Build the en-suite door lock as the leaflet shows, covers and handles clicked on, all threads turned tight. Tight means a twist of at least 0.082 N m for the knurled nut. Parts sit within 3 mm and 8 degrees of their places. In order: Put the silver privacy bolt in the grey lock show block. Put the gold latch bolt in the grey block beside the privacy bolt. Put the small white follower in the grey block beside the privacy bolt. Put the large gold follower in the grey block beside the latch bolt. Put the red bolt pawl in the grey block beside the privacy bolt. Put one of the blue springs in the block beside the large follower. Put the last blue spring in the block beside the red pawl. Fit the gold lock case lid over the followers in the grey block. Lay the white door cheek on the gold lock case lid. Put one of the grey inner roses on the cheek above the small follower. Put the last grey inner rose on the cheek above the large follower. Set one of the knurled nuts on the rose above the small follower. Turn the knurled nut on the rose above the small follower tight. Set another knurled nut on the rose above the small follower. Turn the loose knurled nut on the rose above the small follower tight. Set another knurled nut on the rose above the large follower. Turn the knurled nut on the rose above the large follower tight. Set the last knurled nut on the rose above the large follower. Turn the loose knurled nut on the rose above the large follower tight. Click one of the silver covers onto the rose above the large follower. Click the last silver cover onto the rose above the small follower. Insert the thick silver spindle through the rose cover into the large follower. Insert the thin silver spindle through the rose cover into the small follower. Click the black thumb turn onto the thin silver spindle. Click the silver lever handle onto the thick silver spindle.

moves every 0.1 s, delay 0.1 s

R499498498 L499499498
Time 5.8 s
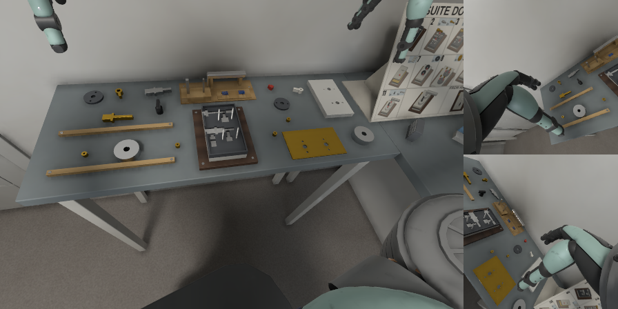C557 R561540336500600500456500590081t513490603i518589604m503590605e620512263 L456530310500600500544500410081t513510603i518411604m503410605e405497246

R492498499
R480497501
R466497502 L500498499
R454497503
R445497504 L499499499
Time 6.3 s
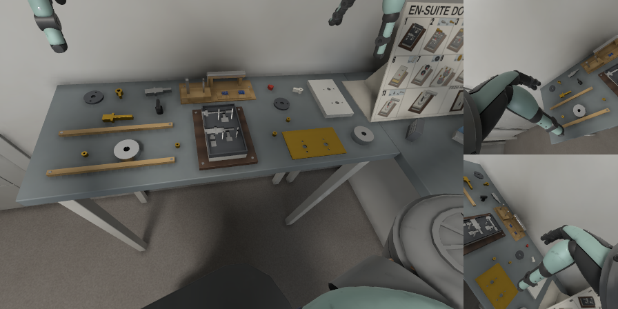C557 R549539337501600500456501590081t513490603i518589604m503590605e619512271 L456530310500600500544500410081t513510603i518411604m503410605e405497246

R440496505e466536591
R442495505
R445495503
R454496501
R466496499
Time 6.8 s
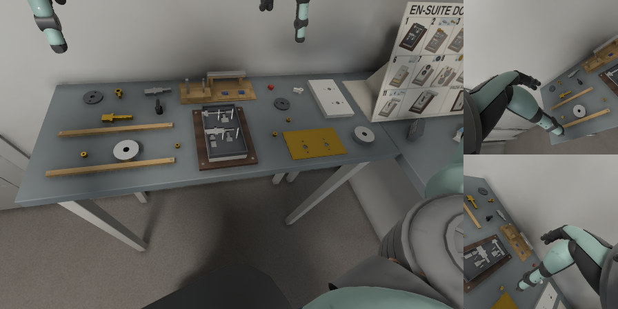C557 R519538340500600499456501590081t513490603i518589604m503590605e599525310 L456530310500600500544500410081t513510603i518411604m503410605e405496245

R480497499
hold
hold
hold
hold
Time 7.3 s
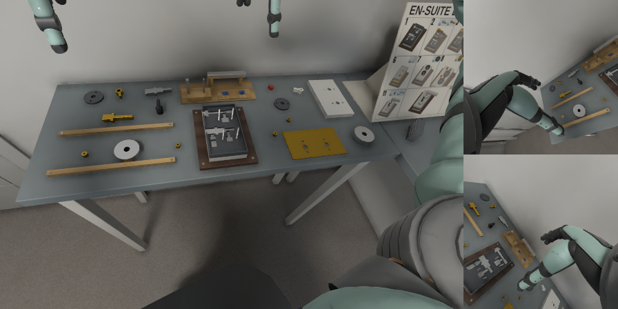C557 R512537341500600500456500590081t513490603i518589604m503590605e590525317 L456530310500600500544500410081t513510603i518411604m503410605e405496246

hold
R499498498
R499497497
hold
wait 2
B502498496
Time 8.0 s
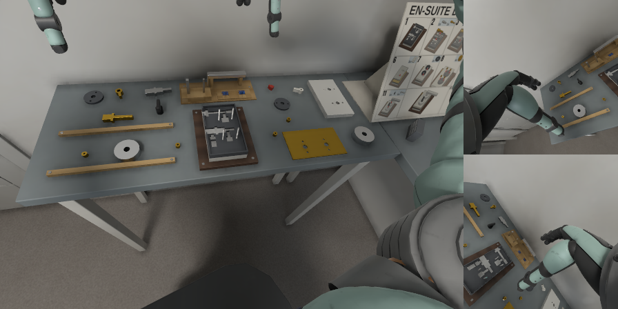C557 R512537340500600500456500590081t513490603i518589604m503590605e590525317 L456530310500600500544500410081t513510603i518411604m503410605e405496246

B509489485
B519477469
B528467454
B533461446
B534459444
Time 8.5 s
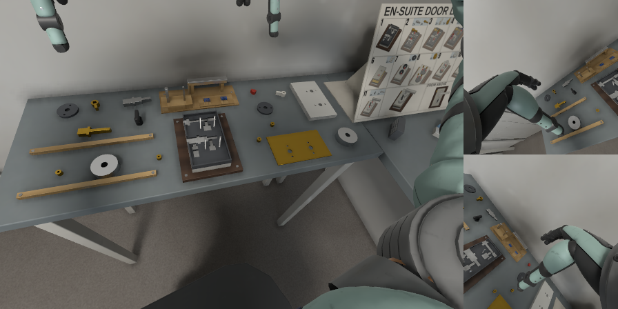C556 R512537341501600500456500590081t513490603i518589604m503590605e591525320 L456530311500600500544500410081t513510603i518411604m503410605e407497249

B530463448
B524471459
B514483475
hold
hold
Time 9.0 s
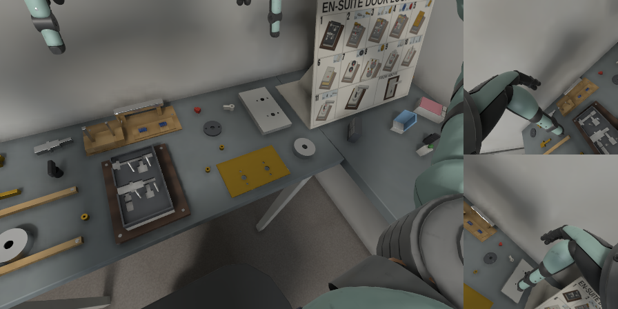C557 R512537339499600499456500590081t513490603i518589604m503590605e588524315 L456530309499600499544500410081t513510603i518411604m503410605e403496242

hold
hold
hold
hold
hold
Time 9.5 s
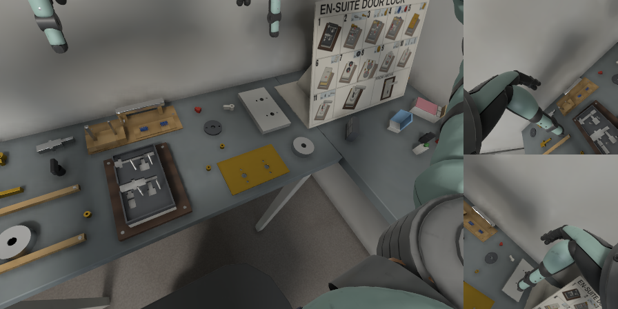C557 R512537340500600500456500590081t513490603i518589604m503590605e590525318 L456530310500600500544500410081t513510603i518411604m503410605e405496246

hold
hold
hold
hold
R499502501
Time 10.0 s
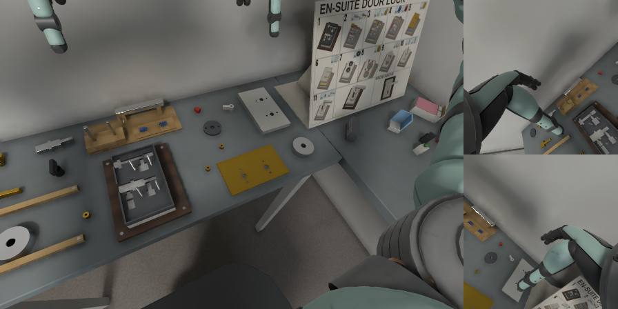C557 R512537340500600500456500590081t513490603i518589604m503590605e590525318 L456530310500600500544500410081t513510603i518411604m503410605e405496246

R497508502500501499500e499496499
R495515503e502492496
R495520505501502499500e503491495
R498526508501502499500e504491494
R501532510501501499500e506492493
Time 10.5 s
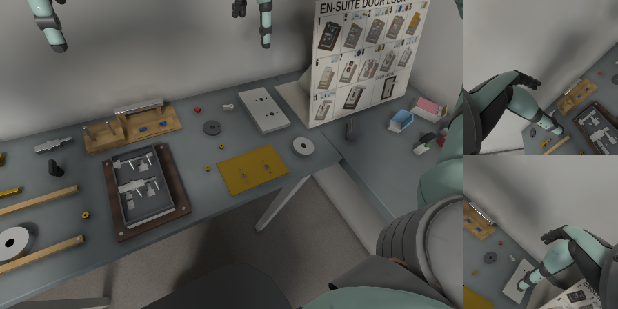C557 R511544342502600500458501591081t513490603i518589604m503590605e591522316 L456530310500600500544500410081t513510603i518411604m503410605e405496246

R504535510e507492492
R508536509e508492491
R511535507501499501500e510494490
R512532504500498501500e509496491
R512527501499498502500e507497492
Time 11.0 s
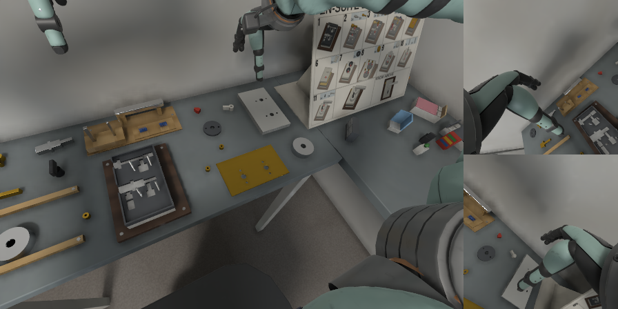C557 R513564348502600501458500591081t513490603i518589604m503590605e596517311 L456531310500600500544500410081t513510603i518411604m503410605e405496246

R510521499e506498494
R506514499500499501500e503498497
R503506498
hold
hold
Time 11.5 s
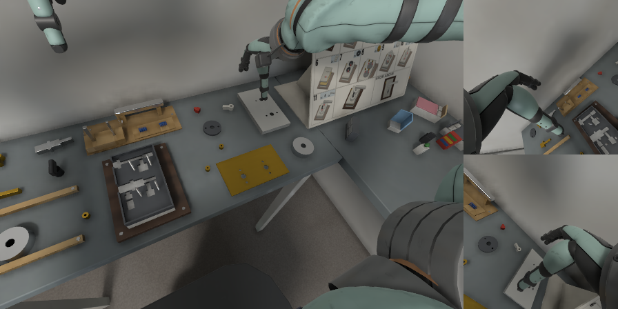C557 R518575349500600500456500590081t513490603i518589604m503590605e599516307 L456530310500600500544500410081t513510603i518411604m503410605e405496246

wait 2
Li499500500m500510501
Li497500500m500537490
Li496500500m501549470
Li496500500m502538462
Lm502518470
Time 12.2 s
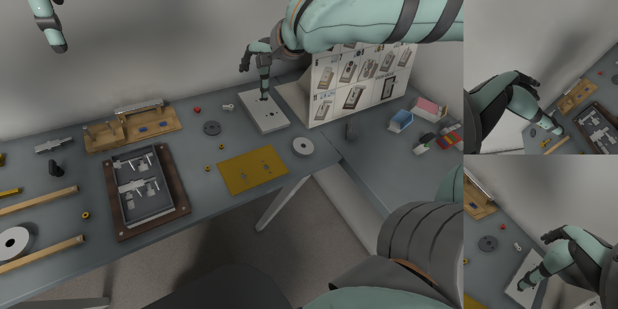C557 R518575349500600500456500590081t513490603i518589604m503590605e599516307 L456530310500600500544500410065t513510603i515411604m504454587e405496246

Lm501505486
Lm500502494
Lm500500496
L495502499t500495501i500505501
L484509500501499498500t500490501i500511501
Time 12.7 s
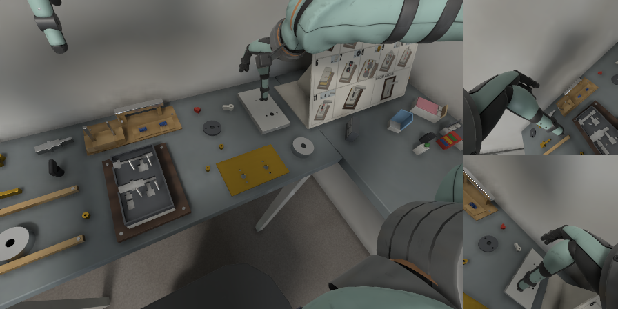C557 R518575349500600500456500590081t513490603i518589604m503590605e599516307 L456531310500600500544500410060t513510603i513413604m505464564e405496246

L472517501502498496500t500488501i500512501
L463525502502498496500t500487500i500508499
L456532503503498495500t500488500i500508499
L453537504503498495500t500492500i500505500
L453540504503498495500t501486499i501514499m500500499
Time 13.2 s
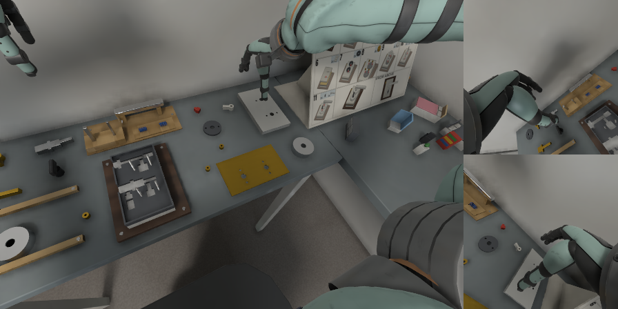C557 R518575349500600500456500590081t513490603i518589604m503590605e599516307 L438544312508600504547500412034t513493605i513429605m505463563e392508240

L455542504503497495500t499500500i500501500
L457544503503497495500t500499500i500502500
L459546503503498496500t499501500i499498500
L462548503502498496500t500499500
R500499499 L466551503502498496500
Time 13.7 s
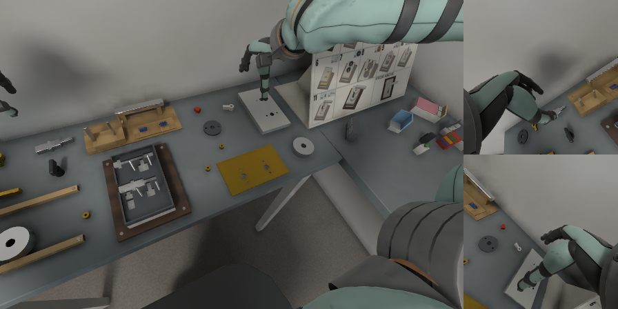C557 R518575349500600500456500590081t513490603i518589604m503590605e599516307 L416567314516598509550500414027t513488604i513434605m505463562e378527228

L472552502503498497500
L480550501
L486543500501499499500
L493534500
L498522499
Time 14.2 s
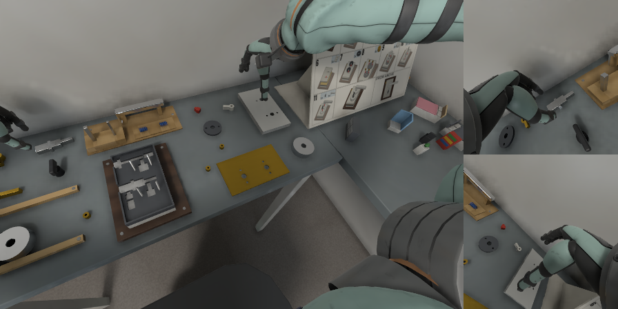C557 R518575349500600500456500590081t513490603i518589604m503590605e600516307 L402596316521597512553500415026t513487604i512434605m505463562e374543222

L500509499
hold
L501498499
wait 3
L501497499
hold
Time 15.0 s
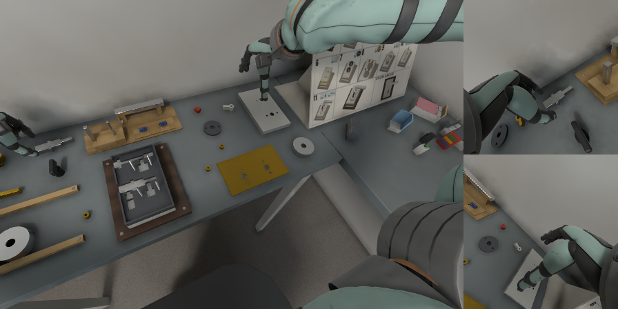C557 R518575349500600500456500590081t513490603i518589604m503590605e599516307 L401601316521597513553500415026t513487604i512434605m505463562e374546222

hold
L500498499
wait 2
L502501505
L504505510501501500500
L503510511
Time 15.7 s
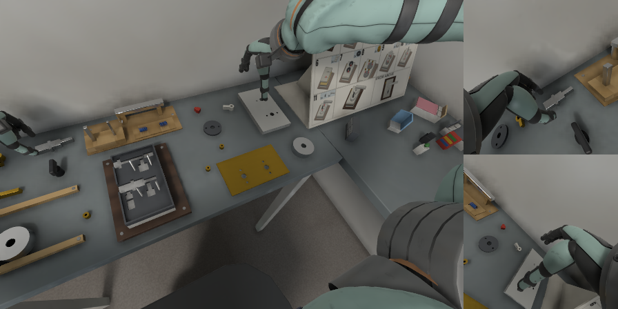C557 R518575349500600500456500590081t513490603i518589604m503590605e599516307 L402601316521597513553500415026t513487604i512434605m505463562e375546223

L503514508
L502514504500500500500
L500511500
L500505499
hold
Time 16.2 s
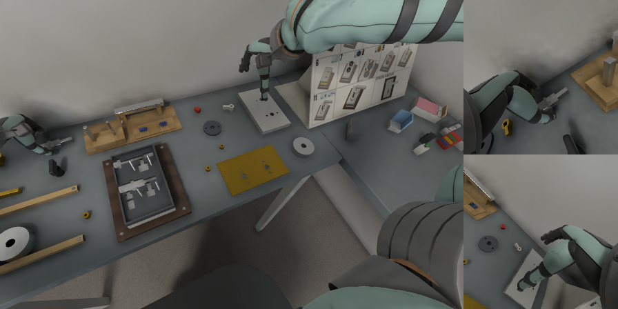C557 R518575349500600500456500590081t513490603i518589604m503590605e599516307 L403608321521597512552500415026t513487604i512434605m505463562e376551227

hold
Lt500498500i500502500
Lt500495500i500505500
hold
Lt500496500i500505500
Lt500496500i500505500m500500501
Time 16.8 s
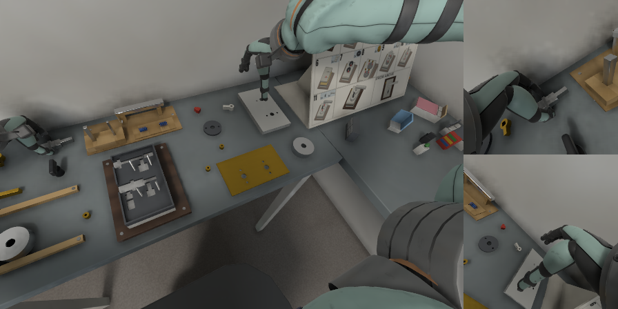C557 R518575349500600500456500590081t513490603i518589604m503590605e599516307 L403609321521597513552500415020t513483604i513438605m505463562e376552227

Lt500496500i500505500
Lt500496500i500505500
Lt500496500i500505500
Lt499500500i500501500
Lt500496499i501504499m500500499
Lt500492498i501508498m500500497
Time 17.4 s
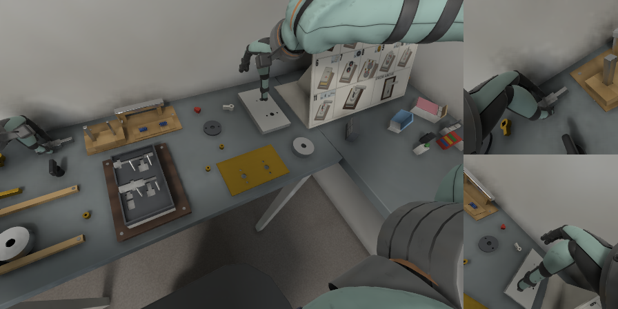C557 R518575349500600500456500590081t513490603i518589604m503590605e599516307 L403608321521597513552500415013t513479605i512443606m505463563e376552227

Lt501492498
Lt501491498i501509498m500500497
Lm500500497
hold
Lm500500497
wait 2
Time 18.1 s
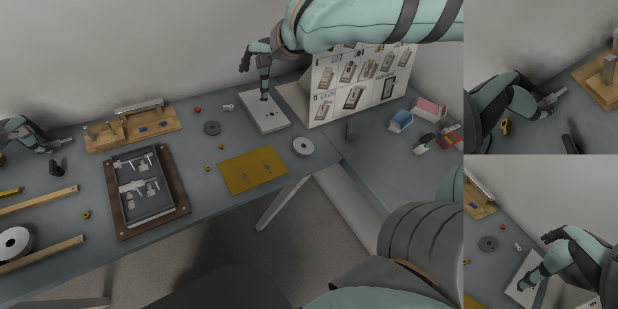C557 R518575349500600500456500590081t513490603i518589604m503590605e599516307 L403609321521597513552500415012t513478604i513444605m505463557e376552227

L501491498m500500498
L502481498
L507471496
L515465492500501500500m500499498
L527464486t500496499i500504499
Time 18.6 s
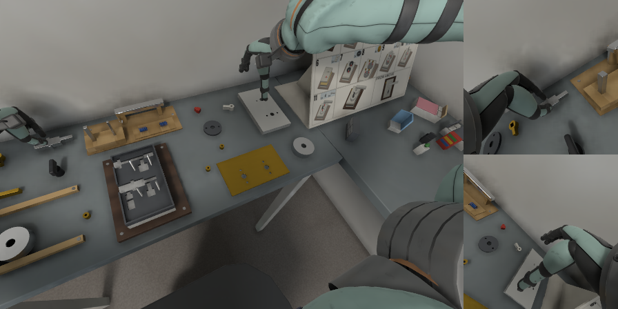C557 R518575349500600500456500590081t513490603i518589604m503590605e600516307 L405600320521597513552500414002t514472603i514451604m506463554e376548227

L538467482500502500500t499505502i499496502m500500506
L528480486t499502502i499499502m500501509
L511493494t499500502
Lt500496500i501504500
Lt500494500i501506500
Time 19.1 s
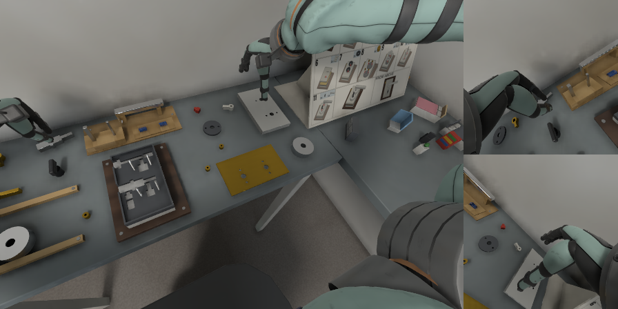C557 R518575349500600500456500590081t513490603i518589604m503590605e599516308 L417589314521597513550501413002t513472605i513451606m506464561e376542227

Lt500494500
L498499499500499500500t500503500i499497500
L489503501500496500500t500511500i499488500
L480509504500493500500t500517500i499482500
L473515507500490500500t500516500i500483500
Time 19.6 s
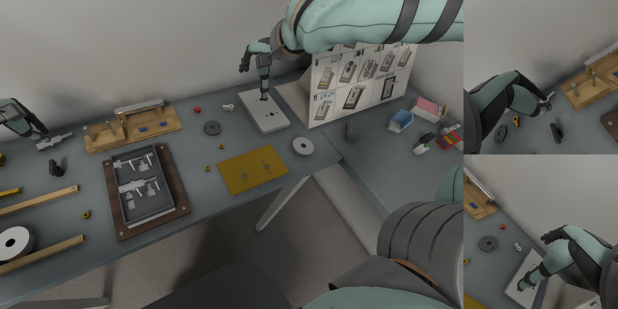C557 R518575349500600500456500590081t513490603i518589604m503590605e599516307 L415590315521597513552500415001t513471605i513451606m506463562e376542227

L470519507500489500500
L478520505500492500500
L488516502500495501500
L494509500
hold
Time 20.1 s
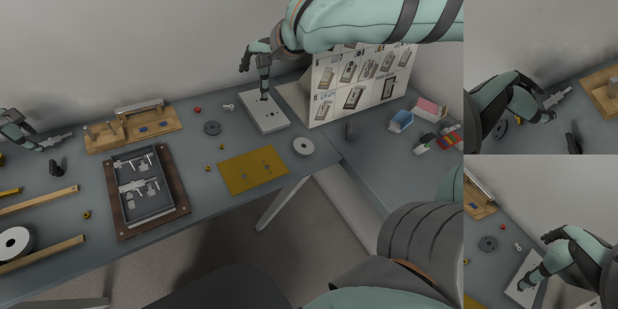C557 R518575349500600500456500590081t513490603i518589604m503590605e600516307 L402601318518597515565500424025t513487605i513434606m506463562e376547227

L501499499501500500500
L501498499
hold
hold
L500499500
L501501505500501500500
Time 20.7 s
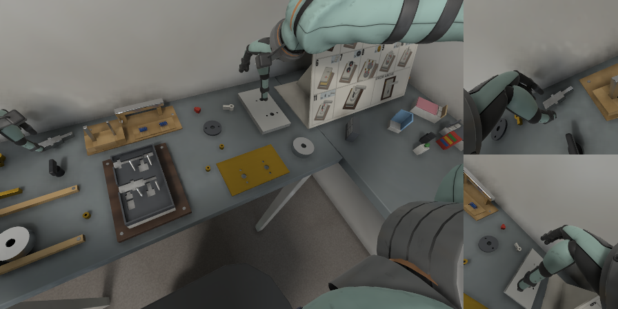C557 R518575349500600500456500590081t513490603i518589604m503590605e599516307 L402601318518597516565500424026t513487605i513434606m506463562e376548226

L502505510
L502510511500501500500
L501514508
L500513503
L501510499500500500500
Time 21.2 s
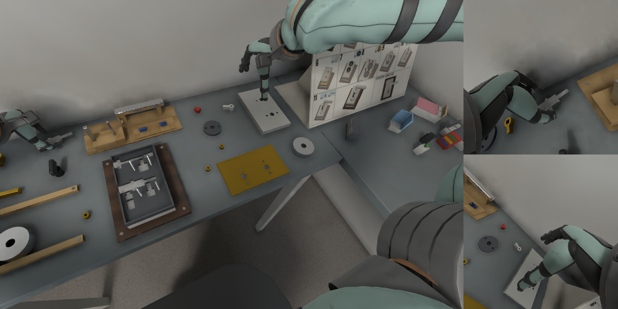C557 R518575349500600500456500590081t513490603i518589604m503590605e599516307 L402607323519597515564500423026t513487605i513434606m506463562e377551230

L500504498
L500500499
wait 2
Lt500496500i499504500
Lt500494500i499506500
hold
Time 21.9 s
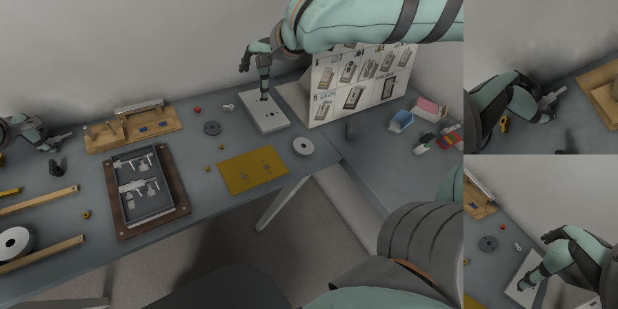C557 R518575349500600500456500590081t513490603i518589604m503590605e599516307 L402609323519597515564500423026t513487605i513434606m506463562e378553231

Lt500495500i500507500
Lt500495500i500507500
Li501507500
Lt500495500i501506500
Lt500497499i501506498
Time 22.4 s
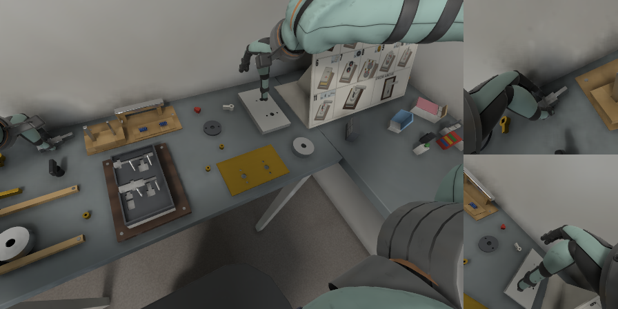C557 R518575349500600500456500590081t513490603i518589604m503590605e599516307 L402609323519597515564500423014t513480605i512444606m506463562e378553231

Lt500492498i501509497m500500498
Lt501491498i501510497m500500497
Lt501489498
Lm500500497
Lt501490498
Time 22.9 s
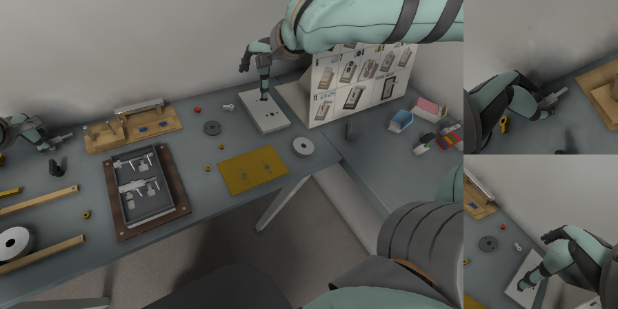C557 R518575349500600500456500590081t513490603i518589604m503590605e599516307 L402609323519597515564500423013t513480605i513446606m506463560e378553231

hold
Lm500500497
L500497499
L501489499
L503479498m500500498
L508470494500501500500
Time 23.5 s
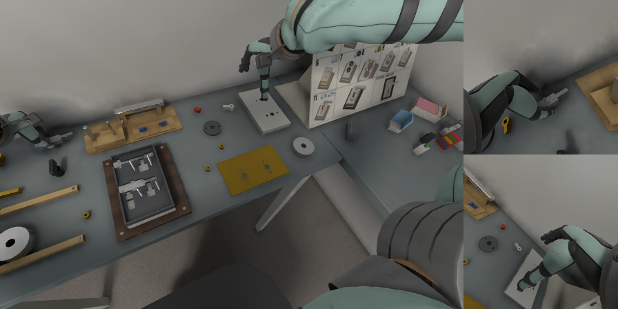C557 R518575349500600500456500590081t513490603i518589604m503590605e600516307 L403607323519597515564500423012t513479605i513445606m506463555e378552231

L516464490500503500500
L528464485500504500500m500499498e500479501
L540468480500505500500
L547475476500506500500
L550482474500506500500
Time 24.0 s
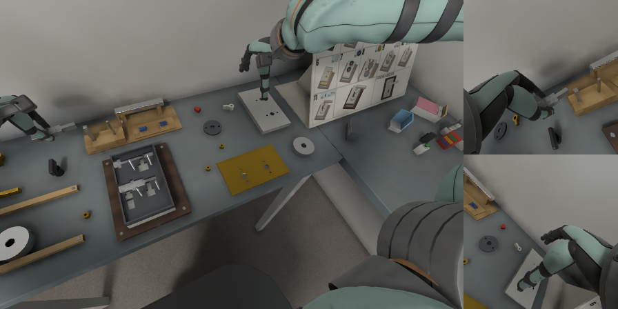C557 R518575349500600500456500590081t513490603i518589604m503590605e600516307 L417589316519597515559501419013t513479605i513445606m506462553e377542230

L552489473499506500500
L553495473499507500500
L552502473500507499500
L550508474500507499500
L542515477499506500500
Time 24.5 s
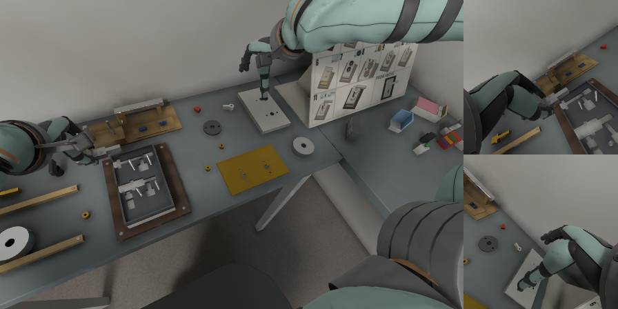C557 R518575349500600500456500590081t513490603i518589604m503590605e599516307 L445587302521597512549501413013t513479605i513445606m506462552e381539239

L532520482499504500500
L519520490500502499500
L507517495500501499500
L501510497
hold
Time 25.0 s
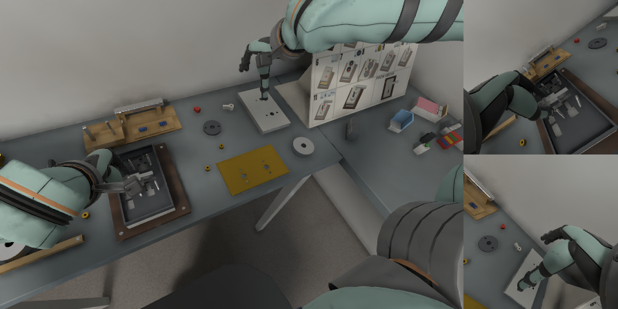C557 R518575349500600500456500590081t513490603i518589604m503590605e599516307 L457597296522597511544500410013t513479605i513445606m506462552e387546249

hold
hold
hold
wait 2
L499499498
hold
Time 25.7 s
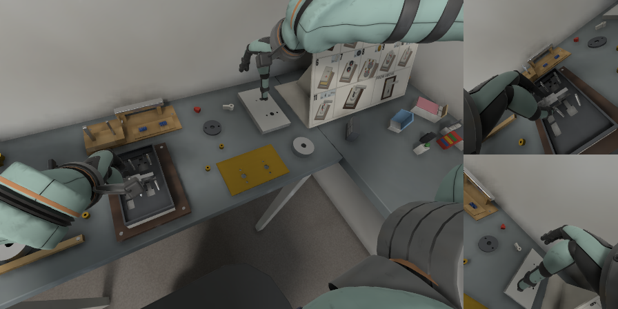C557 R518575349500600500456500590081t513490603i518589604m503590605e599516307 L457597296522597511544500410013t513479605i513445606m506462552e387546249

hold
hold
L500500501501499499500
L500502503501497498500
L500502501
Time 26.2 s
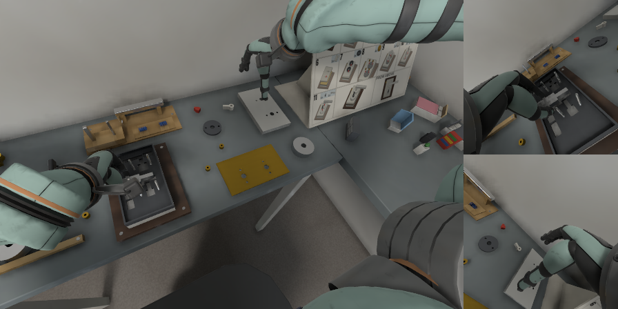C557 R518575349500600500456500590081t513490603i518589604m503590605e599516307 L457598296522597511544500410013t513479605i513445606m506462552e387547248

L501500498
L500499498
L499499500
L500499500
L500499498
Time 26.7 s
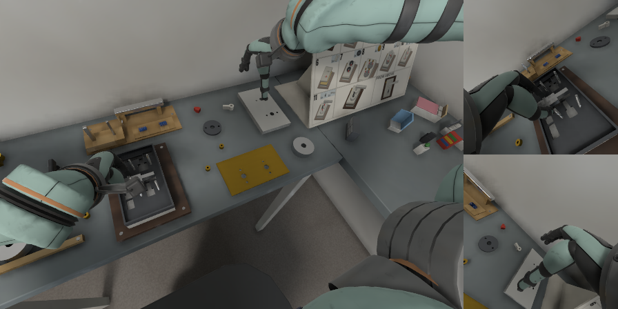C557 R518575349500600500456500590081t513490603i518589604m503590605e599516307 L457599297523597512546500411013t513479605i513445606m506462552e387548249

L500500498
L500501499
L501501499
L501502499
hold
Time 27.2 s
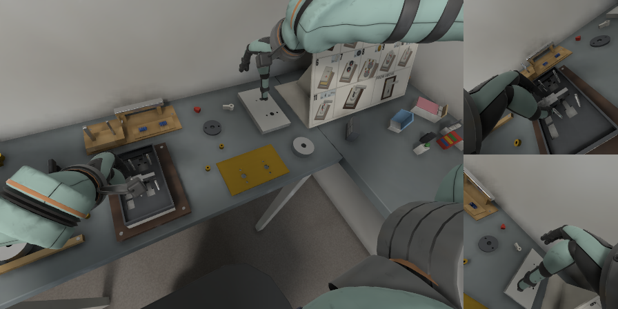C557 R518575349500600500456500590081t513490603i518589604m503590605e599516307 L457600297523597512546500411013t513479605i513445606m506462552e387549249

L499499499
hold
L499499499
L499499498
hold
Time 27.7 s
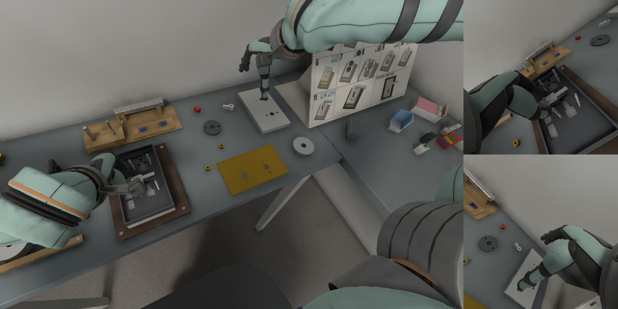C557 R518575349500600500456500590081t513490603i518589604m503590605e599516307 L457600297523597512546500411013t513479605i513445606m506462552e387550249

L500499498
L501500498
hold
L501499499
hold
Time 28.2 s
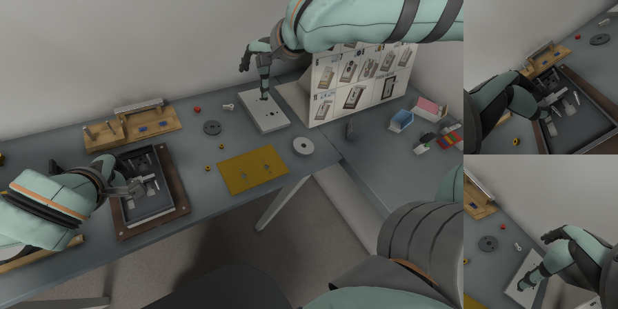C557 R518575349500600500456500590081t513490603i518589604m503590605e599516307 L457601296523597512546500411013t513479605i513445606m506462552e387550249

L500498500
hold
L500499499
hold
hold
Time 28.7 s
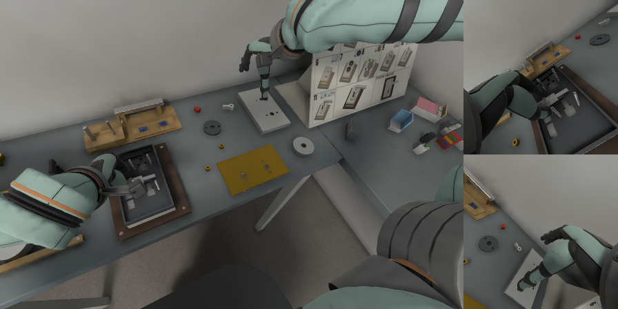C557 R518575349500600500456500590081t513490603i518589604m503590605e599516307 L457601297523597512546500411013t513479605i513445606m506462552e387550249

Lt501493498i501507498
Lt500498500i500502500
Lt500501500i500499500
Lt500501500i500499500
Lt500502500i500498500
Lt500502500i500498500
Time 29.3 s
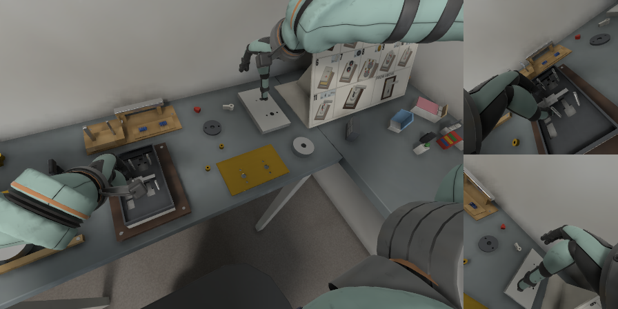C557 R518575349500600500456500590081t513490603i518589604m503590605e599516307 L457601297523597512546500411016t512481605i512444606m506462552e387550249

Lt500505500i500494500m500500502
Lm500501505
hold
Lt500501500m500500505
Lt500499500m499500505
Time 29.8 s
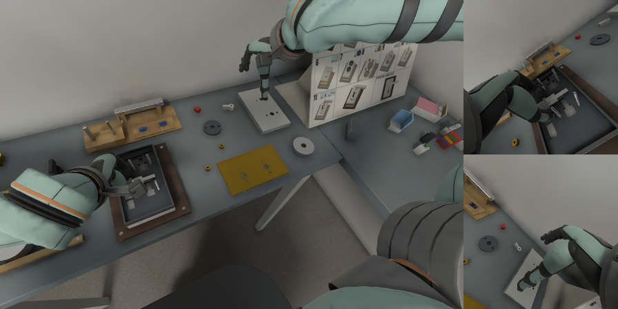C557 R518575349500600500456500590081t513490603i518589604m503590605e599516307 L457601297523597512546500411023t512486605i512438606m506463557e387550249

Li500501500m499500505
hold
hold
L496488498500503500500t500501499i500498499
L489479498500507501500t501508499i500493499
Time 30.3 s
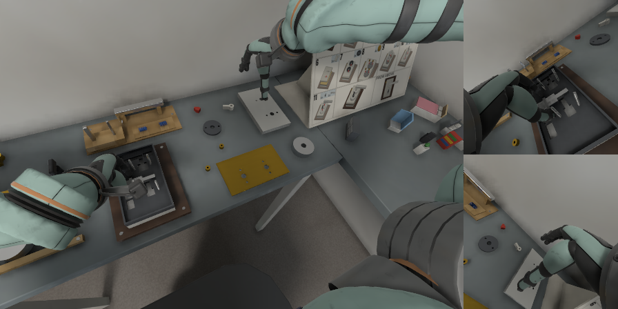C557 R518575349500600500456500590081t513490603i518589604m503590605e599516307 L457600296523597512546500411021t512485605i512438606m505463562e387550249

L473482497499518503500t500513500i500487500
L457488496498530505500t500517500i500484500
L448492495499536506500t500518500i500483500
L446495495500539506500t500514498i500485498
L447497495501539506500
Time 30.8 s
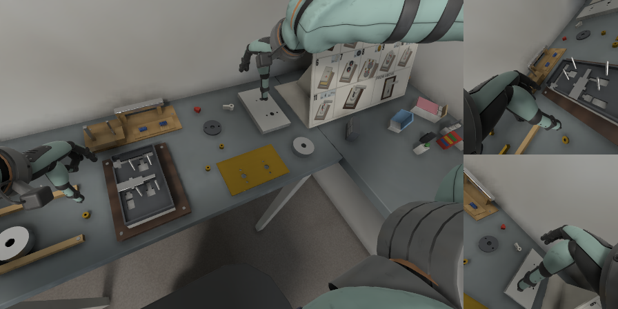C557 R518574349500600500456500590081t513490603i518589604m503590605e600516307 L437594294518598499499499400053t512505605i512417605m505463562e375542225

L449498496502538506500t500503499
L448500497503538506500
L444503496504541506500t501500500e498514490
L446505494505541505500
L452507493505537503500
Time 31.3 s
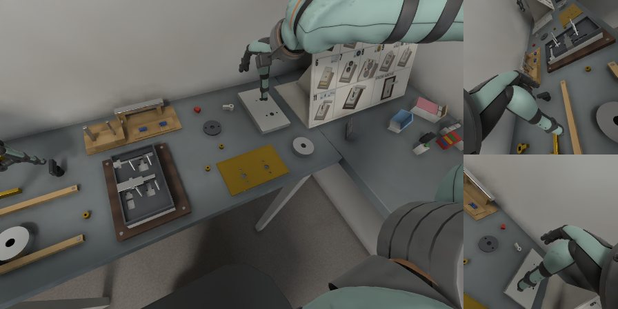C557 R518575349500600500456500590081t513490603i518589604m503590605e599516308 L406595292505600496433500426059t513510603i512413604m505463562e372541208

L462510495504530503500
L475513496502521503500t499500500
L488511497501512502500
L497505498500505501500
L500500499
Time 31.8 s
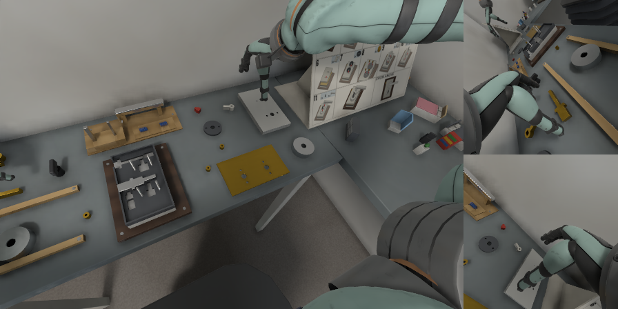C557 R518575349500600500456500590081t513490603i518589604m503590605e600516307 L391601290501600500409501459059t513510603i512413604m505463562e372548211

hold
hold
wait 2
L502499499
hold
hold
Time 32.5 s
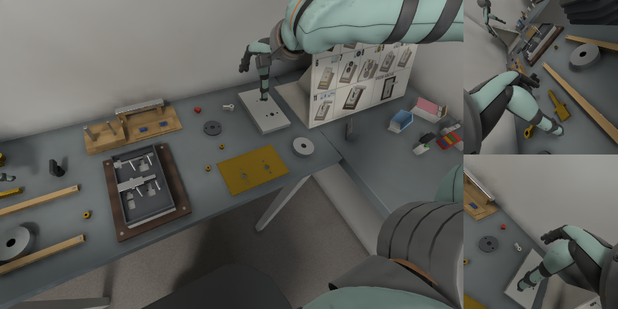C557 R518575349500600500456500590081t513490603i518589604m503590605e599516308 L391601290500600500409500459059t512510603i512412604m505463562e372548211

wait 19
L503503498
L506508497500501501500
L505512497
L502513498
L501511499
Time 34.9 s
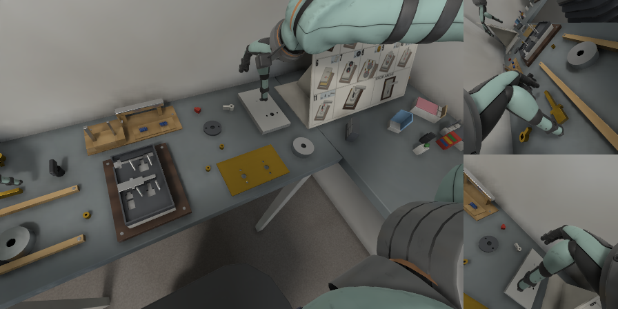C557 R518575349500600500456500590081t513490603i518589604m503590605e599516308 L392605290499600500408499460059t512510603i512412604m505463562e372550211

L501508500
L501504499
hold
L500498499
hold
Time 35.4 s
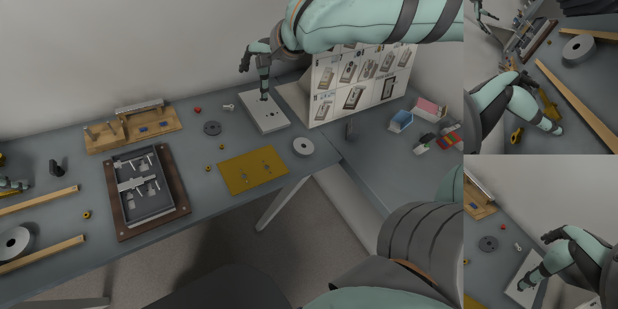C557 R518575349500600500456500590081t513490603i518589604m503590605e599516308 L392609290499600500408499460059t512510603i512412604m505463562e373552211

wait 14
Lt500492501i500504501
Lt500491501i500505501
Lt500492501i500505501
Li500499499
Lt500494501i500501500
Lt500490501i500504501m500500497
Lt500488501i500506501
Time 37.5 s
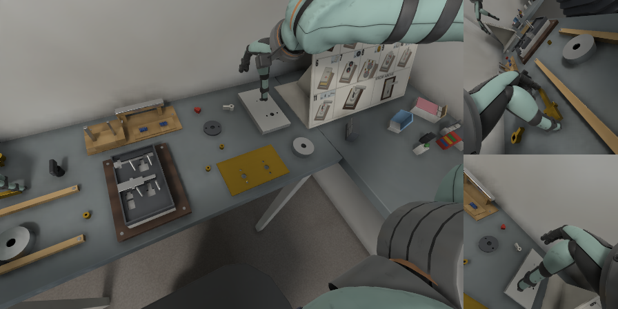C557 R518575349500600500456500590081t513490603i518589604m503590605e599516308 L392609290500600500408500460049t512503604i513419606m505463562e373552211

Li500507501
Lt501490501i500508501m501500497
hold
Li500509502m500500497
L501496499
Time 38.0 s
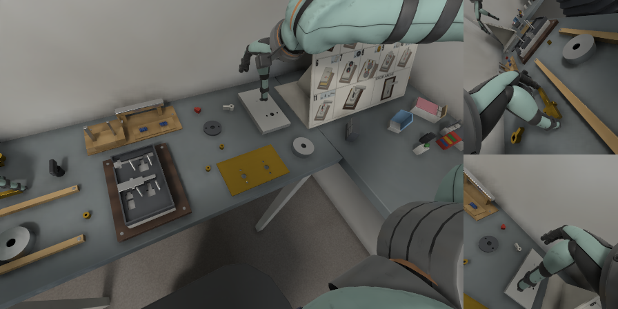C557 R518575349500600500456500590081t513490603i518589604m503590605e599516308 L392609290499600500408499460047t513501604i512418606m506463557e373552211

L502487499m500500497
L507477501
L520471506501499500500
L534471510t500490501m500499498e501488511
L546476514500499500500
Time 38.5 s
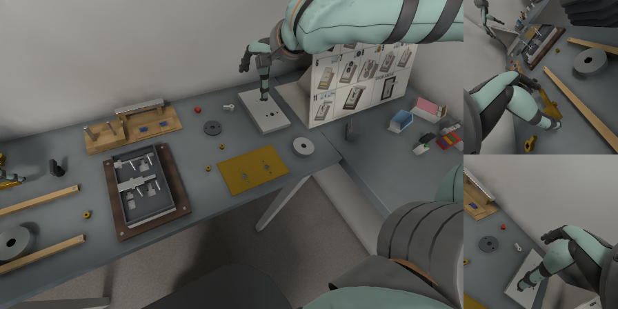C557 R518575349500600500456500590081t513490603i518589604m503590605e600516308 L398599292499600501409500459048t513501604i512419606m505463554e373548212

L554481517
L558486519500499499500
L559491519
L559495518501498499500
L557498517e516502538
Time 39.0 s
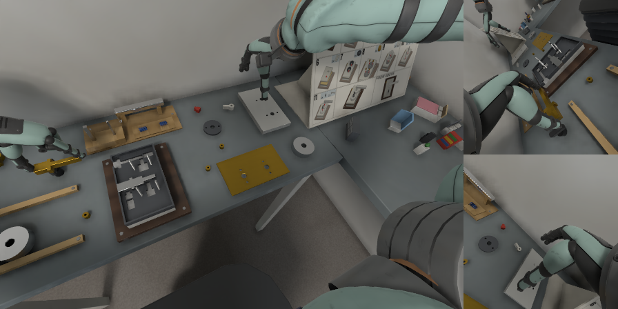C557 R518574349500600500456500590081t513490603i518589604m503590605e600516307 L428592302499600500409499458048t513501605i512419606m505462553e376546226

L551502515500499499500e518502536
L541507512
L526512507
L513513503
L504507501501499500500
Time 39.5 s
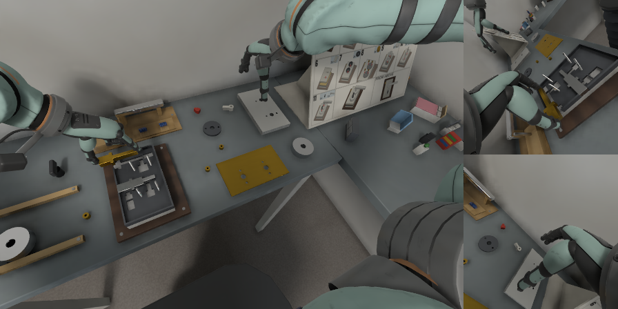C557 R518575349500600500456500590081t513490603i518589604m503590605e599516307 L449595309500600500410500456048t513501605i512419606m505462553e383549243

L500501499
hold
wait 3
L499498499
hold
hold
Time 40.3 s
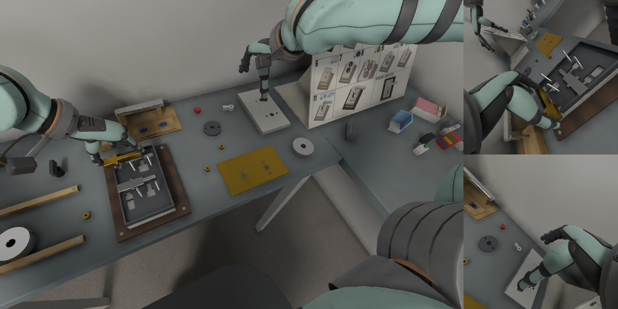C557 R518575349500600500456500590081t513490603i518589604m503590605e599516307 L450598310500600500410500455048t513501605i512419606m505462553e384550244

L499500500498500500500
L498502500496501501500
hold
L501499498
L501499499
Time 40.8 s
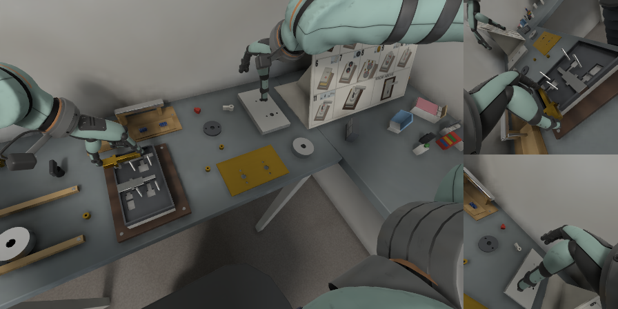C557 R518575349500600500456500590081t513490603i518589604m503590605e599516307 L450599310499600497410498456048t513501605i512419606m505462553e385550245

L499499500
L499499499
L500499498
L501500498
L500501499
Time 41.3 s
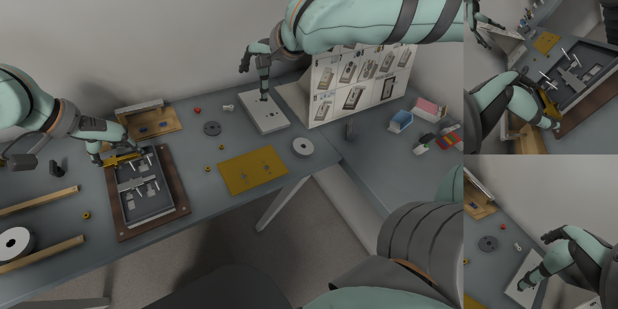C557 R518575349500600500456500590081t513490603i518589604m503590605e599516307 L450599310499600497410498456048t513501605i512419606m505462553e385550245

L500502499
L501502499
hold
L499499500
L499499499
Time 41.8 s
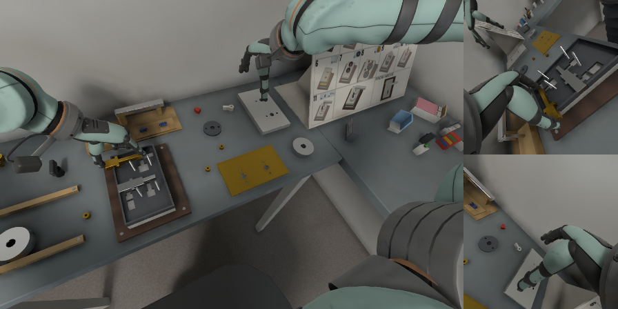C557 R518575349500600500456500590081t513490603i518589604m503590605e599516307 L450600310499600497410498456048t512501605i512419606m505462553e385551245

L499499498
hold
Lt499490501i501508502
L500499498
L501499498
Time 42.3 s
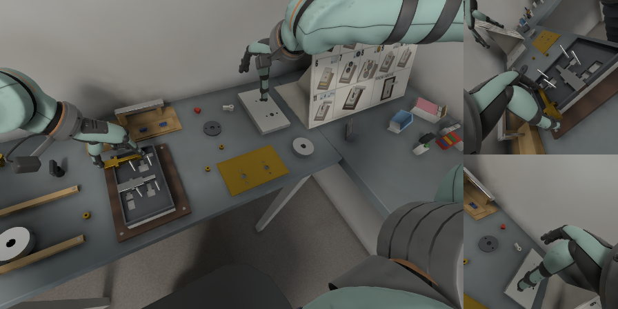C557 R518575349500600500456500590081t513490603i518589604m503590605e599516307 L450601310499600497410498456049t512502605i513419606m505462553e385551245

hold
hold
L501499499
hold
L500500499
Lt501488501i500506501
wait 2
Lt501494501i500503501
Lt500501500i501500500
Li500499500
Lt500501500i500498499
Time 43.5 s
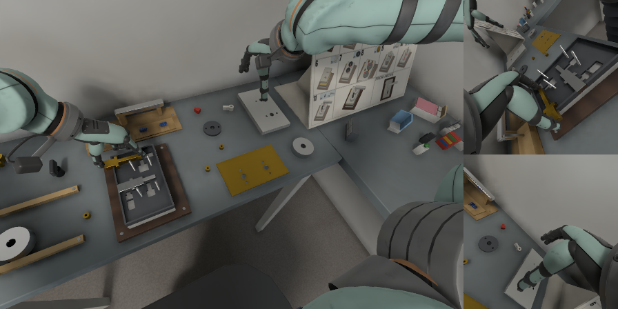C557 R518575349500600500456500590081t513490603i518589604m503590605e599516308 L450601310499600497410498456050t512503604i513419606m505462553e385552245

Lt500501500
hold
hold
Li500497499
Lt500499501
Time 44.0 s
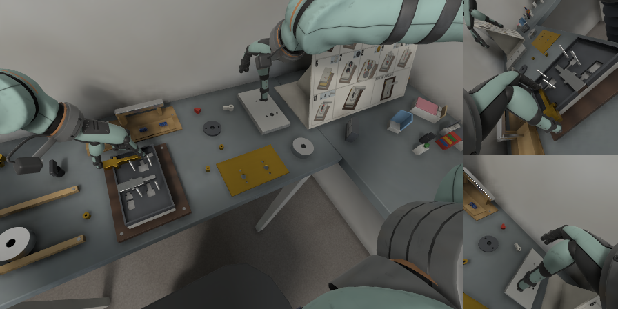C557 R518575349500600500456500590081t513490603i518589604m503590605e599516307 L450601310499600497410498456052t512506604i513420606m505462553e385552245

Lt500498501i500496499
hold
Lt501495501i500499500m500501509
Lt501492501i500505501m500501507
Lt501490501i500508501m500501502
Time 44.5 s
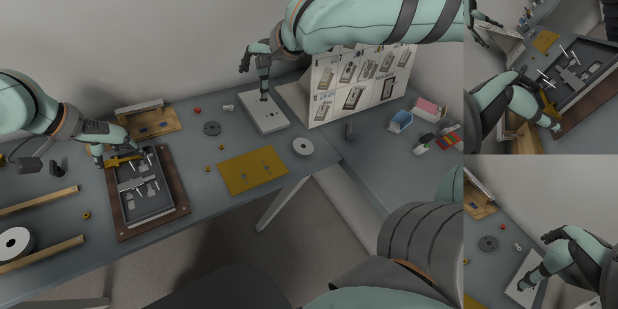C557 R518575349500600500456500590081t513490603i518589604m503590605e599516307 L450601310499600497410498456050t512503605i513418606m505463557e385552245

hold
Li500508502
Lt500492501m500500497
hold
Li500509501m500500498
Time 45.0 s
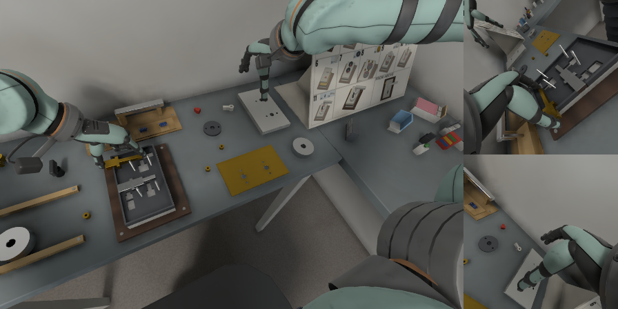C557 R518575349500600500456500590081t513490603i518589604m503590605e599516307 L450601310499600497410498456047t513501605i513418606m505463556e385552245

hold
L499499498501499499500m500499498
L499500498502499496500
L499500498502499495500
hold
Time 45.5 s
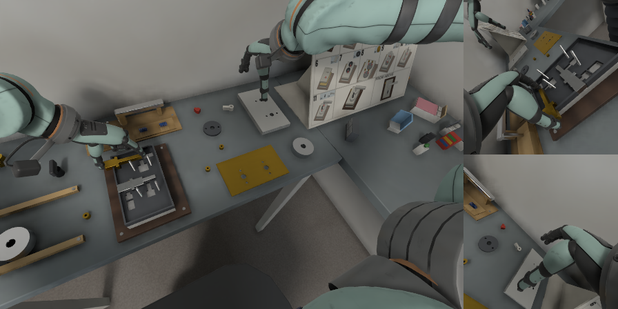C557 R518575349500600500456500590081t513490603i518589604m503590605e599516307 L450601310502600498410501455048t512502605i513419606m505463553e384553244

L500500499501500499500
hold
hold
Lt500496501i501504501
Lt499500500i500499500
Lt500501500
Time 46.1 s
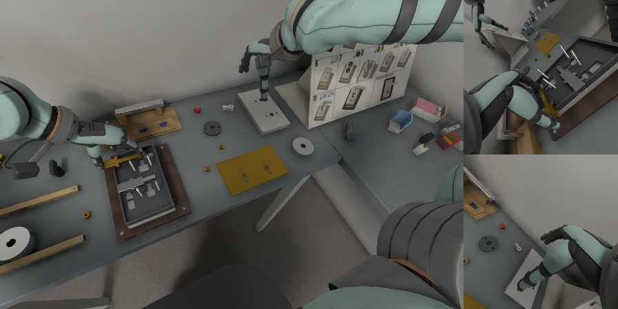C557 R518575349500600500456500590081t513490603i518589604m503590605e599516308 L450601310504600500411504455049t512502605i513419606m505462553e383554243

Lt500501500i499499500
Lt500502500i500499500
Lt500503500i500498500
Lt500505499i500496499m500501504
Lt500505499i500496499m500501506
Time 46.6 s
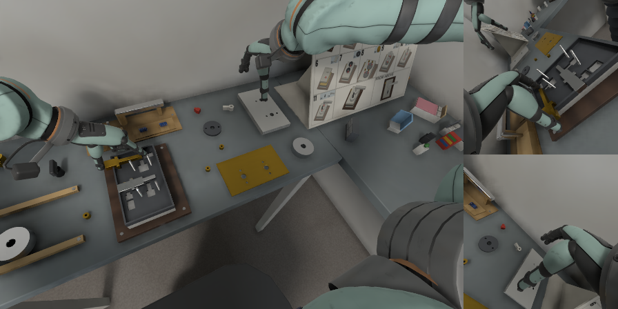C557 R518575349500600500456500590081t513490603i518589604m503590605e599516307 L450602310504600500411504455053t512505605i513416605m505463553e383554243

Lt501504499i500496499m500501507
Lt501503499i500497499m500500505
Lm500500504
hold
hold
hold
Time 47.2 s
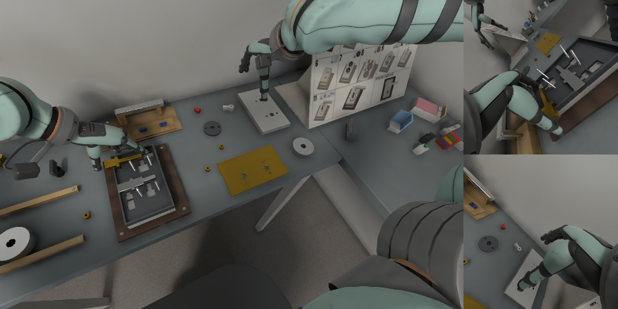C557 R518575349500600500456500590081t513490603i518589604m503590605e599516307 L450602310504600500411504455061t513510603i513411604m505464562e383554242

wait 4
L501498499t500496501i500501500
L502498500t500491503i500505502m500500499
L502499500t500497501i500501501m500499500
L502499500i500502501
Lm500500501
L502498499
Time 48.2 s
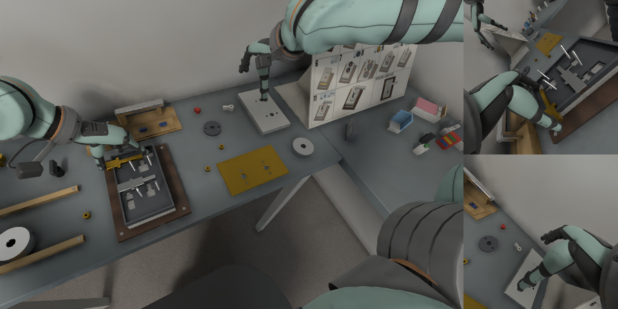C557 R518575349500600500456500590081t513490603i518589604m503590605e599516307 L451602310504600500411504455055t513506605i513414605m505463562e384554243

hold
hold
L500499499
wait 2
L498498498
hold
L498499498
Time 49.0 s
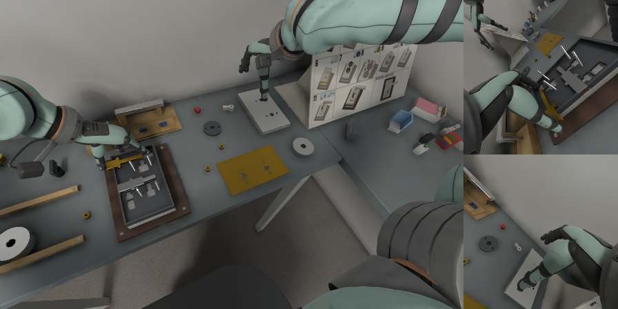C557 R518575349500600500456500590081t513490603i518589604m503590605e599516307 L451602310504600500411504455056t513507604i513415605m505463563e384554243

hold
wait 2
Rm500499500
Ri498500500m500487500
Ri497500500m500460488
Ri496500500m501453471
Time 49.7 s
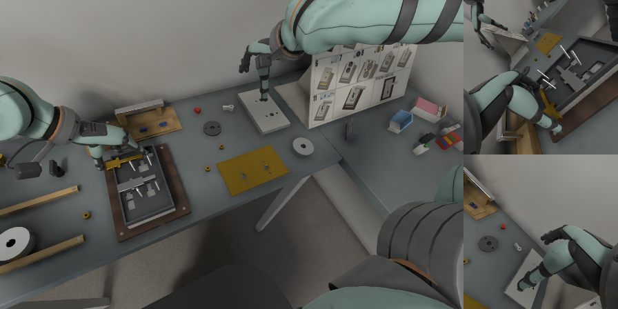C557 R518575349500600500456500590081t513490603i517589604m503586605e599516307 L450602310504600500411504455056t513507604i513415605m505463563e384554243

Ri497500500m502464460
Rm502484469
Ri499500500
hold
Rm500500498
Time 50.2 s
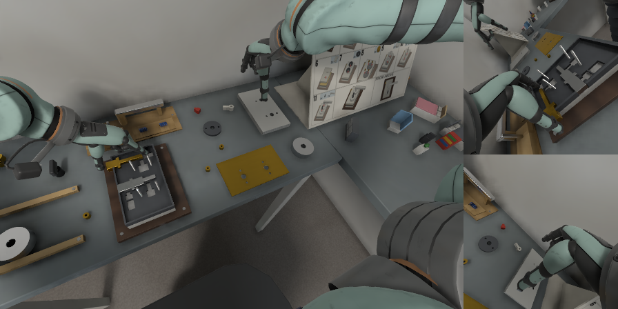C557 R518575349500600500456500590061t513489603i513589604m505537564e599516307 L450602310504600500411504455056t513507604i513415605m505463563e384554243

R497503502500503500500t500505501i500495501 L500491499
R493510509500508500500t500511501i500489501 L499479499
R488520515500513500500t500512501i500489501 L489470496500498500500
R485529520500517500500t500513500i500488500 L473465493500494501500
R485534520501517500500t500512500i500487500 L459467490500491501500
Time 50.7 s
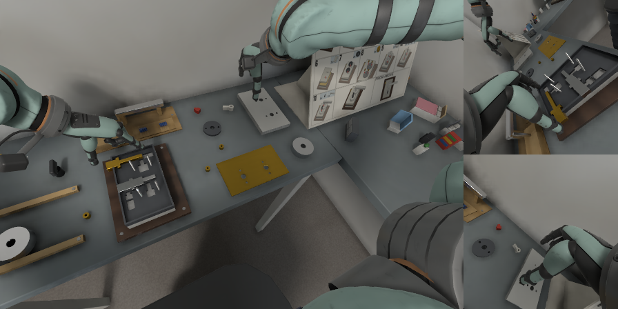C557 R516579352500600500464500593049t513497605i513580605m505537562e593517313 L449596310504600500411504455056t513507604i513415605m505463563e382550242

R487537516501515500500t500512500i500488500 L448474486500489500500
R491534511501511500500t500512500i500488500 L442481485500488501500
R495527506501506500500t500510500i500489500 L440486485499487501500e488485461
R498517502t500508500i500495500 L440490485499486501500
R500507500t500502500i500496500 L440494485499486502500
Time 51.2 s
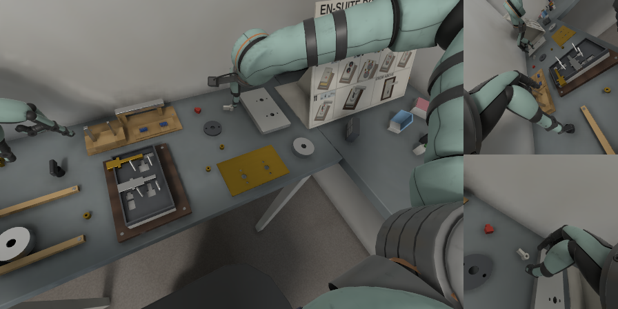C557 R509599361500600500490500599020t513516605i513561605m505537562e579523323 L420581303503600501423503436055t513507604i513415605m505463563e375539221

Rt500503500 L442498486500487502500
Rt500504499i500495499 L444501487500488501500
Rt501516496i502484495m500500498 L453504488499490501500
Rt500503499i500497499m500499500 L465508491499492501500
Rt500498501i499505501m500500501 L479508495500495501500
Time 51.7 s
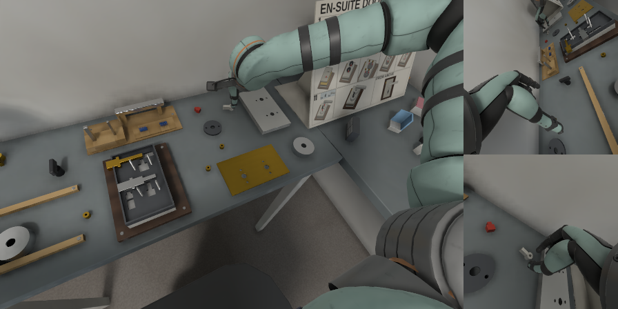C557 R509601361500600500490500599007t513524604i514552604m505537562e578524323 L389581295501600500440501420055t513507604i513415605m505463563e373536205

Rt499493502m500500501 L492503498
L500499499
hold
hold
hold
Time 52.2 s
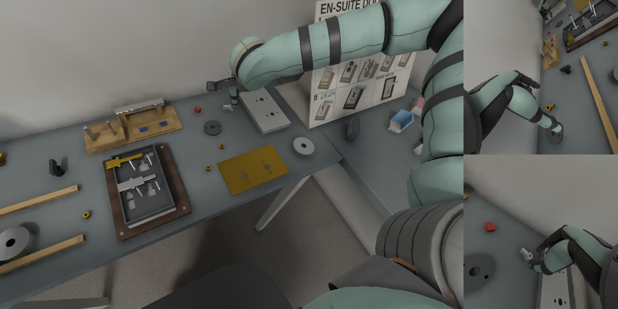C557 R509601361500600500490500599012t513522605i513557605m505537563e578524323 L384584294501600500444501417055t513507604i513415605m505463563e373537203

hold
R502499500 L502499500
hold
L502498499
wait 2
R496501503500501500500
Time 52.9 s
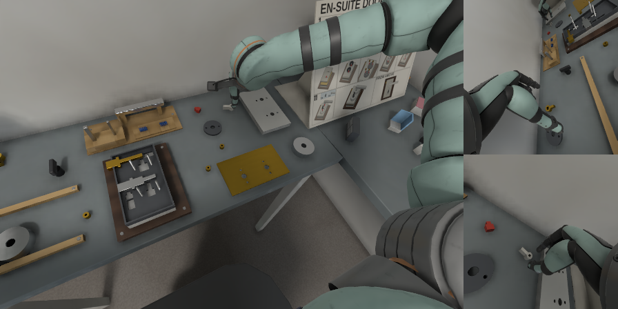C557 R509601362500600500490500599012t513522605i513557605m505537562e578524323 L384584294501600500444501417055t513507604i513415605m505463563e373537203

R492505506e485503506
R493511506500501501500e486505506
R496515504
R499513501
R500508499500500500500
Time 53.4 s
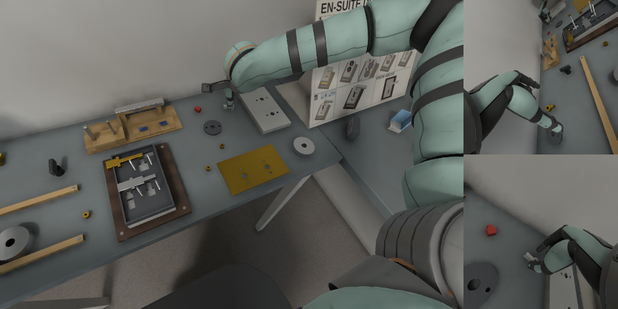C557 R507605364500600500491500600012t513522605i513557605m505537562e574526325 L384584294501600500444501417055t513507604i513415605m505463563e373537203

R501504499 L501498499
hold
hold
hold
Rt500506500i500496500
hold
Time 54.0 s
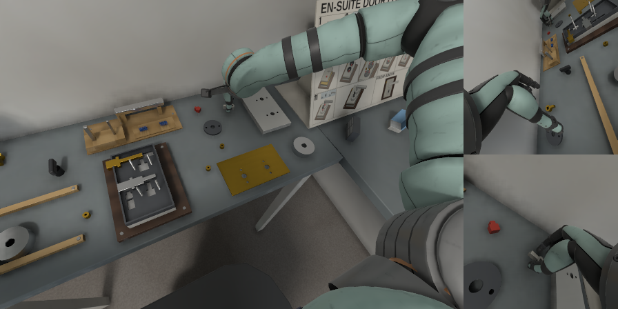C557 R506609364500600500491500600012t513522605i513557605m505537562e573528326 L384583294501600500444501417055t513507604i513415605m505463563e373537203

Rt500506500i500496500
Rt500505500i500496500
Rt500505500i500496500
Rt500505500i500496500
Rt500505500i501495500
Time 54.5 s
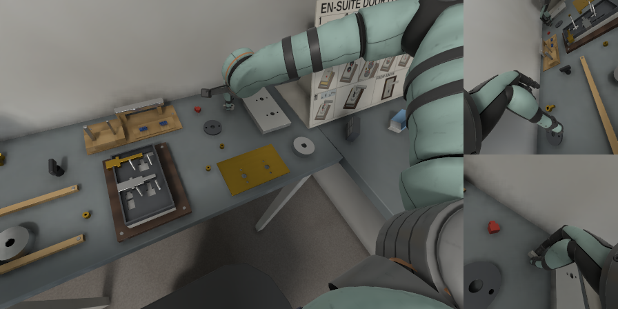C557 R506608364500600500491500600001t513530605i513551605m505537562e573528326 L384583294501600500444501417055t513507604i513415605m505463563e373537203

Rt500505500i501495500
Rt500503499i500497499
Rt501507497i501494497m500500498
Rm500500497
Rt501509497i501492498
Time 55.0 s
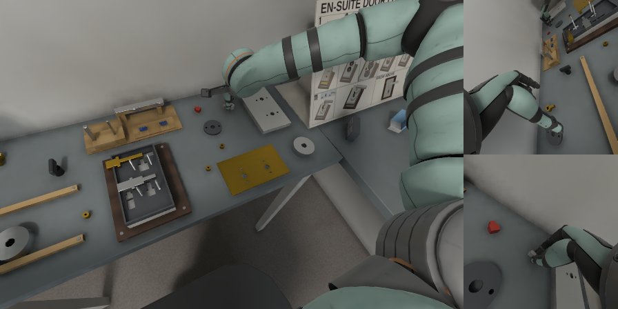C557 R506608364500600500491500600000t513533605i513549605m505537562e573528326 L384583294501600500444501417055t513507604i513415605m505463563e373537203

Rm500500497
Rm500500497
hold
R501497499500497500500m500500497
R500495499500493500500
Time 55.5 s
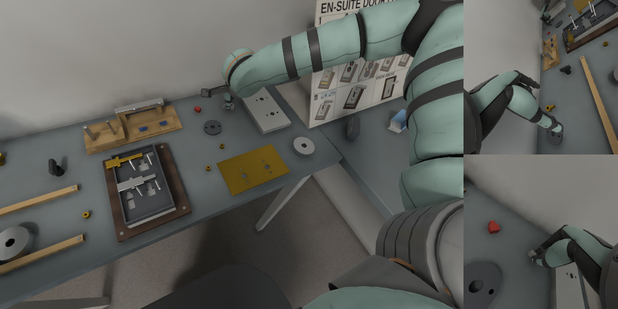C557 R506608364500600500491500600000t513533605i513548606m505537557e573528326 L384583294501600500444501417055t513507604i513415605m505463563e373537203

R500495499500487500500
R501496498500480500500m500501498
R501498498500476501500
R501499499500475501500
R501500499500479500500
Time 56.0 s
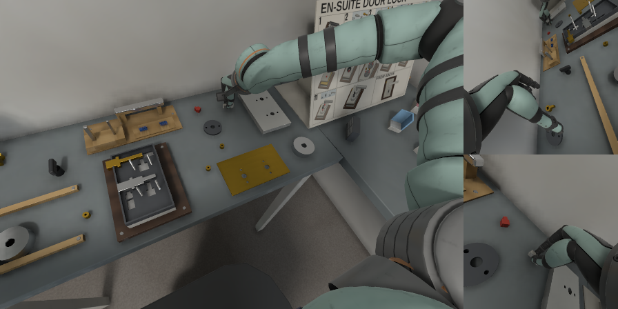C557 R506607364500600500458500591000t513533605i513548606m505538554e579528324 L384583294501600500444501417055t513507604i513415605m505463563e373537203

R500502499500486500500
R500502499500492501500
hold
R501499499
hold
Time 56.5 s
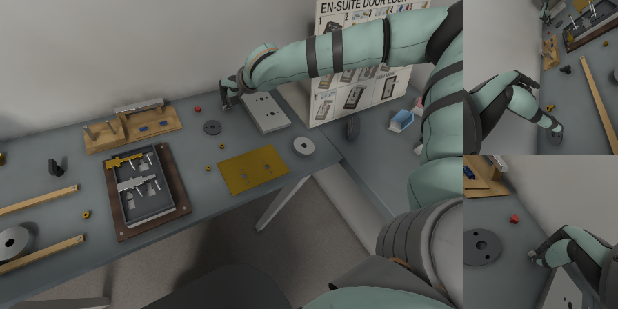C557 R506608364499600500442500581000t513533605i513548606m506538554e582529323 L384583294501600500444501417055t513507604i513415605m505463563e373537203

hold
Rt501504499i501496499
Rt500499500i500499500
Ri500501500
Rt500499500i500502500
Rt500498500i500503500
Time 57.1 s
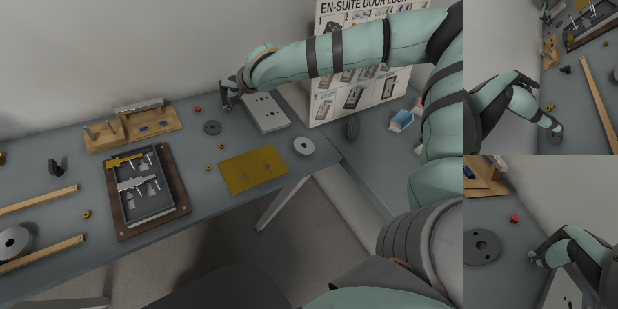C557 R506608364499600500442500581000t513532605i513549606m506538554e582529323 L384583294501600500444501417055t513507604i513415605m505463563e373537203

Rt500497500i499503500
Rt500491500i499507500m500500502
Ri499506499m500498504
Ri500504499m500498504
Rm500500502
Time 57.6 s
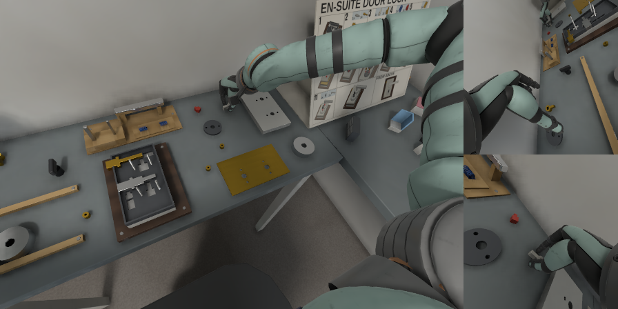C557 R506608364499600500442500581009t513525605i512556606m506537556e582529323 L384583294501600500444501417055t513507604i513415605m505463563e373537203

Rm500500502
hold
Rm500500502
Rm500500502
hold
Rm500500502
hold
R500493499501500498500e494493501
R500483499503500495500
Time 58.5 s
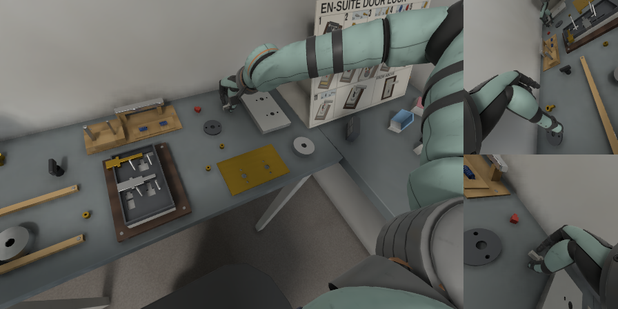C557 R506608364500600500442500581012t513522605i513557605m506536562e582529323 L384583294501600500444501417055t513507604i513415605m505463563e373537203

R499480497507500489500
R497485496513500481500
R496490497515500479500
R497495498513500482500
R499497498509500487500
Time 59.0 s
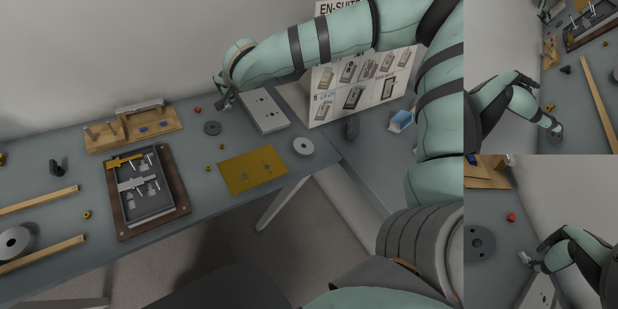C557 R505601364527594519442500581012t513522605i513557605m506536562e574523324 L384584294501600500444501417055t513507604i513415605m505463563e373537203

hold
R501498499501500499500
R501499499
hold
R500502500
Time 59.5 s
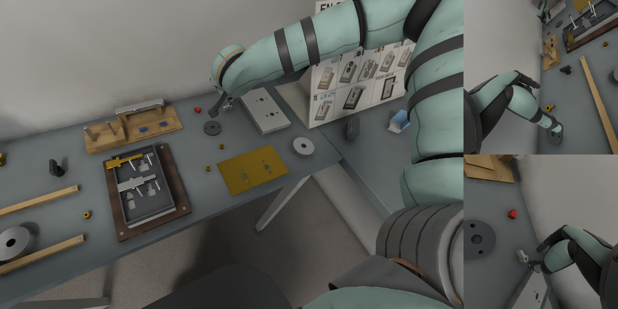C557 R505601364534591524442500581012t513522605i513557605m506536562e568522326 L384584294501600500444501417055t513507604i513415605m505463563e373537203

R500507501
R501511501
R501513500
R501512499
R501510499
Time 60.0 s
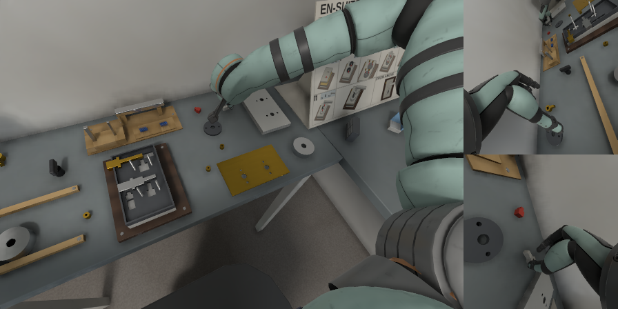C557 R505607364534591524442500581012t513522605i513557605m506536562e567525327 L384584294501600500444501417055t513507604i513415605m505463563e373537203

R501506499
hold
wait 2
Rt500506499i500496500
hold
Rt500506500i500496500
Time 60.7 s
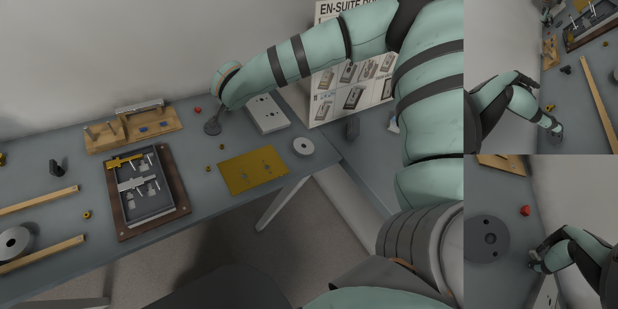C557 R505609364534591524442500581011t513523605i513557605m506536562e566527327 L384584294501600500444501417055t513507604i513415605m505463563e373537203

Ri500496500
Rt500503500i500496500
Rt500504500i501495500
Rt500505500i501495500
Ri501495500
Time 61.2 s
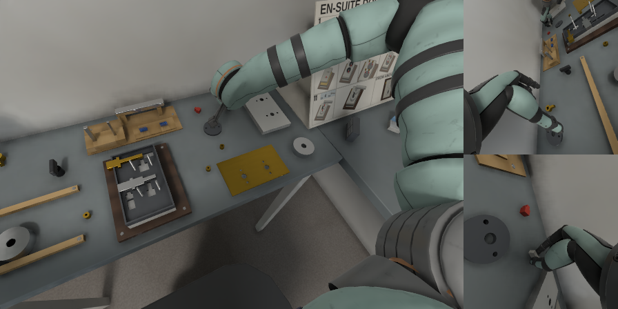C557 R505609364534591524442500581002t513529605i513551605m506536562e566527327 L384584294501600500444501417055t513507604i513415605m505463563e373537203

Rt500501500i500499500
Rt501505498i501495498m500500499
Rt501507497i501493497m500500497
Rt501508497i501492497
Ri501493498m500500497
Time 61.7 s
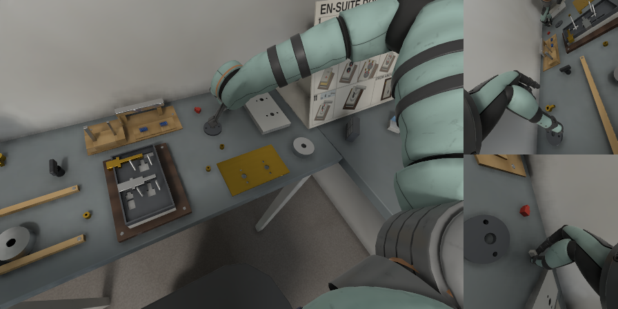C557 R505609364534591524442500581000t513532604i514548605m506536561e566527327 L384584294501600500444501417055t513507604i513415605m505463563e373537203

Rm500500497
hold
hold
R500489499500499500500m500500498e499494499
R500478497500496500500e504487496 Le500500504
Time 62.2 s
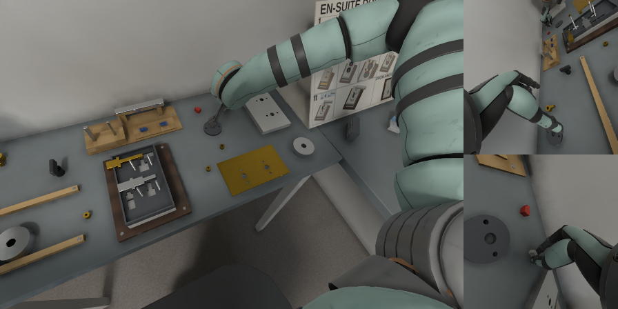C557 R505609364534591524442500581000t513532604i514548605m506536557e566527327 L384584294501600500444501417055t513507604i513415605m505463563e373537203

R497469492500487500500e515483493
R495462486500476501500m500501499e524483488
R493467479499465501500e531488486
R491471475498456501500e531489484
R490479475497455500500
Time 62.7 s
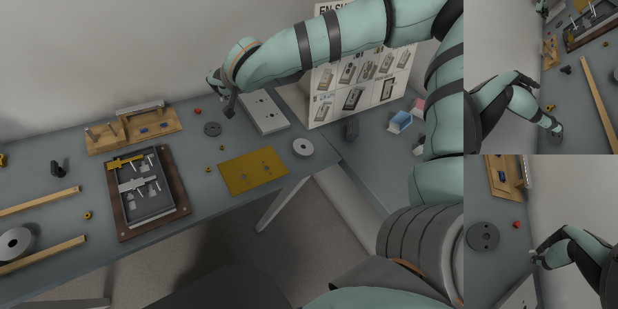C556 R502594359523591534417500556000t513532604i514548605m506537555e577520322 L384584294501600501444501417055t513507604i513415605m505463563e373537203

R490484477498457500500
R490487479498459501500
R490489481498462501500e508509500
R490490481498462500500e506525507
R490491479498457500500
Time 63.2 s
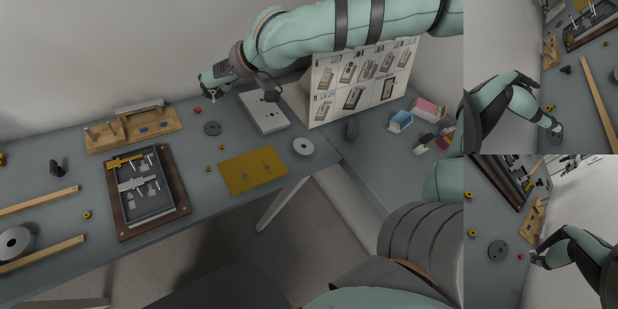C557 R496586348496592539401501487000t513532604i514548605m506537555e586517317 L384584294501600500444501417055t513507604i513415605m505463563e373537203

R488492477497453500500
R487493475497452499500
R486494474498451499500
R486495475498451499500e459525520
R487496476498453498500e458534518
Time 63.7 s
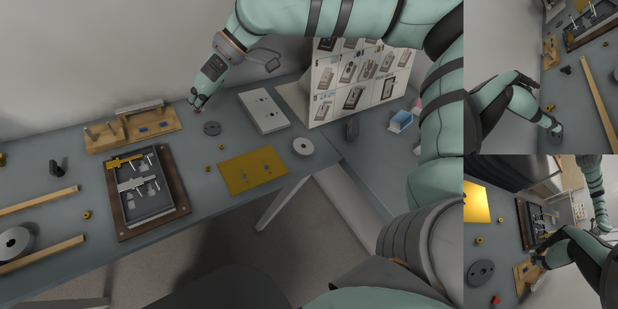C557 R488582334470594518452501413000t513532604i514548605m506537555e578528324 L384584294501600500444501417055t513507604i513415605m505463563e372536203

R489498480499461498500e457545515
R491500484500469499500e459564508
R495501491501481500500e469558502
R499501497e485529499
hold
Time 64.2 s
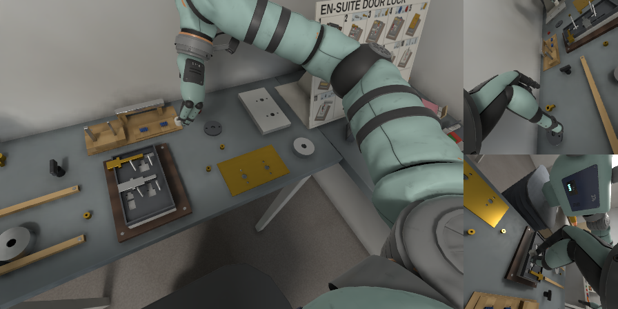C557 R483581324467594496516501401000t513532604i514548605m506537555e559553330 L384584294501600500444501417055t513507604i513415605m505463563e373536203

hold
hold
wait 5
R501499499
hold
R501499499500499500500
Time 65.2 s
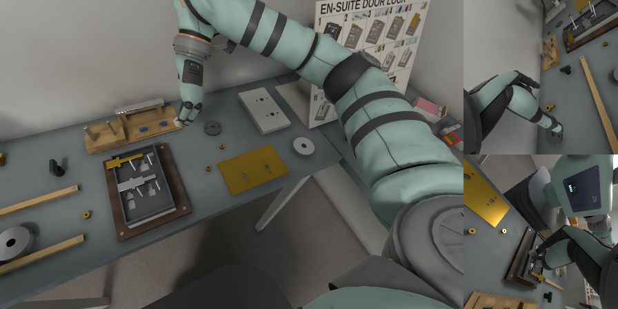C557 R483581324467594496516501401000t513532604i514548605m506537555e558555329 L384584294501600500444501417055t513507604i513415605m505463563e373536203

hold
hold
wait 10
Rt502507498i501492497
hold
hold
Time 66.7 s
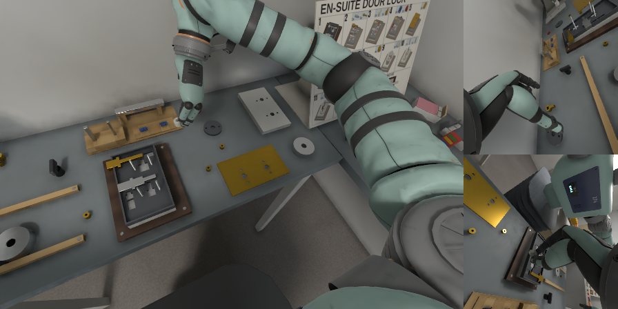C557 R483581324468594496517501401000t513532604i514548605m506537555e558555329 L384584294501600500444501417055t513507604i513415605m505463563e373536203

R501499500
hold
hold
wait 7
R501498500500499501500
hold
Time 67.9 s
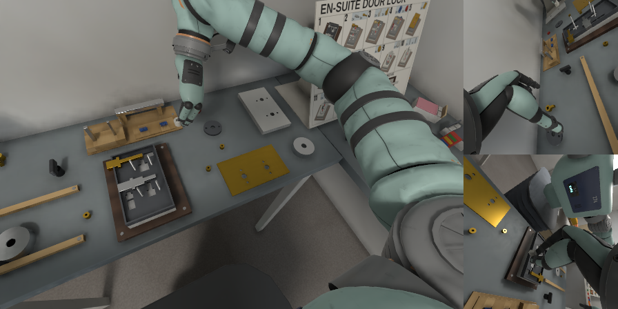C557 R483581324467594495517501401000t513532604i514547605m506537555e558555329 L384584294501600500444501417055t513507604i513415605m505463563e373536203

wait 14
R501499499501500500500
hold
hold
hold
Rt500507498i501493498
hold
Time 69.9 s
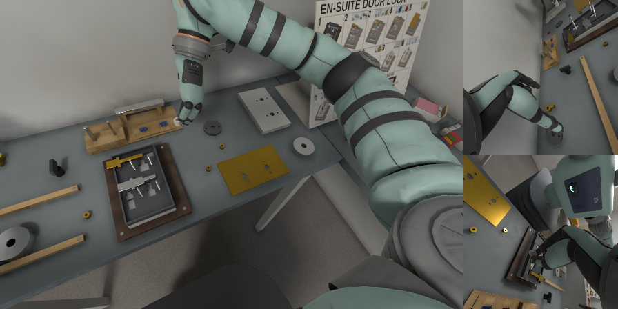C557 R482581324467594496518502402000t513532604i514547605m506537555e557555330 L384584294501600500444501417055t513507604i513415605m505463563e373536203

hold
hold
R501499500
R501499500500499501500
hold
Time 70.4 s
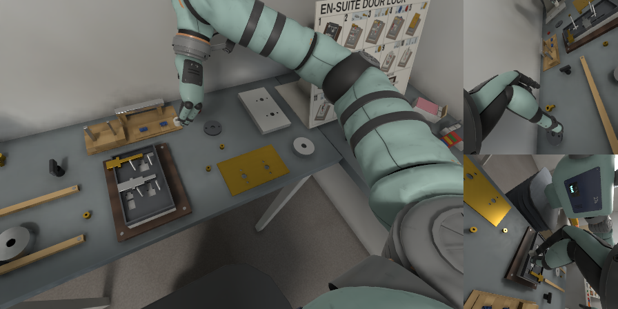C557 R482581324467594496518502402000t513532604i514547606m506537555e557555330 L384584294501600500444501417055t513507604i513415605m505463563e373536203

R502499499500500500500
hold
hold
R504509499500502503500
R506521498499504506500
R508532497499506508500
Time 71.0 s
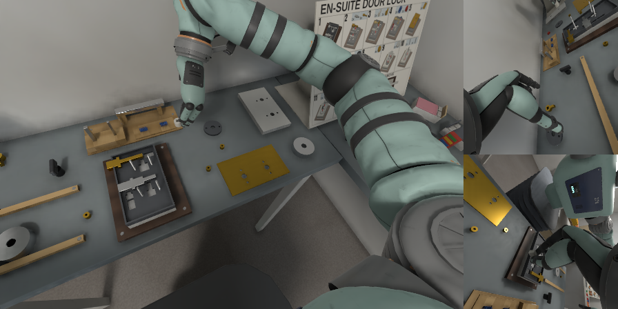C557 R483584324465594496517502401000t513532604i514547606m506537555e559557329 L384584294501600500444501417055t513507604i513415605m505463563e373536203

R509539497499506509500
R507540497500504507500
R504536498500503504500
R502527499
R501518499
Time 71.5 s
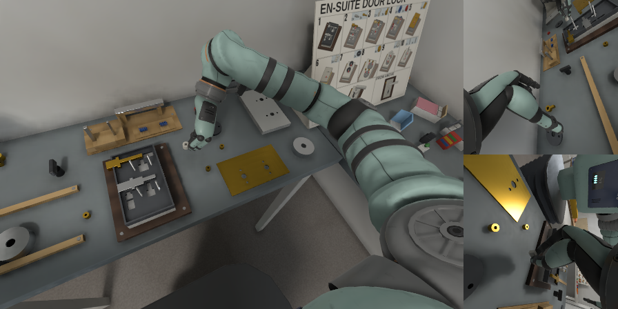C557 R485604323453588498508502400000t513532604i514547606m506537555e568575323 L384584294501600500444501417055t513507604i513415605m505463563e373536203

R501509499
hold
hold
hold
Rt501504499i501496499
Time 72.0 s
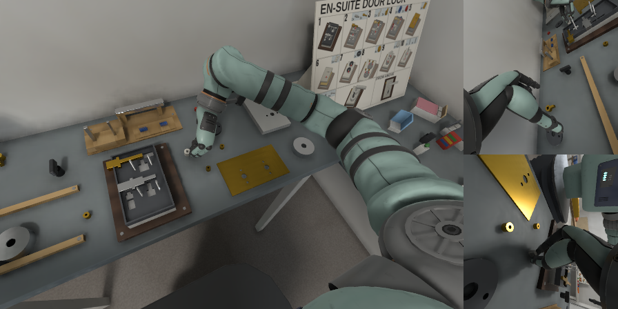C557 R486609323453588498508502400000t513532604i514547606m506537555e568579321 L384584294501600500444501417055t513507604i513415605m505463563e373536203

Rt499500500i500499500
Rt500499500i500501500
Rt500498500i500502500
Rt501498500
Rt500497500i499503500
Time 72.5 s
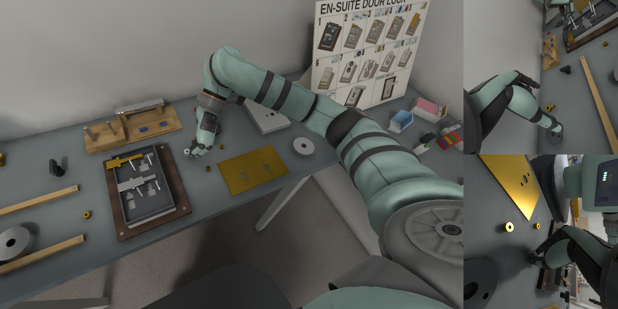C557 R486609323453588498508502400000t512530605i514549606m506537555e568579321 L384584294501600500444501417055t513507604i513415605m505463563e373536203

Rt500492500i499507500m500499502
Rm500499504
Rm500500504
Rm500500503
Rm499501503
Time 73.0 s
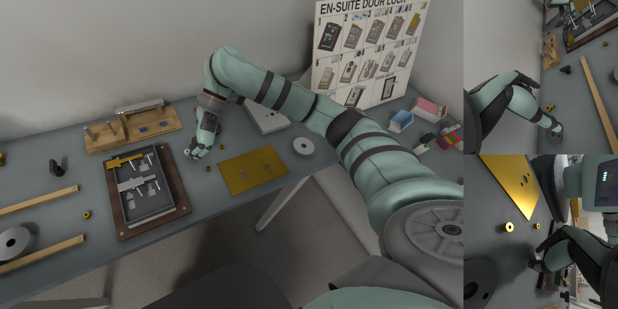C557 R486609323453588498508502400011t513523605i513556606m506537558e568579321 L384584294501600500444501417055t513507604i513415605m505463563e373536203

Rm499500502
Rm500500502
hold
Rm500500502
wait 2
R501488499500503500500
R501477499500508498500
R501478498500520495500e509493501
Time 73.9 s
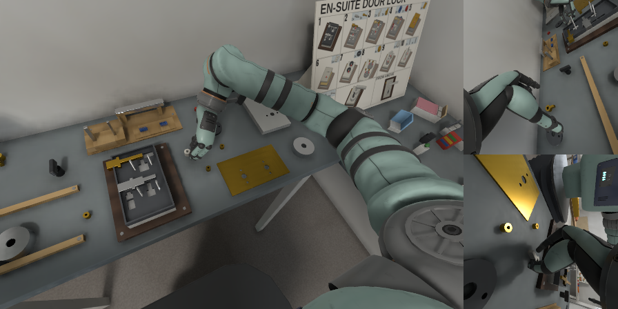C557 R486609323453588498507502400012t513522605i513556606m505537562e569578322 L384584294501600500444501417055t513507604i513415605m505463563e373536203

R502484497499532493500
R502489496497539492500
R501491497495543491500
R501493498493545492500
R501494498492545493500
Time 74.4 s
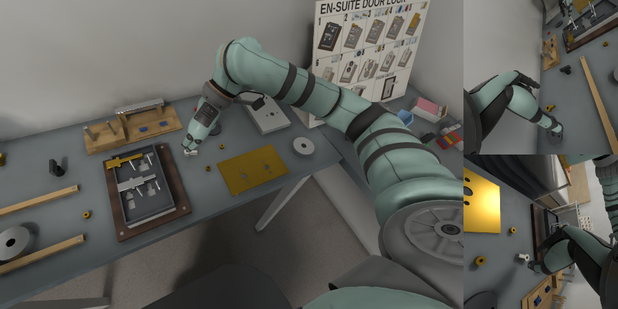C557 R487599323473594519448502415012t513522605i513556606m505537562e577573321 L384584294501600500444501417055t513507604i513415605m505463563e373536203

R501495499491544495500e509492499
R502495499491544496500e506493500
R502496500490545497500e504493501
R502497500489545499500e502494501
R503498500489545502500
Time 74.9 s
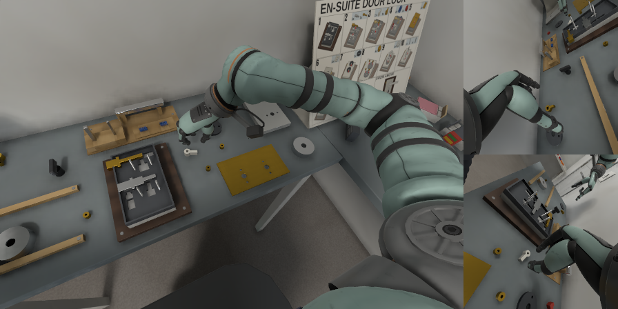C557 R488598322499599515401502483012t513522605i513556606m505537562e582567321 L384584294501600500444501417055t513507604i513415605m505463563e373536203

R504499500490545503500
R504499499490545504500
R503499499491545506500
R503500499492545508500e490505503
R504501499493544509500
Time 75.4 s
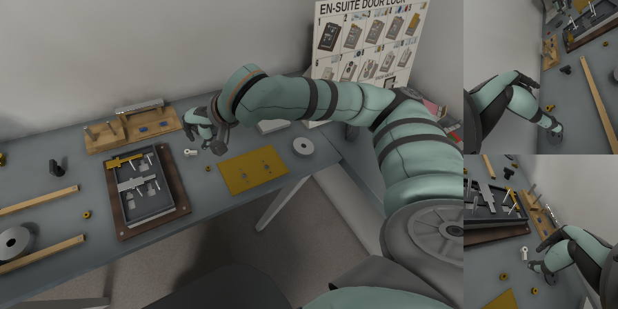C557 R489598322497600496423500564012t513522605i513556606m505537562e581565322 L384584294501600500444501417055t513507604i513415605m505463563e373536203

R505502499495541509500
R504503498497536508500
R503505498498528506500
R502505499499520504500
R501503499500510502500
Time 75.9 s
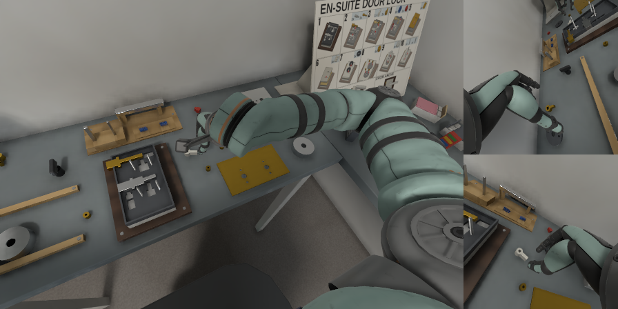C557 R490600322478597496483500598012t513522605i513556606m505537562e575567324 L384584294501600500444501417055t513507604i513415605m505463563e373536203

R501500499500503501500
hold
hold
Re499491503
Re498472507
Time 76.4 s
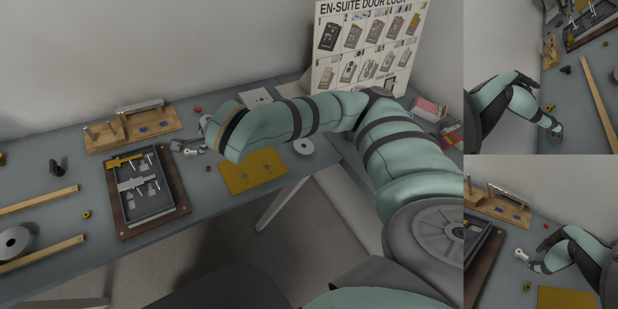C557 R490601322476597498492500600012t513522605i513556606m505537562e573568325 L384584294501600500444501417055t513507604i513415605m505463563e373536203

Re496458509
R501498499e493453507
Re492455505
Re491455503
Re487459500
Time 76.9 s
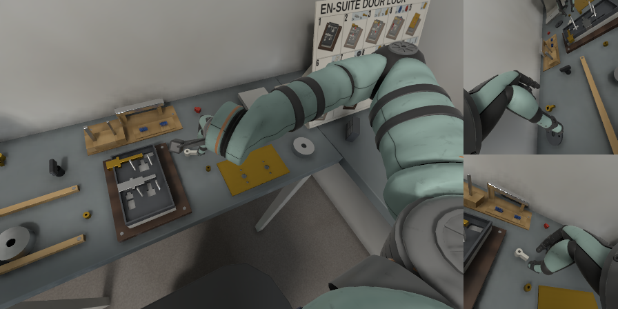C557 R490601322475597499492499600012t513522605i513556606m505537562e571547328 L384584294501600500444501417055t513507604i513415605m505463563e373536203

Re485459498
Re482459496
Re480460494
R501499500500500499500e483468495
R502498500e490485497
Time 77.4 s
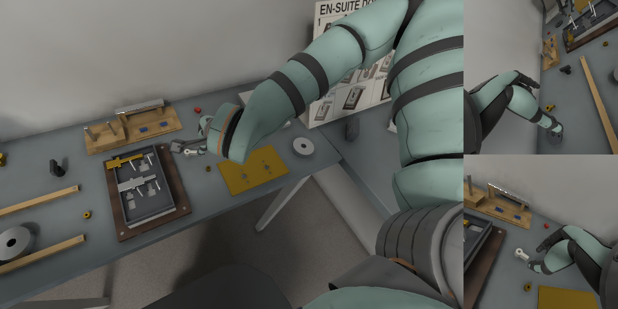C557 R490601322475597498492500600012t513522605i513556606m505537562e562524327 L384584294501600500444501417055t513507604i513415605m505463563e373536203

hold
hold
R501499499
hold
R496501500
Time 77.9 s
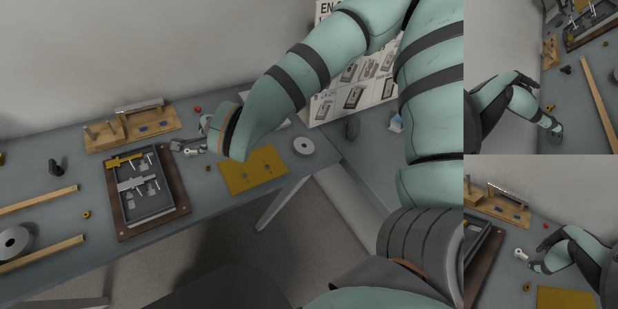C557 R491601322476597498492500600012t513522605i513556606m505537562e560519326 L384583294501600500444501417055t513507604i513415605m505463563e373536203

R490505502500501500500
R489510502
R492515501
R496514501
R500511500
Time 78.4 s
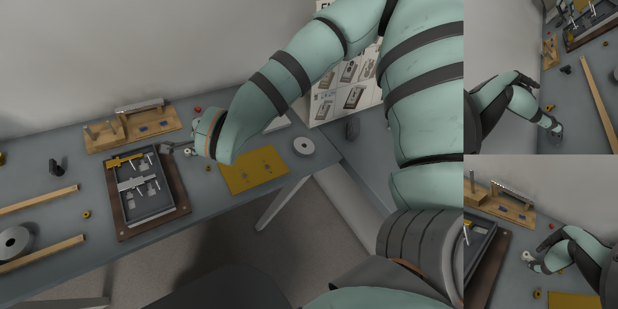C557 R486605323476597498493500600012t513522605i513556606m505537562e554523327 L384584294501600500444501417055t513507604i513415605m505463563e373536203

R501506499
hold
hold
Rt500502500i500496500
Rt500506500i500493500
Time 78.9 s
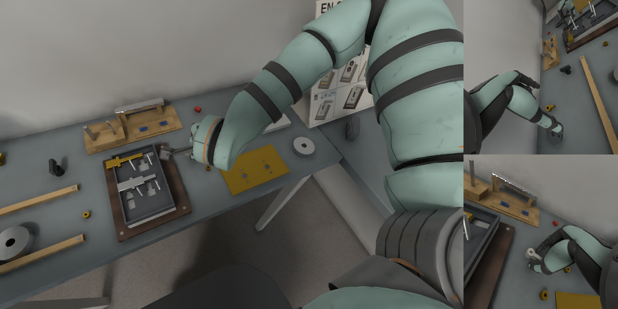C557 R486609323476597498493500600012t513522605i513556606m505537562e553526328 L384583294501600500444501417055t513507604i513415605m505463563e373536203

Ri500493500
Rt500505500i501492500
Rt500505500i501493500
Rt500505500i501493499
Rt500505500
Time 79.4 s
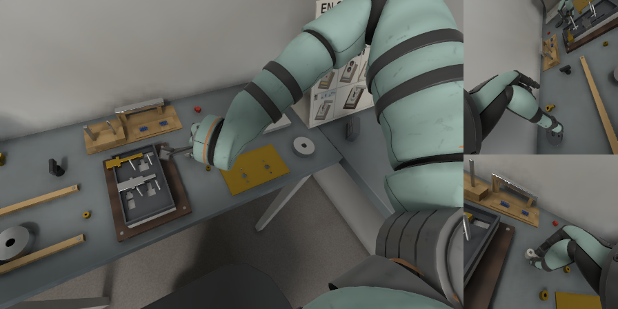C557 R486609323476597498493500600001t513528605i514547606m505537562e553526328 L384583294501600500444501417055t513507604i513415605m505463563e373536203

Rt500504498i501494498
Rt501508497i502491497m500500497
Ri501492497
Ri500494498
Ri500495498m500500497
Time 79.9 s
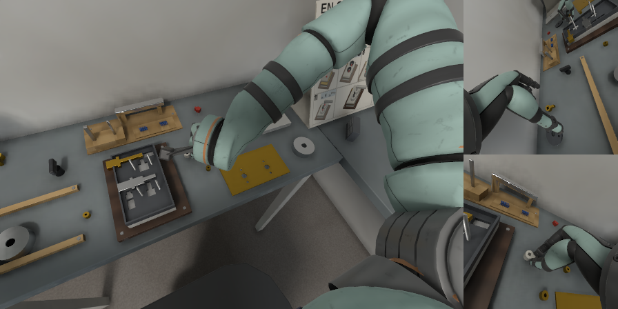C557 R486609323476597498493500600000t512528605i514542605m505537560e553526328 L384583294501600500444501417055t513507604i513415605m505463563e373536203

R501491499
R501481499500498500500
R499470495500491499500i501496498m500500497
R495461491500481499500e520474490
R490461485501469498500
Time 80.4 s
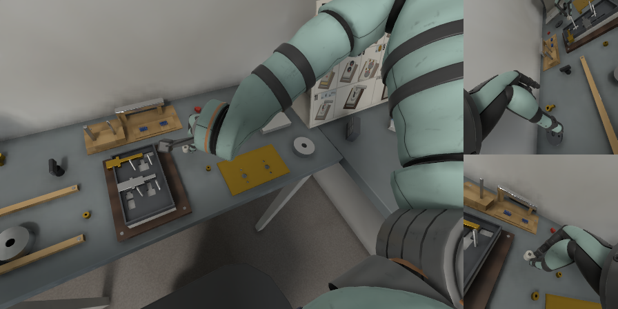C557 R485599321477597496483500598000t512528605i514542605m505537556e557521326 L384584294501600500444501417055t513507604i513415605m505463563e373536203

R486467480502458497500
R484476477502453496500
R483483477502452497500
R483490477503451498500e499494498
R484495476503451499500
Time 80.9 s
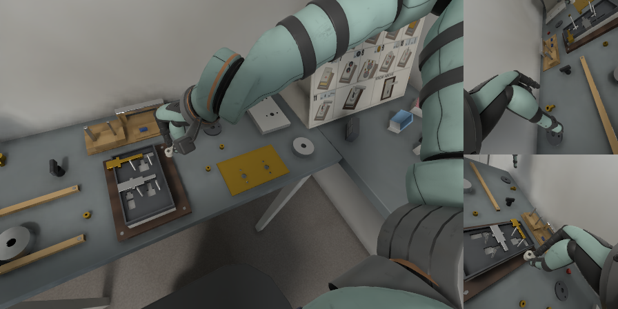C557 R477586310492599487416500555000t512528605i514542605m505537555e566513323 L384584294501600500444501417055t513507604i513415605m505463563e373536203

R484500476503451499500
R483505476504452500500t502510497m500501499
R484513478503457501500
R488520481502463502500
R493522488502475502500
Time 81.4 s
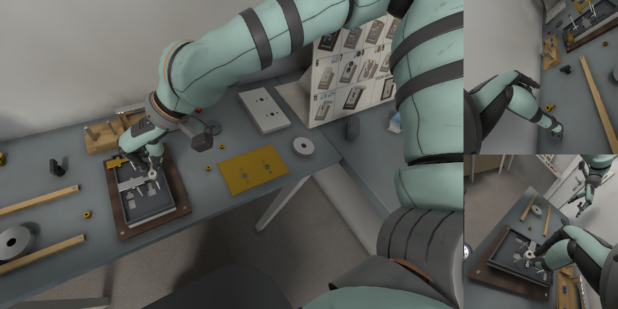C557 R468590298503600492404500472000t513528605i514542605m505538554e556515325 L384584294501600500444501417055t513507604i513415605m505463563e373536203

R498521494501488501500
R501513497
R502504498
hold
hold
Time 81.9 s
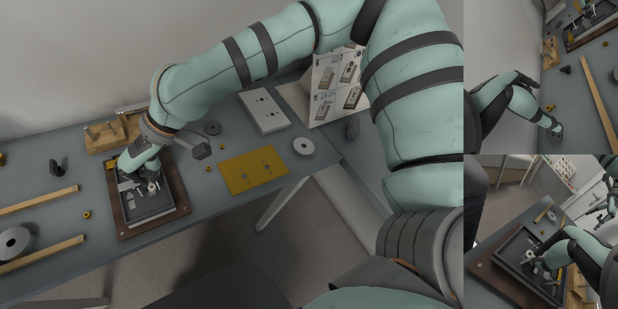C557 R467597296503600493410500456000t513528605i514542605m505538554e551526328 L384584294501600500444501417055t513507604i513415605m505463563e373536203

hold
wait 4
R499502499504501500500
R498505497506503501500
R499504497504502501500
R501503498
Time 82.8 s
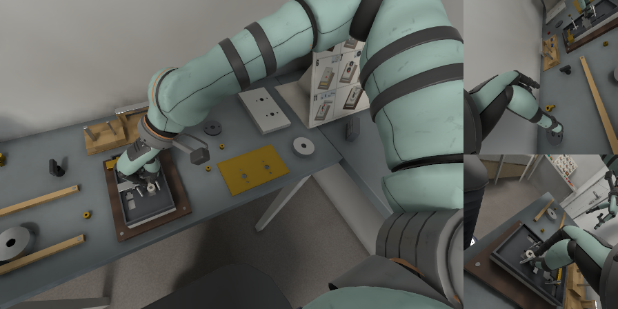C557 R466599296502600498409501458000t513528605i514542605m505538554e549524327 L384584294501600500444501417055t513507604i513415605m505463563e373536203

hold
R501499500
R501499500
R500499499
hold
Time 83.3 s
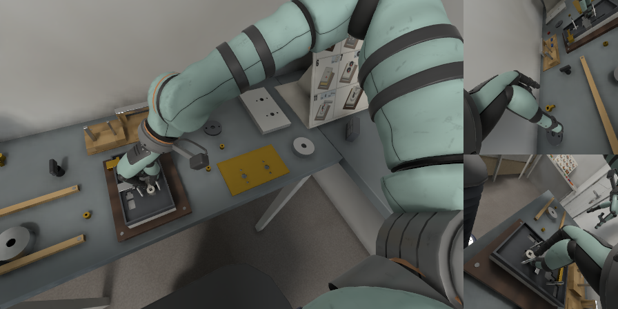C557 R466600295502600499409501458000t513528605i514543605m505538554e548524327 L384584294501600500444501417055t513507604i513415605m505463563e373536203

R501499498
Re497497499
R502499499
R502499499
R502499499
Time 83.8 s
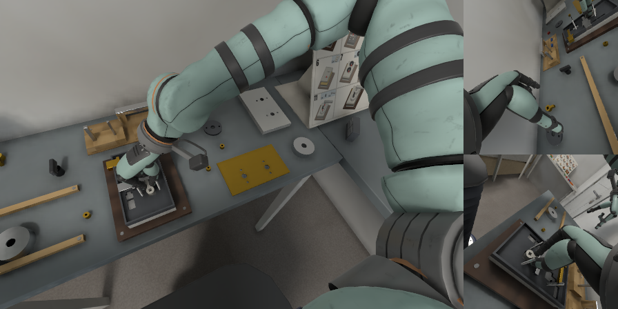C557 R466600295502600499409501458000t513528605i514543605m505538554e547522327 L384584294501600500444501417055t513507604i513415605m505463563e373536203

hold
R502500500
R501500500498500500500
R500500500496500499500
R501500500495500497500
R501500501495500497500
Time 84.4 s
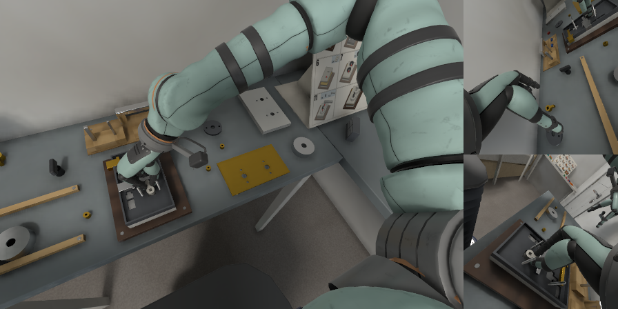C557 R466601295503600495409501458000t513528605i514543605m505538554e548524328 L384584294501600500444501417055t513507604i513415605m505463563e373536203

R500500501494500498500
R501500500494500498500
R501499500
R501499500499500499500
hold
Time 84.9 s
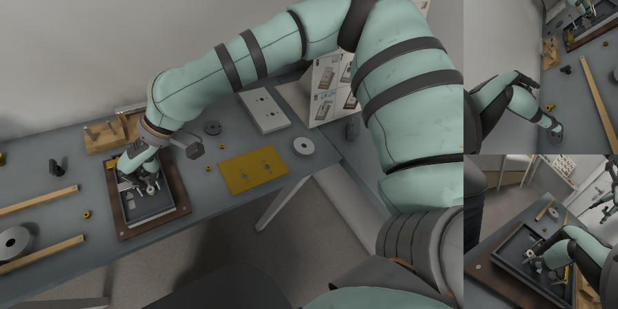C557 R466601296508599487409501458000t513528605i514543605m505538554e548529329 L384584294501600500444501417055t513507604i513415605m505463563e373536203

hold
Rt502507498i500496499
Rt501502500i500499500
Rt500499500i500501500
Rt500499500i500501500
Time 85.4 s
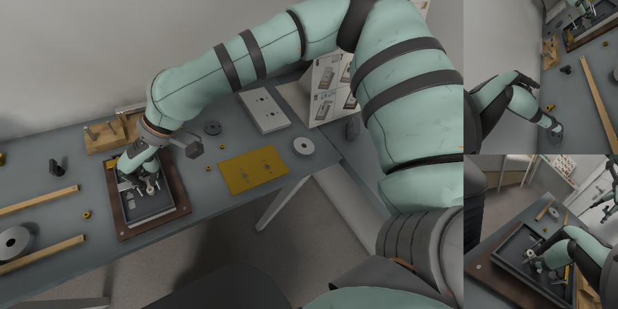C557 R466601296508599487409502458001t513528605i514544606m505538554e548529329 L384584294501600500444501417055t513507604i513415605m505463563e373536203

Rt500498499i500502500
Rt500498500i500503501
Rt500495499i499509500m500500501
Rt500495500i498514499m500499504
Rt500497500i498509499m500500505
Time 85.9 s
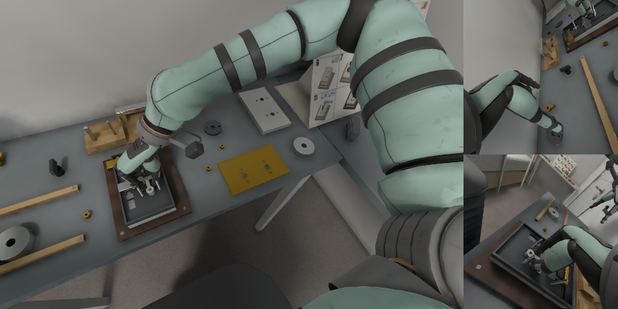C557 R466601296508599487409502458007t512523604i514547606m505538555e548529329 L384584294501600500444501417055t513507604i513415605m505463563e373536203

Rt500501500i499505500m500501503
Rt500504500m500499504
Ri500499500
Rm500499503
hold
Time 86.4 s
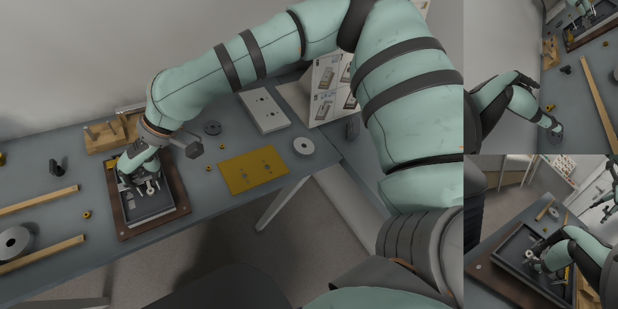C557 R466601296508599487409502458008t512525605i513554605m505536562e548529329 L384584294501600500444501417055t513507604i513415605m505463563e373536203

hold
R502486500 L501503506503504505500t500494500i500505500
R504474503500501501500 L500509513508509510500t500488500i500511500
R513468513501504501500 L499515518512512514500t500488500i500511500
R522467524502506501500 L498519521514514516500t500489500i500511500
R530472535502508501500e541488493 L498523520514514515500t500488500i500512500
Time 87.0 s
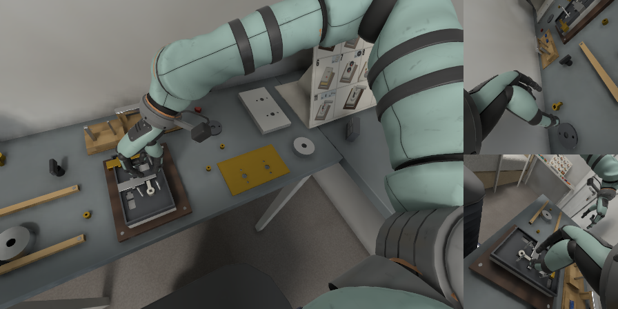C557 R469590300507599488408501462008t512525605i513554605m505536562e554525328 L383589301486598514432501426038t513496605i513426605m505463563e373540206

R535477542503509501500e543492492 L499524517513512512500t500488500i500511500
R537483545503510501500e542496489 L499522511509508508500t500490500i500511500
R538488546503511501500 L500517504505504504500t500491500i500505500
R539491546504511500500 L501509500t500498500i500505500
R539493546504511500500 L501501500t500497500i500503500
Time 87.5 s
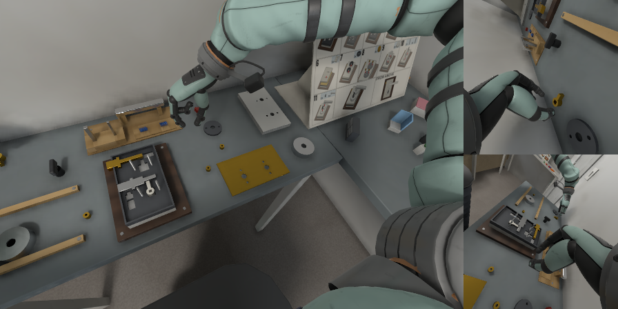C557 R488581324502600492402500480008t512525605i513554605m505536562e577521322 L381601308474591533421500438016t513481605i513440606m505463563e372549209

R539496547503511500500 Lt500498499i500505499m500500499
R538499547504510500500 Lt500492498i501509498m500500498
R536501544504510500500 Lt500498500i500501500m499500500
R532503539503510500500e511503494 Li500498501m500500501
R525506530503508500500e504502498 Lm500500501
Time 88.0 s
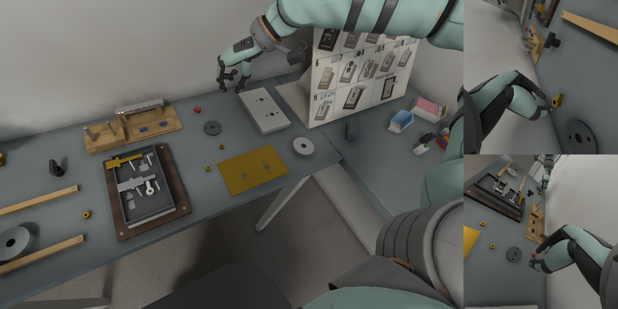C557 R508581350500600498400500500008t512525605i513554605m505536562e592524316 L381601308474591533421500438009t513476604i513446605m505464562e372550209

R518508521503505499500
R510505511
hold
hold
hold
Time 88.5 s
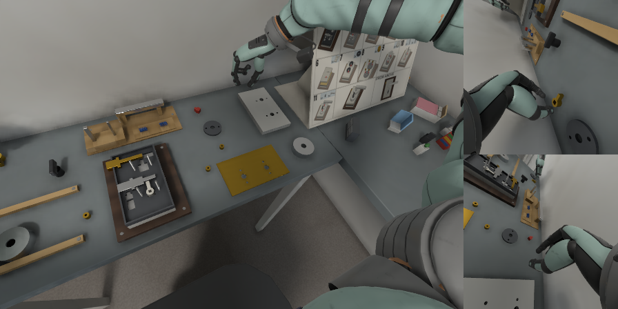C557 R514583358500600500400500506008t512525605i513554605m505536562e594525315 L381601308474591533421500438011t513478605i513444606m505464562e372550209

hold
hold
R499499498
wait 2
R500498499
hold
L501499499
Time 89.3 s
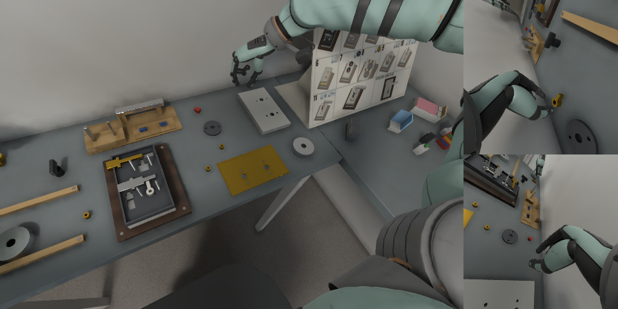C557 R514584358501600500400501506008t512525605i513554605m505536562e594525315 L381601308474591533421500438011t513478605i513444606m505464562e372550209

L504503499
L506507499501501501500
L505511499
L502512499
L501511499
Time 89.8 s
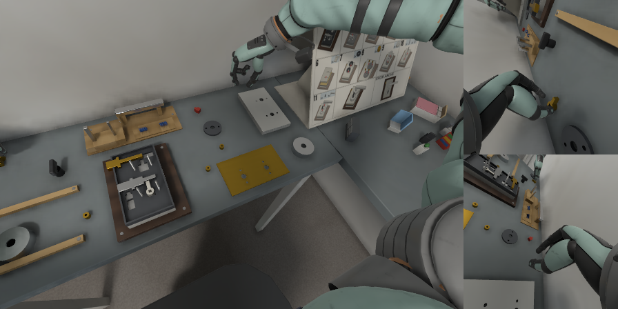C557 R514583358501600500400500506008t512525605i513554605m505536562e594525315 L383606308474590534421500439011t513478605i513444606m505464562e372551209

L501508499
hold
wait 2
L500499499
Lt500496500i500504500
Lt500494500i500506500
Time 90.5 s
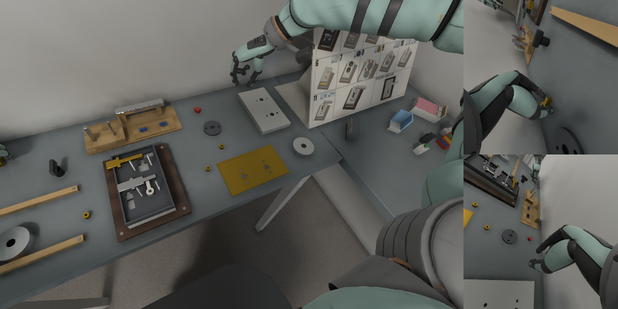C557 R514583358501600500400500506008t512525605i513554605m505536562e594525315 L383609308474590534421500439011t513478605i513444606m505464562e373553209

Li500506500
L501498499t500495500i501507500
Lt500495500i501507500
Lt500495500i501507500
Lt500495500i501506499
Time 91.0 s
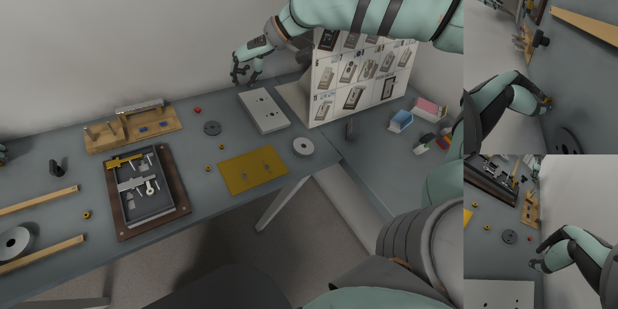C557 R514583358501600500400500506008t512525605i513554605m505536562e594525315 L383609308474590534421500439000t513471605i514452606m505464562e373553209

Lt500496499i501506498
Lt501491497i501509497m500500498
Lt501489496i501511496m500500497
hold
Lt501488496i502512496m500500497
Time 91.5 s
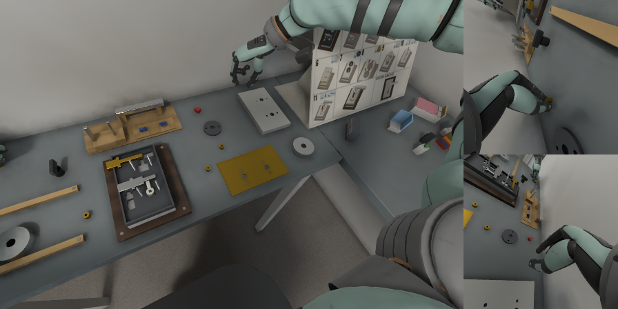C557 R514583358501600500400501506008t512525605i513554605m505536562e594525315 L383609308474590534421500439000t513469605i514455606m505463561e373553209

hold
hold
Lm500500497
L501498499500501500500
L503494497500506500500
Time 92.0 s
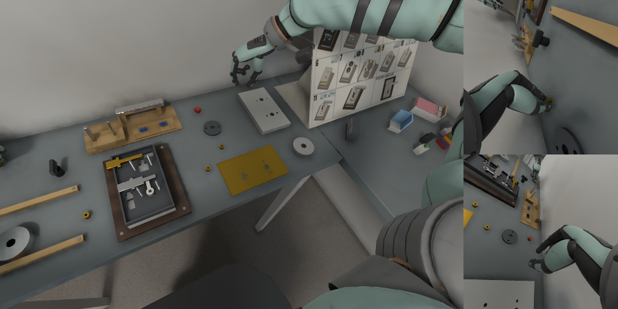C557 R514583358501600500400500506008t512525605i513554605m505536562e594525315 L383609308474590534421500439000t513469605i514455606m505463558e373553209

L505489495500512500500m500500498
L508490491500521500500
L512493488500530500500
L515496487500538500500m500499498e503508515
L517498487500542500500
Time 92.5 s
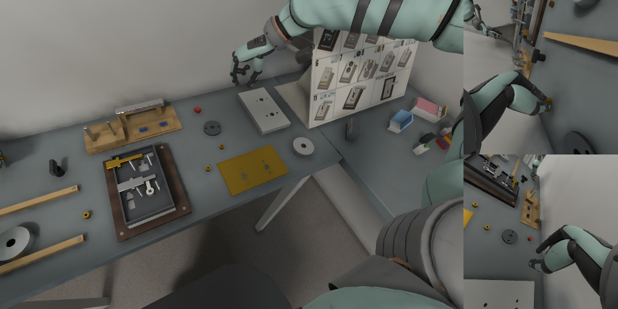C557 R514583358501600500400500506008t512525605i513554605m505536562e594525315 L386606305486590540406500467000t513469605i514455606m505463554e373555210

L516500488500539500500
L513503489499532500500
L509506492499523501500
L506508495500514501500
L504505497500507500500
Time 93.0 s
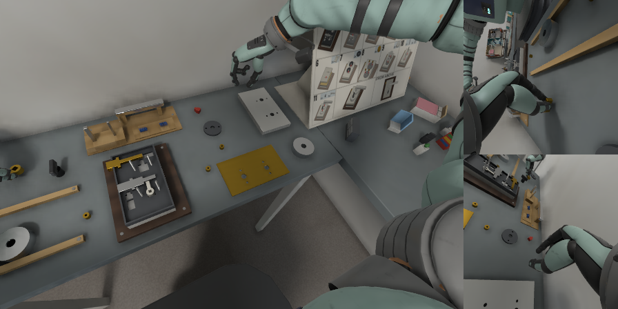C557 R514584358501600500400501506008t512525605i513554605m505536562e594525315 L395608299513590541405500530000t513469605i514455606m505462552e375559219

hold
hold
hold
hold
hold
L500499499
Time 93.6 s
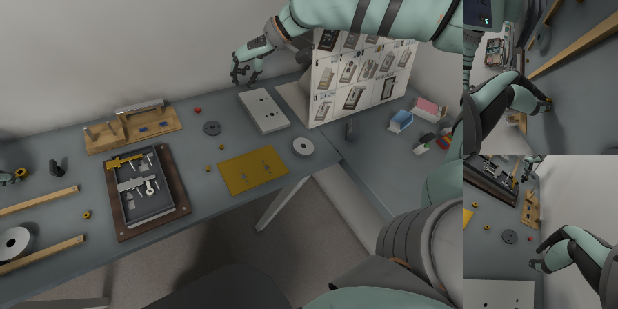C557 R514584358501600500400500506008t512525605i513554605m505536562e594525315 L395609299515590540407500536000t513469605i514455606m505462552e375560221

hold
L500499499
hold
hold
Lt501494498i501506498
Lt501500500i500499500
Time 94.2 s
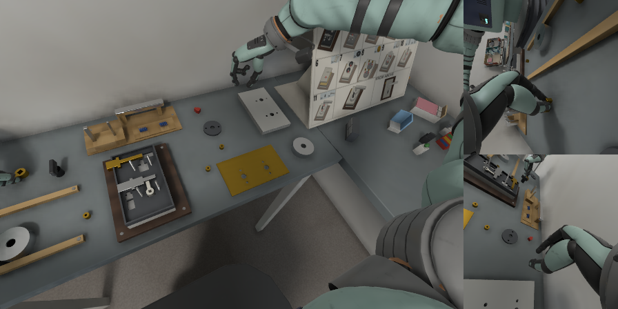C557 R514584358500600500400500506008t512525605i513554605m505536562e594525315 L395609299515590540407500536000t513469605i514455606m505462552e375560221

Lt500501500
Lt500502500i500499500
Lt500502500i500499500
Lt500503500i500498500
Lt500507499i499491499m500501504
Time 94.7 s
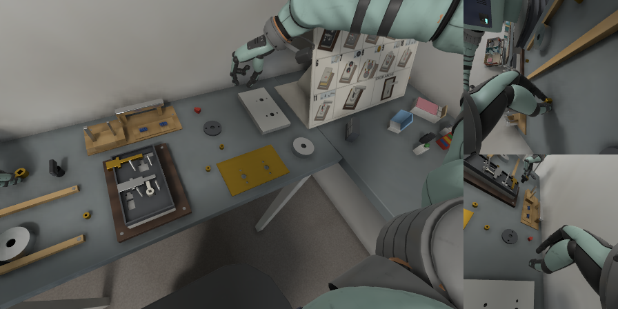C557 R514584358501600500400500506008t512525605i513554605m505536562e594525315 L395609299515590540407500536002t512472605i513453606m505462552e375560221

Lt500508499i499490499
Lt500504500m500501507
hold
Li500499500m500499503
Lm500500502
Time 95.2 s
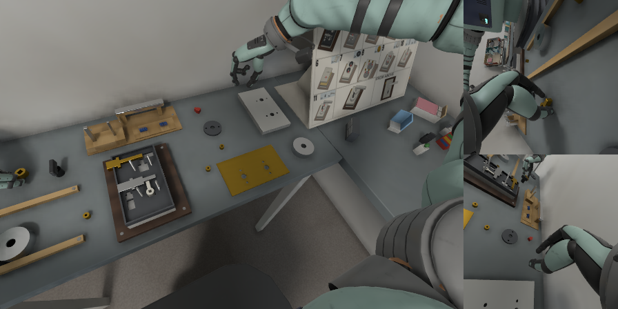C557 R514584358501600500400500506008t512525605i513554605m505536562e594525315 L395609299515590540407500536013t512478605i513443605m505464560e375560221

Lm500500502
Lm500500502
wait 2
L501488499499495501500
L501478499497487501500
L501479498495475501500
L502484498492464500500e494482480
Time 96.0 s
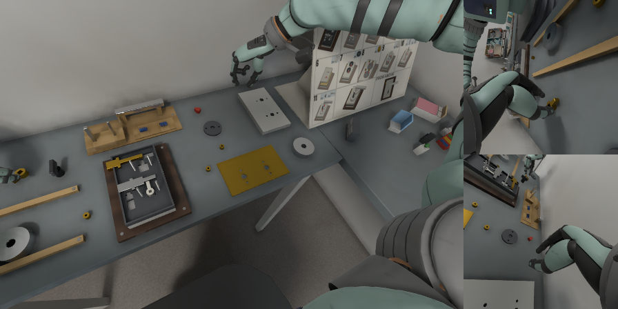C557 R514584358501600500400501506008t512525605i513554605m505536562e594525315 L395605299510591539404499527013t512478605i513443605m506463562e375557219

L502488498491457499500e495479480
L501491499490453498500
L501493499490452496500
L501494500492452494500
L500495499493452492500
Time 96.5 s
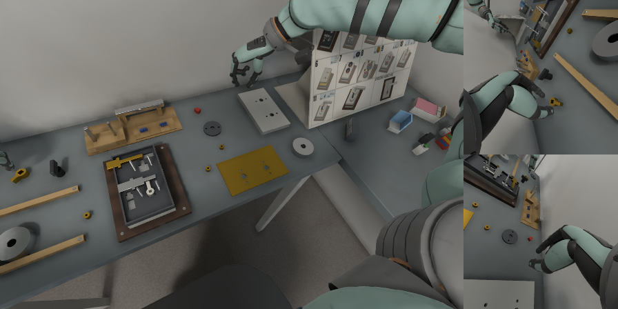C557 R514584358501600500400500506008t512525605i513554605m505536562e594525316 L395600298486598517419499441013t512478605i513443605m506463562e372546208

L500495499494452490500
L499496499496452490500
L499497498497451489500
L499498498499451489500
L499499498501451489500
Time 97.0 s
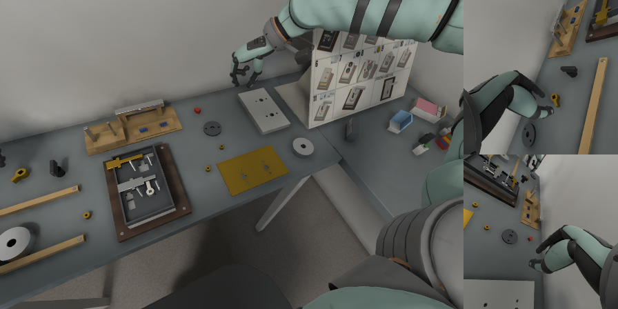C557 R514584358501600500400501506008t512525605i513554605m505536562e593525316 L395598297499600500498500400013t512478605i513443605m506463562e372539205

L499500497504451489500
L499500496505452490500
L499501496506455492500
L500503497507460494500
L500505498506469496500e501506517
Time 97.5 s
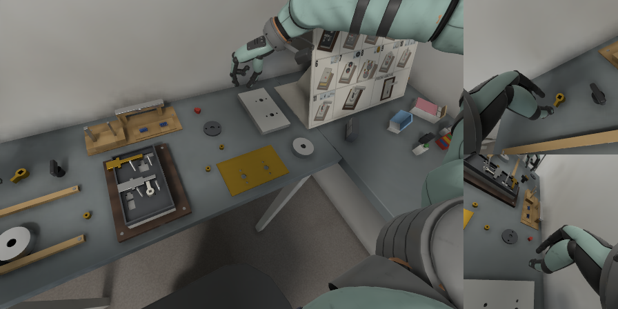C557 R514584358501600500400501506008t512525605i513554605m505536562e593525316 L394599296512599512571500429013t512478605i513443605m506463562e372542208

L500505498504478497500
L501503498502488498500
hold
hold
hold
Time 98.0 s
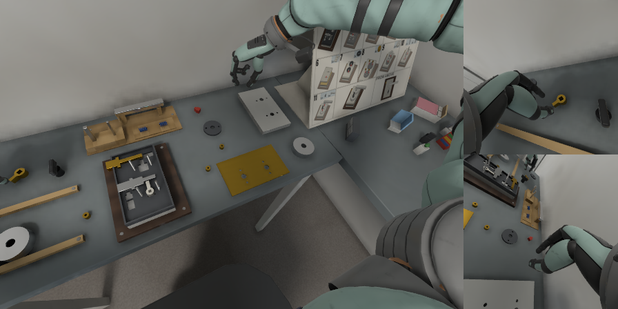C557 R514583358500600500400500506008t512525605i513554605m505536562e594525315 L394601296510597523591500458013t512478605i513443605m506463562e373543213

L501502504499499500500
L502506509
L501511508
L500514503500499501500
L500512500
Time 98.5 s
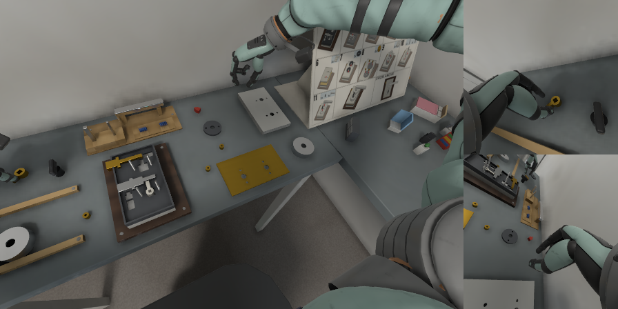C557 R514584358501600500400500506008t512525605i513554605m505536562e594525315 L395605299510597521591500459013t512478605i513443605m506463562e373546217

L501508499
L500504499
L500500499
hold
hold
Lt500496500i500502500
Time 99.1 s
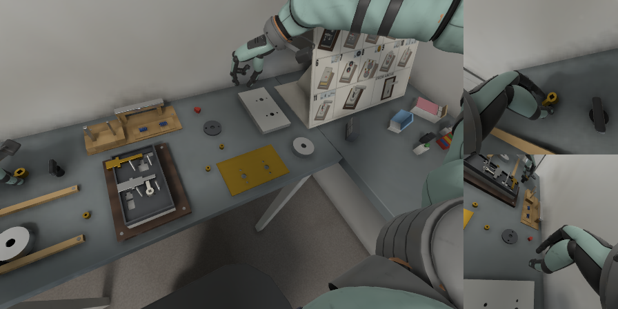C557 R514583358500600500400500506008t512525605i513554605m505536562e594525315 L395609299509597522591500460013t512478605i513443605m506463562e373549218

Lt500493500i500504500
Li500505500
Lt500494499i500505500
Lt500494499i500505500
Lt500495500i500505500
Li500505500
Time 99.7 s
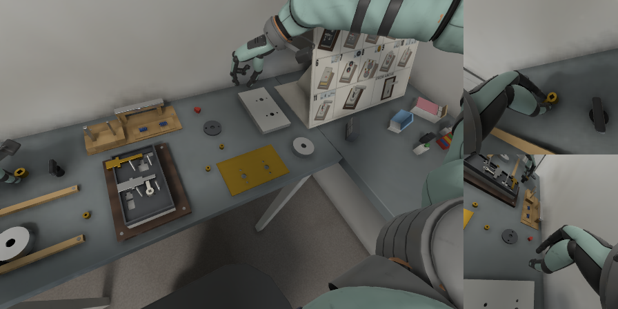C557 R514583358500600500400500506008t512525605i513554605m505536562e594525315 L395609299509597522591500460001t513470604i513449605m506463562e373549218

hold
Lt501497498i501504498
Lt501493497i501508497m500500498
Lt501491496i502509496m500500497
Lt501490497
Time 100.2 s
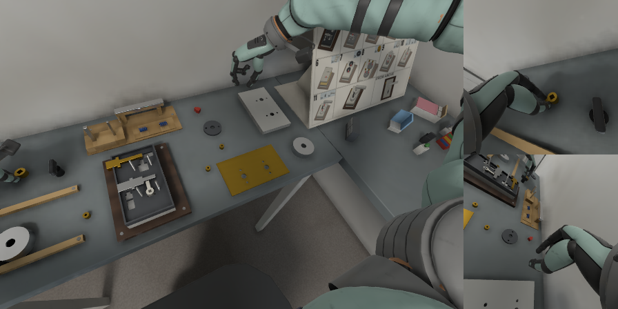C557 R514583358500600500400500506008t512525605i513554605m505536562e594525315 L395609299509597522591500460000t513468605i513452605m506463562e373549218

Lt501491497m500500497
hold
Lm500500497
L500497499
L500489499
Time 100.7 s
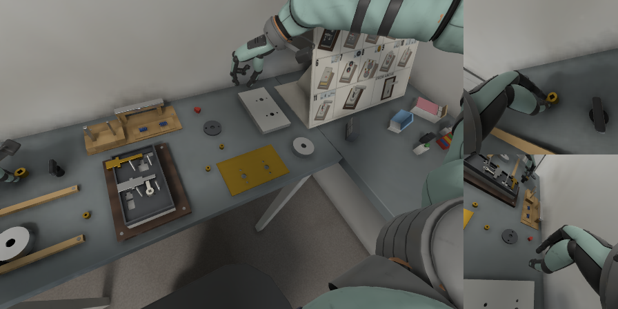C557 R514583358500600500400500506008t512525605i513554605m505536562e594525315 L395609299509597522591500460000t513467604i514452605m506463558e373549218

L501479499500501500500m500500498
L505468500500505500500
L510460501499510500500
L520454503499520500500m500499498
L530454505498531501500
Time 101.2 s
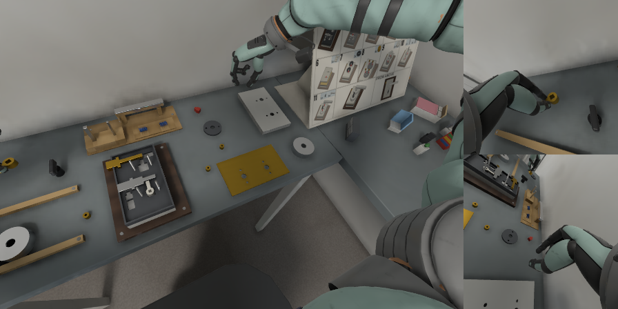C557 R514583358501600500400500506008t512525605i513554605m505536562e594525315 L397596299511597520588500453000t513467604i514452605m506463555e373542216

L538460506498539502500
L544468507498545502500
L546477508499547503500
L546484508500547503500
L547491508500547502500
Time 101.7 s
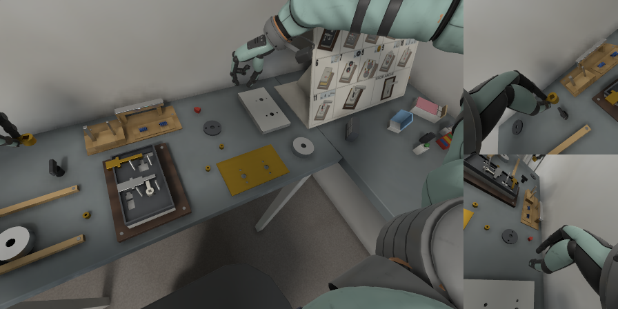C557 R514583358500600500400500506008t512525605i513554605m505536562e594525315 L415578303516598507541500409000t513467604i514452605m506462553e374536218

L547496508500548502500
L547502507501548503500
L548509507502547503500
L547518507502546502500
L544526506502544501500
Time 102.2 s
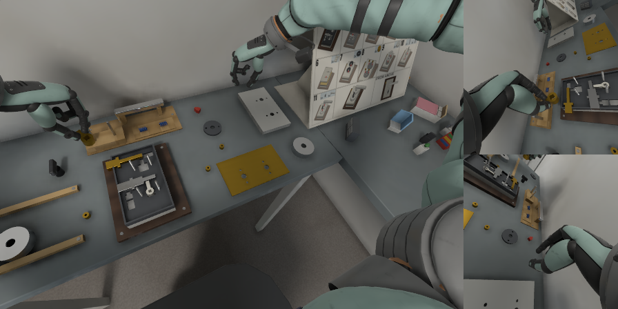C557 R514583358501600500400501506008t512525605i513554605m505536562e594525315 L441576307510599494454500411000t513467604i514452605m506462553e379544236

L533532504503534501500
L521534501503521501500
L511529499501511500500
L503521499
L500511499
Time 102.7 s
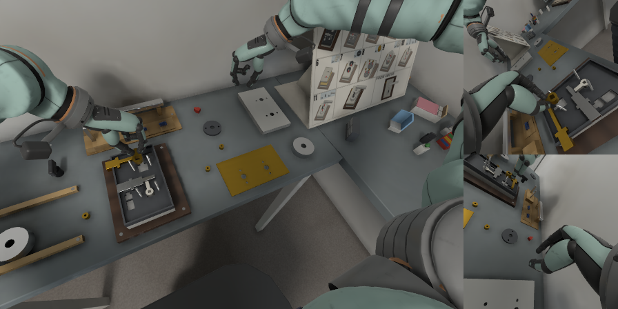C557 R514583358500600500400500506008t512525605i513554605m505536562e594525315 L459594310504600493410500456000t513467604i514452605m506462553e389559249

L499502498501500500500
hold
L500498499
L500499499
L499502499499498500500
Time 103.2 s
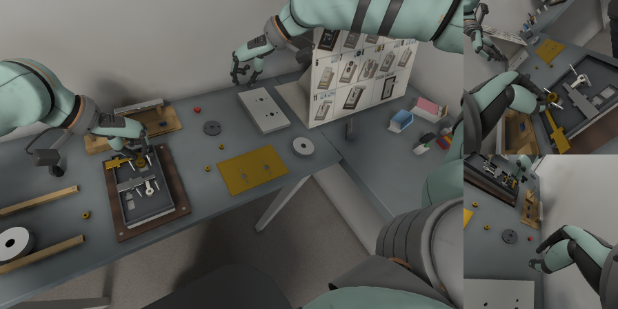C557 R514583358500600500400500506008t512525605i513554605m505536562e594525315 L459597310504600494410501456000t513467604i514452605m506462553e389561249

L499504499499497501500
L500504499499498501500
L501502499t502491497i500508498
L500501499
hold
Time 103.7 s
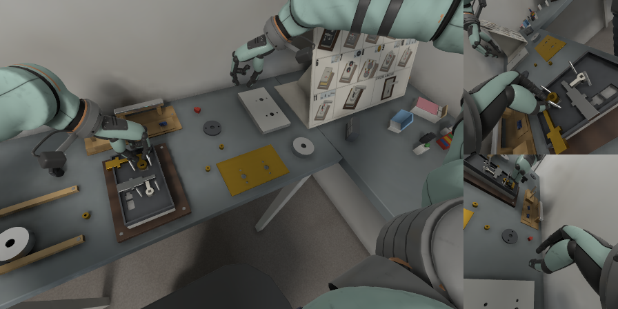C557 R514583358500600500400500506008t512525605i513554605m505536562e594525315 L459599310503600492411499453000t513467604i513452605m506462553e390562249

hold
L499499498
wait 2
L500498498
L500499498
hold
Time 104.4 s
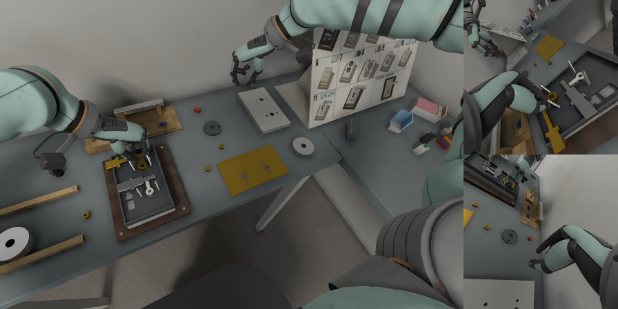C557 R514583358500600500400500506008t512525605i513554605m505536562e594525315 L459600310503600492411499453000t514467604i513452606m506462553e390562249

L501499499
hold
L500499499
L499499499499500499500
L498500500497500498500
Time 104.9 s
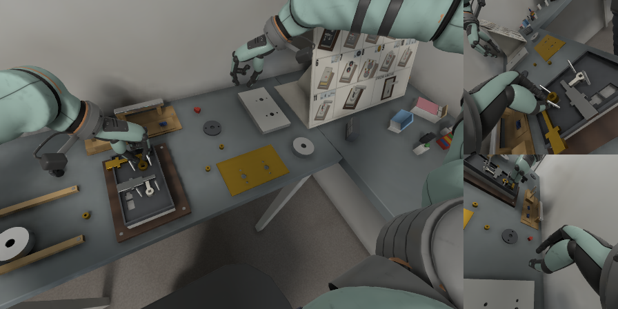C557 R514583358500600500400500506008t512525605i513554605m505536562e594525315 L459600310503600492411499453000t513467604i513452606m506462553e390562249

L499500500495500497500
L500500500494500497500
L499500501494500497500
L499500500494500497500
hold
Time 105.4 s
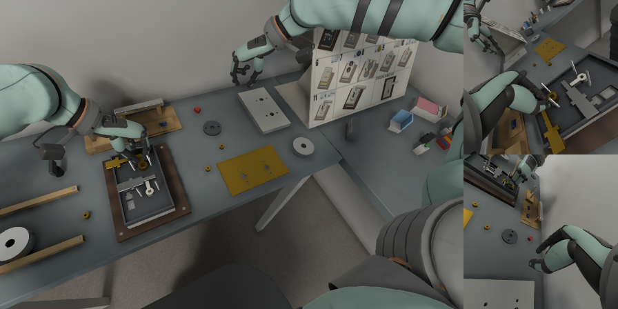C557 R514583358500600500400500506008t512525605i513554605m505536562e594525315 L459601311509598482411499454000t514467604i513452606m506462553e391563250

hold
hold
hold
Lt500492497i502509496
L499499499
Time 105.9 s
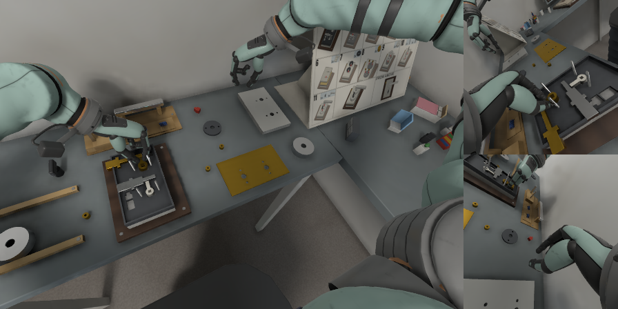C557 R514583358500600500400500506008t512525605i513554605m505536562e594525315 L459601310509598480411499454000t514467604i513452606m506462553e391563251

hold
hold
hold
Lt500496499i500504499
Lt500501500i500501500
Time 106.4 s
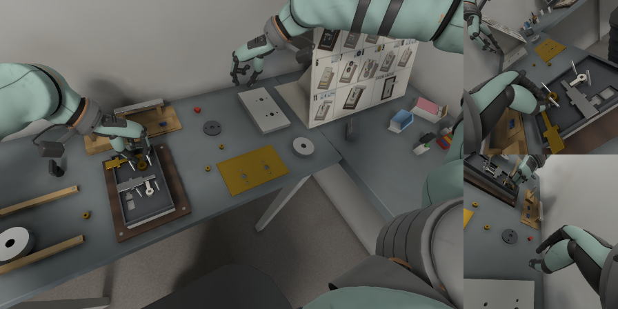C557 R514583358500600500400500506008t512525605i513554605m505536562e594525315 L459601311509598480411499454000t513467604i514452605m506462553e391563250

Li500499500
Lt500502500i500499500
Lt500502500i500498500
Lt500503500i500497500
Lt500504500m500500501
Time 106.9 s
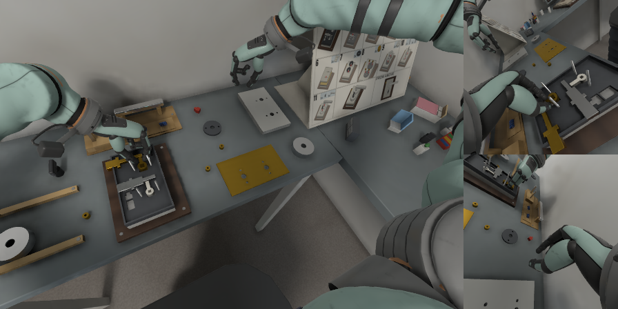C557 R514583358500600500400500506008t512525605i513554605m505536562e594525315 L459601311509598480411499454001t513470604i514450605m506462553e391563250

Lt500504500i499498500m500499503
Li499498500m500500504
Lt500502500m500501507
hold
Lm500500503
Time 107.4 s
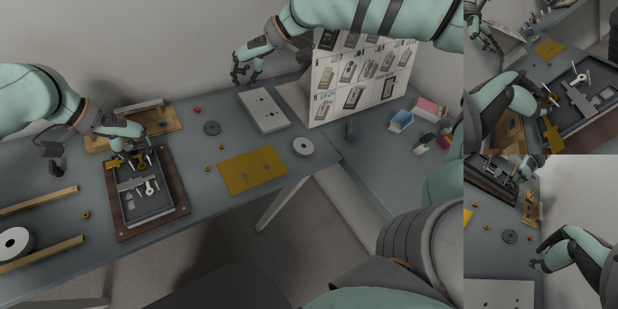C557 R514583358500600500400500506008t512525605i513554605m505536562e594525315 L459601311509598480411499454007t513474604i513447605m506462557e391563250

Lm500500502
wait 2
L499489498m499500501
L499479498
L500472499
L500469499
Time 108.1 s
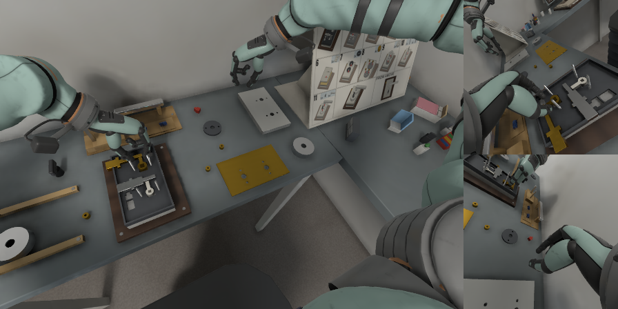C557 R514583358500600500400500506008t512525605i513554605m505536562e594525315 L458597310509598480411499454007t513475604i513446605m505463562e391561251

L500470499
L500475498
L500486498
L499495499
hold
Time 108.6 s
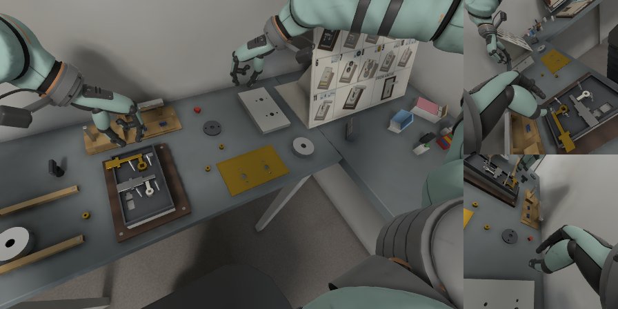C557 R514583358500600500400500506008t512525605i513554605m505536562e594525315 L459584310509598480411499454007t513475604i513446605m505463562e390553252

hold
B499500500
B491503500
B478507500
B469509500
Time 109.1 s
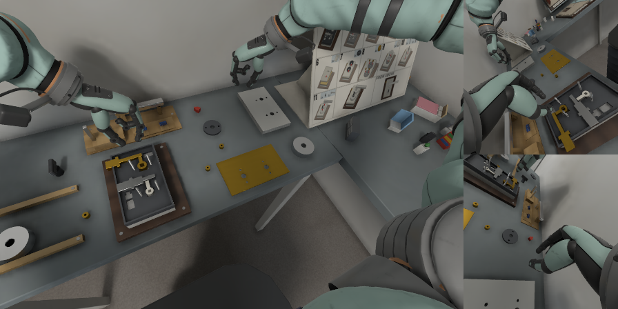C557 R514584357500600500400501506008t512525605i513554605m505536562e594524313 L459584310509597480411499454007t513475604i513446605m505463562e391553250

B470508500
B482505500
hold
hold
hold
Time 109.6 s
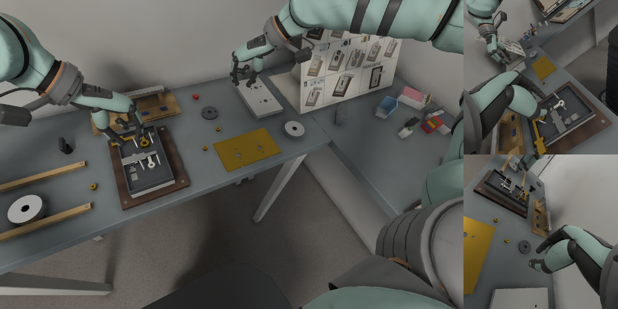C556 R513583360500600501400500506008t512525605i513554605m505536562e592525319 L458584312509598481411499453007t513475604i513446605m505463562e390554256

hold
R502493492501500501500
hold
R500498498
hold
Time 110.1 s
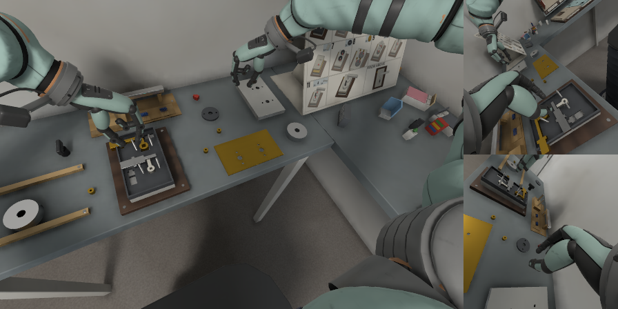C557 R514583358500600501400500506008t512525605i513554605m505536562e594525315 L458584310509598481411499454007t513475604i513446605m505463562e390553253

hold
R498499500t500499500 L498498499
R491500502500502500500t500493500i500506500 L489492496501498500500
R482503507500505500500 L477488495502496501500
R473507512501508500500 L463489495503494501500
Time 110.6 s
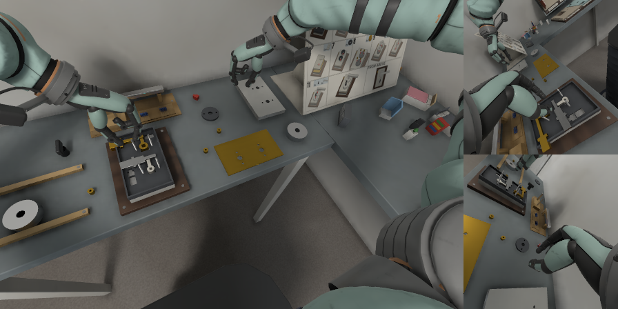C557 R513584358500600500400500506008t512525605i513554605m505536562e592525316 L458584310509598480412499453007t513475604i513446605m505463562e389552250

R466511516501510500500 L452492495503492501500
R461515519500511500500i500501500 L444494494503491502500
R460518521500512500500 L440495493503491503500
R464519518501510500500e460507514 L440496493503491503500
R471518514501508500500 L440497493504490503500
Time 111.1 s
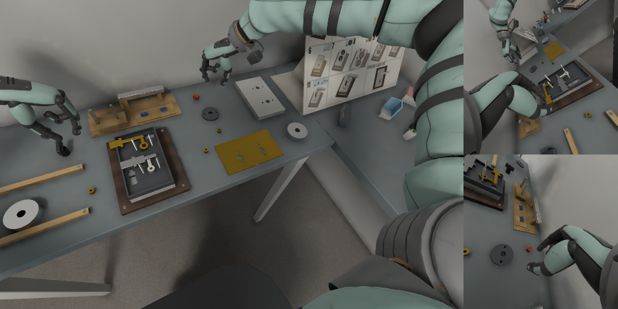C557 R496591367500600499403500523017t512519604i513560605m505537562e575528325 L433579308509599487419500441007t513475604i513446605m505463562e379549234

R480517509501506500500 L440498492504490503500
R489515505501504501500 L440499493503490503500
R496509502501502501500 L441500494503490504500
L442502494503490504500
L445503494502491504500
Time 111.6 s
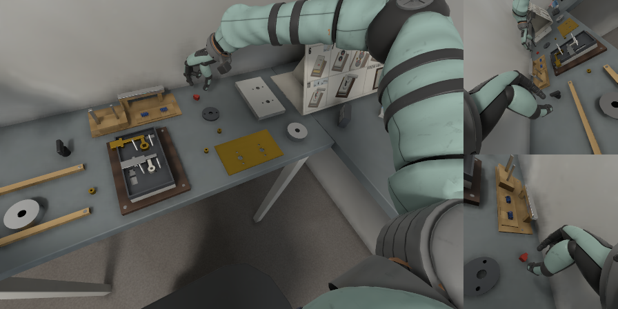C557 R484601374500600500406500534017t512518604i513560605m505537562e564532328 L396579304505600496433501426007t513475604i513446605m505463562e374548219

L450504494502492503500
L460507495502493503500
L473508497501495503500
L487505499
L497500500
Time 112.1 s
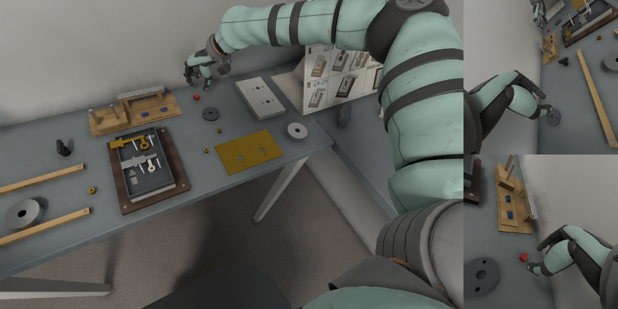C557 R484601374500600500406500535017t512518604i513560605m505537562e564532329 L371583302501600500444500417007t513475604i513446605m505463562e373549214

hold
hold
hold
hold
L502498499
L503498500
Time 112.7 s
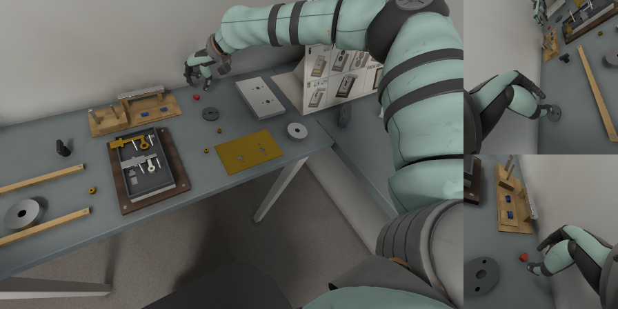C557 R484601374500600500406500535017t512518604i513560605m505537562e564532328 L370584302500600500444500417007t513475604i513446605m505463562e373549214

R502498499
hold
hold
hold
R498503497500501500500
R495508495500503500500
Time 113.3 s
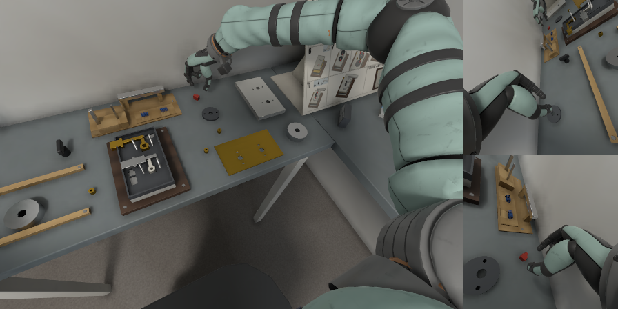C557 R485601374500600500406500535017t512518604i513560605m505537562e564532328 L370584302500600500444500417007t513475604i513446605m505463562e373549214

R496512495 L501498499
R498514497
R500512499
R501508499
R501504498
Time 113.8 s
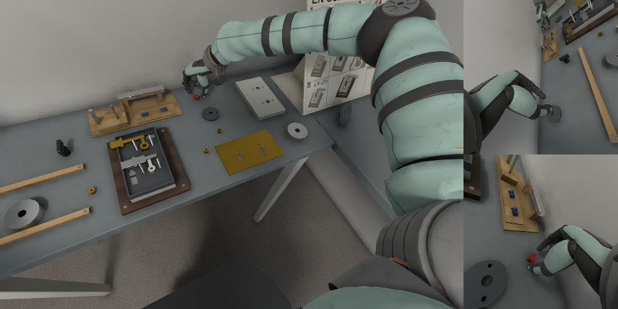C557 R483608373500600500407500537017t512518604i513560605m505537562e562535329 L371584302500600500444500417007t513475604i513446605m505463562e373549214

hold
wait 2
Rt501505500i500495500
hold
Rt500505500i500495500
Rt500504500i500495500
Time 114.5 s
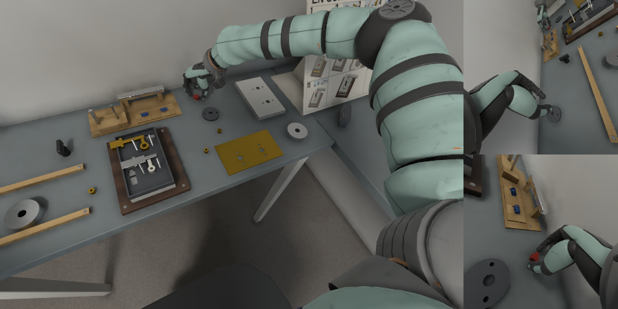C557 R483609372500600500407500537013t513522604i513557605m505537562e562535329 L370584302500600500444500417007t513475604i513446605m505463562e373549214

Rt500504500i500495500
Rt500504500i500495500
Rt500502500
Rt500503499i501496499
Rt500507498i501493498m500500497
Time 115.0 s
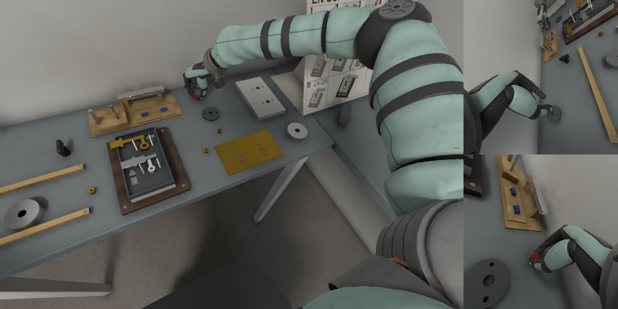C557 R483609372500600500407500537007t513525605i513552606m505537562e562535329 L371584302500600500444500417007t513475604i513446605m505463562e373549214

hold
Rt501508498i501492498
Rm500500497
hold
Rm500500497
hold
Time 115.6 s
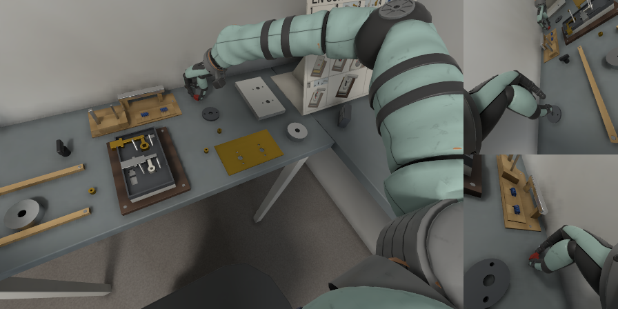C557 R483609372500600500407500537006t513526605i513551606m505537557e562535329 L371584302500600500444500417007t513475604i513446605m505463562e373549214

R501494499m500500498
R500485498500501500500
R498475494501502500500e499481497
R496468486501504501500e499472495
R492466475501508502500
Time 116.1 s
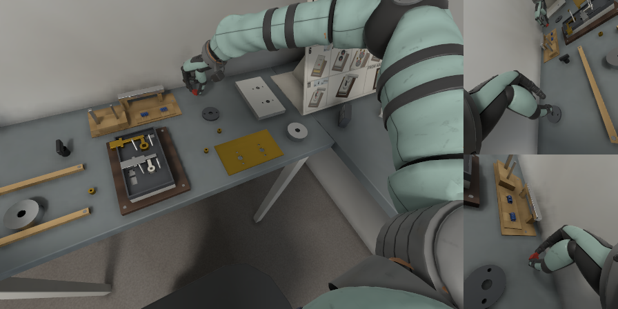C557 R482602371500600501408500539006t513526605i513551606m505537555e562531328 L371584302500600500444500417007t513475604i513446605m505463562e373549214

R487468462502511503500
R484474454502513504500e487458486
R482480451501514504500e492479492
R481486450502515504500
R481490449503516504500
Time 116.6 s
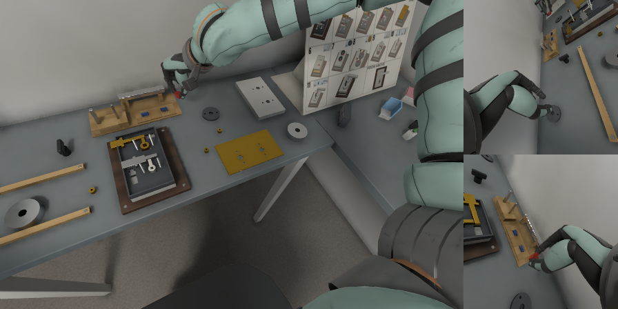C557 R475589352495600504418493556006t513526605i513551606m505537555e560510323 L371584302500600500444500417007t513475604i513446605m505463562e373549214

R480493447503517505500
R479497446504517505500
R479502445504517504500e442491490
R479506446504517503500e432491482
R481511451504516503500e431496476
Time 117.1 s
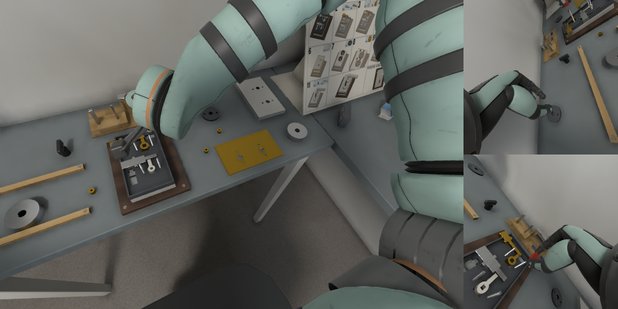C557 R462587319489598515442481579006t513526605i513551606m505537555e541507320 L370584302500600500444500417007t513475604i513446605m505463562e373549214

R485516460503513503500
R490519471502509502500
R496519485501505501500
R500515495
R501507499
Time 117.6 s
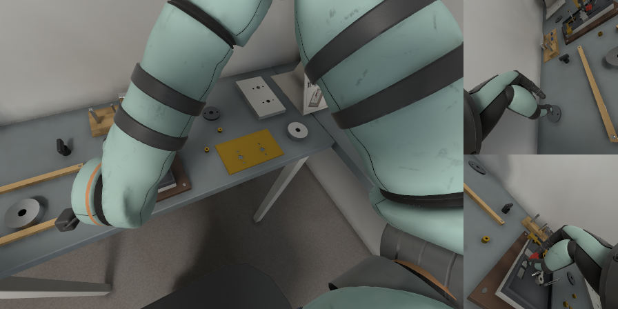C557 R456596304490597522457476587006t513526605i513551606m505537555e513508308 L371583302500600500444500417007t513475604i513446605m505463562e374549214

R501501499500500500500
hold
hold
R502501500500499501500
R503503500
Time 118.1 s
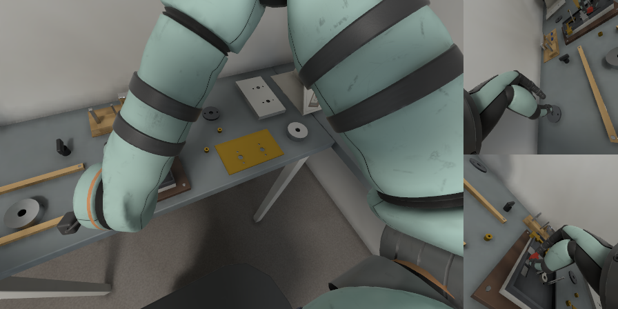C557 R456598303490597522458476587006t513526605i513551606m505537555e511509308 L371583302500600500444500417007t513475604i513446605m505463562e373549214

R504503500
R503502500
R501501500
hold
hold
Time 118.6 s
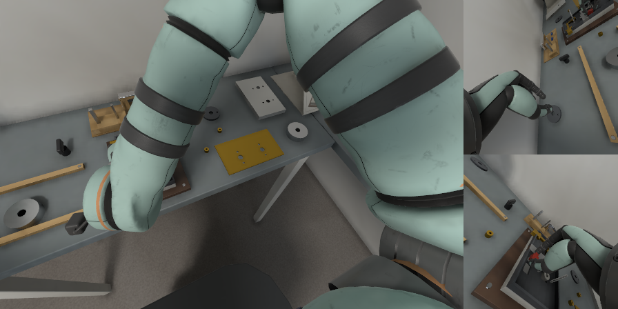C557 R456600304489597522457476587006t513526605i513551606m505537555e511511309 L371583302500600500444500417007t513475604i513446605m505463562e373549214

R500499499
hold
hold
R502499499
hold
R502499499
hold
R502499500
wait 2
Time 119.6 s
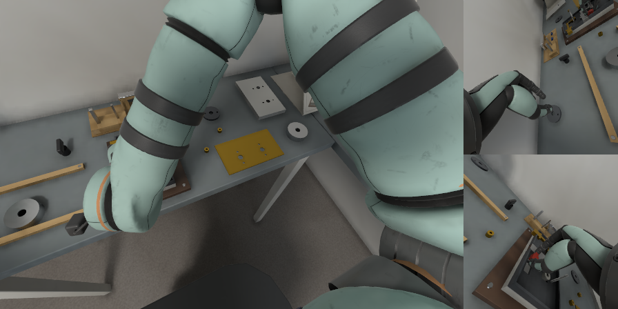C557 R456600304489597522457475587006t513526605i513551606m505537555e511511309 L371583302500600500444500417007t513475604i513446605m505463562e373549214

R501499499
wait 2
Rt501506498i501494498m500500499
Rt500502500i500498500
Rt500499500i500501500m500500501
Rt500499500i500501500m500500501
R501499500t500498500i500502500
Rt500498500i500503500
Rt500496500i500506500m500500501
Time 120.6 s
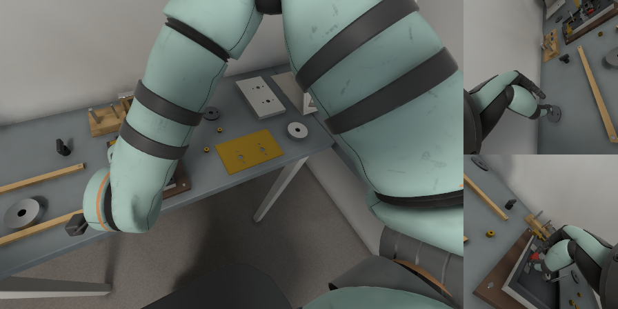C557 R456600304489597522457475587008t513524605i513553606m505537556e510511309 L371583302500600500444500417007t513475604i513446605m505463562e373549214

Rt500497500i500506499m500500502
Rt500499500i500503500m500501503
Rm500501503
Ri500499500m500501503
Rm500500502
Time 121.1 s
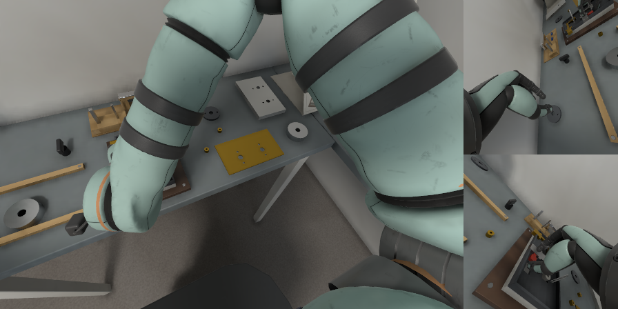C557 R456600304489597522457476587015t513521605i513558606m505538558e510511309 L371583302500600500444500417007t513475604i513446605m505463562e373549214

hold
Rm500500501
Rm500500501
R501497499
R501490499
R502481499m500499501
R502474500
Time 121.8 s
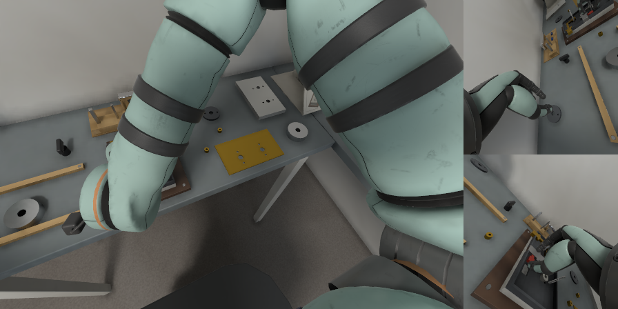C557 R456598303489597522457475587014t513521605i513557605m506538561e511510308 L371583302500600500444500417007t513475604i513446605m505463562e373549214

R501470500 L502498499
R501472499m500500501
R501477499
R501486499
hold
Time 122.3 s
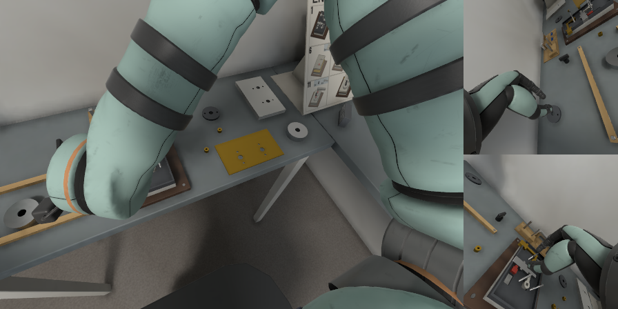C557 R456584304489597522457475587013t513521605i513557605m506537562e518501307 L371583302500600500444500417007t513475604i513446605m505463562e373549214

hold
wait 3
R502499500
hold
hold
hold
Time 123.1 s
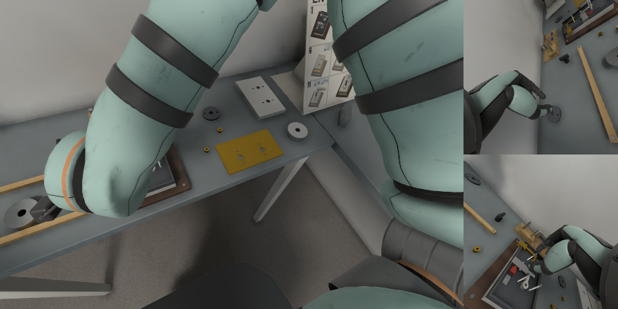C557 R456584304489597522457476587013t513521605i513557605m506537562e518500307 L371583302500600500444500417007t513475604i513446605m505463562e373549214

Rt500499500i499501500
Rt500493501i499509501
Rt500482501i499521501
Rt500473499i500527499
Rt500475498i501522497
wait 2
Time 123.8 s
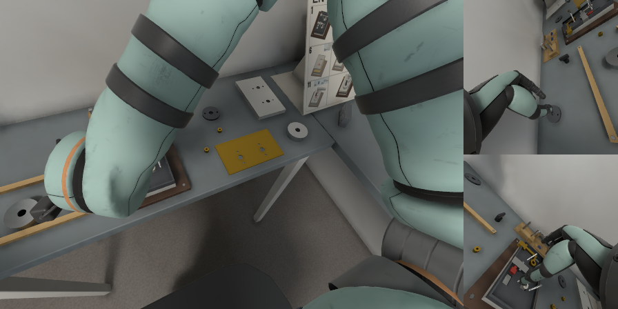C557 R456584304489597522457476587055t512494604i513586605m506537563e518500307 L371583302500600500444500417007t513475604i513446605m505463562e373549214

Ri500503499
hold
hold
hold
R503500511499490499500t500508501i500495501
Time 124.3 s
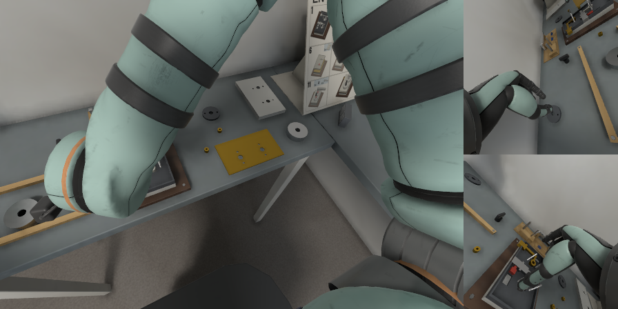C557 R456584304489597522457476587060t513490603i513588604m506537563e518500307 L371583302500600500444500417007t513475604i513446605m505463562e373549214

R505503524497479498500t500511497i500490497
R507506537495471497500t500514491i500488492e561526539
R508508544495464496500t500513487i500490489e564525530
R508508544497463496500t500511489i500491488e553518518
R507507540498465496500t501511494i501490493e531506506
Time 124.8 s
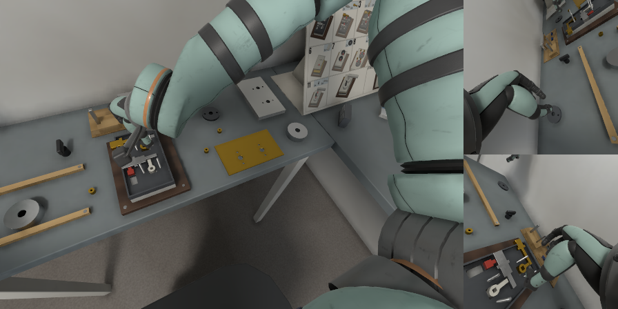C557 R458588320488599509420485558035t513507595i513572597m506537563e541510321 L371584302500600500444500417007t513475604i513446605m505463562e373549214

R506509534497468496500t501509498i501490497e499484492
R502506528498475499500t500502499i500498499m500500499e466465477
R499499524501482501500t500500499i500498500m499500500e446462467
R502498520501485499500t500501500i500498500e461483480
R505501517500485497500t500502500e482505498
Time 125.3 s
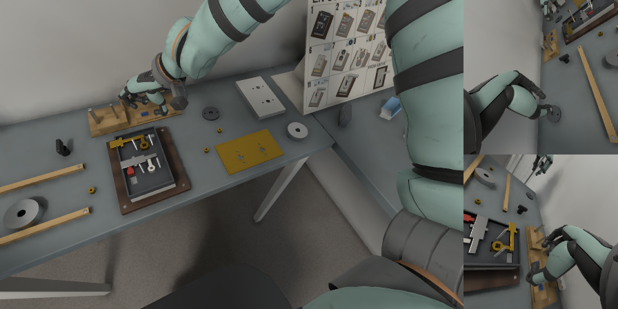C557 R459591337490599502401489513023t513515590i514563592m505537562e537499314 L371583302500600500444500417007t513475604i513446605m505463562e373549214

R506506517499485497500t500501500i500499500e491515507
R505507519500484497500t500502499i500497499m501500499e492520510
R504509526501477497500t500499500i500499500m501500500e489532515
R504515533501470496500t500502500i500497499m500500499e486550520 Le501501502
R505518529501475496500t500501500i500501500m500500501e488553518
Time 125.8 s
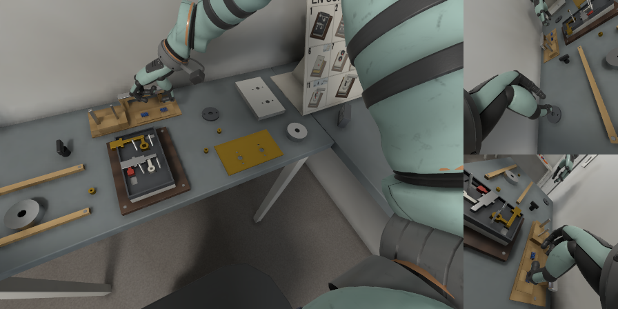C557 R461596350496600499403496476019t513517590i514560591m505537562e530508318 L371584302500600500444500417007t513475604i513446605m505463562e373549214

R505517520501484497500t500501500e491543511
R504509509501492499500e494526506
Re498510502
L501496499501500500500
hold
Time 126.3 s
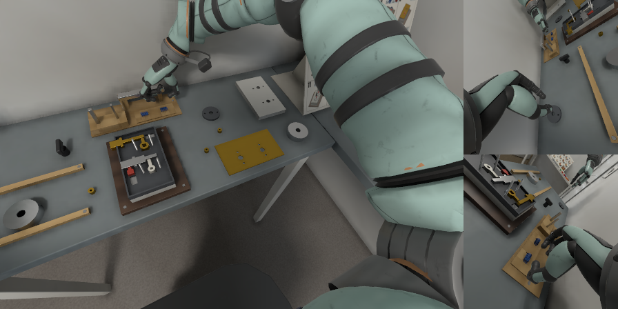C557 R462602357500600500410500456018t513518590i514561591m505537563e527524322 L371583302500600500444500417007t513475604i513446605m505463562e373548213

L502499499
hold
R501502500
R501507499
R501510498501500500500e500514504
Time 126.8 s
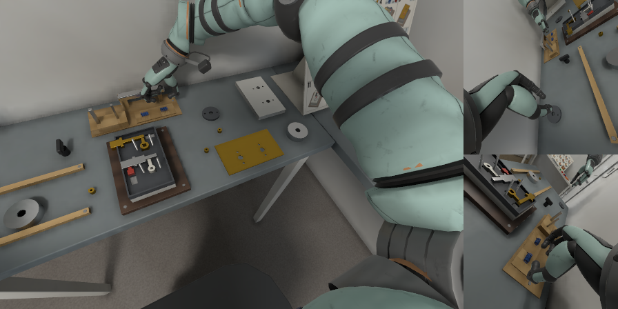C557 R462603357500600500410500456018t513518590i514561591m505537563e526525323 L371583302500600500444500417007t513475604i513446605m505463562e373549213

R501512499e502516504
R502513499e501517504
R502510499500500500500e500515503
R502505499e499511502
Re499509502 L501498499
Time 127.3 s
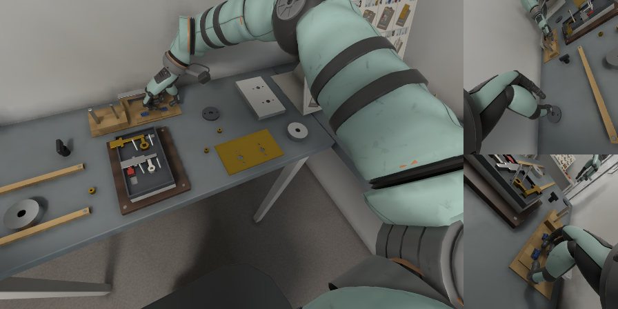C557 R462610357500600500410500456018t513518590i514561591m505537563e528530324 L371583302500600500444500417007t513475604i513446605m505463562e373549213

R501499499
hold
hold
Rt501505500i500496500
hold
Ri501495500
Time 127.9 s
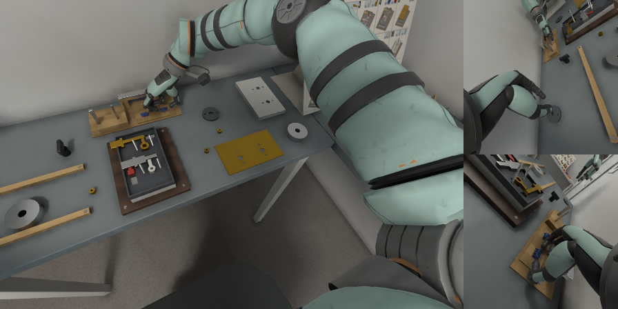C557 R462611357500600500410500456017t514519590i514560591m505537563e528532325 L371584302500600500444500417007t513475604i513446605m505463562e373549214

Ri500496500
Rt500501500i500496500
Rt500501500i500496500
Rt500502500i500501500
Rt500503500i500501500
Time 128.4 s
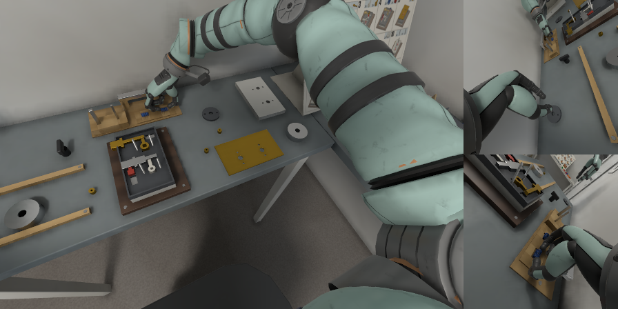C557 R462611357500600500410500456010t514523590i515554591m505537563e528532325 L371584302500600500444500417007t513475604i513446605m505463562e373549214

Rt500499500i500499500
Rt500501499i501495499m500500498
Rt500502499i501494498m500500497
hold
Rt500503499m500500497
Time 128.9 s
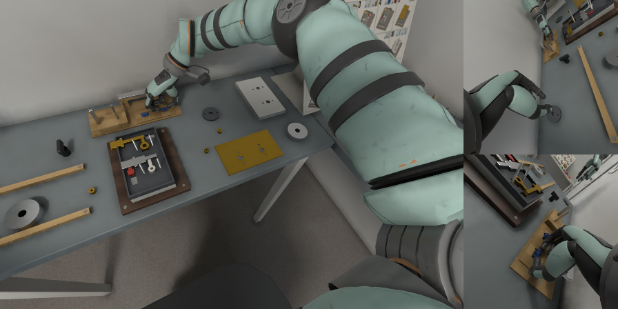C557 R462611357500600500410500456008t514524590i515553591m505537561e528532325 L371584302500600500444500417007t513475604i513446605m505463562e373549214

hold
Rm500500497
R502495499
R502486498m500500497
R501478493e508489500
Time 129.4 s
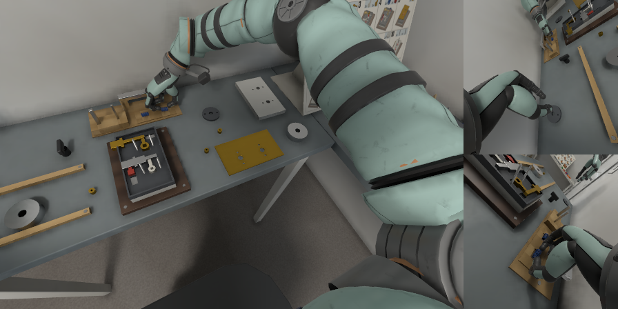C557 R462610357500600500410500456008t514524590i515553591m505537557e528531325 L371584302500600500444500417007t513475604i513446605m505463562e373549214

R500472482e513481500
R499471470e513473497
R497477457e510471494
R496486452
R497495455
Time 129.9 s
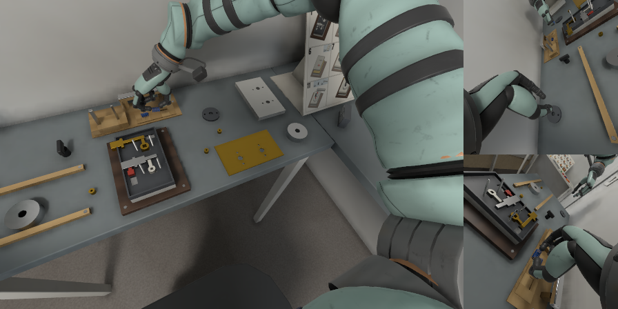C557 R461598342500600501410500456008t514524590i515553591m505537555e535518323 L370584302500600500444500417007t513475604i513446605m505463562e373549214

R498504465
R499510480
R500510491
R501505496
hold
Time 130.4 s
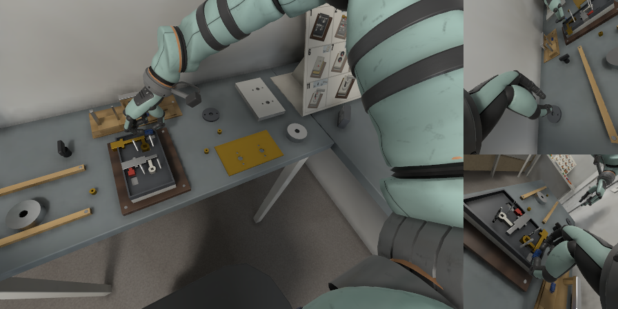C556 R459601329500600501410500456008t514524590i515553591m505537555e535514322 L371584302500600500444500417007t513475604i513446605m505463562e373549214

hold
hold
R501502500
R501505499
R501504499
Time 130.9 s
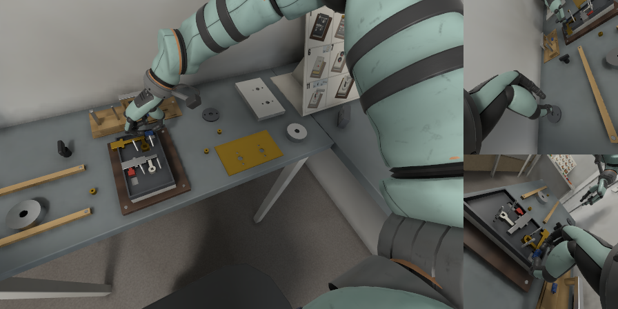C556 R459602329500600500410500456008t514524590i515553591m505537555e535514322 L370584302500600500444500417007t513475604i513446605m505463562e373549214

R501501499
R501500499
hold
R502499500
hold
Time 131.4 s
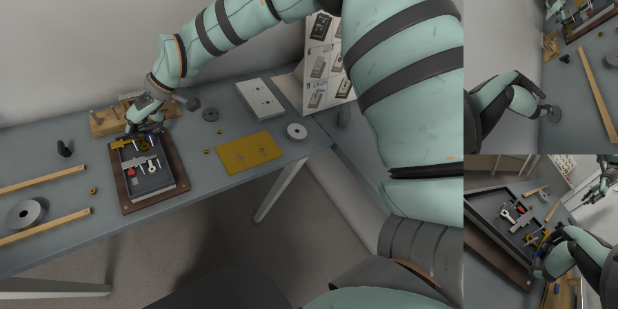C556 R459604329500600500410500456008t514524590i515553591m505537555e534516323 L370584302500600500444500417007t513475604i513446605m505463562e373549214

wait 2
Rt500502499i500498499
Rt499500500i500499500
Rt500499500i500501500
Rt500498500i500502500
Rt500497500i500503500
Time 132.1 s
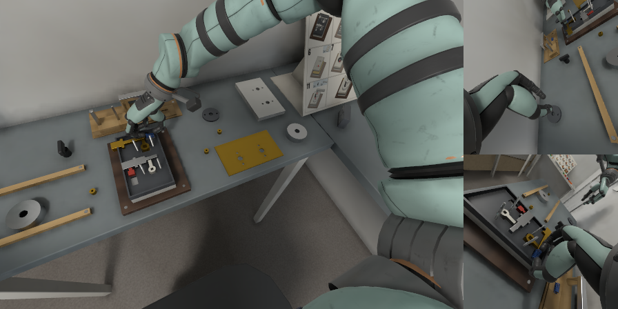C556 R459604329500600500410500456008t514524590i515553591m505537555e534516323 L370584302500600500444500417007t513475604i513446605m505463562e373549214

Rt500497500i499504500m500500503
Rm500500505
Rm500500505
Ri500501500m500500504
hold
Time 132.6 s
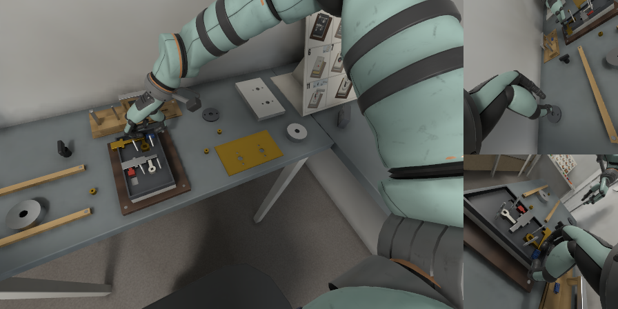C556 R459604329500600500410500456014t514521590i514558591m505537560e534516323 L370584302500600500444500417007t513475604i513446605m505463562e373549214

Rm500500502
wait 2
R500489502t500497500i500503500
R498480508
R493483522t500498500
R487492535499500500500
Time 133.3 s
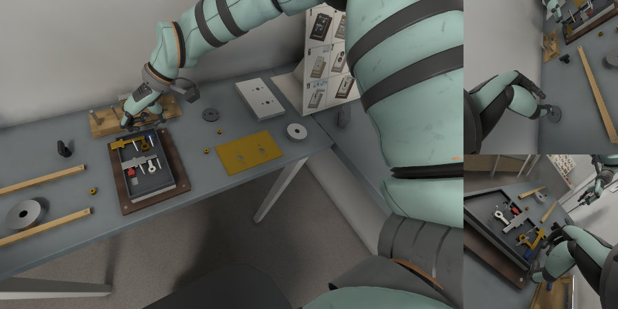C556 R459600331500600500410500456017t514519590i514560591m505537562e534514322 L370584302500600500444500417007t513475604i513446605m505463562e373549214

R485501540
R486507537
R490510526
R495511515
R499507506
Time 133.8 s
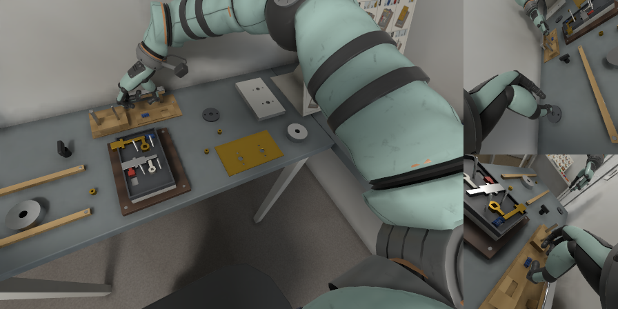C557 R451602350501600499410500456018t514518590i514561591m505537562e525527322 L371584302500600500444500417007t513475604i513446605m505463562e373549214

hold
hold
hold
R501504499501500500500
R501510500
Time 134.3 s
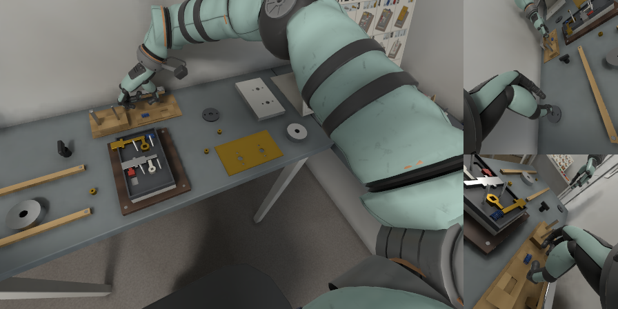C556 R450604352500600500410500456018t514518590i514561591m505537562e523531323 L371584302500600500444500417007t513475604i513446605m505463562e373549214

R502513500
R502513499
R502510498
R501506498
R501503499
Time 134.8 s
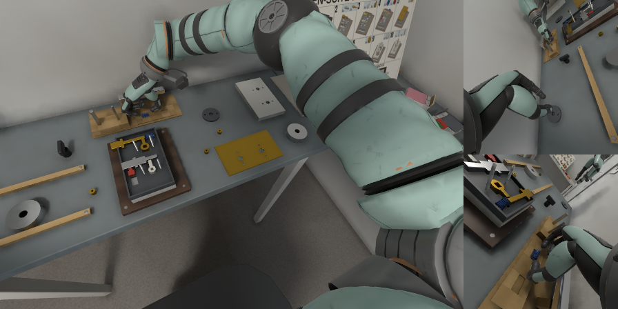C556 R450611352500600500410500456018t514518590i514561591m505537562e522535323 L371584302500600500444500417007t513475604i513446605m505463562e373549214

hold
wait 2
Rt501505500i500495500
hold
Ri500495500
Ri500495500
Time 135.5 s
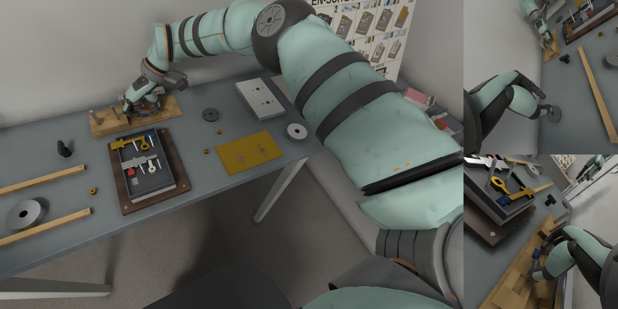C556 R450611352500600500410501456014t514521590i514558591m505537562e522536323 L371584302500600500444500417007t513475604i513446605m505463562e373549214

Rt500501500i501495500
Rt500502500i501495500
Rt500503500i500501500
Rt500499500i500499500
Rt500501499i500496498m500500499
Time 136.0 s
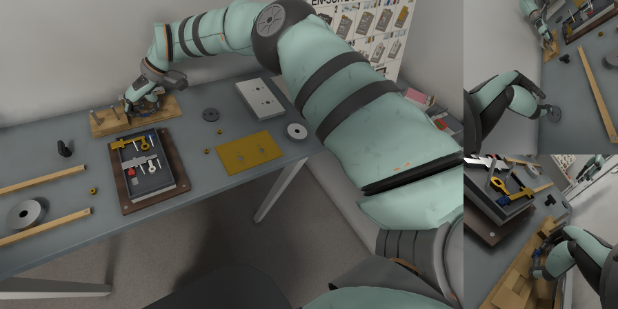C556 R450611352500600500410501456009t515524591i515553592m505537562e522536323 L371584302500600500444500417007t513475604i513446605m505463562e373549214

Rt500502499i501494498m500500497
Rt500503499
Rt500503499m500500497
Rm500500497
hold
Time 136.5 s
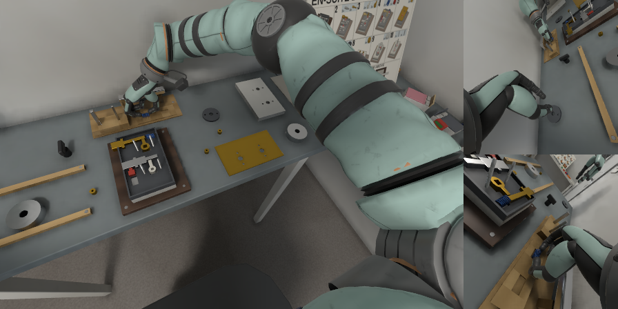C556 R450611352501600500410501456008t514524590i515553592m505537559e522536323 L371584302500600500444500417007t513475604i513446605m505463562e373549214

Rm500500497
R502494498
R503484498501499501500
R503472492501494501500m500501498
R503463482500486500500
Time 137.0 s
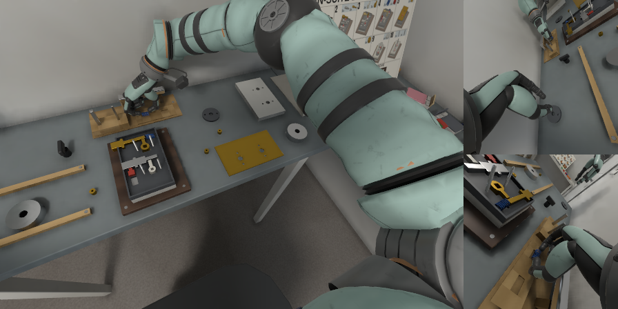C556 R450609352500600501410500456008t515524590i515553592m505537556e523534323 L371584302500600500444500417007t513475604i513446605m505463562e373549214

R505461469499475499500
R507465455499462499500
R508473446499454500500
R508483442499451500500
R508493441499450499500e476491484
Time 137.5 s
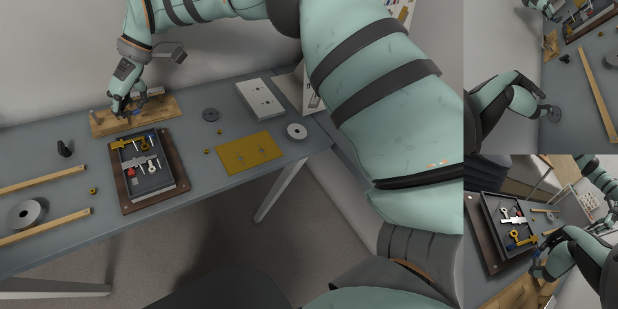C556 R452592336500600501440501420008t515524591i515553592m505538554e522521320 L370584302500600500444500417007t513475604i513446605m505463562e373549214

R508501441499449499500
R508509446499453499500
R507517453499460499500
R506523467500472500500
R504523483500486500500
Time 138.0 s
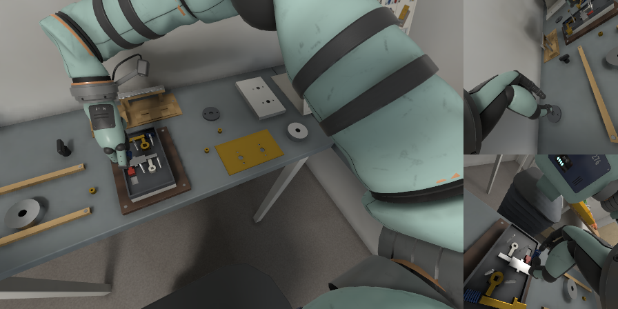C557 R457593304500600501532501405008t515524591i515553592m505538554e511517311 L371584302500600500444500417007t513475604i513446605m505463562e373549214

R503516494499495500500
R502506498
R501500499500500500500
hold
hold
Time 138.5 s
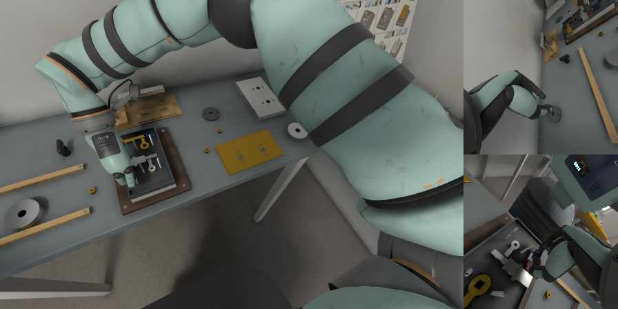C557 R458601299500600500544500410008t515524591i515553592m505538554e507521310 L371584302500600500444500417007t513475604i513446605m505463562e373549214

R502502498
R502504498
R502504499
R501502499
R501501499
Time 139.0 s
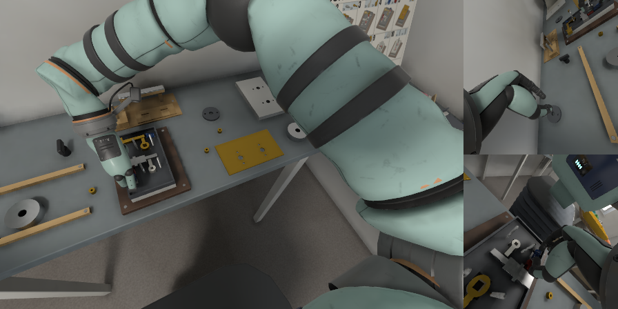C557 R458603299500600500544500410008t515524591i515553592m505538554e507522311 L371584302500600500444500417007t513475604i513446605m505463562e373549214

hold
R502500500
hold
hold
hold
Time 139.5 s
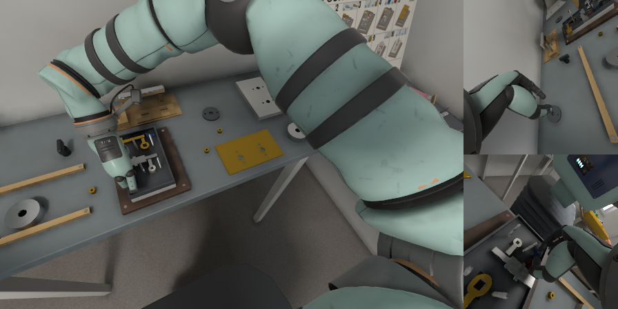C557 R458603299500600500544500410008t515524591i515553592m505538554e507523311 L371584302500600500444500417007t513475604i513446605m505463562e373549214

hold
Rt500501499i500498499
Rt499500500i500499500
Rt500499500i500501500
Rt500498500i500502500
Rt500497500i500503500
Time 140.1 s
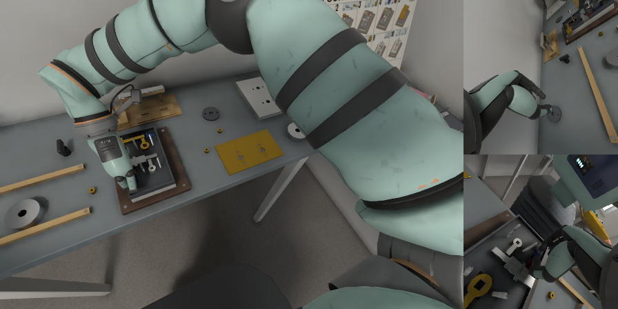C557 R458603299500600500544500410009t514524591i515553592m505538554e507523311 L371584302500600500444500417007t513475604i513446605m505463562e373549214

Rt500496500i500505500m500500502
hold
hold
hold
hold
R502487500t500503500i499499499m500499507
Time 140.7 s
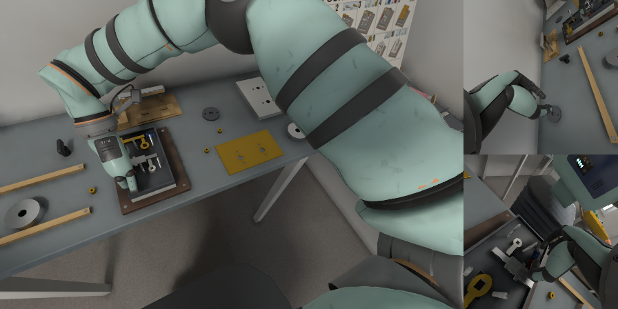C557 R458603299500600500544500410016t514519590i515558592m505538556e507523311 L371584302500600500444500417007t513475604i513446605m505463562e373549214

R506477503i500497499m500499506
R517476511t500502500i499499500m500499505
R529480520i500498500e522482508
R539486528i500501500e529485511
R544494533e532492514
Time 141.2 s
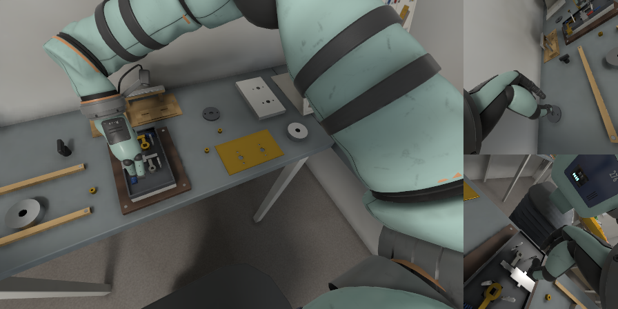C557 R464594304500600500544500410012t514522591i514557592m505536562e514515313 L371584302500600500444500417007t513475604i513446605m505463562e373549214

R545502534i500501500e529497513
R543508532
R538514527
R531519522e517515513
R520520514e512520512 Le500498504
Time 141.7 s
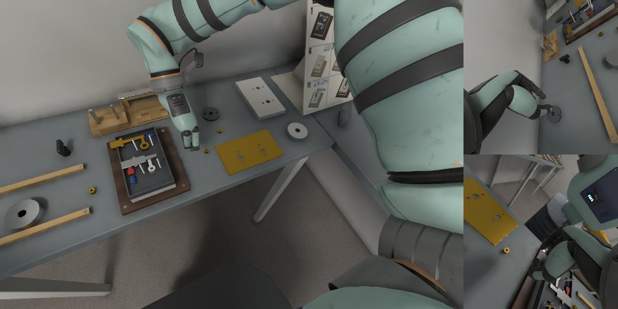C557 R486597322499600500544500410012t514522591i514557591m505536562e530513320 L371584302500600500444500417007t513475604i513446605m505463562e373549214

R510518507
R505510503
hold
hold
hold
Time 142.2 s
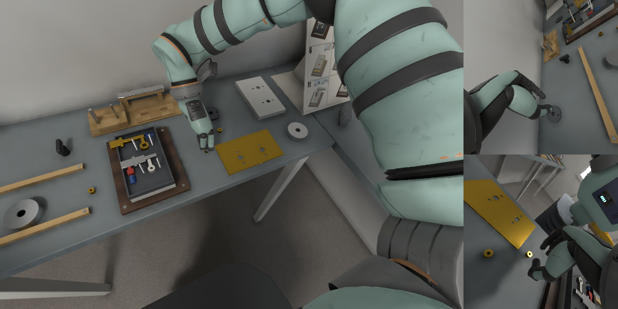C557 R492604326500600500544500410012t514522591i514557591m505536562e534519323 L371583302500600500444500417007t513475604i513446605m505463562e373548213

R504504497
R506509495
R505512496
R503514497
R502512498
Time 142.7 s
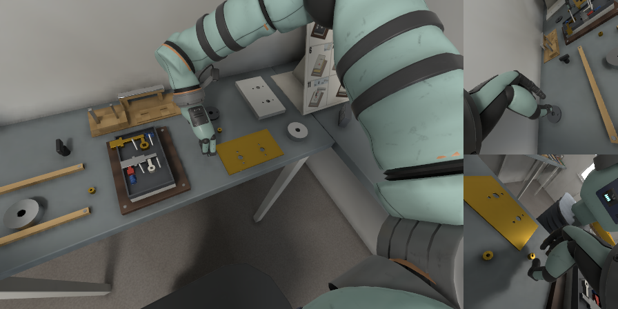C557 R493608325500600500544500410012t514522591i514557591m505536562e534520324 L371583302500600500444500417007t513475604i513446605m505463562e373548213

R501508499
R501504499
hold
hold
hold
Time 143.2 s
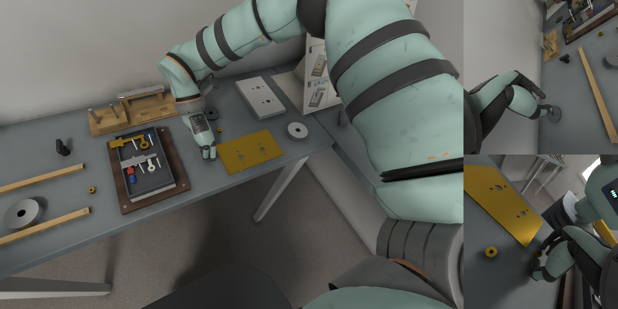C557 R493613325500600500544500410012t514522591i514557591m505536562e533523325 L371583302500600500444500417007t513475604i513446605m505463562e373548213

Rt500505500i500495500
hold
Ri501495500
Ri501495500
Ri501495500
Rt500501500i500495500
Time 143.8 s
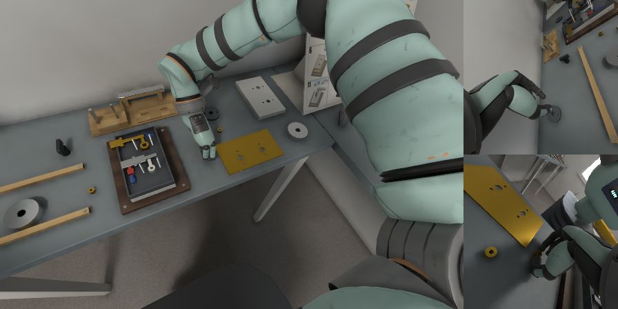C557 R493613325500600500544500410005t514527591i515551592m505536562e533523325 L371583302500600500444500417007t513475604i513446605m505463562e373548213

Rt500502500i500495500
Rt501499499i500499499
Rt501501498i501499498m500500498
Ri500499498m500500497
Rt500504499i500497499
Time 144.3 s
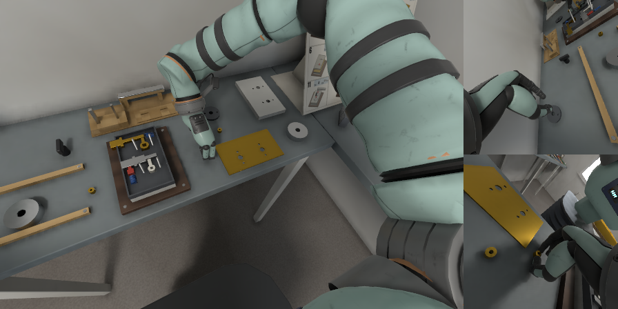C557 R493613325500600500544500410003t515526590i516548591m506536562e533523325 L371583302500600500444500417007t513475604i513446605m505463562e373548213

Rt500503500m500500497
hold
Rm500500498
Rt500503499i500497499m500500498
R504496496
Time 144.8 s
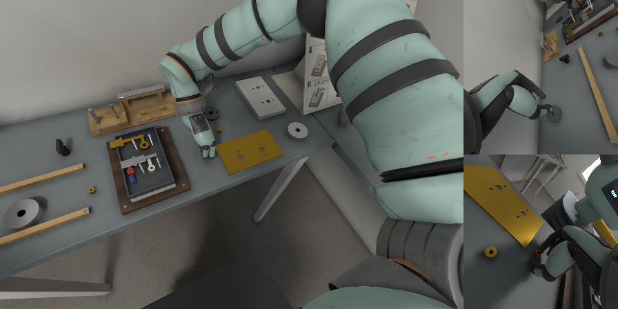C557 R493613325500600500544500410002t515527590i515547591m506536558e533523325 L371583302500600500444500417007t513475604i513446605m505463562e373548213

R508492490m500501498
R514491482t500504499
R521494473i501496499
R521500472i501496498
R515506480t501504498i501495498m500500499
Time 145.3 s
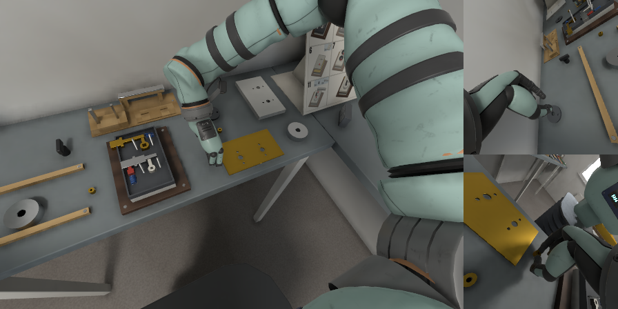C557 R499610317500600501544501410002t514528590i515547592m506537555e539519325 L371583302500600500444500417007t513475604i513446605m505463562e373548213

R509506489t501505498i501495497
R504502496m500500498
hold
Rt500504498i500496498
Rt500503499i500497499m500500501
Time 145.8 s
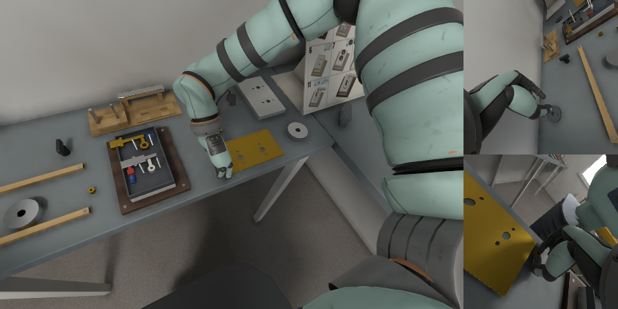C557 R503613311500600500544500410002t514528591i516547592m506537554e542519325 L371583302500600500444500417007t513475604i513446605m505463562e373548213

Rt500501499i500499499m500500501
Rt501500500i501500500m500500501
Rt500499500i500501500m500500499
Rt500498500i500502500m500500499
Rt500498500i500502500
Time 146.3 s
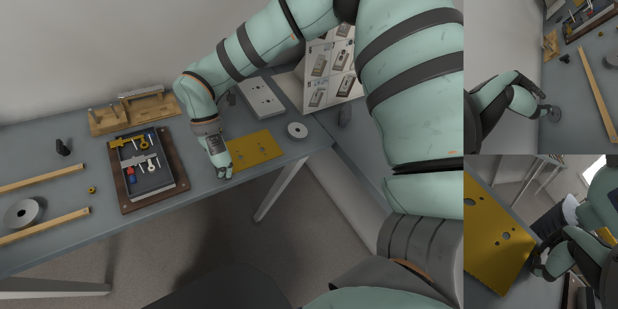C557 R503613312500600500544500410003t515527591i516548592m506537554e542519325 L371583302500600500444500417007t513475604i513446605m505463562e373548213

Rt500497500i500503500
Rt499494500i499508499m500499503
Rt500497500m500499506
Rm500499506
Rm500500505
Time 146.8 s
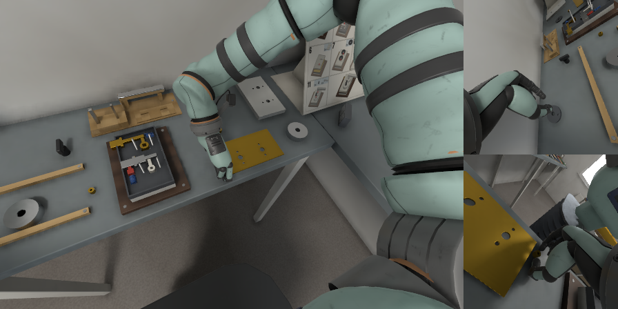C557 R503613312500600500544500410012t514522591i515555591m506536556e542519325 L371583302500600500444500417007t513475604i513446605m505463562e373548213

Rm500500504
hold
hold
R506488501t499495500i499505500
R514478504
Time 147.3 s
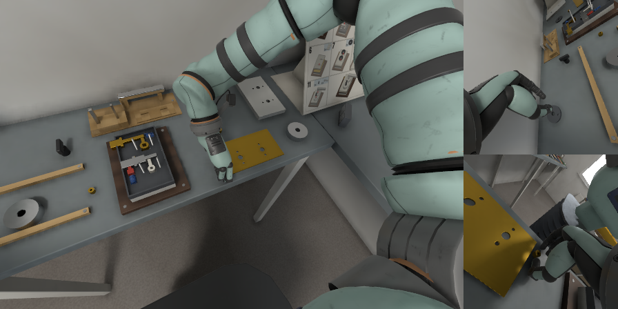C557 R503613312500600500544500410012t514522591i515557591m506536562e542519325 L371583302500600500444500417007t513475604i513446605m505463562e373548213

R529479510
R544485517e546499500
R550492520e552507500
R549500519e547511498
R538505514e530510498
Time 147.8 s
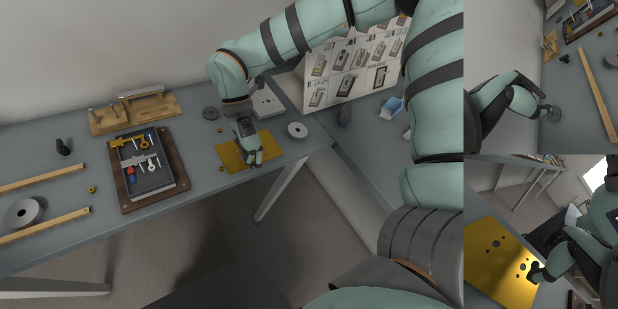C557 R520604319499600500544501410019t513517591i514562591m506536562e562515324 L371583302500600500444500417007t513475604i513446605m505463562e373548214

R525509510e517511500
R513506505
hold
hold
hold
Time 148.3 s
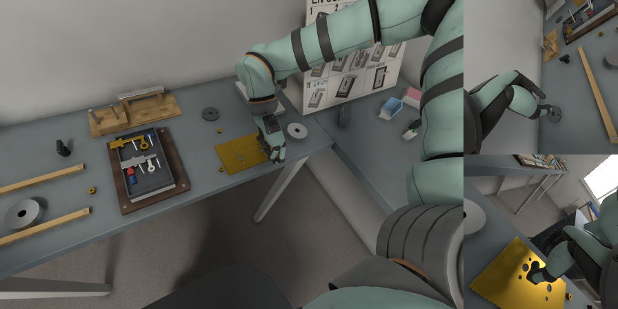C557 R532608324500600500544500410019t513517591i514562591m506536562e572519324 L370584302500600500444500417007t513475604i513446605m505463562e373548214

hold
hold
R500499499
hold
R500498499
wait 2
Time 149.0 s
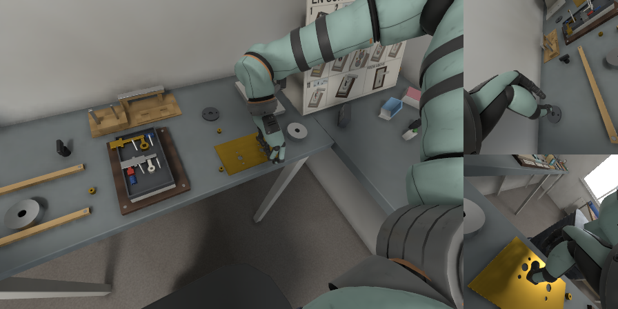C557 R531608324500600500544500410019t513517591i514562591m506536562e572519324 L371584302500600500444500417007t513475604i513446605m505463562e373548214

R501503500
R501508500
R501509500
R501509499
R501507499
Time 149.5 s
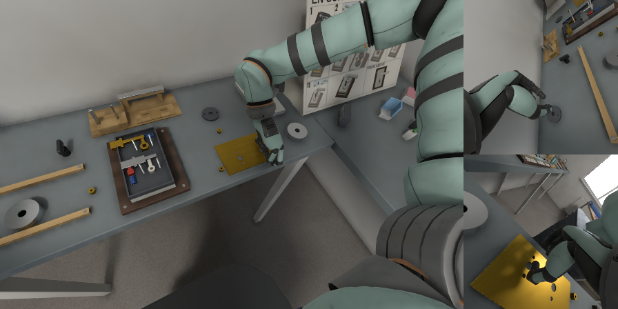C557 R531611324500600500544500410019t513517591i514562591m506536562e571521324 L370584302500600500444500417007t513475604i513446605m505463562e373548214

R501505500
R502503500
R502501500
R501501499
R499501498
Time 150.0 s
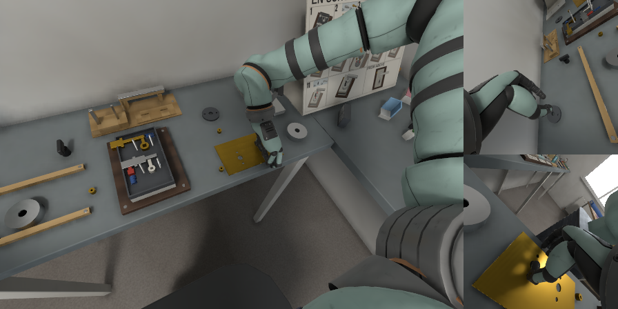C557 R531613324500600501544500410019t513517590i514562591m506536562e570523325 L370584302500600500444500417007t513475604i513446605m505463562e373548214

Rt501499501
R502500500t500499501
R502499500499501500500
R501498500t500499501
hold
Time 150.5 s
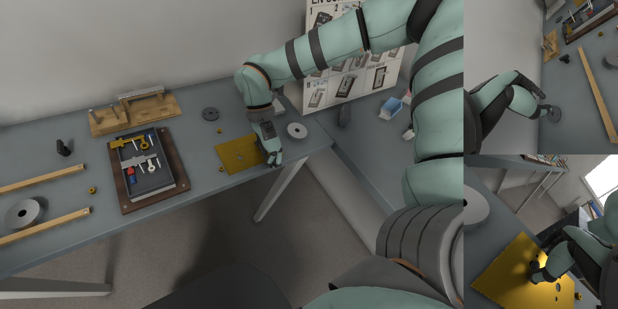C557 R531613324500600500544500410019t514517590i514562591m506536562e570523325 L370584302500600500444500417007t513475604i513446605m505463562e373548214

R501500499
hold
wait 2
Rt500505500i500495500
hold
hold
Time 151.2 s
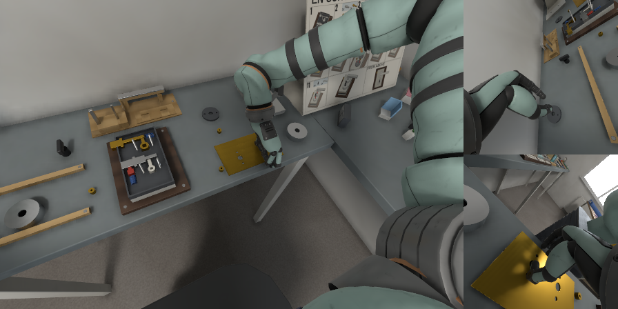C557 R531613324500600500543500410016t514519590i514559591m506536562e570523325 L370584302500600500444500417007t513475604i513446605m505463562e373548214

Rt500500501i500495500
Rt500499500i500499500
Rt500502499i501496499m500500498
hold
Rt500504499i500496499m500500498
Rt500504499m500500498
Rt500505498i501494498
Rm500500498
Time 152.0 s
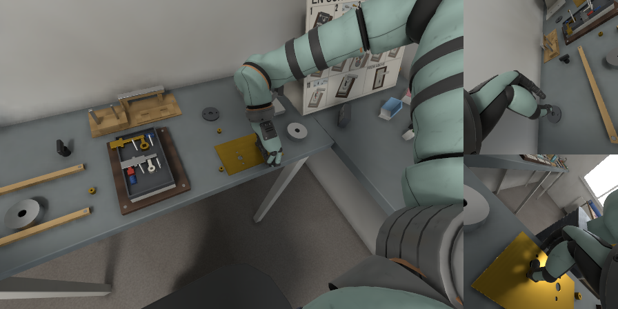C557 R531613324500600500543500410014t514520591i514557592m506536559e570523325 L371584302500600500444500417007t513475604i513446605m505463562e373548214

hold
Rt500506498i501492497m500500498
Rt500507498
hold
Rt501508497i502491496m500501498
hold
Rt501510496i502489495
hold
Rt501511496i502488495m500500498
hold
R501498499499500500500
R502498500498500499500
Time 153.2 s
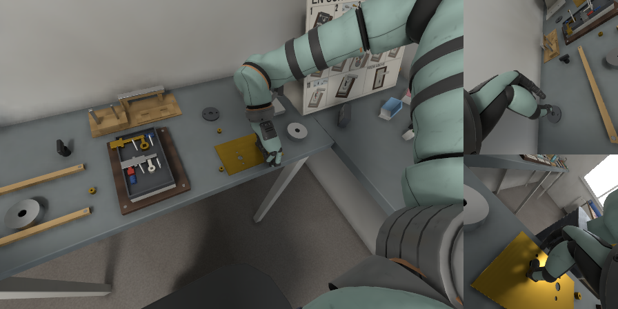C557 R531613324500600500543500410014t515520591i515557592m506537554e570523325 L371584302500600500444500417007t513475604i513446605m505463562e373548214

R502497500497500498500
R501496499496500498500
R500495499496500498500
R500494500495500498500
R500494501494500498500
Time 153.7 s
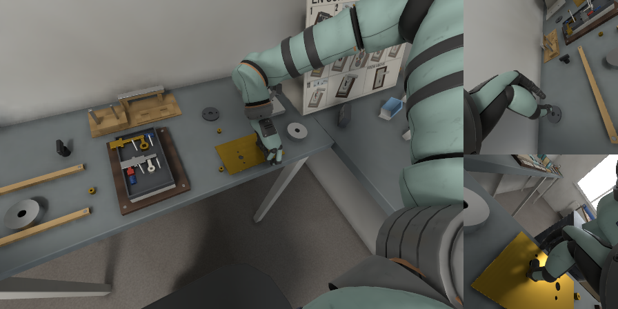C557 R531612324503600494543493410014t515520591i515557592m506537553e568523326 L371584302500600500444500417007t513475604i513446605m505463562e373548213

R500494500494499497500
R500494500494499497500
R500494501494500497500
R500494500494500497500
R500495500495500497500
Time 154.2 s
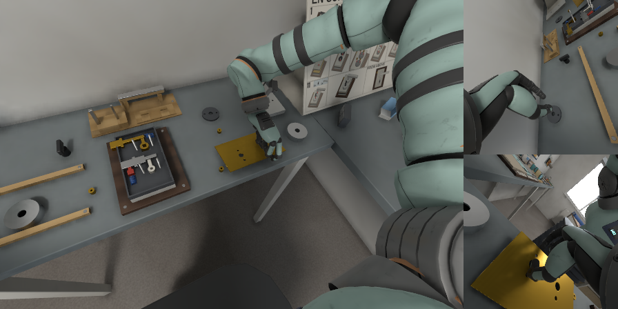C557 R531609324509598481543479412014t515520591i515557592m506537553e564524327 L371584302500600500444500417007t513475604i513446605m505463562e373548213

R498496499496501498500
R495497497
R493498495
R491498494
R488498493
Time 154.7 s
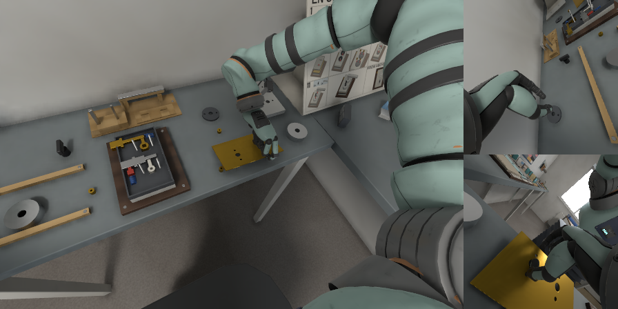C557 R529608323511597477542474413014t515520591i515557592m506537553e560525327 L371584302500600500444500417007t513475604i513446605m505463562e373548213

R486498492
R485498491
R485499491
R485499491
R486498491
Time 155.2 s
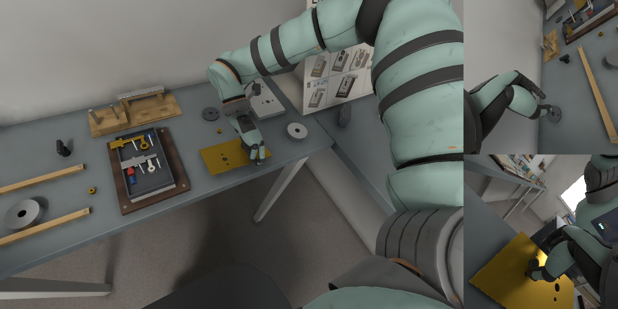C557 R520608319511597477542474413014t516520591i515556592m506537553e556526328 L371584302500600500444500417007t513475604i513446605m505463562e373548213

R486498491
R486498491
R487498492
R490499493500500501500
R494500495502500502500
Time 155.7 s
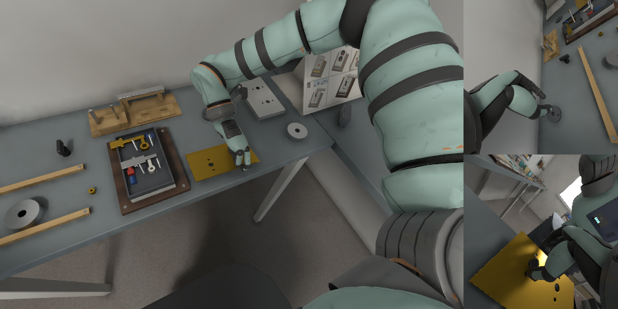C557 R513608315511597477542474413014t516520591i515556592m506537553e550527328 L371584302500600500444500417007t513475604i513446605m505463562e373548213

R499502496505500503500
R501501497505500502500
R501499499502500501500
hold
hold
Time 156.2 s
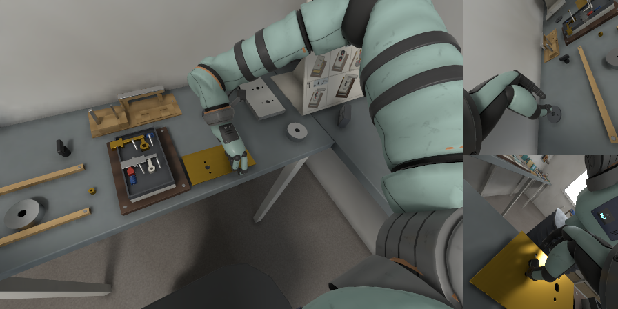C557 R511610314508598482542480412014t516520591i515556592m506537553e551527328 L371584302500600500444500417007t513475604i513446605m505463562e373548214

hold
R501499499t499506498i500493497
Rt501500500i500499500
Rt500499500i500501500
Rt500498500i500502500
Rt500497500i500504500
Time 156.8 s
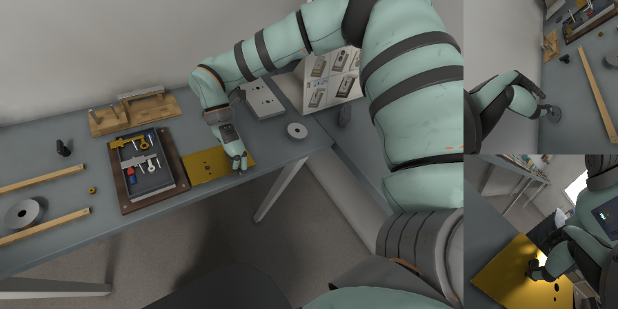C557 R511610314508598482542480412014t515520591i515556592m506537553e551527328 L371584302500600500444500417007t513475604i513446605m505463562e373548213

Rt499496499i499506499m500499504
Rt499498499i499504499m500499506
Rm500499506
Rt499500500m500500505
hold
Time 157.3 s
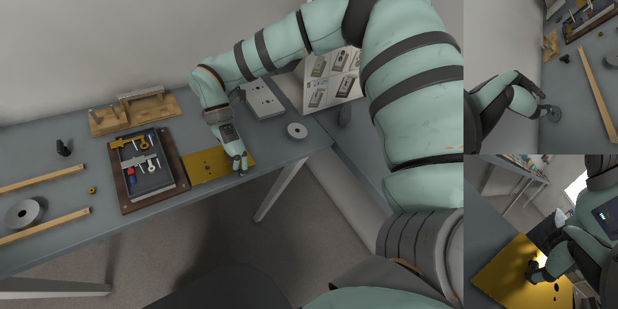C557 R511610314508598482542480412020t515516590i514562592m506536559e551527328 L371584302500600500444500417007t513475604i513446605m505463562e373548214

hold
hold
R501486499e499491498
R501471499m499500501e501480495
R502460499e505475493
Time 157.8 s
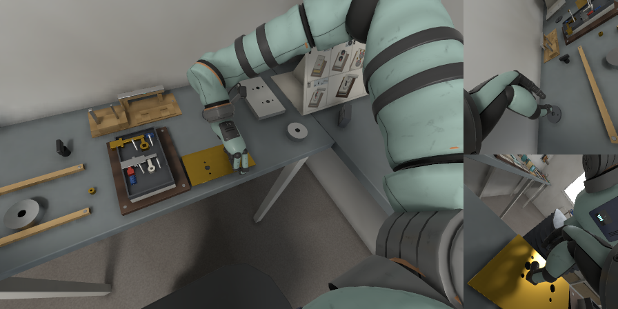C557 R511605313508598482542480412020t514516590i514562592m506536562e551525328 L371584302500600500444500417007t513475604i513446605m505463562e373548213

R502455499e509476492
R501457499
R501466499
R501481499
hold
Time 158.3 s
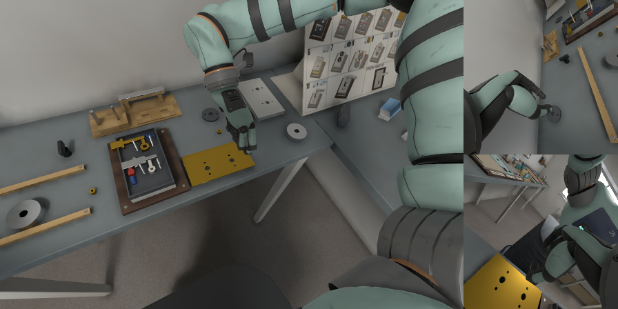C556 R511586314508598483543481412020t514516590i514562592m505536562e556513324 L370584302500600500444500417007t513475604i513446605m505463562e373548214

R501499500
hold
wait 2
Rt500500501i500501502
Rt500496507i499506508
Rt500487513i498516513
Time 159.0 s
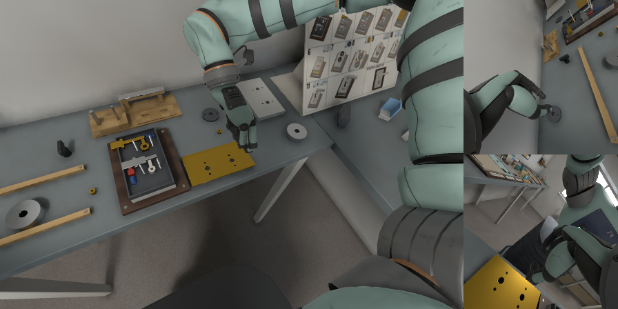C556 R511585314508598482542480412020t514516591i514563592m505536562e556513324 L370584302500600500444500417007t513475604i513446605m505463562e373548214

Rt499478512i499521510
Rt499478506i500516504
Rt499485500i501510499
hold
hold
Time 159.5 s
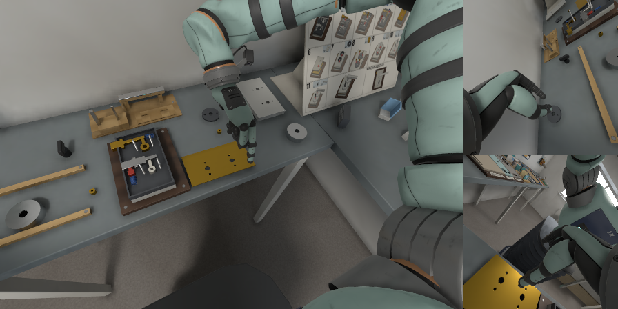C556 R511585314508598482542480412055t513494604i512585605m505536562e556513324 L370584302500600500444500417007t513475604i513446605m505463562e373548214

hold
hold
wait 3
R500501500502509500500t500510501i500489502
R498503500503520500500t500515501i500483502
R496506500503530501500t500515501i500484501
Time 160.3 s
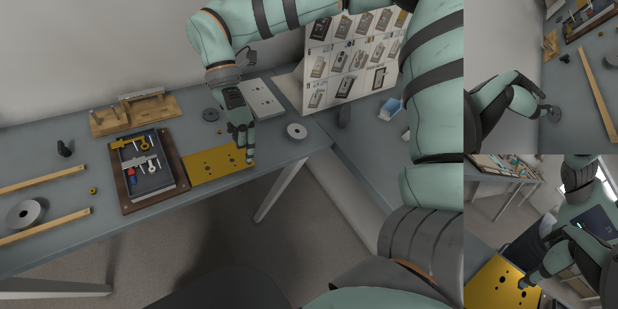C556 R511586314507598483534482408052t513495604i513583605m505536562e557513324 L370584302500600500444500417007t513475604i513446605m505463562e373548214

R495508501505537501500t500506500i500499500
R494510501505542499500t500506500i500494500m501500499e530506496
R493511500505546498500t500503500i500498500m501500500e529502493
R492513500505547498500t500505500i500495500e527502492
R492515500505546497500t501513499i501489499m500500498
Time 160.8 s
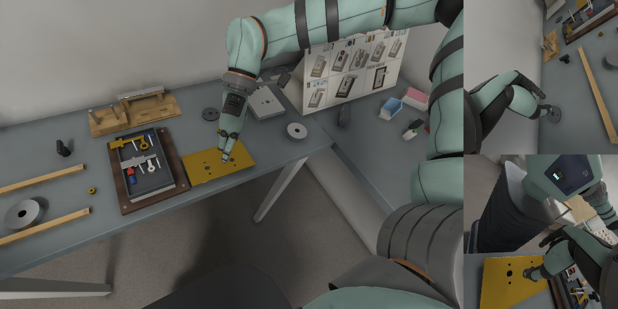C557 R506592315499600491460491409034t513507605i513571606m506536562e573516322 L370584302500600500444500417007t513475604i513446605m505463562e373548214

R493516501504543497500t500501500i500498500m500501500
R493517501503538497500i500503500
R495519500502528498500t499494500
R497517500501518499500
R499510499500509499500
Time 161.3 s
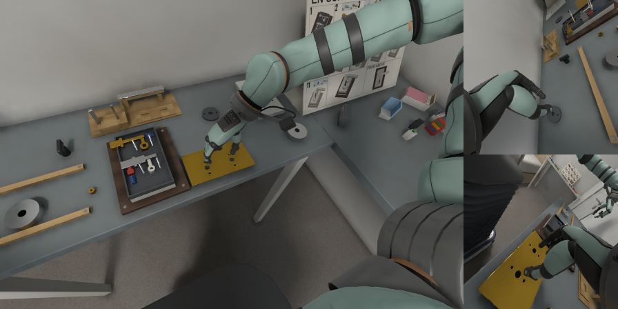C557 R503602316501600497411499454032t513509605i513570605m506537562e579515319 L370584302500600500444500417007t513475604i513446605m505463562e373548214

hold
R501499499
hold
hold
R501502500
R501506501
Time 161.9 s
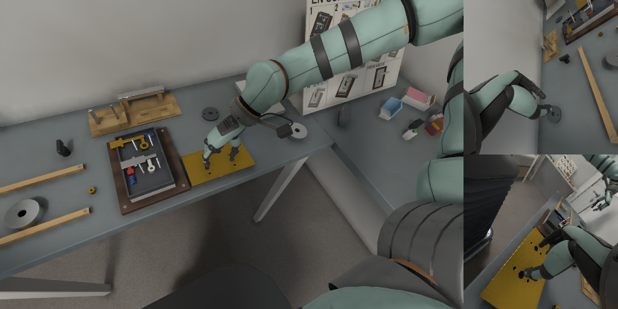C557 R502604316501600496409500458033t513508604i513570605m506537562e578514320 L370584302500600500444500417007t513475604i513446605m505463562e373548214

R501509500
R501510499
R501508499
R500505500
R501503500
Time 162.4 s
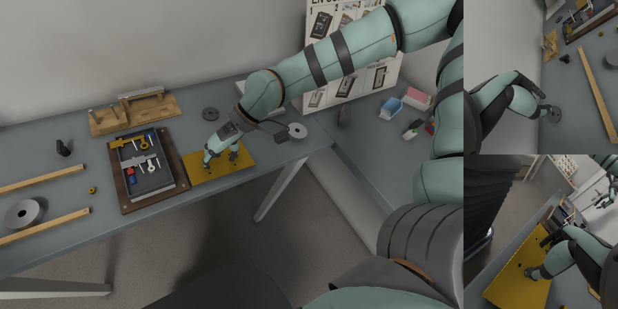C557 R502609316501600496409500458033t513508604i513571605m506537562e577517321 L371584302500600500444500417007t513475604i513446605m505463562e373548214

hold
hold
hold
Rt500504500i500498500
Rt500511499i500491499m500499499
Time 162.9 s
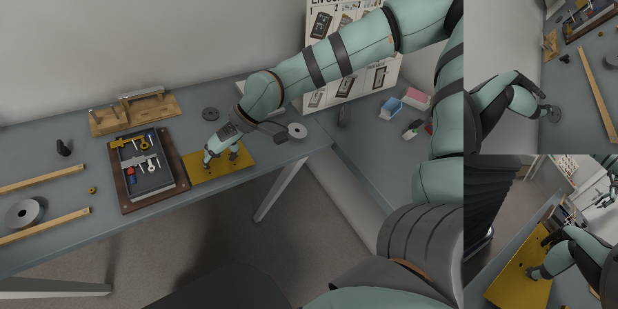C557 R502610316502600496409500458033t513509604i513570605m506537562e576518322 L370584302500600500444500417007t513475604i513446605m505463562e373548214

Rt501517498i501484498m500500497
Rt501519497i501482497
Rt501520497i502481497m500500497
Rm500500497
hold
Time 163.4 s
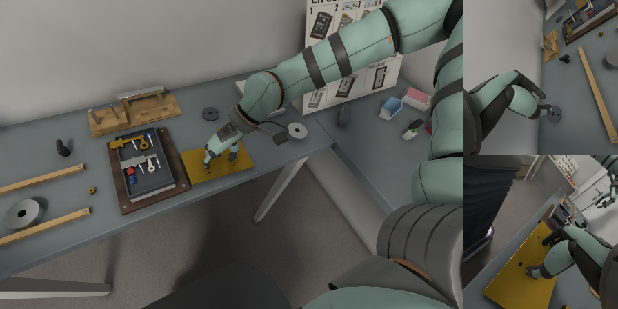C557 R502610316502600496409500458028t513512604i513568605m506537559e576518322 L371584302500600500444500417007t513475604i513446605m505463562e373548214

Rm500500497
hold
R500496499
R500488499m500500498
R500478498500499500500
R495468498502493501500
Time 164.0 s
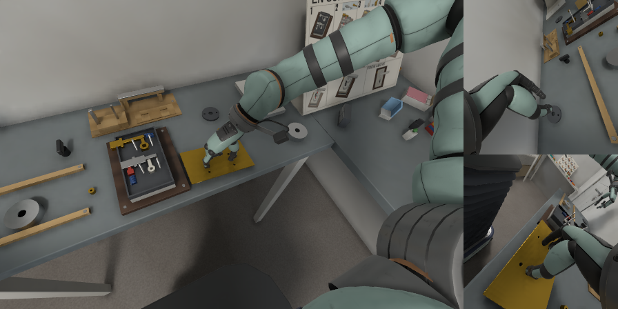C557 R502608316502600496409500458028t513512604i513568605m506537555e577517321 L371584302500600500444500417007t513475604i513446605m505463562e373548213

R488460497504486502500m500501498
R481463496506478504500
R476471496507471505500
R474479497507469506500
R474484498506469507500
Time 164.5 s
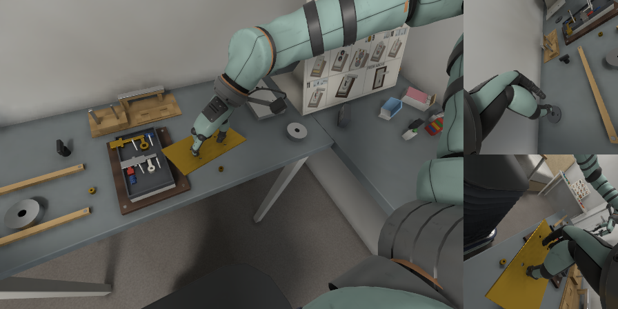C557 R494591315496600505427500431029t512512604i513568605m506538552e573511320 L370584302500600500444500417007t513475604i513446605m505463562e373548214

R475488497505469508500
R476491497504468509500
R476493498503468510500e468510508
R475495498502469510500e465511507
R474497499501469510500e463514506 Le501502503
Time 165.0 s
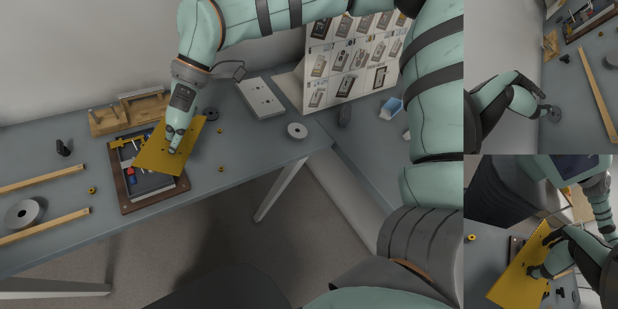C557 R479585314477597505480500402029t512512604i513568605m506538552e558515324 L371583302500600500444500417007t513475604i513446605m505463562e373548213

R475499499500469510500e460516504
R477502499499471509500e461518502
R479505499499474509500e463516499
R486510499499482507500
R493512499500490503500
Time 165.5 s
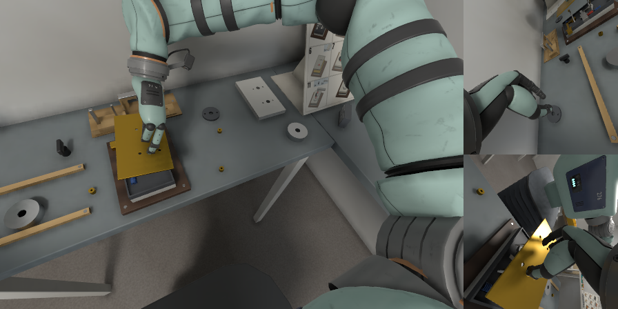C557 R465587313463592486536500407029t513512604i513568605m506538552e538523326 L371584302500600500444500417007t513475604i513446605m505463562e373548213

R499507499500496501500
R501500500500499501500
R502498499
hold
R502498499501501500500
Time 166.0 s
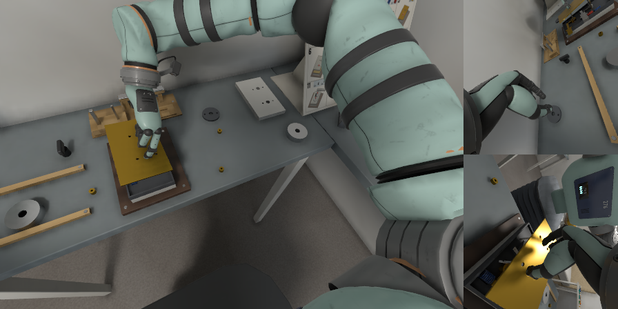C557 R462591313462591482544500410029t513512604i513568605m506538552e533526325 L371584302500600500444500417007t513475604i513446605m505463562e373548213

R501498499504502498500t503519497
R501499499508503496500
R501499499509504495500
R502499499508503496500
R502498499504502498500
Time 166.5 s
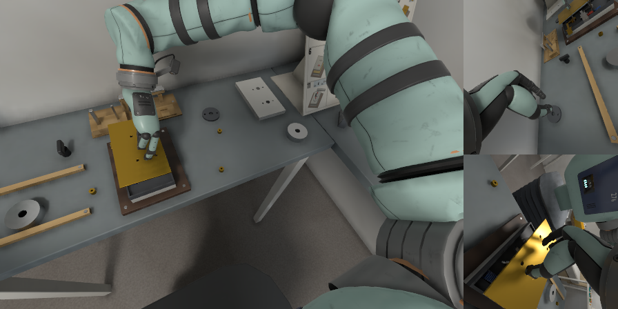C557 R462592313466593490541506409029t514512604i513568605m506538552e532523324 L371584302500600500444500417007t513475604i513446605m505463562e373548213

hold
R502497500500500500500t500518497
hold
R501498499
R500500498500498501500
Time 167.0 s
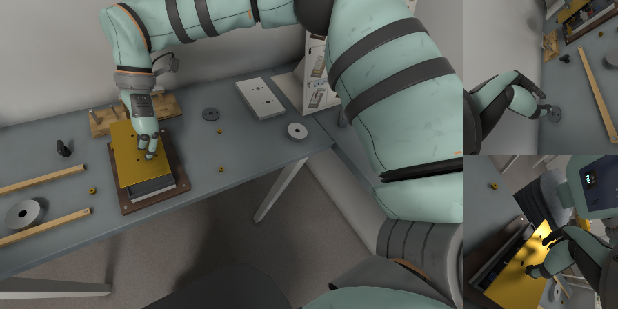C557 R463592314468595496539509409029t514512604i513568605m506538552e532522324 L371584302500600500444500417007t513475604i513446605m505463562e373548213

R500501499500496501500
R501502500
R502502500
hold
R502499499
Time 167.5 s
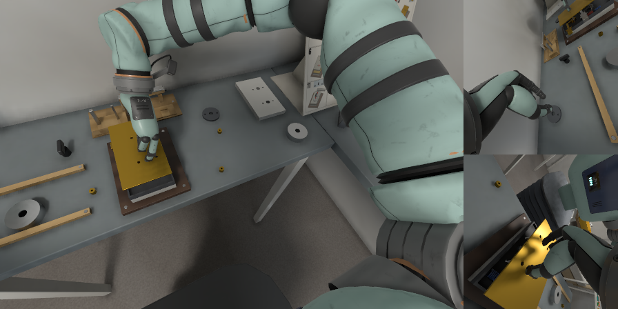C557 R462594314468595495543510410029t514512604i513568605m506538552e531523324 L371584302500600500444500417007t513475604i513446605m505463562e373548213

hold
R501498500
R501498500
R501498499
R501498498
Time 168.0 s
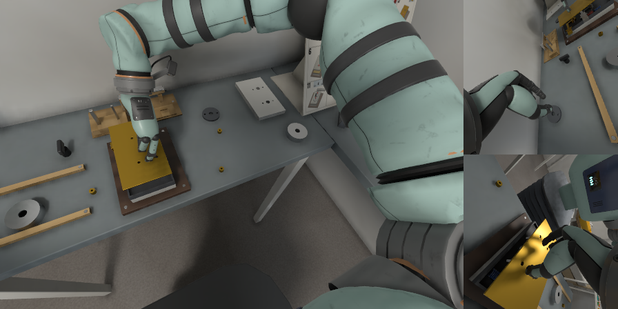C557 R462594314468595495542510410029t514512604i513568605m506538552e530524324 L371584302500600500444500417007t513475604i513446605m505463562e373548214

R501498498
R502498498
hold
R502498499
hold
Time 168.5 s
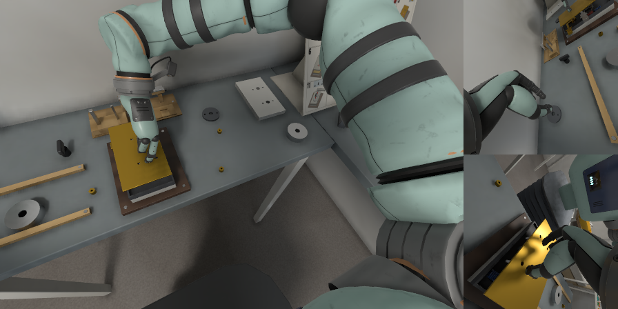C557 R462594313468595495542510410029t514512604i513568605m506538552e530524324 L371584302500600500444500417007t513475604i513446605m505463562e373548214

R502498500t499518497
R502498500
R502499499
R501499499
R501499499
R501499499
hold
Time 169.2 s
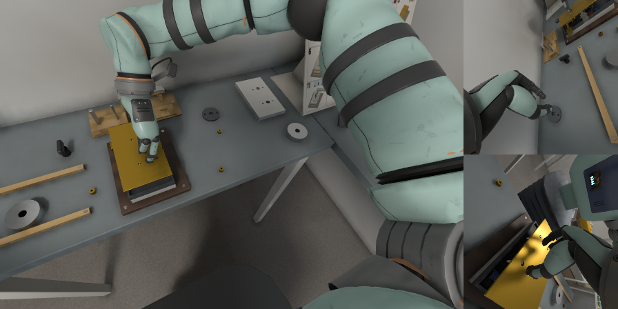C557 R462595313468595495542510410029t513512604i513568605m506538552e530524324 L371584302500600500444500417007t513475604i513446605m505463562e373548213

hold
hold
R501499499500500498500
R501500499501499496500
R501501499501499495500
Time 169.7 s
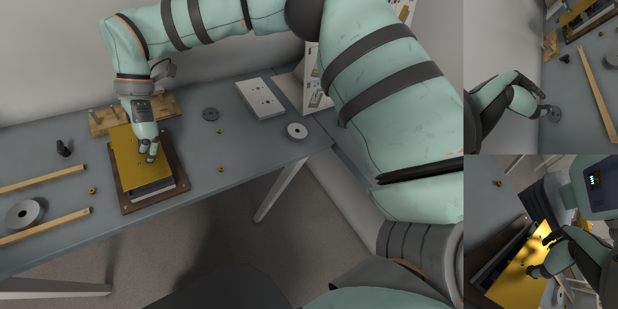C557 R462595313470595495543509410029t513512604i513568605m506538552e529524324 L371584302500600500444500417007t513475604i513446605m505463562e373548213

R501502499500500494500
R501502499500500494500
R500502499500500494500
R500502499500500494500
R501502499501500494500
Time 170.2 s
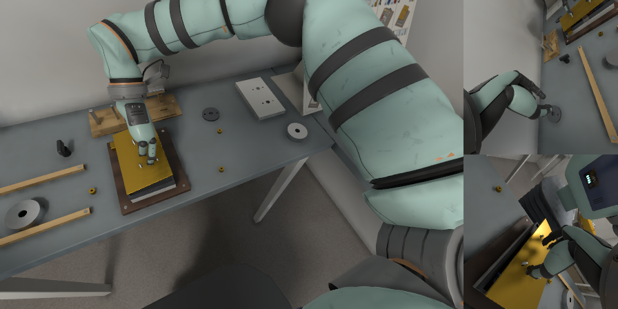C557 R462598314482598496544504410029t513512604i513568605m506538552e524525322 L371584302500600500444500417007t513475604i513446605m505463562e373548213

R501502499501500494500
R501501499500500495500
R501500499500499496500
R501500500500499497500
hold
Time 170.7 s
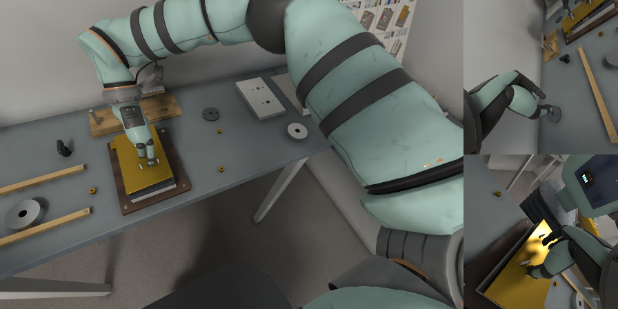C557 R462600314491600496545500410029t513512604i513568605m506538552e518527319 L371584302500600500444500417007t513475604i513446605m505463562e373548214

hold
hold
R502500499t500509499i500491500
Rt501500500i500499500
Rt500499500i500501500
Rt500499500i500501500
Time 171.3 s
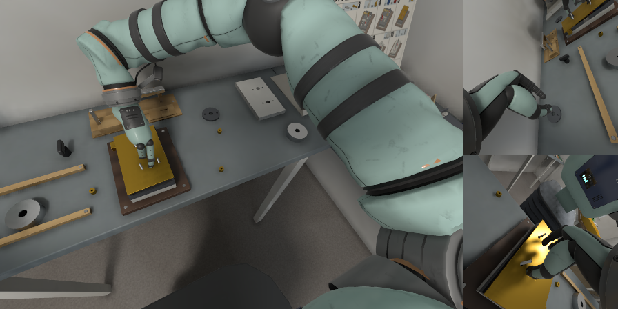C557 R462600314492600496545500411030t513511604i513570605m506538552e517527319 L371584302500600500444500417007t513475604i513446605m505463562e373548214

R502498499t500498500i500501500
hold
hold
R502498499503501501500
R502497498506501502500
R502496498507500503500
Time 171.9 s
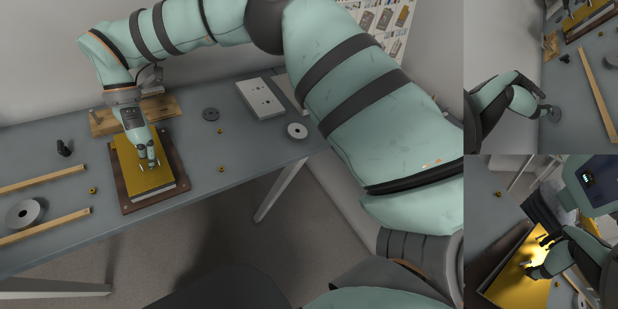C557 R462600314492600498544502410033t513510604i513572605m506538552e518527319 L371584302500600500444500417007t513475604i513446605m505463562e373548214

R502496498507500504500
R502497498506501504500t500499500i500499500m500499502
R502496498505501503500
R502495498
R502495499m500500501
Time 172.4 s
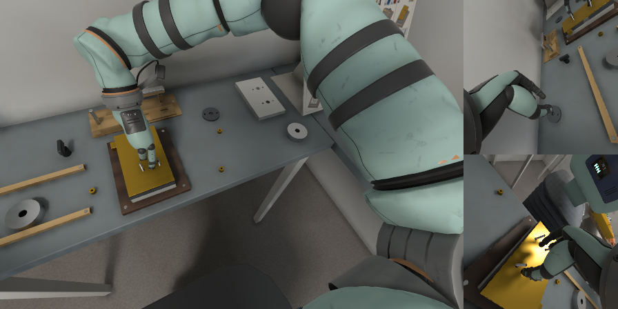C557 R462599313486599509543514411033t513508604i513571605m506537553e522522320 L371584302500600500444500417007t513475604i513446605m505463562e373548214

R501494500498500499500m500500504
R501493500496500498500m500500505
R501492500494499497500m500500505
R501491501493499497500m500500504
R501494500m500500503
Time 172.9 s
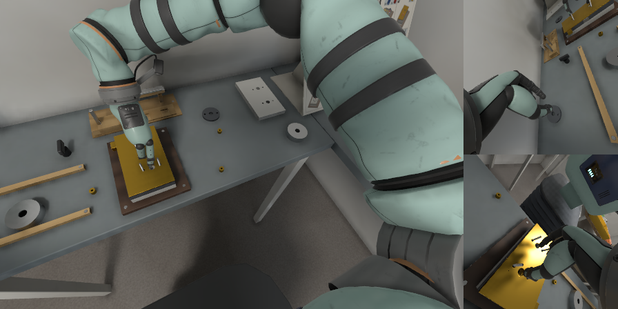C557 R463596313488599505544510411033t513508604i513571605m506537559e521522320 L371584302500600500444500417007t513475604i513446605m505463562e373548214

hold
R501498499500500500500
hold
Rm500500501
R502498500500499500500
R505489503500496500500
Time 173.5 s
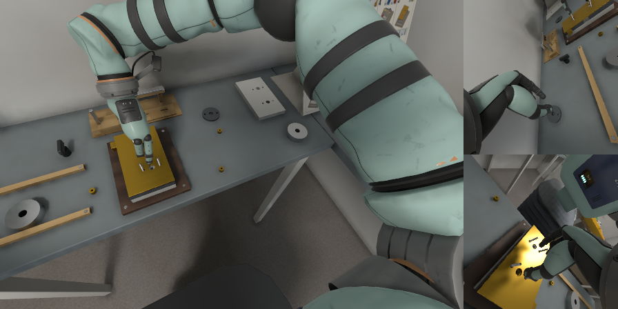C557 R462595314490599501544505410033t513508604i513571605m506537562e520522319 L371584302500600500444500417007t513475604i513446605m505463562e373548214

R511481507500489500500
R521483517499475501500
R531489527499463500500
R537493533499455500500
R539495535499451500500e502482493
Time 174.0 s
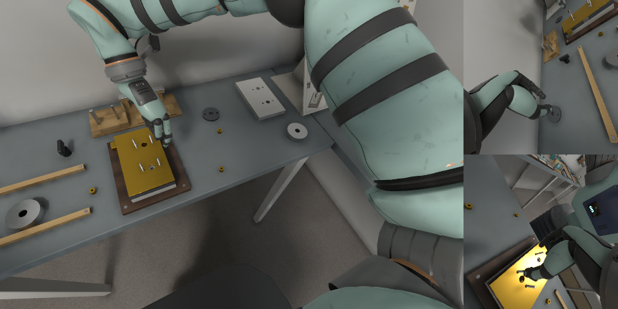C557 R470588321490599496573505431033t513508604i513571605m506537562e521517318 L371584302500600500444500417007t513475604i513446605m505463562e373548214

R540497536499450499500
R541498536499449498500
R541499536500449498500
R541500536500449498500
R540502536500449498500e538490505
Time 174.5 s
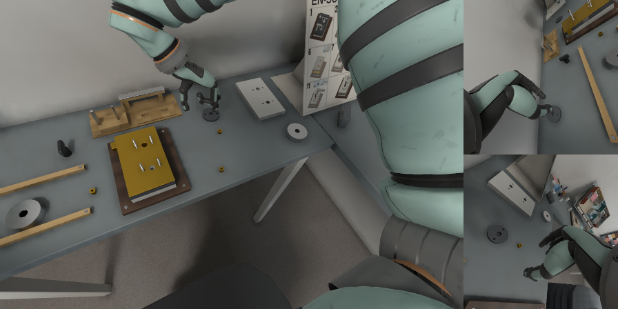C556 R492588341499599487598504519033t513508604i513571605m506537562e529507317 L371584302500600500444500417007t513475604i513446605m505463562e373548214

R540503536500449498500e547495507
R540504535500449498500e558502508
R540505534500449498500e567512508
R540508535501449499500e572520504
R540510534501450499500e572525497
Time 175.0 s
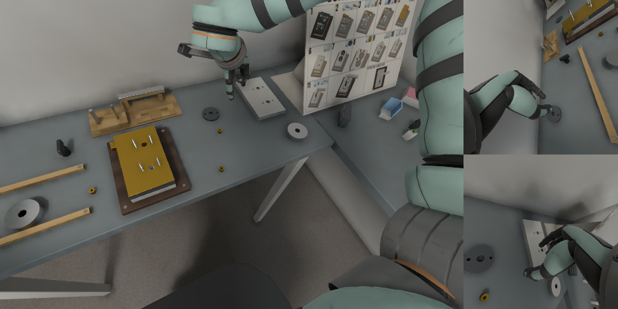C557 R513590361513599492541502591033t513508604i513571605m506537562e558505320 L371584302500600500444500417007t513475604i513446605m505463562e373548214

R538514531502453499500
R533516528502459500500
R524518520501470500500e531524495
R515518511501482500500
R508511505501491500500
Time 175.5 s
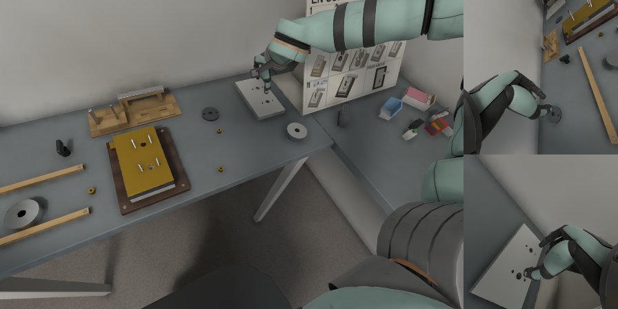C557 R529597377517599505468501595033t513508604i513571605m506537562e586518317 L370584302500600500444500417007t513475604i513446605m505463562e373548214

hold
hold
hold
hold
R501504498500501501500
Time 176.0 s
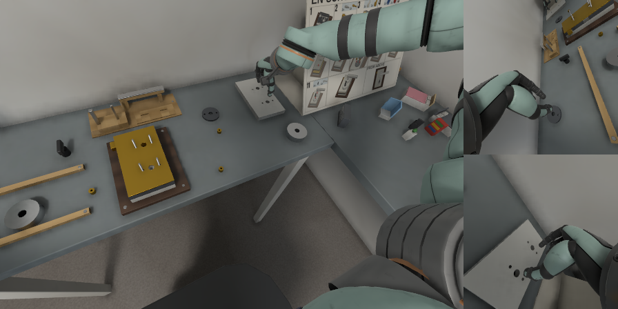C557 R532601379516598508457500590033t513508604i513571605m506537562e588520317 L370584302500600500444500417007t513475604i513446605m505463562e373548214

R501510498
R500512499
R501512499
R501510498
R500507498
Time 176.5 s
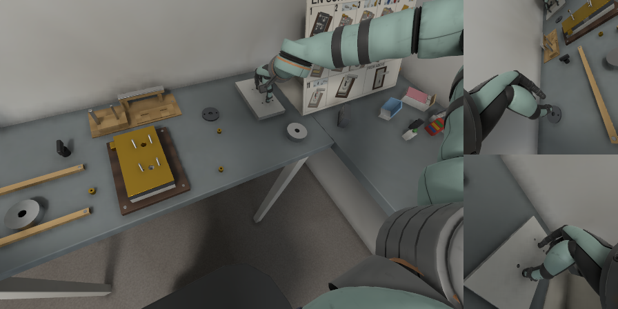C557 R532607379515599507457500590033t513508604i513571605m506537562e587523318 L370584302500600500444500417007t513475604i513446605m505463562e373548214

R500503499
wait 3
Ri500495500
R501500499
Rt501501500i500499500
Rt501510500i500493500m500500499
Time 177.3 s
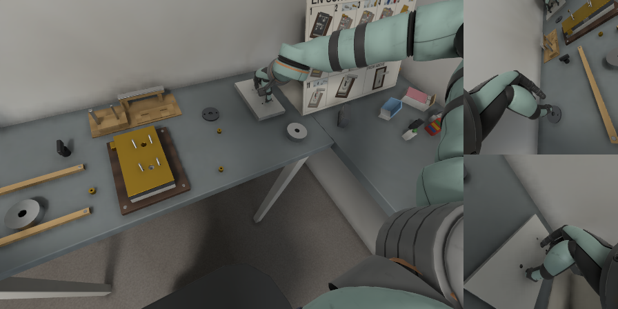C557 R532609379515599507457500590033t512507604i513568605m506537562e587524319 L370584302500600500444500417007t513475604i513446605m505463562e373548214

Rt501519498i501486498m500500497
Rt502523497i502480497
Rm500500497
Rt502522496i502478496m500500497
hold
Rm500500497
hold
R500494499
R500485498m500500498
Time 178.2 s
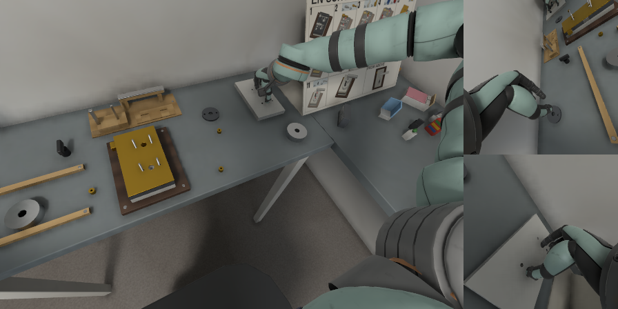C557 R532609379515599507457500590030t512510604i513568605m506537556e587524319 L370584302500600500444500417007t513475604i513446605m505463562e373548214

R495474494
R487466487
R477465477t501522496m500501498
R467468468
R460474464
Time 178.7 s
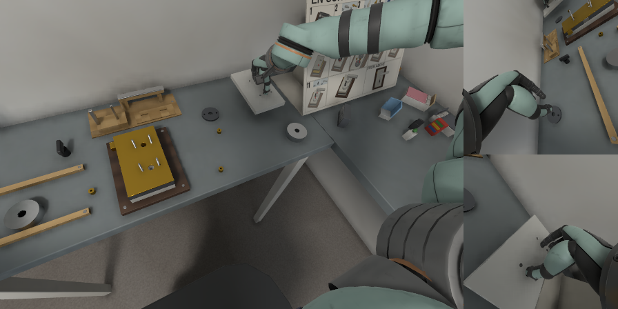C557 R527596373515599508457500590030t513510604i513568605m506537554e588518316 L370584302500600500444500417007t513475604i513446605m505463562e373548214

R457479461e473483506
R456483460e467483507
R456486459e463484507
R456489459
R456492458
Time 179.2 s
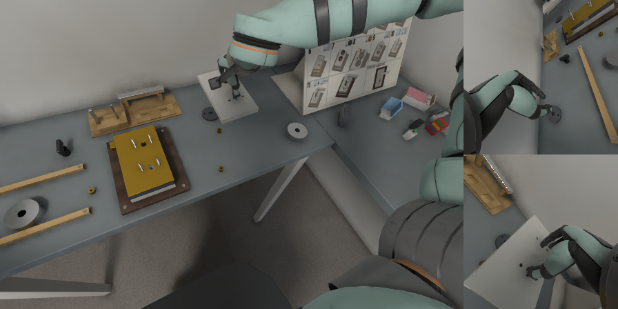C557 R504585352515598508457499590030t512510604i513568605m506538553e574509318 L371584302500600500444500417007t513475604i513446605m505463562e373548214

R456494458
R456495459500499500500
R455497460
R456499459
R459501461
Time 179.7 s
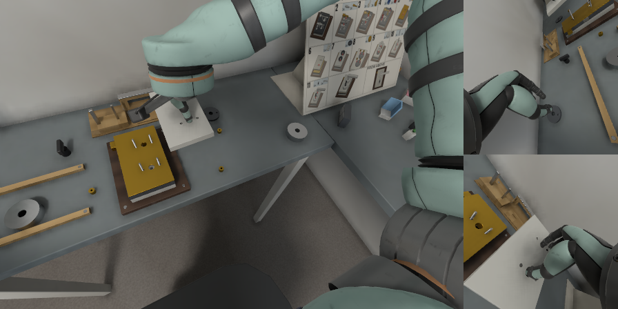C557 R479583330516598508457500590030t512510604i513568605m506538553e547503319 L371584302500600500444500417007t513475604i513446605m505463562e373548214

R465503466
R475506475
R486510486
R495510494
hold
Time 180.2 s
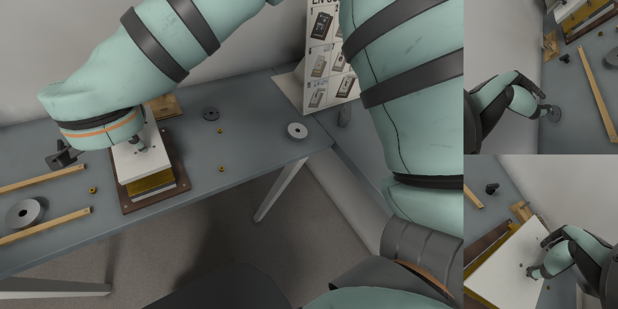C557 R462587314516598508457500590030t512510604i513568605m506538553e525505314 L371584302500600500444500417007t513475604i513446605m505463562e373548214

R501499499500499501500
hold
hold
R503499501496500504500
R505499502493501508500
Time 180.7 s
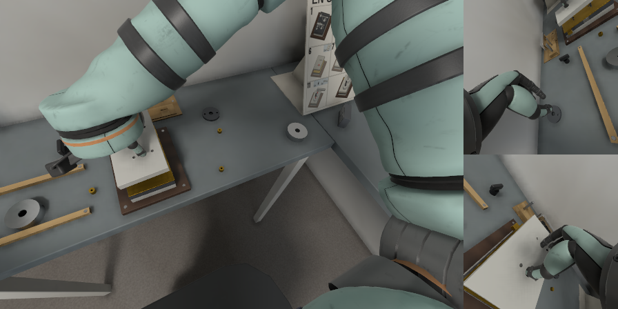C557 R461588313515599508456500590030t512510604i513568605m506538553e524506314 L371584302500600500444500417007t513475604i513446605m505463562e373548214

R506499502493501509500
R506498501494500508500
R504498500496500505500
hold
hold
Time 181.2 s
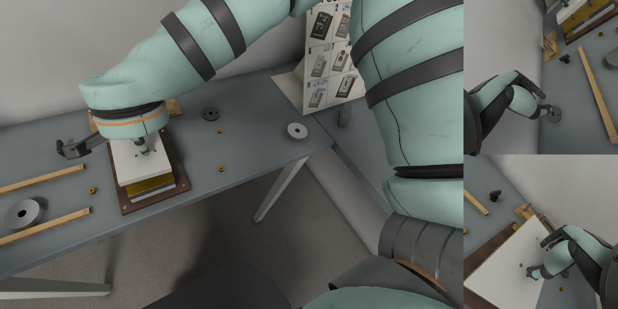C557 R463588314502600497457504590030t512510604i513568605m506538553e534509319 L371584302500600500444500417007t513475604i513446605m505463562e373548214

hold
R501501499
R501503499501500499500
R502503499
R502502499
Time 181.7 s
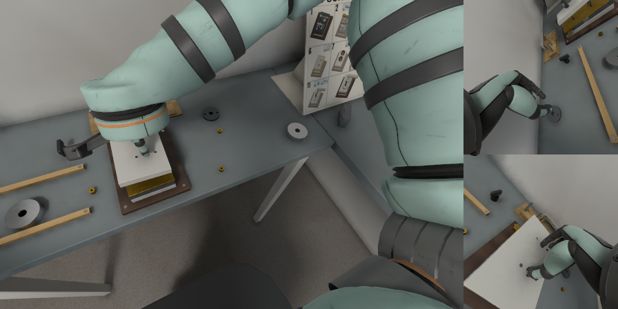C557 R462590314503600497457504590030t512510604i513568605m506538553e533510320 L371584302500600500444500417007t513475604i513446605m505463562e373548214

R502501499
R502500500
R501499500
hold
hold
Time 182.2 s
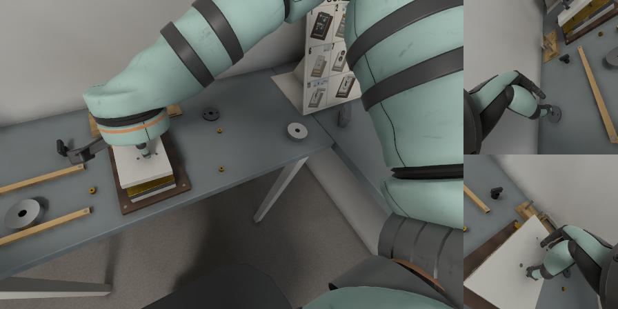C557 R463591314503600497457504590030t512510604i513568605m506538553e532511320 L371584302500600500444500417007t513475604i513446605m505463562e373548214

R500498499
Rt500522496
R501499499
R502499499
hold
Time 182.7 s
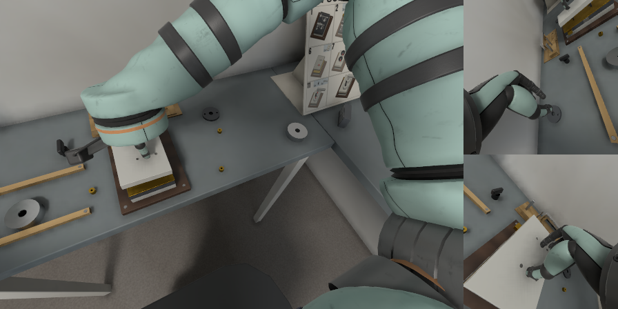C557 R462591314503600497457504590030t511510604i513568605m506538553e532511320 L371584302500600500444500417007t513475604i513446605m505463562e373548214

R502498499
hold
R502498500
hold
R502500500
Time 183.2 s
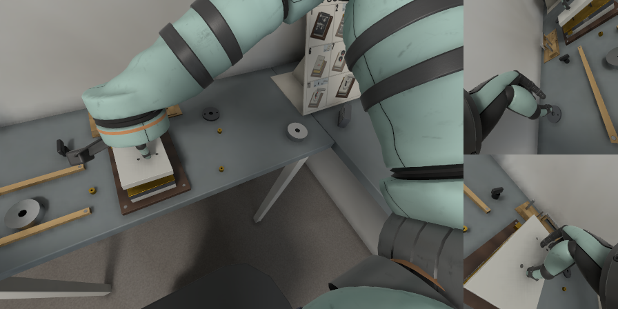C557 R463591313503600497457504590030t511510604i513568605m506538553e532511320 L371584302500600500444500417007t513475604i513446605m505463562e373548214

hold
R501500499
hold
hold
hold
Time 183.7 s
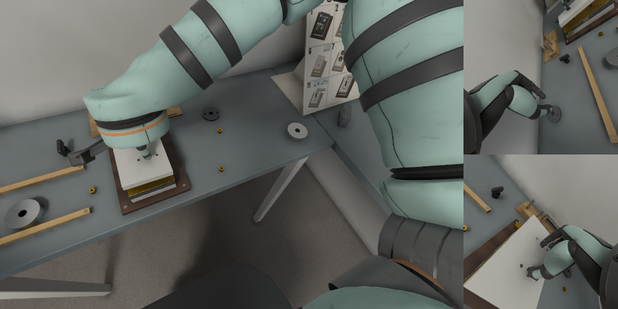C557 R463592313503600497457504590030t511510604i513568605m506538553e532511320 L371584302500600500444500417007t513475604i513446605m505463562e373548214

R501502500
R501506500
R502509499
R502510499t502522496
R502508500
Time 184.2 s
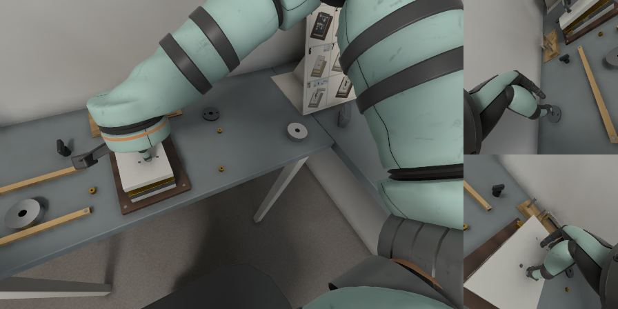C557 R463595313503600497457504590030t511510604i513568605m506538553e531513320 L371584302500600500444500417007t513475604i513446605m505463562e373548214

R502505500
hold
hold
hold
R501500500t500511499i501489499
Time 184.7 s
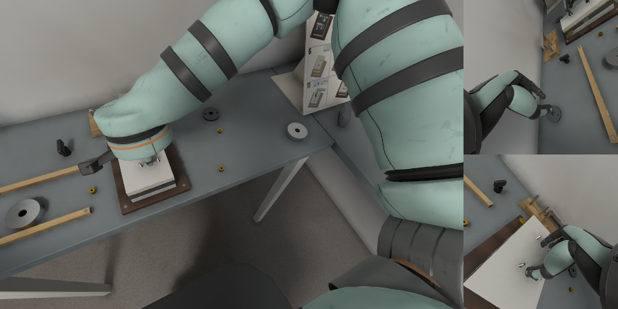C557 R463598314503600498457503590030t512510604i513568605m506538553e530515321 L371584302500600500444500417007t513475604i513446605m505463562e373548214

Rt500501500i500500501
R501499500t500499500i500501500
Rt500499500i500501500
Rt500498500i500502500
Ri500502500
hold
R501498500497500499500t500498500
R501497501494500498500t500497500i500503500
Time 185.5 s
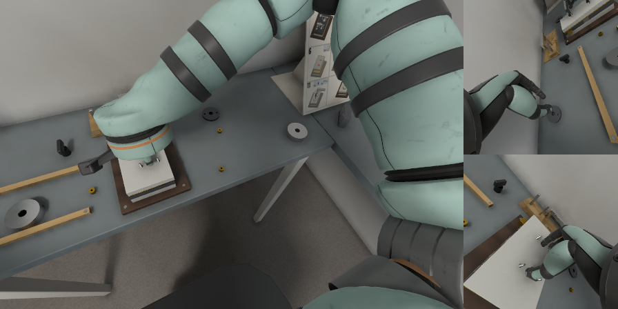C557 R462598314503600497457504590033t512508605i513570606m506538553e530515321 L371584302500600500444500417007t513475604i513446605m505463562e373548214

R501497501493500497500
R500497501493500497500i500504499
R500497501494500497500
R500497501495500498500t501505500i501497500m500499509
R500496501497500499500t500502500i500501500m500499507
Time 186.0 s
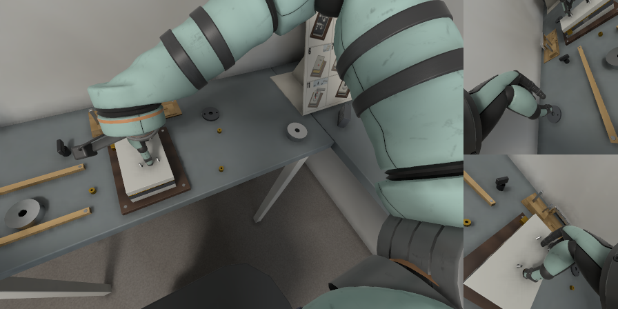C557 R462597314508599487457515589035t512506605i513570605m506538553e532516322 L371584302500600500444500417007t513475604i513446605m505463562e373548214

R501495500
R502494499501500501500t500499500m499500504
R502493499503500502500i500502500
R502491499506500503500
R502490498507500503500
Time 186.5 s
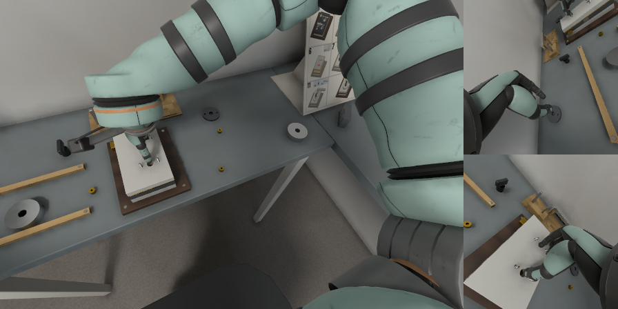C557 R462595314508599485457517589033t512508605i513571605m505537562e533515322 L371584302500600500444500417007t513475604i513446605m505463562e373548214

R502494498505500502500i500499500
R501497499
hold
hold
R502491499
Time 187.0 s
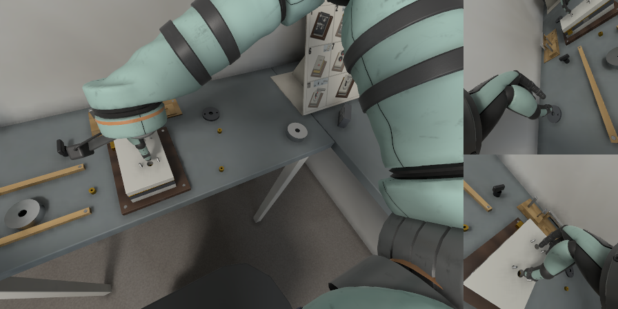C557 R462592314505600492457509590033t512508605i513571605m505537563e533512321 L371584302500600500444500417007t513475604i513446605m505463562e373548214

R502484499
R501481499
R501482499
R501488500
R501495500
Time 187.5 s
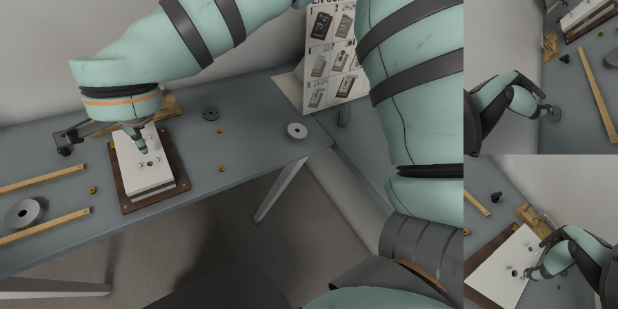C557 R462585314505600493457509590033t512508605i513571605m505537563e535508319 L371584302500600500444500417007t513475604i513446605m505463562e373548214

hold
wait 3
Rt500498500i500503500
Rt500492501i500509501
Rt500486500i500512500
Rt501486499i500514498
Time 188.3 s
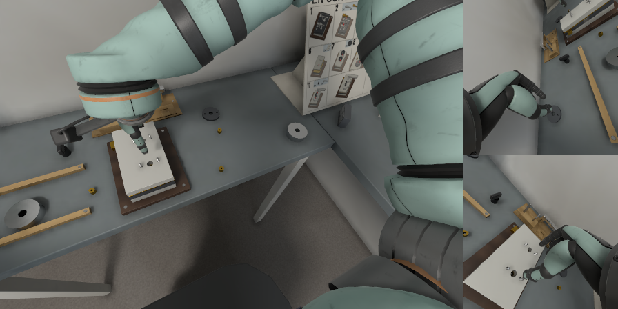C557 R462585314505600492457509590041t512503605i513577606m505537563e535508319 L371584302500600500444500417007t513475604i513446605m505463562e373548214

Rt500489498i500510498
Rt500494498
Rt500497499
hold
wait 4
R510501508500502500500t500507501i500498501
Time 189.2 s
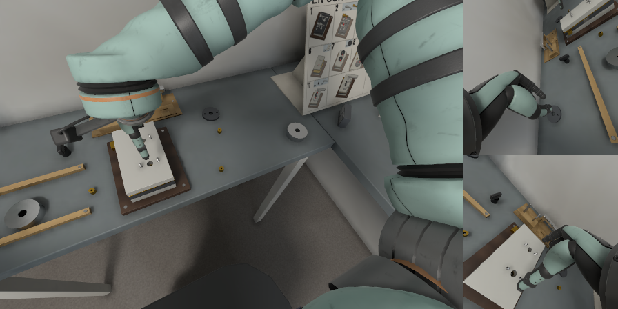C557 R462585314505600492457509590060t513489603i513588604m505537563e535508319 L371584302500600500444500417007t513475604i513446605m505463562e373548214

R519504517501504501500t500510499i500492500
R527506526502506501500t500513494i500488494
R533509533502508501500t500513488i500488490
R537512537502509501500t500511488i500489487
R540513539503510501500t501511492i501490492
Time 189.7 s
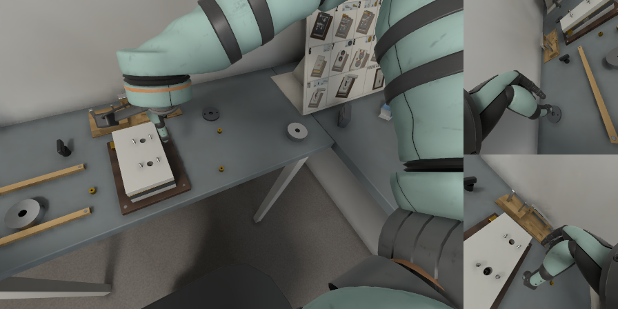C557 R473588325503600494465507593039t513504599i513574600m505537563e545510322 L371584302500600500444500417007t513475604i513446605m505463562e373548214

R540515539503510501500t501510496i501490496
R539517538503510501500t501509499i501491499
R536519535503509500500t500504500i501495500
R530520529503507500500t500501500i501497500
R520519520502505500500
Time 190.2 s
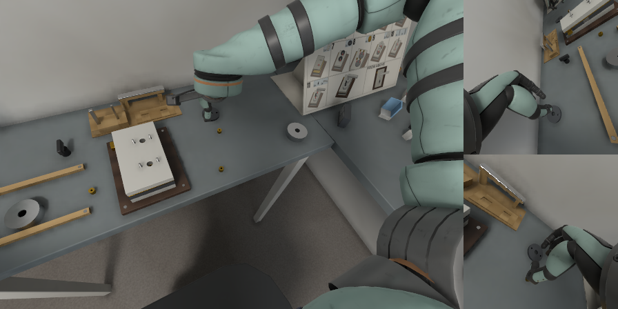C557 R493598347501600498482502598018t514518591i514560592m505537563e563516325 L370584302500600500444500417007t513475604i513446605m505463562e373548214

R512516512501503500500t500501500i500499500
R506509504t500499499i500499499
R502502500t500503498i500495498m500500499
Rt500501500i500499500m501500500
Rt500505499i500496499m500500498
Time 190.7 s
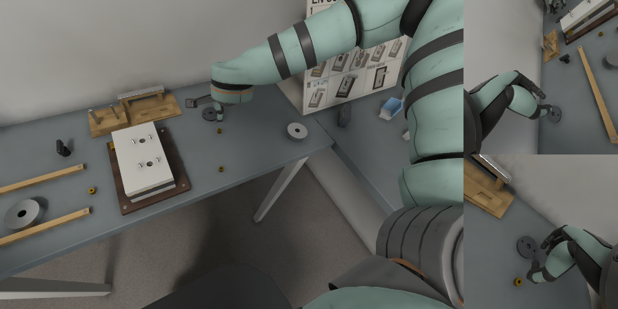C557 R499605353501600500487501599016t514518590i514558591m505537562e566521326 L371584302500600500444500417007t513475604i513446605m505463562e373548214

R500499499500501500500t500500501i499502501m500500501
R495501500501504501500m500500501
R491505501501507501500m500500501
R491511501500507500500i500501500
R494514500500505500500
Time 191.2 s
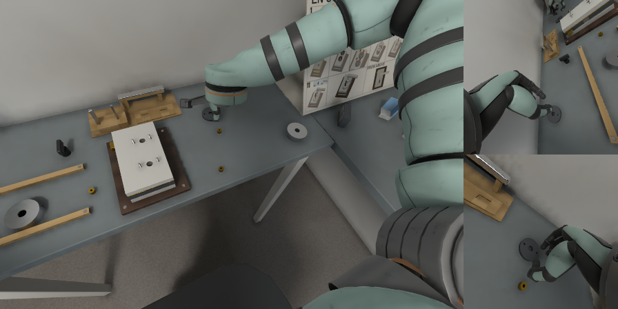C557 R497606353500600500493500600015t514520590i514558592m505537563e562522327 L370584302500600500444500417007t513475604i513446605m505463562e373548214

R498512499
R501509499
R501504499
R501501499
hold
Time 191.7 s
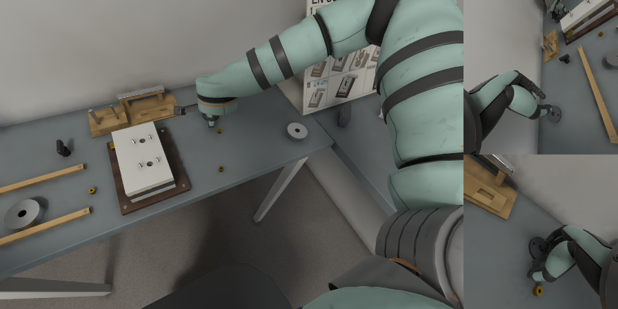C557 R495612354500600500498500600015t514520591i514558591m505537563e557526328 L371584302500600500444500417007t513475604i513446605m505463562e373548214

hold
Rt501505500i501496501
hold
Ri500496501
Ri500496501
R501499499t500502500i500496501
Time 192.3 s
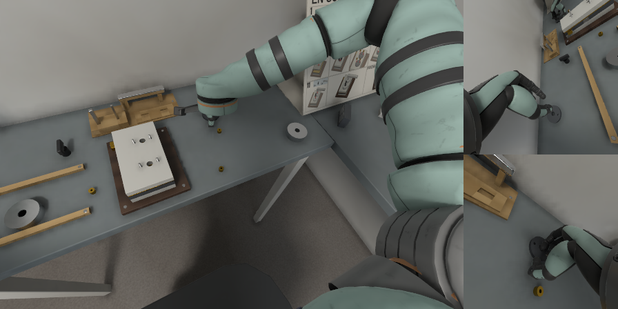C557 R495613354500600501498499600009t515524591i515555591m505537563e557526328 L371584302500600500444500417007t513475604i513446605m505463562e373548214

Ri501495500
Rt500498500i500499500
Rt500502498i501496498m500500499
Rm500500498
R501500499t500504498m500500497
Rt500505498i500495498
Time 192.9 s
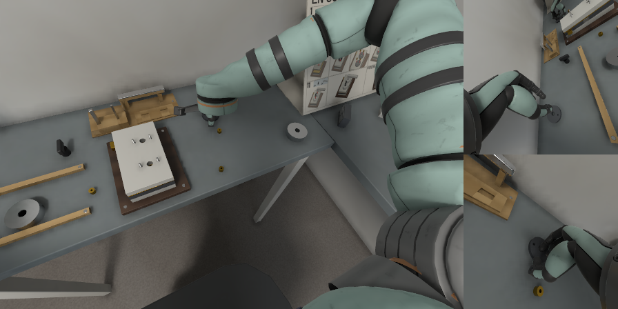C557 R495613354500600500498500600007t515524590i515552592m505537561e557526328 L371584302500600500444500417007t513475604i513446605m505463562e373548214

Rm500500497
R501501500t501506498i501494497
hold
Rt501507498i502493497m500500498
R502500499
Rt500508497i501492496m500500498
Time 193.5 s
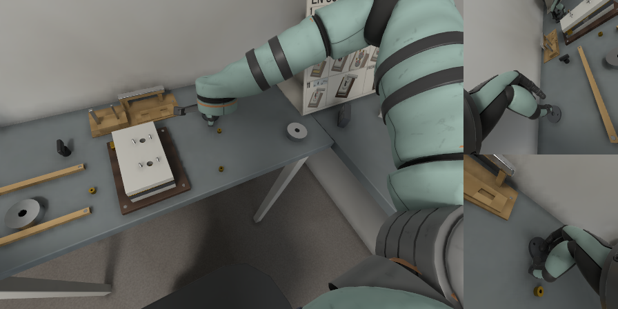C557 R495613354500600500498500600007t515525590i515552592m505537557e557526328 L370584302500600500444500417007t513475604i513446605m505463562e373548214

hold
R501501499t501510496i501490495m500501498
hold
hold
R501500500i502489495m500500498
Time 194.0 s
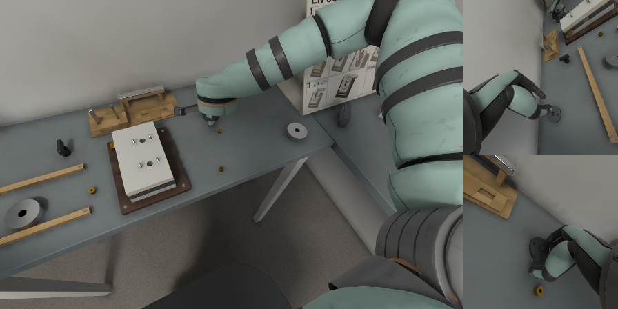C557 R495613354500600500498500600007t515525590i515552592m505537555e557526328 L371584302500600500444500417007t513475604i513446605m505463562e373548214

hold
hold
R502501499
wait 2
R501489499
R500479497
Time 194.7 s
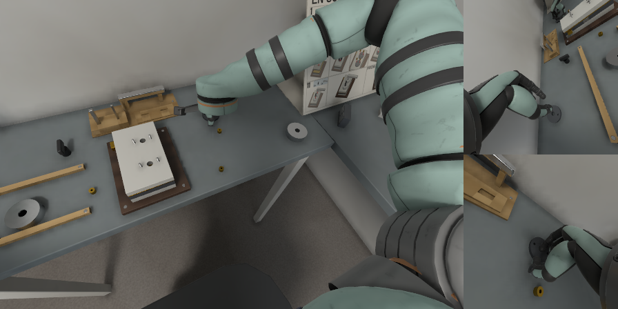C557 R495613354500600500497500600007t515525590i515552592m505537553e558526328 L371584302500600500444500417007t513475604i513446605m505463562e373548214

R496467489500499500500
R491460479500498500500
R483461466500496500500
R476466456500495500500
R472474449500494500500
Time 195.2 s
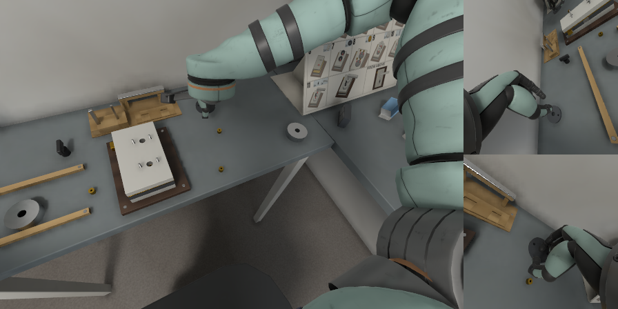C557 R490596345500600500494500600007t516525591i515552592m505537553e557515325 L371584302500600500444500417007t513475604i513446605m505463562e373548214

R471481446499494500500
R470488444499494500500
R470493444499494500500
R474499450499494500500
R478504457500495500500
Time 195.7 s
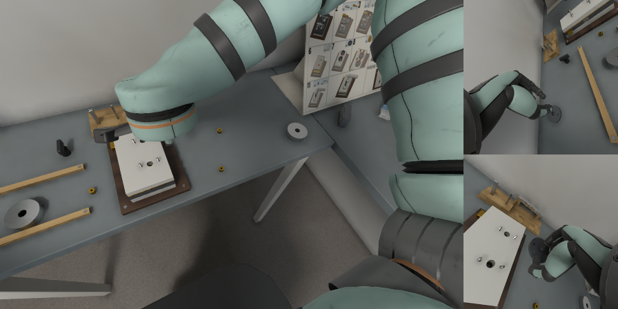C557 R474587316500600500483500599007t516525591i515552592m505537553e538507320 L371584302500600500444500417007t513475604i513446605m505463562e373548214

R486510471500496500500
R493513485
R498509494
hold
hold
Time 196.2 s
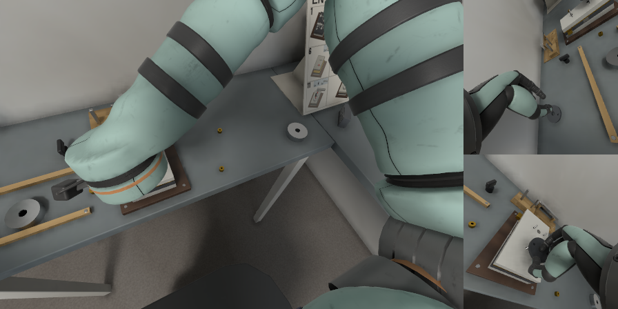C557 R467592302500600500478500597007t516525591i515551592m505537553e524510316 L371584302500600500444500417007t513475604i513446605m505463562e373548214

hold
R502499501499494504500
R503501502499490507500
R503502502500493505500
R502502501
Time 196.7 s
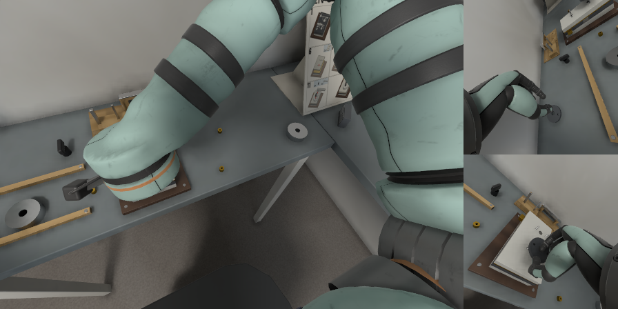C557 R467593303496600499472500596007t516525591i515551592m505537553e528511319 L371584302500600500444500417007t513475604i513446605m505463562e373548214

R501501499
R501500499
R502499500500498500500
R502498500500497500500t499510495i502489493
R501498500500500500500
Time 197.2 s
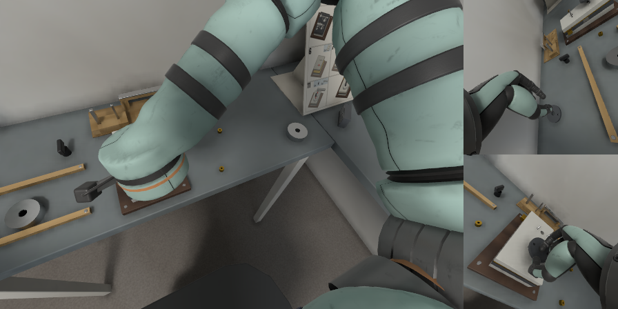C557 R468594303494600499467499594007t516525591i515551592m505537553e529512319 L371584302500600500444500417007t513475604i513446605m505463562e373548214

R500499499500503500500
R499499498500504500500
R500499498500503500500
R502498499500500500500
R503499499500497500500
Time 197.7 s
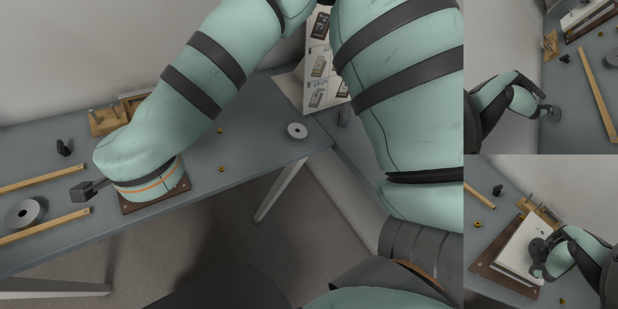C557 R467594303494600499470499595007t515525591i515551592m505537553e528512319 L371584302500600500444500417007t513475604i513446605m505463562e373548214

R503499500500496500500
R502499500500497500500
R501499500500501501500
R501499500500504501500
R501499500500504500500
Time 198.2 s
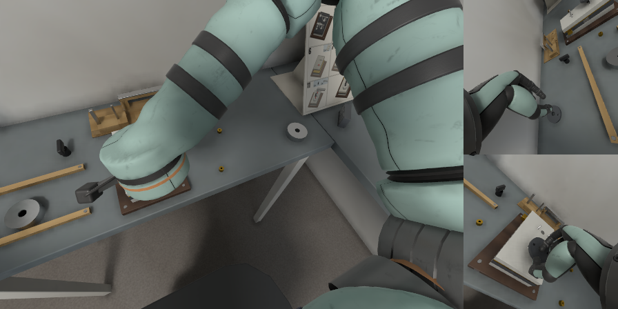C557 R467594303494600499466499594007t515525591i515551592m505537553e529512319 L371584302500600500444500417007t513475604i513446605m505463562e373548214

R500499500
R501499500500498500500
R502498499500496500500
R502499499
R501500499500500500500
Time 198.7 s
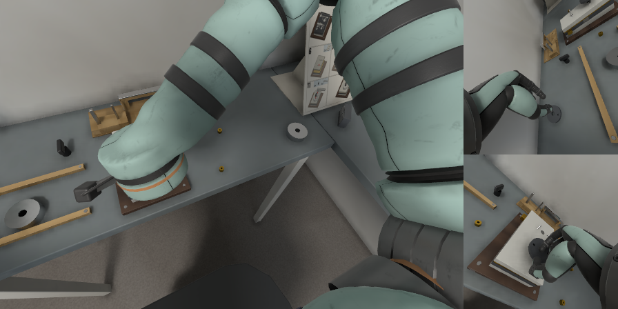C557 R467595303494600499468499595007t514525591i515551592m505537553e529512319 L371584302500600500444500417007t513475604i513446605m505463562e373548214

R501500499500501500500
hold
hold
hold
hold
R502499499
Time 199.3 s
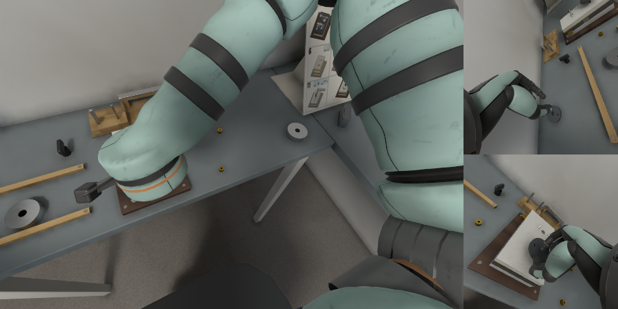C557 R467595303494600499468499595007t514525591i515551592m505537553e528512319 L371584302500600500444500417007t513475604i513446605m505463562e373548214

hold
R502499500
hold
hold
R502501499
R502503499
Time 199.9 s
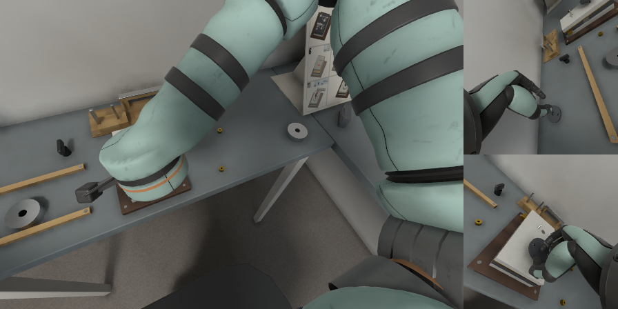C557 R467595303494600499468499595007t514525591i515551592m505537553e528512319 L371584302500600500444500417007t513475604i513446605m505463562e373548214

R502504499
R502504500
hold
hold
Rt501511495i502490495
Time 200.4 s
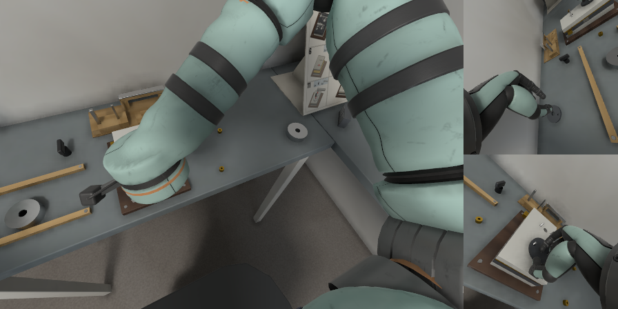C557 R468598303494600499468499595007t514524591i515551592m505537553e528514320 L371584302500600500444500417007t513475604i513446605m505463562e373548214

hold
Rt501508496i501493496
Rt500503499i500497499
Rt500499500i500501500
Rt500498500
Rt500497500i500503500
Rt499495500i499506500m500499502
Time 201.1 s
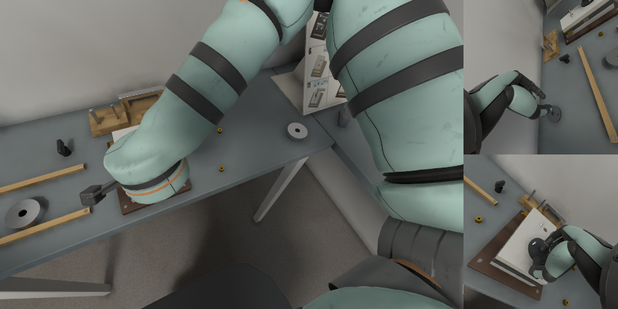C557 R468598303494600499468499595008t514524591i515552592m505537553e528514320 L371584302500600500444500417007t513475604i513446605m505463562e373548214

Rt500498500i499506500m500500505
Rm500500506
Rm500500505
Rm500500505
hold
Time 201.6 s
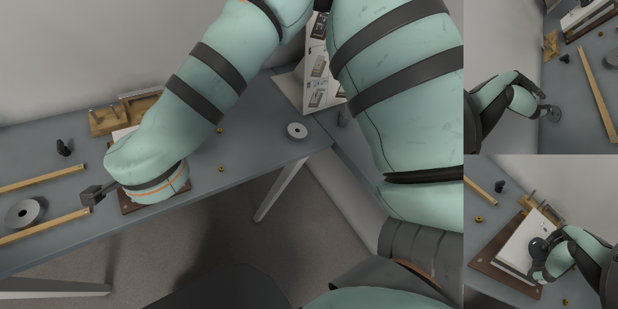C557 R468598303494600499468499595014t514520591i514557591m505537558e527514320 L371584302500600500444500417007t513475604i513446605m505463562e373548214

R501499499i500501500
Rm500500501
Ri500501500
R501497500
R501496500
R502493499
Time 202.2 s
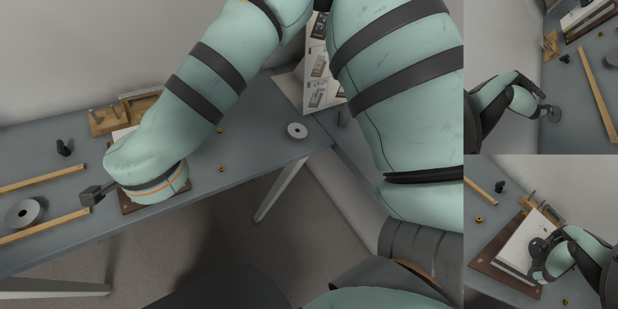C557 R467597303494600499468499595015t514521591i514559591m505537562e527514320 L371584302500600500444500417007t513475604i513446605m505463562e373548214

R502491499i500499500
R501490500
R501489500
R501492499
hold
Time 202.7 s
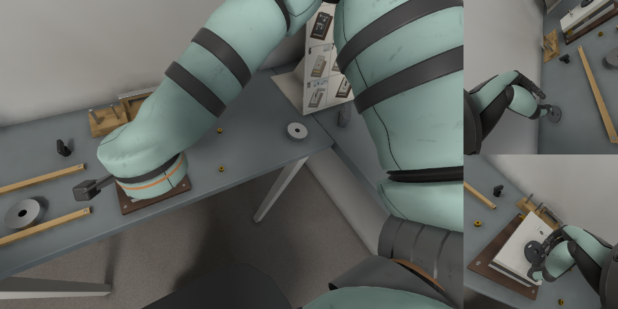C557 R468594303494600499468499595014t514521591i514558591m505537562e529511319 L371584302500600500444500417007t513475604i513446605m505463562e373548214

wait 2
Lt500501500i500498500
Lt500509502i499490502
Lt500521502i499477501
Lt500530500i500470499
Lt500528497i501475496
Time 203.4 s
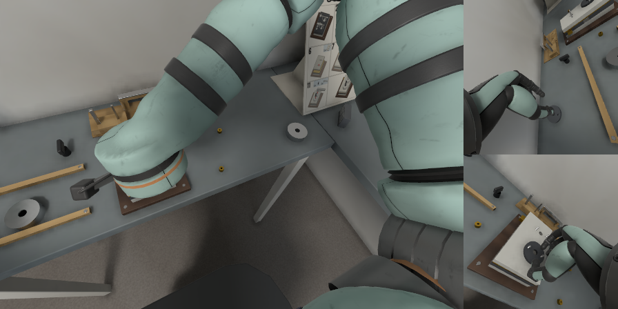C557 R468593303494600499468499595014t514521591i514558591m505537562e529511319 L371584302500600500444500417021t513483606i512436607m505463562e373548214

hold
hold
Lt500503499
hold
hold
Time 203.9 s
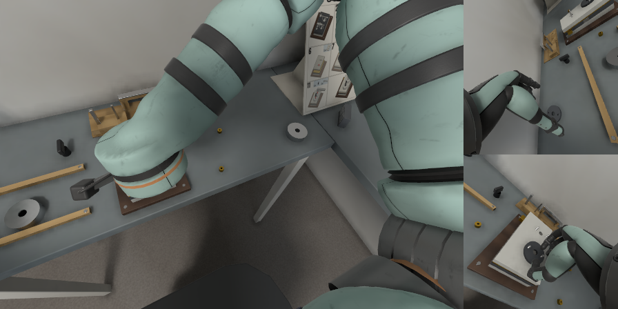C557 R468593303494600499468499595014t514521591i514558591m505537562e529511319 L371584302500600500444500417059t512510603i513414605m505463562e373548214

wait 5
R505487504 L501500501500490500500t500492501i499504500
R511476510 L500503503500478500500t500489498i499509494
R523475521500498499500 L499506503500468500500t500486492i500510491
R534479532501497499500 L499508504500461500500t500487487i500508488
R540484540501497499500 L499510506500456500500t501489489i501508489
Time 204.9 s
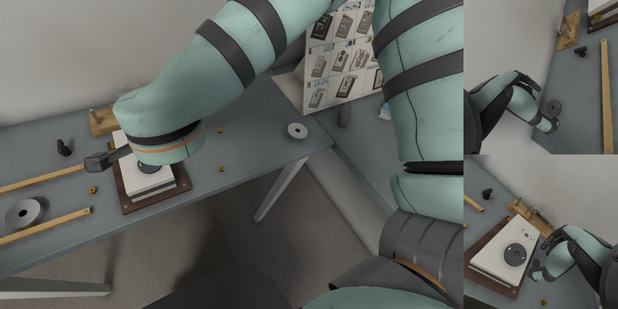C557 R474584310495600499466499594014t514521591i514558591m505537562e540506320 L370587304500600500479500402040t513497600i513426600m505463562e373547210

R543488544500497498500 L499512507500453500500t501489493i501510494
R545492546500497498500 L498515507500451500500t501490497i501510497
R545495546501497498500 L497517507501451501500t500496499i500502499
R544497545501497498500 L497518506501455501500t500495499i500500499m500500499
R544499545500497499500 L498519505500460501500t499502500i500502500m501500500
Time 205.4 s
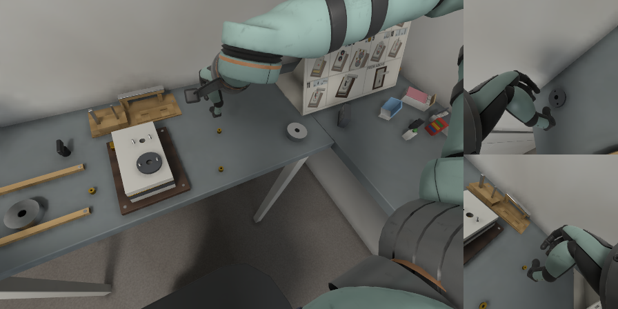C557 R497580335497600499460500592014t514521591i514558591m505537562e575508318 L368596307501600500563500422021t514484590i513437591m505463562e373545213

R542501543500497499500 L499521503500470501500t500499500i501505500
R539504538501498498500 L500520502500481501500t500499500
R531507530501498498500 L499512500499491500500
R521508521 L500503499499497500500t500501500i500501500
R511504510 Lt500498499i500503499m500500499
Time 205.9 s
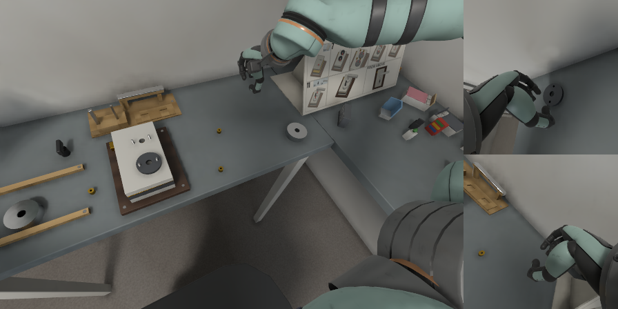C557 R517583356500600499456501590014t514521591i514558591m505537562e594515311 L367605309500600500588500453017t514482590i514441591m506463562e375551223

R503500502501500500500 Lt501500500i499500500m499500500
Lt500498500i500502500
Li500499501
hold
hold
L500498499
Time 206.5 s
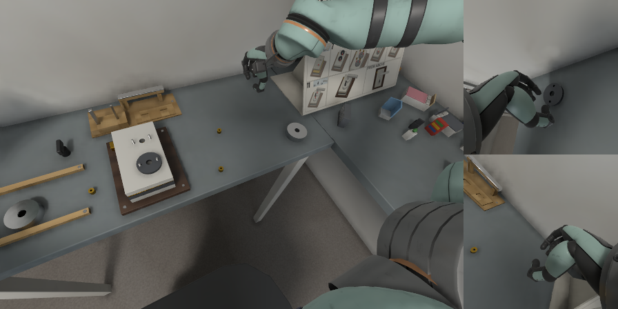C557 R519584358500600499456500590014t514521591i514558591m505537562e596516311 L367605309500600500588500453015t514480590i514442592m505463562e375551224

R499498498 L499499499
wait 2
R500499499
hold
L502500501
L503503505
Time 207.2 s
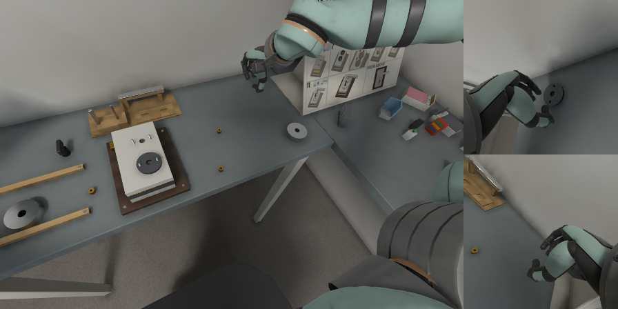C557 R518584358500600499456500590014t514521591i514558591m505537562e595516311 L367605309500600500588500453015t514480590i514442592m505463562e375551224

L503508506
L502513504
L501513501
L501510500
L501505499501500500500
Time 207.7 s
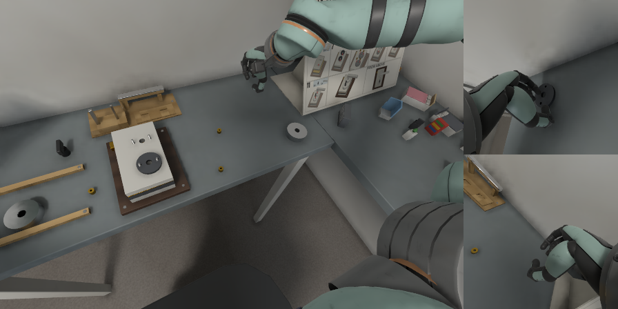C557 R518584358500600499456500590014t514521591i514558591m505537562e595516311 L367610311500600500588500453015t514480590i514442592m505463562e376555226

hold
L500500499
hold
hold
Lt501496500i500505500
hold
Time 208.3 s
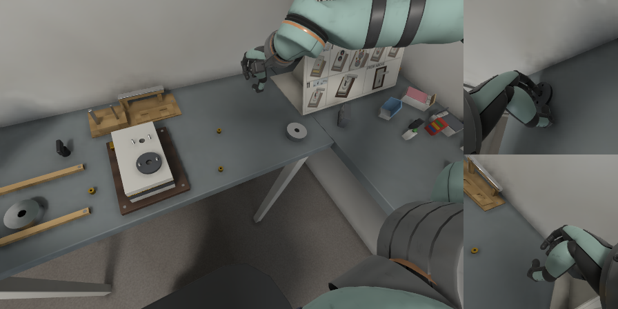C557 R518584358500600499456500590014t514521591i514558591m505537562e595516311 L367612312500600500588500453015t514480590i514442591m505463562e376556227

Lt501496500
L501498499t500497500
Li500499500
Lt500498500
Lt500497500i500499500
Lt500497500
Lt500497500
Lt500502500
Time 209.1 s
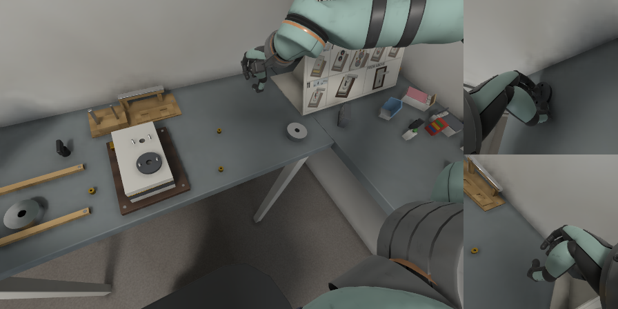C557 R518584358500600499456500590014t514521591i514558591m505537562e595516311 L368613312500600500588500453006t514473590i515445591m505463562e376556227

Lt500499498i500504498m500500499
L500499499t501495497i501508497m501500497
Lt501491496i502510496
Lm500500497
Lm500500497
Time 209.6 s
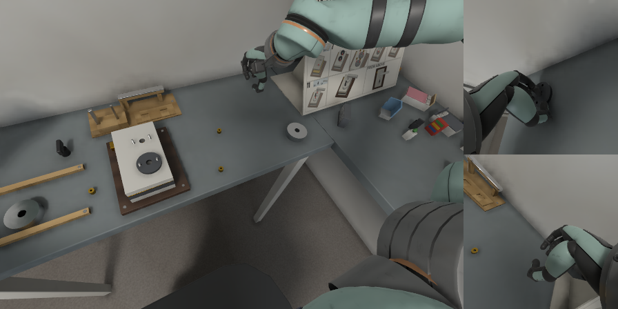C557 R518584358500600499456500590014t514521591i514558591m505537562e595516311 L367613312500600500588500453006t514473590i515446591m506463559e376556227

L501500499
Lm500500497
L500499499
hold
Lm500500498
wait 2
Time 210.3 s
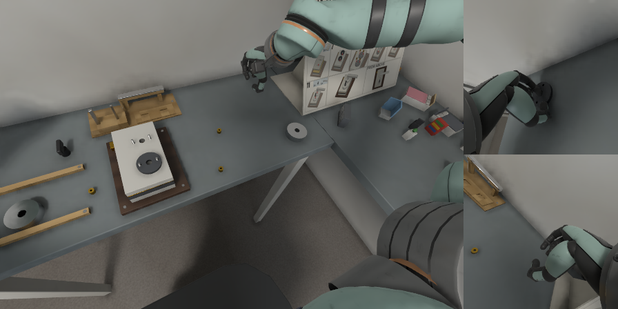C557 R518584358500600499456500590014t514521591i514558591m505537562e595516311 L367613312500600500588500453006t514473590i515446591m505463555e376556227

L501500499
hold
hold
L500499499
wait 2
L501490499
L503481499500501500500
L511472499500505500500t503490496m500499499
L521466500500509500500
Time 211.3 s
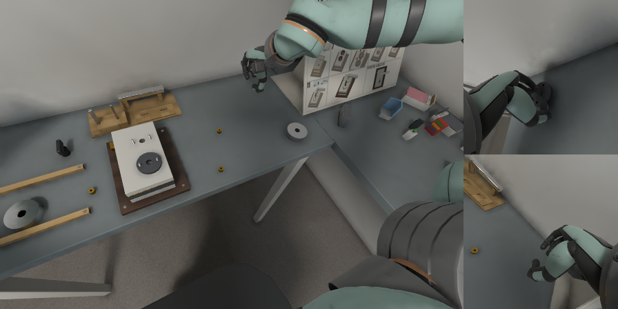C557 R518584358500600499456500590014t514521591i514558591m505537562e595516311 L368609312500600500588500452006t514473590i515447592m505463554e376554226

L534466500500514500500
L545470501500519500500
L552476502500521500500
L555480502500523500500
L557485502500524500500
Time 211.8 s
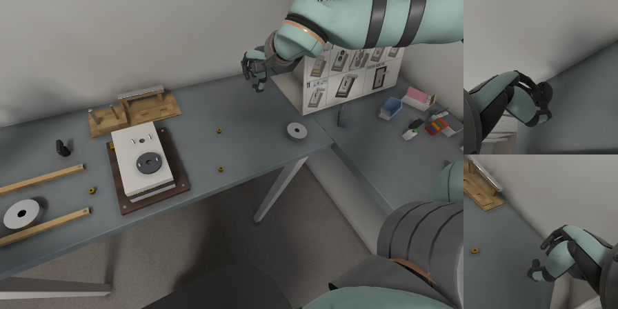C557 R518584358500600499456500590014t514521591i514558591m505537562e595516311 L385594313500600501574500432007t514473591i515446592m505462553e375548226

L558488502500524499500
L557490502499524499500
L558492502500524500500
L559495501500525500500
L559496501500525499500
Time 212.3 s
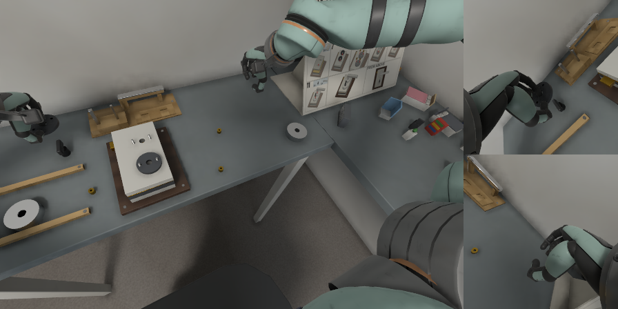C557 R518584358500600499456500590014t514521591i514558591m505537562e595516311 L419588315499600500533500406007t514473591i515446592m505462553e379548234

L557498502500524499500
L556500502500523499500
L550502501500521500500
L540505501500517500500
L526509500500511499500
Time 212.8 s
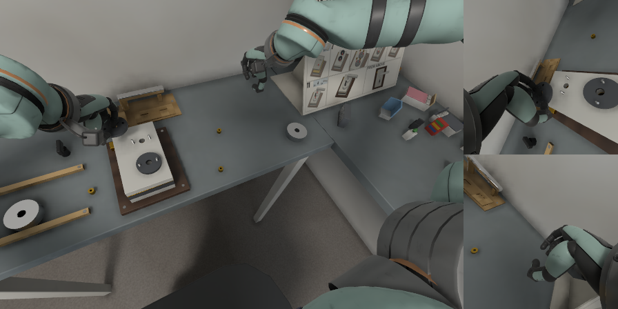C557 R518584358500600499456500590014t514521591i514558591m505537562e595516311 L449588316499600500489500401007t514473591i515446592m505462553e387552248

L513512499500506499500
L504508498
hold
L500498499
hold
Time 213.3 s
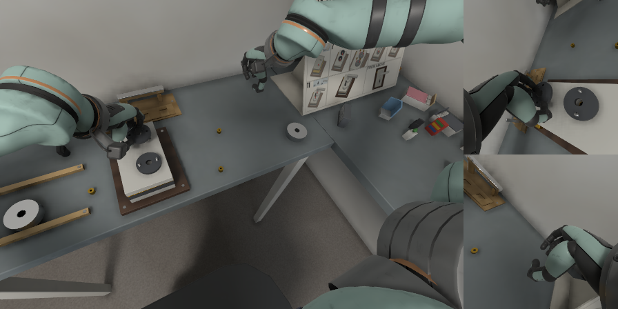C557 R518584358500600499456500590014t514521591i514558591m505537562e595516311 L457593317499600500478500402007t514473591i515446592m505462553e390556252

hold
L500500498501499499500
L501501497500498498500
L500501497500498499500
L500501498
L500501499
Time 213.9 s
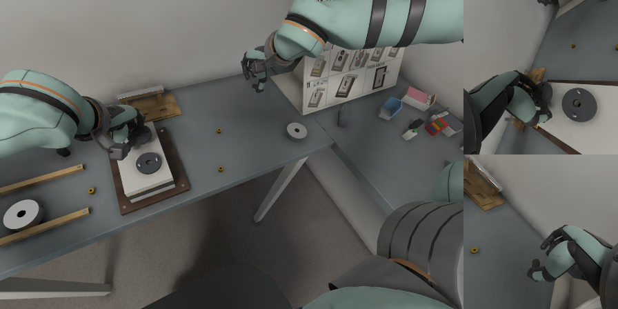C557 R518584358500600499456500590014t514521591i514558591m505537562e595516311 L457593316501600500480500402007t514473591i515446592m505462553e390557251

L501500499
L501499499500498500500
L500499499500497500500
L499499499500500500500
L498498499500503500500
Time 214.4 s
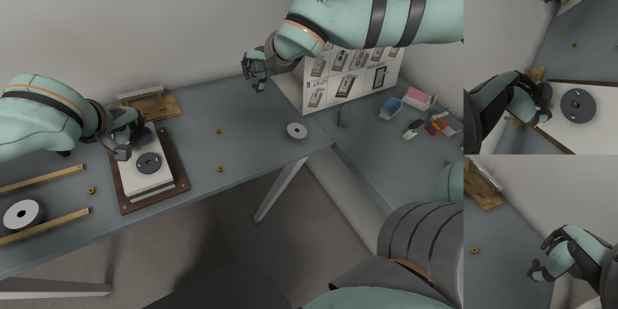C557 R518584358500600499456500590014t514521591i514558591m505537562e595516311 L457594316501600500483500402007t514473591i515446592m505462553e391557252

L498498498500504499500
L499499498500503500500
L500499498501500500500
L501498498501496500500
L501498498500496500500
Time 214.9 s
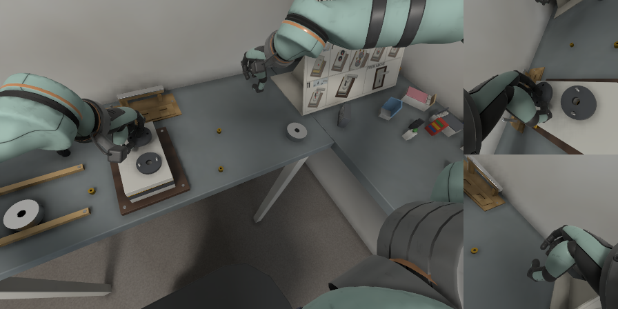C557 R518584358500600499456500590014t514521591i514558591m505537562e595516311 L457594316501600500478500402007t514473591i515446592m505462553e390558251

L501498499500498500500t503490495
L501499500500501500500
L500499500500504500500
L499498499500504500500
hold
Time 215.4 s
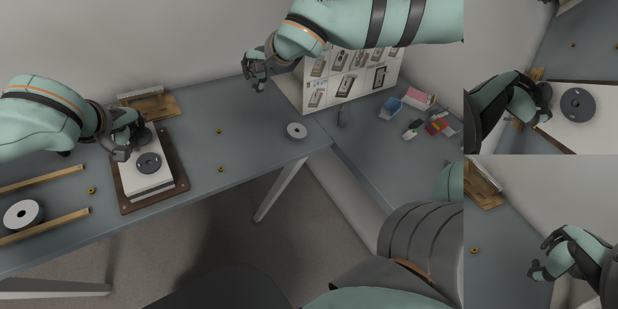C557 R518584358500600499456500590014t514521591i514558591m505537562e595516311 L457595316501600500479500402007t515473591i515446592m505462553e390558251

L500499499500498500500
L500499499500496500500
L500499498
L500500498500501500500
hold
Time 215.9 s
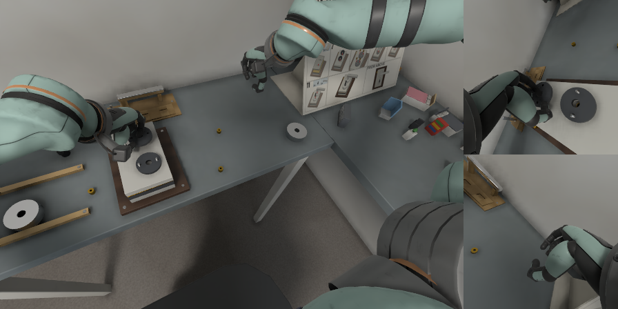C557 R518584358500600499456500590014t514521591i514558591m505537562e595516311 L457595316501600500481500402007t515473591i515446592m505462553e391557251

hold
hold
L500502498
L500504498
L500504499
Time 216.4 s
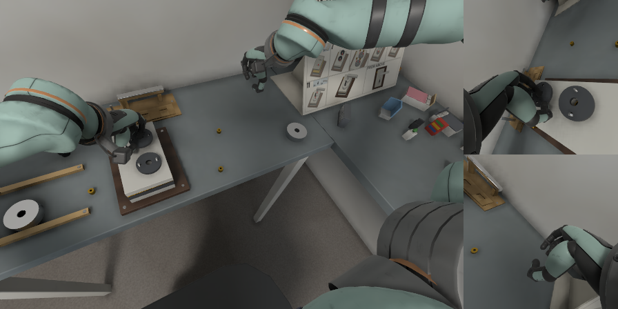C557 R518584358500600499456500590014t514521591i514558591m505537562e595516311 L457596316501600500480500402007t515473591i515446592m505462553e390558251

L499503499
hold
hold
hold
L500499499t501495498i500505498
Lt499500500i500501500
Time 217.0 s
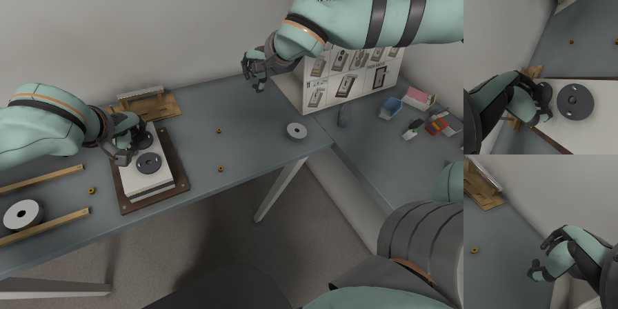C557 R518584358500600499456500590014t514521591i514558591m505537562e595516311 L457598316501600500480500402007t516473591i515446592m505462553e391559251

Lt500501500i500499500
Lt500502500i500498500
Lt500503500i500497500
Lt499505500i499496500m500501504
Lm500502506
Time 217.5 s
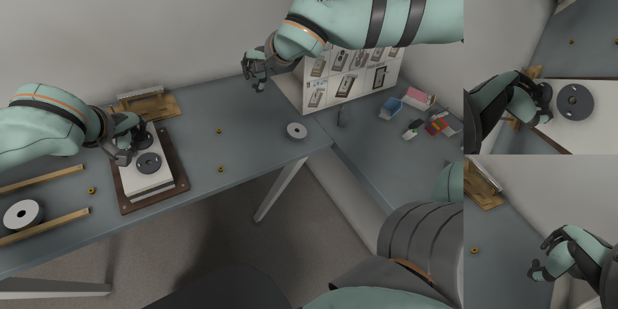C557 R518584358500600499456500590014t514521591i514558591m505537562e595516311 L457598316501600500480500402010t515476591i515444592m505462553e391560251

Lm500502506
Lm500500505
hold
hold
hold
L500497498
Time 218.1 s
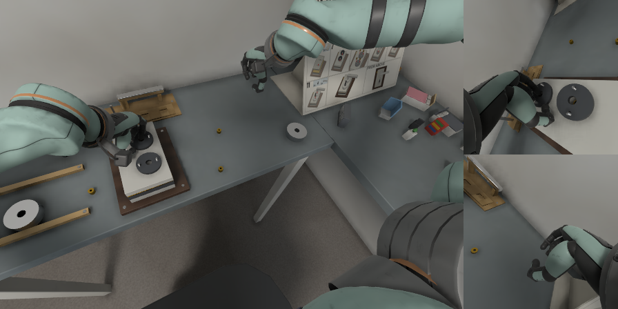C557 R518584358500600499456500590014t514521591i514558591m505537562e595516311 L457598316501600500480500402014t514479591i514442592m505463561e391560251

L500495498
L500493499m500500501
L500491499
L500489499m500500501
L500489499
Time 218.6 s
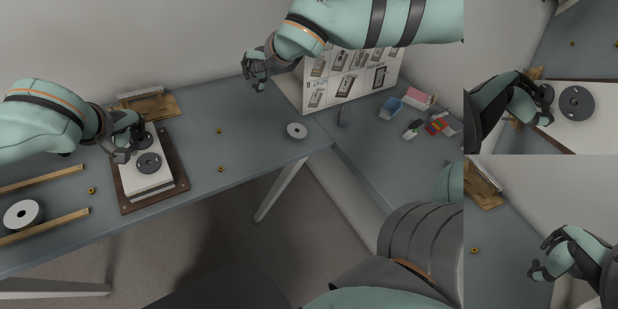C557 R518584358500600499456500590014t514521591i514558591m505537562e595516311 L457595316501600500480500402014t514479591i514442592m505463561e390558251

L500492498
hold
hold
hold
L495490495501495500500t500498499i500502499
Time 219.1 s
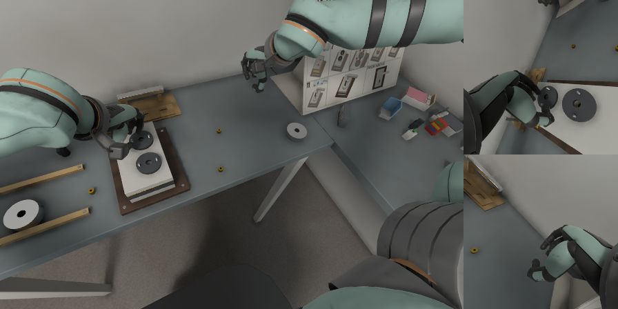C557 R518584358500600499456500590014t514521591i514558591m505537562e595516311 L457593316501600500480500402014t514479591i514442592m505463562e390556251

L489483489501488500500t500495498i501505498m500500499
L480486478500477500500t500498499i500502499m500500501
L471495468499466500500t500501501i500500501
L465506463499460500500t500502501m500500501
L464515462500458501500
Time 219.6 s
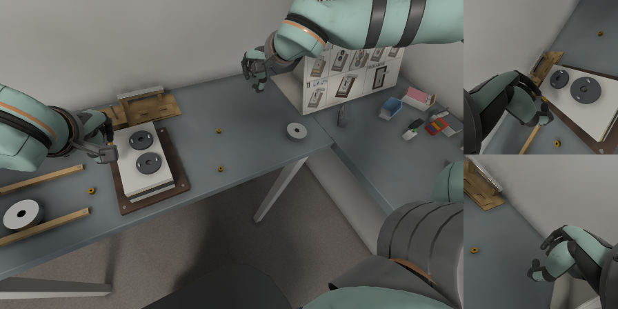C557 R518584358500600499456500590014t514521591i514558591m505537562e595516311 L447589305501600500521500402011t514477590i514444591m505463563e386548247

L470524468500465501500
L478530477499474501500
L487529486499485501500
L494523493499493500500
R500498499 L498513497
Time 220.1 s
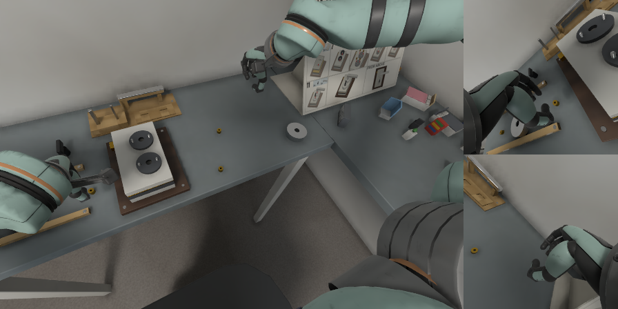C557 R518584358500600499456500590014t514521591i514558591m505537562e595516311 L435603293501600501565500424012t514478590i514444592m505463563e383546243

hold
hold
hold
L500503502500500501500
L500508505
L501511504
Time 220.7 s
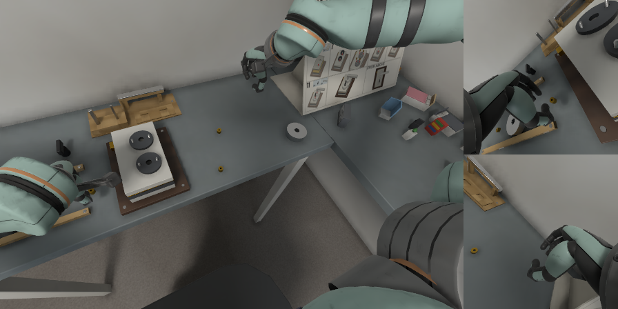C557 R518584358500600499456500590014t514521591i514558591m505537562e595516311 L434606293500600500566500425012t514478590i514444592m505463563e383549243

L500513501
L500511499
L500507498
L500503499
hold
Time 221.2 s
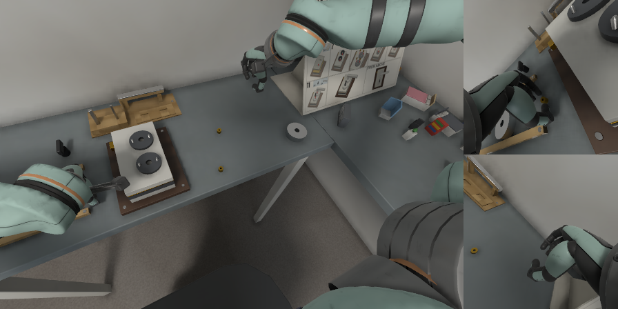C557 R518584358500600499456500590014t514521591i514558591m505537562e595516311 L435612294500600500566500425012t514478590i514444592m505463563e384554244

hold
hold
Lt500495500i500505500
hold
Li501506500
Li501506500
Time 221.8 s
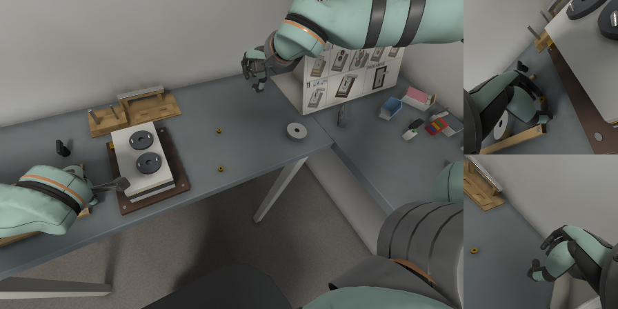C557 R518584358500600499456500590014t514521591i514558591m505537562e595516311 L435613294500600500566500425007t514475590i515447592m505463563e384555244

Lt500499500i501506500
Lt500498500i500506500
Lt500501499i500501498
Lt501498498i501502497m500500498
Lt501497498i501503497m500500497
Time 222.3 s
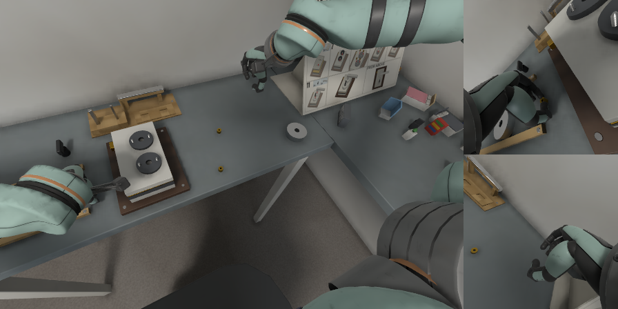C557 R518584358500600499456500590014t514521591i514558591m505537562e595516311 L435613295500600500566500425003t514474591i515453593m505463563e384555244

Lt501496498
Lt500496499i500504499m500500497
Lm500500497
Lt500496499
Lt501495499i501505498m500500497
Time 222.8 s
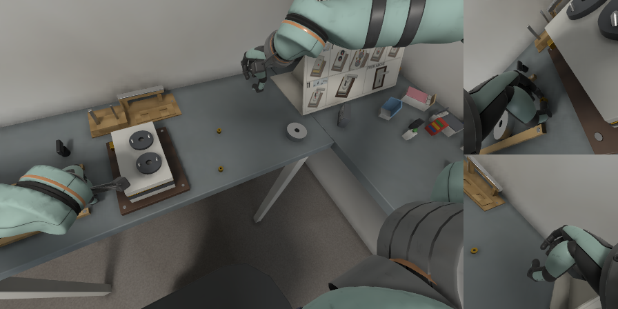C557 R518584358500600499456500590014t514521591i514558591m505537562e595516311 L435613294500600500566500425002t514473590i515453592m505463558e384555244

hold
L500493499
L501484499m500500498
L505472500
L511460502
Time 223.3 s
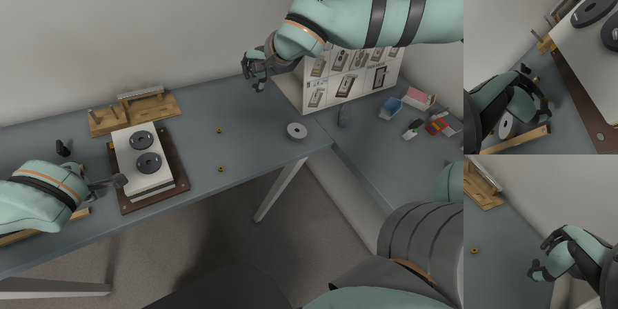C557 R518584358500600499456500590014t514521591i514558591m505537562e595516311 L435610295500600500566500425002t515473590i516453592m505463555e384552244

L522457506m500499498
L537460511
L546470514
L547484515
L537497512e532498526
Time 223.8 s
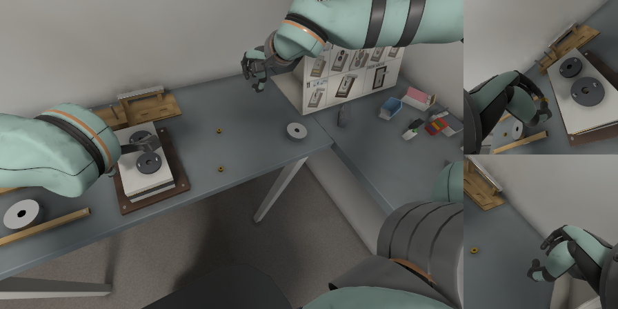C557 R518584358500600499456500590014t514521591i514558591m505537562e595516311 L452589301500600500566500425002t515473590i516453592m505462552e396535258

L522508506
L509510501
L502505499
hold
hold
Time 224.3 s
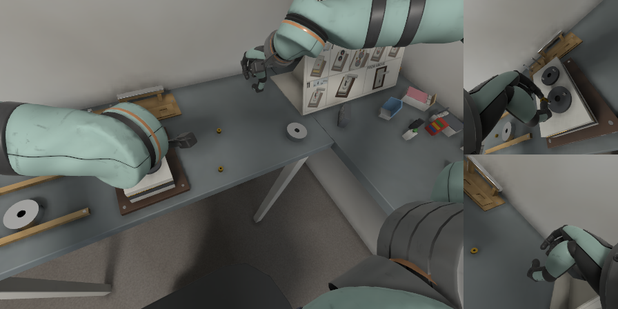C557 R518584358500600499456500590014t514521591i514558591m505537562e595516311 L461593304500600500566500425002t515473590i516453592m505462552e406535266

hold
Le503491500
Le508470499
L500498498e515456498
Le520450496
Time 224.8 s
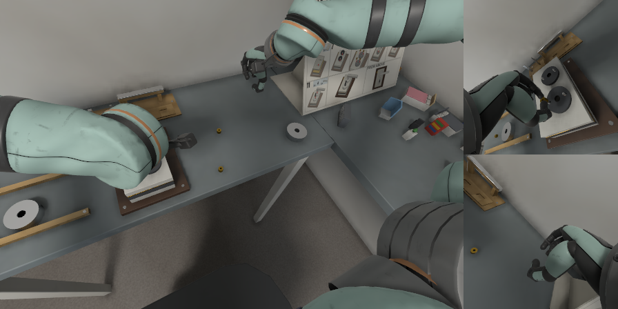C557 R518584358500600499456500590014t514521591i514558591m505537562e595516311 L461593304500600500566500425002t515473590i516453592m505462552e408529266

Le525451494
Le531455493
Le534457491
Le540461490
Le545465489
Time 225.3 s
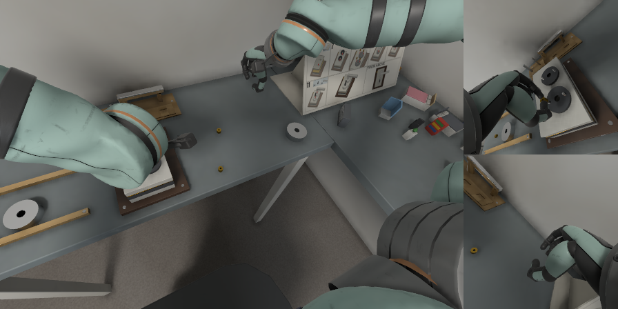C557 R518584358500600499456500590014t514521591i514558591m505537562e595516311 L461593303500600500566501425002t515473590i516453592m505462552e423502263

Le538475490
hold
hold
hold
L497502499
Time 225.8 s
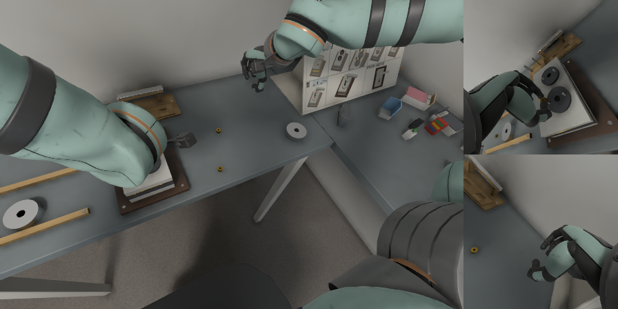C557 R518584358500600499456500590014t514521591i514558591m505537562e595516311 L461592304500600500566500425002t515473590i516453592m505462552e437491259

L496503500500500499500
L498503500
hold
L500501499
hold
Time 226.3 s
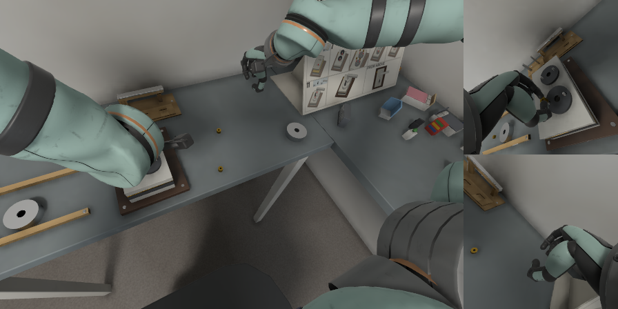C557 R518584358500600499456500590014t514521591i514558591m505537562e595516311 L460594304501600500566500425002t515473590i516453592m505462552e436492260

hold
hold
L499500499
hold
L499499498
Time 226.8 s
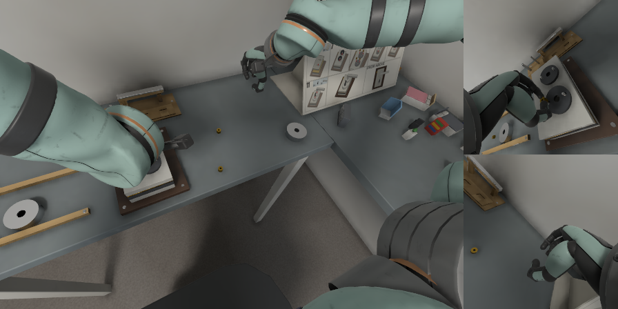C557 R518584358500600499456500590014t514521591i514558591m505537562e595516311 L460595304501600500566500425002t515473590i516453592m505462552e436493260

hold
L499500498
L500500498
hold
hold
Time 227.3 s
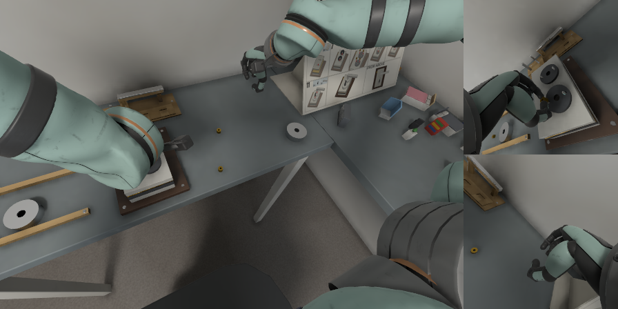C557 R518584358500600499456500590014t514521591i514558591m505537562e595516311 L460595304501600500566500425002t515473590i516453592m505462552e436493260

L500499500
hold
hold
L499500499
hold
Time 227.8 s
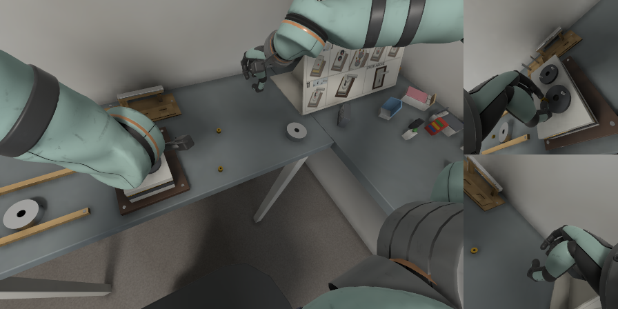C557 R518584358500600499456500590014t514521591i514558591m505537562e595516311 L460595304501600500566500425002t515473590i516453592m505462552e437493260

L499500499
L499500499
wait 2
L499501499
hold
L499502499
hold
L499502499
hold
L499500499
L499497499
L499496499
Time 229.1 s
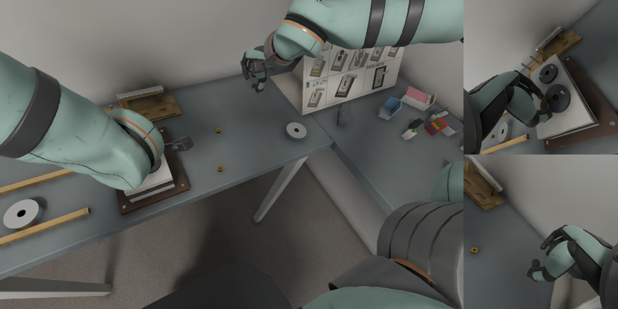C557 R518584358500600499456500590014t514521591i514558591m505537562e594516311 L460596304501600500566500425003t515473590i516454591m505462552e436494261

L500495499
L500495499t500493497
hold
hold
hold
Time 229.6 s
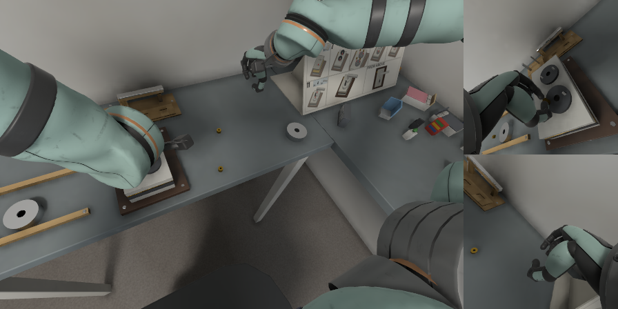C557 R518584358500600499456500590014t514521591i514558591m505537562e595516311 L460594304501600500566500425002t515473591i516454592m505462552e437493260

hold
hold
L499499498
hold
L499499499
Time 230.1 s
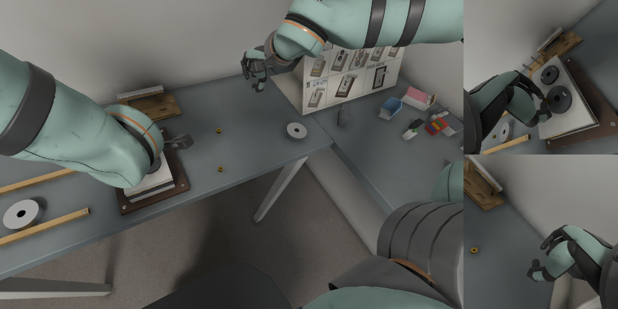C557 R518584358500600499456500590014t514521591i514558591m505537562e595516311 L460594304501600500566500425002t514473591i516454592m505462552e436492260

hold
hold
L499499498t500496498i500503499
L499500498499499501500t500499499i500501499
L499503498499491501500t500501500i500499500
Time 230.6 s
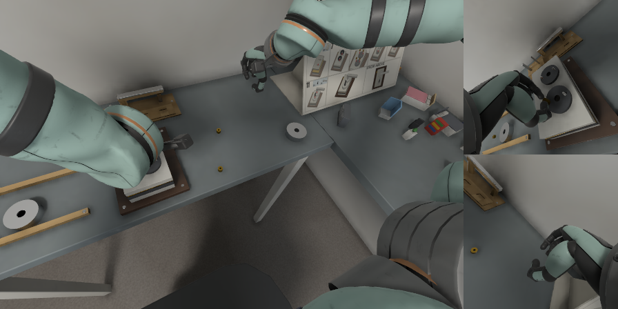C557 R518584358500600499456500590014t514521591i514558591m505537562e595516311 L460594304501600500566500425002t514473591i516454592m505462552e436493260

L499505498500483500500t500502501i500497501
L500505498500487500500t500503501i499496502
Lt500504500i499494502
Lt500506501i498489503m500500502
L499502499500500500500t500503500i498487504m500501505
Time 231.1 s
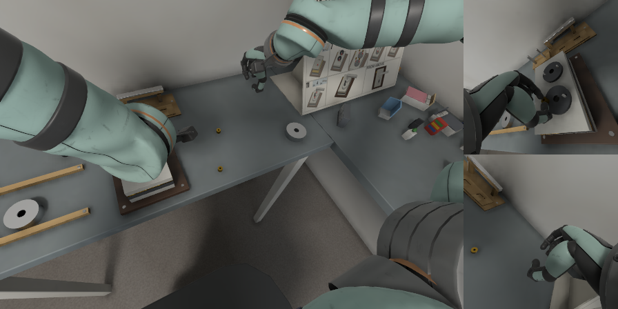C557 R518584358500600499456500590014t514521591i514558591m505537562e594516311 L460596304500600500578500437004t514475591i516455588m505462552e441493261

Lt500499500i497486505
Li499493502m500500505
Lt500497500i500504500m500500506
Lt501495499i501506499
Li501506499
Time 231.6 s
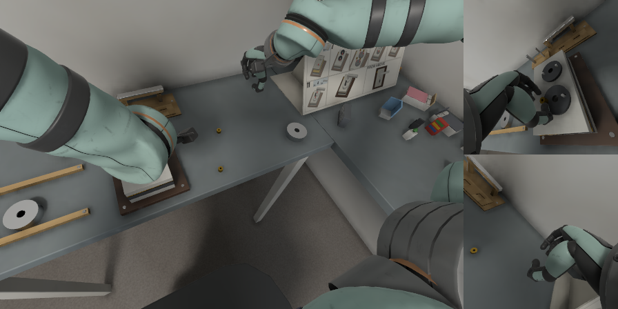C557 R518584358500600499456500590014t514521591i514558591m505537562e595516311 L460596304500600500578500437011t514476591i514443592m506463559e442493261

Li501506500
L499499499t500503500i501505500
Li501505500
Li501505500
Li500505500
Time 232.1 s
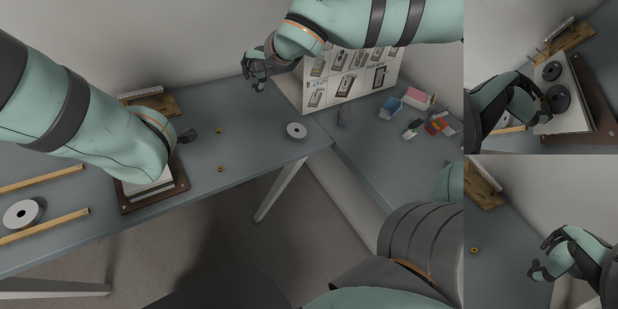C557 R518584358500600499456500590014t514521591i514558591m505537562e595516311 L460596304500600500578500437005t515475591i516452592m506463562e442494261

Lt500499500i500501500
Lt500496499i500502498m500500499
Lt500493497i501505496m500500497
Lt500492496i501507495
Lm500500497
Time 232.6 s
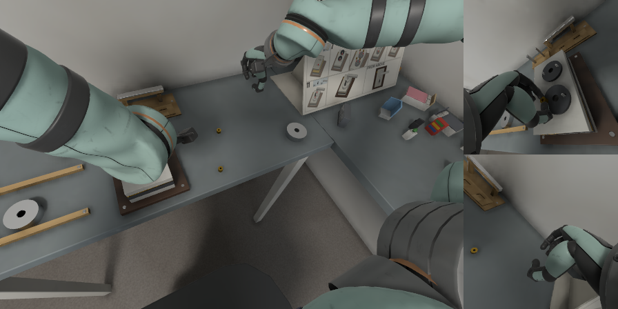C557 R518584358500600499456500590014t514521591i514558591m505537562e595516311 L460596304500600500578500437003t515474590i516455591m506463561e442493261

Lt501493498i502508496m500500497
L500499499500504500500
L499499499500524500500m500500497
L500498500500545500500
L500499500500554499500
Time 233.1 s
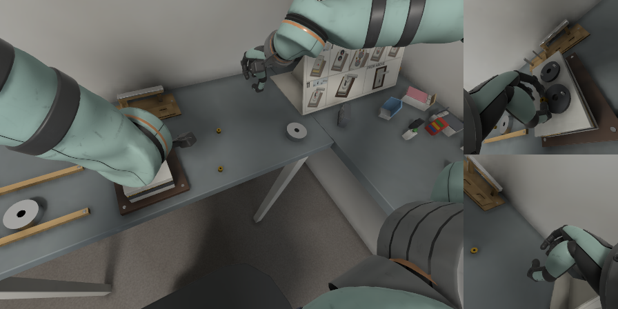C557 R518584358500600499456500590014t514521591i514558591m505537562e595516311 L460596304500600499567500426002t514474590i520455592m506463557e438494261

L500499499500556499500t503493496i497508495m500500498e439515486
L500499499500556500500
L501499498500556500500e465509485
L500499498500557499500t502493497m500499498
L500499498500557499500
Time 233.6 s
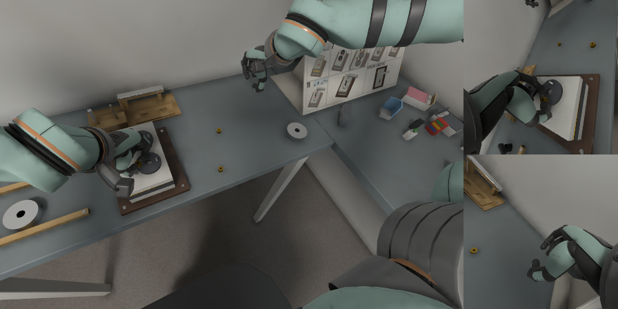C557 R518584358500600499456500590014t514521591i514558591m505537562e595516310 L461596305499600499470499405002t515473590i519455592m506463554e411499253

L501498498501557499500e521494509
L500498497501556499500
L500499496500556500500e512514518
L500499496500557500500e500527520
L498499497500556501500e499532521
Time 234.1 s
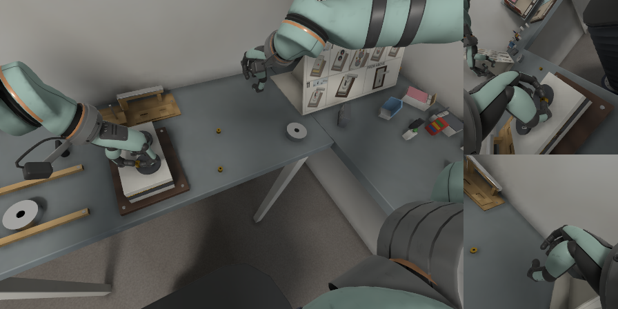C557 R518584358500600499456500590014t514521591i514558591m505537562e595516310 L461596305500600500404501471002t515473590i519454593m506462552e417499257

L497499497500555501500
L498500497500555500500t503494498i498510493
L498500498500556500500
L499500498500556500500e537512517
L499500499500556500500
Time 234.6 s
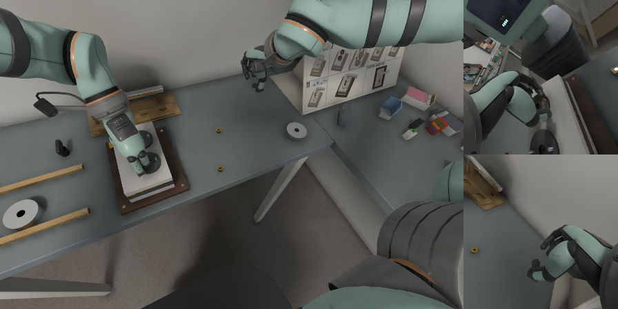C557 R518584358500600499456500590014t514521591i514558591m505537562e595516311 L461596303500600500437500578002t515472590i517453593m506462552e424512269

L499500499500555500500
L499499498501556500500
L499499498500556500500
L499499498500556500500e516494499
L499499498500556500500
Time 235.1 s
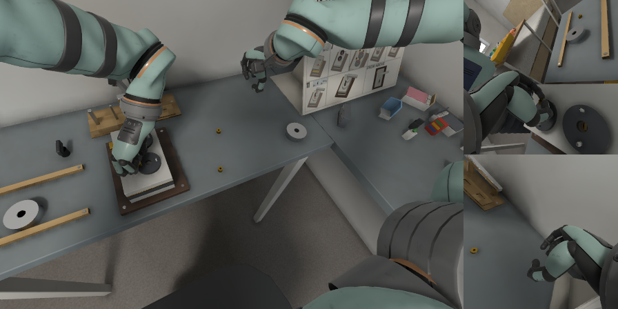C557 R518584358500600499456500590014t514521591i514558591m505537562e594516311 L461596303500600500537500593002t517473590i516454593m506462552e442512272

L498499498500556500500
L498499498500556500500
L499499498500556499500
L499499498500556499500e492481488
L499499498500556500500
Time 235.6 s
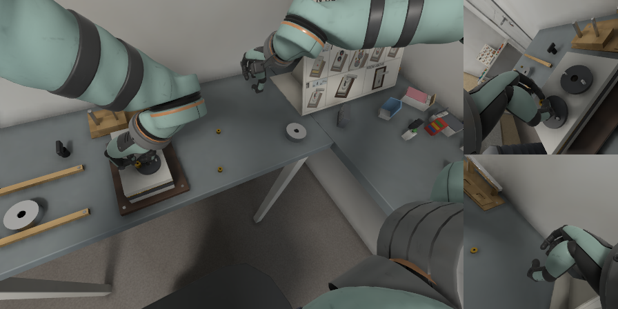C557 R518584358500600499456500590014t514521591i514558591m505537562e594516311 L460596304500600500599500512001t519473590i517456592m506462552e445502268

L499499497500556500500t496494497i501507495
L499499497499556500500
L499499497499556499500
L499499496500556499500
L498499496500556499500t495492497i501508496
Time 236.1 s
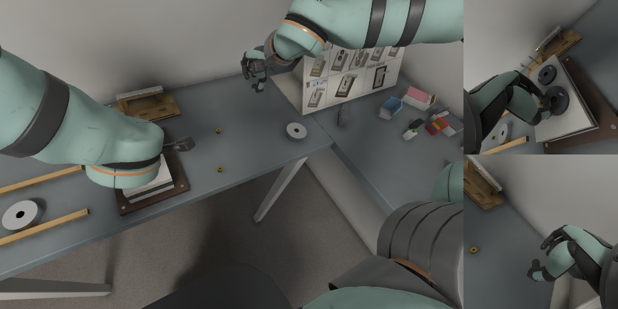C557 R518584357499600499456500590014t514521591i514558591m505537562e594516310 L460596305499600500566500425000t521472590i516456591m506462552e436493260

L498499495499556499500e438515486
L497500495498555499500e430528485
L496501497499555499500e450523486
L497501499500556499500
L498500501501556498500
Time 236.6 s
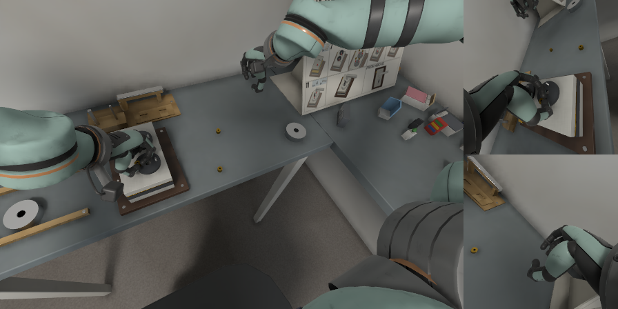C557 R518584358500600499456500590014t514521591i514558591m505537562e594516311 L461596304499600499456499410000t517471591i521456592m506462552e408500253

L498499502500555498500e539490516
L498499502499555499500
L498500501499556500500
L498500501500551501500
L499500501500531501500
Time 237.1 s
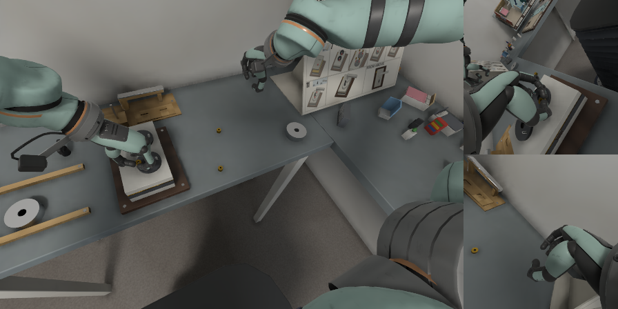C557 R518584358500600499456500590014t514521591i514558591m505537562e594516312 L461596304500600500401501485000t516471590i521457593m506462552e423498260

L499499501499511500500
L500499501
hold
L500499499500500500500t501494497i497508495
hold
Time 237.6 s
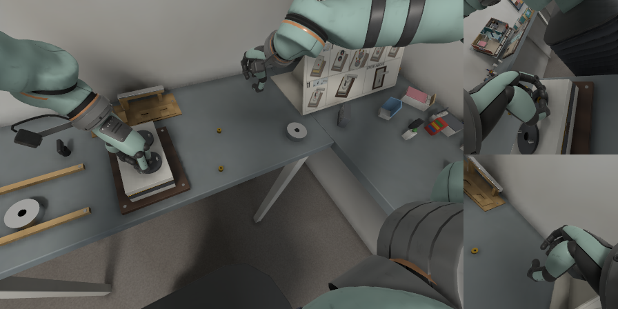C557 R518584358500600499456500590014t514521591i514558591m505537562e595516311 L461596304500600500403500525000t514469589i520458592m506462552e426501263

Lt501494498i499507496
Li501507495
Lt501493497
Lt502493497
hold
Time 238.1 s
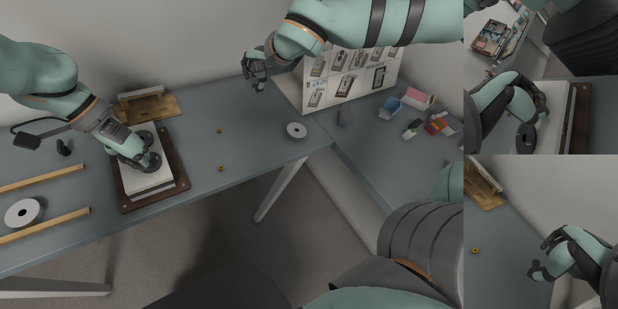C556 R518584358500600500456500590014t514521591i514558591m505537562e595516312 L461597303500600500403499526000t514468589i516460591m506462552e426501263

Lt502495498i502505496m500500501
Lt501501499i500497498m500500502
Lt501508501i499487501m500500505
Lt500511502i498483501m500501505
Lt500510502i498483502m500500505
Li498484502m500500505
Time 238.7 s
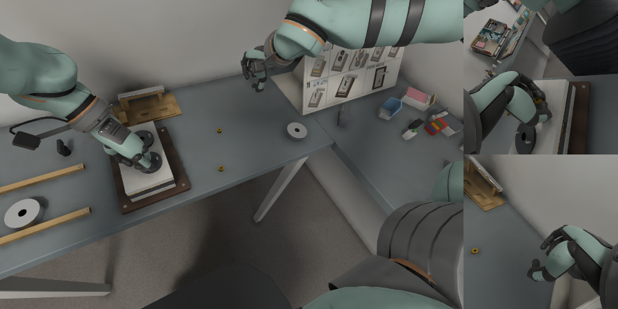C557 R518584358500600499456500590014t514521591i514558591m505537562e595516311 L460597303500600500403499526002t514473590i516454589m506462557e426501263

Li498489502m500501504
Li499499500
Lt500499500i500504500
Li500505500
hold
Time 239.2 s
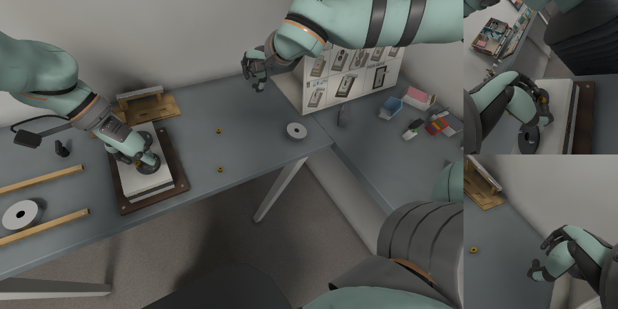C557 R518584358500600499456500590014t514521591i514558591m505537562e595516310 L461596304500600500403500525013t514478590i514442592m506464562e426501262

hold
Li500501500
hold
hold
hold
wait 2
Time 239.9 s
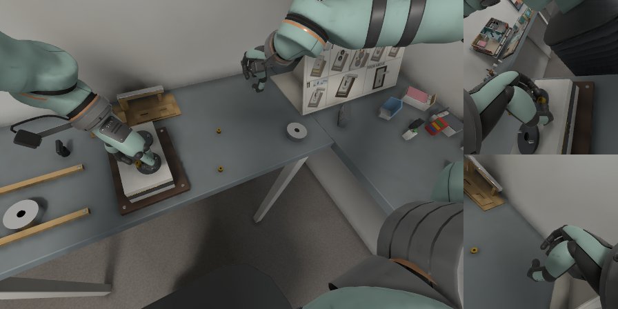C557 R518584358500600499456500590014t514521591i514558591m505537562e595516311 L461596304500600500403500525010t514477590i514444592m506464562e426501263

L501498501i500501500
L503498502500495500500t501497499i501504499m500500499
L502498501500476500500t500499500i500502500m499500500
L500497500500456500500i500499500
L498496499501448500500i500498500m500500501
L498496499501446500500i500499500
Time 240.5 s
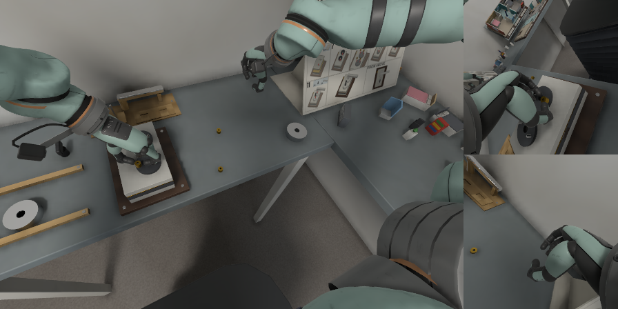C557 R518584358500600499456500590014t514521591i514558591m505537562e595516310 L462596305500600499401500490008t514476590i515446592m505464562e423497259

L498498499501446500500
L498500499500446500500
L496499498500446500500e466527497
L496498498500446501500
L499497499501446501500
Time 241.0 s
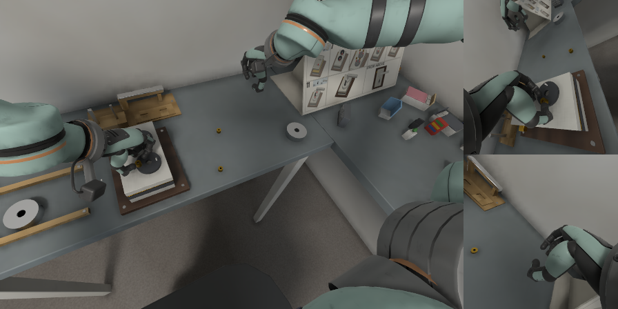C557 R518584358500600499456500590014t514521591i514558591m505537562e595516311 L461596304500600499458499409009t514476590i515445592m505464562e407501252

L500498499501445501500
L500499499501445501500
L500499499501446501500
L499499498501446501500
L500499498500445501500
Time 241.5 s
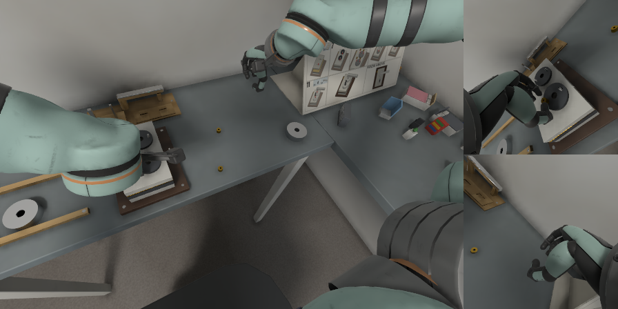C557 R518584358500600499456500590014t514521591i514558591m505537562e595516311 L460595304500600499556499417009t514476590i515445592m505464562e421502262

L501499499500446501500
L501499499500446501500
L501499498501446501500
L501499498501446500500
L501498499500446500500
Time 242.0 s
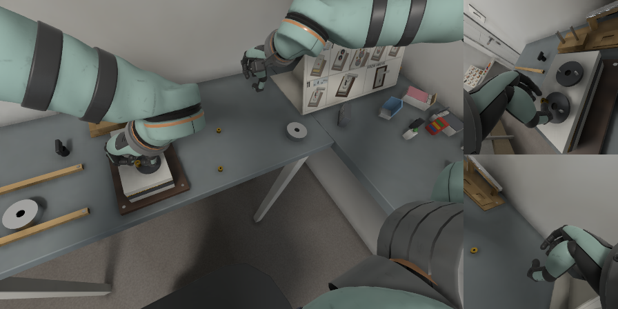C557 R518584358500600499456500590014t514521591i514558591m505537562e595516310 L461595303500600500600500507009t514476590i515445592m505464562e435509270

L500499499500447500500
L500499499500447500500
L501499499500447500500
L501499499500447500500
L500499499500447500500
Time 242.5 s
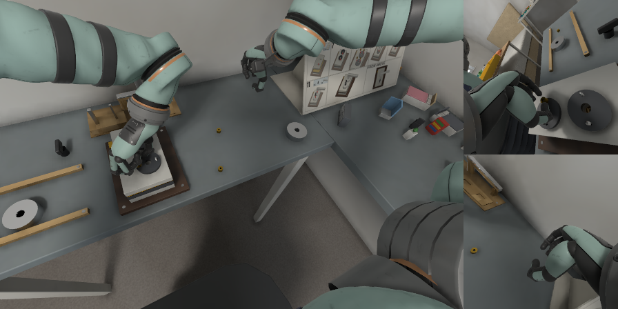C557 R518584357500600499456500590014t514521591i514558591m505537562e595516310 L462595303500600500544500590009t514476590i515445592m505464562e431521274

L499499499500446500500
L499499500500446500500
L499499500500447500500
L499499500501446500500
L499499499501446500500
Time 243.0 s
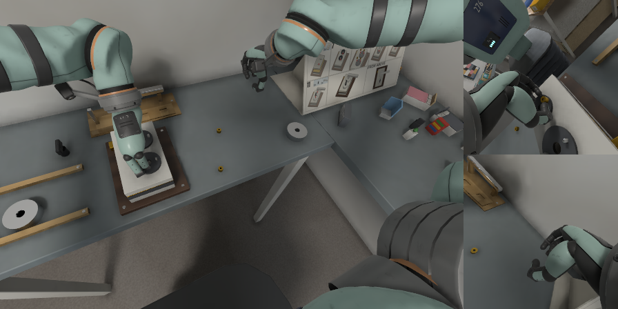C557 R518584357500600499456500590014t514521591i514558591m505537562e595516310 L462595304500600499446501584009t514476590i515445592m505464562e411532269

L500500499501446500500
L500501500501446500500
L499500500501450499500
L500499499501469499500
hold
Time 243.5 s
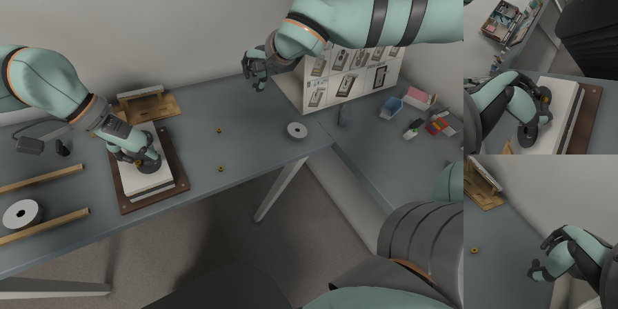C557 R518584358500600499456500590014t514521591i514558591m505537562e595516310 L462596305499600499400499498009t514476590i515445592m505464562e392536254

hold
hold
Lt500497500i500503500
Lt500495500i500505500
hold
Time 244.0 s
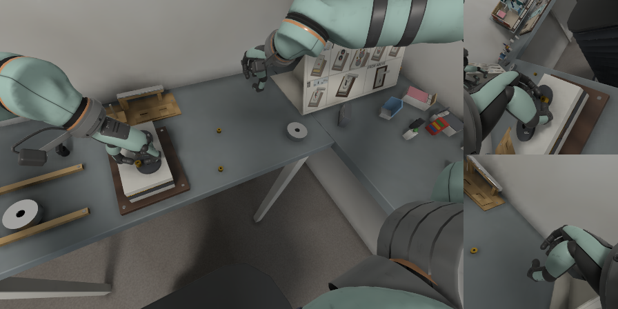C557 R518584358500600499456500590014t514521591i514558591m505537562e595516310 L462596305500600499401500490008t514475590i515446592m505464562e391535252

Li500505500
Lt500503500i500505500
Li500505500
Lt500501499i500501499
Lt501497499i501502498m500500498
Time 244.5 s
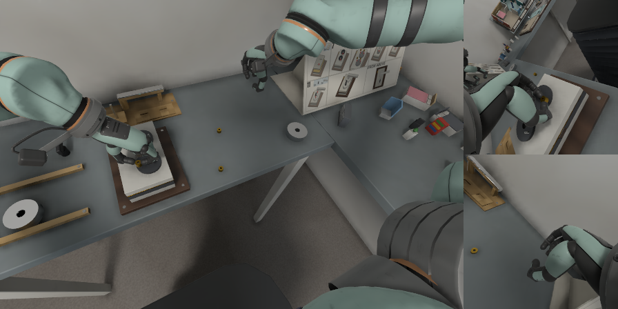C557 R518584358500600499456500590014t514521591i514558591m505537562e595516310 L462596305500600500401500490004t514474591i515452592m506464562e391535252

Lt501495498i501504497m500500497
Lt501497499i501502499
Lt500497499i500503499m500500497
Li500504499m500500497
L499498498500503500500t500497499
L499499498500522500500t501496499m500500497
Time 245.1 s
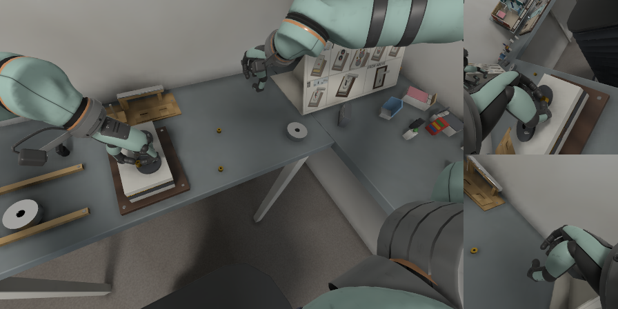C557 R518584358500600499456500590014t514521591i514558591m505537562e595516310 L462596305500600500401500490002t514473590i516453591m506464559e391535252

L500500497500543500500i501505497
L500500497500553500500i502506497m500500498
L500499497500555500500t501496499i502507496m500499498
L499499497500554500500t501495498i502508495
L499499497500554500500i501509495m500499498
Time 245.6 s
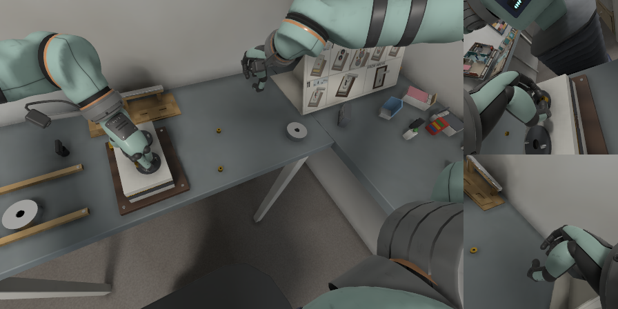C557 R518584357500600499456500590014t514521591i514558591m505537562e595516310 L462596304500600499420500560001t514471590i516452592m506463555e403536264

L498499497500555500500t501494498
L498499498500555500500
L498499498501554499500t502495498
L498499498501554499500
L498499499500555500500t502494498
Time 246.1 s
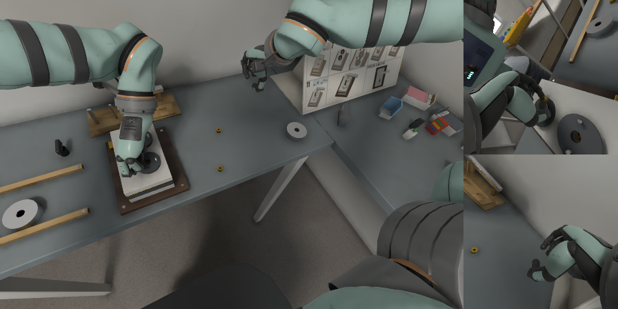C557 R518584358500600499456500590014t514521591i514558591m505537562e595516311 L462596303500600500511500599001t514471590i517452592m506462553e425527274

L497499499500555500500
L497499499500554500500
L497499500500554500500
L498499500500555499500
L498499500500555499500
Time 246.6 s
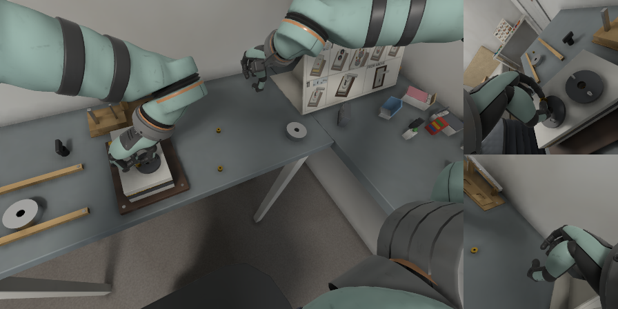C557 R518584358500600499456500590014t514521591i514558591m505537562e594516311 L461596303499600500586501550001t513472590i517453592m506462553e435514273

L498499501500554499500
L498499501500554499500t504493497
L499499501500554499500
L499500501500554499500
L500500500500555499500
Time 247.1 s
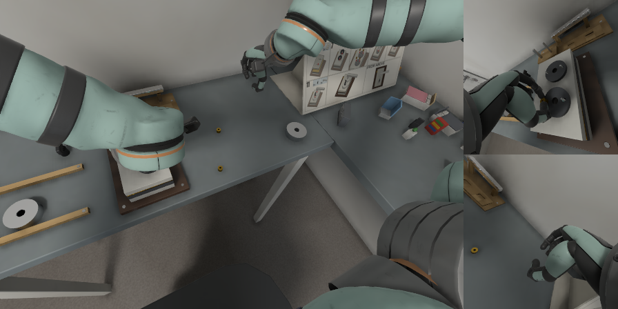C557 R518584358500600499456500590014t514521591i514558591m505537562e595516311 L460596304499600500582500442003t514473591i517454592m506462553e429504266

L500500500500554499500
L501500500499554499500
L501500500499554499500
L501500499499554499500
L501500499499555499500e491493488
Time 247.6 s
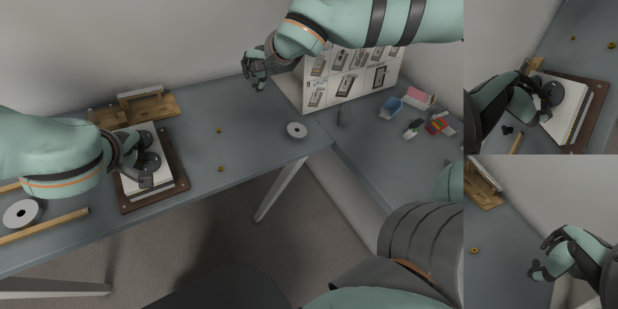C557 R518584358500600499456500590014t514521591i514558591m505537562e595516311 L461596305499600499492499400003t515474591i517454591m506462553e410503255

L502500499500555498500
L502499499501554497500e544476510
L502498499500554498500e544489517
L501498498499554500500
L501499497499554500500
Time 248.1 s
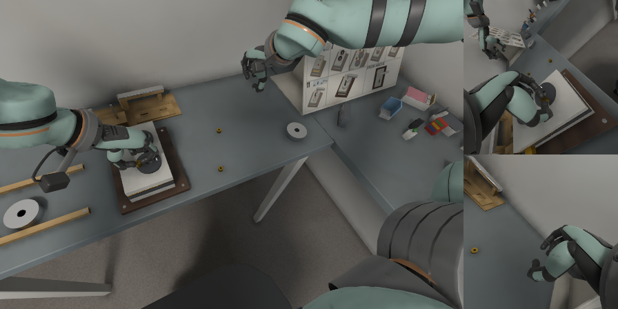C557 R518584358500600499456500590014t514521591i514558591m505537562e595516311 L461596305500600501410500456003t516473591i517454591m506462553e421495256

L500500497499551500500
L499500497499531500500
L499500498499511500500
hold
hold
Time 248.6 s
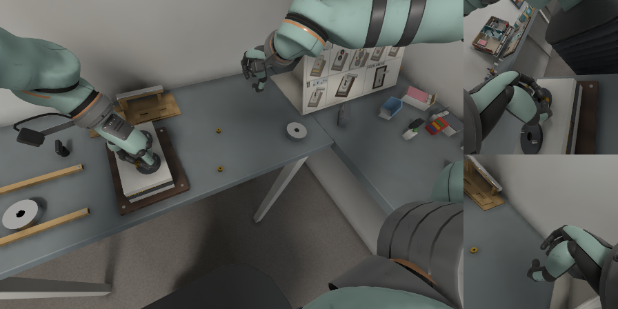C557 R518584358500600499456500590014t514521591i514558591m505537562e595516311 L462596305499600500403499524002t516472590i517453592m506462553e427500263

L499499499500500500500
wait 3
Lt501494497i500508496
Lt500498499i500503499
Lt500501500i500499500
hold
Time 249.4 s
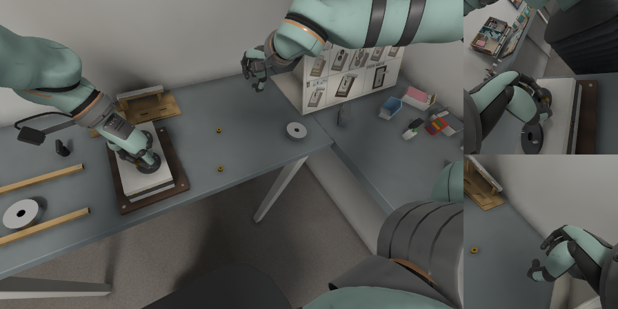C557 R518584358500600499456500590014t514521591i514558591m505537562e595516311 L462596305499600501403498525002t516472590i517452592m506462553e428500263

Lt500502500i500498500
Lt500503500i500498500
Lt500505500i500495499
Lt499503500i498495499m500501504
Lt499501500m500500505
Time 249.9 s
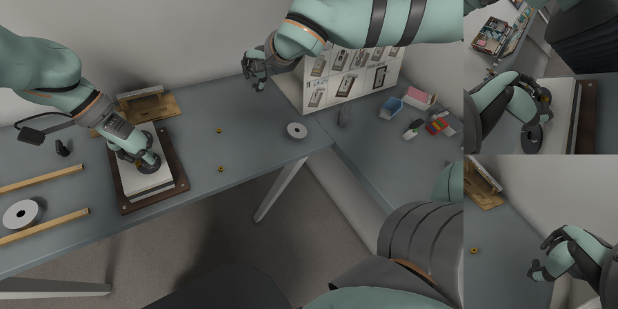C557 R518584358500600499456500590014t514521591i514558591m505537562e595516311 L462596305499600501403499525008t516476590i517447592m506462553e428500263

Lm500500505
L500498498500498500500t499500500i499500500m500500505
L499498498499481499500m500500504
L498497499499459499500m500501504
L498497499500448500500
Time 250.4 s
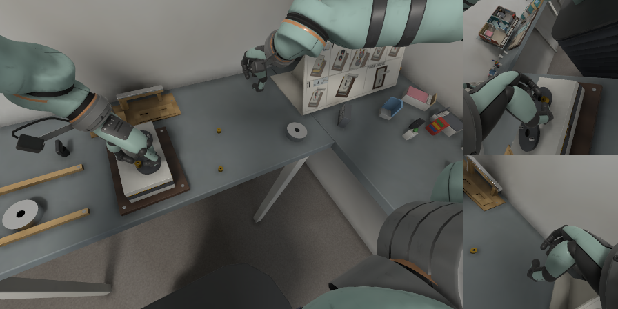C557 R518584358500600499456500590014t514521591i514558591m505537562e595516310 L462596305500600499400500504009t515476590i515445592m506463561e426499261

L499497499501446500500
L499498499501446500500
L498499498500446500500
L496499498500446501500e457531495
L495498499500446501500e483522505
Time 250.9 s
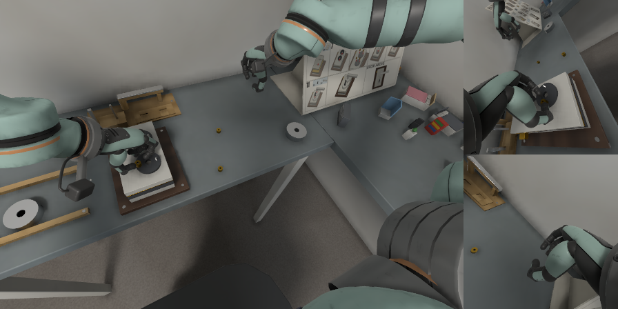C557 R518584358500600499456500590014t514521591i514558591m505537562e595516311 L461596304500600499445499416009t515476590i515445591m506464562e410498252

L498497499501446500500e511509515
L500498499501446501500
L501498499501445501500
L500499499501445501500
L499499499501446501500
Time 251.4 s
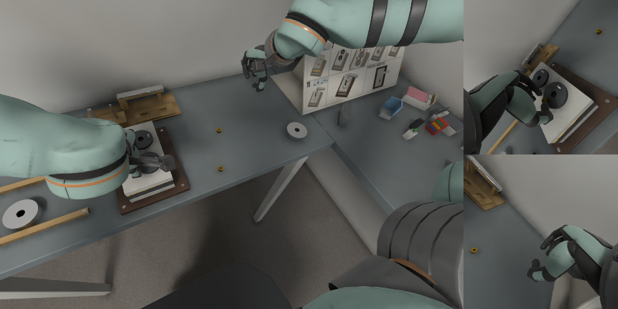C557 R518584358500600499456500590014t514521591i514558591m505537562e595516311 L460595304501600499544499410009t515476590i515445591m506464562e415503259

L499499499501446501500
L500499499500446501500
L501499498500446501500
L502499498500446501500
L501499498500446501500
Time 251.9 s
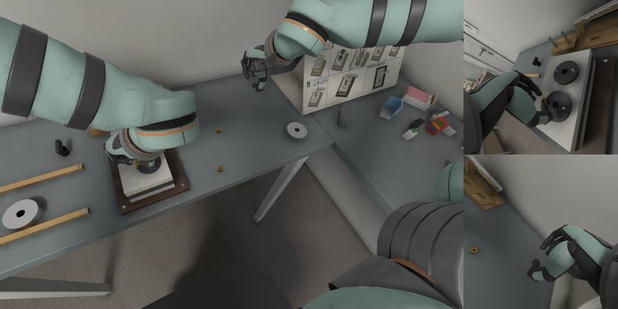C557 R518584358500600499456500590014t514521591i514558591m505537562e595516311 L460595303500600500600500493009t515476590i515445591m506464562e432507269

L501499499500446501500
L501499499500447500500
L501499499500447500500
L500499499500447500500
L500499499501447500500
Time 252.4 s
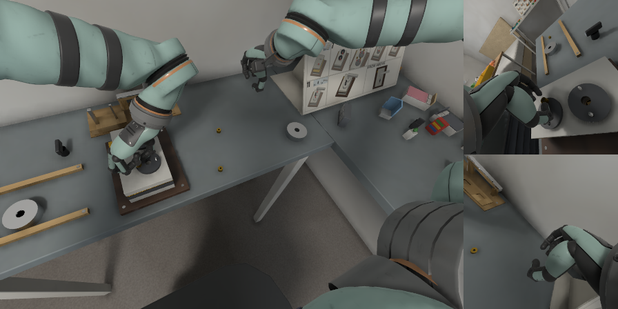C557 R518584357500600499456500590014t514521591i514558591m505537562e595516310 L461595303500600499557501582009t515476590i515445591m506464562e434519274

L500499499501446500500
L500499499500446500500
L499499500500447500500
L499499500500447500500
L500499500500446500500
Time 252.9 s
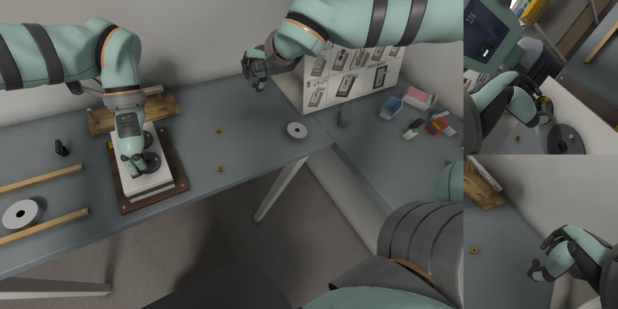C557 R518584357500600499456500590014t514521591i514558591m505537562e595516310 L462595304500600500459500591009t515476590i515445591m506464562e416531271

L499500500501446500500
L499500499501446500500
L499500499501446500500
L499500500501447500500e470505471
L500500499501465499500
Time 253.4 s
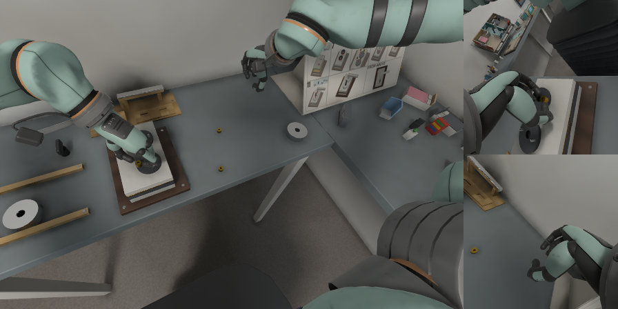C557 R518584357500600499456500590014t514521591i514558591m505537562e595516310 L462596304499600499402499521009t515476590i515445591m506464562e395538257

L501499498502487498500
hold
hold
Lt500499500i500502500
Lt500495500i500505500
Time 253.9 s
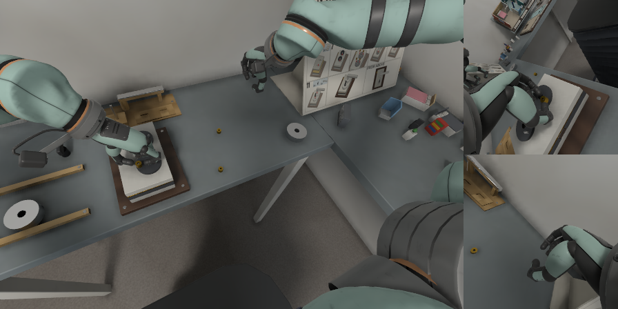C557 R518584358500600499456500590014t514521591i514558591m505537562e595516311 L462596305501600500401500489009t515476590i515445591m506464562e390539252

hold
Li501505500
Lt500500501i501505500
Lt500503500i501505500
Lt500500499i500502499
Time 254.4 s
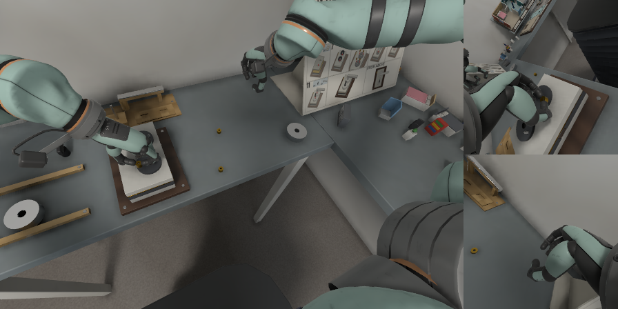C557 R518584358500600499456500590014t514521591i514558591m505537562e595516311 L462596305501600500401501489003t515473591i516451592m506464562e390539252

Lt500496497i500504497m500500498
Lt501494497i501505496m500500497
hold
L499498499500501500500t501494498i501507497m500500497
L499499498500518501500t501493498m500500497
L500499498500540501500
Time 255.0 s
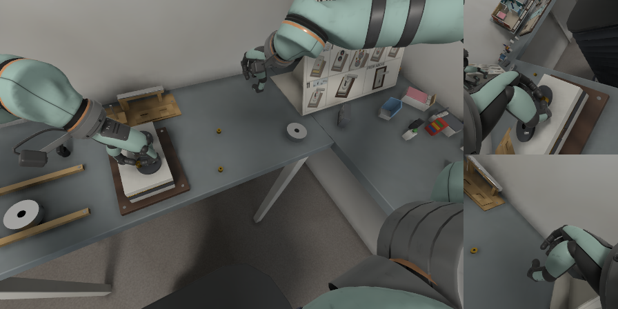C557 R518584358500600499456500590014t514521591i514558591m505537562e595516311 L462596305500600500400500494001t515472590i515452591m506464559e390539252

L500499498500552500500i502509496m500500497
L500499498500555499500i502509495
L500499497500555500500t500495498m500500497
L499499497500554500500
L499499497500554500500
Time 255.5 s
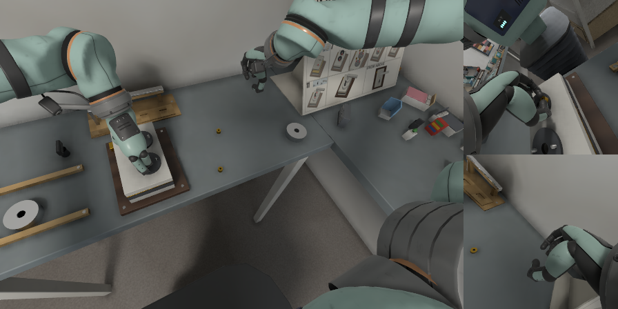C557 R518584358500600499456500590014t514521591i514558591m505537562e595516311 L462596304500600500439500579000t515471590i516452592m506464555e406537266

L498499497500555500500i501509495m500499499
L498499498500554500500
L498499498501554500500
L498499498501554500500
L498499499500554500500
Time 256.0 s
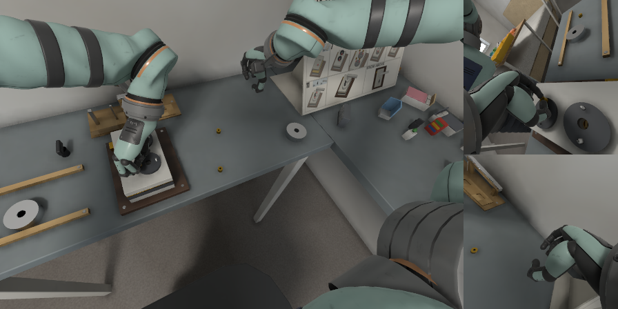C557 R518584358500600499456500590014t514521591i514558591m505537562e594516311 L461596303500600500537500593001t514471590i515452592m506463553e427526274

L498499499500554500500
L497499499500555500500
L497499500500554500500
L498499500500554499500
L498499500500554499500
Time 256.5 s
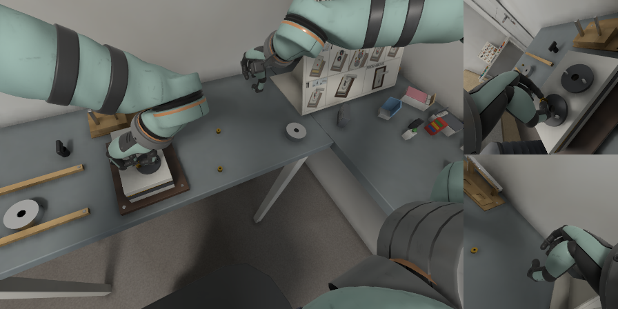C557 R518584358500600499456500590014t514521591i514558591m505537562e594516311 L460596304499600500599501515002t514472590i515453592m506463553e435513272

L498499500500554500500
L499499500499553500500
L499499501499553499500
L499499501500554499500
L499499500500554499500e458500481
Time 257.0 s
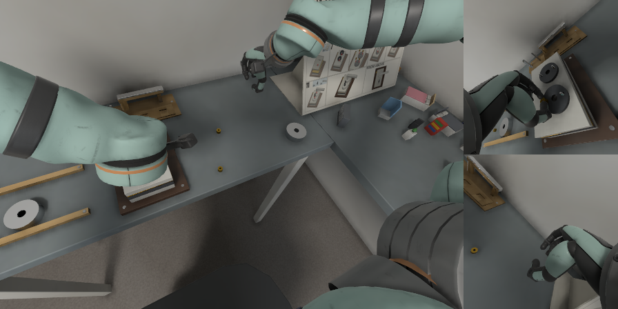C557 R518584358500600499456500590014t514521591i514558591m505537562e594516311 L460596304499600500563500422002t514473590i516454592m506463553e426504265

L500499500499554499500
L500499500500554499500
L500499500500554499500
L500500499499553499500e488496487
L501500499499554498500
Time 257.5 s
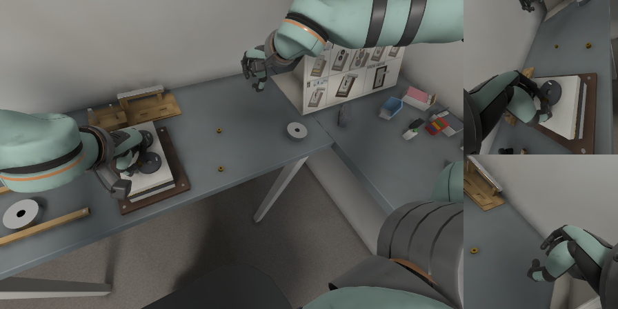C557 R518584358500600499456500590014t514521591i514558591m505537562e595516311 L461596305498600499465499406002t515473590i516454591m506463553e406504253

L501499500500554498500e549471510
L501498501501553498500
L500498499500553500500e538501520
L500499499499554500500
L500499499499552500500
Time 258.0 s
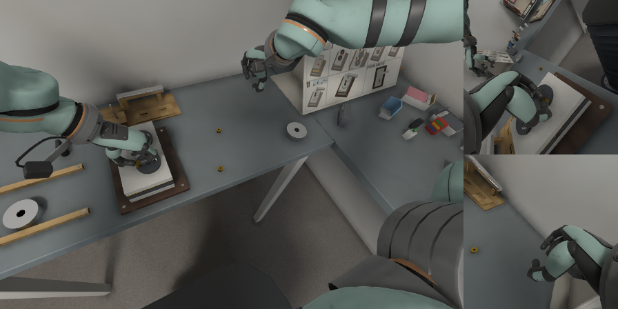C557 R518584358500600499456500590014t514521591i514558591m505537562e595516311 L462596305500600500402500482002t515473591i516453592m506463553e424495257

L499499499499535500500
L499499499500514500500
hold
hold
Lt500496498i501505497
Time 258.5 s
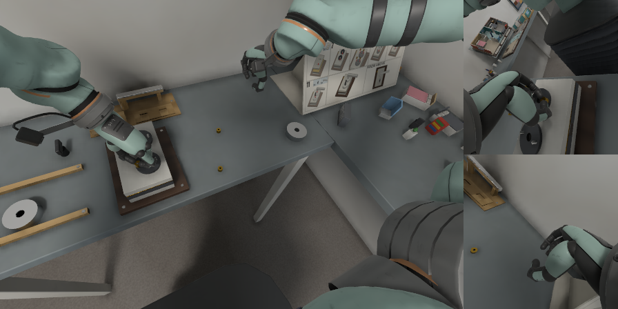C557 R518584357500600499456500590014t514521591i514558591m505537562e595516310 L461596304499600500403499525001t515472590i515453592m506463553e429500263

Lt500499500i500501500
Lt500501500i500499500
Lt500502500i500499500
Lt500503500i500498500
Lt500504500i500498500
Lt500504500i499494499m500500503
Lt500502500m500500505
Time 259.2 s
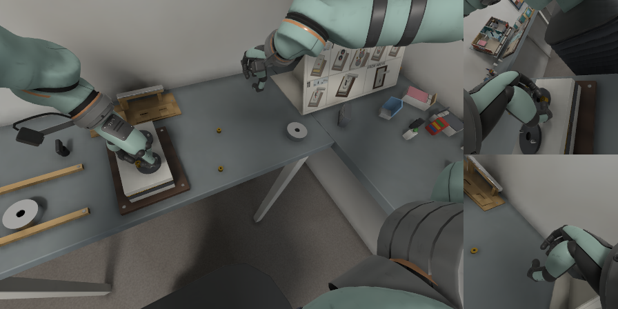C557 R518584358500600499456500590014t514521591i514558591m505537562e595516310 L462596304499600500403499524005t515474590i515450592m506463553e429500263

Lm500500505
Li500499500m500500505
L499498499500491500500m500500504
L499497499500470500500
L499497499500453500500m499500502
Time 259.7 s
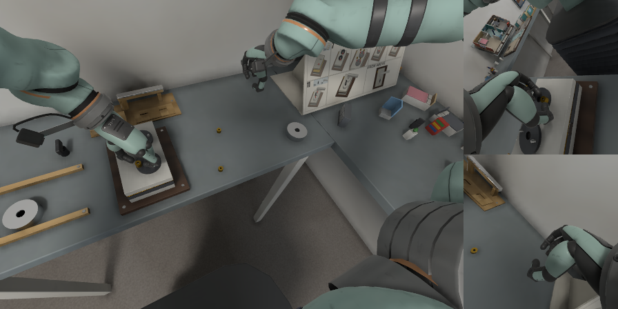C557 R518584358500600499456500590014t514521591i514558591m505537562e595516310 L462596304500600500402500522010t515476590i514445591m506463560e428499262

L499497499501447499500
L498497500501447499500
L498498499500449500500
L498500497499450501500
L496499498499449501500
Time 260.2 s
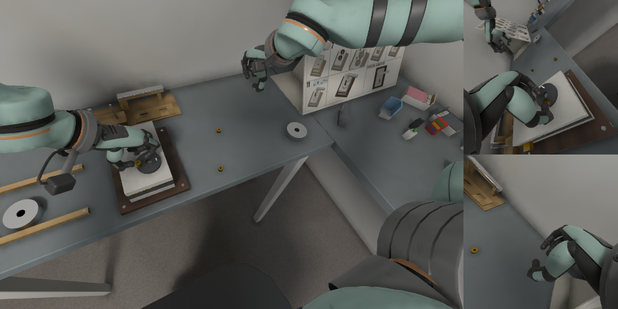C557 R518584358500600499456500590014t514521591i514558591m505537562e595516311 L462595305501600500428500431010t515476590i515445591m505463562e414496253

L495498500501446501500e491520509
L498498499501445501500e520504519
L501498498501445501500
L501499499501446501500
L499499499501446501500
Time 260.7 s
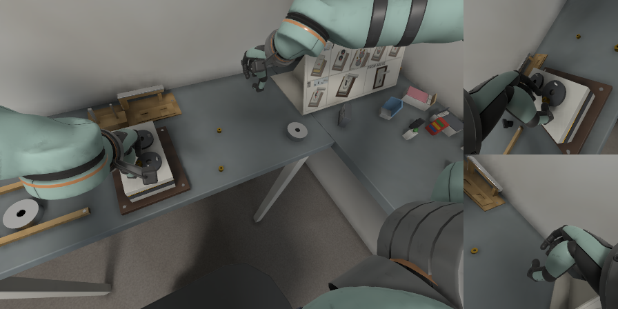C557 R518583358500600499456500590014t514521591i514558591m505537562e595516311 L461595304501600499510498401010t515476590i515445591m505463562e411505258

L499500498500445501500
L499499498500445502500
L500499498500446502500
L501499498500446501500
L501499498500446501500
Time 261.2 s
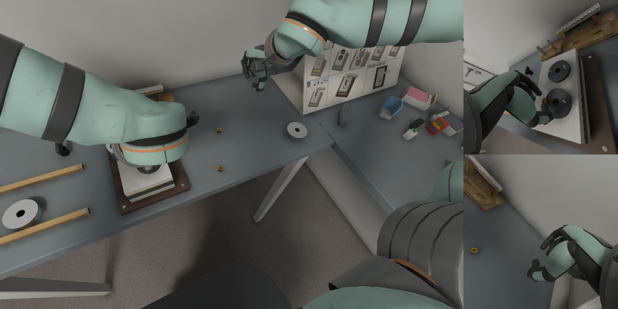C557 R518583358500600499456500590014t514521591i514558591m505537562e595516310 L460595303500600499591499459010t515476590i515445591m505463562e430508268

L501499499500446501500
L501499499500446500500
L500499499501447500500
L500499499501447500500
L501499499500447500500
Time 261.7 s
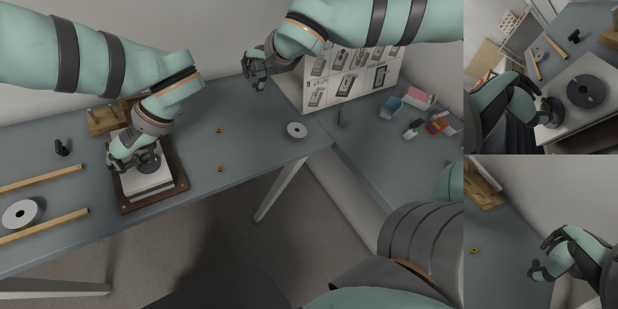C557 R518584357500600499456500590014t514521591i514558591m505537562e595516310 L461595303500600500575500566010t515476590i515445591m505463562e433518273

L500499499500447500500e476530502
L500499499500447500500
L499499500500446500500
L499500500500446500500
L500499499500446500500
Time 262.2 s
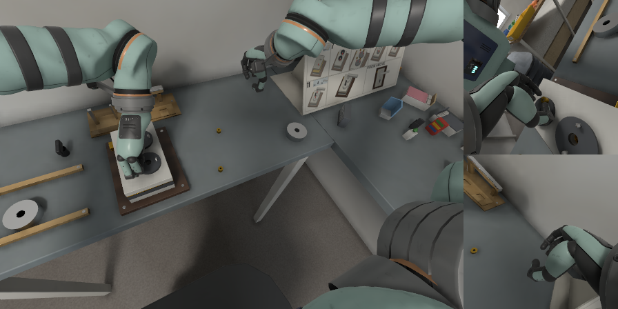C557 R518584358500600499456500590014t514521591i514558591m505537562e595516310 L462595304500600500482500598010t515476590i515445591m505463562e418533272

L500499499500446500500
L499500500501446500500
L499500500501446500500
L499501499501446500500
L499501499501451499500
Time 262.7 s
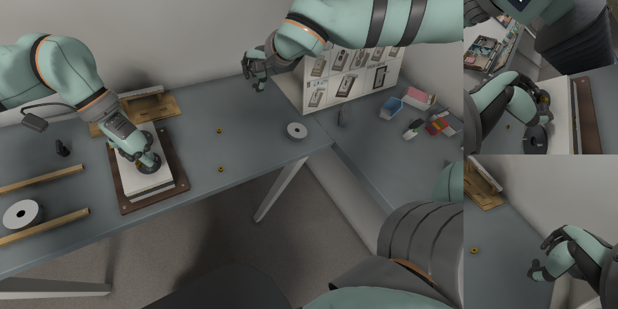C557 R518584358500600499456500590014t514521591i514558591m505537562e595516310 L462596304499600499406499535010t515476590i515445591m505463562e396545259

L500499499501471499500
hold
hold
hold
Lt500497500i500503500
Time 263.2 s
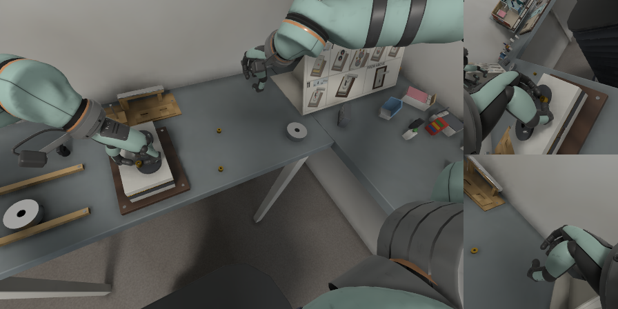C557 R518584358500600499456500590014t514521591i514558591m505537562e595516311 L461596305500600499401500489010t515476590i515445591m505463562e389547251

Lt500495500i501505500
hold
Li501505500
Li500505500
Lt500503500i500501500
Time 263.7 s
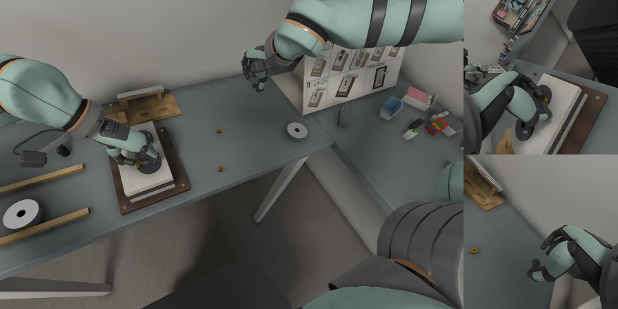C557 R518584358500600499456500590014t514521591i514558591m505537562e595516311 L461596305500600500401500489003t515472591i516450592m505463562e389547251

Lt500495496i501507495m500500499
Lt502486491i503514490m501500497
Lt502481489i504518487
Lt502483490m500500497
L500499499500505500500t502481489i504519487m500500497
L500499498500525500500
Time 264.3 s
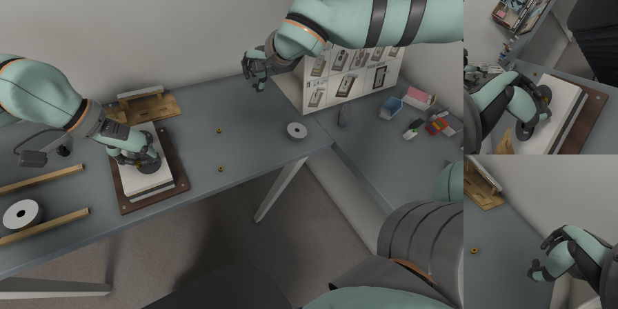C557 R518584358500600499456500590014t514521591i514558591m505537562e595516311 L462596305500600500401500489001t515471589i515452591m506463559e389547251

L500499498500545500500m500500497
L501500497500553500500i505520485
L500500497500554500500
L499500497500554500500m500500498
L499500497500554500500
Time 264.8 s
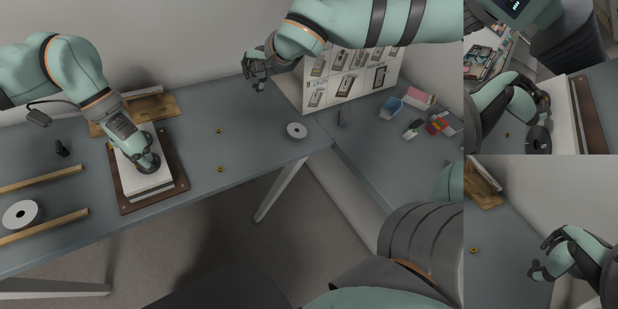C557 R518584358500600499456500590014t514521591i514558591m505537562e595516310 L462596304500600500416500554000t516470590i515451592m505463555e402542264

L498500497500554500500
L498500497500554500500m500499499
L497500497501554500500
L497500498501554500500
L496500498500555500500
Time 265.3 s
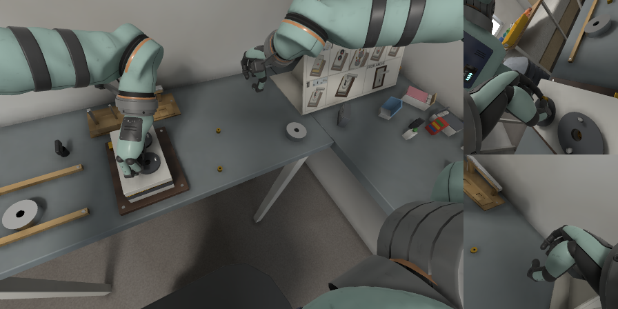C557 R518584358500600499456500590014t514521591i514558591m505537562e594516311 L462596303500600500513500599001t515470590i515451592m505462553e423529274

L496500499500555500500
L496500499500554500500
L496500500500554500500
L496500501500555500500
L496500501500555499500
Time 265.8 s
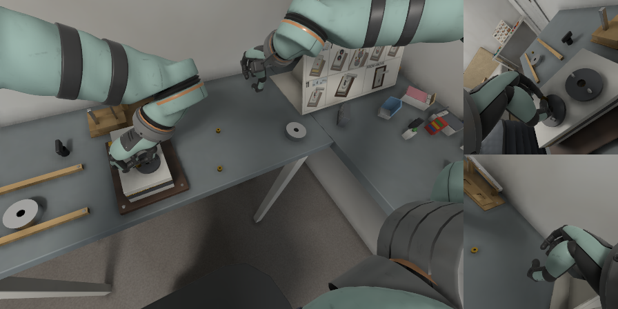C557 R518584358500600499456500590014t514521591i514558591m505537562e594516311 L461596303499600499592501540001t515471590i515452592m505462553e433516273

L497500502500554499500
L497500502500554499500
L498500502500555499500e473488486
L499500502500555499500
L499500502499554499500
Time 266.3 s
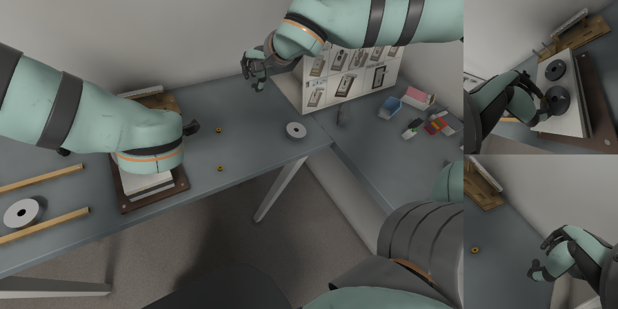C557 R518584358500600499456500590014t514521591i514558591m505537562e594516312 L460596304499600500586500449002t515472590i515453592m505462553e426506267

L500499502499554499500
L500499501500554499500
L501500501500555499500
L501500500500555500500
L501500499499554499500
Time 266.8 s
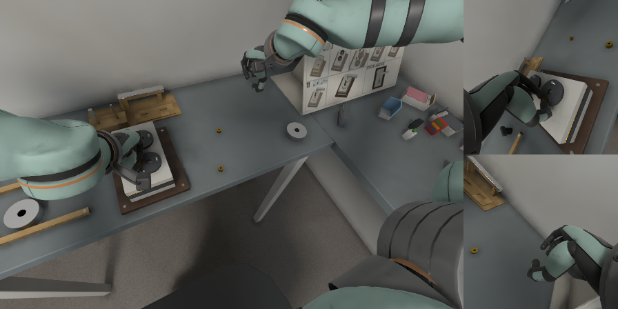C557 R518584358500600499456500590014t514521591i514558591m505537562e595516311 L460597305499600499501499400002t515472590i515453591m505462553e406506255

L502501499499551498500
L503500500501548498500e556466512
L502499500502550499500
L502499499500553500500
L501499498499554500500
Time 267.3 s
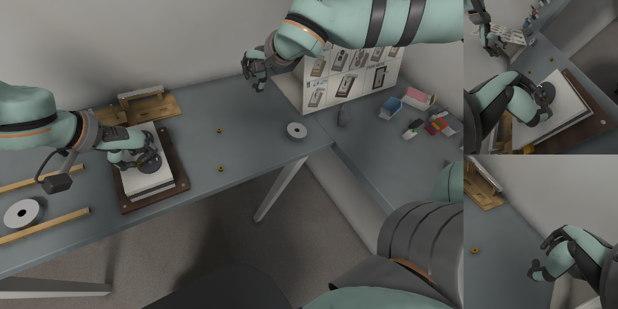C557 R518584358500600500456500590014t514521591i514558591m505537562e595516311 L461596305500600501412500453002t517472590i515453592m505462553e422494256

L501500497499553500500
L500500497499536500500
L499500497499514500500
hold
L499500497500501500500
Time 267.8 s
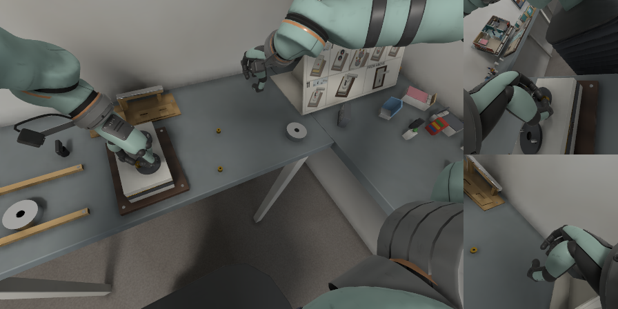C557 R518584358500600499456500590014t514521591i514558591m505537562e595516310 L461596305500600500403500523001t518471590i515452592m505462553e429500263

hold
L499499499500500500500
hold
hold
hold
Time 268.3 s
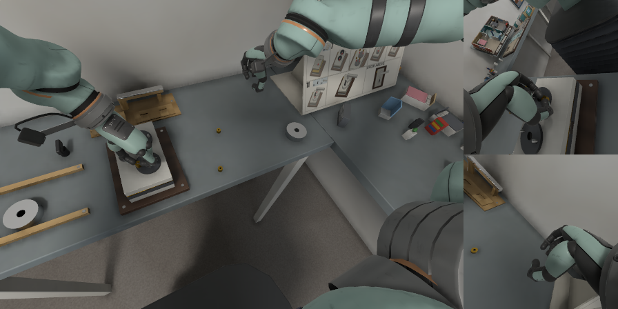C557 R518584358500600499456500590014t514521591i514558591m505537562e595516311 L461596305499600501403499524001t519471591i515452592m505462553e429500264

Lt499482488
Lt498491495i502510494
Lt500501500i500501500
Li500499500
Lt500502500i500498500
Lt500503500i500498499
Lt500504500i500497499
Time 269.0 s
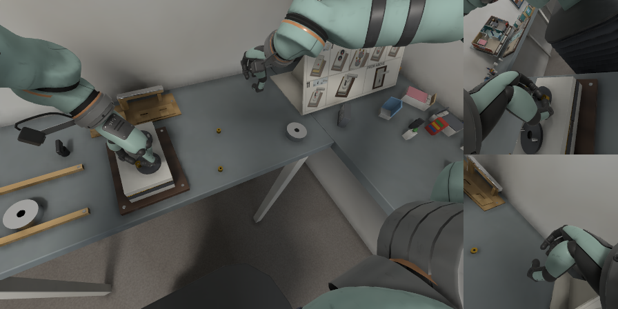C557 R518584358500600499456500590014t514521591i514558591m505537562e595516311 L461596305499600501403499524003t519472590i515451593m505462553e429500264

Lt498504500i499494499m500501504
Lt497503500i499495500m500500505
Lt497501500i500498500m500500505
Lm500500505
L500498498500485500500m500501504
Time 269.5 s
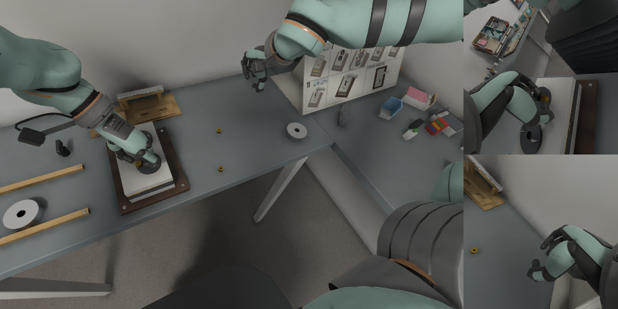C557 R518584358500600499456500590014t514521591i514558591m505537562e595516311 L462596305500600500403499524010t516476590i514445591m505463558e430500263

L499497498500461499500t499500500m500501503
L498497498500447499500
L498497498500444500500
L499498499500446500500
L498499498500450501500
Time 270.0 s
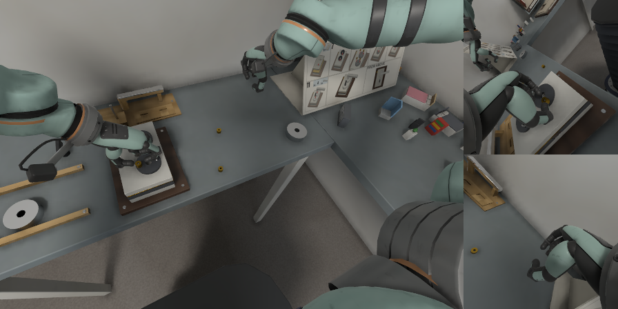C557 R518584358500600499456500590014t514521591i514558591m505537562e595516311 L462596305500600500411500454009t515476590i515445591m505464562e422494256

L496500497499451501500e447537492
L495498499500447501500e476528503
L497497500502444501500e507512515
L500498499502443501500e533498523
L501499499501443501500
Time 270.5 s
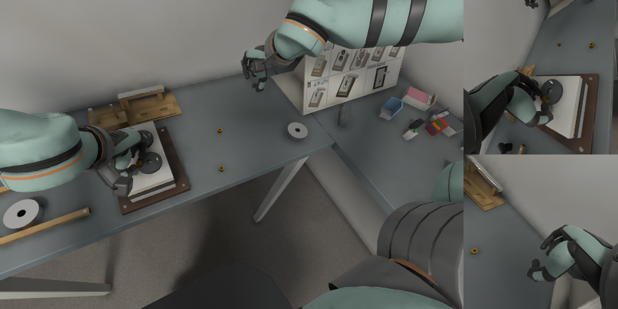C557 R518584358500600499456501590014t514521591i514558591m505537562e596516311 L461596304500600499490499401009t515476590i515445591m505464562e407505254

L500499498500442501500
L499499498500442501500
L499499498501443501500
L499499498500443501500
L500499498500443501500
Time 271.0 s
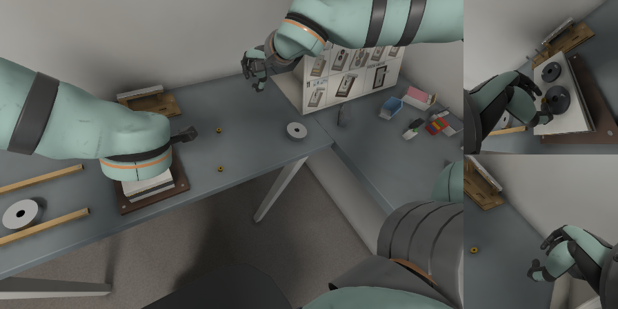C557 R518584358500600499456500590014t514521591i514558591m505537562e595516311 L460595304501600500584499445009t515476590i515445591m505464562e427506266

L501499498500443501500
L501500498500443501500
L501500499500444501500
L501501499500444500500
L501501498500451500500
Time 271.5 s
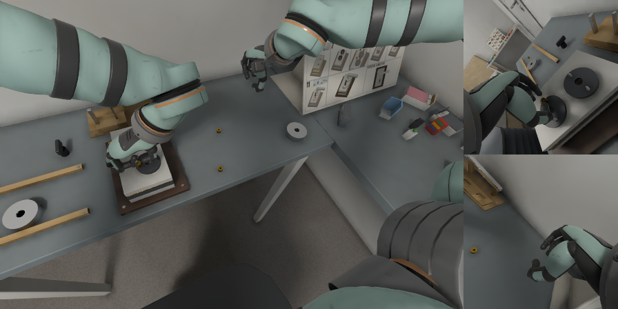C557 R518584358500600499456500590014t514521591i514558591m505537562e595516310 L461596303500600500587500550009t515476590i515445591m505464562e434516273

L500500498500472500500
L499499499
L499499499500500500500
hold
hold
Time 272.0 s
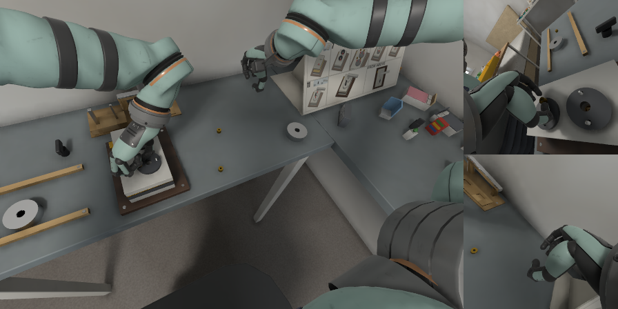C557 R518584357500600499456500590014t514521591i514558591m505537562e595516310 L461596303500600499555501583009t515476590i515445591m505464562e432522274

Lt500496500i500504500
Lt500495500i500505500
Li500505500
Li501505500
Lt500503500i501505500
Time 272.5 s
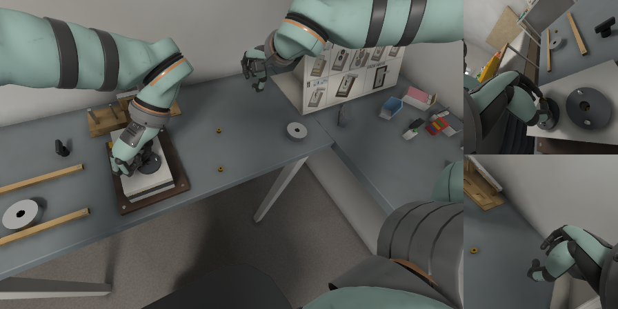C557 R518584358500600499456500590014t514521591i514558591m505537562e595516310 L461596303500600499556501583004t515473590i515449592m505464562e432522274

Li500503500
Lt501496498i501505497
Lt501487493i502512491m500500498
Lt502480488i504517486m500500497
Li503518486
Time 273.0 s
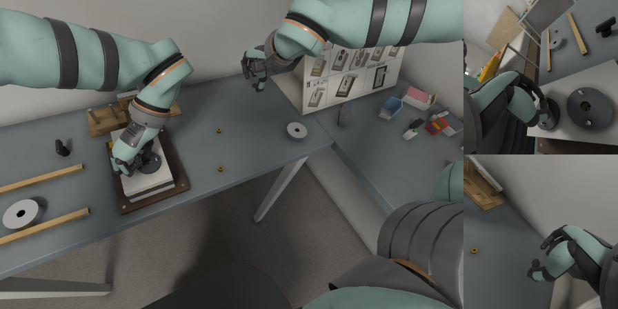C557 R518584358500600499456500590014t514521591i514558591m505537562e595516311 L461596303500600499556501583002t515472590i516452592m505464561e432522274

Lt502480488i503520485m500500497
hold
L500499498500506500500m500500497
L499499498500526500500
L499499499500545499500
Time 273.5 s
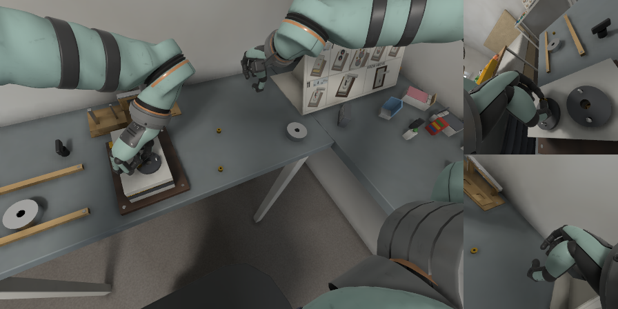C557 R518584358500600499456500590014t514521591i514558591m505537562e595516310 L461596303500600499563501578001t515471590i516452592m505464557e432521274

L498499499500552500500m500500498
L497499499500553500500
L497500500500552500500m500500498
L498500500500552500500t497483489i504518486m500499498
L498499500500552500500t497484490i504517487e482486489
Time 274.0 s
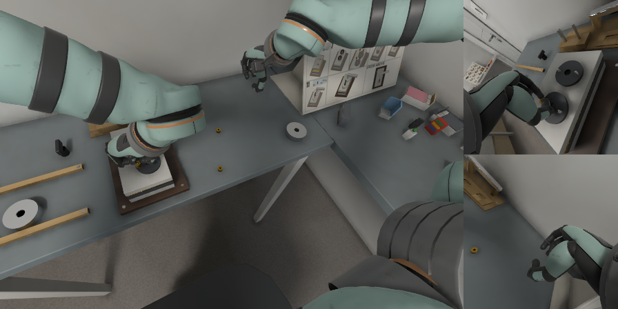C557 R518584358500600499456500590014t514521591i514558591m505537562e594516311 L460596304500600500600500501000t520471590i515453592m506464554e434510271

L498499499500552500500t496483489i504518485
L499499498500552500500t497483488
L500499496499552499500t498488493i504515488
L500499496499552499500t498486491i504517488
L500499496500552500500t497486491i504518488
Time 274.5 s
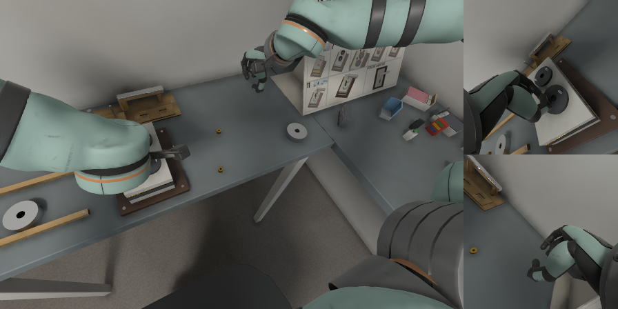C557 R518584357500600499456500590014t514521591i514558591m505537562e595516310 L460597305500600499546499411000t521462587i516457589m506463553e422503262

L500499496500552500500t497487491
L501500496500553499500i504519487
L501500496500553499500t496488491i504519486
L501501495500552499500t496488490i505520485e516481497
L502501496501552499500e546470509
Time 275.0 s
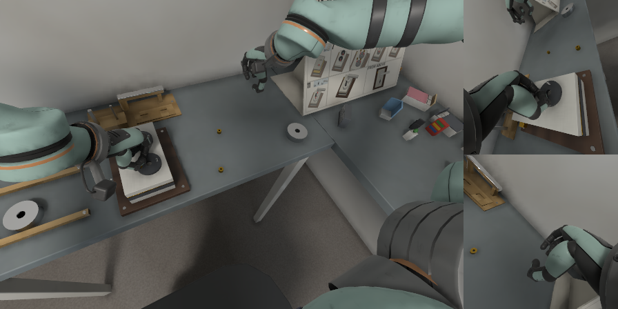C557 R518584357500600499456501590014t514521591i514558591m505537562e596516310 L461596305500600499449499414000t523458587i516457591m506463553e406503251

L501500496501552500500t496489491e551481516
L498499496501552500500t496492494i505520483
L495499495499545500500t497494497i505519482
L494499496499525500500t497495498
Lt497495497
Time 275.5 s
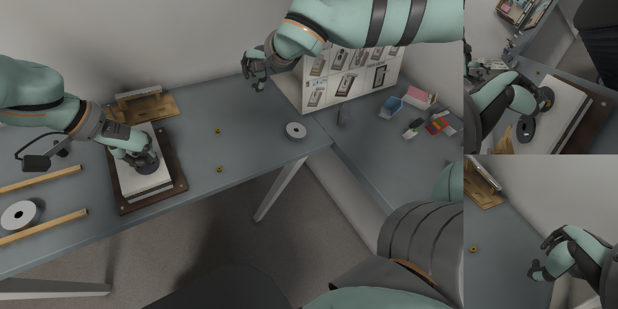C557 R518584357499600499456500590014t514521591i514558591m505537562e594516310 L462596304500600499401500487000t522451582i516459592m506463553e424496258

L497499497501496499500t497495497i506520481
Lt497495497
L497499498t497494497i505520481
hold
hold
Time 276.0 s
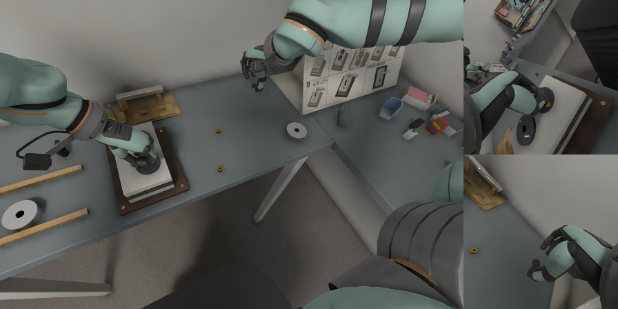C557 R518584357500600499456500590014t514521591i514558591m505537562e594516310 L463596304500600500401500486000t522450583i516459592m506463553e425496259

Lt496498499i504517485m500499498
Lt495501502i503514489
Lt494505504i502510493m500499498
Lt494508506i502507496m500499498
Lt493510506i501505496m500500501
Li501505496m500501503
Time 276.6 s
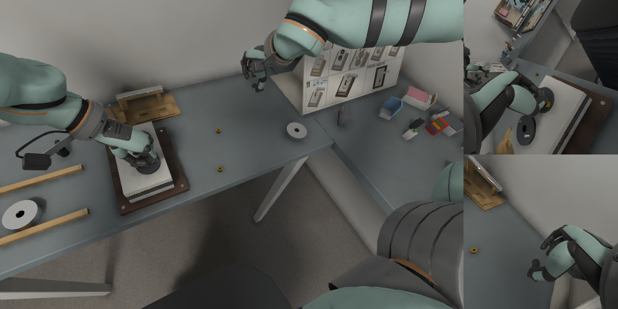C557 R518584357500600499456500590014t514521591i514558591m505537562e594516310 L463596304500600500401500486000t522452583i516459593m506461550e425496259

Lm500502505
Lm500501504
Lm500501503
Lm500500502
Lm500500502
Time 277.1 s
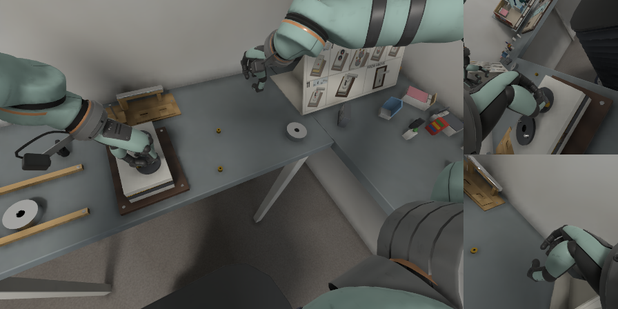C557 R518584358500600499456500590014t514521591i514558591m505537562e594516311 L463596304500600500401500486000t521453583i516458593m506463556e425496259

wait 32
L496499499t494508507
L495499499500498501500t494510506i501503496m500500501
L495500499t494516508i500496498m500501503
L496500499500495500500t494522509i499491498m500500505
L497498500500477499500t495521507i499490498
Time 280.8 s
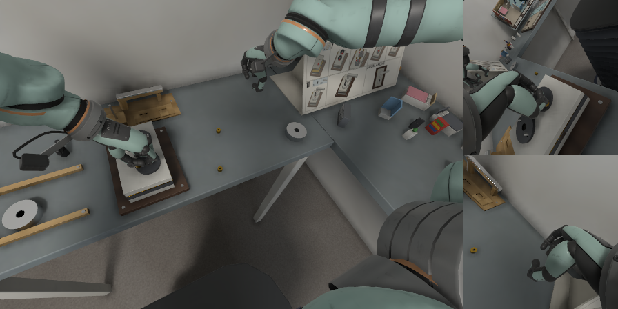C557 R518584358499600499456500590014t514521591i514558591m505537562e594516311 L462596304499600500401499485000t520455584i515455594m506464558e425496259

L499496501501458499500
L499498501501450500500t498513503
L498500499499449500500t498509502i500499500
L496501497499449500500e447539493
L495501498500450500500e473532503
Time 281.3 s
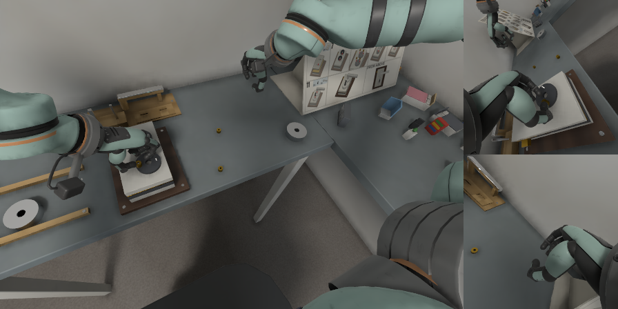C557 R518584358499600499456500590014t514521591i514558591m505537562e595516311 L462596305500600500434500425009t514475589i514445592m506463562e410498252

L498498500502466499500t501499500
Lt501497500
hold
L500499499500500500500
L499499499
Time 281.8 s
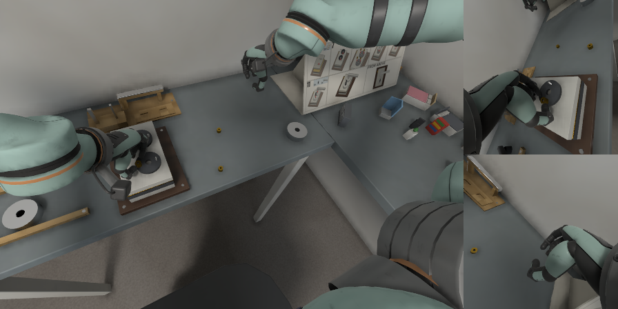C557 R518583357500600499456500590014t514521591i514558591m505537562e595516310 L461596304500600500477500403011t514477591i515445592m506463562e403506253

Lt500499500i500502500
Lt500496500i500505500
hold
Lt500496500i501505500
Li501505500
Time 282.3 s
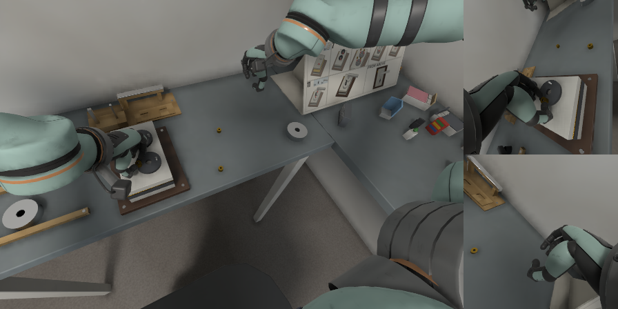C557 R518583358500600499456500590014t514521591i514558591m505537562e595516310 L461596304500600500477500403006t515474591i515449592m506463562e404506253

Lt500502499i501505500
Li500501500
Lt500498498i500503498
Lt501493497i501506496m500500497
Lt501492497i501507496
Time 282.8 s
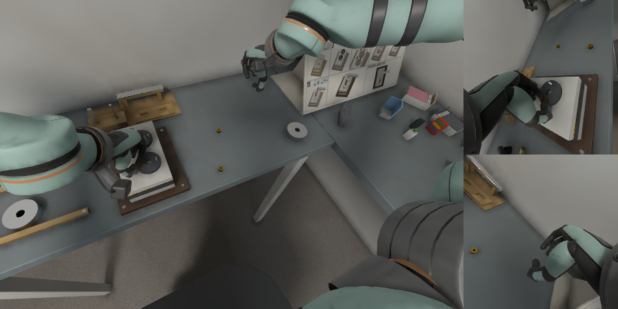C557 R518583358500600499456500590014t514521591i514558591m505537562e595516310 L461596304500600500477500403004t514474590i515453592m506463562e404506253

Lt501497499i501503498
Lm500500497
Li501504498
Lt500499499i500503498m500500497
hold
Lt500497499i501504498
hold
Lm500500501
hold
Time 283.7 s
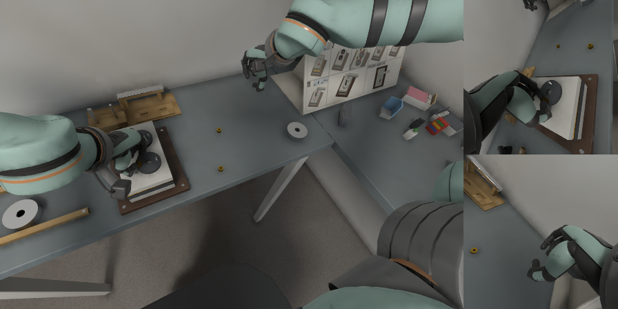C557 R518583358500600499456500590014t514521591i514558591m505537562e595516310 L461596304500600500477500403002t515473590i516453591m506463557e404506253

hold
hold
hold
Lm500500501
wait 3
Lt501494497i501505497m500500501
Lt500501500i500496500m500500502
Lt500503500i500495500
Lt501503500m500500502
Li499498500m500500502
Lt502501500m500500502
Lt502500500i499501500m500500502
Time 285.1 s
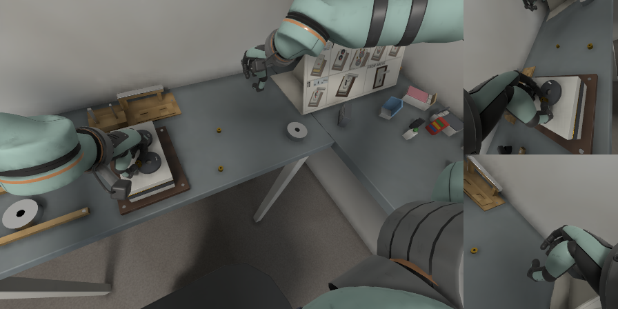C557 R518583358500600499456500590014t514521591i514558591m505537562e595516310 L461596304500600500477500403007t515475589i516448591m506463560e404506253

Lt501497499i500504499
Lt500492498i501510497
Lt500488496i502513495m500499501
Lt498489496i502511495
hold
hold
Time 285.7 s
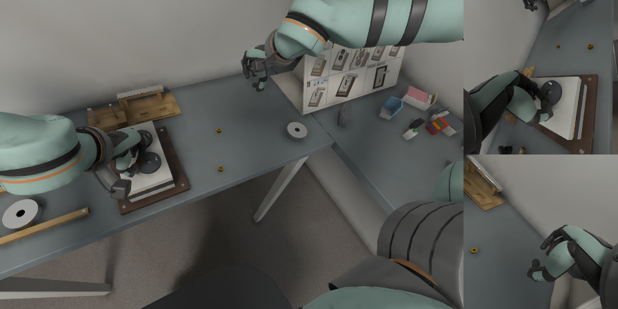C557 R518583358500600499456500590014t514521591i514558591m505537562e595516311 L461596304500600500477500403003t517473590i516453591m506463563e404506253

Lt497489495i501511494m500500501
Lt497488495
Lt497488494
Lt497487494
Li498511494
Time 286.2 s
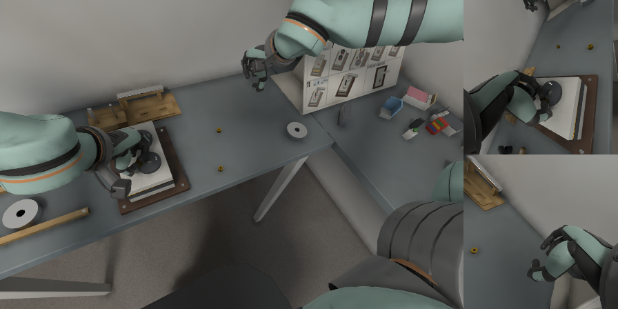C557 R518583358500600499456500590014t514521591i514558591m505537562e595516311 L461595304500600500478500403002t516472590i519453592m506463564e404506253

hold
Lt493499499i502501499
Lt492501499i503497500
Li503496500
Lt498502500i501495500
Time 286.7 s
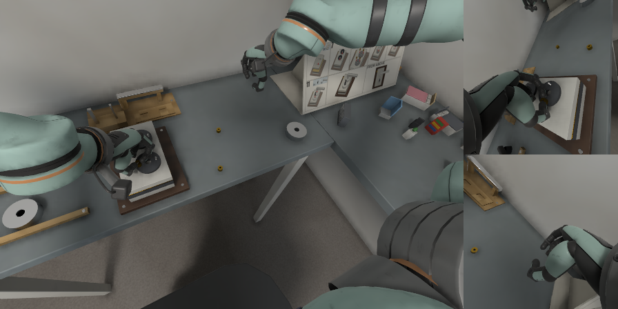C557 R518583358500600499456500590014t514521591i514558591m505537562e595516311 L461596304500600500477500403000t512472590i521455591m506463564e403506253

Lt504503500i497496500
Lt508503500i493497500
Lt509502500i492498500
Lt506499499i495502499
Lt503494498i499507498
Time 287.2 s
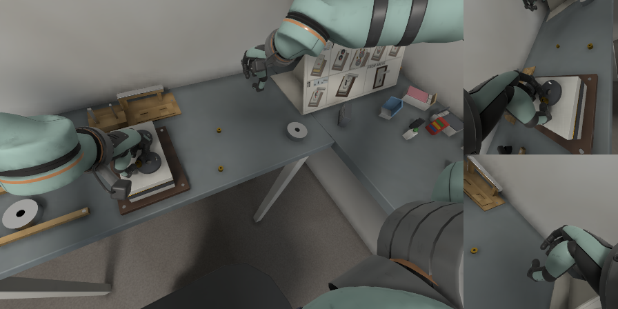C557 R518583358500600499456500590014t514521591i514558591m505537562e595516310 L461596304500600500477500403007t513475589i519449591m506463564e404506253

Lt501489497i502512496
Lt498489496i502512495
hold
hold
hold
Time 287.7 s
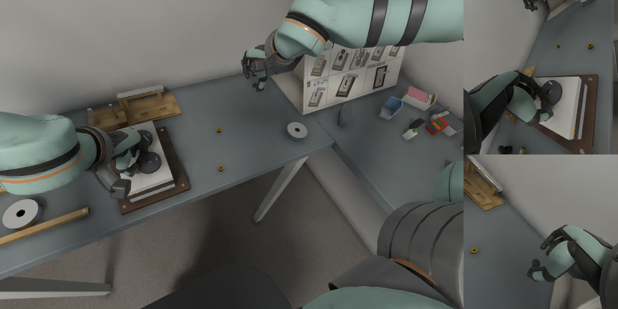C557 R518583358500600499456500590014t514521591i514558591m505537562e595516311 L461596304500600500477500403003t517473590i517453591m506463564e404506253

Lt498489494i500511494
hold
Lt498488494i500511494
hold
hold
Lt500489495i499510494
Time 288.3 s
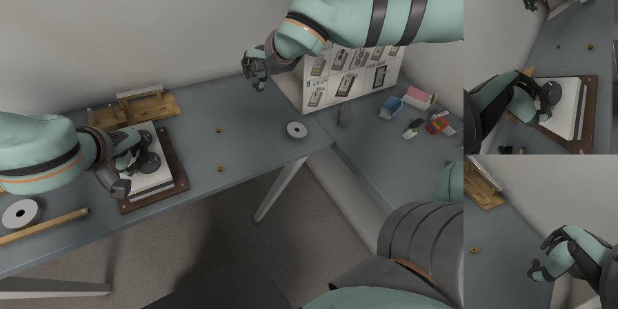C557 R518583358500600499456500590014t514521591i514558591m505537562e595516311 L461595304500600500477500403002t515473590i518453592m506463564e404506253

Lt498493497i500506496
Lt494499499i501500499
Lt494502499i502495500
Li501495500
Lt500503500i499495501
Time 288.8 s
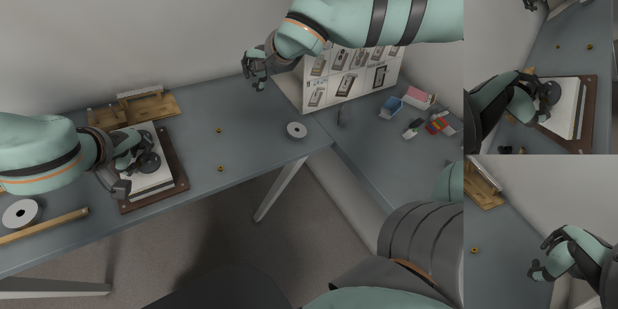C557 R518583358500600499456500590014t514521591i514558591m505537562e595516311 L461596304500600500477500403001t513472590i521454591m506463564e403506253

Lt503502500i496497500
Lt505502500i495498500
Lt499500500i501500500
Lt500500501i499499501m500501499
Lt501500501i497498500
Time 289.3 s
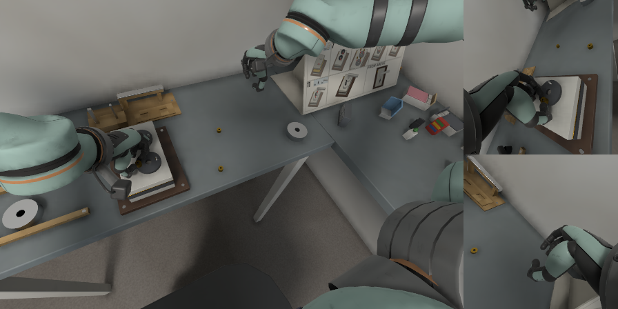C557 R518583358500600499456500590014t514521591i514558591m505537562e595516310 L461596304500600500477500403007t513475589i518448591m506463564e404506253

Li496500500
Lt502496501i498505500
Li499505500
Lt501496500i500505500
Lt500502500i500505500
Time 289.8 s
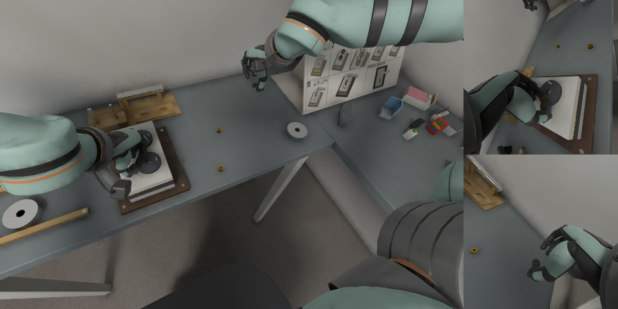C557 R518583358500600499456500590014t514521591i514558591m505537562e595516310 L461596304500600500477500403003t514473591i515451592m506463563e404506253

Lt500501499i500501499
Lt502487493i503512492m500500498
Lt504475484i506521482m500500497
Lt504473480i506523479
Lm500500497
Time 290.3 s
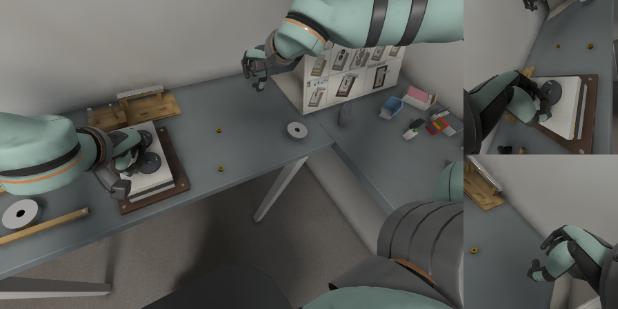C557 R518583358500600499456500590014t514521591i514558591m505537562e595516310 L461596304500600500477500403002t514472590i515453591m506463560e404506253

Lt505471478i507525477
Lt505471477i507526476m500500497
Li507526474
Lt506471475m500500497
Li508527473
L500499499
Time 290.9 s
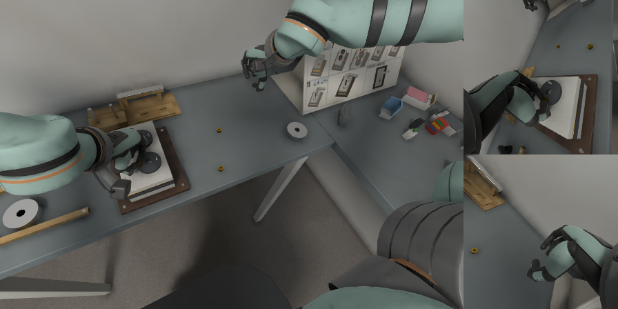C557 R518583358500600499456500590014t514521591i514558591m505537562e595516311 L461596304500600500477500403001t514471591i515452592m506463556e404506253

Lt506471474m500500498
hold
hold
Lm500499499
hold
hold
hold
hold
L499499499
hold
hold
hold
hold
hold
L500499499
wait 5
L500499499500502500500
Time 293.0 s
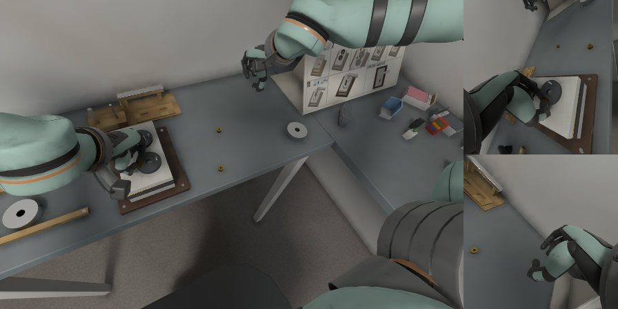C557 R518583358500600499456500590014t514521591i514558591m505537562e595516311 L461596304500600500477500403001t514471591i515452592m506462553e404506253

L500499499500503500500
L500499499500504500500
L500499499500504500500
L500499499500504500500
L500499499500504500500
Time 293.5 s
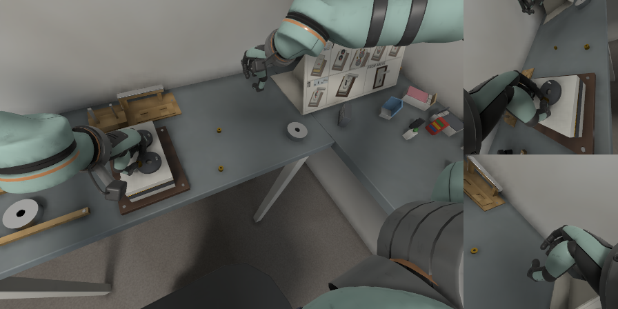C557 R518583358500600499456500590014t514521591i514558591m505537562e595516311 L461595304500600500473500404001t515471591i515452592m506462553e403506252

L500499499500504500500
L500499499500504500500
L500499499500503500500
L500499499500503500500
L500499499500504501500
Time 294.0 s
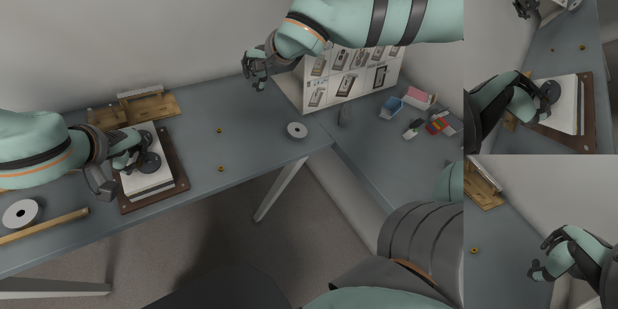C557 R518583358500600499456500590014t514521591i514558591m505537562e595516311 L461595304500600500466500406001t515471591i515452592m506462553e403506251

L501499499500504500500
L501499499500504500500
L501499498500504500500
L501499498500504500500
L501499498500504500500
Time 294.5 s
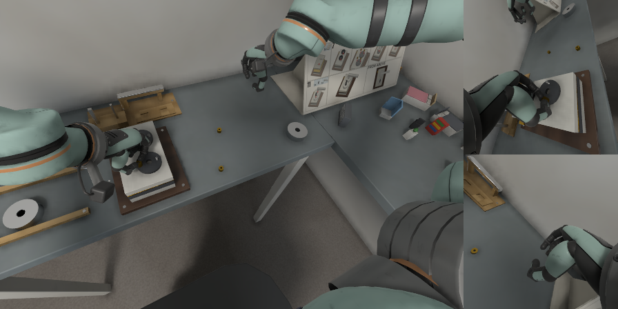C557 R518583358500600499456500590014t514521591i514558591m505537562e595516310 L461595304500600500459500409001t516471591i515452592m506462553e403505251

L501499498500504500500
L501499498500504500500
L501499498500504500500
L501499498500504500500
L501499498500504500500
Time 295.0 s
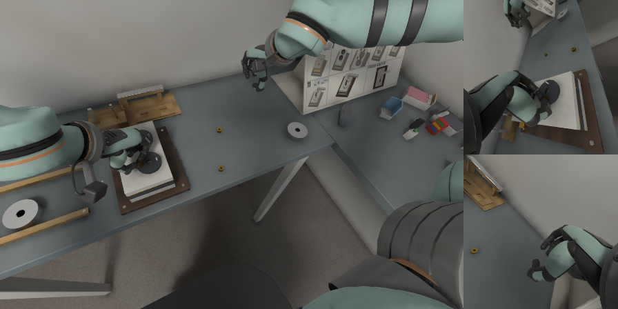C557 R518583357500600499456500590014t514521591i514558591m505537562e595516310 L461595304500600500452500412001t517470591i515452592m506462553e403504250

L501499498500504500500
L502499498500504500500
L502499498500504500500t502472474i508528471
L502499498500504501500
L502499498500504501500
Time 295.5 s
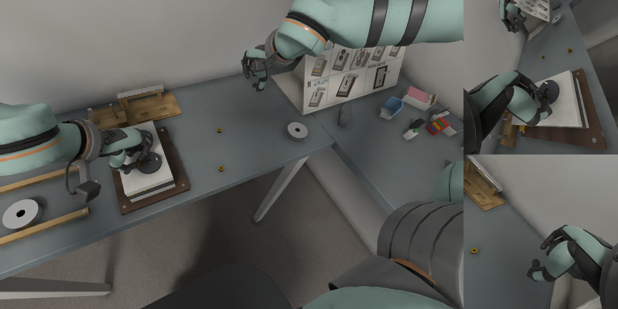C557 R518583357500600499456500590014t514521591i514558591m505537562e596516310 L461595304500600500446500416001t517470591i515452592m506462553e404503250

L502499498500503500500
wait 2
Lt500478483i505523481
Lt500493496i502508496
Lt500501500i500499500
Lt500501500i500498500
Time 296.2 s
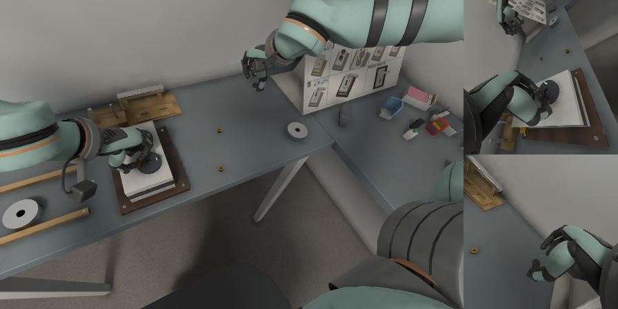C557 R518583357500600499456500590014t514521591i514558591m505537562e596516310 L461595304500600500442500418001t518470591i515452592m506462553e405502251

Lt500502500i499497500
L500499498t501503500i499497500
Lt500506500i499494500m500500502
Lt498510499i499490499m500501505
Lt497508500m500502506
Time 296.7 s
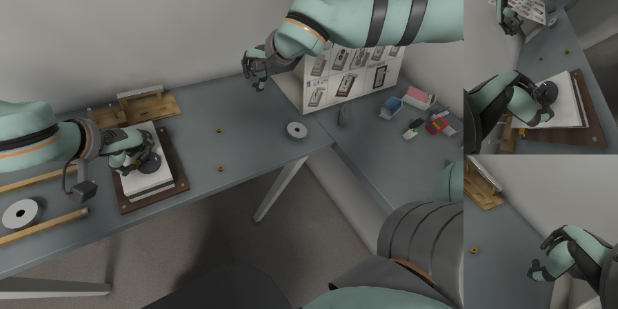C557 R518583358500600499456500590014t514521591i514558591m505537562e595516310 L461595304500600499442499418008t518476591i515447592m506462554e405502251

Lm499501506
Lt498501500m499500504
Lm500499503
hold
Lm500500501
hold
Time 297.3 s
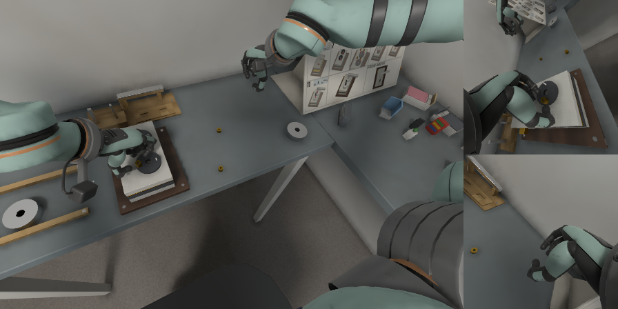C557 R518583358500600499456500590014t514521591i514558591m505537562e595516310 L461595304500600499442499418017t514481590i514440591m505464562e405502251

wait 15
L500499498500494500500
L500499498501487500500
L499498499501484500500
L499498499500484500500
L500499498500484500500
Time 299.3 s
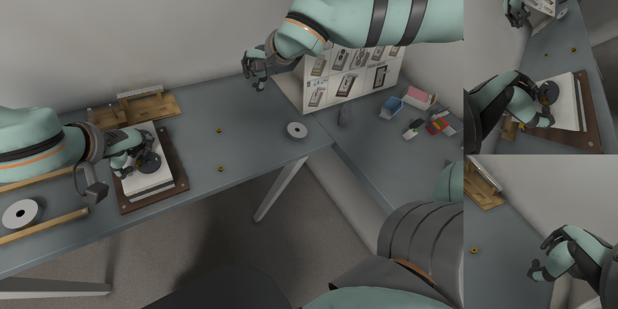C557 R518583358500600499456500590014t514521591i514558591m505537562e595516310 L461595304500600500456500410017t514481590i514440591m505464562e402505251

L500499498500484500500
L500499498500484500500
L500499499501484500500
L499499499501484500500
L499498498500484500500
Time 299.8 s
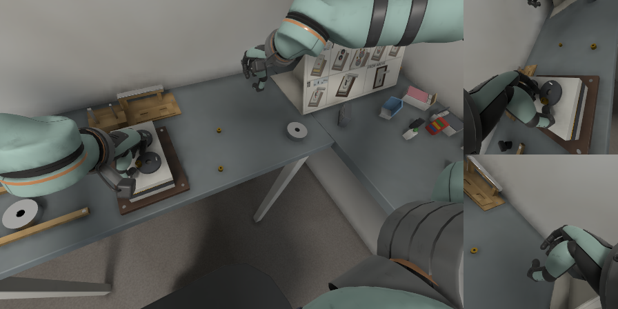C557 R518583358500600499456500590014t514521591i514558591m505537562e595516310 L461595304500600500486500401017t514481590i514440591m505464562e404507254

L499498498500484500500
L500499498500485501500
L500499498500491501500
hold
hold
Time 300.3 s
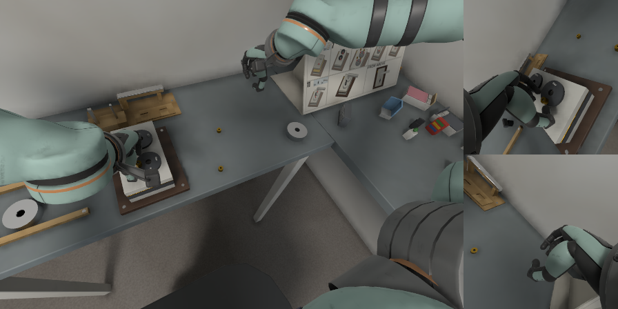C557 R518583358500600499456500590014t514521591i514558591m505537562e595516310 L461595304500600500512500401017t514481590i514440591m505464562e409506257

Lt500497500i500503500
Lt500495500i500505500
hold
Li500505500
Li500505500
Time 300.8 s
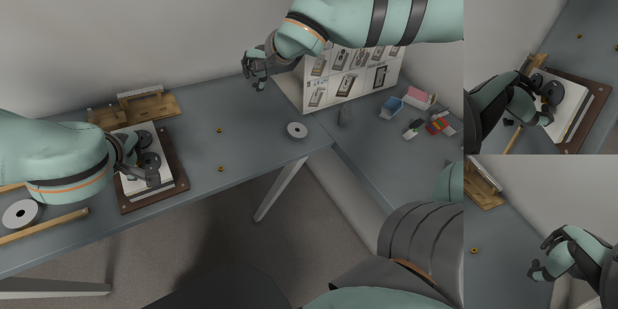C557 R518583358500600499456500590014t514521591i514558591m505537562e595516310 L461595304499600500512500401012t514478590i514443592m505464562e409506257

Lt500499500i500505500
Lt501498500i501505500
Lt501497500i501505500
Lt500497500i500505500
Lt500497500i501505500
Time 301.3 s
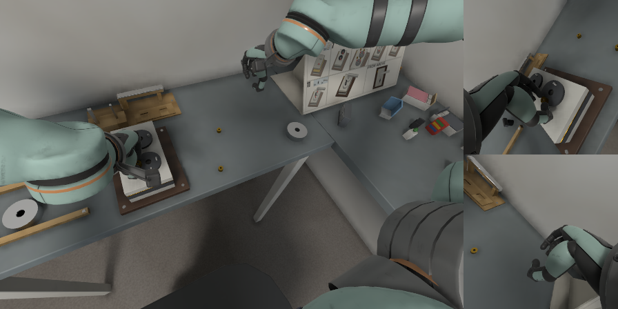C557 R518583358500600499456500590014t514521591i514558591m505537562e595516310 L461595304499600500512500401005t515475591i515450592m505464562e409506257

Lt500497500i500500499
Lt500496500i500499499
Lt500496500
Lt500497498i501505498
Lm500500499
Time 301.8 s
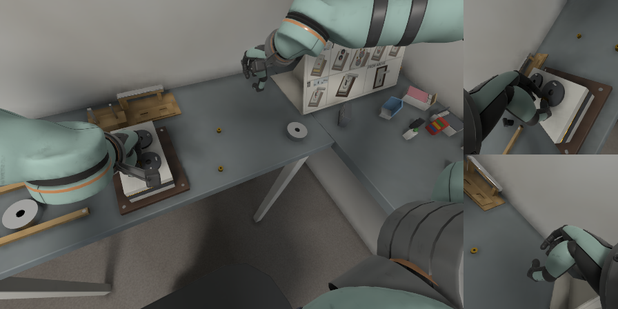C557 R518583357500600499456500590014t514521591i514558591m505537562e595516310 L461595304499600500512500401001t515471591i515451592m505464562e409506257

hold
Lt500497498i500506498m500500498
Lt500496498
Lt500495498i501506497
hold
L499499498t501494497i502507496m500500499
Lt501493497i502508496
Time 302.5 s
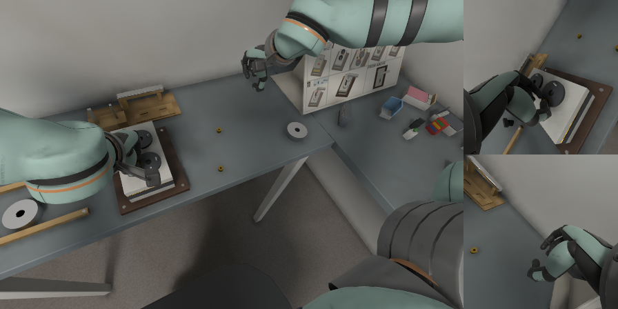C557 R518583357500600499456500590014t514521591i514558591m505537562e595516310 L461595304499600500512500401001t515471590i515452592m505464560e409506257

Lt501492496i502509495
L500499499i501510495m500500499
Lt500491495
hold
Lt500489495i499511494
hold
L500498499t500488494i499512493
hold
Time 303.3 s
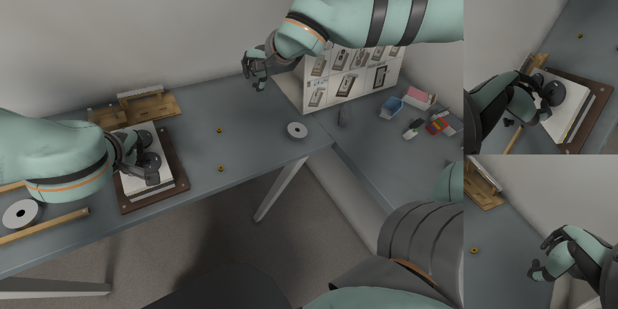C557 R518583358500600499456500590014t514521591i514558591m505537562e595516310 L461595304500600500512500401001t516471591i518453592m505464558e409506257

Lt501487492i500512491m500500499
hold
Lt501486492i501514491
Lt502485491i503514490
hold
Lt502484490i503515489
L499499498
Lt503483489i504516488m500499499
hold
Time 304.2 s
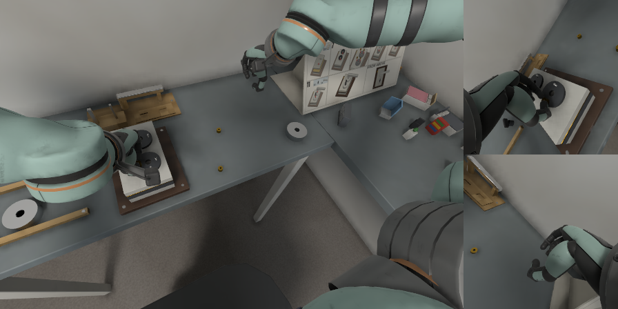C557 R518583357500600499456500590014t514521591i514558591m505537562e595516310 L461595304499600500512500401001t514472591i516453592m505464558e409506257

Lt503482488i504517487
hold
Lt503481488i504518487
Lt503480487i504518486m500500499
hold
Lt503479486i504519485
L499499499500501499500
L499499499500503499500t503478485i504520484
L499499499500504500500
L499499499500504501500t504477484i505521483
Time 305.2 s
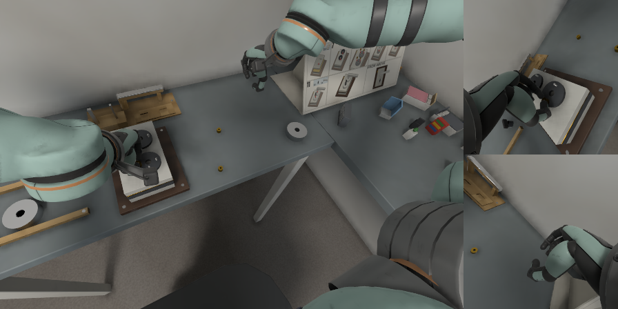C557 R518583358500600499456500590014t514521591i514558591m505537562e595516310 L461595304500600500510500401001t515471591i516453592m505463556e408507256

L499499499501504500500
L499499499501504500500t503476483i505522482m500500499
L499499499500504500500
L499499499500504500500t504476481i506522480
L499499499500504500500
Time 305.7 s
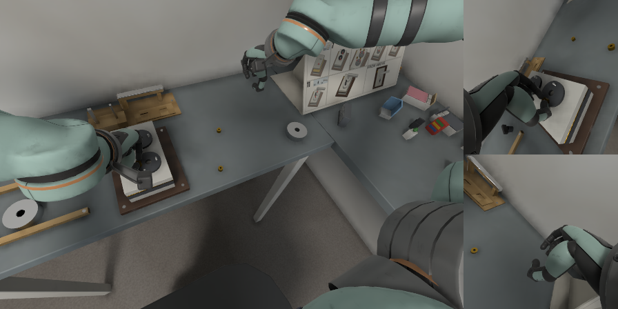C557 R518583358500600499456500590014t514521591i514558591m505537562e595516311 L461595304500600500502500400001t515472591i515453592m505463555e407507256

L500499499500504500500t503475480i506523479
L500499499500503500500
L500499499500503500500t503474479i506524478m500500499
L500499499500504500500
L500499499501504500500t503473478i506524477
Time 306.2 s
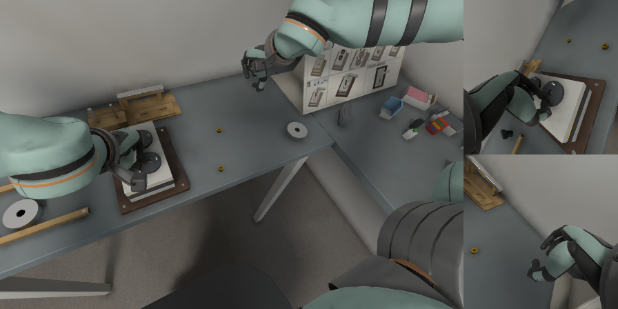C557 R518583358500600499456500590014t514521591i514558591m505537562e595516311 L461595304500600499496499400001t516471591i515453593m505463555e406507255

L500499499501504500500i506525476
L500499499500503500500
L500499499500502500500t503473476i507525474
hold
L500499499500499500500t503472475i507526473
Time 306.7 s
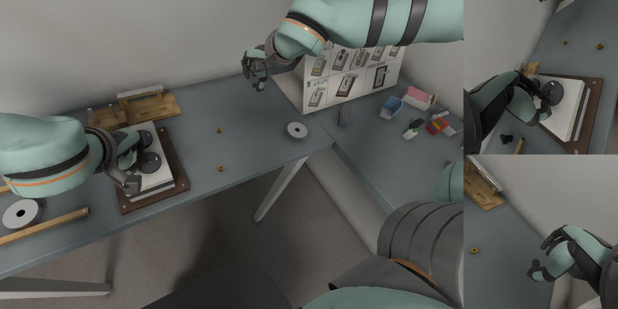C557 R518583358500600499456500590014t514521591i514558591m505537562e595516311 L461595304500600500490500400001t516471591i515453593m505463554e404507254

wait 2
Lt504471474i508527472m500499499
hold
Lt501481487i504518486
Lt500498499i500502499m500501501
Lt500501500i500499500
Lt500502500i500498500
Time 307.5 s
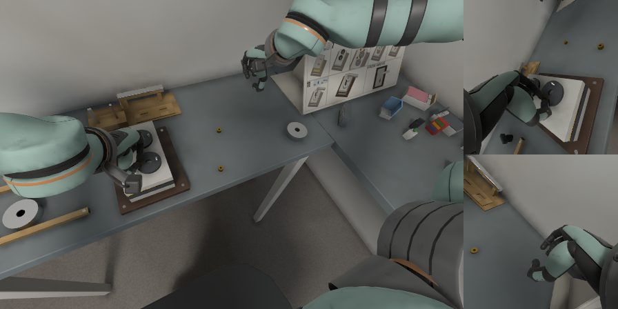C557 R518583358500600499456500590014t514521591i514558591m505537562e595516311 L461595304500600499491499400001t516471592i515453593m505462554e405507254

Lt500502500i500497500
Lt500503500i499496500
Lt499506499i499493499m500500504
Lt499510500i499489499m500500505
Lt498507499m500501506
Lm500500505
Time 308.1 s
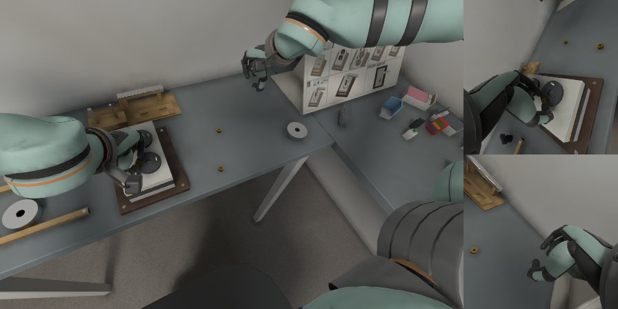C557 R518583358500600499456500590014t514521591i514558591m505537562e595516310 L461595304500600500491500400012t515478591i514445592m505463557e405507254

Li500499500
hold
hold
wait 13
L500498498500498500500
L499498498500496500500
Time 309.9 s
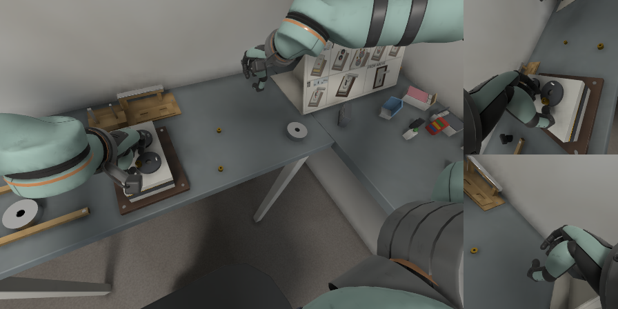C557 R518583358500600499456500590014t514521591i514558591m505537562e595516310 L461595304500600500491500400018t514482590i514440592m505463562e405507254

L499499499500496500500
L500499499500496500500
L500498499501495500500
L500498498501495500500
L500499498500495500500
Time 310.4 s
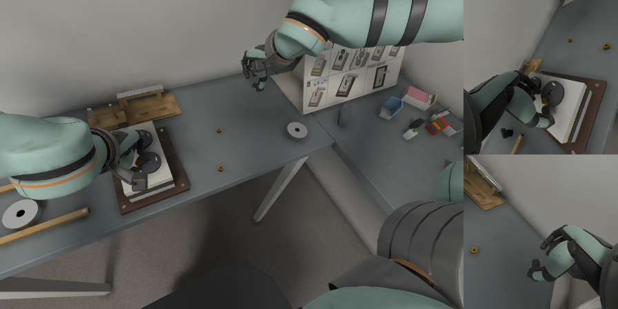C557 R518583358500600499456500590014t514521591i514558591m505537562e595516310 L461595304500600500499500400018t514482590i514440592m505463562e406507255

L499499499500495500500
L499499499500496500500
L500499498500496500500
L500498498500495500500
L500498499500495500500
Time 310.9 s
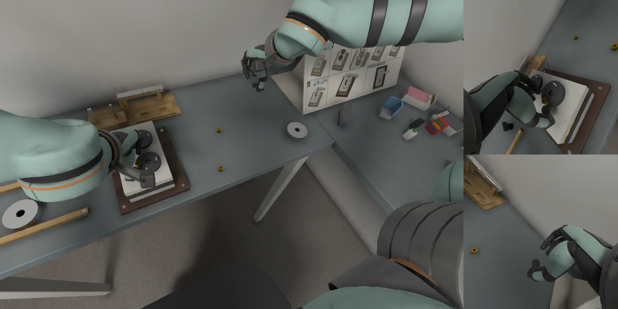C557 R518583358500600499456500590014t514521591i514558591m505537562e595516310 L461595304500600500508500400018t514482590i514440592m505463562e407507256

hold
hold
hold
L499499498
R498499497500499500500 L499497498
R492504492500493500500t500503499i500497499 L498486498
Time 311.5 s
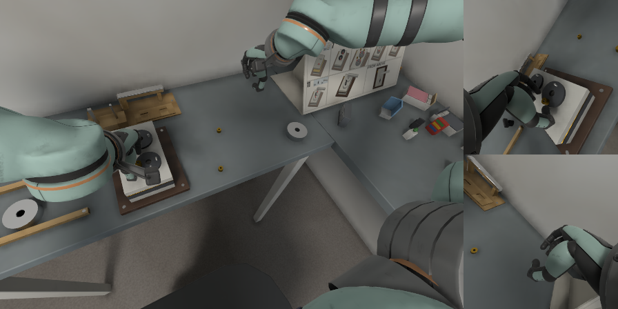C557 R518583358500600499456500590014t514521591i514558591m505537562e595516310 L461595304500600500512500401018t514482590i514440592m505463562e408506257

R485510485500486500500t500501500i500499500 L494475498500499500500
R479517478501480500500t500504499i500497499 L478473495500497500500
R475523474501475500500t500499500i500500501 L460475492500496500500
R474528475500476500500t500499500 L448480490500494500500
R478529479500480500500t500499500 L442486489500493500500
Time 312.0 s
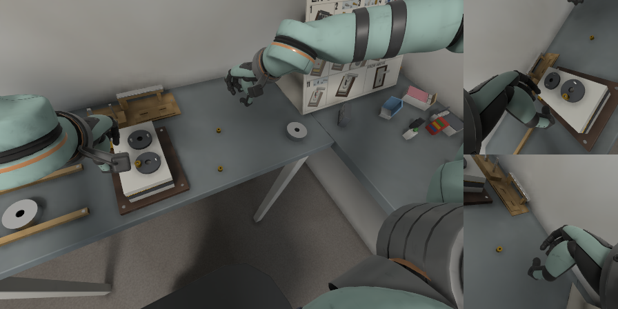C557 R509592349500600500431500573011t514523590i514556591m505537562e591518314 L451584302500600500516500401018t514482590i514440592m505463562e401500245

R486526486500486500500 L439490489500493500500
R493521492500493500500 L439493489500493501500e475506455
R497511496 L440495488500492501500e480507457
R500502498500499501500 L440496488500492501500e480516459
L439497489500493501500e481521461
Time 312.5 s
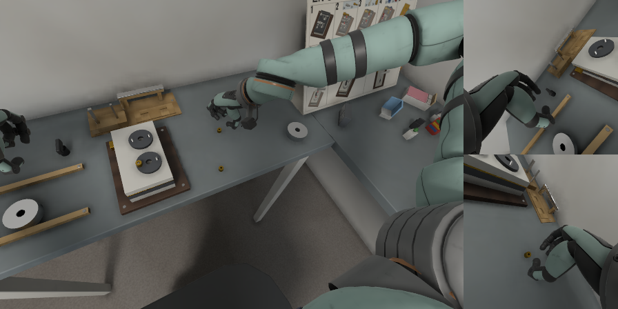C557 R503604343501600500417501556012t514522590i514557592m505537562e586524319 L422580297501600500527500404018t514482590i514440592m505463562e386502219

L439500489500493501500e485522466
R500499499 L442502490500493501500e489520472
L448504491500493501500
L460507492500494500500
L472508494500496500500
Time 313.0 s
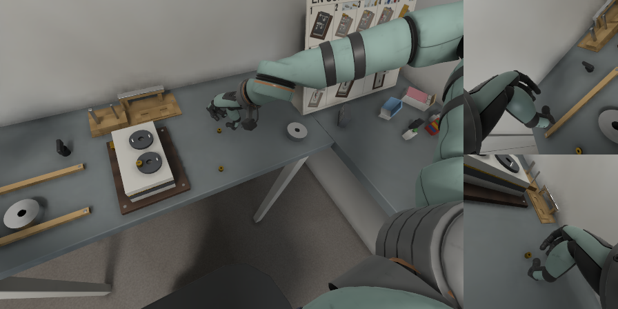C557 R503605343500600500417500555012t514522590i514557592m505537562e586524320 L387581291500600500541500409018t514482590i514440592m505463562e379514200

L486504497500498501500
hold
L501499499
hold
hold
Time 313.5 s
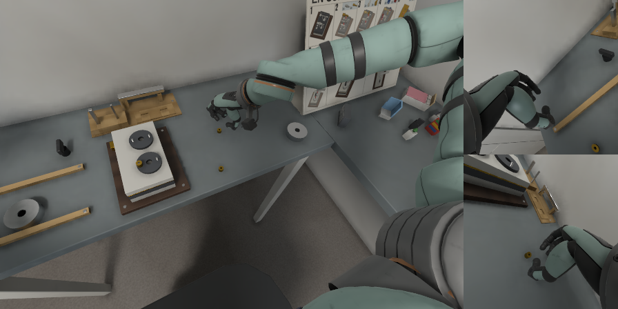C557 R503605343500600500417500555012t514522590i514557592m505537562e586524320 L379584289500600500544500410018t514482590i514440592m505463562e378516198

hold
L501498500
hold
hold
L501498499
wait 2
R498503499
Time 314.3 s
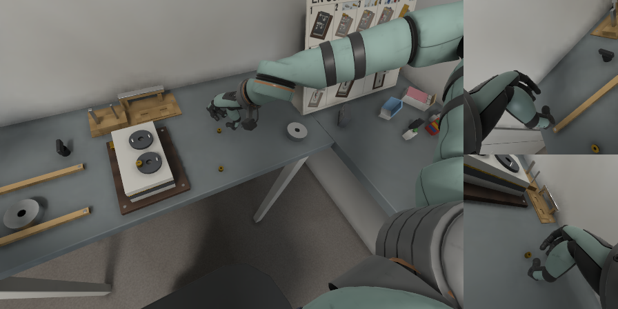C557 R503605343500600500417500555012t514522590i514557592m505537562e586524320 L379583289500600500544500410018t514482590i514440592m505463562e378516198

R495509499
R496512499500501500500
R499513499
R500511500500500500500
R500508499
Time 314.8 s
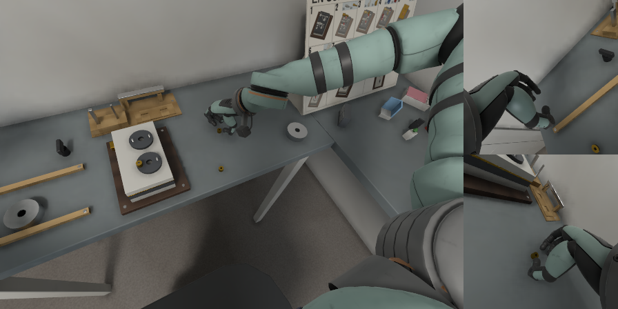C557 R501611343500600500417500556012t514522590i514557592m505537562e584528322 L379584289500600500544500410018t514482590i514440592m505463562e378516198

R501504499
R501500499
hold
hold
Rt500502500i500497499
Rt501505500i501495499
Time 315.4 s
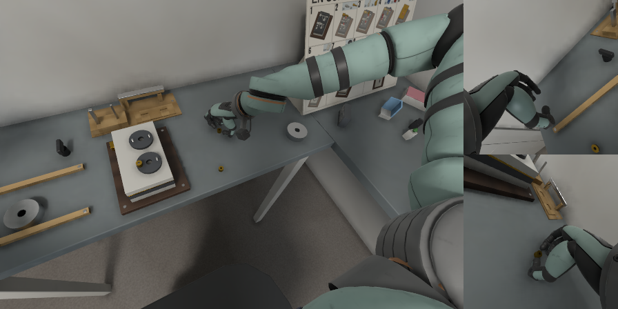C557 R501613343500600500417500556012t514522590i514556592m505537562e583529322 L379584289500600500544500410018t514482590i514440592m505463562e378516198

Ri501495500
Rt500503500i500495500
Rt500502500i500495500
Ri501495500
Rt500502500i501495500
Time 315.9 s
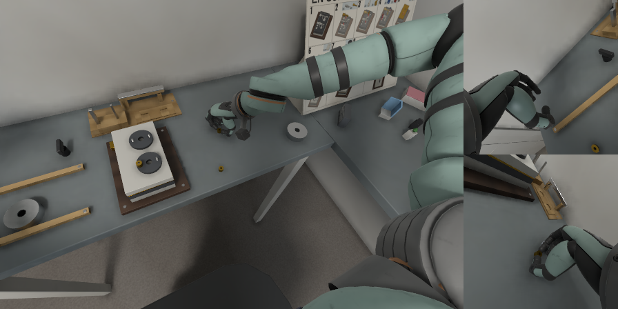C557 R501613343500600500417500556003t515527590i515549592m505537562e583529322 L379584289500600500544500410018t514482590i514440592m505463562e378516198

Rt500499499i500499499
Rt500502498i500498498m500500498
Rt500503498i500497498m500500497
Rt501505498i501496498
Rm500500497
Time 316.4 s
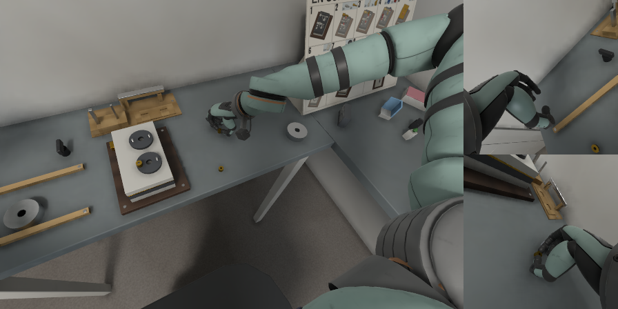C557 R501613343500600500417500556002t515527590i515547591m505537560e583529322 L379584289500600500544500410018t514482590i514440592m505463562e378516198

Ri501496498
Rm500500497
hold
R501498499m500500497
R500490499
R499481498
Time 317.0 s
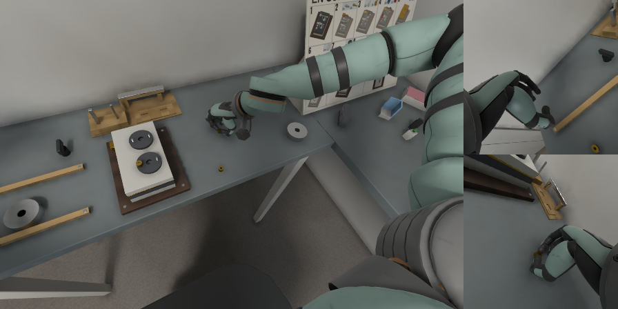C557 R501613343500600500417500556002t515528590i516547591m505537556e583529322 L379584289500600500544500410018t514482590i514440592m505463562e378516198

R496471494500498500500m500501498e498481495
R491464489500495500500e498475494
R483462480500491500500
R474464472500488500500
R468471466500485500500
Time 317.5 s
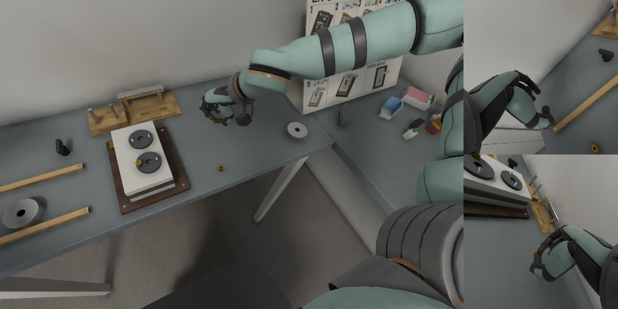C557 R497597338500600500413500550002t515528590i516547591m505538553e583519319 L379583289500600500544500410018t514482590i514440592m505463562e378516198

R465479461500483500500
R463486459500483500500
R463493460499483500500
R468500465499484500500e462497507
R474505471500487501500
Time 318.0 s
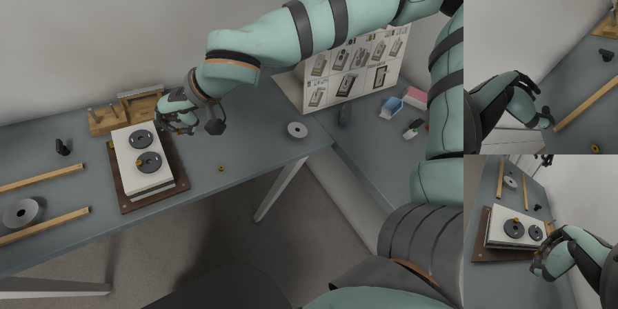C557 R478587317501600500402501521002t515528590i516547591m505538553e567512322 L379583289500600500544500410018t514482590i514440592m505463562e378516198

R484510481500492501500
R494513491499496501500
R499508497
R501502499
hold
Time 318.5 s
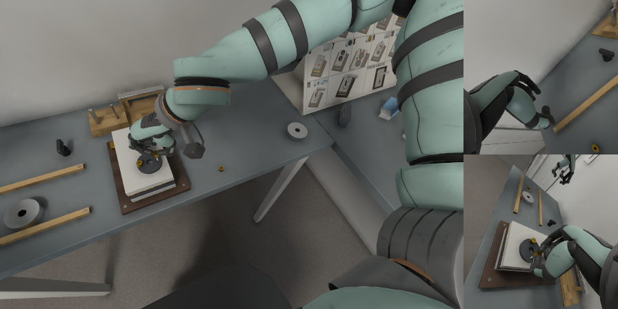C557 R469592308500600500400500507002t515528590i516547591m505538553e556515325 L379584289500600500544500410018t514482590i514440592m505463562e378516198

hold
hold
R502499500
hold
R502499500
R502499500
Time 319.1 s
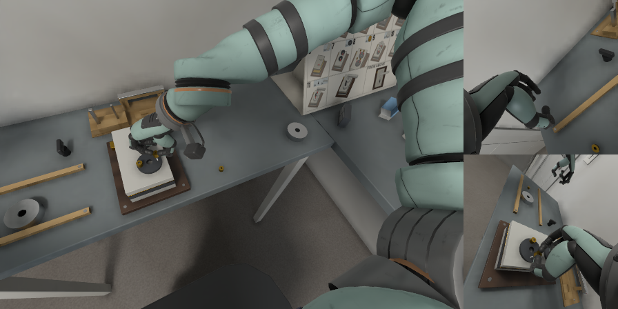C557 R470593309500600500400500507002t515528590i516547591m505538553e557515325 L379584289500600500544500410018t514482590i514440592m505463562e378516198

hold
hold
R500503500
R499506500
R499505500
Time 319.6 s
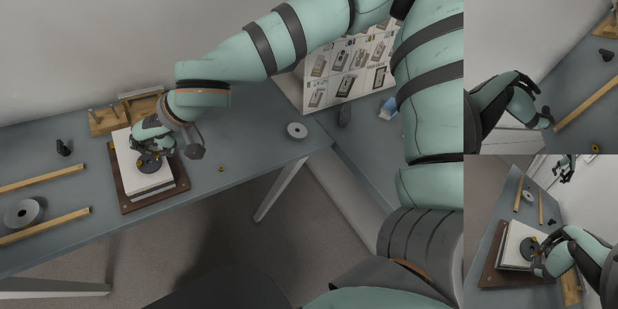C557 R469594309500600500400500507002t515528590i516547591m505538553e556516325 L379584289500600500544500410018t514482590i514440592m505463562e378516198

R500502499
R502501499
hold
hold
R500499500
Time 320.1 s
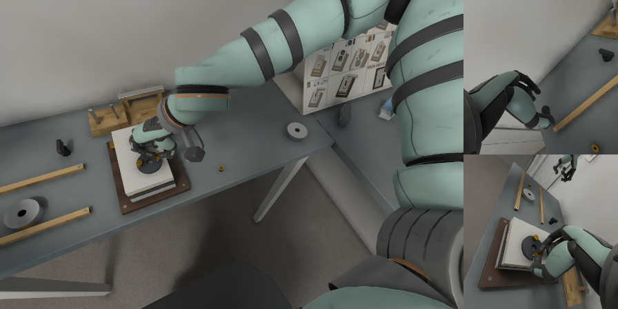C557 R469595309500600500400500507002t515528590i516547591m505538553e556517326 L379584289500600500544500410018t514482590i514440592m505463562e378516198

hold
R500499499
hold
R501499498
hold
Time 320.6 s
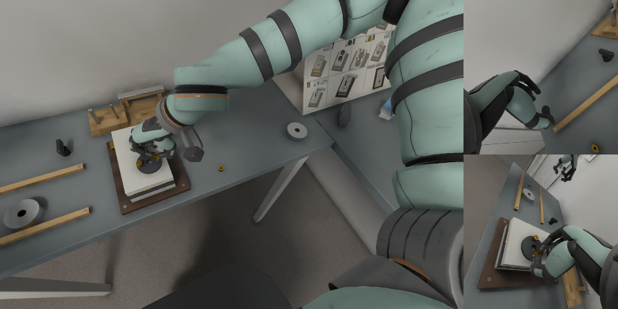C557 R469596309500600500400500507002t515527590i516547591m505538553e555517326 L379584289500600500544500410018t514482590i514440592m505463562e378516198

hold
R502499499
hold
hold
R501499500
R501500500
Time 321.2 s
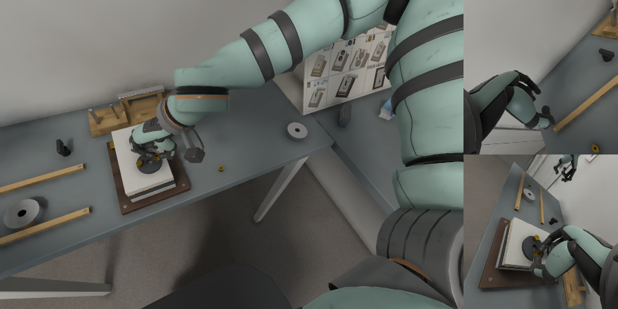C557 R469596309500600500400500507002t515527590i516547591m505538553e556518326 L379584289500600500544500410018t514482590i514440592m505463562e378516198

hold
R501500499
R501501499
hold
hold
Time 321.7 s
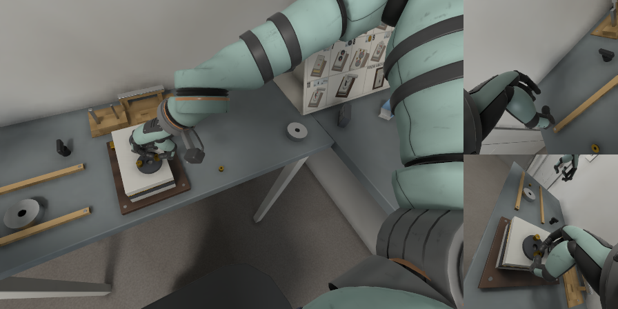C557 R469596309500600500400500507002t515527590i516547591m505538553e555518326 L379584289500600500544500410018t514482590i514440592m505463562e378516198

R501500499
R501501499
Rt501504500
R501501499
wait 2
R501499499t501505498
R501496499
R501495499
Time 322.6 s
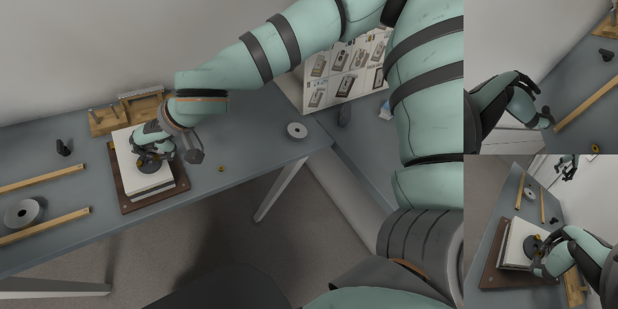C557 R469597309500600500400500507003t515527591i516547591m505538553e555518326 L379584289500600500544500410018t514482590i514440592m505463562e378516198

R501494499
hold
hold
hold
Re498496499
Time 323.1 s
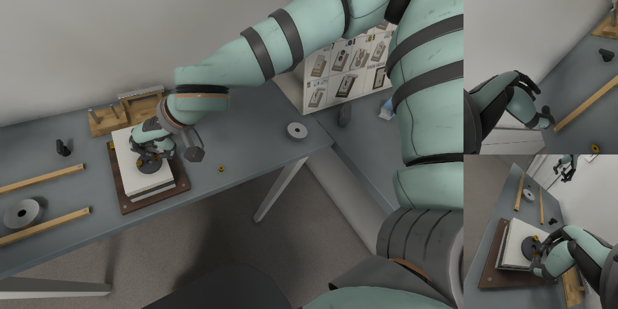C557 R469595309500600500400500507002t516528590i516547591m505538553e556517326 L379584289500600500544500410018t514482590i514440592m505463562e378516198

Re491483494
Re483471488
Re479469485
Re478472484
R500499500e479476485
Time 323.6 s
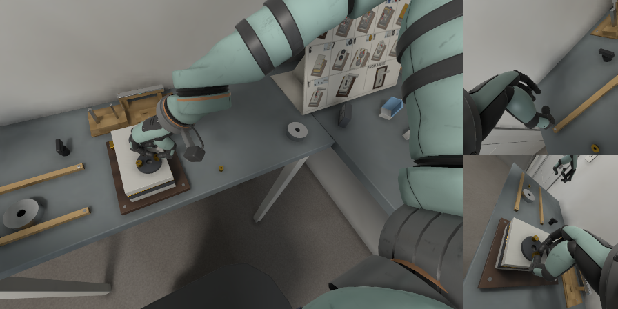C557 R469595309500600500400500507002t516528590i516547591m505538553e550507321 L379583289500600500544500410018t514482590i514440592m505463562e378516198

Re481480486
R501499500t500503499i500498500e486487490
R502499499t500501500i500500501
R502499499501490500500t500499500i500501500
R500499499501468500500t500498500i500502500
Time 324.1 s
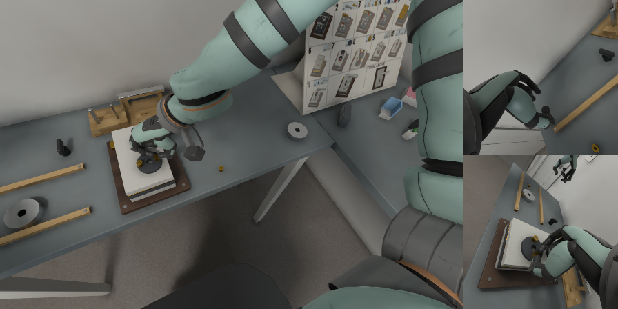C557 R469595309500600500400500507002t516527591i516547591m505538553e543498315 L379584289500600500544500410018t514482590i514440592m505463562e378516198

R499499498500452500500t500497500i500503500
R500499498500448500500t500497500i500503500
R502501498500447499500t499496500i499505500m500500501
R503502498500446499500t499499500i499505500m500499504
R503502498499456500500m500500505
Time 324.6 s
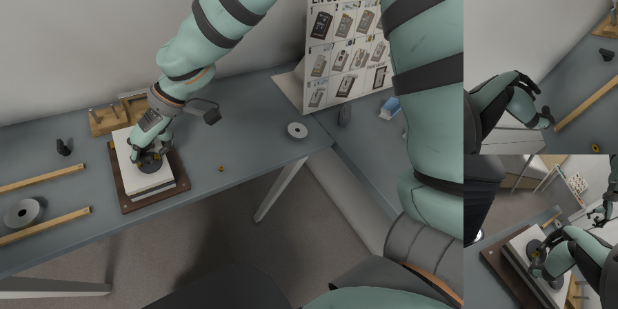C557 R469595309500600501427501432008t516524590i516551591m505538553e528496309 L379584289500600500544500410018t514482590i514440592m505463562e378516198

R502501499499478500500m500500505
Rm500500505
Rm500499504
Rm500499503
hold
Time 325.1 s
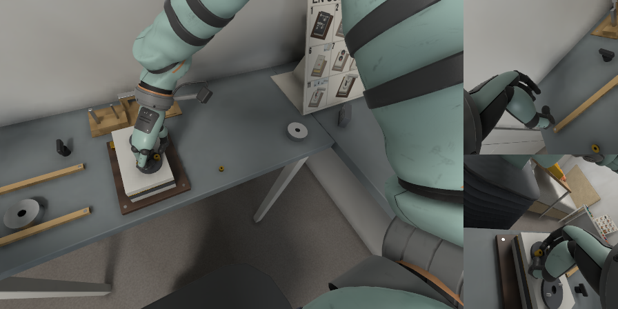C557 R469596308500600500460500408009t515524590i515555591m505537560e522500309 L379583289500600500544500410018t514482590i514440592m505463562e378516198

Rt500502500i500498500m500500501
Rt499505500i500495500
hold
Rt500503500i501495500
Ri500497500
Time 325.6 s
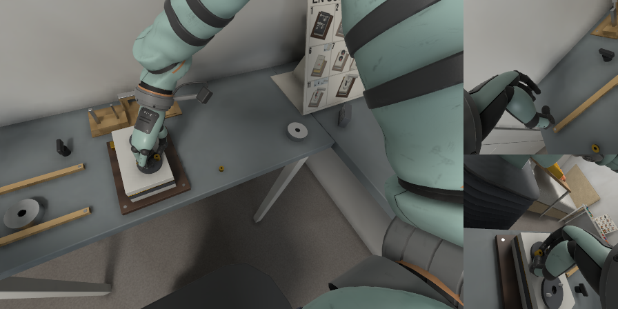C557 R469596308500600500460500409003t514528591i515550592m505536562e522500309 L379584289500600500544500410018t514482590i514440592m505463562e378516198

Rt500497500i500499500
Rt500500499i500497498
Rt500503498i501494497m500500498
Rt501506497i502493496m500500497
hold
R502498500501502500500t501506497i501492496m500500497
R502498500501520500500t501506498
R502498500500542501500m500500497
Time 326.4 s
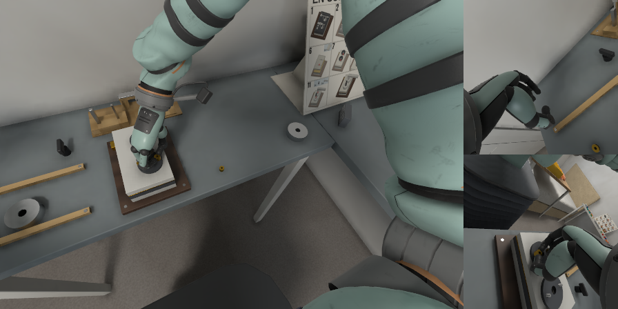C557 R469596308501600500458501409001t514529589i516549591m505536559e522500309 L380584289500600500544500410018t514482590i514440592m505463562e379516198

R502498501500552501500
R502498501500554501500m500500497
R501499500500555501500
R502499499500555500500
R504499499500554499500i501495498m500501498e530527524
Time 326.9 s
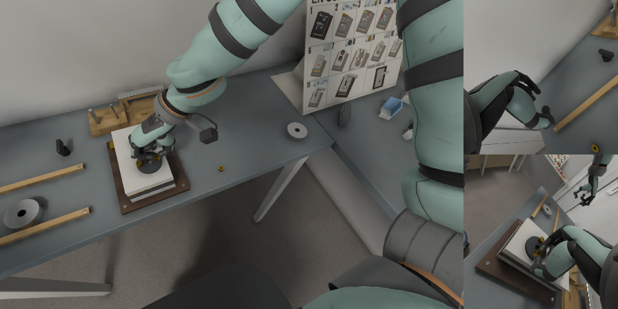C557 R469596309500600500402500479001t514527590i516546591m505537555e537496312 L379583289500600500544500410018t514482590i514440592m505463562e378516198

R504499500500554500500e505522514
R502498499501555501500e481510503
R501498498501555501500
R501498498501555501500
R501498499501555500500
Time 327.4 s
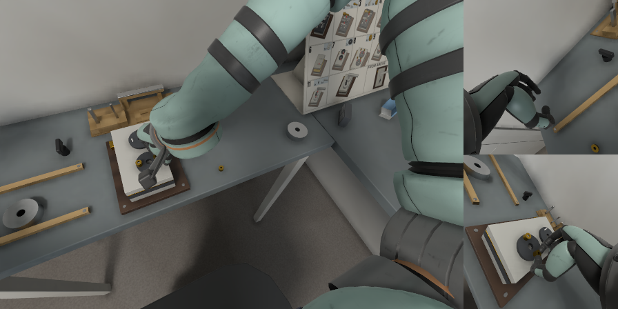C557 R470596309501600500424500566001t514528590i516547591m505537553e537503317 L379583289500600500544500410018t514482590i514440592m505463562e378516198

R500498499500555500500t503508496
R500499498501555500500
R500499499501554500500
R499499499500554500500
R499499499500555500500
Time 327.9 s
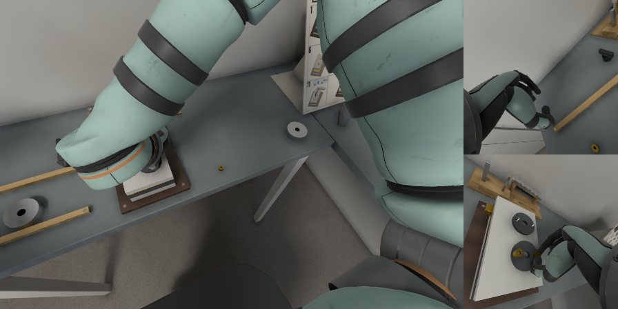C557 R471596309500600500528500596002t513527591i516546591m505537553e517506311 L379583289500600500544500410018t514482590i514440592m505463562e378516199

R499499500501555500500
R499498500501555501500
R500499499500555501500
R500499499500555500500
R500499500500555500500
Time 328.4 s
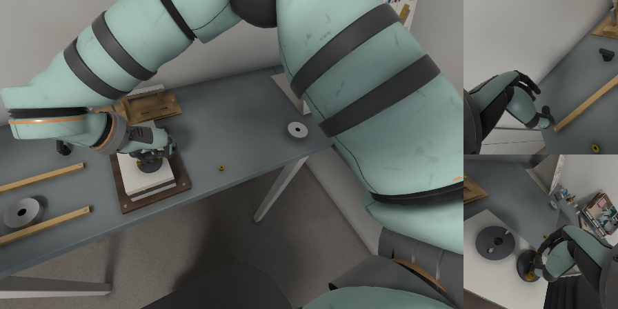C557 R471596308500600501594500535002t514528590i516547592m505537553e510516311 L380583290500600500544500410018t514482590i514440592m505463562e378516199

R499499500500555501500
R500499501500555501500
R500499501500555501500
R500499501500555500500
R500499501500555500500
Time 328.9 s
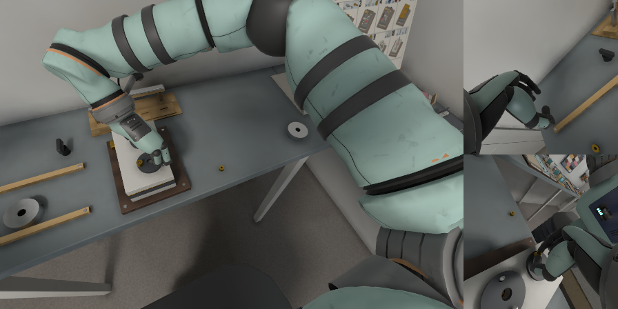C557 R470596307500600501571500429002t515529590i515548592m505537553e520529321 L380583289500600500544500410018t514482590i514440592m505463562e378516198

R501499501500555501500
R501499501500555501500
R501499502500555501500e548519510
R501499502500555501500
R502499501500553501500
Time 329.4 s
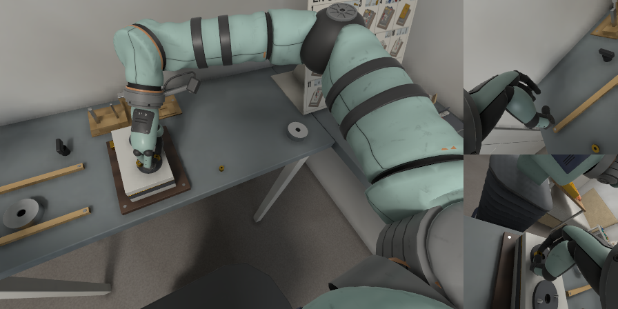C557 R469596308501600501475501403001t515529590i515548592m505537553e543540330 L380583289500600500544500410018t514482590i514440592m505463562e378516198

R502498500499534501500
R501498500499513501500
hold
Rt501505497i501494496
Rt501503499i501496498
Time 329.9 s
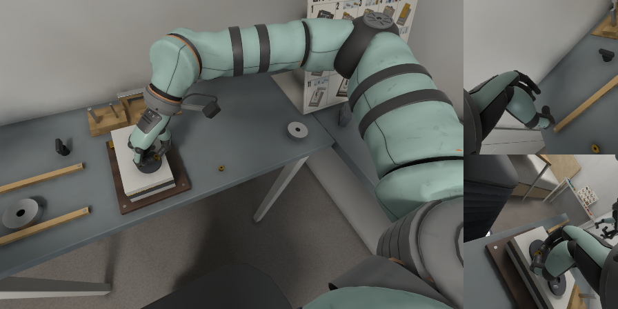C557 R469596308501600500431501428001t515529590i515548592m505537553e555541330 L379583289500600500544500410018t514482590i514440592m505463562e378516198

Rt500501499i500498499
Rt500499500i500501500
hold
Rt500498500i500502500
Rt500498500i500503500
Rt500496500i500506500m500500501
Rm500499505
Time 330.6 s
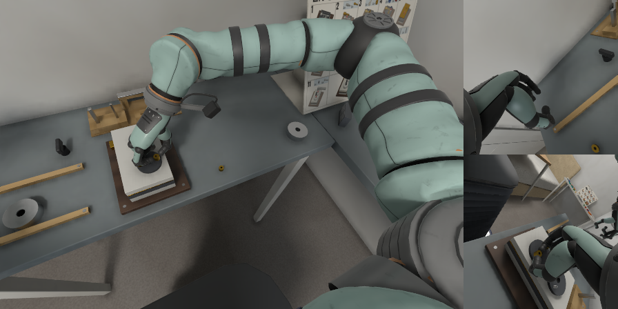C557 R469596308500600500431501428006t515526590i515551592m505537553e555541330 L379583289500600500544500410018t514482590i514440592m505463562e378516198

Rt499499500i499503499m500500505
Rm500500505
R501499499500497500500m500500505
R501498499500479500500
R502497498500458500500
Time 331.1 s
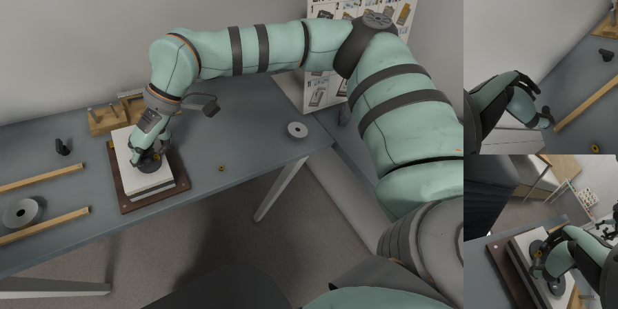C557 R469596308501600500435501424009t514524590i514555591m505537560e555541330 L379583289500600500544500410018t514482590i514440592m505463562e378516198

R501497498500448500500m500500501
R501497498500446500500
R501497497500445499500
R502497497500445499500
R502498498500446500500
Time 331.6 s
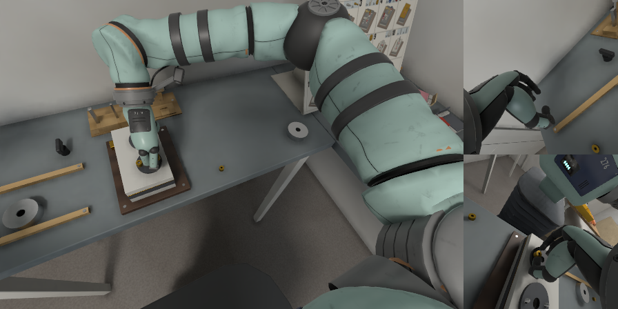C557 R470595307500600500528500404009t514524590i514555591m505537562e533537327 L380583289500600500544500410018t514482590i514440592m505463562e378516197

R503499499501446500500
R503499499501445499500
R503498500501445499500
R503498500501446500500
R503499500501446500500
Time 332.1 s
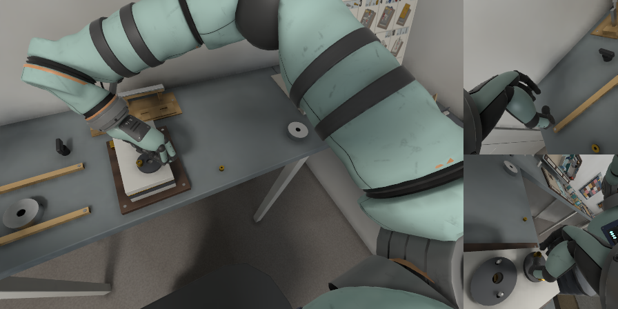C557 R470595307500600500597500475009t514524590i514555591m505537562e514524316 L380583289500600500544500410018t514482590i514440592m505463562e379515198

R503499500500445500500
R503498501500446500500
R502498501500446500500
R502498501500446500500
R502498501500447500500
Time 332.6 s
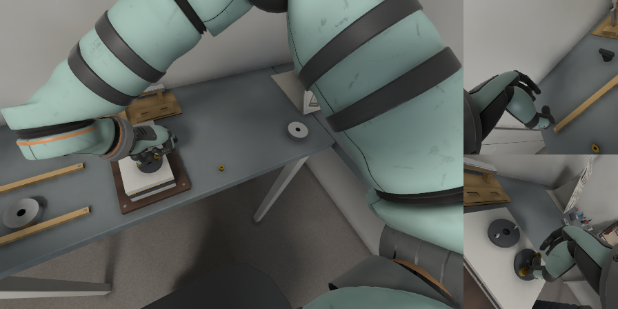C557 R471595308500600500570500571009t514524590i514555591m505537562e512511310 L380583289500600500544500410018t514482590i514440592m505463562e379515198

R501498501500447500500
R500499501500447500500
R500499501500447500500
R501498500500447500500
R501498500499447500500
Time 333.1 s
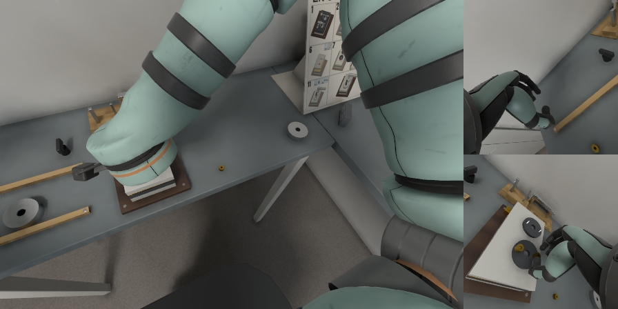C557 R470595309501600501474500597009t514524590i514555591m505537562e524503312 L380583289500600500544500410018t514482590i514440592m505463562e378516198

R500499500499447500500
R500499501499446501500
R500499501499447500500
R500499500499447500500
R499499499498448501500
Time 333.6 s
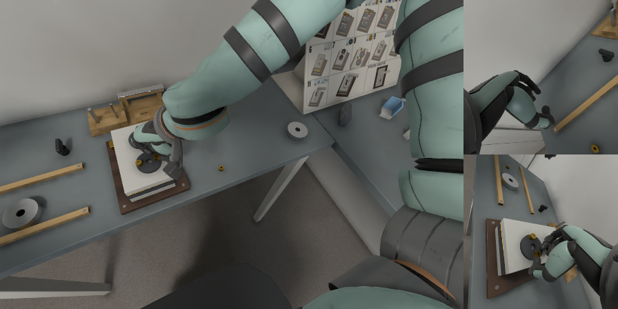C557 R470595308502600501404501527009t514524590i514555591m505537562e545503319 L379583289500600500544500410018t514482590i514440592m505463562e378516198

R497498500499451501500e451464464
R496496501500451502500
R499498499499448499500e460501487
R502500499499447499500
R504502499499447499500
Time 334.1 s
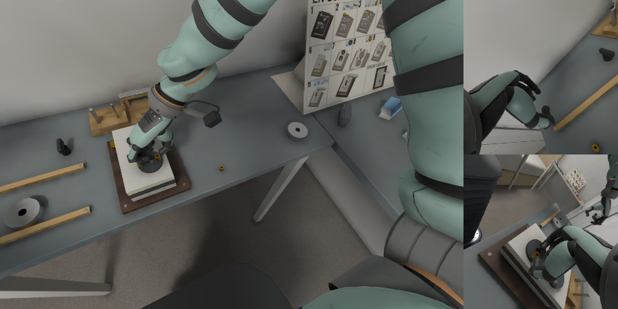C557 R469595309500600501425501434009t514524590i514555591m505537562e528494307 L379584289500600500544500410018t514482590i514440592m505463562e379516198

R502501499499463499500
R501499498500485500500
R501498497500497500500
hold
hold
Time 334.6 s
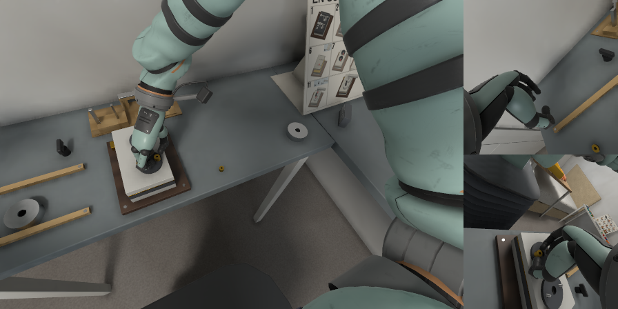C557 R469596308501600500460501408009t514524590i514555591m505537562e521499308 L379583289500600500544500410018t514482590i514440592m505463562e378516198

R501499500i500499500
Rt500504500i500495500
hold
Ri500495500
Rt500502500i500495500
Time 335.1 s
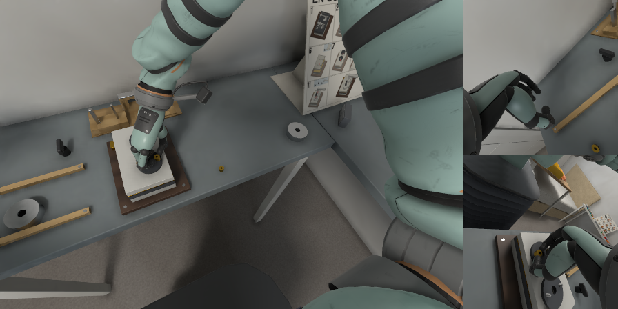C557 R469596308501600500460500408004t514527590i515551592m505537562e521500308 L379584289500600500544500410018t514482590i514440592m505463562e378516198

Ri500495500
Rt500498500i500499499
Rt501501499i501497498m500500499
Rt501502498i501497497m500500497
Rt501504499i501495498
Rt500504499i501495498m500500497
R502498500500516501500t500504499i501494498m500500497
R502499501500539501500t500505498i501493497
R502498501500551501500m500500497
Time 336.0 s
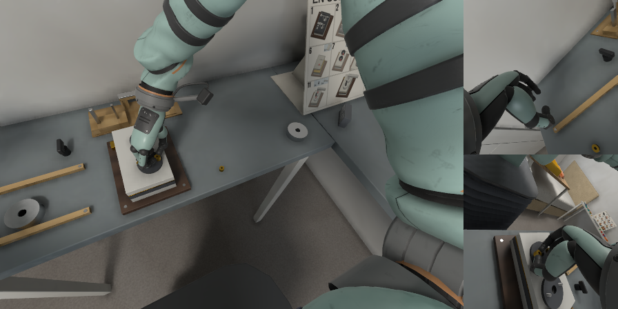C557 R469596308501600500451500413002t514528590i516548591m506537558e522498308 L380584289500600500544500410018t514482590i514440592m505463562e379516198

R502498501501554501500t501506497i501493496
R501499500500554500500t502506497m500500498
R502500499500553500500t502508497i501493497m500500498
R504500499500553499500
R505498500500553500500e519532522
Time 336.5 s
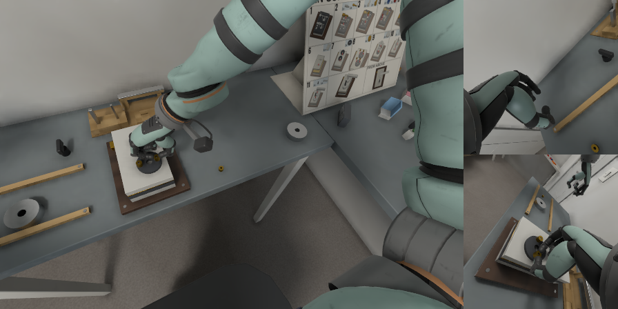C557 R469597309500600500401500484002t513527590i516546590m506537555e541499315 L379583289500600500544500410018t514482590i514440592m505463562e378516198

R503498500501555501500m500501499
R501498498501555501500
R501498498501555501500
R501499499501555501500
R500499499501555500500
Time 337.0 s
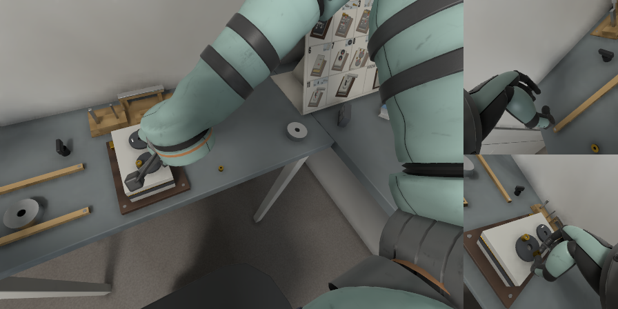C557 R470596309501600500435501576001t514528590i515547592m506538553e535506319 L379583289500600500544500410018t514482590i514440592m505463562e378516198

R500499499500555500500
R500499499500555500500
R500499499501555500500
R500499499501555500500
R499499499500554500500
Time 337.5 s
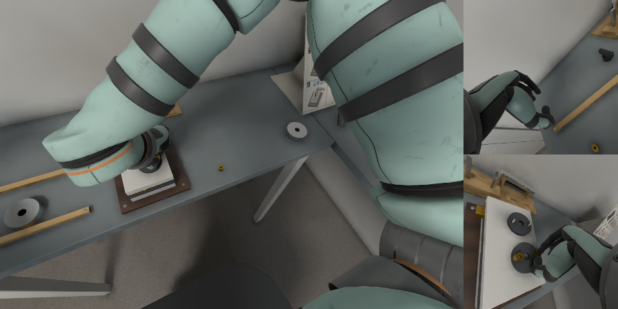C557 R471596309500600500542500591002t512527591i516546592m506538553e516510312 L379583290500600500544500410018t514482590i514440592m505463562e378516199

R499499499500555501500
R500499499501555501500t504509495
R500499500500555500500
R499499500500555500500
R499499501500555501500
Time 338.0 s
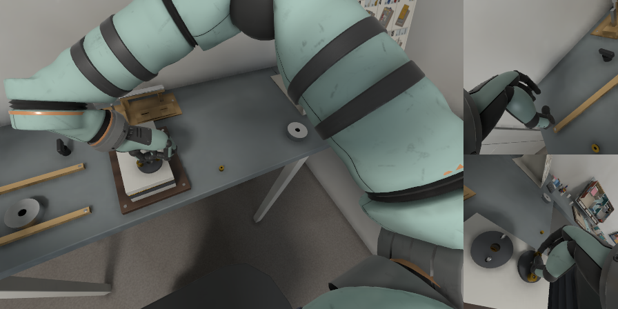C557 R471596308500600500599500511002t513528590i515547592m506538553e511521314 L379583290500600500544500410018t514482590i514440592m505463562e378516199

R500499501500555501500
R500499501500555500500
R500499501500555500500
R501499501500555501500t502507497i502492495e539534520
R501499501500555501500
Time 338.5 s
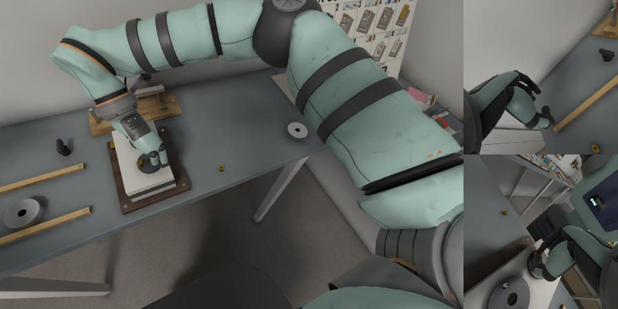C557 R470596307501600501560500420001t515529590i515548593m506538553e523535324 L380583289500600500544500410018t514482590i514440592m505463562e378516198

R501499502500555501500
R501499502500555501500
R502499502500555501500
R502499501499555501500
R502499501499541501500
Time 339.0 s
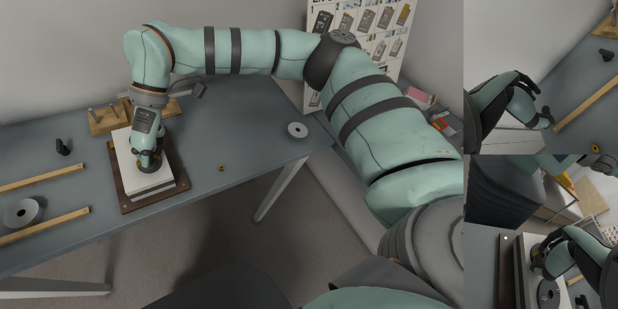C557 R469596308501600502462502408001t515529590i516548592m506538553e547549330 L380583289500600500544500410018t514482590i514440592m505463562e378516198

R502499500499518501500
hold
hold
Rt502506498i501491495
Rt501503499i500496498
Rt500499500i499500500
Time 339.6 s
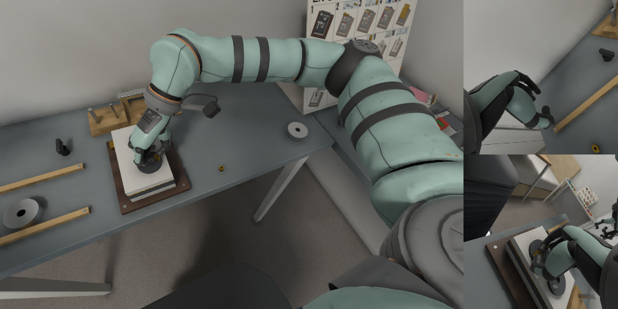C557 R469596308500600500431501427001t515529590i516548592m506538553e556551330 L379583289500600500544500410018t514482590i514440592m505463562e378516198

Ri500501500
Rt500498500i500502500
Rt500498500i500502500
Rt500496500i500504500
Ri500504500
R501498499t500498500i500504499m500499503
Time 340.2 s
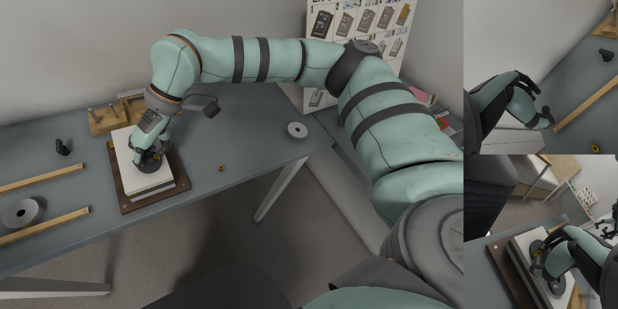C557 R469596308500600500431500427006t515526590i516551593m506538553e556551330 L379583289500600500544500410018t514482590i514440592m505463562e378516198

Ri499502499m500499506
Rt500500501m500498506
R501498499500486500500m500500505
R501497499500464500500m500500504
R501497498500450500500
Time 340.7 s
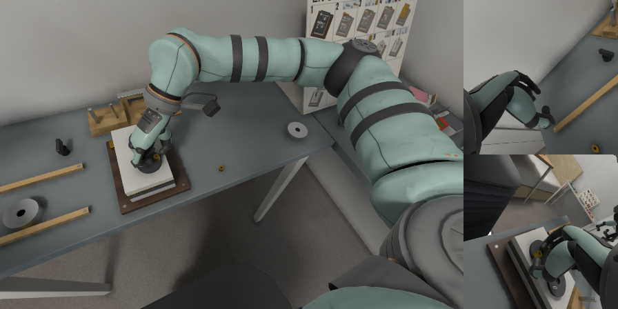C557 R469596308500600500438500422009t515524590i515555592m506536559e554550330 L379583289500600500544500410018t514482590i514440592m505463562e378516198

R501497498500446500500
R501497498500445500500
R502498498500445499500
R502498498501446499500
R502498498501446500500
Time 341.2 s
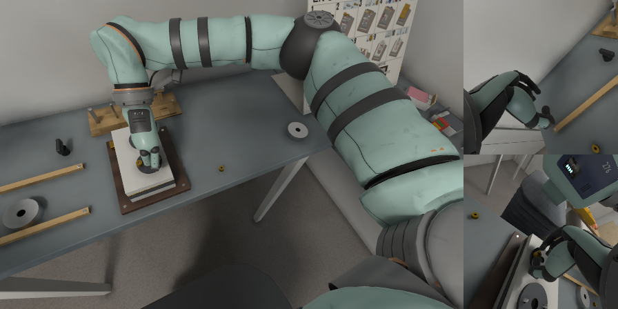C557 R470595308500600499532499405009t515524591i515555592m506536562e531540327 L380583289500600500544500410018t514482590i514440592m505463562e378516198

R503498499501446500500
R503498500501445500500
R503498500501445499500
R503498500501446499500
R503499501500446500500
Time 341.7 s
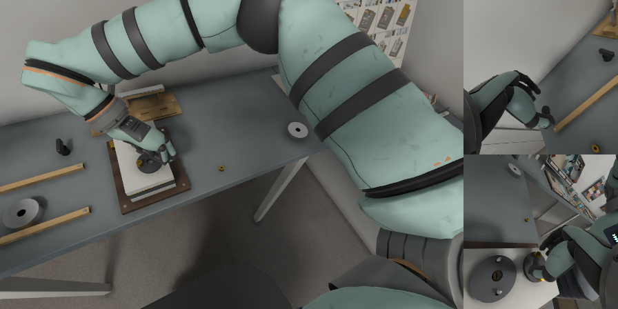C557 R470595308500600500595500469009t515524591i515555592m506536562e513525316 L380583289500600500544500410018t514482590i514440592m505463562e379515198

R503499501500446500500
R503498501500446500500
R502498501500446500500
R501499501500447500500e514486502
R501498500500447500500
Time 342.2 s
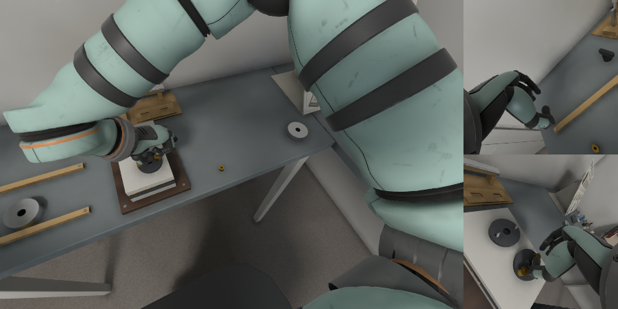C557 R471595308500600500574500567009t515524591i515555592m506536562e513511311 L380583289500600500544500410018t514482590i514440592m505463562e379515198

R501498500500447500500
R501499501500447500500
R500499501499447500500
R500498500499446500500
R500499500499447500500
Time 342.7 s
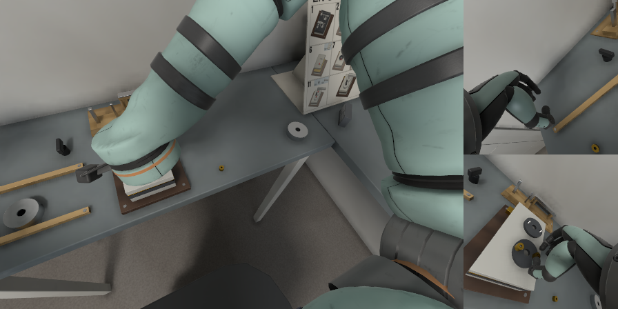C557 R471595309501600501481500598009t515524591i515555592m506536562e528505315 L380583289500600500544500410018t514482590i514440592m505463562e378516198

R500499500499447500500
R500499501499447500500
R501500500499447500500e522496500
R500500499498451500500
R498498499498458501500
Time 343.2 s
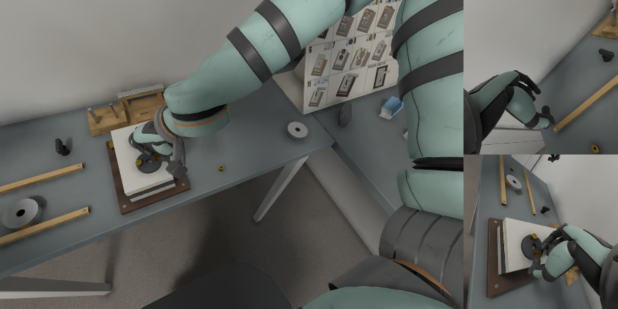C557 R470596308502600501403501523009t515524591i515555592m506536562e547505320 L379583289500600500544500410018t514482590i514440592m505463562e378516198

R496496502499463503500e443461458
R496495502500459502500e458487476
R501499498500451499500e470508495
R503501499500447499500
R503502499499447499500
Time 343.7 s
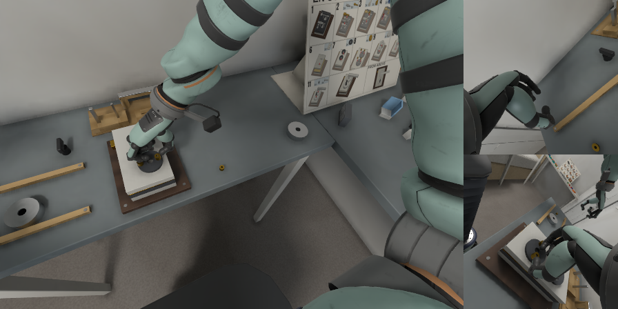C557 R469595309500600501413500451009t515524591i515555592m506536562e528493307 L380583289500600500544500410018t514482590i514440592m505463562e379515198

R502501498499462499500
R501499498500484500500
hold
hold
hold
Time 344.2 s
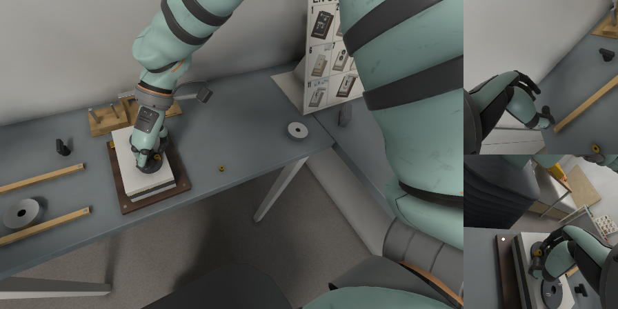C557 R469596308500600501460501408009t515524591i515555592m506536562e521499307 L380583289500600500544500410018t514482590i514440592m505463562e379515198

hold
Rt500504500i500496500
Rt500505500i500495500
hold
Ri501495500
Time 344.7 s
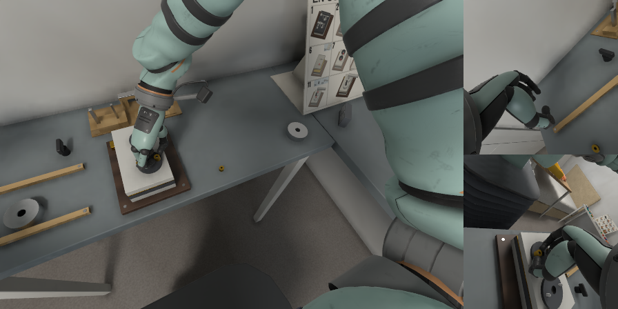C557 R469596308500600500460500408005t515527591i515552592m506536562e520499307 L379583289500600500544500410018t514482590i514440592m505463562e378515198

Rt500497500i501495500
Rt500498499i500499499
Rt500501498i500497497m500500499
Rt500505497i501495496m500500497
Rt500506497i501494496
Rt501506498i502492497m500500497
Rm500500497
Ri501492497
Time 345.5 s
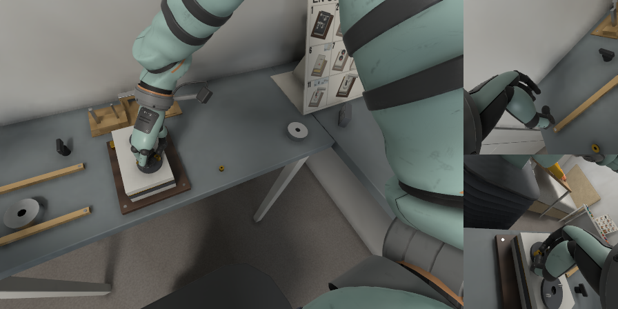C557 R469596308500600500460500408001t515529589i515549591m506536559e520499307 L380583289500600500544500410018t514482590i514440592m505463562e378515198

R502499500500507500500m500500497
R502499500500528500500
R502499501500546500500m500500497
R502499501500553501500
R502499501500554501500
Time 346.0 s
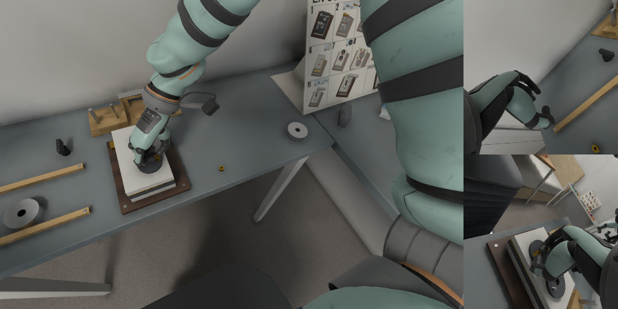C557 R469596308501600500429501430001t515528589i515548592m506536555e526495307 L380583289500600500544500410018t514482590i514440592m505463562e378515198

R502499500500553500500m500501499
R503500499500552499500
R504500500500553499500e533540531
R504498501501555500500e503525515
R502498499501555502500e478511503
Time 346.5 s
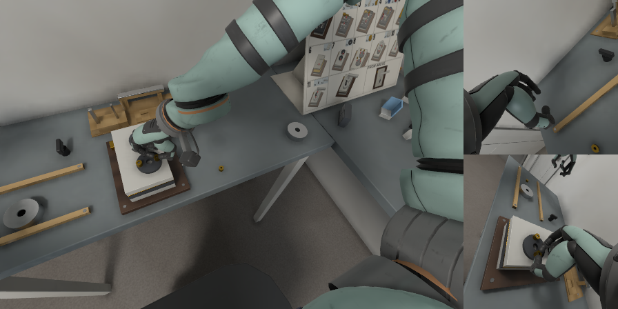C557 R469596309502600500401502513002t514528590i515547591m506537553e546504319 L379583289500600500544500410018t514482590i514440592m505463562e378516198

R501498498501555502500
R501498499501555501500
R501499499501555500500
R501499499501554500500
R501499499501554500500
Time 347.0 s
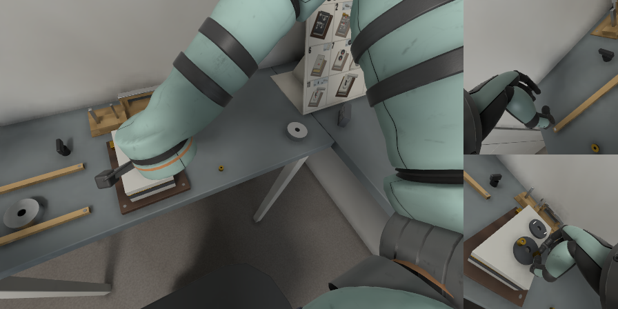C557 R471596309500600500471500596002t514527590i516546591m506537553e528506316 L379583289500600500544500410018t514482590i514440592m505463562e378516198

R500499499501555500500
R500499499500555501500t502508497i501496497
R500499499500554501500
R500499499501554500500
R499499499501555500500
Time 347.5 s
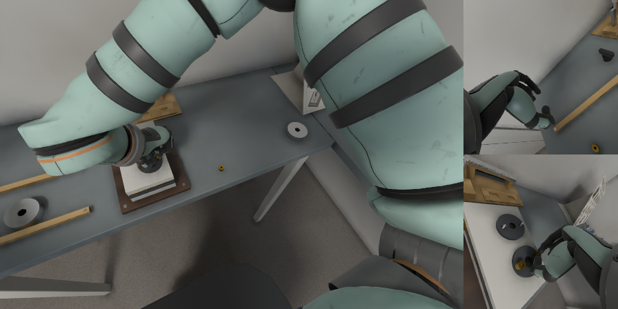C557 R471596309500600500559500580002t513527590i516546591m506537553e513513312 L379583290500600500544500410018t514482590i514440592m505463562e378515199

R499499500500555501500
R500499500500555501500
R500499500500554501500
R499499501500554501500t503508497i501493497
R500499501500555500500e523532520
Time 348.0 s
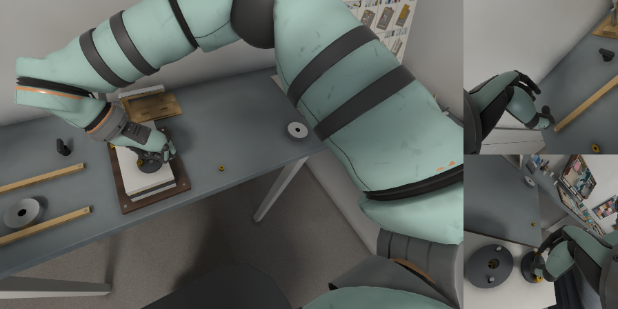C557 R471596307500600500598500480002t514528590i516548591m506537553e513524316 L380583289500600500544500410018t514482590i514440592m505463562e379515198

R500499501500555500500
R500500501500555501500
R500500501501555501500
R501500502500555500500
R501500502500555501500
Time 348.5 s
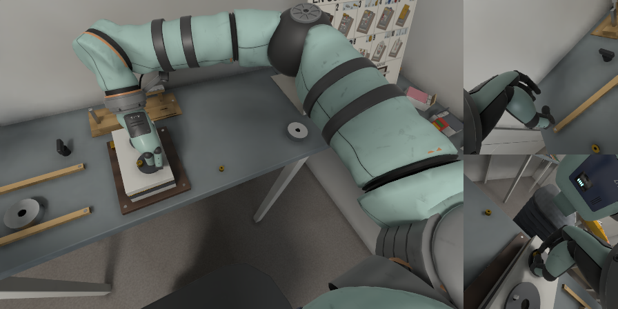C557 R470596307500600501543500410001t515529590i515548592m506537553e530540327 L380583289500600500544500410018t514482590i514440592m505463562e378515198

R501500502500556501500i502492495
R502500502500556501500
R502499501499550501500
R502499500499530501500
hold
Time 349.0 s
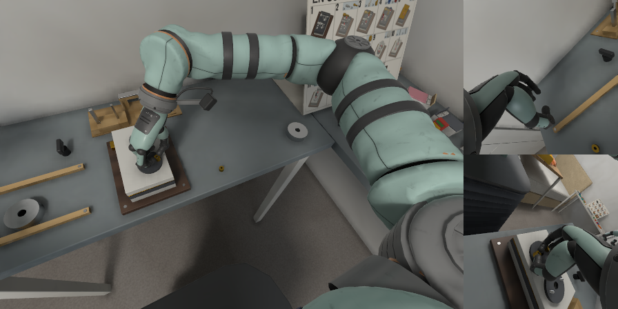C557 R469596308501600501438501422001t515529590i516548592m506537553e554550330 L379583289500600500544500410018t514482590i514440592m505463562e378515198

R501499499500502501500
hold
hold
Rt501505498i500494497
Rt500501499i500498499
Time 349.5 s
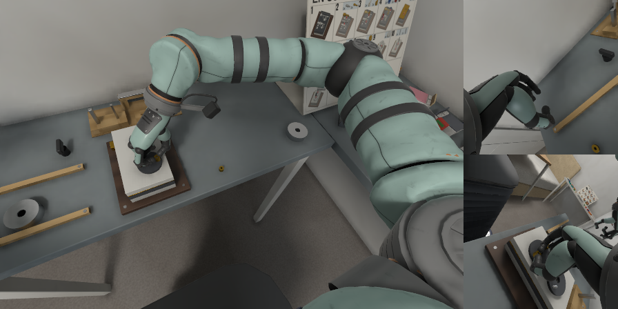C557 R469596308501600500431501428001t515529590i516548592m506537553e556550330 L379583289500600500544500410018t514482590i514440592m505463562e378515198

Rt500499500i500501500
Rt500498500i500502500
R501499500t500498500i500502500
Rt500497500i500503500
Rt500496500i500505500m500500502
Rt500498500i499505499m500500505
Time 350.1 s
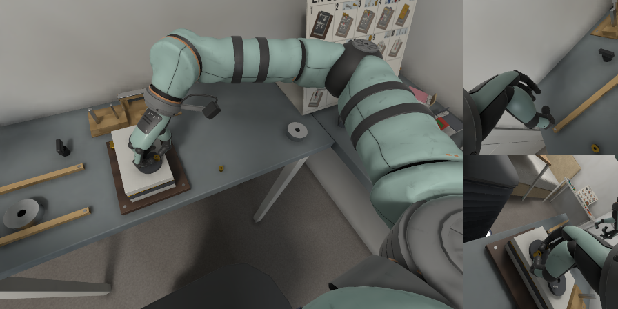C557 R469596308501600500431501428005t514526590i516551592m506537553e556551330 L379583289500600500544500410018t514482590i514440592m505463562e378515198

hold
Ri499501500m500500505
R501498499500495500500m500500505
R501498499500475500500
R501497498500455500500
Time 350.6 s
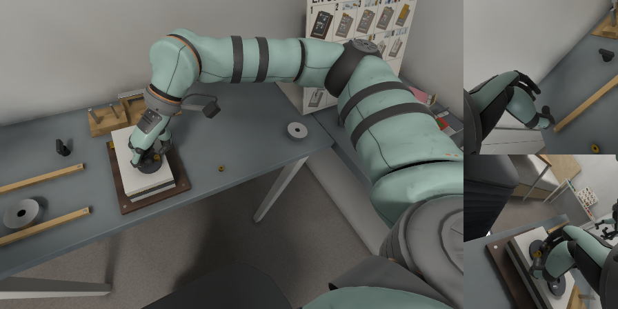C557 R469596308500600500433500426009t514524590i515555592m506537560e555551330 L379583289500600500544500410018t514482590i514440592m505463562e378515198

R501497498500447500500
R501497498500446500500
R501497498500446500500
R502497498501445499500
R503498498501445499500
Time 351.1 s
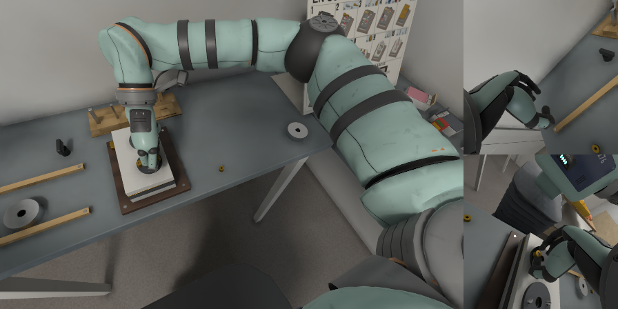C557 R469596308500600500521500402009t514524590i515555592m506537562e533542327 L379583289500600500544500410018t514482590i514440592m505463562e378515198

R503498499500446500500
R503498500501446500500
R503498500501445500500
R503499500501445499500
R503499500501446499500
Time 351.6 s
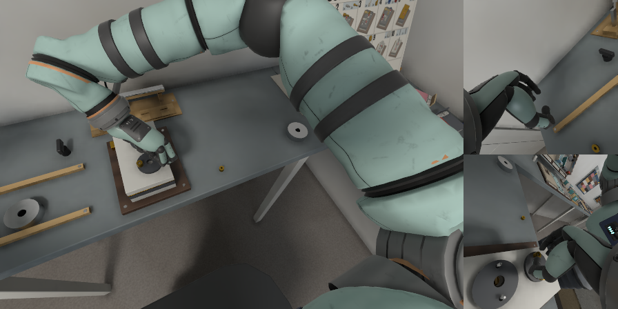C557 R470595308500600500595500469009t514524590i515555592m506537562e514526317 L380583289500600500544500410018t514482590i514440592m505463562e379515198

R503498500500446500500
R503498500500446500500
R502498501500446500500
R501498501500447500500e513484501
R501499501500447500500
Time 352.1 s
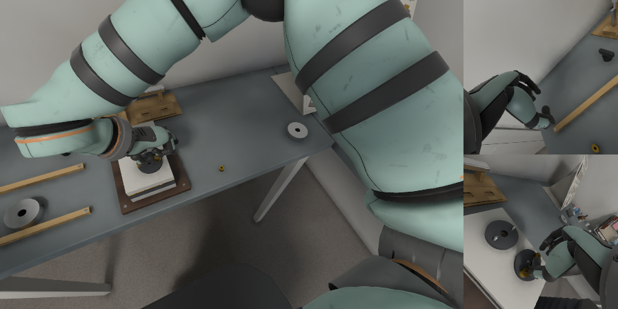C557 R471595308500600500575499567009t514524590i515555592m506537562e512513311 L380583289500600500544500410018t514482590i514440592m505463562e378515198

R501499501500446500500
R501499501499446500500
R501498500499447500500
R501498500500447500500
R500499500500447500500
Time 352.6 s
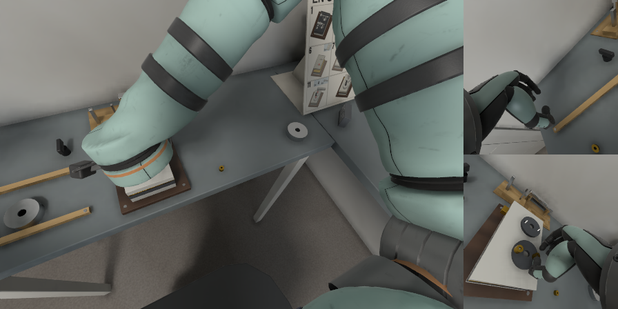C557 R471595309501600500480500598009t514524590i515555592m506537562e526505315 L380583289500600500544500410018t514482590i514440592m505463562e378515198

R500499500499447500500
R500499501499447500500
R500499501499446500500
R500500499498448500500e508487493
R499499498498455500500
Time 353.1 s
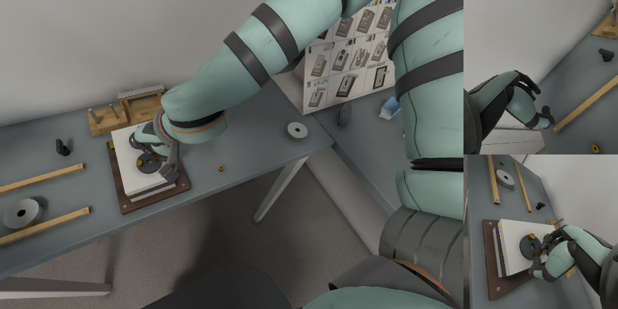C557 R470596309502600501405501533009t514524590i515555592m506537562e547506320 L379583289500600500544500410018t514482590i514440592m505463562e378515198

R497497501499461502500e446457459
R495495503500462503500e448473465
R498497499500455500500e464498486
R503501498499448498500
R504502499499446499500
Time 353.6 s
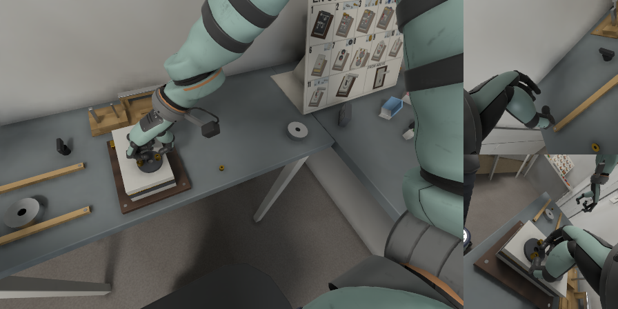C557 R469595309499600501413500451009t514524590i515555592m506537562e530493307 L380583289500600500544500410018t514482590i514440592m505463562e379516199

R503501498500453499500
R501499498500474499500
R501499498500492500500
hold
hold
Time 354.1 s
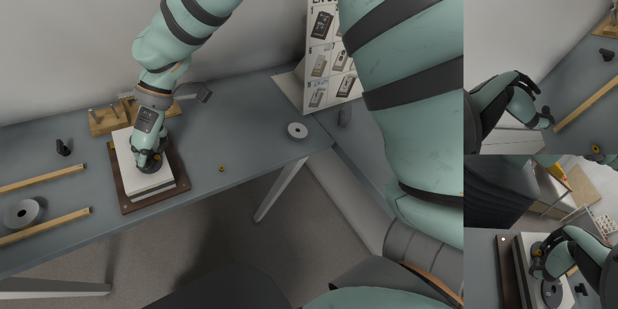C557 R469596308501600501460501408009t514524590i515555592m506537562e520499307 L380584289500600500544500410018t514482590i514440592m505463562e379515198

Rt500503501i500496500
Rt500504501i500495500
Ri500495500
Ri501495500
R501498499t500502500i500500499
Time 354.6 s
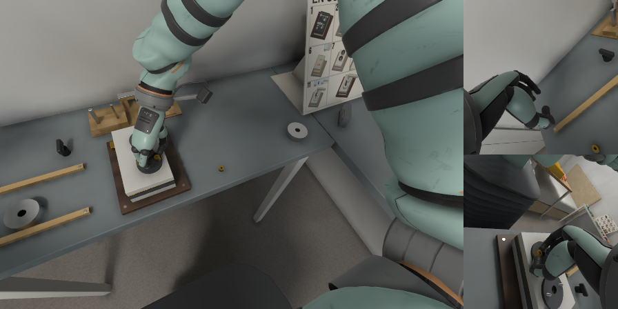C557 R469596308501600501460501408005t514527591i515551592m506537562e520499307 L379584289500600500544500410018t514482590i514440592m505463562e378515198

hold
Rt501500498i501496498
Rt501502497i501493497m500499498
Rt501505496i502491496m500500497
hold
Rt500506498i501492497m500500497
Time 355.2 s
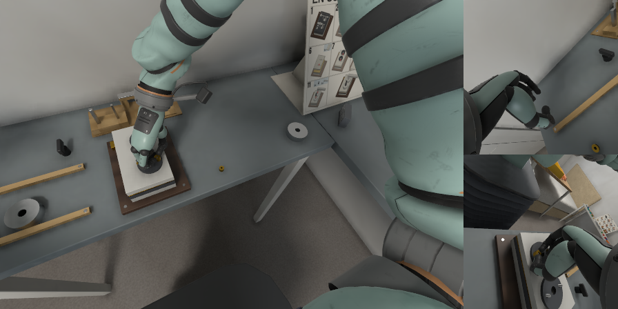C557 R469596308501600501460501408001t515529589i515549591m506537560e520499307 L379584289500600500544500410018t514482590i514440592m505463562e378515198

hold
R502498500500507500500i501492496m500500497
R501499500500528500500t501505498
R501499501500546501500
R502498501500553501500m500500498
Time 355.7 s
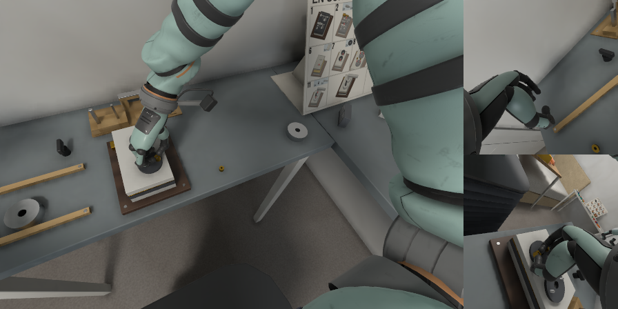C557 R469596308501600501443501418001t514529590i515548591m506537556e523497307 L380584289500600500544500410018t514482590i514440592m505463562e379515198

R502499501500554501500
R502499500500553501500
R503500499500552499500t501507497m500501498
R504500500500552499500e532539530
R504499500500554501500e503525515
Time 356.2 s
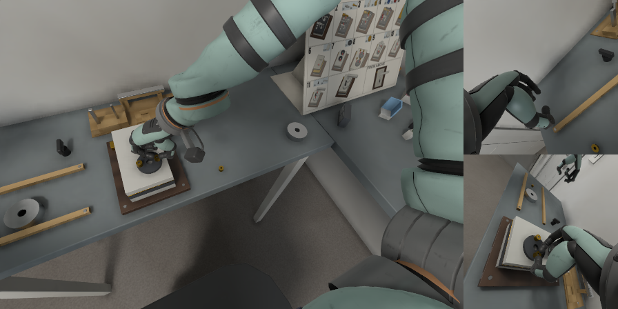C557 R469596309501600500400501504002t513527590i516547591m506537554e544501317 L379584289500600500544500410018t514482590i514440592m505463562e378516198

R502498499501555502500
R501498499501554501500
R501499499501554501500
R501499498501554501500
R500499498501555500500
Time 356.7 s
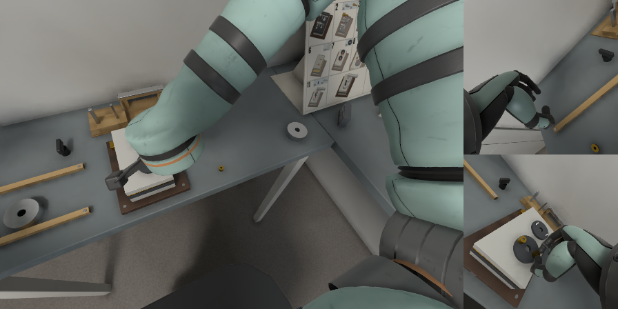C557 R471596309501600500452500588002t513528590i516547591m506538553e533506318 L379583289500600500544500410018t514482590i514440592m505463562e378515198

R499499499501555500500
R499499499501554501500
R499499499501554501500t505507497
R498499499500554501500
R498500500500555501500
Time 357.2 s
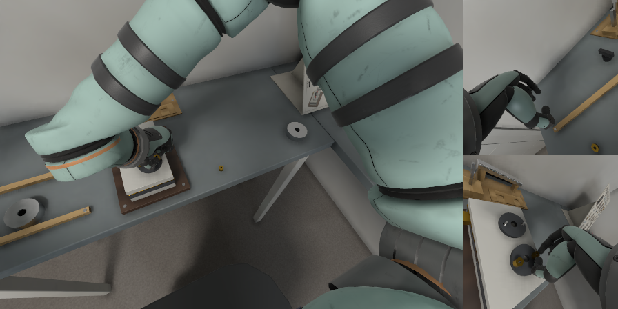C557 R471596308501600500559499580002t512527590i516545590m506538553e515511312 L379583290500600500544500410018t514482590i514440592m505463562e378515199

R497500500501555501500
R497500501501555501500i501496498
R497500502500554501500
R498500503500554501500
R499500503501554501500
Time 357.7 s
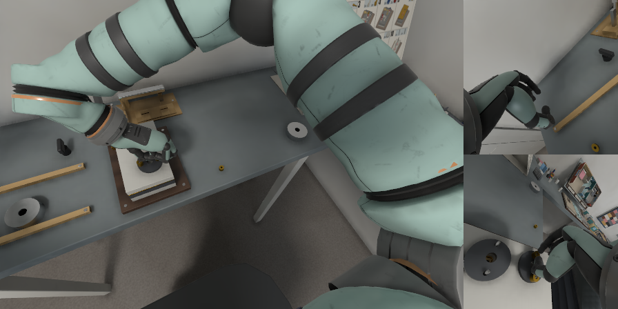C557 R471596307501600500599499490002t512528590i516546591m506538553e511522315 L379583290500600500544500410018t514482590i514440592m505463562e378515199

R499500503501555501500
R500500504500555501500e530533521
R501500504500555501500
R501500503501555501500
R501501503500555501500
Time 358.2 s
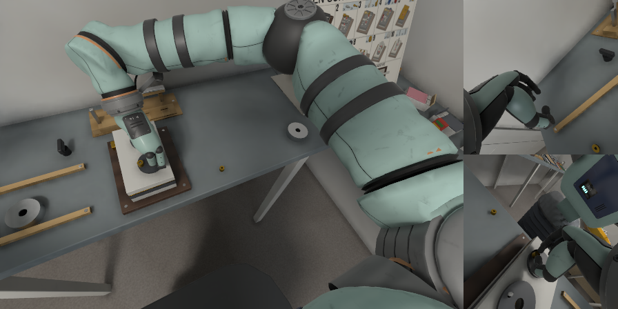C557 R470596307501600500552500414002t513528590i516547591m506538553e526538325 L380584290500600500544500410018t514482590i514440592m505463562e379515199

R502501503500556501500
R502501503500556501500
R502501502500556501500
R502500502499550501500
R502500501499530502500
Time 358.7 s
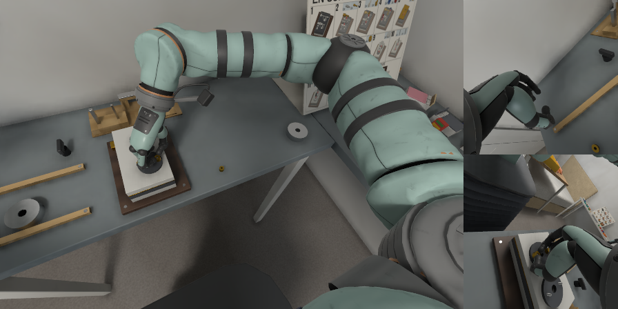C557 R469596308502600501444502417002t514528590i516548591m506538553e550549330 L380584289500600500544500410018t514482590i514440592m505463562e378515198

hold
R501500500500502501500
Rt503506498i501492495
hold
R502499499500500500500
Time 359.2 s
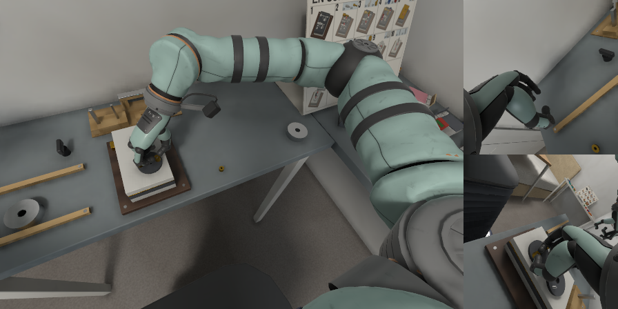C557 R469596308501600500431501427002t515528590i515548592m506538553e556551330 L379584289500600500544500410018t514482590i514440592m505463562e378515198

hold
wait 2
Rt502505499i501494497
Rt501502500i501498499
Rt500499500i500501500
R501499500t500498500
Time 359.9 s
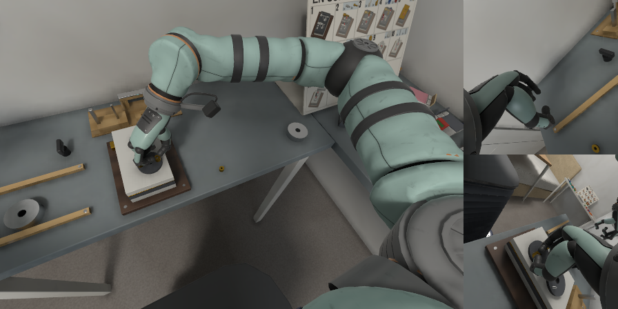C557 R469596308501600500431501427002t515529590i515548592m506538553e556550330 L380584289500600500544500410018t514482590i514440592m505463562e379515198

Rt500497500i499502500
Rt500497500i499503500
Rt500496500i499504500
Rt500498500i499505500m500499504
Rm500498506
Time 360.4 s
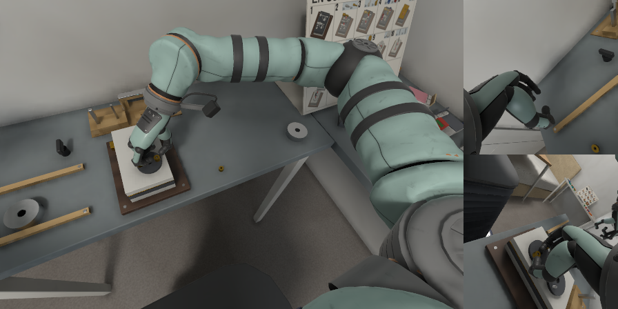C557 R469596308501600500431501427008t515524590i515552592m506538553e555550330 L379584289500600500544500410018t514482590i514440592m505463562e378515198

Rm500498506
R501499499500498500500i500501500m499500505
R501499499500480500500m499501504
R501499499500459500500
R501498498500449500500m500500502
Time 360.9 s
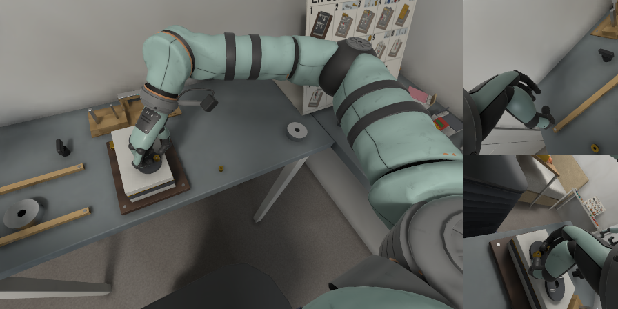C557 R469596308501600500448501414009t515524590i515555592m505537561e552550330 L379583289500600500544500410018t514482590i514440592m505463562e378515198

R501497498500446500500
R501497498500446500500
R502498498500447500500
R503498498500447500500
R503498499501446500500
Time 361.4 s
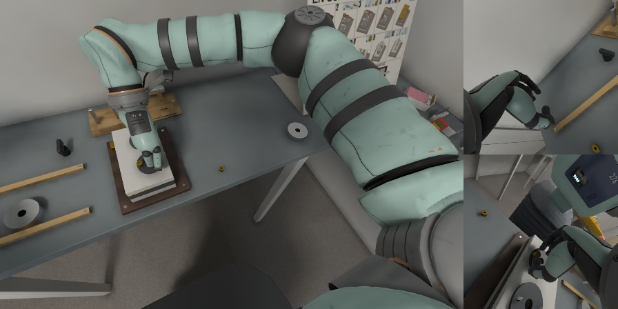C557 R470596308500600499545500411009t515524590i515555592m505536562e529540326 L379584289500600500544500410018t514482590i514440592m505463562e378515198

R502498499501446500500
R503499500501447500500
R503499500501446500500
R503498500501446499500
R503498500501447499500
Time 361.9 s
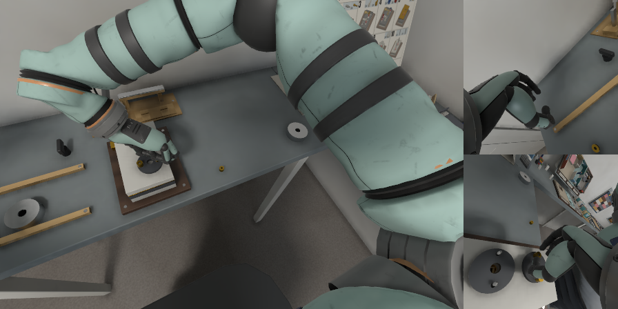C557 R470596308500600500600500492009t515524590i515555592m505536562e513525316 L380584289500600500544500410018t514482590i514440592m505463562e379515198

R503499501500447500500
R502499501499447500500
R502498501500447500500
R501498501500447500500e514484501
R501498501500447500500
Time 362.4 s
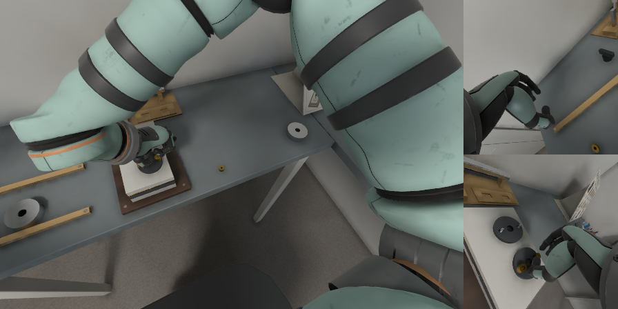C557 R471596309500600500558499581009t515524590i515555592m505536562e513512311 L380584289500600500544500410018t514482590i514440592m505463562e379515198

R501499501500448500500
R501499501500448500500
R501499500499448500500
R500498500499447500500
R500499500499447500500
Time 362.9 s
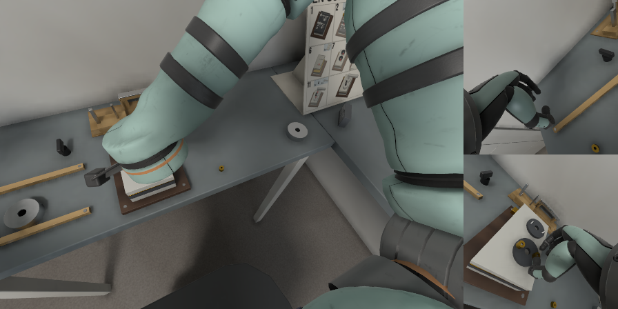C557 R470596309501600501471500596009t515524590i515555592m505536562e527505315 L380583289500600500544500410018t514482590i514440592m505463562e378515198

R500499500499448500500
R500499500499448501500
R500500500499448500500
R500500500498453500500
R498500500498458501500
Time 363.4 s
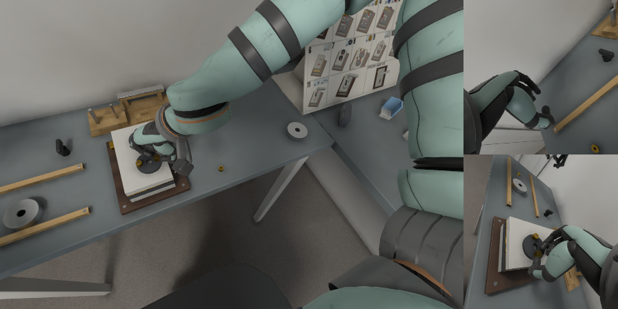C557 R470596308502600501401502516009t515524590i515555592m505536562e547506320 L379583289500600500544500410018t514482590i514440592m505463562e378515198

R496498501499460502500e442459459
R496496501500455502500e448481470
R501499498500455499500e468503490
R504501499500474498500
hold
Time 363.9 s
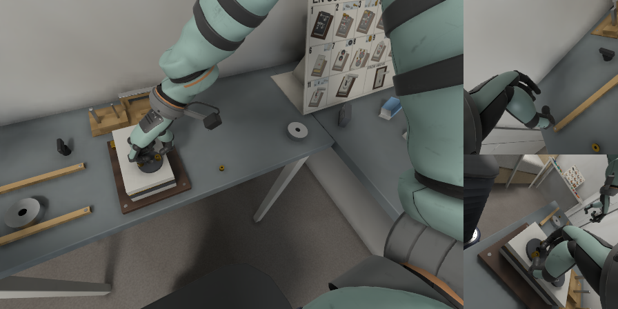C557 R469596309500600501416500445009t515524590i515555591m505536562e529494308 L380584289500600500544500410018t514482590i514440592m505463562e379515199

R502501498499499500500
Ri500498500
hold
Rt500504500i501496500
Ri501495500
hold
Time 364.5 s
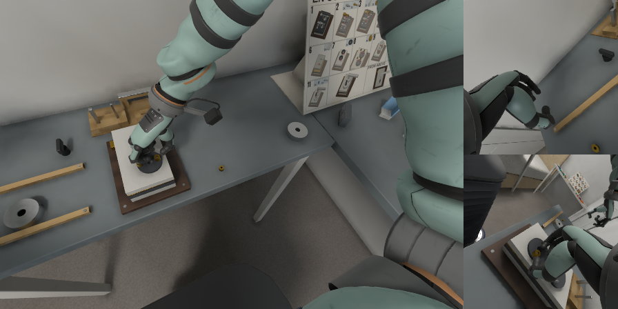C557 R469596309500600500421500439009t515525590i514556592m505536562e527494307 L380583289500600500544500410018t514482590i514440592m505463562e378515198

Ri501495500
Rt500501500i501494499
Rt500501500i501495500
Rt500501500i500499500
Rt500502500i500501500
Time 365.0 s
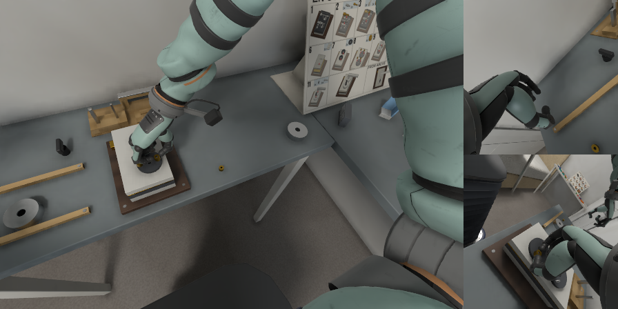C557 R469596309501600500421500439002t515528590i515550592m505536562e527494307 L380583289500600500544500410018t514482590i514440592m505463562e378515198

R501499499t500503498i500495497m500500499
Rt501511493i502487492m500500498
Rt502518488i504481487m500500497
Rt502516490i503483489m500500497
Rt501514492i502485491m500500497
Rt501512493i502487492m500500497
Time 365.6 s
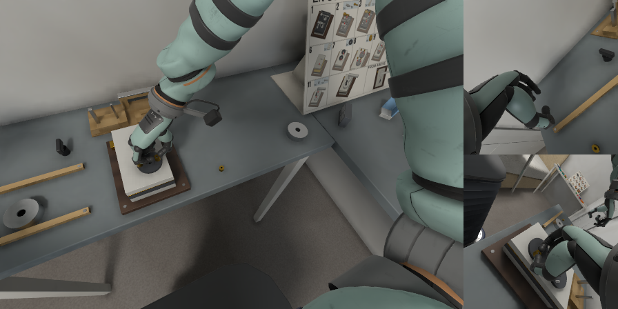C557 R469596308501600500420500439001t515529590i516549591m505536560e527494307 L379583289500600500544500410018t514482590i514440592m505463562e378515198

R502499499500507500500t501510494i502489493
R501499500501527501500t501511494i502488493m500500497
R501500500501545501500t501510494i502489493
R502500499500551500500t501513493i503489493m500500498
R503500499499551499500t502517491i503487491m500501498e546542537
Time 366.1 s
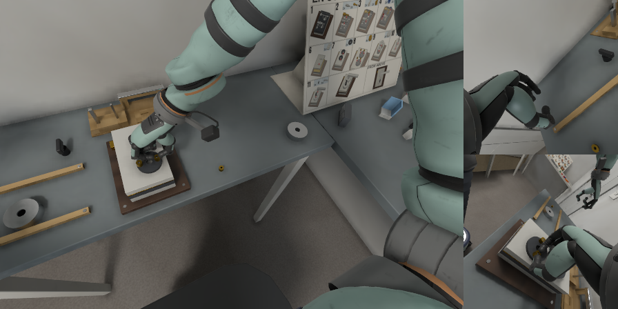C557 R469596309500600501404500473001t515528590i516547591m505536555e535494311 L379583289500600500544500410018t514482590i514440592m505463562e378515198

R503500500500552499500t503519489i503486490
R502499500501554501500t503520488i504483488
R502499499501555502500m500501499e470506499
R501499499500554501500
R501499499500553501500
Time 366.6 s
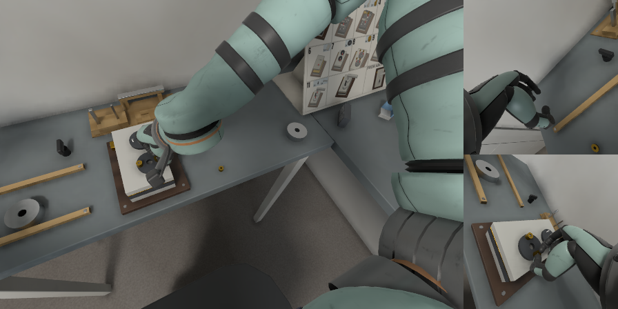C557 R470597309501600500425500567001t515529590i516548591m505538553e540508321 L379584289500600500544500410018t514482590i514440592m505463562e378515199

R501499500501554501500
R501499500501555500500
R500499500500554500500
R500500500500554501500
R500500500501554501500
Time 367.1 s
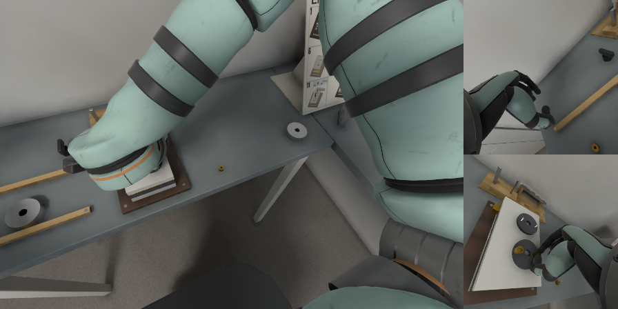C556 R471597309501600500517500599002t514529590i515547592m505538553e519509314 L379584290500600500544500410018t514482590i514440592m505463562e378515199

R500500500501554500500
R500500500500554500500
R501500500501555501500
R500500500501554501500
R500500500500554500500t509520486
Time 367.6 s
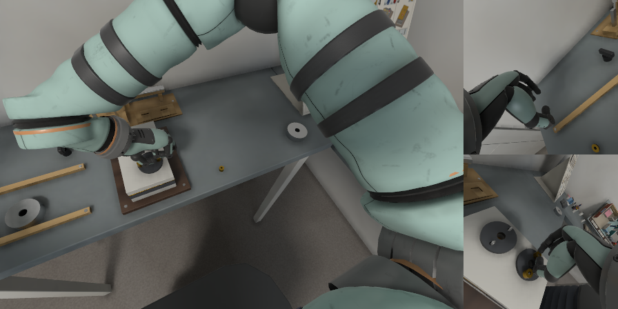C556 R471597308500600500593500537001t510529590i516547591m505538553e511518313 L379584290500600500544500410018t514482590i514440592m505463562e379515199

R499499500500554500500e509530515
R499499501501554500500
R499499502501554501500
R500499503500555501500
R500499504500555501500
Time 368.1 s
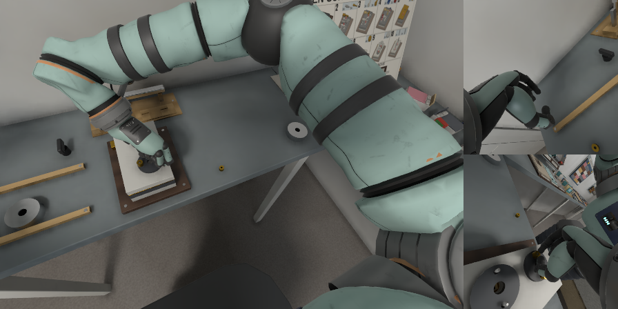C557 R470597307500600501581500441000t509531590i516546591m505538553e518533322 L380583290500600500544500410018t514482590i514440592m505463562e379515199

R501499505500555500500t508520487i504481487
R502499505500555500500
R503499505500555501500t507514491i504481487
R503500506500554501500t508515490i504481487
R503500506500554501500i504481486
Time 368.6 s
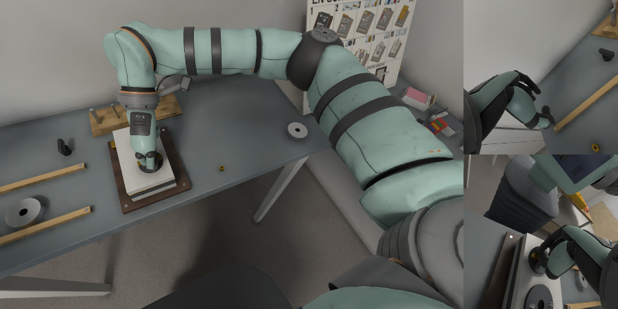C556 R469597307501600501491501400000t509538588i516544590m505538553e540549330 L380584290500600500544500410018t514482590i514440592m505463562e379515199

R503500506500550501500t509514489i504481486
R503499506499530501500t509514489
Ri504481485
R504500506499502501500
Rt509514489i505480484
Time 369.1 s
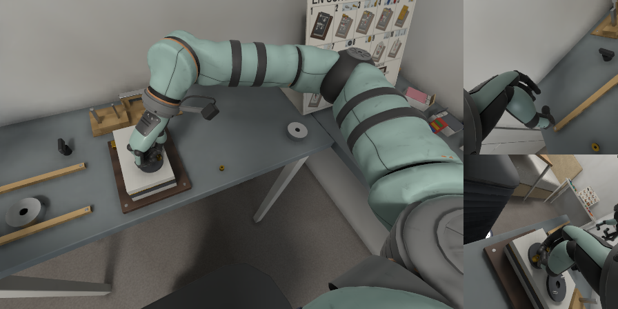C556 R469596308501600501432501427000t509542588i517542590m505538553e555554331 L380584290500600500544500410018t514482590i514440592m505463562e379515200

R502499501500500500500
hold
Rt509514488i505481483
hold
Ri505482484
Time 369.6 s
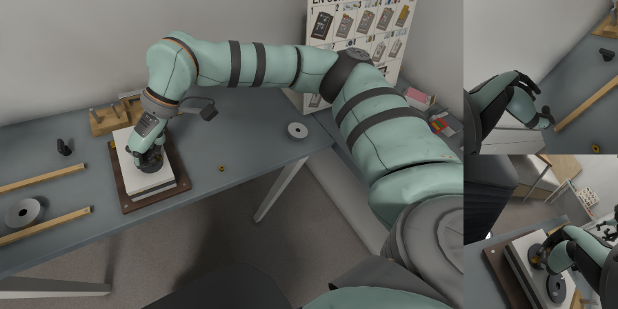C557 R469596307501600500432501427000t510544588i517540590m505538553e555554330 L380584290500600500544500410018t514482590i514440592m505463562e379515199

Rt507507493i503488489m500500501
Rt505493500i500502497m500500504
Rt503480503i498515501m500497507
Rt503479504i499516502m500499505
Rt504481504
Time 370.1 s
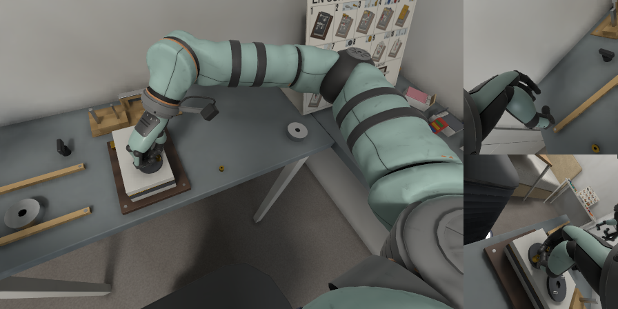C557 R469596307501600500432501427000t509539586i516544588m505536558e555554330 L380583290500600500544500410018t514482590i514440592m505463562e379515199

Rt503480505m500500504
Rt505480504m500500504
Rt506479504i499501500
Rt507478505i499500500
Rt509477505
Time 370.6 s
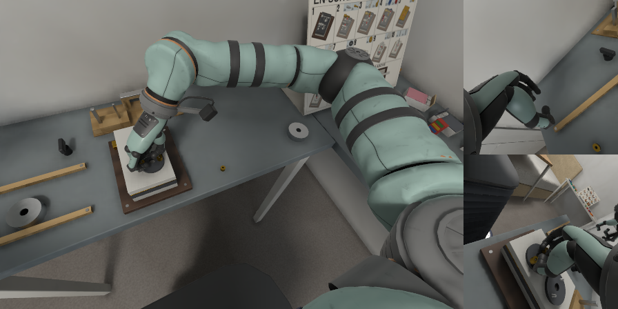C556 R468596307501600500432501427001t511533586i515556592m505536562e555554330 L380584290500600500544500410018t514482590i514440592m505463562e380515199

hold
Rt500503500i500499500
Rt497510499
Rt496511499
R501498498
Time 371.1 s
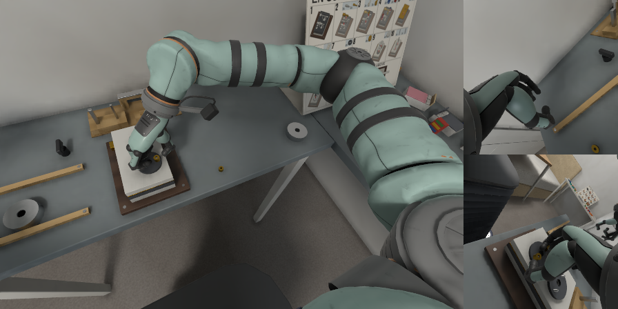C557 R469596307501600500432501427015t517518590i515556592m505537563e555554330 L379584289500600500544500410018t514482590i514440592m505463562e378515198

R500498498500501501500
Rt499502500
hold
hold
hold
R504488502500499500500i500501500
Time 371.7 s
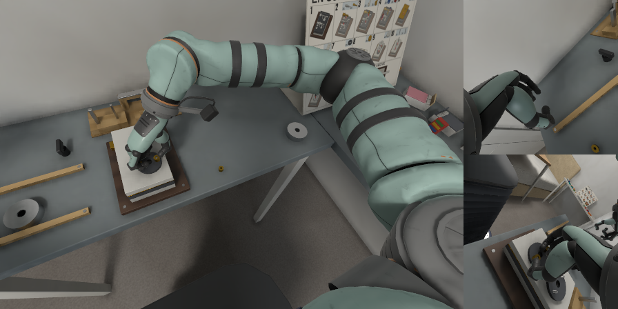C557 R468596307500600500431500428012t515522591i515556592m505537563e554554330 L379583289500600500544500410018t514482590i514440592m505463562e378515198

R510479505500497500500t499502500
R526481507500491500500t499500500
R543490508500485500500t500499500
R553501510500481500500
R555510510500479499500
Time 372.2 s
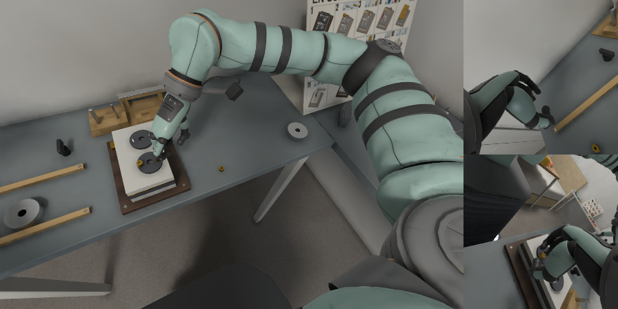C557 R479590310500600500441500419011t514523590i515557592m505537563e563549330 L379584289500600500544500410018t514482590i514440592m505463562e379515198

R548520509500482499500
R537527506499486499500
R523527503500491499500
R511522501500496499500
R504512500
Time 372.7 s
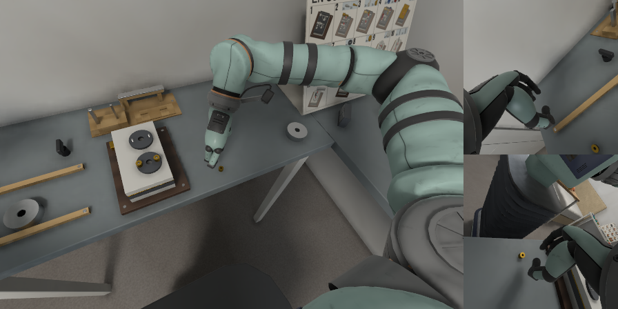C557 R501602315500600500467500406012t514522590i515557592m505537563e577550326 L379583289500600500544500410018t514482590i514440592m505463562e378515198

hold
hold
L501498499
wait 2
R502499500
hold
R502499500
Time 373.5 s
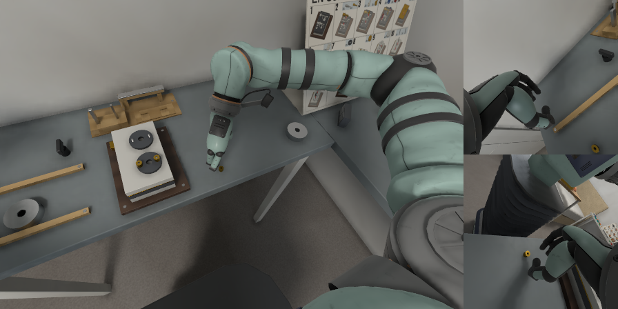C557 R502604315501600500467500405012t514522590i515557592m505537563e577551326 L379583289500600500544500410018t514482590i514440592m505463562e378515198

hold
hold
hold
R501503496
R503508492500499501500
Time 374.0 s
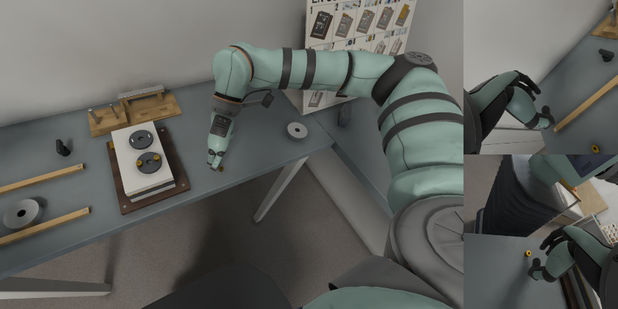C557 R502605315501600500467500405012t514522590i515557592m505537563e577551326 L379583289500600500544500410018t514482590i514440592m505463562e378515198

R503512493
R502514496
R501513499
R500509499
hold
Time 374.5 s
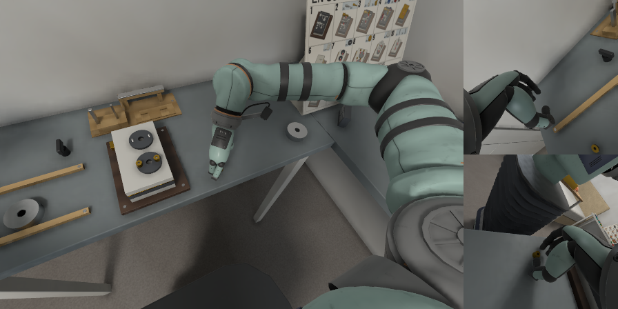C557 R503612313500600500468500405012t514522590i515557592m505537563e578555326 L379583289500600500544500410018t514482590i514440592m505463562e378515198

R501500499
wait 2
Rt500503500i500497500
Rt500505500i500495500
Ri500495500
Ri500495500
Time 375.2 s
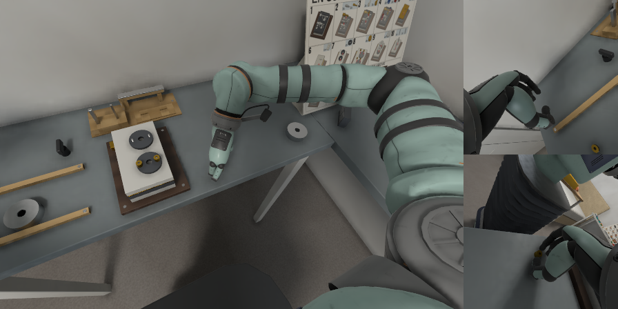C557 R503613313500600500468500405008t514524590i515554592m505537563e578556326 L379583289500600500544500410018t514482590i514440592m505463562e378515198

Ri501495500
Ri501494500
Rt500498500i500498499
Rt500500499i500498498m500500499
Rt501502498m500500497
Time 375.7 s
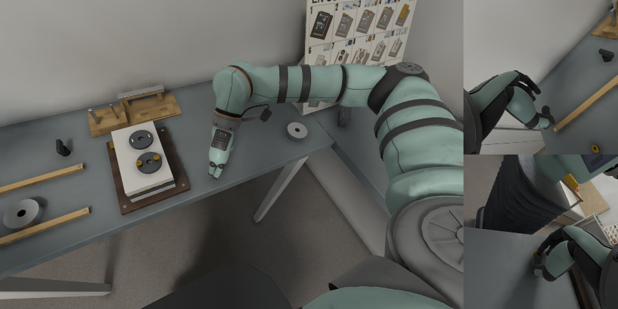C557 R503613313500600500468500405004t514526591i515548592m505537563e578556326 L379583289500600500544500410018t514482590i514440592m505463562e378515198

Rt501504498i501497499
Rt501504499m500500497
Rm500500497
Ri500497499
R500497499t500503499m500500497
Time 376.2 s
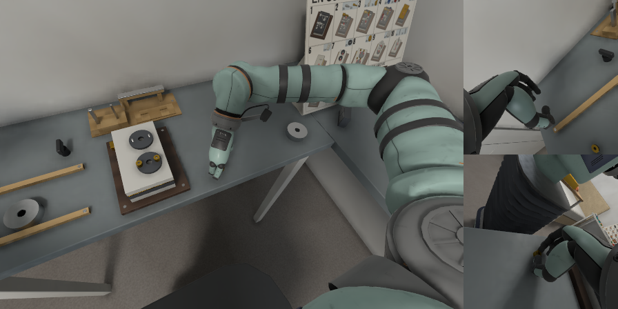C557 R503613313500600500468500405002t515528590i516548592m505537559e578556326 L379583289500600500544500410018t514482590i514440592m505463562e378515198

R500488499t500502500
R499478500i500498499m500500499
R493467501501499500500
R483459503501497500500m500500501
R469459507500494500500
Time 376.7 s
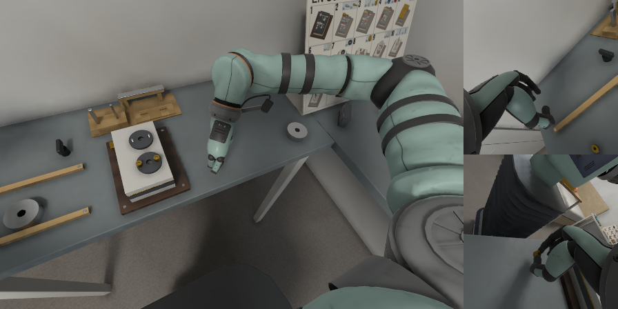C557 R501604313500600501469501405002t515527590i515547592m505537556e577551326 L379583289500600500544500410018t514482590i514440592m505463562e378515198

R455463510499491500500
R446473512500490500500
R443483513501490500500i500497499
R447493511501490501500t501503499
R456502509501491501500t501504498i501496498m500500499
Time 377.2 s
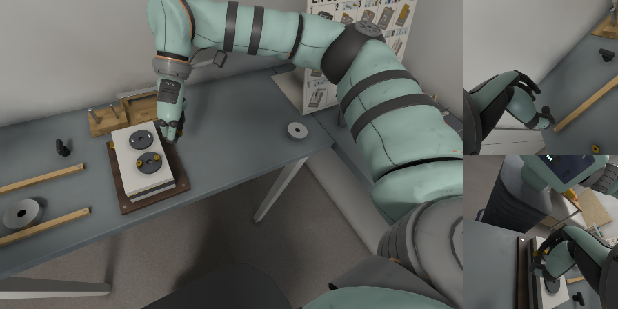C557 R476588319501600500484500401002t515527590i515547592m505537557e548544330 L379584289500600500544500410018t514482590i514440592m505463562e378515198

R472510506501495501500m500501498
R487514503501498501500t500505498i501496498m500500498
R496510502m500500498
Ri500495498m500500498
R502500499i501495498
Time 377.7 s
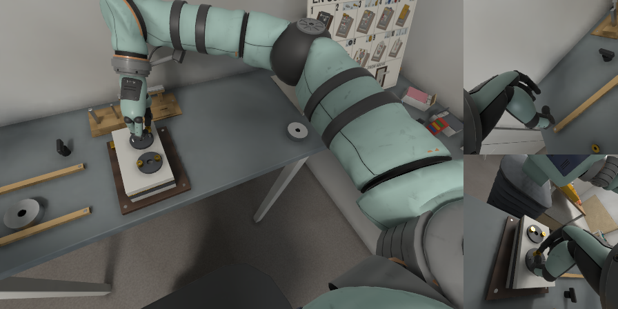C557 R462592322500600500493500400002t515528590i516547592m505537555e530544327 L380583289500600500544500410018t514482590i514440592m505463562e378515198

hold
R501499499500500500500
R500503498500500499500
R500507497500500498500
R500506498
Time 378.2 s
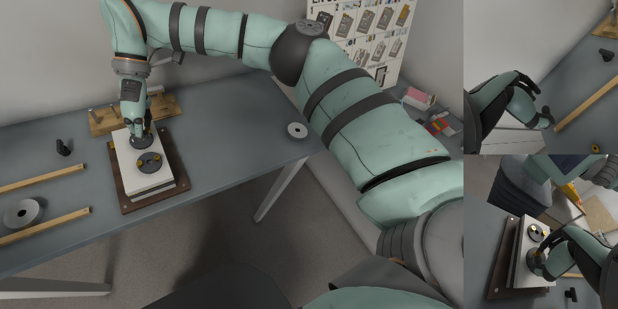C557 R462593322500600500493500400002t515528590i516547592m505537553e530545327 L379583289500600500544500410018t514482590i514440592m505463562e378515198

R501503499
hold
R502500499
R502500500
hold
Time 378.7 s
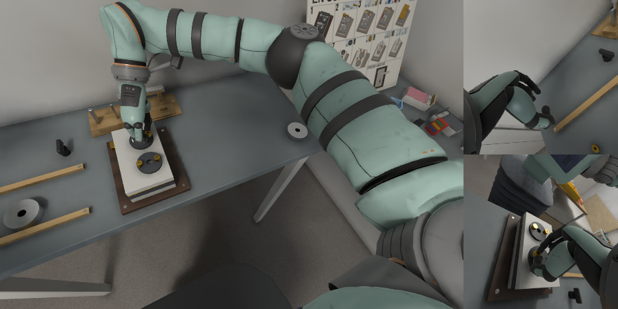C557 R461595322502600500493500400002t514528590i516547592m505537553e529546326 L379583289500600500544500410018t514482590i514440592m505463562e378515198

R501499499
R500499499
hold
R501498498
R502499498
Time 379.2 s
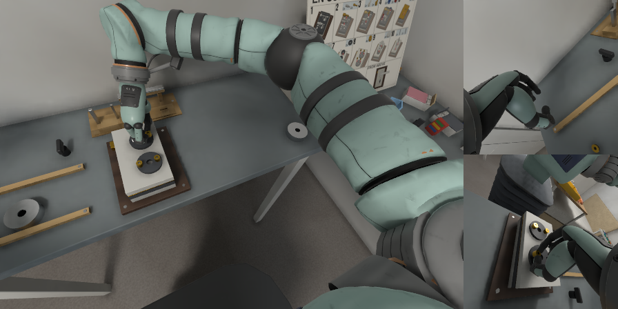C557 R461596322502600500493500400002t514528590i516547592m505537553e529546326 L379583289500600500544500410018t514482590i514440592m505463562e378515198

R502499498
hold
R502498499
hold
R502499499t502506498m500501499
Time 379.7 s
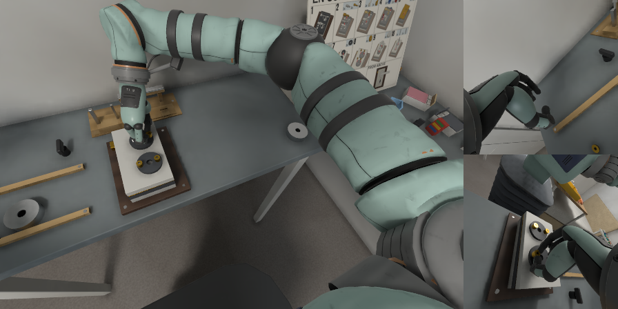C557 R461596321502600500493500400002t514527591i516546592m505537553e529546326 L380583289500600500544500410018t514482590i514440592m505463562e378515198

hold
R502500499
R502501499
hold
hold
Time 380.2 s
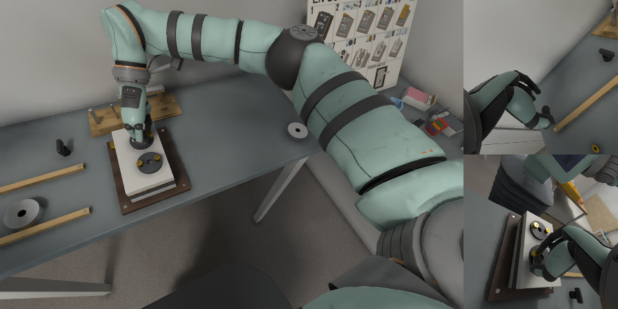C557 R461596322502600500493500400002t514527591i516546592m505538552e529546326 L380583289500600500544500410018t514482590i514440592m505463562e379515198

R502501499
R502502499
hold
R502502499
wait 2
R502499499
R502497499
R502495499
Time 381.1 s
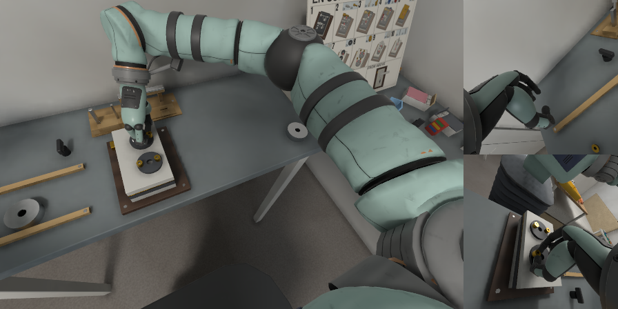C557 R461596322502600500493500400002t514528591i516546592m505538552e529546326 L380584289500600500544500410018t514482590i514440592m505463562e379515198

R502494498
hold
hold
Rt503506496i500497498
hold
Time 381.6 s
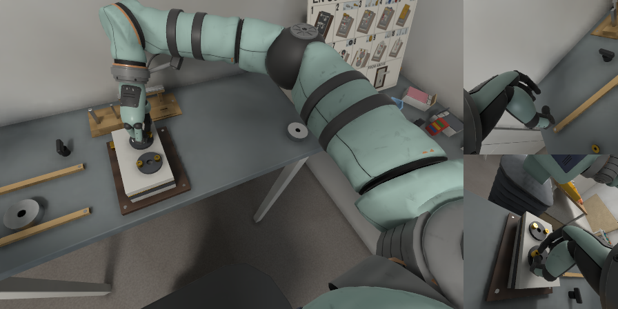C557 R461595321502600500493500400002t515528591i516546592m505538552e529545326 L380583289500600500544500410018t514482590i514440592m505463562e379515198

R502498499
Re496489499
Re494477498
Re493474496
Re491473494
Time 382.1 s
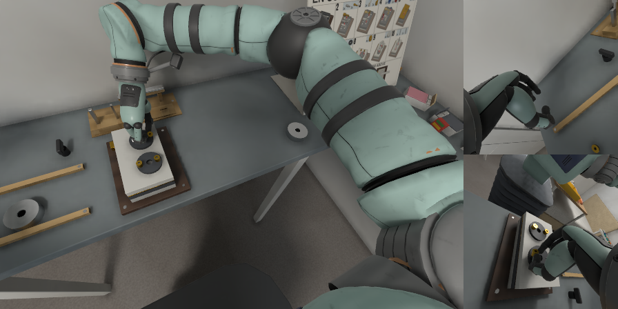C557 R461595321502600500493500400001t517528590i516546592m505538552e528540326 L380583289500600500544500410018t514482590i514440592m505463562e378515198

Re489475493
R502499499t499504499e488478492
R502499500500500501500t500501500i500499499e493488495
R501499501500497502500t500499501i500500499e496500498
R502498501500479501500t501497501i500501500e481506493
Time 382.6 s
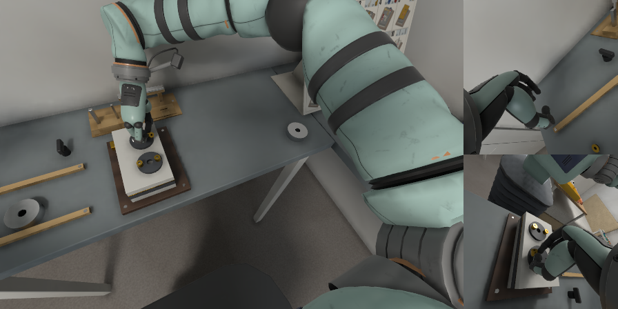C557 R461595322501600500494500400000t517530589i515546592m505538552e525528323 L380583289500600500544500410018t514482590i514440592m505463562e379515198

R503498500500457500500i500502500
R502497499500447500500t500496500i500503500
R501497498500445500500t499494500i499506499m500500501
R502498498501444500500t498496500i499507499m500499504
R504498498501444500500t498499501i499505500m500499505
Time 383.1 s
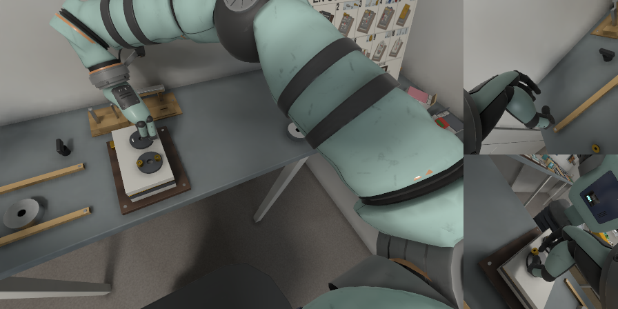C557 R462594322500600500563500422007t517525590i515551592m505538552e509527314 L380583289500600500544500410018t514482590i514440592m505463562e379515198

R504498499501445499500m500500505
R504499500501444499500m500500505
R503499500500444500500t499500500i500499500m500500504
R503499501500445500500m500499504
R502499501500445500500
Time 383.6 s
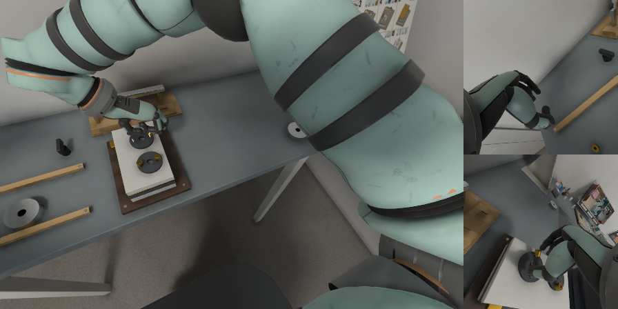C557 R463595322500600500596500528010t515524590i514555592m505537560e504517306 L380583289500600500544500410018t514482590i514440592m505463562e379515198

R502498500500445500500
R502498501500446500500
R501499501500446500500
R500499501500445500500
R501499500500445501500
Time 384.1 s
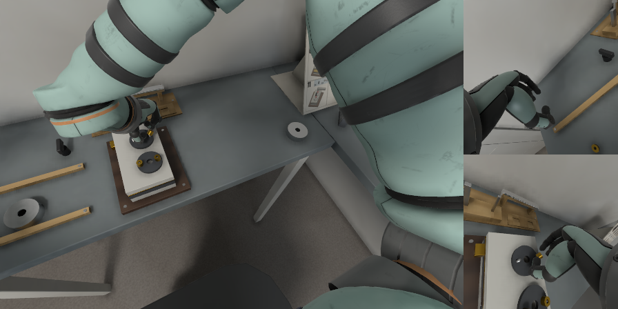C557 R463595323501600500522500598009t515524590i515555592m505536562e514505307 L380583289500600500544500410018t514482590i514440592m505463562e379515198

R501499500499445501500
R500499500499446500500
R500499501500446500500
R500499501499446501500e533505513
R500499501499451501500
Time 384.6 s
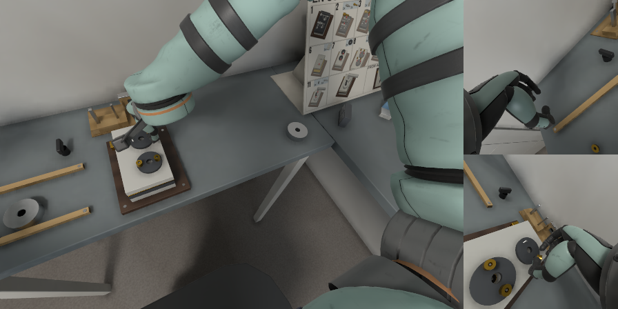C557 R462595323501600501426500567009t515524590i515555592m505536562e534502316 L379583289500600500544500410018t514482590i514440592m505463562e378515198

R500500500499457500500
R498500500499458501500e465475472
R496496501500457503500e458481472
R499496499500453500500e476502492
R502499498500449499500
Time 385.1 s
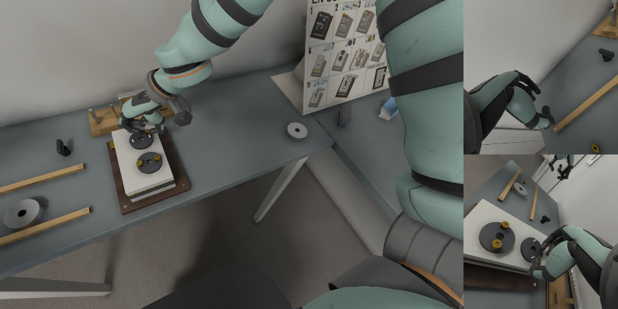C557 R461595323499600501401499486009t515524590i515555592m505536562e529496309 L379584289500600500544500410018t514482590i514440592m505463562e379515198

R504502499499446499500
R502502498499445500500
R501501497500448500500
R501500497500466499500
hold
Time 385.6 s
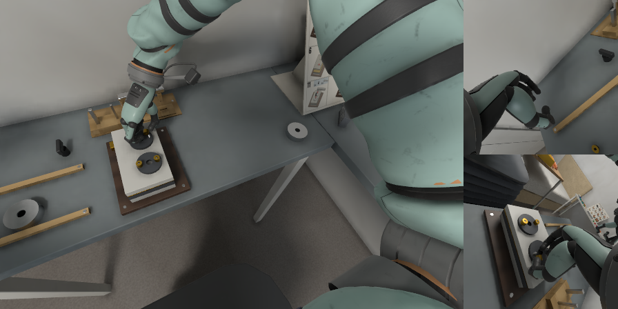C557 R461596323500600500456500410009t515524590i515555592m505536562e519508312 L379583289500600500544500410018t514482590i514440592m505463562e378515198

hold
hold
hold
hold
Rt500505500i500495500
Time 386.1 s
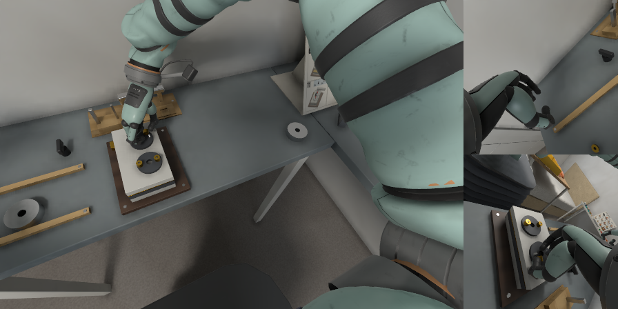C557 R461596323500600500460500408009t515524590i515555592m505536562e518510313 L379583289500600500544500410018t514482590i514440592m505463562e378515198

hold
Rt500504500i501495500
Ri501495500
Rt500501500i501495500
Rt500501500i500495500
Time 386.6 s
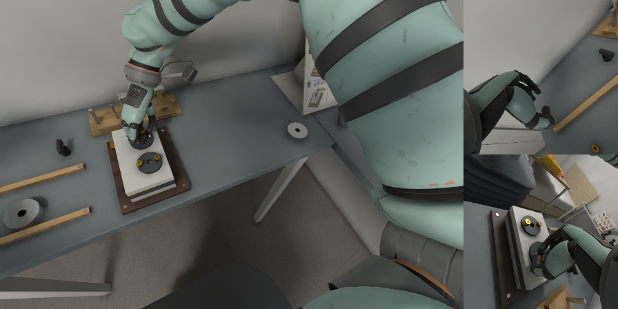C557 R461596322500600500460500409001t515529590i516548592m505536562e518510313 L379583289500600500544500410018t514482590i514440592m505463562e378515198

Rt500503500i500495500
Rt500504500
Rt500504500
Rt500504500
Rt500500499i500499499
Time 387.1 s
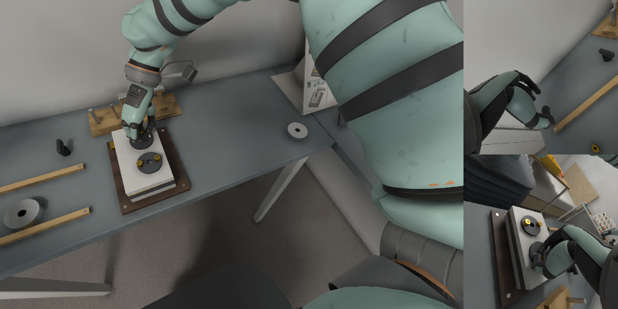C557 R461596322500600500459500409000t515532591i516543592m505536562e518510313 L379583289500600500544500410018t514482590i514440592m505463562e378515198

Rt501502498i501497498m500500499
Rt501504497i501494496m500500498
Rt501506497i501493496m500500497
Rm500500497
Rt500508496i501493495m500500497
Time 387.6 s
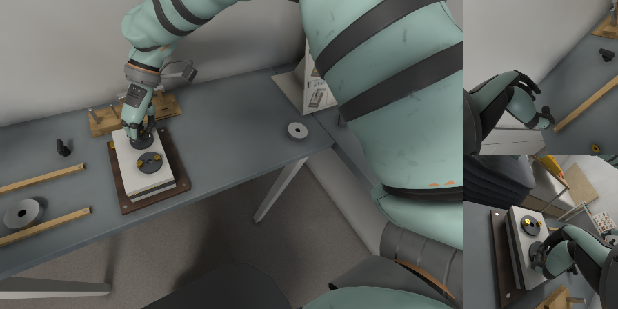C557 R461596322500600500459500409000t515533590i517542592m505536560e518510313 L380584289500600500544500410018t514482590i514440592m505463562e379515198

R504498500500510501500t501506497i499493495m500500497
R503498501500533501500i499492495
R502499502500551500500t502506497m500500497
R502499501500557500500
R503498501500557500500t502507497i501494496m500500498
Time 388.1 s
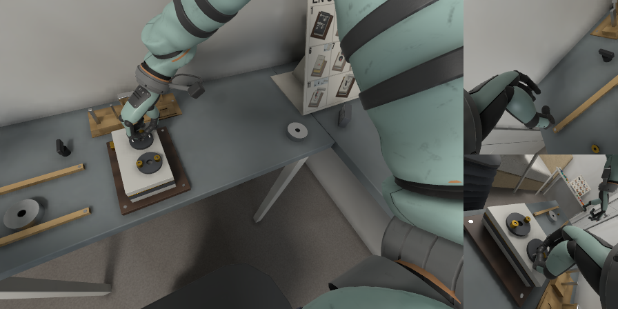C557 R461596323500600500418500443000t513534590i517541591m506537556e523503312 L380583289500600500544500410018t514482590i514440592m505463562e378515198

R503499500500557500500m500501498
R503499500501558500500
R505500499500558500500
R505499498500558500500m500501499
R504499497500558500500e479504496
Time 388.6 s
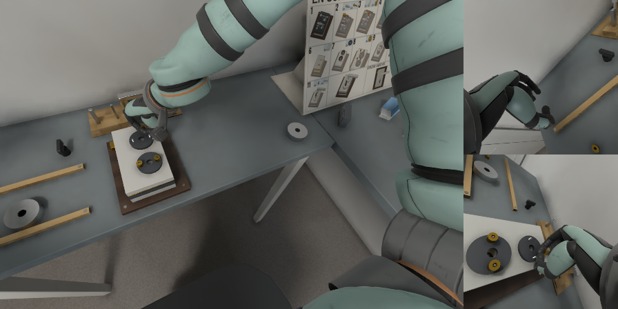C557 R462596324500600499412500547000t512535589i516542591m506538553e535499314 L379584289500600500544500410018t514482590i514440592m505463562e378515198

R502499496501557500500
R501499496501557500500
R500499496501558500500
R500499496501558500500
R499499496501557500500t505505497
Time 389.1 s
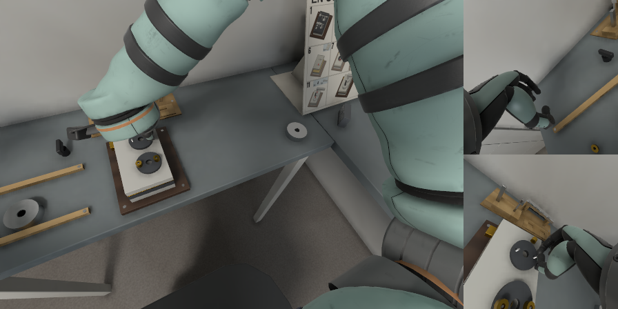C557 R463596324500600500490500599000t511535589i516542591m506538553e519500308 L379583289500600500544500410018t514482590i514440592m505463562e378515198

R498499496500558500500i502494496
R497499496500558500500
R497499497501557500500t505504497
R496499498501557500500i502493495
R495499498500557500500t505505497e487534506
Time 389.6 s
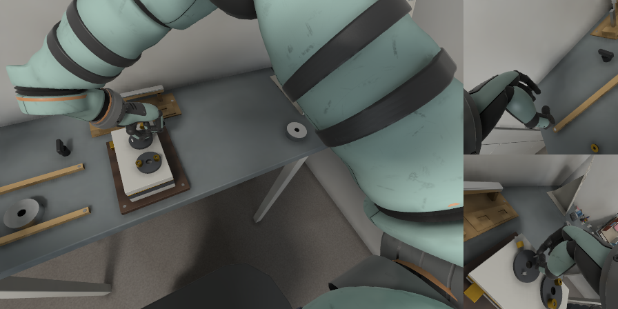C557 R463596323500600500589500546000t510536589i516542591m506538553e504510303 L379583290500600500544500410018t514482590i514440592m505463562e378515199

R495499499500558501500i502492495e494535512
R496500499500558500500e501532513
R497501499500557500500t504505498i502489494e506527515
R497501499500557500500
R497500500500558500500
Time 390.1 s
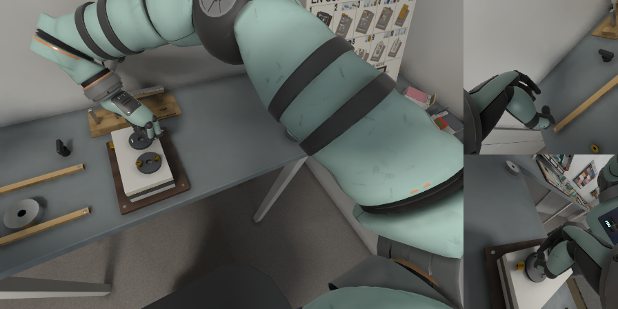C557 R462596322500600500582500443000t513537589i516544592m506538553e503525309 L379583289500600500544500410018t514482590i514440592m505463562e378515199

R498501502500558500500
R499501502500558500500
R500500503500558501500
R501499503500558501500e550495519
R503498502500558501500
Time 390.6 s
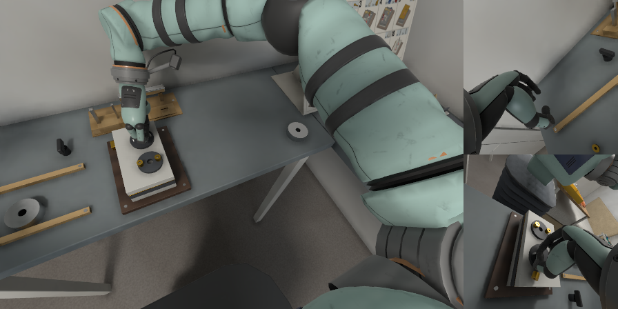C557 R461596322501600501498501400000t513536590i517543592m506538553e524529323 L380583289500600500544500410018t514482590i514440592m505463562e379515198

R503497501500558501500
R503497501500558501500
R503498500499547501500
R502498499499524502500
hold
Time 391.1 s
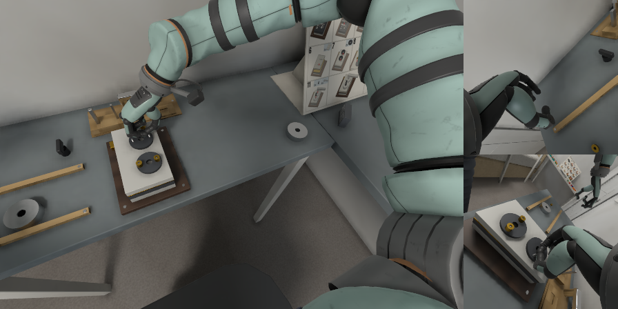C557 R461596323501600500412501453000t513535590i517542591m506538553e544519326 L379583289500600500544500410018t514482590i514440592m505463562e378515198

Rt503505497i501495496
Ri501494496m500499501
Rt503504498i501496497
R501499499500501500500t503499500i500502499m500500503
Rt502492501i498510500m500500505
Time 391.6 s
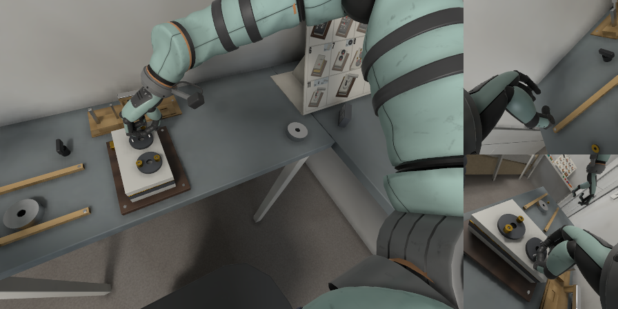C557 R461596323500600500411500455000t513535590i517542591m506537554e545518325 L379583289500600500544500410018t514482590i514440592m505463562e378515198

R501499499500500500500t502489502i498513500m500500505
Rt502489502m500500505
Rt502492501m500500504
R502498499t500498500m500499504
Ri499500500
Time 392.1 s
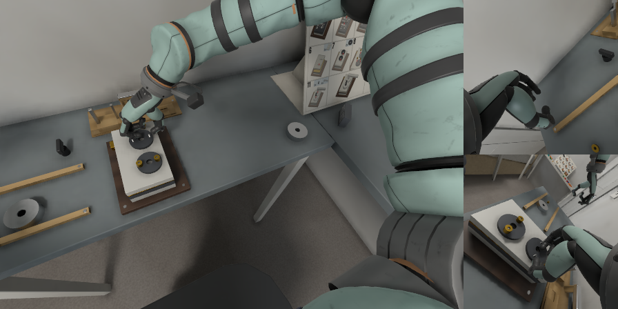C557 R461596323500600500410500456010t515523591i515555591m506537561e545518325 L379583289500600500544500410018t514482590i514440592m505463562e378515198

hold
hold
R501498499500489500500
R501497498500466500500
R501497498500449500500
R501497499500444500500
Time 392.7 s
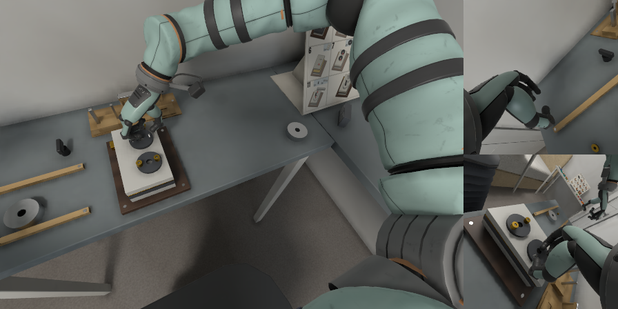C557 R461596323500600500430501428009t514523591i515555591m506536563e543523327 L379583289500600500544500410018t514482590i514440592m505463562e378515198

R501498498500443500500
R501498497500443500500
R502498497500442500500
R502498497501443499500
R502498498501443499500
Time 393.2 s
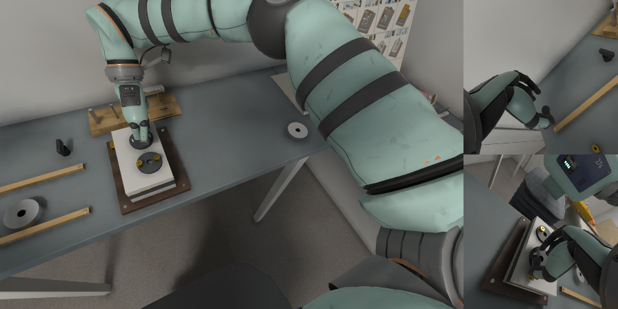C557 R462595322499600499532500405009t514524591i515555591m506536563e519529321 L380583289500600500544500410018t514482590i514440592m505463562e379515198

R503498499501443500500
R503498499501443500500e473485474
R504498500502442499500
R504498500502442499500
R503499501501442500500
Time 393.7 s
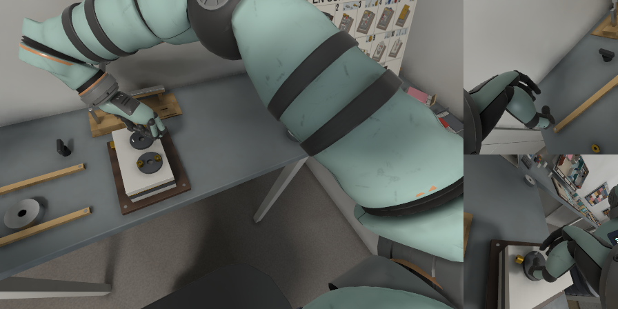C557 R462595322500600500599500484009t514524591i515555591m506536563e503523308 L380583289500600500544500410018t514482590i514440592m505463562e379515198

R503498501500443500500
R503498501500443500500
R502498501501443500500
R501498501501444500500
R501498501500444500500
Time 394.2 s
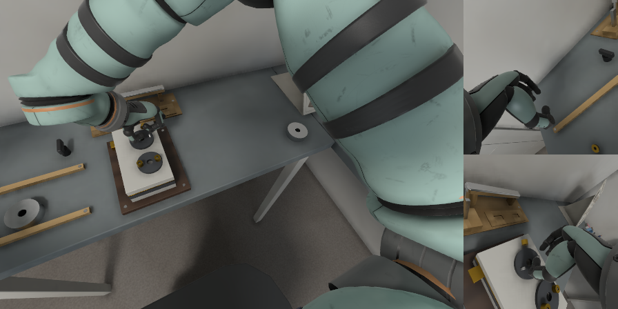C557 R463595323500600500567500574009t514524591i515555591m506536563e508509305 L380583289500600500544500410018t514482590i514440592m505463562e379515198

R501499501499444500500
R501499501499444500500
R501498501500444501500
R500499500500444501500
R500499500499444500500
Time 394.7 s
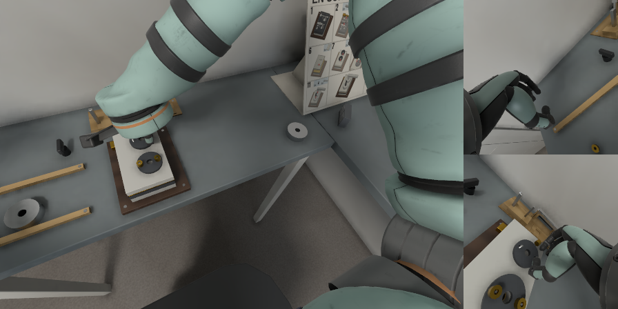C557 R462595323500600501466500594009t514524591i515555591m506536563e525501312 L380583289500600500544500410018t514482590i514440592m505463562e378515198

R501499501499447500500
R500499501499452501500
R500500500499456500500e490484487
R498498501500459501500e461473469
R496495501500460502500e462486476
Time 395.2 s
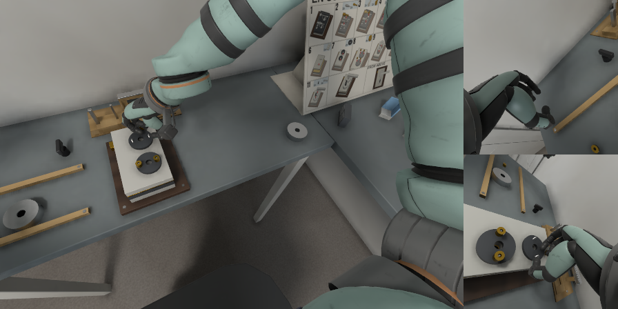C557 R461596323501600501401500516009t514524591i515555591m506536563e536500314 L379583289500600500544500410018t514482590i514440592m505463562e378515198

R499497498499458500500e478505495
R502500498499452499500
R503501499499446500500
R502501498499443500500
R502501498500447500500
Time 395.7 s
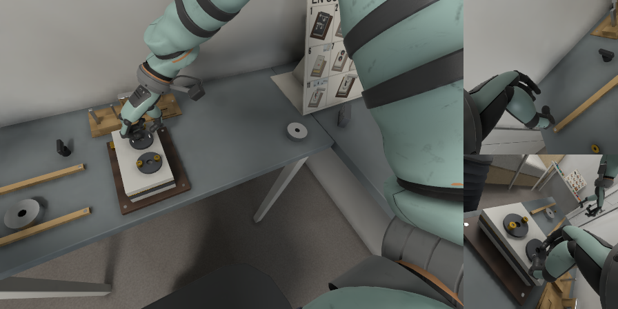C557 R461596323500600500427500431009t514524591i515555591m506536563e523502311 L379584289500600500544500410018t514482590i514440592m505463562e378515198

R502500498500467500500
hold
R502498498
R502498498500500500500
R501497499
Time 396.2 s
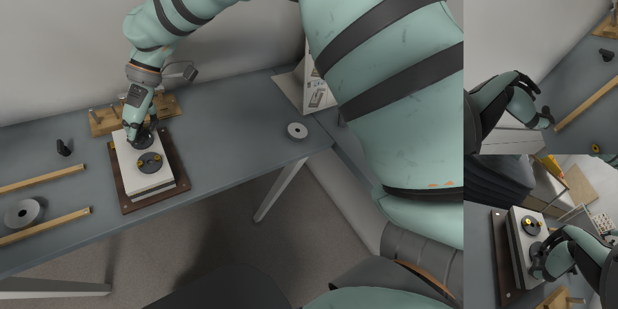C557 R461596323500600500460500408009t514524591i515555591m506536563e518510313 L380584289500600500544500410018t514482590i514440592m505463562e379515198

R501491499
R501483499
R501477499
R502477499
R502485499
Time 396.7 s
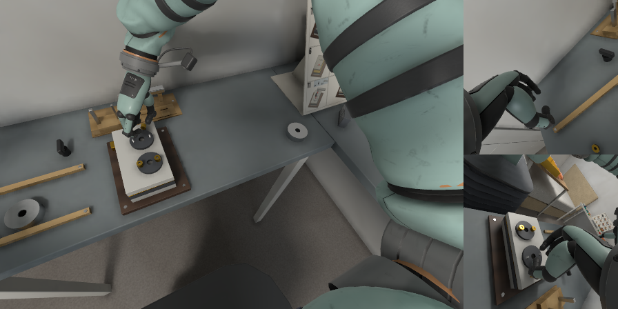C557 R461589322500600500460500408009t514524591i515555591m506536563e519506311 L379584289500600500544500410018t514482590i514440592m505463562e378515198

hold
hold
hold
hold
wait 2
R502498499
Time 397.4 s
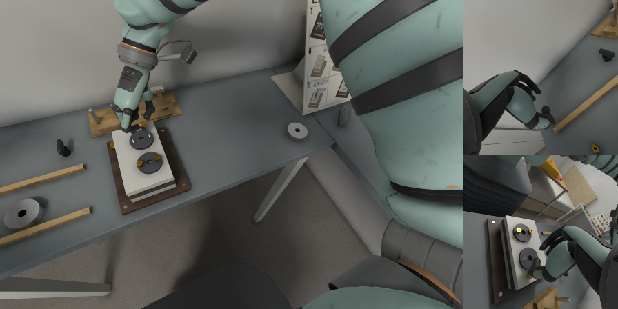C557 R461587322500600500460500408009t514524591i515555591m506536563e520504311 L379584289500600500544500410018t514482590i514440592m505463562e378515198

hold
R502499499
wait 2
R501499501501505502500t500497499i500503500
R501499502502511504500
R501499503504517506500t500498500
R500499504505522508500
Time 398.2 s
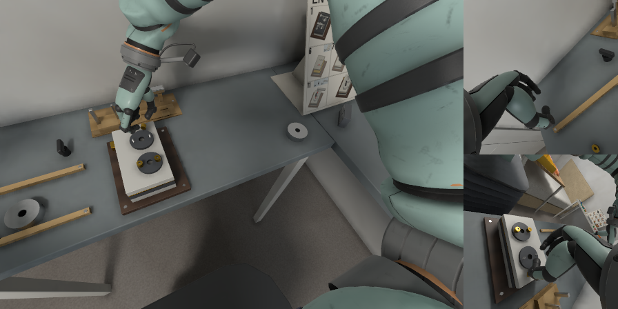C557 R461587323497600502453500412012t514522590i515557591m506536563e522503311 L380584289500600500544500410018t514482590i514440592m505463562e379515198

R499500504507525509500
R498501505509528509500
R497501506510529508500
R497501506511529507500
R498502505512529506500
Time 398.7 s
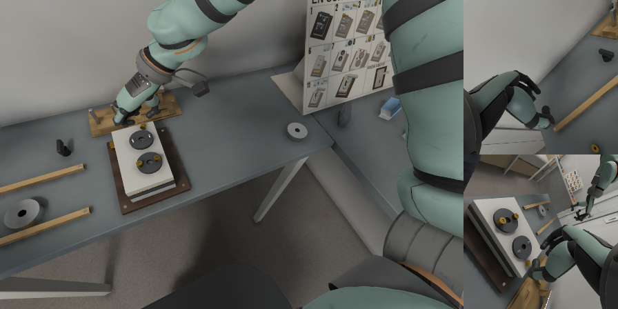C557 R459588326487597520417500444013t514521591i515558591m506536563e531495310 L379584289500600500544500410018t514482590i514440592m505463562e378515198

R498503505512528505500e514513514
R498503505511525503500e511521518
R499504505509521501500e503521515
R499506503506514500500e497516510
R499507501504508501500e493512506
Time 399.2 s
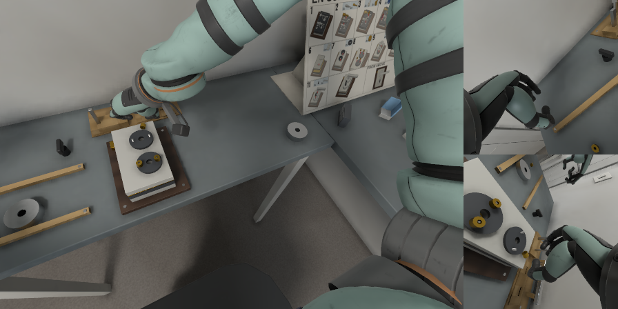C557 R458590330496590544400501490013t514521591i515558591m506536563e538501316 L379583289500600500544500410018t514482590i514440592m505463562e378515198

R500504500502504501500e495507503
R502501500
R502499500
hold
hold
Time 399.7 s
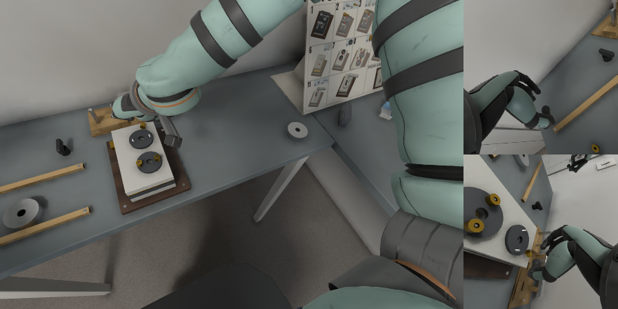C557 R457592330499588547400500498013t514521591i515558591m506536563e536504317 L380583289500600500544500410018t514482590i514440592m505463562e378515198

hold
R501502499500502500500
R502505499500503500500
R502507499
R501508499500501500500
R501507499
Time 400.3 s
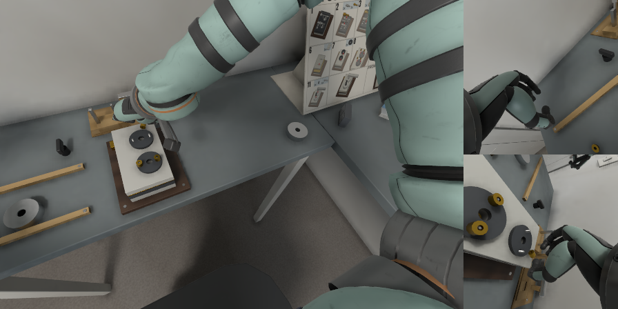C557 R458595330500588547400500500013t514521591i515558591m506536563e535506318 L379583289500600500544500410018t514482590i514440592m505463562e378515198

R501504499
hold
R502500499
hold
hold
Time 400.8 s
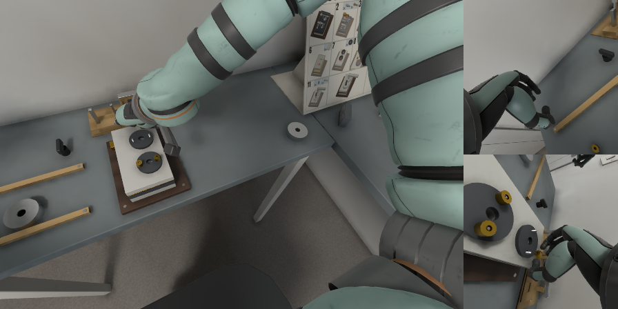C557 R457597330501588547400500501013t514521591i515558591m506536563e534508319 L379583289500600500544500410018t514482590i514440592m505463562e378515198

R501498500
R501498501501501501500
hold
R502499500500500500500
hold
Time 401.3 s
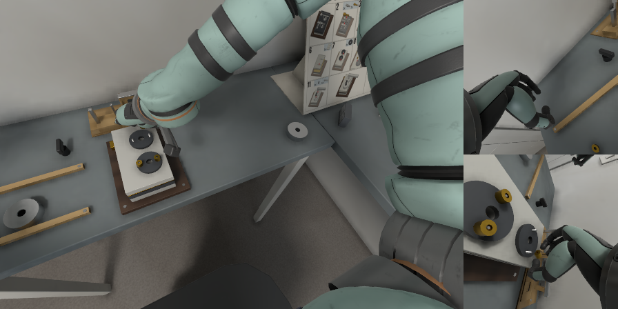C557 R457597331501588547400500502013t514521591i515558591m506536563e535508319 L379583289500600500544500410018t514482590i514440592m505463562e378515198

R501498499
Rt500503500i500498500
Rt500505500i500495501
hold
Ri500495500
Ri501494500
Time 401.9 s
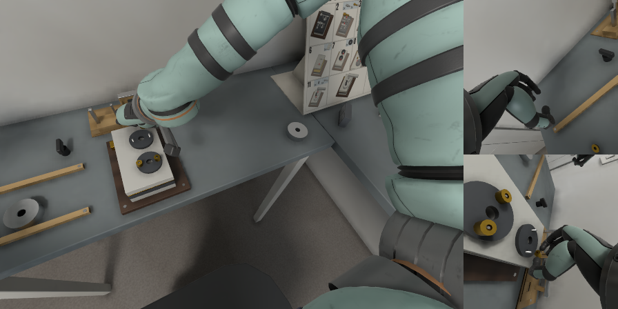C557 R457597330501588547400500502008t514525591i515554592m506536563e535508319 L379583289500600500544500410018t514482590i514440592m505463562e378515198

Rt501501500i501494500
Rt501502500i501495500
Rt500503500i500494500
Rt500500499i500498499
Rt500502498i501497497m500500498
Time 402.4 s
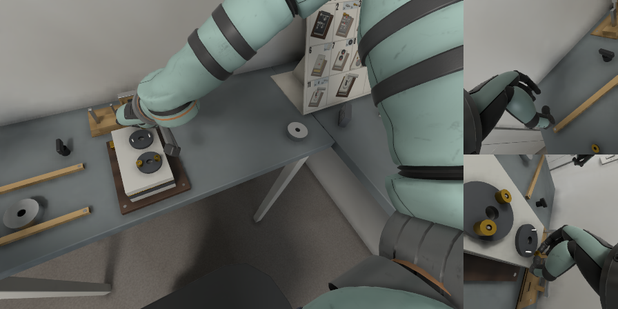C557 R457597330501588547400500502002t515527591i515547593m506536563e535508319 L379583289500600500544500410018t514482590i514440592m505463562e378515198

Rt500503497i501496496m500500497
Ri501497498
Rt501505498i501495498m500500497
Rm500500497
hold
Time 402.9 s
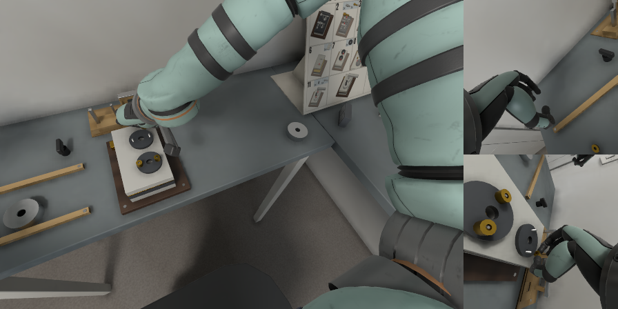C557 R457597330501588547400500502002t514527590i516546592m506536560e535508319 L379583289500600500544500410018t514482590i514440592m505463562e378515198

R501498499m500500497
R501493499
R502486500
R502482500m500500498
R501481499
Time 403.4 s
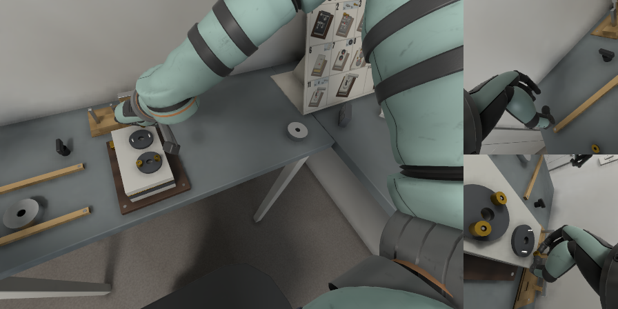C557 R458595330501588547400500502002t515527590i516546592m506537556e535506318 L380583289500600500544500410018t514482590i514440592m505463562e378515198

R501487499
Rm500501498
hold
hold
hold
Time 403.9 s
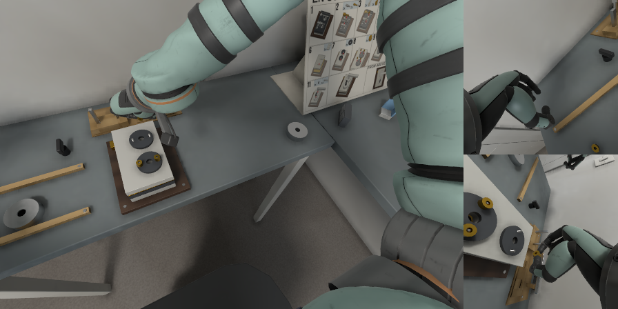C557 R457590330501588547400500502002t515527590i516546592m506537553e536502316 L379583289500600500544500410018t514482590i514440592m505463562e378515198

hold
R504499500496500500500
R507500502492500500500
R511502504488500500500
R513503504485500501500
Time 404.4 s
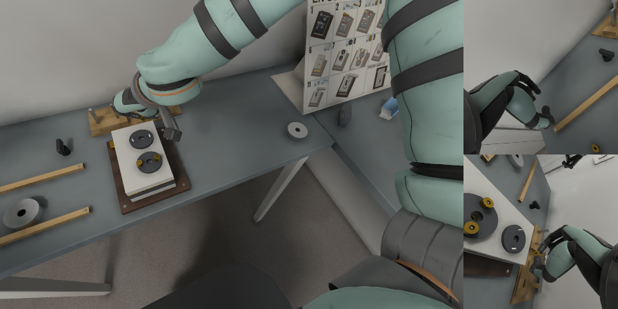C557 R459590331501592540400501502003t515527590i516546592m506538553e538502316 L380583289500600500544500410018t514482590i514440592m505463562e378515198

R515504504481500501500
R514503506480500502500e471475475
R511500506484501502500e476484482
R511501503486500500500e495501499
R512504503486500499500e504509508
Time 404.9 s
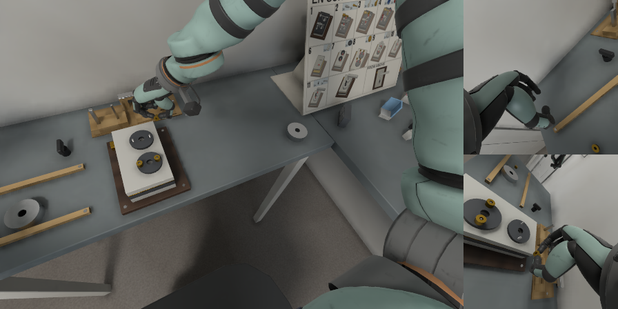C557 R466593333499600509400499502003t515527590i516546592m506538553e535495311 L379583289500600500544500410018t514482590i514440592m505463562e379515198

R513504505484500500500e507513512
R515505505481500500500e509518515
R517507505479500501500
R517507506479500501500
R516508506479500501500
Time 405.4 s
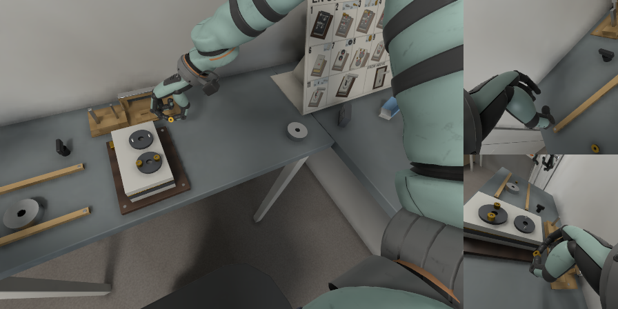C557 R473596335499597474400500502003t515527590i516546592m506538553e539502317 L379583289500600500544500410018t514482590i514440592m505463562e378515198

R516509505479500501500
R516510505479500501500e510538518 Le500499503
R516512505479500501500e511542517
R515514505481500501500e505542514
R512515504484500501500e503541511
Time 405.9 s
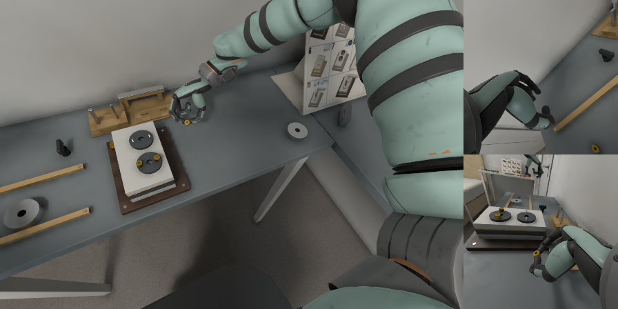C557 R481602338499579439400500502003t515527590i516546592m506538553e544520326 L379583289500600500544500410018t514482590i514440592m505463562e378515198

R509515502489500500500e503535508
R505515500494500500500e501527504
R502511498
R501504498
hold
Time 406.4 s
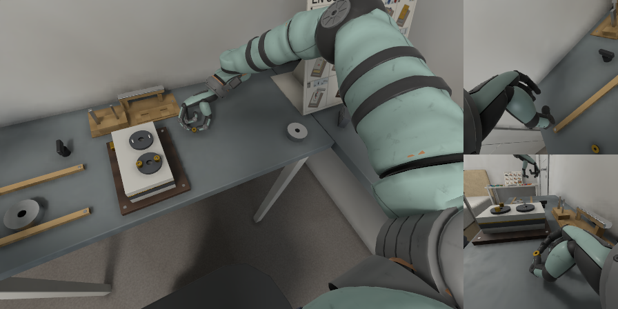C557 R484610338499569428400500501003t515527590i516546592m506538553e546535329 L379584289500600500544500410018t514482590i514440592m505463562e378515198

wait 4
R500498499
hold
hold
R501499499
R501501499
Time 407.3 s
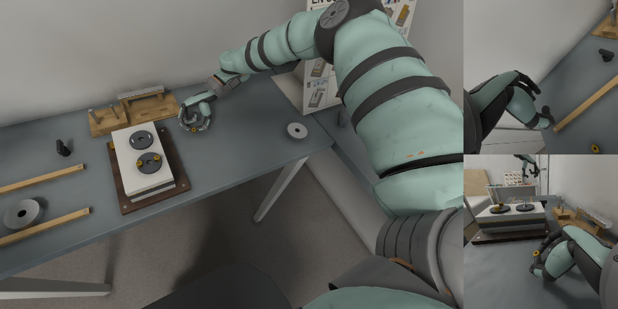C557 R484610338499569428400500502003t515527590i516546592m506538553e545535329 L379584289500600500544500410018t514482590i514440592m505463562e378515198

R501504499
R501504499
R501503499
R501501499
R501500499
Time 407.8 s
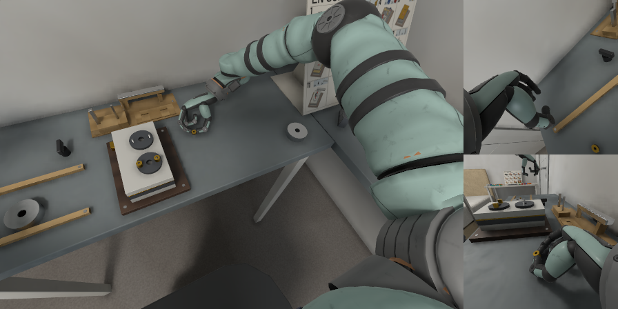C557 R484612338499569428400500502003t515527590i516546592m506538553e545537329 L379584289500600500544500410018t514482590i514440592m505463562e378515198

hold
hold
Rt501504499i500496498
Rt500501500i500499500
Rt500499500i500501500
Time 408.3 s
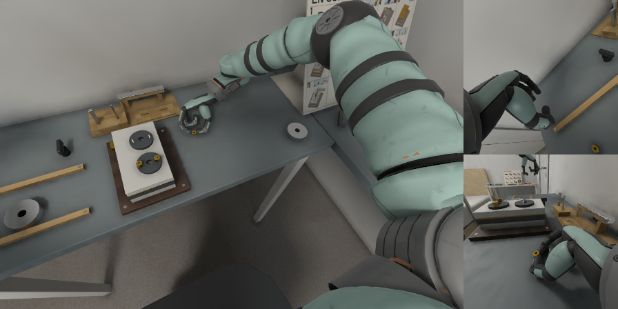C557 R484613338499569428400500502003t515526590i516546592m506538553e545537329 L379584289500600500544500410018t514482590i514440592m505463562e378515198

Ri500502500
Rt500498500i500503500
Rt500497500i500505500m500500501
Rt499493501i499509500m500499505
Rt499496500m500498506
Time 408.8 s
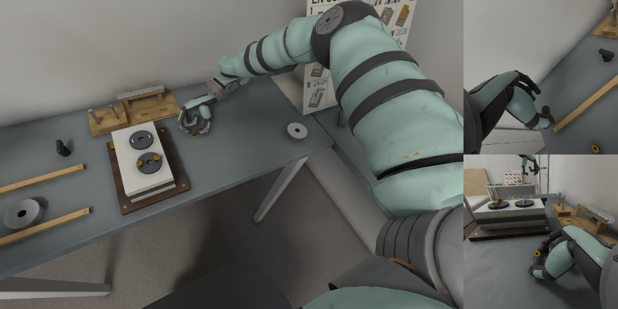C557 R484613338499569428400500502008t515524590i516550592m506537553e545537329 L379584289500600500544500410018t514482590i514440592m505463562e378515198

Rt500499500m500499506
Rt500501500i499502500m500500505
hold
hold
R501488499504499500500
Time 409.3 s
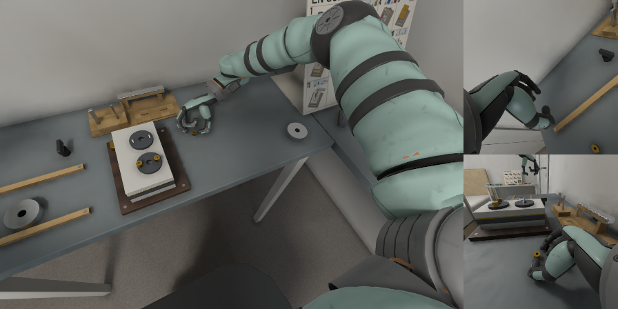C557 R484613338499569428400500502013t514521591i514557592m506536561e545537329 L379584289500600500544500410018t514482590i514440592m505463562e378515198

R501477499510498500500m500500501
R502477499523495500500
R503484499534491501500
R504489500537490502500
R503493500536490503500
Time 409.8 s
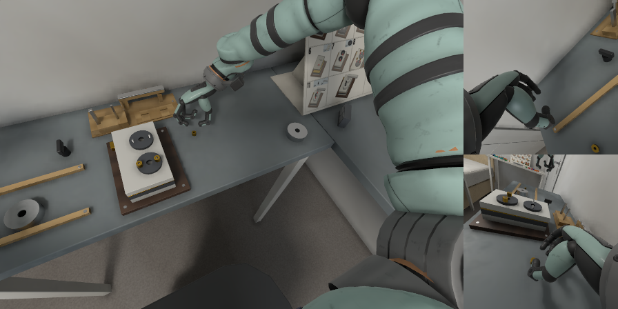C557 R485605340503592461400500492013t514521591i514557592m506536562e548520326 L379584289500600500544500410018t514482590i514440592m505463562e378515198

R503497500529492504500e501476490
R503499500521495503500
R502499500511497501500
hold
hold
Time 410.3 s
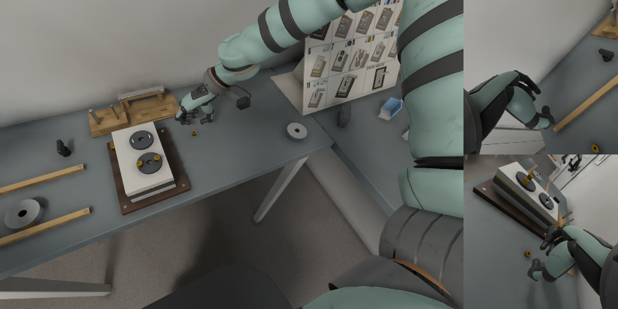C557 R485605341500600500402500481013t514521591i514557592m506536562e551509322 L379584290500600500544500410018t514482590i514440592m505463562e378515199

R499503496e494503501
R497508493e491505502
R497512495e491509504
R499514497e495511505
R501513499e498511505
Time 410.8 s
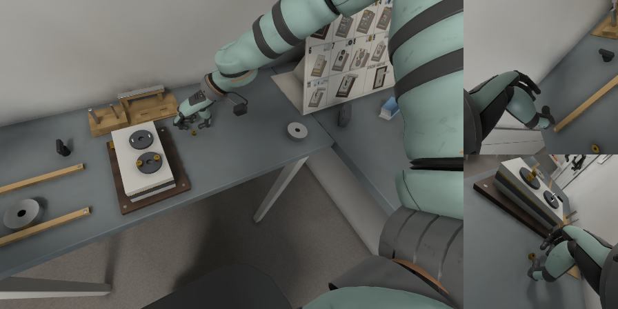C557 R484609339500600500402500480013t514521591i514557592m506536562e549510322 L379583289500600500544500410018t514482590i514440592m505463562e378515198

R501508500e498510504
R501503499e497505502
hold
hold
hold
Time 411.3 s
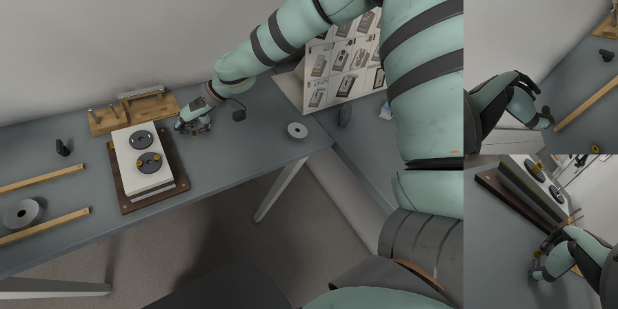C557 R484613339500600500402500481013t514521591i514557592m506536562e548513324 L379583289500600500544500410018t514482590i514440592m505463562e378515198

R501499499t500503500i500497500
Rt501505500i501495500
Ri501495500
Rt500503500i501495500
Rt500502500i501495500
Ri500495500
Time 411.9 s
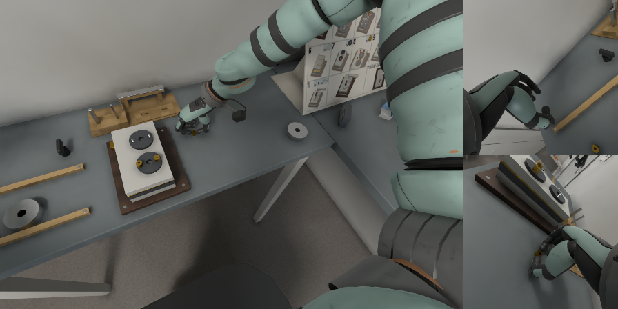C557 R484613339500600500402500481005t515526591i515552592m506536562e548513324 L379583289500600500544500410018t514482590i514440592m505463562e378515198

Rt500502500i500495500
Rt500499499i500499499
Rt500502498i501497498m500500498
Rt500503497i501497497m500500497
hold
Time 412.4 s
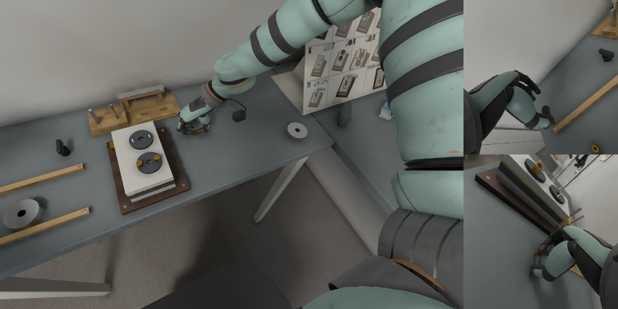C557 R484613339500600500402500481003t515526590i516548592m506536562e548513324 L379583289500600500544500410018t514482590i514440592m505463562e378515198

Rt500505498i500496498m500500497
Rt500504499m500500497
hold
Ri501495498m500500497
R501497499
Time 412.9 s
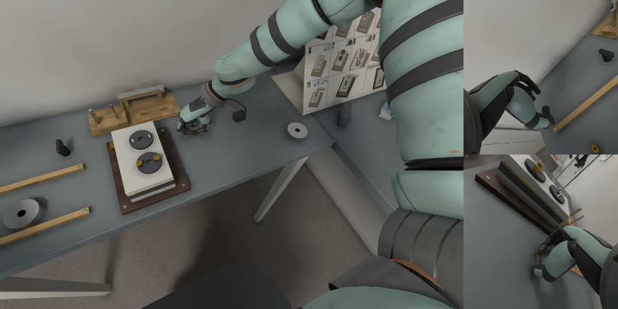C557 R484613339500600500402500481002t515527590i515547591m506536557e548513324 L379583289500600500544500410018t514482590i514440592m505463562e378515198

R501488499
R499477498t501504499m500500498
R495465495501496500500
R489457490501491500500
R476457481500484500500m500501499
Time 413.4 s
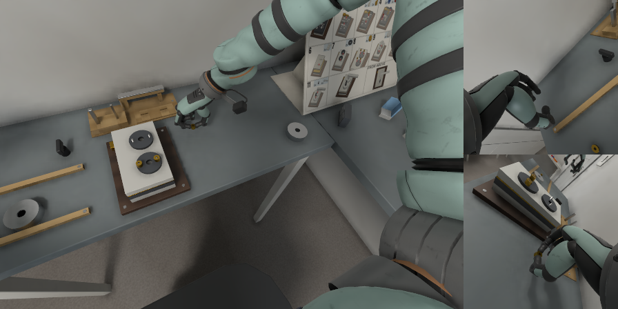C557 R483604338500600500402500478002t515527590i516547591m506536554e548506320 L379583289500600500544500410018t514482590i514440592m505463562e378515198

R465463473499476500500
R462477471500473500500
R464492473500475500500
R476505481499483500500
R489512490500492501500
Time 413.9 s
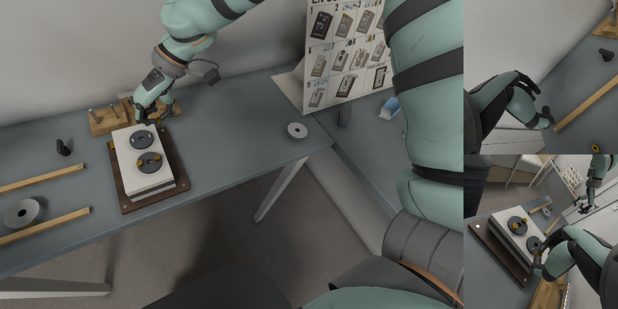C557 R466589325500600501420501441002t515527590i516547591m506537553e533500314 L379584289500600500544500410018t514482590i514440592m505463562e378515198

R497509496500497501500
hold
hold
hold
R500503499499500500500
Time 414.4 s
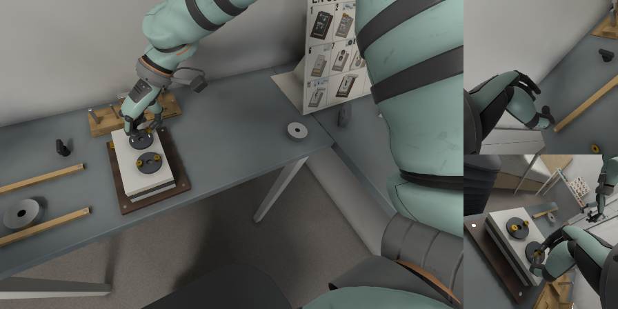C557 R462593323500600500425500434002t515527590i516547591m506537553e529503315 L379583289500600500544500410018t514482590i514440592m505463562e378515198

R499506498
R499505499
R500502499
R502501499
hold
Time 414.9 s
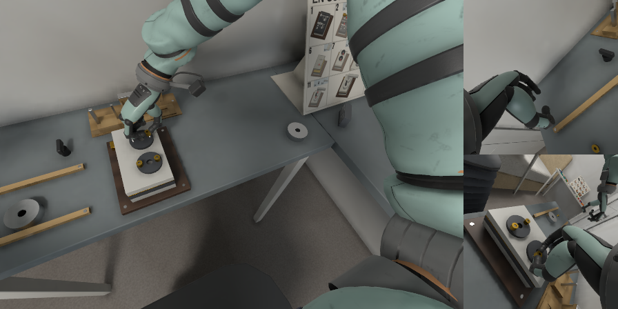C557 R461595322500600499425500434002t515527590i516547591m506537553e528505315 L379583289500600500544500410018t514482590i514440592m505463562e378515198

R502500500
hold
R500499500
hold
hold
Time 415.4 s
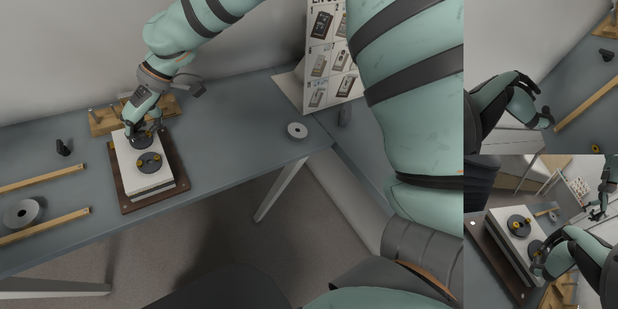C557 R462596322500600499425500434002t515527590i516546591m506537553e528506316 L379583289500600500544500410018t514482590i514440592m505463562e378515198

R501498498
hold
hold
R502499499
hold
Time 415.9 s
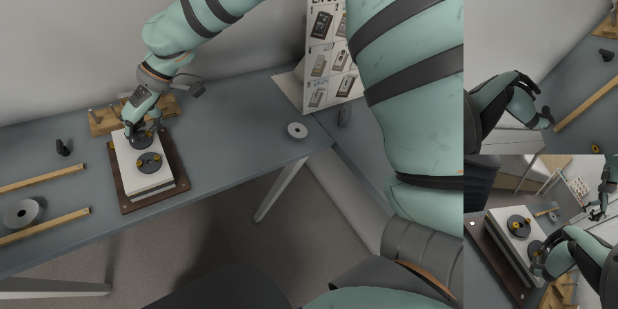C557 R461596322500600499425500434003t515527590i516546591m506537553e528505315 L379583289500600500544500410018t514482590i514440592m505463562e378515198

hold
R501499500
R501500500
R501500499
R501500499
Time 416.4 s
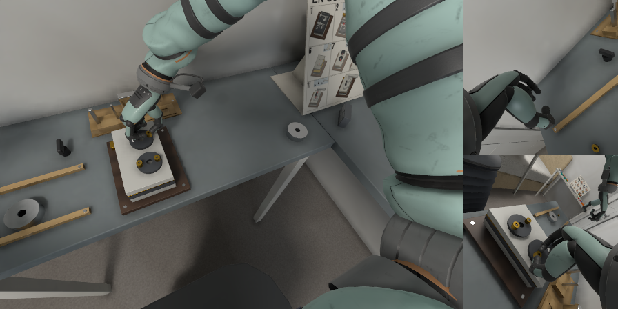C557 R462596322500600499425500434003t515527590i516546591m506537553e528506316 L379583289500600500544500410018t514482590i514440592m505463562e378515198

hold
hold
R501500499
R501501499
R501501499
R501501499
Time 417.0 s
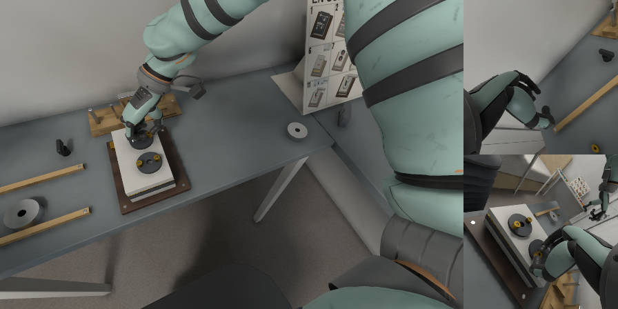C557 R462597322500600499425500434003t515526590i516546591m506537553e528506316 L379583289500600500544500410018t514482590i514440592m505463562e378515198

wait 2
R501499499
R501496499
R501495499
R501494499
Rt500506497i500497499
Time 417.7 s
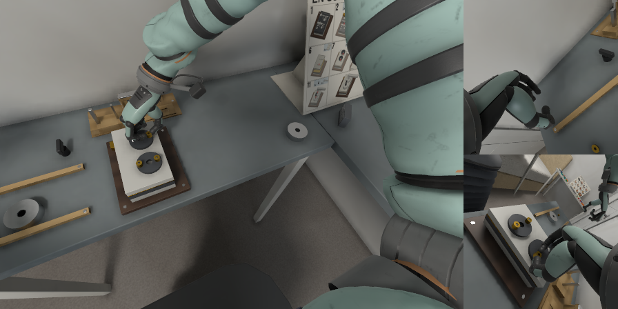C557 R462596322500600499425500434003t515526591i516546591m506537553e528506316 L379583289500600500544500410018t514482590i514440592m505463562e378515198

R501496499
hold
Rt501507497i501496498
Rt500505498i500497498
R501499500t500502500i500499500
R501499500501500500500t500499500i500501500
R501501500t500498500
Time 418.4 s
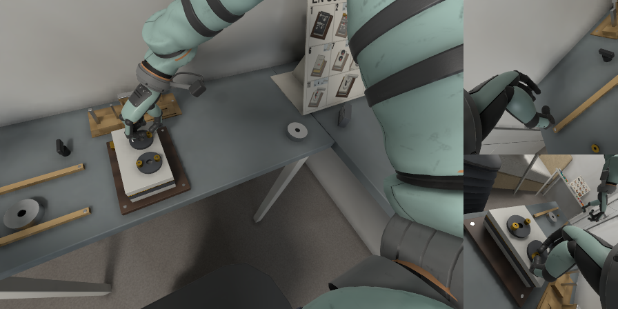C557 R462595322500600499425500434002t515527591i516546592m506537553e528505316 L379583289500600500544500410018t514482590i514440592m505463562e378515198

R502502500t500497500i500502500
R502502500t500497500i500503500
Rt500494500i499508500m500500501
Rt500497500i499509500m500499505
Rt499500500i499506500m500499506
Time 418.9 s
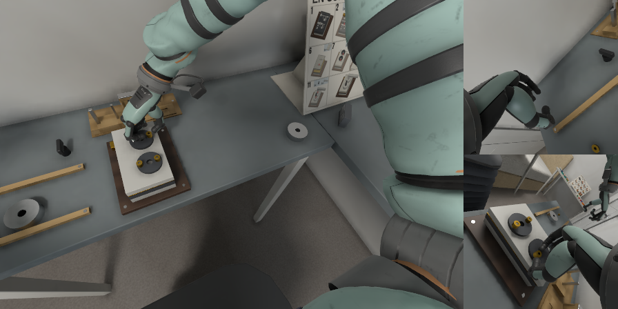C557 R462596323500600500425500434011t515521590i515552592m506537554e528506316 L379583289500600500544500410018t514482590i514440592m505463562e378515198

Rt500503500i500496500m499500508
Rt500505500i500495500
R502498499t500505500i500495500
Ri500495500m500500501
R502498499500504500500i501495500
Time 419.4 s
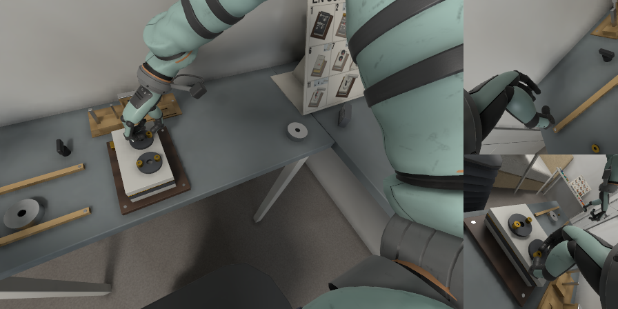C557 R462596322500600500425500434006t514526591i515551592m505537562e528505316 L379583289500600500544500410018t514482590i514440592m505463562e378515198

R501499499500524500500t500497500i501495500
R501499500500546501500t500498500i500498500
R502498500500555501500t501503498i500498498m500500499
R502498500500557501500t501507497i501496496m500500497
R502498501501557500500t501509497i501494496e509501503
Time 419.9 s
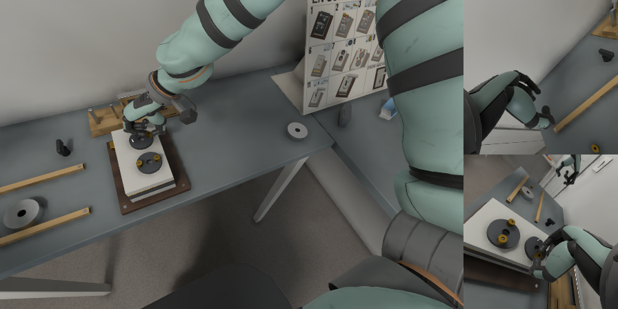C557 R462596323500600500401500486005t514524591i516546592m505536562e532499313 L379583289500600500544500410018t514482590i514440592m505463562e378515198

R503499500500558499500t501507497m500500497e508512511
R504500499499557499500t502509496i501494498m500500497
R502499499500557500500i501493497
R502499498501558500500m500500497
R501499498501558500500t501508497
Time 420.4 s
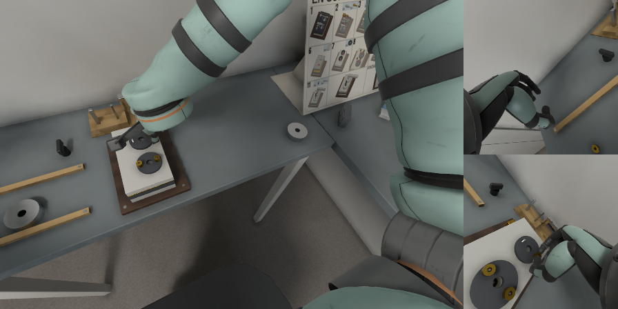C557 R463596323500600500451500587002t515526590i516546591m505537557e530501313 L379584289500600500544500410018t514482590i514440592m505463562e378515198

R501499498500557500500
R500499498500557500500m500500498
R500499498500557500500
R500499497500557500500
R499499497500558500500m500501498
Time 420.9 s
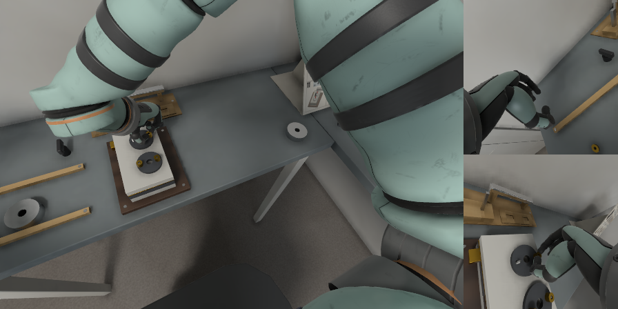C557 R464596323500600500555500584002t514527590i516546592m505537554e511505305 L379584290500600500544500410018t514482590i514440592m505463562e378515199

R498500498500557501500
R498500498501557501500
R498500498500557500500
R498500499500557501500
R498500500500557501500
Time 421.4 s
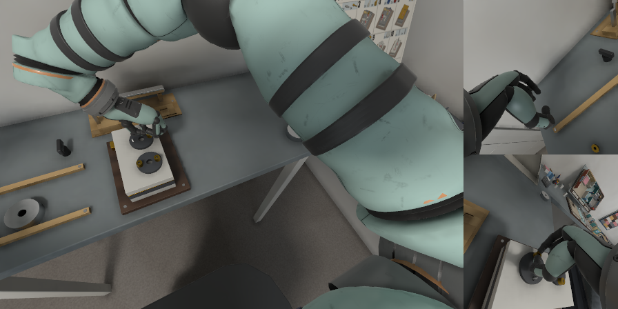C557 R463596322500600500599500490002t515528590i515547592m505538552e502518305 L379584290500600500544500410018t514482590i514440592m505463562e378515198

R498500500500557501500
R498500500500557501500
R499500501500557500500
R499500501500557500500t499505497i502491495e536504523
R499500502500558501500
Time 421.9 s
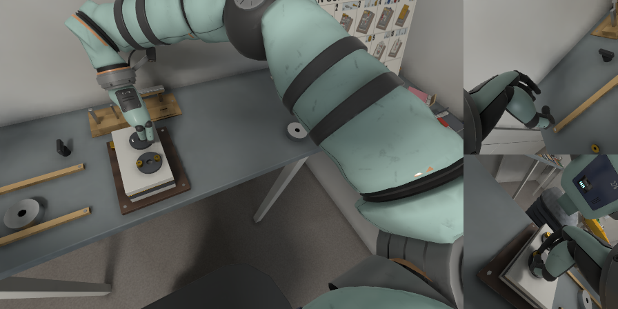C557 R462596322500600500548500412002t515528590i515547592m505538552e511527316 L379583289500600500544500410018t514482590i514440592m505463562e378515198

R500499502500558501500
R501499502500558501500
R501499502500558501500
R501499502500558501500
R501499502500554501500e525472496
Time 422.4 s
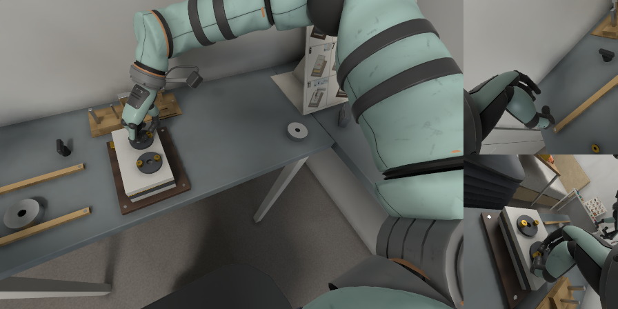C557 R462596322501600501444501417002t514527590i516546592m505538552e536523325 L379583289500600500544500410018t514482590i514440592m505463562e378515198

R501499501500534502500
R501498500500512501500
R501499500
hold
Rt502505498i501494496
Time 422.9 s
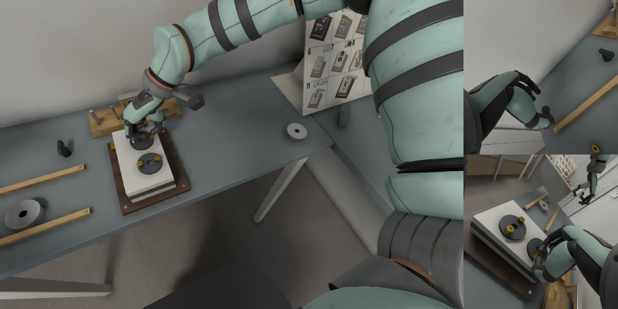C556 R462597323501600500410500456003t513527590i516546592m505538552e543515324 L379584290500600500544500410018t514482590i514440592m505463562e378515199

R501497500t500502500i500498499
R501496500500497501500t500499500i500501500
R501495499500477501500t500498500
R501495499501456500500t500498500i500502500
R501496499500447500500t500496500i499507500m500499502
R500498498500445500500t500496500i498509500m500500505
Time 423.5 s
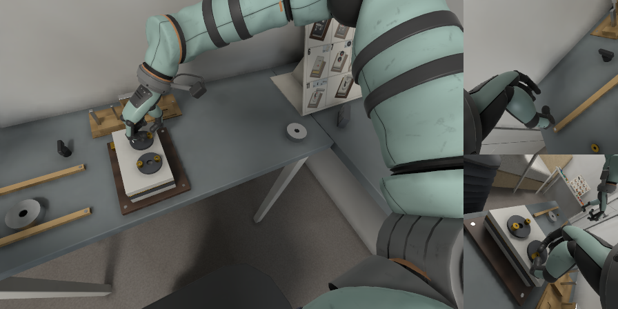C556 R461595323500600501431501428005t513525590i517547592m505538552e540521326 L379584290500600500544500410018t514482590i514440592m505463562e378515199

R501499497500445500500t501498500m500500506
R502498497500445499500t501500501m500500505
R502498497500445499500m500500505
R502498498501445500500m500499504
R502499499501445500500t500501500
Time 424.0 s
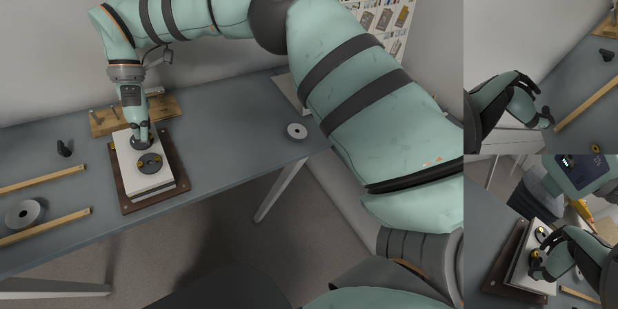C557 R462595322500600500518500402012t514522591i515556592m505537559e517528319 L379584289500600500544500410018t514482590i514440592m505463562e378515198

R503499499501445499500m500500501
R503498499501445499500
R504498499501444500500
R504498500501444500500e492477484
R503498501501445500500
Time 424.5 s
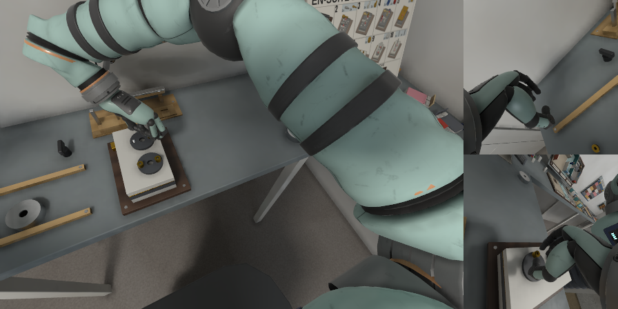C556 R463595322500600499597500476011t514523591i515556592m505537562e503522308 L379584290500600500544500410018t514482590i514440592m505463562e379515199

R503498501501446500500
R502498501501446500500
R502499501500446500500
R502498500500446500500
R501498500500446500500
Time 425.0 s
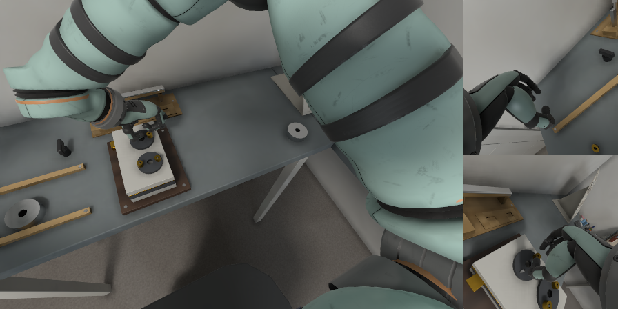C557 R463595323500600500569500573011t514523591i515556592m505537562e508508304 L380584290500600500544500410018t514482590i514440592m505463562e379515199

R501499501500446500500
R501499501500446501500
R501498501499446501500
R500498500499446500500
R500499500500446500500
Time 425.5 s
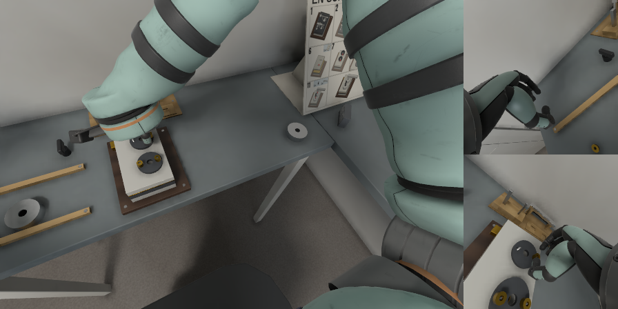C557 R463595323500600500471500596011t514523591i515556592m505537562e524500310 L379584290500600500544500410018t514482590i514440592m505463562e379515199

R500499501500446501500
R500499501499446500500
R500500500499449500500e491485487
R498498501499452502500
R497496501500451502500e466493482
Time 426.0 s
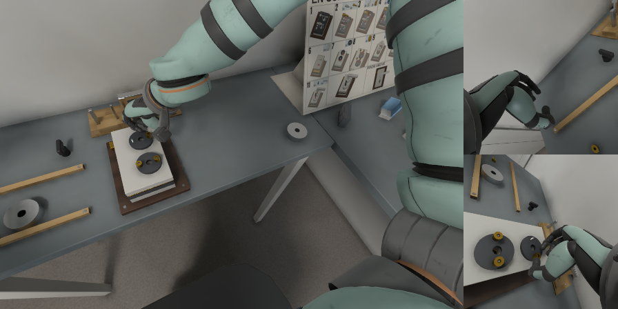C557 R462595322501600500403501524011t514523591i515556592m505537562e535498313 L379583289500600500544500410018t514482590i514440592m505463562e378515198

R498498499500448501500e481513502
R503503499499446499500
R503504499499446499500
R502503498500461499500
R502500498500484500500
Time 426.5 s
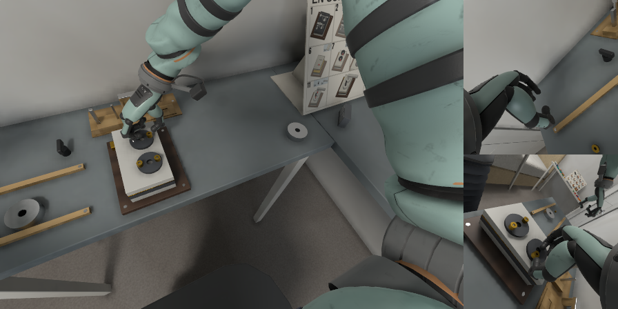C557 R461596323500600500427500432011t514523591i515556592m505537562e522503311 L379584289500600500544500410018t514482590i514440592m505463562e378515198

hold
hold
R501499498i500499500
R501499498t500504500i500495500
hold
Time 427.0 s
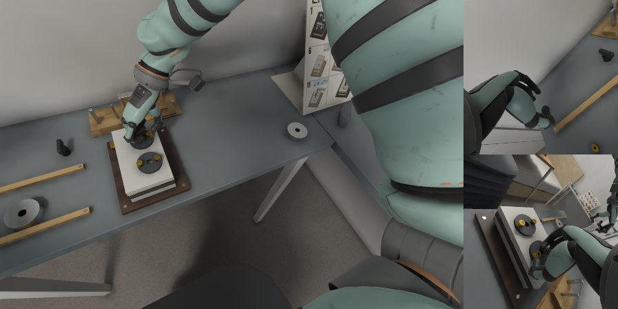C557 R462596323500600500437500422011t514523591i515556592m505537562e521505312 L379583289500600500544500410018t514482590i514440592m505463562e378515198

R501498499500504500500i500495500
R501498500500523500500t500498500i501495500
R501498500500544500500i501495500
R502498500500553501500i501494500
R502498501500555501500i500495499
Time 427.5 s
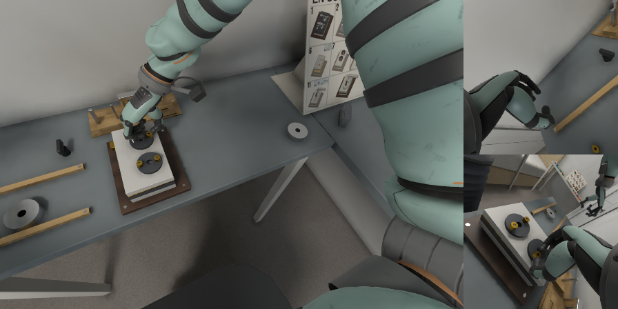C557 R462596322500600500414500448006t514524591i515549592m505537562e525500310 L380584289500600500544500410018t514482590i514440592m505463562e379515198

R502499501500555500500t501501499i500499499
R504500501500554499500t501505498i500498498m500500499
R504499501500554499500t501508497i501496497m500500497e513516515
R503498501501555500500t501508497i502493496e488508502
R502498500501555501500m500500497
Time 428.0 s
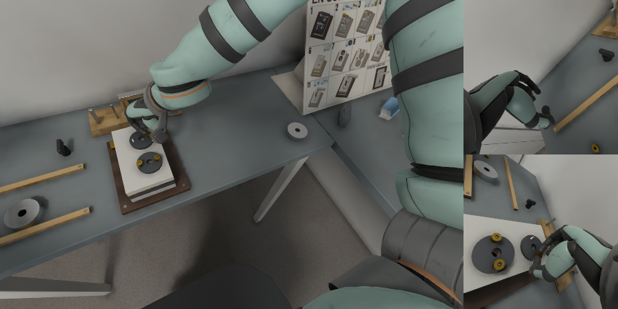C557 R462596323501600499412501548003t515526590i516546592m505537561e536501315 L379584289500600500544500410018t514482590i514440592m505463562e378515198

R502498499501555501500i501491495m500500497
R501498498501555500500
R500499498501555500500t501506498m500500497
R501499498501555500500
R500499498500555500500
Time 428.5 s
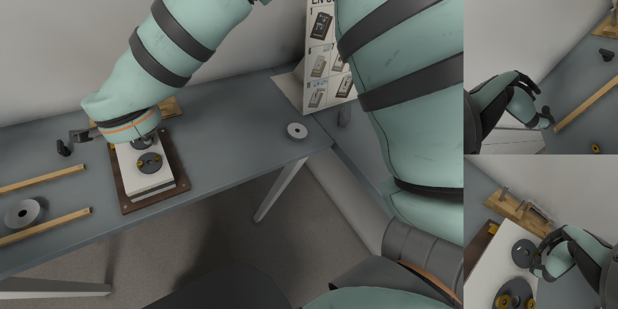C557 R463596323500600500488500599002t515527590i517546592m505537557e519502309 L379584289500600500544500410018t514482590i514440592m505463562e378515198

R499499498500555500500m500500498
R499499498501555500500
R499499498501555501500
R498499498501555501500m500501499
R498499499500555501500
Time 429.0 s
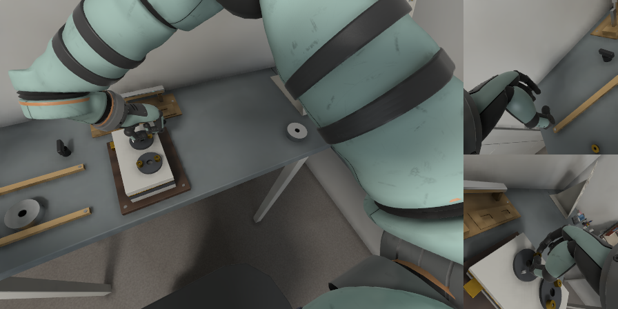C557 R464596322500600500586500551002t515527590i517546592m505537554e505512304 L379584290500600500544500410018t514482590i514440592m505463562e378515199

R497499499500555501500
R497499499501555500500
R497499500501554500500
R498499501501554501500
R498499501501555501500
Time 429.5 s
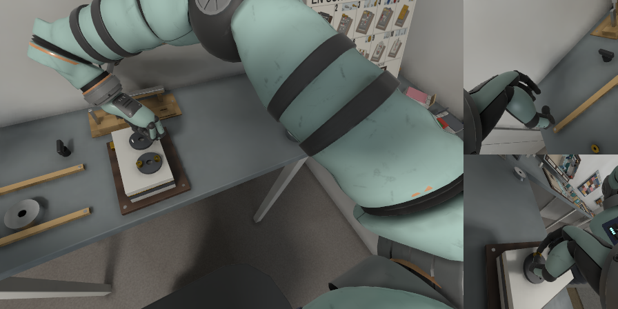C557 R463596322501600500587499451002t515528590i517547593m505538553e504525309 L379584289500600500544500410018t514482590i514440592m505463562e378515198

R498499501500555501500
R499499502500555501500e536504524
R499499502501556500500
R500499502501556500500
R500499503500556501500e546490513
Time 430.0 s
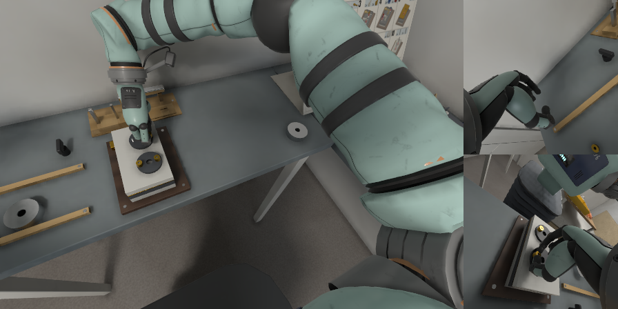C557 R462596321500600500513500401002t516527590i517546592m505538553e522527322 L379583289500600500544500410018t514482590i514440592m505463562e378515198

R500499503500556501500
R501499503501556501500
R501499502500553501500
R501499502500533502500
R501498501500512501500
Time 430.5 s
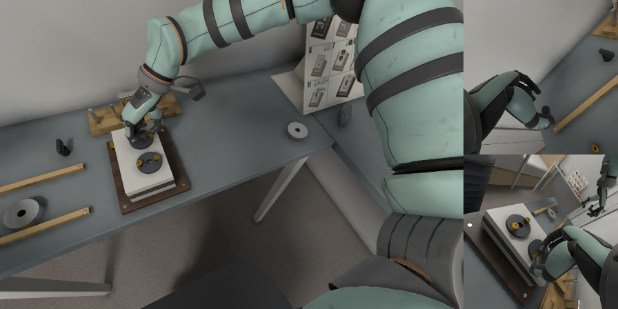C557 R462596322501600500415501447003t515526590i517545592m505538553e542517325 L379583289500600500544500410018t514482590i514440592m505463562e378515198

hold
R501499501
R501499501501500501500t501505498m500500499
Rt501502500i500494496
R501498501t500501500i500497498
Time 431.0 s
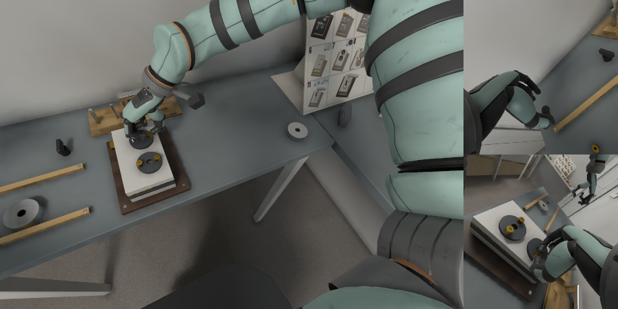C557 R462596322500600499410500456003t515526590i517545592m505538553e544515324 L379583289500600500544500410018t514482590i514440592m505463562e378515198

R501497500t499500500i501500500m500500501
R501495500501488500500t500499499i501501500m500500501
R501494499501465500500i500502500
R501495499500450500500t500497500i500502500
R501498499499446500500t499495501i499508500m500499502
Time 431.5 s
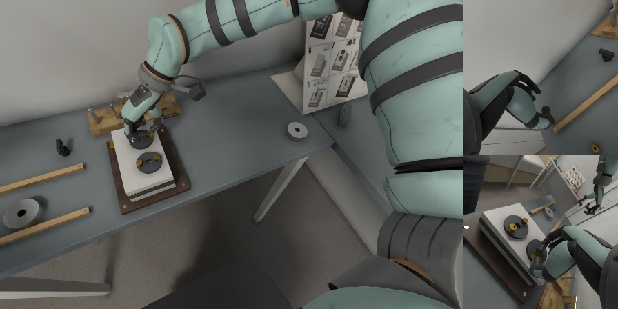C557 R462595323500600501418501443004t515525590i517546592m505538553e542519325 L379583289500600500544500410018t514482590i514440592m505463562e378515198

R501499498500445500500t499496500i498509499m500499505
R501498497500445500500t500499500i498507499m500500505
R502498497500445500500t500502500m500500505
R502498497501445500500m500500505
R502499498501445499500
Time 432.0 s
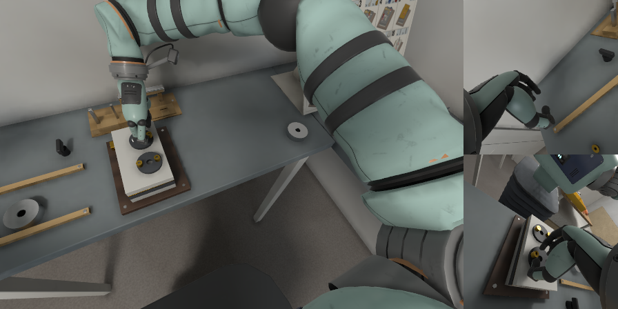C557 R462594322499600500507500400013t514521590i515556591m505537558e520527320 L380583289500600500544500410018t514482590i514440592m505463562e379515198

R503499499501444499500e461494471
R503498499501445500500
R504498499502445500500
R504499500502444500500
R503498500501445499500
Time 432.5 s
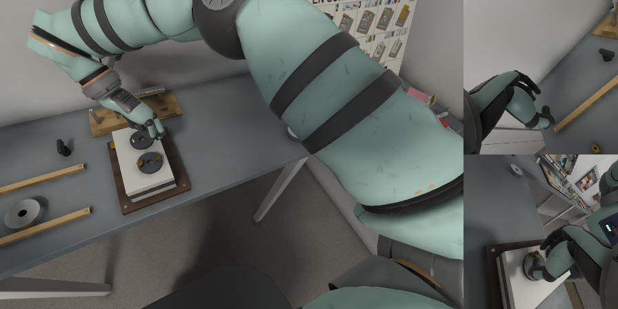C557 R463595322499600500594501466011t514523591i515556591m505537562e504522308 L380584289500600500544500410018t514482590i514440592m505463562e379515198

R503498500501445499500
R503498501500445500500
R502498501500446500500
R502499501500446500500
R501499501500446500500
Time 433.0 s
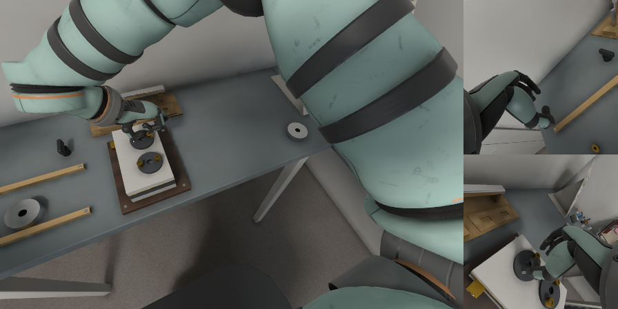C557 R463595323500600500576500566011t514523591i515556591m505537562e507509304 L380584289500600500544500410018t514482590i514440592m505463562e379515198

R501498501500446501500
R501498501500446501500
R501498500500446500500
R501499500500446500500
R500499500499446500500
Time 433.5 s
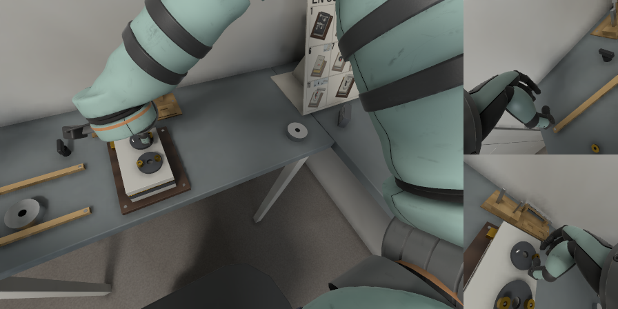C557 R463594323500600500481500598011t514523591i515556591m505537562e522500309 L380584290500600500544500410018t514482590i514440592m505463562e378515198

R500499501499446500500
R500499501499446501500e530505512
R501500500499448500500
R499499501500452501500
R496496502500454503500e461483474
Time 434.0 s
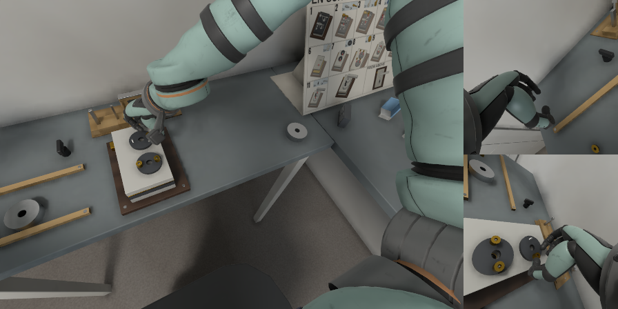C557 R462595322502600500406501533011t514523591i515556591m505537562e537500315 L379584289500600500544500410018t514482590i514440592m505463562e378515198

R497496500500451502500e470501489
R502502498499447498500e480518505
R503504499499446499500
R503504499500451500500
R502502499500471500500
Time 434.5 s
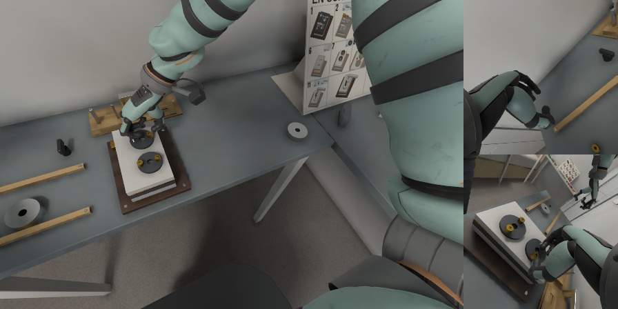C557 R462595323500600500419500441011t514523591i515556591m505537562e524501311 L379584289500600500544500410018t514482590i514440592m505463562e379515198

hold
R501498497500499500500
hold
Rt500503500i500497500
R502499499t500504500i500495500
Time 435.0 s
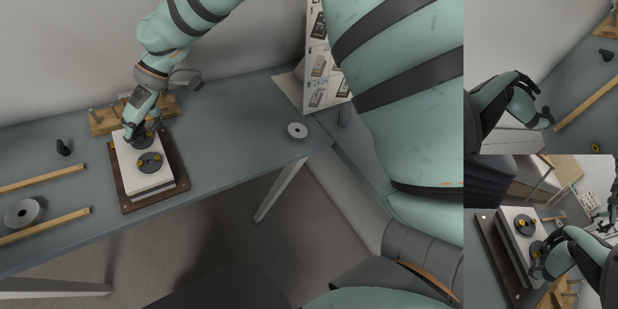C557 R462596323500600501437500422011t514523591i515556591m505537562e521505312 L379583289500600500544500410018t514482590i514440592m505463562e379515198

R502498498
Rt500503500i500495500
R501498499500505500500t500497500i500495500
R501499499500525500500i500495500
R501499500500546500500i500495500
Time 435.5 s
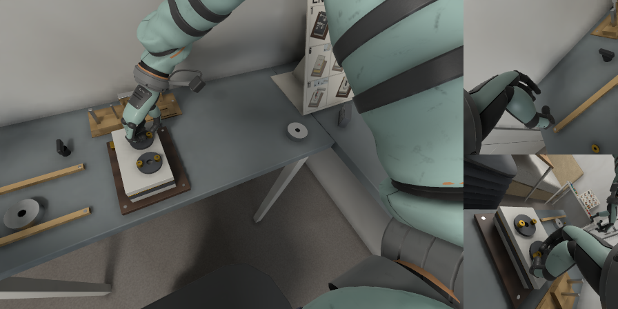C557 R462596322500600500435500424005t514525591i515550592m505537562e522504312 L379584289500600500544500410018t514482590i514440592m505463562e379515198

R502498501500554501500i501495500
R502498501500554501500t500500499i500497500
R502499501500554500500t501504499i501498499
R503499501500555500500t501507498i501496497m500500497
R504499501500555500500t501509497i501494495e512517515
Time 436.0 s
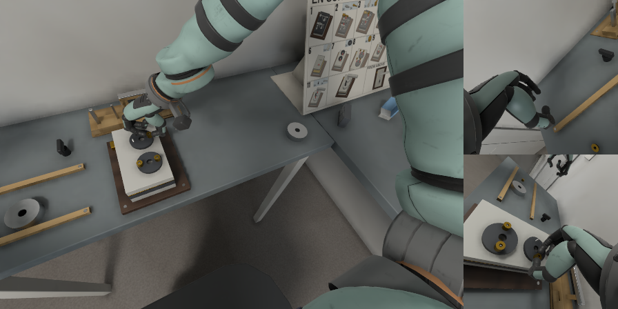C557 R462596323500600500401500510005t514523590i516545592m505537562e533498312 L379583289500600500544500410018t514482590i514440592m505463562e378515199

R504498502501555500500e486506500
R503498500501555500500t500505498m500500497e468499489
R502498499501555500500
R502498499501555500500m500500497
R502498499501555500500i502492495m500500497
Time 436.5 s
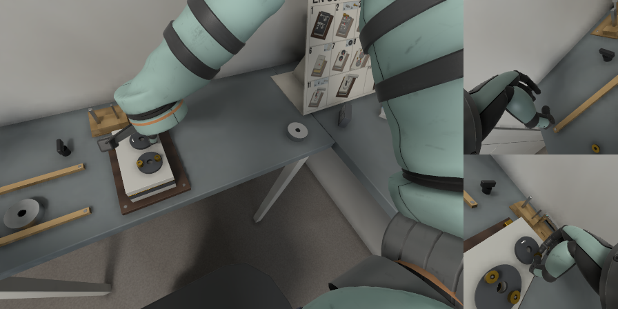C557 R463596323500600499460501591003t515527590i515546592m506537558e526500311 L379583289500600500544500410018t514482590i514440592m505463562e379515198

R502498499501555500500t500507497i502490495
R501498498501555501500
R500499498501555501500m500500498
R500499498500555500500
R499499498500555500500
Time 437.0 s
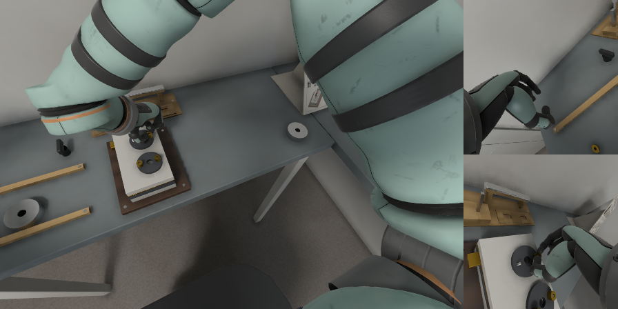C557 R464596323500600500551500586002t515527590i516546592m506537555e509507304 L380583289500600500544500410018t514482590i514440592m505463562e379515198

R499499498501554500500
R498499498501554501500
R498499498501555501500
R498499499501555501500
R497499500501554500500
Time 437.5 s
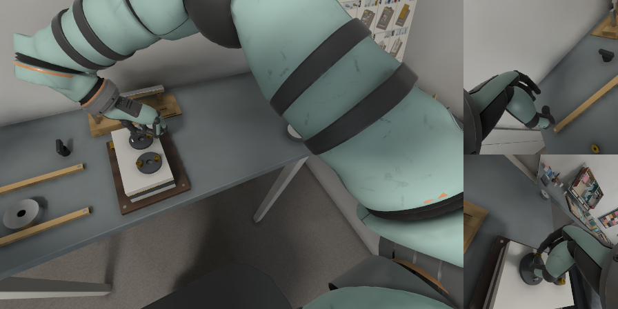C557 R463596322500600500599500488002t515527590i516546593m506537553e502519306 L379583289500600500544500410018t514482590i514440592m505463562e378515198

R497499500501554500500
R498499500501555501500
R498500501501555501500
R499500502500555501500
R499499502500556501500
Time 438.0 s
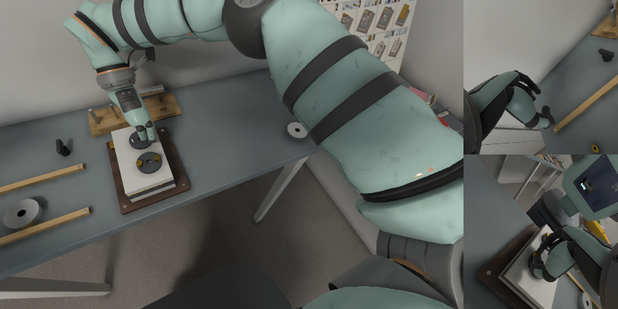C557 R462596321500600500540500409002t515527590i516546593m506537553e513527317 L379583289500600500544500410018t514482590i514440592m505463562e378515198

R499499503500556500500e546495517
R500499503500556500500
R500499503501556501500
R501499503501556501500
R501499502500550501500e521474495 Le500500503
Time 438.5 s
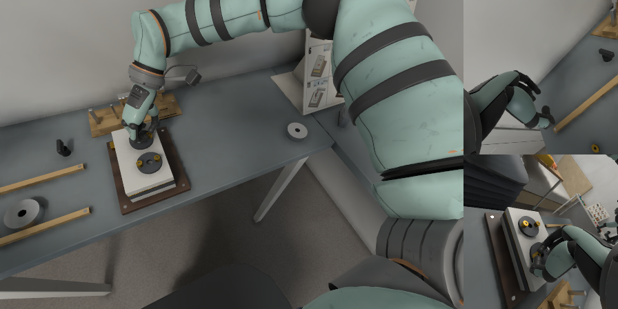C557 R462596322501600500441501420002t514527590i516546593m506537553e538523326 L379584289500600500544500410018t514482590i514440592m505463562e378515198

R501499501500530501500
R501499501
hold
hold
Rt501504499i501493495m500501499
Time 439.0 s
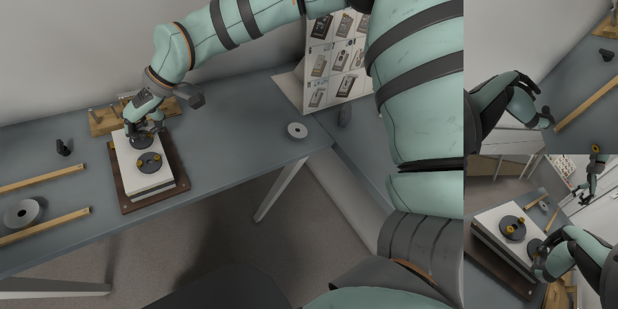C557 R462596322500600499410500455002t514527590i516546593m506537553e544515324 L379583289500600500544500410018t514482590i514440592m505463562e378515198

Rt501502500i501494496m500501500
R501500501
R501500502i501493495m500500501
R502500502500501500500t500504499i501493495
Ri502492495
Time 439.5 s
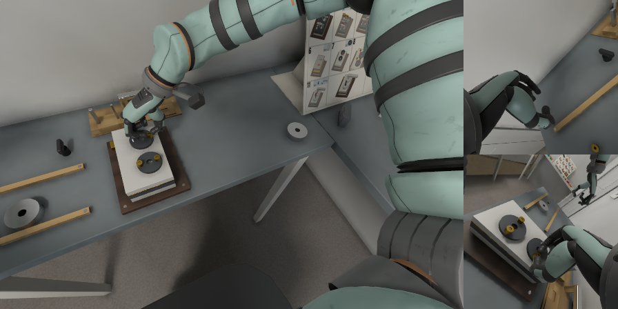C557 R462596323500600500411500455003t515526590i516545592m506538553e543515324 L379583289500600500544500410018t514482590i514440592m505463562e378515198

Rt500505498m500500499
Rt500506498i502491494
R502499500t500503499i499495497
R502497501t500499500i499499500m500500501
R501496501500485500500i500501500m500500501
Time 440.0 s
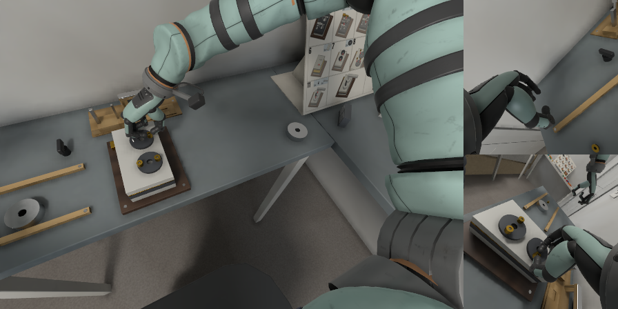C557 R462596323500600500410500456003t515527590i516546592m506538553e543515324 L379584289500600500544500410018t514482590i514440592m505463562e379515199

R501495500500463500500t500497500i500502499
R502496499500449501500t500497500i500502499
R502497498500445501500t500496500i500503499
R501498498500445500500t500496500i499509499m500499504
R502498497500445499500t499498501i498508499m500499506
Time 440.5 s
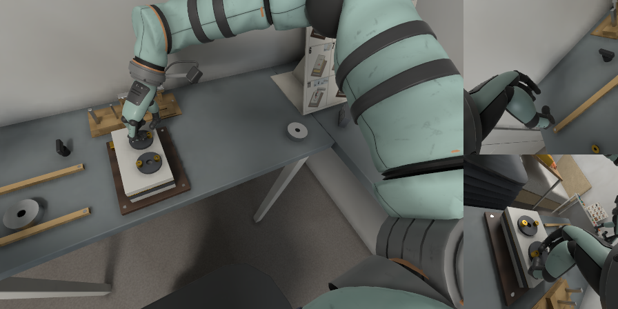C557 R462595323500600500458500409008t515523590i516550592m506538554e534524325 L379583289500600500544500410018t514482590i514440592m505463562e378515198

R502498497500445500500t500501501i499505500m500499506
R502498497500445500500m500500505
R503499498501445499500i500499500
R503498498501445500500
R503498498501445500500e473486474
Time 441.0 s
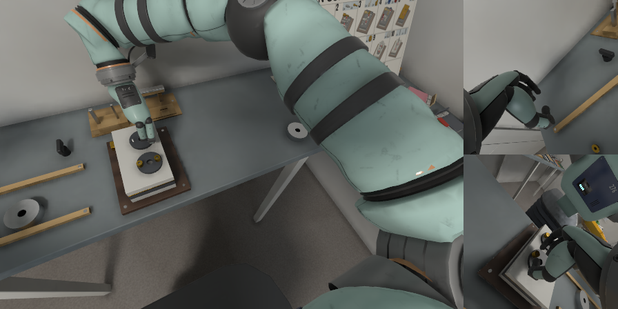C557 R462595322499600499558500418012t515523591i515557592m506537561e510527315 L380583289500600500544500410018t514482590i514440592m505463562e379515198

R504498499502445499500
R504498500502444499500
R504499501501445500500m500500501
R503499501500445500500
R503498501500445500500
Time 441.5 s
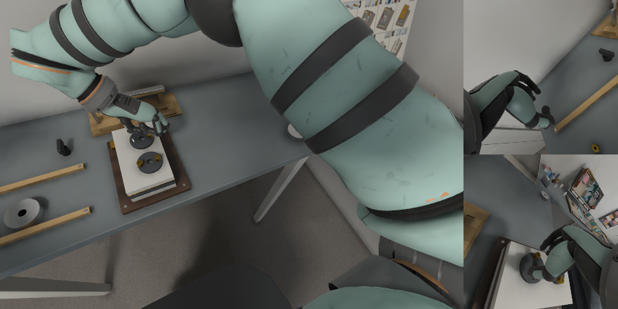C557 R463595322500600500600500510011t515523591i514556592m506537562e503517305 L380583289500600500544500410018t514482590i514440592m505463562e379515198

R502498501500446500500
R502498501501446500500
R501498501501446500500
R501499500500446500500
R501499500499446500500
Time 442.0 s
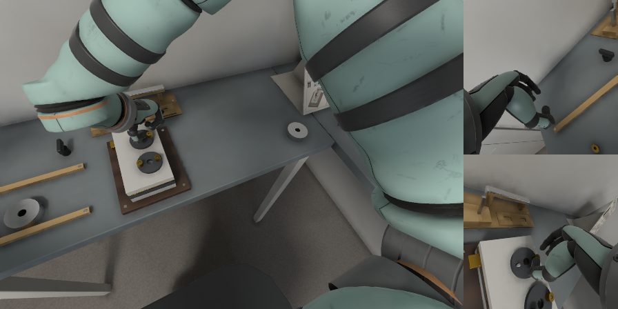C557 R463595323500600501540499591011t515523591i514556592m506537563e512504305 L380583289500600500544500410018t514482590i514440592m505463562e379515198

R501499501499446500500
R500498501500446501500
R500498500500446501500
R500499500499446500500
R501499501499446500500
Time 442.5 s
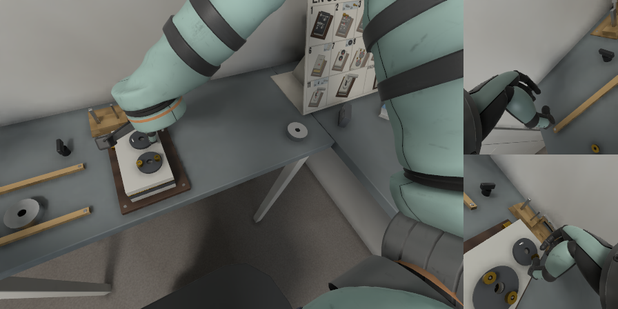C557 R463594323500600500441500581011t515523591i514556592m506537563e531500313 L379583289500600500544500410018t514482590i514440592m505463562e378515198

R501500501499448500500e507493497
R499499501499452501500e471479476
R496496501500454503500
R498497499500451501500e474505494
R501501498499447500500
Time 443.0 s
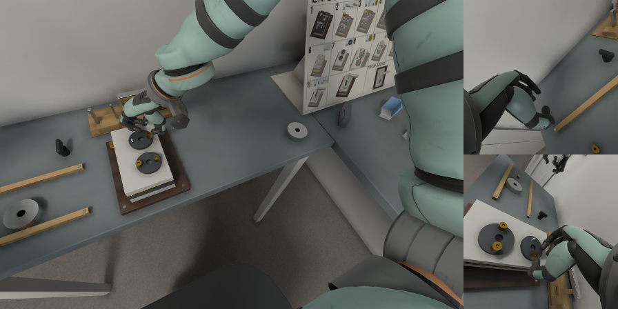C557 R462595323500600501400500505011t515523591i514556592m506537563e529495309 L379583289500600500544500410018t514482590i514440592m505463562e378515198

R503504499499445499500
R503504499500452499500
R502501499500474499500
R501499498500492500500
R501498497
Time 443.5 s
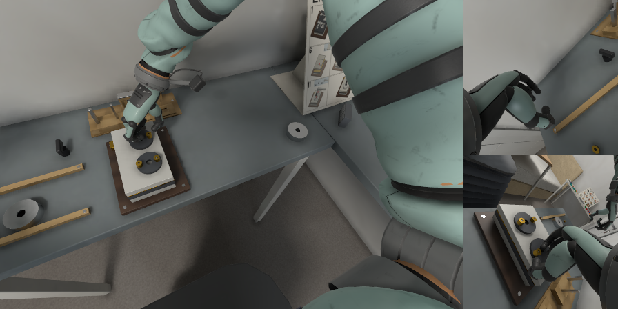C557 R462596323500600500436501423011t515523591i514556592m506537563e521505311 L380583289500600500544500410018t514482590i514440592m505463562e379515198

hold
hold
hold
R501499499
R501498498
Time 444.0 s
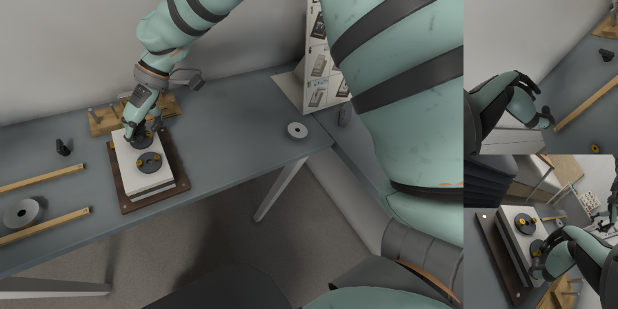C557 R462596323500600500437500422011t515523591i514556592m506537563e521505312 L379583289500600500544500410018t514482590i514440592m505463562e378515198

hold
hold
hold
R502499499t500504500i501496500
R502499498t500505500i501495500
Ri501495500
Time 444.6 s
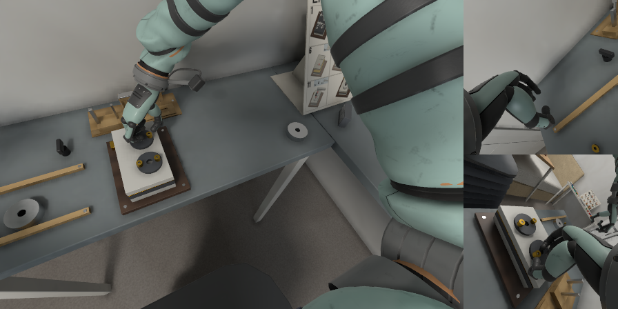C557 R462596323500600500437500422011t515523591i514556592m506537563e521505312 L380583289500600500544500410018t514482590i514440592m505463562e379515198

R502498499500504500500i500495500
R501498500500523500500t500497499i500495500
R501498500500544501500i500495500
R502498500500553501500i501495500
R502498501500555501500t500499500i501495500
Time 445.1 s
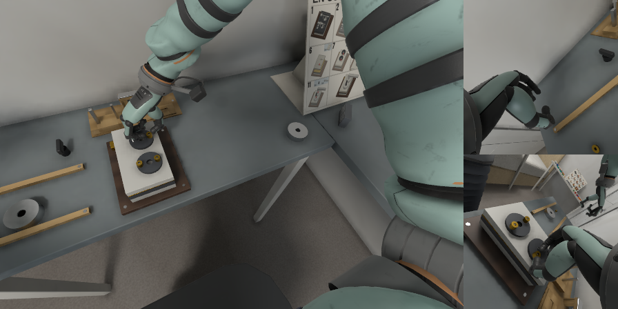C557 R462596322500600500414500448005t514524591i515547592m506537563e525500311 L380583289500600500544500410018t514482590i514440592m505463562e379515198

R502499501500555500500t500502500i500498499
R504500501500554499500t500506498i500497497m500500498e526513518
R504499501500555500500t501509497i501495495m500500497e513516515
R503498501501556501500t501507497i502493495
R502498500501555501500t501507498i502491496m500500497
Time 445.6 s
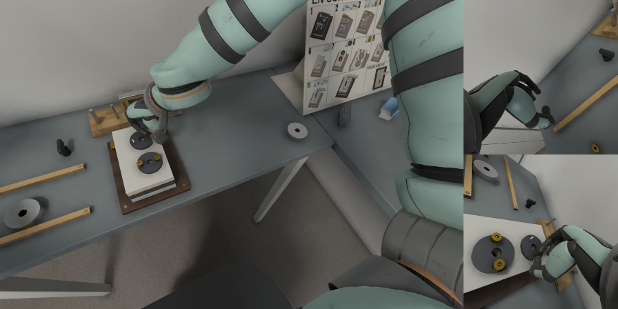C557 R462597323501600499408501539003t514526590i516546592m506537562e536501316 L379584290500600500544500410018t514482590i514440592m505463562e378515199

R502498499501555500500m500500497
R501498499501555500500
R501499498501555500500m500500497
R501499498500555501500
R500499498500555501500
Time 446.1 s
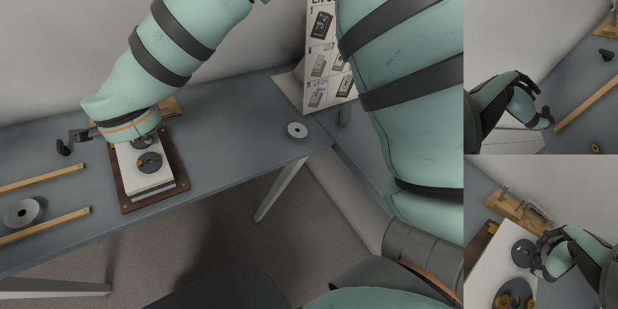C557 R464596323500600500498500600001t513527590i520544592m506537557e519502309 L379583289500600500544500410018t514482590i514440592m505463562e379515198

R500499498501555500500t503507496i497492494m500500498
R499499498501555500500
R499499498500555500500
R499499498500554501500t503507497i500492495m500501498
R498499499501555501500
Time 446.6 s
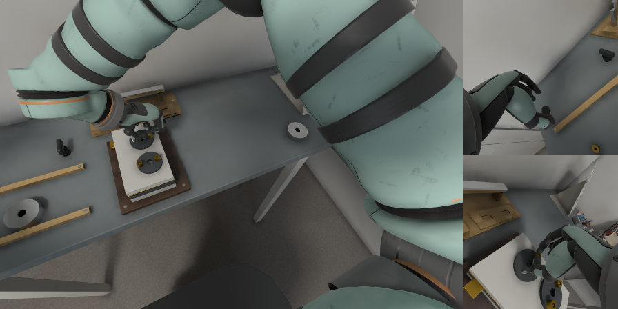C557 R464596322501600500586500551002t515527590i516546593m506537554e505512304 L380583289500600500544500410018t514482590i514440592m505463562e379515198

R498499499501555501500
R497499500501555501500
R497499501500554500500
R498500501500554501500
R499500501501555501500
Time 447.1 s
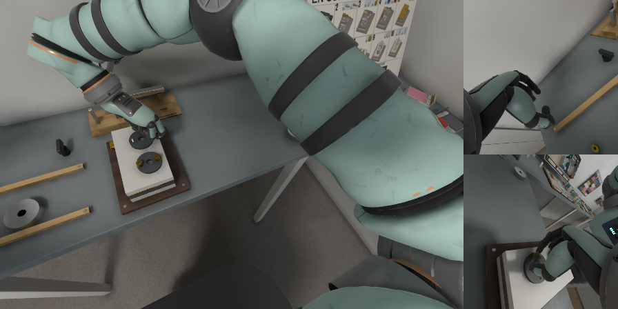C557 R463596322500600500587499451002t516528590i518547593m506538552e504524309 L379583289500600500544500410018t514482590i514440592m505463562e378515198

R499500502501555500500
R499500502500555500500e535504522
R500500502500556501500t500505498i500490493
R500500502501556501500
R500500503501556501500
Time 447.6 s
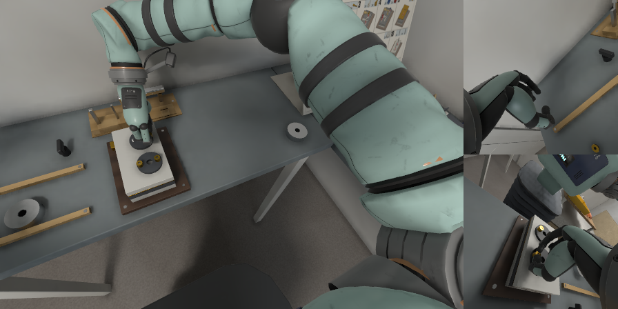C557 R462596322500600500502500400002t516527590i517546593m506538552e522527322 L379584289500600500544500410018t514482590i514440592m505463562e378515198

R500499503500556501500i501491495
R500499503500556501500e535481502
R501499503500552501500
R501499502500533501500
R501499501500512501500
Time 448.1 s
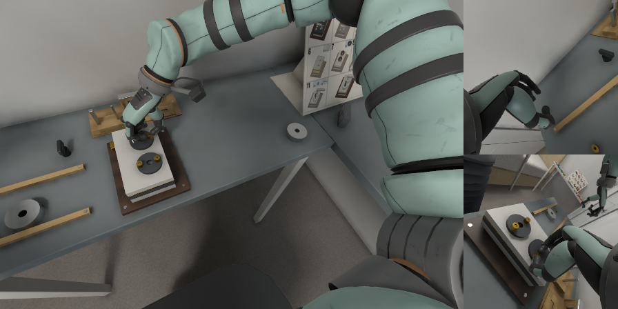C557 R462597323501600500421501439003t516527590i515546593m506538552e542518325 L379584290500600500544500410018t514482590i514440592m505463562e378515198

hold
Rt501505499
R501499501t500503499i501495496
R501498501t500501500i500498499
R501496501500496500500t500499500i500501500
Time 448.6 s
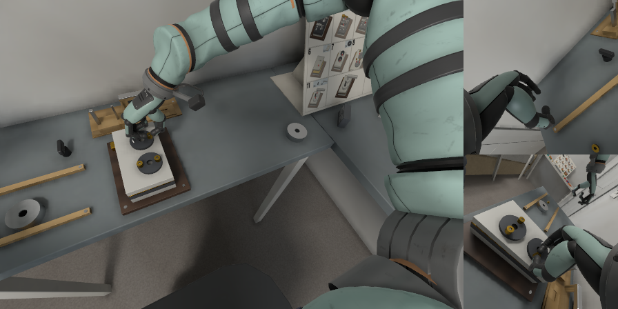C556 R462597323500600500410500456003t516527590i515546593m506538552e544516325 L379584290500600500544500410018t514482590i514440592m505463562e378515199

R501495500501477500500t500498500
R501496499501456500500t500497500i500502500
R501497499500447500500t499496500i499504500m500500501
R501498498499445500500t499494500i499509499m500499504
R502498497499445500500t499497500m500498506
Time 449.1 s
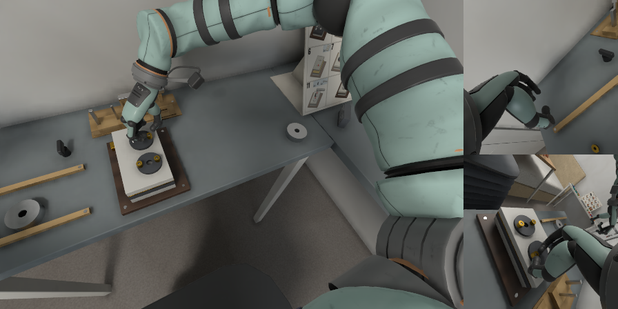C557 R462595323500600501439501421006t516524590i515548593m506538552e536524326 L379584290500600500544500410018t514482590i514440592m505463562e378515199

R502498497500445500500t499500500m500499506
R502498497501445500500t499502501m500500505
R502498498501445500500m500500504
R503499498501445499500
R503499498501445499500t500501500
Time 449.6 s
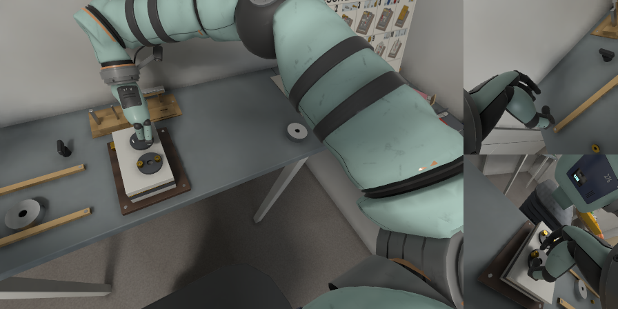C557 R462595322499600499547500412012t514522591i514556592m506536561e513528317 L379584289500600500544500410018t514482590i514440592m505463562e379515198

R503498499501444499500i500499500
R504498500501444500500e483480479
R504498501501445500500e493477484
R504498501501445500500
R503498501501445500500
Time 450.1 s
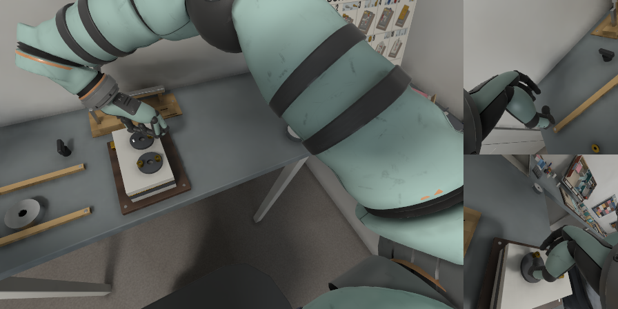C557 R463595322500600499600500497010t514523591i514556592m506536562e503519306 L380584289500600500544500410018t514482590i514440592m505463562e379515199

R502499501501445500500
R502499501501446500500
R502498501500446500500
R501498500500446500500
R501499500500446500500
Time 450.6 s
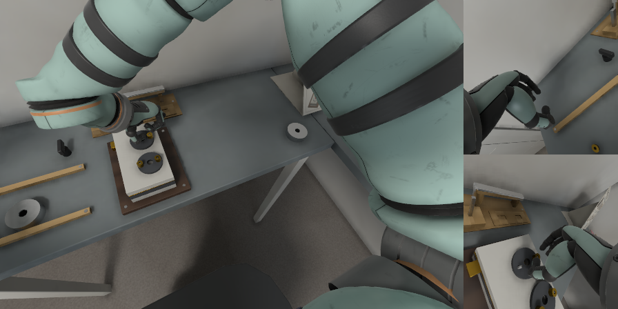C557 R463595323500600500551500586010t514523591i514555592m506536562e510506305 L380584290500600500544500410018t514482590i514440592m505463562e379515199

R501499501500446500500
R501499501499446501500
R500499500499446501500
R500499501500446500500
R500499501500447500500
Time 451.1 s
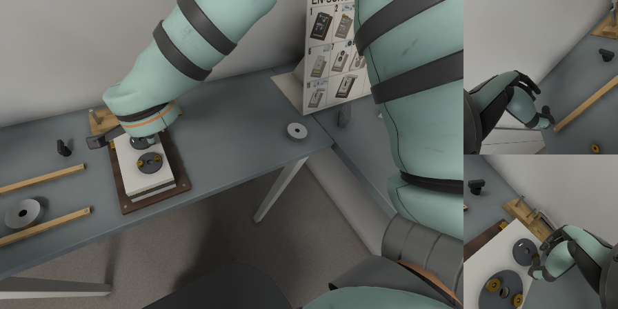C557 R463595323500600500451500587010t514523591i514555592m506536562e528501313 L379584290500600500544500410018t514482590i514440592m505463562e378515199

R501499500499447500500
R500499500498449501500e493486488
R497498502499452502500e463478472
R496496501500451502500e465492482
R499498498500448500500e479512501
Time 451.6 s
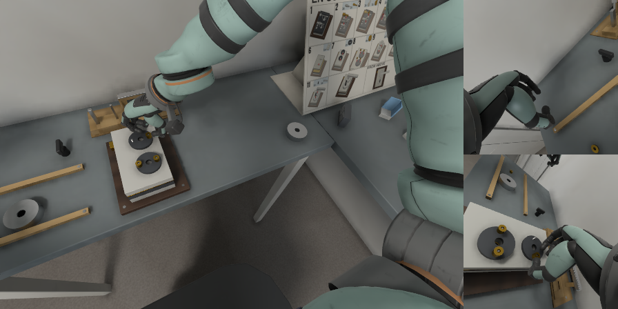C557 R462595323500600500400500506010t514523591i514555592m506536562e531496310 L379583289500600500544500410018t514482590i514440592m505463562e378515198

R503503499500446499500
R504505499499446499500
R502503499499462500500
R501500498500484500500
hold
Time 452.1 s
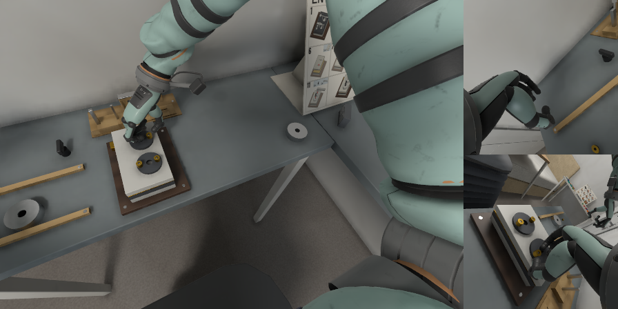C557 R462597323500600500435500424010t514523591i514555592m506536562e522506312 L379584289500600500544500410018t514482590i514440592m505463562e378515198

hold
hold
hold
Rt500503500i500496500
Rt500504500i500495500
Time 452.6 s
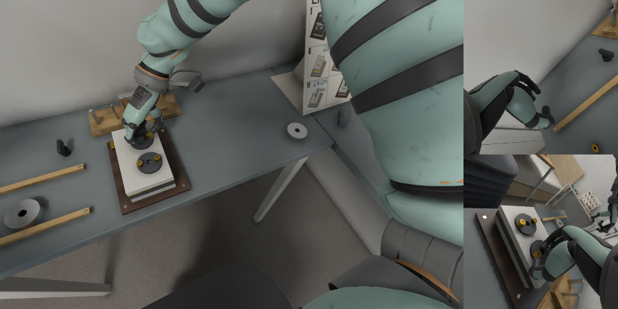C557 R462597323500600500437500422010t514523591i514555592m506536562e521506313 L379584289500600500544500410018t514482590i514440592m505463562e378515198

Rt500504500i501495500
Rt500503500i501495500
Ri501495500
Rt500497500i500495500
Rt500499499i500498499
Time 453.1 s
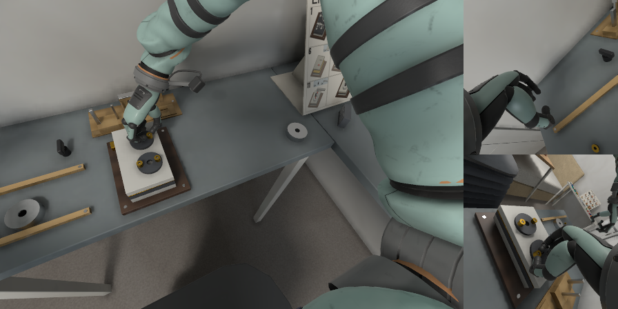C557 R462597323500600500437500422003t514527591i515549592m506536562e521506313 L379584289500600500544500410018t514482590i514440592m505463562e379515198

Rt501507496i501492495m500501499
R502499500t502515492i503487490m500500497
Rt503517490i504484488
Rt502517491i504484488m500500497
Rt503519489i505482486m500500497
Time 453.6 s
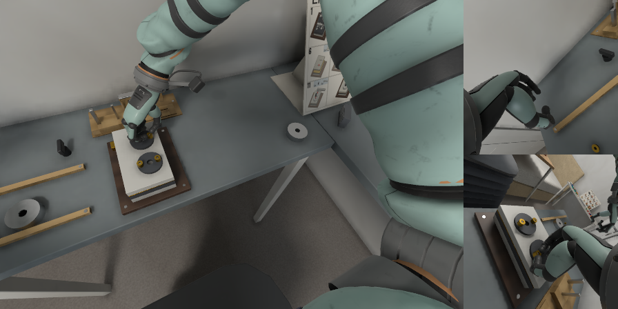C557 R462597323500600500437500422001t514528590i515547592m506536560e521506313 L379584289500600500544500410018t514482590i514440592m505463562e379515198

R502499500500507500500
R501499500500528500500m500500497
R502499500500546501500
R502499500500553501500
R501499500500555500500m500500498
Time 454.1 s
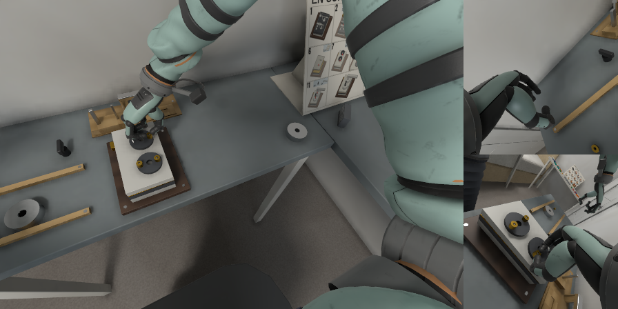C557 R462597323500600500412500452001t515528590i515547592m506536555e526501312 L379584289500600500544500410018t514482590i514440592m505463562e378515198

R501499499500555500500
R502499499499555500500
R502499498499555500500t502519488i504483485m500501499e506514511
R501499498500555500500
R500499498500555500500
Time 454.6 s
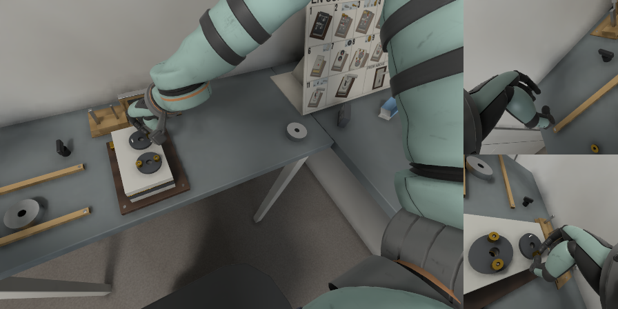C557 R462597324500600500414500552002t515527590i516546592m506537553e536501316 L379584289500600500544500410018t514482590i514440592m505463562e378515198

R500499498500555501500
R500499498501555501500
R499499499500555500500
R499499499500555500500
R499499499500556500500
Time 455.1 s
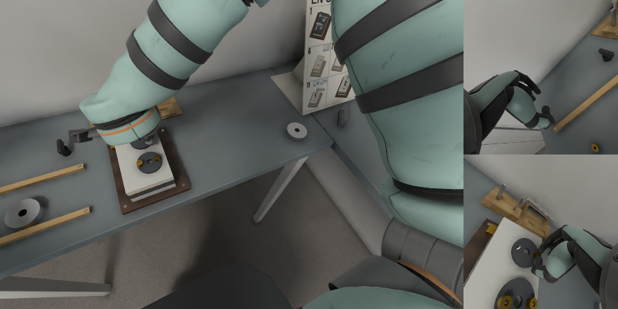C556 R464597324500600500502500600002t512528590i516546592m506537553e518503309 L379584290500600500544500410018t514482590i514440592m505463562e378515199

R499499499500555500500
R498499499501555501500
R498499500501555501500
R498499500500555501500
R498499500500555500500
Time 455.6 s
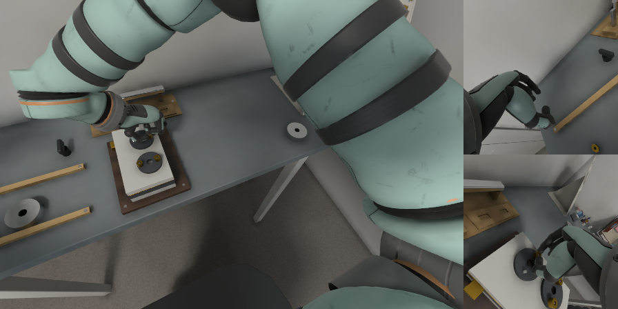C556 R464597322500600500588500548001t511528590i516546592m506537553e504513305 L379584290500600500544500410018t514482590i514440592m505463562e378515199

R498499501500555500500
R498499501500555501500
R498499501501555501500
R498499502501556500500
R499499502500555501500t507518488
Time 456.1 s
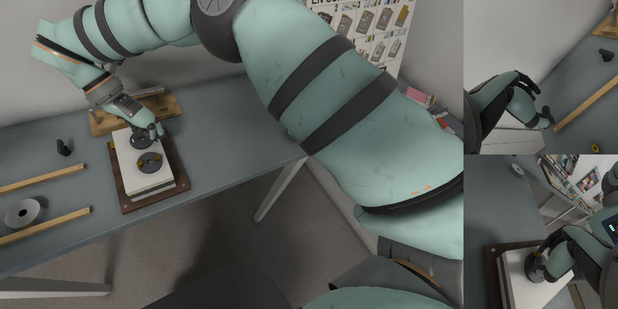C557 R463597322500600500585500448001t512529590i516547592m506537553e504525310 L379584290500600500544500410018t514482590i514440592m505463562e378515199

R499499502500555501500
R500499502500556501500e538500523
R501499502500556501500
R501498502500556501500
R501498503499556501500
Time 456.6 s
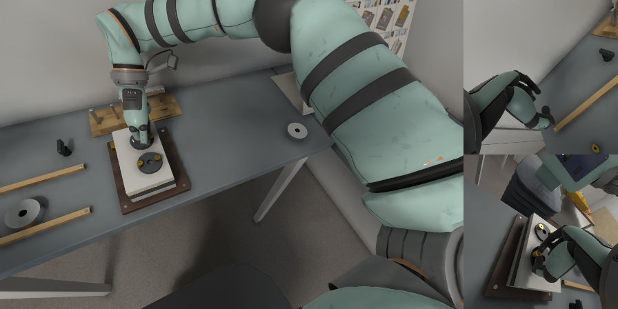C557 R462597322500600501498501400001t512529590i516547591m506537553e523527322 L379584290500600500544500410018t514482590i514440592m505463562e379515199

R502498502499556501500
R504498501500556501500i504483487
R504498500500550501500
R504497499499529501500
Rt507519488i504481487
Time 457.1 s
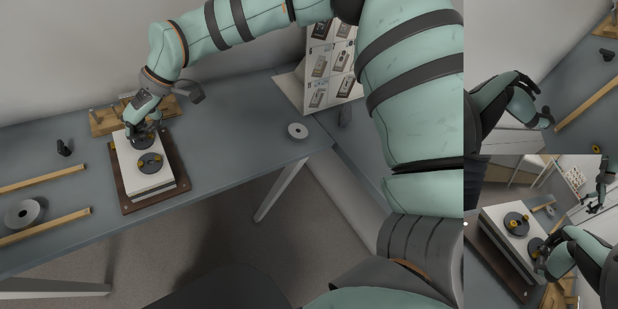C557 R462597323501600501414501449000t510531589i516545590m506537553e543517325 L380584289500600500544500410018t514482590i514440592m505463562e379515198

hold
hold
R503498498t507515491i505480485
Rt507516490i505480484
hold
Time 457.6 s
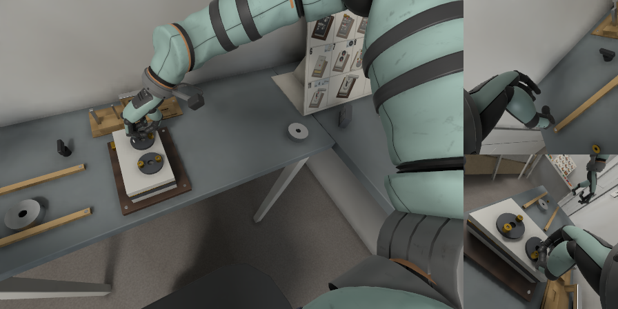C557 R462597323500600500410500456000t511536587i516543591m506537553e544516324 L380584289500600500544500410018t514482590i514440592m505463562e379515198

Rt507517488i505480482
Ri505480482
Rt508516487i505481483
hold
Ri505483485
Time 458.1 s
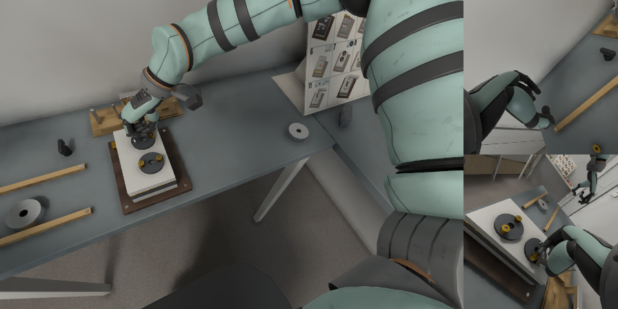C557 R461597323501600500410500456000t511541588i517539590m506537553e544516324 L380584289500600500544500410018t514482590i514440592m505463562e380515198

Rt506511489i505486486
Rt504499497i502497495m500500503
Rt502485502i500512501m499499508
Rt501478502i500519502m499499506
Rt502480503i500519503
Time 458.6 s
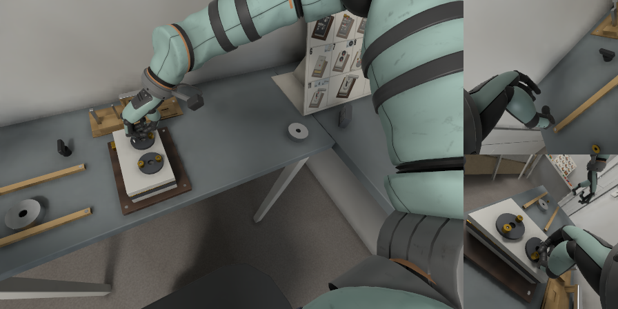C557 R462597323501600500410500456000t509539587i516542590m506537556e544516324 L380584289500600500544500410018t514482590i514440592m505463562e380515198

Rt504485503i500510502m500500503
Rt504494501m500500503
Rt503500500i499501500
Ri499500500
Rt501502500
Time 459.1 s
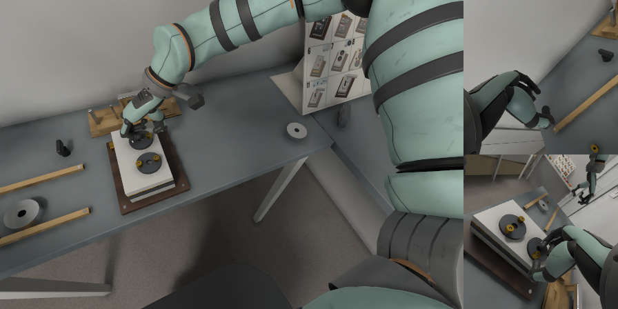C557 R461596323500600499410500456014t513520590i516557591m505536562e543516325 L379584289500600500544500410018t514482590i514440592m505463562e378515198

Ri498500500
Rt500501500i498499500
hold
Rt501501500i499498500
hold
Rt500501500
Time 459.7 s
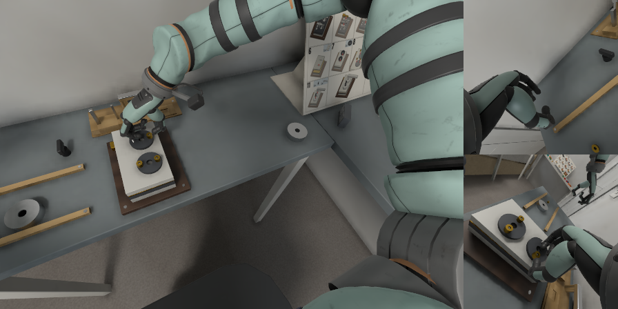C557 R461597323500600500410500456011t515522590i514556591m505536562e543516325 L379584289500600500544500410018t514482590i514440592m505463562e378515198

Ri499499500
hold
R502497499
R503496499501490500500
R502495498501470500500i499500500
R501495498500455500500i500501500
R501497499499450500500
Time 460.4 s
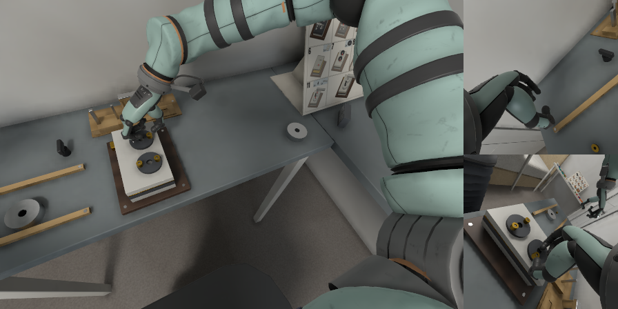C557 R462595323500600501427501431010t514523590i514555592m505536562e542519326 L379584289500600500544500410018t514482590i514440592m505463562e378515198

R501499498500450500500
R501498497500450500500
R502498497500449500500
R502499497501449500500
R502499498501449499500
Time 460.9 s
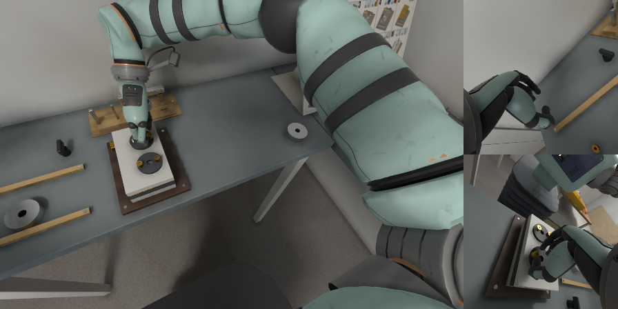C557 R462595322499600499515500401010t514523590i514556592m505536562e522528322 L379584289500600500544500410018t514482590i514440592m505463562e379515198

R502498499501450499500
R503498499501449500500
R504500499501449500500
R504502499501449499500
R503503500501449499500e487485482
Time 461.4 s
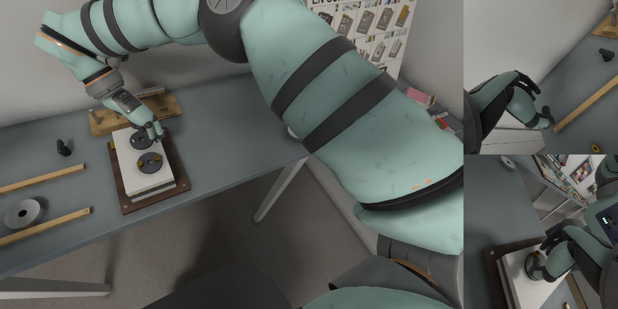C557 R463596322499600499590500456010t514523590i514556592m505536562e505525311 L380584289500600500544500410018t514482590i514440592m505463562e379515198

R503502500501459500500
R502500500501479500500
R502499500
hold
hold
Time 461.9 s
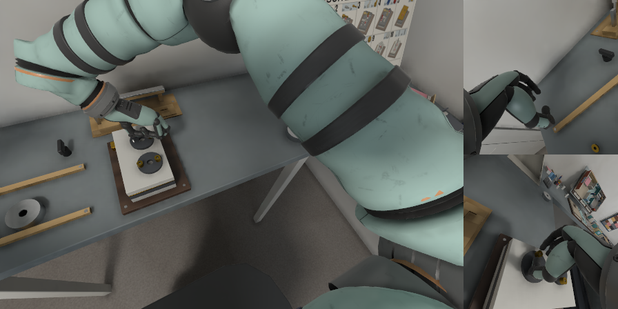C557 R463597322500600500600500503010t514523590i514556592m505536562e502520306 L380584290500600500544500410018t514482590i514440592m505463562e379515199

hold
hold
R502498499
R503498499
hold
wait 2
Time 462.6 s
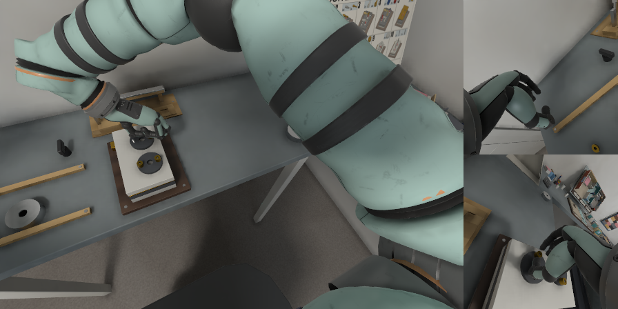C557 R463597322500600500600500502010t514523590i514556592m505536562e503519306 L379584290500600500544500410018t514482590i514440592m505463562e379515199

Rt500504500i500495500
R502499499
Ri501495500
R502498499500504500500i501495500
R501498499500523500500t501502500i501495500
R500499499500542501500t500497500i500495500
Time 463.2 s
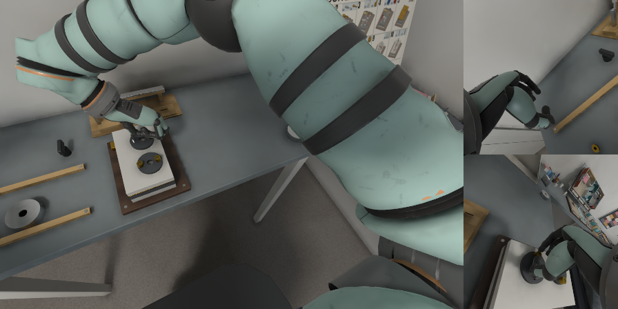C557 R463597322500600500600500495004t514527590i515550592m505536562e503520306 L380584290500600500544500410018t514482590i514440592m505463562e379515199

R500499499500551501500t500498500i500499499
R501499499500553500500t501506497i502492495m500500499
R501499500500553500500t502516492i503485489m500500497
R500499500500553501500t503520489i504481486
R500499500500553501500m500500497e536504522
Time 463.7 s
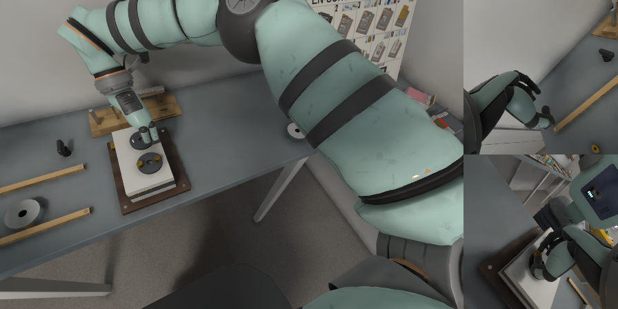C557 R463597322500600501560500420001t514528589i517548591m505536561e510528315 L379584290500600500544500410018t514482590i514440592m505463562e379515198

R500499500499553501500t505520488i504480485m500500497
R500499501499554501500
R501499501500554501500m500500497
R502499501500554500500
R502499501499549501500e534486504
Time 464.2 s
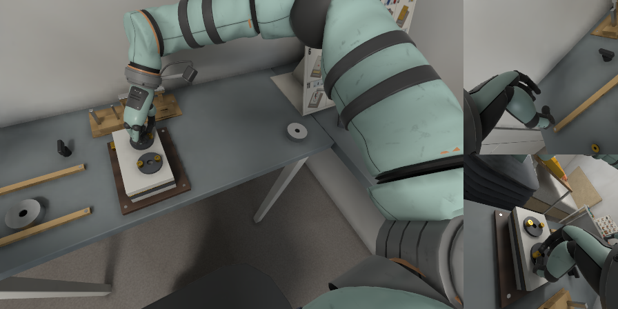C557 R462597323501600501454501411000t510529590i516546591m505536556e533527326 L379584290500600500544500410018t514482590i514440592m505463562e379515199

R503499500499530502500i504482486m500500498
R503499499500511501500
hold
Rt510518488m500501499
R502498499500500500500
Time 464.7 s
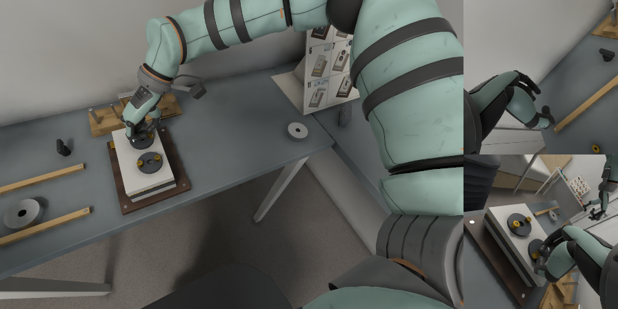C557 R462596323500600500424500435000t509530590i516546591m505536554e543522326 L380583289500600500544500410018t514482590i514440592m505463562e379515198

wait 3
Rt508516489i503485489
Rt504507496i501493496
Rt500499500i500501500
hold
Rt500497500i500502500
Ri500502500
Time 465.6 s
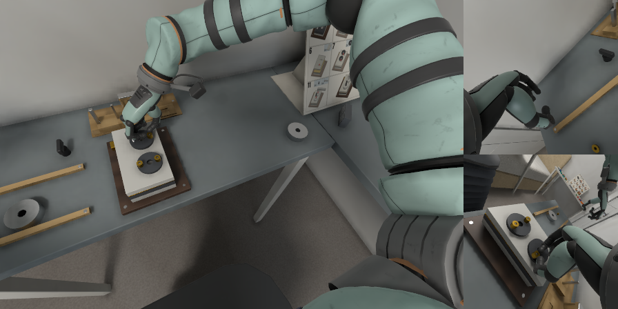C557 R462596323500600499423500436000t510530590i516546591m505537553e543522326 L380583289500600500544500410018t514482590i514440592m505463562e379515198

Rt501495500i500505500
Rt502494501i499509500m500499504
Rt503496501i499507500m500499506
Rt503498500m500499506
Rt503500500m500500505
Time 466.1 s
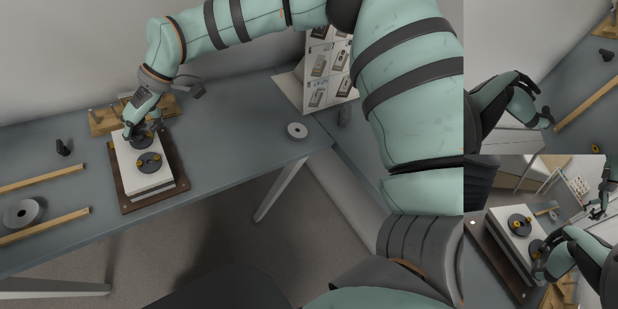C557 R462596323500600499424500435010t511523590i515555591m505536556e542522326 L379583289500600500544500410018t514482590i514440592m505463562e378515198

hold
Rm500500502
hold
Rm500500501
Lt500499500i500502500
R503490499500499500500 L503500496500492500500
R505478500 L506503492500483500500t501492498i501508497m500500499
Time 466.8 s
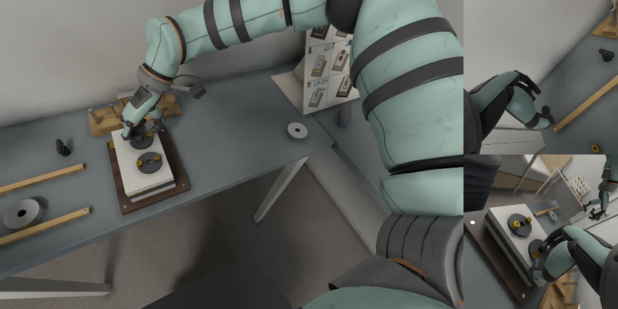C557 R462596323500600500424500435010t514523590i515556591m505536562e542522326 L379583289500600500544500410017t514482590i514440592m505463562e378515198

R517472506501499501500 L508505488500473500500t500497500i500502500m500500501
R532472512 L510508484500465500500t501494499i501506498m500500499
R544477518500498500500 L512510483500459500500t500503501i500498501m500500501
R552483522 L513513481499455500500t500501501e506491539
R555488524499498499500 L513516480499453500500e508492543
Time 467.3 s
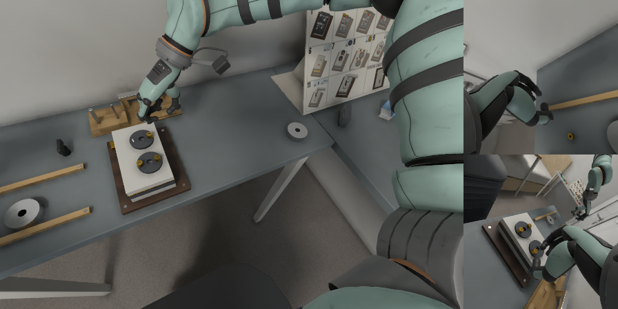C557 R474584328499600501426500433011t514523590i515556591m505536562e555515325 L383588283501600501585500447009t514476590i515446590m505463562e379514205

R555490524499498499500 L512517480499453501500
R555494523500498499500 L511519481499456501500
R556495523500498499500 L510520483499461500500
R556497523500498499500 L507521487499471500500
R556499524500498499500 L505520491499481500500
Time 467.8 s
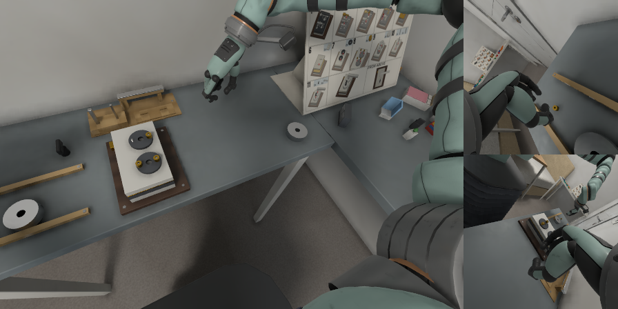C557 R503580341499600500428500431011t514523590i515556591m505536562e576515320 L389598272500600501596500527012t514478591i515443591m505463563e381514224

R553502522500498499500e517505494 L503513494500491499500
R548504520500498499500e511504496
R539506516e506505499 L500500499500500500500
R529508512500499499500 L500499499
R516506507
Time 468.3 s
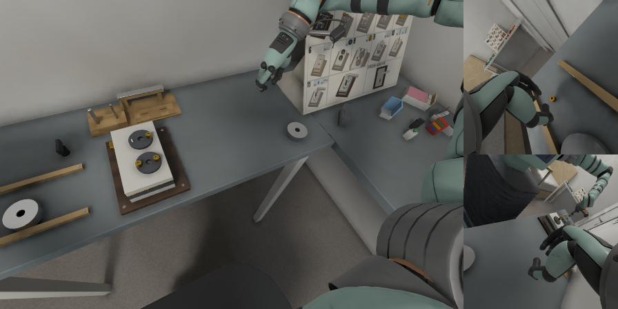C557 R530581353499600500430499429011t514523590i515556591m505536562e587518317 L390604270500600500590500544012t514478591i515443591m505463563e381518229

R505502501
hold
hold
R500498499
hold
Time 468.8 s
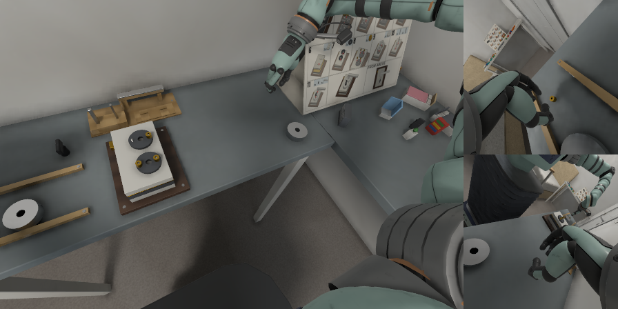C557 R534583355500600500430500428011t514523590i515556591m505536562e588519317 L390604270500600500590500544012t514478591i515443591m505463563e381518229

hold
L499499499
hold
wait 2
L496503500
L493507500500499500500
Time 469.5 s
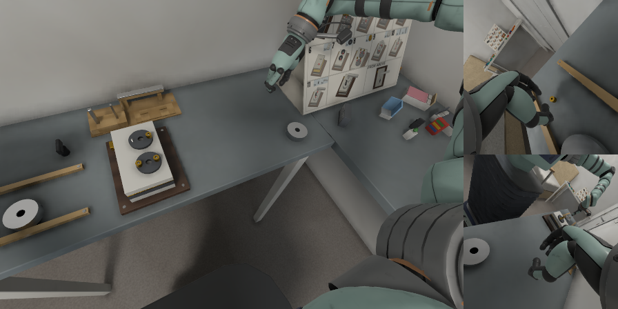C557 R534583355500600500431500428011t514523590i515556591m505536562e587519317 L390605270500600500590500544012t514478591i515443591m505463563e381518228

L494511500
L497513499
L499512499
L500508499
L501503499
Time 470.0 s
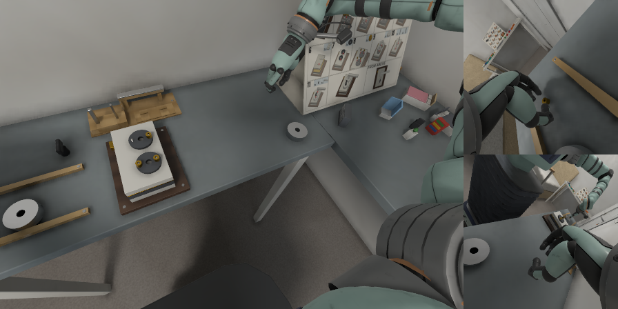C557 R534583355500600500431500428011t514523590i515556591m505536562e588519317 L388611271500600500589500545012t514478591i515443591m505463563e381522230

hold
L500499499
hold
Lt501497500i500502501
Lt500495500i500504501
Li500505500
Lt500497500i500505500
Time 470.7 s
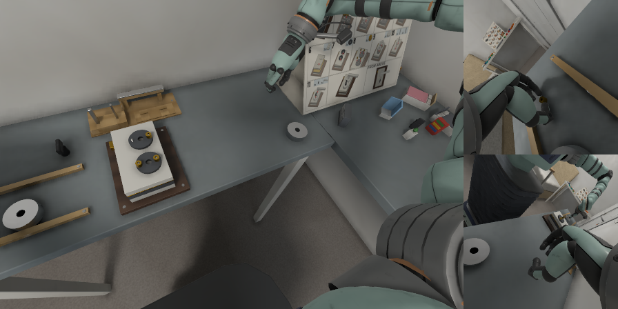C557 R534583355500600500431500428011t514523590i515556591m505536562e587519317 L388612271500600500589500545009t515475591i515445592m505463563e380523231

Li500505500
Lt500499500i500505500
Lt500499500i501505500
Lt500502499i500501499
Lt501499498i501502498m500500499
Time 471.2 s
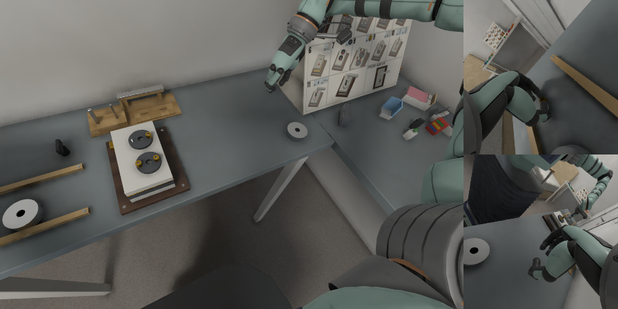C557 R534583355500600500431500428011t514523590i515556591m505536562e587519317 L388612271500600500589500545003t514473591i515452592m505463563e380523231

Lt501497497i501503497m500500497
hold
Lt500496499i500504499m500500497
Lm500500497
hold
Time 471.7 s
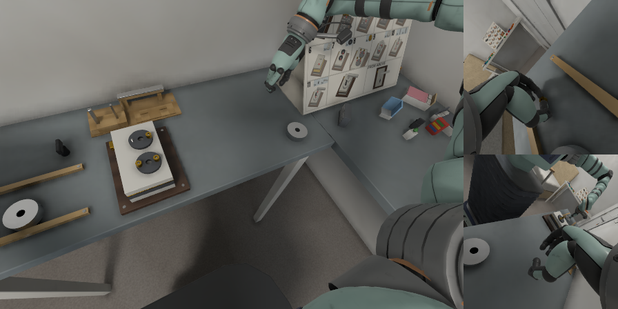C557 R534583355500600500431500428011t514523590i515556591m505536562e587519317 L388612271500600500589500545002t515472589i516452591m505463560e380523231

Lt501495499i501504498m500500497
L500497499i501505498
L501489499
L502480500500498500500m500500498
L508472505500490500500
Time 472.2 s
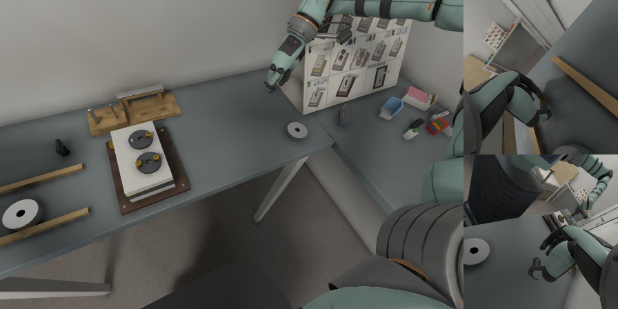C557 R534583355500600500431500428011t514523590i515556591m505536562e588519317 L388610271500600500590500545002t515472590i516453592m505463556e381522230

L517467511500481500500
L528467519500469500500t500495498m500499498
L536470525500459500500
L541476528500455500500
L542482528500454499500
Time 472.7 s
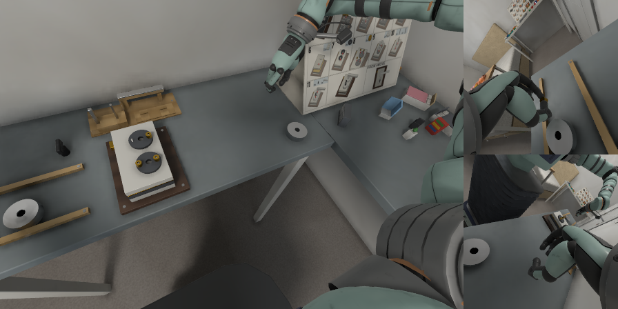C557 R534583355500600500431500428011t514523590i515556591m505536562e587519317 L399594279500600501560500580002t515472590i516453592m505462553e387517239

L542487528500453499500
L541490528500453499500
L540492527500453499500
L540494527500453500500
L540497528501453500500
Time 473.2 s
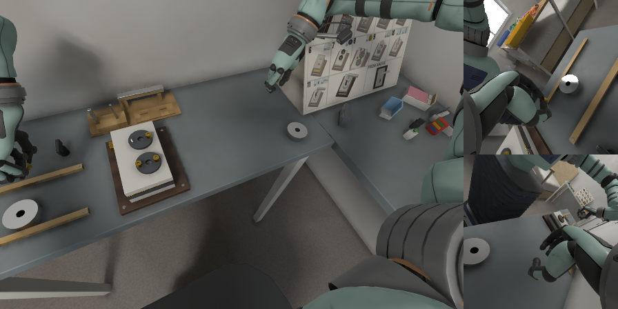C557 R534584355500600500430500428011t514523590i515556591m505536562e587519317 L422587295500600500476500597002t515472590i516453592m505462553e394526254

L541498528501453500500
L540500528501453499500
L539502527501454499500
L535504524501458499500
L529506520501465499500
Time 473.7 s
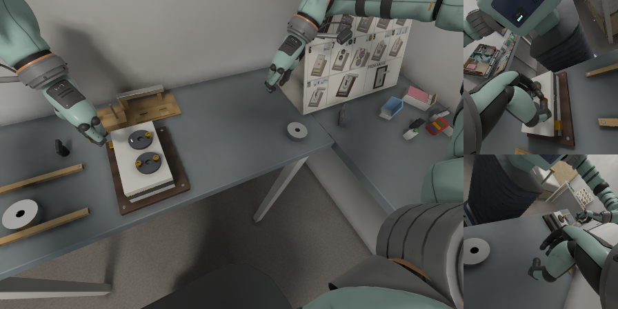C557 R534583355500600500430500428011t514523590i515556591m505536562e588519316 L445587312499600499410500544002t515472590i516453592m505462553e396541258

L519510513501476499500
L510513506502487500500
L503508502502494500500
L500502499
hold
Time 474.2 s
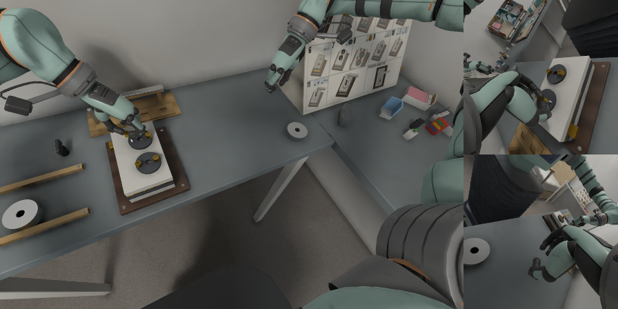C557 R534584355500600500430500428011t514523590i515556591m505536562e587519316 L454592319500600500400500506002t515472590i516453592m505462553e397548259

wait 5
L499499498
hold
hold
hold
L503502498501501500500
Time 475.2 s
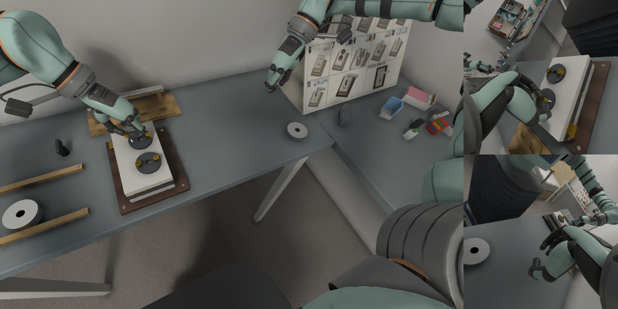C557 R534583355500600500431500428011t514523590i515556591m505536562e587519317 L454592318500600500400500506002t515472590i516453592m505462553e396548259

L505505498503501500500
L503504498
L501502498
hold
L500500499
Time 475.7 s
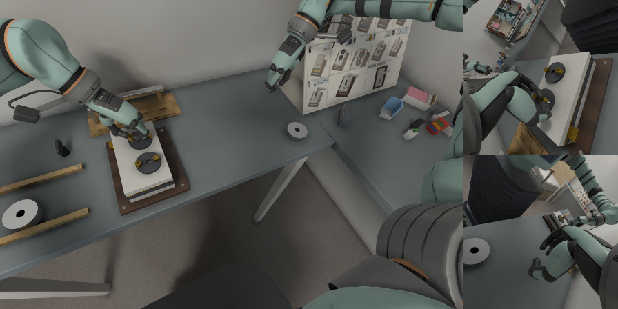C557 R534583355500600500430500428011t514523590i515556591m505536562e587519317 L455594318500600503400500507002t515472590i516453592m505462553e396549258

Lt502496499i501505497
hold
L499499499
hold
L499499498
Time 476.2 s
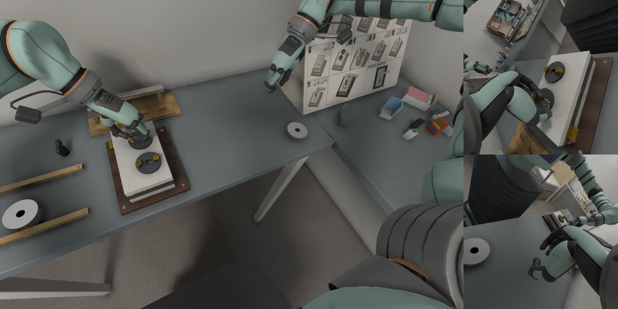C557 R534584355500600500430500428011t514523590i515556591m505536562e587519317 L455595319500600503400500507002t516473591i516453592m505462553e396549259

hold
L500498498
hold
hold
L501499498
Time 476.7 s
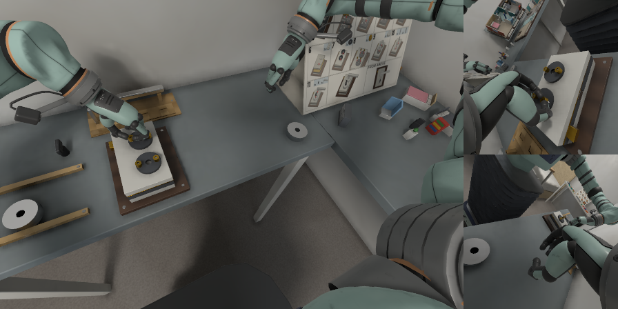C557 R534583355500600500431500428011t514523590i515556591m505536562e587519317 L455595318500600503400500507002t516473591i516453592m505462553e396550258

hold
L500499499
hold
L500500499
hold
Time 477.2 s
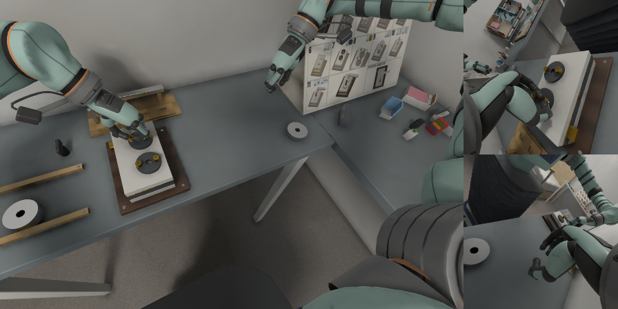C557 R534583355500600500430500428011t514523590i515556591m505536562e588519317 L455595319500600503400500507003t516473591i516453592m505462553e397550259

L499500498
L500500498
Lt499494497
hold
hold
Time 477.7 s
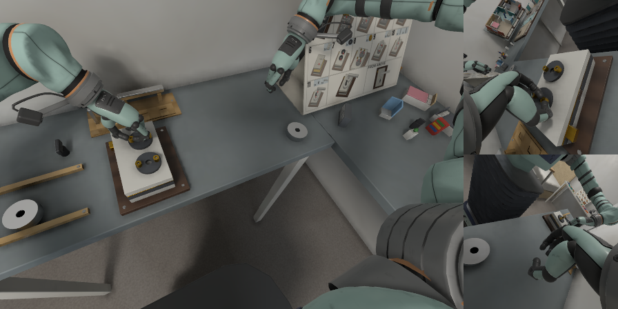C557 R534584355500600500431500428011t514523590i515556591m505536562e588519316 L455596318500600503400500507003t516473591i516454591m505462553e396550258

L500499498
L500500498
L500501499
L500501499
hold
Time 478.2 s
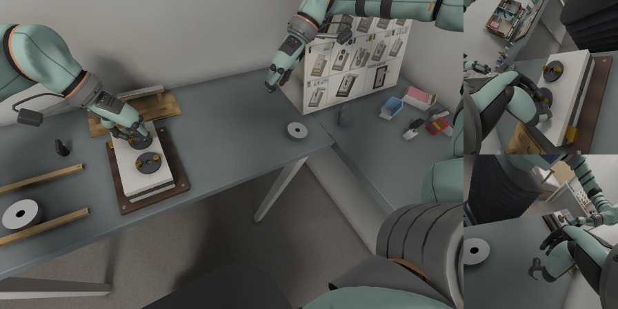C557 R534583355500600500430500428011t514523590i515556591m505536562e588519317 L455596319500600503400500507003t515473591i516454591m505462553e396550259

hold
L500498498
L500496498t501495498i500503499
L500494499
L500493499
L500495498t501494498i501504498
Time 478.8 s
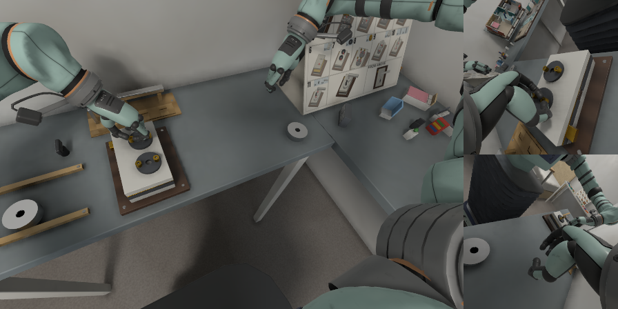C557 R534584355500600500430500428011t514523590i515556591m505536562e588519316 L455595318500600503400500507003t515473590i516454592m505462553e396550258

hold
hold
L499498498498500500500t500497499i500502499
L498498499497500500500t500501500i499500500
L498501499i500499500
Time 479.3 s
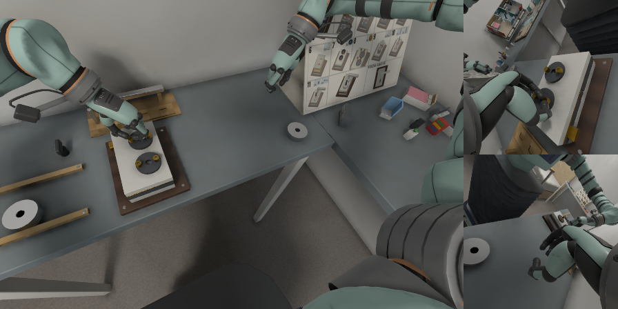C557 R534583355500600500430500428011t514523590i515556591m505536562e588519316 L455594318500600500400500507002t515472591i515453592m505462553e397549259

L499504499t500503500i500498500
L499504498t500503500i500498500
Lt500504500i500497500
L499500499t500505500i499492499m500501503
Lt499502500i498491499m500500505
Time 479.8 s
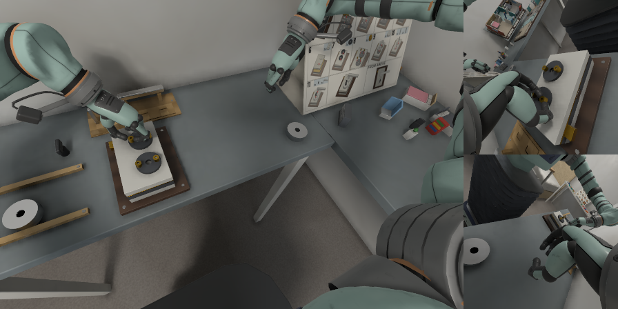C557 R534584355500600500431500428011t514523590i515556591m505536562e587519317 L455596319500600500400500507008t515476591i515450592m505462553e397550259

Li499495500m500500505
Lm500500505
Lm500501504e502485502
Li500501500m500501504e503471503
Le505467504
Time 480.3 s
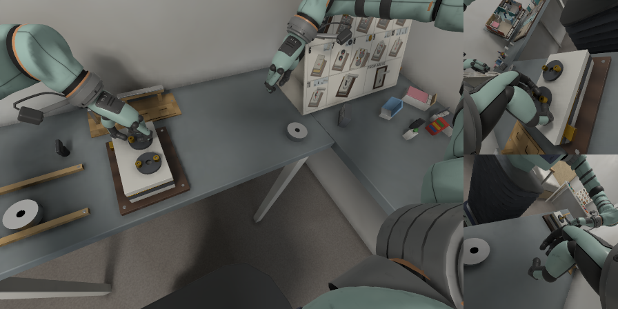C557 R534584355500600500431500428011t514523590i515556591m505536562e587519317 L455596319500600500400500507012t514477591i514443592m505463560e397548259

L500498498e508468505
Le511470506
Le514470506
Lt500496500i500504500e513477505
Lt500495500i500505500
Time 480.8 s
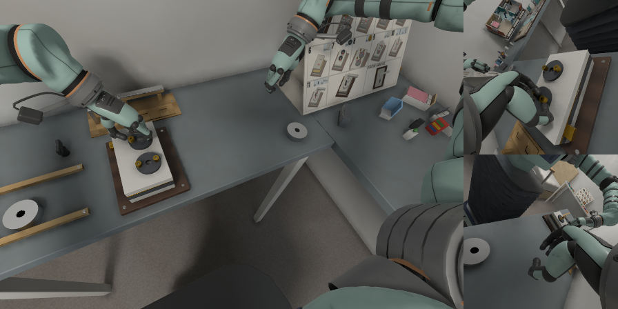C557 R534584355500600500431500428011t514523590i515556591m505536562e587519317 L455596319500600500400500507011t514477591i514444591m505464562e401529261

L501499498
Li500505500
L500498498500508500500t500502500i501505500
L500498497500530500500t500503500i501505500
L500499498500547500500i501505500
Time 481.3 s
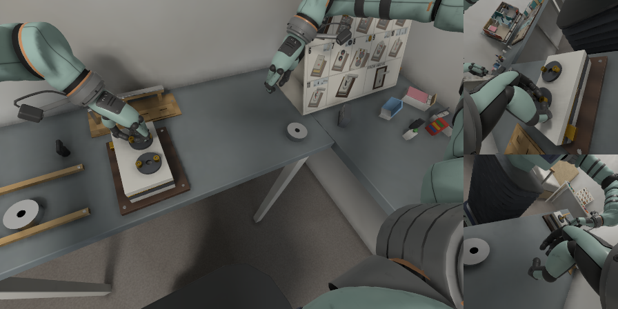C557 R534584355500600500431500428011t514523590i515556591m505536562e587519317 L455596319500600500402500518004t514474591i515451592m506464562e404527262

L501499498500553500500t500498499i500502498
L500499497500554500500t501494497i501505496m500500498
L499499497500554500500t501492496i501507495m500500497
L498499497501554500500t501494497
L498498497501554500500t500494498i501508496m500500497
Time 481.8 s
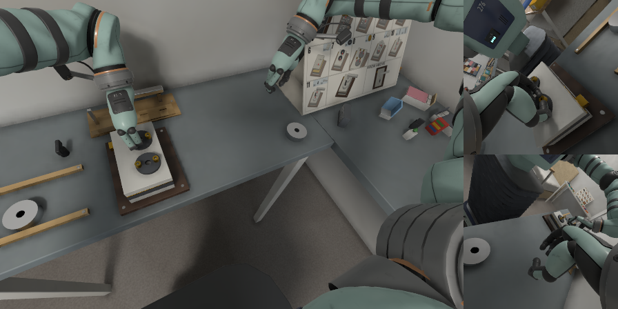C557 R533584355500600500431500428011t514523590i515556591m505536562e587519317 L455596318501600500463500593001t515472589i515452591m506463560e425531274

L498498497500555501500m500500497
L497498498500555501500i502508496
L497498498500554500500m500500497
L497498498501554500500t501495498
L496499499501555500500
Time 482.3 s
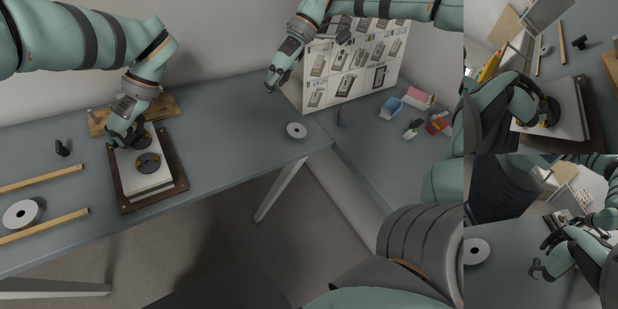C557 R533584355500600500431500428011t514523590i515556591m505536562e587519317 L454596317500600499552500585001t514471589i516452592m506463556e441523276

L496499500500555500500m500500498
L497498500500554500500
L498498500500554500500
L498498500500555499500m500499499
L499498500500554499500
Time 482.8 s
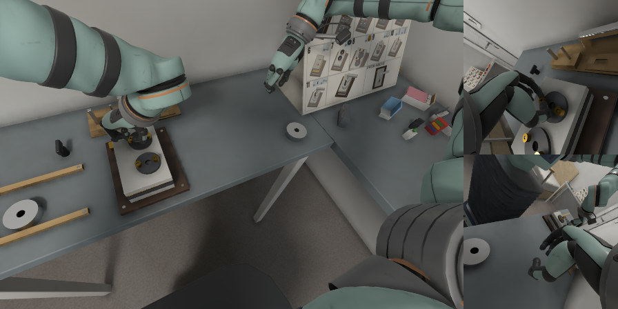C557 R533584355500600500431500428011t514523590i515556591m505536562e587519317 L453596318499600500599501488002t514473590i517454591m506463554e438510271

L499499500500554499500
L499499500500554499500
L499499499500553499500
L499499499500553499500
L500499499499554499500
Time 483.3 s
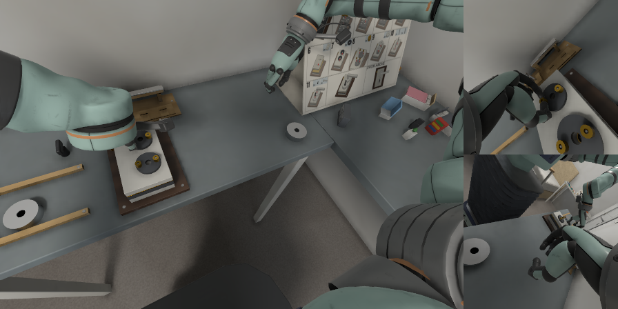C557 R533584355500600500431500428011t514523590i515556591m505536562e587519317 L453596319499600500541500409003t514474590i517454591m506462553e422503262

L500499499499554499500t502492497e470504484
L500499499500553499500e491494490
L501500499500549498500
L501498500501546498500e549478511
L501497501501548498500e538494514
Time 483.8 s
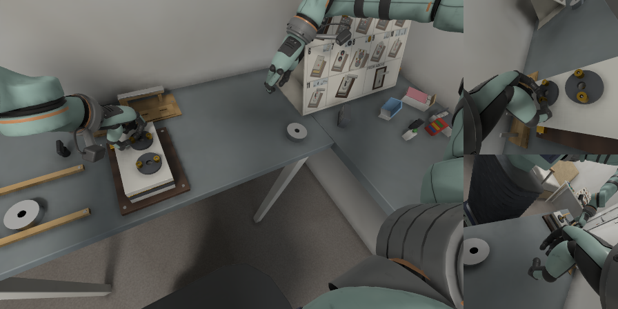C557 R534584355500600500431500428011t514523590i515556591m505536562e587519317 L454597319500600500446500416003t515473590i517454591m506462553e415500256

L501497499499551500500e515513516
L500499498499553501500
L499499497499551500500
L499499497499533500500
L499499498499512500500
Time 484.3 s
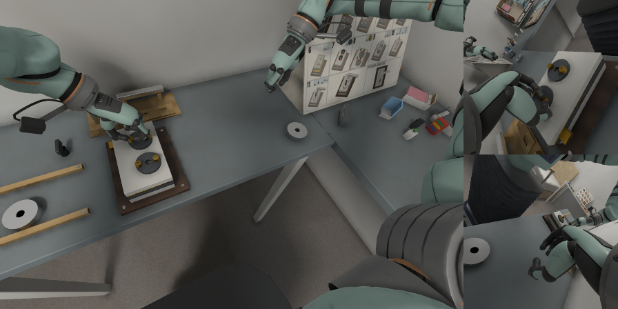C557 R534584355500600500430500428011t514523590i515556591m505536562e587519317 L455596319500600500400500493002t516472590i517453591m506462553e425503264

hold
hold
L499498498t501495497i500506497
L499496499500495499500t500498499i500502499
L499495499500475499500t500501500i501500500
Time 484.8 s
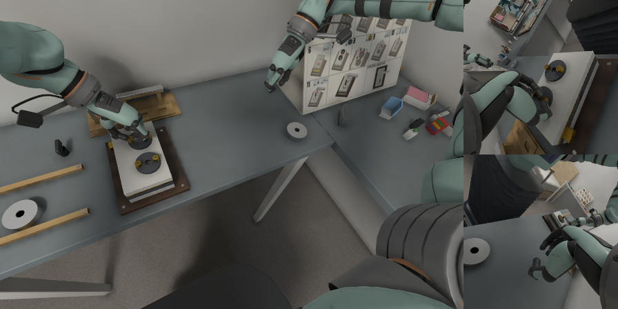C557 R533584355500600500431500428011t514523590i515556591m505536562e587519316 L454596319500600500400500498002t516472590i517453592m506462553e425505265

L499494499500454500500t500502500i500499499
L498495499500444500500t500503500i500498499
L498497499500443499500t500503500i500496500
L498498498500443499500t499505500i499493500m500501504
L497499498500443500500t499503500i498494500m500500505e474510494
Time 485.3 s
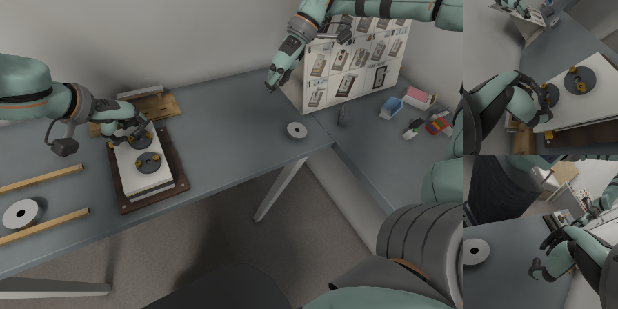C557 R534584355500600500431500428011t514523590i515556591m505536562e587519317 L454594319501600500439501421007t516475590i517450591m506462553e422496257

L497499497499443501500i498496500m500500505
L498498498500443501500m500500505
L500499498501443501500m500500504
L500498499501443501500m500500503
L500498499501443501500
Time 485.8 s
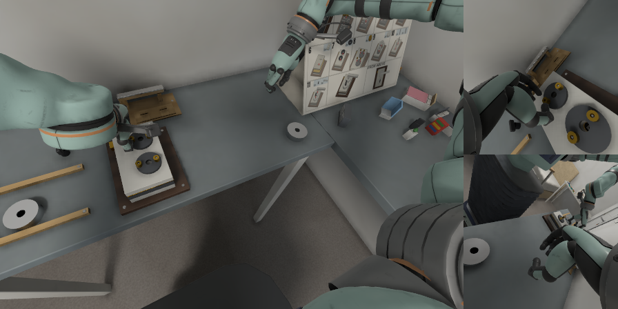C557 R534584355500600500431500428011t514523590i515556591m505536562e587519317 L453594318500600499542499409011t515477590i515445591m506463561e422498259

L500499498501443501500
L500499498500443500500m500500501
L501499499500443500500
L501499499500443501500
L501499498500443501500e514530516
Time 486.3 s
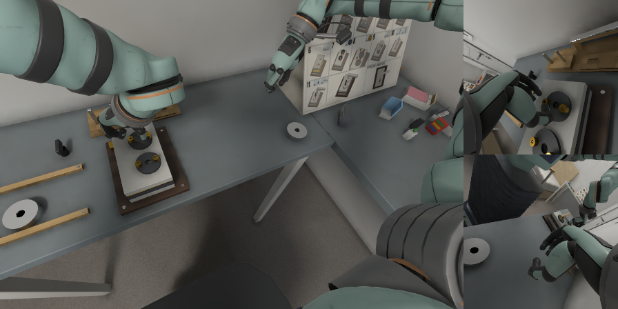C557 R533584355500600500431500428011t514523590i515556591m505536562e587519317 L453594317500600500600500495011t515477590i515445591m506463562e440503268

L502499498501444500500e501536517
L501499499500444500500
L500499498500444500500
L501499498500444500500
L501499499500444500500
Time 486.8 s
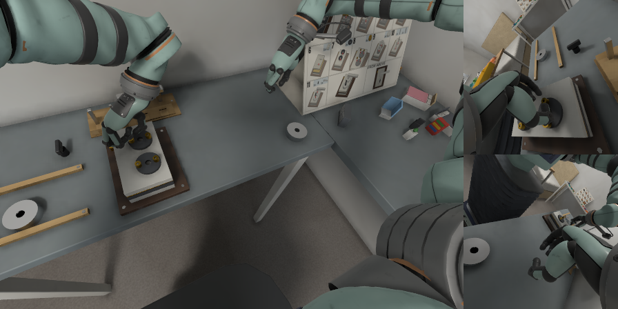C557 R533584355500600500431500428011t514523590i515556591m505536562e587519317 L454594317500600500550500586011t515477590i515445591m506463562e443519275

L500499499500445500500
L499499499500444500500
L499499499500444500500
L498499499500444500500
L499498499501444500500
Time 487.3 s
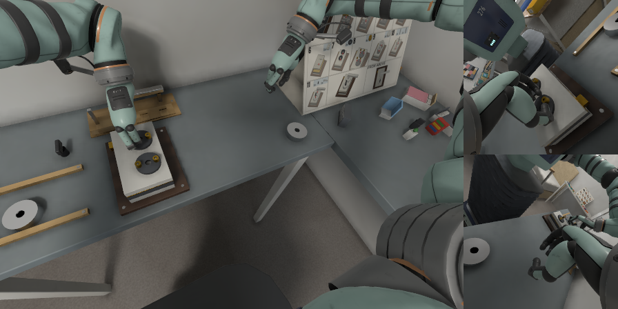C557 R533584355500600500430500428011t514523590i515556591m505536562e587519316 L455595318499600500448500585011t515478590i515445591m506463562e428528274

L499499499501444500500
L499501499501443499500
L499502499501443499500
L499502499501447499500
L500500499501468499500
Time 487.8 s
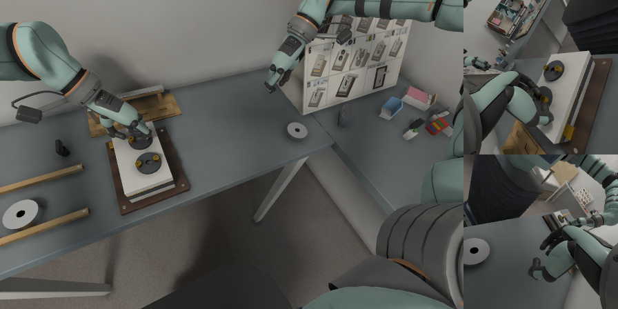C557 R534584355500600500431500428011t514523590i515556591m505536562e588519317 L454596319499600499400499494011t515478590i515445591m506463562e403525261

hold
L501499499501498500500
hold
hold
L499499498t500498501i500502501
Lt500496500i500504500
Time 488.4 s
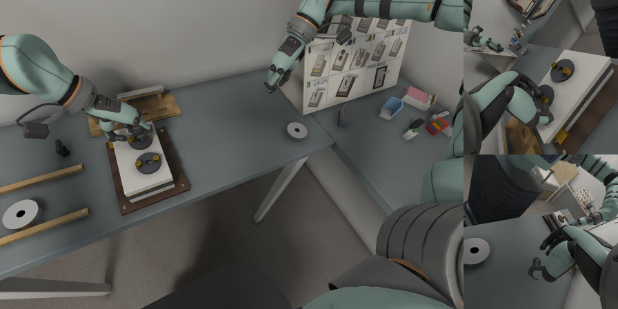C557 R534584355500600500431500428011t514523590i515556591m505536562e587519317 L454596319500600500403500475011t515477590i515445591m506463562e400521257

L500499497t500496500i500505500
Lt500496500i500505500
Li501505500
Lt500498500i501505500
L500499499t500503500i501505500
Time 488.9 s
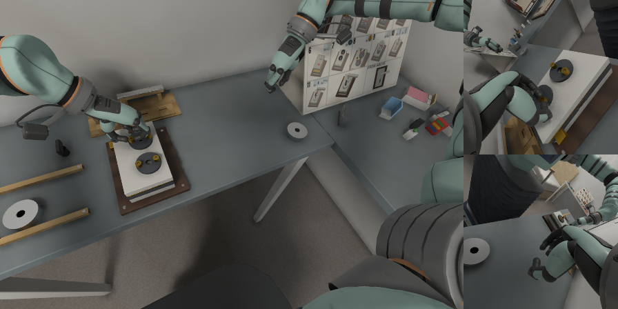C557 R534584355500600500431500428011t514523590i515556591m505536562e587519317 L454596318500600500403500475004t515473591i515450592m506463562e399521257

Lt500500499i500502499
Lt500496498i500504497m500500497
Lt501493496i501506495
Lt500495498i501505497
Lt501494498i502507497m500500497
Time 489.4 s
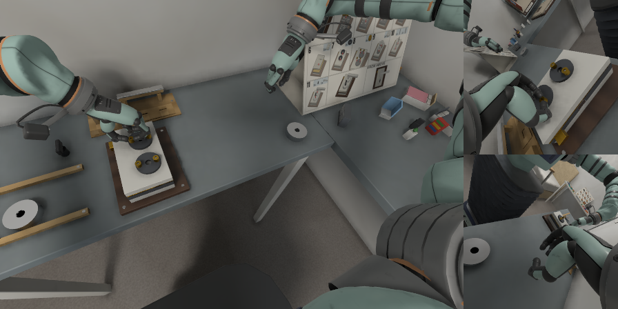C557 R534584355500600500431500428011t514523590i515556591m505536562e587519317 L455596319500600500403500475002t515472589i515453591m506463560e399522257

L499498498500504500500t501494498i502508496
L500498498500525500500t501493498i501508496m500500497
L500499497500546500500m500500497
L500499497500555500500
L500499498500557500500
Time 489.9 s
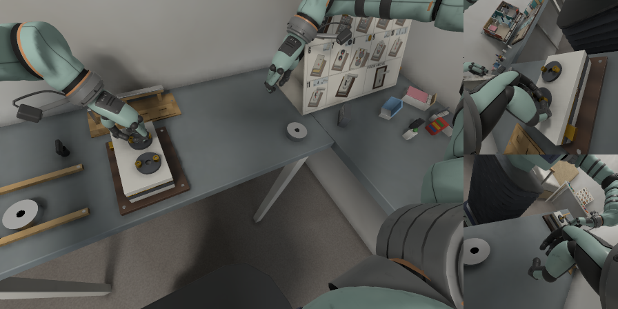C557 R534584355500600500430500428011t514523590i515556591m505536562e587519317 L455596318500600500402500522001t515471590i515452592m506463556e403526262

L500499498500557500500i502509495m500500498
L499499497501557500500
L499499497501557500500
L499499497500557501500
L498499497500557501500
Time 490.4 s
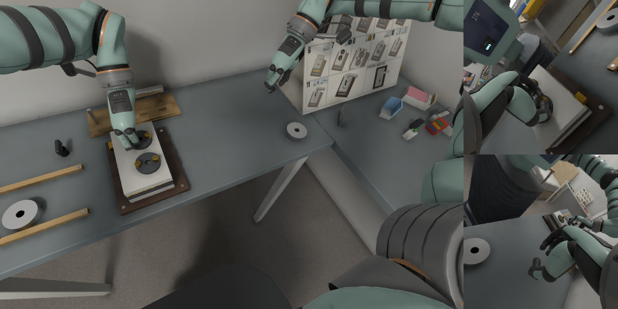C557 R533584355500600500431500428011t514523590i515556591m505536562e587519317 L455596318501600500474500597001t515471590i516452592m506463554e427530275

L498499498501557501500
L497499498501557500500
L497499498500557500500
L497499499500557501500
L497498499500557500500
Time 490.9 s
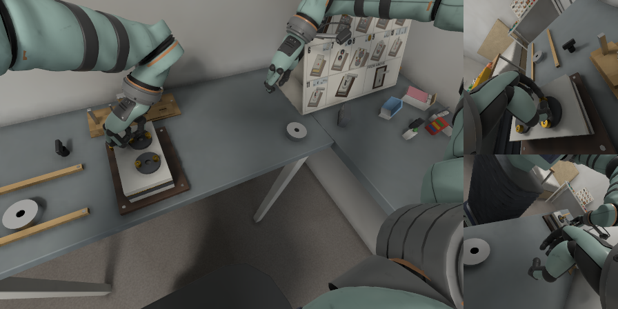C557 R533584355500600500431500428011t514523590i515556591m505536562e587519317 L454596317500600500565500576002t515472590i516453592m506463554e441521276

L497498500500556500500
L498499500500556500500
L498498500500556499500
L498498500500556499500
L499498500500556499500
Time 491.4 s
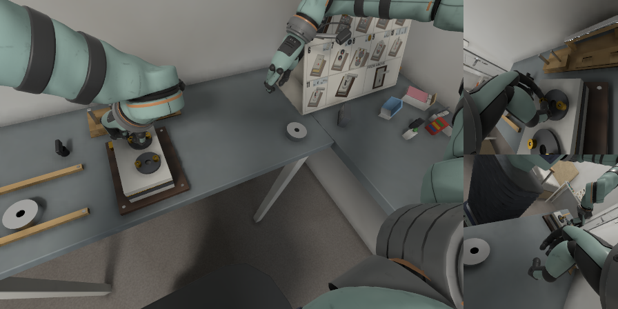C557 R533584355500600500431500428011t514523590i515556591m505536562e587519317 L453596318500600500597500477002t515473591i516454592m506463554e435507269

L499498500500556499500
L499499500500556499500
L499499500500555499500
L500499500500556499500e463504482
L500499500500555499500
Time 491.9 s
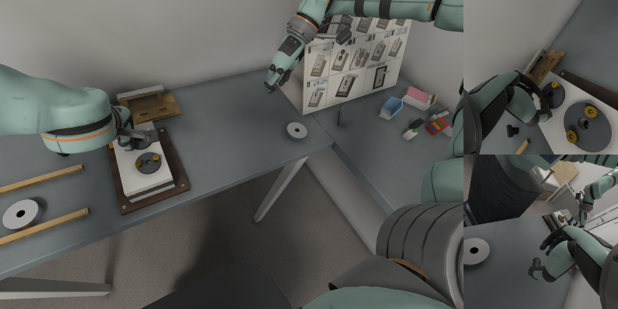C557 R534584355500600500430500428011t514523590i515556591m505536562e587519317 L454596319500600499515500401002t515473591i516454592m506463554e416503259

L500499499500549499500
L500500499500543499500
L500498501501542499500e554477513
L501496502502547499500e533498515
L500498499499553500500t500491495i500506497m500499499e510517517
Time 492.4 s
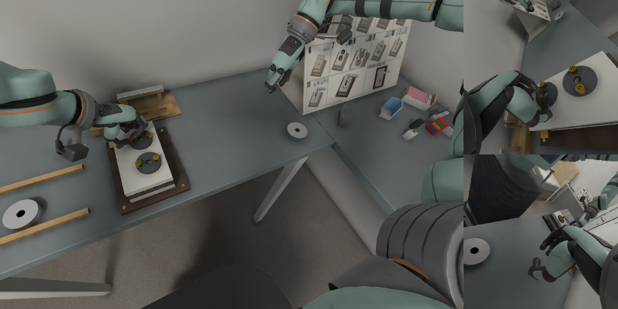C557 R534584355500600500431500428011t514523590i515556591m505536562e587519317 L454596319500600501430501429003t515474591i516455591m506463554e421496258

L499499499499556500500
L498500500500549501500
L498499500500527501500
hold
hold
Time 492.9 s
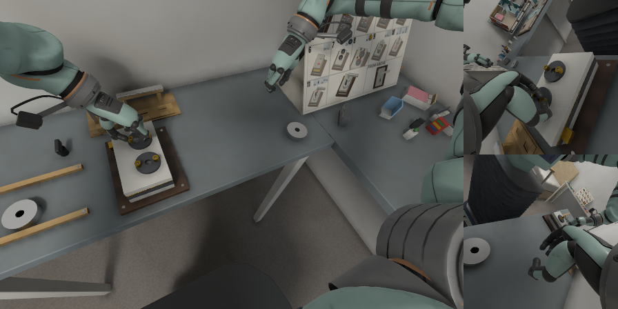C557 R534583355500600500430500428011t514523590i515556591m505536562e587519316 L454596318499600500400499499003t515473590i515453592m506462553e425505265

L499498501t500493497i501507497
L499496501500495499500t500497499i501503499
L499494501500475499500t500501500i500500499
L499494501500453500500t500502500i500499499
L498495500501444500500t500503500i499498500
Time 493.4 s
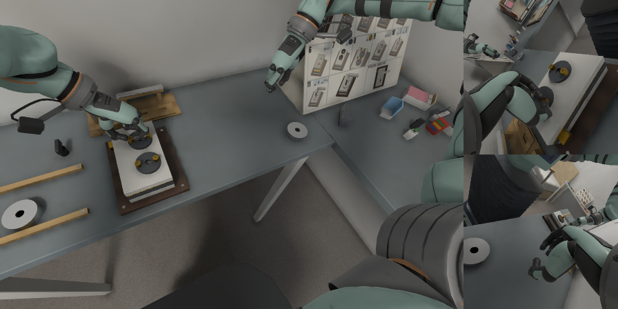C557 R534583355500600500431500428011t514523590i515556591m505536562e587519316 L455595318500600499403500474003t515472590i515453592m506462553e424502263

L498497500501442500500t500504500i499494500m500500501
L498498499500442500500t499505500i499492500m500501505
L497499498500442500500t499502500
L497499498500443500500m500500505e487512503
L497498499500443500500i500499500m500500505
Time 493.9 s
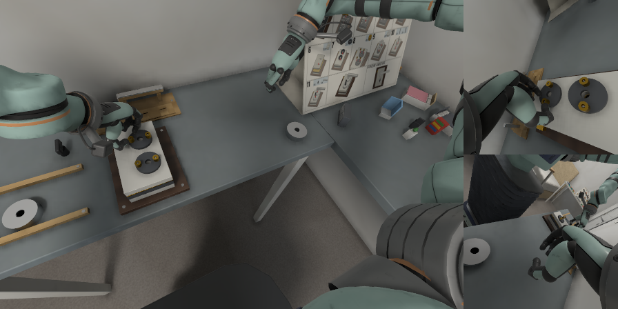C557 R534583355500600500431500428011t514523590i515556591m505536562e587519317 L454594319500600499468499405011t515477590i514445592m506463556e415498255

L500498499501443501500
L501499498501443501500m499501503
L500499498501443501500
L499498498500443500500
L500499498500442500500
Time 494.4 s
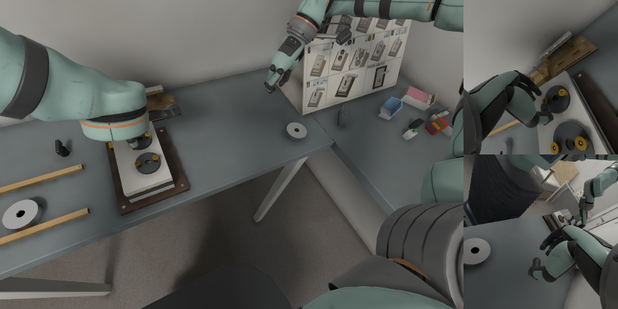C557 R533584355500600500431500428011t514523590i515556591m505536562e587519317 L453594318500600500576500435010t514477590i514444592m505464562e430499263

L501499499500442501500
L502499499500443501500
L502499498500444500500
L501499498501444500500e503534516
L501498499500444500500e494538514
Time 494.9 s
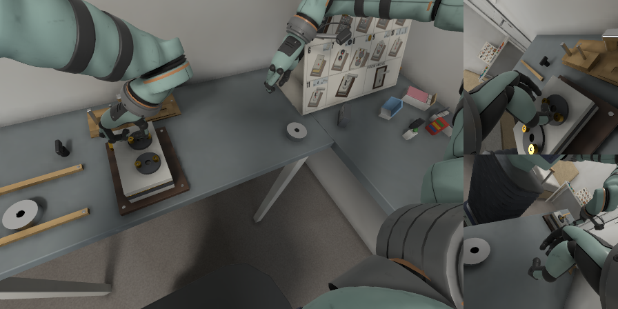C557 R533584355500600500431500428011t514523590i515556591m505536562e587519317 L454594317500600500596500527010t514477590i515444592m505464562e444509271

L500499498500444500500
L500500499500444500500
L500499499500444500500
L501499498500444500500
L500498499500444500500
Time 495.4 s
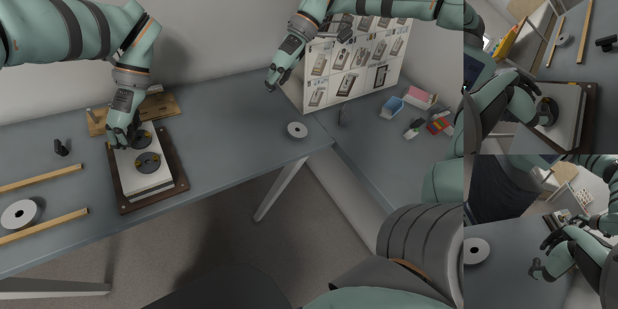C557 R534583355500600500430500428011t514523590i515556591m505536562e587518316 L455594317500600500510500600010t514477590i515444592m505464562e439524276

L498499499500444500500
L498499499500444500500
L499499499501443500500
L499500499501444499500e453496477
L499500499501443499500
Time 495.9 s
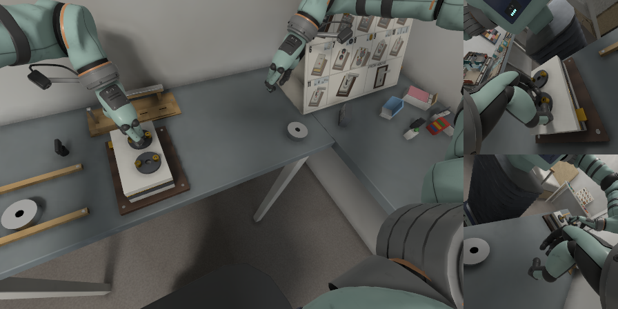C557 R534583355500600500430500428011t514523590i515556591m505536562e588519316 L455594318499600499417499555010t514477590i515444592m505464562e416528270

L500502499501443500500
L500503499501447499500
L500500499501468499500
L500499499502490499500
L500500499501499500500
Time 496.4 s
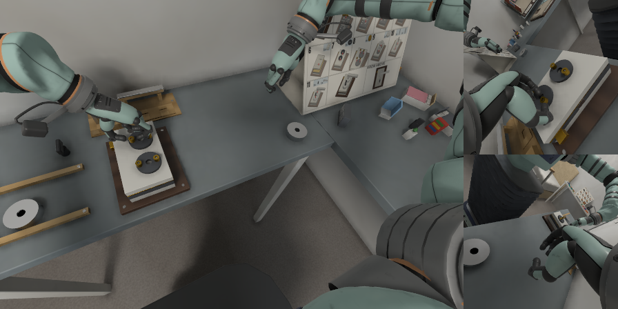C557 R534583355500600500431500428011t514523590i515556591m505536562e587519317 L454596319500600499403500476010t514477590i515444592m505464562e400522258

hold
hold
L500499499501500500500t500497500i500503500
Lt500495500i500505500
hold
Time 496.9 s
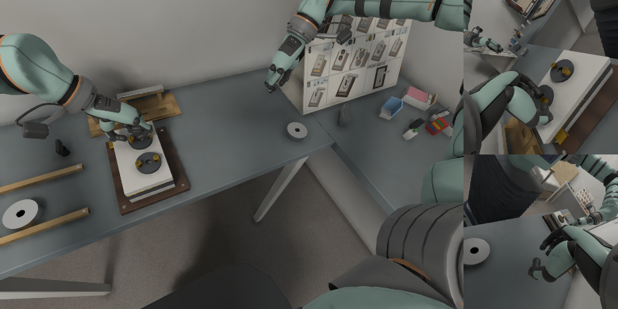C557 R534584355500600500431500428011t514523590i515556591m505536562e587519317 L455596319500600500403500475009t514476590i515445592m505464562e399522257

Li500505500
Lt500503500i501505500
Li501505500
Li501505500
Lt500500499i500501499
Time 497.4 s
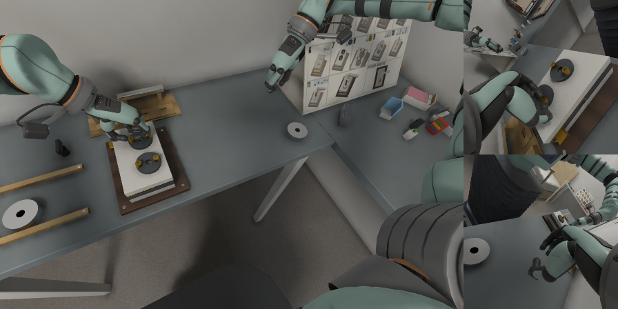C557 R534584355500600500430500428011t514523590i515556591m505536562e587519317 L455596319500600500403500475005t514475590i516452592m505464562e399522257

Lt500496499i500503498m500500499
Lt501493498i501506496m501500497
Lt501493497
Lt501495498i501506497m500500497
Lt501495498i501507496m500500497
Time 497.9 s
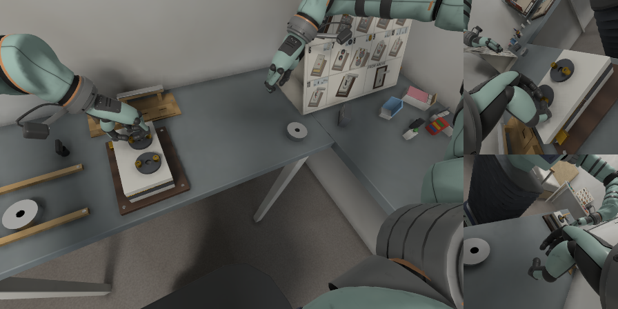C557 R534584355500600500431500428011t514523590i515556591m505536562e587519317 L455596319500600500403500475001t514472589i516453591m506464559e399522257

hold
L499499498500504500500t500496499i501506497m500500497
L499499498500524500500t500499500i500504499
L500499497500546500500t500498499i501504498m500500498
L500499497500555500500t500497499i501506497m500499498
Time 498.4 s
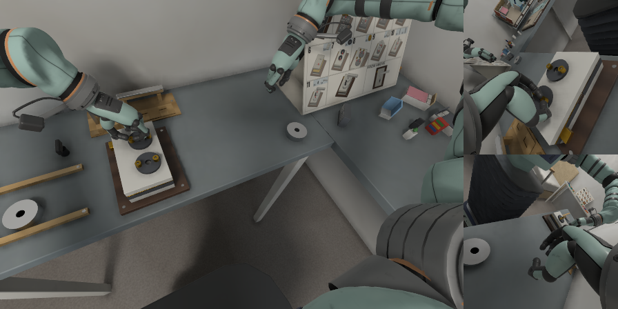C557 R534584355500600500431500428011t514523590i515556591m505536562e587519317 L454596319500600500400500501001t515472590i515452592m505464555e400524259

L500499498500557500500i501507496
L500499497500557500500t501496499
L499499497500557500500t501496498i502509495m500499499
L499499497500557500500t501495498
L499499497500557500500
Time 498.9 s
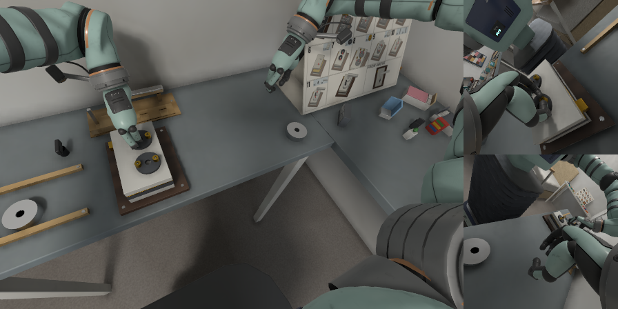C557 R533584355500600500431500428011t514523590i515556591m505536562e587519317 L455596318500600500454500589002t515472589i515452592m505462553e422530273

L498499497501557500500
L497499498501557501500
L497499498501557501500t500495498
L497499499500557501500
L497499499500557500500
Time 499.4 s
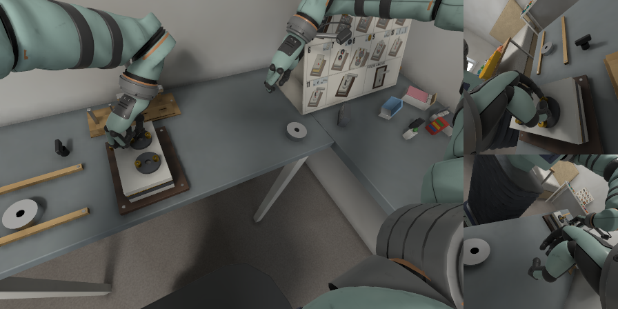C557 R533584355500600500431500428011t514523590i515556591m505536562e587519317 L454596317500600500556500583002t514472590i516452592m505462553e440524276

L497499499500557500500
L497499500500557500500
L498499500500557500500
L498498500500556499500
L498498501500556499500
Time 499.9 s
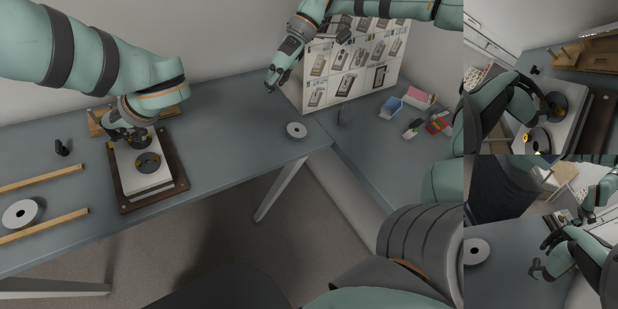C557 R533584355500600500431500428011t514523590i515556591m505536562e587519317 L453596318499600500600501498003t513473590i516453592m505462553e437510271

L499499501500556500500
L499499500500556500500
L500499500500556499500
L500499500500556499500
L500499500500556499500e463504482
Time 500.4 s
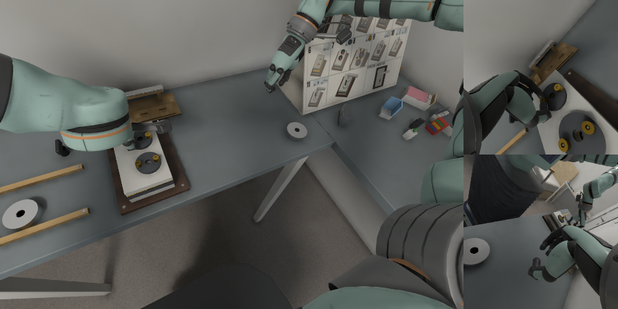C557 R533584355500600500430500428011t514523590i515556591m505536562e587519317 L453596318499600500545500411003t514473590i516454592m505462553e420503262

L500499499500555499500t502493497
L500500499499549500500
L501500499500542499500
L501498501502540498500e552478512
L501497501502546499500e537495515
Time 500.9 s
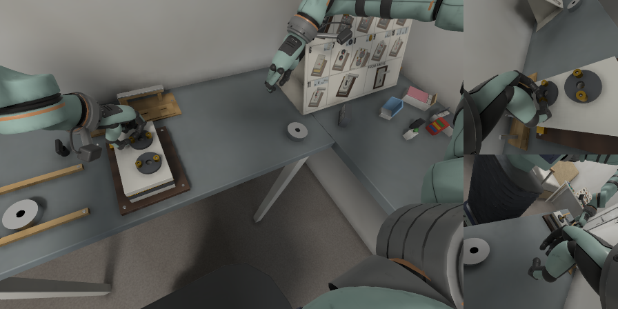C557 R534583355500600500430500428011t514523590i515556591m505536562e588519316 L455596319501600500445500416003t514473590i516454591m505462553e416499256

L501498499500553501500e516514518
L499500499499555501500
L499500499499550501500
L498500498500530501500
L498500499
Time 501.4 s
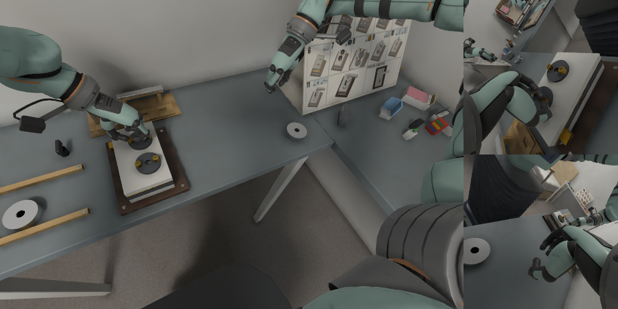C557 R533584355500600500431500428011t514523590i515556591m505536562e587519317 L455596318500600500400500495003t515473590i516454591m505462553e426504264

L498500499500501499500
hold
hold
L499498500t501496498i501505497
L499496500500495500500t500499499i500502499
L499495500501475500500t500501500i500499500
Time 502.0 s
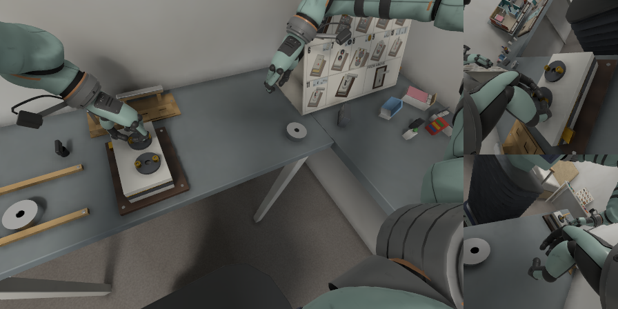C557 R533584355500600500431500428011t514523590i515556591m505536562e587519317 L454596318500600500400500499002t515472590i516453591m505462553e426505265

L499494500501453499500t500502500
L498495500500443499500t500503501i500498500
L498497500500442500500t499506501i499493500m500501503
L498498499500442500500t500504501i499493500m500501506
L498499498500443500500t500502500i499494500m500502506e466513492
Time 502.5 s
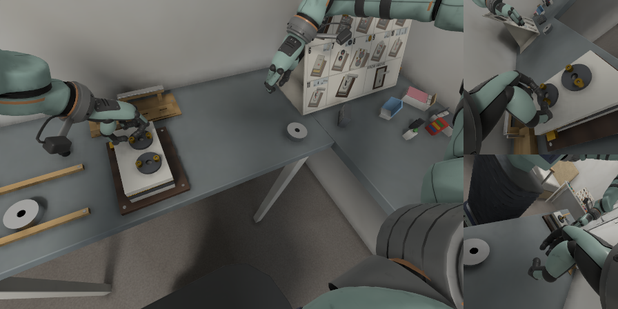C557 R534584355500600500431500428011t514523590i515556591m505536562e587519317 L454595319500600500431500428007t515475590i516450592m505462553e423496258

L497499497500443501500i499497500m500500506
L498498498500443501500i499499500m500500504
L500498498501443500500e534498517
L501498498501443500500
L500498498500443501500m500500501
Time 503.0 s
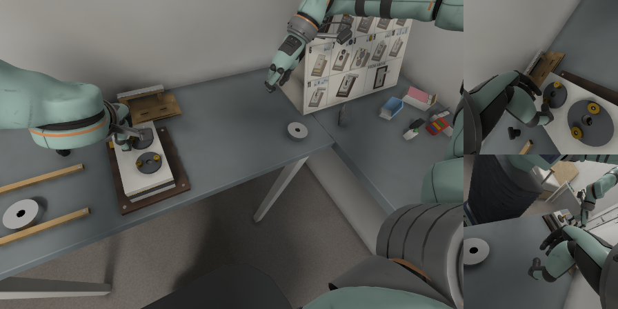C557 R534584355500600500430500428011t514523590i515556591m505536562e588519317 L453595318501600499532499405011t515477590i515444591m505463561e422498259

L499499498500443501500
L500499498500443501500
L501499498500443500500
L501499498500443500500
L502499498500443501500
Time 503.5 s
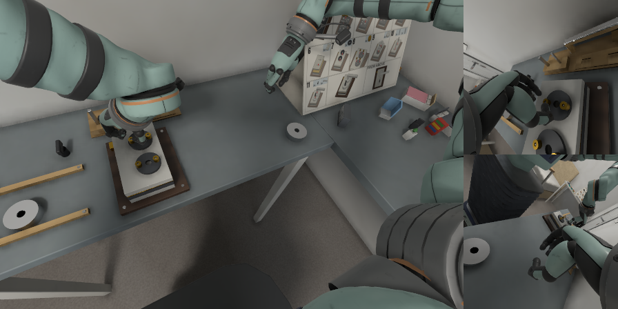C557 R533584355500600500431500428011t514523590i515556591m505536562e587519317 L453595318501600500599499484011t515477590i514444591m505464562e439504268

L502499498500444501500e508535517
L501499499500444500500
L500499499500444500500e494536512
L500498499500444500500
L500499498500444500500
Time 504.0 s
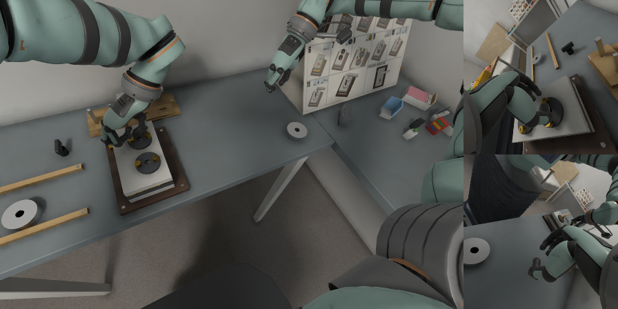C557 R533583355500600500430500428011t514523590i515556591m505536562e587519316 L454594317500600500560500580011t515477590i514444591m505463562e442520275

L500499498500445500500
L499499499500444500500
L499500499500444500500
L499499499500444500500
L499499499501444500500
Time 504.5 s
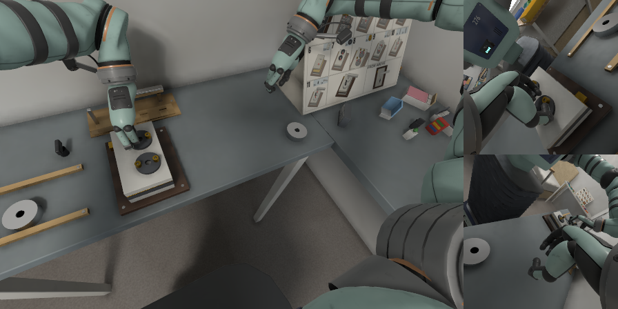C557 R533584355500600500430500428011t514523590i515556591m505536562e587519316 L455594318499600500458500591011t515477590i514444591m505463562e427529274

L499500499501443500500
L499500499501443499500
L499501499501444499500e462489471
L499502499501447499500
L500501499501467499500
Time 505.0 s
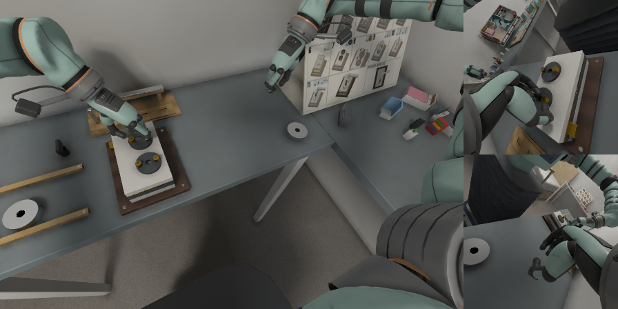C557 R534584355500600500430500428011t514523590i515556591m505536562e588519317 L454596319499600499400499505011t515477590i514444591m505463562e402527261

L501499498502489499500
hold
hold
L500499499t500497500i500502500
Lt500495500i500504500
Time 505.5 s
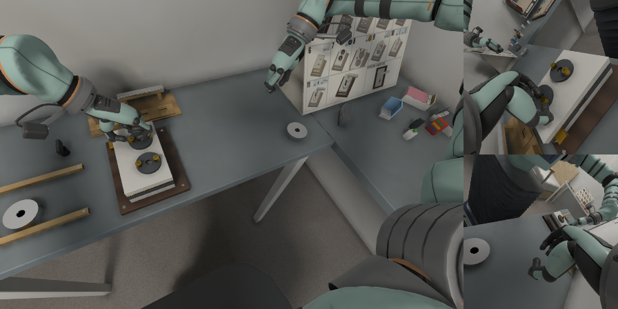C557 R534584355500600500431500428011t514523590i515556591m505536562e587519317 L454596319501600500403501476010t515477590i515445591m505463562e398524257

Li500504500
Li501505500
Lt500498500i501505500
Lt500503500i501505500
Li500503500
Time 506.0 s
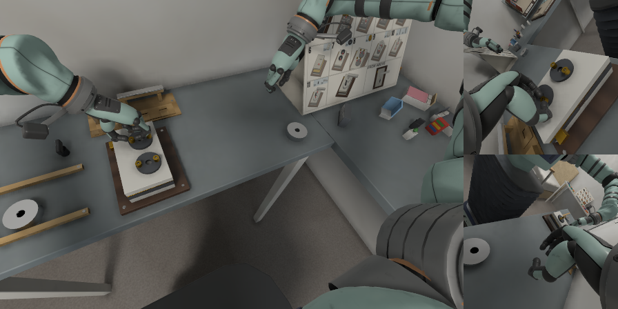C557 R534584355500600500431500428011t514523590i515556591m505536562e587519317 L454596319501600500403501476003t515473590i515450591m505463562e398524257

Lt500499499i500502499m500500499
Lt500495498i500504497m500500497
Lt500492497i501506496
Lt501495498i501504497m500500497
Lt501494498i501506497m500500497
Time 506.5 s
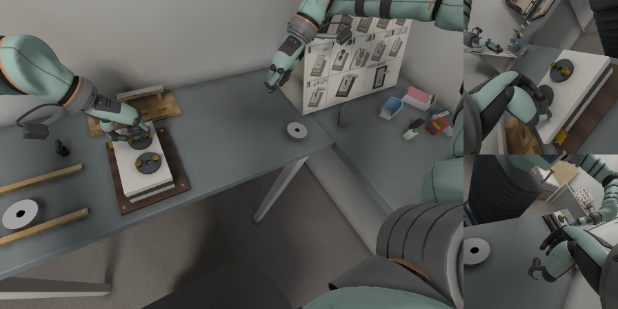C557 R534584355500600500430500428011t514523590i515556591m505536562e587519317 L455596319500600500403500476002t514472590i515452591m505463560e398524257

L499498498500504500500
L500499498500524501500i501507497m500500497
L500499498500545501500
L500499497500555500500i502508496m500500497
L500500497500557500500
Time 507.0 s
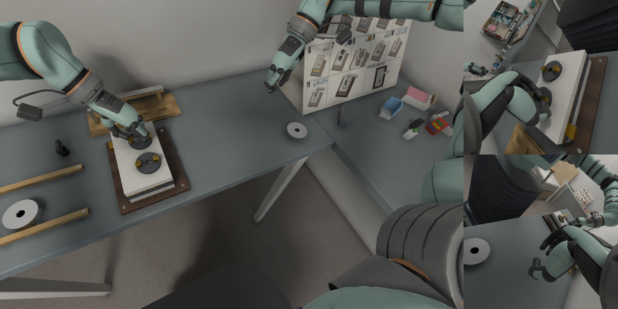C557 R534584355500600500431500428011t514523590i515556591m505536562e587519317 L455596319499600500402499522001t515471590i515452592m506463556e402528262

L500500497500557500500m500500498
L499499497500557500500
L499499497500557500500
L499499497500557500500i500509495m500499499
L498499497501557501500
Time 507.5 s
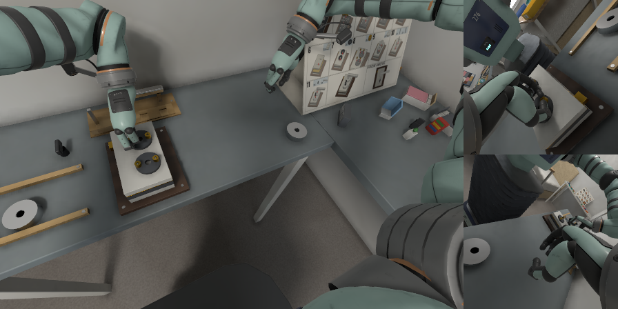C557 R533584355500600500431500428011t514523590i515556591m505536562e587519317 L455596318501600500474500597001t515471590i517452592m506463553e427531275

L498499497501557501500
L498499498500557501500
L497499498500557500500
L497499499500557500500
L497499499500557500500
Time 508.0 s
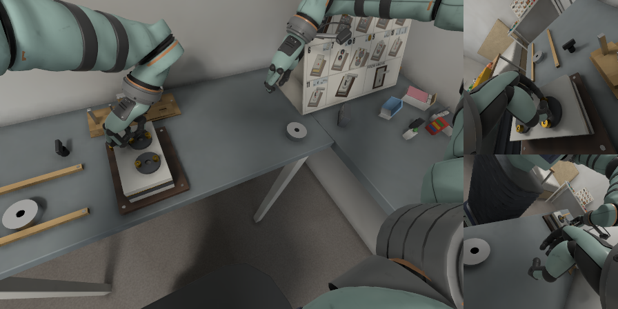C557 R533584355500600500431500428011t514523590i515556591m505536562e587519317 L454596317500600500573500568002t515472590i515452592m506462553e440521276

L497499500501557500500
L497499500500556500500
L498499500500556500500
L498499501500556499500
L498499501500556499500
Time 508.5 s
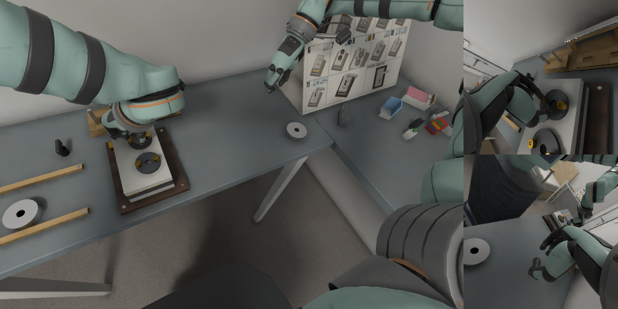C557 R533584355500600500431500428011t514523590i515556591m505536562e587519317 L453596318500600500594500466002t514473590i515453592m506462553e434508269

L499499501500556500500
L499499500500556500500
L500499500500556499500
L500499500500555499500
L500500500500554499500e474502485
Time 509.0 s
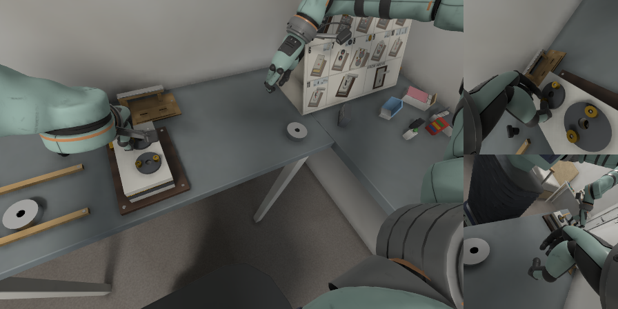C557 R534584355500600500430500428011t514523590i515556591m505536562e587519317 L454596318500600500514500401002t515473590i516453591m506462553e415504259

L500500499499547500500
L500501499500539499500
L500499501501536499500e551476511
L501498502502542499500e545489515
L501498500500550500500e518511516
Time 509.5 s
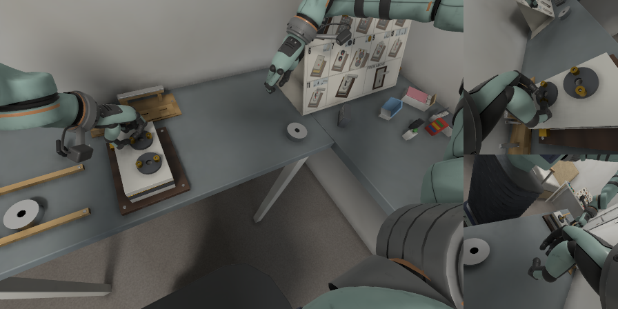C557 R534584355500600500431500428011t514523590i515556591m505536562e587519317 L454596319500600501435501424003t515474590i516454591m506462553e420497257

L499500499499555501500t501491496i501505497
L498500499499554501500
L498500499500536500500
L498500500500514500500
hold
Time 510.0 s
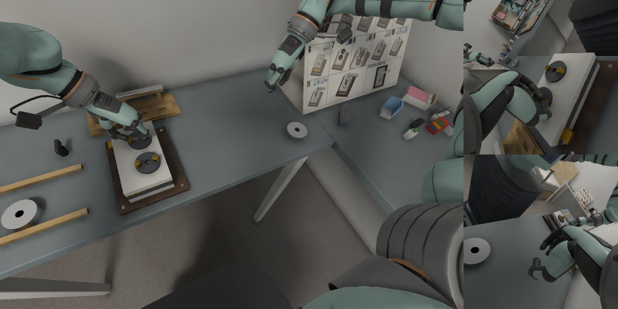C557 R534583355500600500430500428011t514523590i515556591m505536562e587519316 L455595318500600500400500497002t515473590i516453591m506462553e425504265

hold
L499499500t501494497i501506497
L499497500501494500500t500498499i500503499
L499495501501474500500t500501500i500499500
L498494501500454499500t500502500
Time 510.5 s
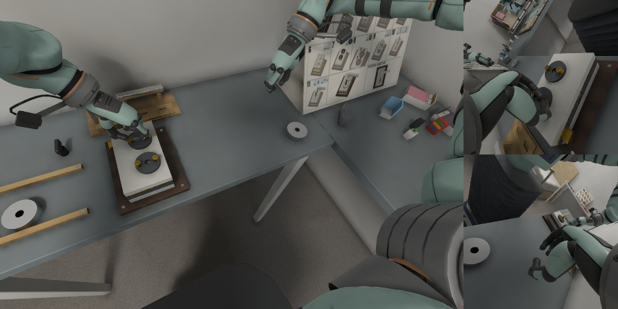C557 R533583355500600500430500428011t514523590i515556591m505536562e587519316 L455595318499600500400499492002t515472590i515453591m506462553e426504264

L498495500500444499500t500503500i500498500
L498497500501443500500t500506500i499493500m500501503
L498499499501443500500t500504500i499493500m500501506
L498500498500443500500t500502500m500502506e469513494
L497499498499444500500m500500505
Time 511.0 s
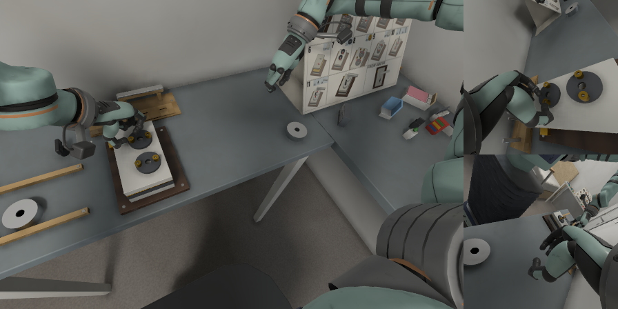C557 R534583355500600500430500428011t514523590i515556591m505536562e587519317 L454594319500600500457500410010t515477590i515446591m506464557e418496256

L498497499500444500500m500500504
L500498498500443501500
L500498498501443501500m500500502
L500498499501443501500
L500499499500443501500
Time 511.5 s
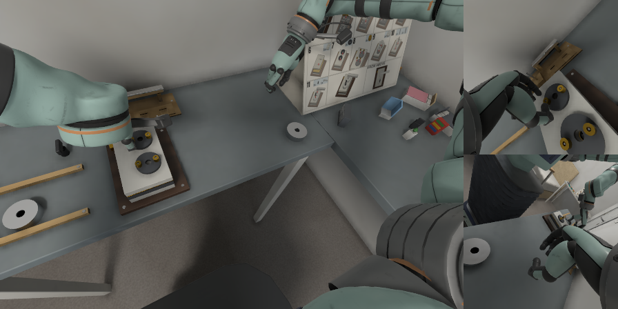C557 R534584355500600500431500428011t514523590i515556591m505536562e587519317 L453594318501600500559499419010t515477590i515445591m506464562e425498261

L500499498500443501500
L501500498501443500500
L502500498501443500500
L502499499500444501500
L501499499500444500500e508533516
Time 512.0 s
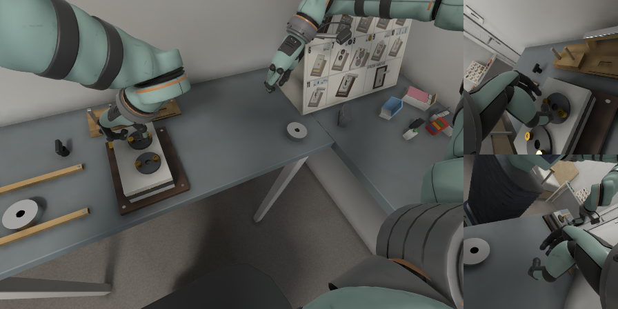C557 R533584355500600500431500428011t514523590i515556591m505536562e587519317 L453595317500600500599500515010t515477590i515445591m506464562e441506270

L501499498500444500500
L500499498500444500500e495536513
L501499499500444500500
L500499499500444500500
L500499499500445500500
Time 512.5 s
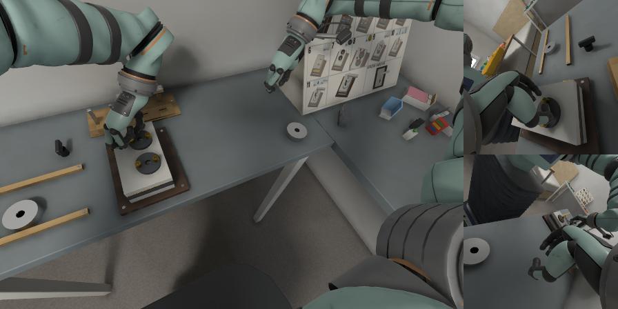C557 R533584355500600500430500428011t514523590i515556591m505536562e587519316 L455595318500600500533500595010t515477590i515445591m506464562e441523276

L500499498500445500500
L499499498500445500500
L499500499500444500500
L499501499501444499500
L499502499501444499500
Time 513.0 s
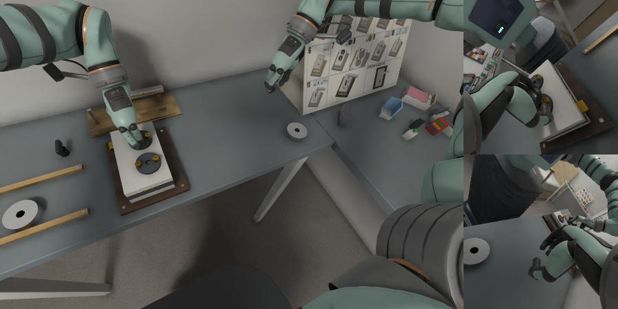C557 R533584355500600500430500428011t514523590i515556591m505536562e587519316 L455595318499600499433500574010t515477590i515445591m506464562e422530273

L499503499501447499500
L500501499501467499500
L501499499501489499500
L501499499
hold
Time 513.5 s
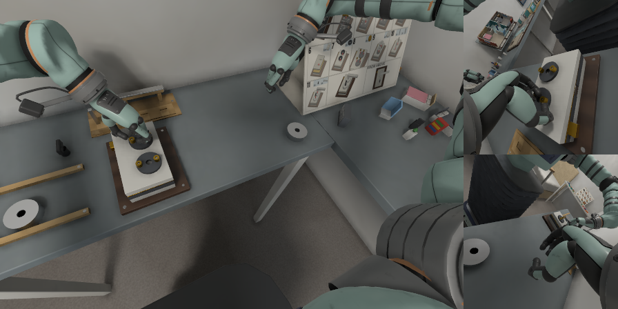C557 R534584355500600500430500428011t514523590i515556591m505536562e587519317 L455597319500600500402500522010t515477590i515445591m506464562e404530264

Lt500497500i500502500
Lt500495500i500504500
hold
Li500504500
Li500504500
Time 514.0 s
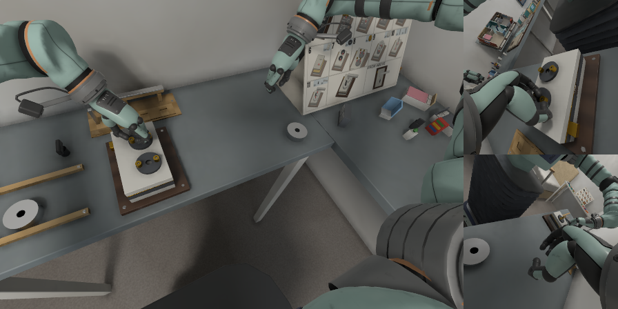C557 R534584355500600500431500428011t514523590i515556591m505536562e587519317 L455597319500600500402500522005t515473590i515448591m506464562e404530263

Lt500503500i501504500
Li501504500
Lt500498499i500503499
Lt501490496i501508495m500500498
Lt502484492i503513491m500500497
Lt501489494i502510493
Lt501489495i502512494m500500497
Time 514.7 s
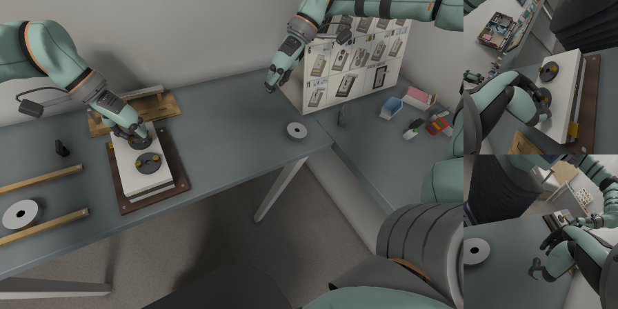C557 R534584355500600500431500428011t514523590i515556591m505536562e587519317 L455597319500600500402500522001t515472590i515452591m506464560e404530263

L499498498500504500500t502488494i502513492m500500497
L499499497500524501500t503486493i500514491
L499499497500545501500t504484491i501516489m500500497
L500500497500555500500t505482489i503518486
L500500497500557499500t505481488i504519485m500500497
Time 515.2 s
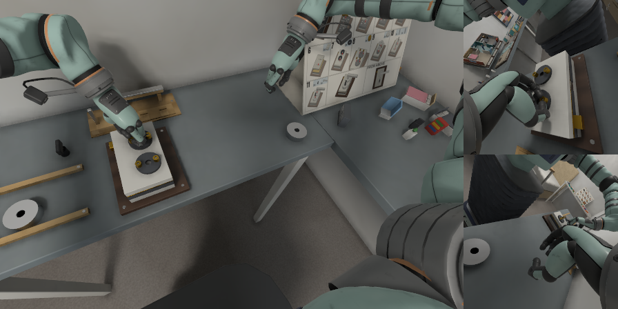C557 R534584355500600500431500428011t514523590i515556591m505536562e587519317 L455596318499600500416500554000t512471590i516452592m506464556e412531269

L499500497500557500500
L499499497501557500500t506481488m500499498
L498499497501557500500
L498499497500557500500
L497499498500556501500
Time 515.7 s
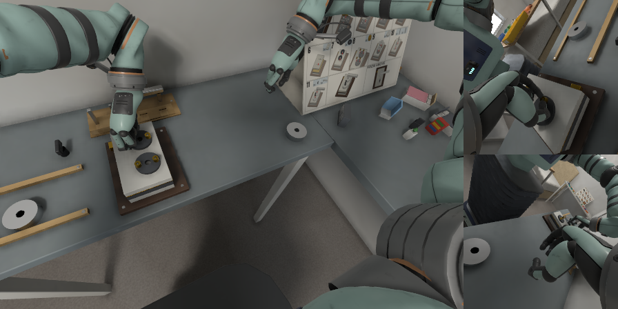C557 R533584355500600500431500428011t514523590i515556591m505536562e587519317 L454596318500600500498500600001t513471590i516452592m506463553e435528276

L497499498500556500500
L496499499500556500500
L496499499500557500500
L496499500500557500500
L496499501500556500500
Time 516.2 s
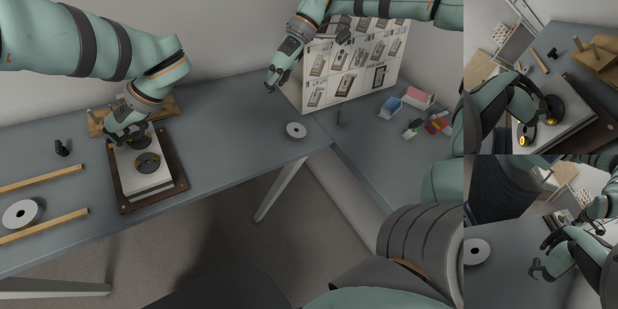C557 R533584355500600500431500428011t514523590i515556591m505536562e586519317 L453596317500600500592500539001t513471590i515452592m506463553e439516274

L496499502500556500500
L497499503500556499500
L498499503500556499500
L499499503500556499500
L500500503500556499500
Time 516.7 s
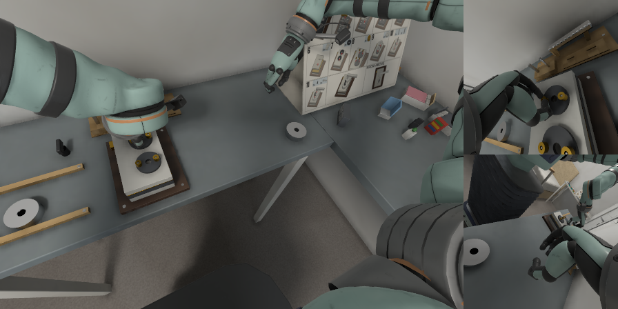C557 R533584355500600500431500428011t514523590i515556591m505536562e586519318 L453596318500600500578500438001t518472590i515453592m506463553e427505267

L500500502500556500500
L501500502500557500500
L501500501499556499500e475502485
L502501499499549499500
L503501499500541499500
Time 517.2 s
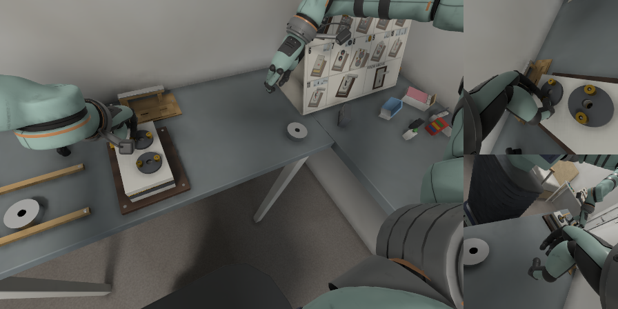C557 R534584355500600500431500428011t514523590i515556591m505536562e587519317 L454596319499600499482499402001t521472590i515453591m506463553e410504256

L503499501502539499500t495481487m500499500e555476513
L503498501502545499500e538495515
L502499500499552500500
L500500499499556501500e507524520
L499500499500553500500
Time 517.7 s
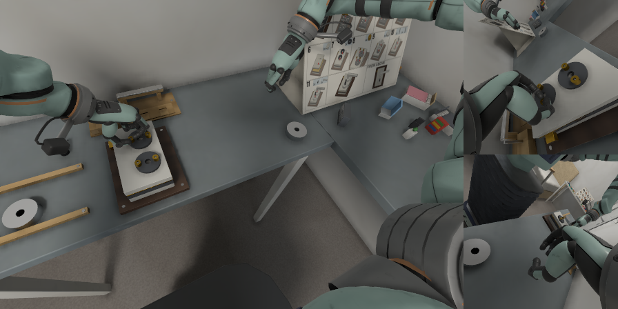C557 R534583355500600500430500428011t514523590i515556591m505536562e587519317 L455596319500600500414501450000t522471590i516454591m506462553e425498261

L497499499500532500500
L497499500500511500500t496483487i504516487
Lt495489492
Lt496490495i504519487
L498499498500500500500t497491496
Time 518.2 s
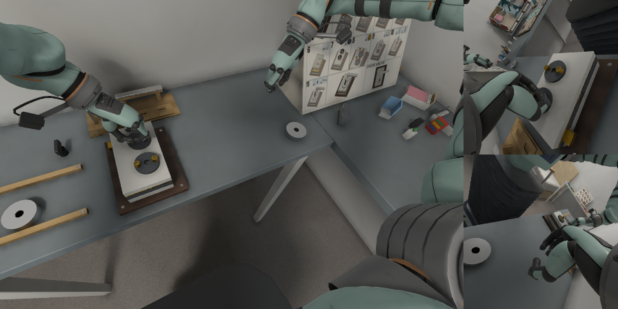C557 R533584355500600500430500428011t514523590i515556591m505536562e586519317 L455596318500600500400500499000t522459584i516455590m506462553e425505265

Lt497491495
Lt497490493i505520484
Lt497489493i505520484
Lt498490493
L497500499t497495497i504515489m500500501
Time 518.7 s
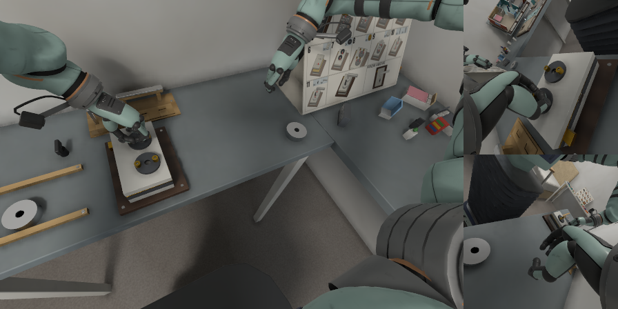C557 R533584355500600500431500428011t514523590i515556591m505536562e586519317 L455596318499600500400499500000t522457585i516456591m506462553e426505265

Lt494511506i501501496m500503504
Lt493522509i499489500m500501508
Lt493524510i498487501m500501505
Lm500500505
Lt496516506i499495500m500500503
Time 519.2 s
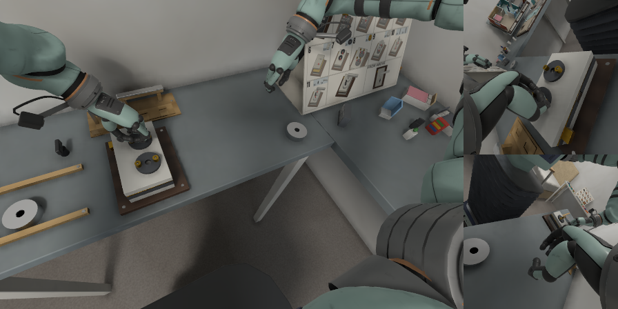C557 R533583355500600500431500428011t514523590i515556591m505536562e587519317 L455596318500600500400500500000t518463586i515449591m506464559e426505265

Lt497514504
Lt497513504
Lt498511504
Lt498510504
Lt500501501
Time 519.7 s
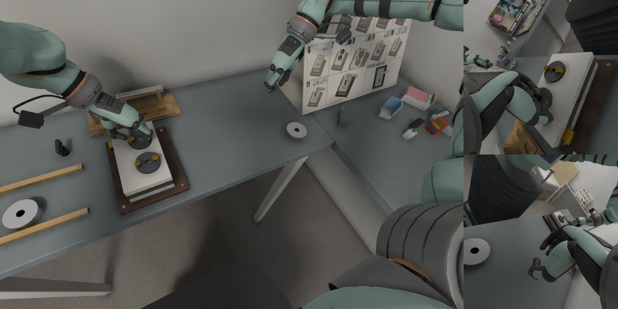C557 R533584355500600500430500428011t514523590i515556591m505536562e587519317 L455596318499600500400499500013t514479591i514444592m506464562e426505266

Lt501495499
hold
hold
hold
L500498499500499499500
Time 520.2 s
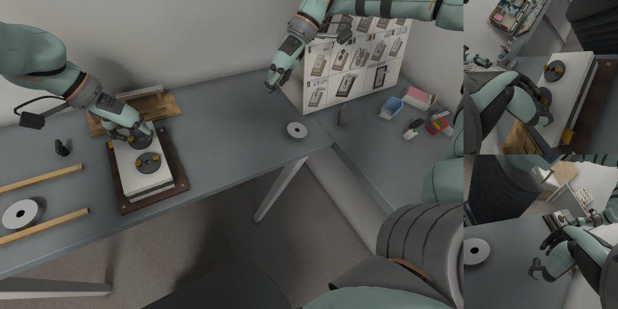C557 R534583355500600500430500428011t514523590i515556591m505536562e587519317 L455596318500600500400500499012t514478591i514444592m506464562e426505265

L501498498
L501498498500499500500
hold
hold
L498498500
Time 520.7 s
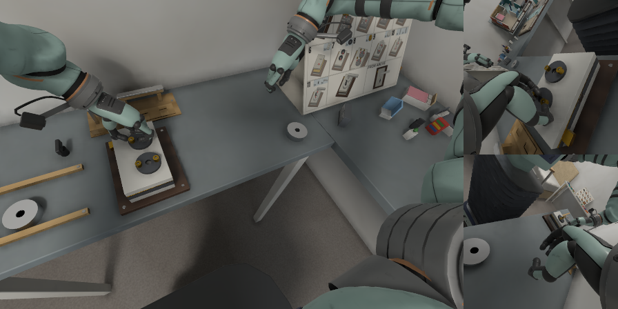C557 R534584355500600500431500428011t514523590i515556591m505536562e587519316 L456596318500600500400500498011t514478591i514444592m506464562e426505265

L496496500500496500500
L497495500500477500500
L499494500500456500500
L498495498500446500500
L498497498501444500500
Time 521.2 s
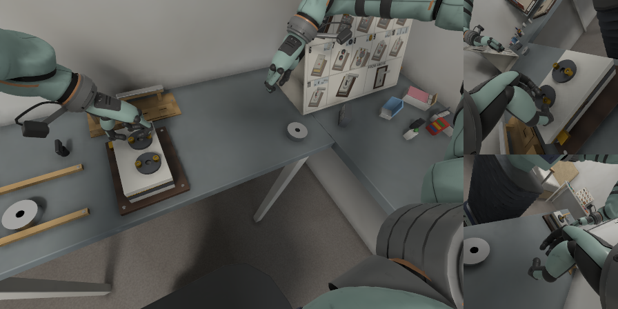C557 R534584355500600500431500428011t514523590i515556591m505536562e587519316 L455595319500600500407500464011t514478591i514444592m506464562e425500261

L498499499501444500500
L497500498499445500500e469512493
L496499497499445501500
L498498498500444501500e511506511
L500498498501444501500
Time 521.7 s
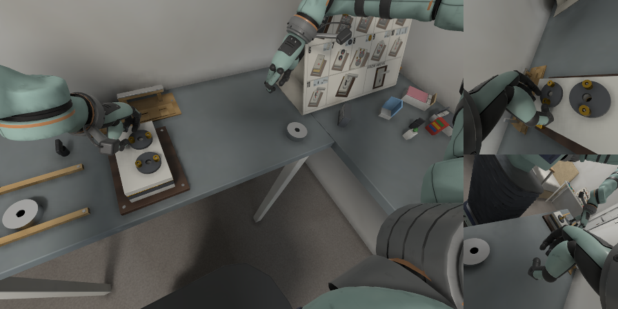C557 R534584355500600500431500428011t514523590i515556591m505536562e587519317 L454595319500600499486499401011t514478591i514444592m506464562e415499256

L501498499501444501500
L500498499501444501500
L499499498500444501500
L500500498500445501500
L500502498500445501500
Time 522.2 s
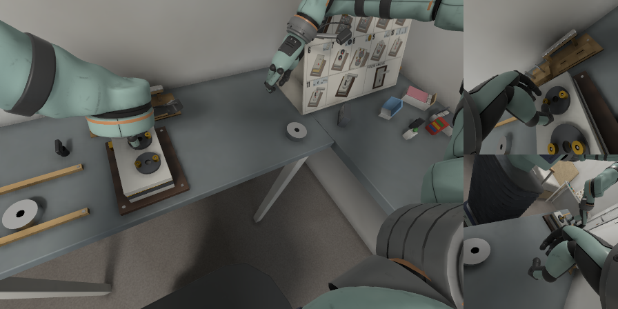C557 R533584355500600500431500428011t514523590i515556591m505536562e587519317 L453594318501600500573499432011t514478591i514444592m506464562e432500264

L501503498500445501500
L502503498500449501500
L501502499500468500500
hold
Lt501499500
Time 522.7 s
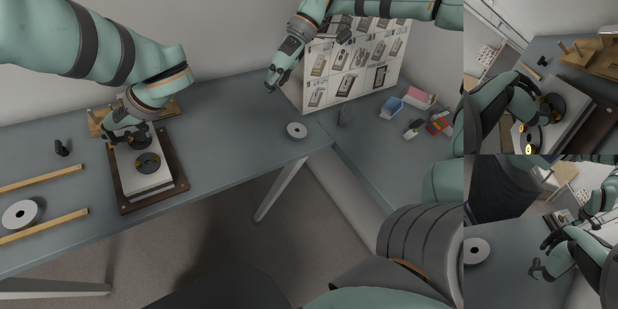C557 R533584355500600500431500428011t514523590i515556591m505536562e587519316 L454596317500600499597500524011t514478591i514444592m506464562e443511272

Lt502499500
hold
Lt502500499
Lt501496500i500505500
Lt501496500i501505500
Li501505500
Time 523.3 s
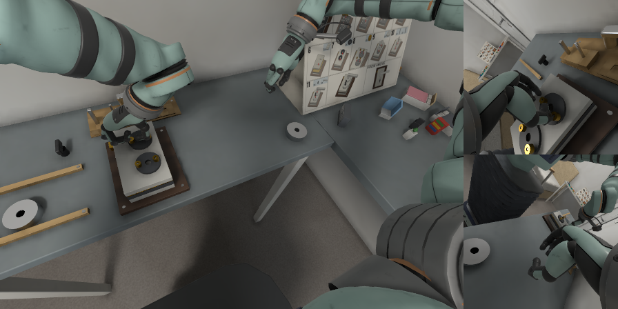C557 R533584355500600500431500428011t514523590i515556591m505536562e587519317 L454596318500600500596500527009t514476590i514445592m506464562e443511272

Li500505500
Lt500498500i500505500
Lt500498500i500505500
Lt501499498i501503498
Lt501490494i502510493m500500498
Lt502483489i504516487m500500497
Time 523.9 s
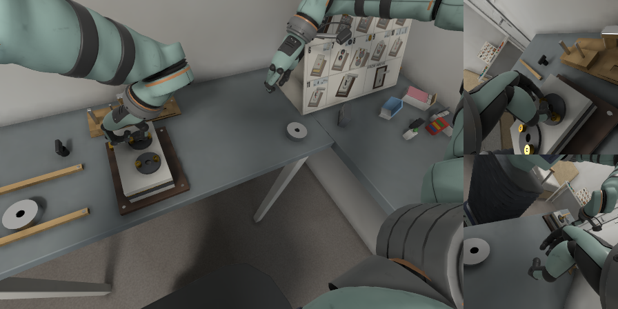C557 R533584355500600500431500428011t514523590i515556591m505536562e587519317 L454596318500600500596500527002t514473591i515452592m506464562e444511272

L500498498t502481488i504518486
Lt502481489i504518487m500500497
Lt502485492i503515491
L499498498501512500500t502486493i503514492m500500497
L499499499501534500500t502484491i503516489
L498499500500550500500t501488493i503512492m500500497
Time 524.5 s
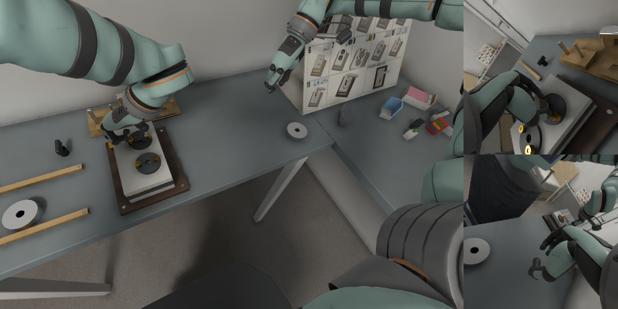C557 R533584355500600500431500428011t514523590i515556591m505536562e587519316 L454596317500600500597500525002t515472590i516452592m506464557e443510271

L498499500500555500500t499490495i502511493
L498499500500555500500t498487493i503513491m500500498
L499499500500554500500t498486492i503515490m500499498
L499499500500555500500t499483490i502516488
L498499499500555500500t499482489i503517487
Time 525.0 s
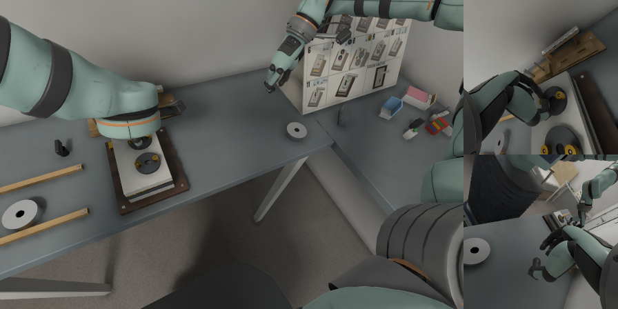C557 R533584355500600499431500428011t514523590i515556591m505536562e587519317 L454596318500600500570500428001t518472590i516453592m506463554e431500264

L498499498500554499500t499480487i504518485
L498499499500554499500
L498498499500542500500t497483488
L497498497501520500500t497488493i504519486
Lt497489493
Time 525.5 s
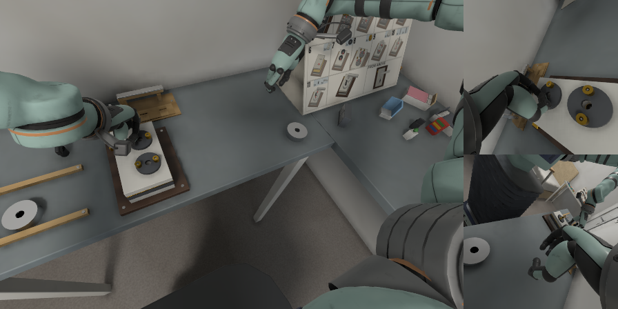C557 R534584355500600499430500428011t514523590i515556591m505536562e587519316 L454596319500600499480499402000t521461586i516456590m506463553e414500256

Lt497489492i504519486
Lt497489492i505520485
L499499497500500500500i505520484
L499499497t497490493i505520484
Li505520483
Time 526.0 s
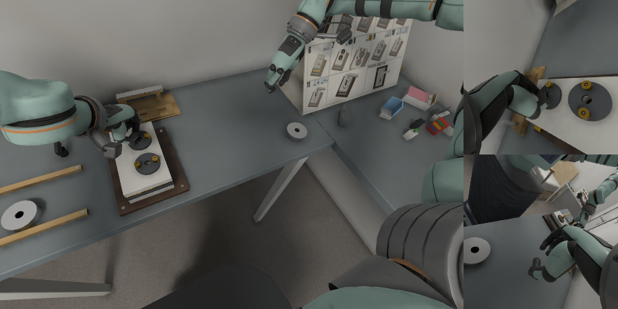C557 R533584355500600500430500428011t514523590i515556591m505536562e587518316 L454596319500600500475500403000t522457585i516457591m506463553e413500255

hold
Lt497495496i505518484
Lt495505503i502509492m500500503
Lt493518509i499494499m500501504
Lt492525509i498486500m499501508
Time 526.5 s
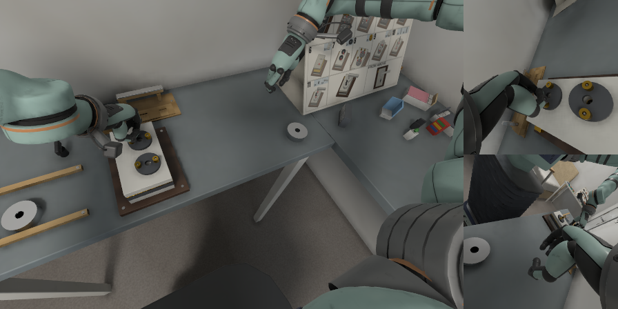C557 R534584354500600500430500428011t514523590i515556591m505536562e587518316 L454596319500600500474500403000t522453582i516458591m506463554e414500255

Lt493524509m499500504
Lm500500502
Lt497511503m500500502
Lt498509502m500500503
hold
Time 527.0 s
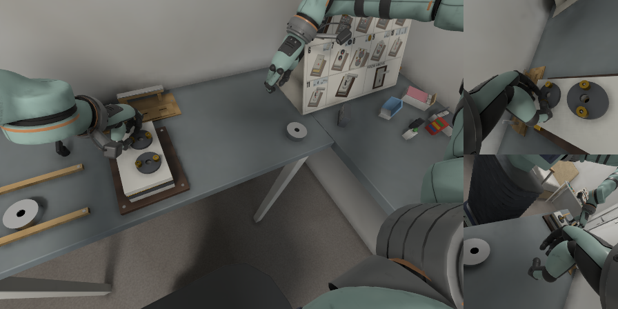C557 R533584355500600500431500428011t514523590i515556591m505536562e587519317 L454596319500600500475500403006t515473589i514444591m505464560e413500256

Lt499508503
Lt499507503
Lt500503502
Lt500498500
Lt501496499
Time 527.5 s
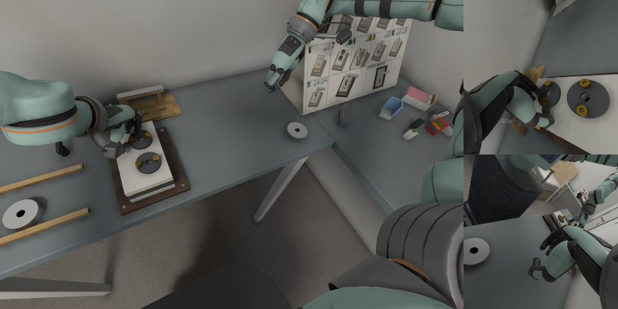C557 R534584355500600500431500428011t514523590i515556591m505536562e587519317 L454596319500600500475500403015t514481591i514444591m505463562e414500256

hold
L499498499500499500500
L499499500
hold
hold
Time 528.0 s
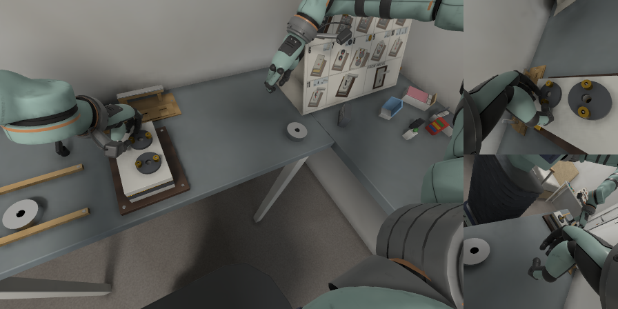C557 R534584355500600500430500428011t514523590i515556591m505536562e587519317 L454596319500600500476500403011t515477591i514444591m505463562e414500256

hold
L498499497t500497500i500504500
L497499496i501505500
L498499496t500497500
L499499497500503500500t500497500i501505500
L500499499500516500500i500505500
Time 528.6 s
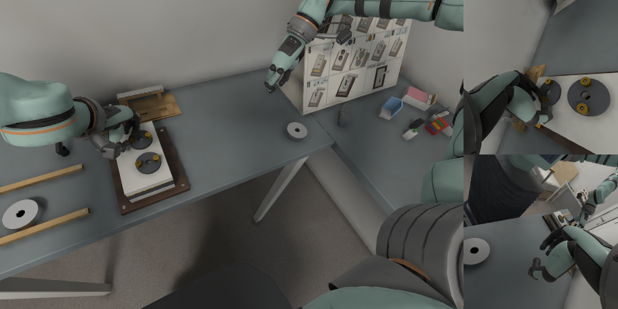C557 R534584355500600500431500428011t514523590i515556591m505536562e587519317 L454596318500600500475500403006t515474591i515448592m505463562e413501256

L500499499500530500500t500498500i500505500
L500498499500537499500t500502500i501505500
L501498499500538499500t500498498i501504498e527496511
L501498498500538500500t501489494i502511492m500500498
L500499497500535500500t502482489i503517486m500500497
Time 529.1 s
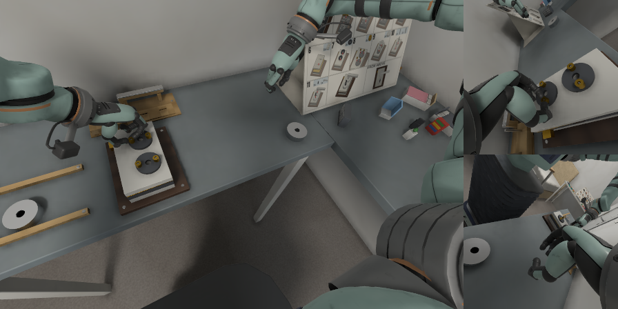C557 R534584355500600500430500428011t514523590i515556591m505536562e587519317 L454596319500600500425500434002t515473590i516453592m505463562e422497258

L499499497500522500500t502481489i503518485
L499499496500508500500t502480489i502520485m500500497
L499499497
Lt503481488m500500497
L499500498500503500500i505521484
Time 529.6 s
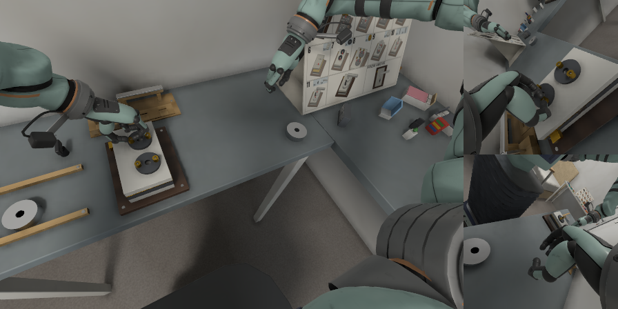C557 R533584355500600500431500428011t514523590i515556591m505536562e587519317 L454596319500600500410500457001t515471590i516452592m505463558e424499261

L500500498500523499500
L500500498500541499500m500500498
L500500497500531500500
L499500496500512500500
L499500496t499481487i505521482m500499498
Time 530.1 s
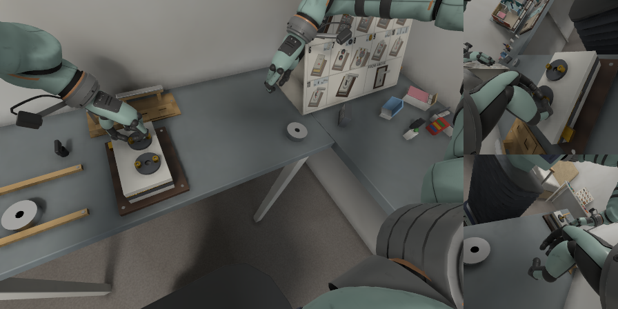C557 R533584355500600499430500428011t514523590i515556591m505536562e587519316 L454596318500600500400500498001t518471590i515452593m505463555e425505264

hold
L499498498
hold
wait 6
Lt499482488
Lt498491495i502511493
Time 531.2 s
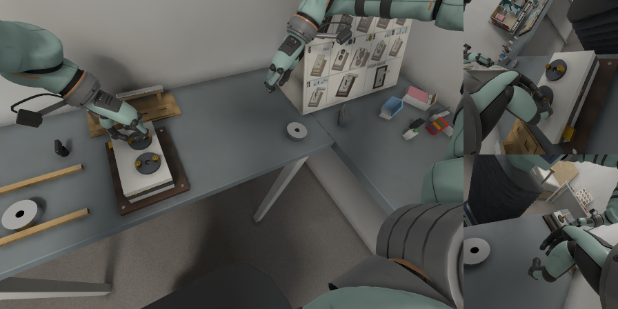C557 R533584355500600500430500428011t514523590i515556591m505536562e587519316 L454596319500600500400500498001t518471590i515452593m505462553e425505265

Lt500501500i500501500
Li499499500
L499499498t500502500i496498500
Lt500503500i498498499
Lt500504500i499497499
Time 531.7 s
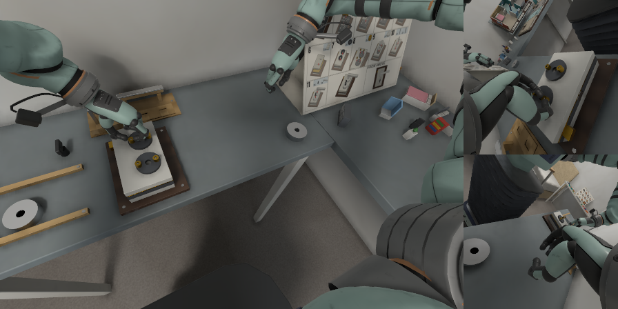C557 R533584355500600500431500428011t514523590i515556591m505536562e587519317 L454596319500600500400500498004t518472590i515450594m505462553e425506265

Lt499506500i499492498m500501504
Lt498504500i499494498m500500505
Li500497499m500500505
Lt498500500m500500505
Lm500501504
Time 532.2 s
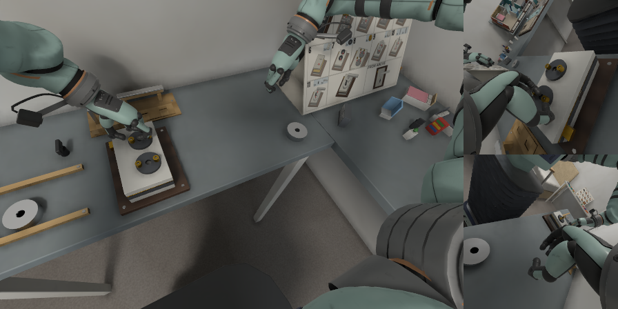C557 R534584355500600500430500428011t514523590i515556591m505536562e587519317 L454596319500600500400500498012t516477590i514443591m505463558e425506265

Li500501500m500501503
Lt499500500m500500502
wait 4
L499499497
hold
hold
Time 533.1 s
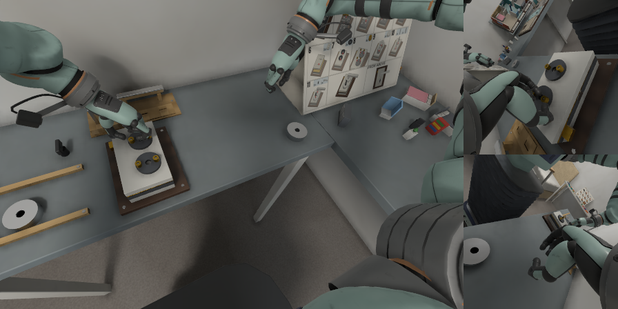C557 R534584355500600500431500428011t514523590i515556591m505536562e587519317 L454596319500600500400500498011t514477590i514444591m505463562e425506265

L500496499
L500488498
L500479496
L500473496
L499472498
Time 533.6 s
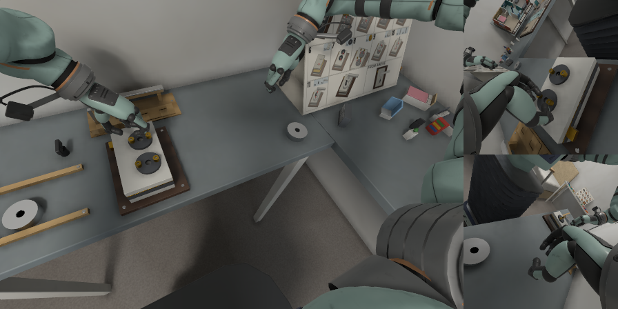C557 R534584355500600500431500428011t514523590i515556591m505536562e587519316 L454591318500600500400500498011t514477590i514444591m505463562e425502263

L499482499
hold
L500498499
hold
hold
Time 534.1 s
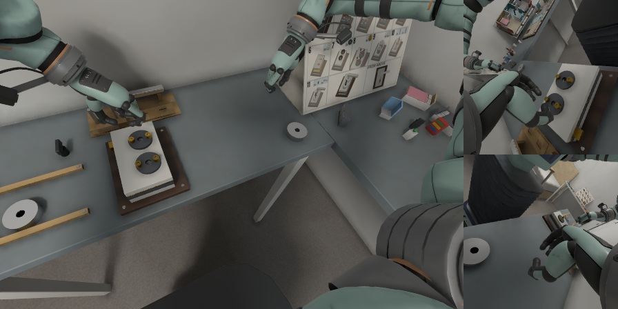C557 R534584355500600500431500428011t514523590i515556591m505536562e587519317 L454584318500600500400500498011t514477590i514444591m505463562e426499261

L500499497500499499500
L502500496498497497500
L504501495495493493500
L506501493493490489500e490509502
L508501491490486485500e487510501
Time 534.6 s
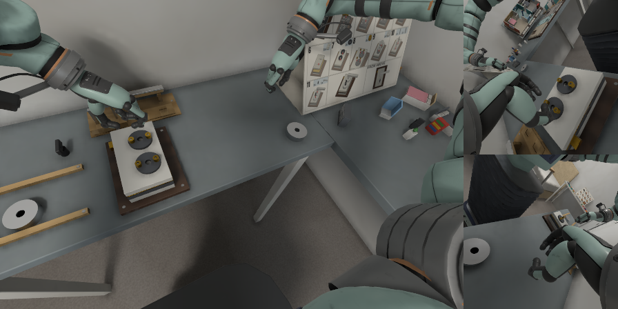C557 R534584355500600500431500428011t514523590i515556591m505536562e587519317 L456584317508600495401508490011t514477590i514444591m505463562e424500261

L510500490487483482500e483513501
L510497491485480479500e477516499
L509496493482476475500e473519497
L506493495478473472500e472521496
L502490499475472469500e472522494
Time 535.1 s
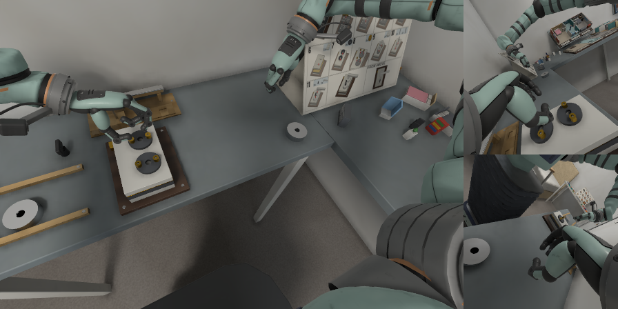C557 R534584355500600500431500428011t514523590i515556591m505536562e587519317 L463584313551583479422535448011t514477590i514444591m505463562e413506260

L496487504474470467500e472524493
L490485509472469465500e471524490
L483483514472468463500e475522490
L478482520473469462500e480520491
L474480526475470461500e485517493
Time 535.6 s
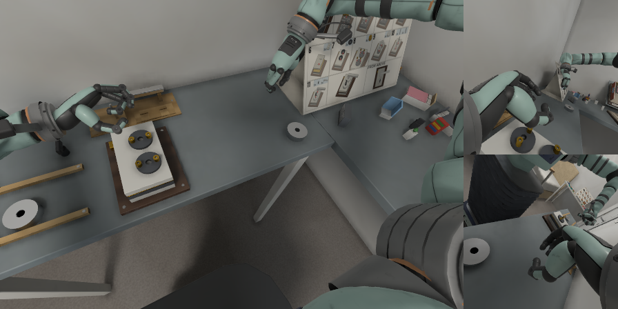C557 R534583355500600500430500428011t514523590i515556591m505536562e587518317 L459574319597523497491525403011t514477590i514444591m505463562e399516254

L471477529478471461500e491512496
L471477531481472462500e497507500
L471477532483473462500e502501503
L471477531486474462500e507499507
L472480529487475463500e509497508
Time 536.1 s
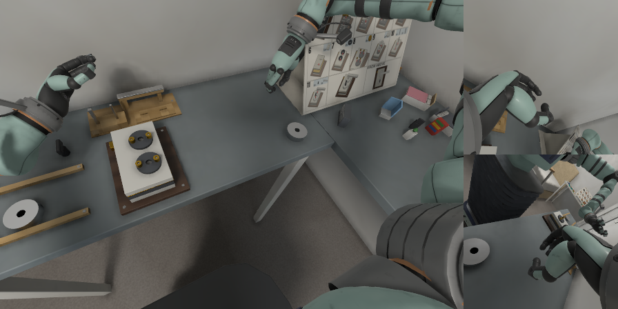C557 R534584355500600500430500428011t514523590i515556591m505536562e587518317 L442561338578461549541473413011t514477590i514444591m505463562e394520252

L471485524488474463500e512493509
L472493516488473462500e513494510
L474501509488473462500e513495510
L476509502488473463500e511495508
L478515495487472465500e510495507
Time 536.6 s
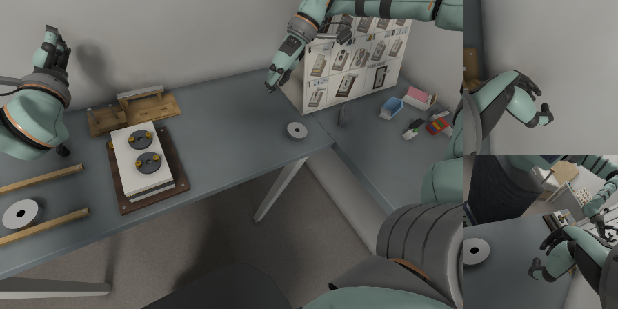C557 R534584355500600500431500428011t514523590i515556591m505536562e587519317 L424558348507444583539425447011t514477590i514444591m505463562e399517255

L479520486486471466500e508494505
L478525478485470467500
L475527470484468468500
L472529463482468468500e488503492
L471529458480468467500e481506486
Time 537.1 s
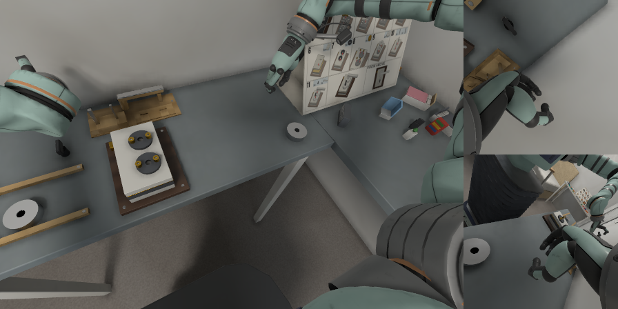C557 R534584355500600500431500428011t514523590i515556591m505536562e587519317 L408573337435487575501401484011t514477590i514444591m505463562e401516256

L474526455480470467500e477508481
L480521454482473466500e475511477
L487515455483475466500e475509473
L493508458485477466500e477510472
L499502463489480466500
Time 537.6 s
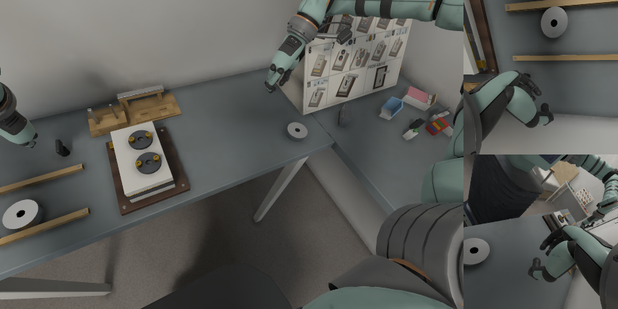C557 R534584355500600500431500428011t514523590i515556591m505536562e587519317 L398589311421555527443418502011t514477590i514444591m505463562e388519243

L502495469492483467500
L504488475494485469500
L505484480496487472500
L505482484498489474500
L504480487499490477500
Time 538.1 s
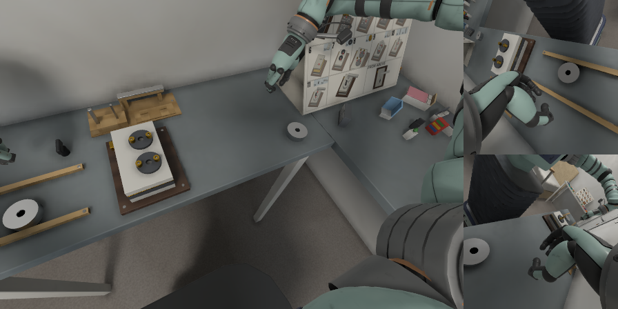C557 R534583355500600500431500428011t514523590i515556591m505536562e587519317 L402586295462593500408463487011t514477590i514444591m505463562e379522227

L503479490500492480500
L502480492501493483500
L501483494502494486500
L501486496502496490500
L501490497501498493500
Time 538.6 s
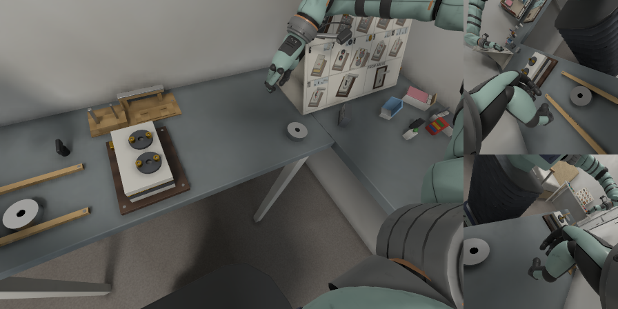C557 R534583355500600500431500428011t514523590i515556591m505536562e587519317 L404576291495600499404495474011t514477590i514444591m505463562e376523216

L500494497500498496500
L500497498500499498500
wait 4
L501498499
hold
L501499499
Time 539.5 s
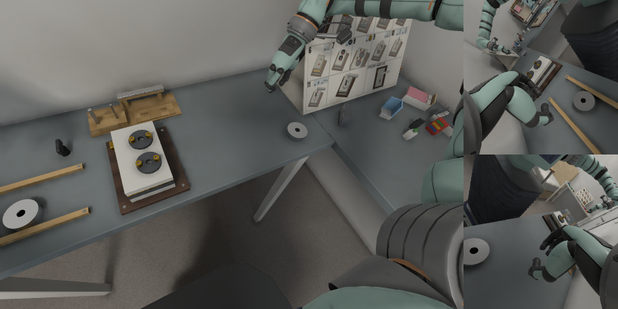C557 R534583355500600500431500428011t514523590i515556591m505536562e587519317 L405574290500600500404500472011t514477590i514444591m505463562e376524214

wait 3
Lt500502503i500497504m500500503
Lt500510510i499488511m499500515
Lt500522514i501475513m498484534
Lt501528510i503472508m498458538
Lt499523503i504482502m499449526
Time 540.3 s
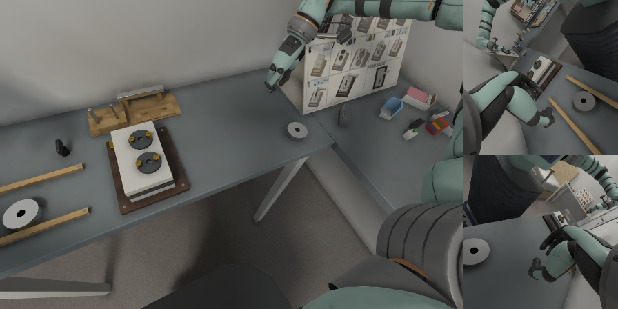C557 R534583355500600500431500428011t514523590i515556591m505536562e587519317 L405574290500600500404500472028t515487600i514431603m504463579e376524214

Lt498513499i503491499m500467510
Lt498506499m500481501
hold
hold
L501507493500493500500t500496501i500502501m500501499
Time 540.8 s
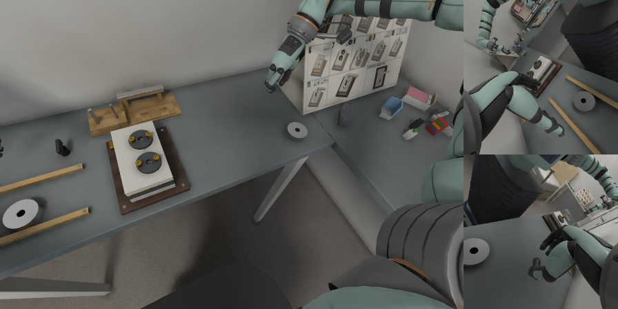C557 R534583355500600500431500428011t514523590i515556591m505536562e587519317 L405574290500600500404500472081t513510603i518411604m503412606e376524214

L502517487500485500500i500505501m500504499
L502526482501480500500t500494501m500504500
L502533480501478500500t500495500i500505500m500505500
L502536483500481500500t500489502i500506502
L502535487500486500500t500499500i500502500m500502500
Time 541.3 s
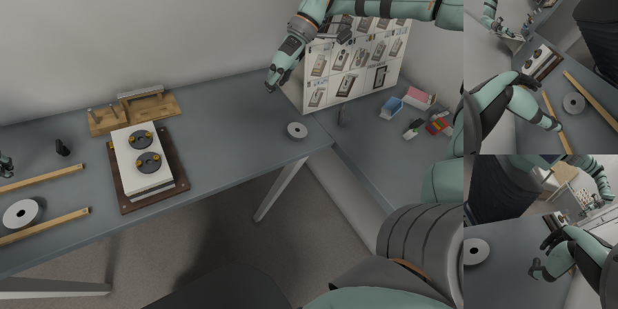C557 R534583355500600500431500428011t514523590i515556591m505536562e587519317 L406586284500600500416500446076t513504604i518416605m503415605e374526203

L501529492500491500500m500501500
L501522496500496500500
L501511498
hold
hold
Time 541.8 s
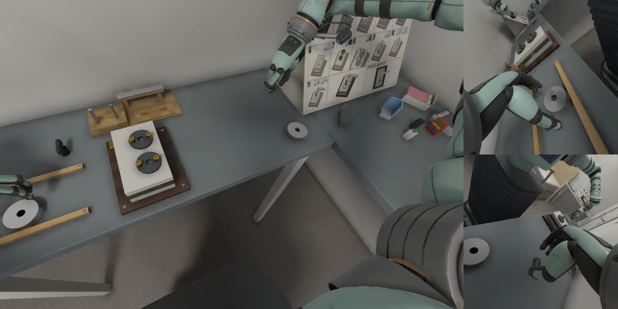C557 R534584355500600500431500428011t514523590i515556591m505536562e587519317 L406600280500600500425500434072t513503605i518419605m503418605e374529200

hold
L506502499500499500500
L511506499
L510510499
L507514499
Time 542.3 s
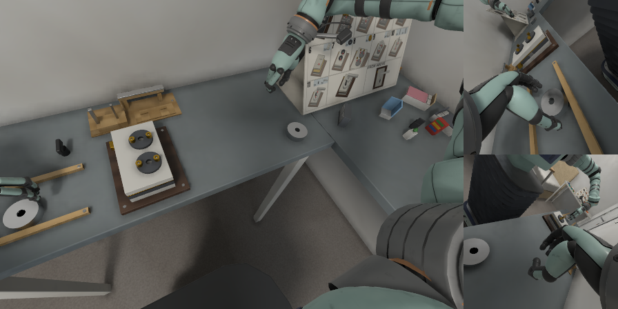C557 R534583355500600500431500428011t514523590i515556591m505536562e587519317 L409603280500600500425500434072t513503605i518418605m503418605e374530201

L504513499
L501509499
L500504499
hold
hold
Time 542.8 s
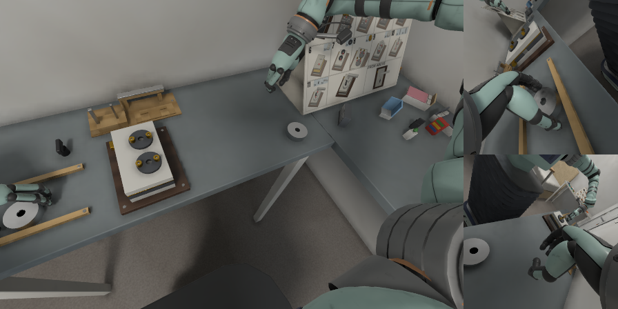C557 R534583355500600500431500428011t514523590i515556591m505536562e587519317 L410608280500600500425500434072t513503605i518418605m503418605e373532203

Lt500497500i500503500m500503500
Lt500495500i500505500m500505500
Li500505500m500505500
Lt500496500i500505500m500505500
Lt500496500i500505500m500505500
Lt500495500i500505500m500505500
Li500505500m500505500
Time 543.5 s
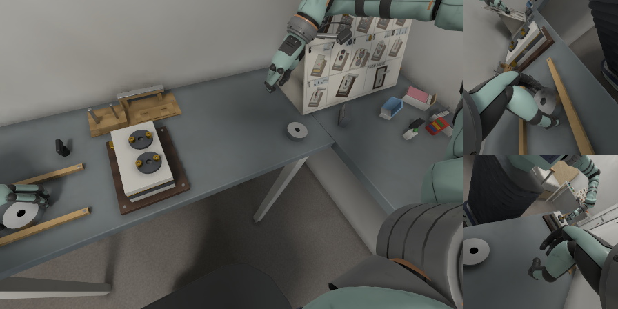C557 R534583355500600500431500428011t514523590i515556591m505536562e587519317 L410608280500600500425500434059t513497605i518426605m503425605e373532203

Lt500496500i500505500m500505500
Lt500501500i500501500m500505500
Lm500502500
Lt500486499i500509499m500503499
Lt501470495i500518497m500507498
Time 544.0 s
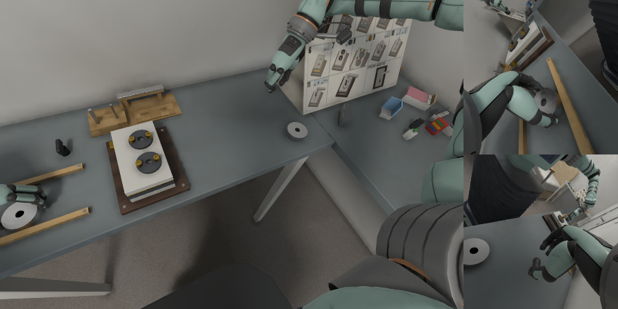C557 R534583355500600500431500428011t514523590i515556591m505536562e587519317 L410608280500600500425500434053t513496605i518429605m503431605e373532203

Lt503460489i499525495m500512497
Lt503462490i499524495
Lt504461489i499527494m501514497
hold
hold
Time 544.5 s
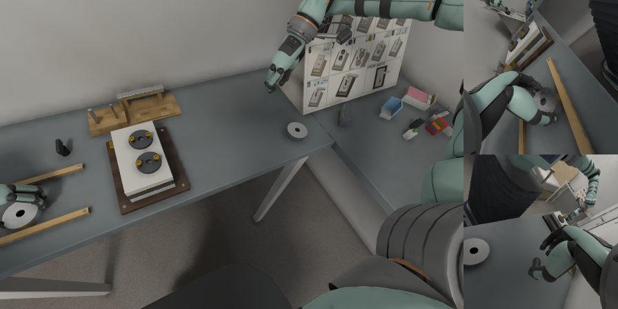C557 R534583355500600500431500428011t514523590i515556591m505536562e587519317 L410608280500600500425500434048t513492605i517431605m503431605e373532203

L501489499
L502479501
L508471505500499500500
L514466510500498500500
L524465518500496500500e504486519
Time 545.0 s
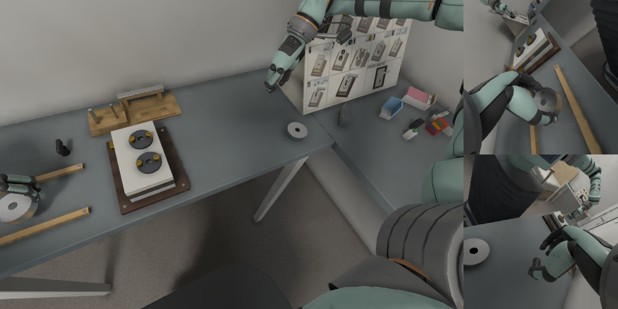C557 R534583355500600500431500428011t514523590i515556591m505536562e587519317 L412599282500600500426500433048t513492605i518431605m503431605e374530203

L534468525500495500500e506485532
L541473531500494500500e508487541
L544480533501494500500e512488547
L545485534501494499500e516488549
L545489533501493499500e522488551
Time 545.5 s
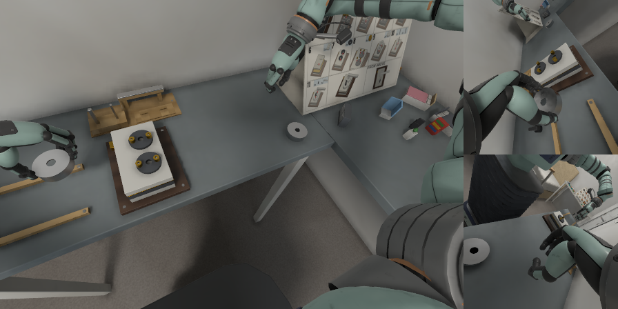C557 R534584355500600500431500428011t514523590i515556591m505536562e587519317 L429586296499600500432499427048t513492605i518431605m503431605e377522220

L545494533501493500500
L544498533501493500500
L539502530501494499500
L532506524501495499500
L520510514
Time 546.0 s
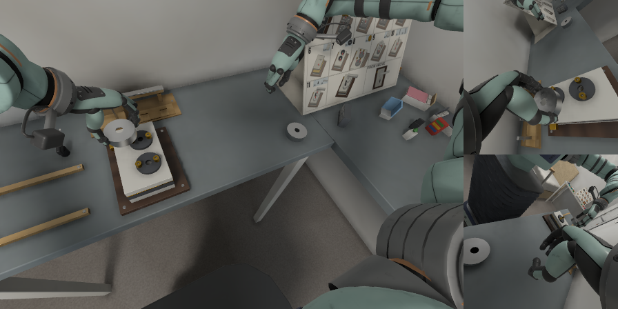C557 R534584355500600500431500428011t514523590i515556591m505536562e587519317 L455584316500600500442500418048t513492605i518431605m503431605e391517245

L509512506
L503508501501499500500
L500502499
hold
hold
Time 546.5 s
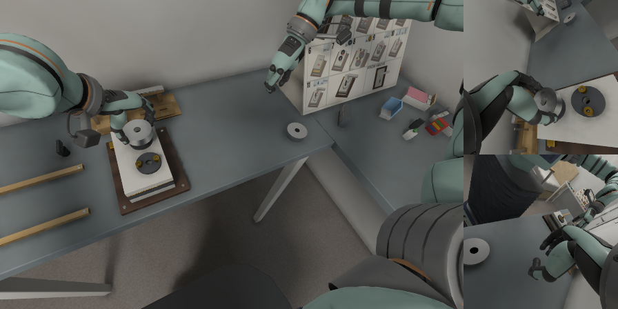C557 R534584355500600500431500428011t514523590i515556591m505536562e587519317 L459588320500600500444500417048t513492605i518431605m503431605e396519252

L499503499500500499500e501502502
L499506500
L499506499500500499500
L499505498
L500504498
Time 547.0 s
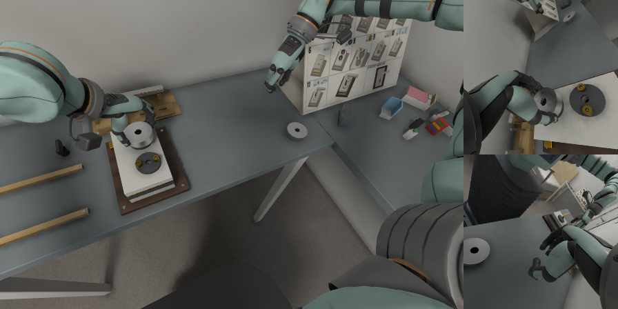C557 R534584355500600500430500428011t514523590i515556591m505536562e587519317 L459591320501600500444501417048t513492605i518431605m503431605e396519253

L501502499
hold
L499499499
hold
L498499498
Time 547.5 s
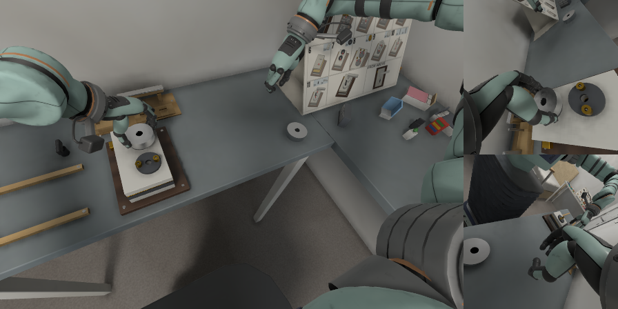C557 R534584355500600500430500428011t514523590i515556591m505536562e587519317 L459592320501600500444501417048t513492605i518431605m503431605e396520253

hold
L500499497
hold
hold
L501499498
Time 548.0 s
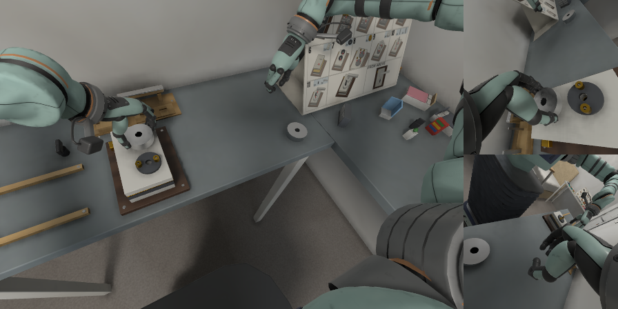C557 R534584355500600500431500428011t514523590i515556591m505536562e587519317 L458592320501600500444501417048t513492605i518431605m503431605e396520253

L501499499
hold
L501499499
L500499499
hold
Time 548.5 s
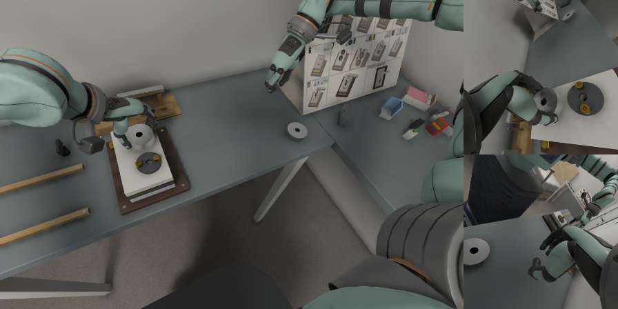C557 R534584355500600500431500428011t514523590i515556591m505536562e587519317 L459593320501600500444501417048t513492605i518432605m503432605e396521253

L500500499
hold
L500500498
hold
hold
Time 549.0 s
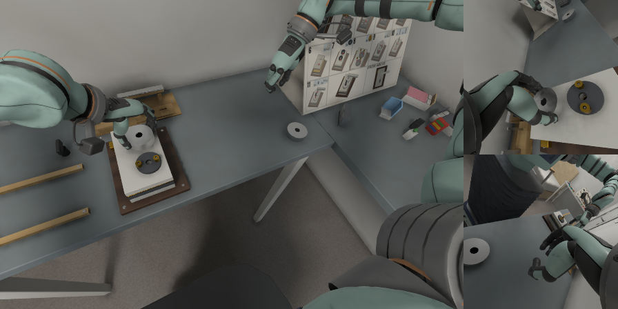C557 R534584355500600500431500428011t514523590i515556591m505536562e587519317 L459593320501600500444501417048t513492605i518432605m503432605e396521253

hold
L500501499
L500503499
L501503498
L501505498
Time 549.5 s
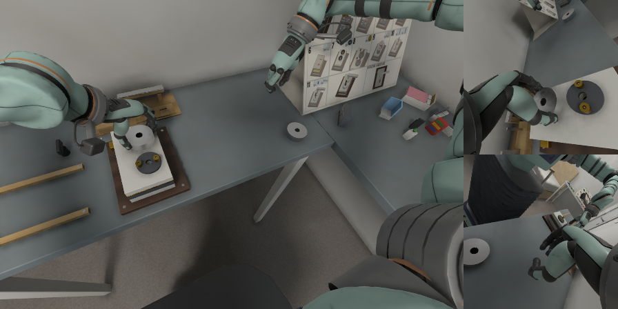C557 R534584355500600500431500428011t514523590i515556591m505536562e587519317 L458594320501600500444501417048t513492605i517432605m503432605e396521254

L500507499
L500507499
L500507499t506460488m500513498
hold
Lt504460488m501513497
L500506498499500500500
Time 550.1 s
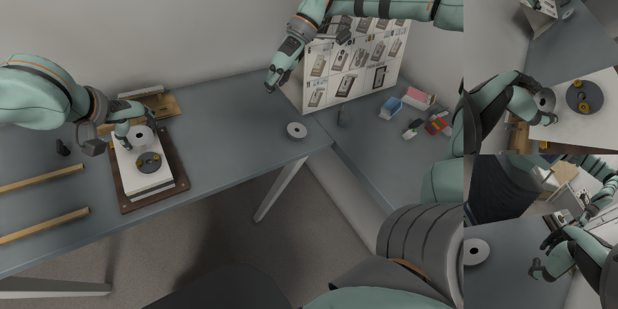C557 R534584355500600500431500428011t514523590i515556591m505536562e587519318 L459594321501600501444501417048t512493604i517432605m503432605e396522254

hold
hold
L500501498t503469493i500519496m500510498
L500498498t501489500i500507500m500503500
L500498499t500501500i500499500m500499500
L500498498t500501500
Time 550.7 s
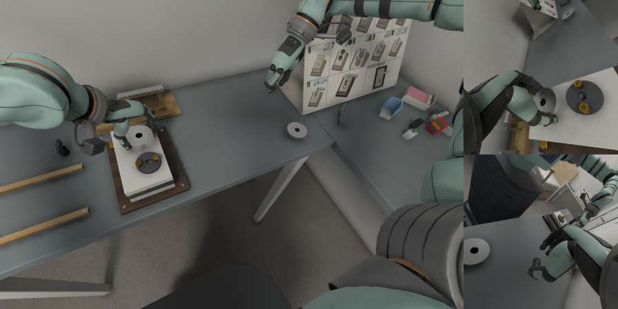C557 R534584355500600500430500428011t514523590i515556591m505536562e587519317 L459594320501600500444500417049t512493604i518432605m503432605e396522254

Lt500501500i500498500m500498500
Lt500501500i500498500m500498500
Lt500505499i500495500m500494500
Lt501506500i500491500m501491500
Lt501504500i500494500m501493500
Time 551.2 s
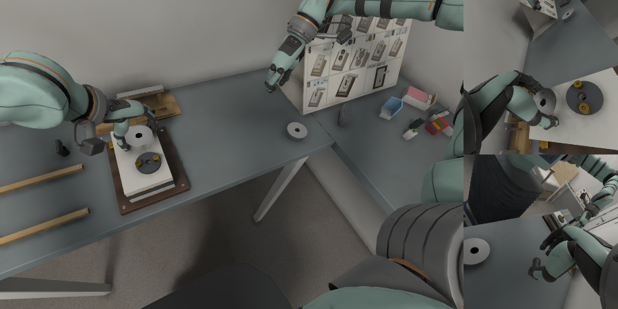C557 R534583355500600500430500428011t514523590i515556591m505536562e587519317 L459594320501600500444500417056t512497604i517428605m503428605e396521254

L499499498t501501500m500498500
Lt500499500
Lt500499500
Lt500499500
hold
Rt500499501i499501502m500500501
Rt500494507i499508509m500501510
Rt500483513i500520513m499508527
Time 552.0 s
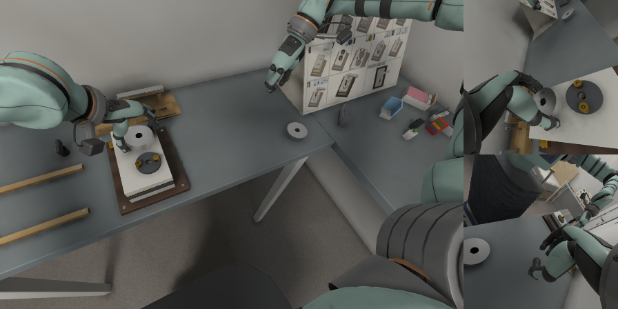C557 R534584355500600500431500428011t514523591i515556592m505536562e587519317 L458594320501600500444500417065t512499604i518422605m503423605e396521253

Rt501474512i502526510m498532539
Rt499474506i504523504m499551532
Ri504512501m500540516
Rt498491499i502506499m500525502
Rm500511499
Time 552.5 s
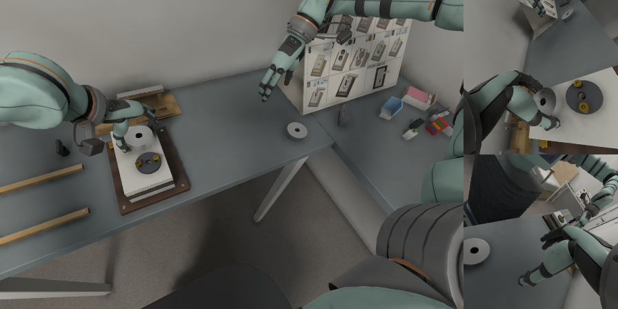C557 R534584355500600500431500428072t514495604i516586605m503573606e587519317 L458594320501600500444500417065t512499604i518422605m503423605e396521253

hold
Rm500503500
R501497497501495500500t500504501i500495501m500495500 L499492499
R504494496501487500500t500507501m500495500 L499481499
R507493494500478500500i500495501m500495500 L490475496
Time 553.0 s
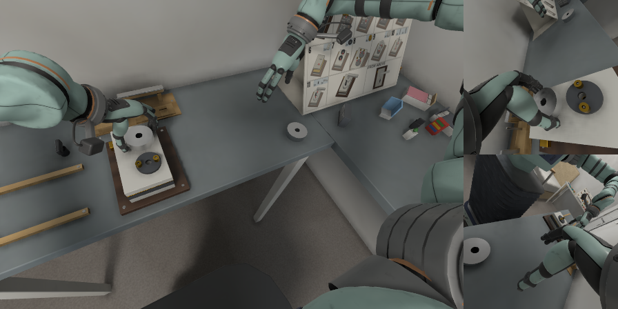C557 R534583355500600500433500426081t513490604i518588605m504589605e587518317 L458593320501600500444500417065t512499604i518422605m503423605e395521253

R510495492500469500500t500503501m499500500 L473475492
R511498490500463500500t500511501i500492501m500496500 L458478490
R512500490500459499500t500501500i500498500m500498500 L447484488
R514503490500456499500t500507501i500496501m500497500e481490504 L443489487
R515506489500455499500t500495499i500503499m500499500e487492502 L443493487
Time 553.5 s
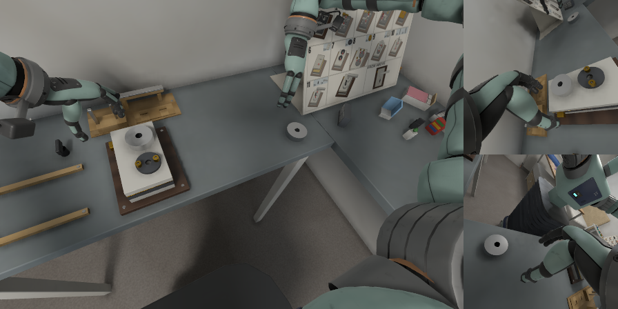C557 R540582351499600500487500401067t513502605i517579606m503583605e581517319 L442581316501600500444501417064t512499604i518422605m503423605e386518239

R515509489501455499500e495498501 L443495487
R515513490501455499500i500502499 L444497487500500501500
R515519491500458499500 L443498488e490508475
R513525491500463499500e502507502 L443500488e492507479
R509527493500473500500e503513504 L446502488e493509483
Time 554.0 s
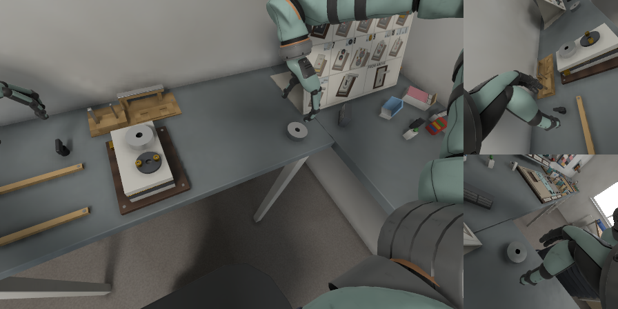C557 R548590347500600501565501424072t513497605i518581605m503582605e579514319 L410579309501600500444501417064t512499604i518422605m503423605e377523221

R505524496500486500500 L450503489e495509487
R502516498500495500500 L458505491
R501507499 L469509492
L481507495
L493502498
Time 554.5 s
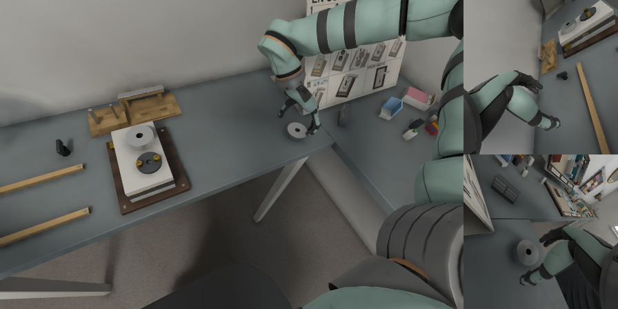C557 R551601345500600500583500444072t513497604i518581605m503582605e580519321 L385583304501600500444501417064t512499604i518422605m503423605e375528213

L499499499
L501498499
hold
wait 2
R500499499 L502498500
hold
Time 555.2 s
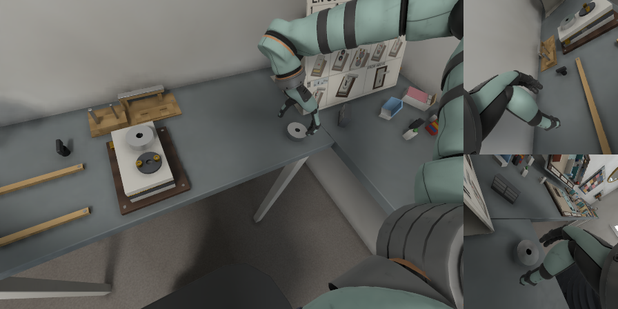C557 R551601345500600500583500444072t513497604i518581605m503582605e580519320 L383584303501600500444500417064t512499604i518422605m503423605e375529213

hold
hold
R506501499500499500500
R512505498
R511511498
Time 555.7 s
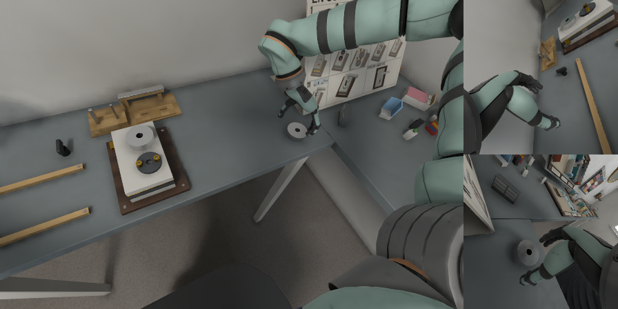C557 R551601345500600500583500445072t513497604i518581605m503582605e580519320 L383584303501600500444500417064t512499604i518422605m503423605e375529214

R508514499
R504513500
R501509499
R500504499
R500500499
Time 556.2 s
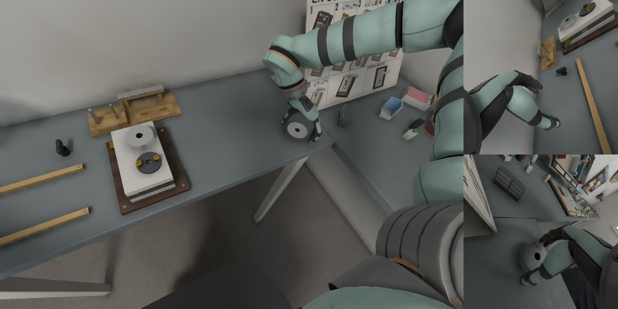C557 R555608345500600500583500445072t513497604i518581605m503582605e581522321 L383584303501600500444500417064t512499604i518422605m503423605e375529213

hold
hold
Rt500505500i500494500m500495500
hold
Rt500505500i500494500m500495500
Rt500505500i500494500m500495500
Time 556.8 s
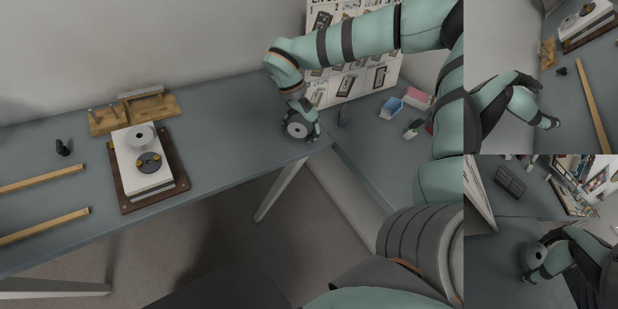C557 R555609345500600500583500445063t513501605i517576605m503578605e581522321 L383584303501600500444500417064t512499604i518422605m503423605e375529214

Rt500505500i500494500m500495500
Rt500505500i500495500m500495500
Rt500504500i500495500m500495500
Rt500499500i500499500m500495500
Rt500499500m500495500
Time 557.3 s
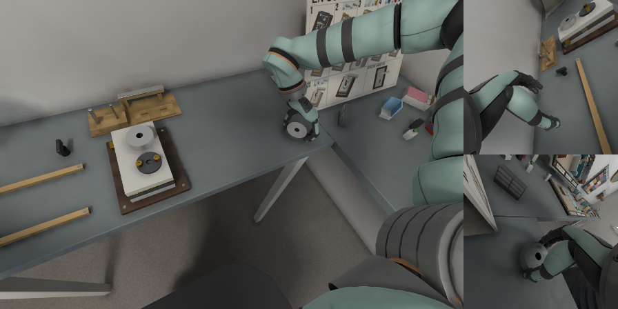C557 R555609345500600500583500445052t513506605i517570605m503571605e581522321 L383584303501600500444500417064t512499604i518422605m503423605e375529214

Rt500506500i500496500m500499500
Rt501523498i500486499m500495499
Rt502537492i500478496m500491497
Rt503539490i499475495m500488497
Rt503539489i499473494m500486497
hold
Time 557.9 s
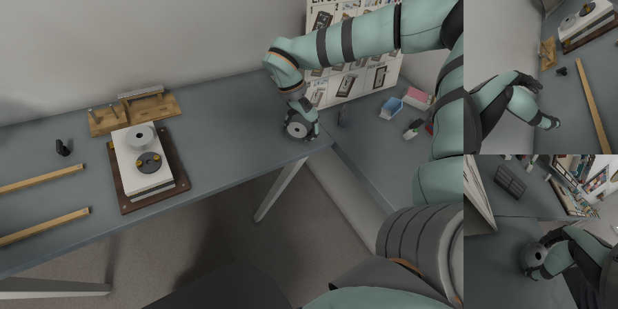C557 R555609345500600500583500445048t512508605i518569605m503569605e581522321 L383584303501600500444500417064t512499604i518422605m503423605e375529214

Rt504538489
hold
R500494499
R500484498500501500500
R494475496500503500500
R483469492500506500500
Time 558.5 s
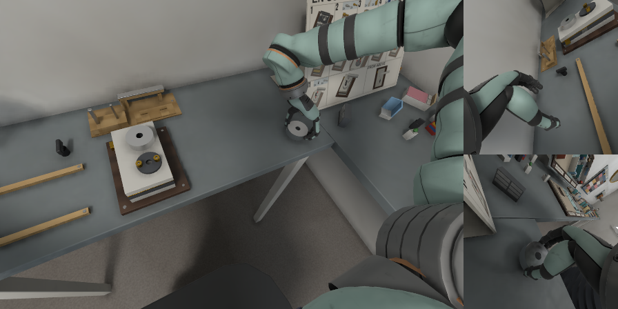C557 R554607345500600500583500445048t513508605i518569605m503569605e582521320 L383584303501600500444500417064t512499604i518422605m503423605e375529213

R471467486500510500500
R459470481500514500500
R451475478499516500500
R448480477499518500500
R446485476500519500500
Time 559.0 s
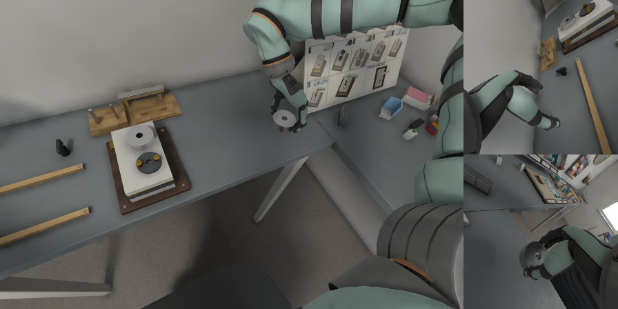C557 R536590337500600501570500428048t513508605i518569605m503569605e576516321 L383584304501600500444500417064t512499604i518422605m503423605e375529214

R445488476500519501500
R445490476499519501500e469507509
R445493475499519501500e467508509
R444495475500519501500e467510507
R445496475500520501500e466512506
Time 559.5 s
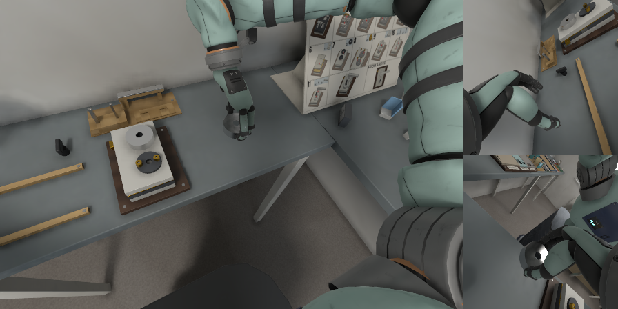C557 R507584324501600500541500409048t513508605i518569605m503569605e560518325 L383583303501600500444500417064t512499604i518422605m503423605e375528213

R445498475500520501500e466512504
R445500476500519502500
R449503478500518502500
R455505480499517502500
R467508484499513502500
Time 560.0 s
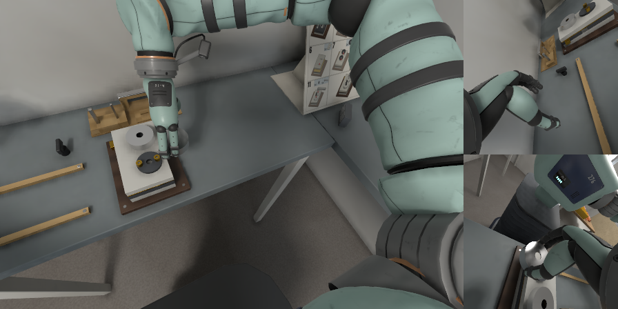C557 R477584311501600501506501400048t513508605i518569605m503569605e542524327 L383583303501600500444500417064t512499604i518422605m503423605e375528213

R481512490500507501500
R492510496500504501500
R498504499
hold
hold
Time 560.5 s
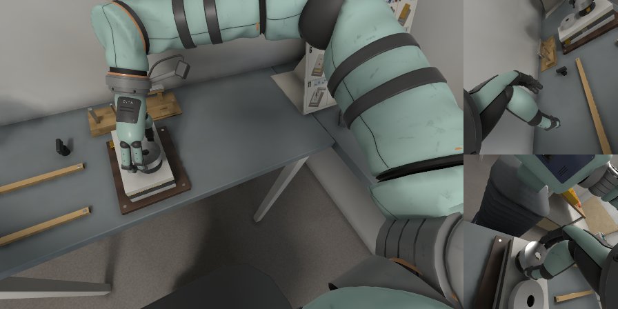C557 R466588306501600500493500400048t513508605i518569605m503569605e536528326 L383583303501600500444500417064t512499604i518422605m503423605e375528213

R501503499
R500506499501499500500
R500506499
R501505499
R502503499
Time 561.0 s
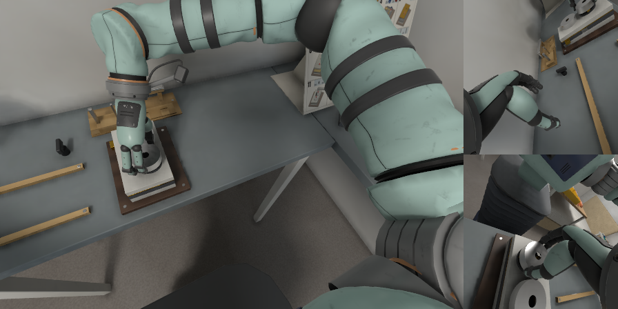C557 R466591306500600501494501400048t513508605i518569605m503569605e535529326 L383583303501600500444500417064t512499604i518422605m503423605e375528213

R503502500
hold
R501499500t502538489i499473493m502486497
hold
R500499499
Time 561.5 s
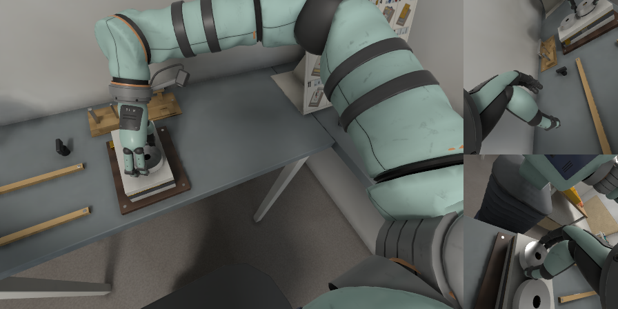C557 R466592306500600501494501400048t513508605i518569605m503569605e535530327 L383583303501600500444500417064t512499604i518422605m503423605e375528213

hold
hold
R501498498
hold
R502499499
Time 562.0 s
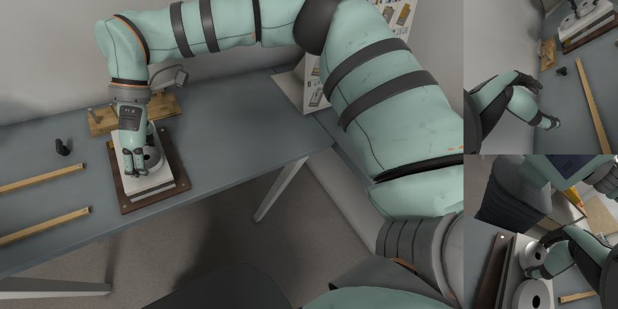C557 R466593306500600501494501400048t513508605i518569605m504569605e534530327 L383583303501600500444500417064t512499604i518422605m503423605e375528213

hold
hold
R502499500
R501499500
hold
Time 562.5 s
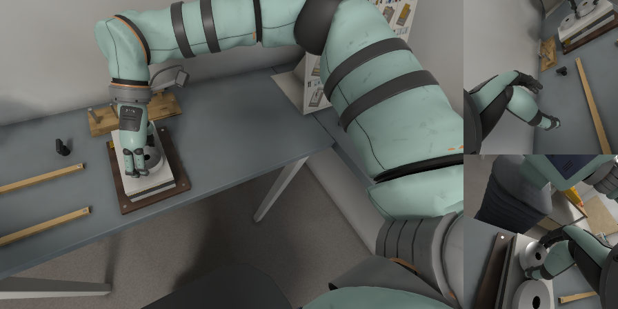C557 R466593306500600501494501400048t512508605i518569605m504569605e535530327 L383583303501600500444500417064t512499604i518422605m503423605e375528213

R501500499t504539489
hold
R501500499
hold
hold
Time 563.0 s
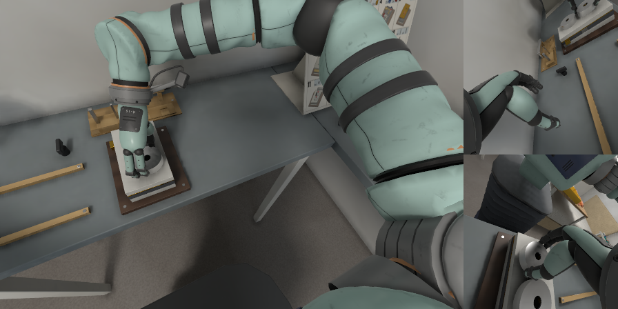C557 R466593306500600501494501400048t512508605i518569605m504569605e535531327 L383583303501600500444500417064t512499604i518422605m503423605e375528213

hold
R501501499
R501503499
R501503499
R501505500t504539489
R501506500
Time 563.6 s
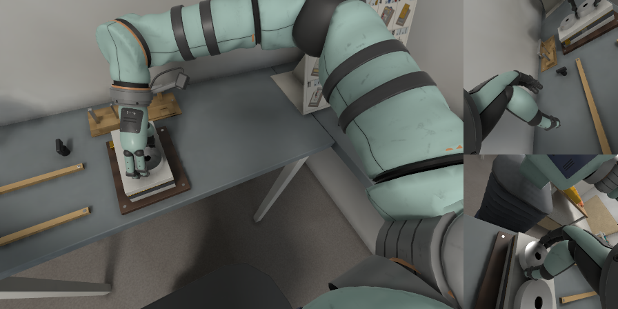C557 R466594306500600501494501400048t513508605i518568605m504568605e534531327 L383583303501600500444500417064t512499604i518422605m503423605e375529214

R501507500
R501507500
R501507500
hold
hold
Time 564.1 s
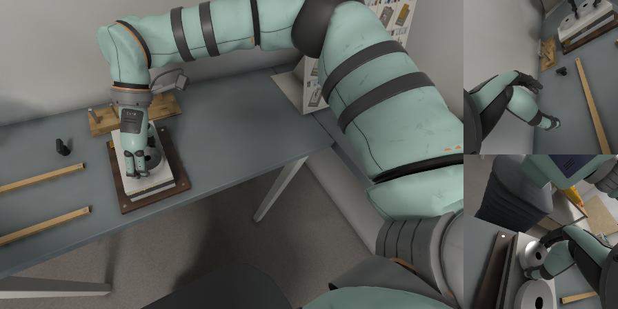C557 R466594306500600501494501400048t513507605i518568605m504568605e534532327 L383583304501600500444500417064t512499604i518422605m503423605e375529214

R501501500500500500500t502531493i499481496m500490498
R501497500t500511500i500493500m500497500
Rt500499500i500501500m500501500
Rt500499500i500501500m500501500
Rt500498500i500501500m500501500
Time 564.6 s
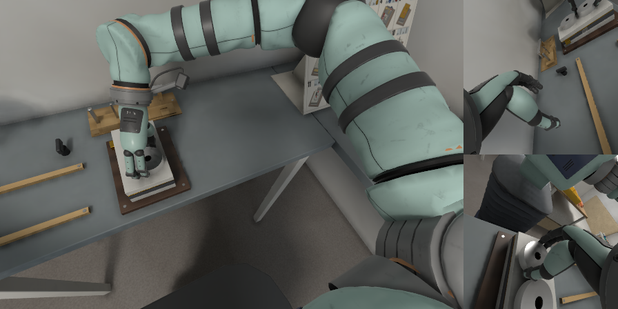C557 R466594306500600500494500400051t513505605i519570605m504569605e534531327 L383583303501600500444500417064t512499604i518422605m503423605e375528213

Rt500498500i500501500m500502500
Rt500494499i499505500m500505500
Rt500494499i499510500m500509500
Rt499496500i499507500m500506500
R502498500t499500500i500502500m499503500
hold
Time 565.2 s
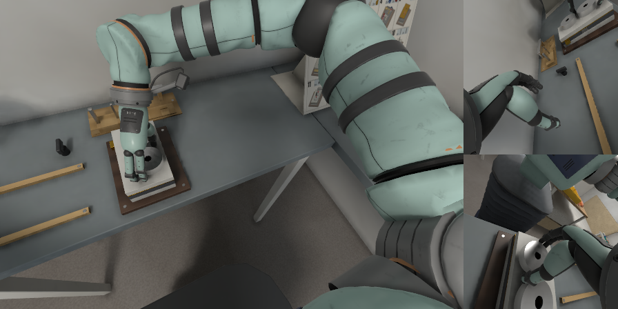C557 R466594306500600500494500400066t513499604i518579605m504577605e534531327 L383583303501600500444500417064t512499604i518422605m503423605e375528213

R502499499
Rt500501500
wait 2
Lt500502500i501497500m501498500
Lt500507500i502493500m501494501
Lt500510499i502491499m502490500
Lt500509499i502492499m502490500
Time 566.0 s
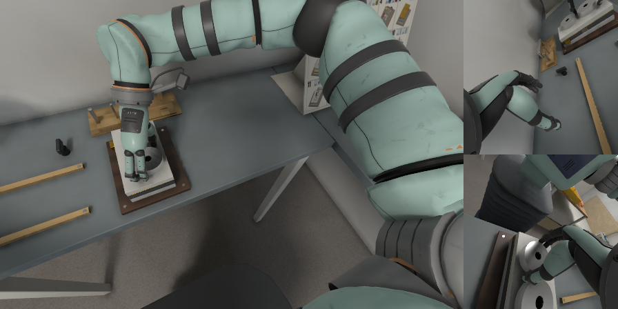C557 R466594306500600500494500400064t513501604i518578605m503577605e535531327 L383583303501600500444500417073t512504604i519417605m504419606e375528213

hold
hold
hold
hold
R502487500 L509499507496494493500t500495501i500506501m500506500
R504476502 L518500516491487485500t500489501i500511501m500511500
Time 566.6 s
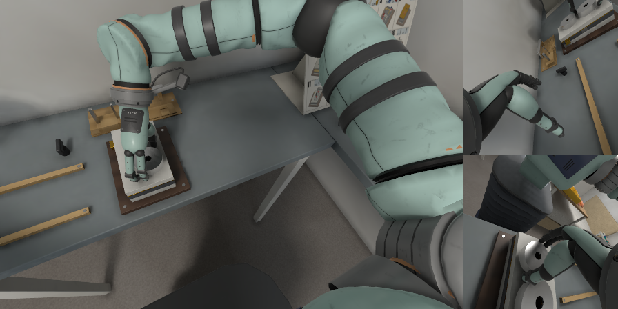C557 R466593306500600500494500400064t513501604i518578605m503577605e535531327 L384583304502600499445500416081t512511603i520411604m506411605e375528213

R515473512 L525500523488481476500t500487501i500512501m500512500
R527476523 L531502528487476469500t500487500i500512500m500512500e504524528
R535482531 L536504531489473465500t500488500i500511500m500512500e502538521
R540487536 L538505531493471461500t500487500i500511500m500512500e501549513
R543491538500500500500 L538507530497470459500t500487500i500511500m500512500e501558504
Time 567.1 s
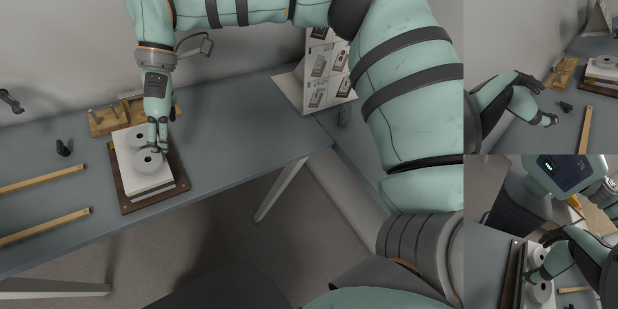C557 R478582317500600500494500400064t513501604i518578605m503577605e545524327 L401585319557582492485500401050t512492604i520430606m505429605e376538226

R544493539 L538509529501470459500t500497500i500501500m500501500e504565498
R544496539 L537510526506472462500t501486498i499507499m500507499e510569495
R544497539 L534510523509475466500t500498500i500505500m500504500e517567496
R543499539 L526511517509480475500t500497500m500505500e520556499
R543501539 L518512511507485483500t500494499i500504499m500504499
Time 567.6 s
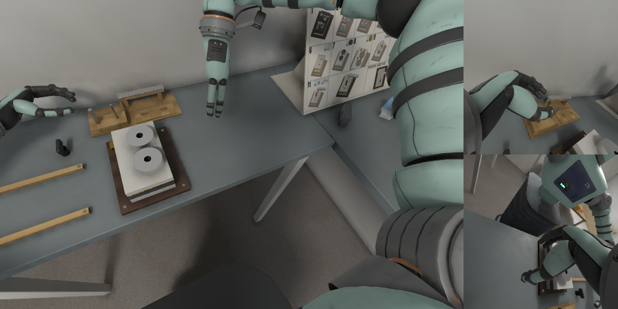C557 R499579337499600500493500400064t513501604i518578605m503577605e560522326 L419588334590530530531499405027t513479604i520439605m505439605e380571225

R540503537 L510507506504492491500t502478493i499511497m499510496
R536505532 L504501501502497497500t500498500i500502500m500502500
R528507525 Lt500507502i500497501m500498502
R520508517
R511505508 L500498499m500497501
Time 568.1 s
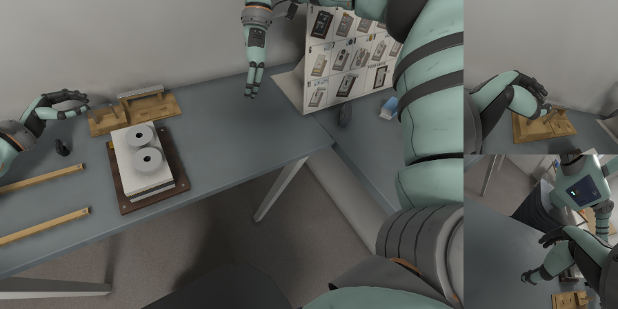C557 R518582356499600500493500400064t513501604i518578605m503577605e564523326 L424592338589514544544499410016t513473603i520444605m505444605e385582225

hold
R500500499
hold
hold
L501502498
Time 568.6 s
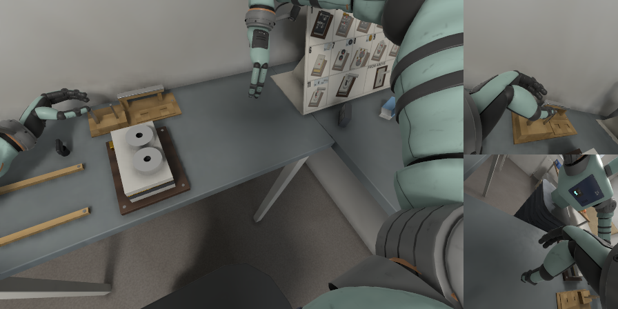C557 R521584359500600500494500400064t513501604i518578605m503577605e564524327 L424592338589514544544500410026t513479605i520442605m505441606e385582225

L501506498500501501500
L501509498
L500510498
L500508499
L501505499
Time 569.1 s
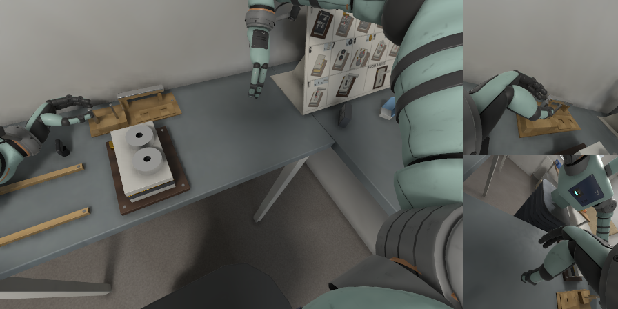C557 R521584359500600500494500400064t513501604i518578605m503577605e564524327 L424596337589514543543500410026t513479605i520442605m505441606e387586225

L501502499
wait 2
Lt500496500i500502500m500503500
Lt500494500i500505500m500506500
hold
Lt500495500i500505500m500506500
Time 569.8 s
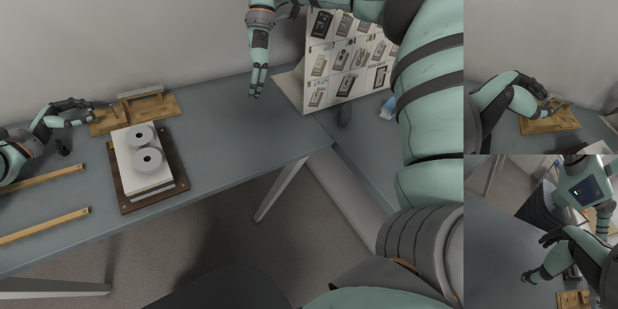C557 R521584359500600500494500400064t513501604i518578605m503577605e564524327 L424598337589514543544500410021t513477605i520443605m505444606e388587225

Lt500495500i500505500m500506500
Lt500495500i500505500m500506500
Lt500495500i500505500m500506500
Lt500495500i500505500m500506500
Lt499500500i500505500m500501499
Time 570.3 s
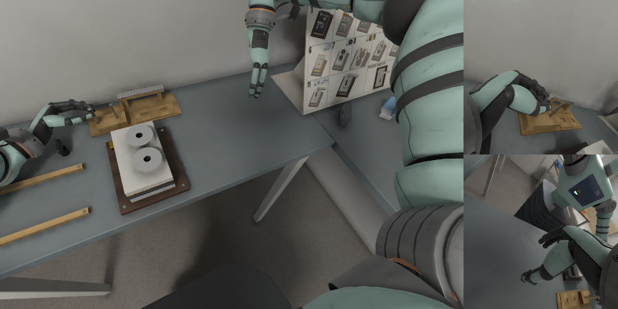C557 R521584359500600500494500400064t513501604i518578605m503577605e564524327 L424598337589514543544500410006t513470605i520451605m505452606e388587225

Lt500495498i500502499m500503498
Lt501488496i499503498m500506497
Lt502481493i499505497m499508496
Lt502481493i498507497m499509496
hold
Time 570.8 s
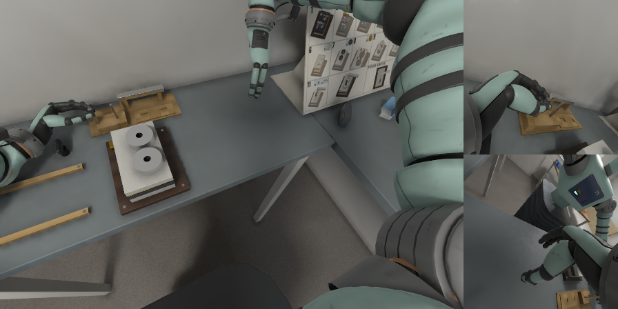C557 R521584359500600500494500400064t513501604i518578605m503577605e564524327 L424598337589514543544500410003t513469605i520453605m506453606e388587225

Lt501483493i498508497m500510495
hold
hold
L500489499
L501477498
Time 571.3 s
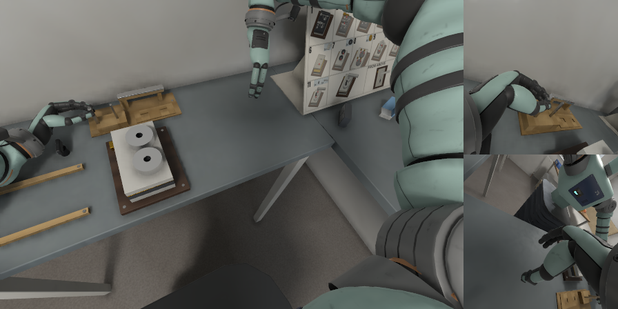C557 R521584359500600500494500400064t513501604i518578605m503577605e564524327 L424598337589514543544500410003t513468605i520453605m507453606e388587225

L505466496
R501498498 L512459493
L526458486501499500500
L540463478501498500500e484437506
L547474473500498500500e492442511
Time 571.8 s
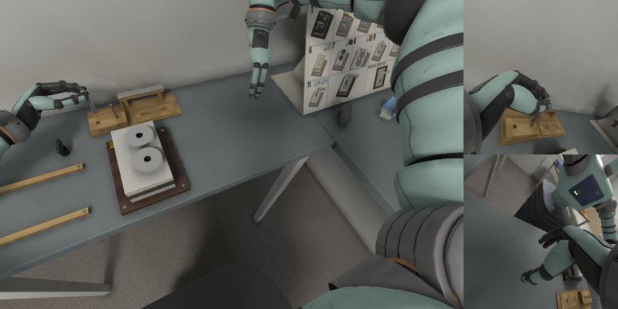C557 R521584359500600500494500400064t513501604i518578605m503577605e564524327 L430581334589514544545500410003t513468605i520453605m507453606e379568225

L549486471499498500500
L545497473
L538504478500499500500
L524510486
L512513493
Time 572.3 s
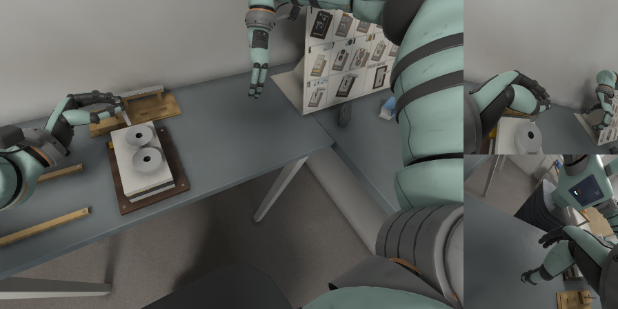C557 R521584359500600500494500400064t513501604i518578605m503577605e563524327 L454575321587514548548500412003t513468605i520453605m507453606e378549231

L504509497
hold
L500499499
hold
hold
L499499499499500502500
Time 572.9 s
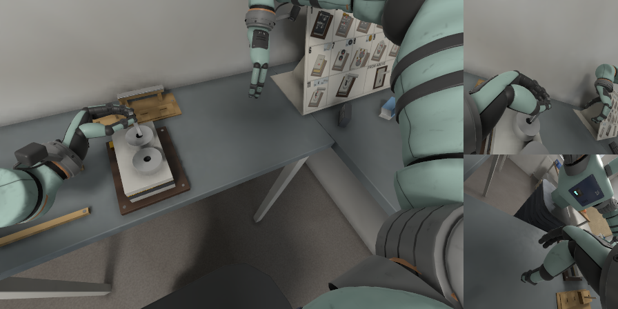C557 R521584359500600500494500400064t513501604i518578605m503577605e564524327 L457579320587514548548500412003t513468605i520453605m507453606e379553233

L498499499499499503500t502483494i499507498
L499499499
L501500499
L500500499
hold
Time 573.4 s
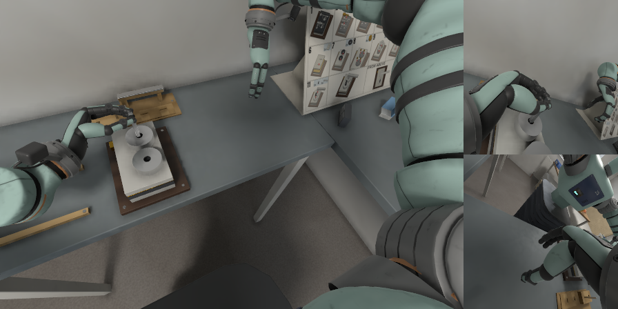C557 R521584359500600500494500400064t513501604i518578605m503577605e564524327 L457580320586517548549501413003t514468605i520453606m507453606e379552233

hold
L500499498
hold
L501499499
L501500499
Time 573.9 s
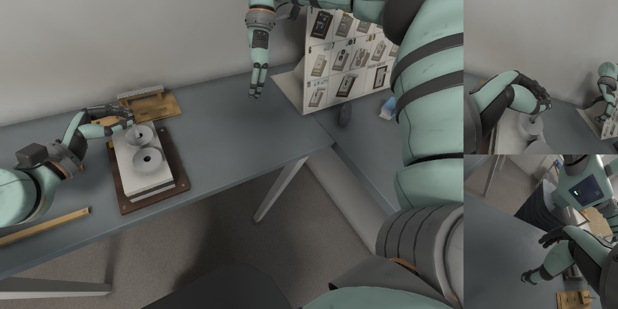C557 R521584359500600500494500400064t513501604i518578605m503577605e564524327 L457580320586517548549501413003t514468605i520453606m507453606e378552233

L501501499
hold
hold
hold
L500501499
L500504499
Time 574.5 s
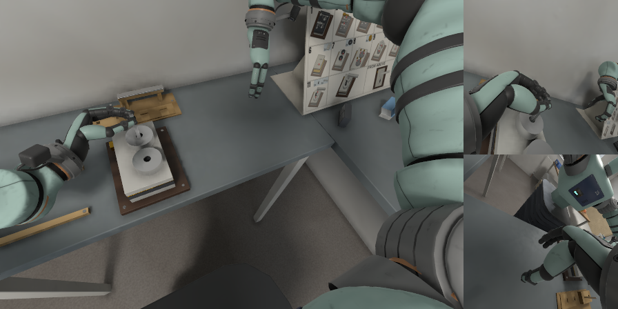C557 R521584359500600500494500400064t513501604i518578605m503577605e564524327 L457581320586517548549501413003t514468605i520453606m507453606e379553233

L500504499498500499500
L500503499497500499500
L500501499501500501500
L500500499505500503500
L500500499503500501500
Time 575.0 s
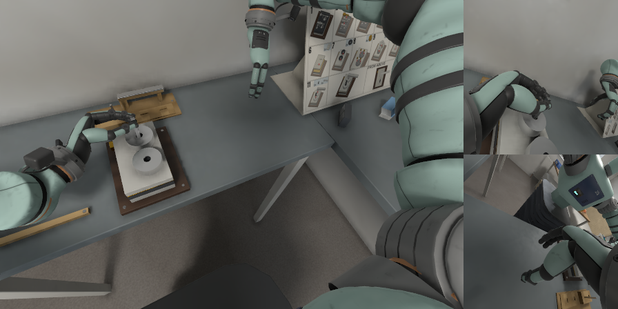C557 R521584359500600500494500400064t513501604i518578605m503577605e564524327 L457583320586517548549500413003t514468605i520453606m507453606e379554233

L500501499499500499500
L501501498496500498500
L501501499496500498500
L501500499501500501500
L500500499505500503500
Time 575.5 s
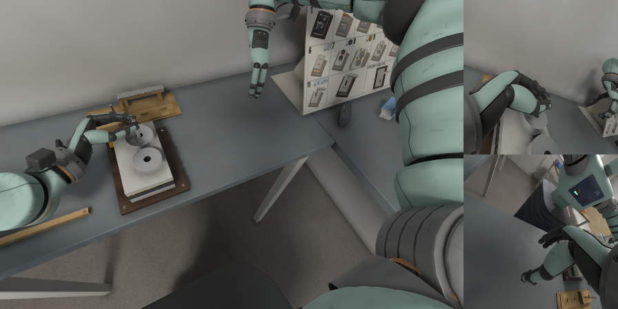C557 R521584359500600500494500400064t513501604i518578605m503577605e564524327 L457585320586517548549498413003t514468605i520453606m507453606e379555233

L500500499503500501500
L500500498499500499500
hold
hold
L501502499
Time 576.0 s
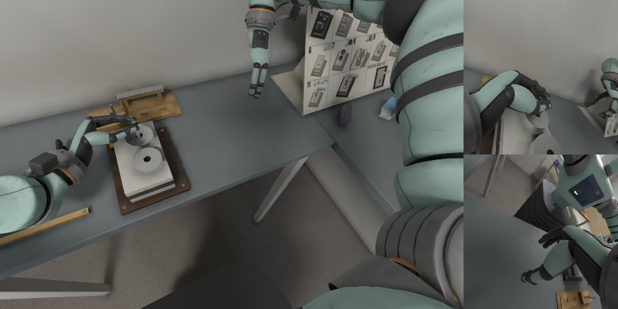C557 R521584359500600500494500400064t513501604i518578605m503577605e564524327 L457585320586517548549501413003t514468605i520453606m507453606e379556233

L500505499
L500504499501500501500
L500503499502500501500
L500502499500500500500
L500501499497500498500
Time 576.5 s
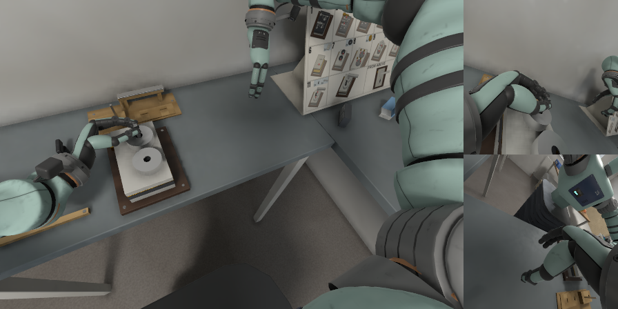C557 R521584359500600500494500400064t513501604i518578605m503577605e564524327 L457588320586517548549502413003t514468605i520453606m507453606e379559232

L500501499498500499500
L500501499501500500500
hold
L500500499
hold
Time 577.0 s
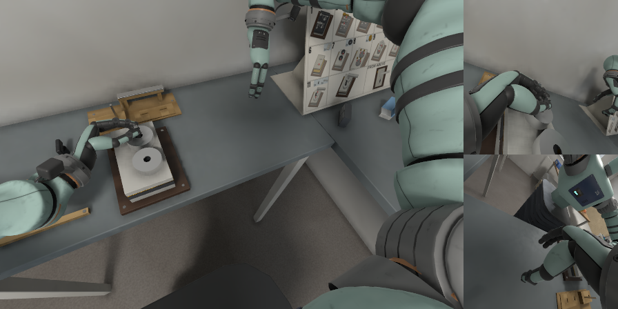C557 R521584359500600500494500400064t513501604i518578605m503577605e564524327 L457589320586516548548501413003t514468605i520453606m507453606e379560232

hold
hold
hold
L500498497
L500497496
L500498497
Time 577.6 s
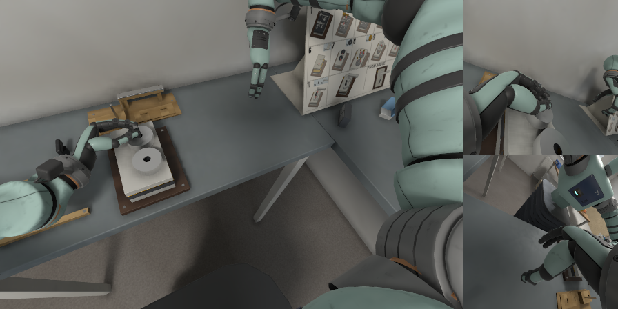C557 R521584359500600500494500400064t513501604i518578605m503577605e564524327 L457589319586516548549500413003t514468605i520453606m507453606e379560232

L500500498
L500500500
L500499501
L499499502
L499499502
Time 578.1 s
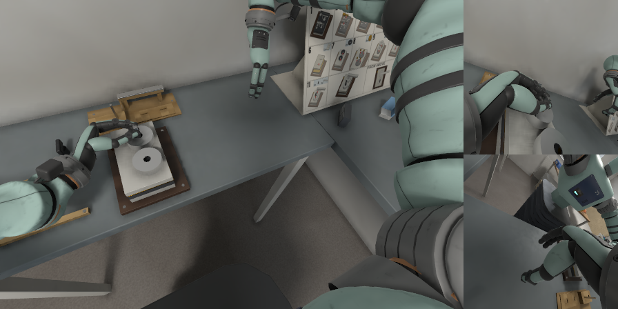C557 R521584359500600500494500400064t513501604i518578605m503577605e564524327 L456589320586516548549501413003t515468605i520453606m507454606e379560232

L500499500
L501499497
L502499496
L502499496
L501499498
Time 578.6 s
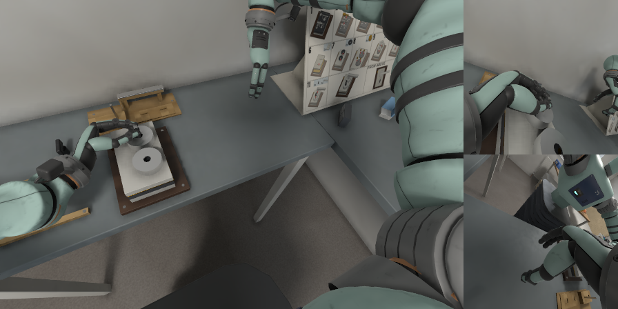C557 R521584359500600500494500400064t513501604i518578605m503577605e564524327 L457589320586516548549501413003t515469605i520453606m507454606e379560232

L500499501
L499499502
L499499502
L500499499
L501499497
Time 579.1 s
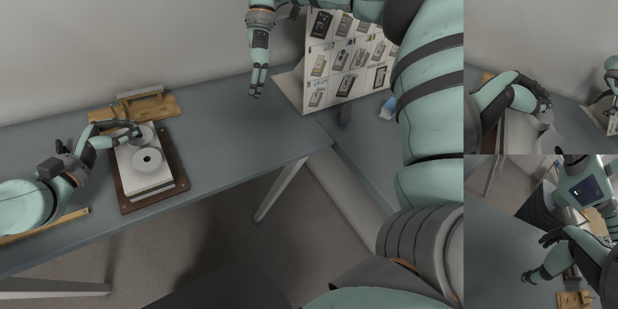C557 R521584359500600500494500400064t513501604i518578605m503577605e564524327 L456589320586516548548500413003t515469605i520452606m507454606e379560232

L502499496
L502499496
L501499498
L500499501
L499499502
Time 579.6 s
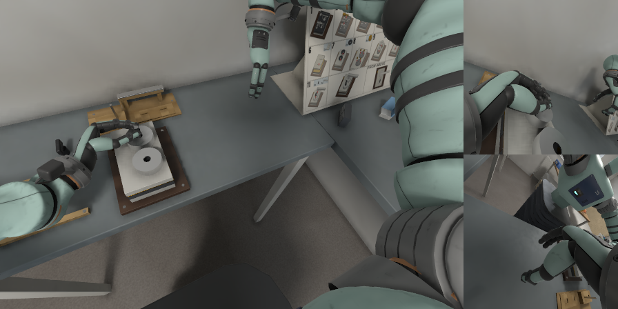C557 R521584359500600500494500400064t513501604i518578605m503577605e564524327 L457589319586516548549501413003t515468605i520453606m507453606e379560232

L499499502
L500499500
L502499497
L502499496
L502499496t499483493i499507497
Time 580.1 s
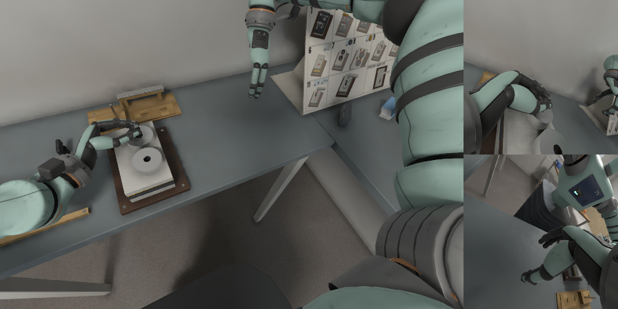C557 R521584359500600500494500400064t513501604i518578605m503577605e564524327 L457589320586516548549501413003t515468605i520452606m507454606e380560233

L501499498
L500499501
L499499502
L499499502
L500499500
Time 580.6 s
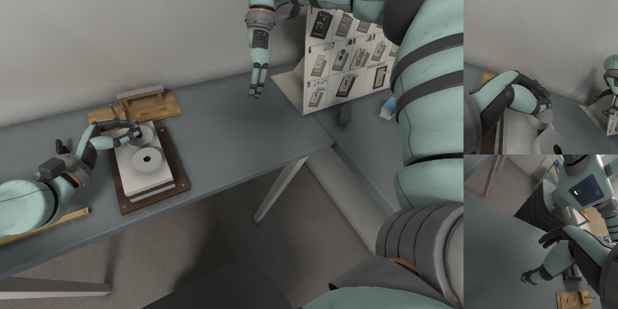C557 R521584359500600500494500400064t513501604i518578605m503577605e564524327 L457589320586516548548501413003t515468605i521452605m507454606e380560233

L502499498
L502499497
L502499496
L500500498
L498501500
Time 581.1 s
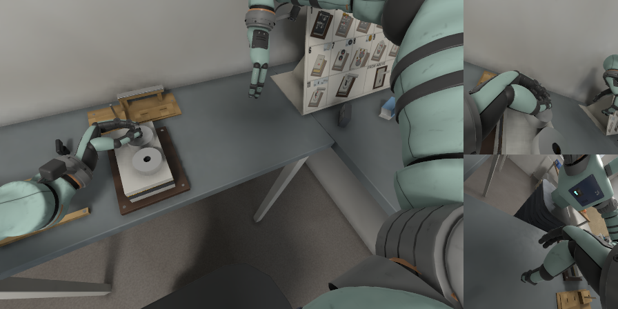C557 R521584359500600500494500400064t513501604i518578605m503577605e564524327 L457589320586516548549500413003t515468605i521452605m507453606e380560233

hold
hold
L500500499
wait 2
L502498497
L504497496
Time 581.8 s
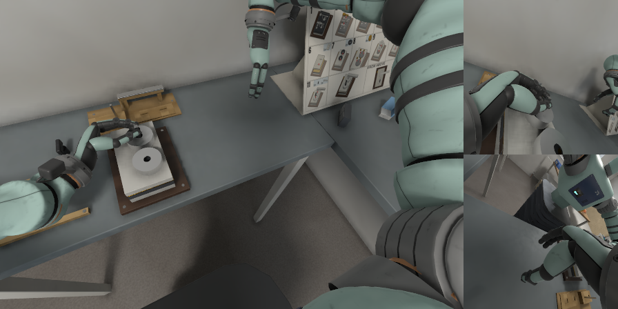C557 R521584359500600500494500400064t513501604i518578605m503577605e563525327 L457590320586516548549501413003t515468605i521452605m507454606e379560232

hold
L502499499
L500500501
L499500502
L498499503
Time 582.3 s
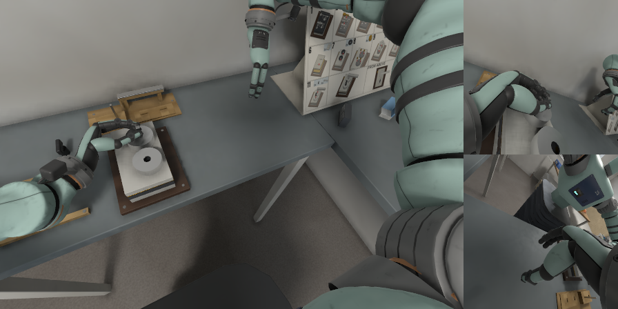C557 R521584359500600500494500400064t513501604i518578605m503577605e564524327 L458589320586516548549501413003t514468605i521452605m507453606e380560233

L498499503
L499499500
L501499497
L502499496
L502499495
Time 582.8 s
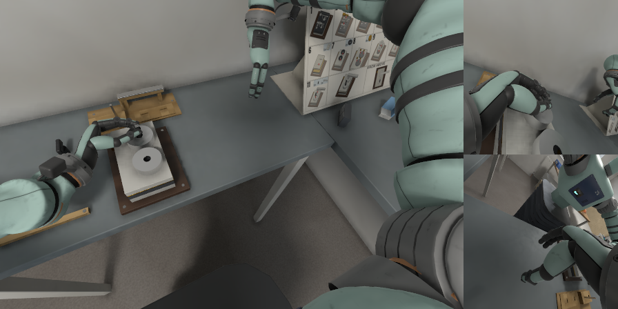C557 R521584359500600500494500400064t513501604i518578605m503577605e564524327 L457589320586516548548500413003t515469605i521453605m507454605e380560233

L500499497
L499499501
L498500503
L498500503
L499499500
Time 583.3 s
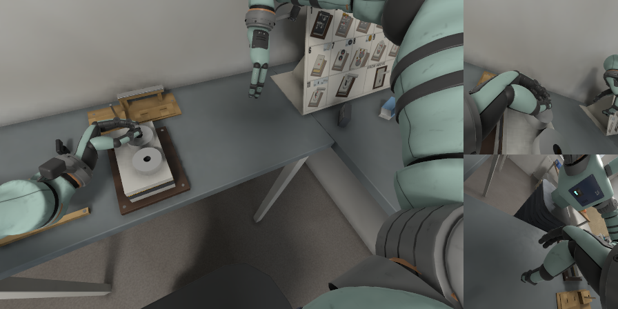C557 R521584359500600500494500400064t513501604i518578605m503577605e564524327 L457589320586516548548501413003t515469605i521452605m507454606e380560233

L501499497
L502499495
L502499495
L501499497
L499500501
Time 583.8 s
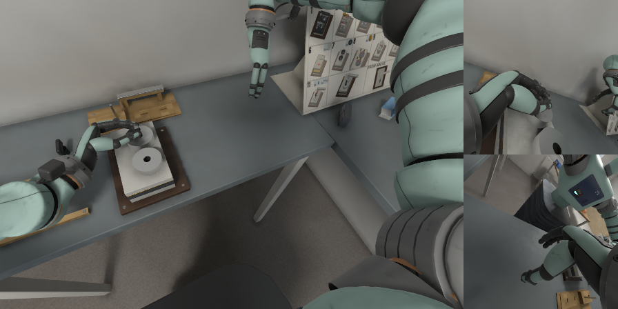C557 R521584359500600500494500400064t513501604i518578605m503577605e564524327 L457589319586516548549500413003t514469605i521453605m507454606e379560232

L498500503
L498499503
L499499500
L501499496
L502499494
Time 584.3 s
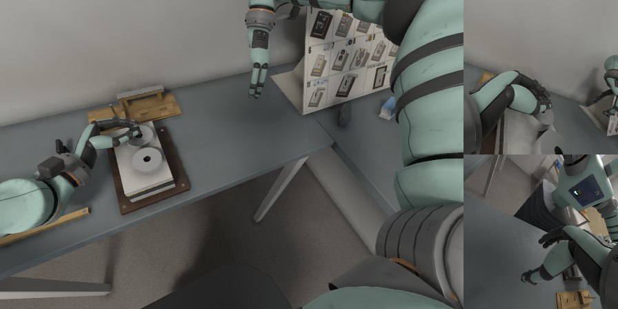C557 R521584359500600500494500400064t513501604i518578605m503577605e564524327 L456589321586516548548500413003t515469605i521452605m507454605e379560233

L502500495
L500500498
L498499501
L498499503
L498500503
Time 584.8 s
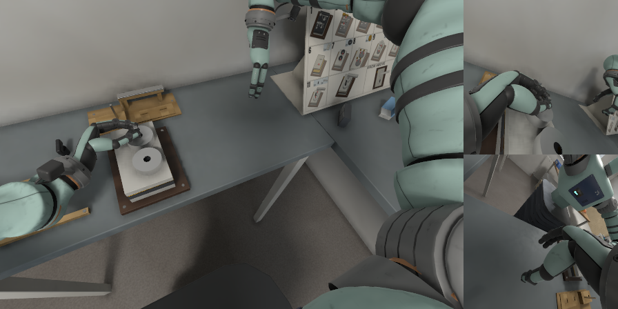C557 R521584359500600500494500400064t513501604i518578605m503577605e564524327 L457589319586516548549501413003t514469605i521453605m507453606e379560232

L499500500
L501499496
L501499494500500501500
L501500495
L500500498
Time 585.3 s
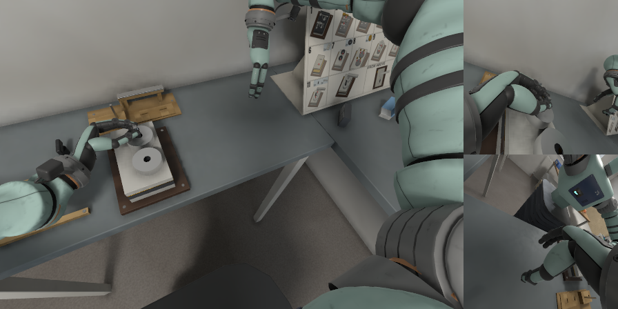C557 R521584359500600500494500400064t513501604i518578605m503577605e564524327 L456589320586516548549501413003t515469605i521453605m507454606e379560232

L499500501
L498500503
L498500503
L499500500
L500499496
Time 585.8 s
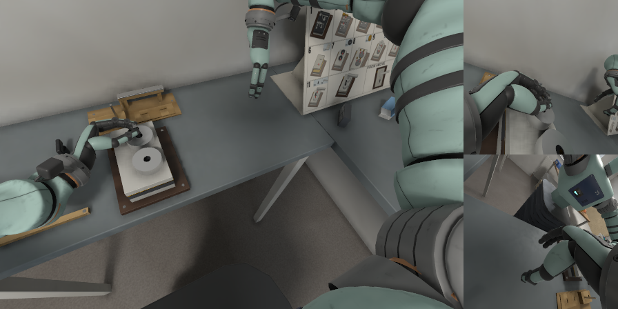C557 R521584359500600500494500400064t513501604i518578605m503577605e563525327 L456590320586517548548501412003t515469605i521452605m507454606e379560232

L500499494
L501500495
L502501498
L501501502
hold
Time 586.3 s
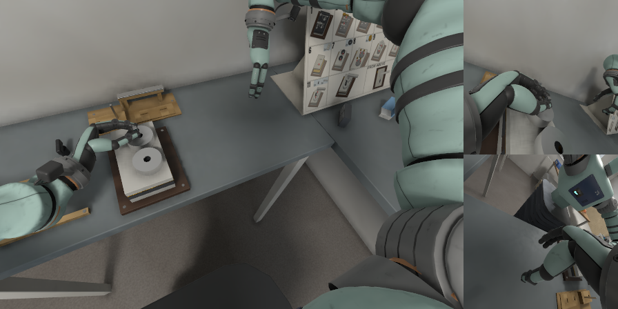C557 R521584359500600500494500400064t513501604i518578605m503577605e564524327 L457590319586517548548501413003t515468605i521452605m507453606e379560232

hold
hold
L500500499t499491497i499504499m498505498
L501499499t499500500i500501500m500501500
Lt500501500i500499500m500499500
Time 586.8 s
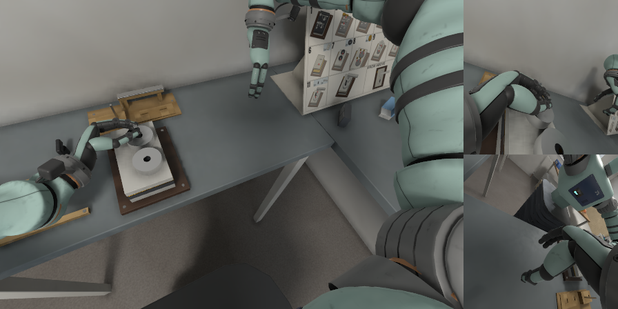C557 R521584359500600500494500400064t513501604i518578605m503577605e563525327 L457590320586517548548501413004t515469605i521452606m507453606e379560232

Lt500502500i500499500m501498500
Li500498499m500498499
Lt500502500i500497500m500497500
Lt499507500i500493500m500492500
L500498499t498506499i499494500m499493499
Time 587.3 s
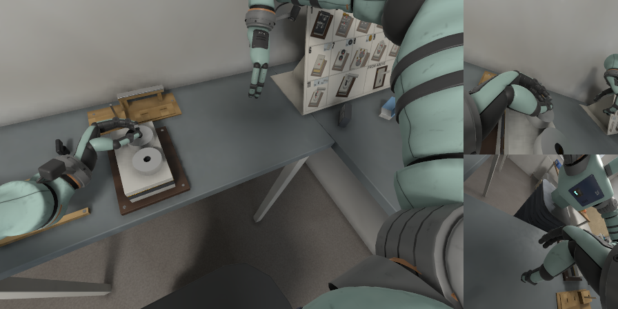C557 R521584359500600500494500400064t513501604i518578605m503577605e564524327 L457590320586517548548501413010t515472605i521449605m507450606e379560232

Li499497500
Lm499499500
hold
L501498499499501500500t499500500m499500500
L501497500498502501500
L501497501498502502500
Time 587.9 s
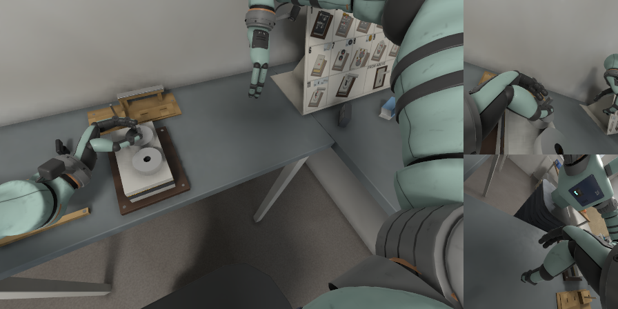C557 R521584359500600500494500400064t513501604i518578605m503577605e564524327 L457590320586517547548500412020t513477604i520445605m506444605e379560232

L501497501498502502500
L502498500498502501500
L501498500498502501500
hold
hold
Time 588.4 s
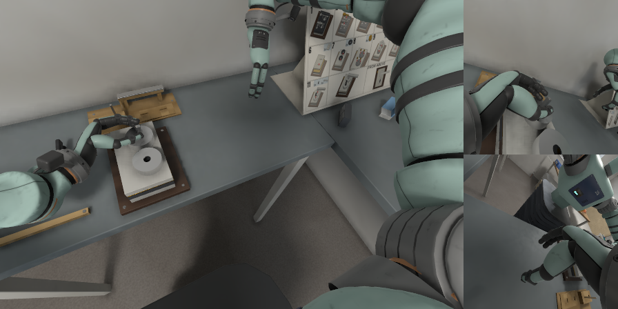C557 R521584359500600500494500400064t513501604i518578605m503577605e564524327 L457589320588521543544498410020t513477604i520445605m505444605e379556234

Li500502500m500501500
Lt500496500i500505500m500504500
Li500505500
Li500506500m500505500
Lt500497500i500506500m500505500
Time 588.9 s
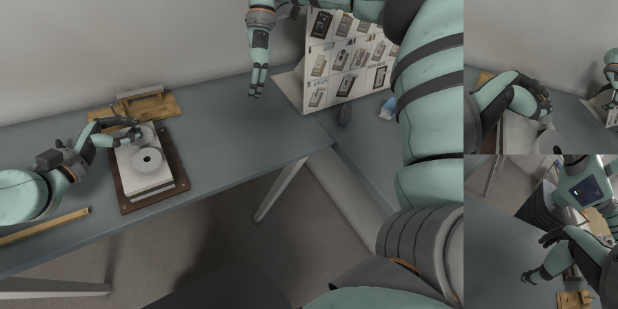C557 R521584359500600500494500400064t513501604i518578605m503577605e564524327 L457589320588522543544498410013t513474604i520449606m505447605e379555234

Lt500497500i500506499m500505500
Lt500497500i500506499m500505500
Lt500501500i500502500m500505500
Li499500500m500505500
Lt500497499i499501499m500500499
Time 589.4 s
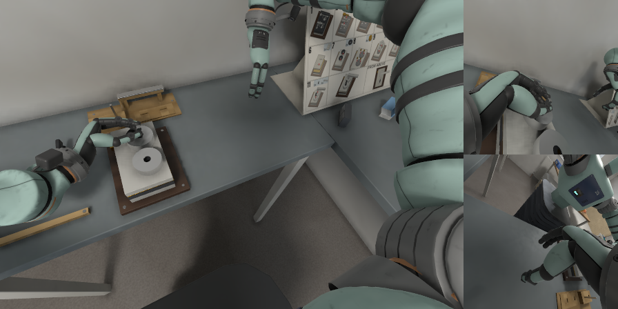C557 R521584359500600500494500400064t513501604i518578605m503577605e564524327 L457589320588522543544498410006t513473604i521455606m505454605e379555234

Lt501492498i499503498m500501498
Lt501491498i499504499
Lm500502499
Lt500494499
hold
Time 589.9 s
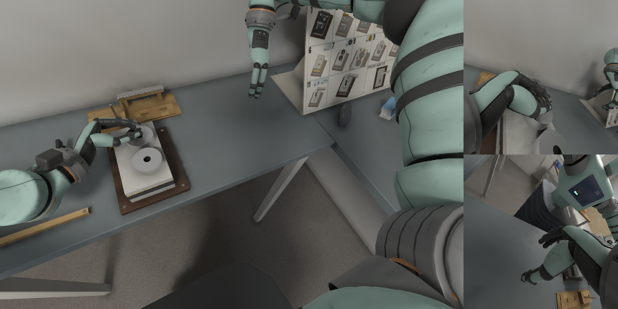C557 R521584359500600500494500400064t513501604i518578605m503577605e564524327 L457589320588522543544498410005t513471604i520455606m505454605e379555234

hold
hold
L501498499
hold
L500498498502498499500
L500498498504497498500
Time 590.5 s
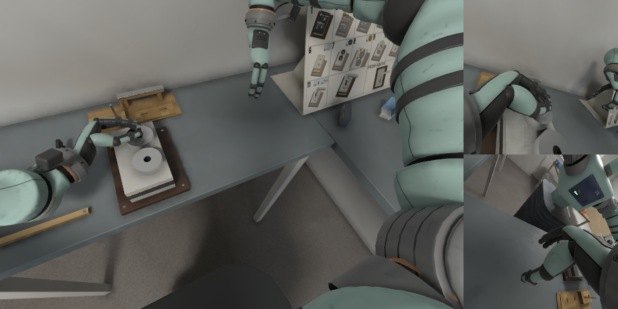C557 R521584359500600500494500400064t513501604i518578605m503577605e564524327 L457589320588522543544498410005t513472605i520455606m505454605e379555234

L500498497504496498500
L500499497504496498500
L500499497504497498500
hold
L500498499501499499500
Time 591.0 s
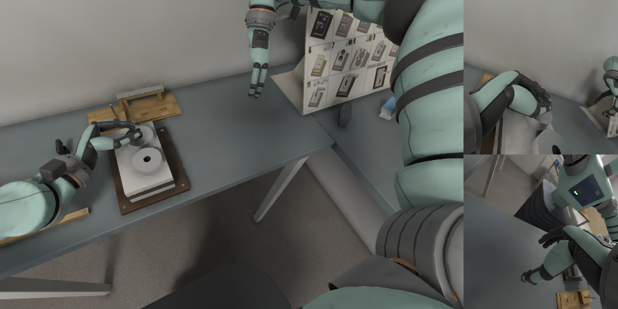C557 R521584359500600500494500400064t513501604i518578605m503577605e564524327 L457589320585515550550502413005t513472605i520455606m506454605e380561232

L500498499
hold
hold
Lt502492497i499505498
Lt502487495i499507497m499505498
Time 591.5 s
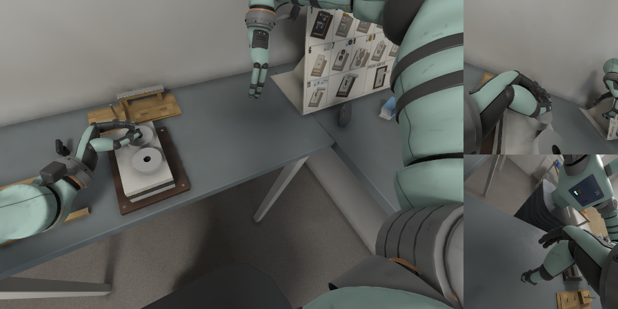C557 R521584359500600500494500400064t513501604i518578605m503577605e564524327 L457589320585514551551502414005t513472605i520455606m506454605e380562232

Lt502484494i498508496m499506497
Li498509496m499507497
hold
hold
L501499497
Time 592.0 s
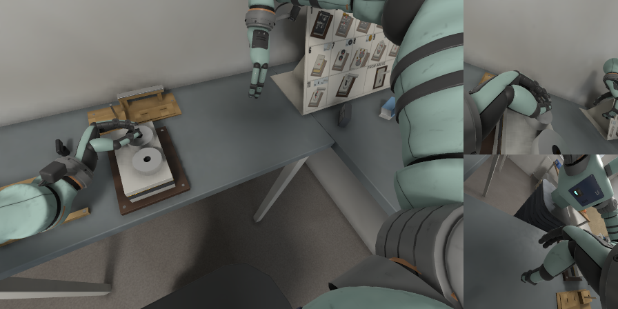C557 R521584359500600500494500400064t513501604i518578605m503577605e564524327 L457589320585514551551502414003t513471604i520456605m505455605e380562232

L501499496
L500500497
hold
L499500500
L499500501
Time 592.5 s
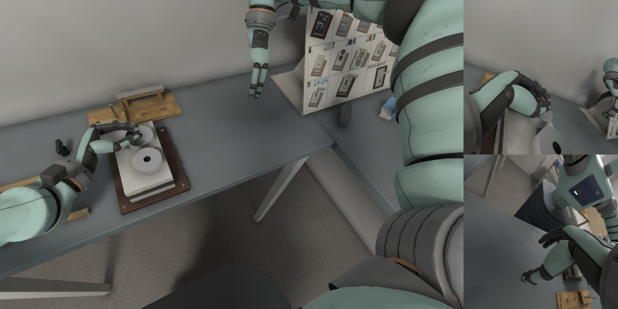C557 R521584359500600500494500400064t513501604i518578605m503577605e564524327 L457589319585514551551502414003t513471604i520456605m505455605e380562232

L499499502
L499498502
L500498500
L501498497
L502499496
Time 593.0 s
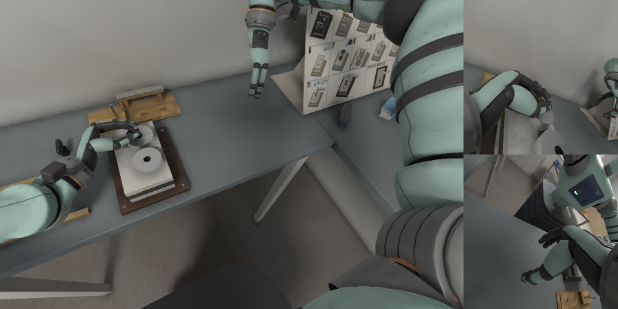C557 R521584359500600500494500400064t513501604i518578605m503577605e564524327 L456590320585514551551502414003t513471604i520455605m505455605e380562232

L502499496
L501498498
L500498501
L499498502
L499499502
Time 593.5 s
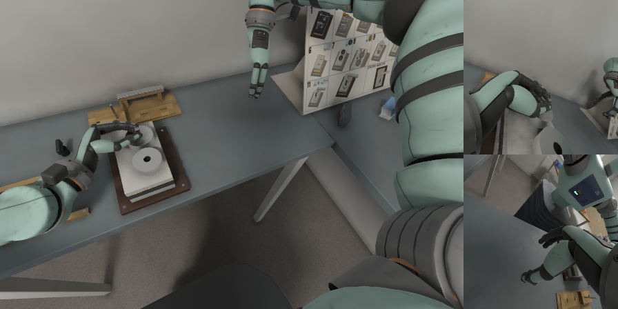C557 R521584359500600500494500400064t513501604i518578605m503577605e564524327 L457590320585514551551502414003t513471604i520456605m505455605e380563232

L500499500
L501498497
L502498496
L502499496
L501499498
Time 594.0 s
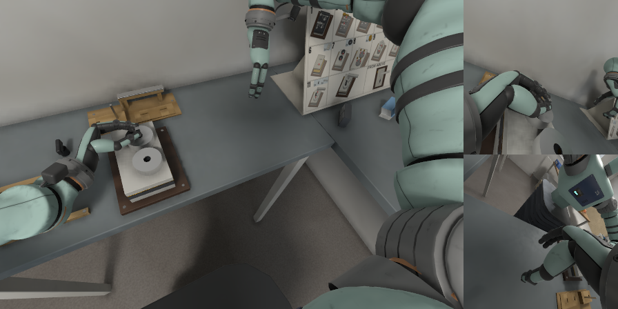C557 R521584359500600500494500400064t513501604i518578605m503577605e564524327 L457590320585514551551502414003t513471604i520456605m505455605e380563232

L500498501
L499498502
L499499502
L500499500
L501498497
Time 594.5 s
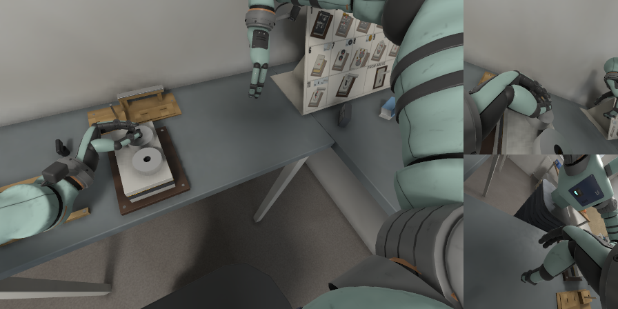C557 R521584359500600500494500400064t513501604i518578605m503577605e564524327 L457590320585514551551502414003t513471604i520455605m505455605e380563232

L502498496
hold
hold
L500499500
L500499502i497510496m500505497
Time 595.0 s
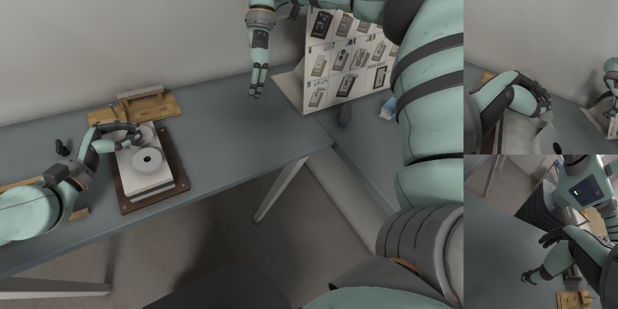C557 R521584359500600500494500400064t513501604i518578605m503577605e564524327 L457590320585514551551502414003t513471604i520456605m505455605e380563232

L500498502
L500498500
L501499498
L502499496
hold
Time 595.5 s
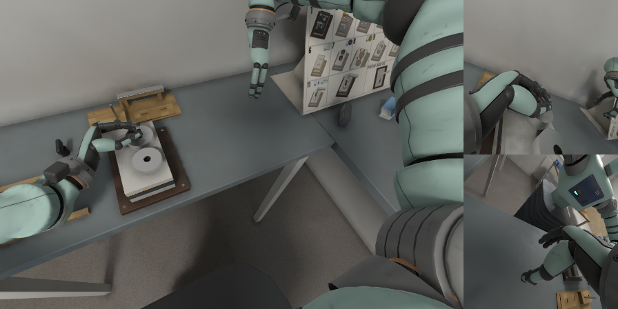C557 R521584359500600500494500400064t513501604i518578605m503577605e564524327 L457590320585514551551502414003t513471604i520455605m505455605e380563233

L500499498
L499499499
L499499500
hold
hold
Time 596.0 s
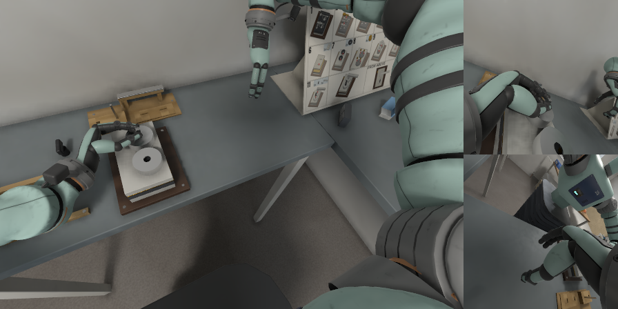C557 R521584359500600500494500400064t513501604i518578605m503577605e564524327 L457590320585514551551502414003t513471604i520455605m505455605e380563232

hold
hold
L500498499t500492498i499505498m500503499
L500497499t499500500i500501500m500501500
Lt500501500i500499500m500499500
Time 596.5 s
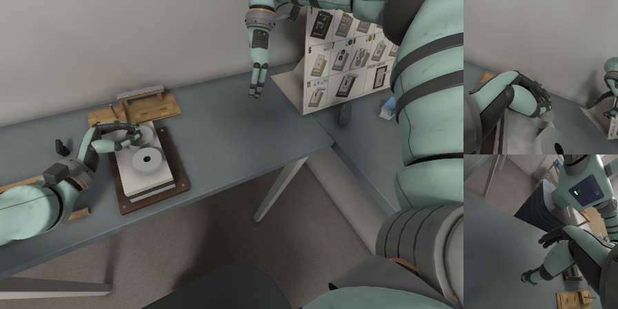C557 R521584359500600500494500400064t513501604i518578605m503577605e564524327 L457590320585514551551502414004t513471604i520455605m505455605e380563232

Lt500501500i500498500m500498500
Lt500501500i500497500m500497500
Lt500502500i500497500m500497500
Lt500506500i500491500m500492500
Lt500504500
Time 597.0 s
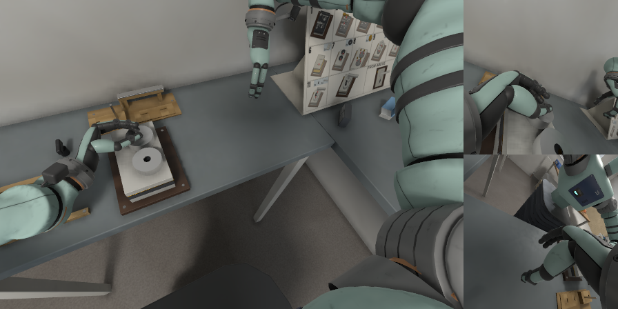C557 R521584359500600500494500400064t513501604i518578605m503577605e564524327 L457590320585514551551502414010t512474604i520452606m505451605e380563232

Lt500502500
hold
hold
L501489499
L501481499
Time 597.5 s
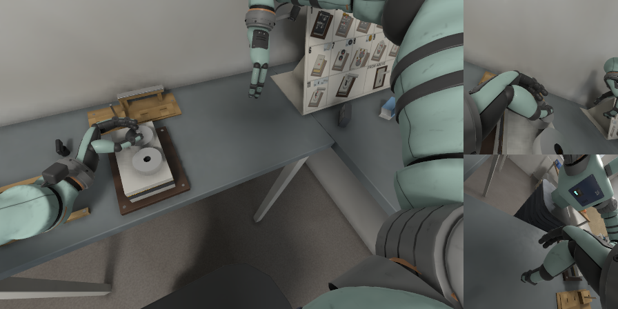C557 R521584359500600500494500400064t513501604i518578605m503577605e564524327 L457590320585514551551502414020t512477604i520444606m505445605e380563232

L501477498
L500478498
L500486499
hold
hold
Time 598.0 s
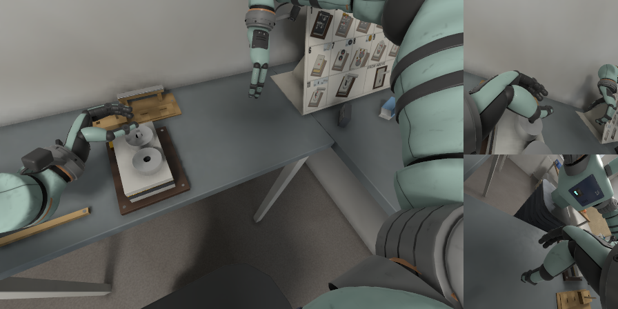C557 R521584359500600500494500400064t513501604i518578605m503577605e564524327 L457580320585514551551502414020t512477604i520444606m505445605e379555233

hold
hold
L501498499501501500500
L505495498501504501500
L512491495501509502500e501491504
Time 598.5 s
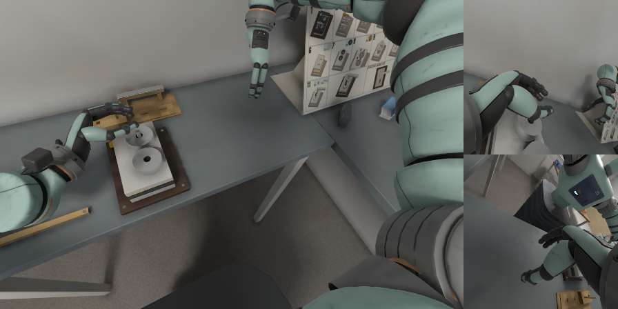C557 R521584359500600500494500400064t513501604i518578605m503577605e564524327 L457580320585514550550503414020t512477604i520444606m505445605e379555233

L518488491502515503500e501484506
L523488487501521506500e502480507
L524492483498525510500e502477507
L520498479495526516500e503472507
L511506477491525523500
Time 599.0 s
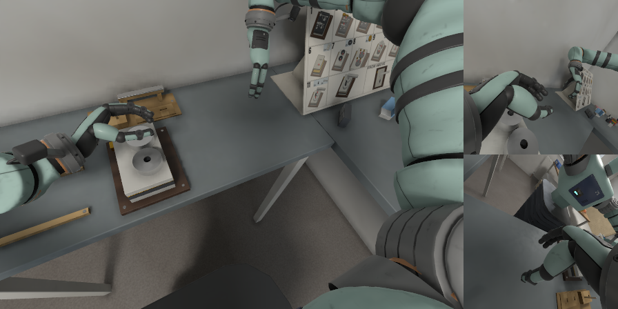C557 R521584359500600500494500400064t513501604i518578605m503577605e564524327 L469576312595526516515506401020t512477604i520444606m505445605e379546236

L498513480487521529500e505468504
L481518485485513535500e507465502
L463518493486504541500e507467500
L448510502489495543500e508467499
L438500510494487542500e508469497
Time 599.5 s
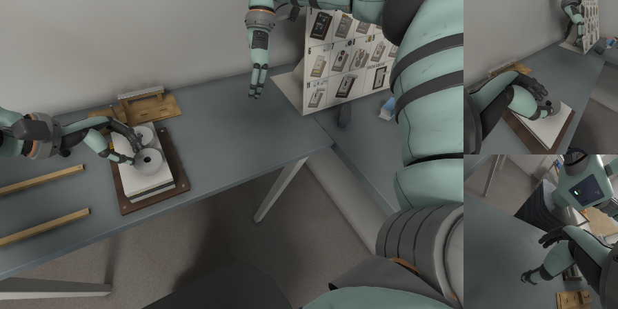C557 R521584359500600500494500400064t513501604i518578605m503577605e564524327 L458587304563576482496481402020t512477604i520444606m505445605e382527237

L434487514499483539500e510470497
L437478514503482534500e510472496
L446473513506482529500e508479497
L458473510507485522500
L471478506506490515500
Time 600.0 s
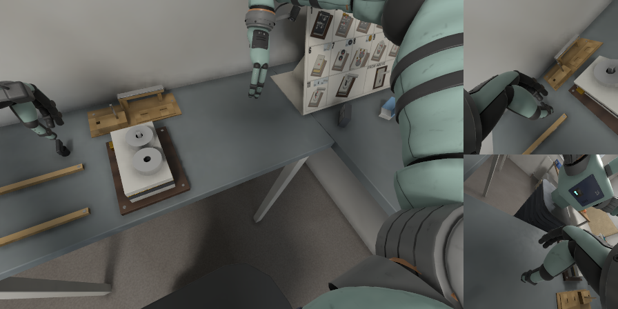C557 R521584359500600500494500400064t513501604i518578605m503577605e564524327 L423579312510599496537492408020t512477604i520444606m505445605e386512233

L485488502503495508500
L496495500501498503500
hold
hold
hold
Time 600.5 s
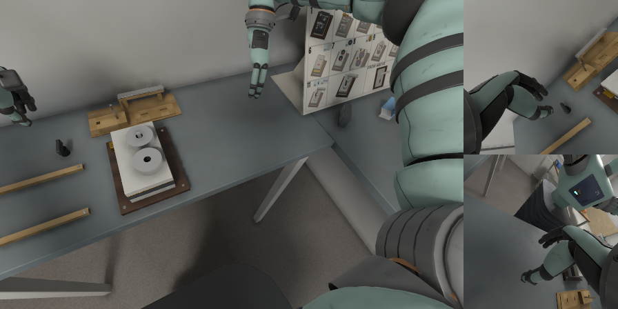C557 R521584359500600500494500400064t513501604i518578605m503577605e564524327 L417574313500600500544500410020t512477604i520444606m505445605e387508232

hold
hold
L500499498
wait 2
L503501506504500491500t500501500i500499500m500498500
L507504515509500480500t500502500i500498500
L511508522514500471500
L514512528518500464500
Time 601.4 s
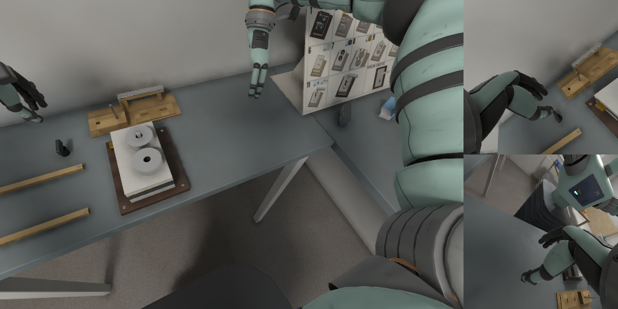C557 R521584359500600500494500400064t513501604i518578605m503577605e563525327 L420576318520598509544499410023t512478604i520443606m505443605e385512231

L516516532521500458500
L518519534522500456500
L518521532521500458500
L516522528518500462500
L511523520514500471500
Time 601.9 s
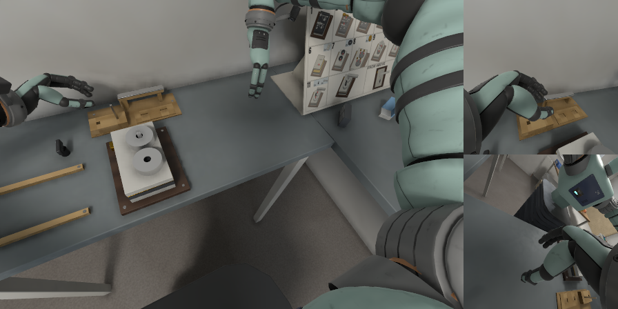C557 R521584359500600500494500400064t513501604i518578605m503577605e564524327 L431585337578549538544499410024t512479604i520442606m505443605e379542233

L507521512510499481500
L504512505505499490500
L502503501
hold
hold
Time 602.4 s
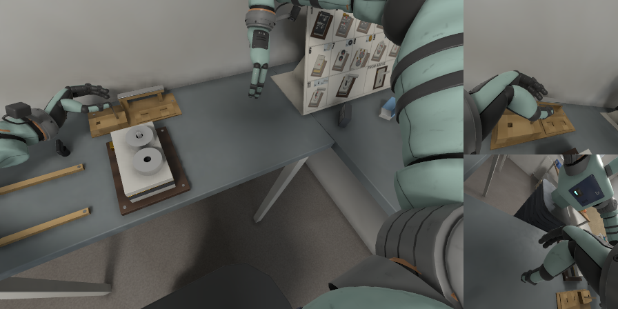C557 R521584359500600500494500400064t513501604i518578605m503577605e564524327 L434592343587525542544499410024t512479604i520442606m505443605e382565235

L501503499501499500500
L501508499
L501510499
L501510498
L501508498
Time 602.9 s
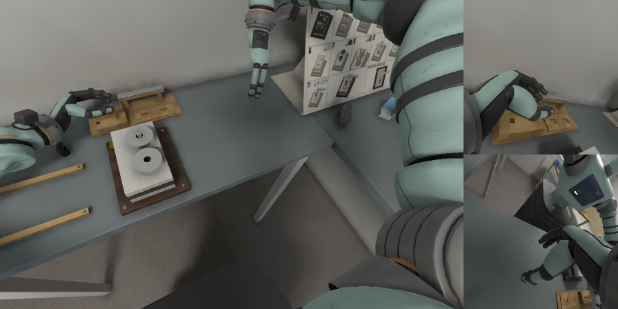C557 R521584359500600500494500400064t513501604i518578605m503577605e564524327 L434596343587524543545500410024t512479604i520442606m505443605e383569235

L501505499
L500502499
hold
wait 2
Lt500494500i500506500m500504500
hold
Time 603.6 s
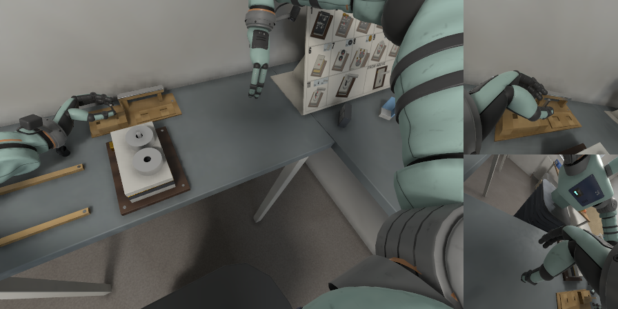C557 R521584359500600500494500400064t513501604i518578605m503577605e564524327 L434598343587524543545500410024t512479604i520442606m505443605e384571235

Li500506500m500505500
Lt500495500i500507500m500505500
Lt500496500i500506500m500505500
Lt500496500i500507499m500505500
Lt500495500i500507499m500505500
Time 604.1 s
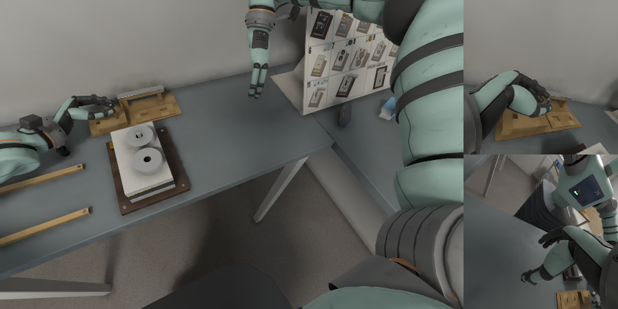C557 R521584359500600500494500400064t513501604i518578605m503577605e564524327 L434598343587524543545500410008t513471605i520452606m505450605e384571235

Lt500495500m500505500
Lt500500499i499500500m500505500
Lt500496498i498503499m500500499
Lt501490497i498505498m500502498
Lt502485495i498507497m500504497
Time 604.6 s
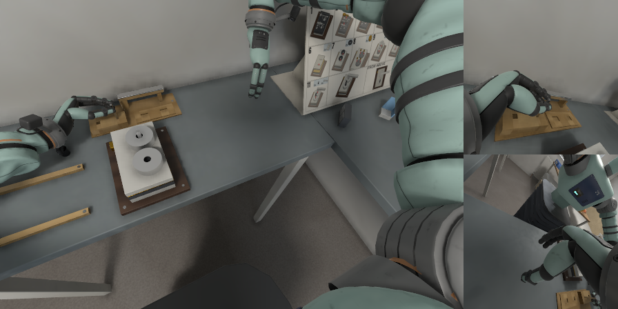C557 R521584359500600500494500400064t513501604i518578605m503577605e564524327 L434598343587524543545500410003t512471605i521455606m505455606e384571235

Lt502485495i498508497
hold
Lt501486495
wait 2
L501489499
L502479498
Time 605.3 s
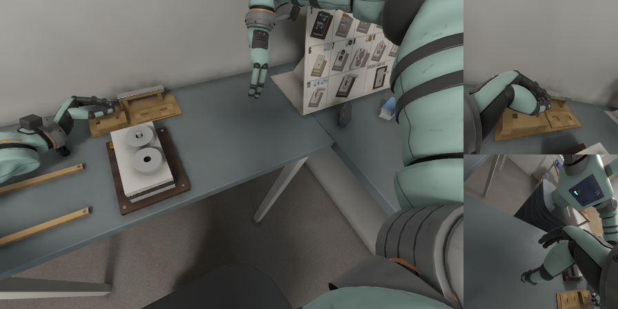C557 R521584359500600500494500400064t513501604i518578605m503577605e564524327 L434598343587524543545500410000t512468604i520456606m505455605e384571235

L504469494
L508462489
L518462478
L527466466500499500500
L532473458m499506497e502528479
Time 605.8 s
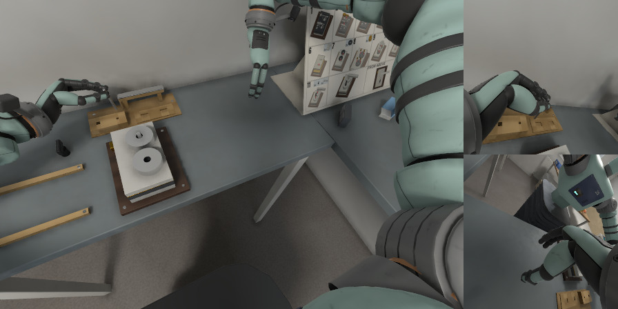C557 R521584359500600500494500400064t513501604i518578605m503577605e564524327 L440580336586525544545500411000t512468604i520456606m505454605e381568231

L534481455501499500500e504527482
L536489455501498499500e508528484
L536495455e512530487
L533501460500499500500e513528488
L527508467e514526490
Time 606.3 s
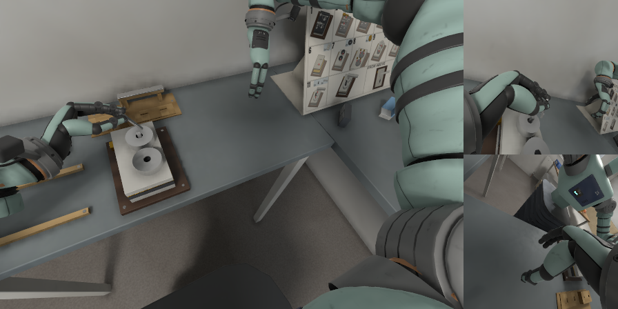C557 R521584359500600500494500400064t513501604i518578605m503577605e564524327 L458573313585524547549500413000t511467604i520456606m505455605e384584220

L517512479t504489496e511520489
L508515490e507514491
L503509496e503506495
Le501501499
hold
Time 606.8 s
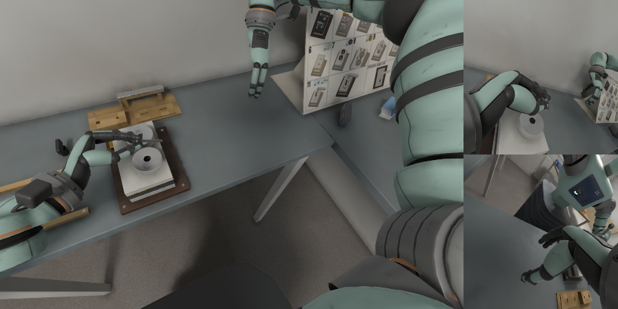C557 R521584359500600500494500400064t513501604i518578605m503577605e564524327 L464579305585525547549500413000t511465603i520456606m505457603e390594215

hold
L501498500498503502500
L500497500496507504500
L500495500495510505500
L500495501494511506500
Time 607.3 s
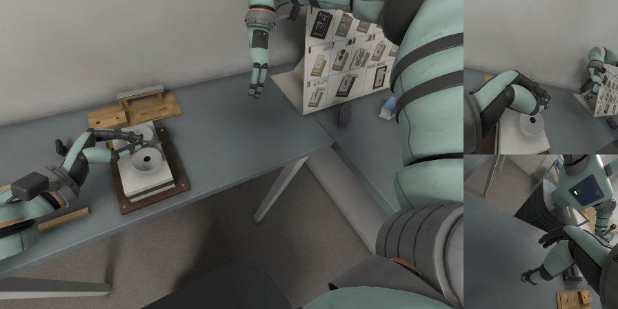C557 R521584359500600500494500400064t513501604i518578605m503577605e563524327 L465579305587530540543498410000t511465603i520456606m505458603e387589217

L499495501494512508500t505491497i498508497
L500494501493513509500
L500494501493514510500
L500495501493514511500
L500495501494515511500
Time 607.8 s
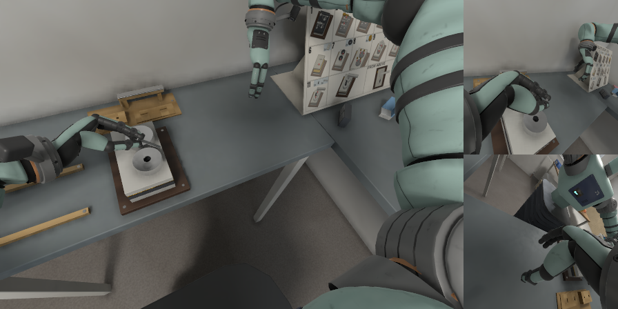C557 R521584359500600500494500400064t513501604i518578605m503577605e564524327 L465578306588545517523492403000t511465603i521457606m505458603e378564225

L501495501494515511500
L501495502494515512500
L502496501495516512500i497509496
L502496500496516512500
L502497500497515512500
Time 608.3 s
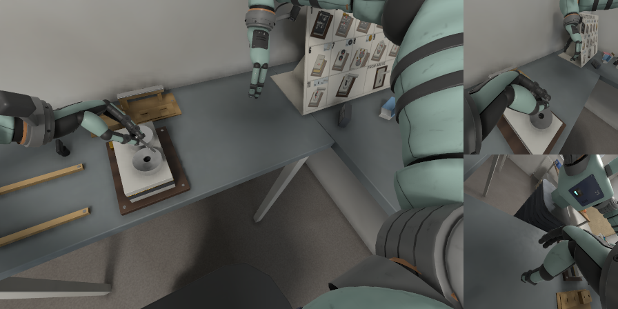C557 R521584359500600500494500400064t513501604i518578605m503577605e564524327 L464577306576563487497483401000t511465603i521457606m505458603e379546234

L502497500498514512500
L502498500498514511500
L502498500498513510500
L502499500499511510500
L501499499500509509500t506490497
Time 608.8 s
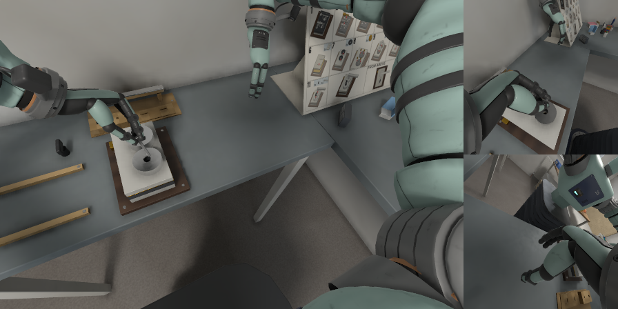C557 R521584359500600500494500400064t513501604i518578605m503577605e564524327 L464576306553577464474475407000t511465603i520457605m505458603e384541244

L501498499500508507500
hold
L500499499501501501500
L500499499
L500498499500500500500
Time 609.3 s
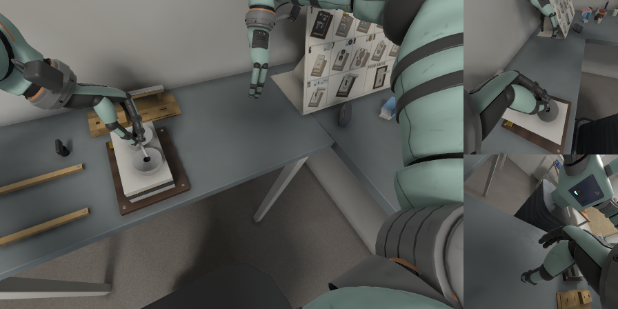C557 R521584359500600500494500400064t513501604i518578605m503577605e564524327 L464577306542581460467473410000t511465604i520457605m505458603e387539248

hold
L500499498
hold
L500500498
L500501498
L500503499
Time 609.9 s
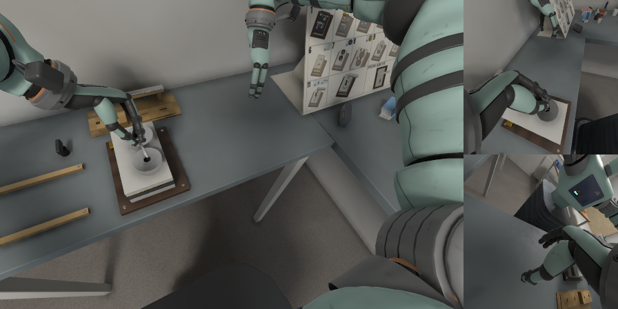C557 R521584359500600500494500400064t513501604i518578605m503577605e564524327 L464577306542581460467472410000t511465604i520457605m505458603e387539248

L500504499t507491497i497510496
L500505499
L500506499
L500507499
L500507498
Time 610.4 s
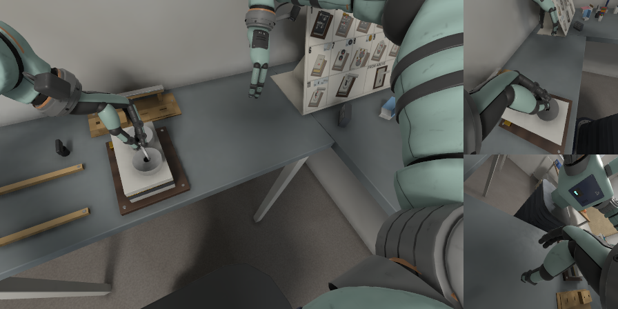C557 R521584359500600500494500400064t513501604i518578605m503577605e564524327 L464581306542581460467472410000t511465604i521458605m504458603e387541248

L500507498
L500507499
L500506499
L500505499
L500504499
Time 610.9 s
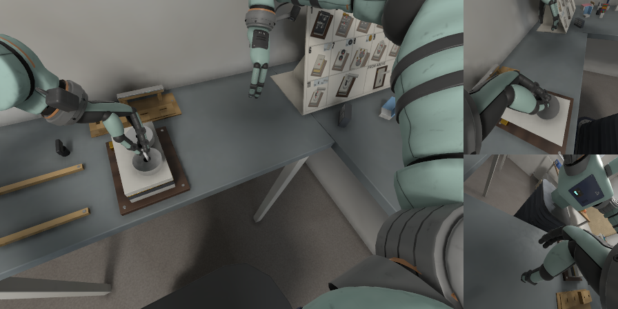C557 R521584359500600500494500400064t513501604i518578605m503577605e564524327 L464585306542581460467472410000t511465604i521458605m504458603e387544248

L500503499
L500502499
L500501498
L500500498
L500500499
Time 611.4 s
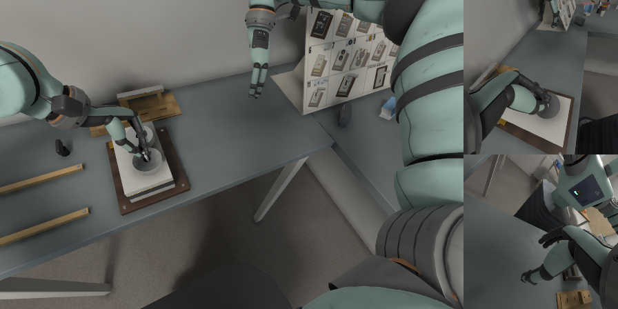C557 R521584359500600500494500400064t513501604i518578605m503577605e564524327 L464587306542581460467472410000t511465604i521458605m504458603e387545248

hold
hold
Lt507490496i496510495
hold
hold
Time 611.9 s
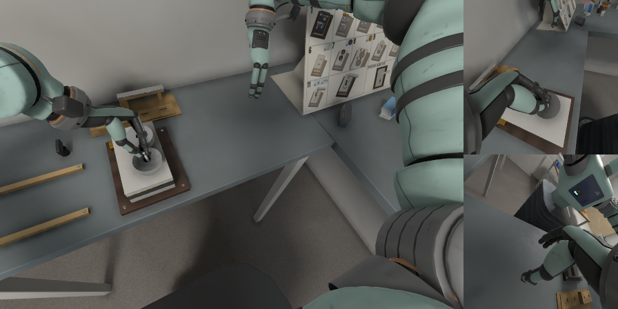C557 R521584359500600500494500400064t513501604i518578605m503577605e564524327 L464588306542581460467472410000t511465604i521458605m504458603e387545248

L500499499
L500500499
L500500498
L500500498
L500500499
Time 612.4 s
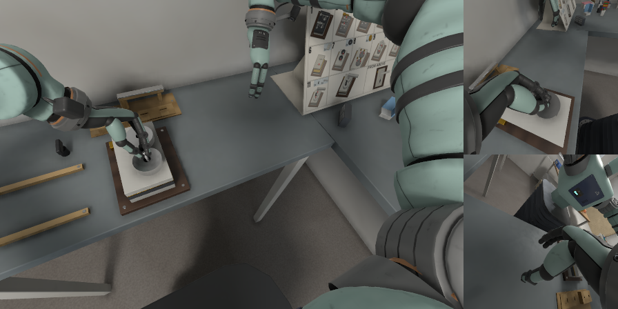C557 R521584359500600500494500400064t513501604i518578605m503577605e564524327 L464588306542581460467472410000t512465604i522458605m504458603e387545248

L500500499
hold
L500500499
hold
hold
L500498498
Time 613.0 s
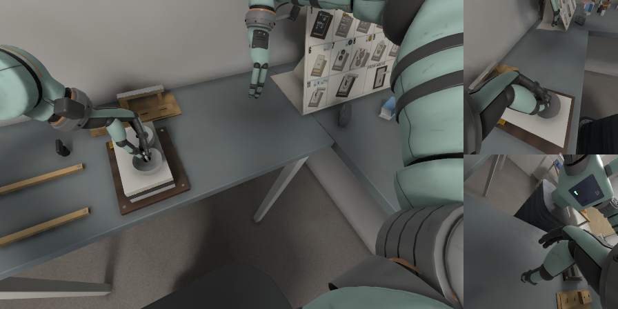C557 R521584359500600500494500400064t513501604i518578605m503577605e564524327 L464588306542581460467472410000t512465604i522458605m504458603e387546248

L500497498
L500497498
L501498498
L501499498
L500500498
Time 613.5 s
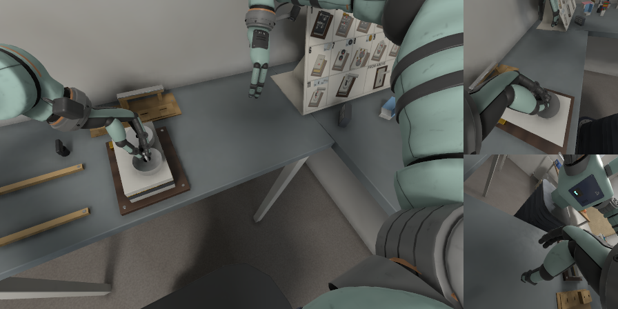C557 R521584359500600500494500400064t513501604i518578605m503577605e564524327 L465588306542581460467472410000t512465604i522458605m504458603e387545248

L500501499
hold
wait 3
L500501499
hold
L500501498
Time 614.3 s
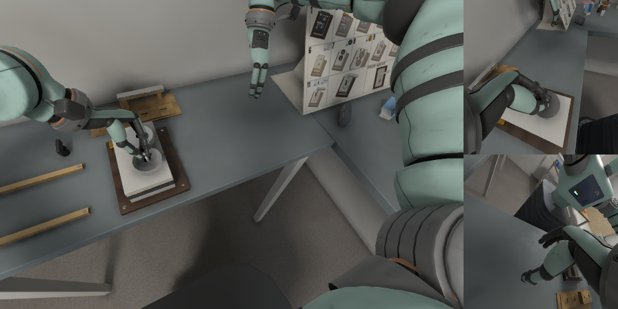C557 R521584359500600500494500400064t513501604i518578605m503577605e564524327 L464588306542581460467472410000t512465604i522458605m504458603e387546248

hold
L500501499
L500501499
hold
hold
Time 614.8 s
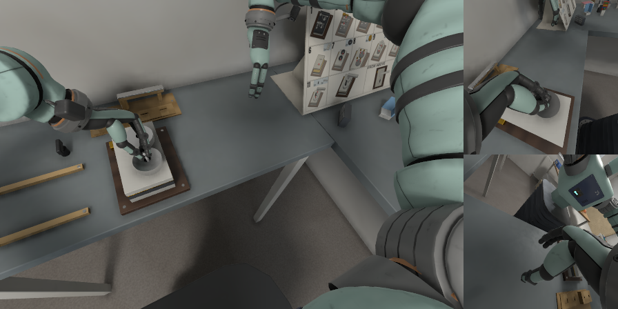C557 R521584359500600500494500400064t513501604i518578605m503577605e564524327 L464589306542581460467472410000t512465604i522458605m504458603e387546248

L500499499t504495499i497505498m500501500
L500498499t500501500i500501500m500501500
Li500499500m500499500
Lt500501500i500499500m500498500
Lt501501500i500498500m500497500
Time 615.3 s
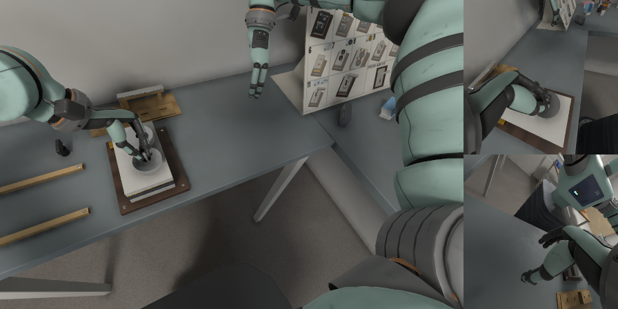C557 R521584359500600500494500400064t513501604i518578605m503577605e564524327 L464588306542581460467472410000t511467604i522457606m505458604e387546248

Lt501502500i500497500m500496500
Lt501509500i501489499m500491501
L500498499i500490499
Lt500506500i499493500m501493501
Li498497501
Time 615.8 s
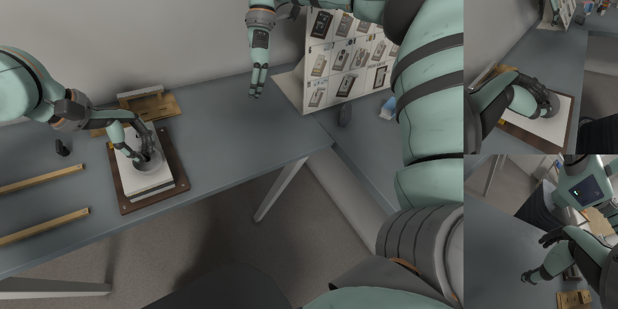C557 R521584359500600500494500400064t513501604i518578605m503577605e564524327 L464588306542581460467472410015t512475604i522447605m505448604e387546248

L500498499t500502501i498497501m501496501
L499494500t500502500i499498500
L498490501
L497487501
L497485502
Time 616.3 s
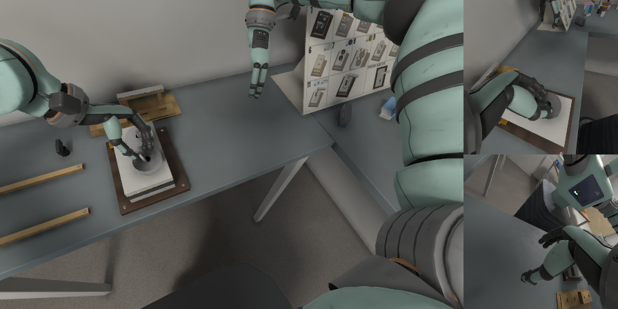C557 R521584359500600500494500400064t513501604i518578605m503577605e564524327 L464586306542581460467472410021t512477604i520443605m506444605e387545248

L497485502
L496487501500498498500
L494492497501490491500
L493496493501482484500
L492498490502479481500
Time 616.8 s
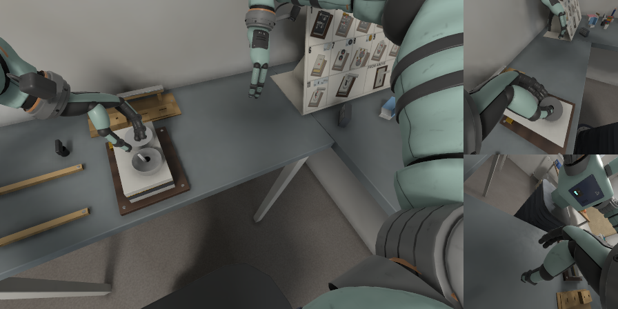C557 R521584359500600500494500400064t513501604i518578605m503577605e563524326 L462580307554577466475476406022t512478604i520443605m506444605e385543245

L492499490504478481500e482511465
L493499491505478481500
L495501491506479482500
L497506492507480484500
L499510494508481485500e498545475
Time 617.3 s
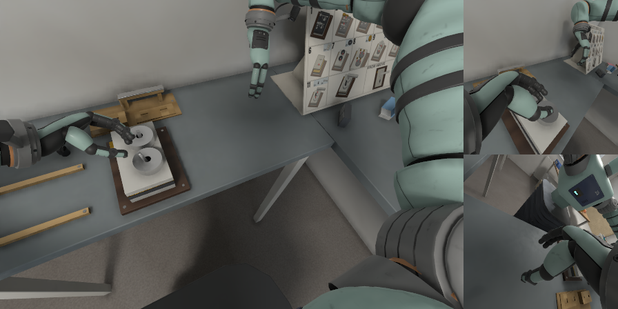C557 R521584359500600500494500400064t513501604i518578605m503577605e564524327 L459580304584554501509488401022t512478604i520443605m506444605e376549226

L500511494509482485500e506568473
L500511495509482486500
L499510497509484489500
L499507498508487492500
L500505498505491494500
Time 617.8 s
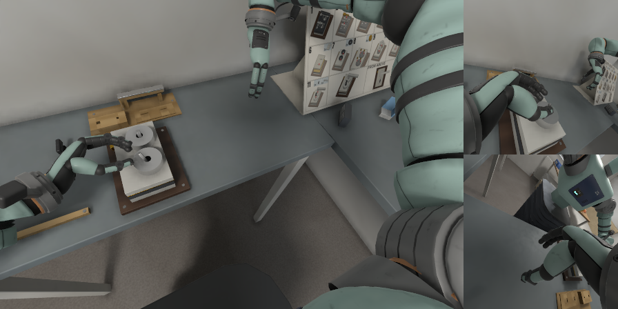C557 R521584359500600500494500400064t513501604i518578605m503577605e564524327 L459585303589530535537498407022t512478604i520443605m506444605e381581211

L500503498503494496500
hold
hold
L500499500
hold
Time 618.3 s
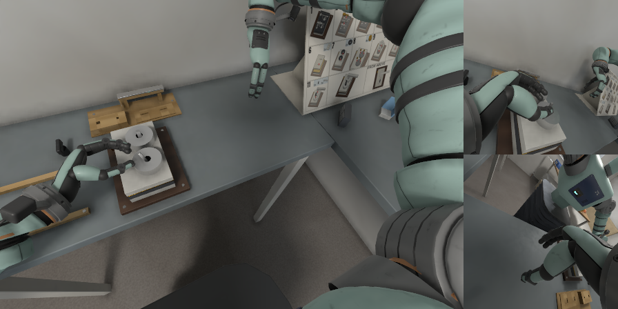C557 R521584359500600500494500400064t513501604i518578605m503577605e564524327 L458587302587524543544500410022t512478604i520443605m506444605e387593206

hold
L500498500
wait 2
L501499499m500501500
L503500500t501498500i499501500
L505502501t501494499i499503499m500504499
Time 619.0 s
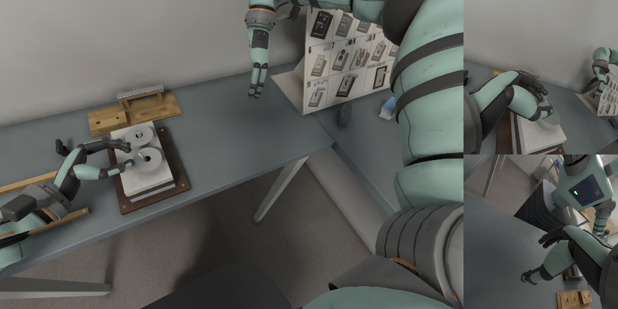C557 R521584359500600500494500400064t513501604i518578605m503577605e564524327 L458587303587524543544500410022t512478604i520443605m506444605e387593206

L507503502t500499500i500501500m500501500
L508503502t500495499i500503500m500503499
L508503502t500501500i500499500m499500500
L506502502t500502501i500500501m500499500
L503501500
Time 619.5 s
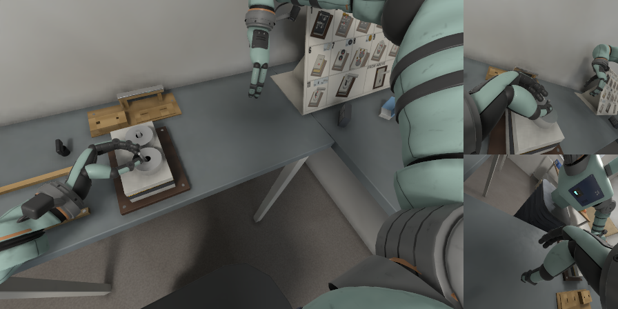C557 R521584359500600500494500400064t513501604i518578605m503577605e564524327 L461588304587524543544500410015t513474604i520446605m506447605e390596208

L501499499
Li500501499
hold
Lt500497500i500505500m500502501
Lt500494500i500504500m500505500
Li500505500
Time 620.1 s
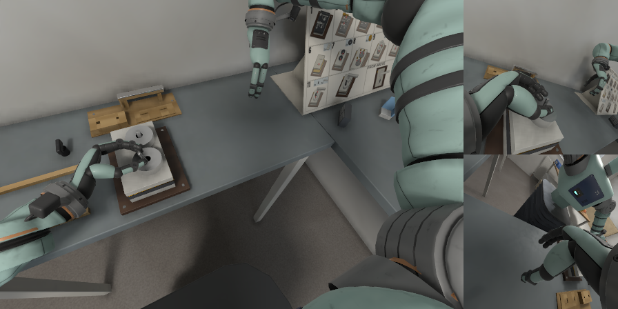C557 R521584359500600500494500400064t513501604i518578605m503577605e564524327 L463589305587524543544500410017t513476605i520446605m506446605e391597209

Lt500495500i500506500m500506500
Lt500495500m500505500
Lt500495500i500506500m500505500
Lt500495500i500505500m500506500
Lt500496499i499503499m500502499
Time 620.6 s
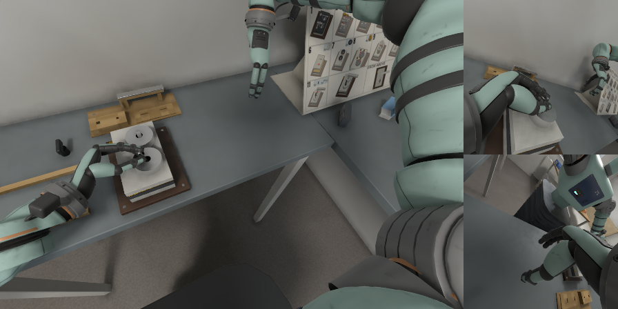C557 R521584359500600500494500400064t513501604i518578605m503577605e564524327 L463589305587524543544500410003t513469605i520454606m506453606e391597209

Lt501492497i499504498m499503498
Li499503498
Lt501489496i499506498m499505498
Lt501490497
hold
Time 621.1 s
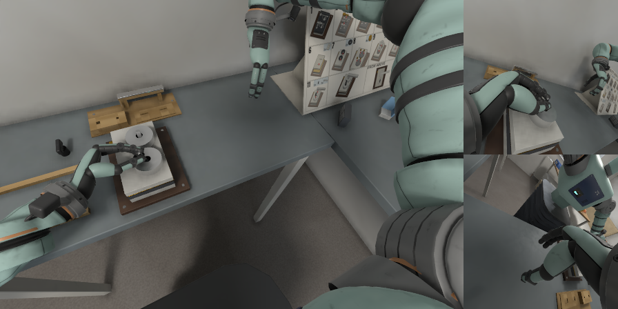C557 R521584359500600500494500400064t513501604i518578605m503577605e564524327 L463589305587524543544500410001t513468605i520455606m505454605e391597209

hold
hold
hold
L501497499500499501500
L502497499498498504500
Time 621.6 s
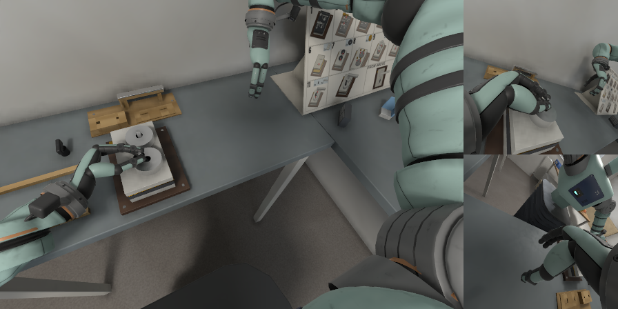C557 R521584359500600500494500400064t513501604i518578605m503577605e564524327 L463589305587524543544500410001t513468605i521456606m505455606e391597209

L503497500497497507500
L503496500497497509500
L503496500496496509500e498493516
L503497500496497507500e499494515
L502498499498498505500
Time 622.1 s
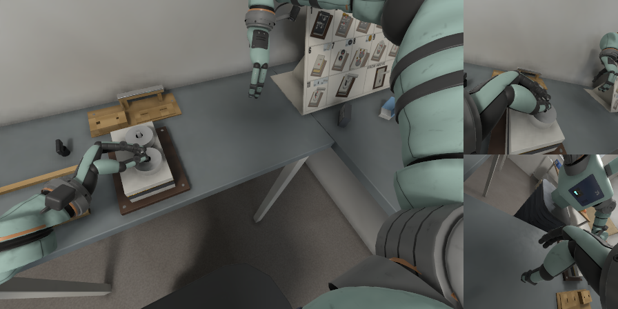C557 R521584359500600500494500400064t513501604i518578605m503577605e563525327 L464589305580539546550501413000t513468605i521456606m505455606e391596214

L501498499499499503500
hold
hold
Lt501488496i498506498
Lt502484494i498508497m500507497
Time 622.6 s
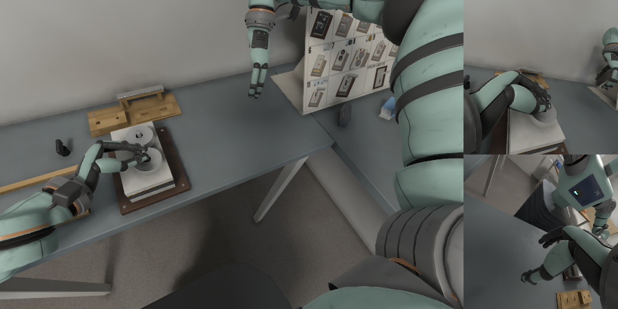C557 R521584359500600500494500400064t513501604i518578605m503577605e564524327 L464589305578542546551501414000t513468605i521456606m505455606e391595217

Lt502483494i497509497
Lt502486495i498508497m500506497
Lt501489496m500503498
hold
Lm499503499
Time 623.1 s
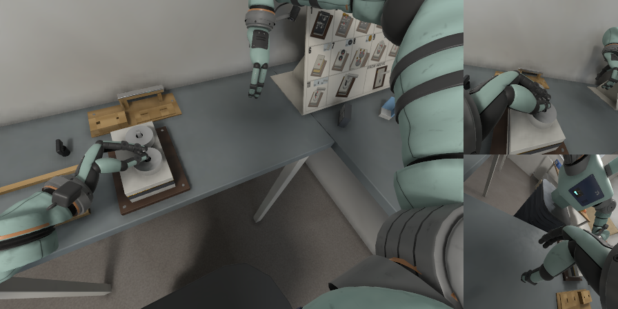C557 R521584359500600500494500400064t513501604i518578605m503577605e564524327 L464589305578542546550501414000t513467605i521455606m506456605e391595217

L500499497t502488496
L500499496
L500500497
L501501499
L500500500
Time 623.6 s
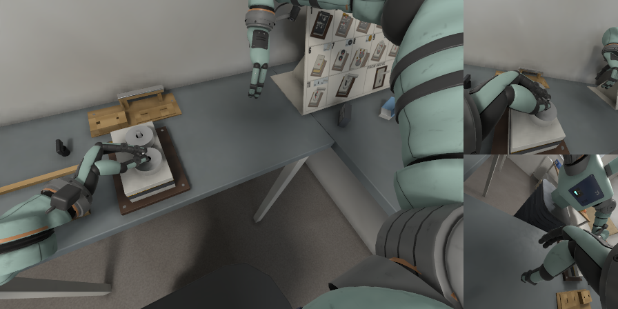C557 R521584359500600500494500400064t513501604i518578605m503577605e564525327 L464589305578542546550501414000t512467605i521456606m505456605e391595216

L499500502
L499500503t502486495i497509496m500505497
Lt502485495i496510496
Lt502484494i496511495
L502499498
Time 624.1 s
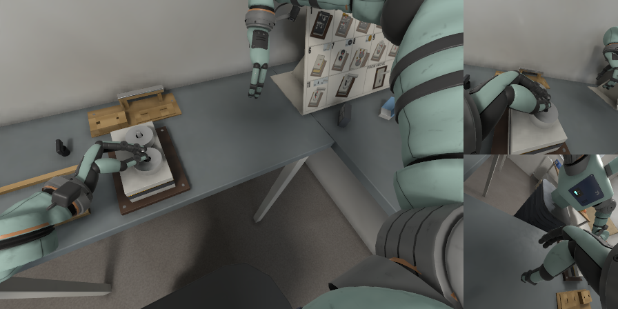C557 R521584359500600500494500400064t513501604i518578605m503577605e563525327 L463589306578542546550501414000t513467605i521455606m506456605e391595216

L502499497t501485494m499505498
L502499497i497511496
hold
L500499501
L499499502
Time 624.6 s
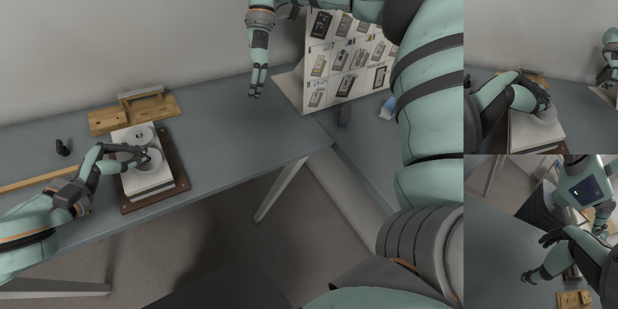C557 R521584359500600500494500400064t513501604i518578605m503577605e563525327 L464589305578542546551501414000t513466605i520455606m505456605e391596216

L499500502
L501500500
L502499498
L502499497
L502499497
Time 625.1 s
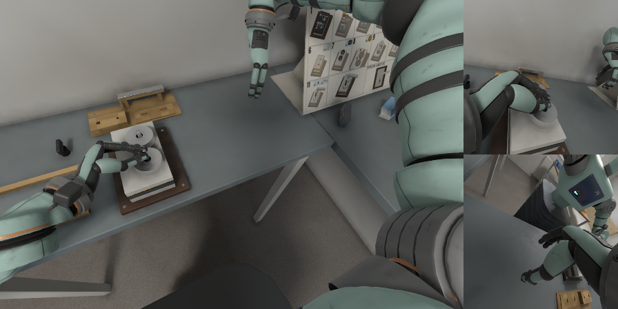C557 R521584359500600500494500400064t513501604i518578605m503577605e563525327 L464589306578542546550501414000t513466605i520455606m505456605e391596216

hold
L500500500
L500500502
L500499502
hold
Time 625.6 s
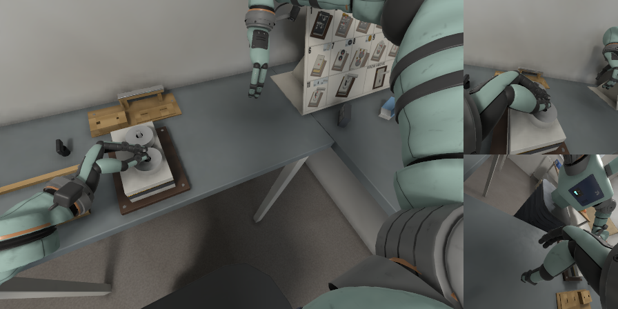C557 R521584359500600500494500400064t513501604i518578605m503577605e563525327 L464589306578542546550501414000t513466605i520455606m505456605e391596217

L501500498t500486495i498512495
L502500496
hold
L501499499
L500499501
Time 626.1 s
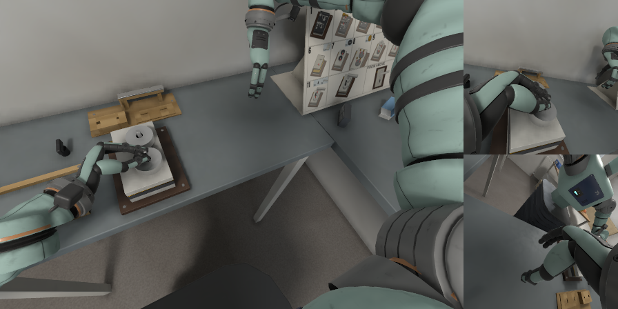C557 R521584359500600500494500400064t513501604i518578605m503577605e563525327 L464589305578542546550501414000t513467605i521456606m505456605e391596216

L500499503
L499499502
L500499500
L502499498
L502499496t501484494m500503498
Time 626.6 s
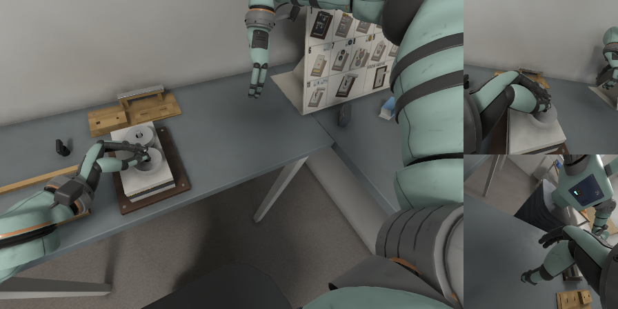C557 R521584359500600500494500400064t513501604i518578605m503577605e563525327 L464589306578542546550501414000t513467605i521456606m505457605e391596217

L502500496
L500500499
L499500501
L499500501e497497501
Le497497501
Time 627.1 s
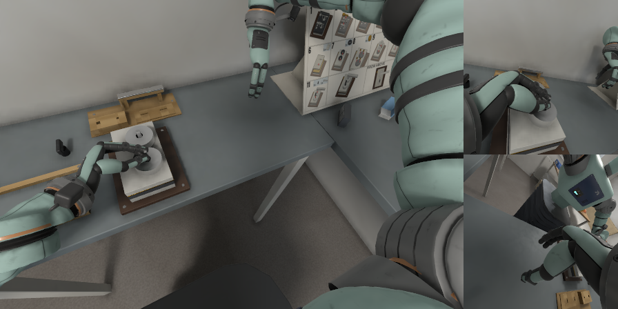C557 R521584359500600500494500400064t513501604i518578605m503577605e563525327 L464589306578542546550501414000t512467605i521456606m505456605e392596216

L500500499i495512495m500504499
hold
hold
Lt502485494i499512495
hold
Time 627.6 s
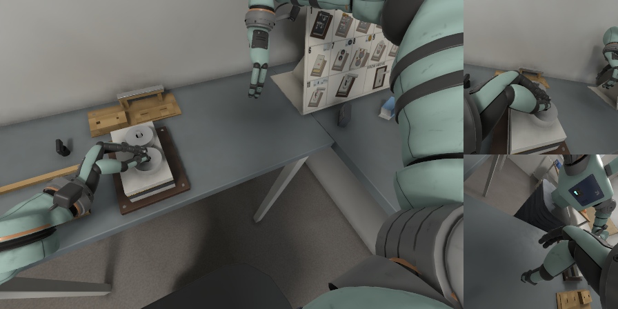C557 R521584359500600500494500400064t513501604i518578605m503577605e563525327 L464589306578542546551501414000t512467605i518455606m506456605e391595216

L503498498
L505497497
L504498498i495512494
L502500499
L500500501
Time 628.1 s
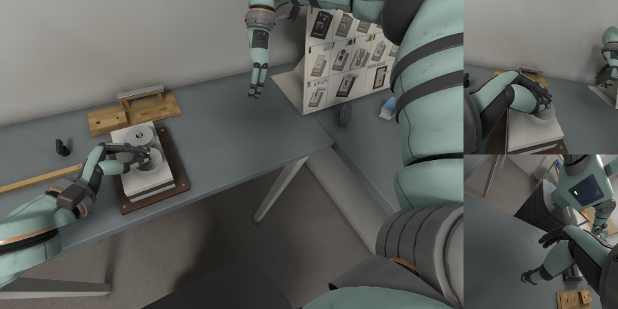C557 R521584359500600500494500400064t513501604i518578605m503577605e564524327 L465589305578542546551501414000t512467605i524457605m506456605e392596217

L499499503
L498499504
L498499503t504488495i495507497m499505497
L500499501t502490496i497502500
L502499498t502488495
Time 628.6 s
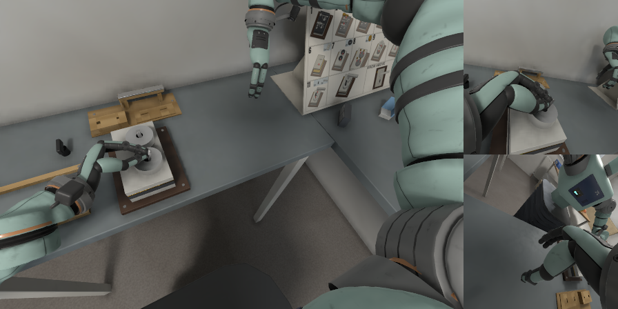C557 R521584359500600500494500400064t513501604i518578605m503577605e564525327 L464590306578542546550501414000t512464604i521461604m505458605e391595217

L503499496t502490497i498503499
L503499495t501495498i499502499m500502499
L501499498
L499499501t502493498i499503499m500503499
L498499503t501496499i499502499m500502499
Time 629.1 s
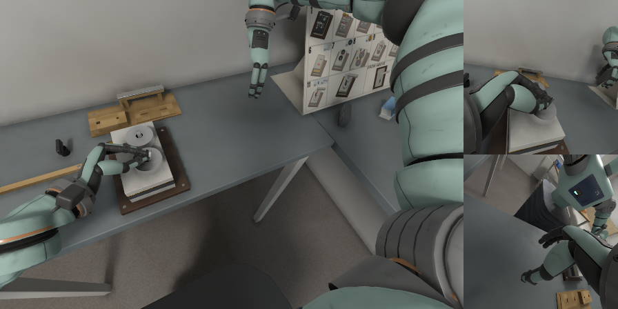C557 R521584359500600500494500400064t513501604i518578605m503577605e564524327 L465590305578542546551501414000t512464603i520459605m505457605e392596216

L498499503
L500499500t502494498m499503498
L502499497m499503499
L503499495
L502498495m500503499
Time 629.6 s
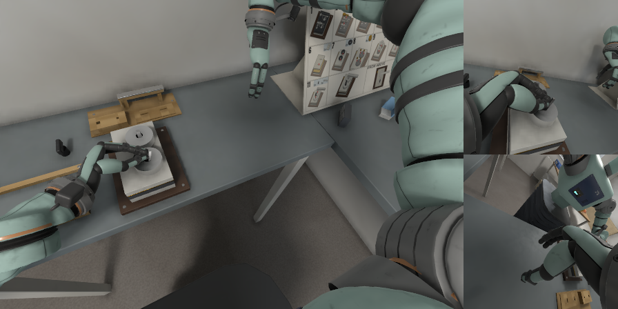C557 R521584359500600500494500400064t513501604i518578605m503577605e564525327 L464590306578542546550501414000t512464604i519459605m505457605e391596216

L500498498t502493498i499503499
L499498502t501496499m500502499
L498499503t501494498m500503498
L498499503t502493498i499504499m500504498
L499499500t502491497m500505498
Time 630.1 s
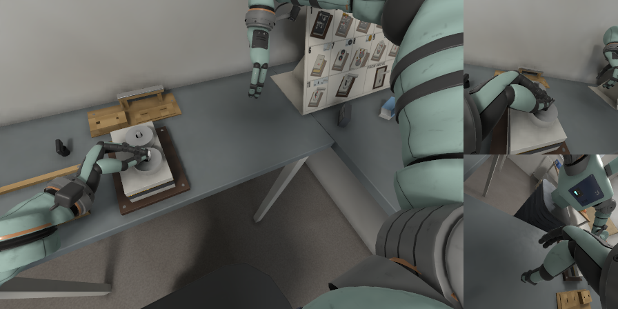C557 R521584359500600500494500400064t513501604i518578605m503577605e564524327 L464590306578542546550501414000t512464604i519459605m505457605e391596216

L502499496t502495498i500503499m499503499
L503498495
L502498495t501497499i500501499m499502499
L500499498m500502499
L498499501
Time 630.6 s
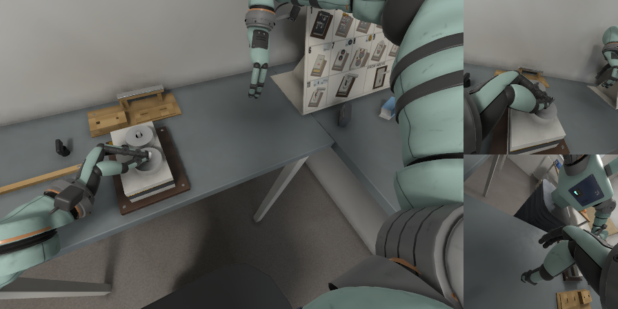C557 R521584359500600500494500400064t513501604i518578605m503577605e563524327 L464590305578542546551501414000t512464604i520460605m505457605e392596215

L498498503
L498498503t501496499i500499500
L499499500
L501499496i501500500
L502499494t501497499i501498500e499499499
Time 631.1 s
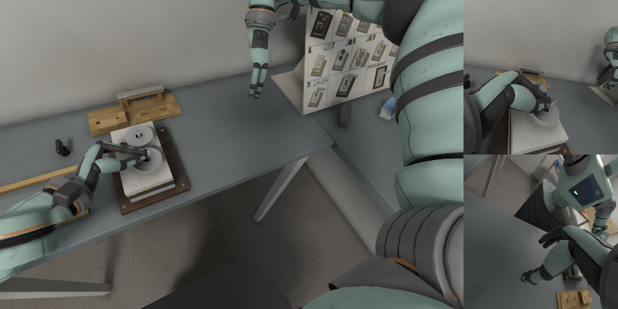C557 R521584359500600500494500400064t513501604i518578605m503577605e564524327 L463590306578542546550501414000t511465604i519461605m505457605e391596216

L502498495e498498500
L501498498
L499499501
L498499503
L498498503
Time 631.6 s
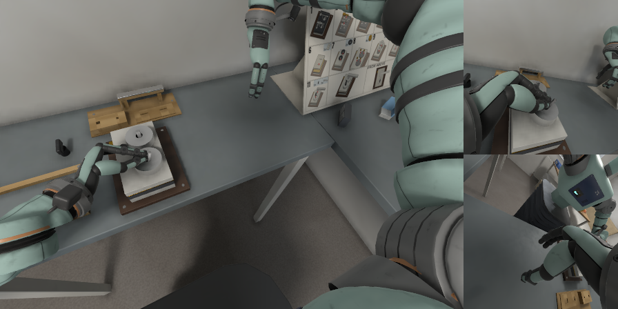C557 R521584359500600500494500400064t513501604i518578605m503577605e564524327 L464590305578542546550501414000t511465604i520461605m505458605e391595216

L499499500
L501499496
L502499494
L502499495
L502499499
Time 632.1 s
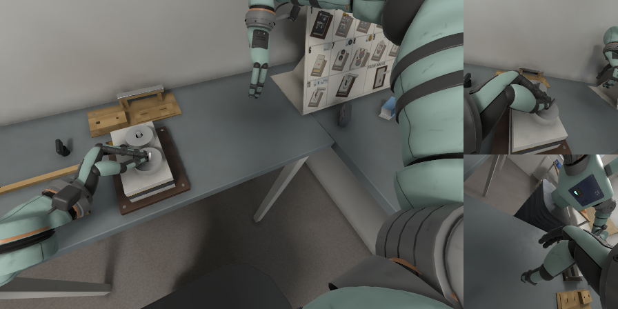C557 R521584359500600500494500400064t513501604i518578605m503577605e564524327 L464590305578542546551501414000t511465604i520461605m505457605e391596215

L502499502
L501499502
hold
hold
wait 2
L500497499t500500499i501496501m500499500
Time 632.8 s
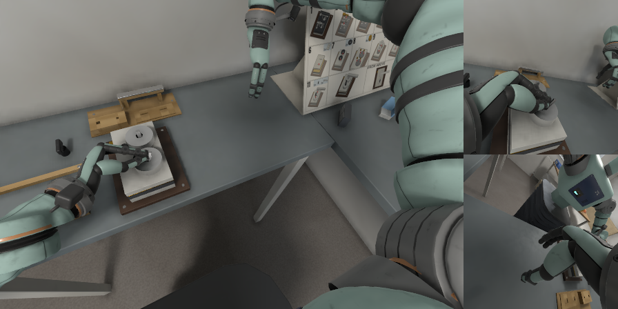C557 R521584359500600500494500400064t513501604i518578605m503577605e563524327 L464590305578542546550501414000t511465604i520460605m505458605e391596216

Lt500506500i502490502m500493501
Lt500511500i502485501m500488500
Lt500511500i501489500m500489500
Li500490499
Lt501504500i499495499
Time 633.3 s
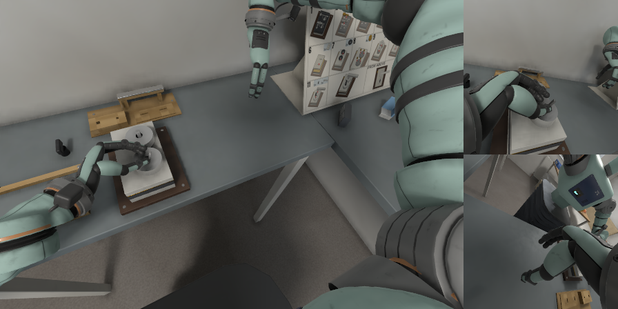C557 R521584359500600500494500400064t513501604i518578605m503577605e564524327 L464590305578542546550501414012t511473604i521450606m505448605e391596216

Lt501501500
L501498499502501500500
L502497499505502500500
L503497498507504499500
L504497498508505499500
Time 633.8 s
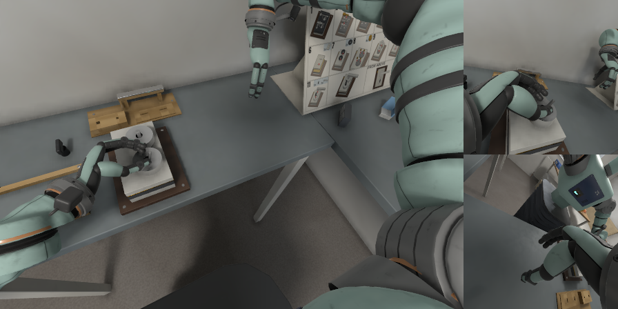C557 R521584359500600500494500400064t513501604i518578605m503577605e564524327 L465589305579540546548505413019t512477604i520445605m505445605e391596215

L504498499509504499500
L503498499508504499500
L502499498506503499500
hold
hold
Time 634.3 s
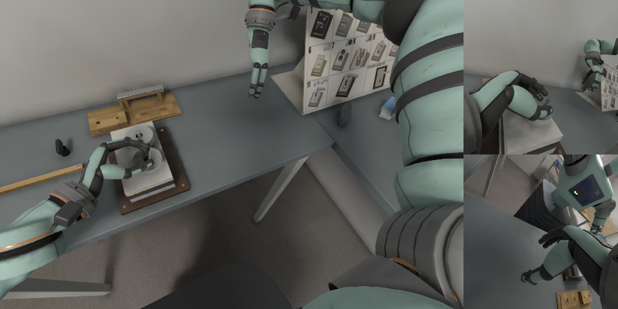C557 R521584359500600500494500400064t513501604i518578605m503577605e564524327 L466589305583532545542516411019t512477604i520445605m505445605e392598211

hold
L500498499
L500498498
L500498498
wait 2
Lt501496500i500504500m500505500
hold
Lt500496500i500504500m500505499
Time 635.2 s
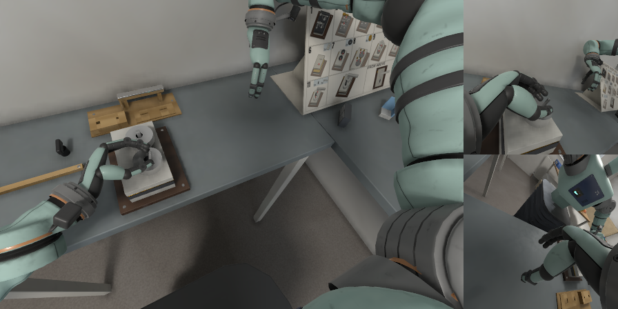C557 R521584359500600500494500400064t513501604i518578605m503577605e564524327 L466589305583532545543516411018t512476604i520446605m505446605e392599211

Lt500497500i500505500m500506499
Lt500497500i500505500m500505500
Lt500497500i500505500m500504500
Lt500497500i500505500m500499500
Lt500497500i500505500
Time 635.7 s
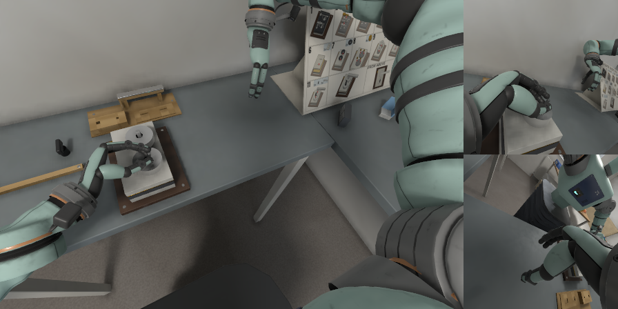C557 R521584359500600500494500400064t513501604i518578605m503577605e564524327 L466589305583532545543516411005t513471604i520453605m505454605e393599211

Lt500499500i499501500m500501500
Lt500495498i498503498m500504499
Lt501493497m500505498
Lt501494498i499504498
Lt501496499m500503499
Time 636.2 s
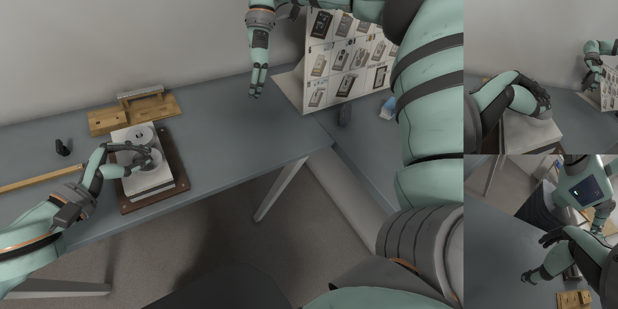C557 R521584359500600500494500400064t513501604i518578605m503577605e564524327 L466589305583532545543516411002t513469604i520455605m505454605e393599211

hold
Li500503499
Lt500495499
hold
hold
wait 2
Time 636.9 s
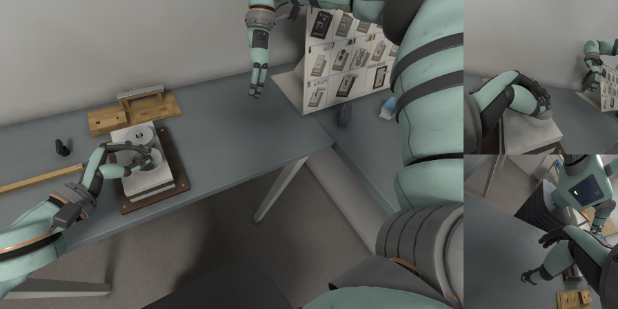C557 R521584359500600500494500400064t513501604i518578605m503577605e564524327 L466589305583532545543516411002t513469604i521455605m506455605e393599211

L501498498
hold
hold
L500498499t501494498m499504499
L500497499500500499500t501493498i499504499
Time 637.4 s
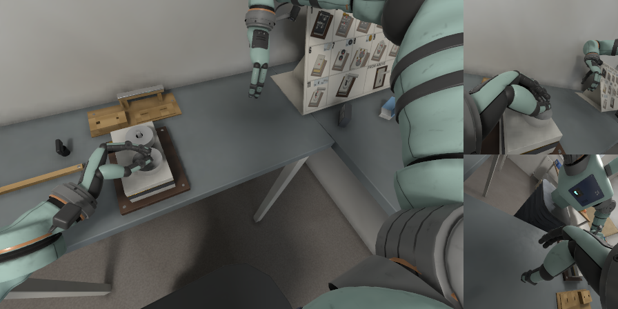C557 R521584359500600500494500400064t513501604i518578605m503577605e564524327 L466588304583532545543516411002t512469604i521455605m506455605e393599211

L499497499499500496500
L498498500499500492500m500504498
L497500500498500490500
L497500500498500490500
L497499500499499491500
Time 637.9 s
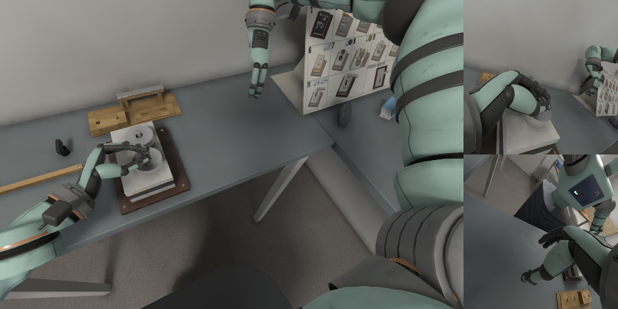C557 R521584359500600500494500400064t513501604i518578605m503577605e564524327 L465588305587523545544508411001t513469604i521455605m505455605e393600209

L497499500499499491500
L498499500499500493500
L499500500499500495500
hold
L500498499500500499500
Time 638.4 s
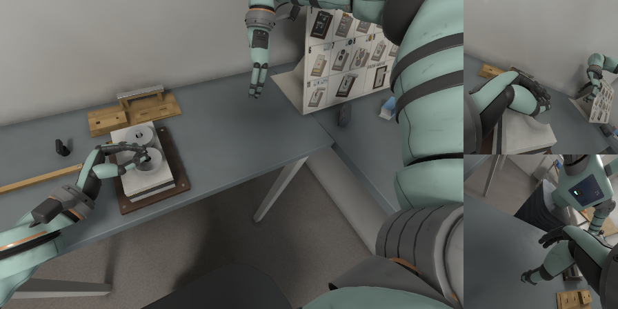C557 R521584359500600500494500400064t513501604i518578605m503577605e564524327 L464588305589512545545501411001t513469604i521455605m505455605e396602206

hold
hold
hold
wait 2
L500499497
L500500495
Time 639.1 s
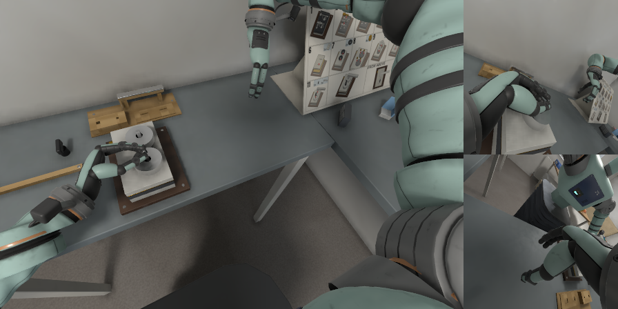C557 R521584359500600500494500400064t513501604i518578605m503577605e564524327 L464588305589512545545501411001t513469604i521455605m505455605e396603206

L500501495
L500501498
L499500500t502493498
L499499502
L499499503
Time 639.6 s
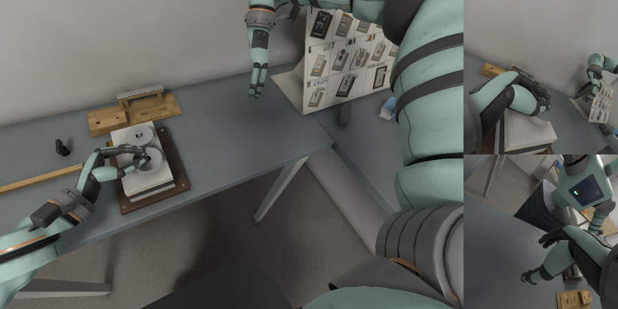C557 R521584359500600500494500400064t513501604i518578605m503577605e563524327 L464589304589512545545501411001t513469604i521456605m505455605e396603205

L499498502
L500498499
L502499497
L503499496
L502498496e498498500
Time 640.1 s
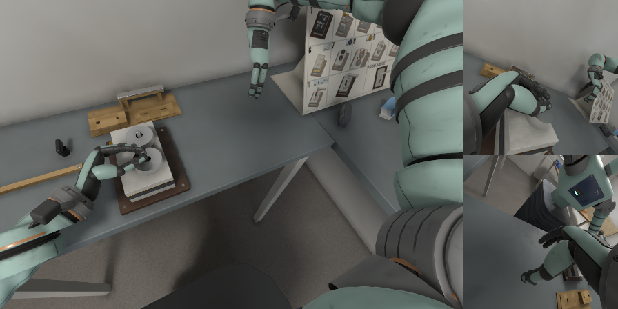C557 R521584359500600500494500400064t513501604i518578605m503577605e564524327 L464589305589512545545501411001t514469604i521455606m505456605e396603205

L500498499
L499499501
L499499502
L499498502
L501499500
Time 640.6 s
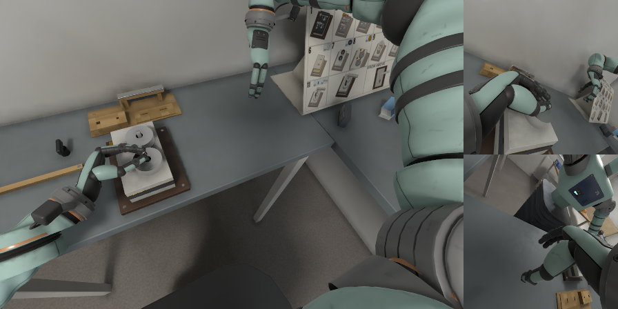C557 R521584359500600500494500400064t513501604i518578605m503577605e563525327 L464589305589512545545501411001t514469604i521455606m505456605e395602206

L502499497
L502498496
L502498496
L501499498
L500499501
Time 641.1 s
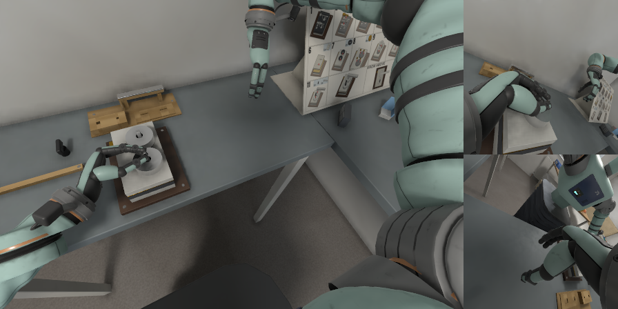C557 R521584359500600500494500400064t513501604i518578605m503577605e563525327 L464589305589512545545501411001t514469604i521455606m505455605e396603206

L499499503
L499499502
Lt500493498
L501498497
L502498496
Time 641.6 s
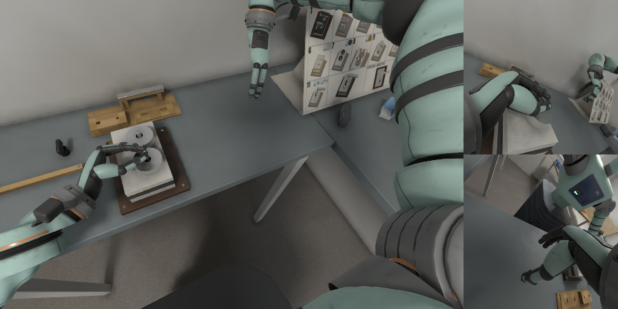C557 R521584359500600500494500400064t513501604i518578605m503577605e563525327 L464589306589512545545501411001t514469604i521455606m505456605e395602206

L503499496
L501499498
L499499501
L499499503
L499499502
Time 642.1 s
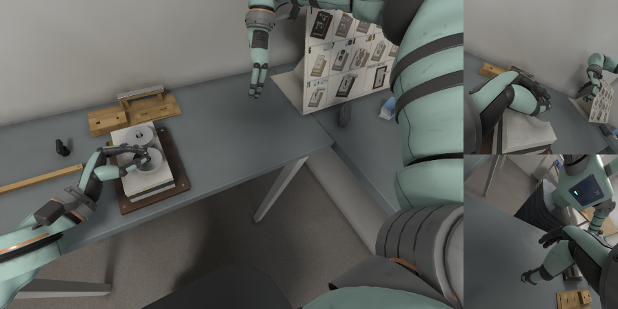C557 R521584359500600500494500400064t513501604i518578605m503577605e563525327 L464589305589512545545501411001t513469604i521455606m505455605e396603206

L500499500
L502499497
L503498496
L502498496
L500500498t499493497m500502499
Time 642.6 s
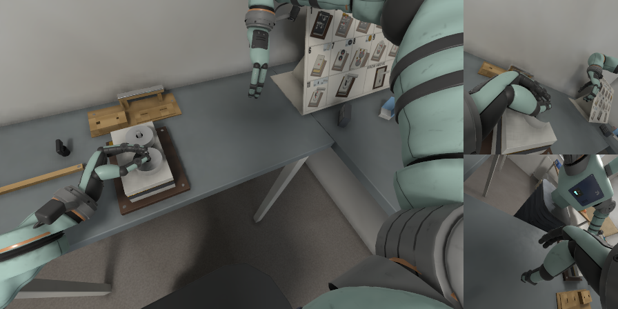C557 R521584359500600500494500400064t513501604i518578605m503577605e563525327 L465589305589512545545501411001t514469604i521455606m505456605e396603206

L498500500
L498500500
Lm499504498
Lt500491497i498505498
Lt500490497
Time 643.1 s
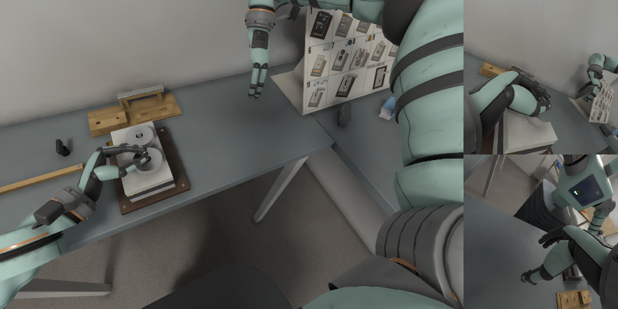C557 R521584359500600500494500400064t513501604i518578605m503577605e563525327 L464589305589512545545501411001t513469604i521455606m506455605e396603206

Lm500504498
hold
L500499499t499491497
L500496499
L500494499
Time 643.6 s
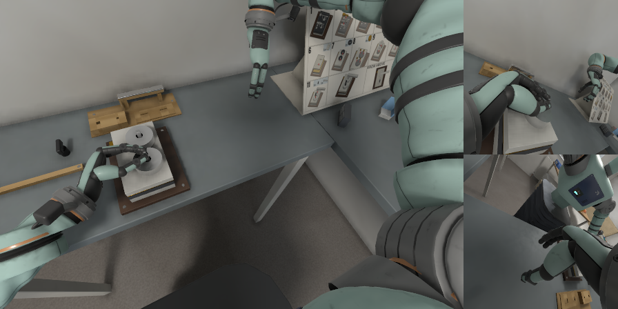C557 R521584359500600500494500400064t513501604i518578605m503577605e563525327 L464589305589512545545501411001t513468604i520455605m506455605e396603206

L500491499t500493497
L501489499t500494498i499504499m500503499
L501489499
L500489499i499503499
L500489499
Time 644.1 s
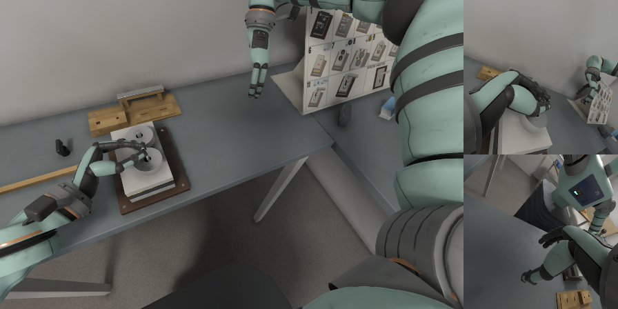C557 R521584359500600500494500400064t513501604i518578605m503577605e563524327 L464585305589512545545501411001t512469604i520455606m506455605e395602207

L500489499
L500490499
L501492499
L501493499
L500494499
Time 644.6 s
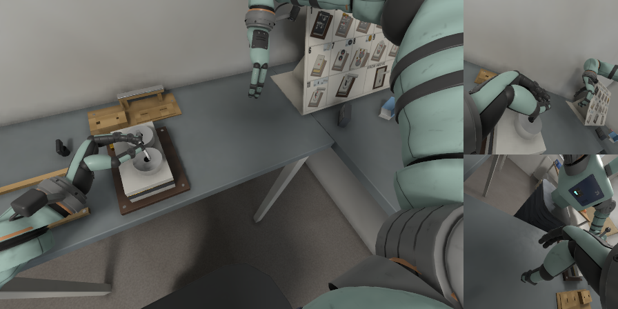C557 R521584359500600500494500400064t513501604i518578605m503577605e564525327 L464580305589512545545500411001t512469604i520455606m506455605e394600210

hold
hold
hold
L500497499498502503500e489486508
L500495499495504506500
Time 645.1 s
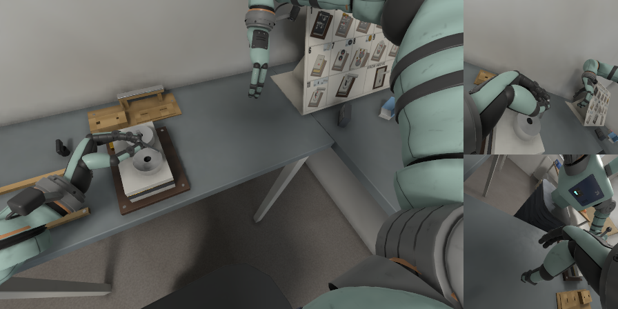C557 R521584359500600500494500400064t513501604i518578605m503577605e563524327 L464579305589513544545500411000t512468604i520455606m506456605e393600210

L500494500493506510500
L500493501492507513500
L500493501491508516500t502493498i500505498m499504498
L500494500490509516500t502492498
L499495500492508514500t502491497i499505498m499505498
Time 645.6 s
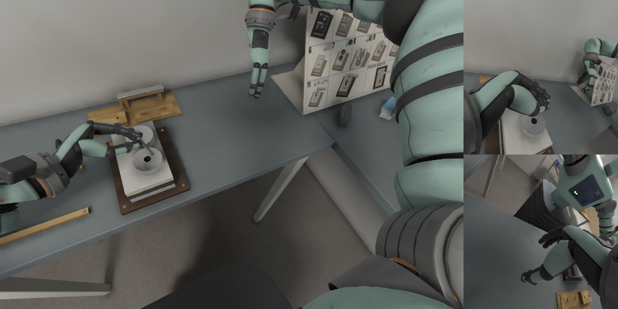C557 R521584359500600500494500400064t513501604i518578605m503577605e564524327 L464577305588538529534496406000t512468604i520456605m506456605e381578220

L500497500494508512500
L501498500496512508500t503491497
L500498501499516503500i499505498
L499499502500519500500
L500499503500520500500t502493498m500504498
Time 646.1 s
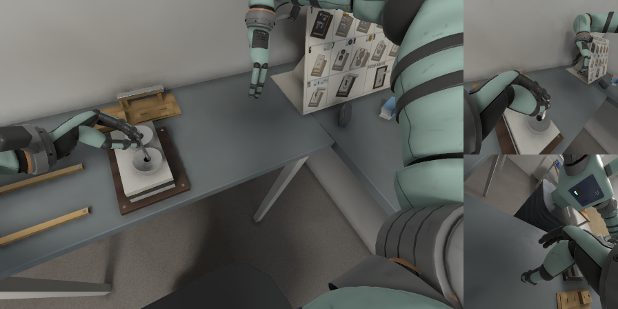C557 R521584359500600500494500400064t513501604i518578605m503577605e564524327 L464577305584553509515492402000t512467604i520456605m505456605e377558227

L500498503500520500500t502492498
L501498502500520500500m500503498
L503498501501521500500t502496499i498504499m500502500
L503498501501521500500t501498499i499503499m500501500
L502499501500520499500
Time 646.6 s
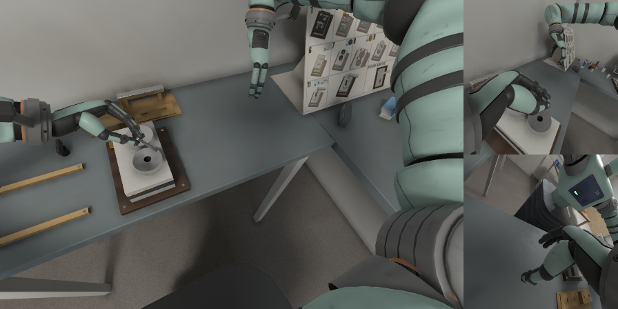C557 R521584359500600500494500400064t513501604i518578605m503577605e564524327 L464578307581553473474492404000t512466604i520455606m505459604e380558234

L502499501500520500500
L503498501500519500500i499503499m500500499
L503498500500517500500t502496499
L502499500500514500500t502495499i498504499m500501500
L501499500500512500500t503494498i498505498m500502499
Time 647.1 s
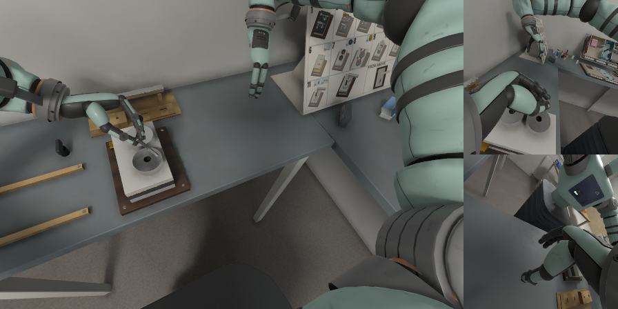C557 R521584359500600500494500400064t513501604i518578605m503577605e564524326 L465577307567552447442492419000t512467604i521456605m505459604e387563245

L501499499500507501500t502497500i499504499m500501500e510504511
Lt502496499
L500499499501500500500t502497499
hold
hold
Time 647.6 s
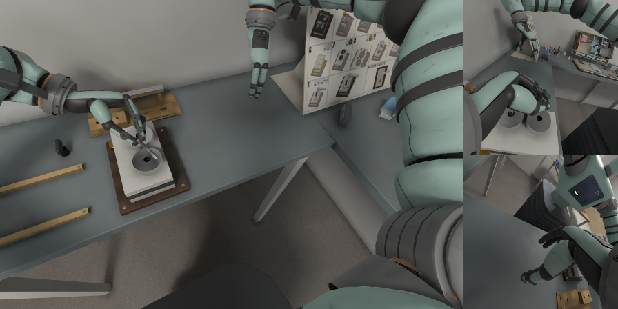C557 R521584359500600500494500400064t513501604i518578605m503577605e564524326 L465578307562553442435492424000t512467604i520456606m505459604e391564249

L500498499499499504500
L500497499499498508500
L500497499499497512500
L500497499498497514500
L501498499498497514500
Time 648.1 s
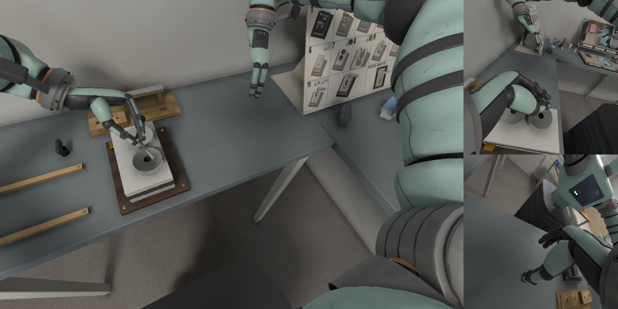C557 R521584359500600500494500400064t513501604i518578605m503577605e564524326 L464577307556560442439482423000t512468604i520456606m505459604e390559250

L501499499498496513500
L500499499499497511500
L499499499499498508500
hold
L500499499500500501500
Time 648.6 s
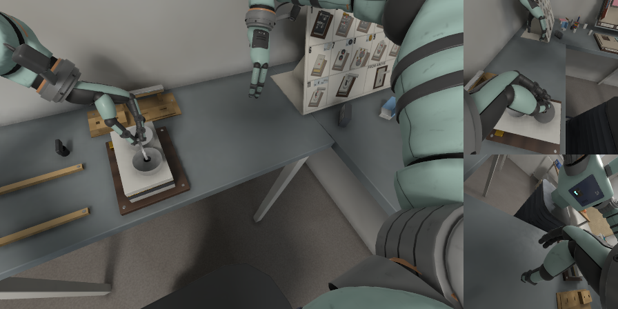C557 R521584359500600500494500400064t513501604i518578605m503577605e564524326 L464578307546568443448468421000t512468604i520456606m505459604e391550252

hold
hold
L500500499
L500502499
L500504499
L500505498
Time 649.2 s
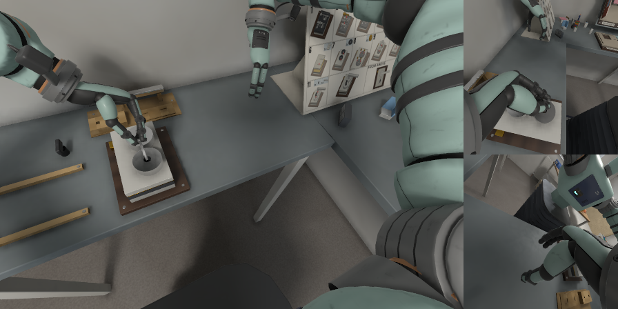C557 R521584359500600500494500400064t513501604i518578605m503577605e564524326 L464578307546568443448468421000t512468604i520456606m505459604e391550253

L500506498
L500506499
L500507499
L500508499
L500507499
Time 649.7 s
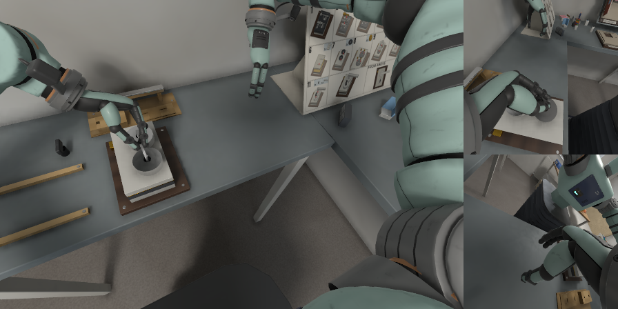C557 R521584359500600500494500400064t513501604i518578605m503577605e564524326 L464583307546568443448468421000t512468604i520456606m505459604e391552253

L500505498
L500504498
L500503499
L500502499
L500501499
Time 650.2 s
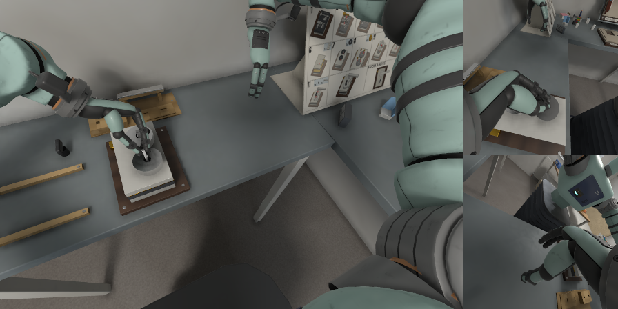C557 R521584359500600500494500400064t513501604i518578605m503577605e564524326 L464586307546568443448468421000t512468604i520456606m505459604e391555252

hold
hold
L500499498
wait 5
L500499499
hold
L500500499
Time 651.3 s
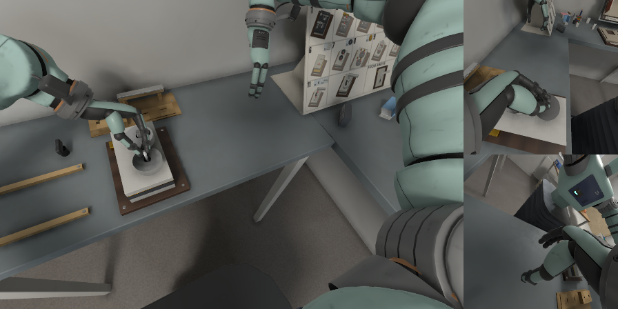C557 R521584359500600500494500400064t513501604i518578605m503577605e564524326 L464587307546568443448468421000t512468604i520456606m505459604e391555252

hold
hold
L500499499
L500500499
hold
hold
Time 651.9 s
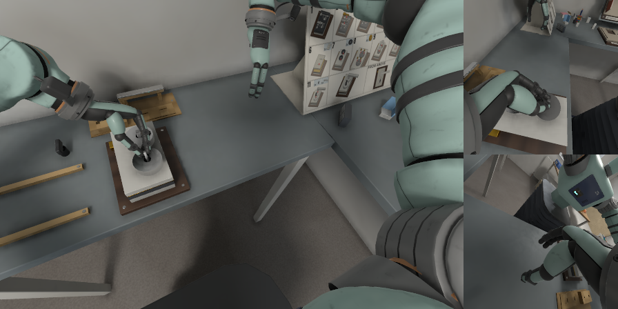C557 R521584359500600500494500400064t513501604i518578605m503577605e564524326 L464588308546568443448468421000t512468604i520456606m505459604e391556252

hold
hold
L500499498
hold
L499500498
hold
L500499499
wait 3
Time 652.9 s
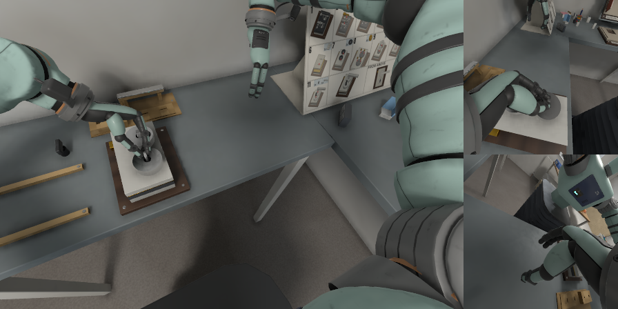C557 R521584359500600500494500400064t513501604i518578605m503577605e564524326 L464589307546568443448468421000t512468604i520456606m505459604e391556252

Lt501498500i499502499
Lt499500500i500501500
Lt500501500i500499500m500499500
Lt500502500i500498500m500498500
Lt501502500i500497500m500497500
Lt501503500i500496500m500496500
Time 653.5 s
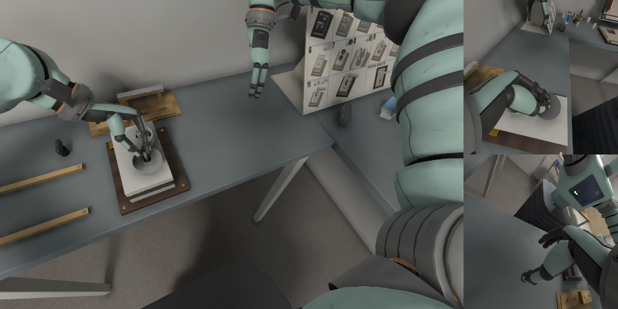C557 R521584359500600500494500400064t513501604i518578605m503577605e564524326 L464589307546568443448468421000t512469604i520455606m505458604e391556252

Lt500505500i500492500m500491501
Lt500503500i500494500m500492501
Lm500494501
Lm500497500
Li500500499
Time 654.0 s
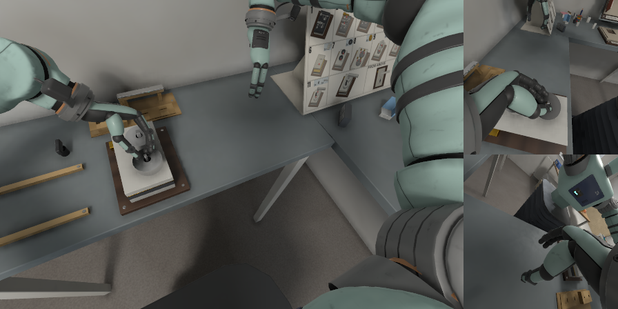C557 R521584359500600500494500400064t513501604i518578605m503577605e564524326 L464589307546568443448468421013t512474604i520447606m505449605e391556252

hold
hold
L500497499
L500496499
L500495498
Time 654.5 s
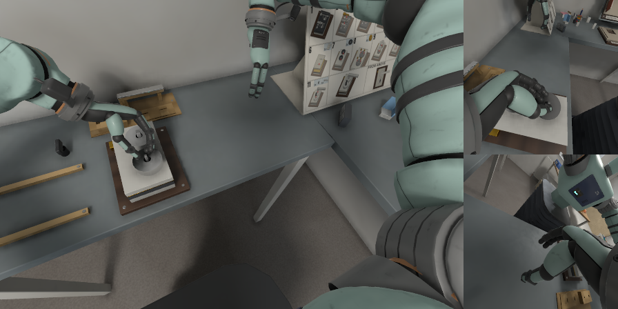C557 R521584359500600500494500400064t513501604i518578605m503577605e564524326 L464588307546568443448468421014t513474604i520448605m505448605e391556252

L500496498
hold
hold
hold
hold
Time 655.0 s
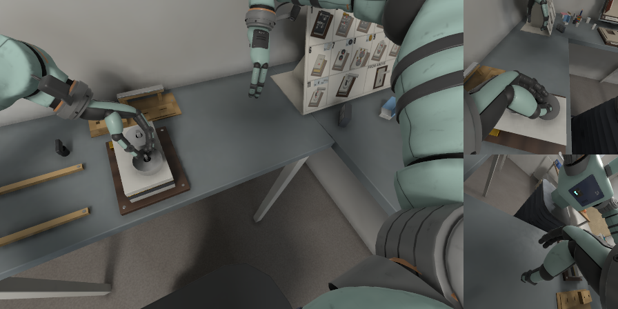C557 R521584359500600500494500400064t513501604i518578605m503577605e564524326 L464587307546568443448468421014t513474604i520448605m505448605e391555252

hold
hold
hold
hold
hold
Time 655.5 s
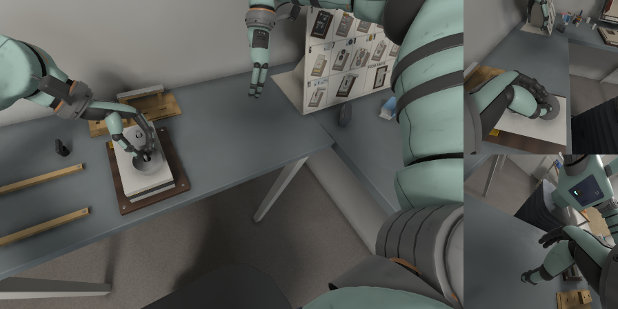C557 R521584359500600500494500400064t513501604i518578605m503577605e564524326 L464588307546568443448468421014t513474604i520448605m505448605e391555252

hold
hold
hold
hold
hold
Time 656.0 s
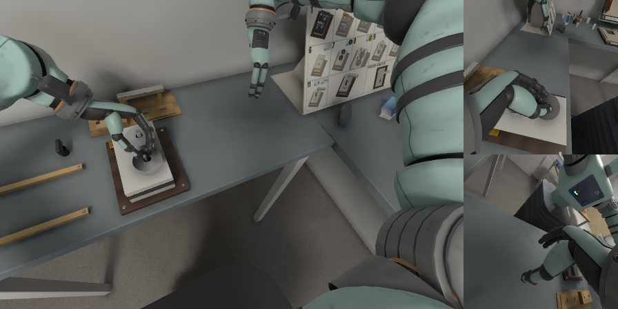C557 R521584359500600500494500400064t513501604i518578605m503577605e564524326 L464588307546568443448468421014t513474604i520448605m505448605e391555252

hold
hold
hold
hold
hold
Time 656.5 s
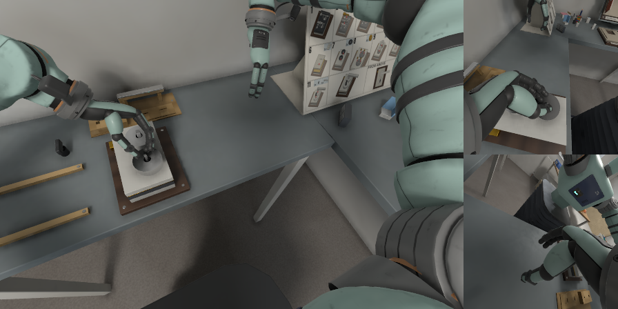C557 R521584359500600500494500400064t513501604i518578605m503577605e564524326 L464588307546568443448468421014t513474604i520448605m505448605e391555252

hold
hold
hold
hold
hold
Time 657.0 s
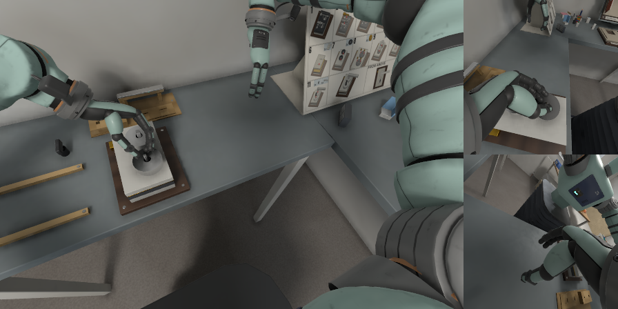C557 R521584359500600500494500400064t513501604i518578605m503577605e564524326 L464588307546568443448468421014t513474604i520448605m505448605e391555252

hold
hold
hold
hold
hold
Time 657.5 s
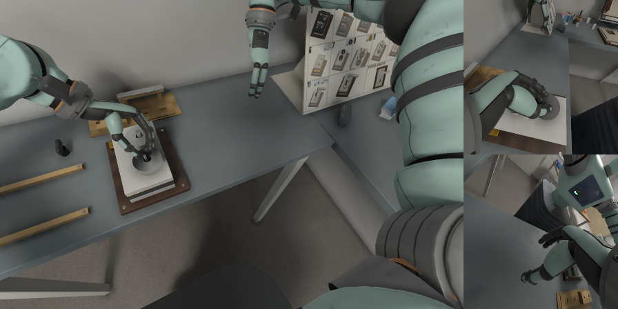C557 R521584359500600500494500400064t513501604i518578605m503577605e564524326 L464588307546568443448468421014t513474604i520448605m505448605e391555252

hold
hold
L500496499t500501500i500499500m500499500
L499487499t500506500i500494500m500494500
L495478499502502501500
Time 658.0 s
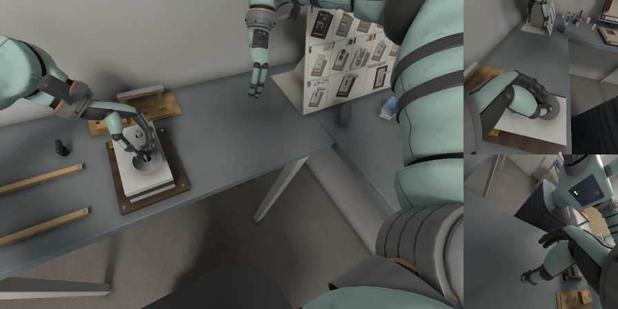C557 R521584359500600500494500400064t513501604i518578605m503577605e564524326 L464587307546568443448468421014t513474604i520448605m505447605e391555252

L481478502508507505500
L464483506514513508500
L453490508518517510500
L447495508521519510500
L445501508523519509500
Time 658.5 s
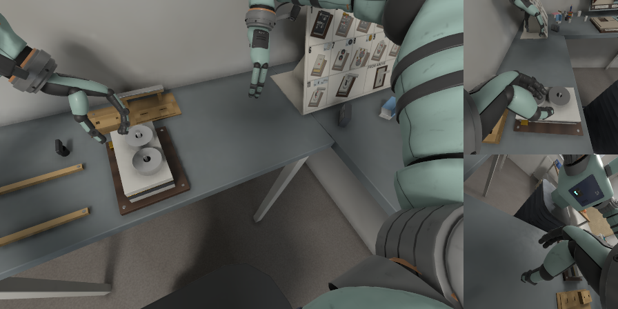C557 R521584359500600500494500400064t513501604i518578605m503577605e564524326 L450579310529582450438477425025t512479604i520442605m506442605e389549250

L445505508523519508500
L447510507523519507500
L449516507522518506500
L456522506519515504500
L466526504515512503500
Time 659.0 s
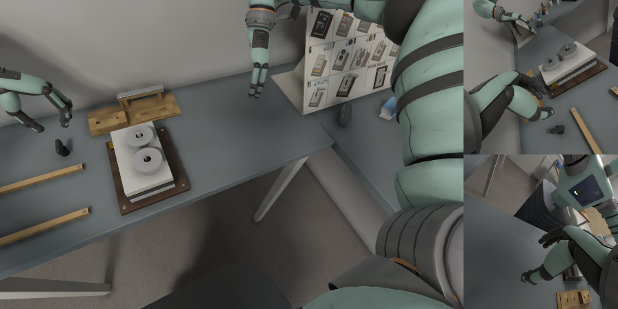C557 R521584359500600500494500400064t513501604i518578605m503577605e564524327 L419584316504599485416495446025t512480604i520442605m506442605e384555242

L479525502509507502500
L491521500504503501500
L498511499
L500503499501501501500
L501499499
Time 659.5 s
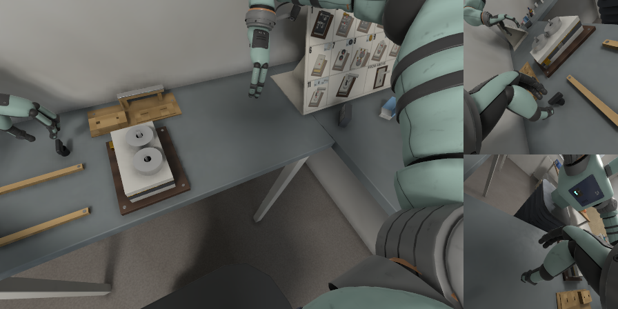C557 R521584359500600500494500400064t513501604i518578605m503577605e564524326 L409596318500600500410500456025t512480604i520442605m506442605e383563238

L501498499500500500500
L502499499
L506502498
L510505497
L509510498
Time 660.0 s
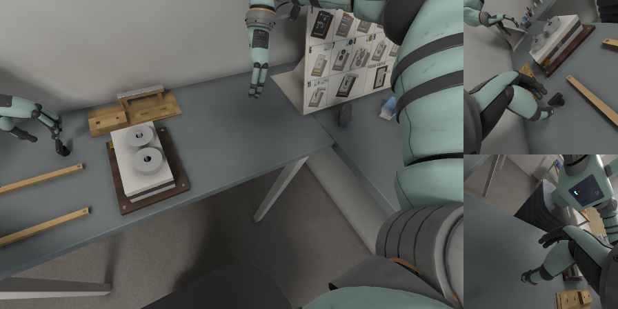C557 R521584359500600500494500400064t513501604i518578605m503577605e564524327 L410597318500600500410500457025t512480604i520442605m506442605e383564238

L507514498
L504513498
L501510498
L500504499
hold
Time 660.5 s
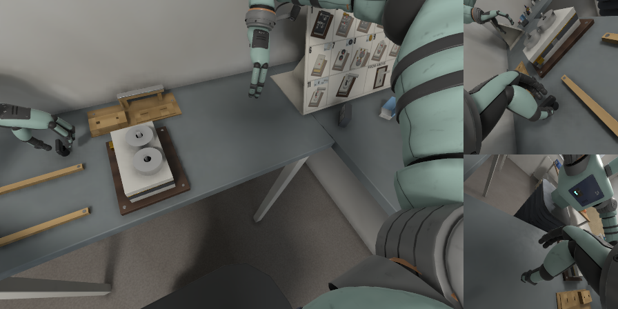C557 R521584359500600500494500400064t513501604i518578605m503577605e564524326 L413603317500600500410500457025t512480604i520442605m506442605e384568237

hold
Lt500497500i500502500m500502500
Lt500495500i500504500m500504500
Lm500504500
Lt500496500i500504500m500505500
Lt500496500i500504500m500505500
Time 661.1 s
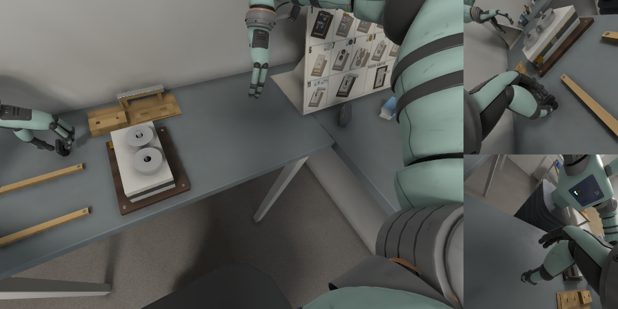C557 R521584359500600500494500400064t513501604i518578605m503577605e564524327 L412604317500600500410500456018t513476604i520445605m506445605e384568237

Lt500496500i500504500m500505500
Lt500496500i500504500m500505500
Lt500496500i499504500m500505500
Lt500496500i499504500m500505500
Lt500501500i500505500m499500500
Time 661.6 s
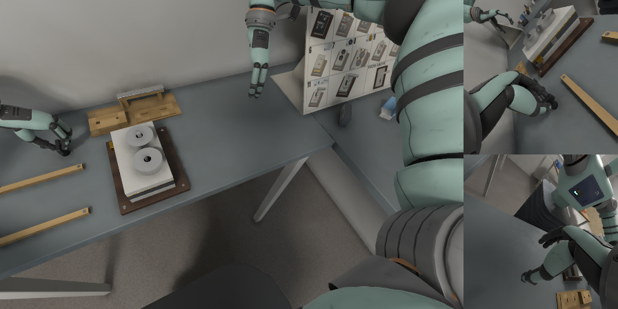C557 R521584359500600500494500400064t513501604i518578605m503577605e564524327 L412604317500600500410500456007t513471605i520450605m506452605e384568237

L500499499499500500500t500495498i500501499m500502498
Lt501487495i499504498m499505497
Lt502480492i498506497m500508496
Li498507497m499509496
hold
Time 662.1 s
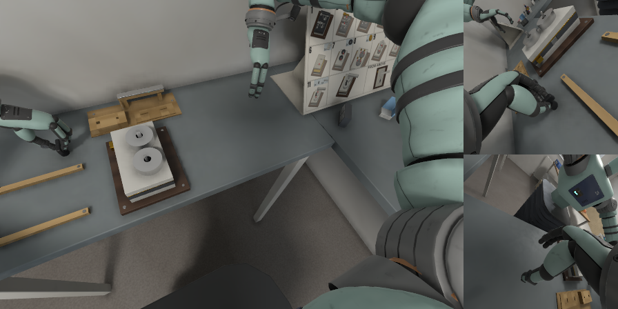C557 R521584359500600500494500400064t513501604i518578605m503577605e564524327 L412604317500600499410500456004t513469604i520452605m506453605e385568238

Li499508497
hold
hold
L501488499
L503477498501500500500
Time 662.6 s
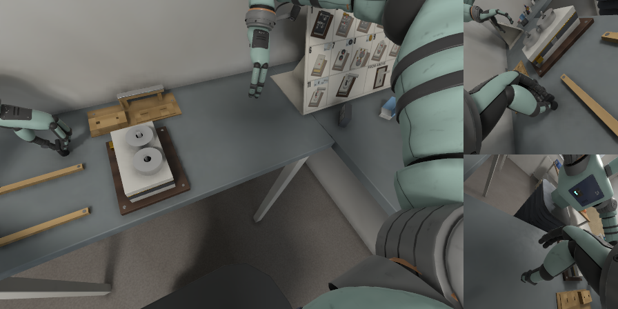C557 R521584359500600500494500400064t513501604i518578605m503577605e564524327 L412604317500600499410500456004t513469604i520452605m505453605e385568238

L509467496502500499500
L516460493504499498500
L529459488507499497500
L541462484509500497500e494490492
L549469481510500496500
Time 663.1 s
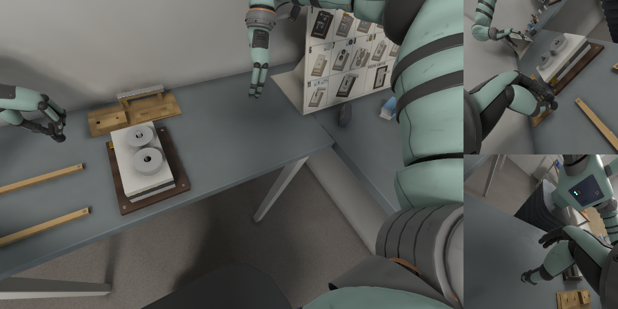C557 R521584359500600500494500400064t513501604i518578605m503577605e564524326 L420587315502600506410504456004t513469604i520452605m505453605e381561235

L554477480512500495500
L556486479513500495500
L557492479512501494500
L552498481511501494500
L544503484510500495500
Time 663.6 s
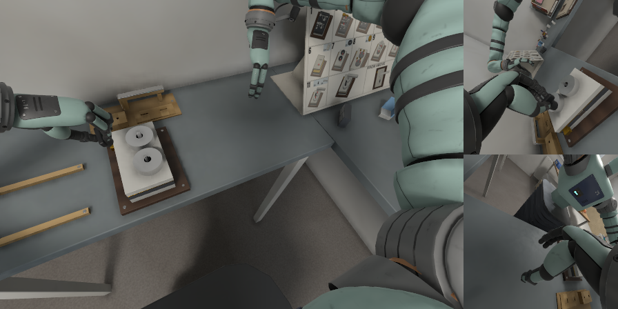C557 R521584359500600500494500400064t513501604i518578605m503577605e564525327 L452576305510595530411522459004t513469604i520452605m505453605e381563233

L531508488507500497500
L517511492
L507507496501500499500
L502502499501500499500
Lt501484494
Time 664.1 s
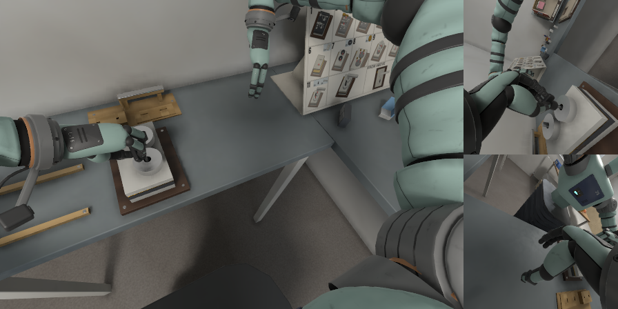C557 R521584359500600500494500400064t513501604i518578605m503577605e564525327 L464581301513592538413529461004t513469604i520452605m505453605e384571235

hold
L500499498
L500502498501501499500
L500504498502502498500
L500503498
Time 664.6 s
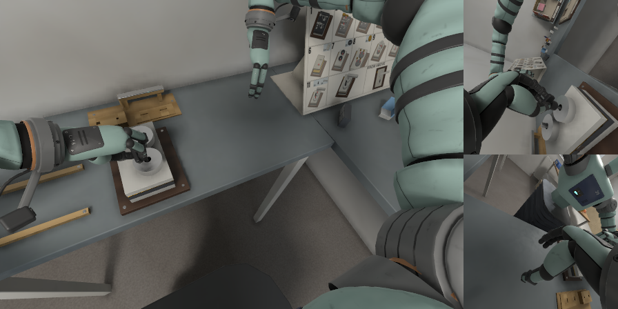C557 R521584359500600500494500400064t513501604i518578605m503577605e563525327 L464582301515591539412530462004t512469604i520452605m505453605e384573234

L500502499
L501500500
L501499502
L501499503
L502499503
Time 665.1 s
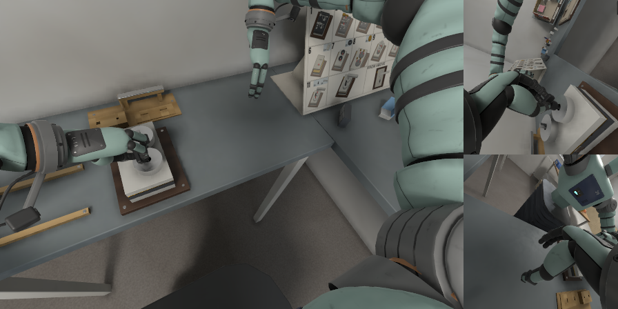C557 R521584359500600500494500400064t513501604i518578605m503577605e564525327 L464583302516591539412531463004t512469604i520452605m505453605e384574233

L502499503501500500500
L502499503
L502499503
L501499503
L501499502498500501500
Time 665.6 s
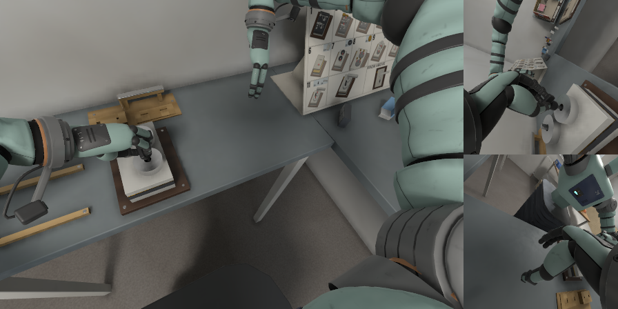C557 R521584359500600500494500400064t513501604i518578605m503577605e564525327 L465583304516590540412532463004t512469604i520452605m505453605e385575235

L501499501495500502500
L501499501491500503500
L501498502487500505500e504484518
L501498502485500506500
L502499502484500506500
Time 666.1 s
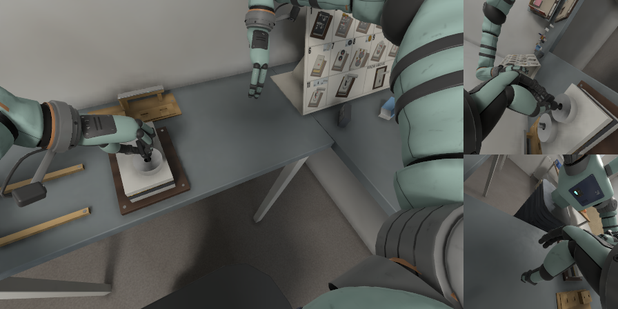C557 R521584359500600500494500400064t513501604i518578605m503577605e564525327 L465583305510596525411520459004t512469604i520452605m505453605e386569241

L502498501484500505500
L501498501486500505500
L500498500492500503500
hold
hold
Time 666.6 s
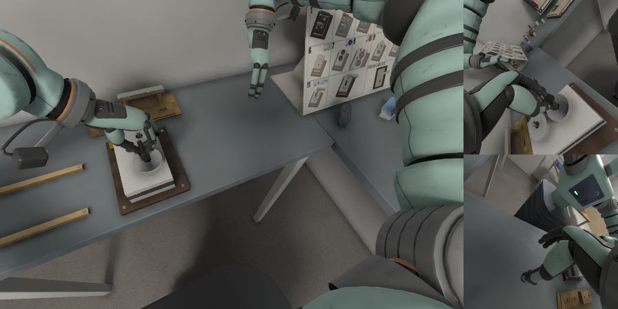C557 R521584359500600500494500400064t513501604i518578605m503577605e563524326 L465583305503600502410503457004t512469604i520452605m505453605e390559250

hold
hold
L500501499
L500503499
L500504499
L500503499
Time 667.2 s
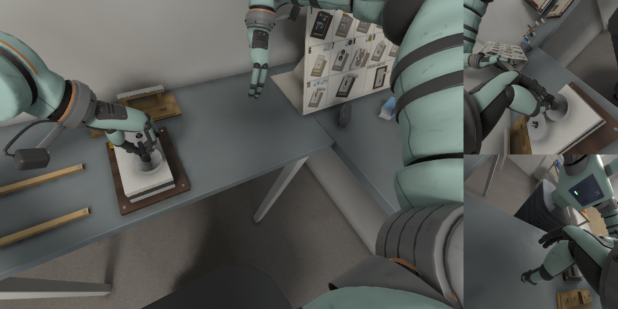C557 R521584359500600500494500400064t513501604i518578605m503577605e564524327 L465584305503600502410503457004t512469604i520452605m505453605e390559250

L500503499
L500503499
L500505499
L500506499
L499507499
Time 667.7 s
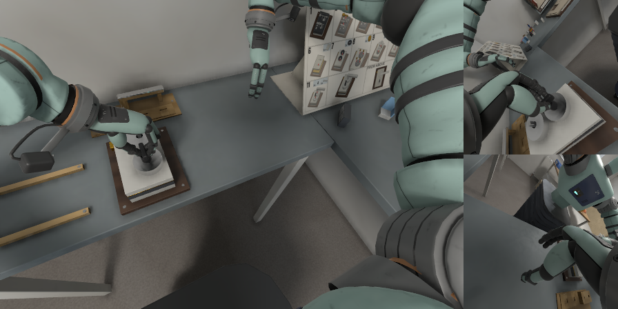C557 R521584359500600500494500400064t513501604i518578605m503577605e563525327 L465586306503600502410504457004t512469604i520452605m505453605e390561250

L499508499
Lt503482493
L500506499
hold
hold
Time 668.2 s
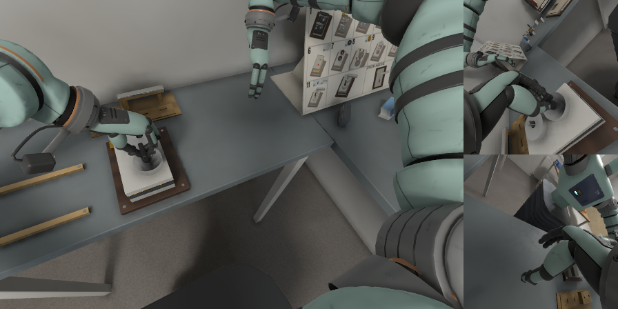C557 R521584359500600500494500400064t513501604i518578605m503577605e563525327 L465586306503600503410504457004t513469604i520452605m504454604e390561250

L500507499
L500508499
L500509499
L500510499
hold
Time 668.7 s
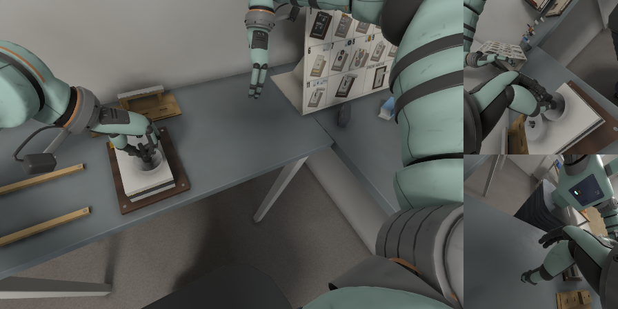C557 R521584359500600500494500400064t513501604i518578605m503577605e563525327 L465587306503600503410504457003t513469604i520452605m504454604e390561250

hold
L500504499
L500500499
L500498499
L500497499
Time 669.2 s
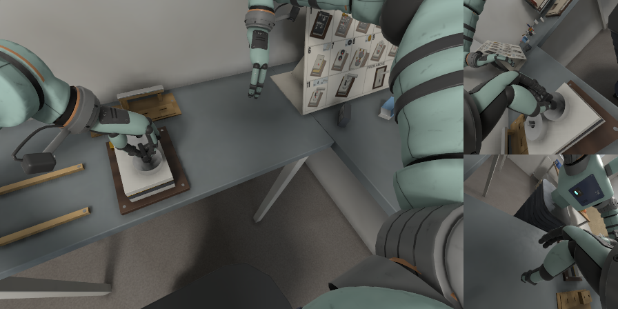C557 R521584359500600500494500400064t513501604i518578605m503577605e563525327 L465586306503600502410503457004t513469604i520452605m504454604e390561250

L500496499500500500500
hold
hold
L500498498
hold
L500498499t501483493
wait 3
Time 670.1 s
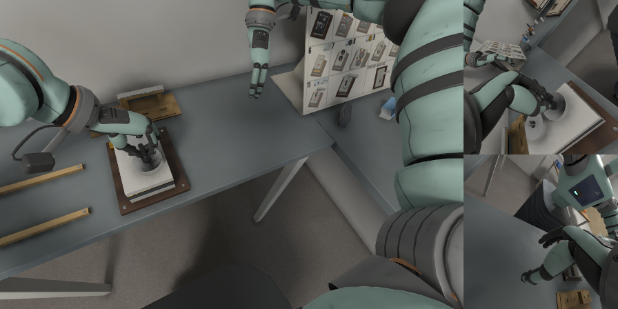C557 R521584359500600500494500400064t513501604i518578605m503577605e564524327 L466586305502600502410503457004t513469604i520451605m504453605e390560249

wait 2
Lt501484494i498508497
Lt500492498i499504499m500504498
Lt500501500i501500500m500500501
Li500499500m500499500
Lt500501500i500498500m500498500
Lt500501499i500498499m500498499
Lt500503500i500497500m500497500
L500499498t500507500i500495500m500493500
Li500495500
Lm501495500
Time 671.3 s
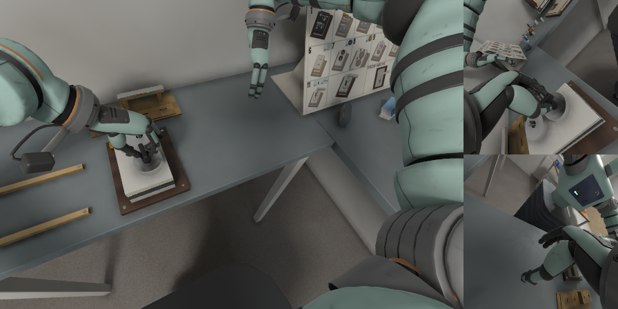C557 R521584359500600500494500400064t513501604i518578605m503577605e564524327 L466586305503600502410503457014t513474604i521447605m505448605e390560249

hold
hold
Lt500499500i499499500
Lt499495500i499504500m500505500
hold
Lt500495500m500505500
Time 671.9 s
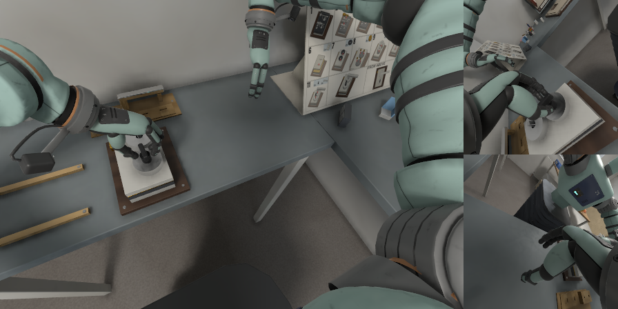C557 R521584359500600500494500400064t513501604i518578605m503577605e564524327 L466586305503600502410503457018t513476604i520445605m506446605e390560249

Lt500496500i500504500m500505500
Lt500496500i500504500m500505500
Lt500496500m500505500
Lt500496500i500504500m500505500
Lt500499499i500501500m500501499
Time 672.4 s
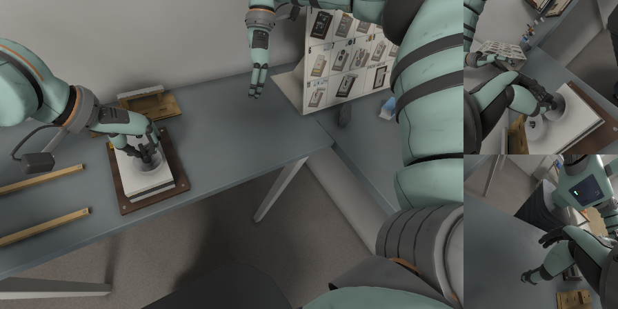C557 R521584359500600500494500400064t513501604i518578605m503577605e564524327 L466586305503600502410503457007t513471605i520450605m506452606e390560249

Lt501494498i500502499m500502498
Lt501490496i499503498m499504497
Lt501491497
Li499504499
Lm500505498
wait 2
L500498499500502500500
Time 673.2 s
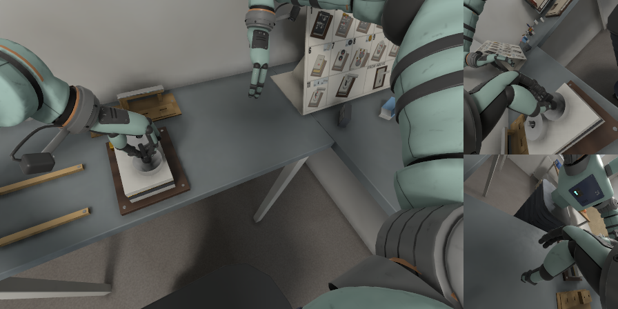C557 R521584359500600500494500400064t513501604i518578605m503577605e564524327 L466586305503600502410503457005t513469604i520451605m506452605e390561249

L500497499500505500500
L500497499500506500500
L500498499500507500500
L499498499500507500500
L499497499500506500500
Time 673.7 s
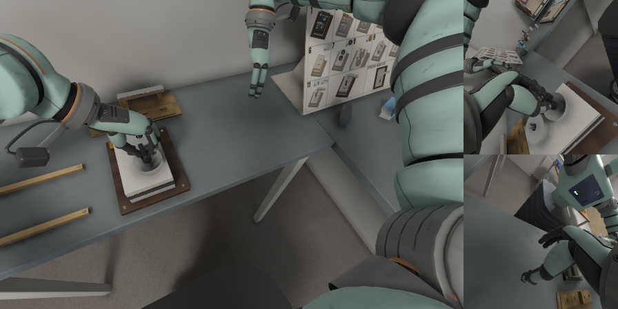C557 R521584359500600500494500400064t513501604i518578605m503577605e564524327 L466586305503600501406503466005t514469604i520450605m506453605e391561250

L500498499501504500500
L500498498t498492497m500503498
L500498498500500500500
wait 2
Lt499494499i500504499m499502500
Lt500498500i500501500m500501500
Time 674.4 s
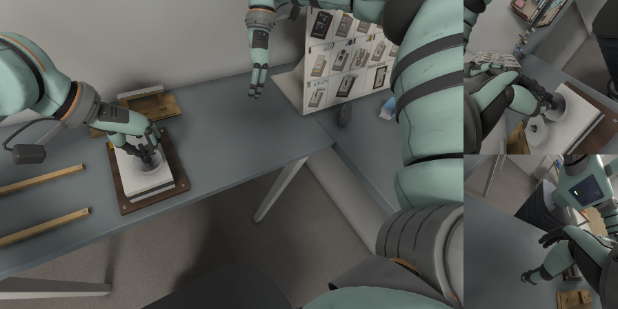C557 R521584359500600500494500400064t513501604i518578605m503577605e564524327 L466586305503600501405503470006t514470604i520450605m505453605e391561251

Lt500501500i500499500m500499500
Li500499500
Lt500502500i500498500m500498500
Lt500502500i500497500m500497500
Lt500507500i500494500m500492500
Lt499506500m500492500
Lt499505500
Lt499503500
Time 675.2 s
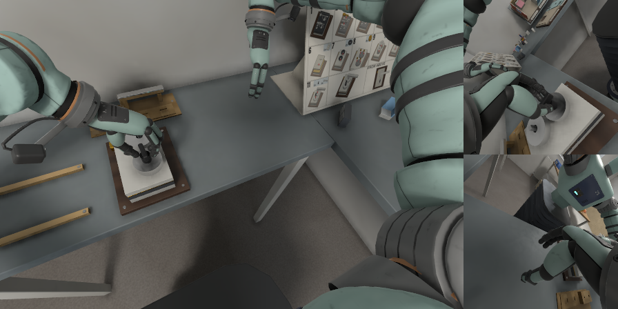C557 R521584359500600500494500400064t513501604i518578605m503577605e564524327 L466586305503600501405503470017t514475604i520445606m506447605e391561251

hold
hold
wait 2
L500498499500492500500
L500498499500484500500
L500498498500481500500
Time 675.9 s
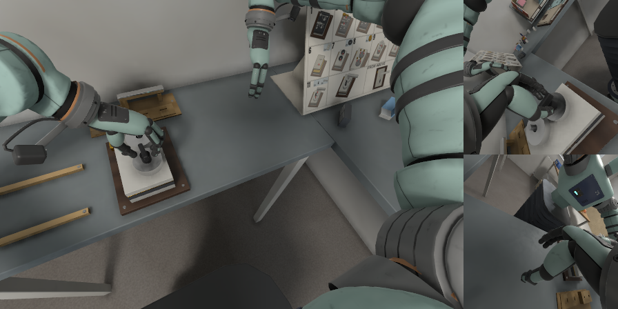C557 R521584359500600500494500400064t513501604i518578605m503577605e564524327 L466586305503600501405503469024t513479604i520442606m506443605e391561250

L500498498500482500500
L500499499500490500500
L500499499501497500500
hold
L499498499500500500500
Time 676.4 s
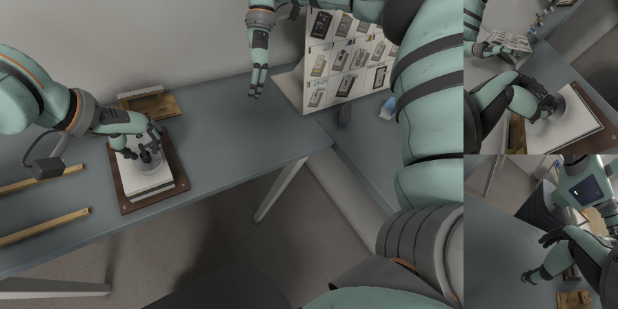C557 R521584359500600500494500400064t513501604i518578605m503577605e564524327 L466586305502600502417503444024t513479604i520442606m506443605e389559249

hold
hold
Lt500496500i500504500m500502500
Lt500494500i500506500m500505500
Li500506500
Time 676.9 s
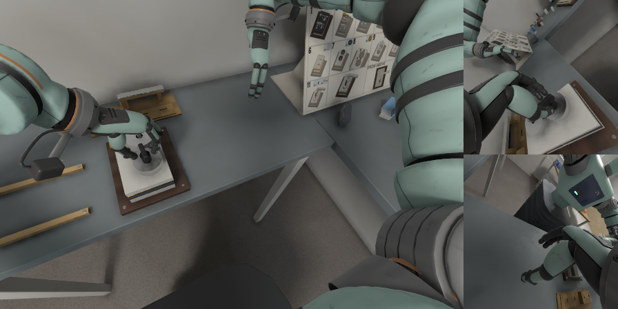C557 R521584359500600500494500400064t513501604i518578605m503577605e564524327 L465586305502600502417503444021t513477605i520444606m506444605e389559249

Lt500495500i500507499m500505500
Lt500496500i500507499m500505500
Lt500496500i500506500m500505500
Lt500496500i500499500m500505500
Lt500499500i500501500m500501500
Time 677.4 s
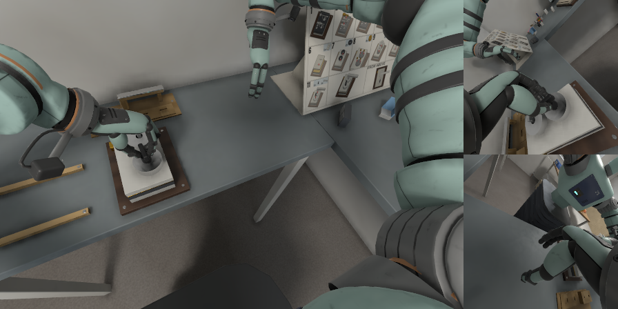C557 R521584359500600500494500400064t513501604i518578605m503577605e564524327 L465586305502600502417503444007t513471605i520452606m506451605e389559249

Lt502482493i498510496m499508496
Lt505465480i496520491m498516490
Lt508457467i494525486m498523485
hold
Lt507458468i495526485m497523485
Li494526485m498523485
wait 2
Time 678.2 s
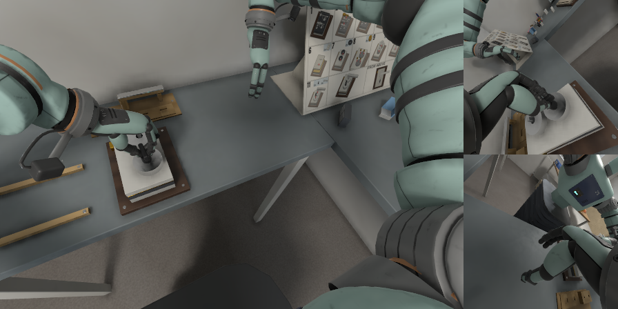C557 R521584359500600500494500400064t513501604i518578605m503577605e564524327 L466586305502600502417503444002t513468604i520453605m505453605e389559248

L500498499
L500497499
L500496499
L500495499
hold
hold
L500494499
hold
hold
L500493499
L500492499
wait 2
L500491498
L500490499
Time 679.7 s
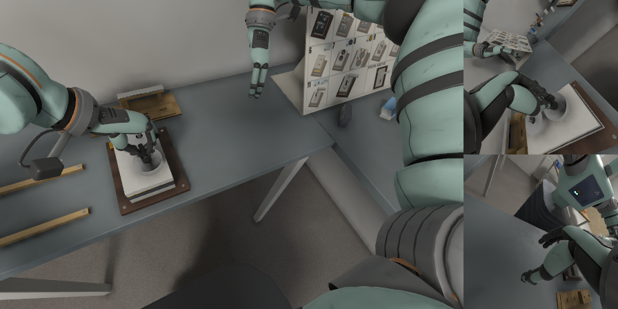C557 R521584358500600500494500400064t513501604i518578605m503577605e564524326 L466585305502600502417503444002t513468604i520453605m505453605e389558248

hold
hold
L500500499
hold
hold
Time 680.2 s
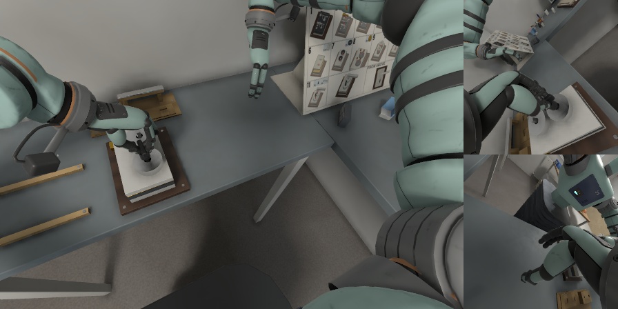C557 R521584359500600500494500400064t513501604i518578605m503577605e563525327 L465583306502600502417503444002t513468604i520453605m505453605e389557249

L500498498500503500500
L500498498500506500500
L500499498500507500500
L500499499500507500500
L500499499500506500500
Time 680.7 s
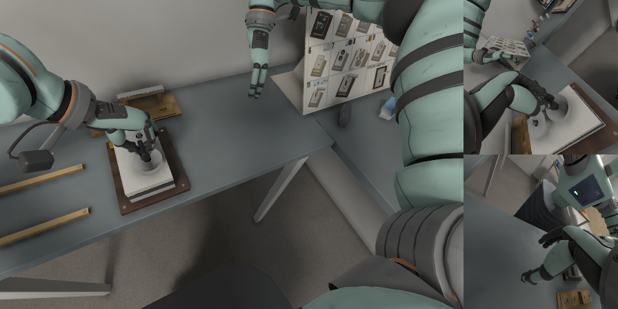C557 R521584359500600500494500400064t513501604i518578605m503577605e564524327 L466583305503600502413503452002t513468604i520453605m505453605e389557249

L500498499500505500500
hold
hold
hold
L500500498501498500500
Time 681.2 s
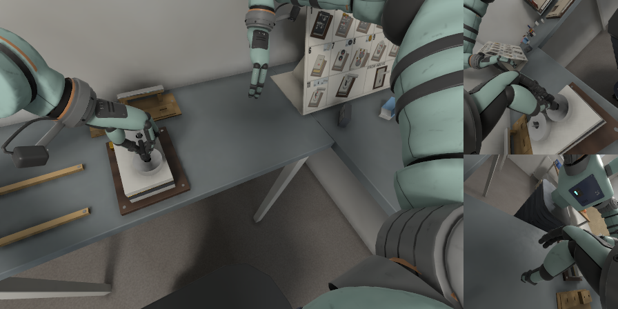C557 R521584359500600500494500400064t513501604i518578605m503577605e564524327 L466583305503600501410503457002t513468604i520453605m505453605e390558250

L500502498501496500500
L500502499500497500500
L500503499
L500503499
L500502499
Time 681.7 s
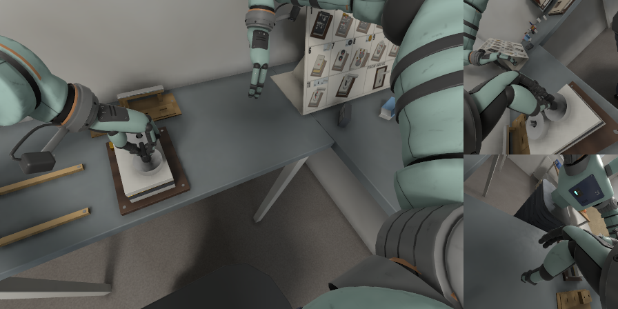C557 R521584359500600500494500400064t513501604i518578605m503577605e564524327 L466585305503600502412503453002t513468604i520453605m505453605e389559249

L500502499
L500503499
L500504499
L499506499
L499508499t509458467i494525486
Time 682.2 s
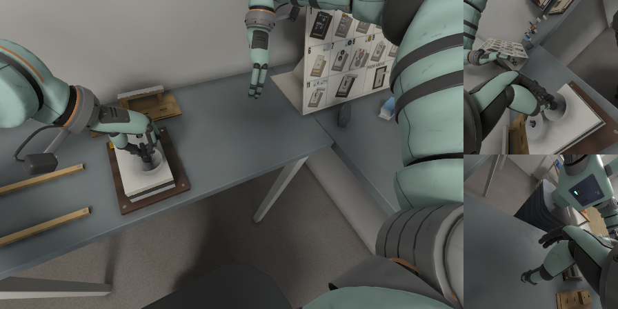C557 R521584359500600500494500400064t513501604i518578605m503577605e563525327 L466586306503600502412503453002t513468604i520453605m505453605e389559250

L500508499
L499508499
hold
hold
L499509499
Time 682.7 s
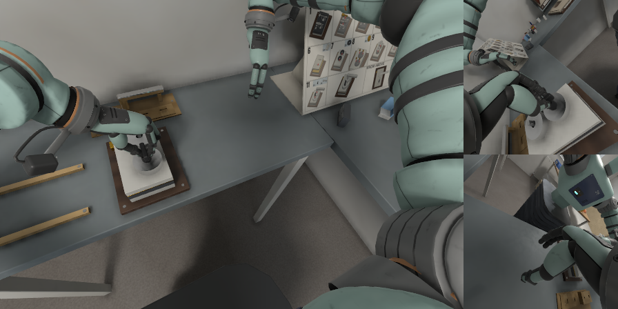C557 R521584359500600500494500400064t513501604i518578605m503577605e563525327 L465586306503600502412504453002t513467603i520453606m505453605e389560250

L499510499
hold
hold
L499505499
L499502499
L500500499
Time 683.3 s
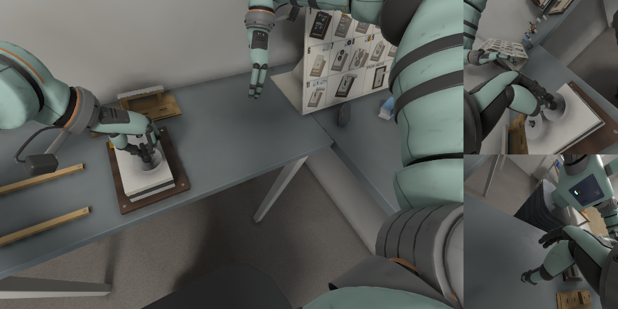C557 R521584359500600500494500400064t513501604i518578605m503577605e563525328 L465586306503600502412504453002t513467603i520453606m505453605e389560250

L500499499
hold
L500499499
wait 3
Lt505466479i495520490m498517490
Lt501487495i498507497m499506497
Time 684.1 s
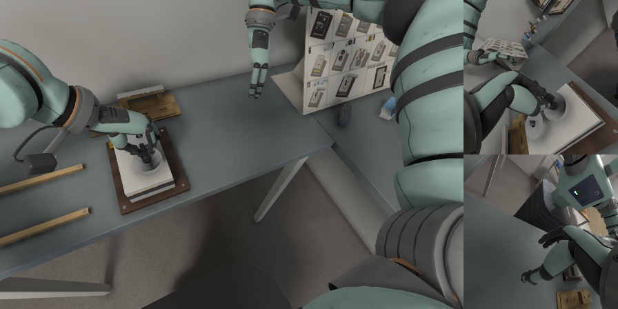C557 R521584359500600500494500400064t513501604i518578605m503577605e564524327 L466586306503600502412503454002t514467603i520453606m505453605e389559249

Lt500501500i500499500m499500500
Lt500501500m500499500
Lt500501499i500498500m500498500
Lt500501499i500498500m500498500
Lt500504500i500494500m500494500
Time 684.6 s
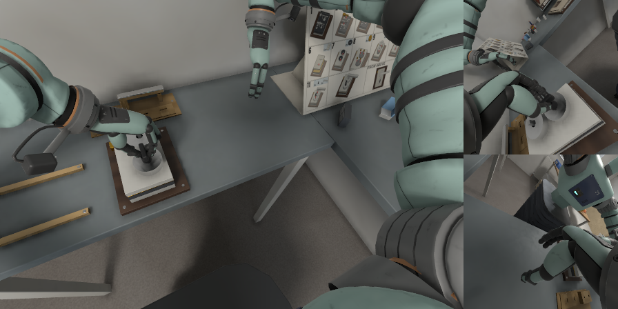C557 R521584359500600500494500400064t513501604i518578605m503577605e564524327 L466586306503600502412503453007t513471604i520451606m506451605e389559249

Lt500508501i500492500m500492500
Lm500494500
Lt500504500i500497499
Lt500501500
hold
hold
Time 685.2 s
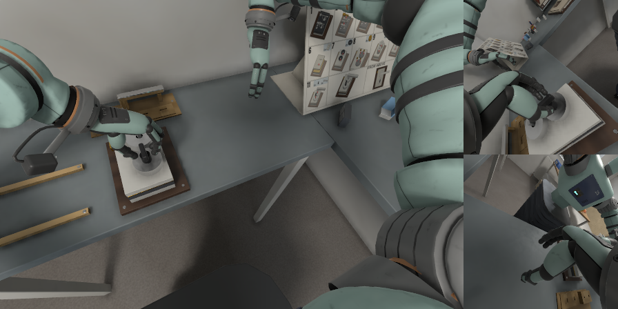C557 R521584359500600500494500400064t513501604i518578605m503577605e564524327 L466586305503600502412503453022t513478604i520443605m505443605e389559249

hold
L500486498
L496475498500499500500
L479476496500496501500
L460483493500493500500
L447489490500491500500
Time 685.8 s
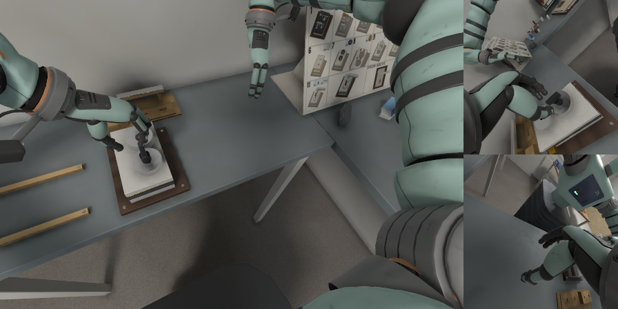C557 R521584359500600500494500400064t513501604i518578605m503577605e563524326 L459578304502600502414503450022t513478604i520443605m505443605e387554247

L441494490499490501500e477497460
L440496490499489501500
L440498490499489501500
L440499490499490501500
L440501491499490501500
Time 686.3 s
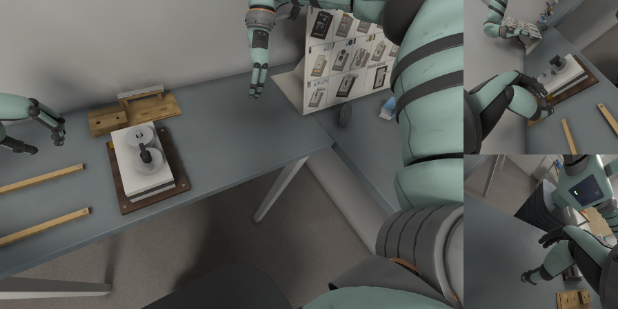C557 R521584359500600500494500400064t513501604i518578605m503577605e564524327 L427575299501600501425502434022t513478604i520443605m505443605e375550225

L440503491500489501500
L441504490500489501500
L445506491499490501500
L451509492499491501500
L463512494499493501500
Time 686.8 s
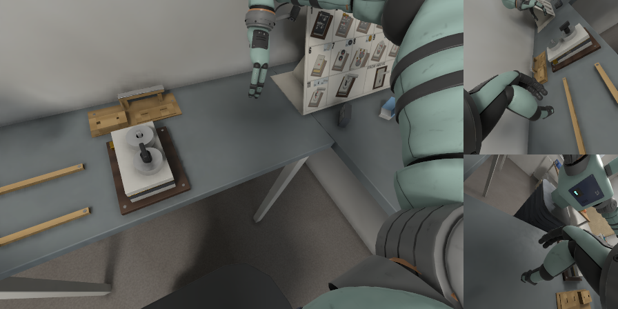C557 R521584359500600500494500400064t513501604i518578605m503577605e564524327 L395578294501600500439501420022t513478604i520443605m505443605e372547206

L476513495500495501500
L488508497
L497502499
hold
hold
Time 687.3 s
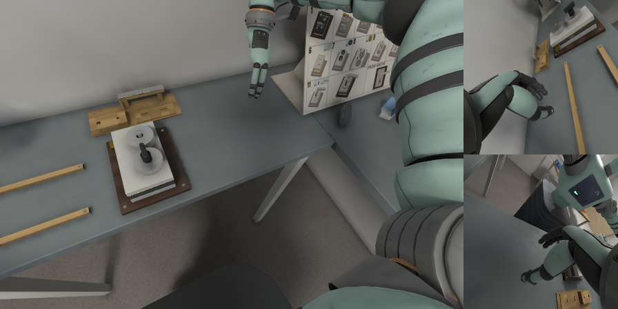C557 R521584359500600500494500400064t513501604i518578605m503577605e564524327 L386583293500600500444500417022t513478604i520443605m505443605e372548202

hold
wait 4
R500499499
R498499499501500502500
R493499498502500504500
R487499497502501506500e497498499
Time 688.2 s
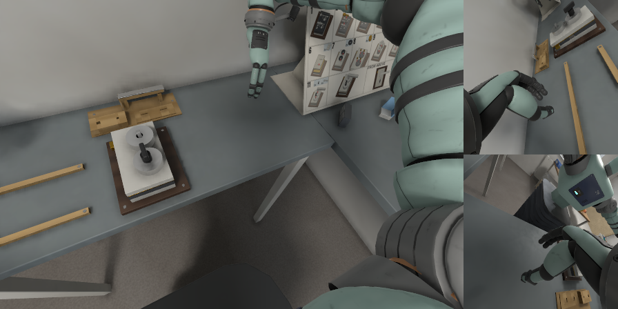C557 R521584359499600501494501400064t513501604i518578605m503577605e564525327 L386583293500600500444500417022t513478604i520443605m505443605e372548202

R481499496503502509500e496498501 L501498499
R474498495504503512500e499499500
R467496494504504514500e498497499
R461493493504507517500e498495499
R455489492503511519500e500497499
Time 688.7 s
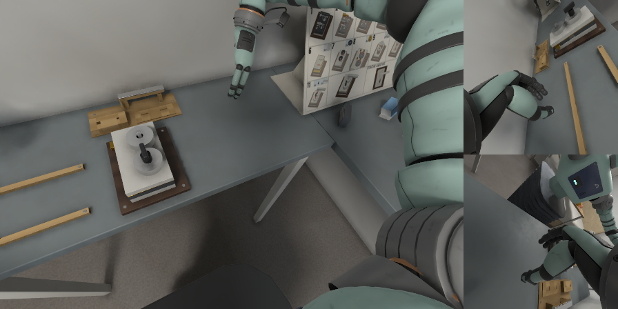C557 R507584357481598507489505401064t513501604i518578605m503577605e564523326 L386583293500600500444500417022t513478604i520443605m505443605e372548202

R450483491501515521500e501495498
R448478490499520523500e501494499
R447472491495524523500e502494498 Le500502503
R450467493491528522500e500495498
R454466496487532521500e501495498
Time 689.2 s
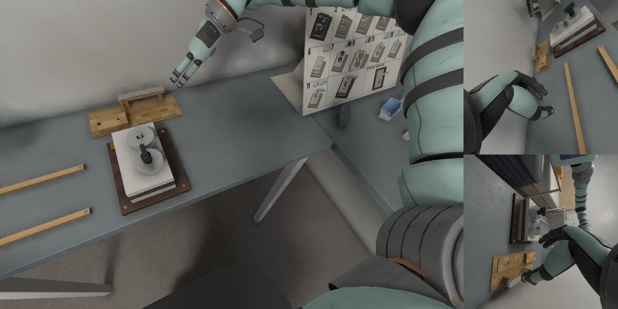C557 R478574353450585518457494410064t513501604i518578605m503577605e564519325 L386583293500600500444500417022t513478604i520443605m505443605e372548202

R461464500484535519500e504494497 L501498500
R470467503480537516500e503494497
R479474505477538513500e502496498
R489483507475538510500e503497498
R498491507474538506500
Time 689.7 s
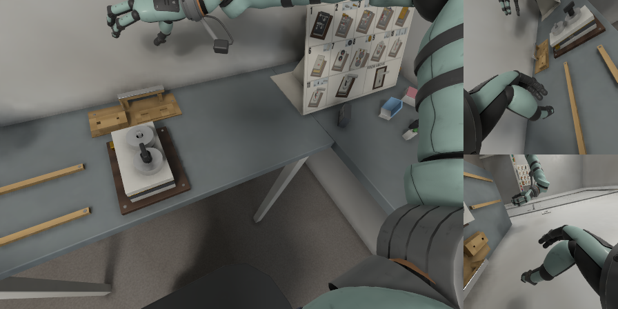C557 R458558354442576529420453463064t513501604i518578605m503577605e566515323 L386583293500600500444500417022t513478604i520443605m505443605e372548202

R507502504473538502500
R515509500474536498500e503497498
R522515495476533495500
R526520490478531492500e502494497
R529521486481528490500e500493497
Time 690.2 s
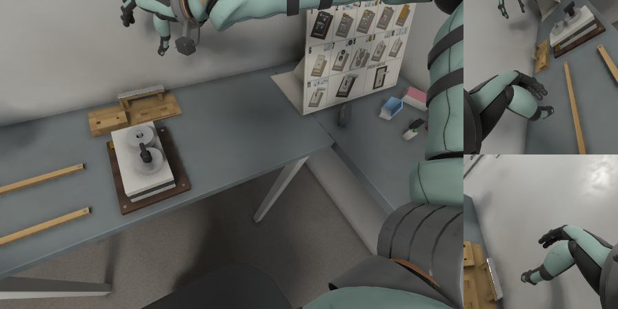C557 R463560355461589523423455545064t513501604i518578605m503577605e568511321 L386583293500600500444500417022t513478604i520443605m505443605e372548202

R531520483483524488500e500496498
R531517481486521487500e499496498
R529515481489517488500e498496498
R525511483492514489500e499496499
R521507486494511491500e498499500
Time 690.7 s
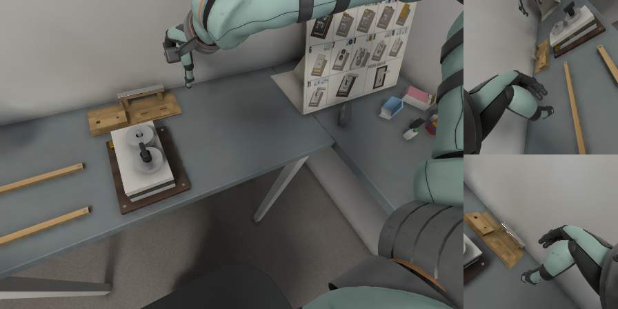C557 R480571346488599507446488583064t513501604i518578605m503577605e570509320 L386583293500600500444500417022t513478604i520443605m505443605e372548202

R516505489495507493500
R511503493497504495500
hold
R502498499
hold
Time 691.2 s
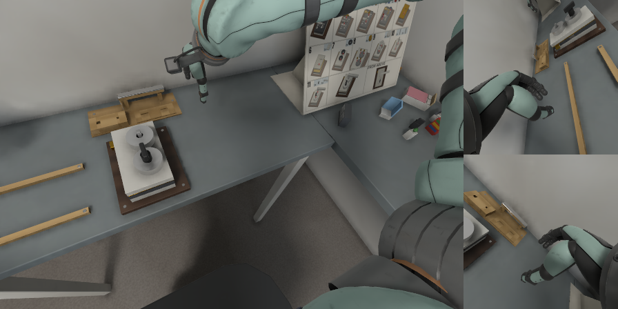C557 R487575341500600500456500590064t513501604i518578605m503577605e570508319 L386583293500600500444500417022t513478604i520443605m505443605e372548202

hold
R501499499
Ri500501500
Rt500497500i501504500m501503500
Rt500493500i501508500m501507500
Rt500490499i502509499m502510500
Rt500492499i502507499m501509500
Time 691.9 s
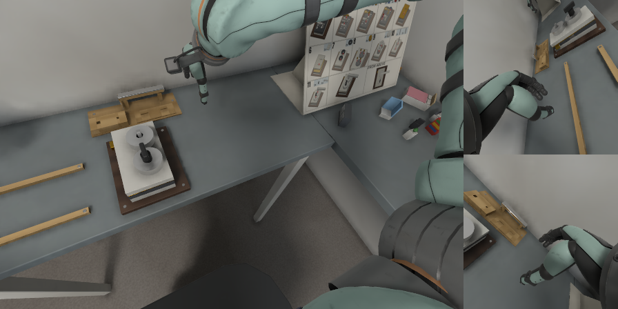C557 R487575341500600500456500590074t513496604i519584605m504582605e570507319 L386583293500600500444500417022t513478604i520443605m505443605e372548202

Ri501504499m501506500
hold
hold
R500499500t500502501i500499500
R492501504501500501500t500510501i500494501m500494500
R482503508503500502500t500516501i500490501m500488500
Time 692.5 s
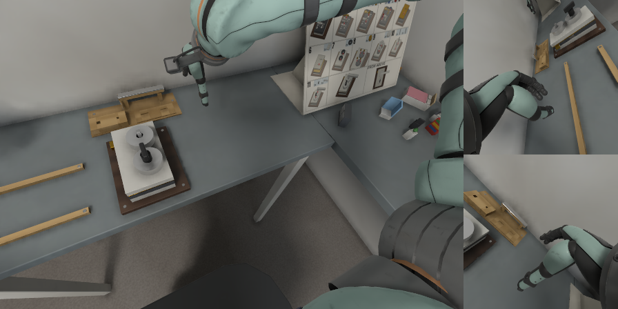C557 R487575341500600500456500590081t512490603i520588605m505589605e570508319 L386583293500600500444500417022t513478604i520443605m505443605e372548202

R472506511506500502500t500511501i500490500m500488500
R465508515507500503500t501508500m500488500
R459510517508500504500i500493499m500488500
R455512519509500505500t500502498i500491500m500488500
R454514519510500505500t500506499i500490500m500488500
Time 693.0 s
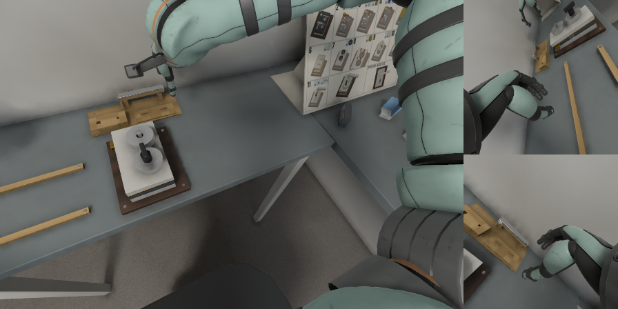C557 R468580350495599512456487589054t513505605i520573606m505571606e554512323 L386583293500600500444500417022t513478604i520443605m505443605e372548202

R456516519509500505500t500511500i500489500m500495500
R462517517508500505500t500511500i500495500m500495500
R469517514507500504500t500502500i500499500m500499500
R479516509506500503500t500508499i500494499m500492499e474519498
R488514505504500503500t500501500i500497500m500498500
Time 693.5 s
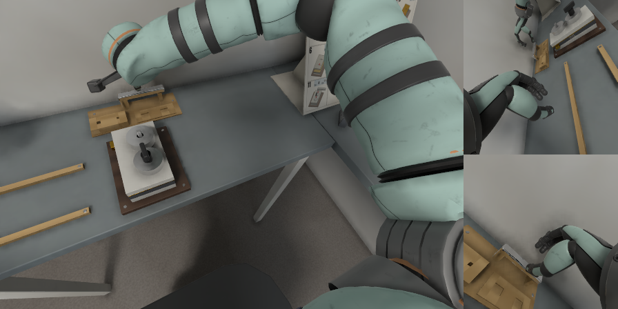C557 R447590359489596525458472586035t513515605i520563606m505561606e533524325 L386583293500600500444500417022t513478604i520443605m505443605e372548202

R495508501t500505499i500496499m500497499
Rt501517496i499491498m500493497
Rt500501500i500501500m500502500
hold
R501499499
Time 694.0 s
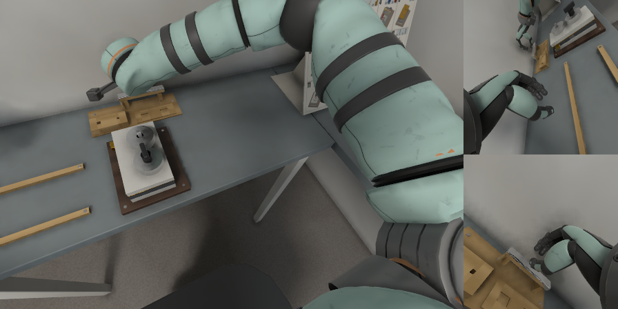C557 R444593361487595527458469586019t513525603i519556605m505556604e529528325 L386583293500600500444500417022t513478604i520443605m505443605e372548202

R503504499
R504509498
R503512498
R502513499
R502510500
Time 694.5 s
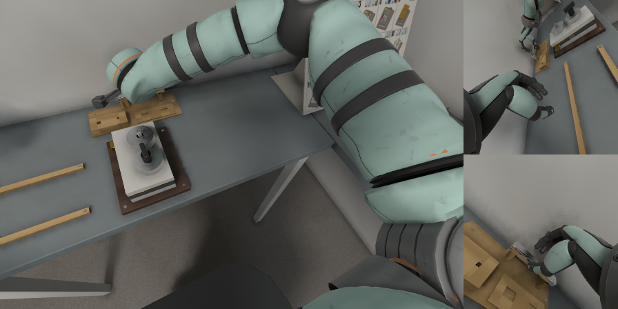C557 R445598360487595528458469586028t513520604i520560605m505560605e529531325 L386583293500600500444500417022t513478604i520443605m505443605e372548202

R502507499500501500500
R502503499
hold
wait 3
Rt500504500i500495500m500495500
hold
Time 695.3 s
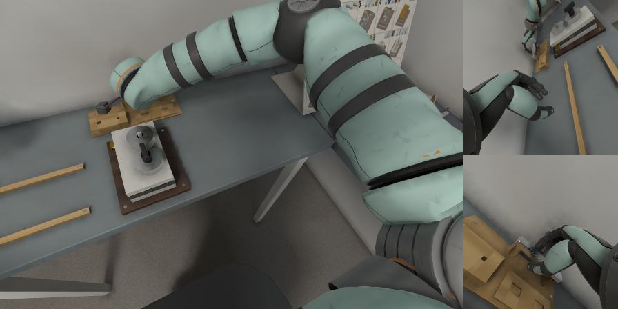C557 R445601360487595528459469586028t513519604i520560605m505560605e528533325 L386583293500600500444500417022t513478604i520443605m505443605e372548202

Rt500504500i500495500m500495500
Rt500503500i500495500m500495500
Rt500503500i500499500m501500500
Rt500501500m500501500
Rt500509498i499494498m500495498
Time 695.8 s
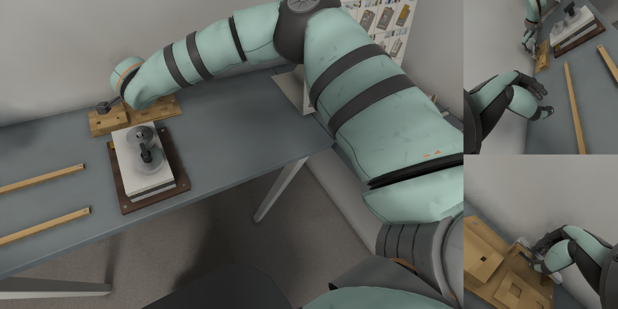C557 R445601360487595528459469586018t513524604i520554606m505554606e528533325 L386583293500600500444500417022t513478604i520443605m505443605e372548202

Rt502519493i498488496m499489495
Rt503527488i498484494m499485493
Ri498486495m499487495
Ri498486495m499487495
hold
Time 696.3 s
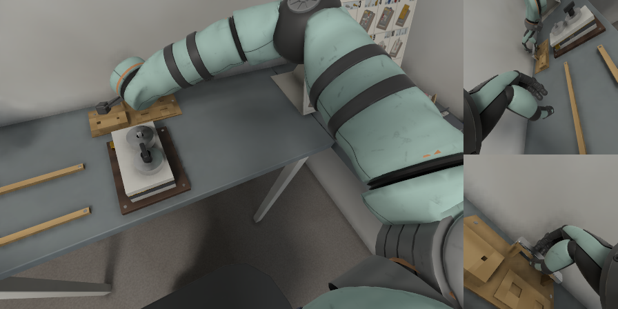C557 R445601360487595527459470586014t513527604i520553605m505553605e528533325 L386583293500600500444500417022t513478604i520443605m505443605e372548202

Ri498485495m500487494
hold
hold
R501489499
R501478499
R503467496501500500500e503479497
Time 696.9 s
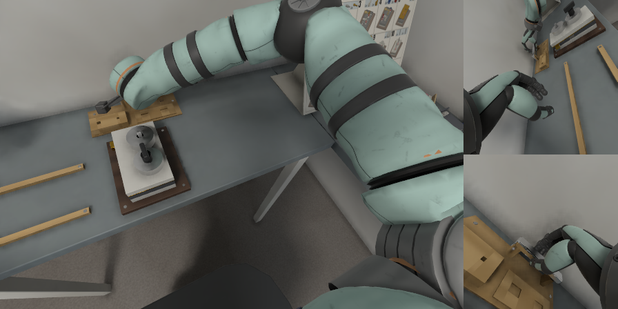C557 R445600360487595527459470586014t513526604i519552605m506553605e528532325 L386583293500600500444500417022t513478604i520443605m505443605e372548202

R505459491502500499500
R510456479504500497500
R515458467507500496500
R520465457509500495500e505466488
R523474451510500494500e498467485
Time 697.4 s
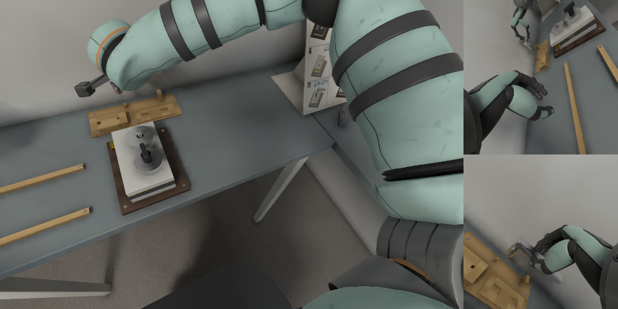C557 R449579352490594534458465584014t513526604i519552605m506553605e533517323 L386583293500600500444500417022t513478604i520443605m505443605e372548202

R524483447511501493500e490472483
R524492447510501493500e483477481
R521498452510500494500e477478478
R519504459509500495500
R513509473506501496500
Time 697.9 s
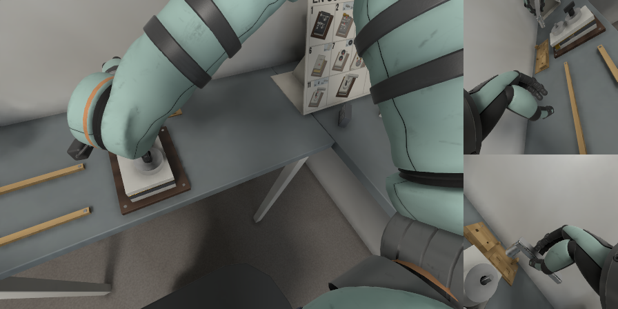C557 R461572326499586552453454575014t513526604i519552605m506553605e527501313 L386583293500600500444500417022t513478604i520443605m505443605e372548202

R508512485
R504508493
R502502498
R502499499500500500500
hold
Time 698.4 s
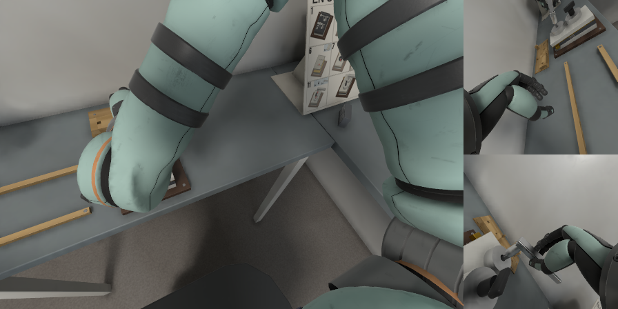C557 R465576318502583556452451573014t513526604i519552605m506553605e520500307 L386583293500600500444500417022t513478604i520443605m505443605e372548203

hold
R502500499
R503501498
R503501498
R502501499
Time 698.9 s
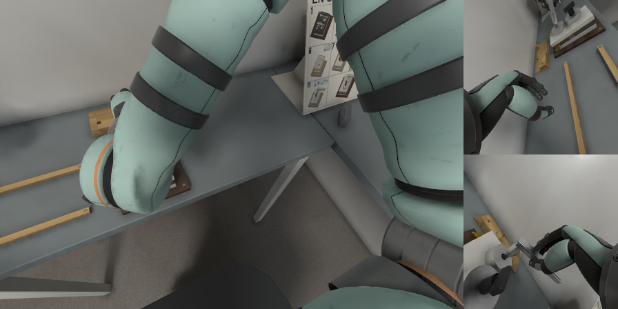C557 R465577318502583556452451573014t513526604i519552605m506553605e519500307 L386583293500600500444500417022t513478604i520443605m505443605e372548203

R502500501
R503499503
R503499504
R503499504
R503498503
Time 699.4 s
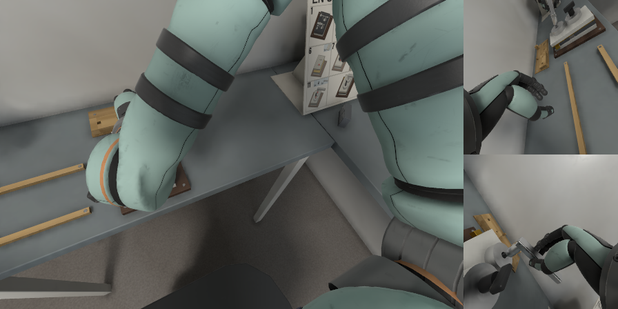C557 R466577319502583556452451573014t513526604i519552605m506553605e520501308 L386583293500600500444500417022t513478604i520443605m505443605e372548203

R503498503
R503499503
R503499502
R502499502498501501500
R502500502496501502500
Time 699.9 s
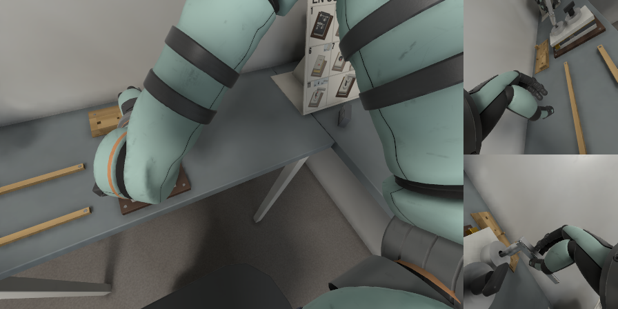C557 R467578321502583556452452573014t513526604i519552605m506553605e522501310 L386583293500600500444500417022t513478604i520443605m505443605e372548203

R503500503492500503500
R503500504487500505500
R503500505485500506500
R504501505484500506500
R504502505484499506500
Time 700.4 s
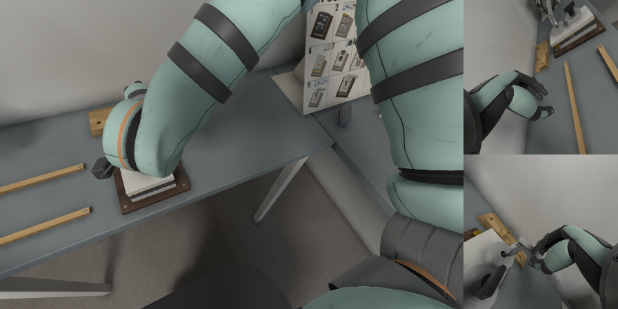C557 R467579323497592540456463582014t513526604i519552605m506552605e532504316 L386583293500600500444500417022t513478604i520443605m505443605e372548203

R503502504486499505500
R502500502492500503500
L501498499
hold
hold
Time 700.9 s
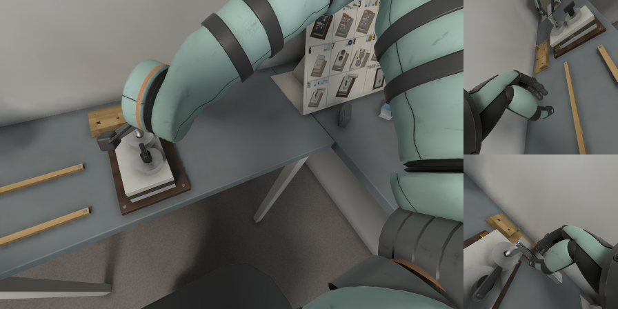C557 R467581324490597521457477587014t513526604i519552605m506552605e542508321 L386583293500600500444500417022t513478604i520443605m505443605e372548202

hold
hold
R501501500499501500500
R501503499
R501502499
R502501499
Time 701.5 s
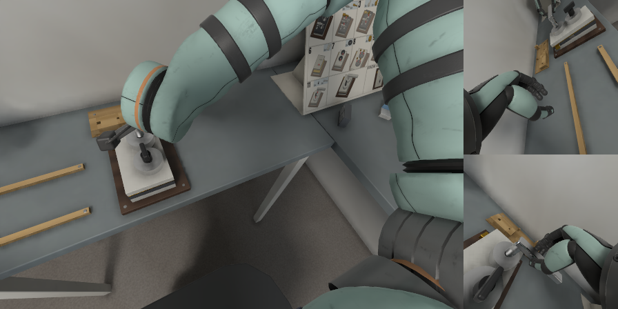C557 R467582324491598520458478588014t513526604i519552605m506552605e542509321 L386583293500600500444500417022t513478604i520443605m505443605e372548202

R502500499
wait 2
R501499500t501520492i499490496m499491496
Rt500507498i500496499m500497499
Rt500499500i500501500m500501500
Rt500499500i500501500m500501500
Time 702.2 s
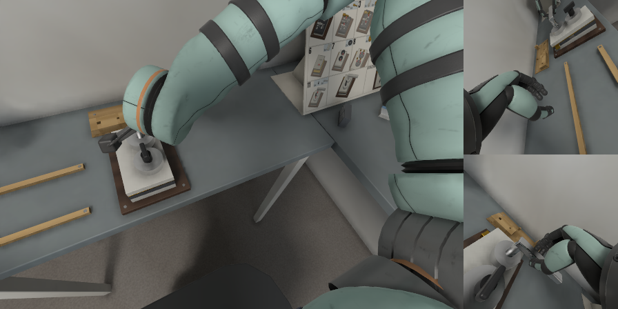C557 R467583324491598520458478588015t513525604i519552605m506553605e542509321 L386583293500600500444500417022t513478604i520443605m505443605e372548202

Rt500499500i499502500m500502500
Rt500499500i500502500m500502500
Rt500497500i500504500m500504500
Ri500503500m500502500
hold
Ri500501500m500501500
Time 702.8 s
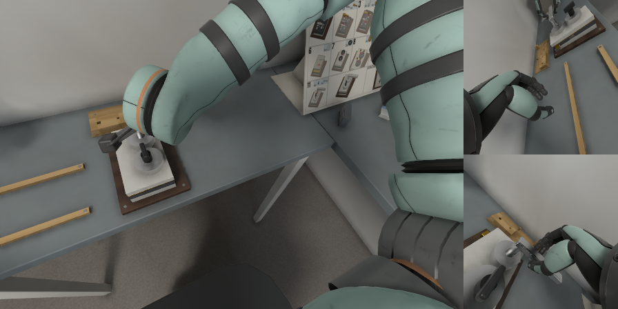C557 R467583324491598520458478588023t513521604i519557605m506557605e542509321 L386583293500600500444500417022t513478604i520443605m505443605e372548202

hold
Ri501500500
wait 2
R502495499i500499500
R502491499t501508499i499496499m499496499
R501490499t500501500i500498500m499498500
R500491499499500500500t500506499i500496499m500497499
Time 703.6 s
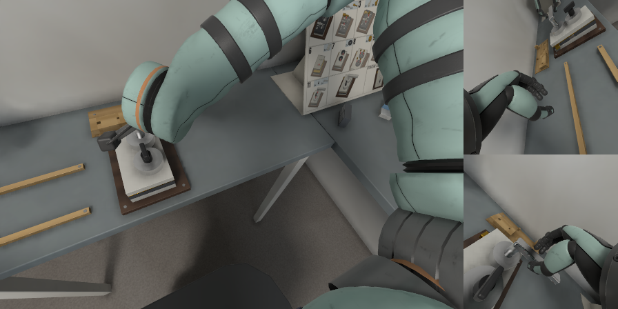C557 R467581324491598520458478588023t513522604i520557605m506557605e542508321 L386583293500600500444500417022t513478604i520443605m505443605e372548202

R496493498496500498500t501515496i499492498m500493498
R492495496493499497500t502523491i498488496m500489495
R489497495492499497500t499495501i500503501m500502501
R489497495492500496500t499487504
R490497496491499496500
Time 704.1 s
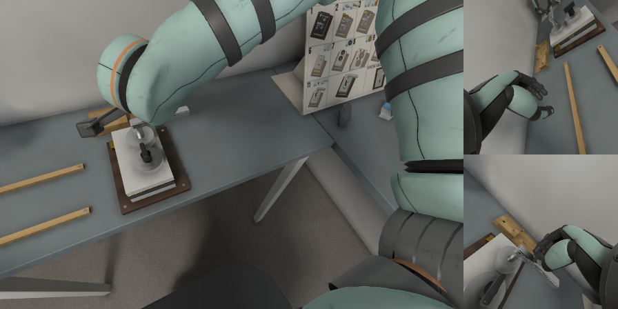C557 R464578323495599511457487589000t514538600i519548603m505548602e541507320 L386583293500600500444500417022t513478604i520443605m505443605e372548202

R491497496492499497500
R495498497495500498500
hold
hold
hold
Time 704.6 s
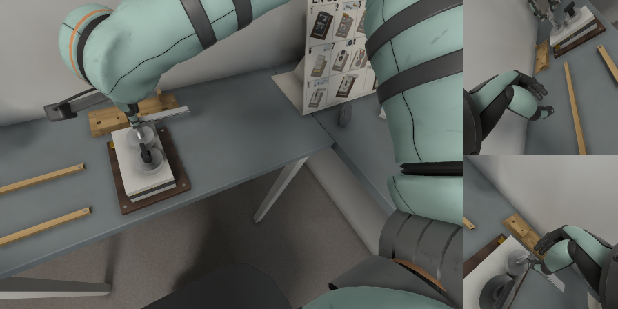C557 R460578321500600500456500590020t513523605i520555605m505556605e538507319 L386583293500600500444500417022t513478604i520443605m505443605e372548202

R502499501t500505500i500495500m500496500
hold
R501500501t500505500i500495500m500495500
R501501500t500502500i500499500m500499500
R501502499t500508498i500496499m500496499
R502502499t500502500i500499500m500499500
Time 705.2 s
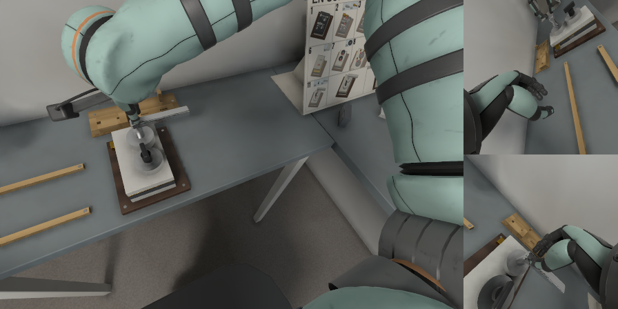C557 R460579321500600500456500590010t513528605i520550605m505551605e538508320 L386583293500600500444500417022t513478604i520443605m505443605e372548202

Rt501509497i500495498m500496498
Rt500498501i500501501m500500501
Rt499497501m500500501
hold
Rt499495501
R501501499t499495501i500499499
R501503499t499494501
R502504499
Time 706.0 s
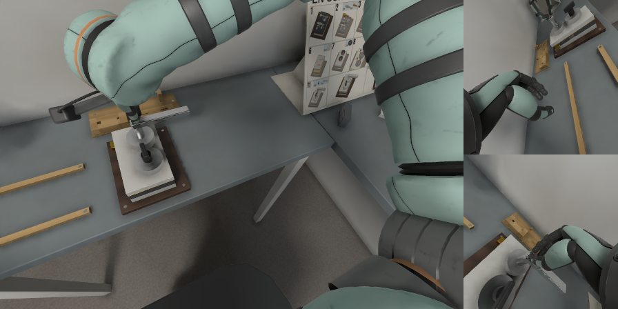C557 R460579321500600500456500590004t513532604i520549606m505548605e538508320 L386583293500600500444500417022t513478604i520443605m505443605e372548203

R502505499m500502500
R501506500t499493502m500502501
R501507500
R502506500
hold
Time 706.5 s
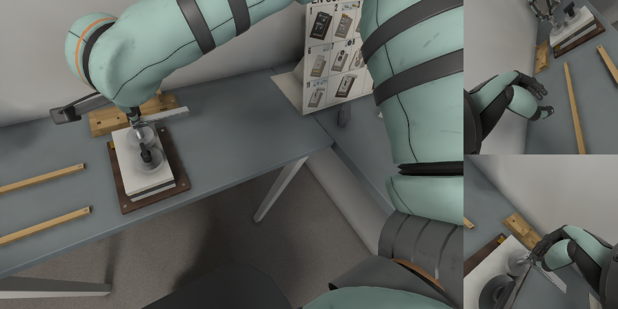C557 R459580322500600500456500590005t513531604i520549605m505549605e537509321 L386583293500600500444500417022t513478604i520443605m505443605e372549203

Rt499493502
Rt500492502
Rt500488502i500504500m500505501
R502503499t500483502i500507500m500509501
R502499499t500482502m500511501
R502493500t500494500m500511502
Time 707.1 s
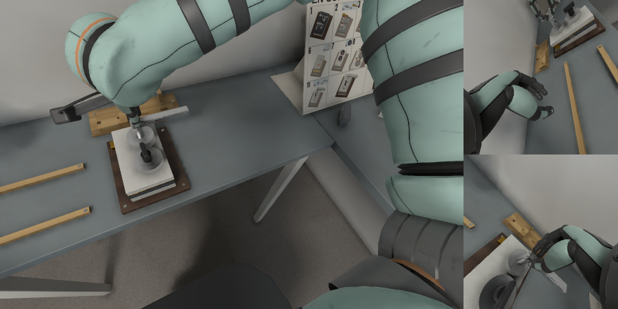C557 R460580321500600500456500590014t513525605i520552605m505550604e537509321 L386583293500600500444500417022t513478604i520443605m505443605e372549203

R502486499t500503499m500504501
R502481498t500506499m500498500
R501480499t500505499m500496499
R501487500
hold
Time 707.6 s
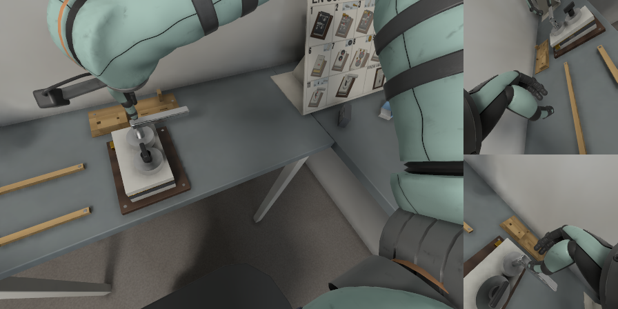C557 R460573321500600500456500590022t513522605i520555605m505557605e539505319 L386583293500600500444500417022t513478604i520443605m505443605e372548203

hold
hold
R505489500t500496500i500504500m500504500
R509479502t500491500i500510500m500509500
R520477507t500485500i500515500m500514500
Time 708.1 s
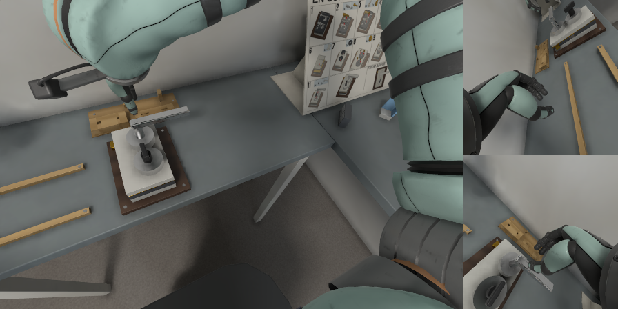C557 R461571321500600500456500590022t513522604i520556605m505557605e541504318 L386583293500600500444500417022t513478604i520443605m505443605e372548202

R532479514t500484500i500516500m500516500
R542484519t500488500
R547489521
R549493522
R549497522
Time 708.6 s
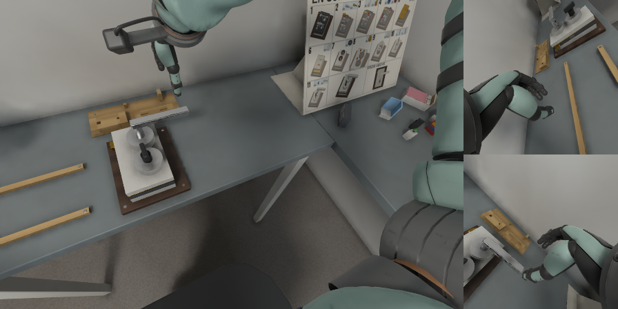C557 R480561331499600500456500590059t513504604i520575605m505575605e562502318 L386583293500600500444500417022t513478604i520443605m505443605e372548202

R545501520
R538504517
R529507512
R519508508
R510506504
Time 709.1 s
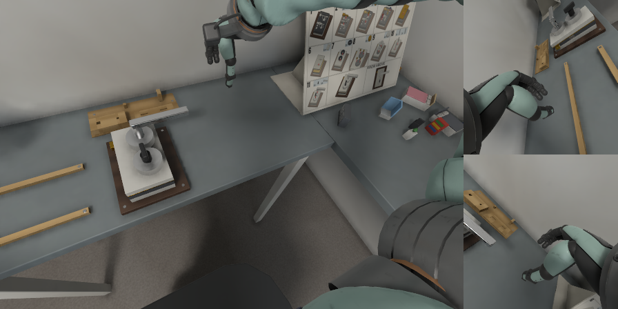C557 R501564341500600500456500590060t513503604i520575605m505575605e585510314 L386583293500600500444500417022t513478604i520443605m505443605e372548202

hold
hold
hold
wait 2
R500498499
hold
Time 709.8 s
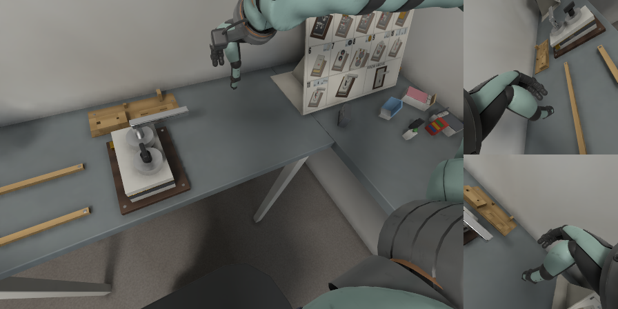C557 R502565341500600500456500590060t513503604i520575605m505575605e587511314 L386583293500600500444500417022t513478604i520443605m505443605e372548202

hold
hold
hold
hold
hold
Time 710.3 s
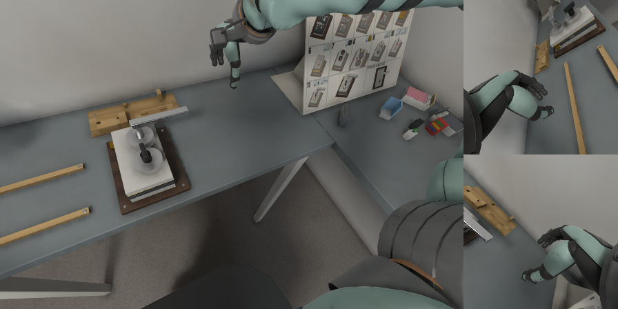C557 R502565341500600500456500590060t513503604i520575605m505575605e587511314 L386583293500600500444500417022t513478604i520443605m505443605e372548202

hold
hold
hold
hold
hold
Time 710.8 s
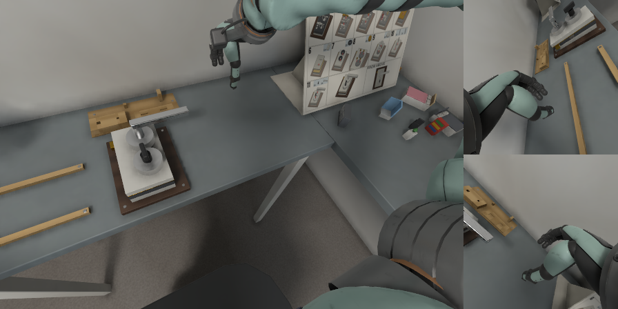C557 R502565341500600500456500590060t513503604i520575605m505575605e587511314 L386583293500600500444500417022t513478604i520443605m505443605e372548202

done
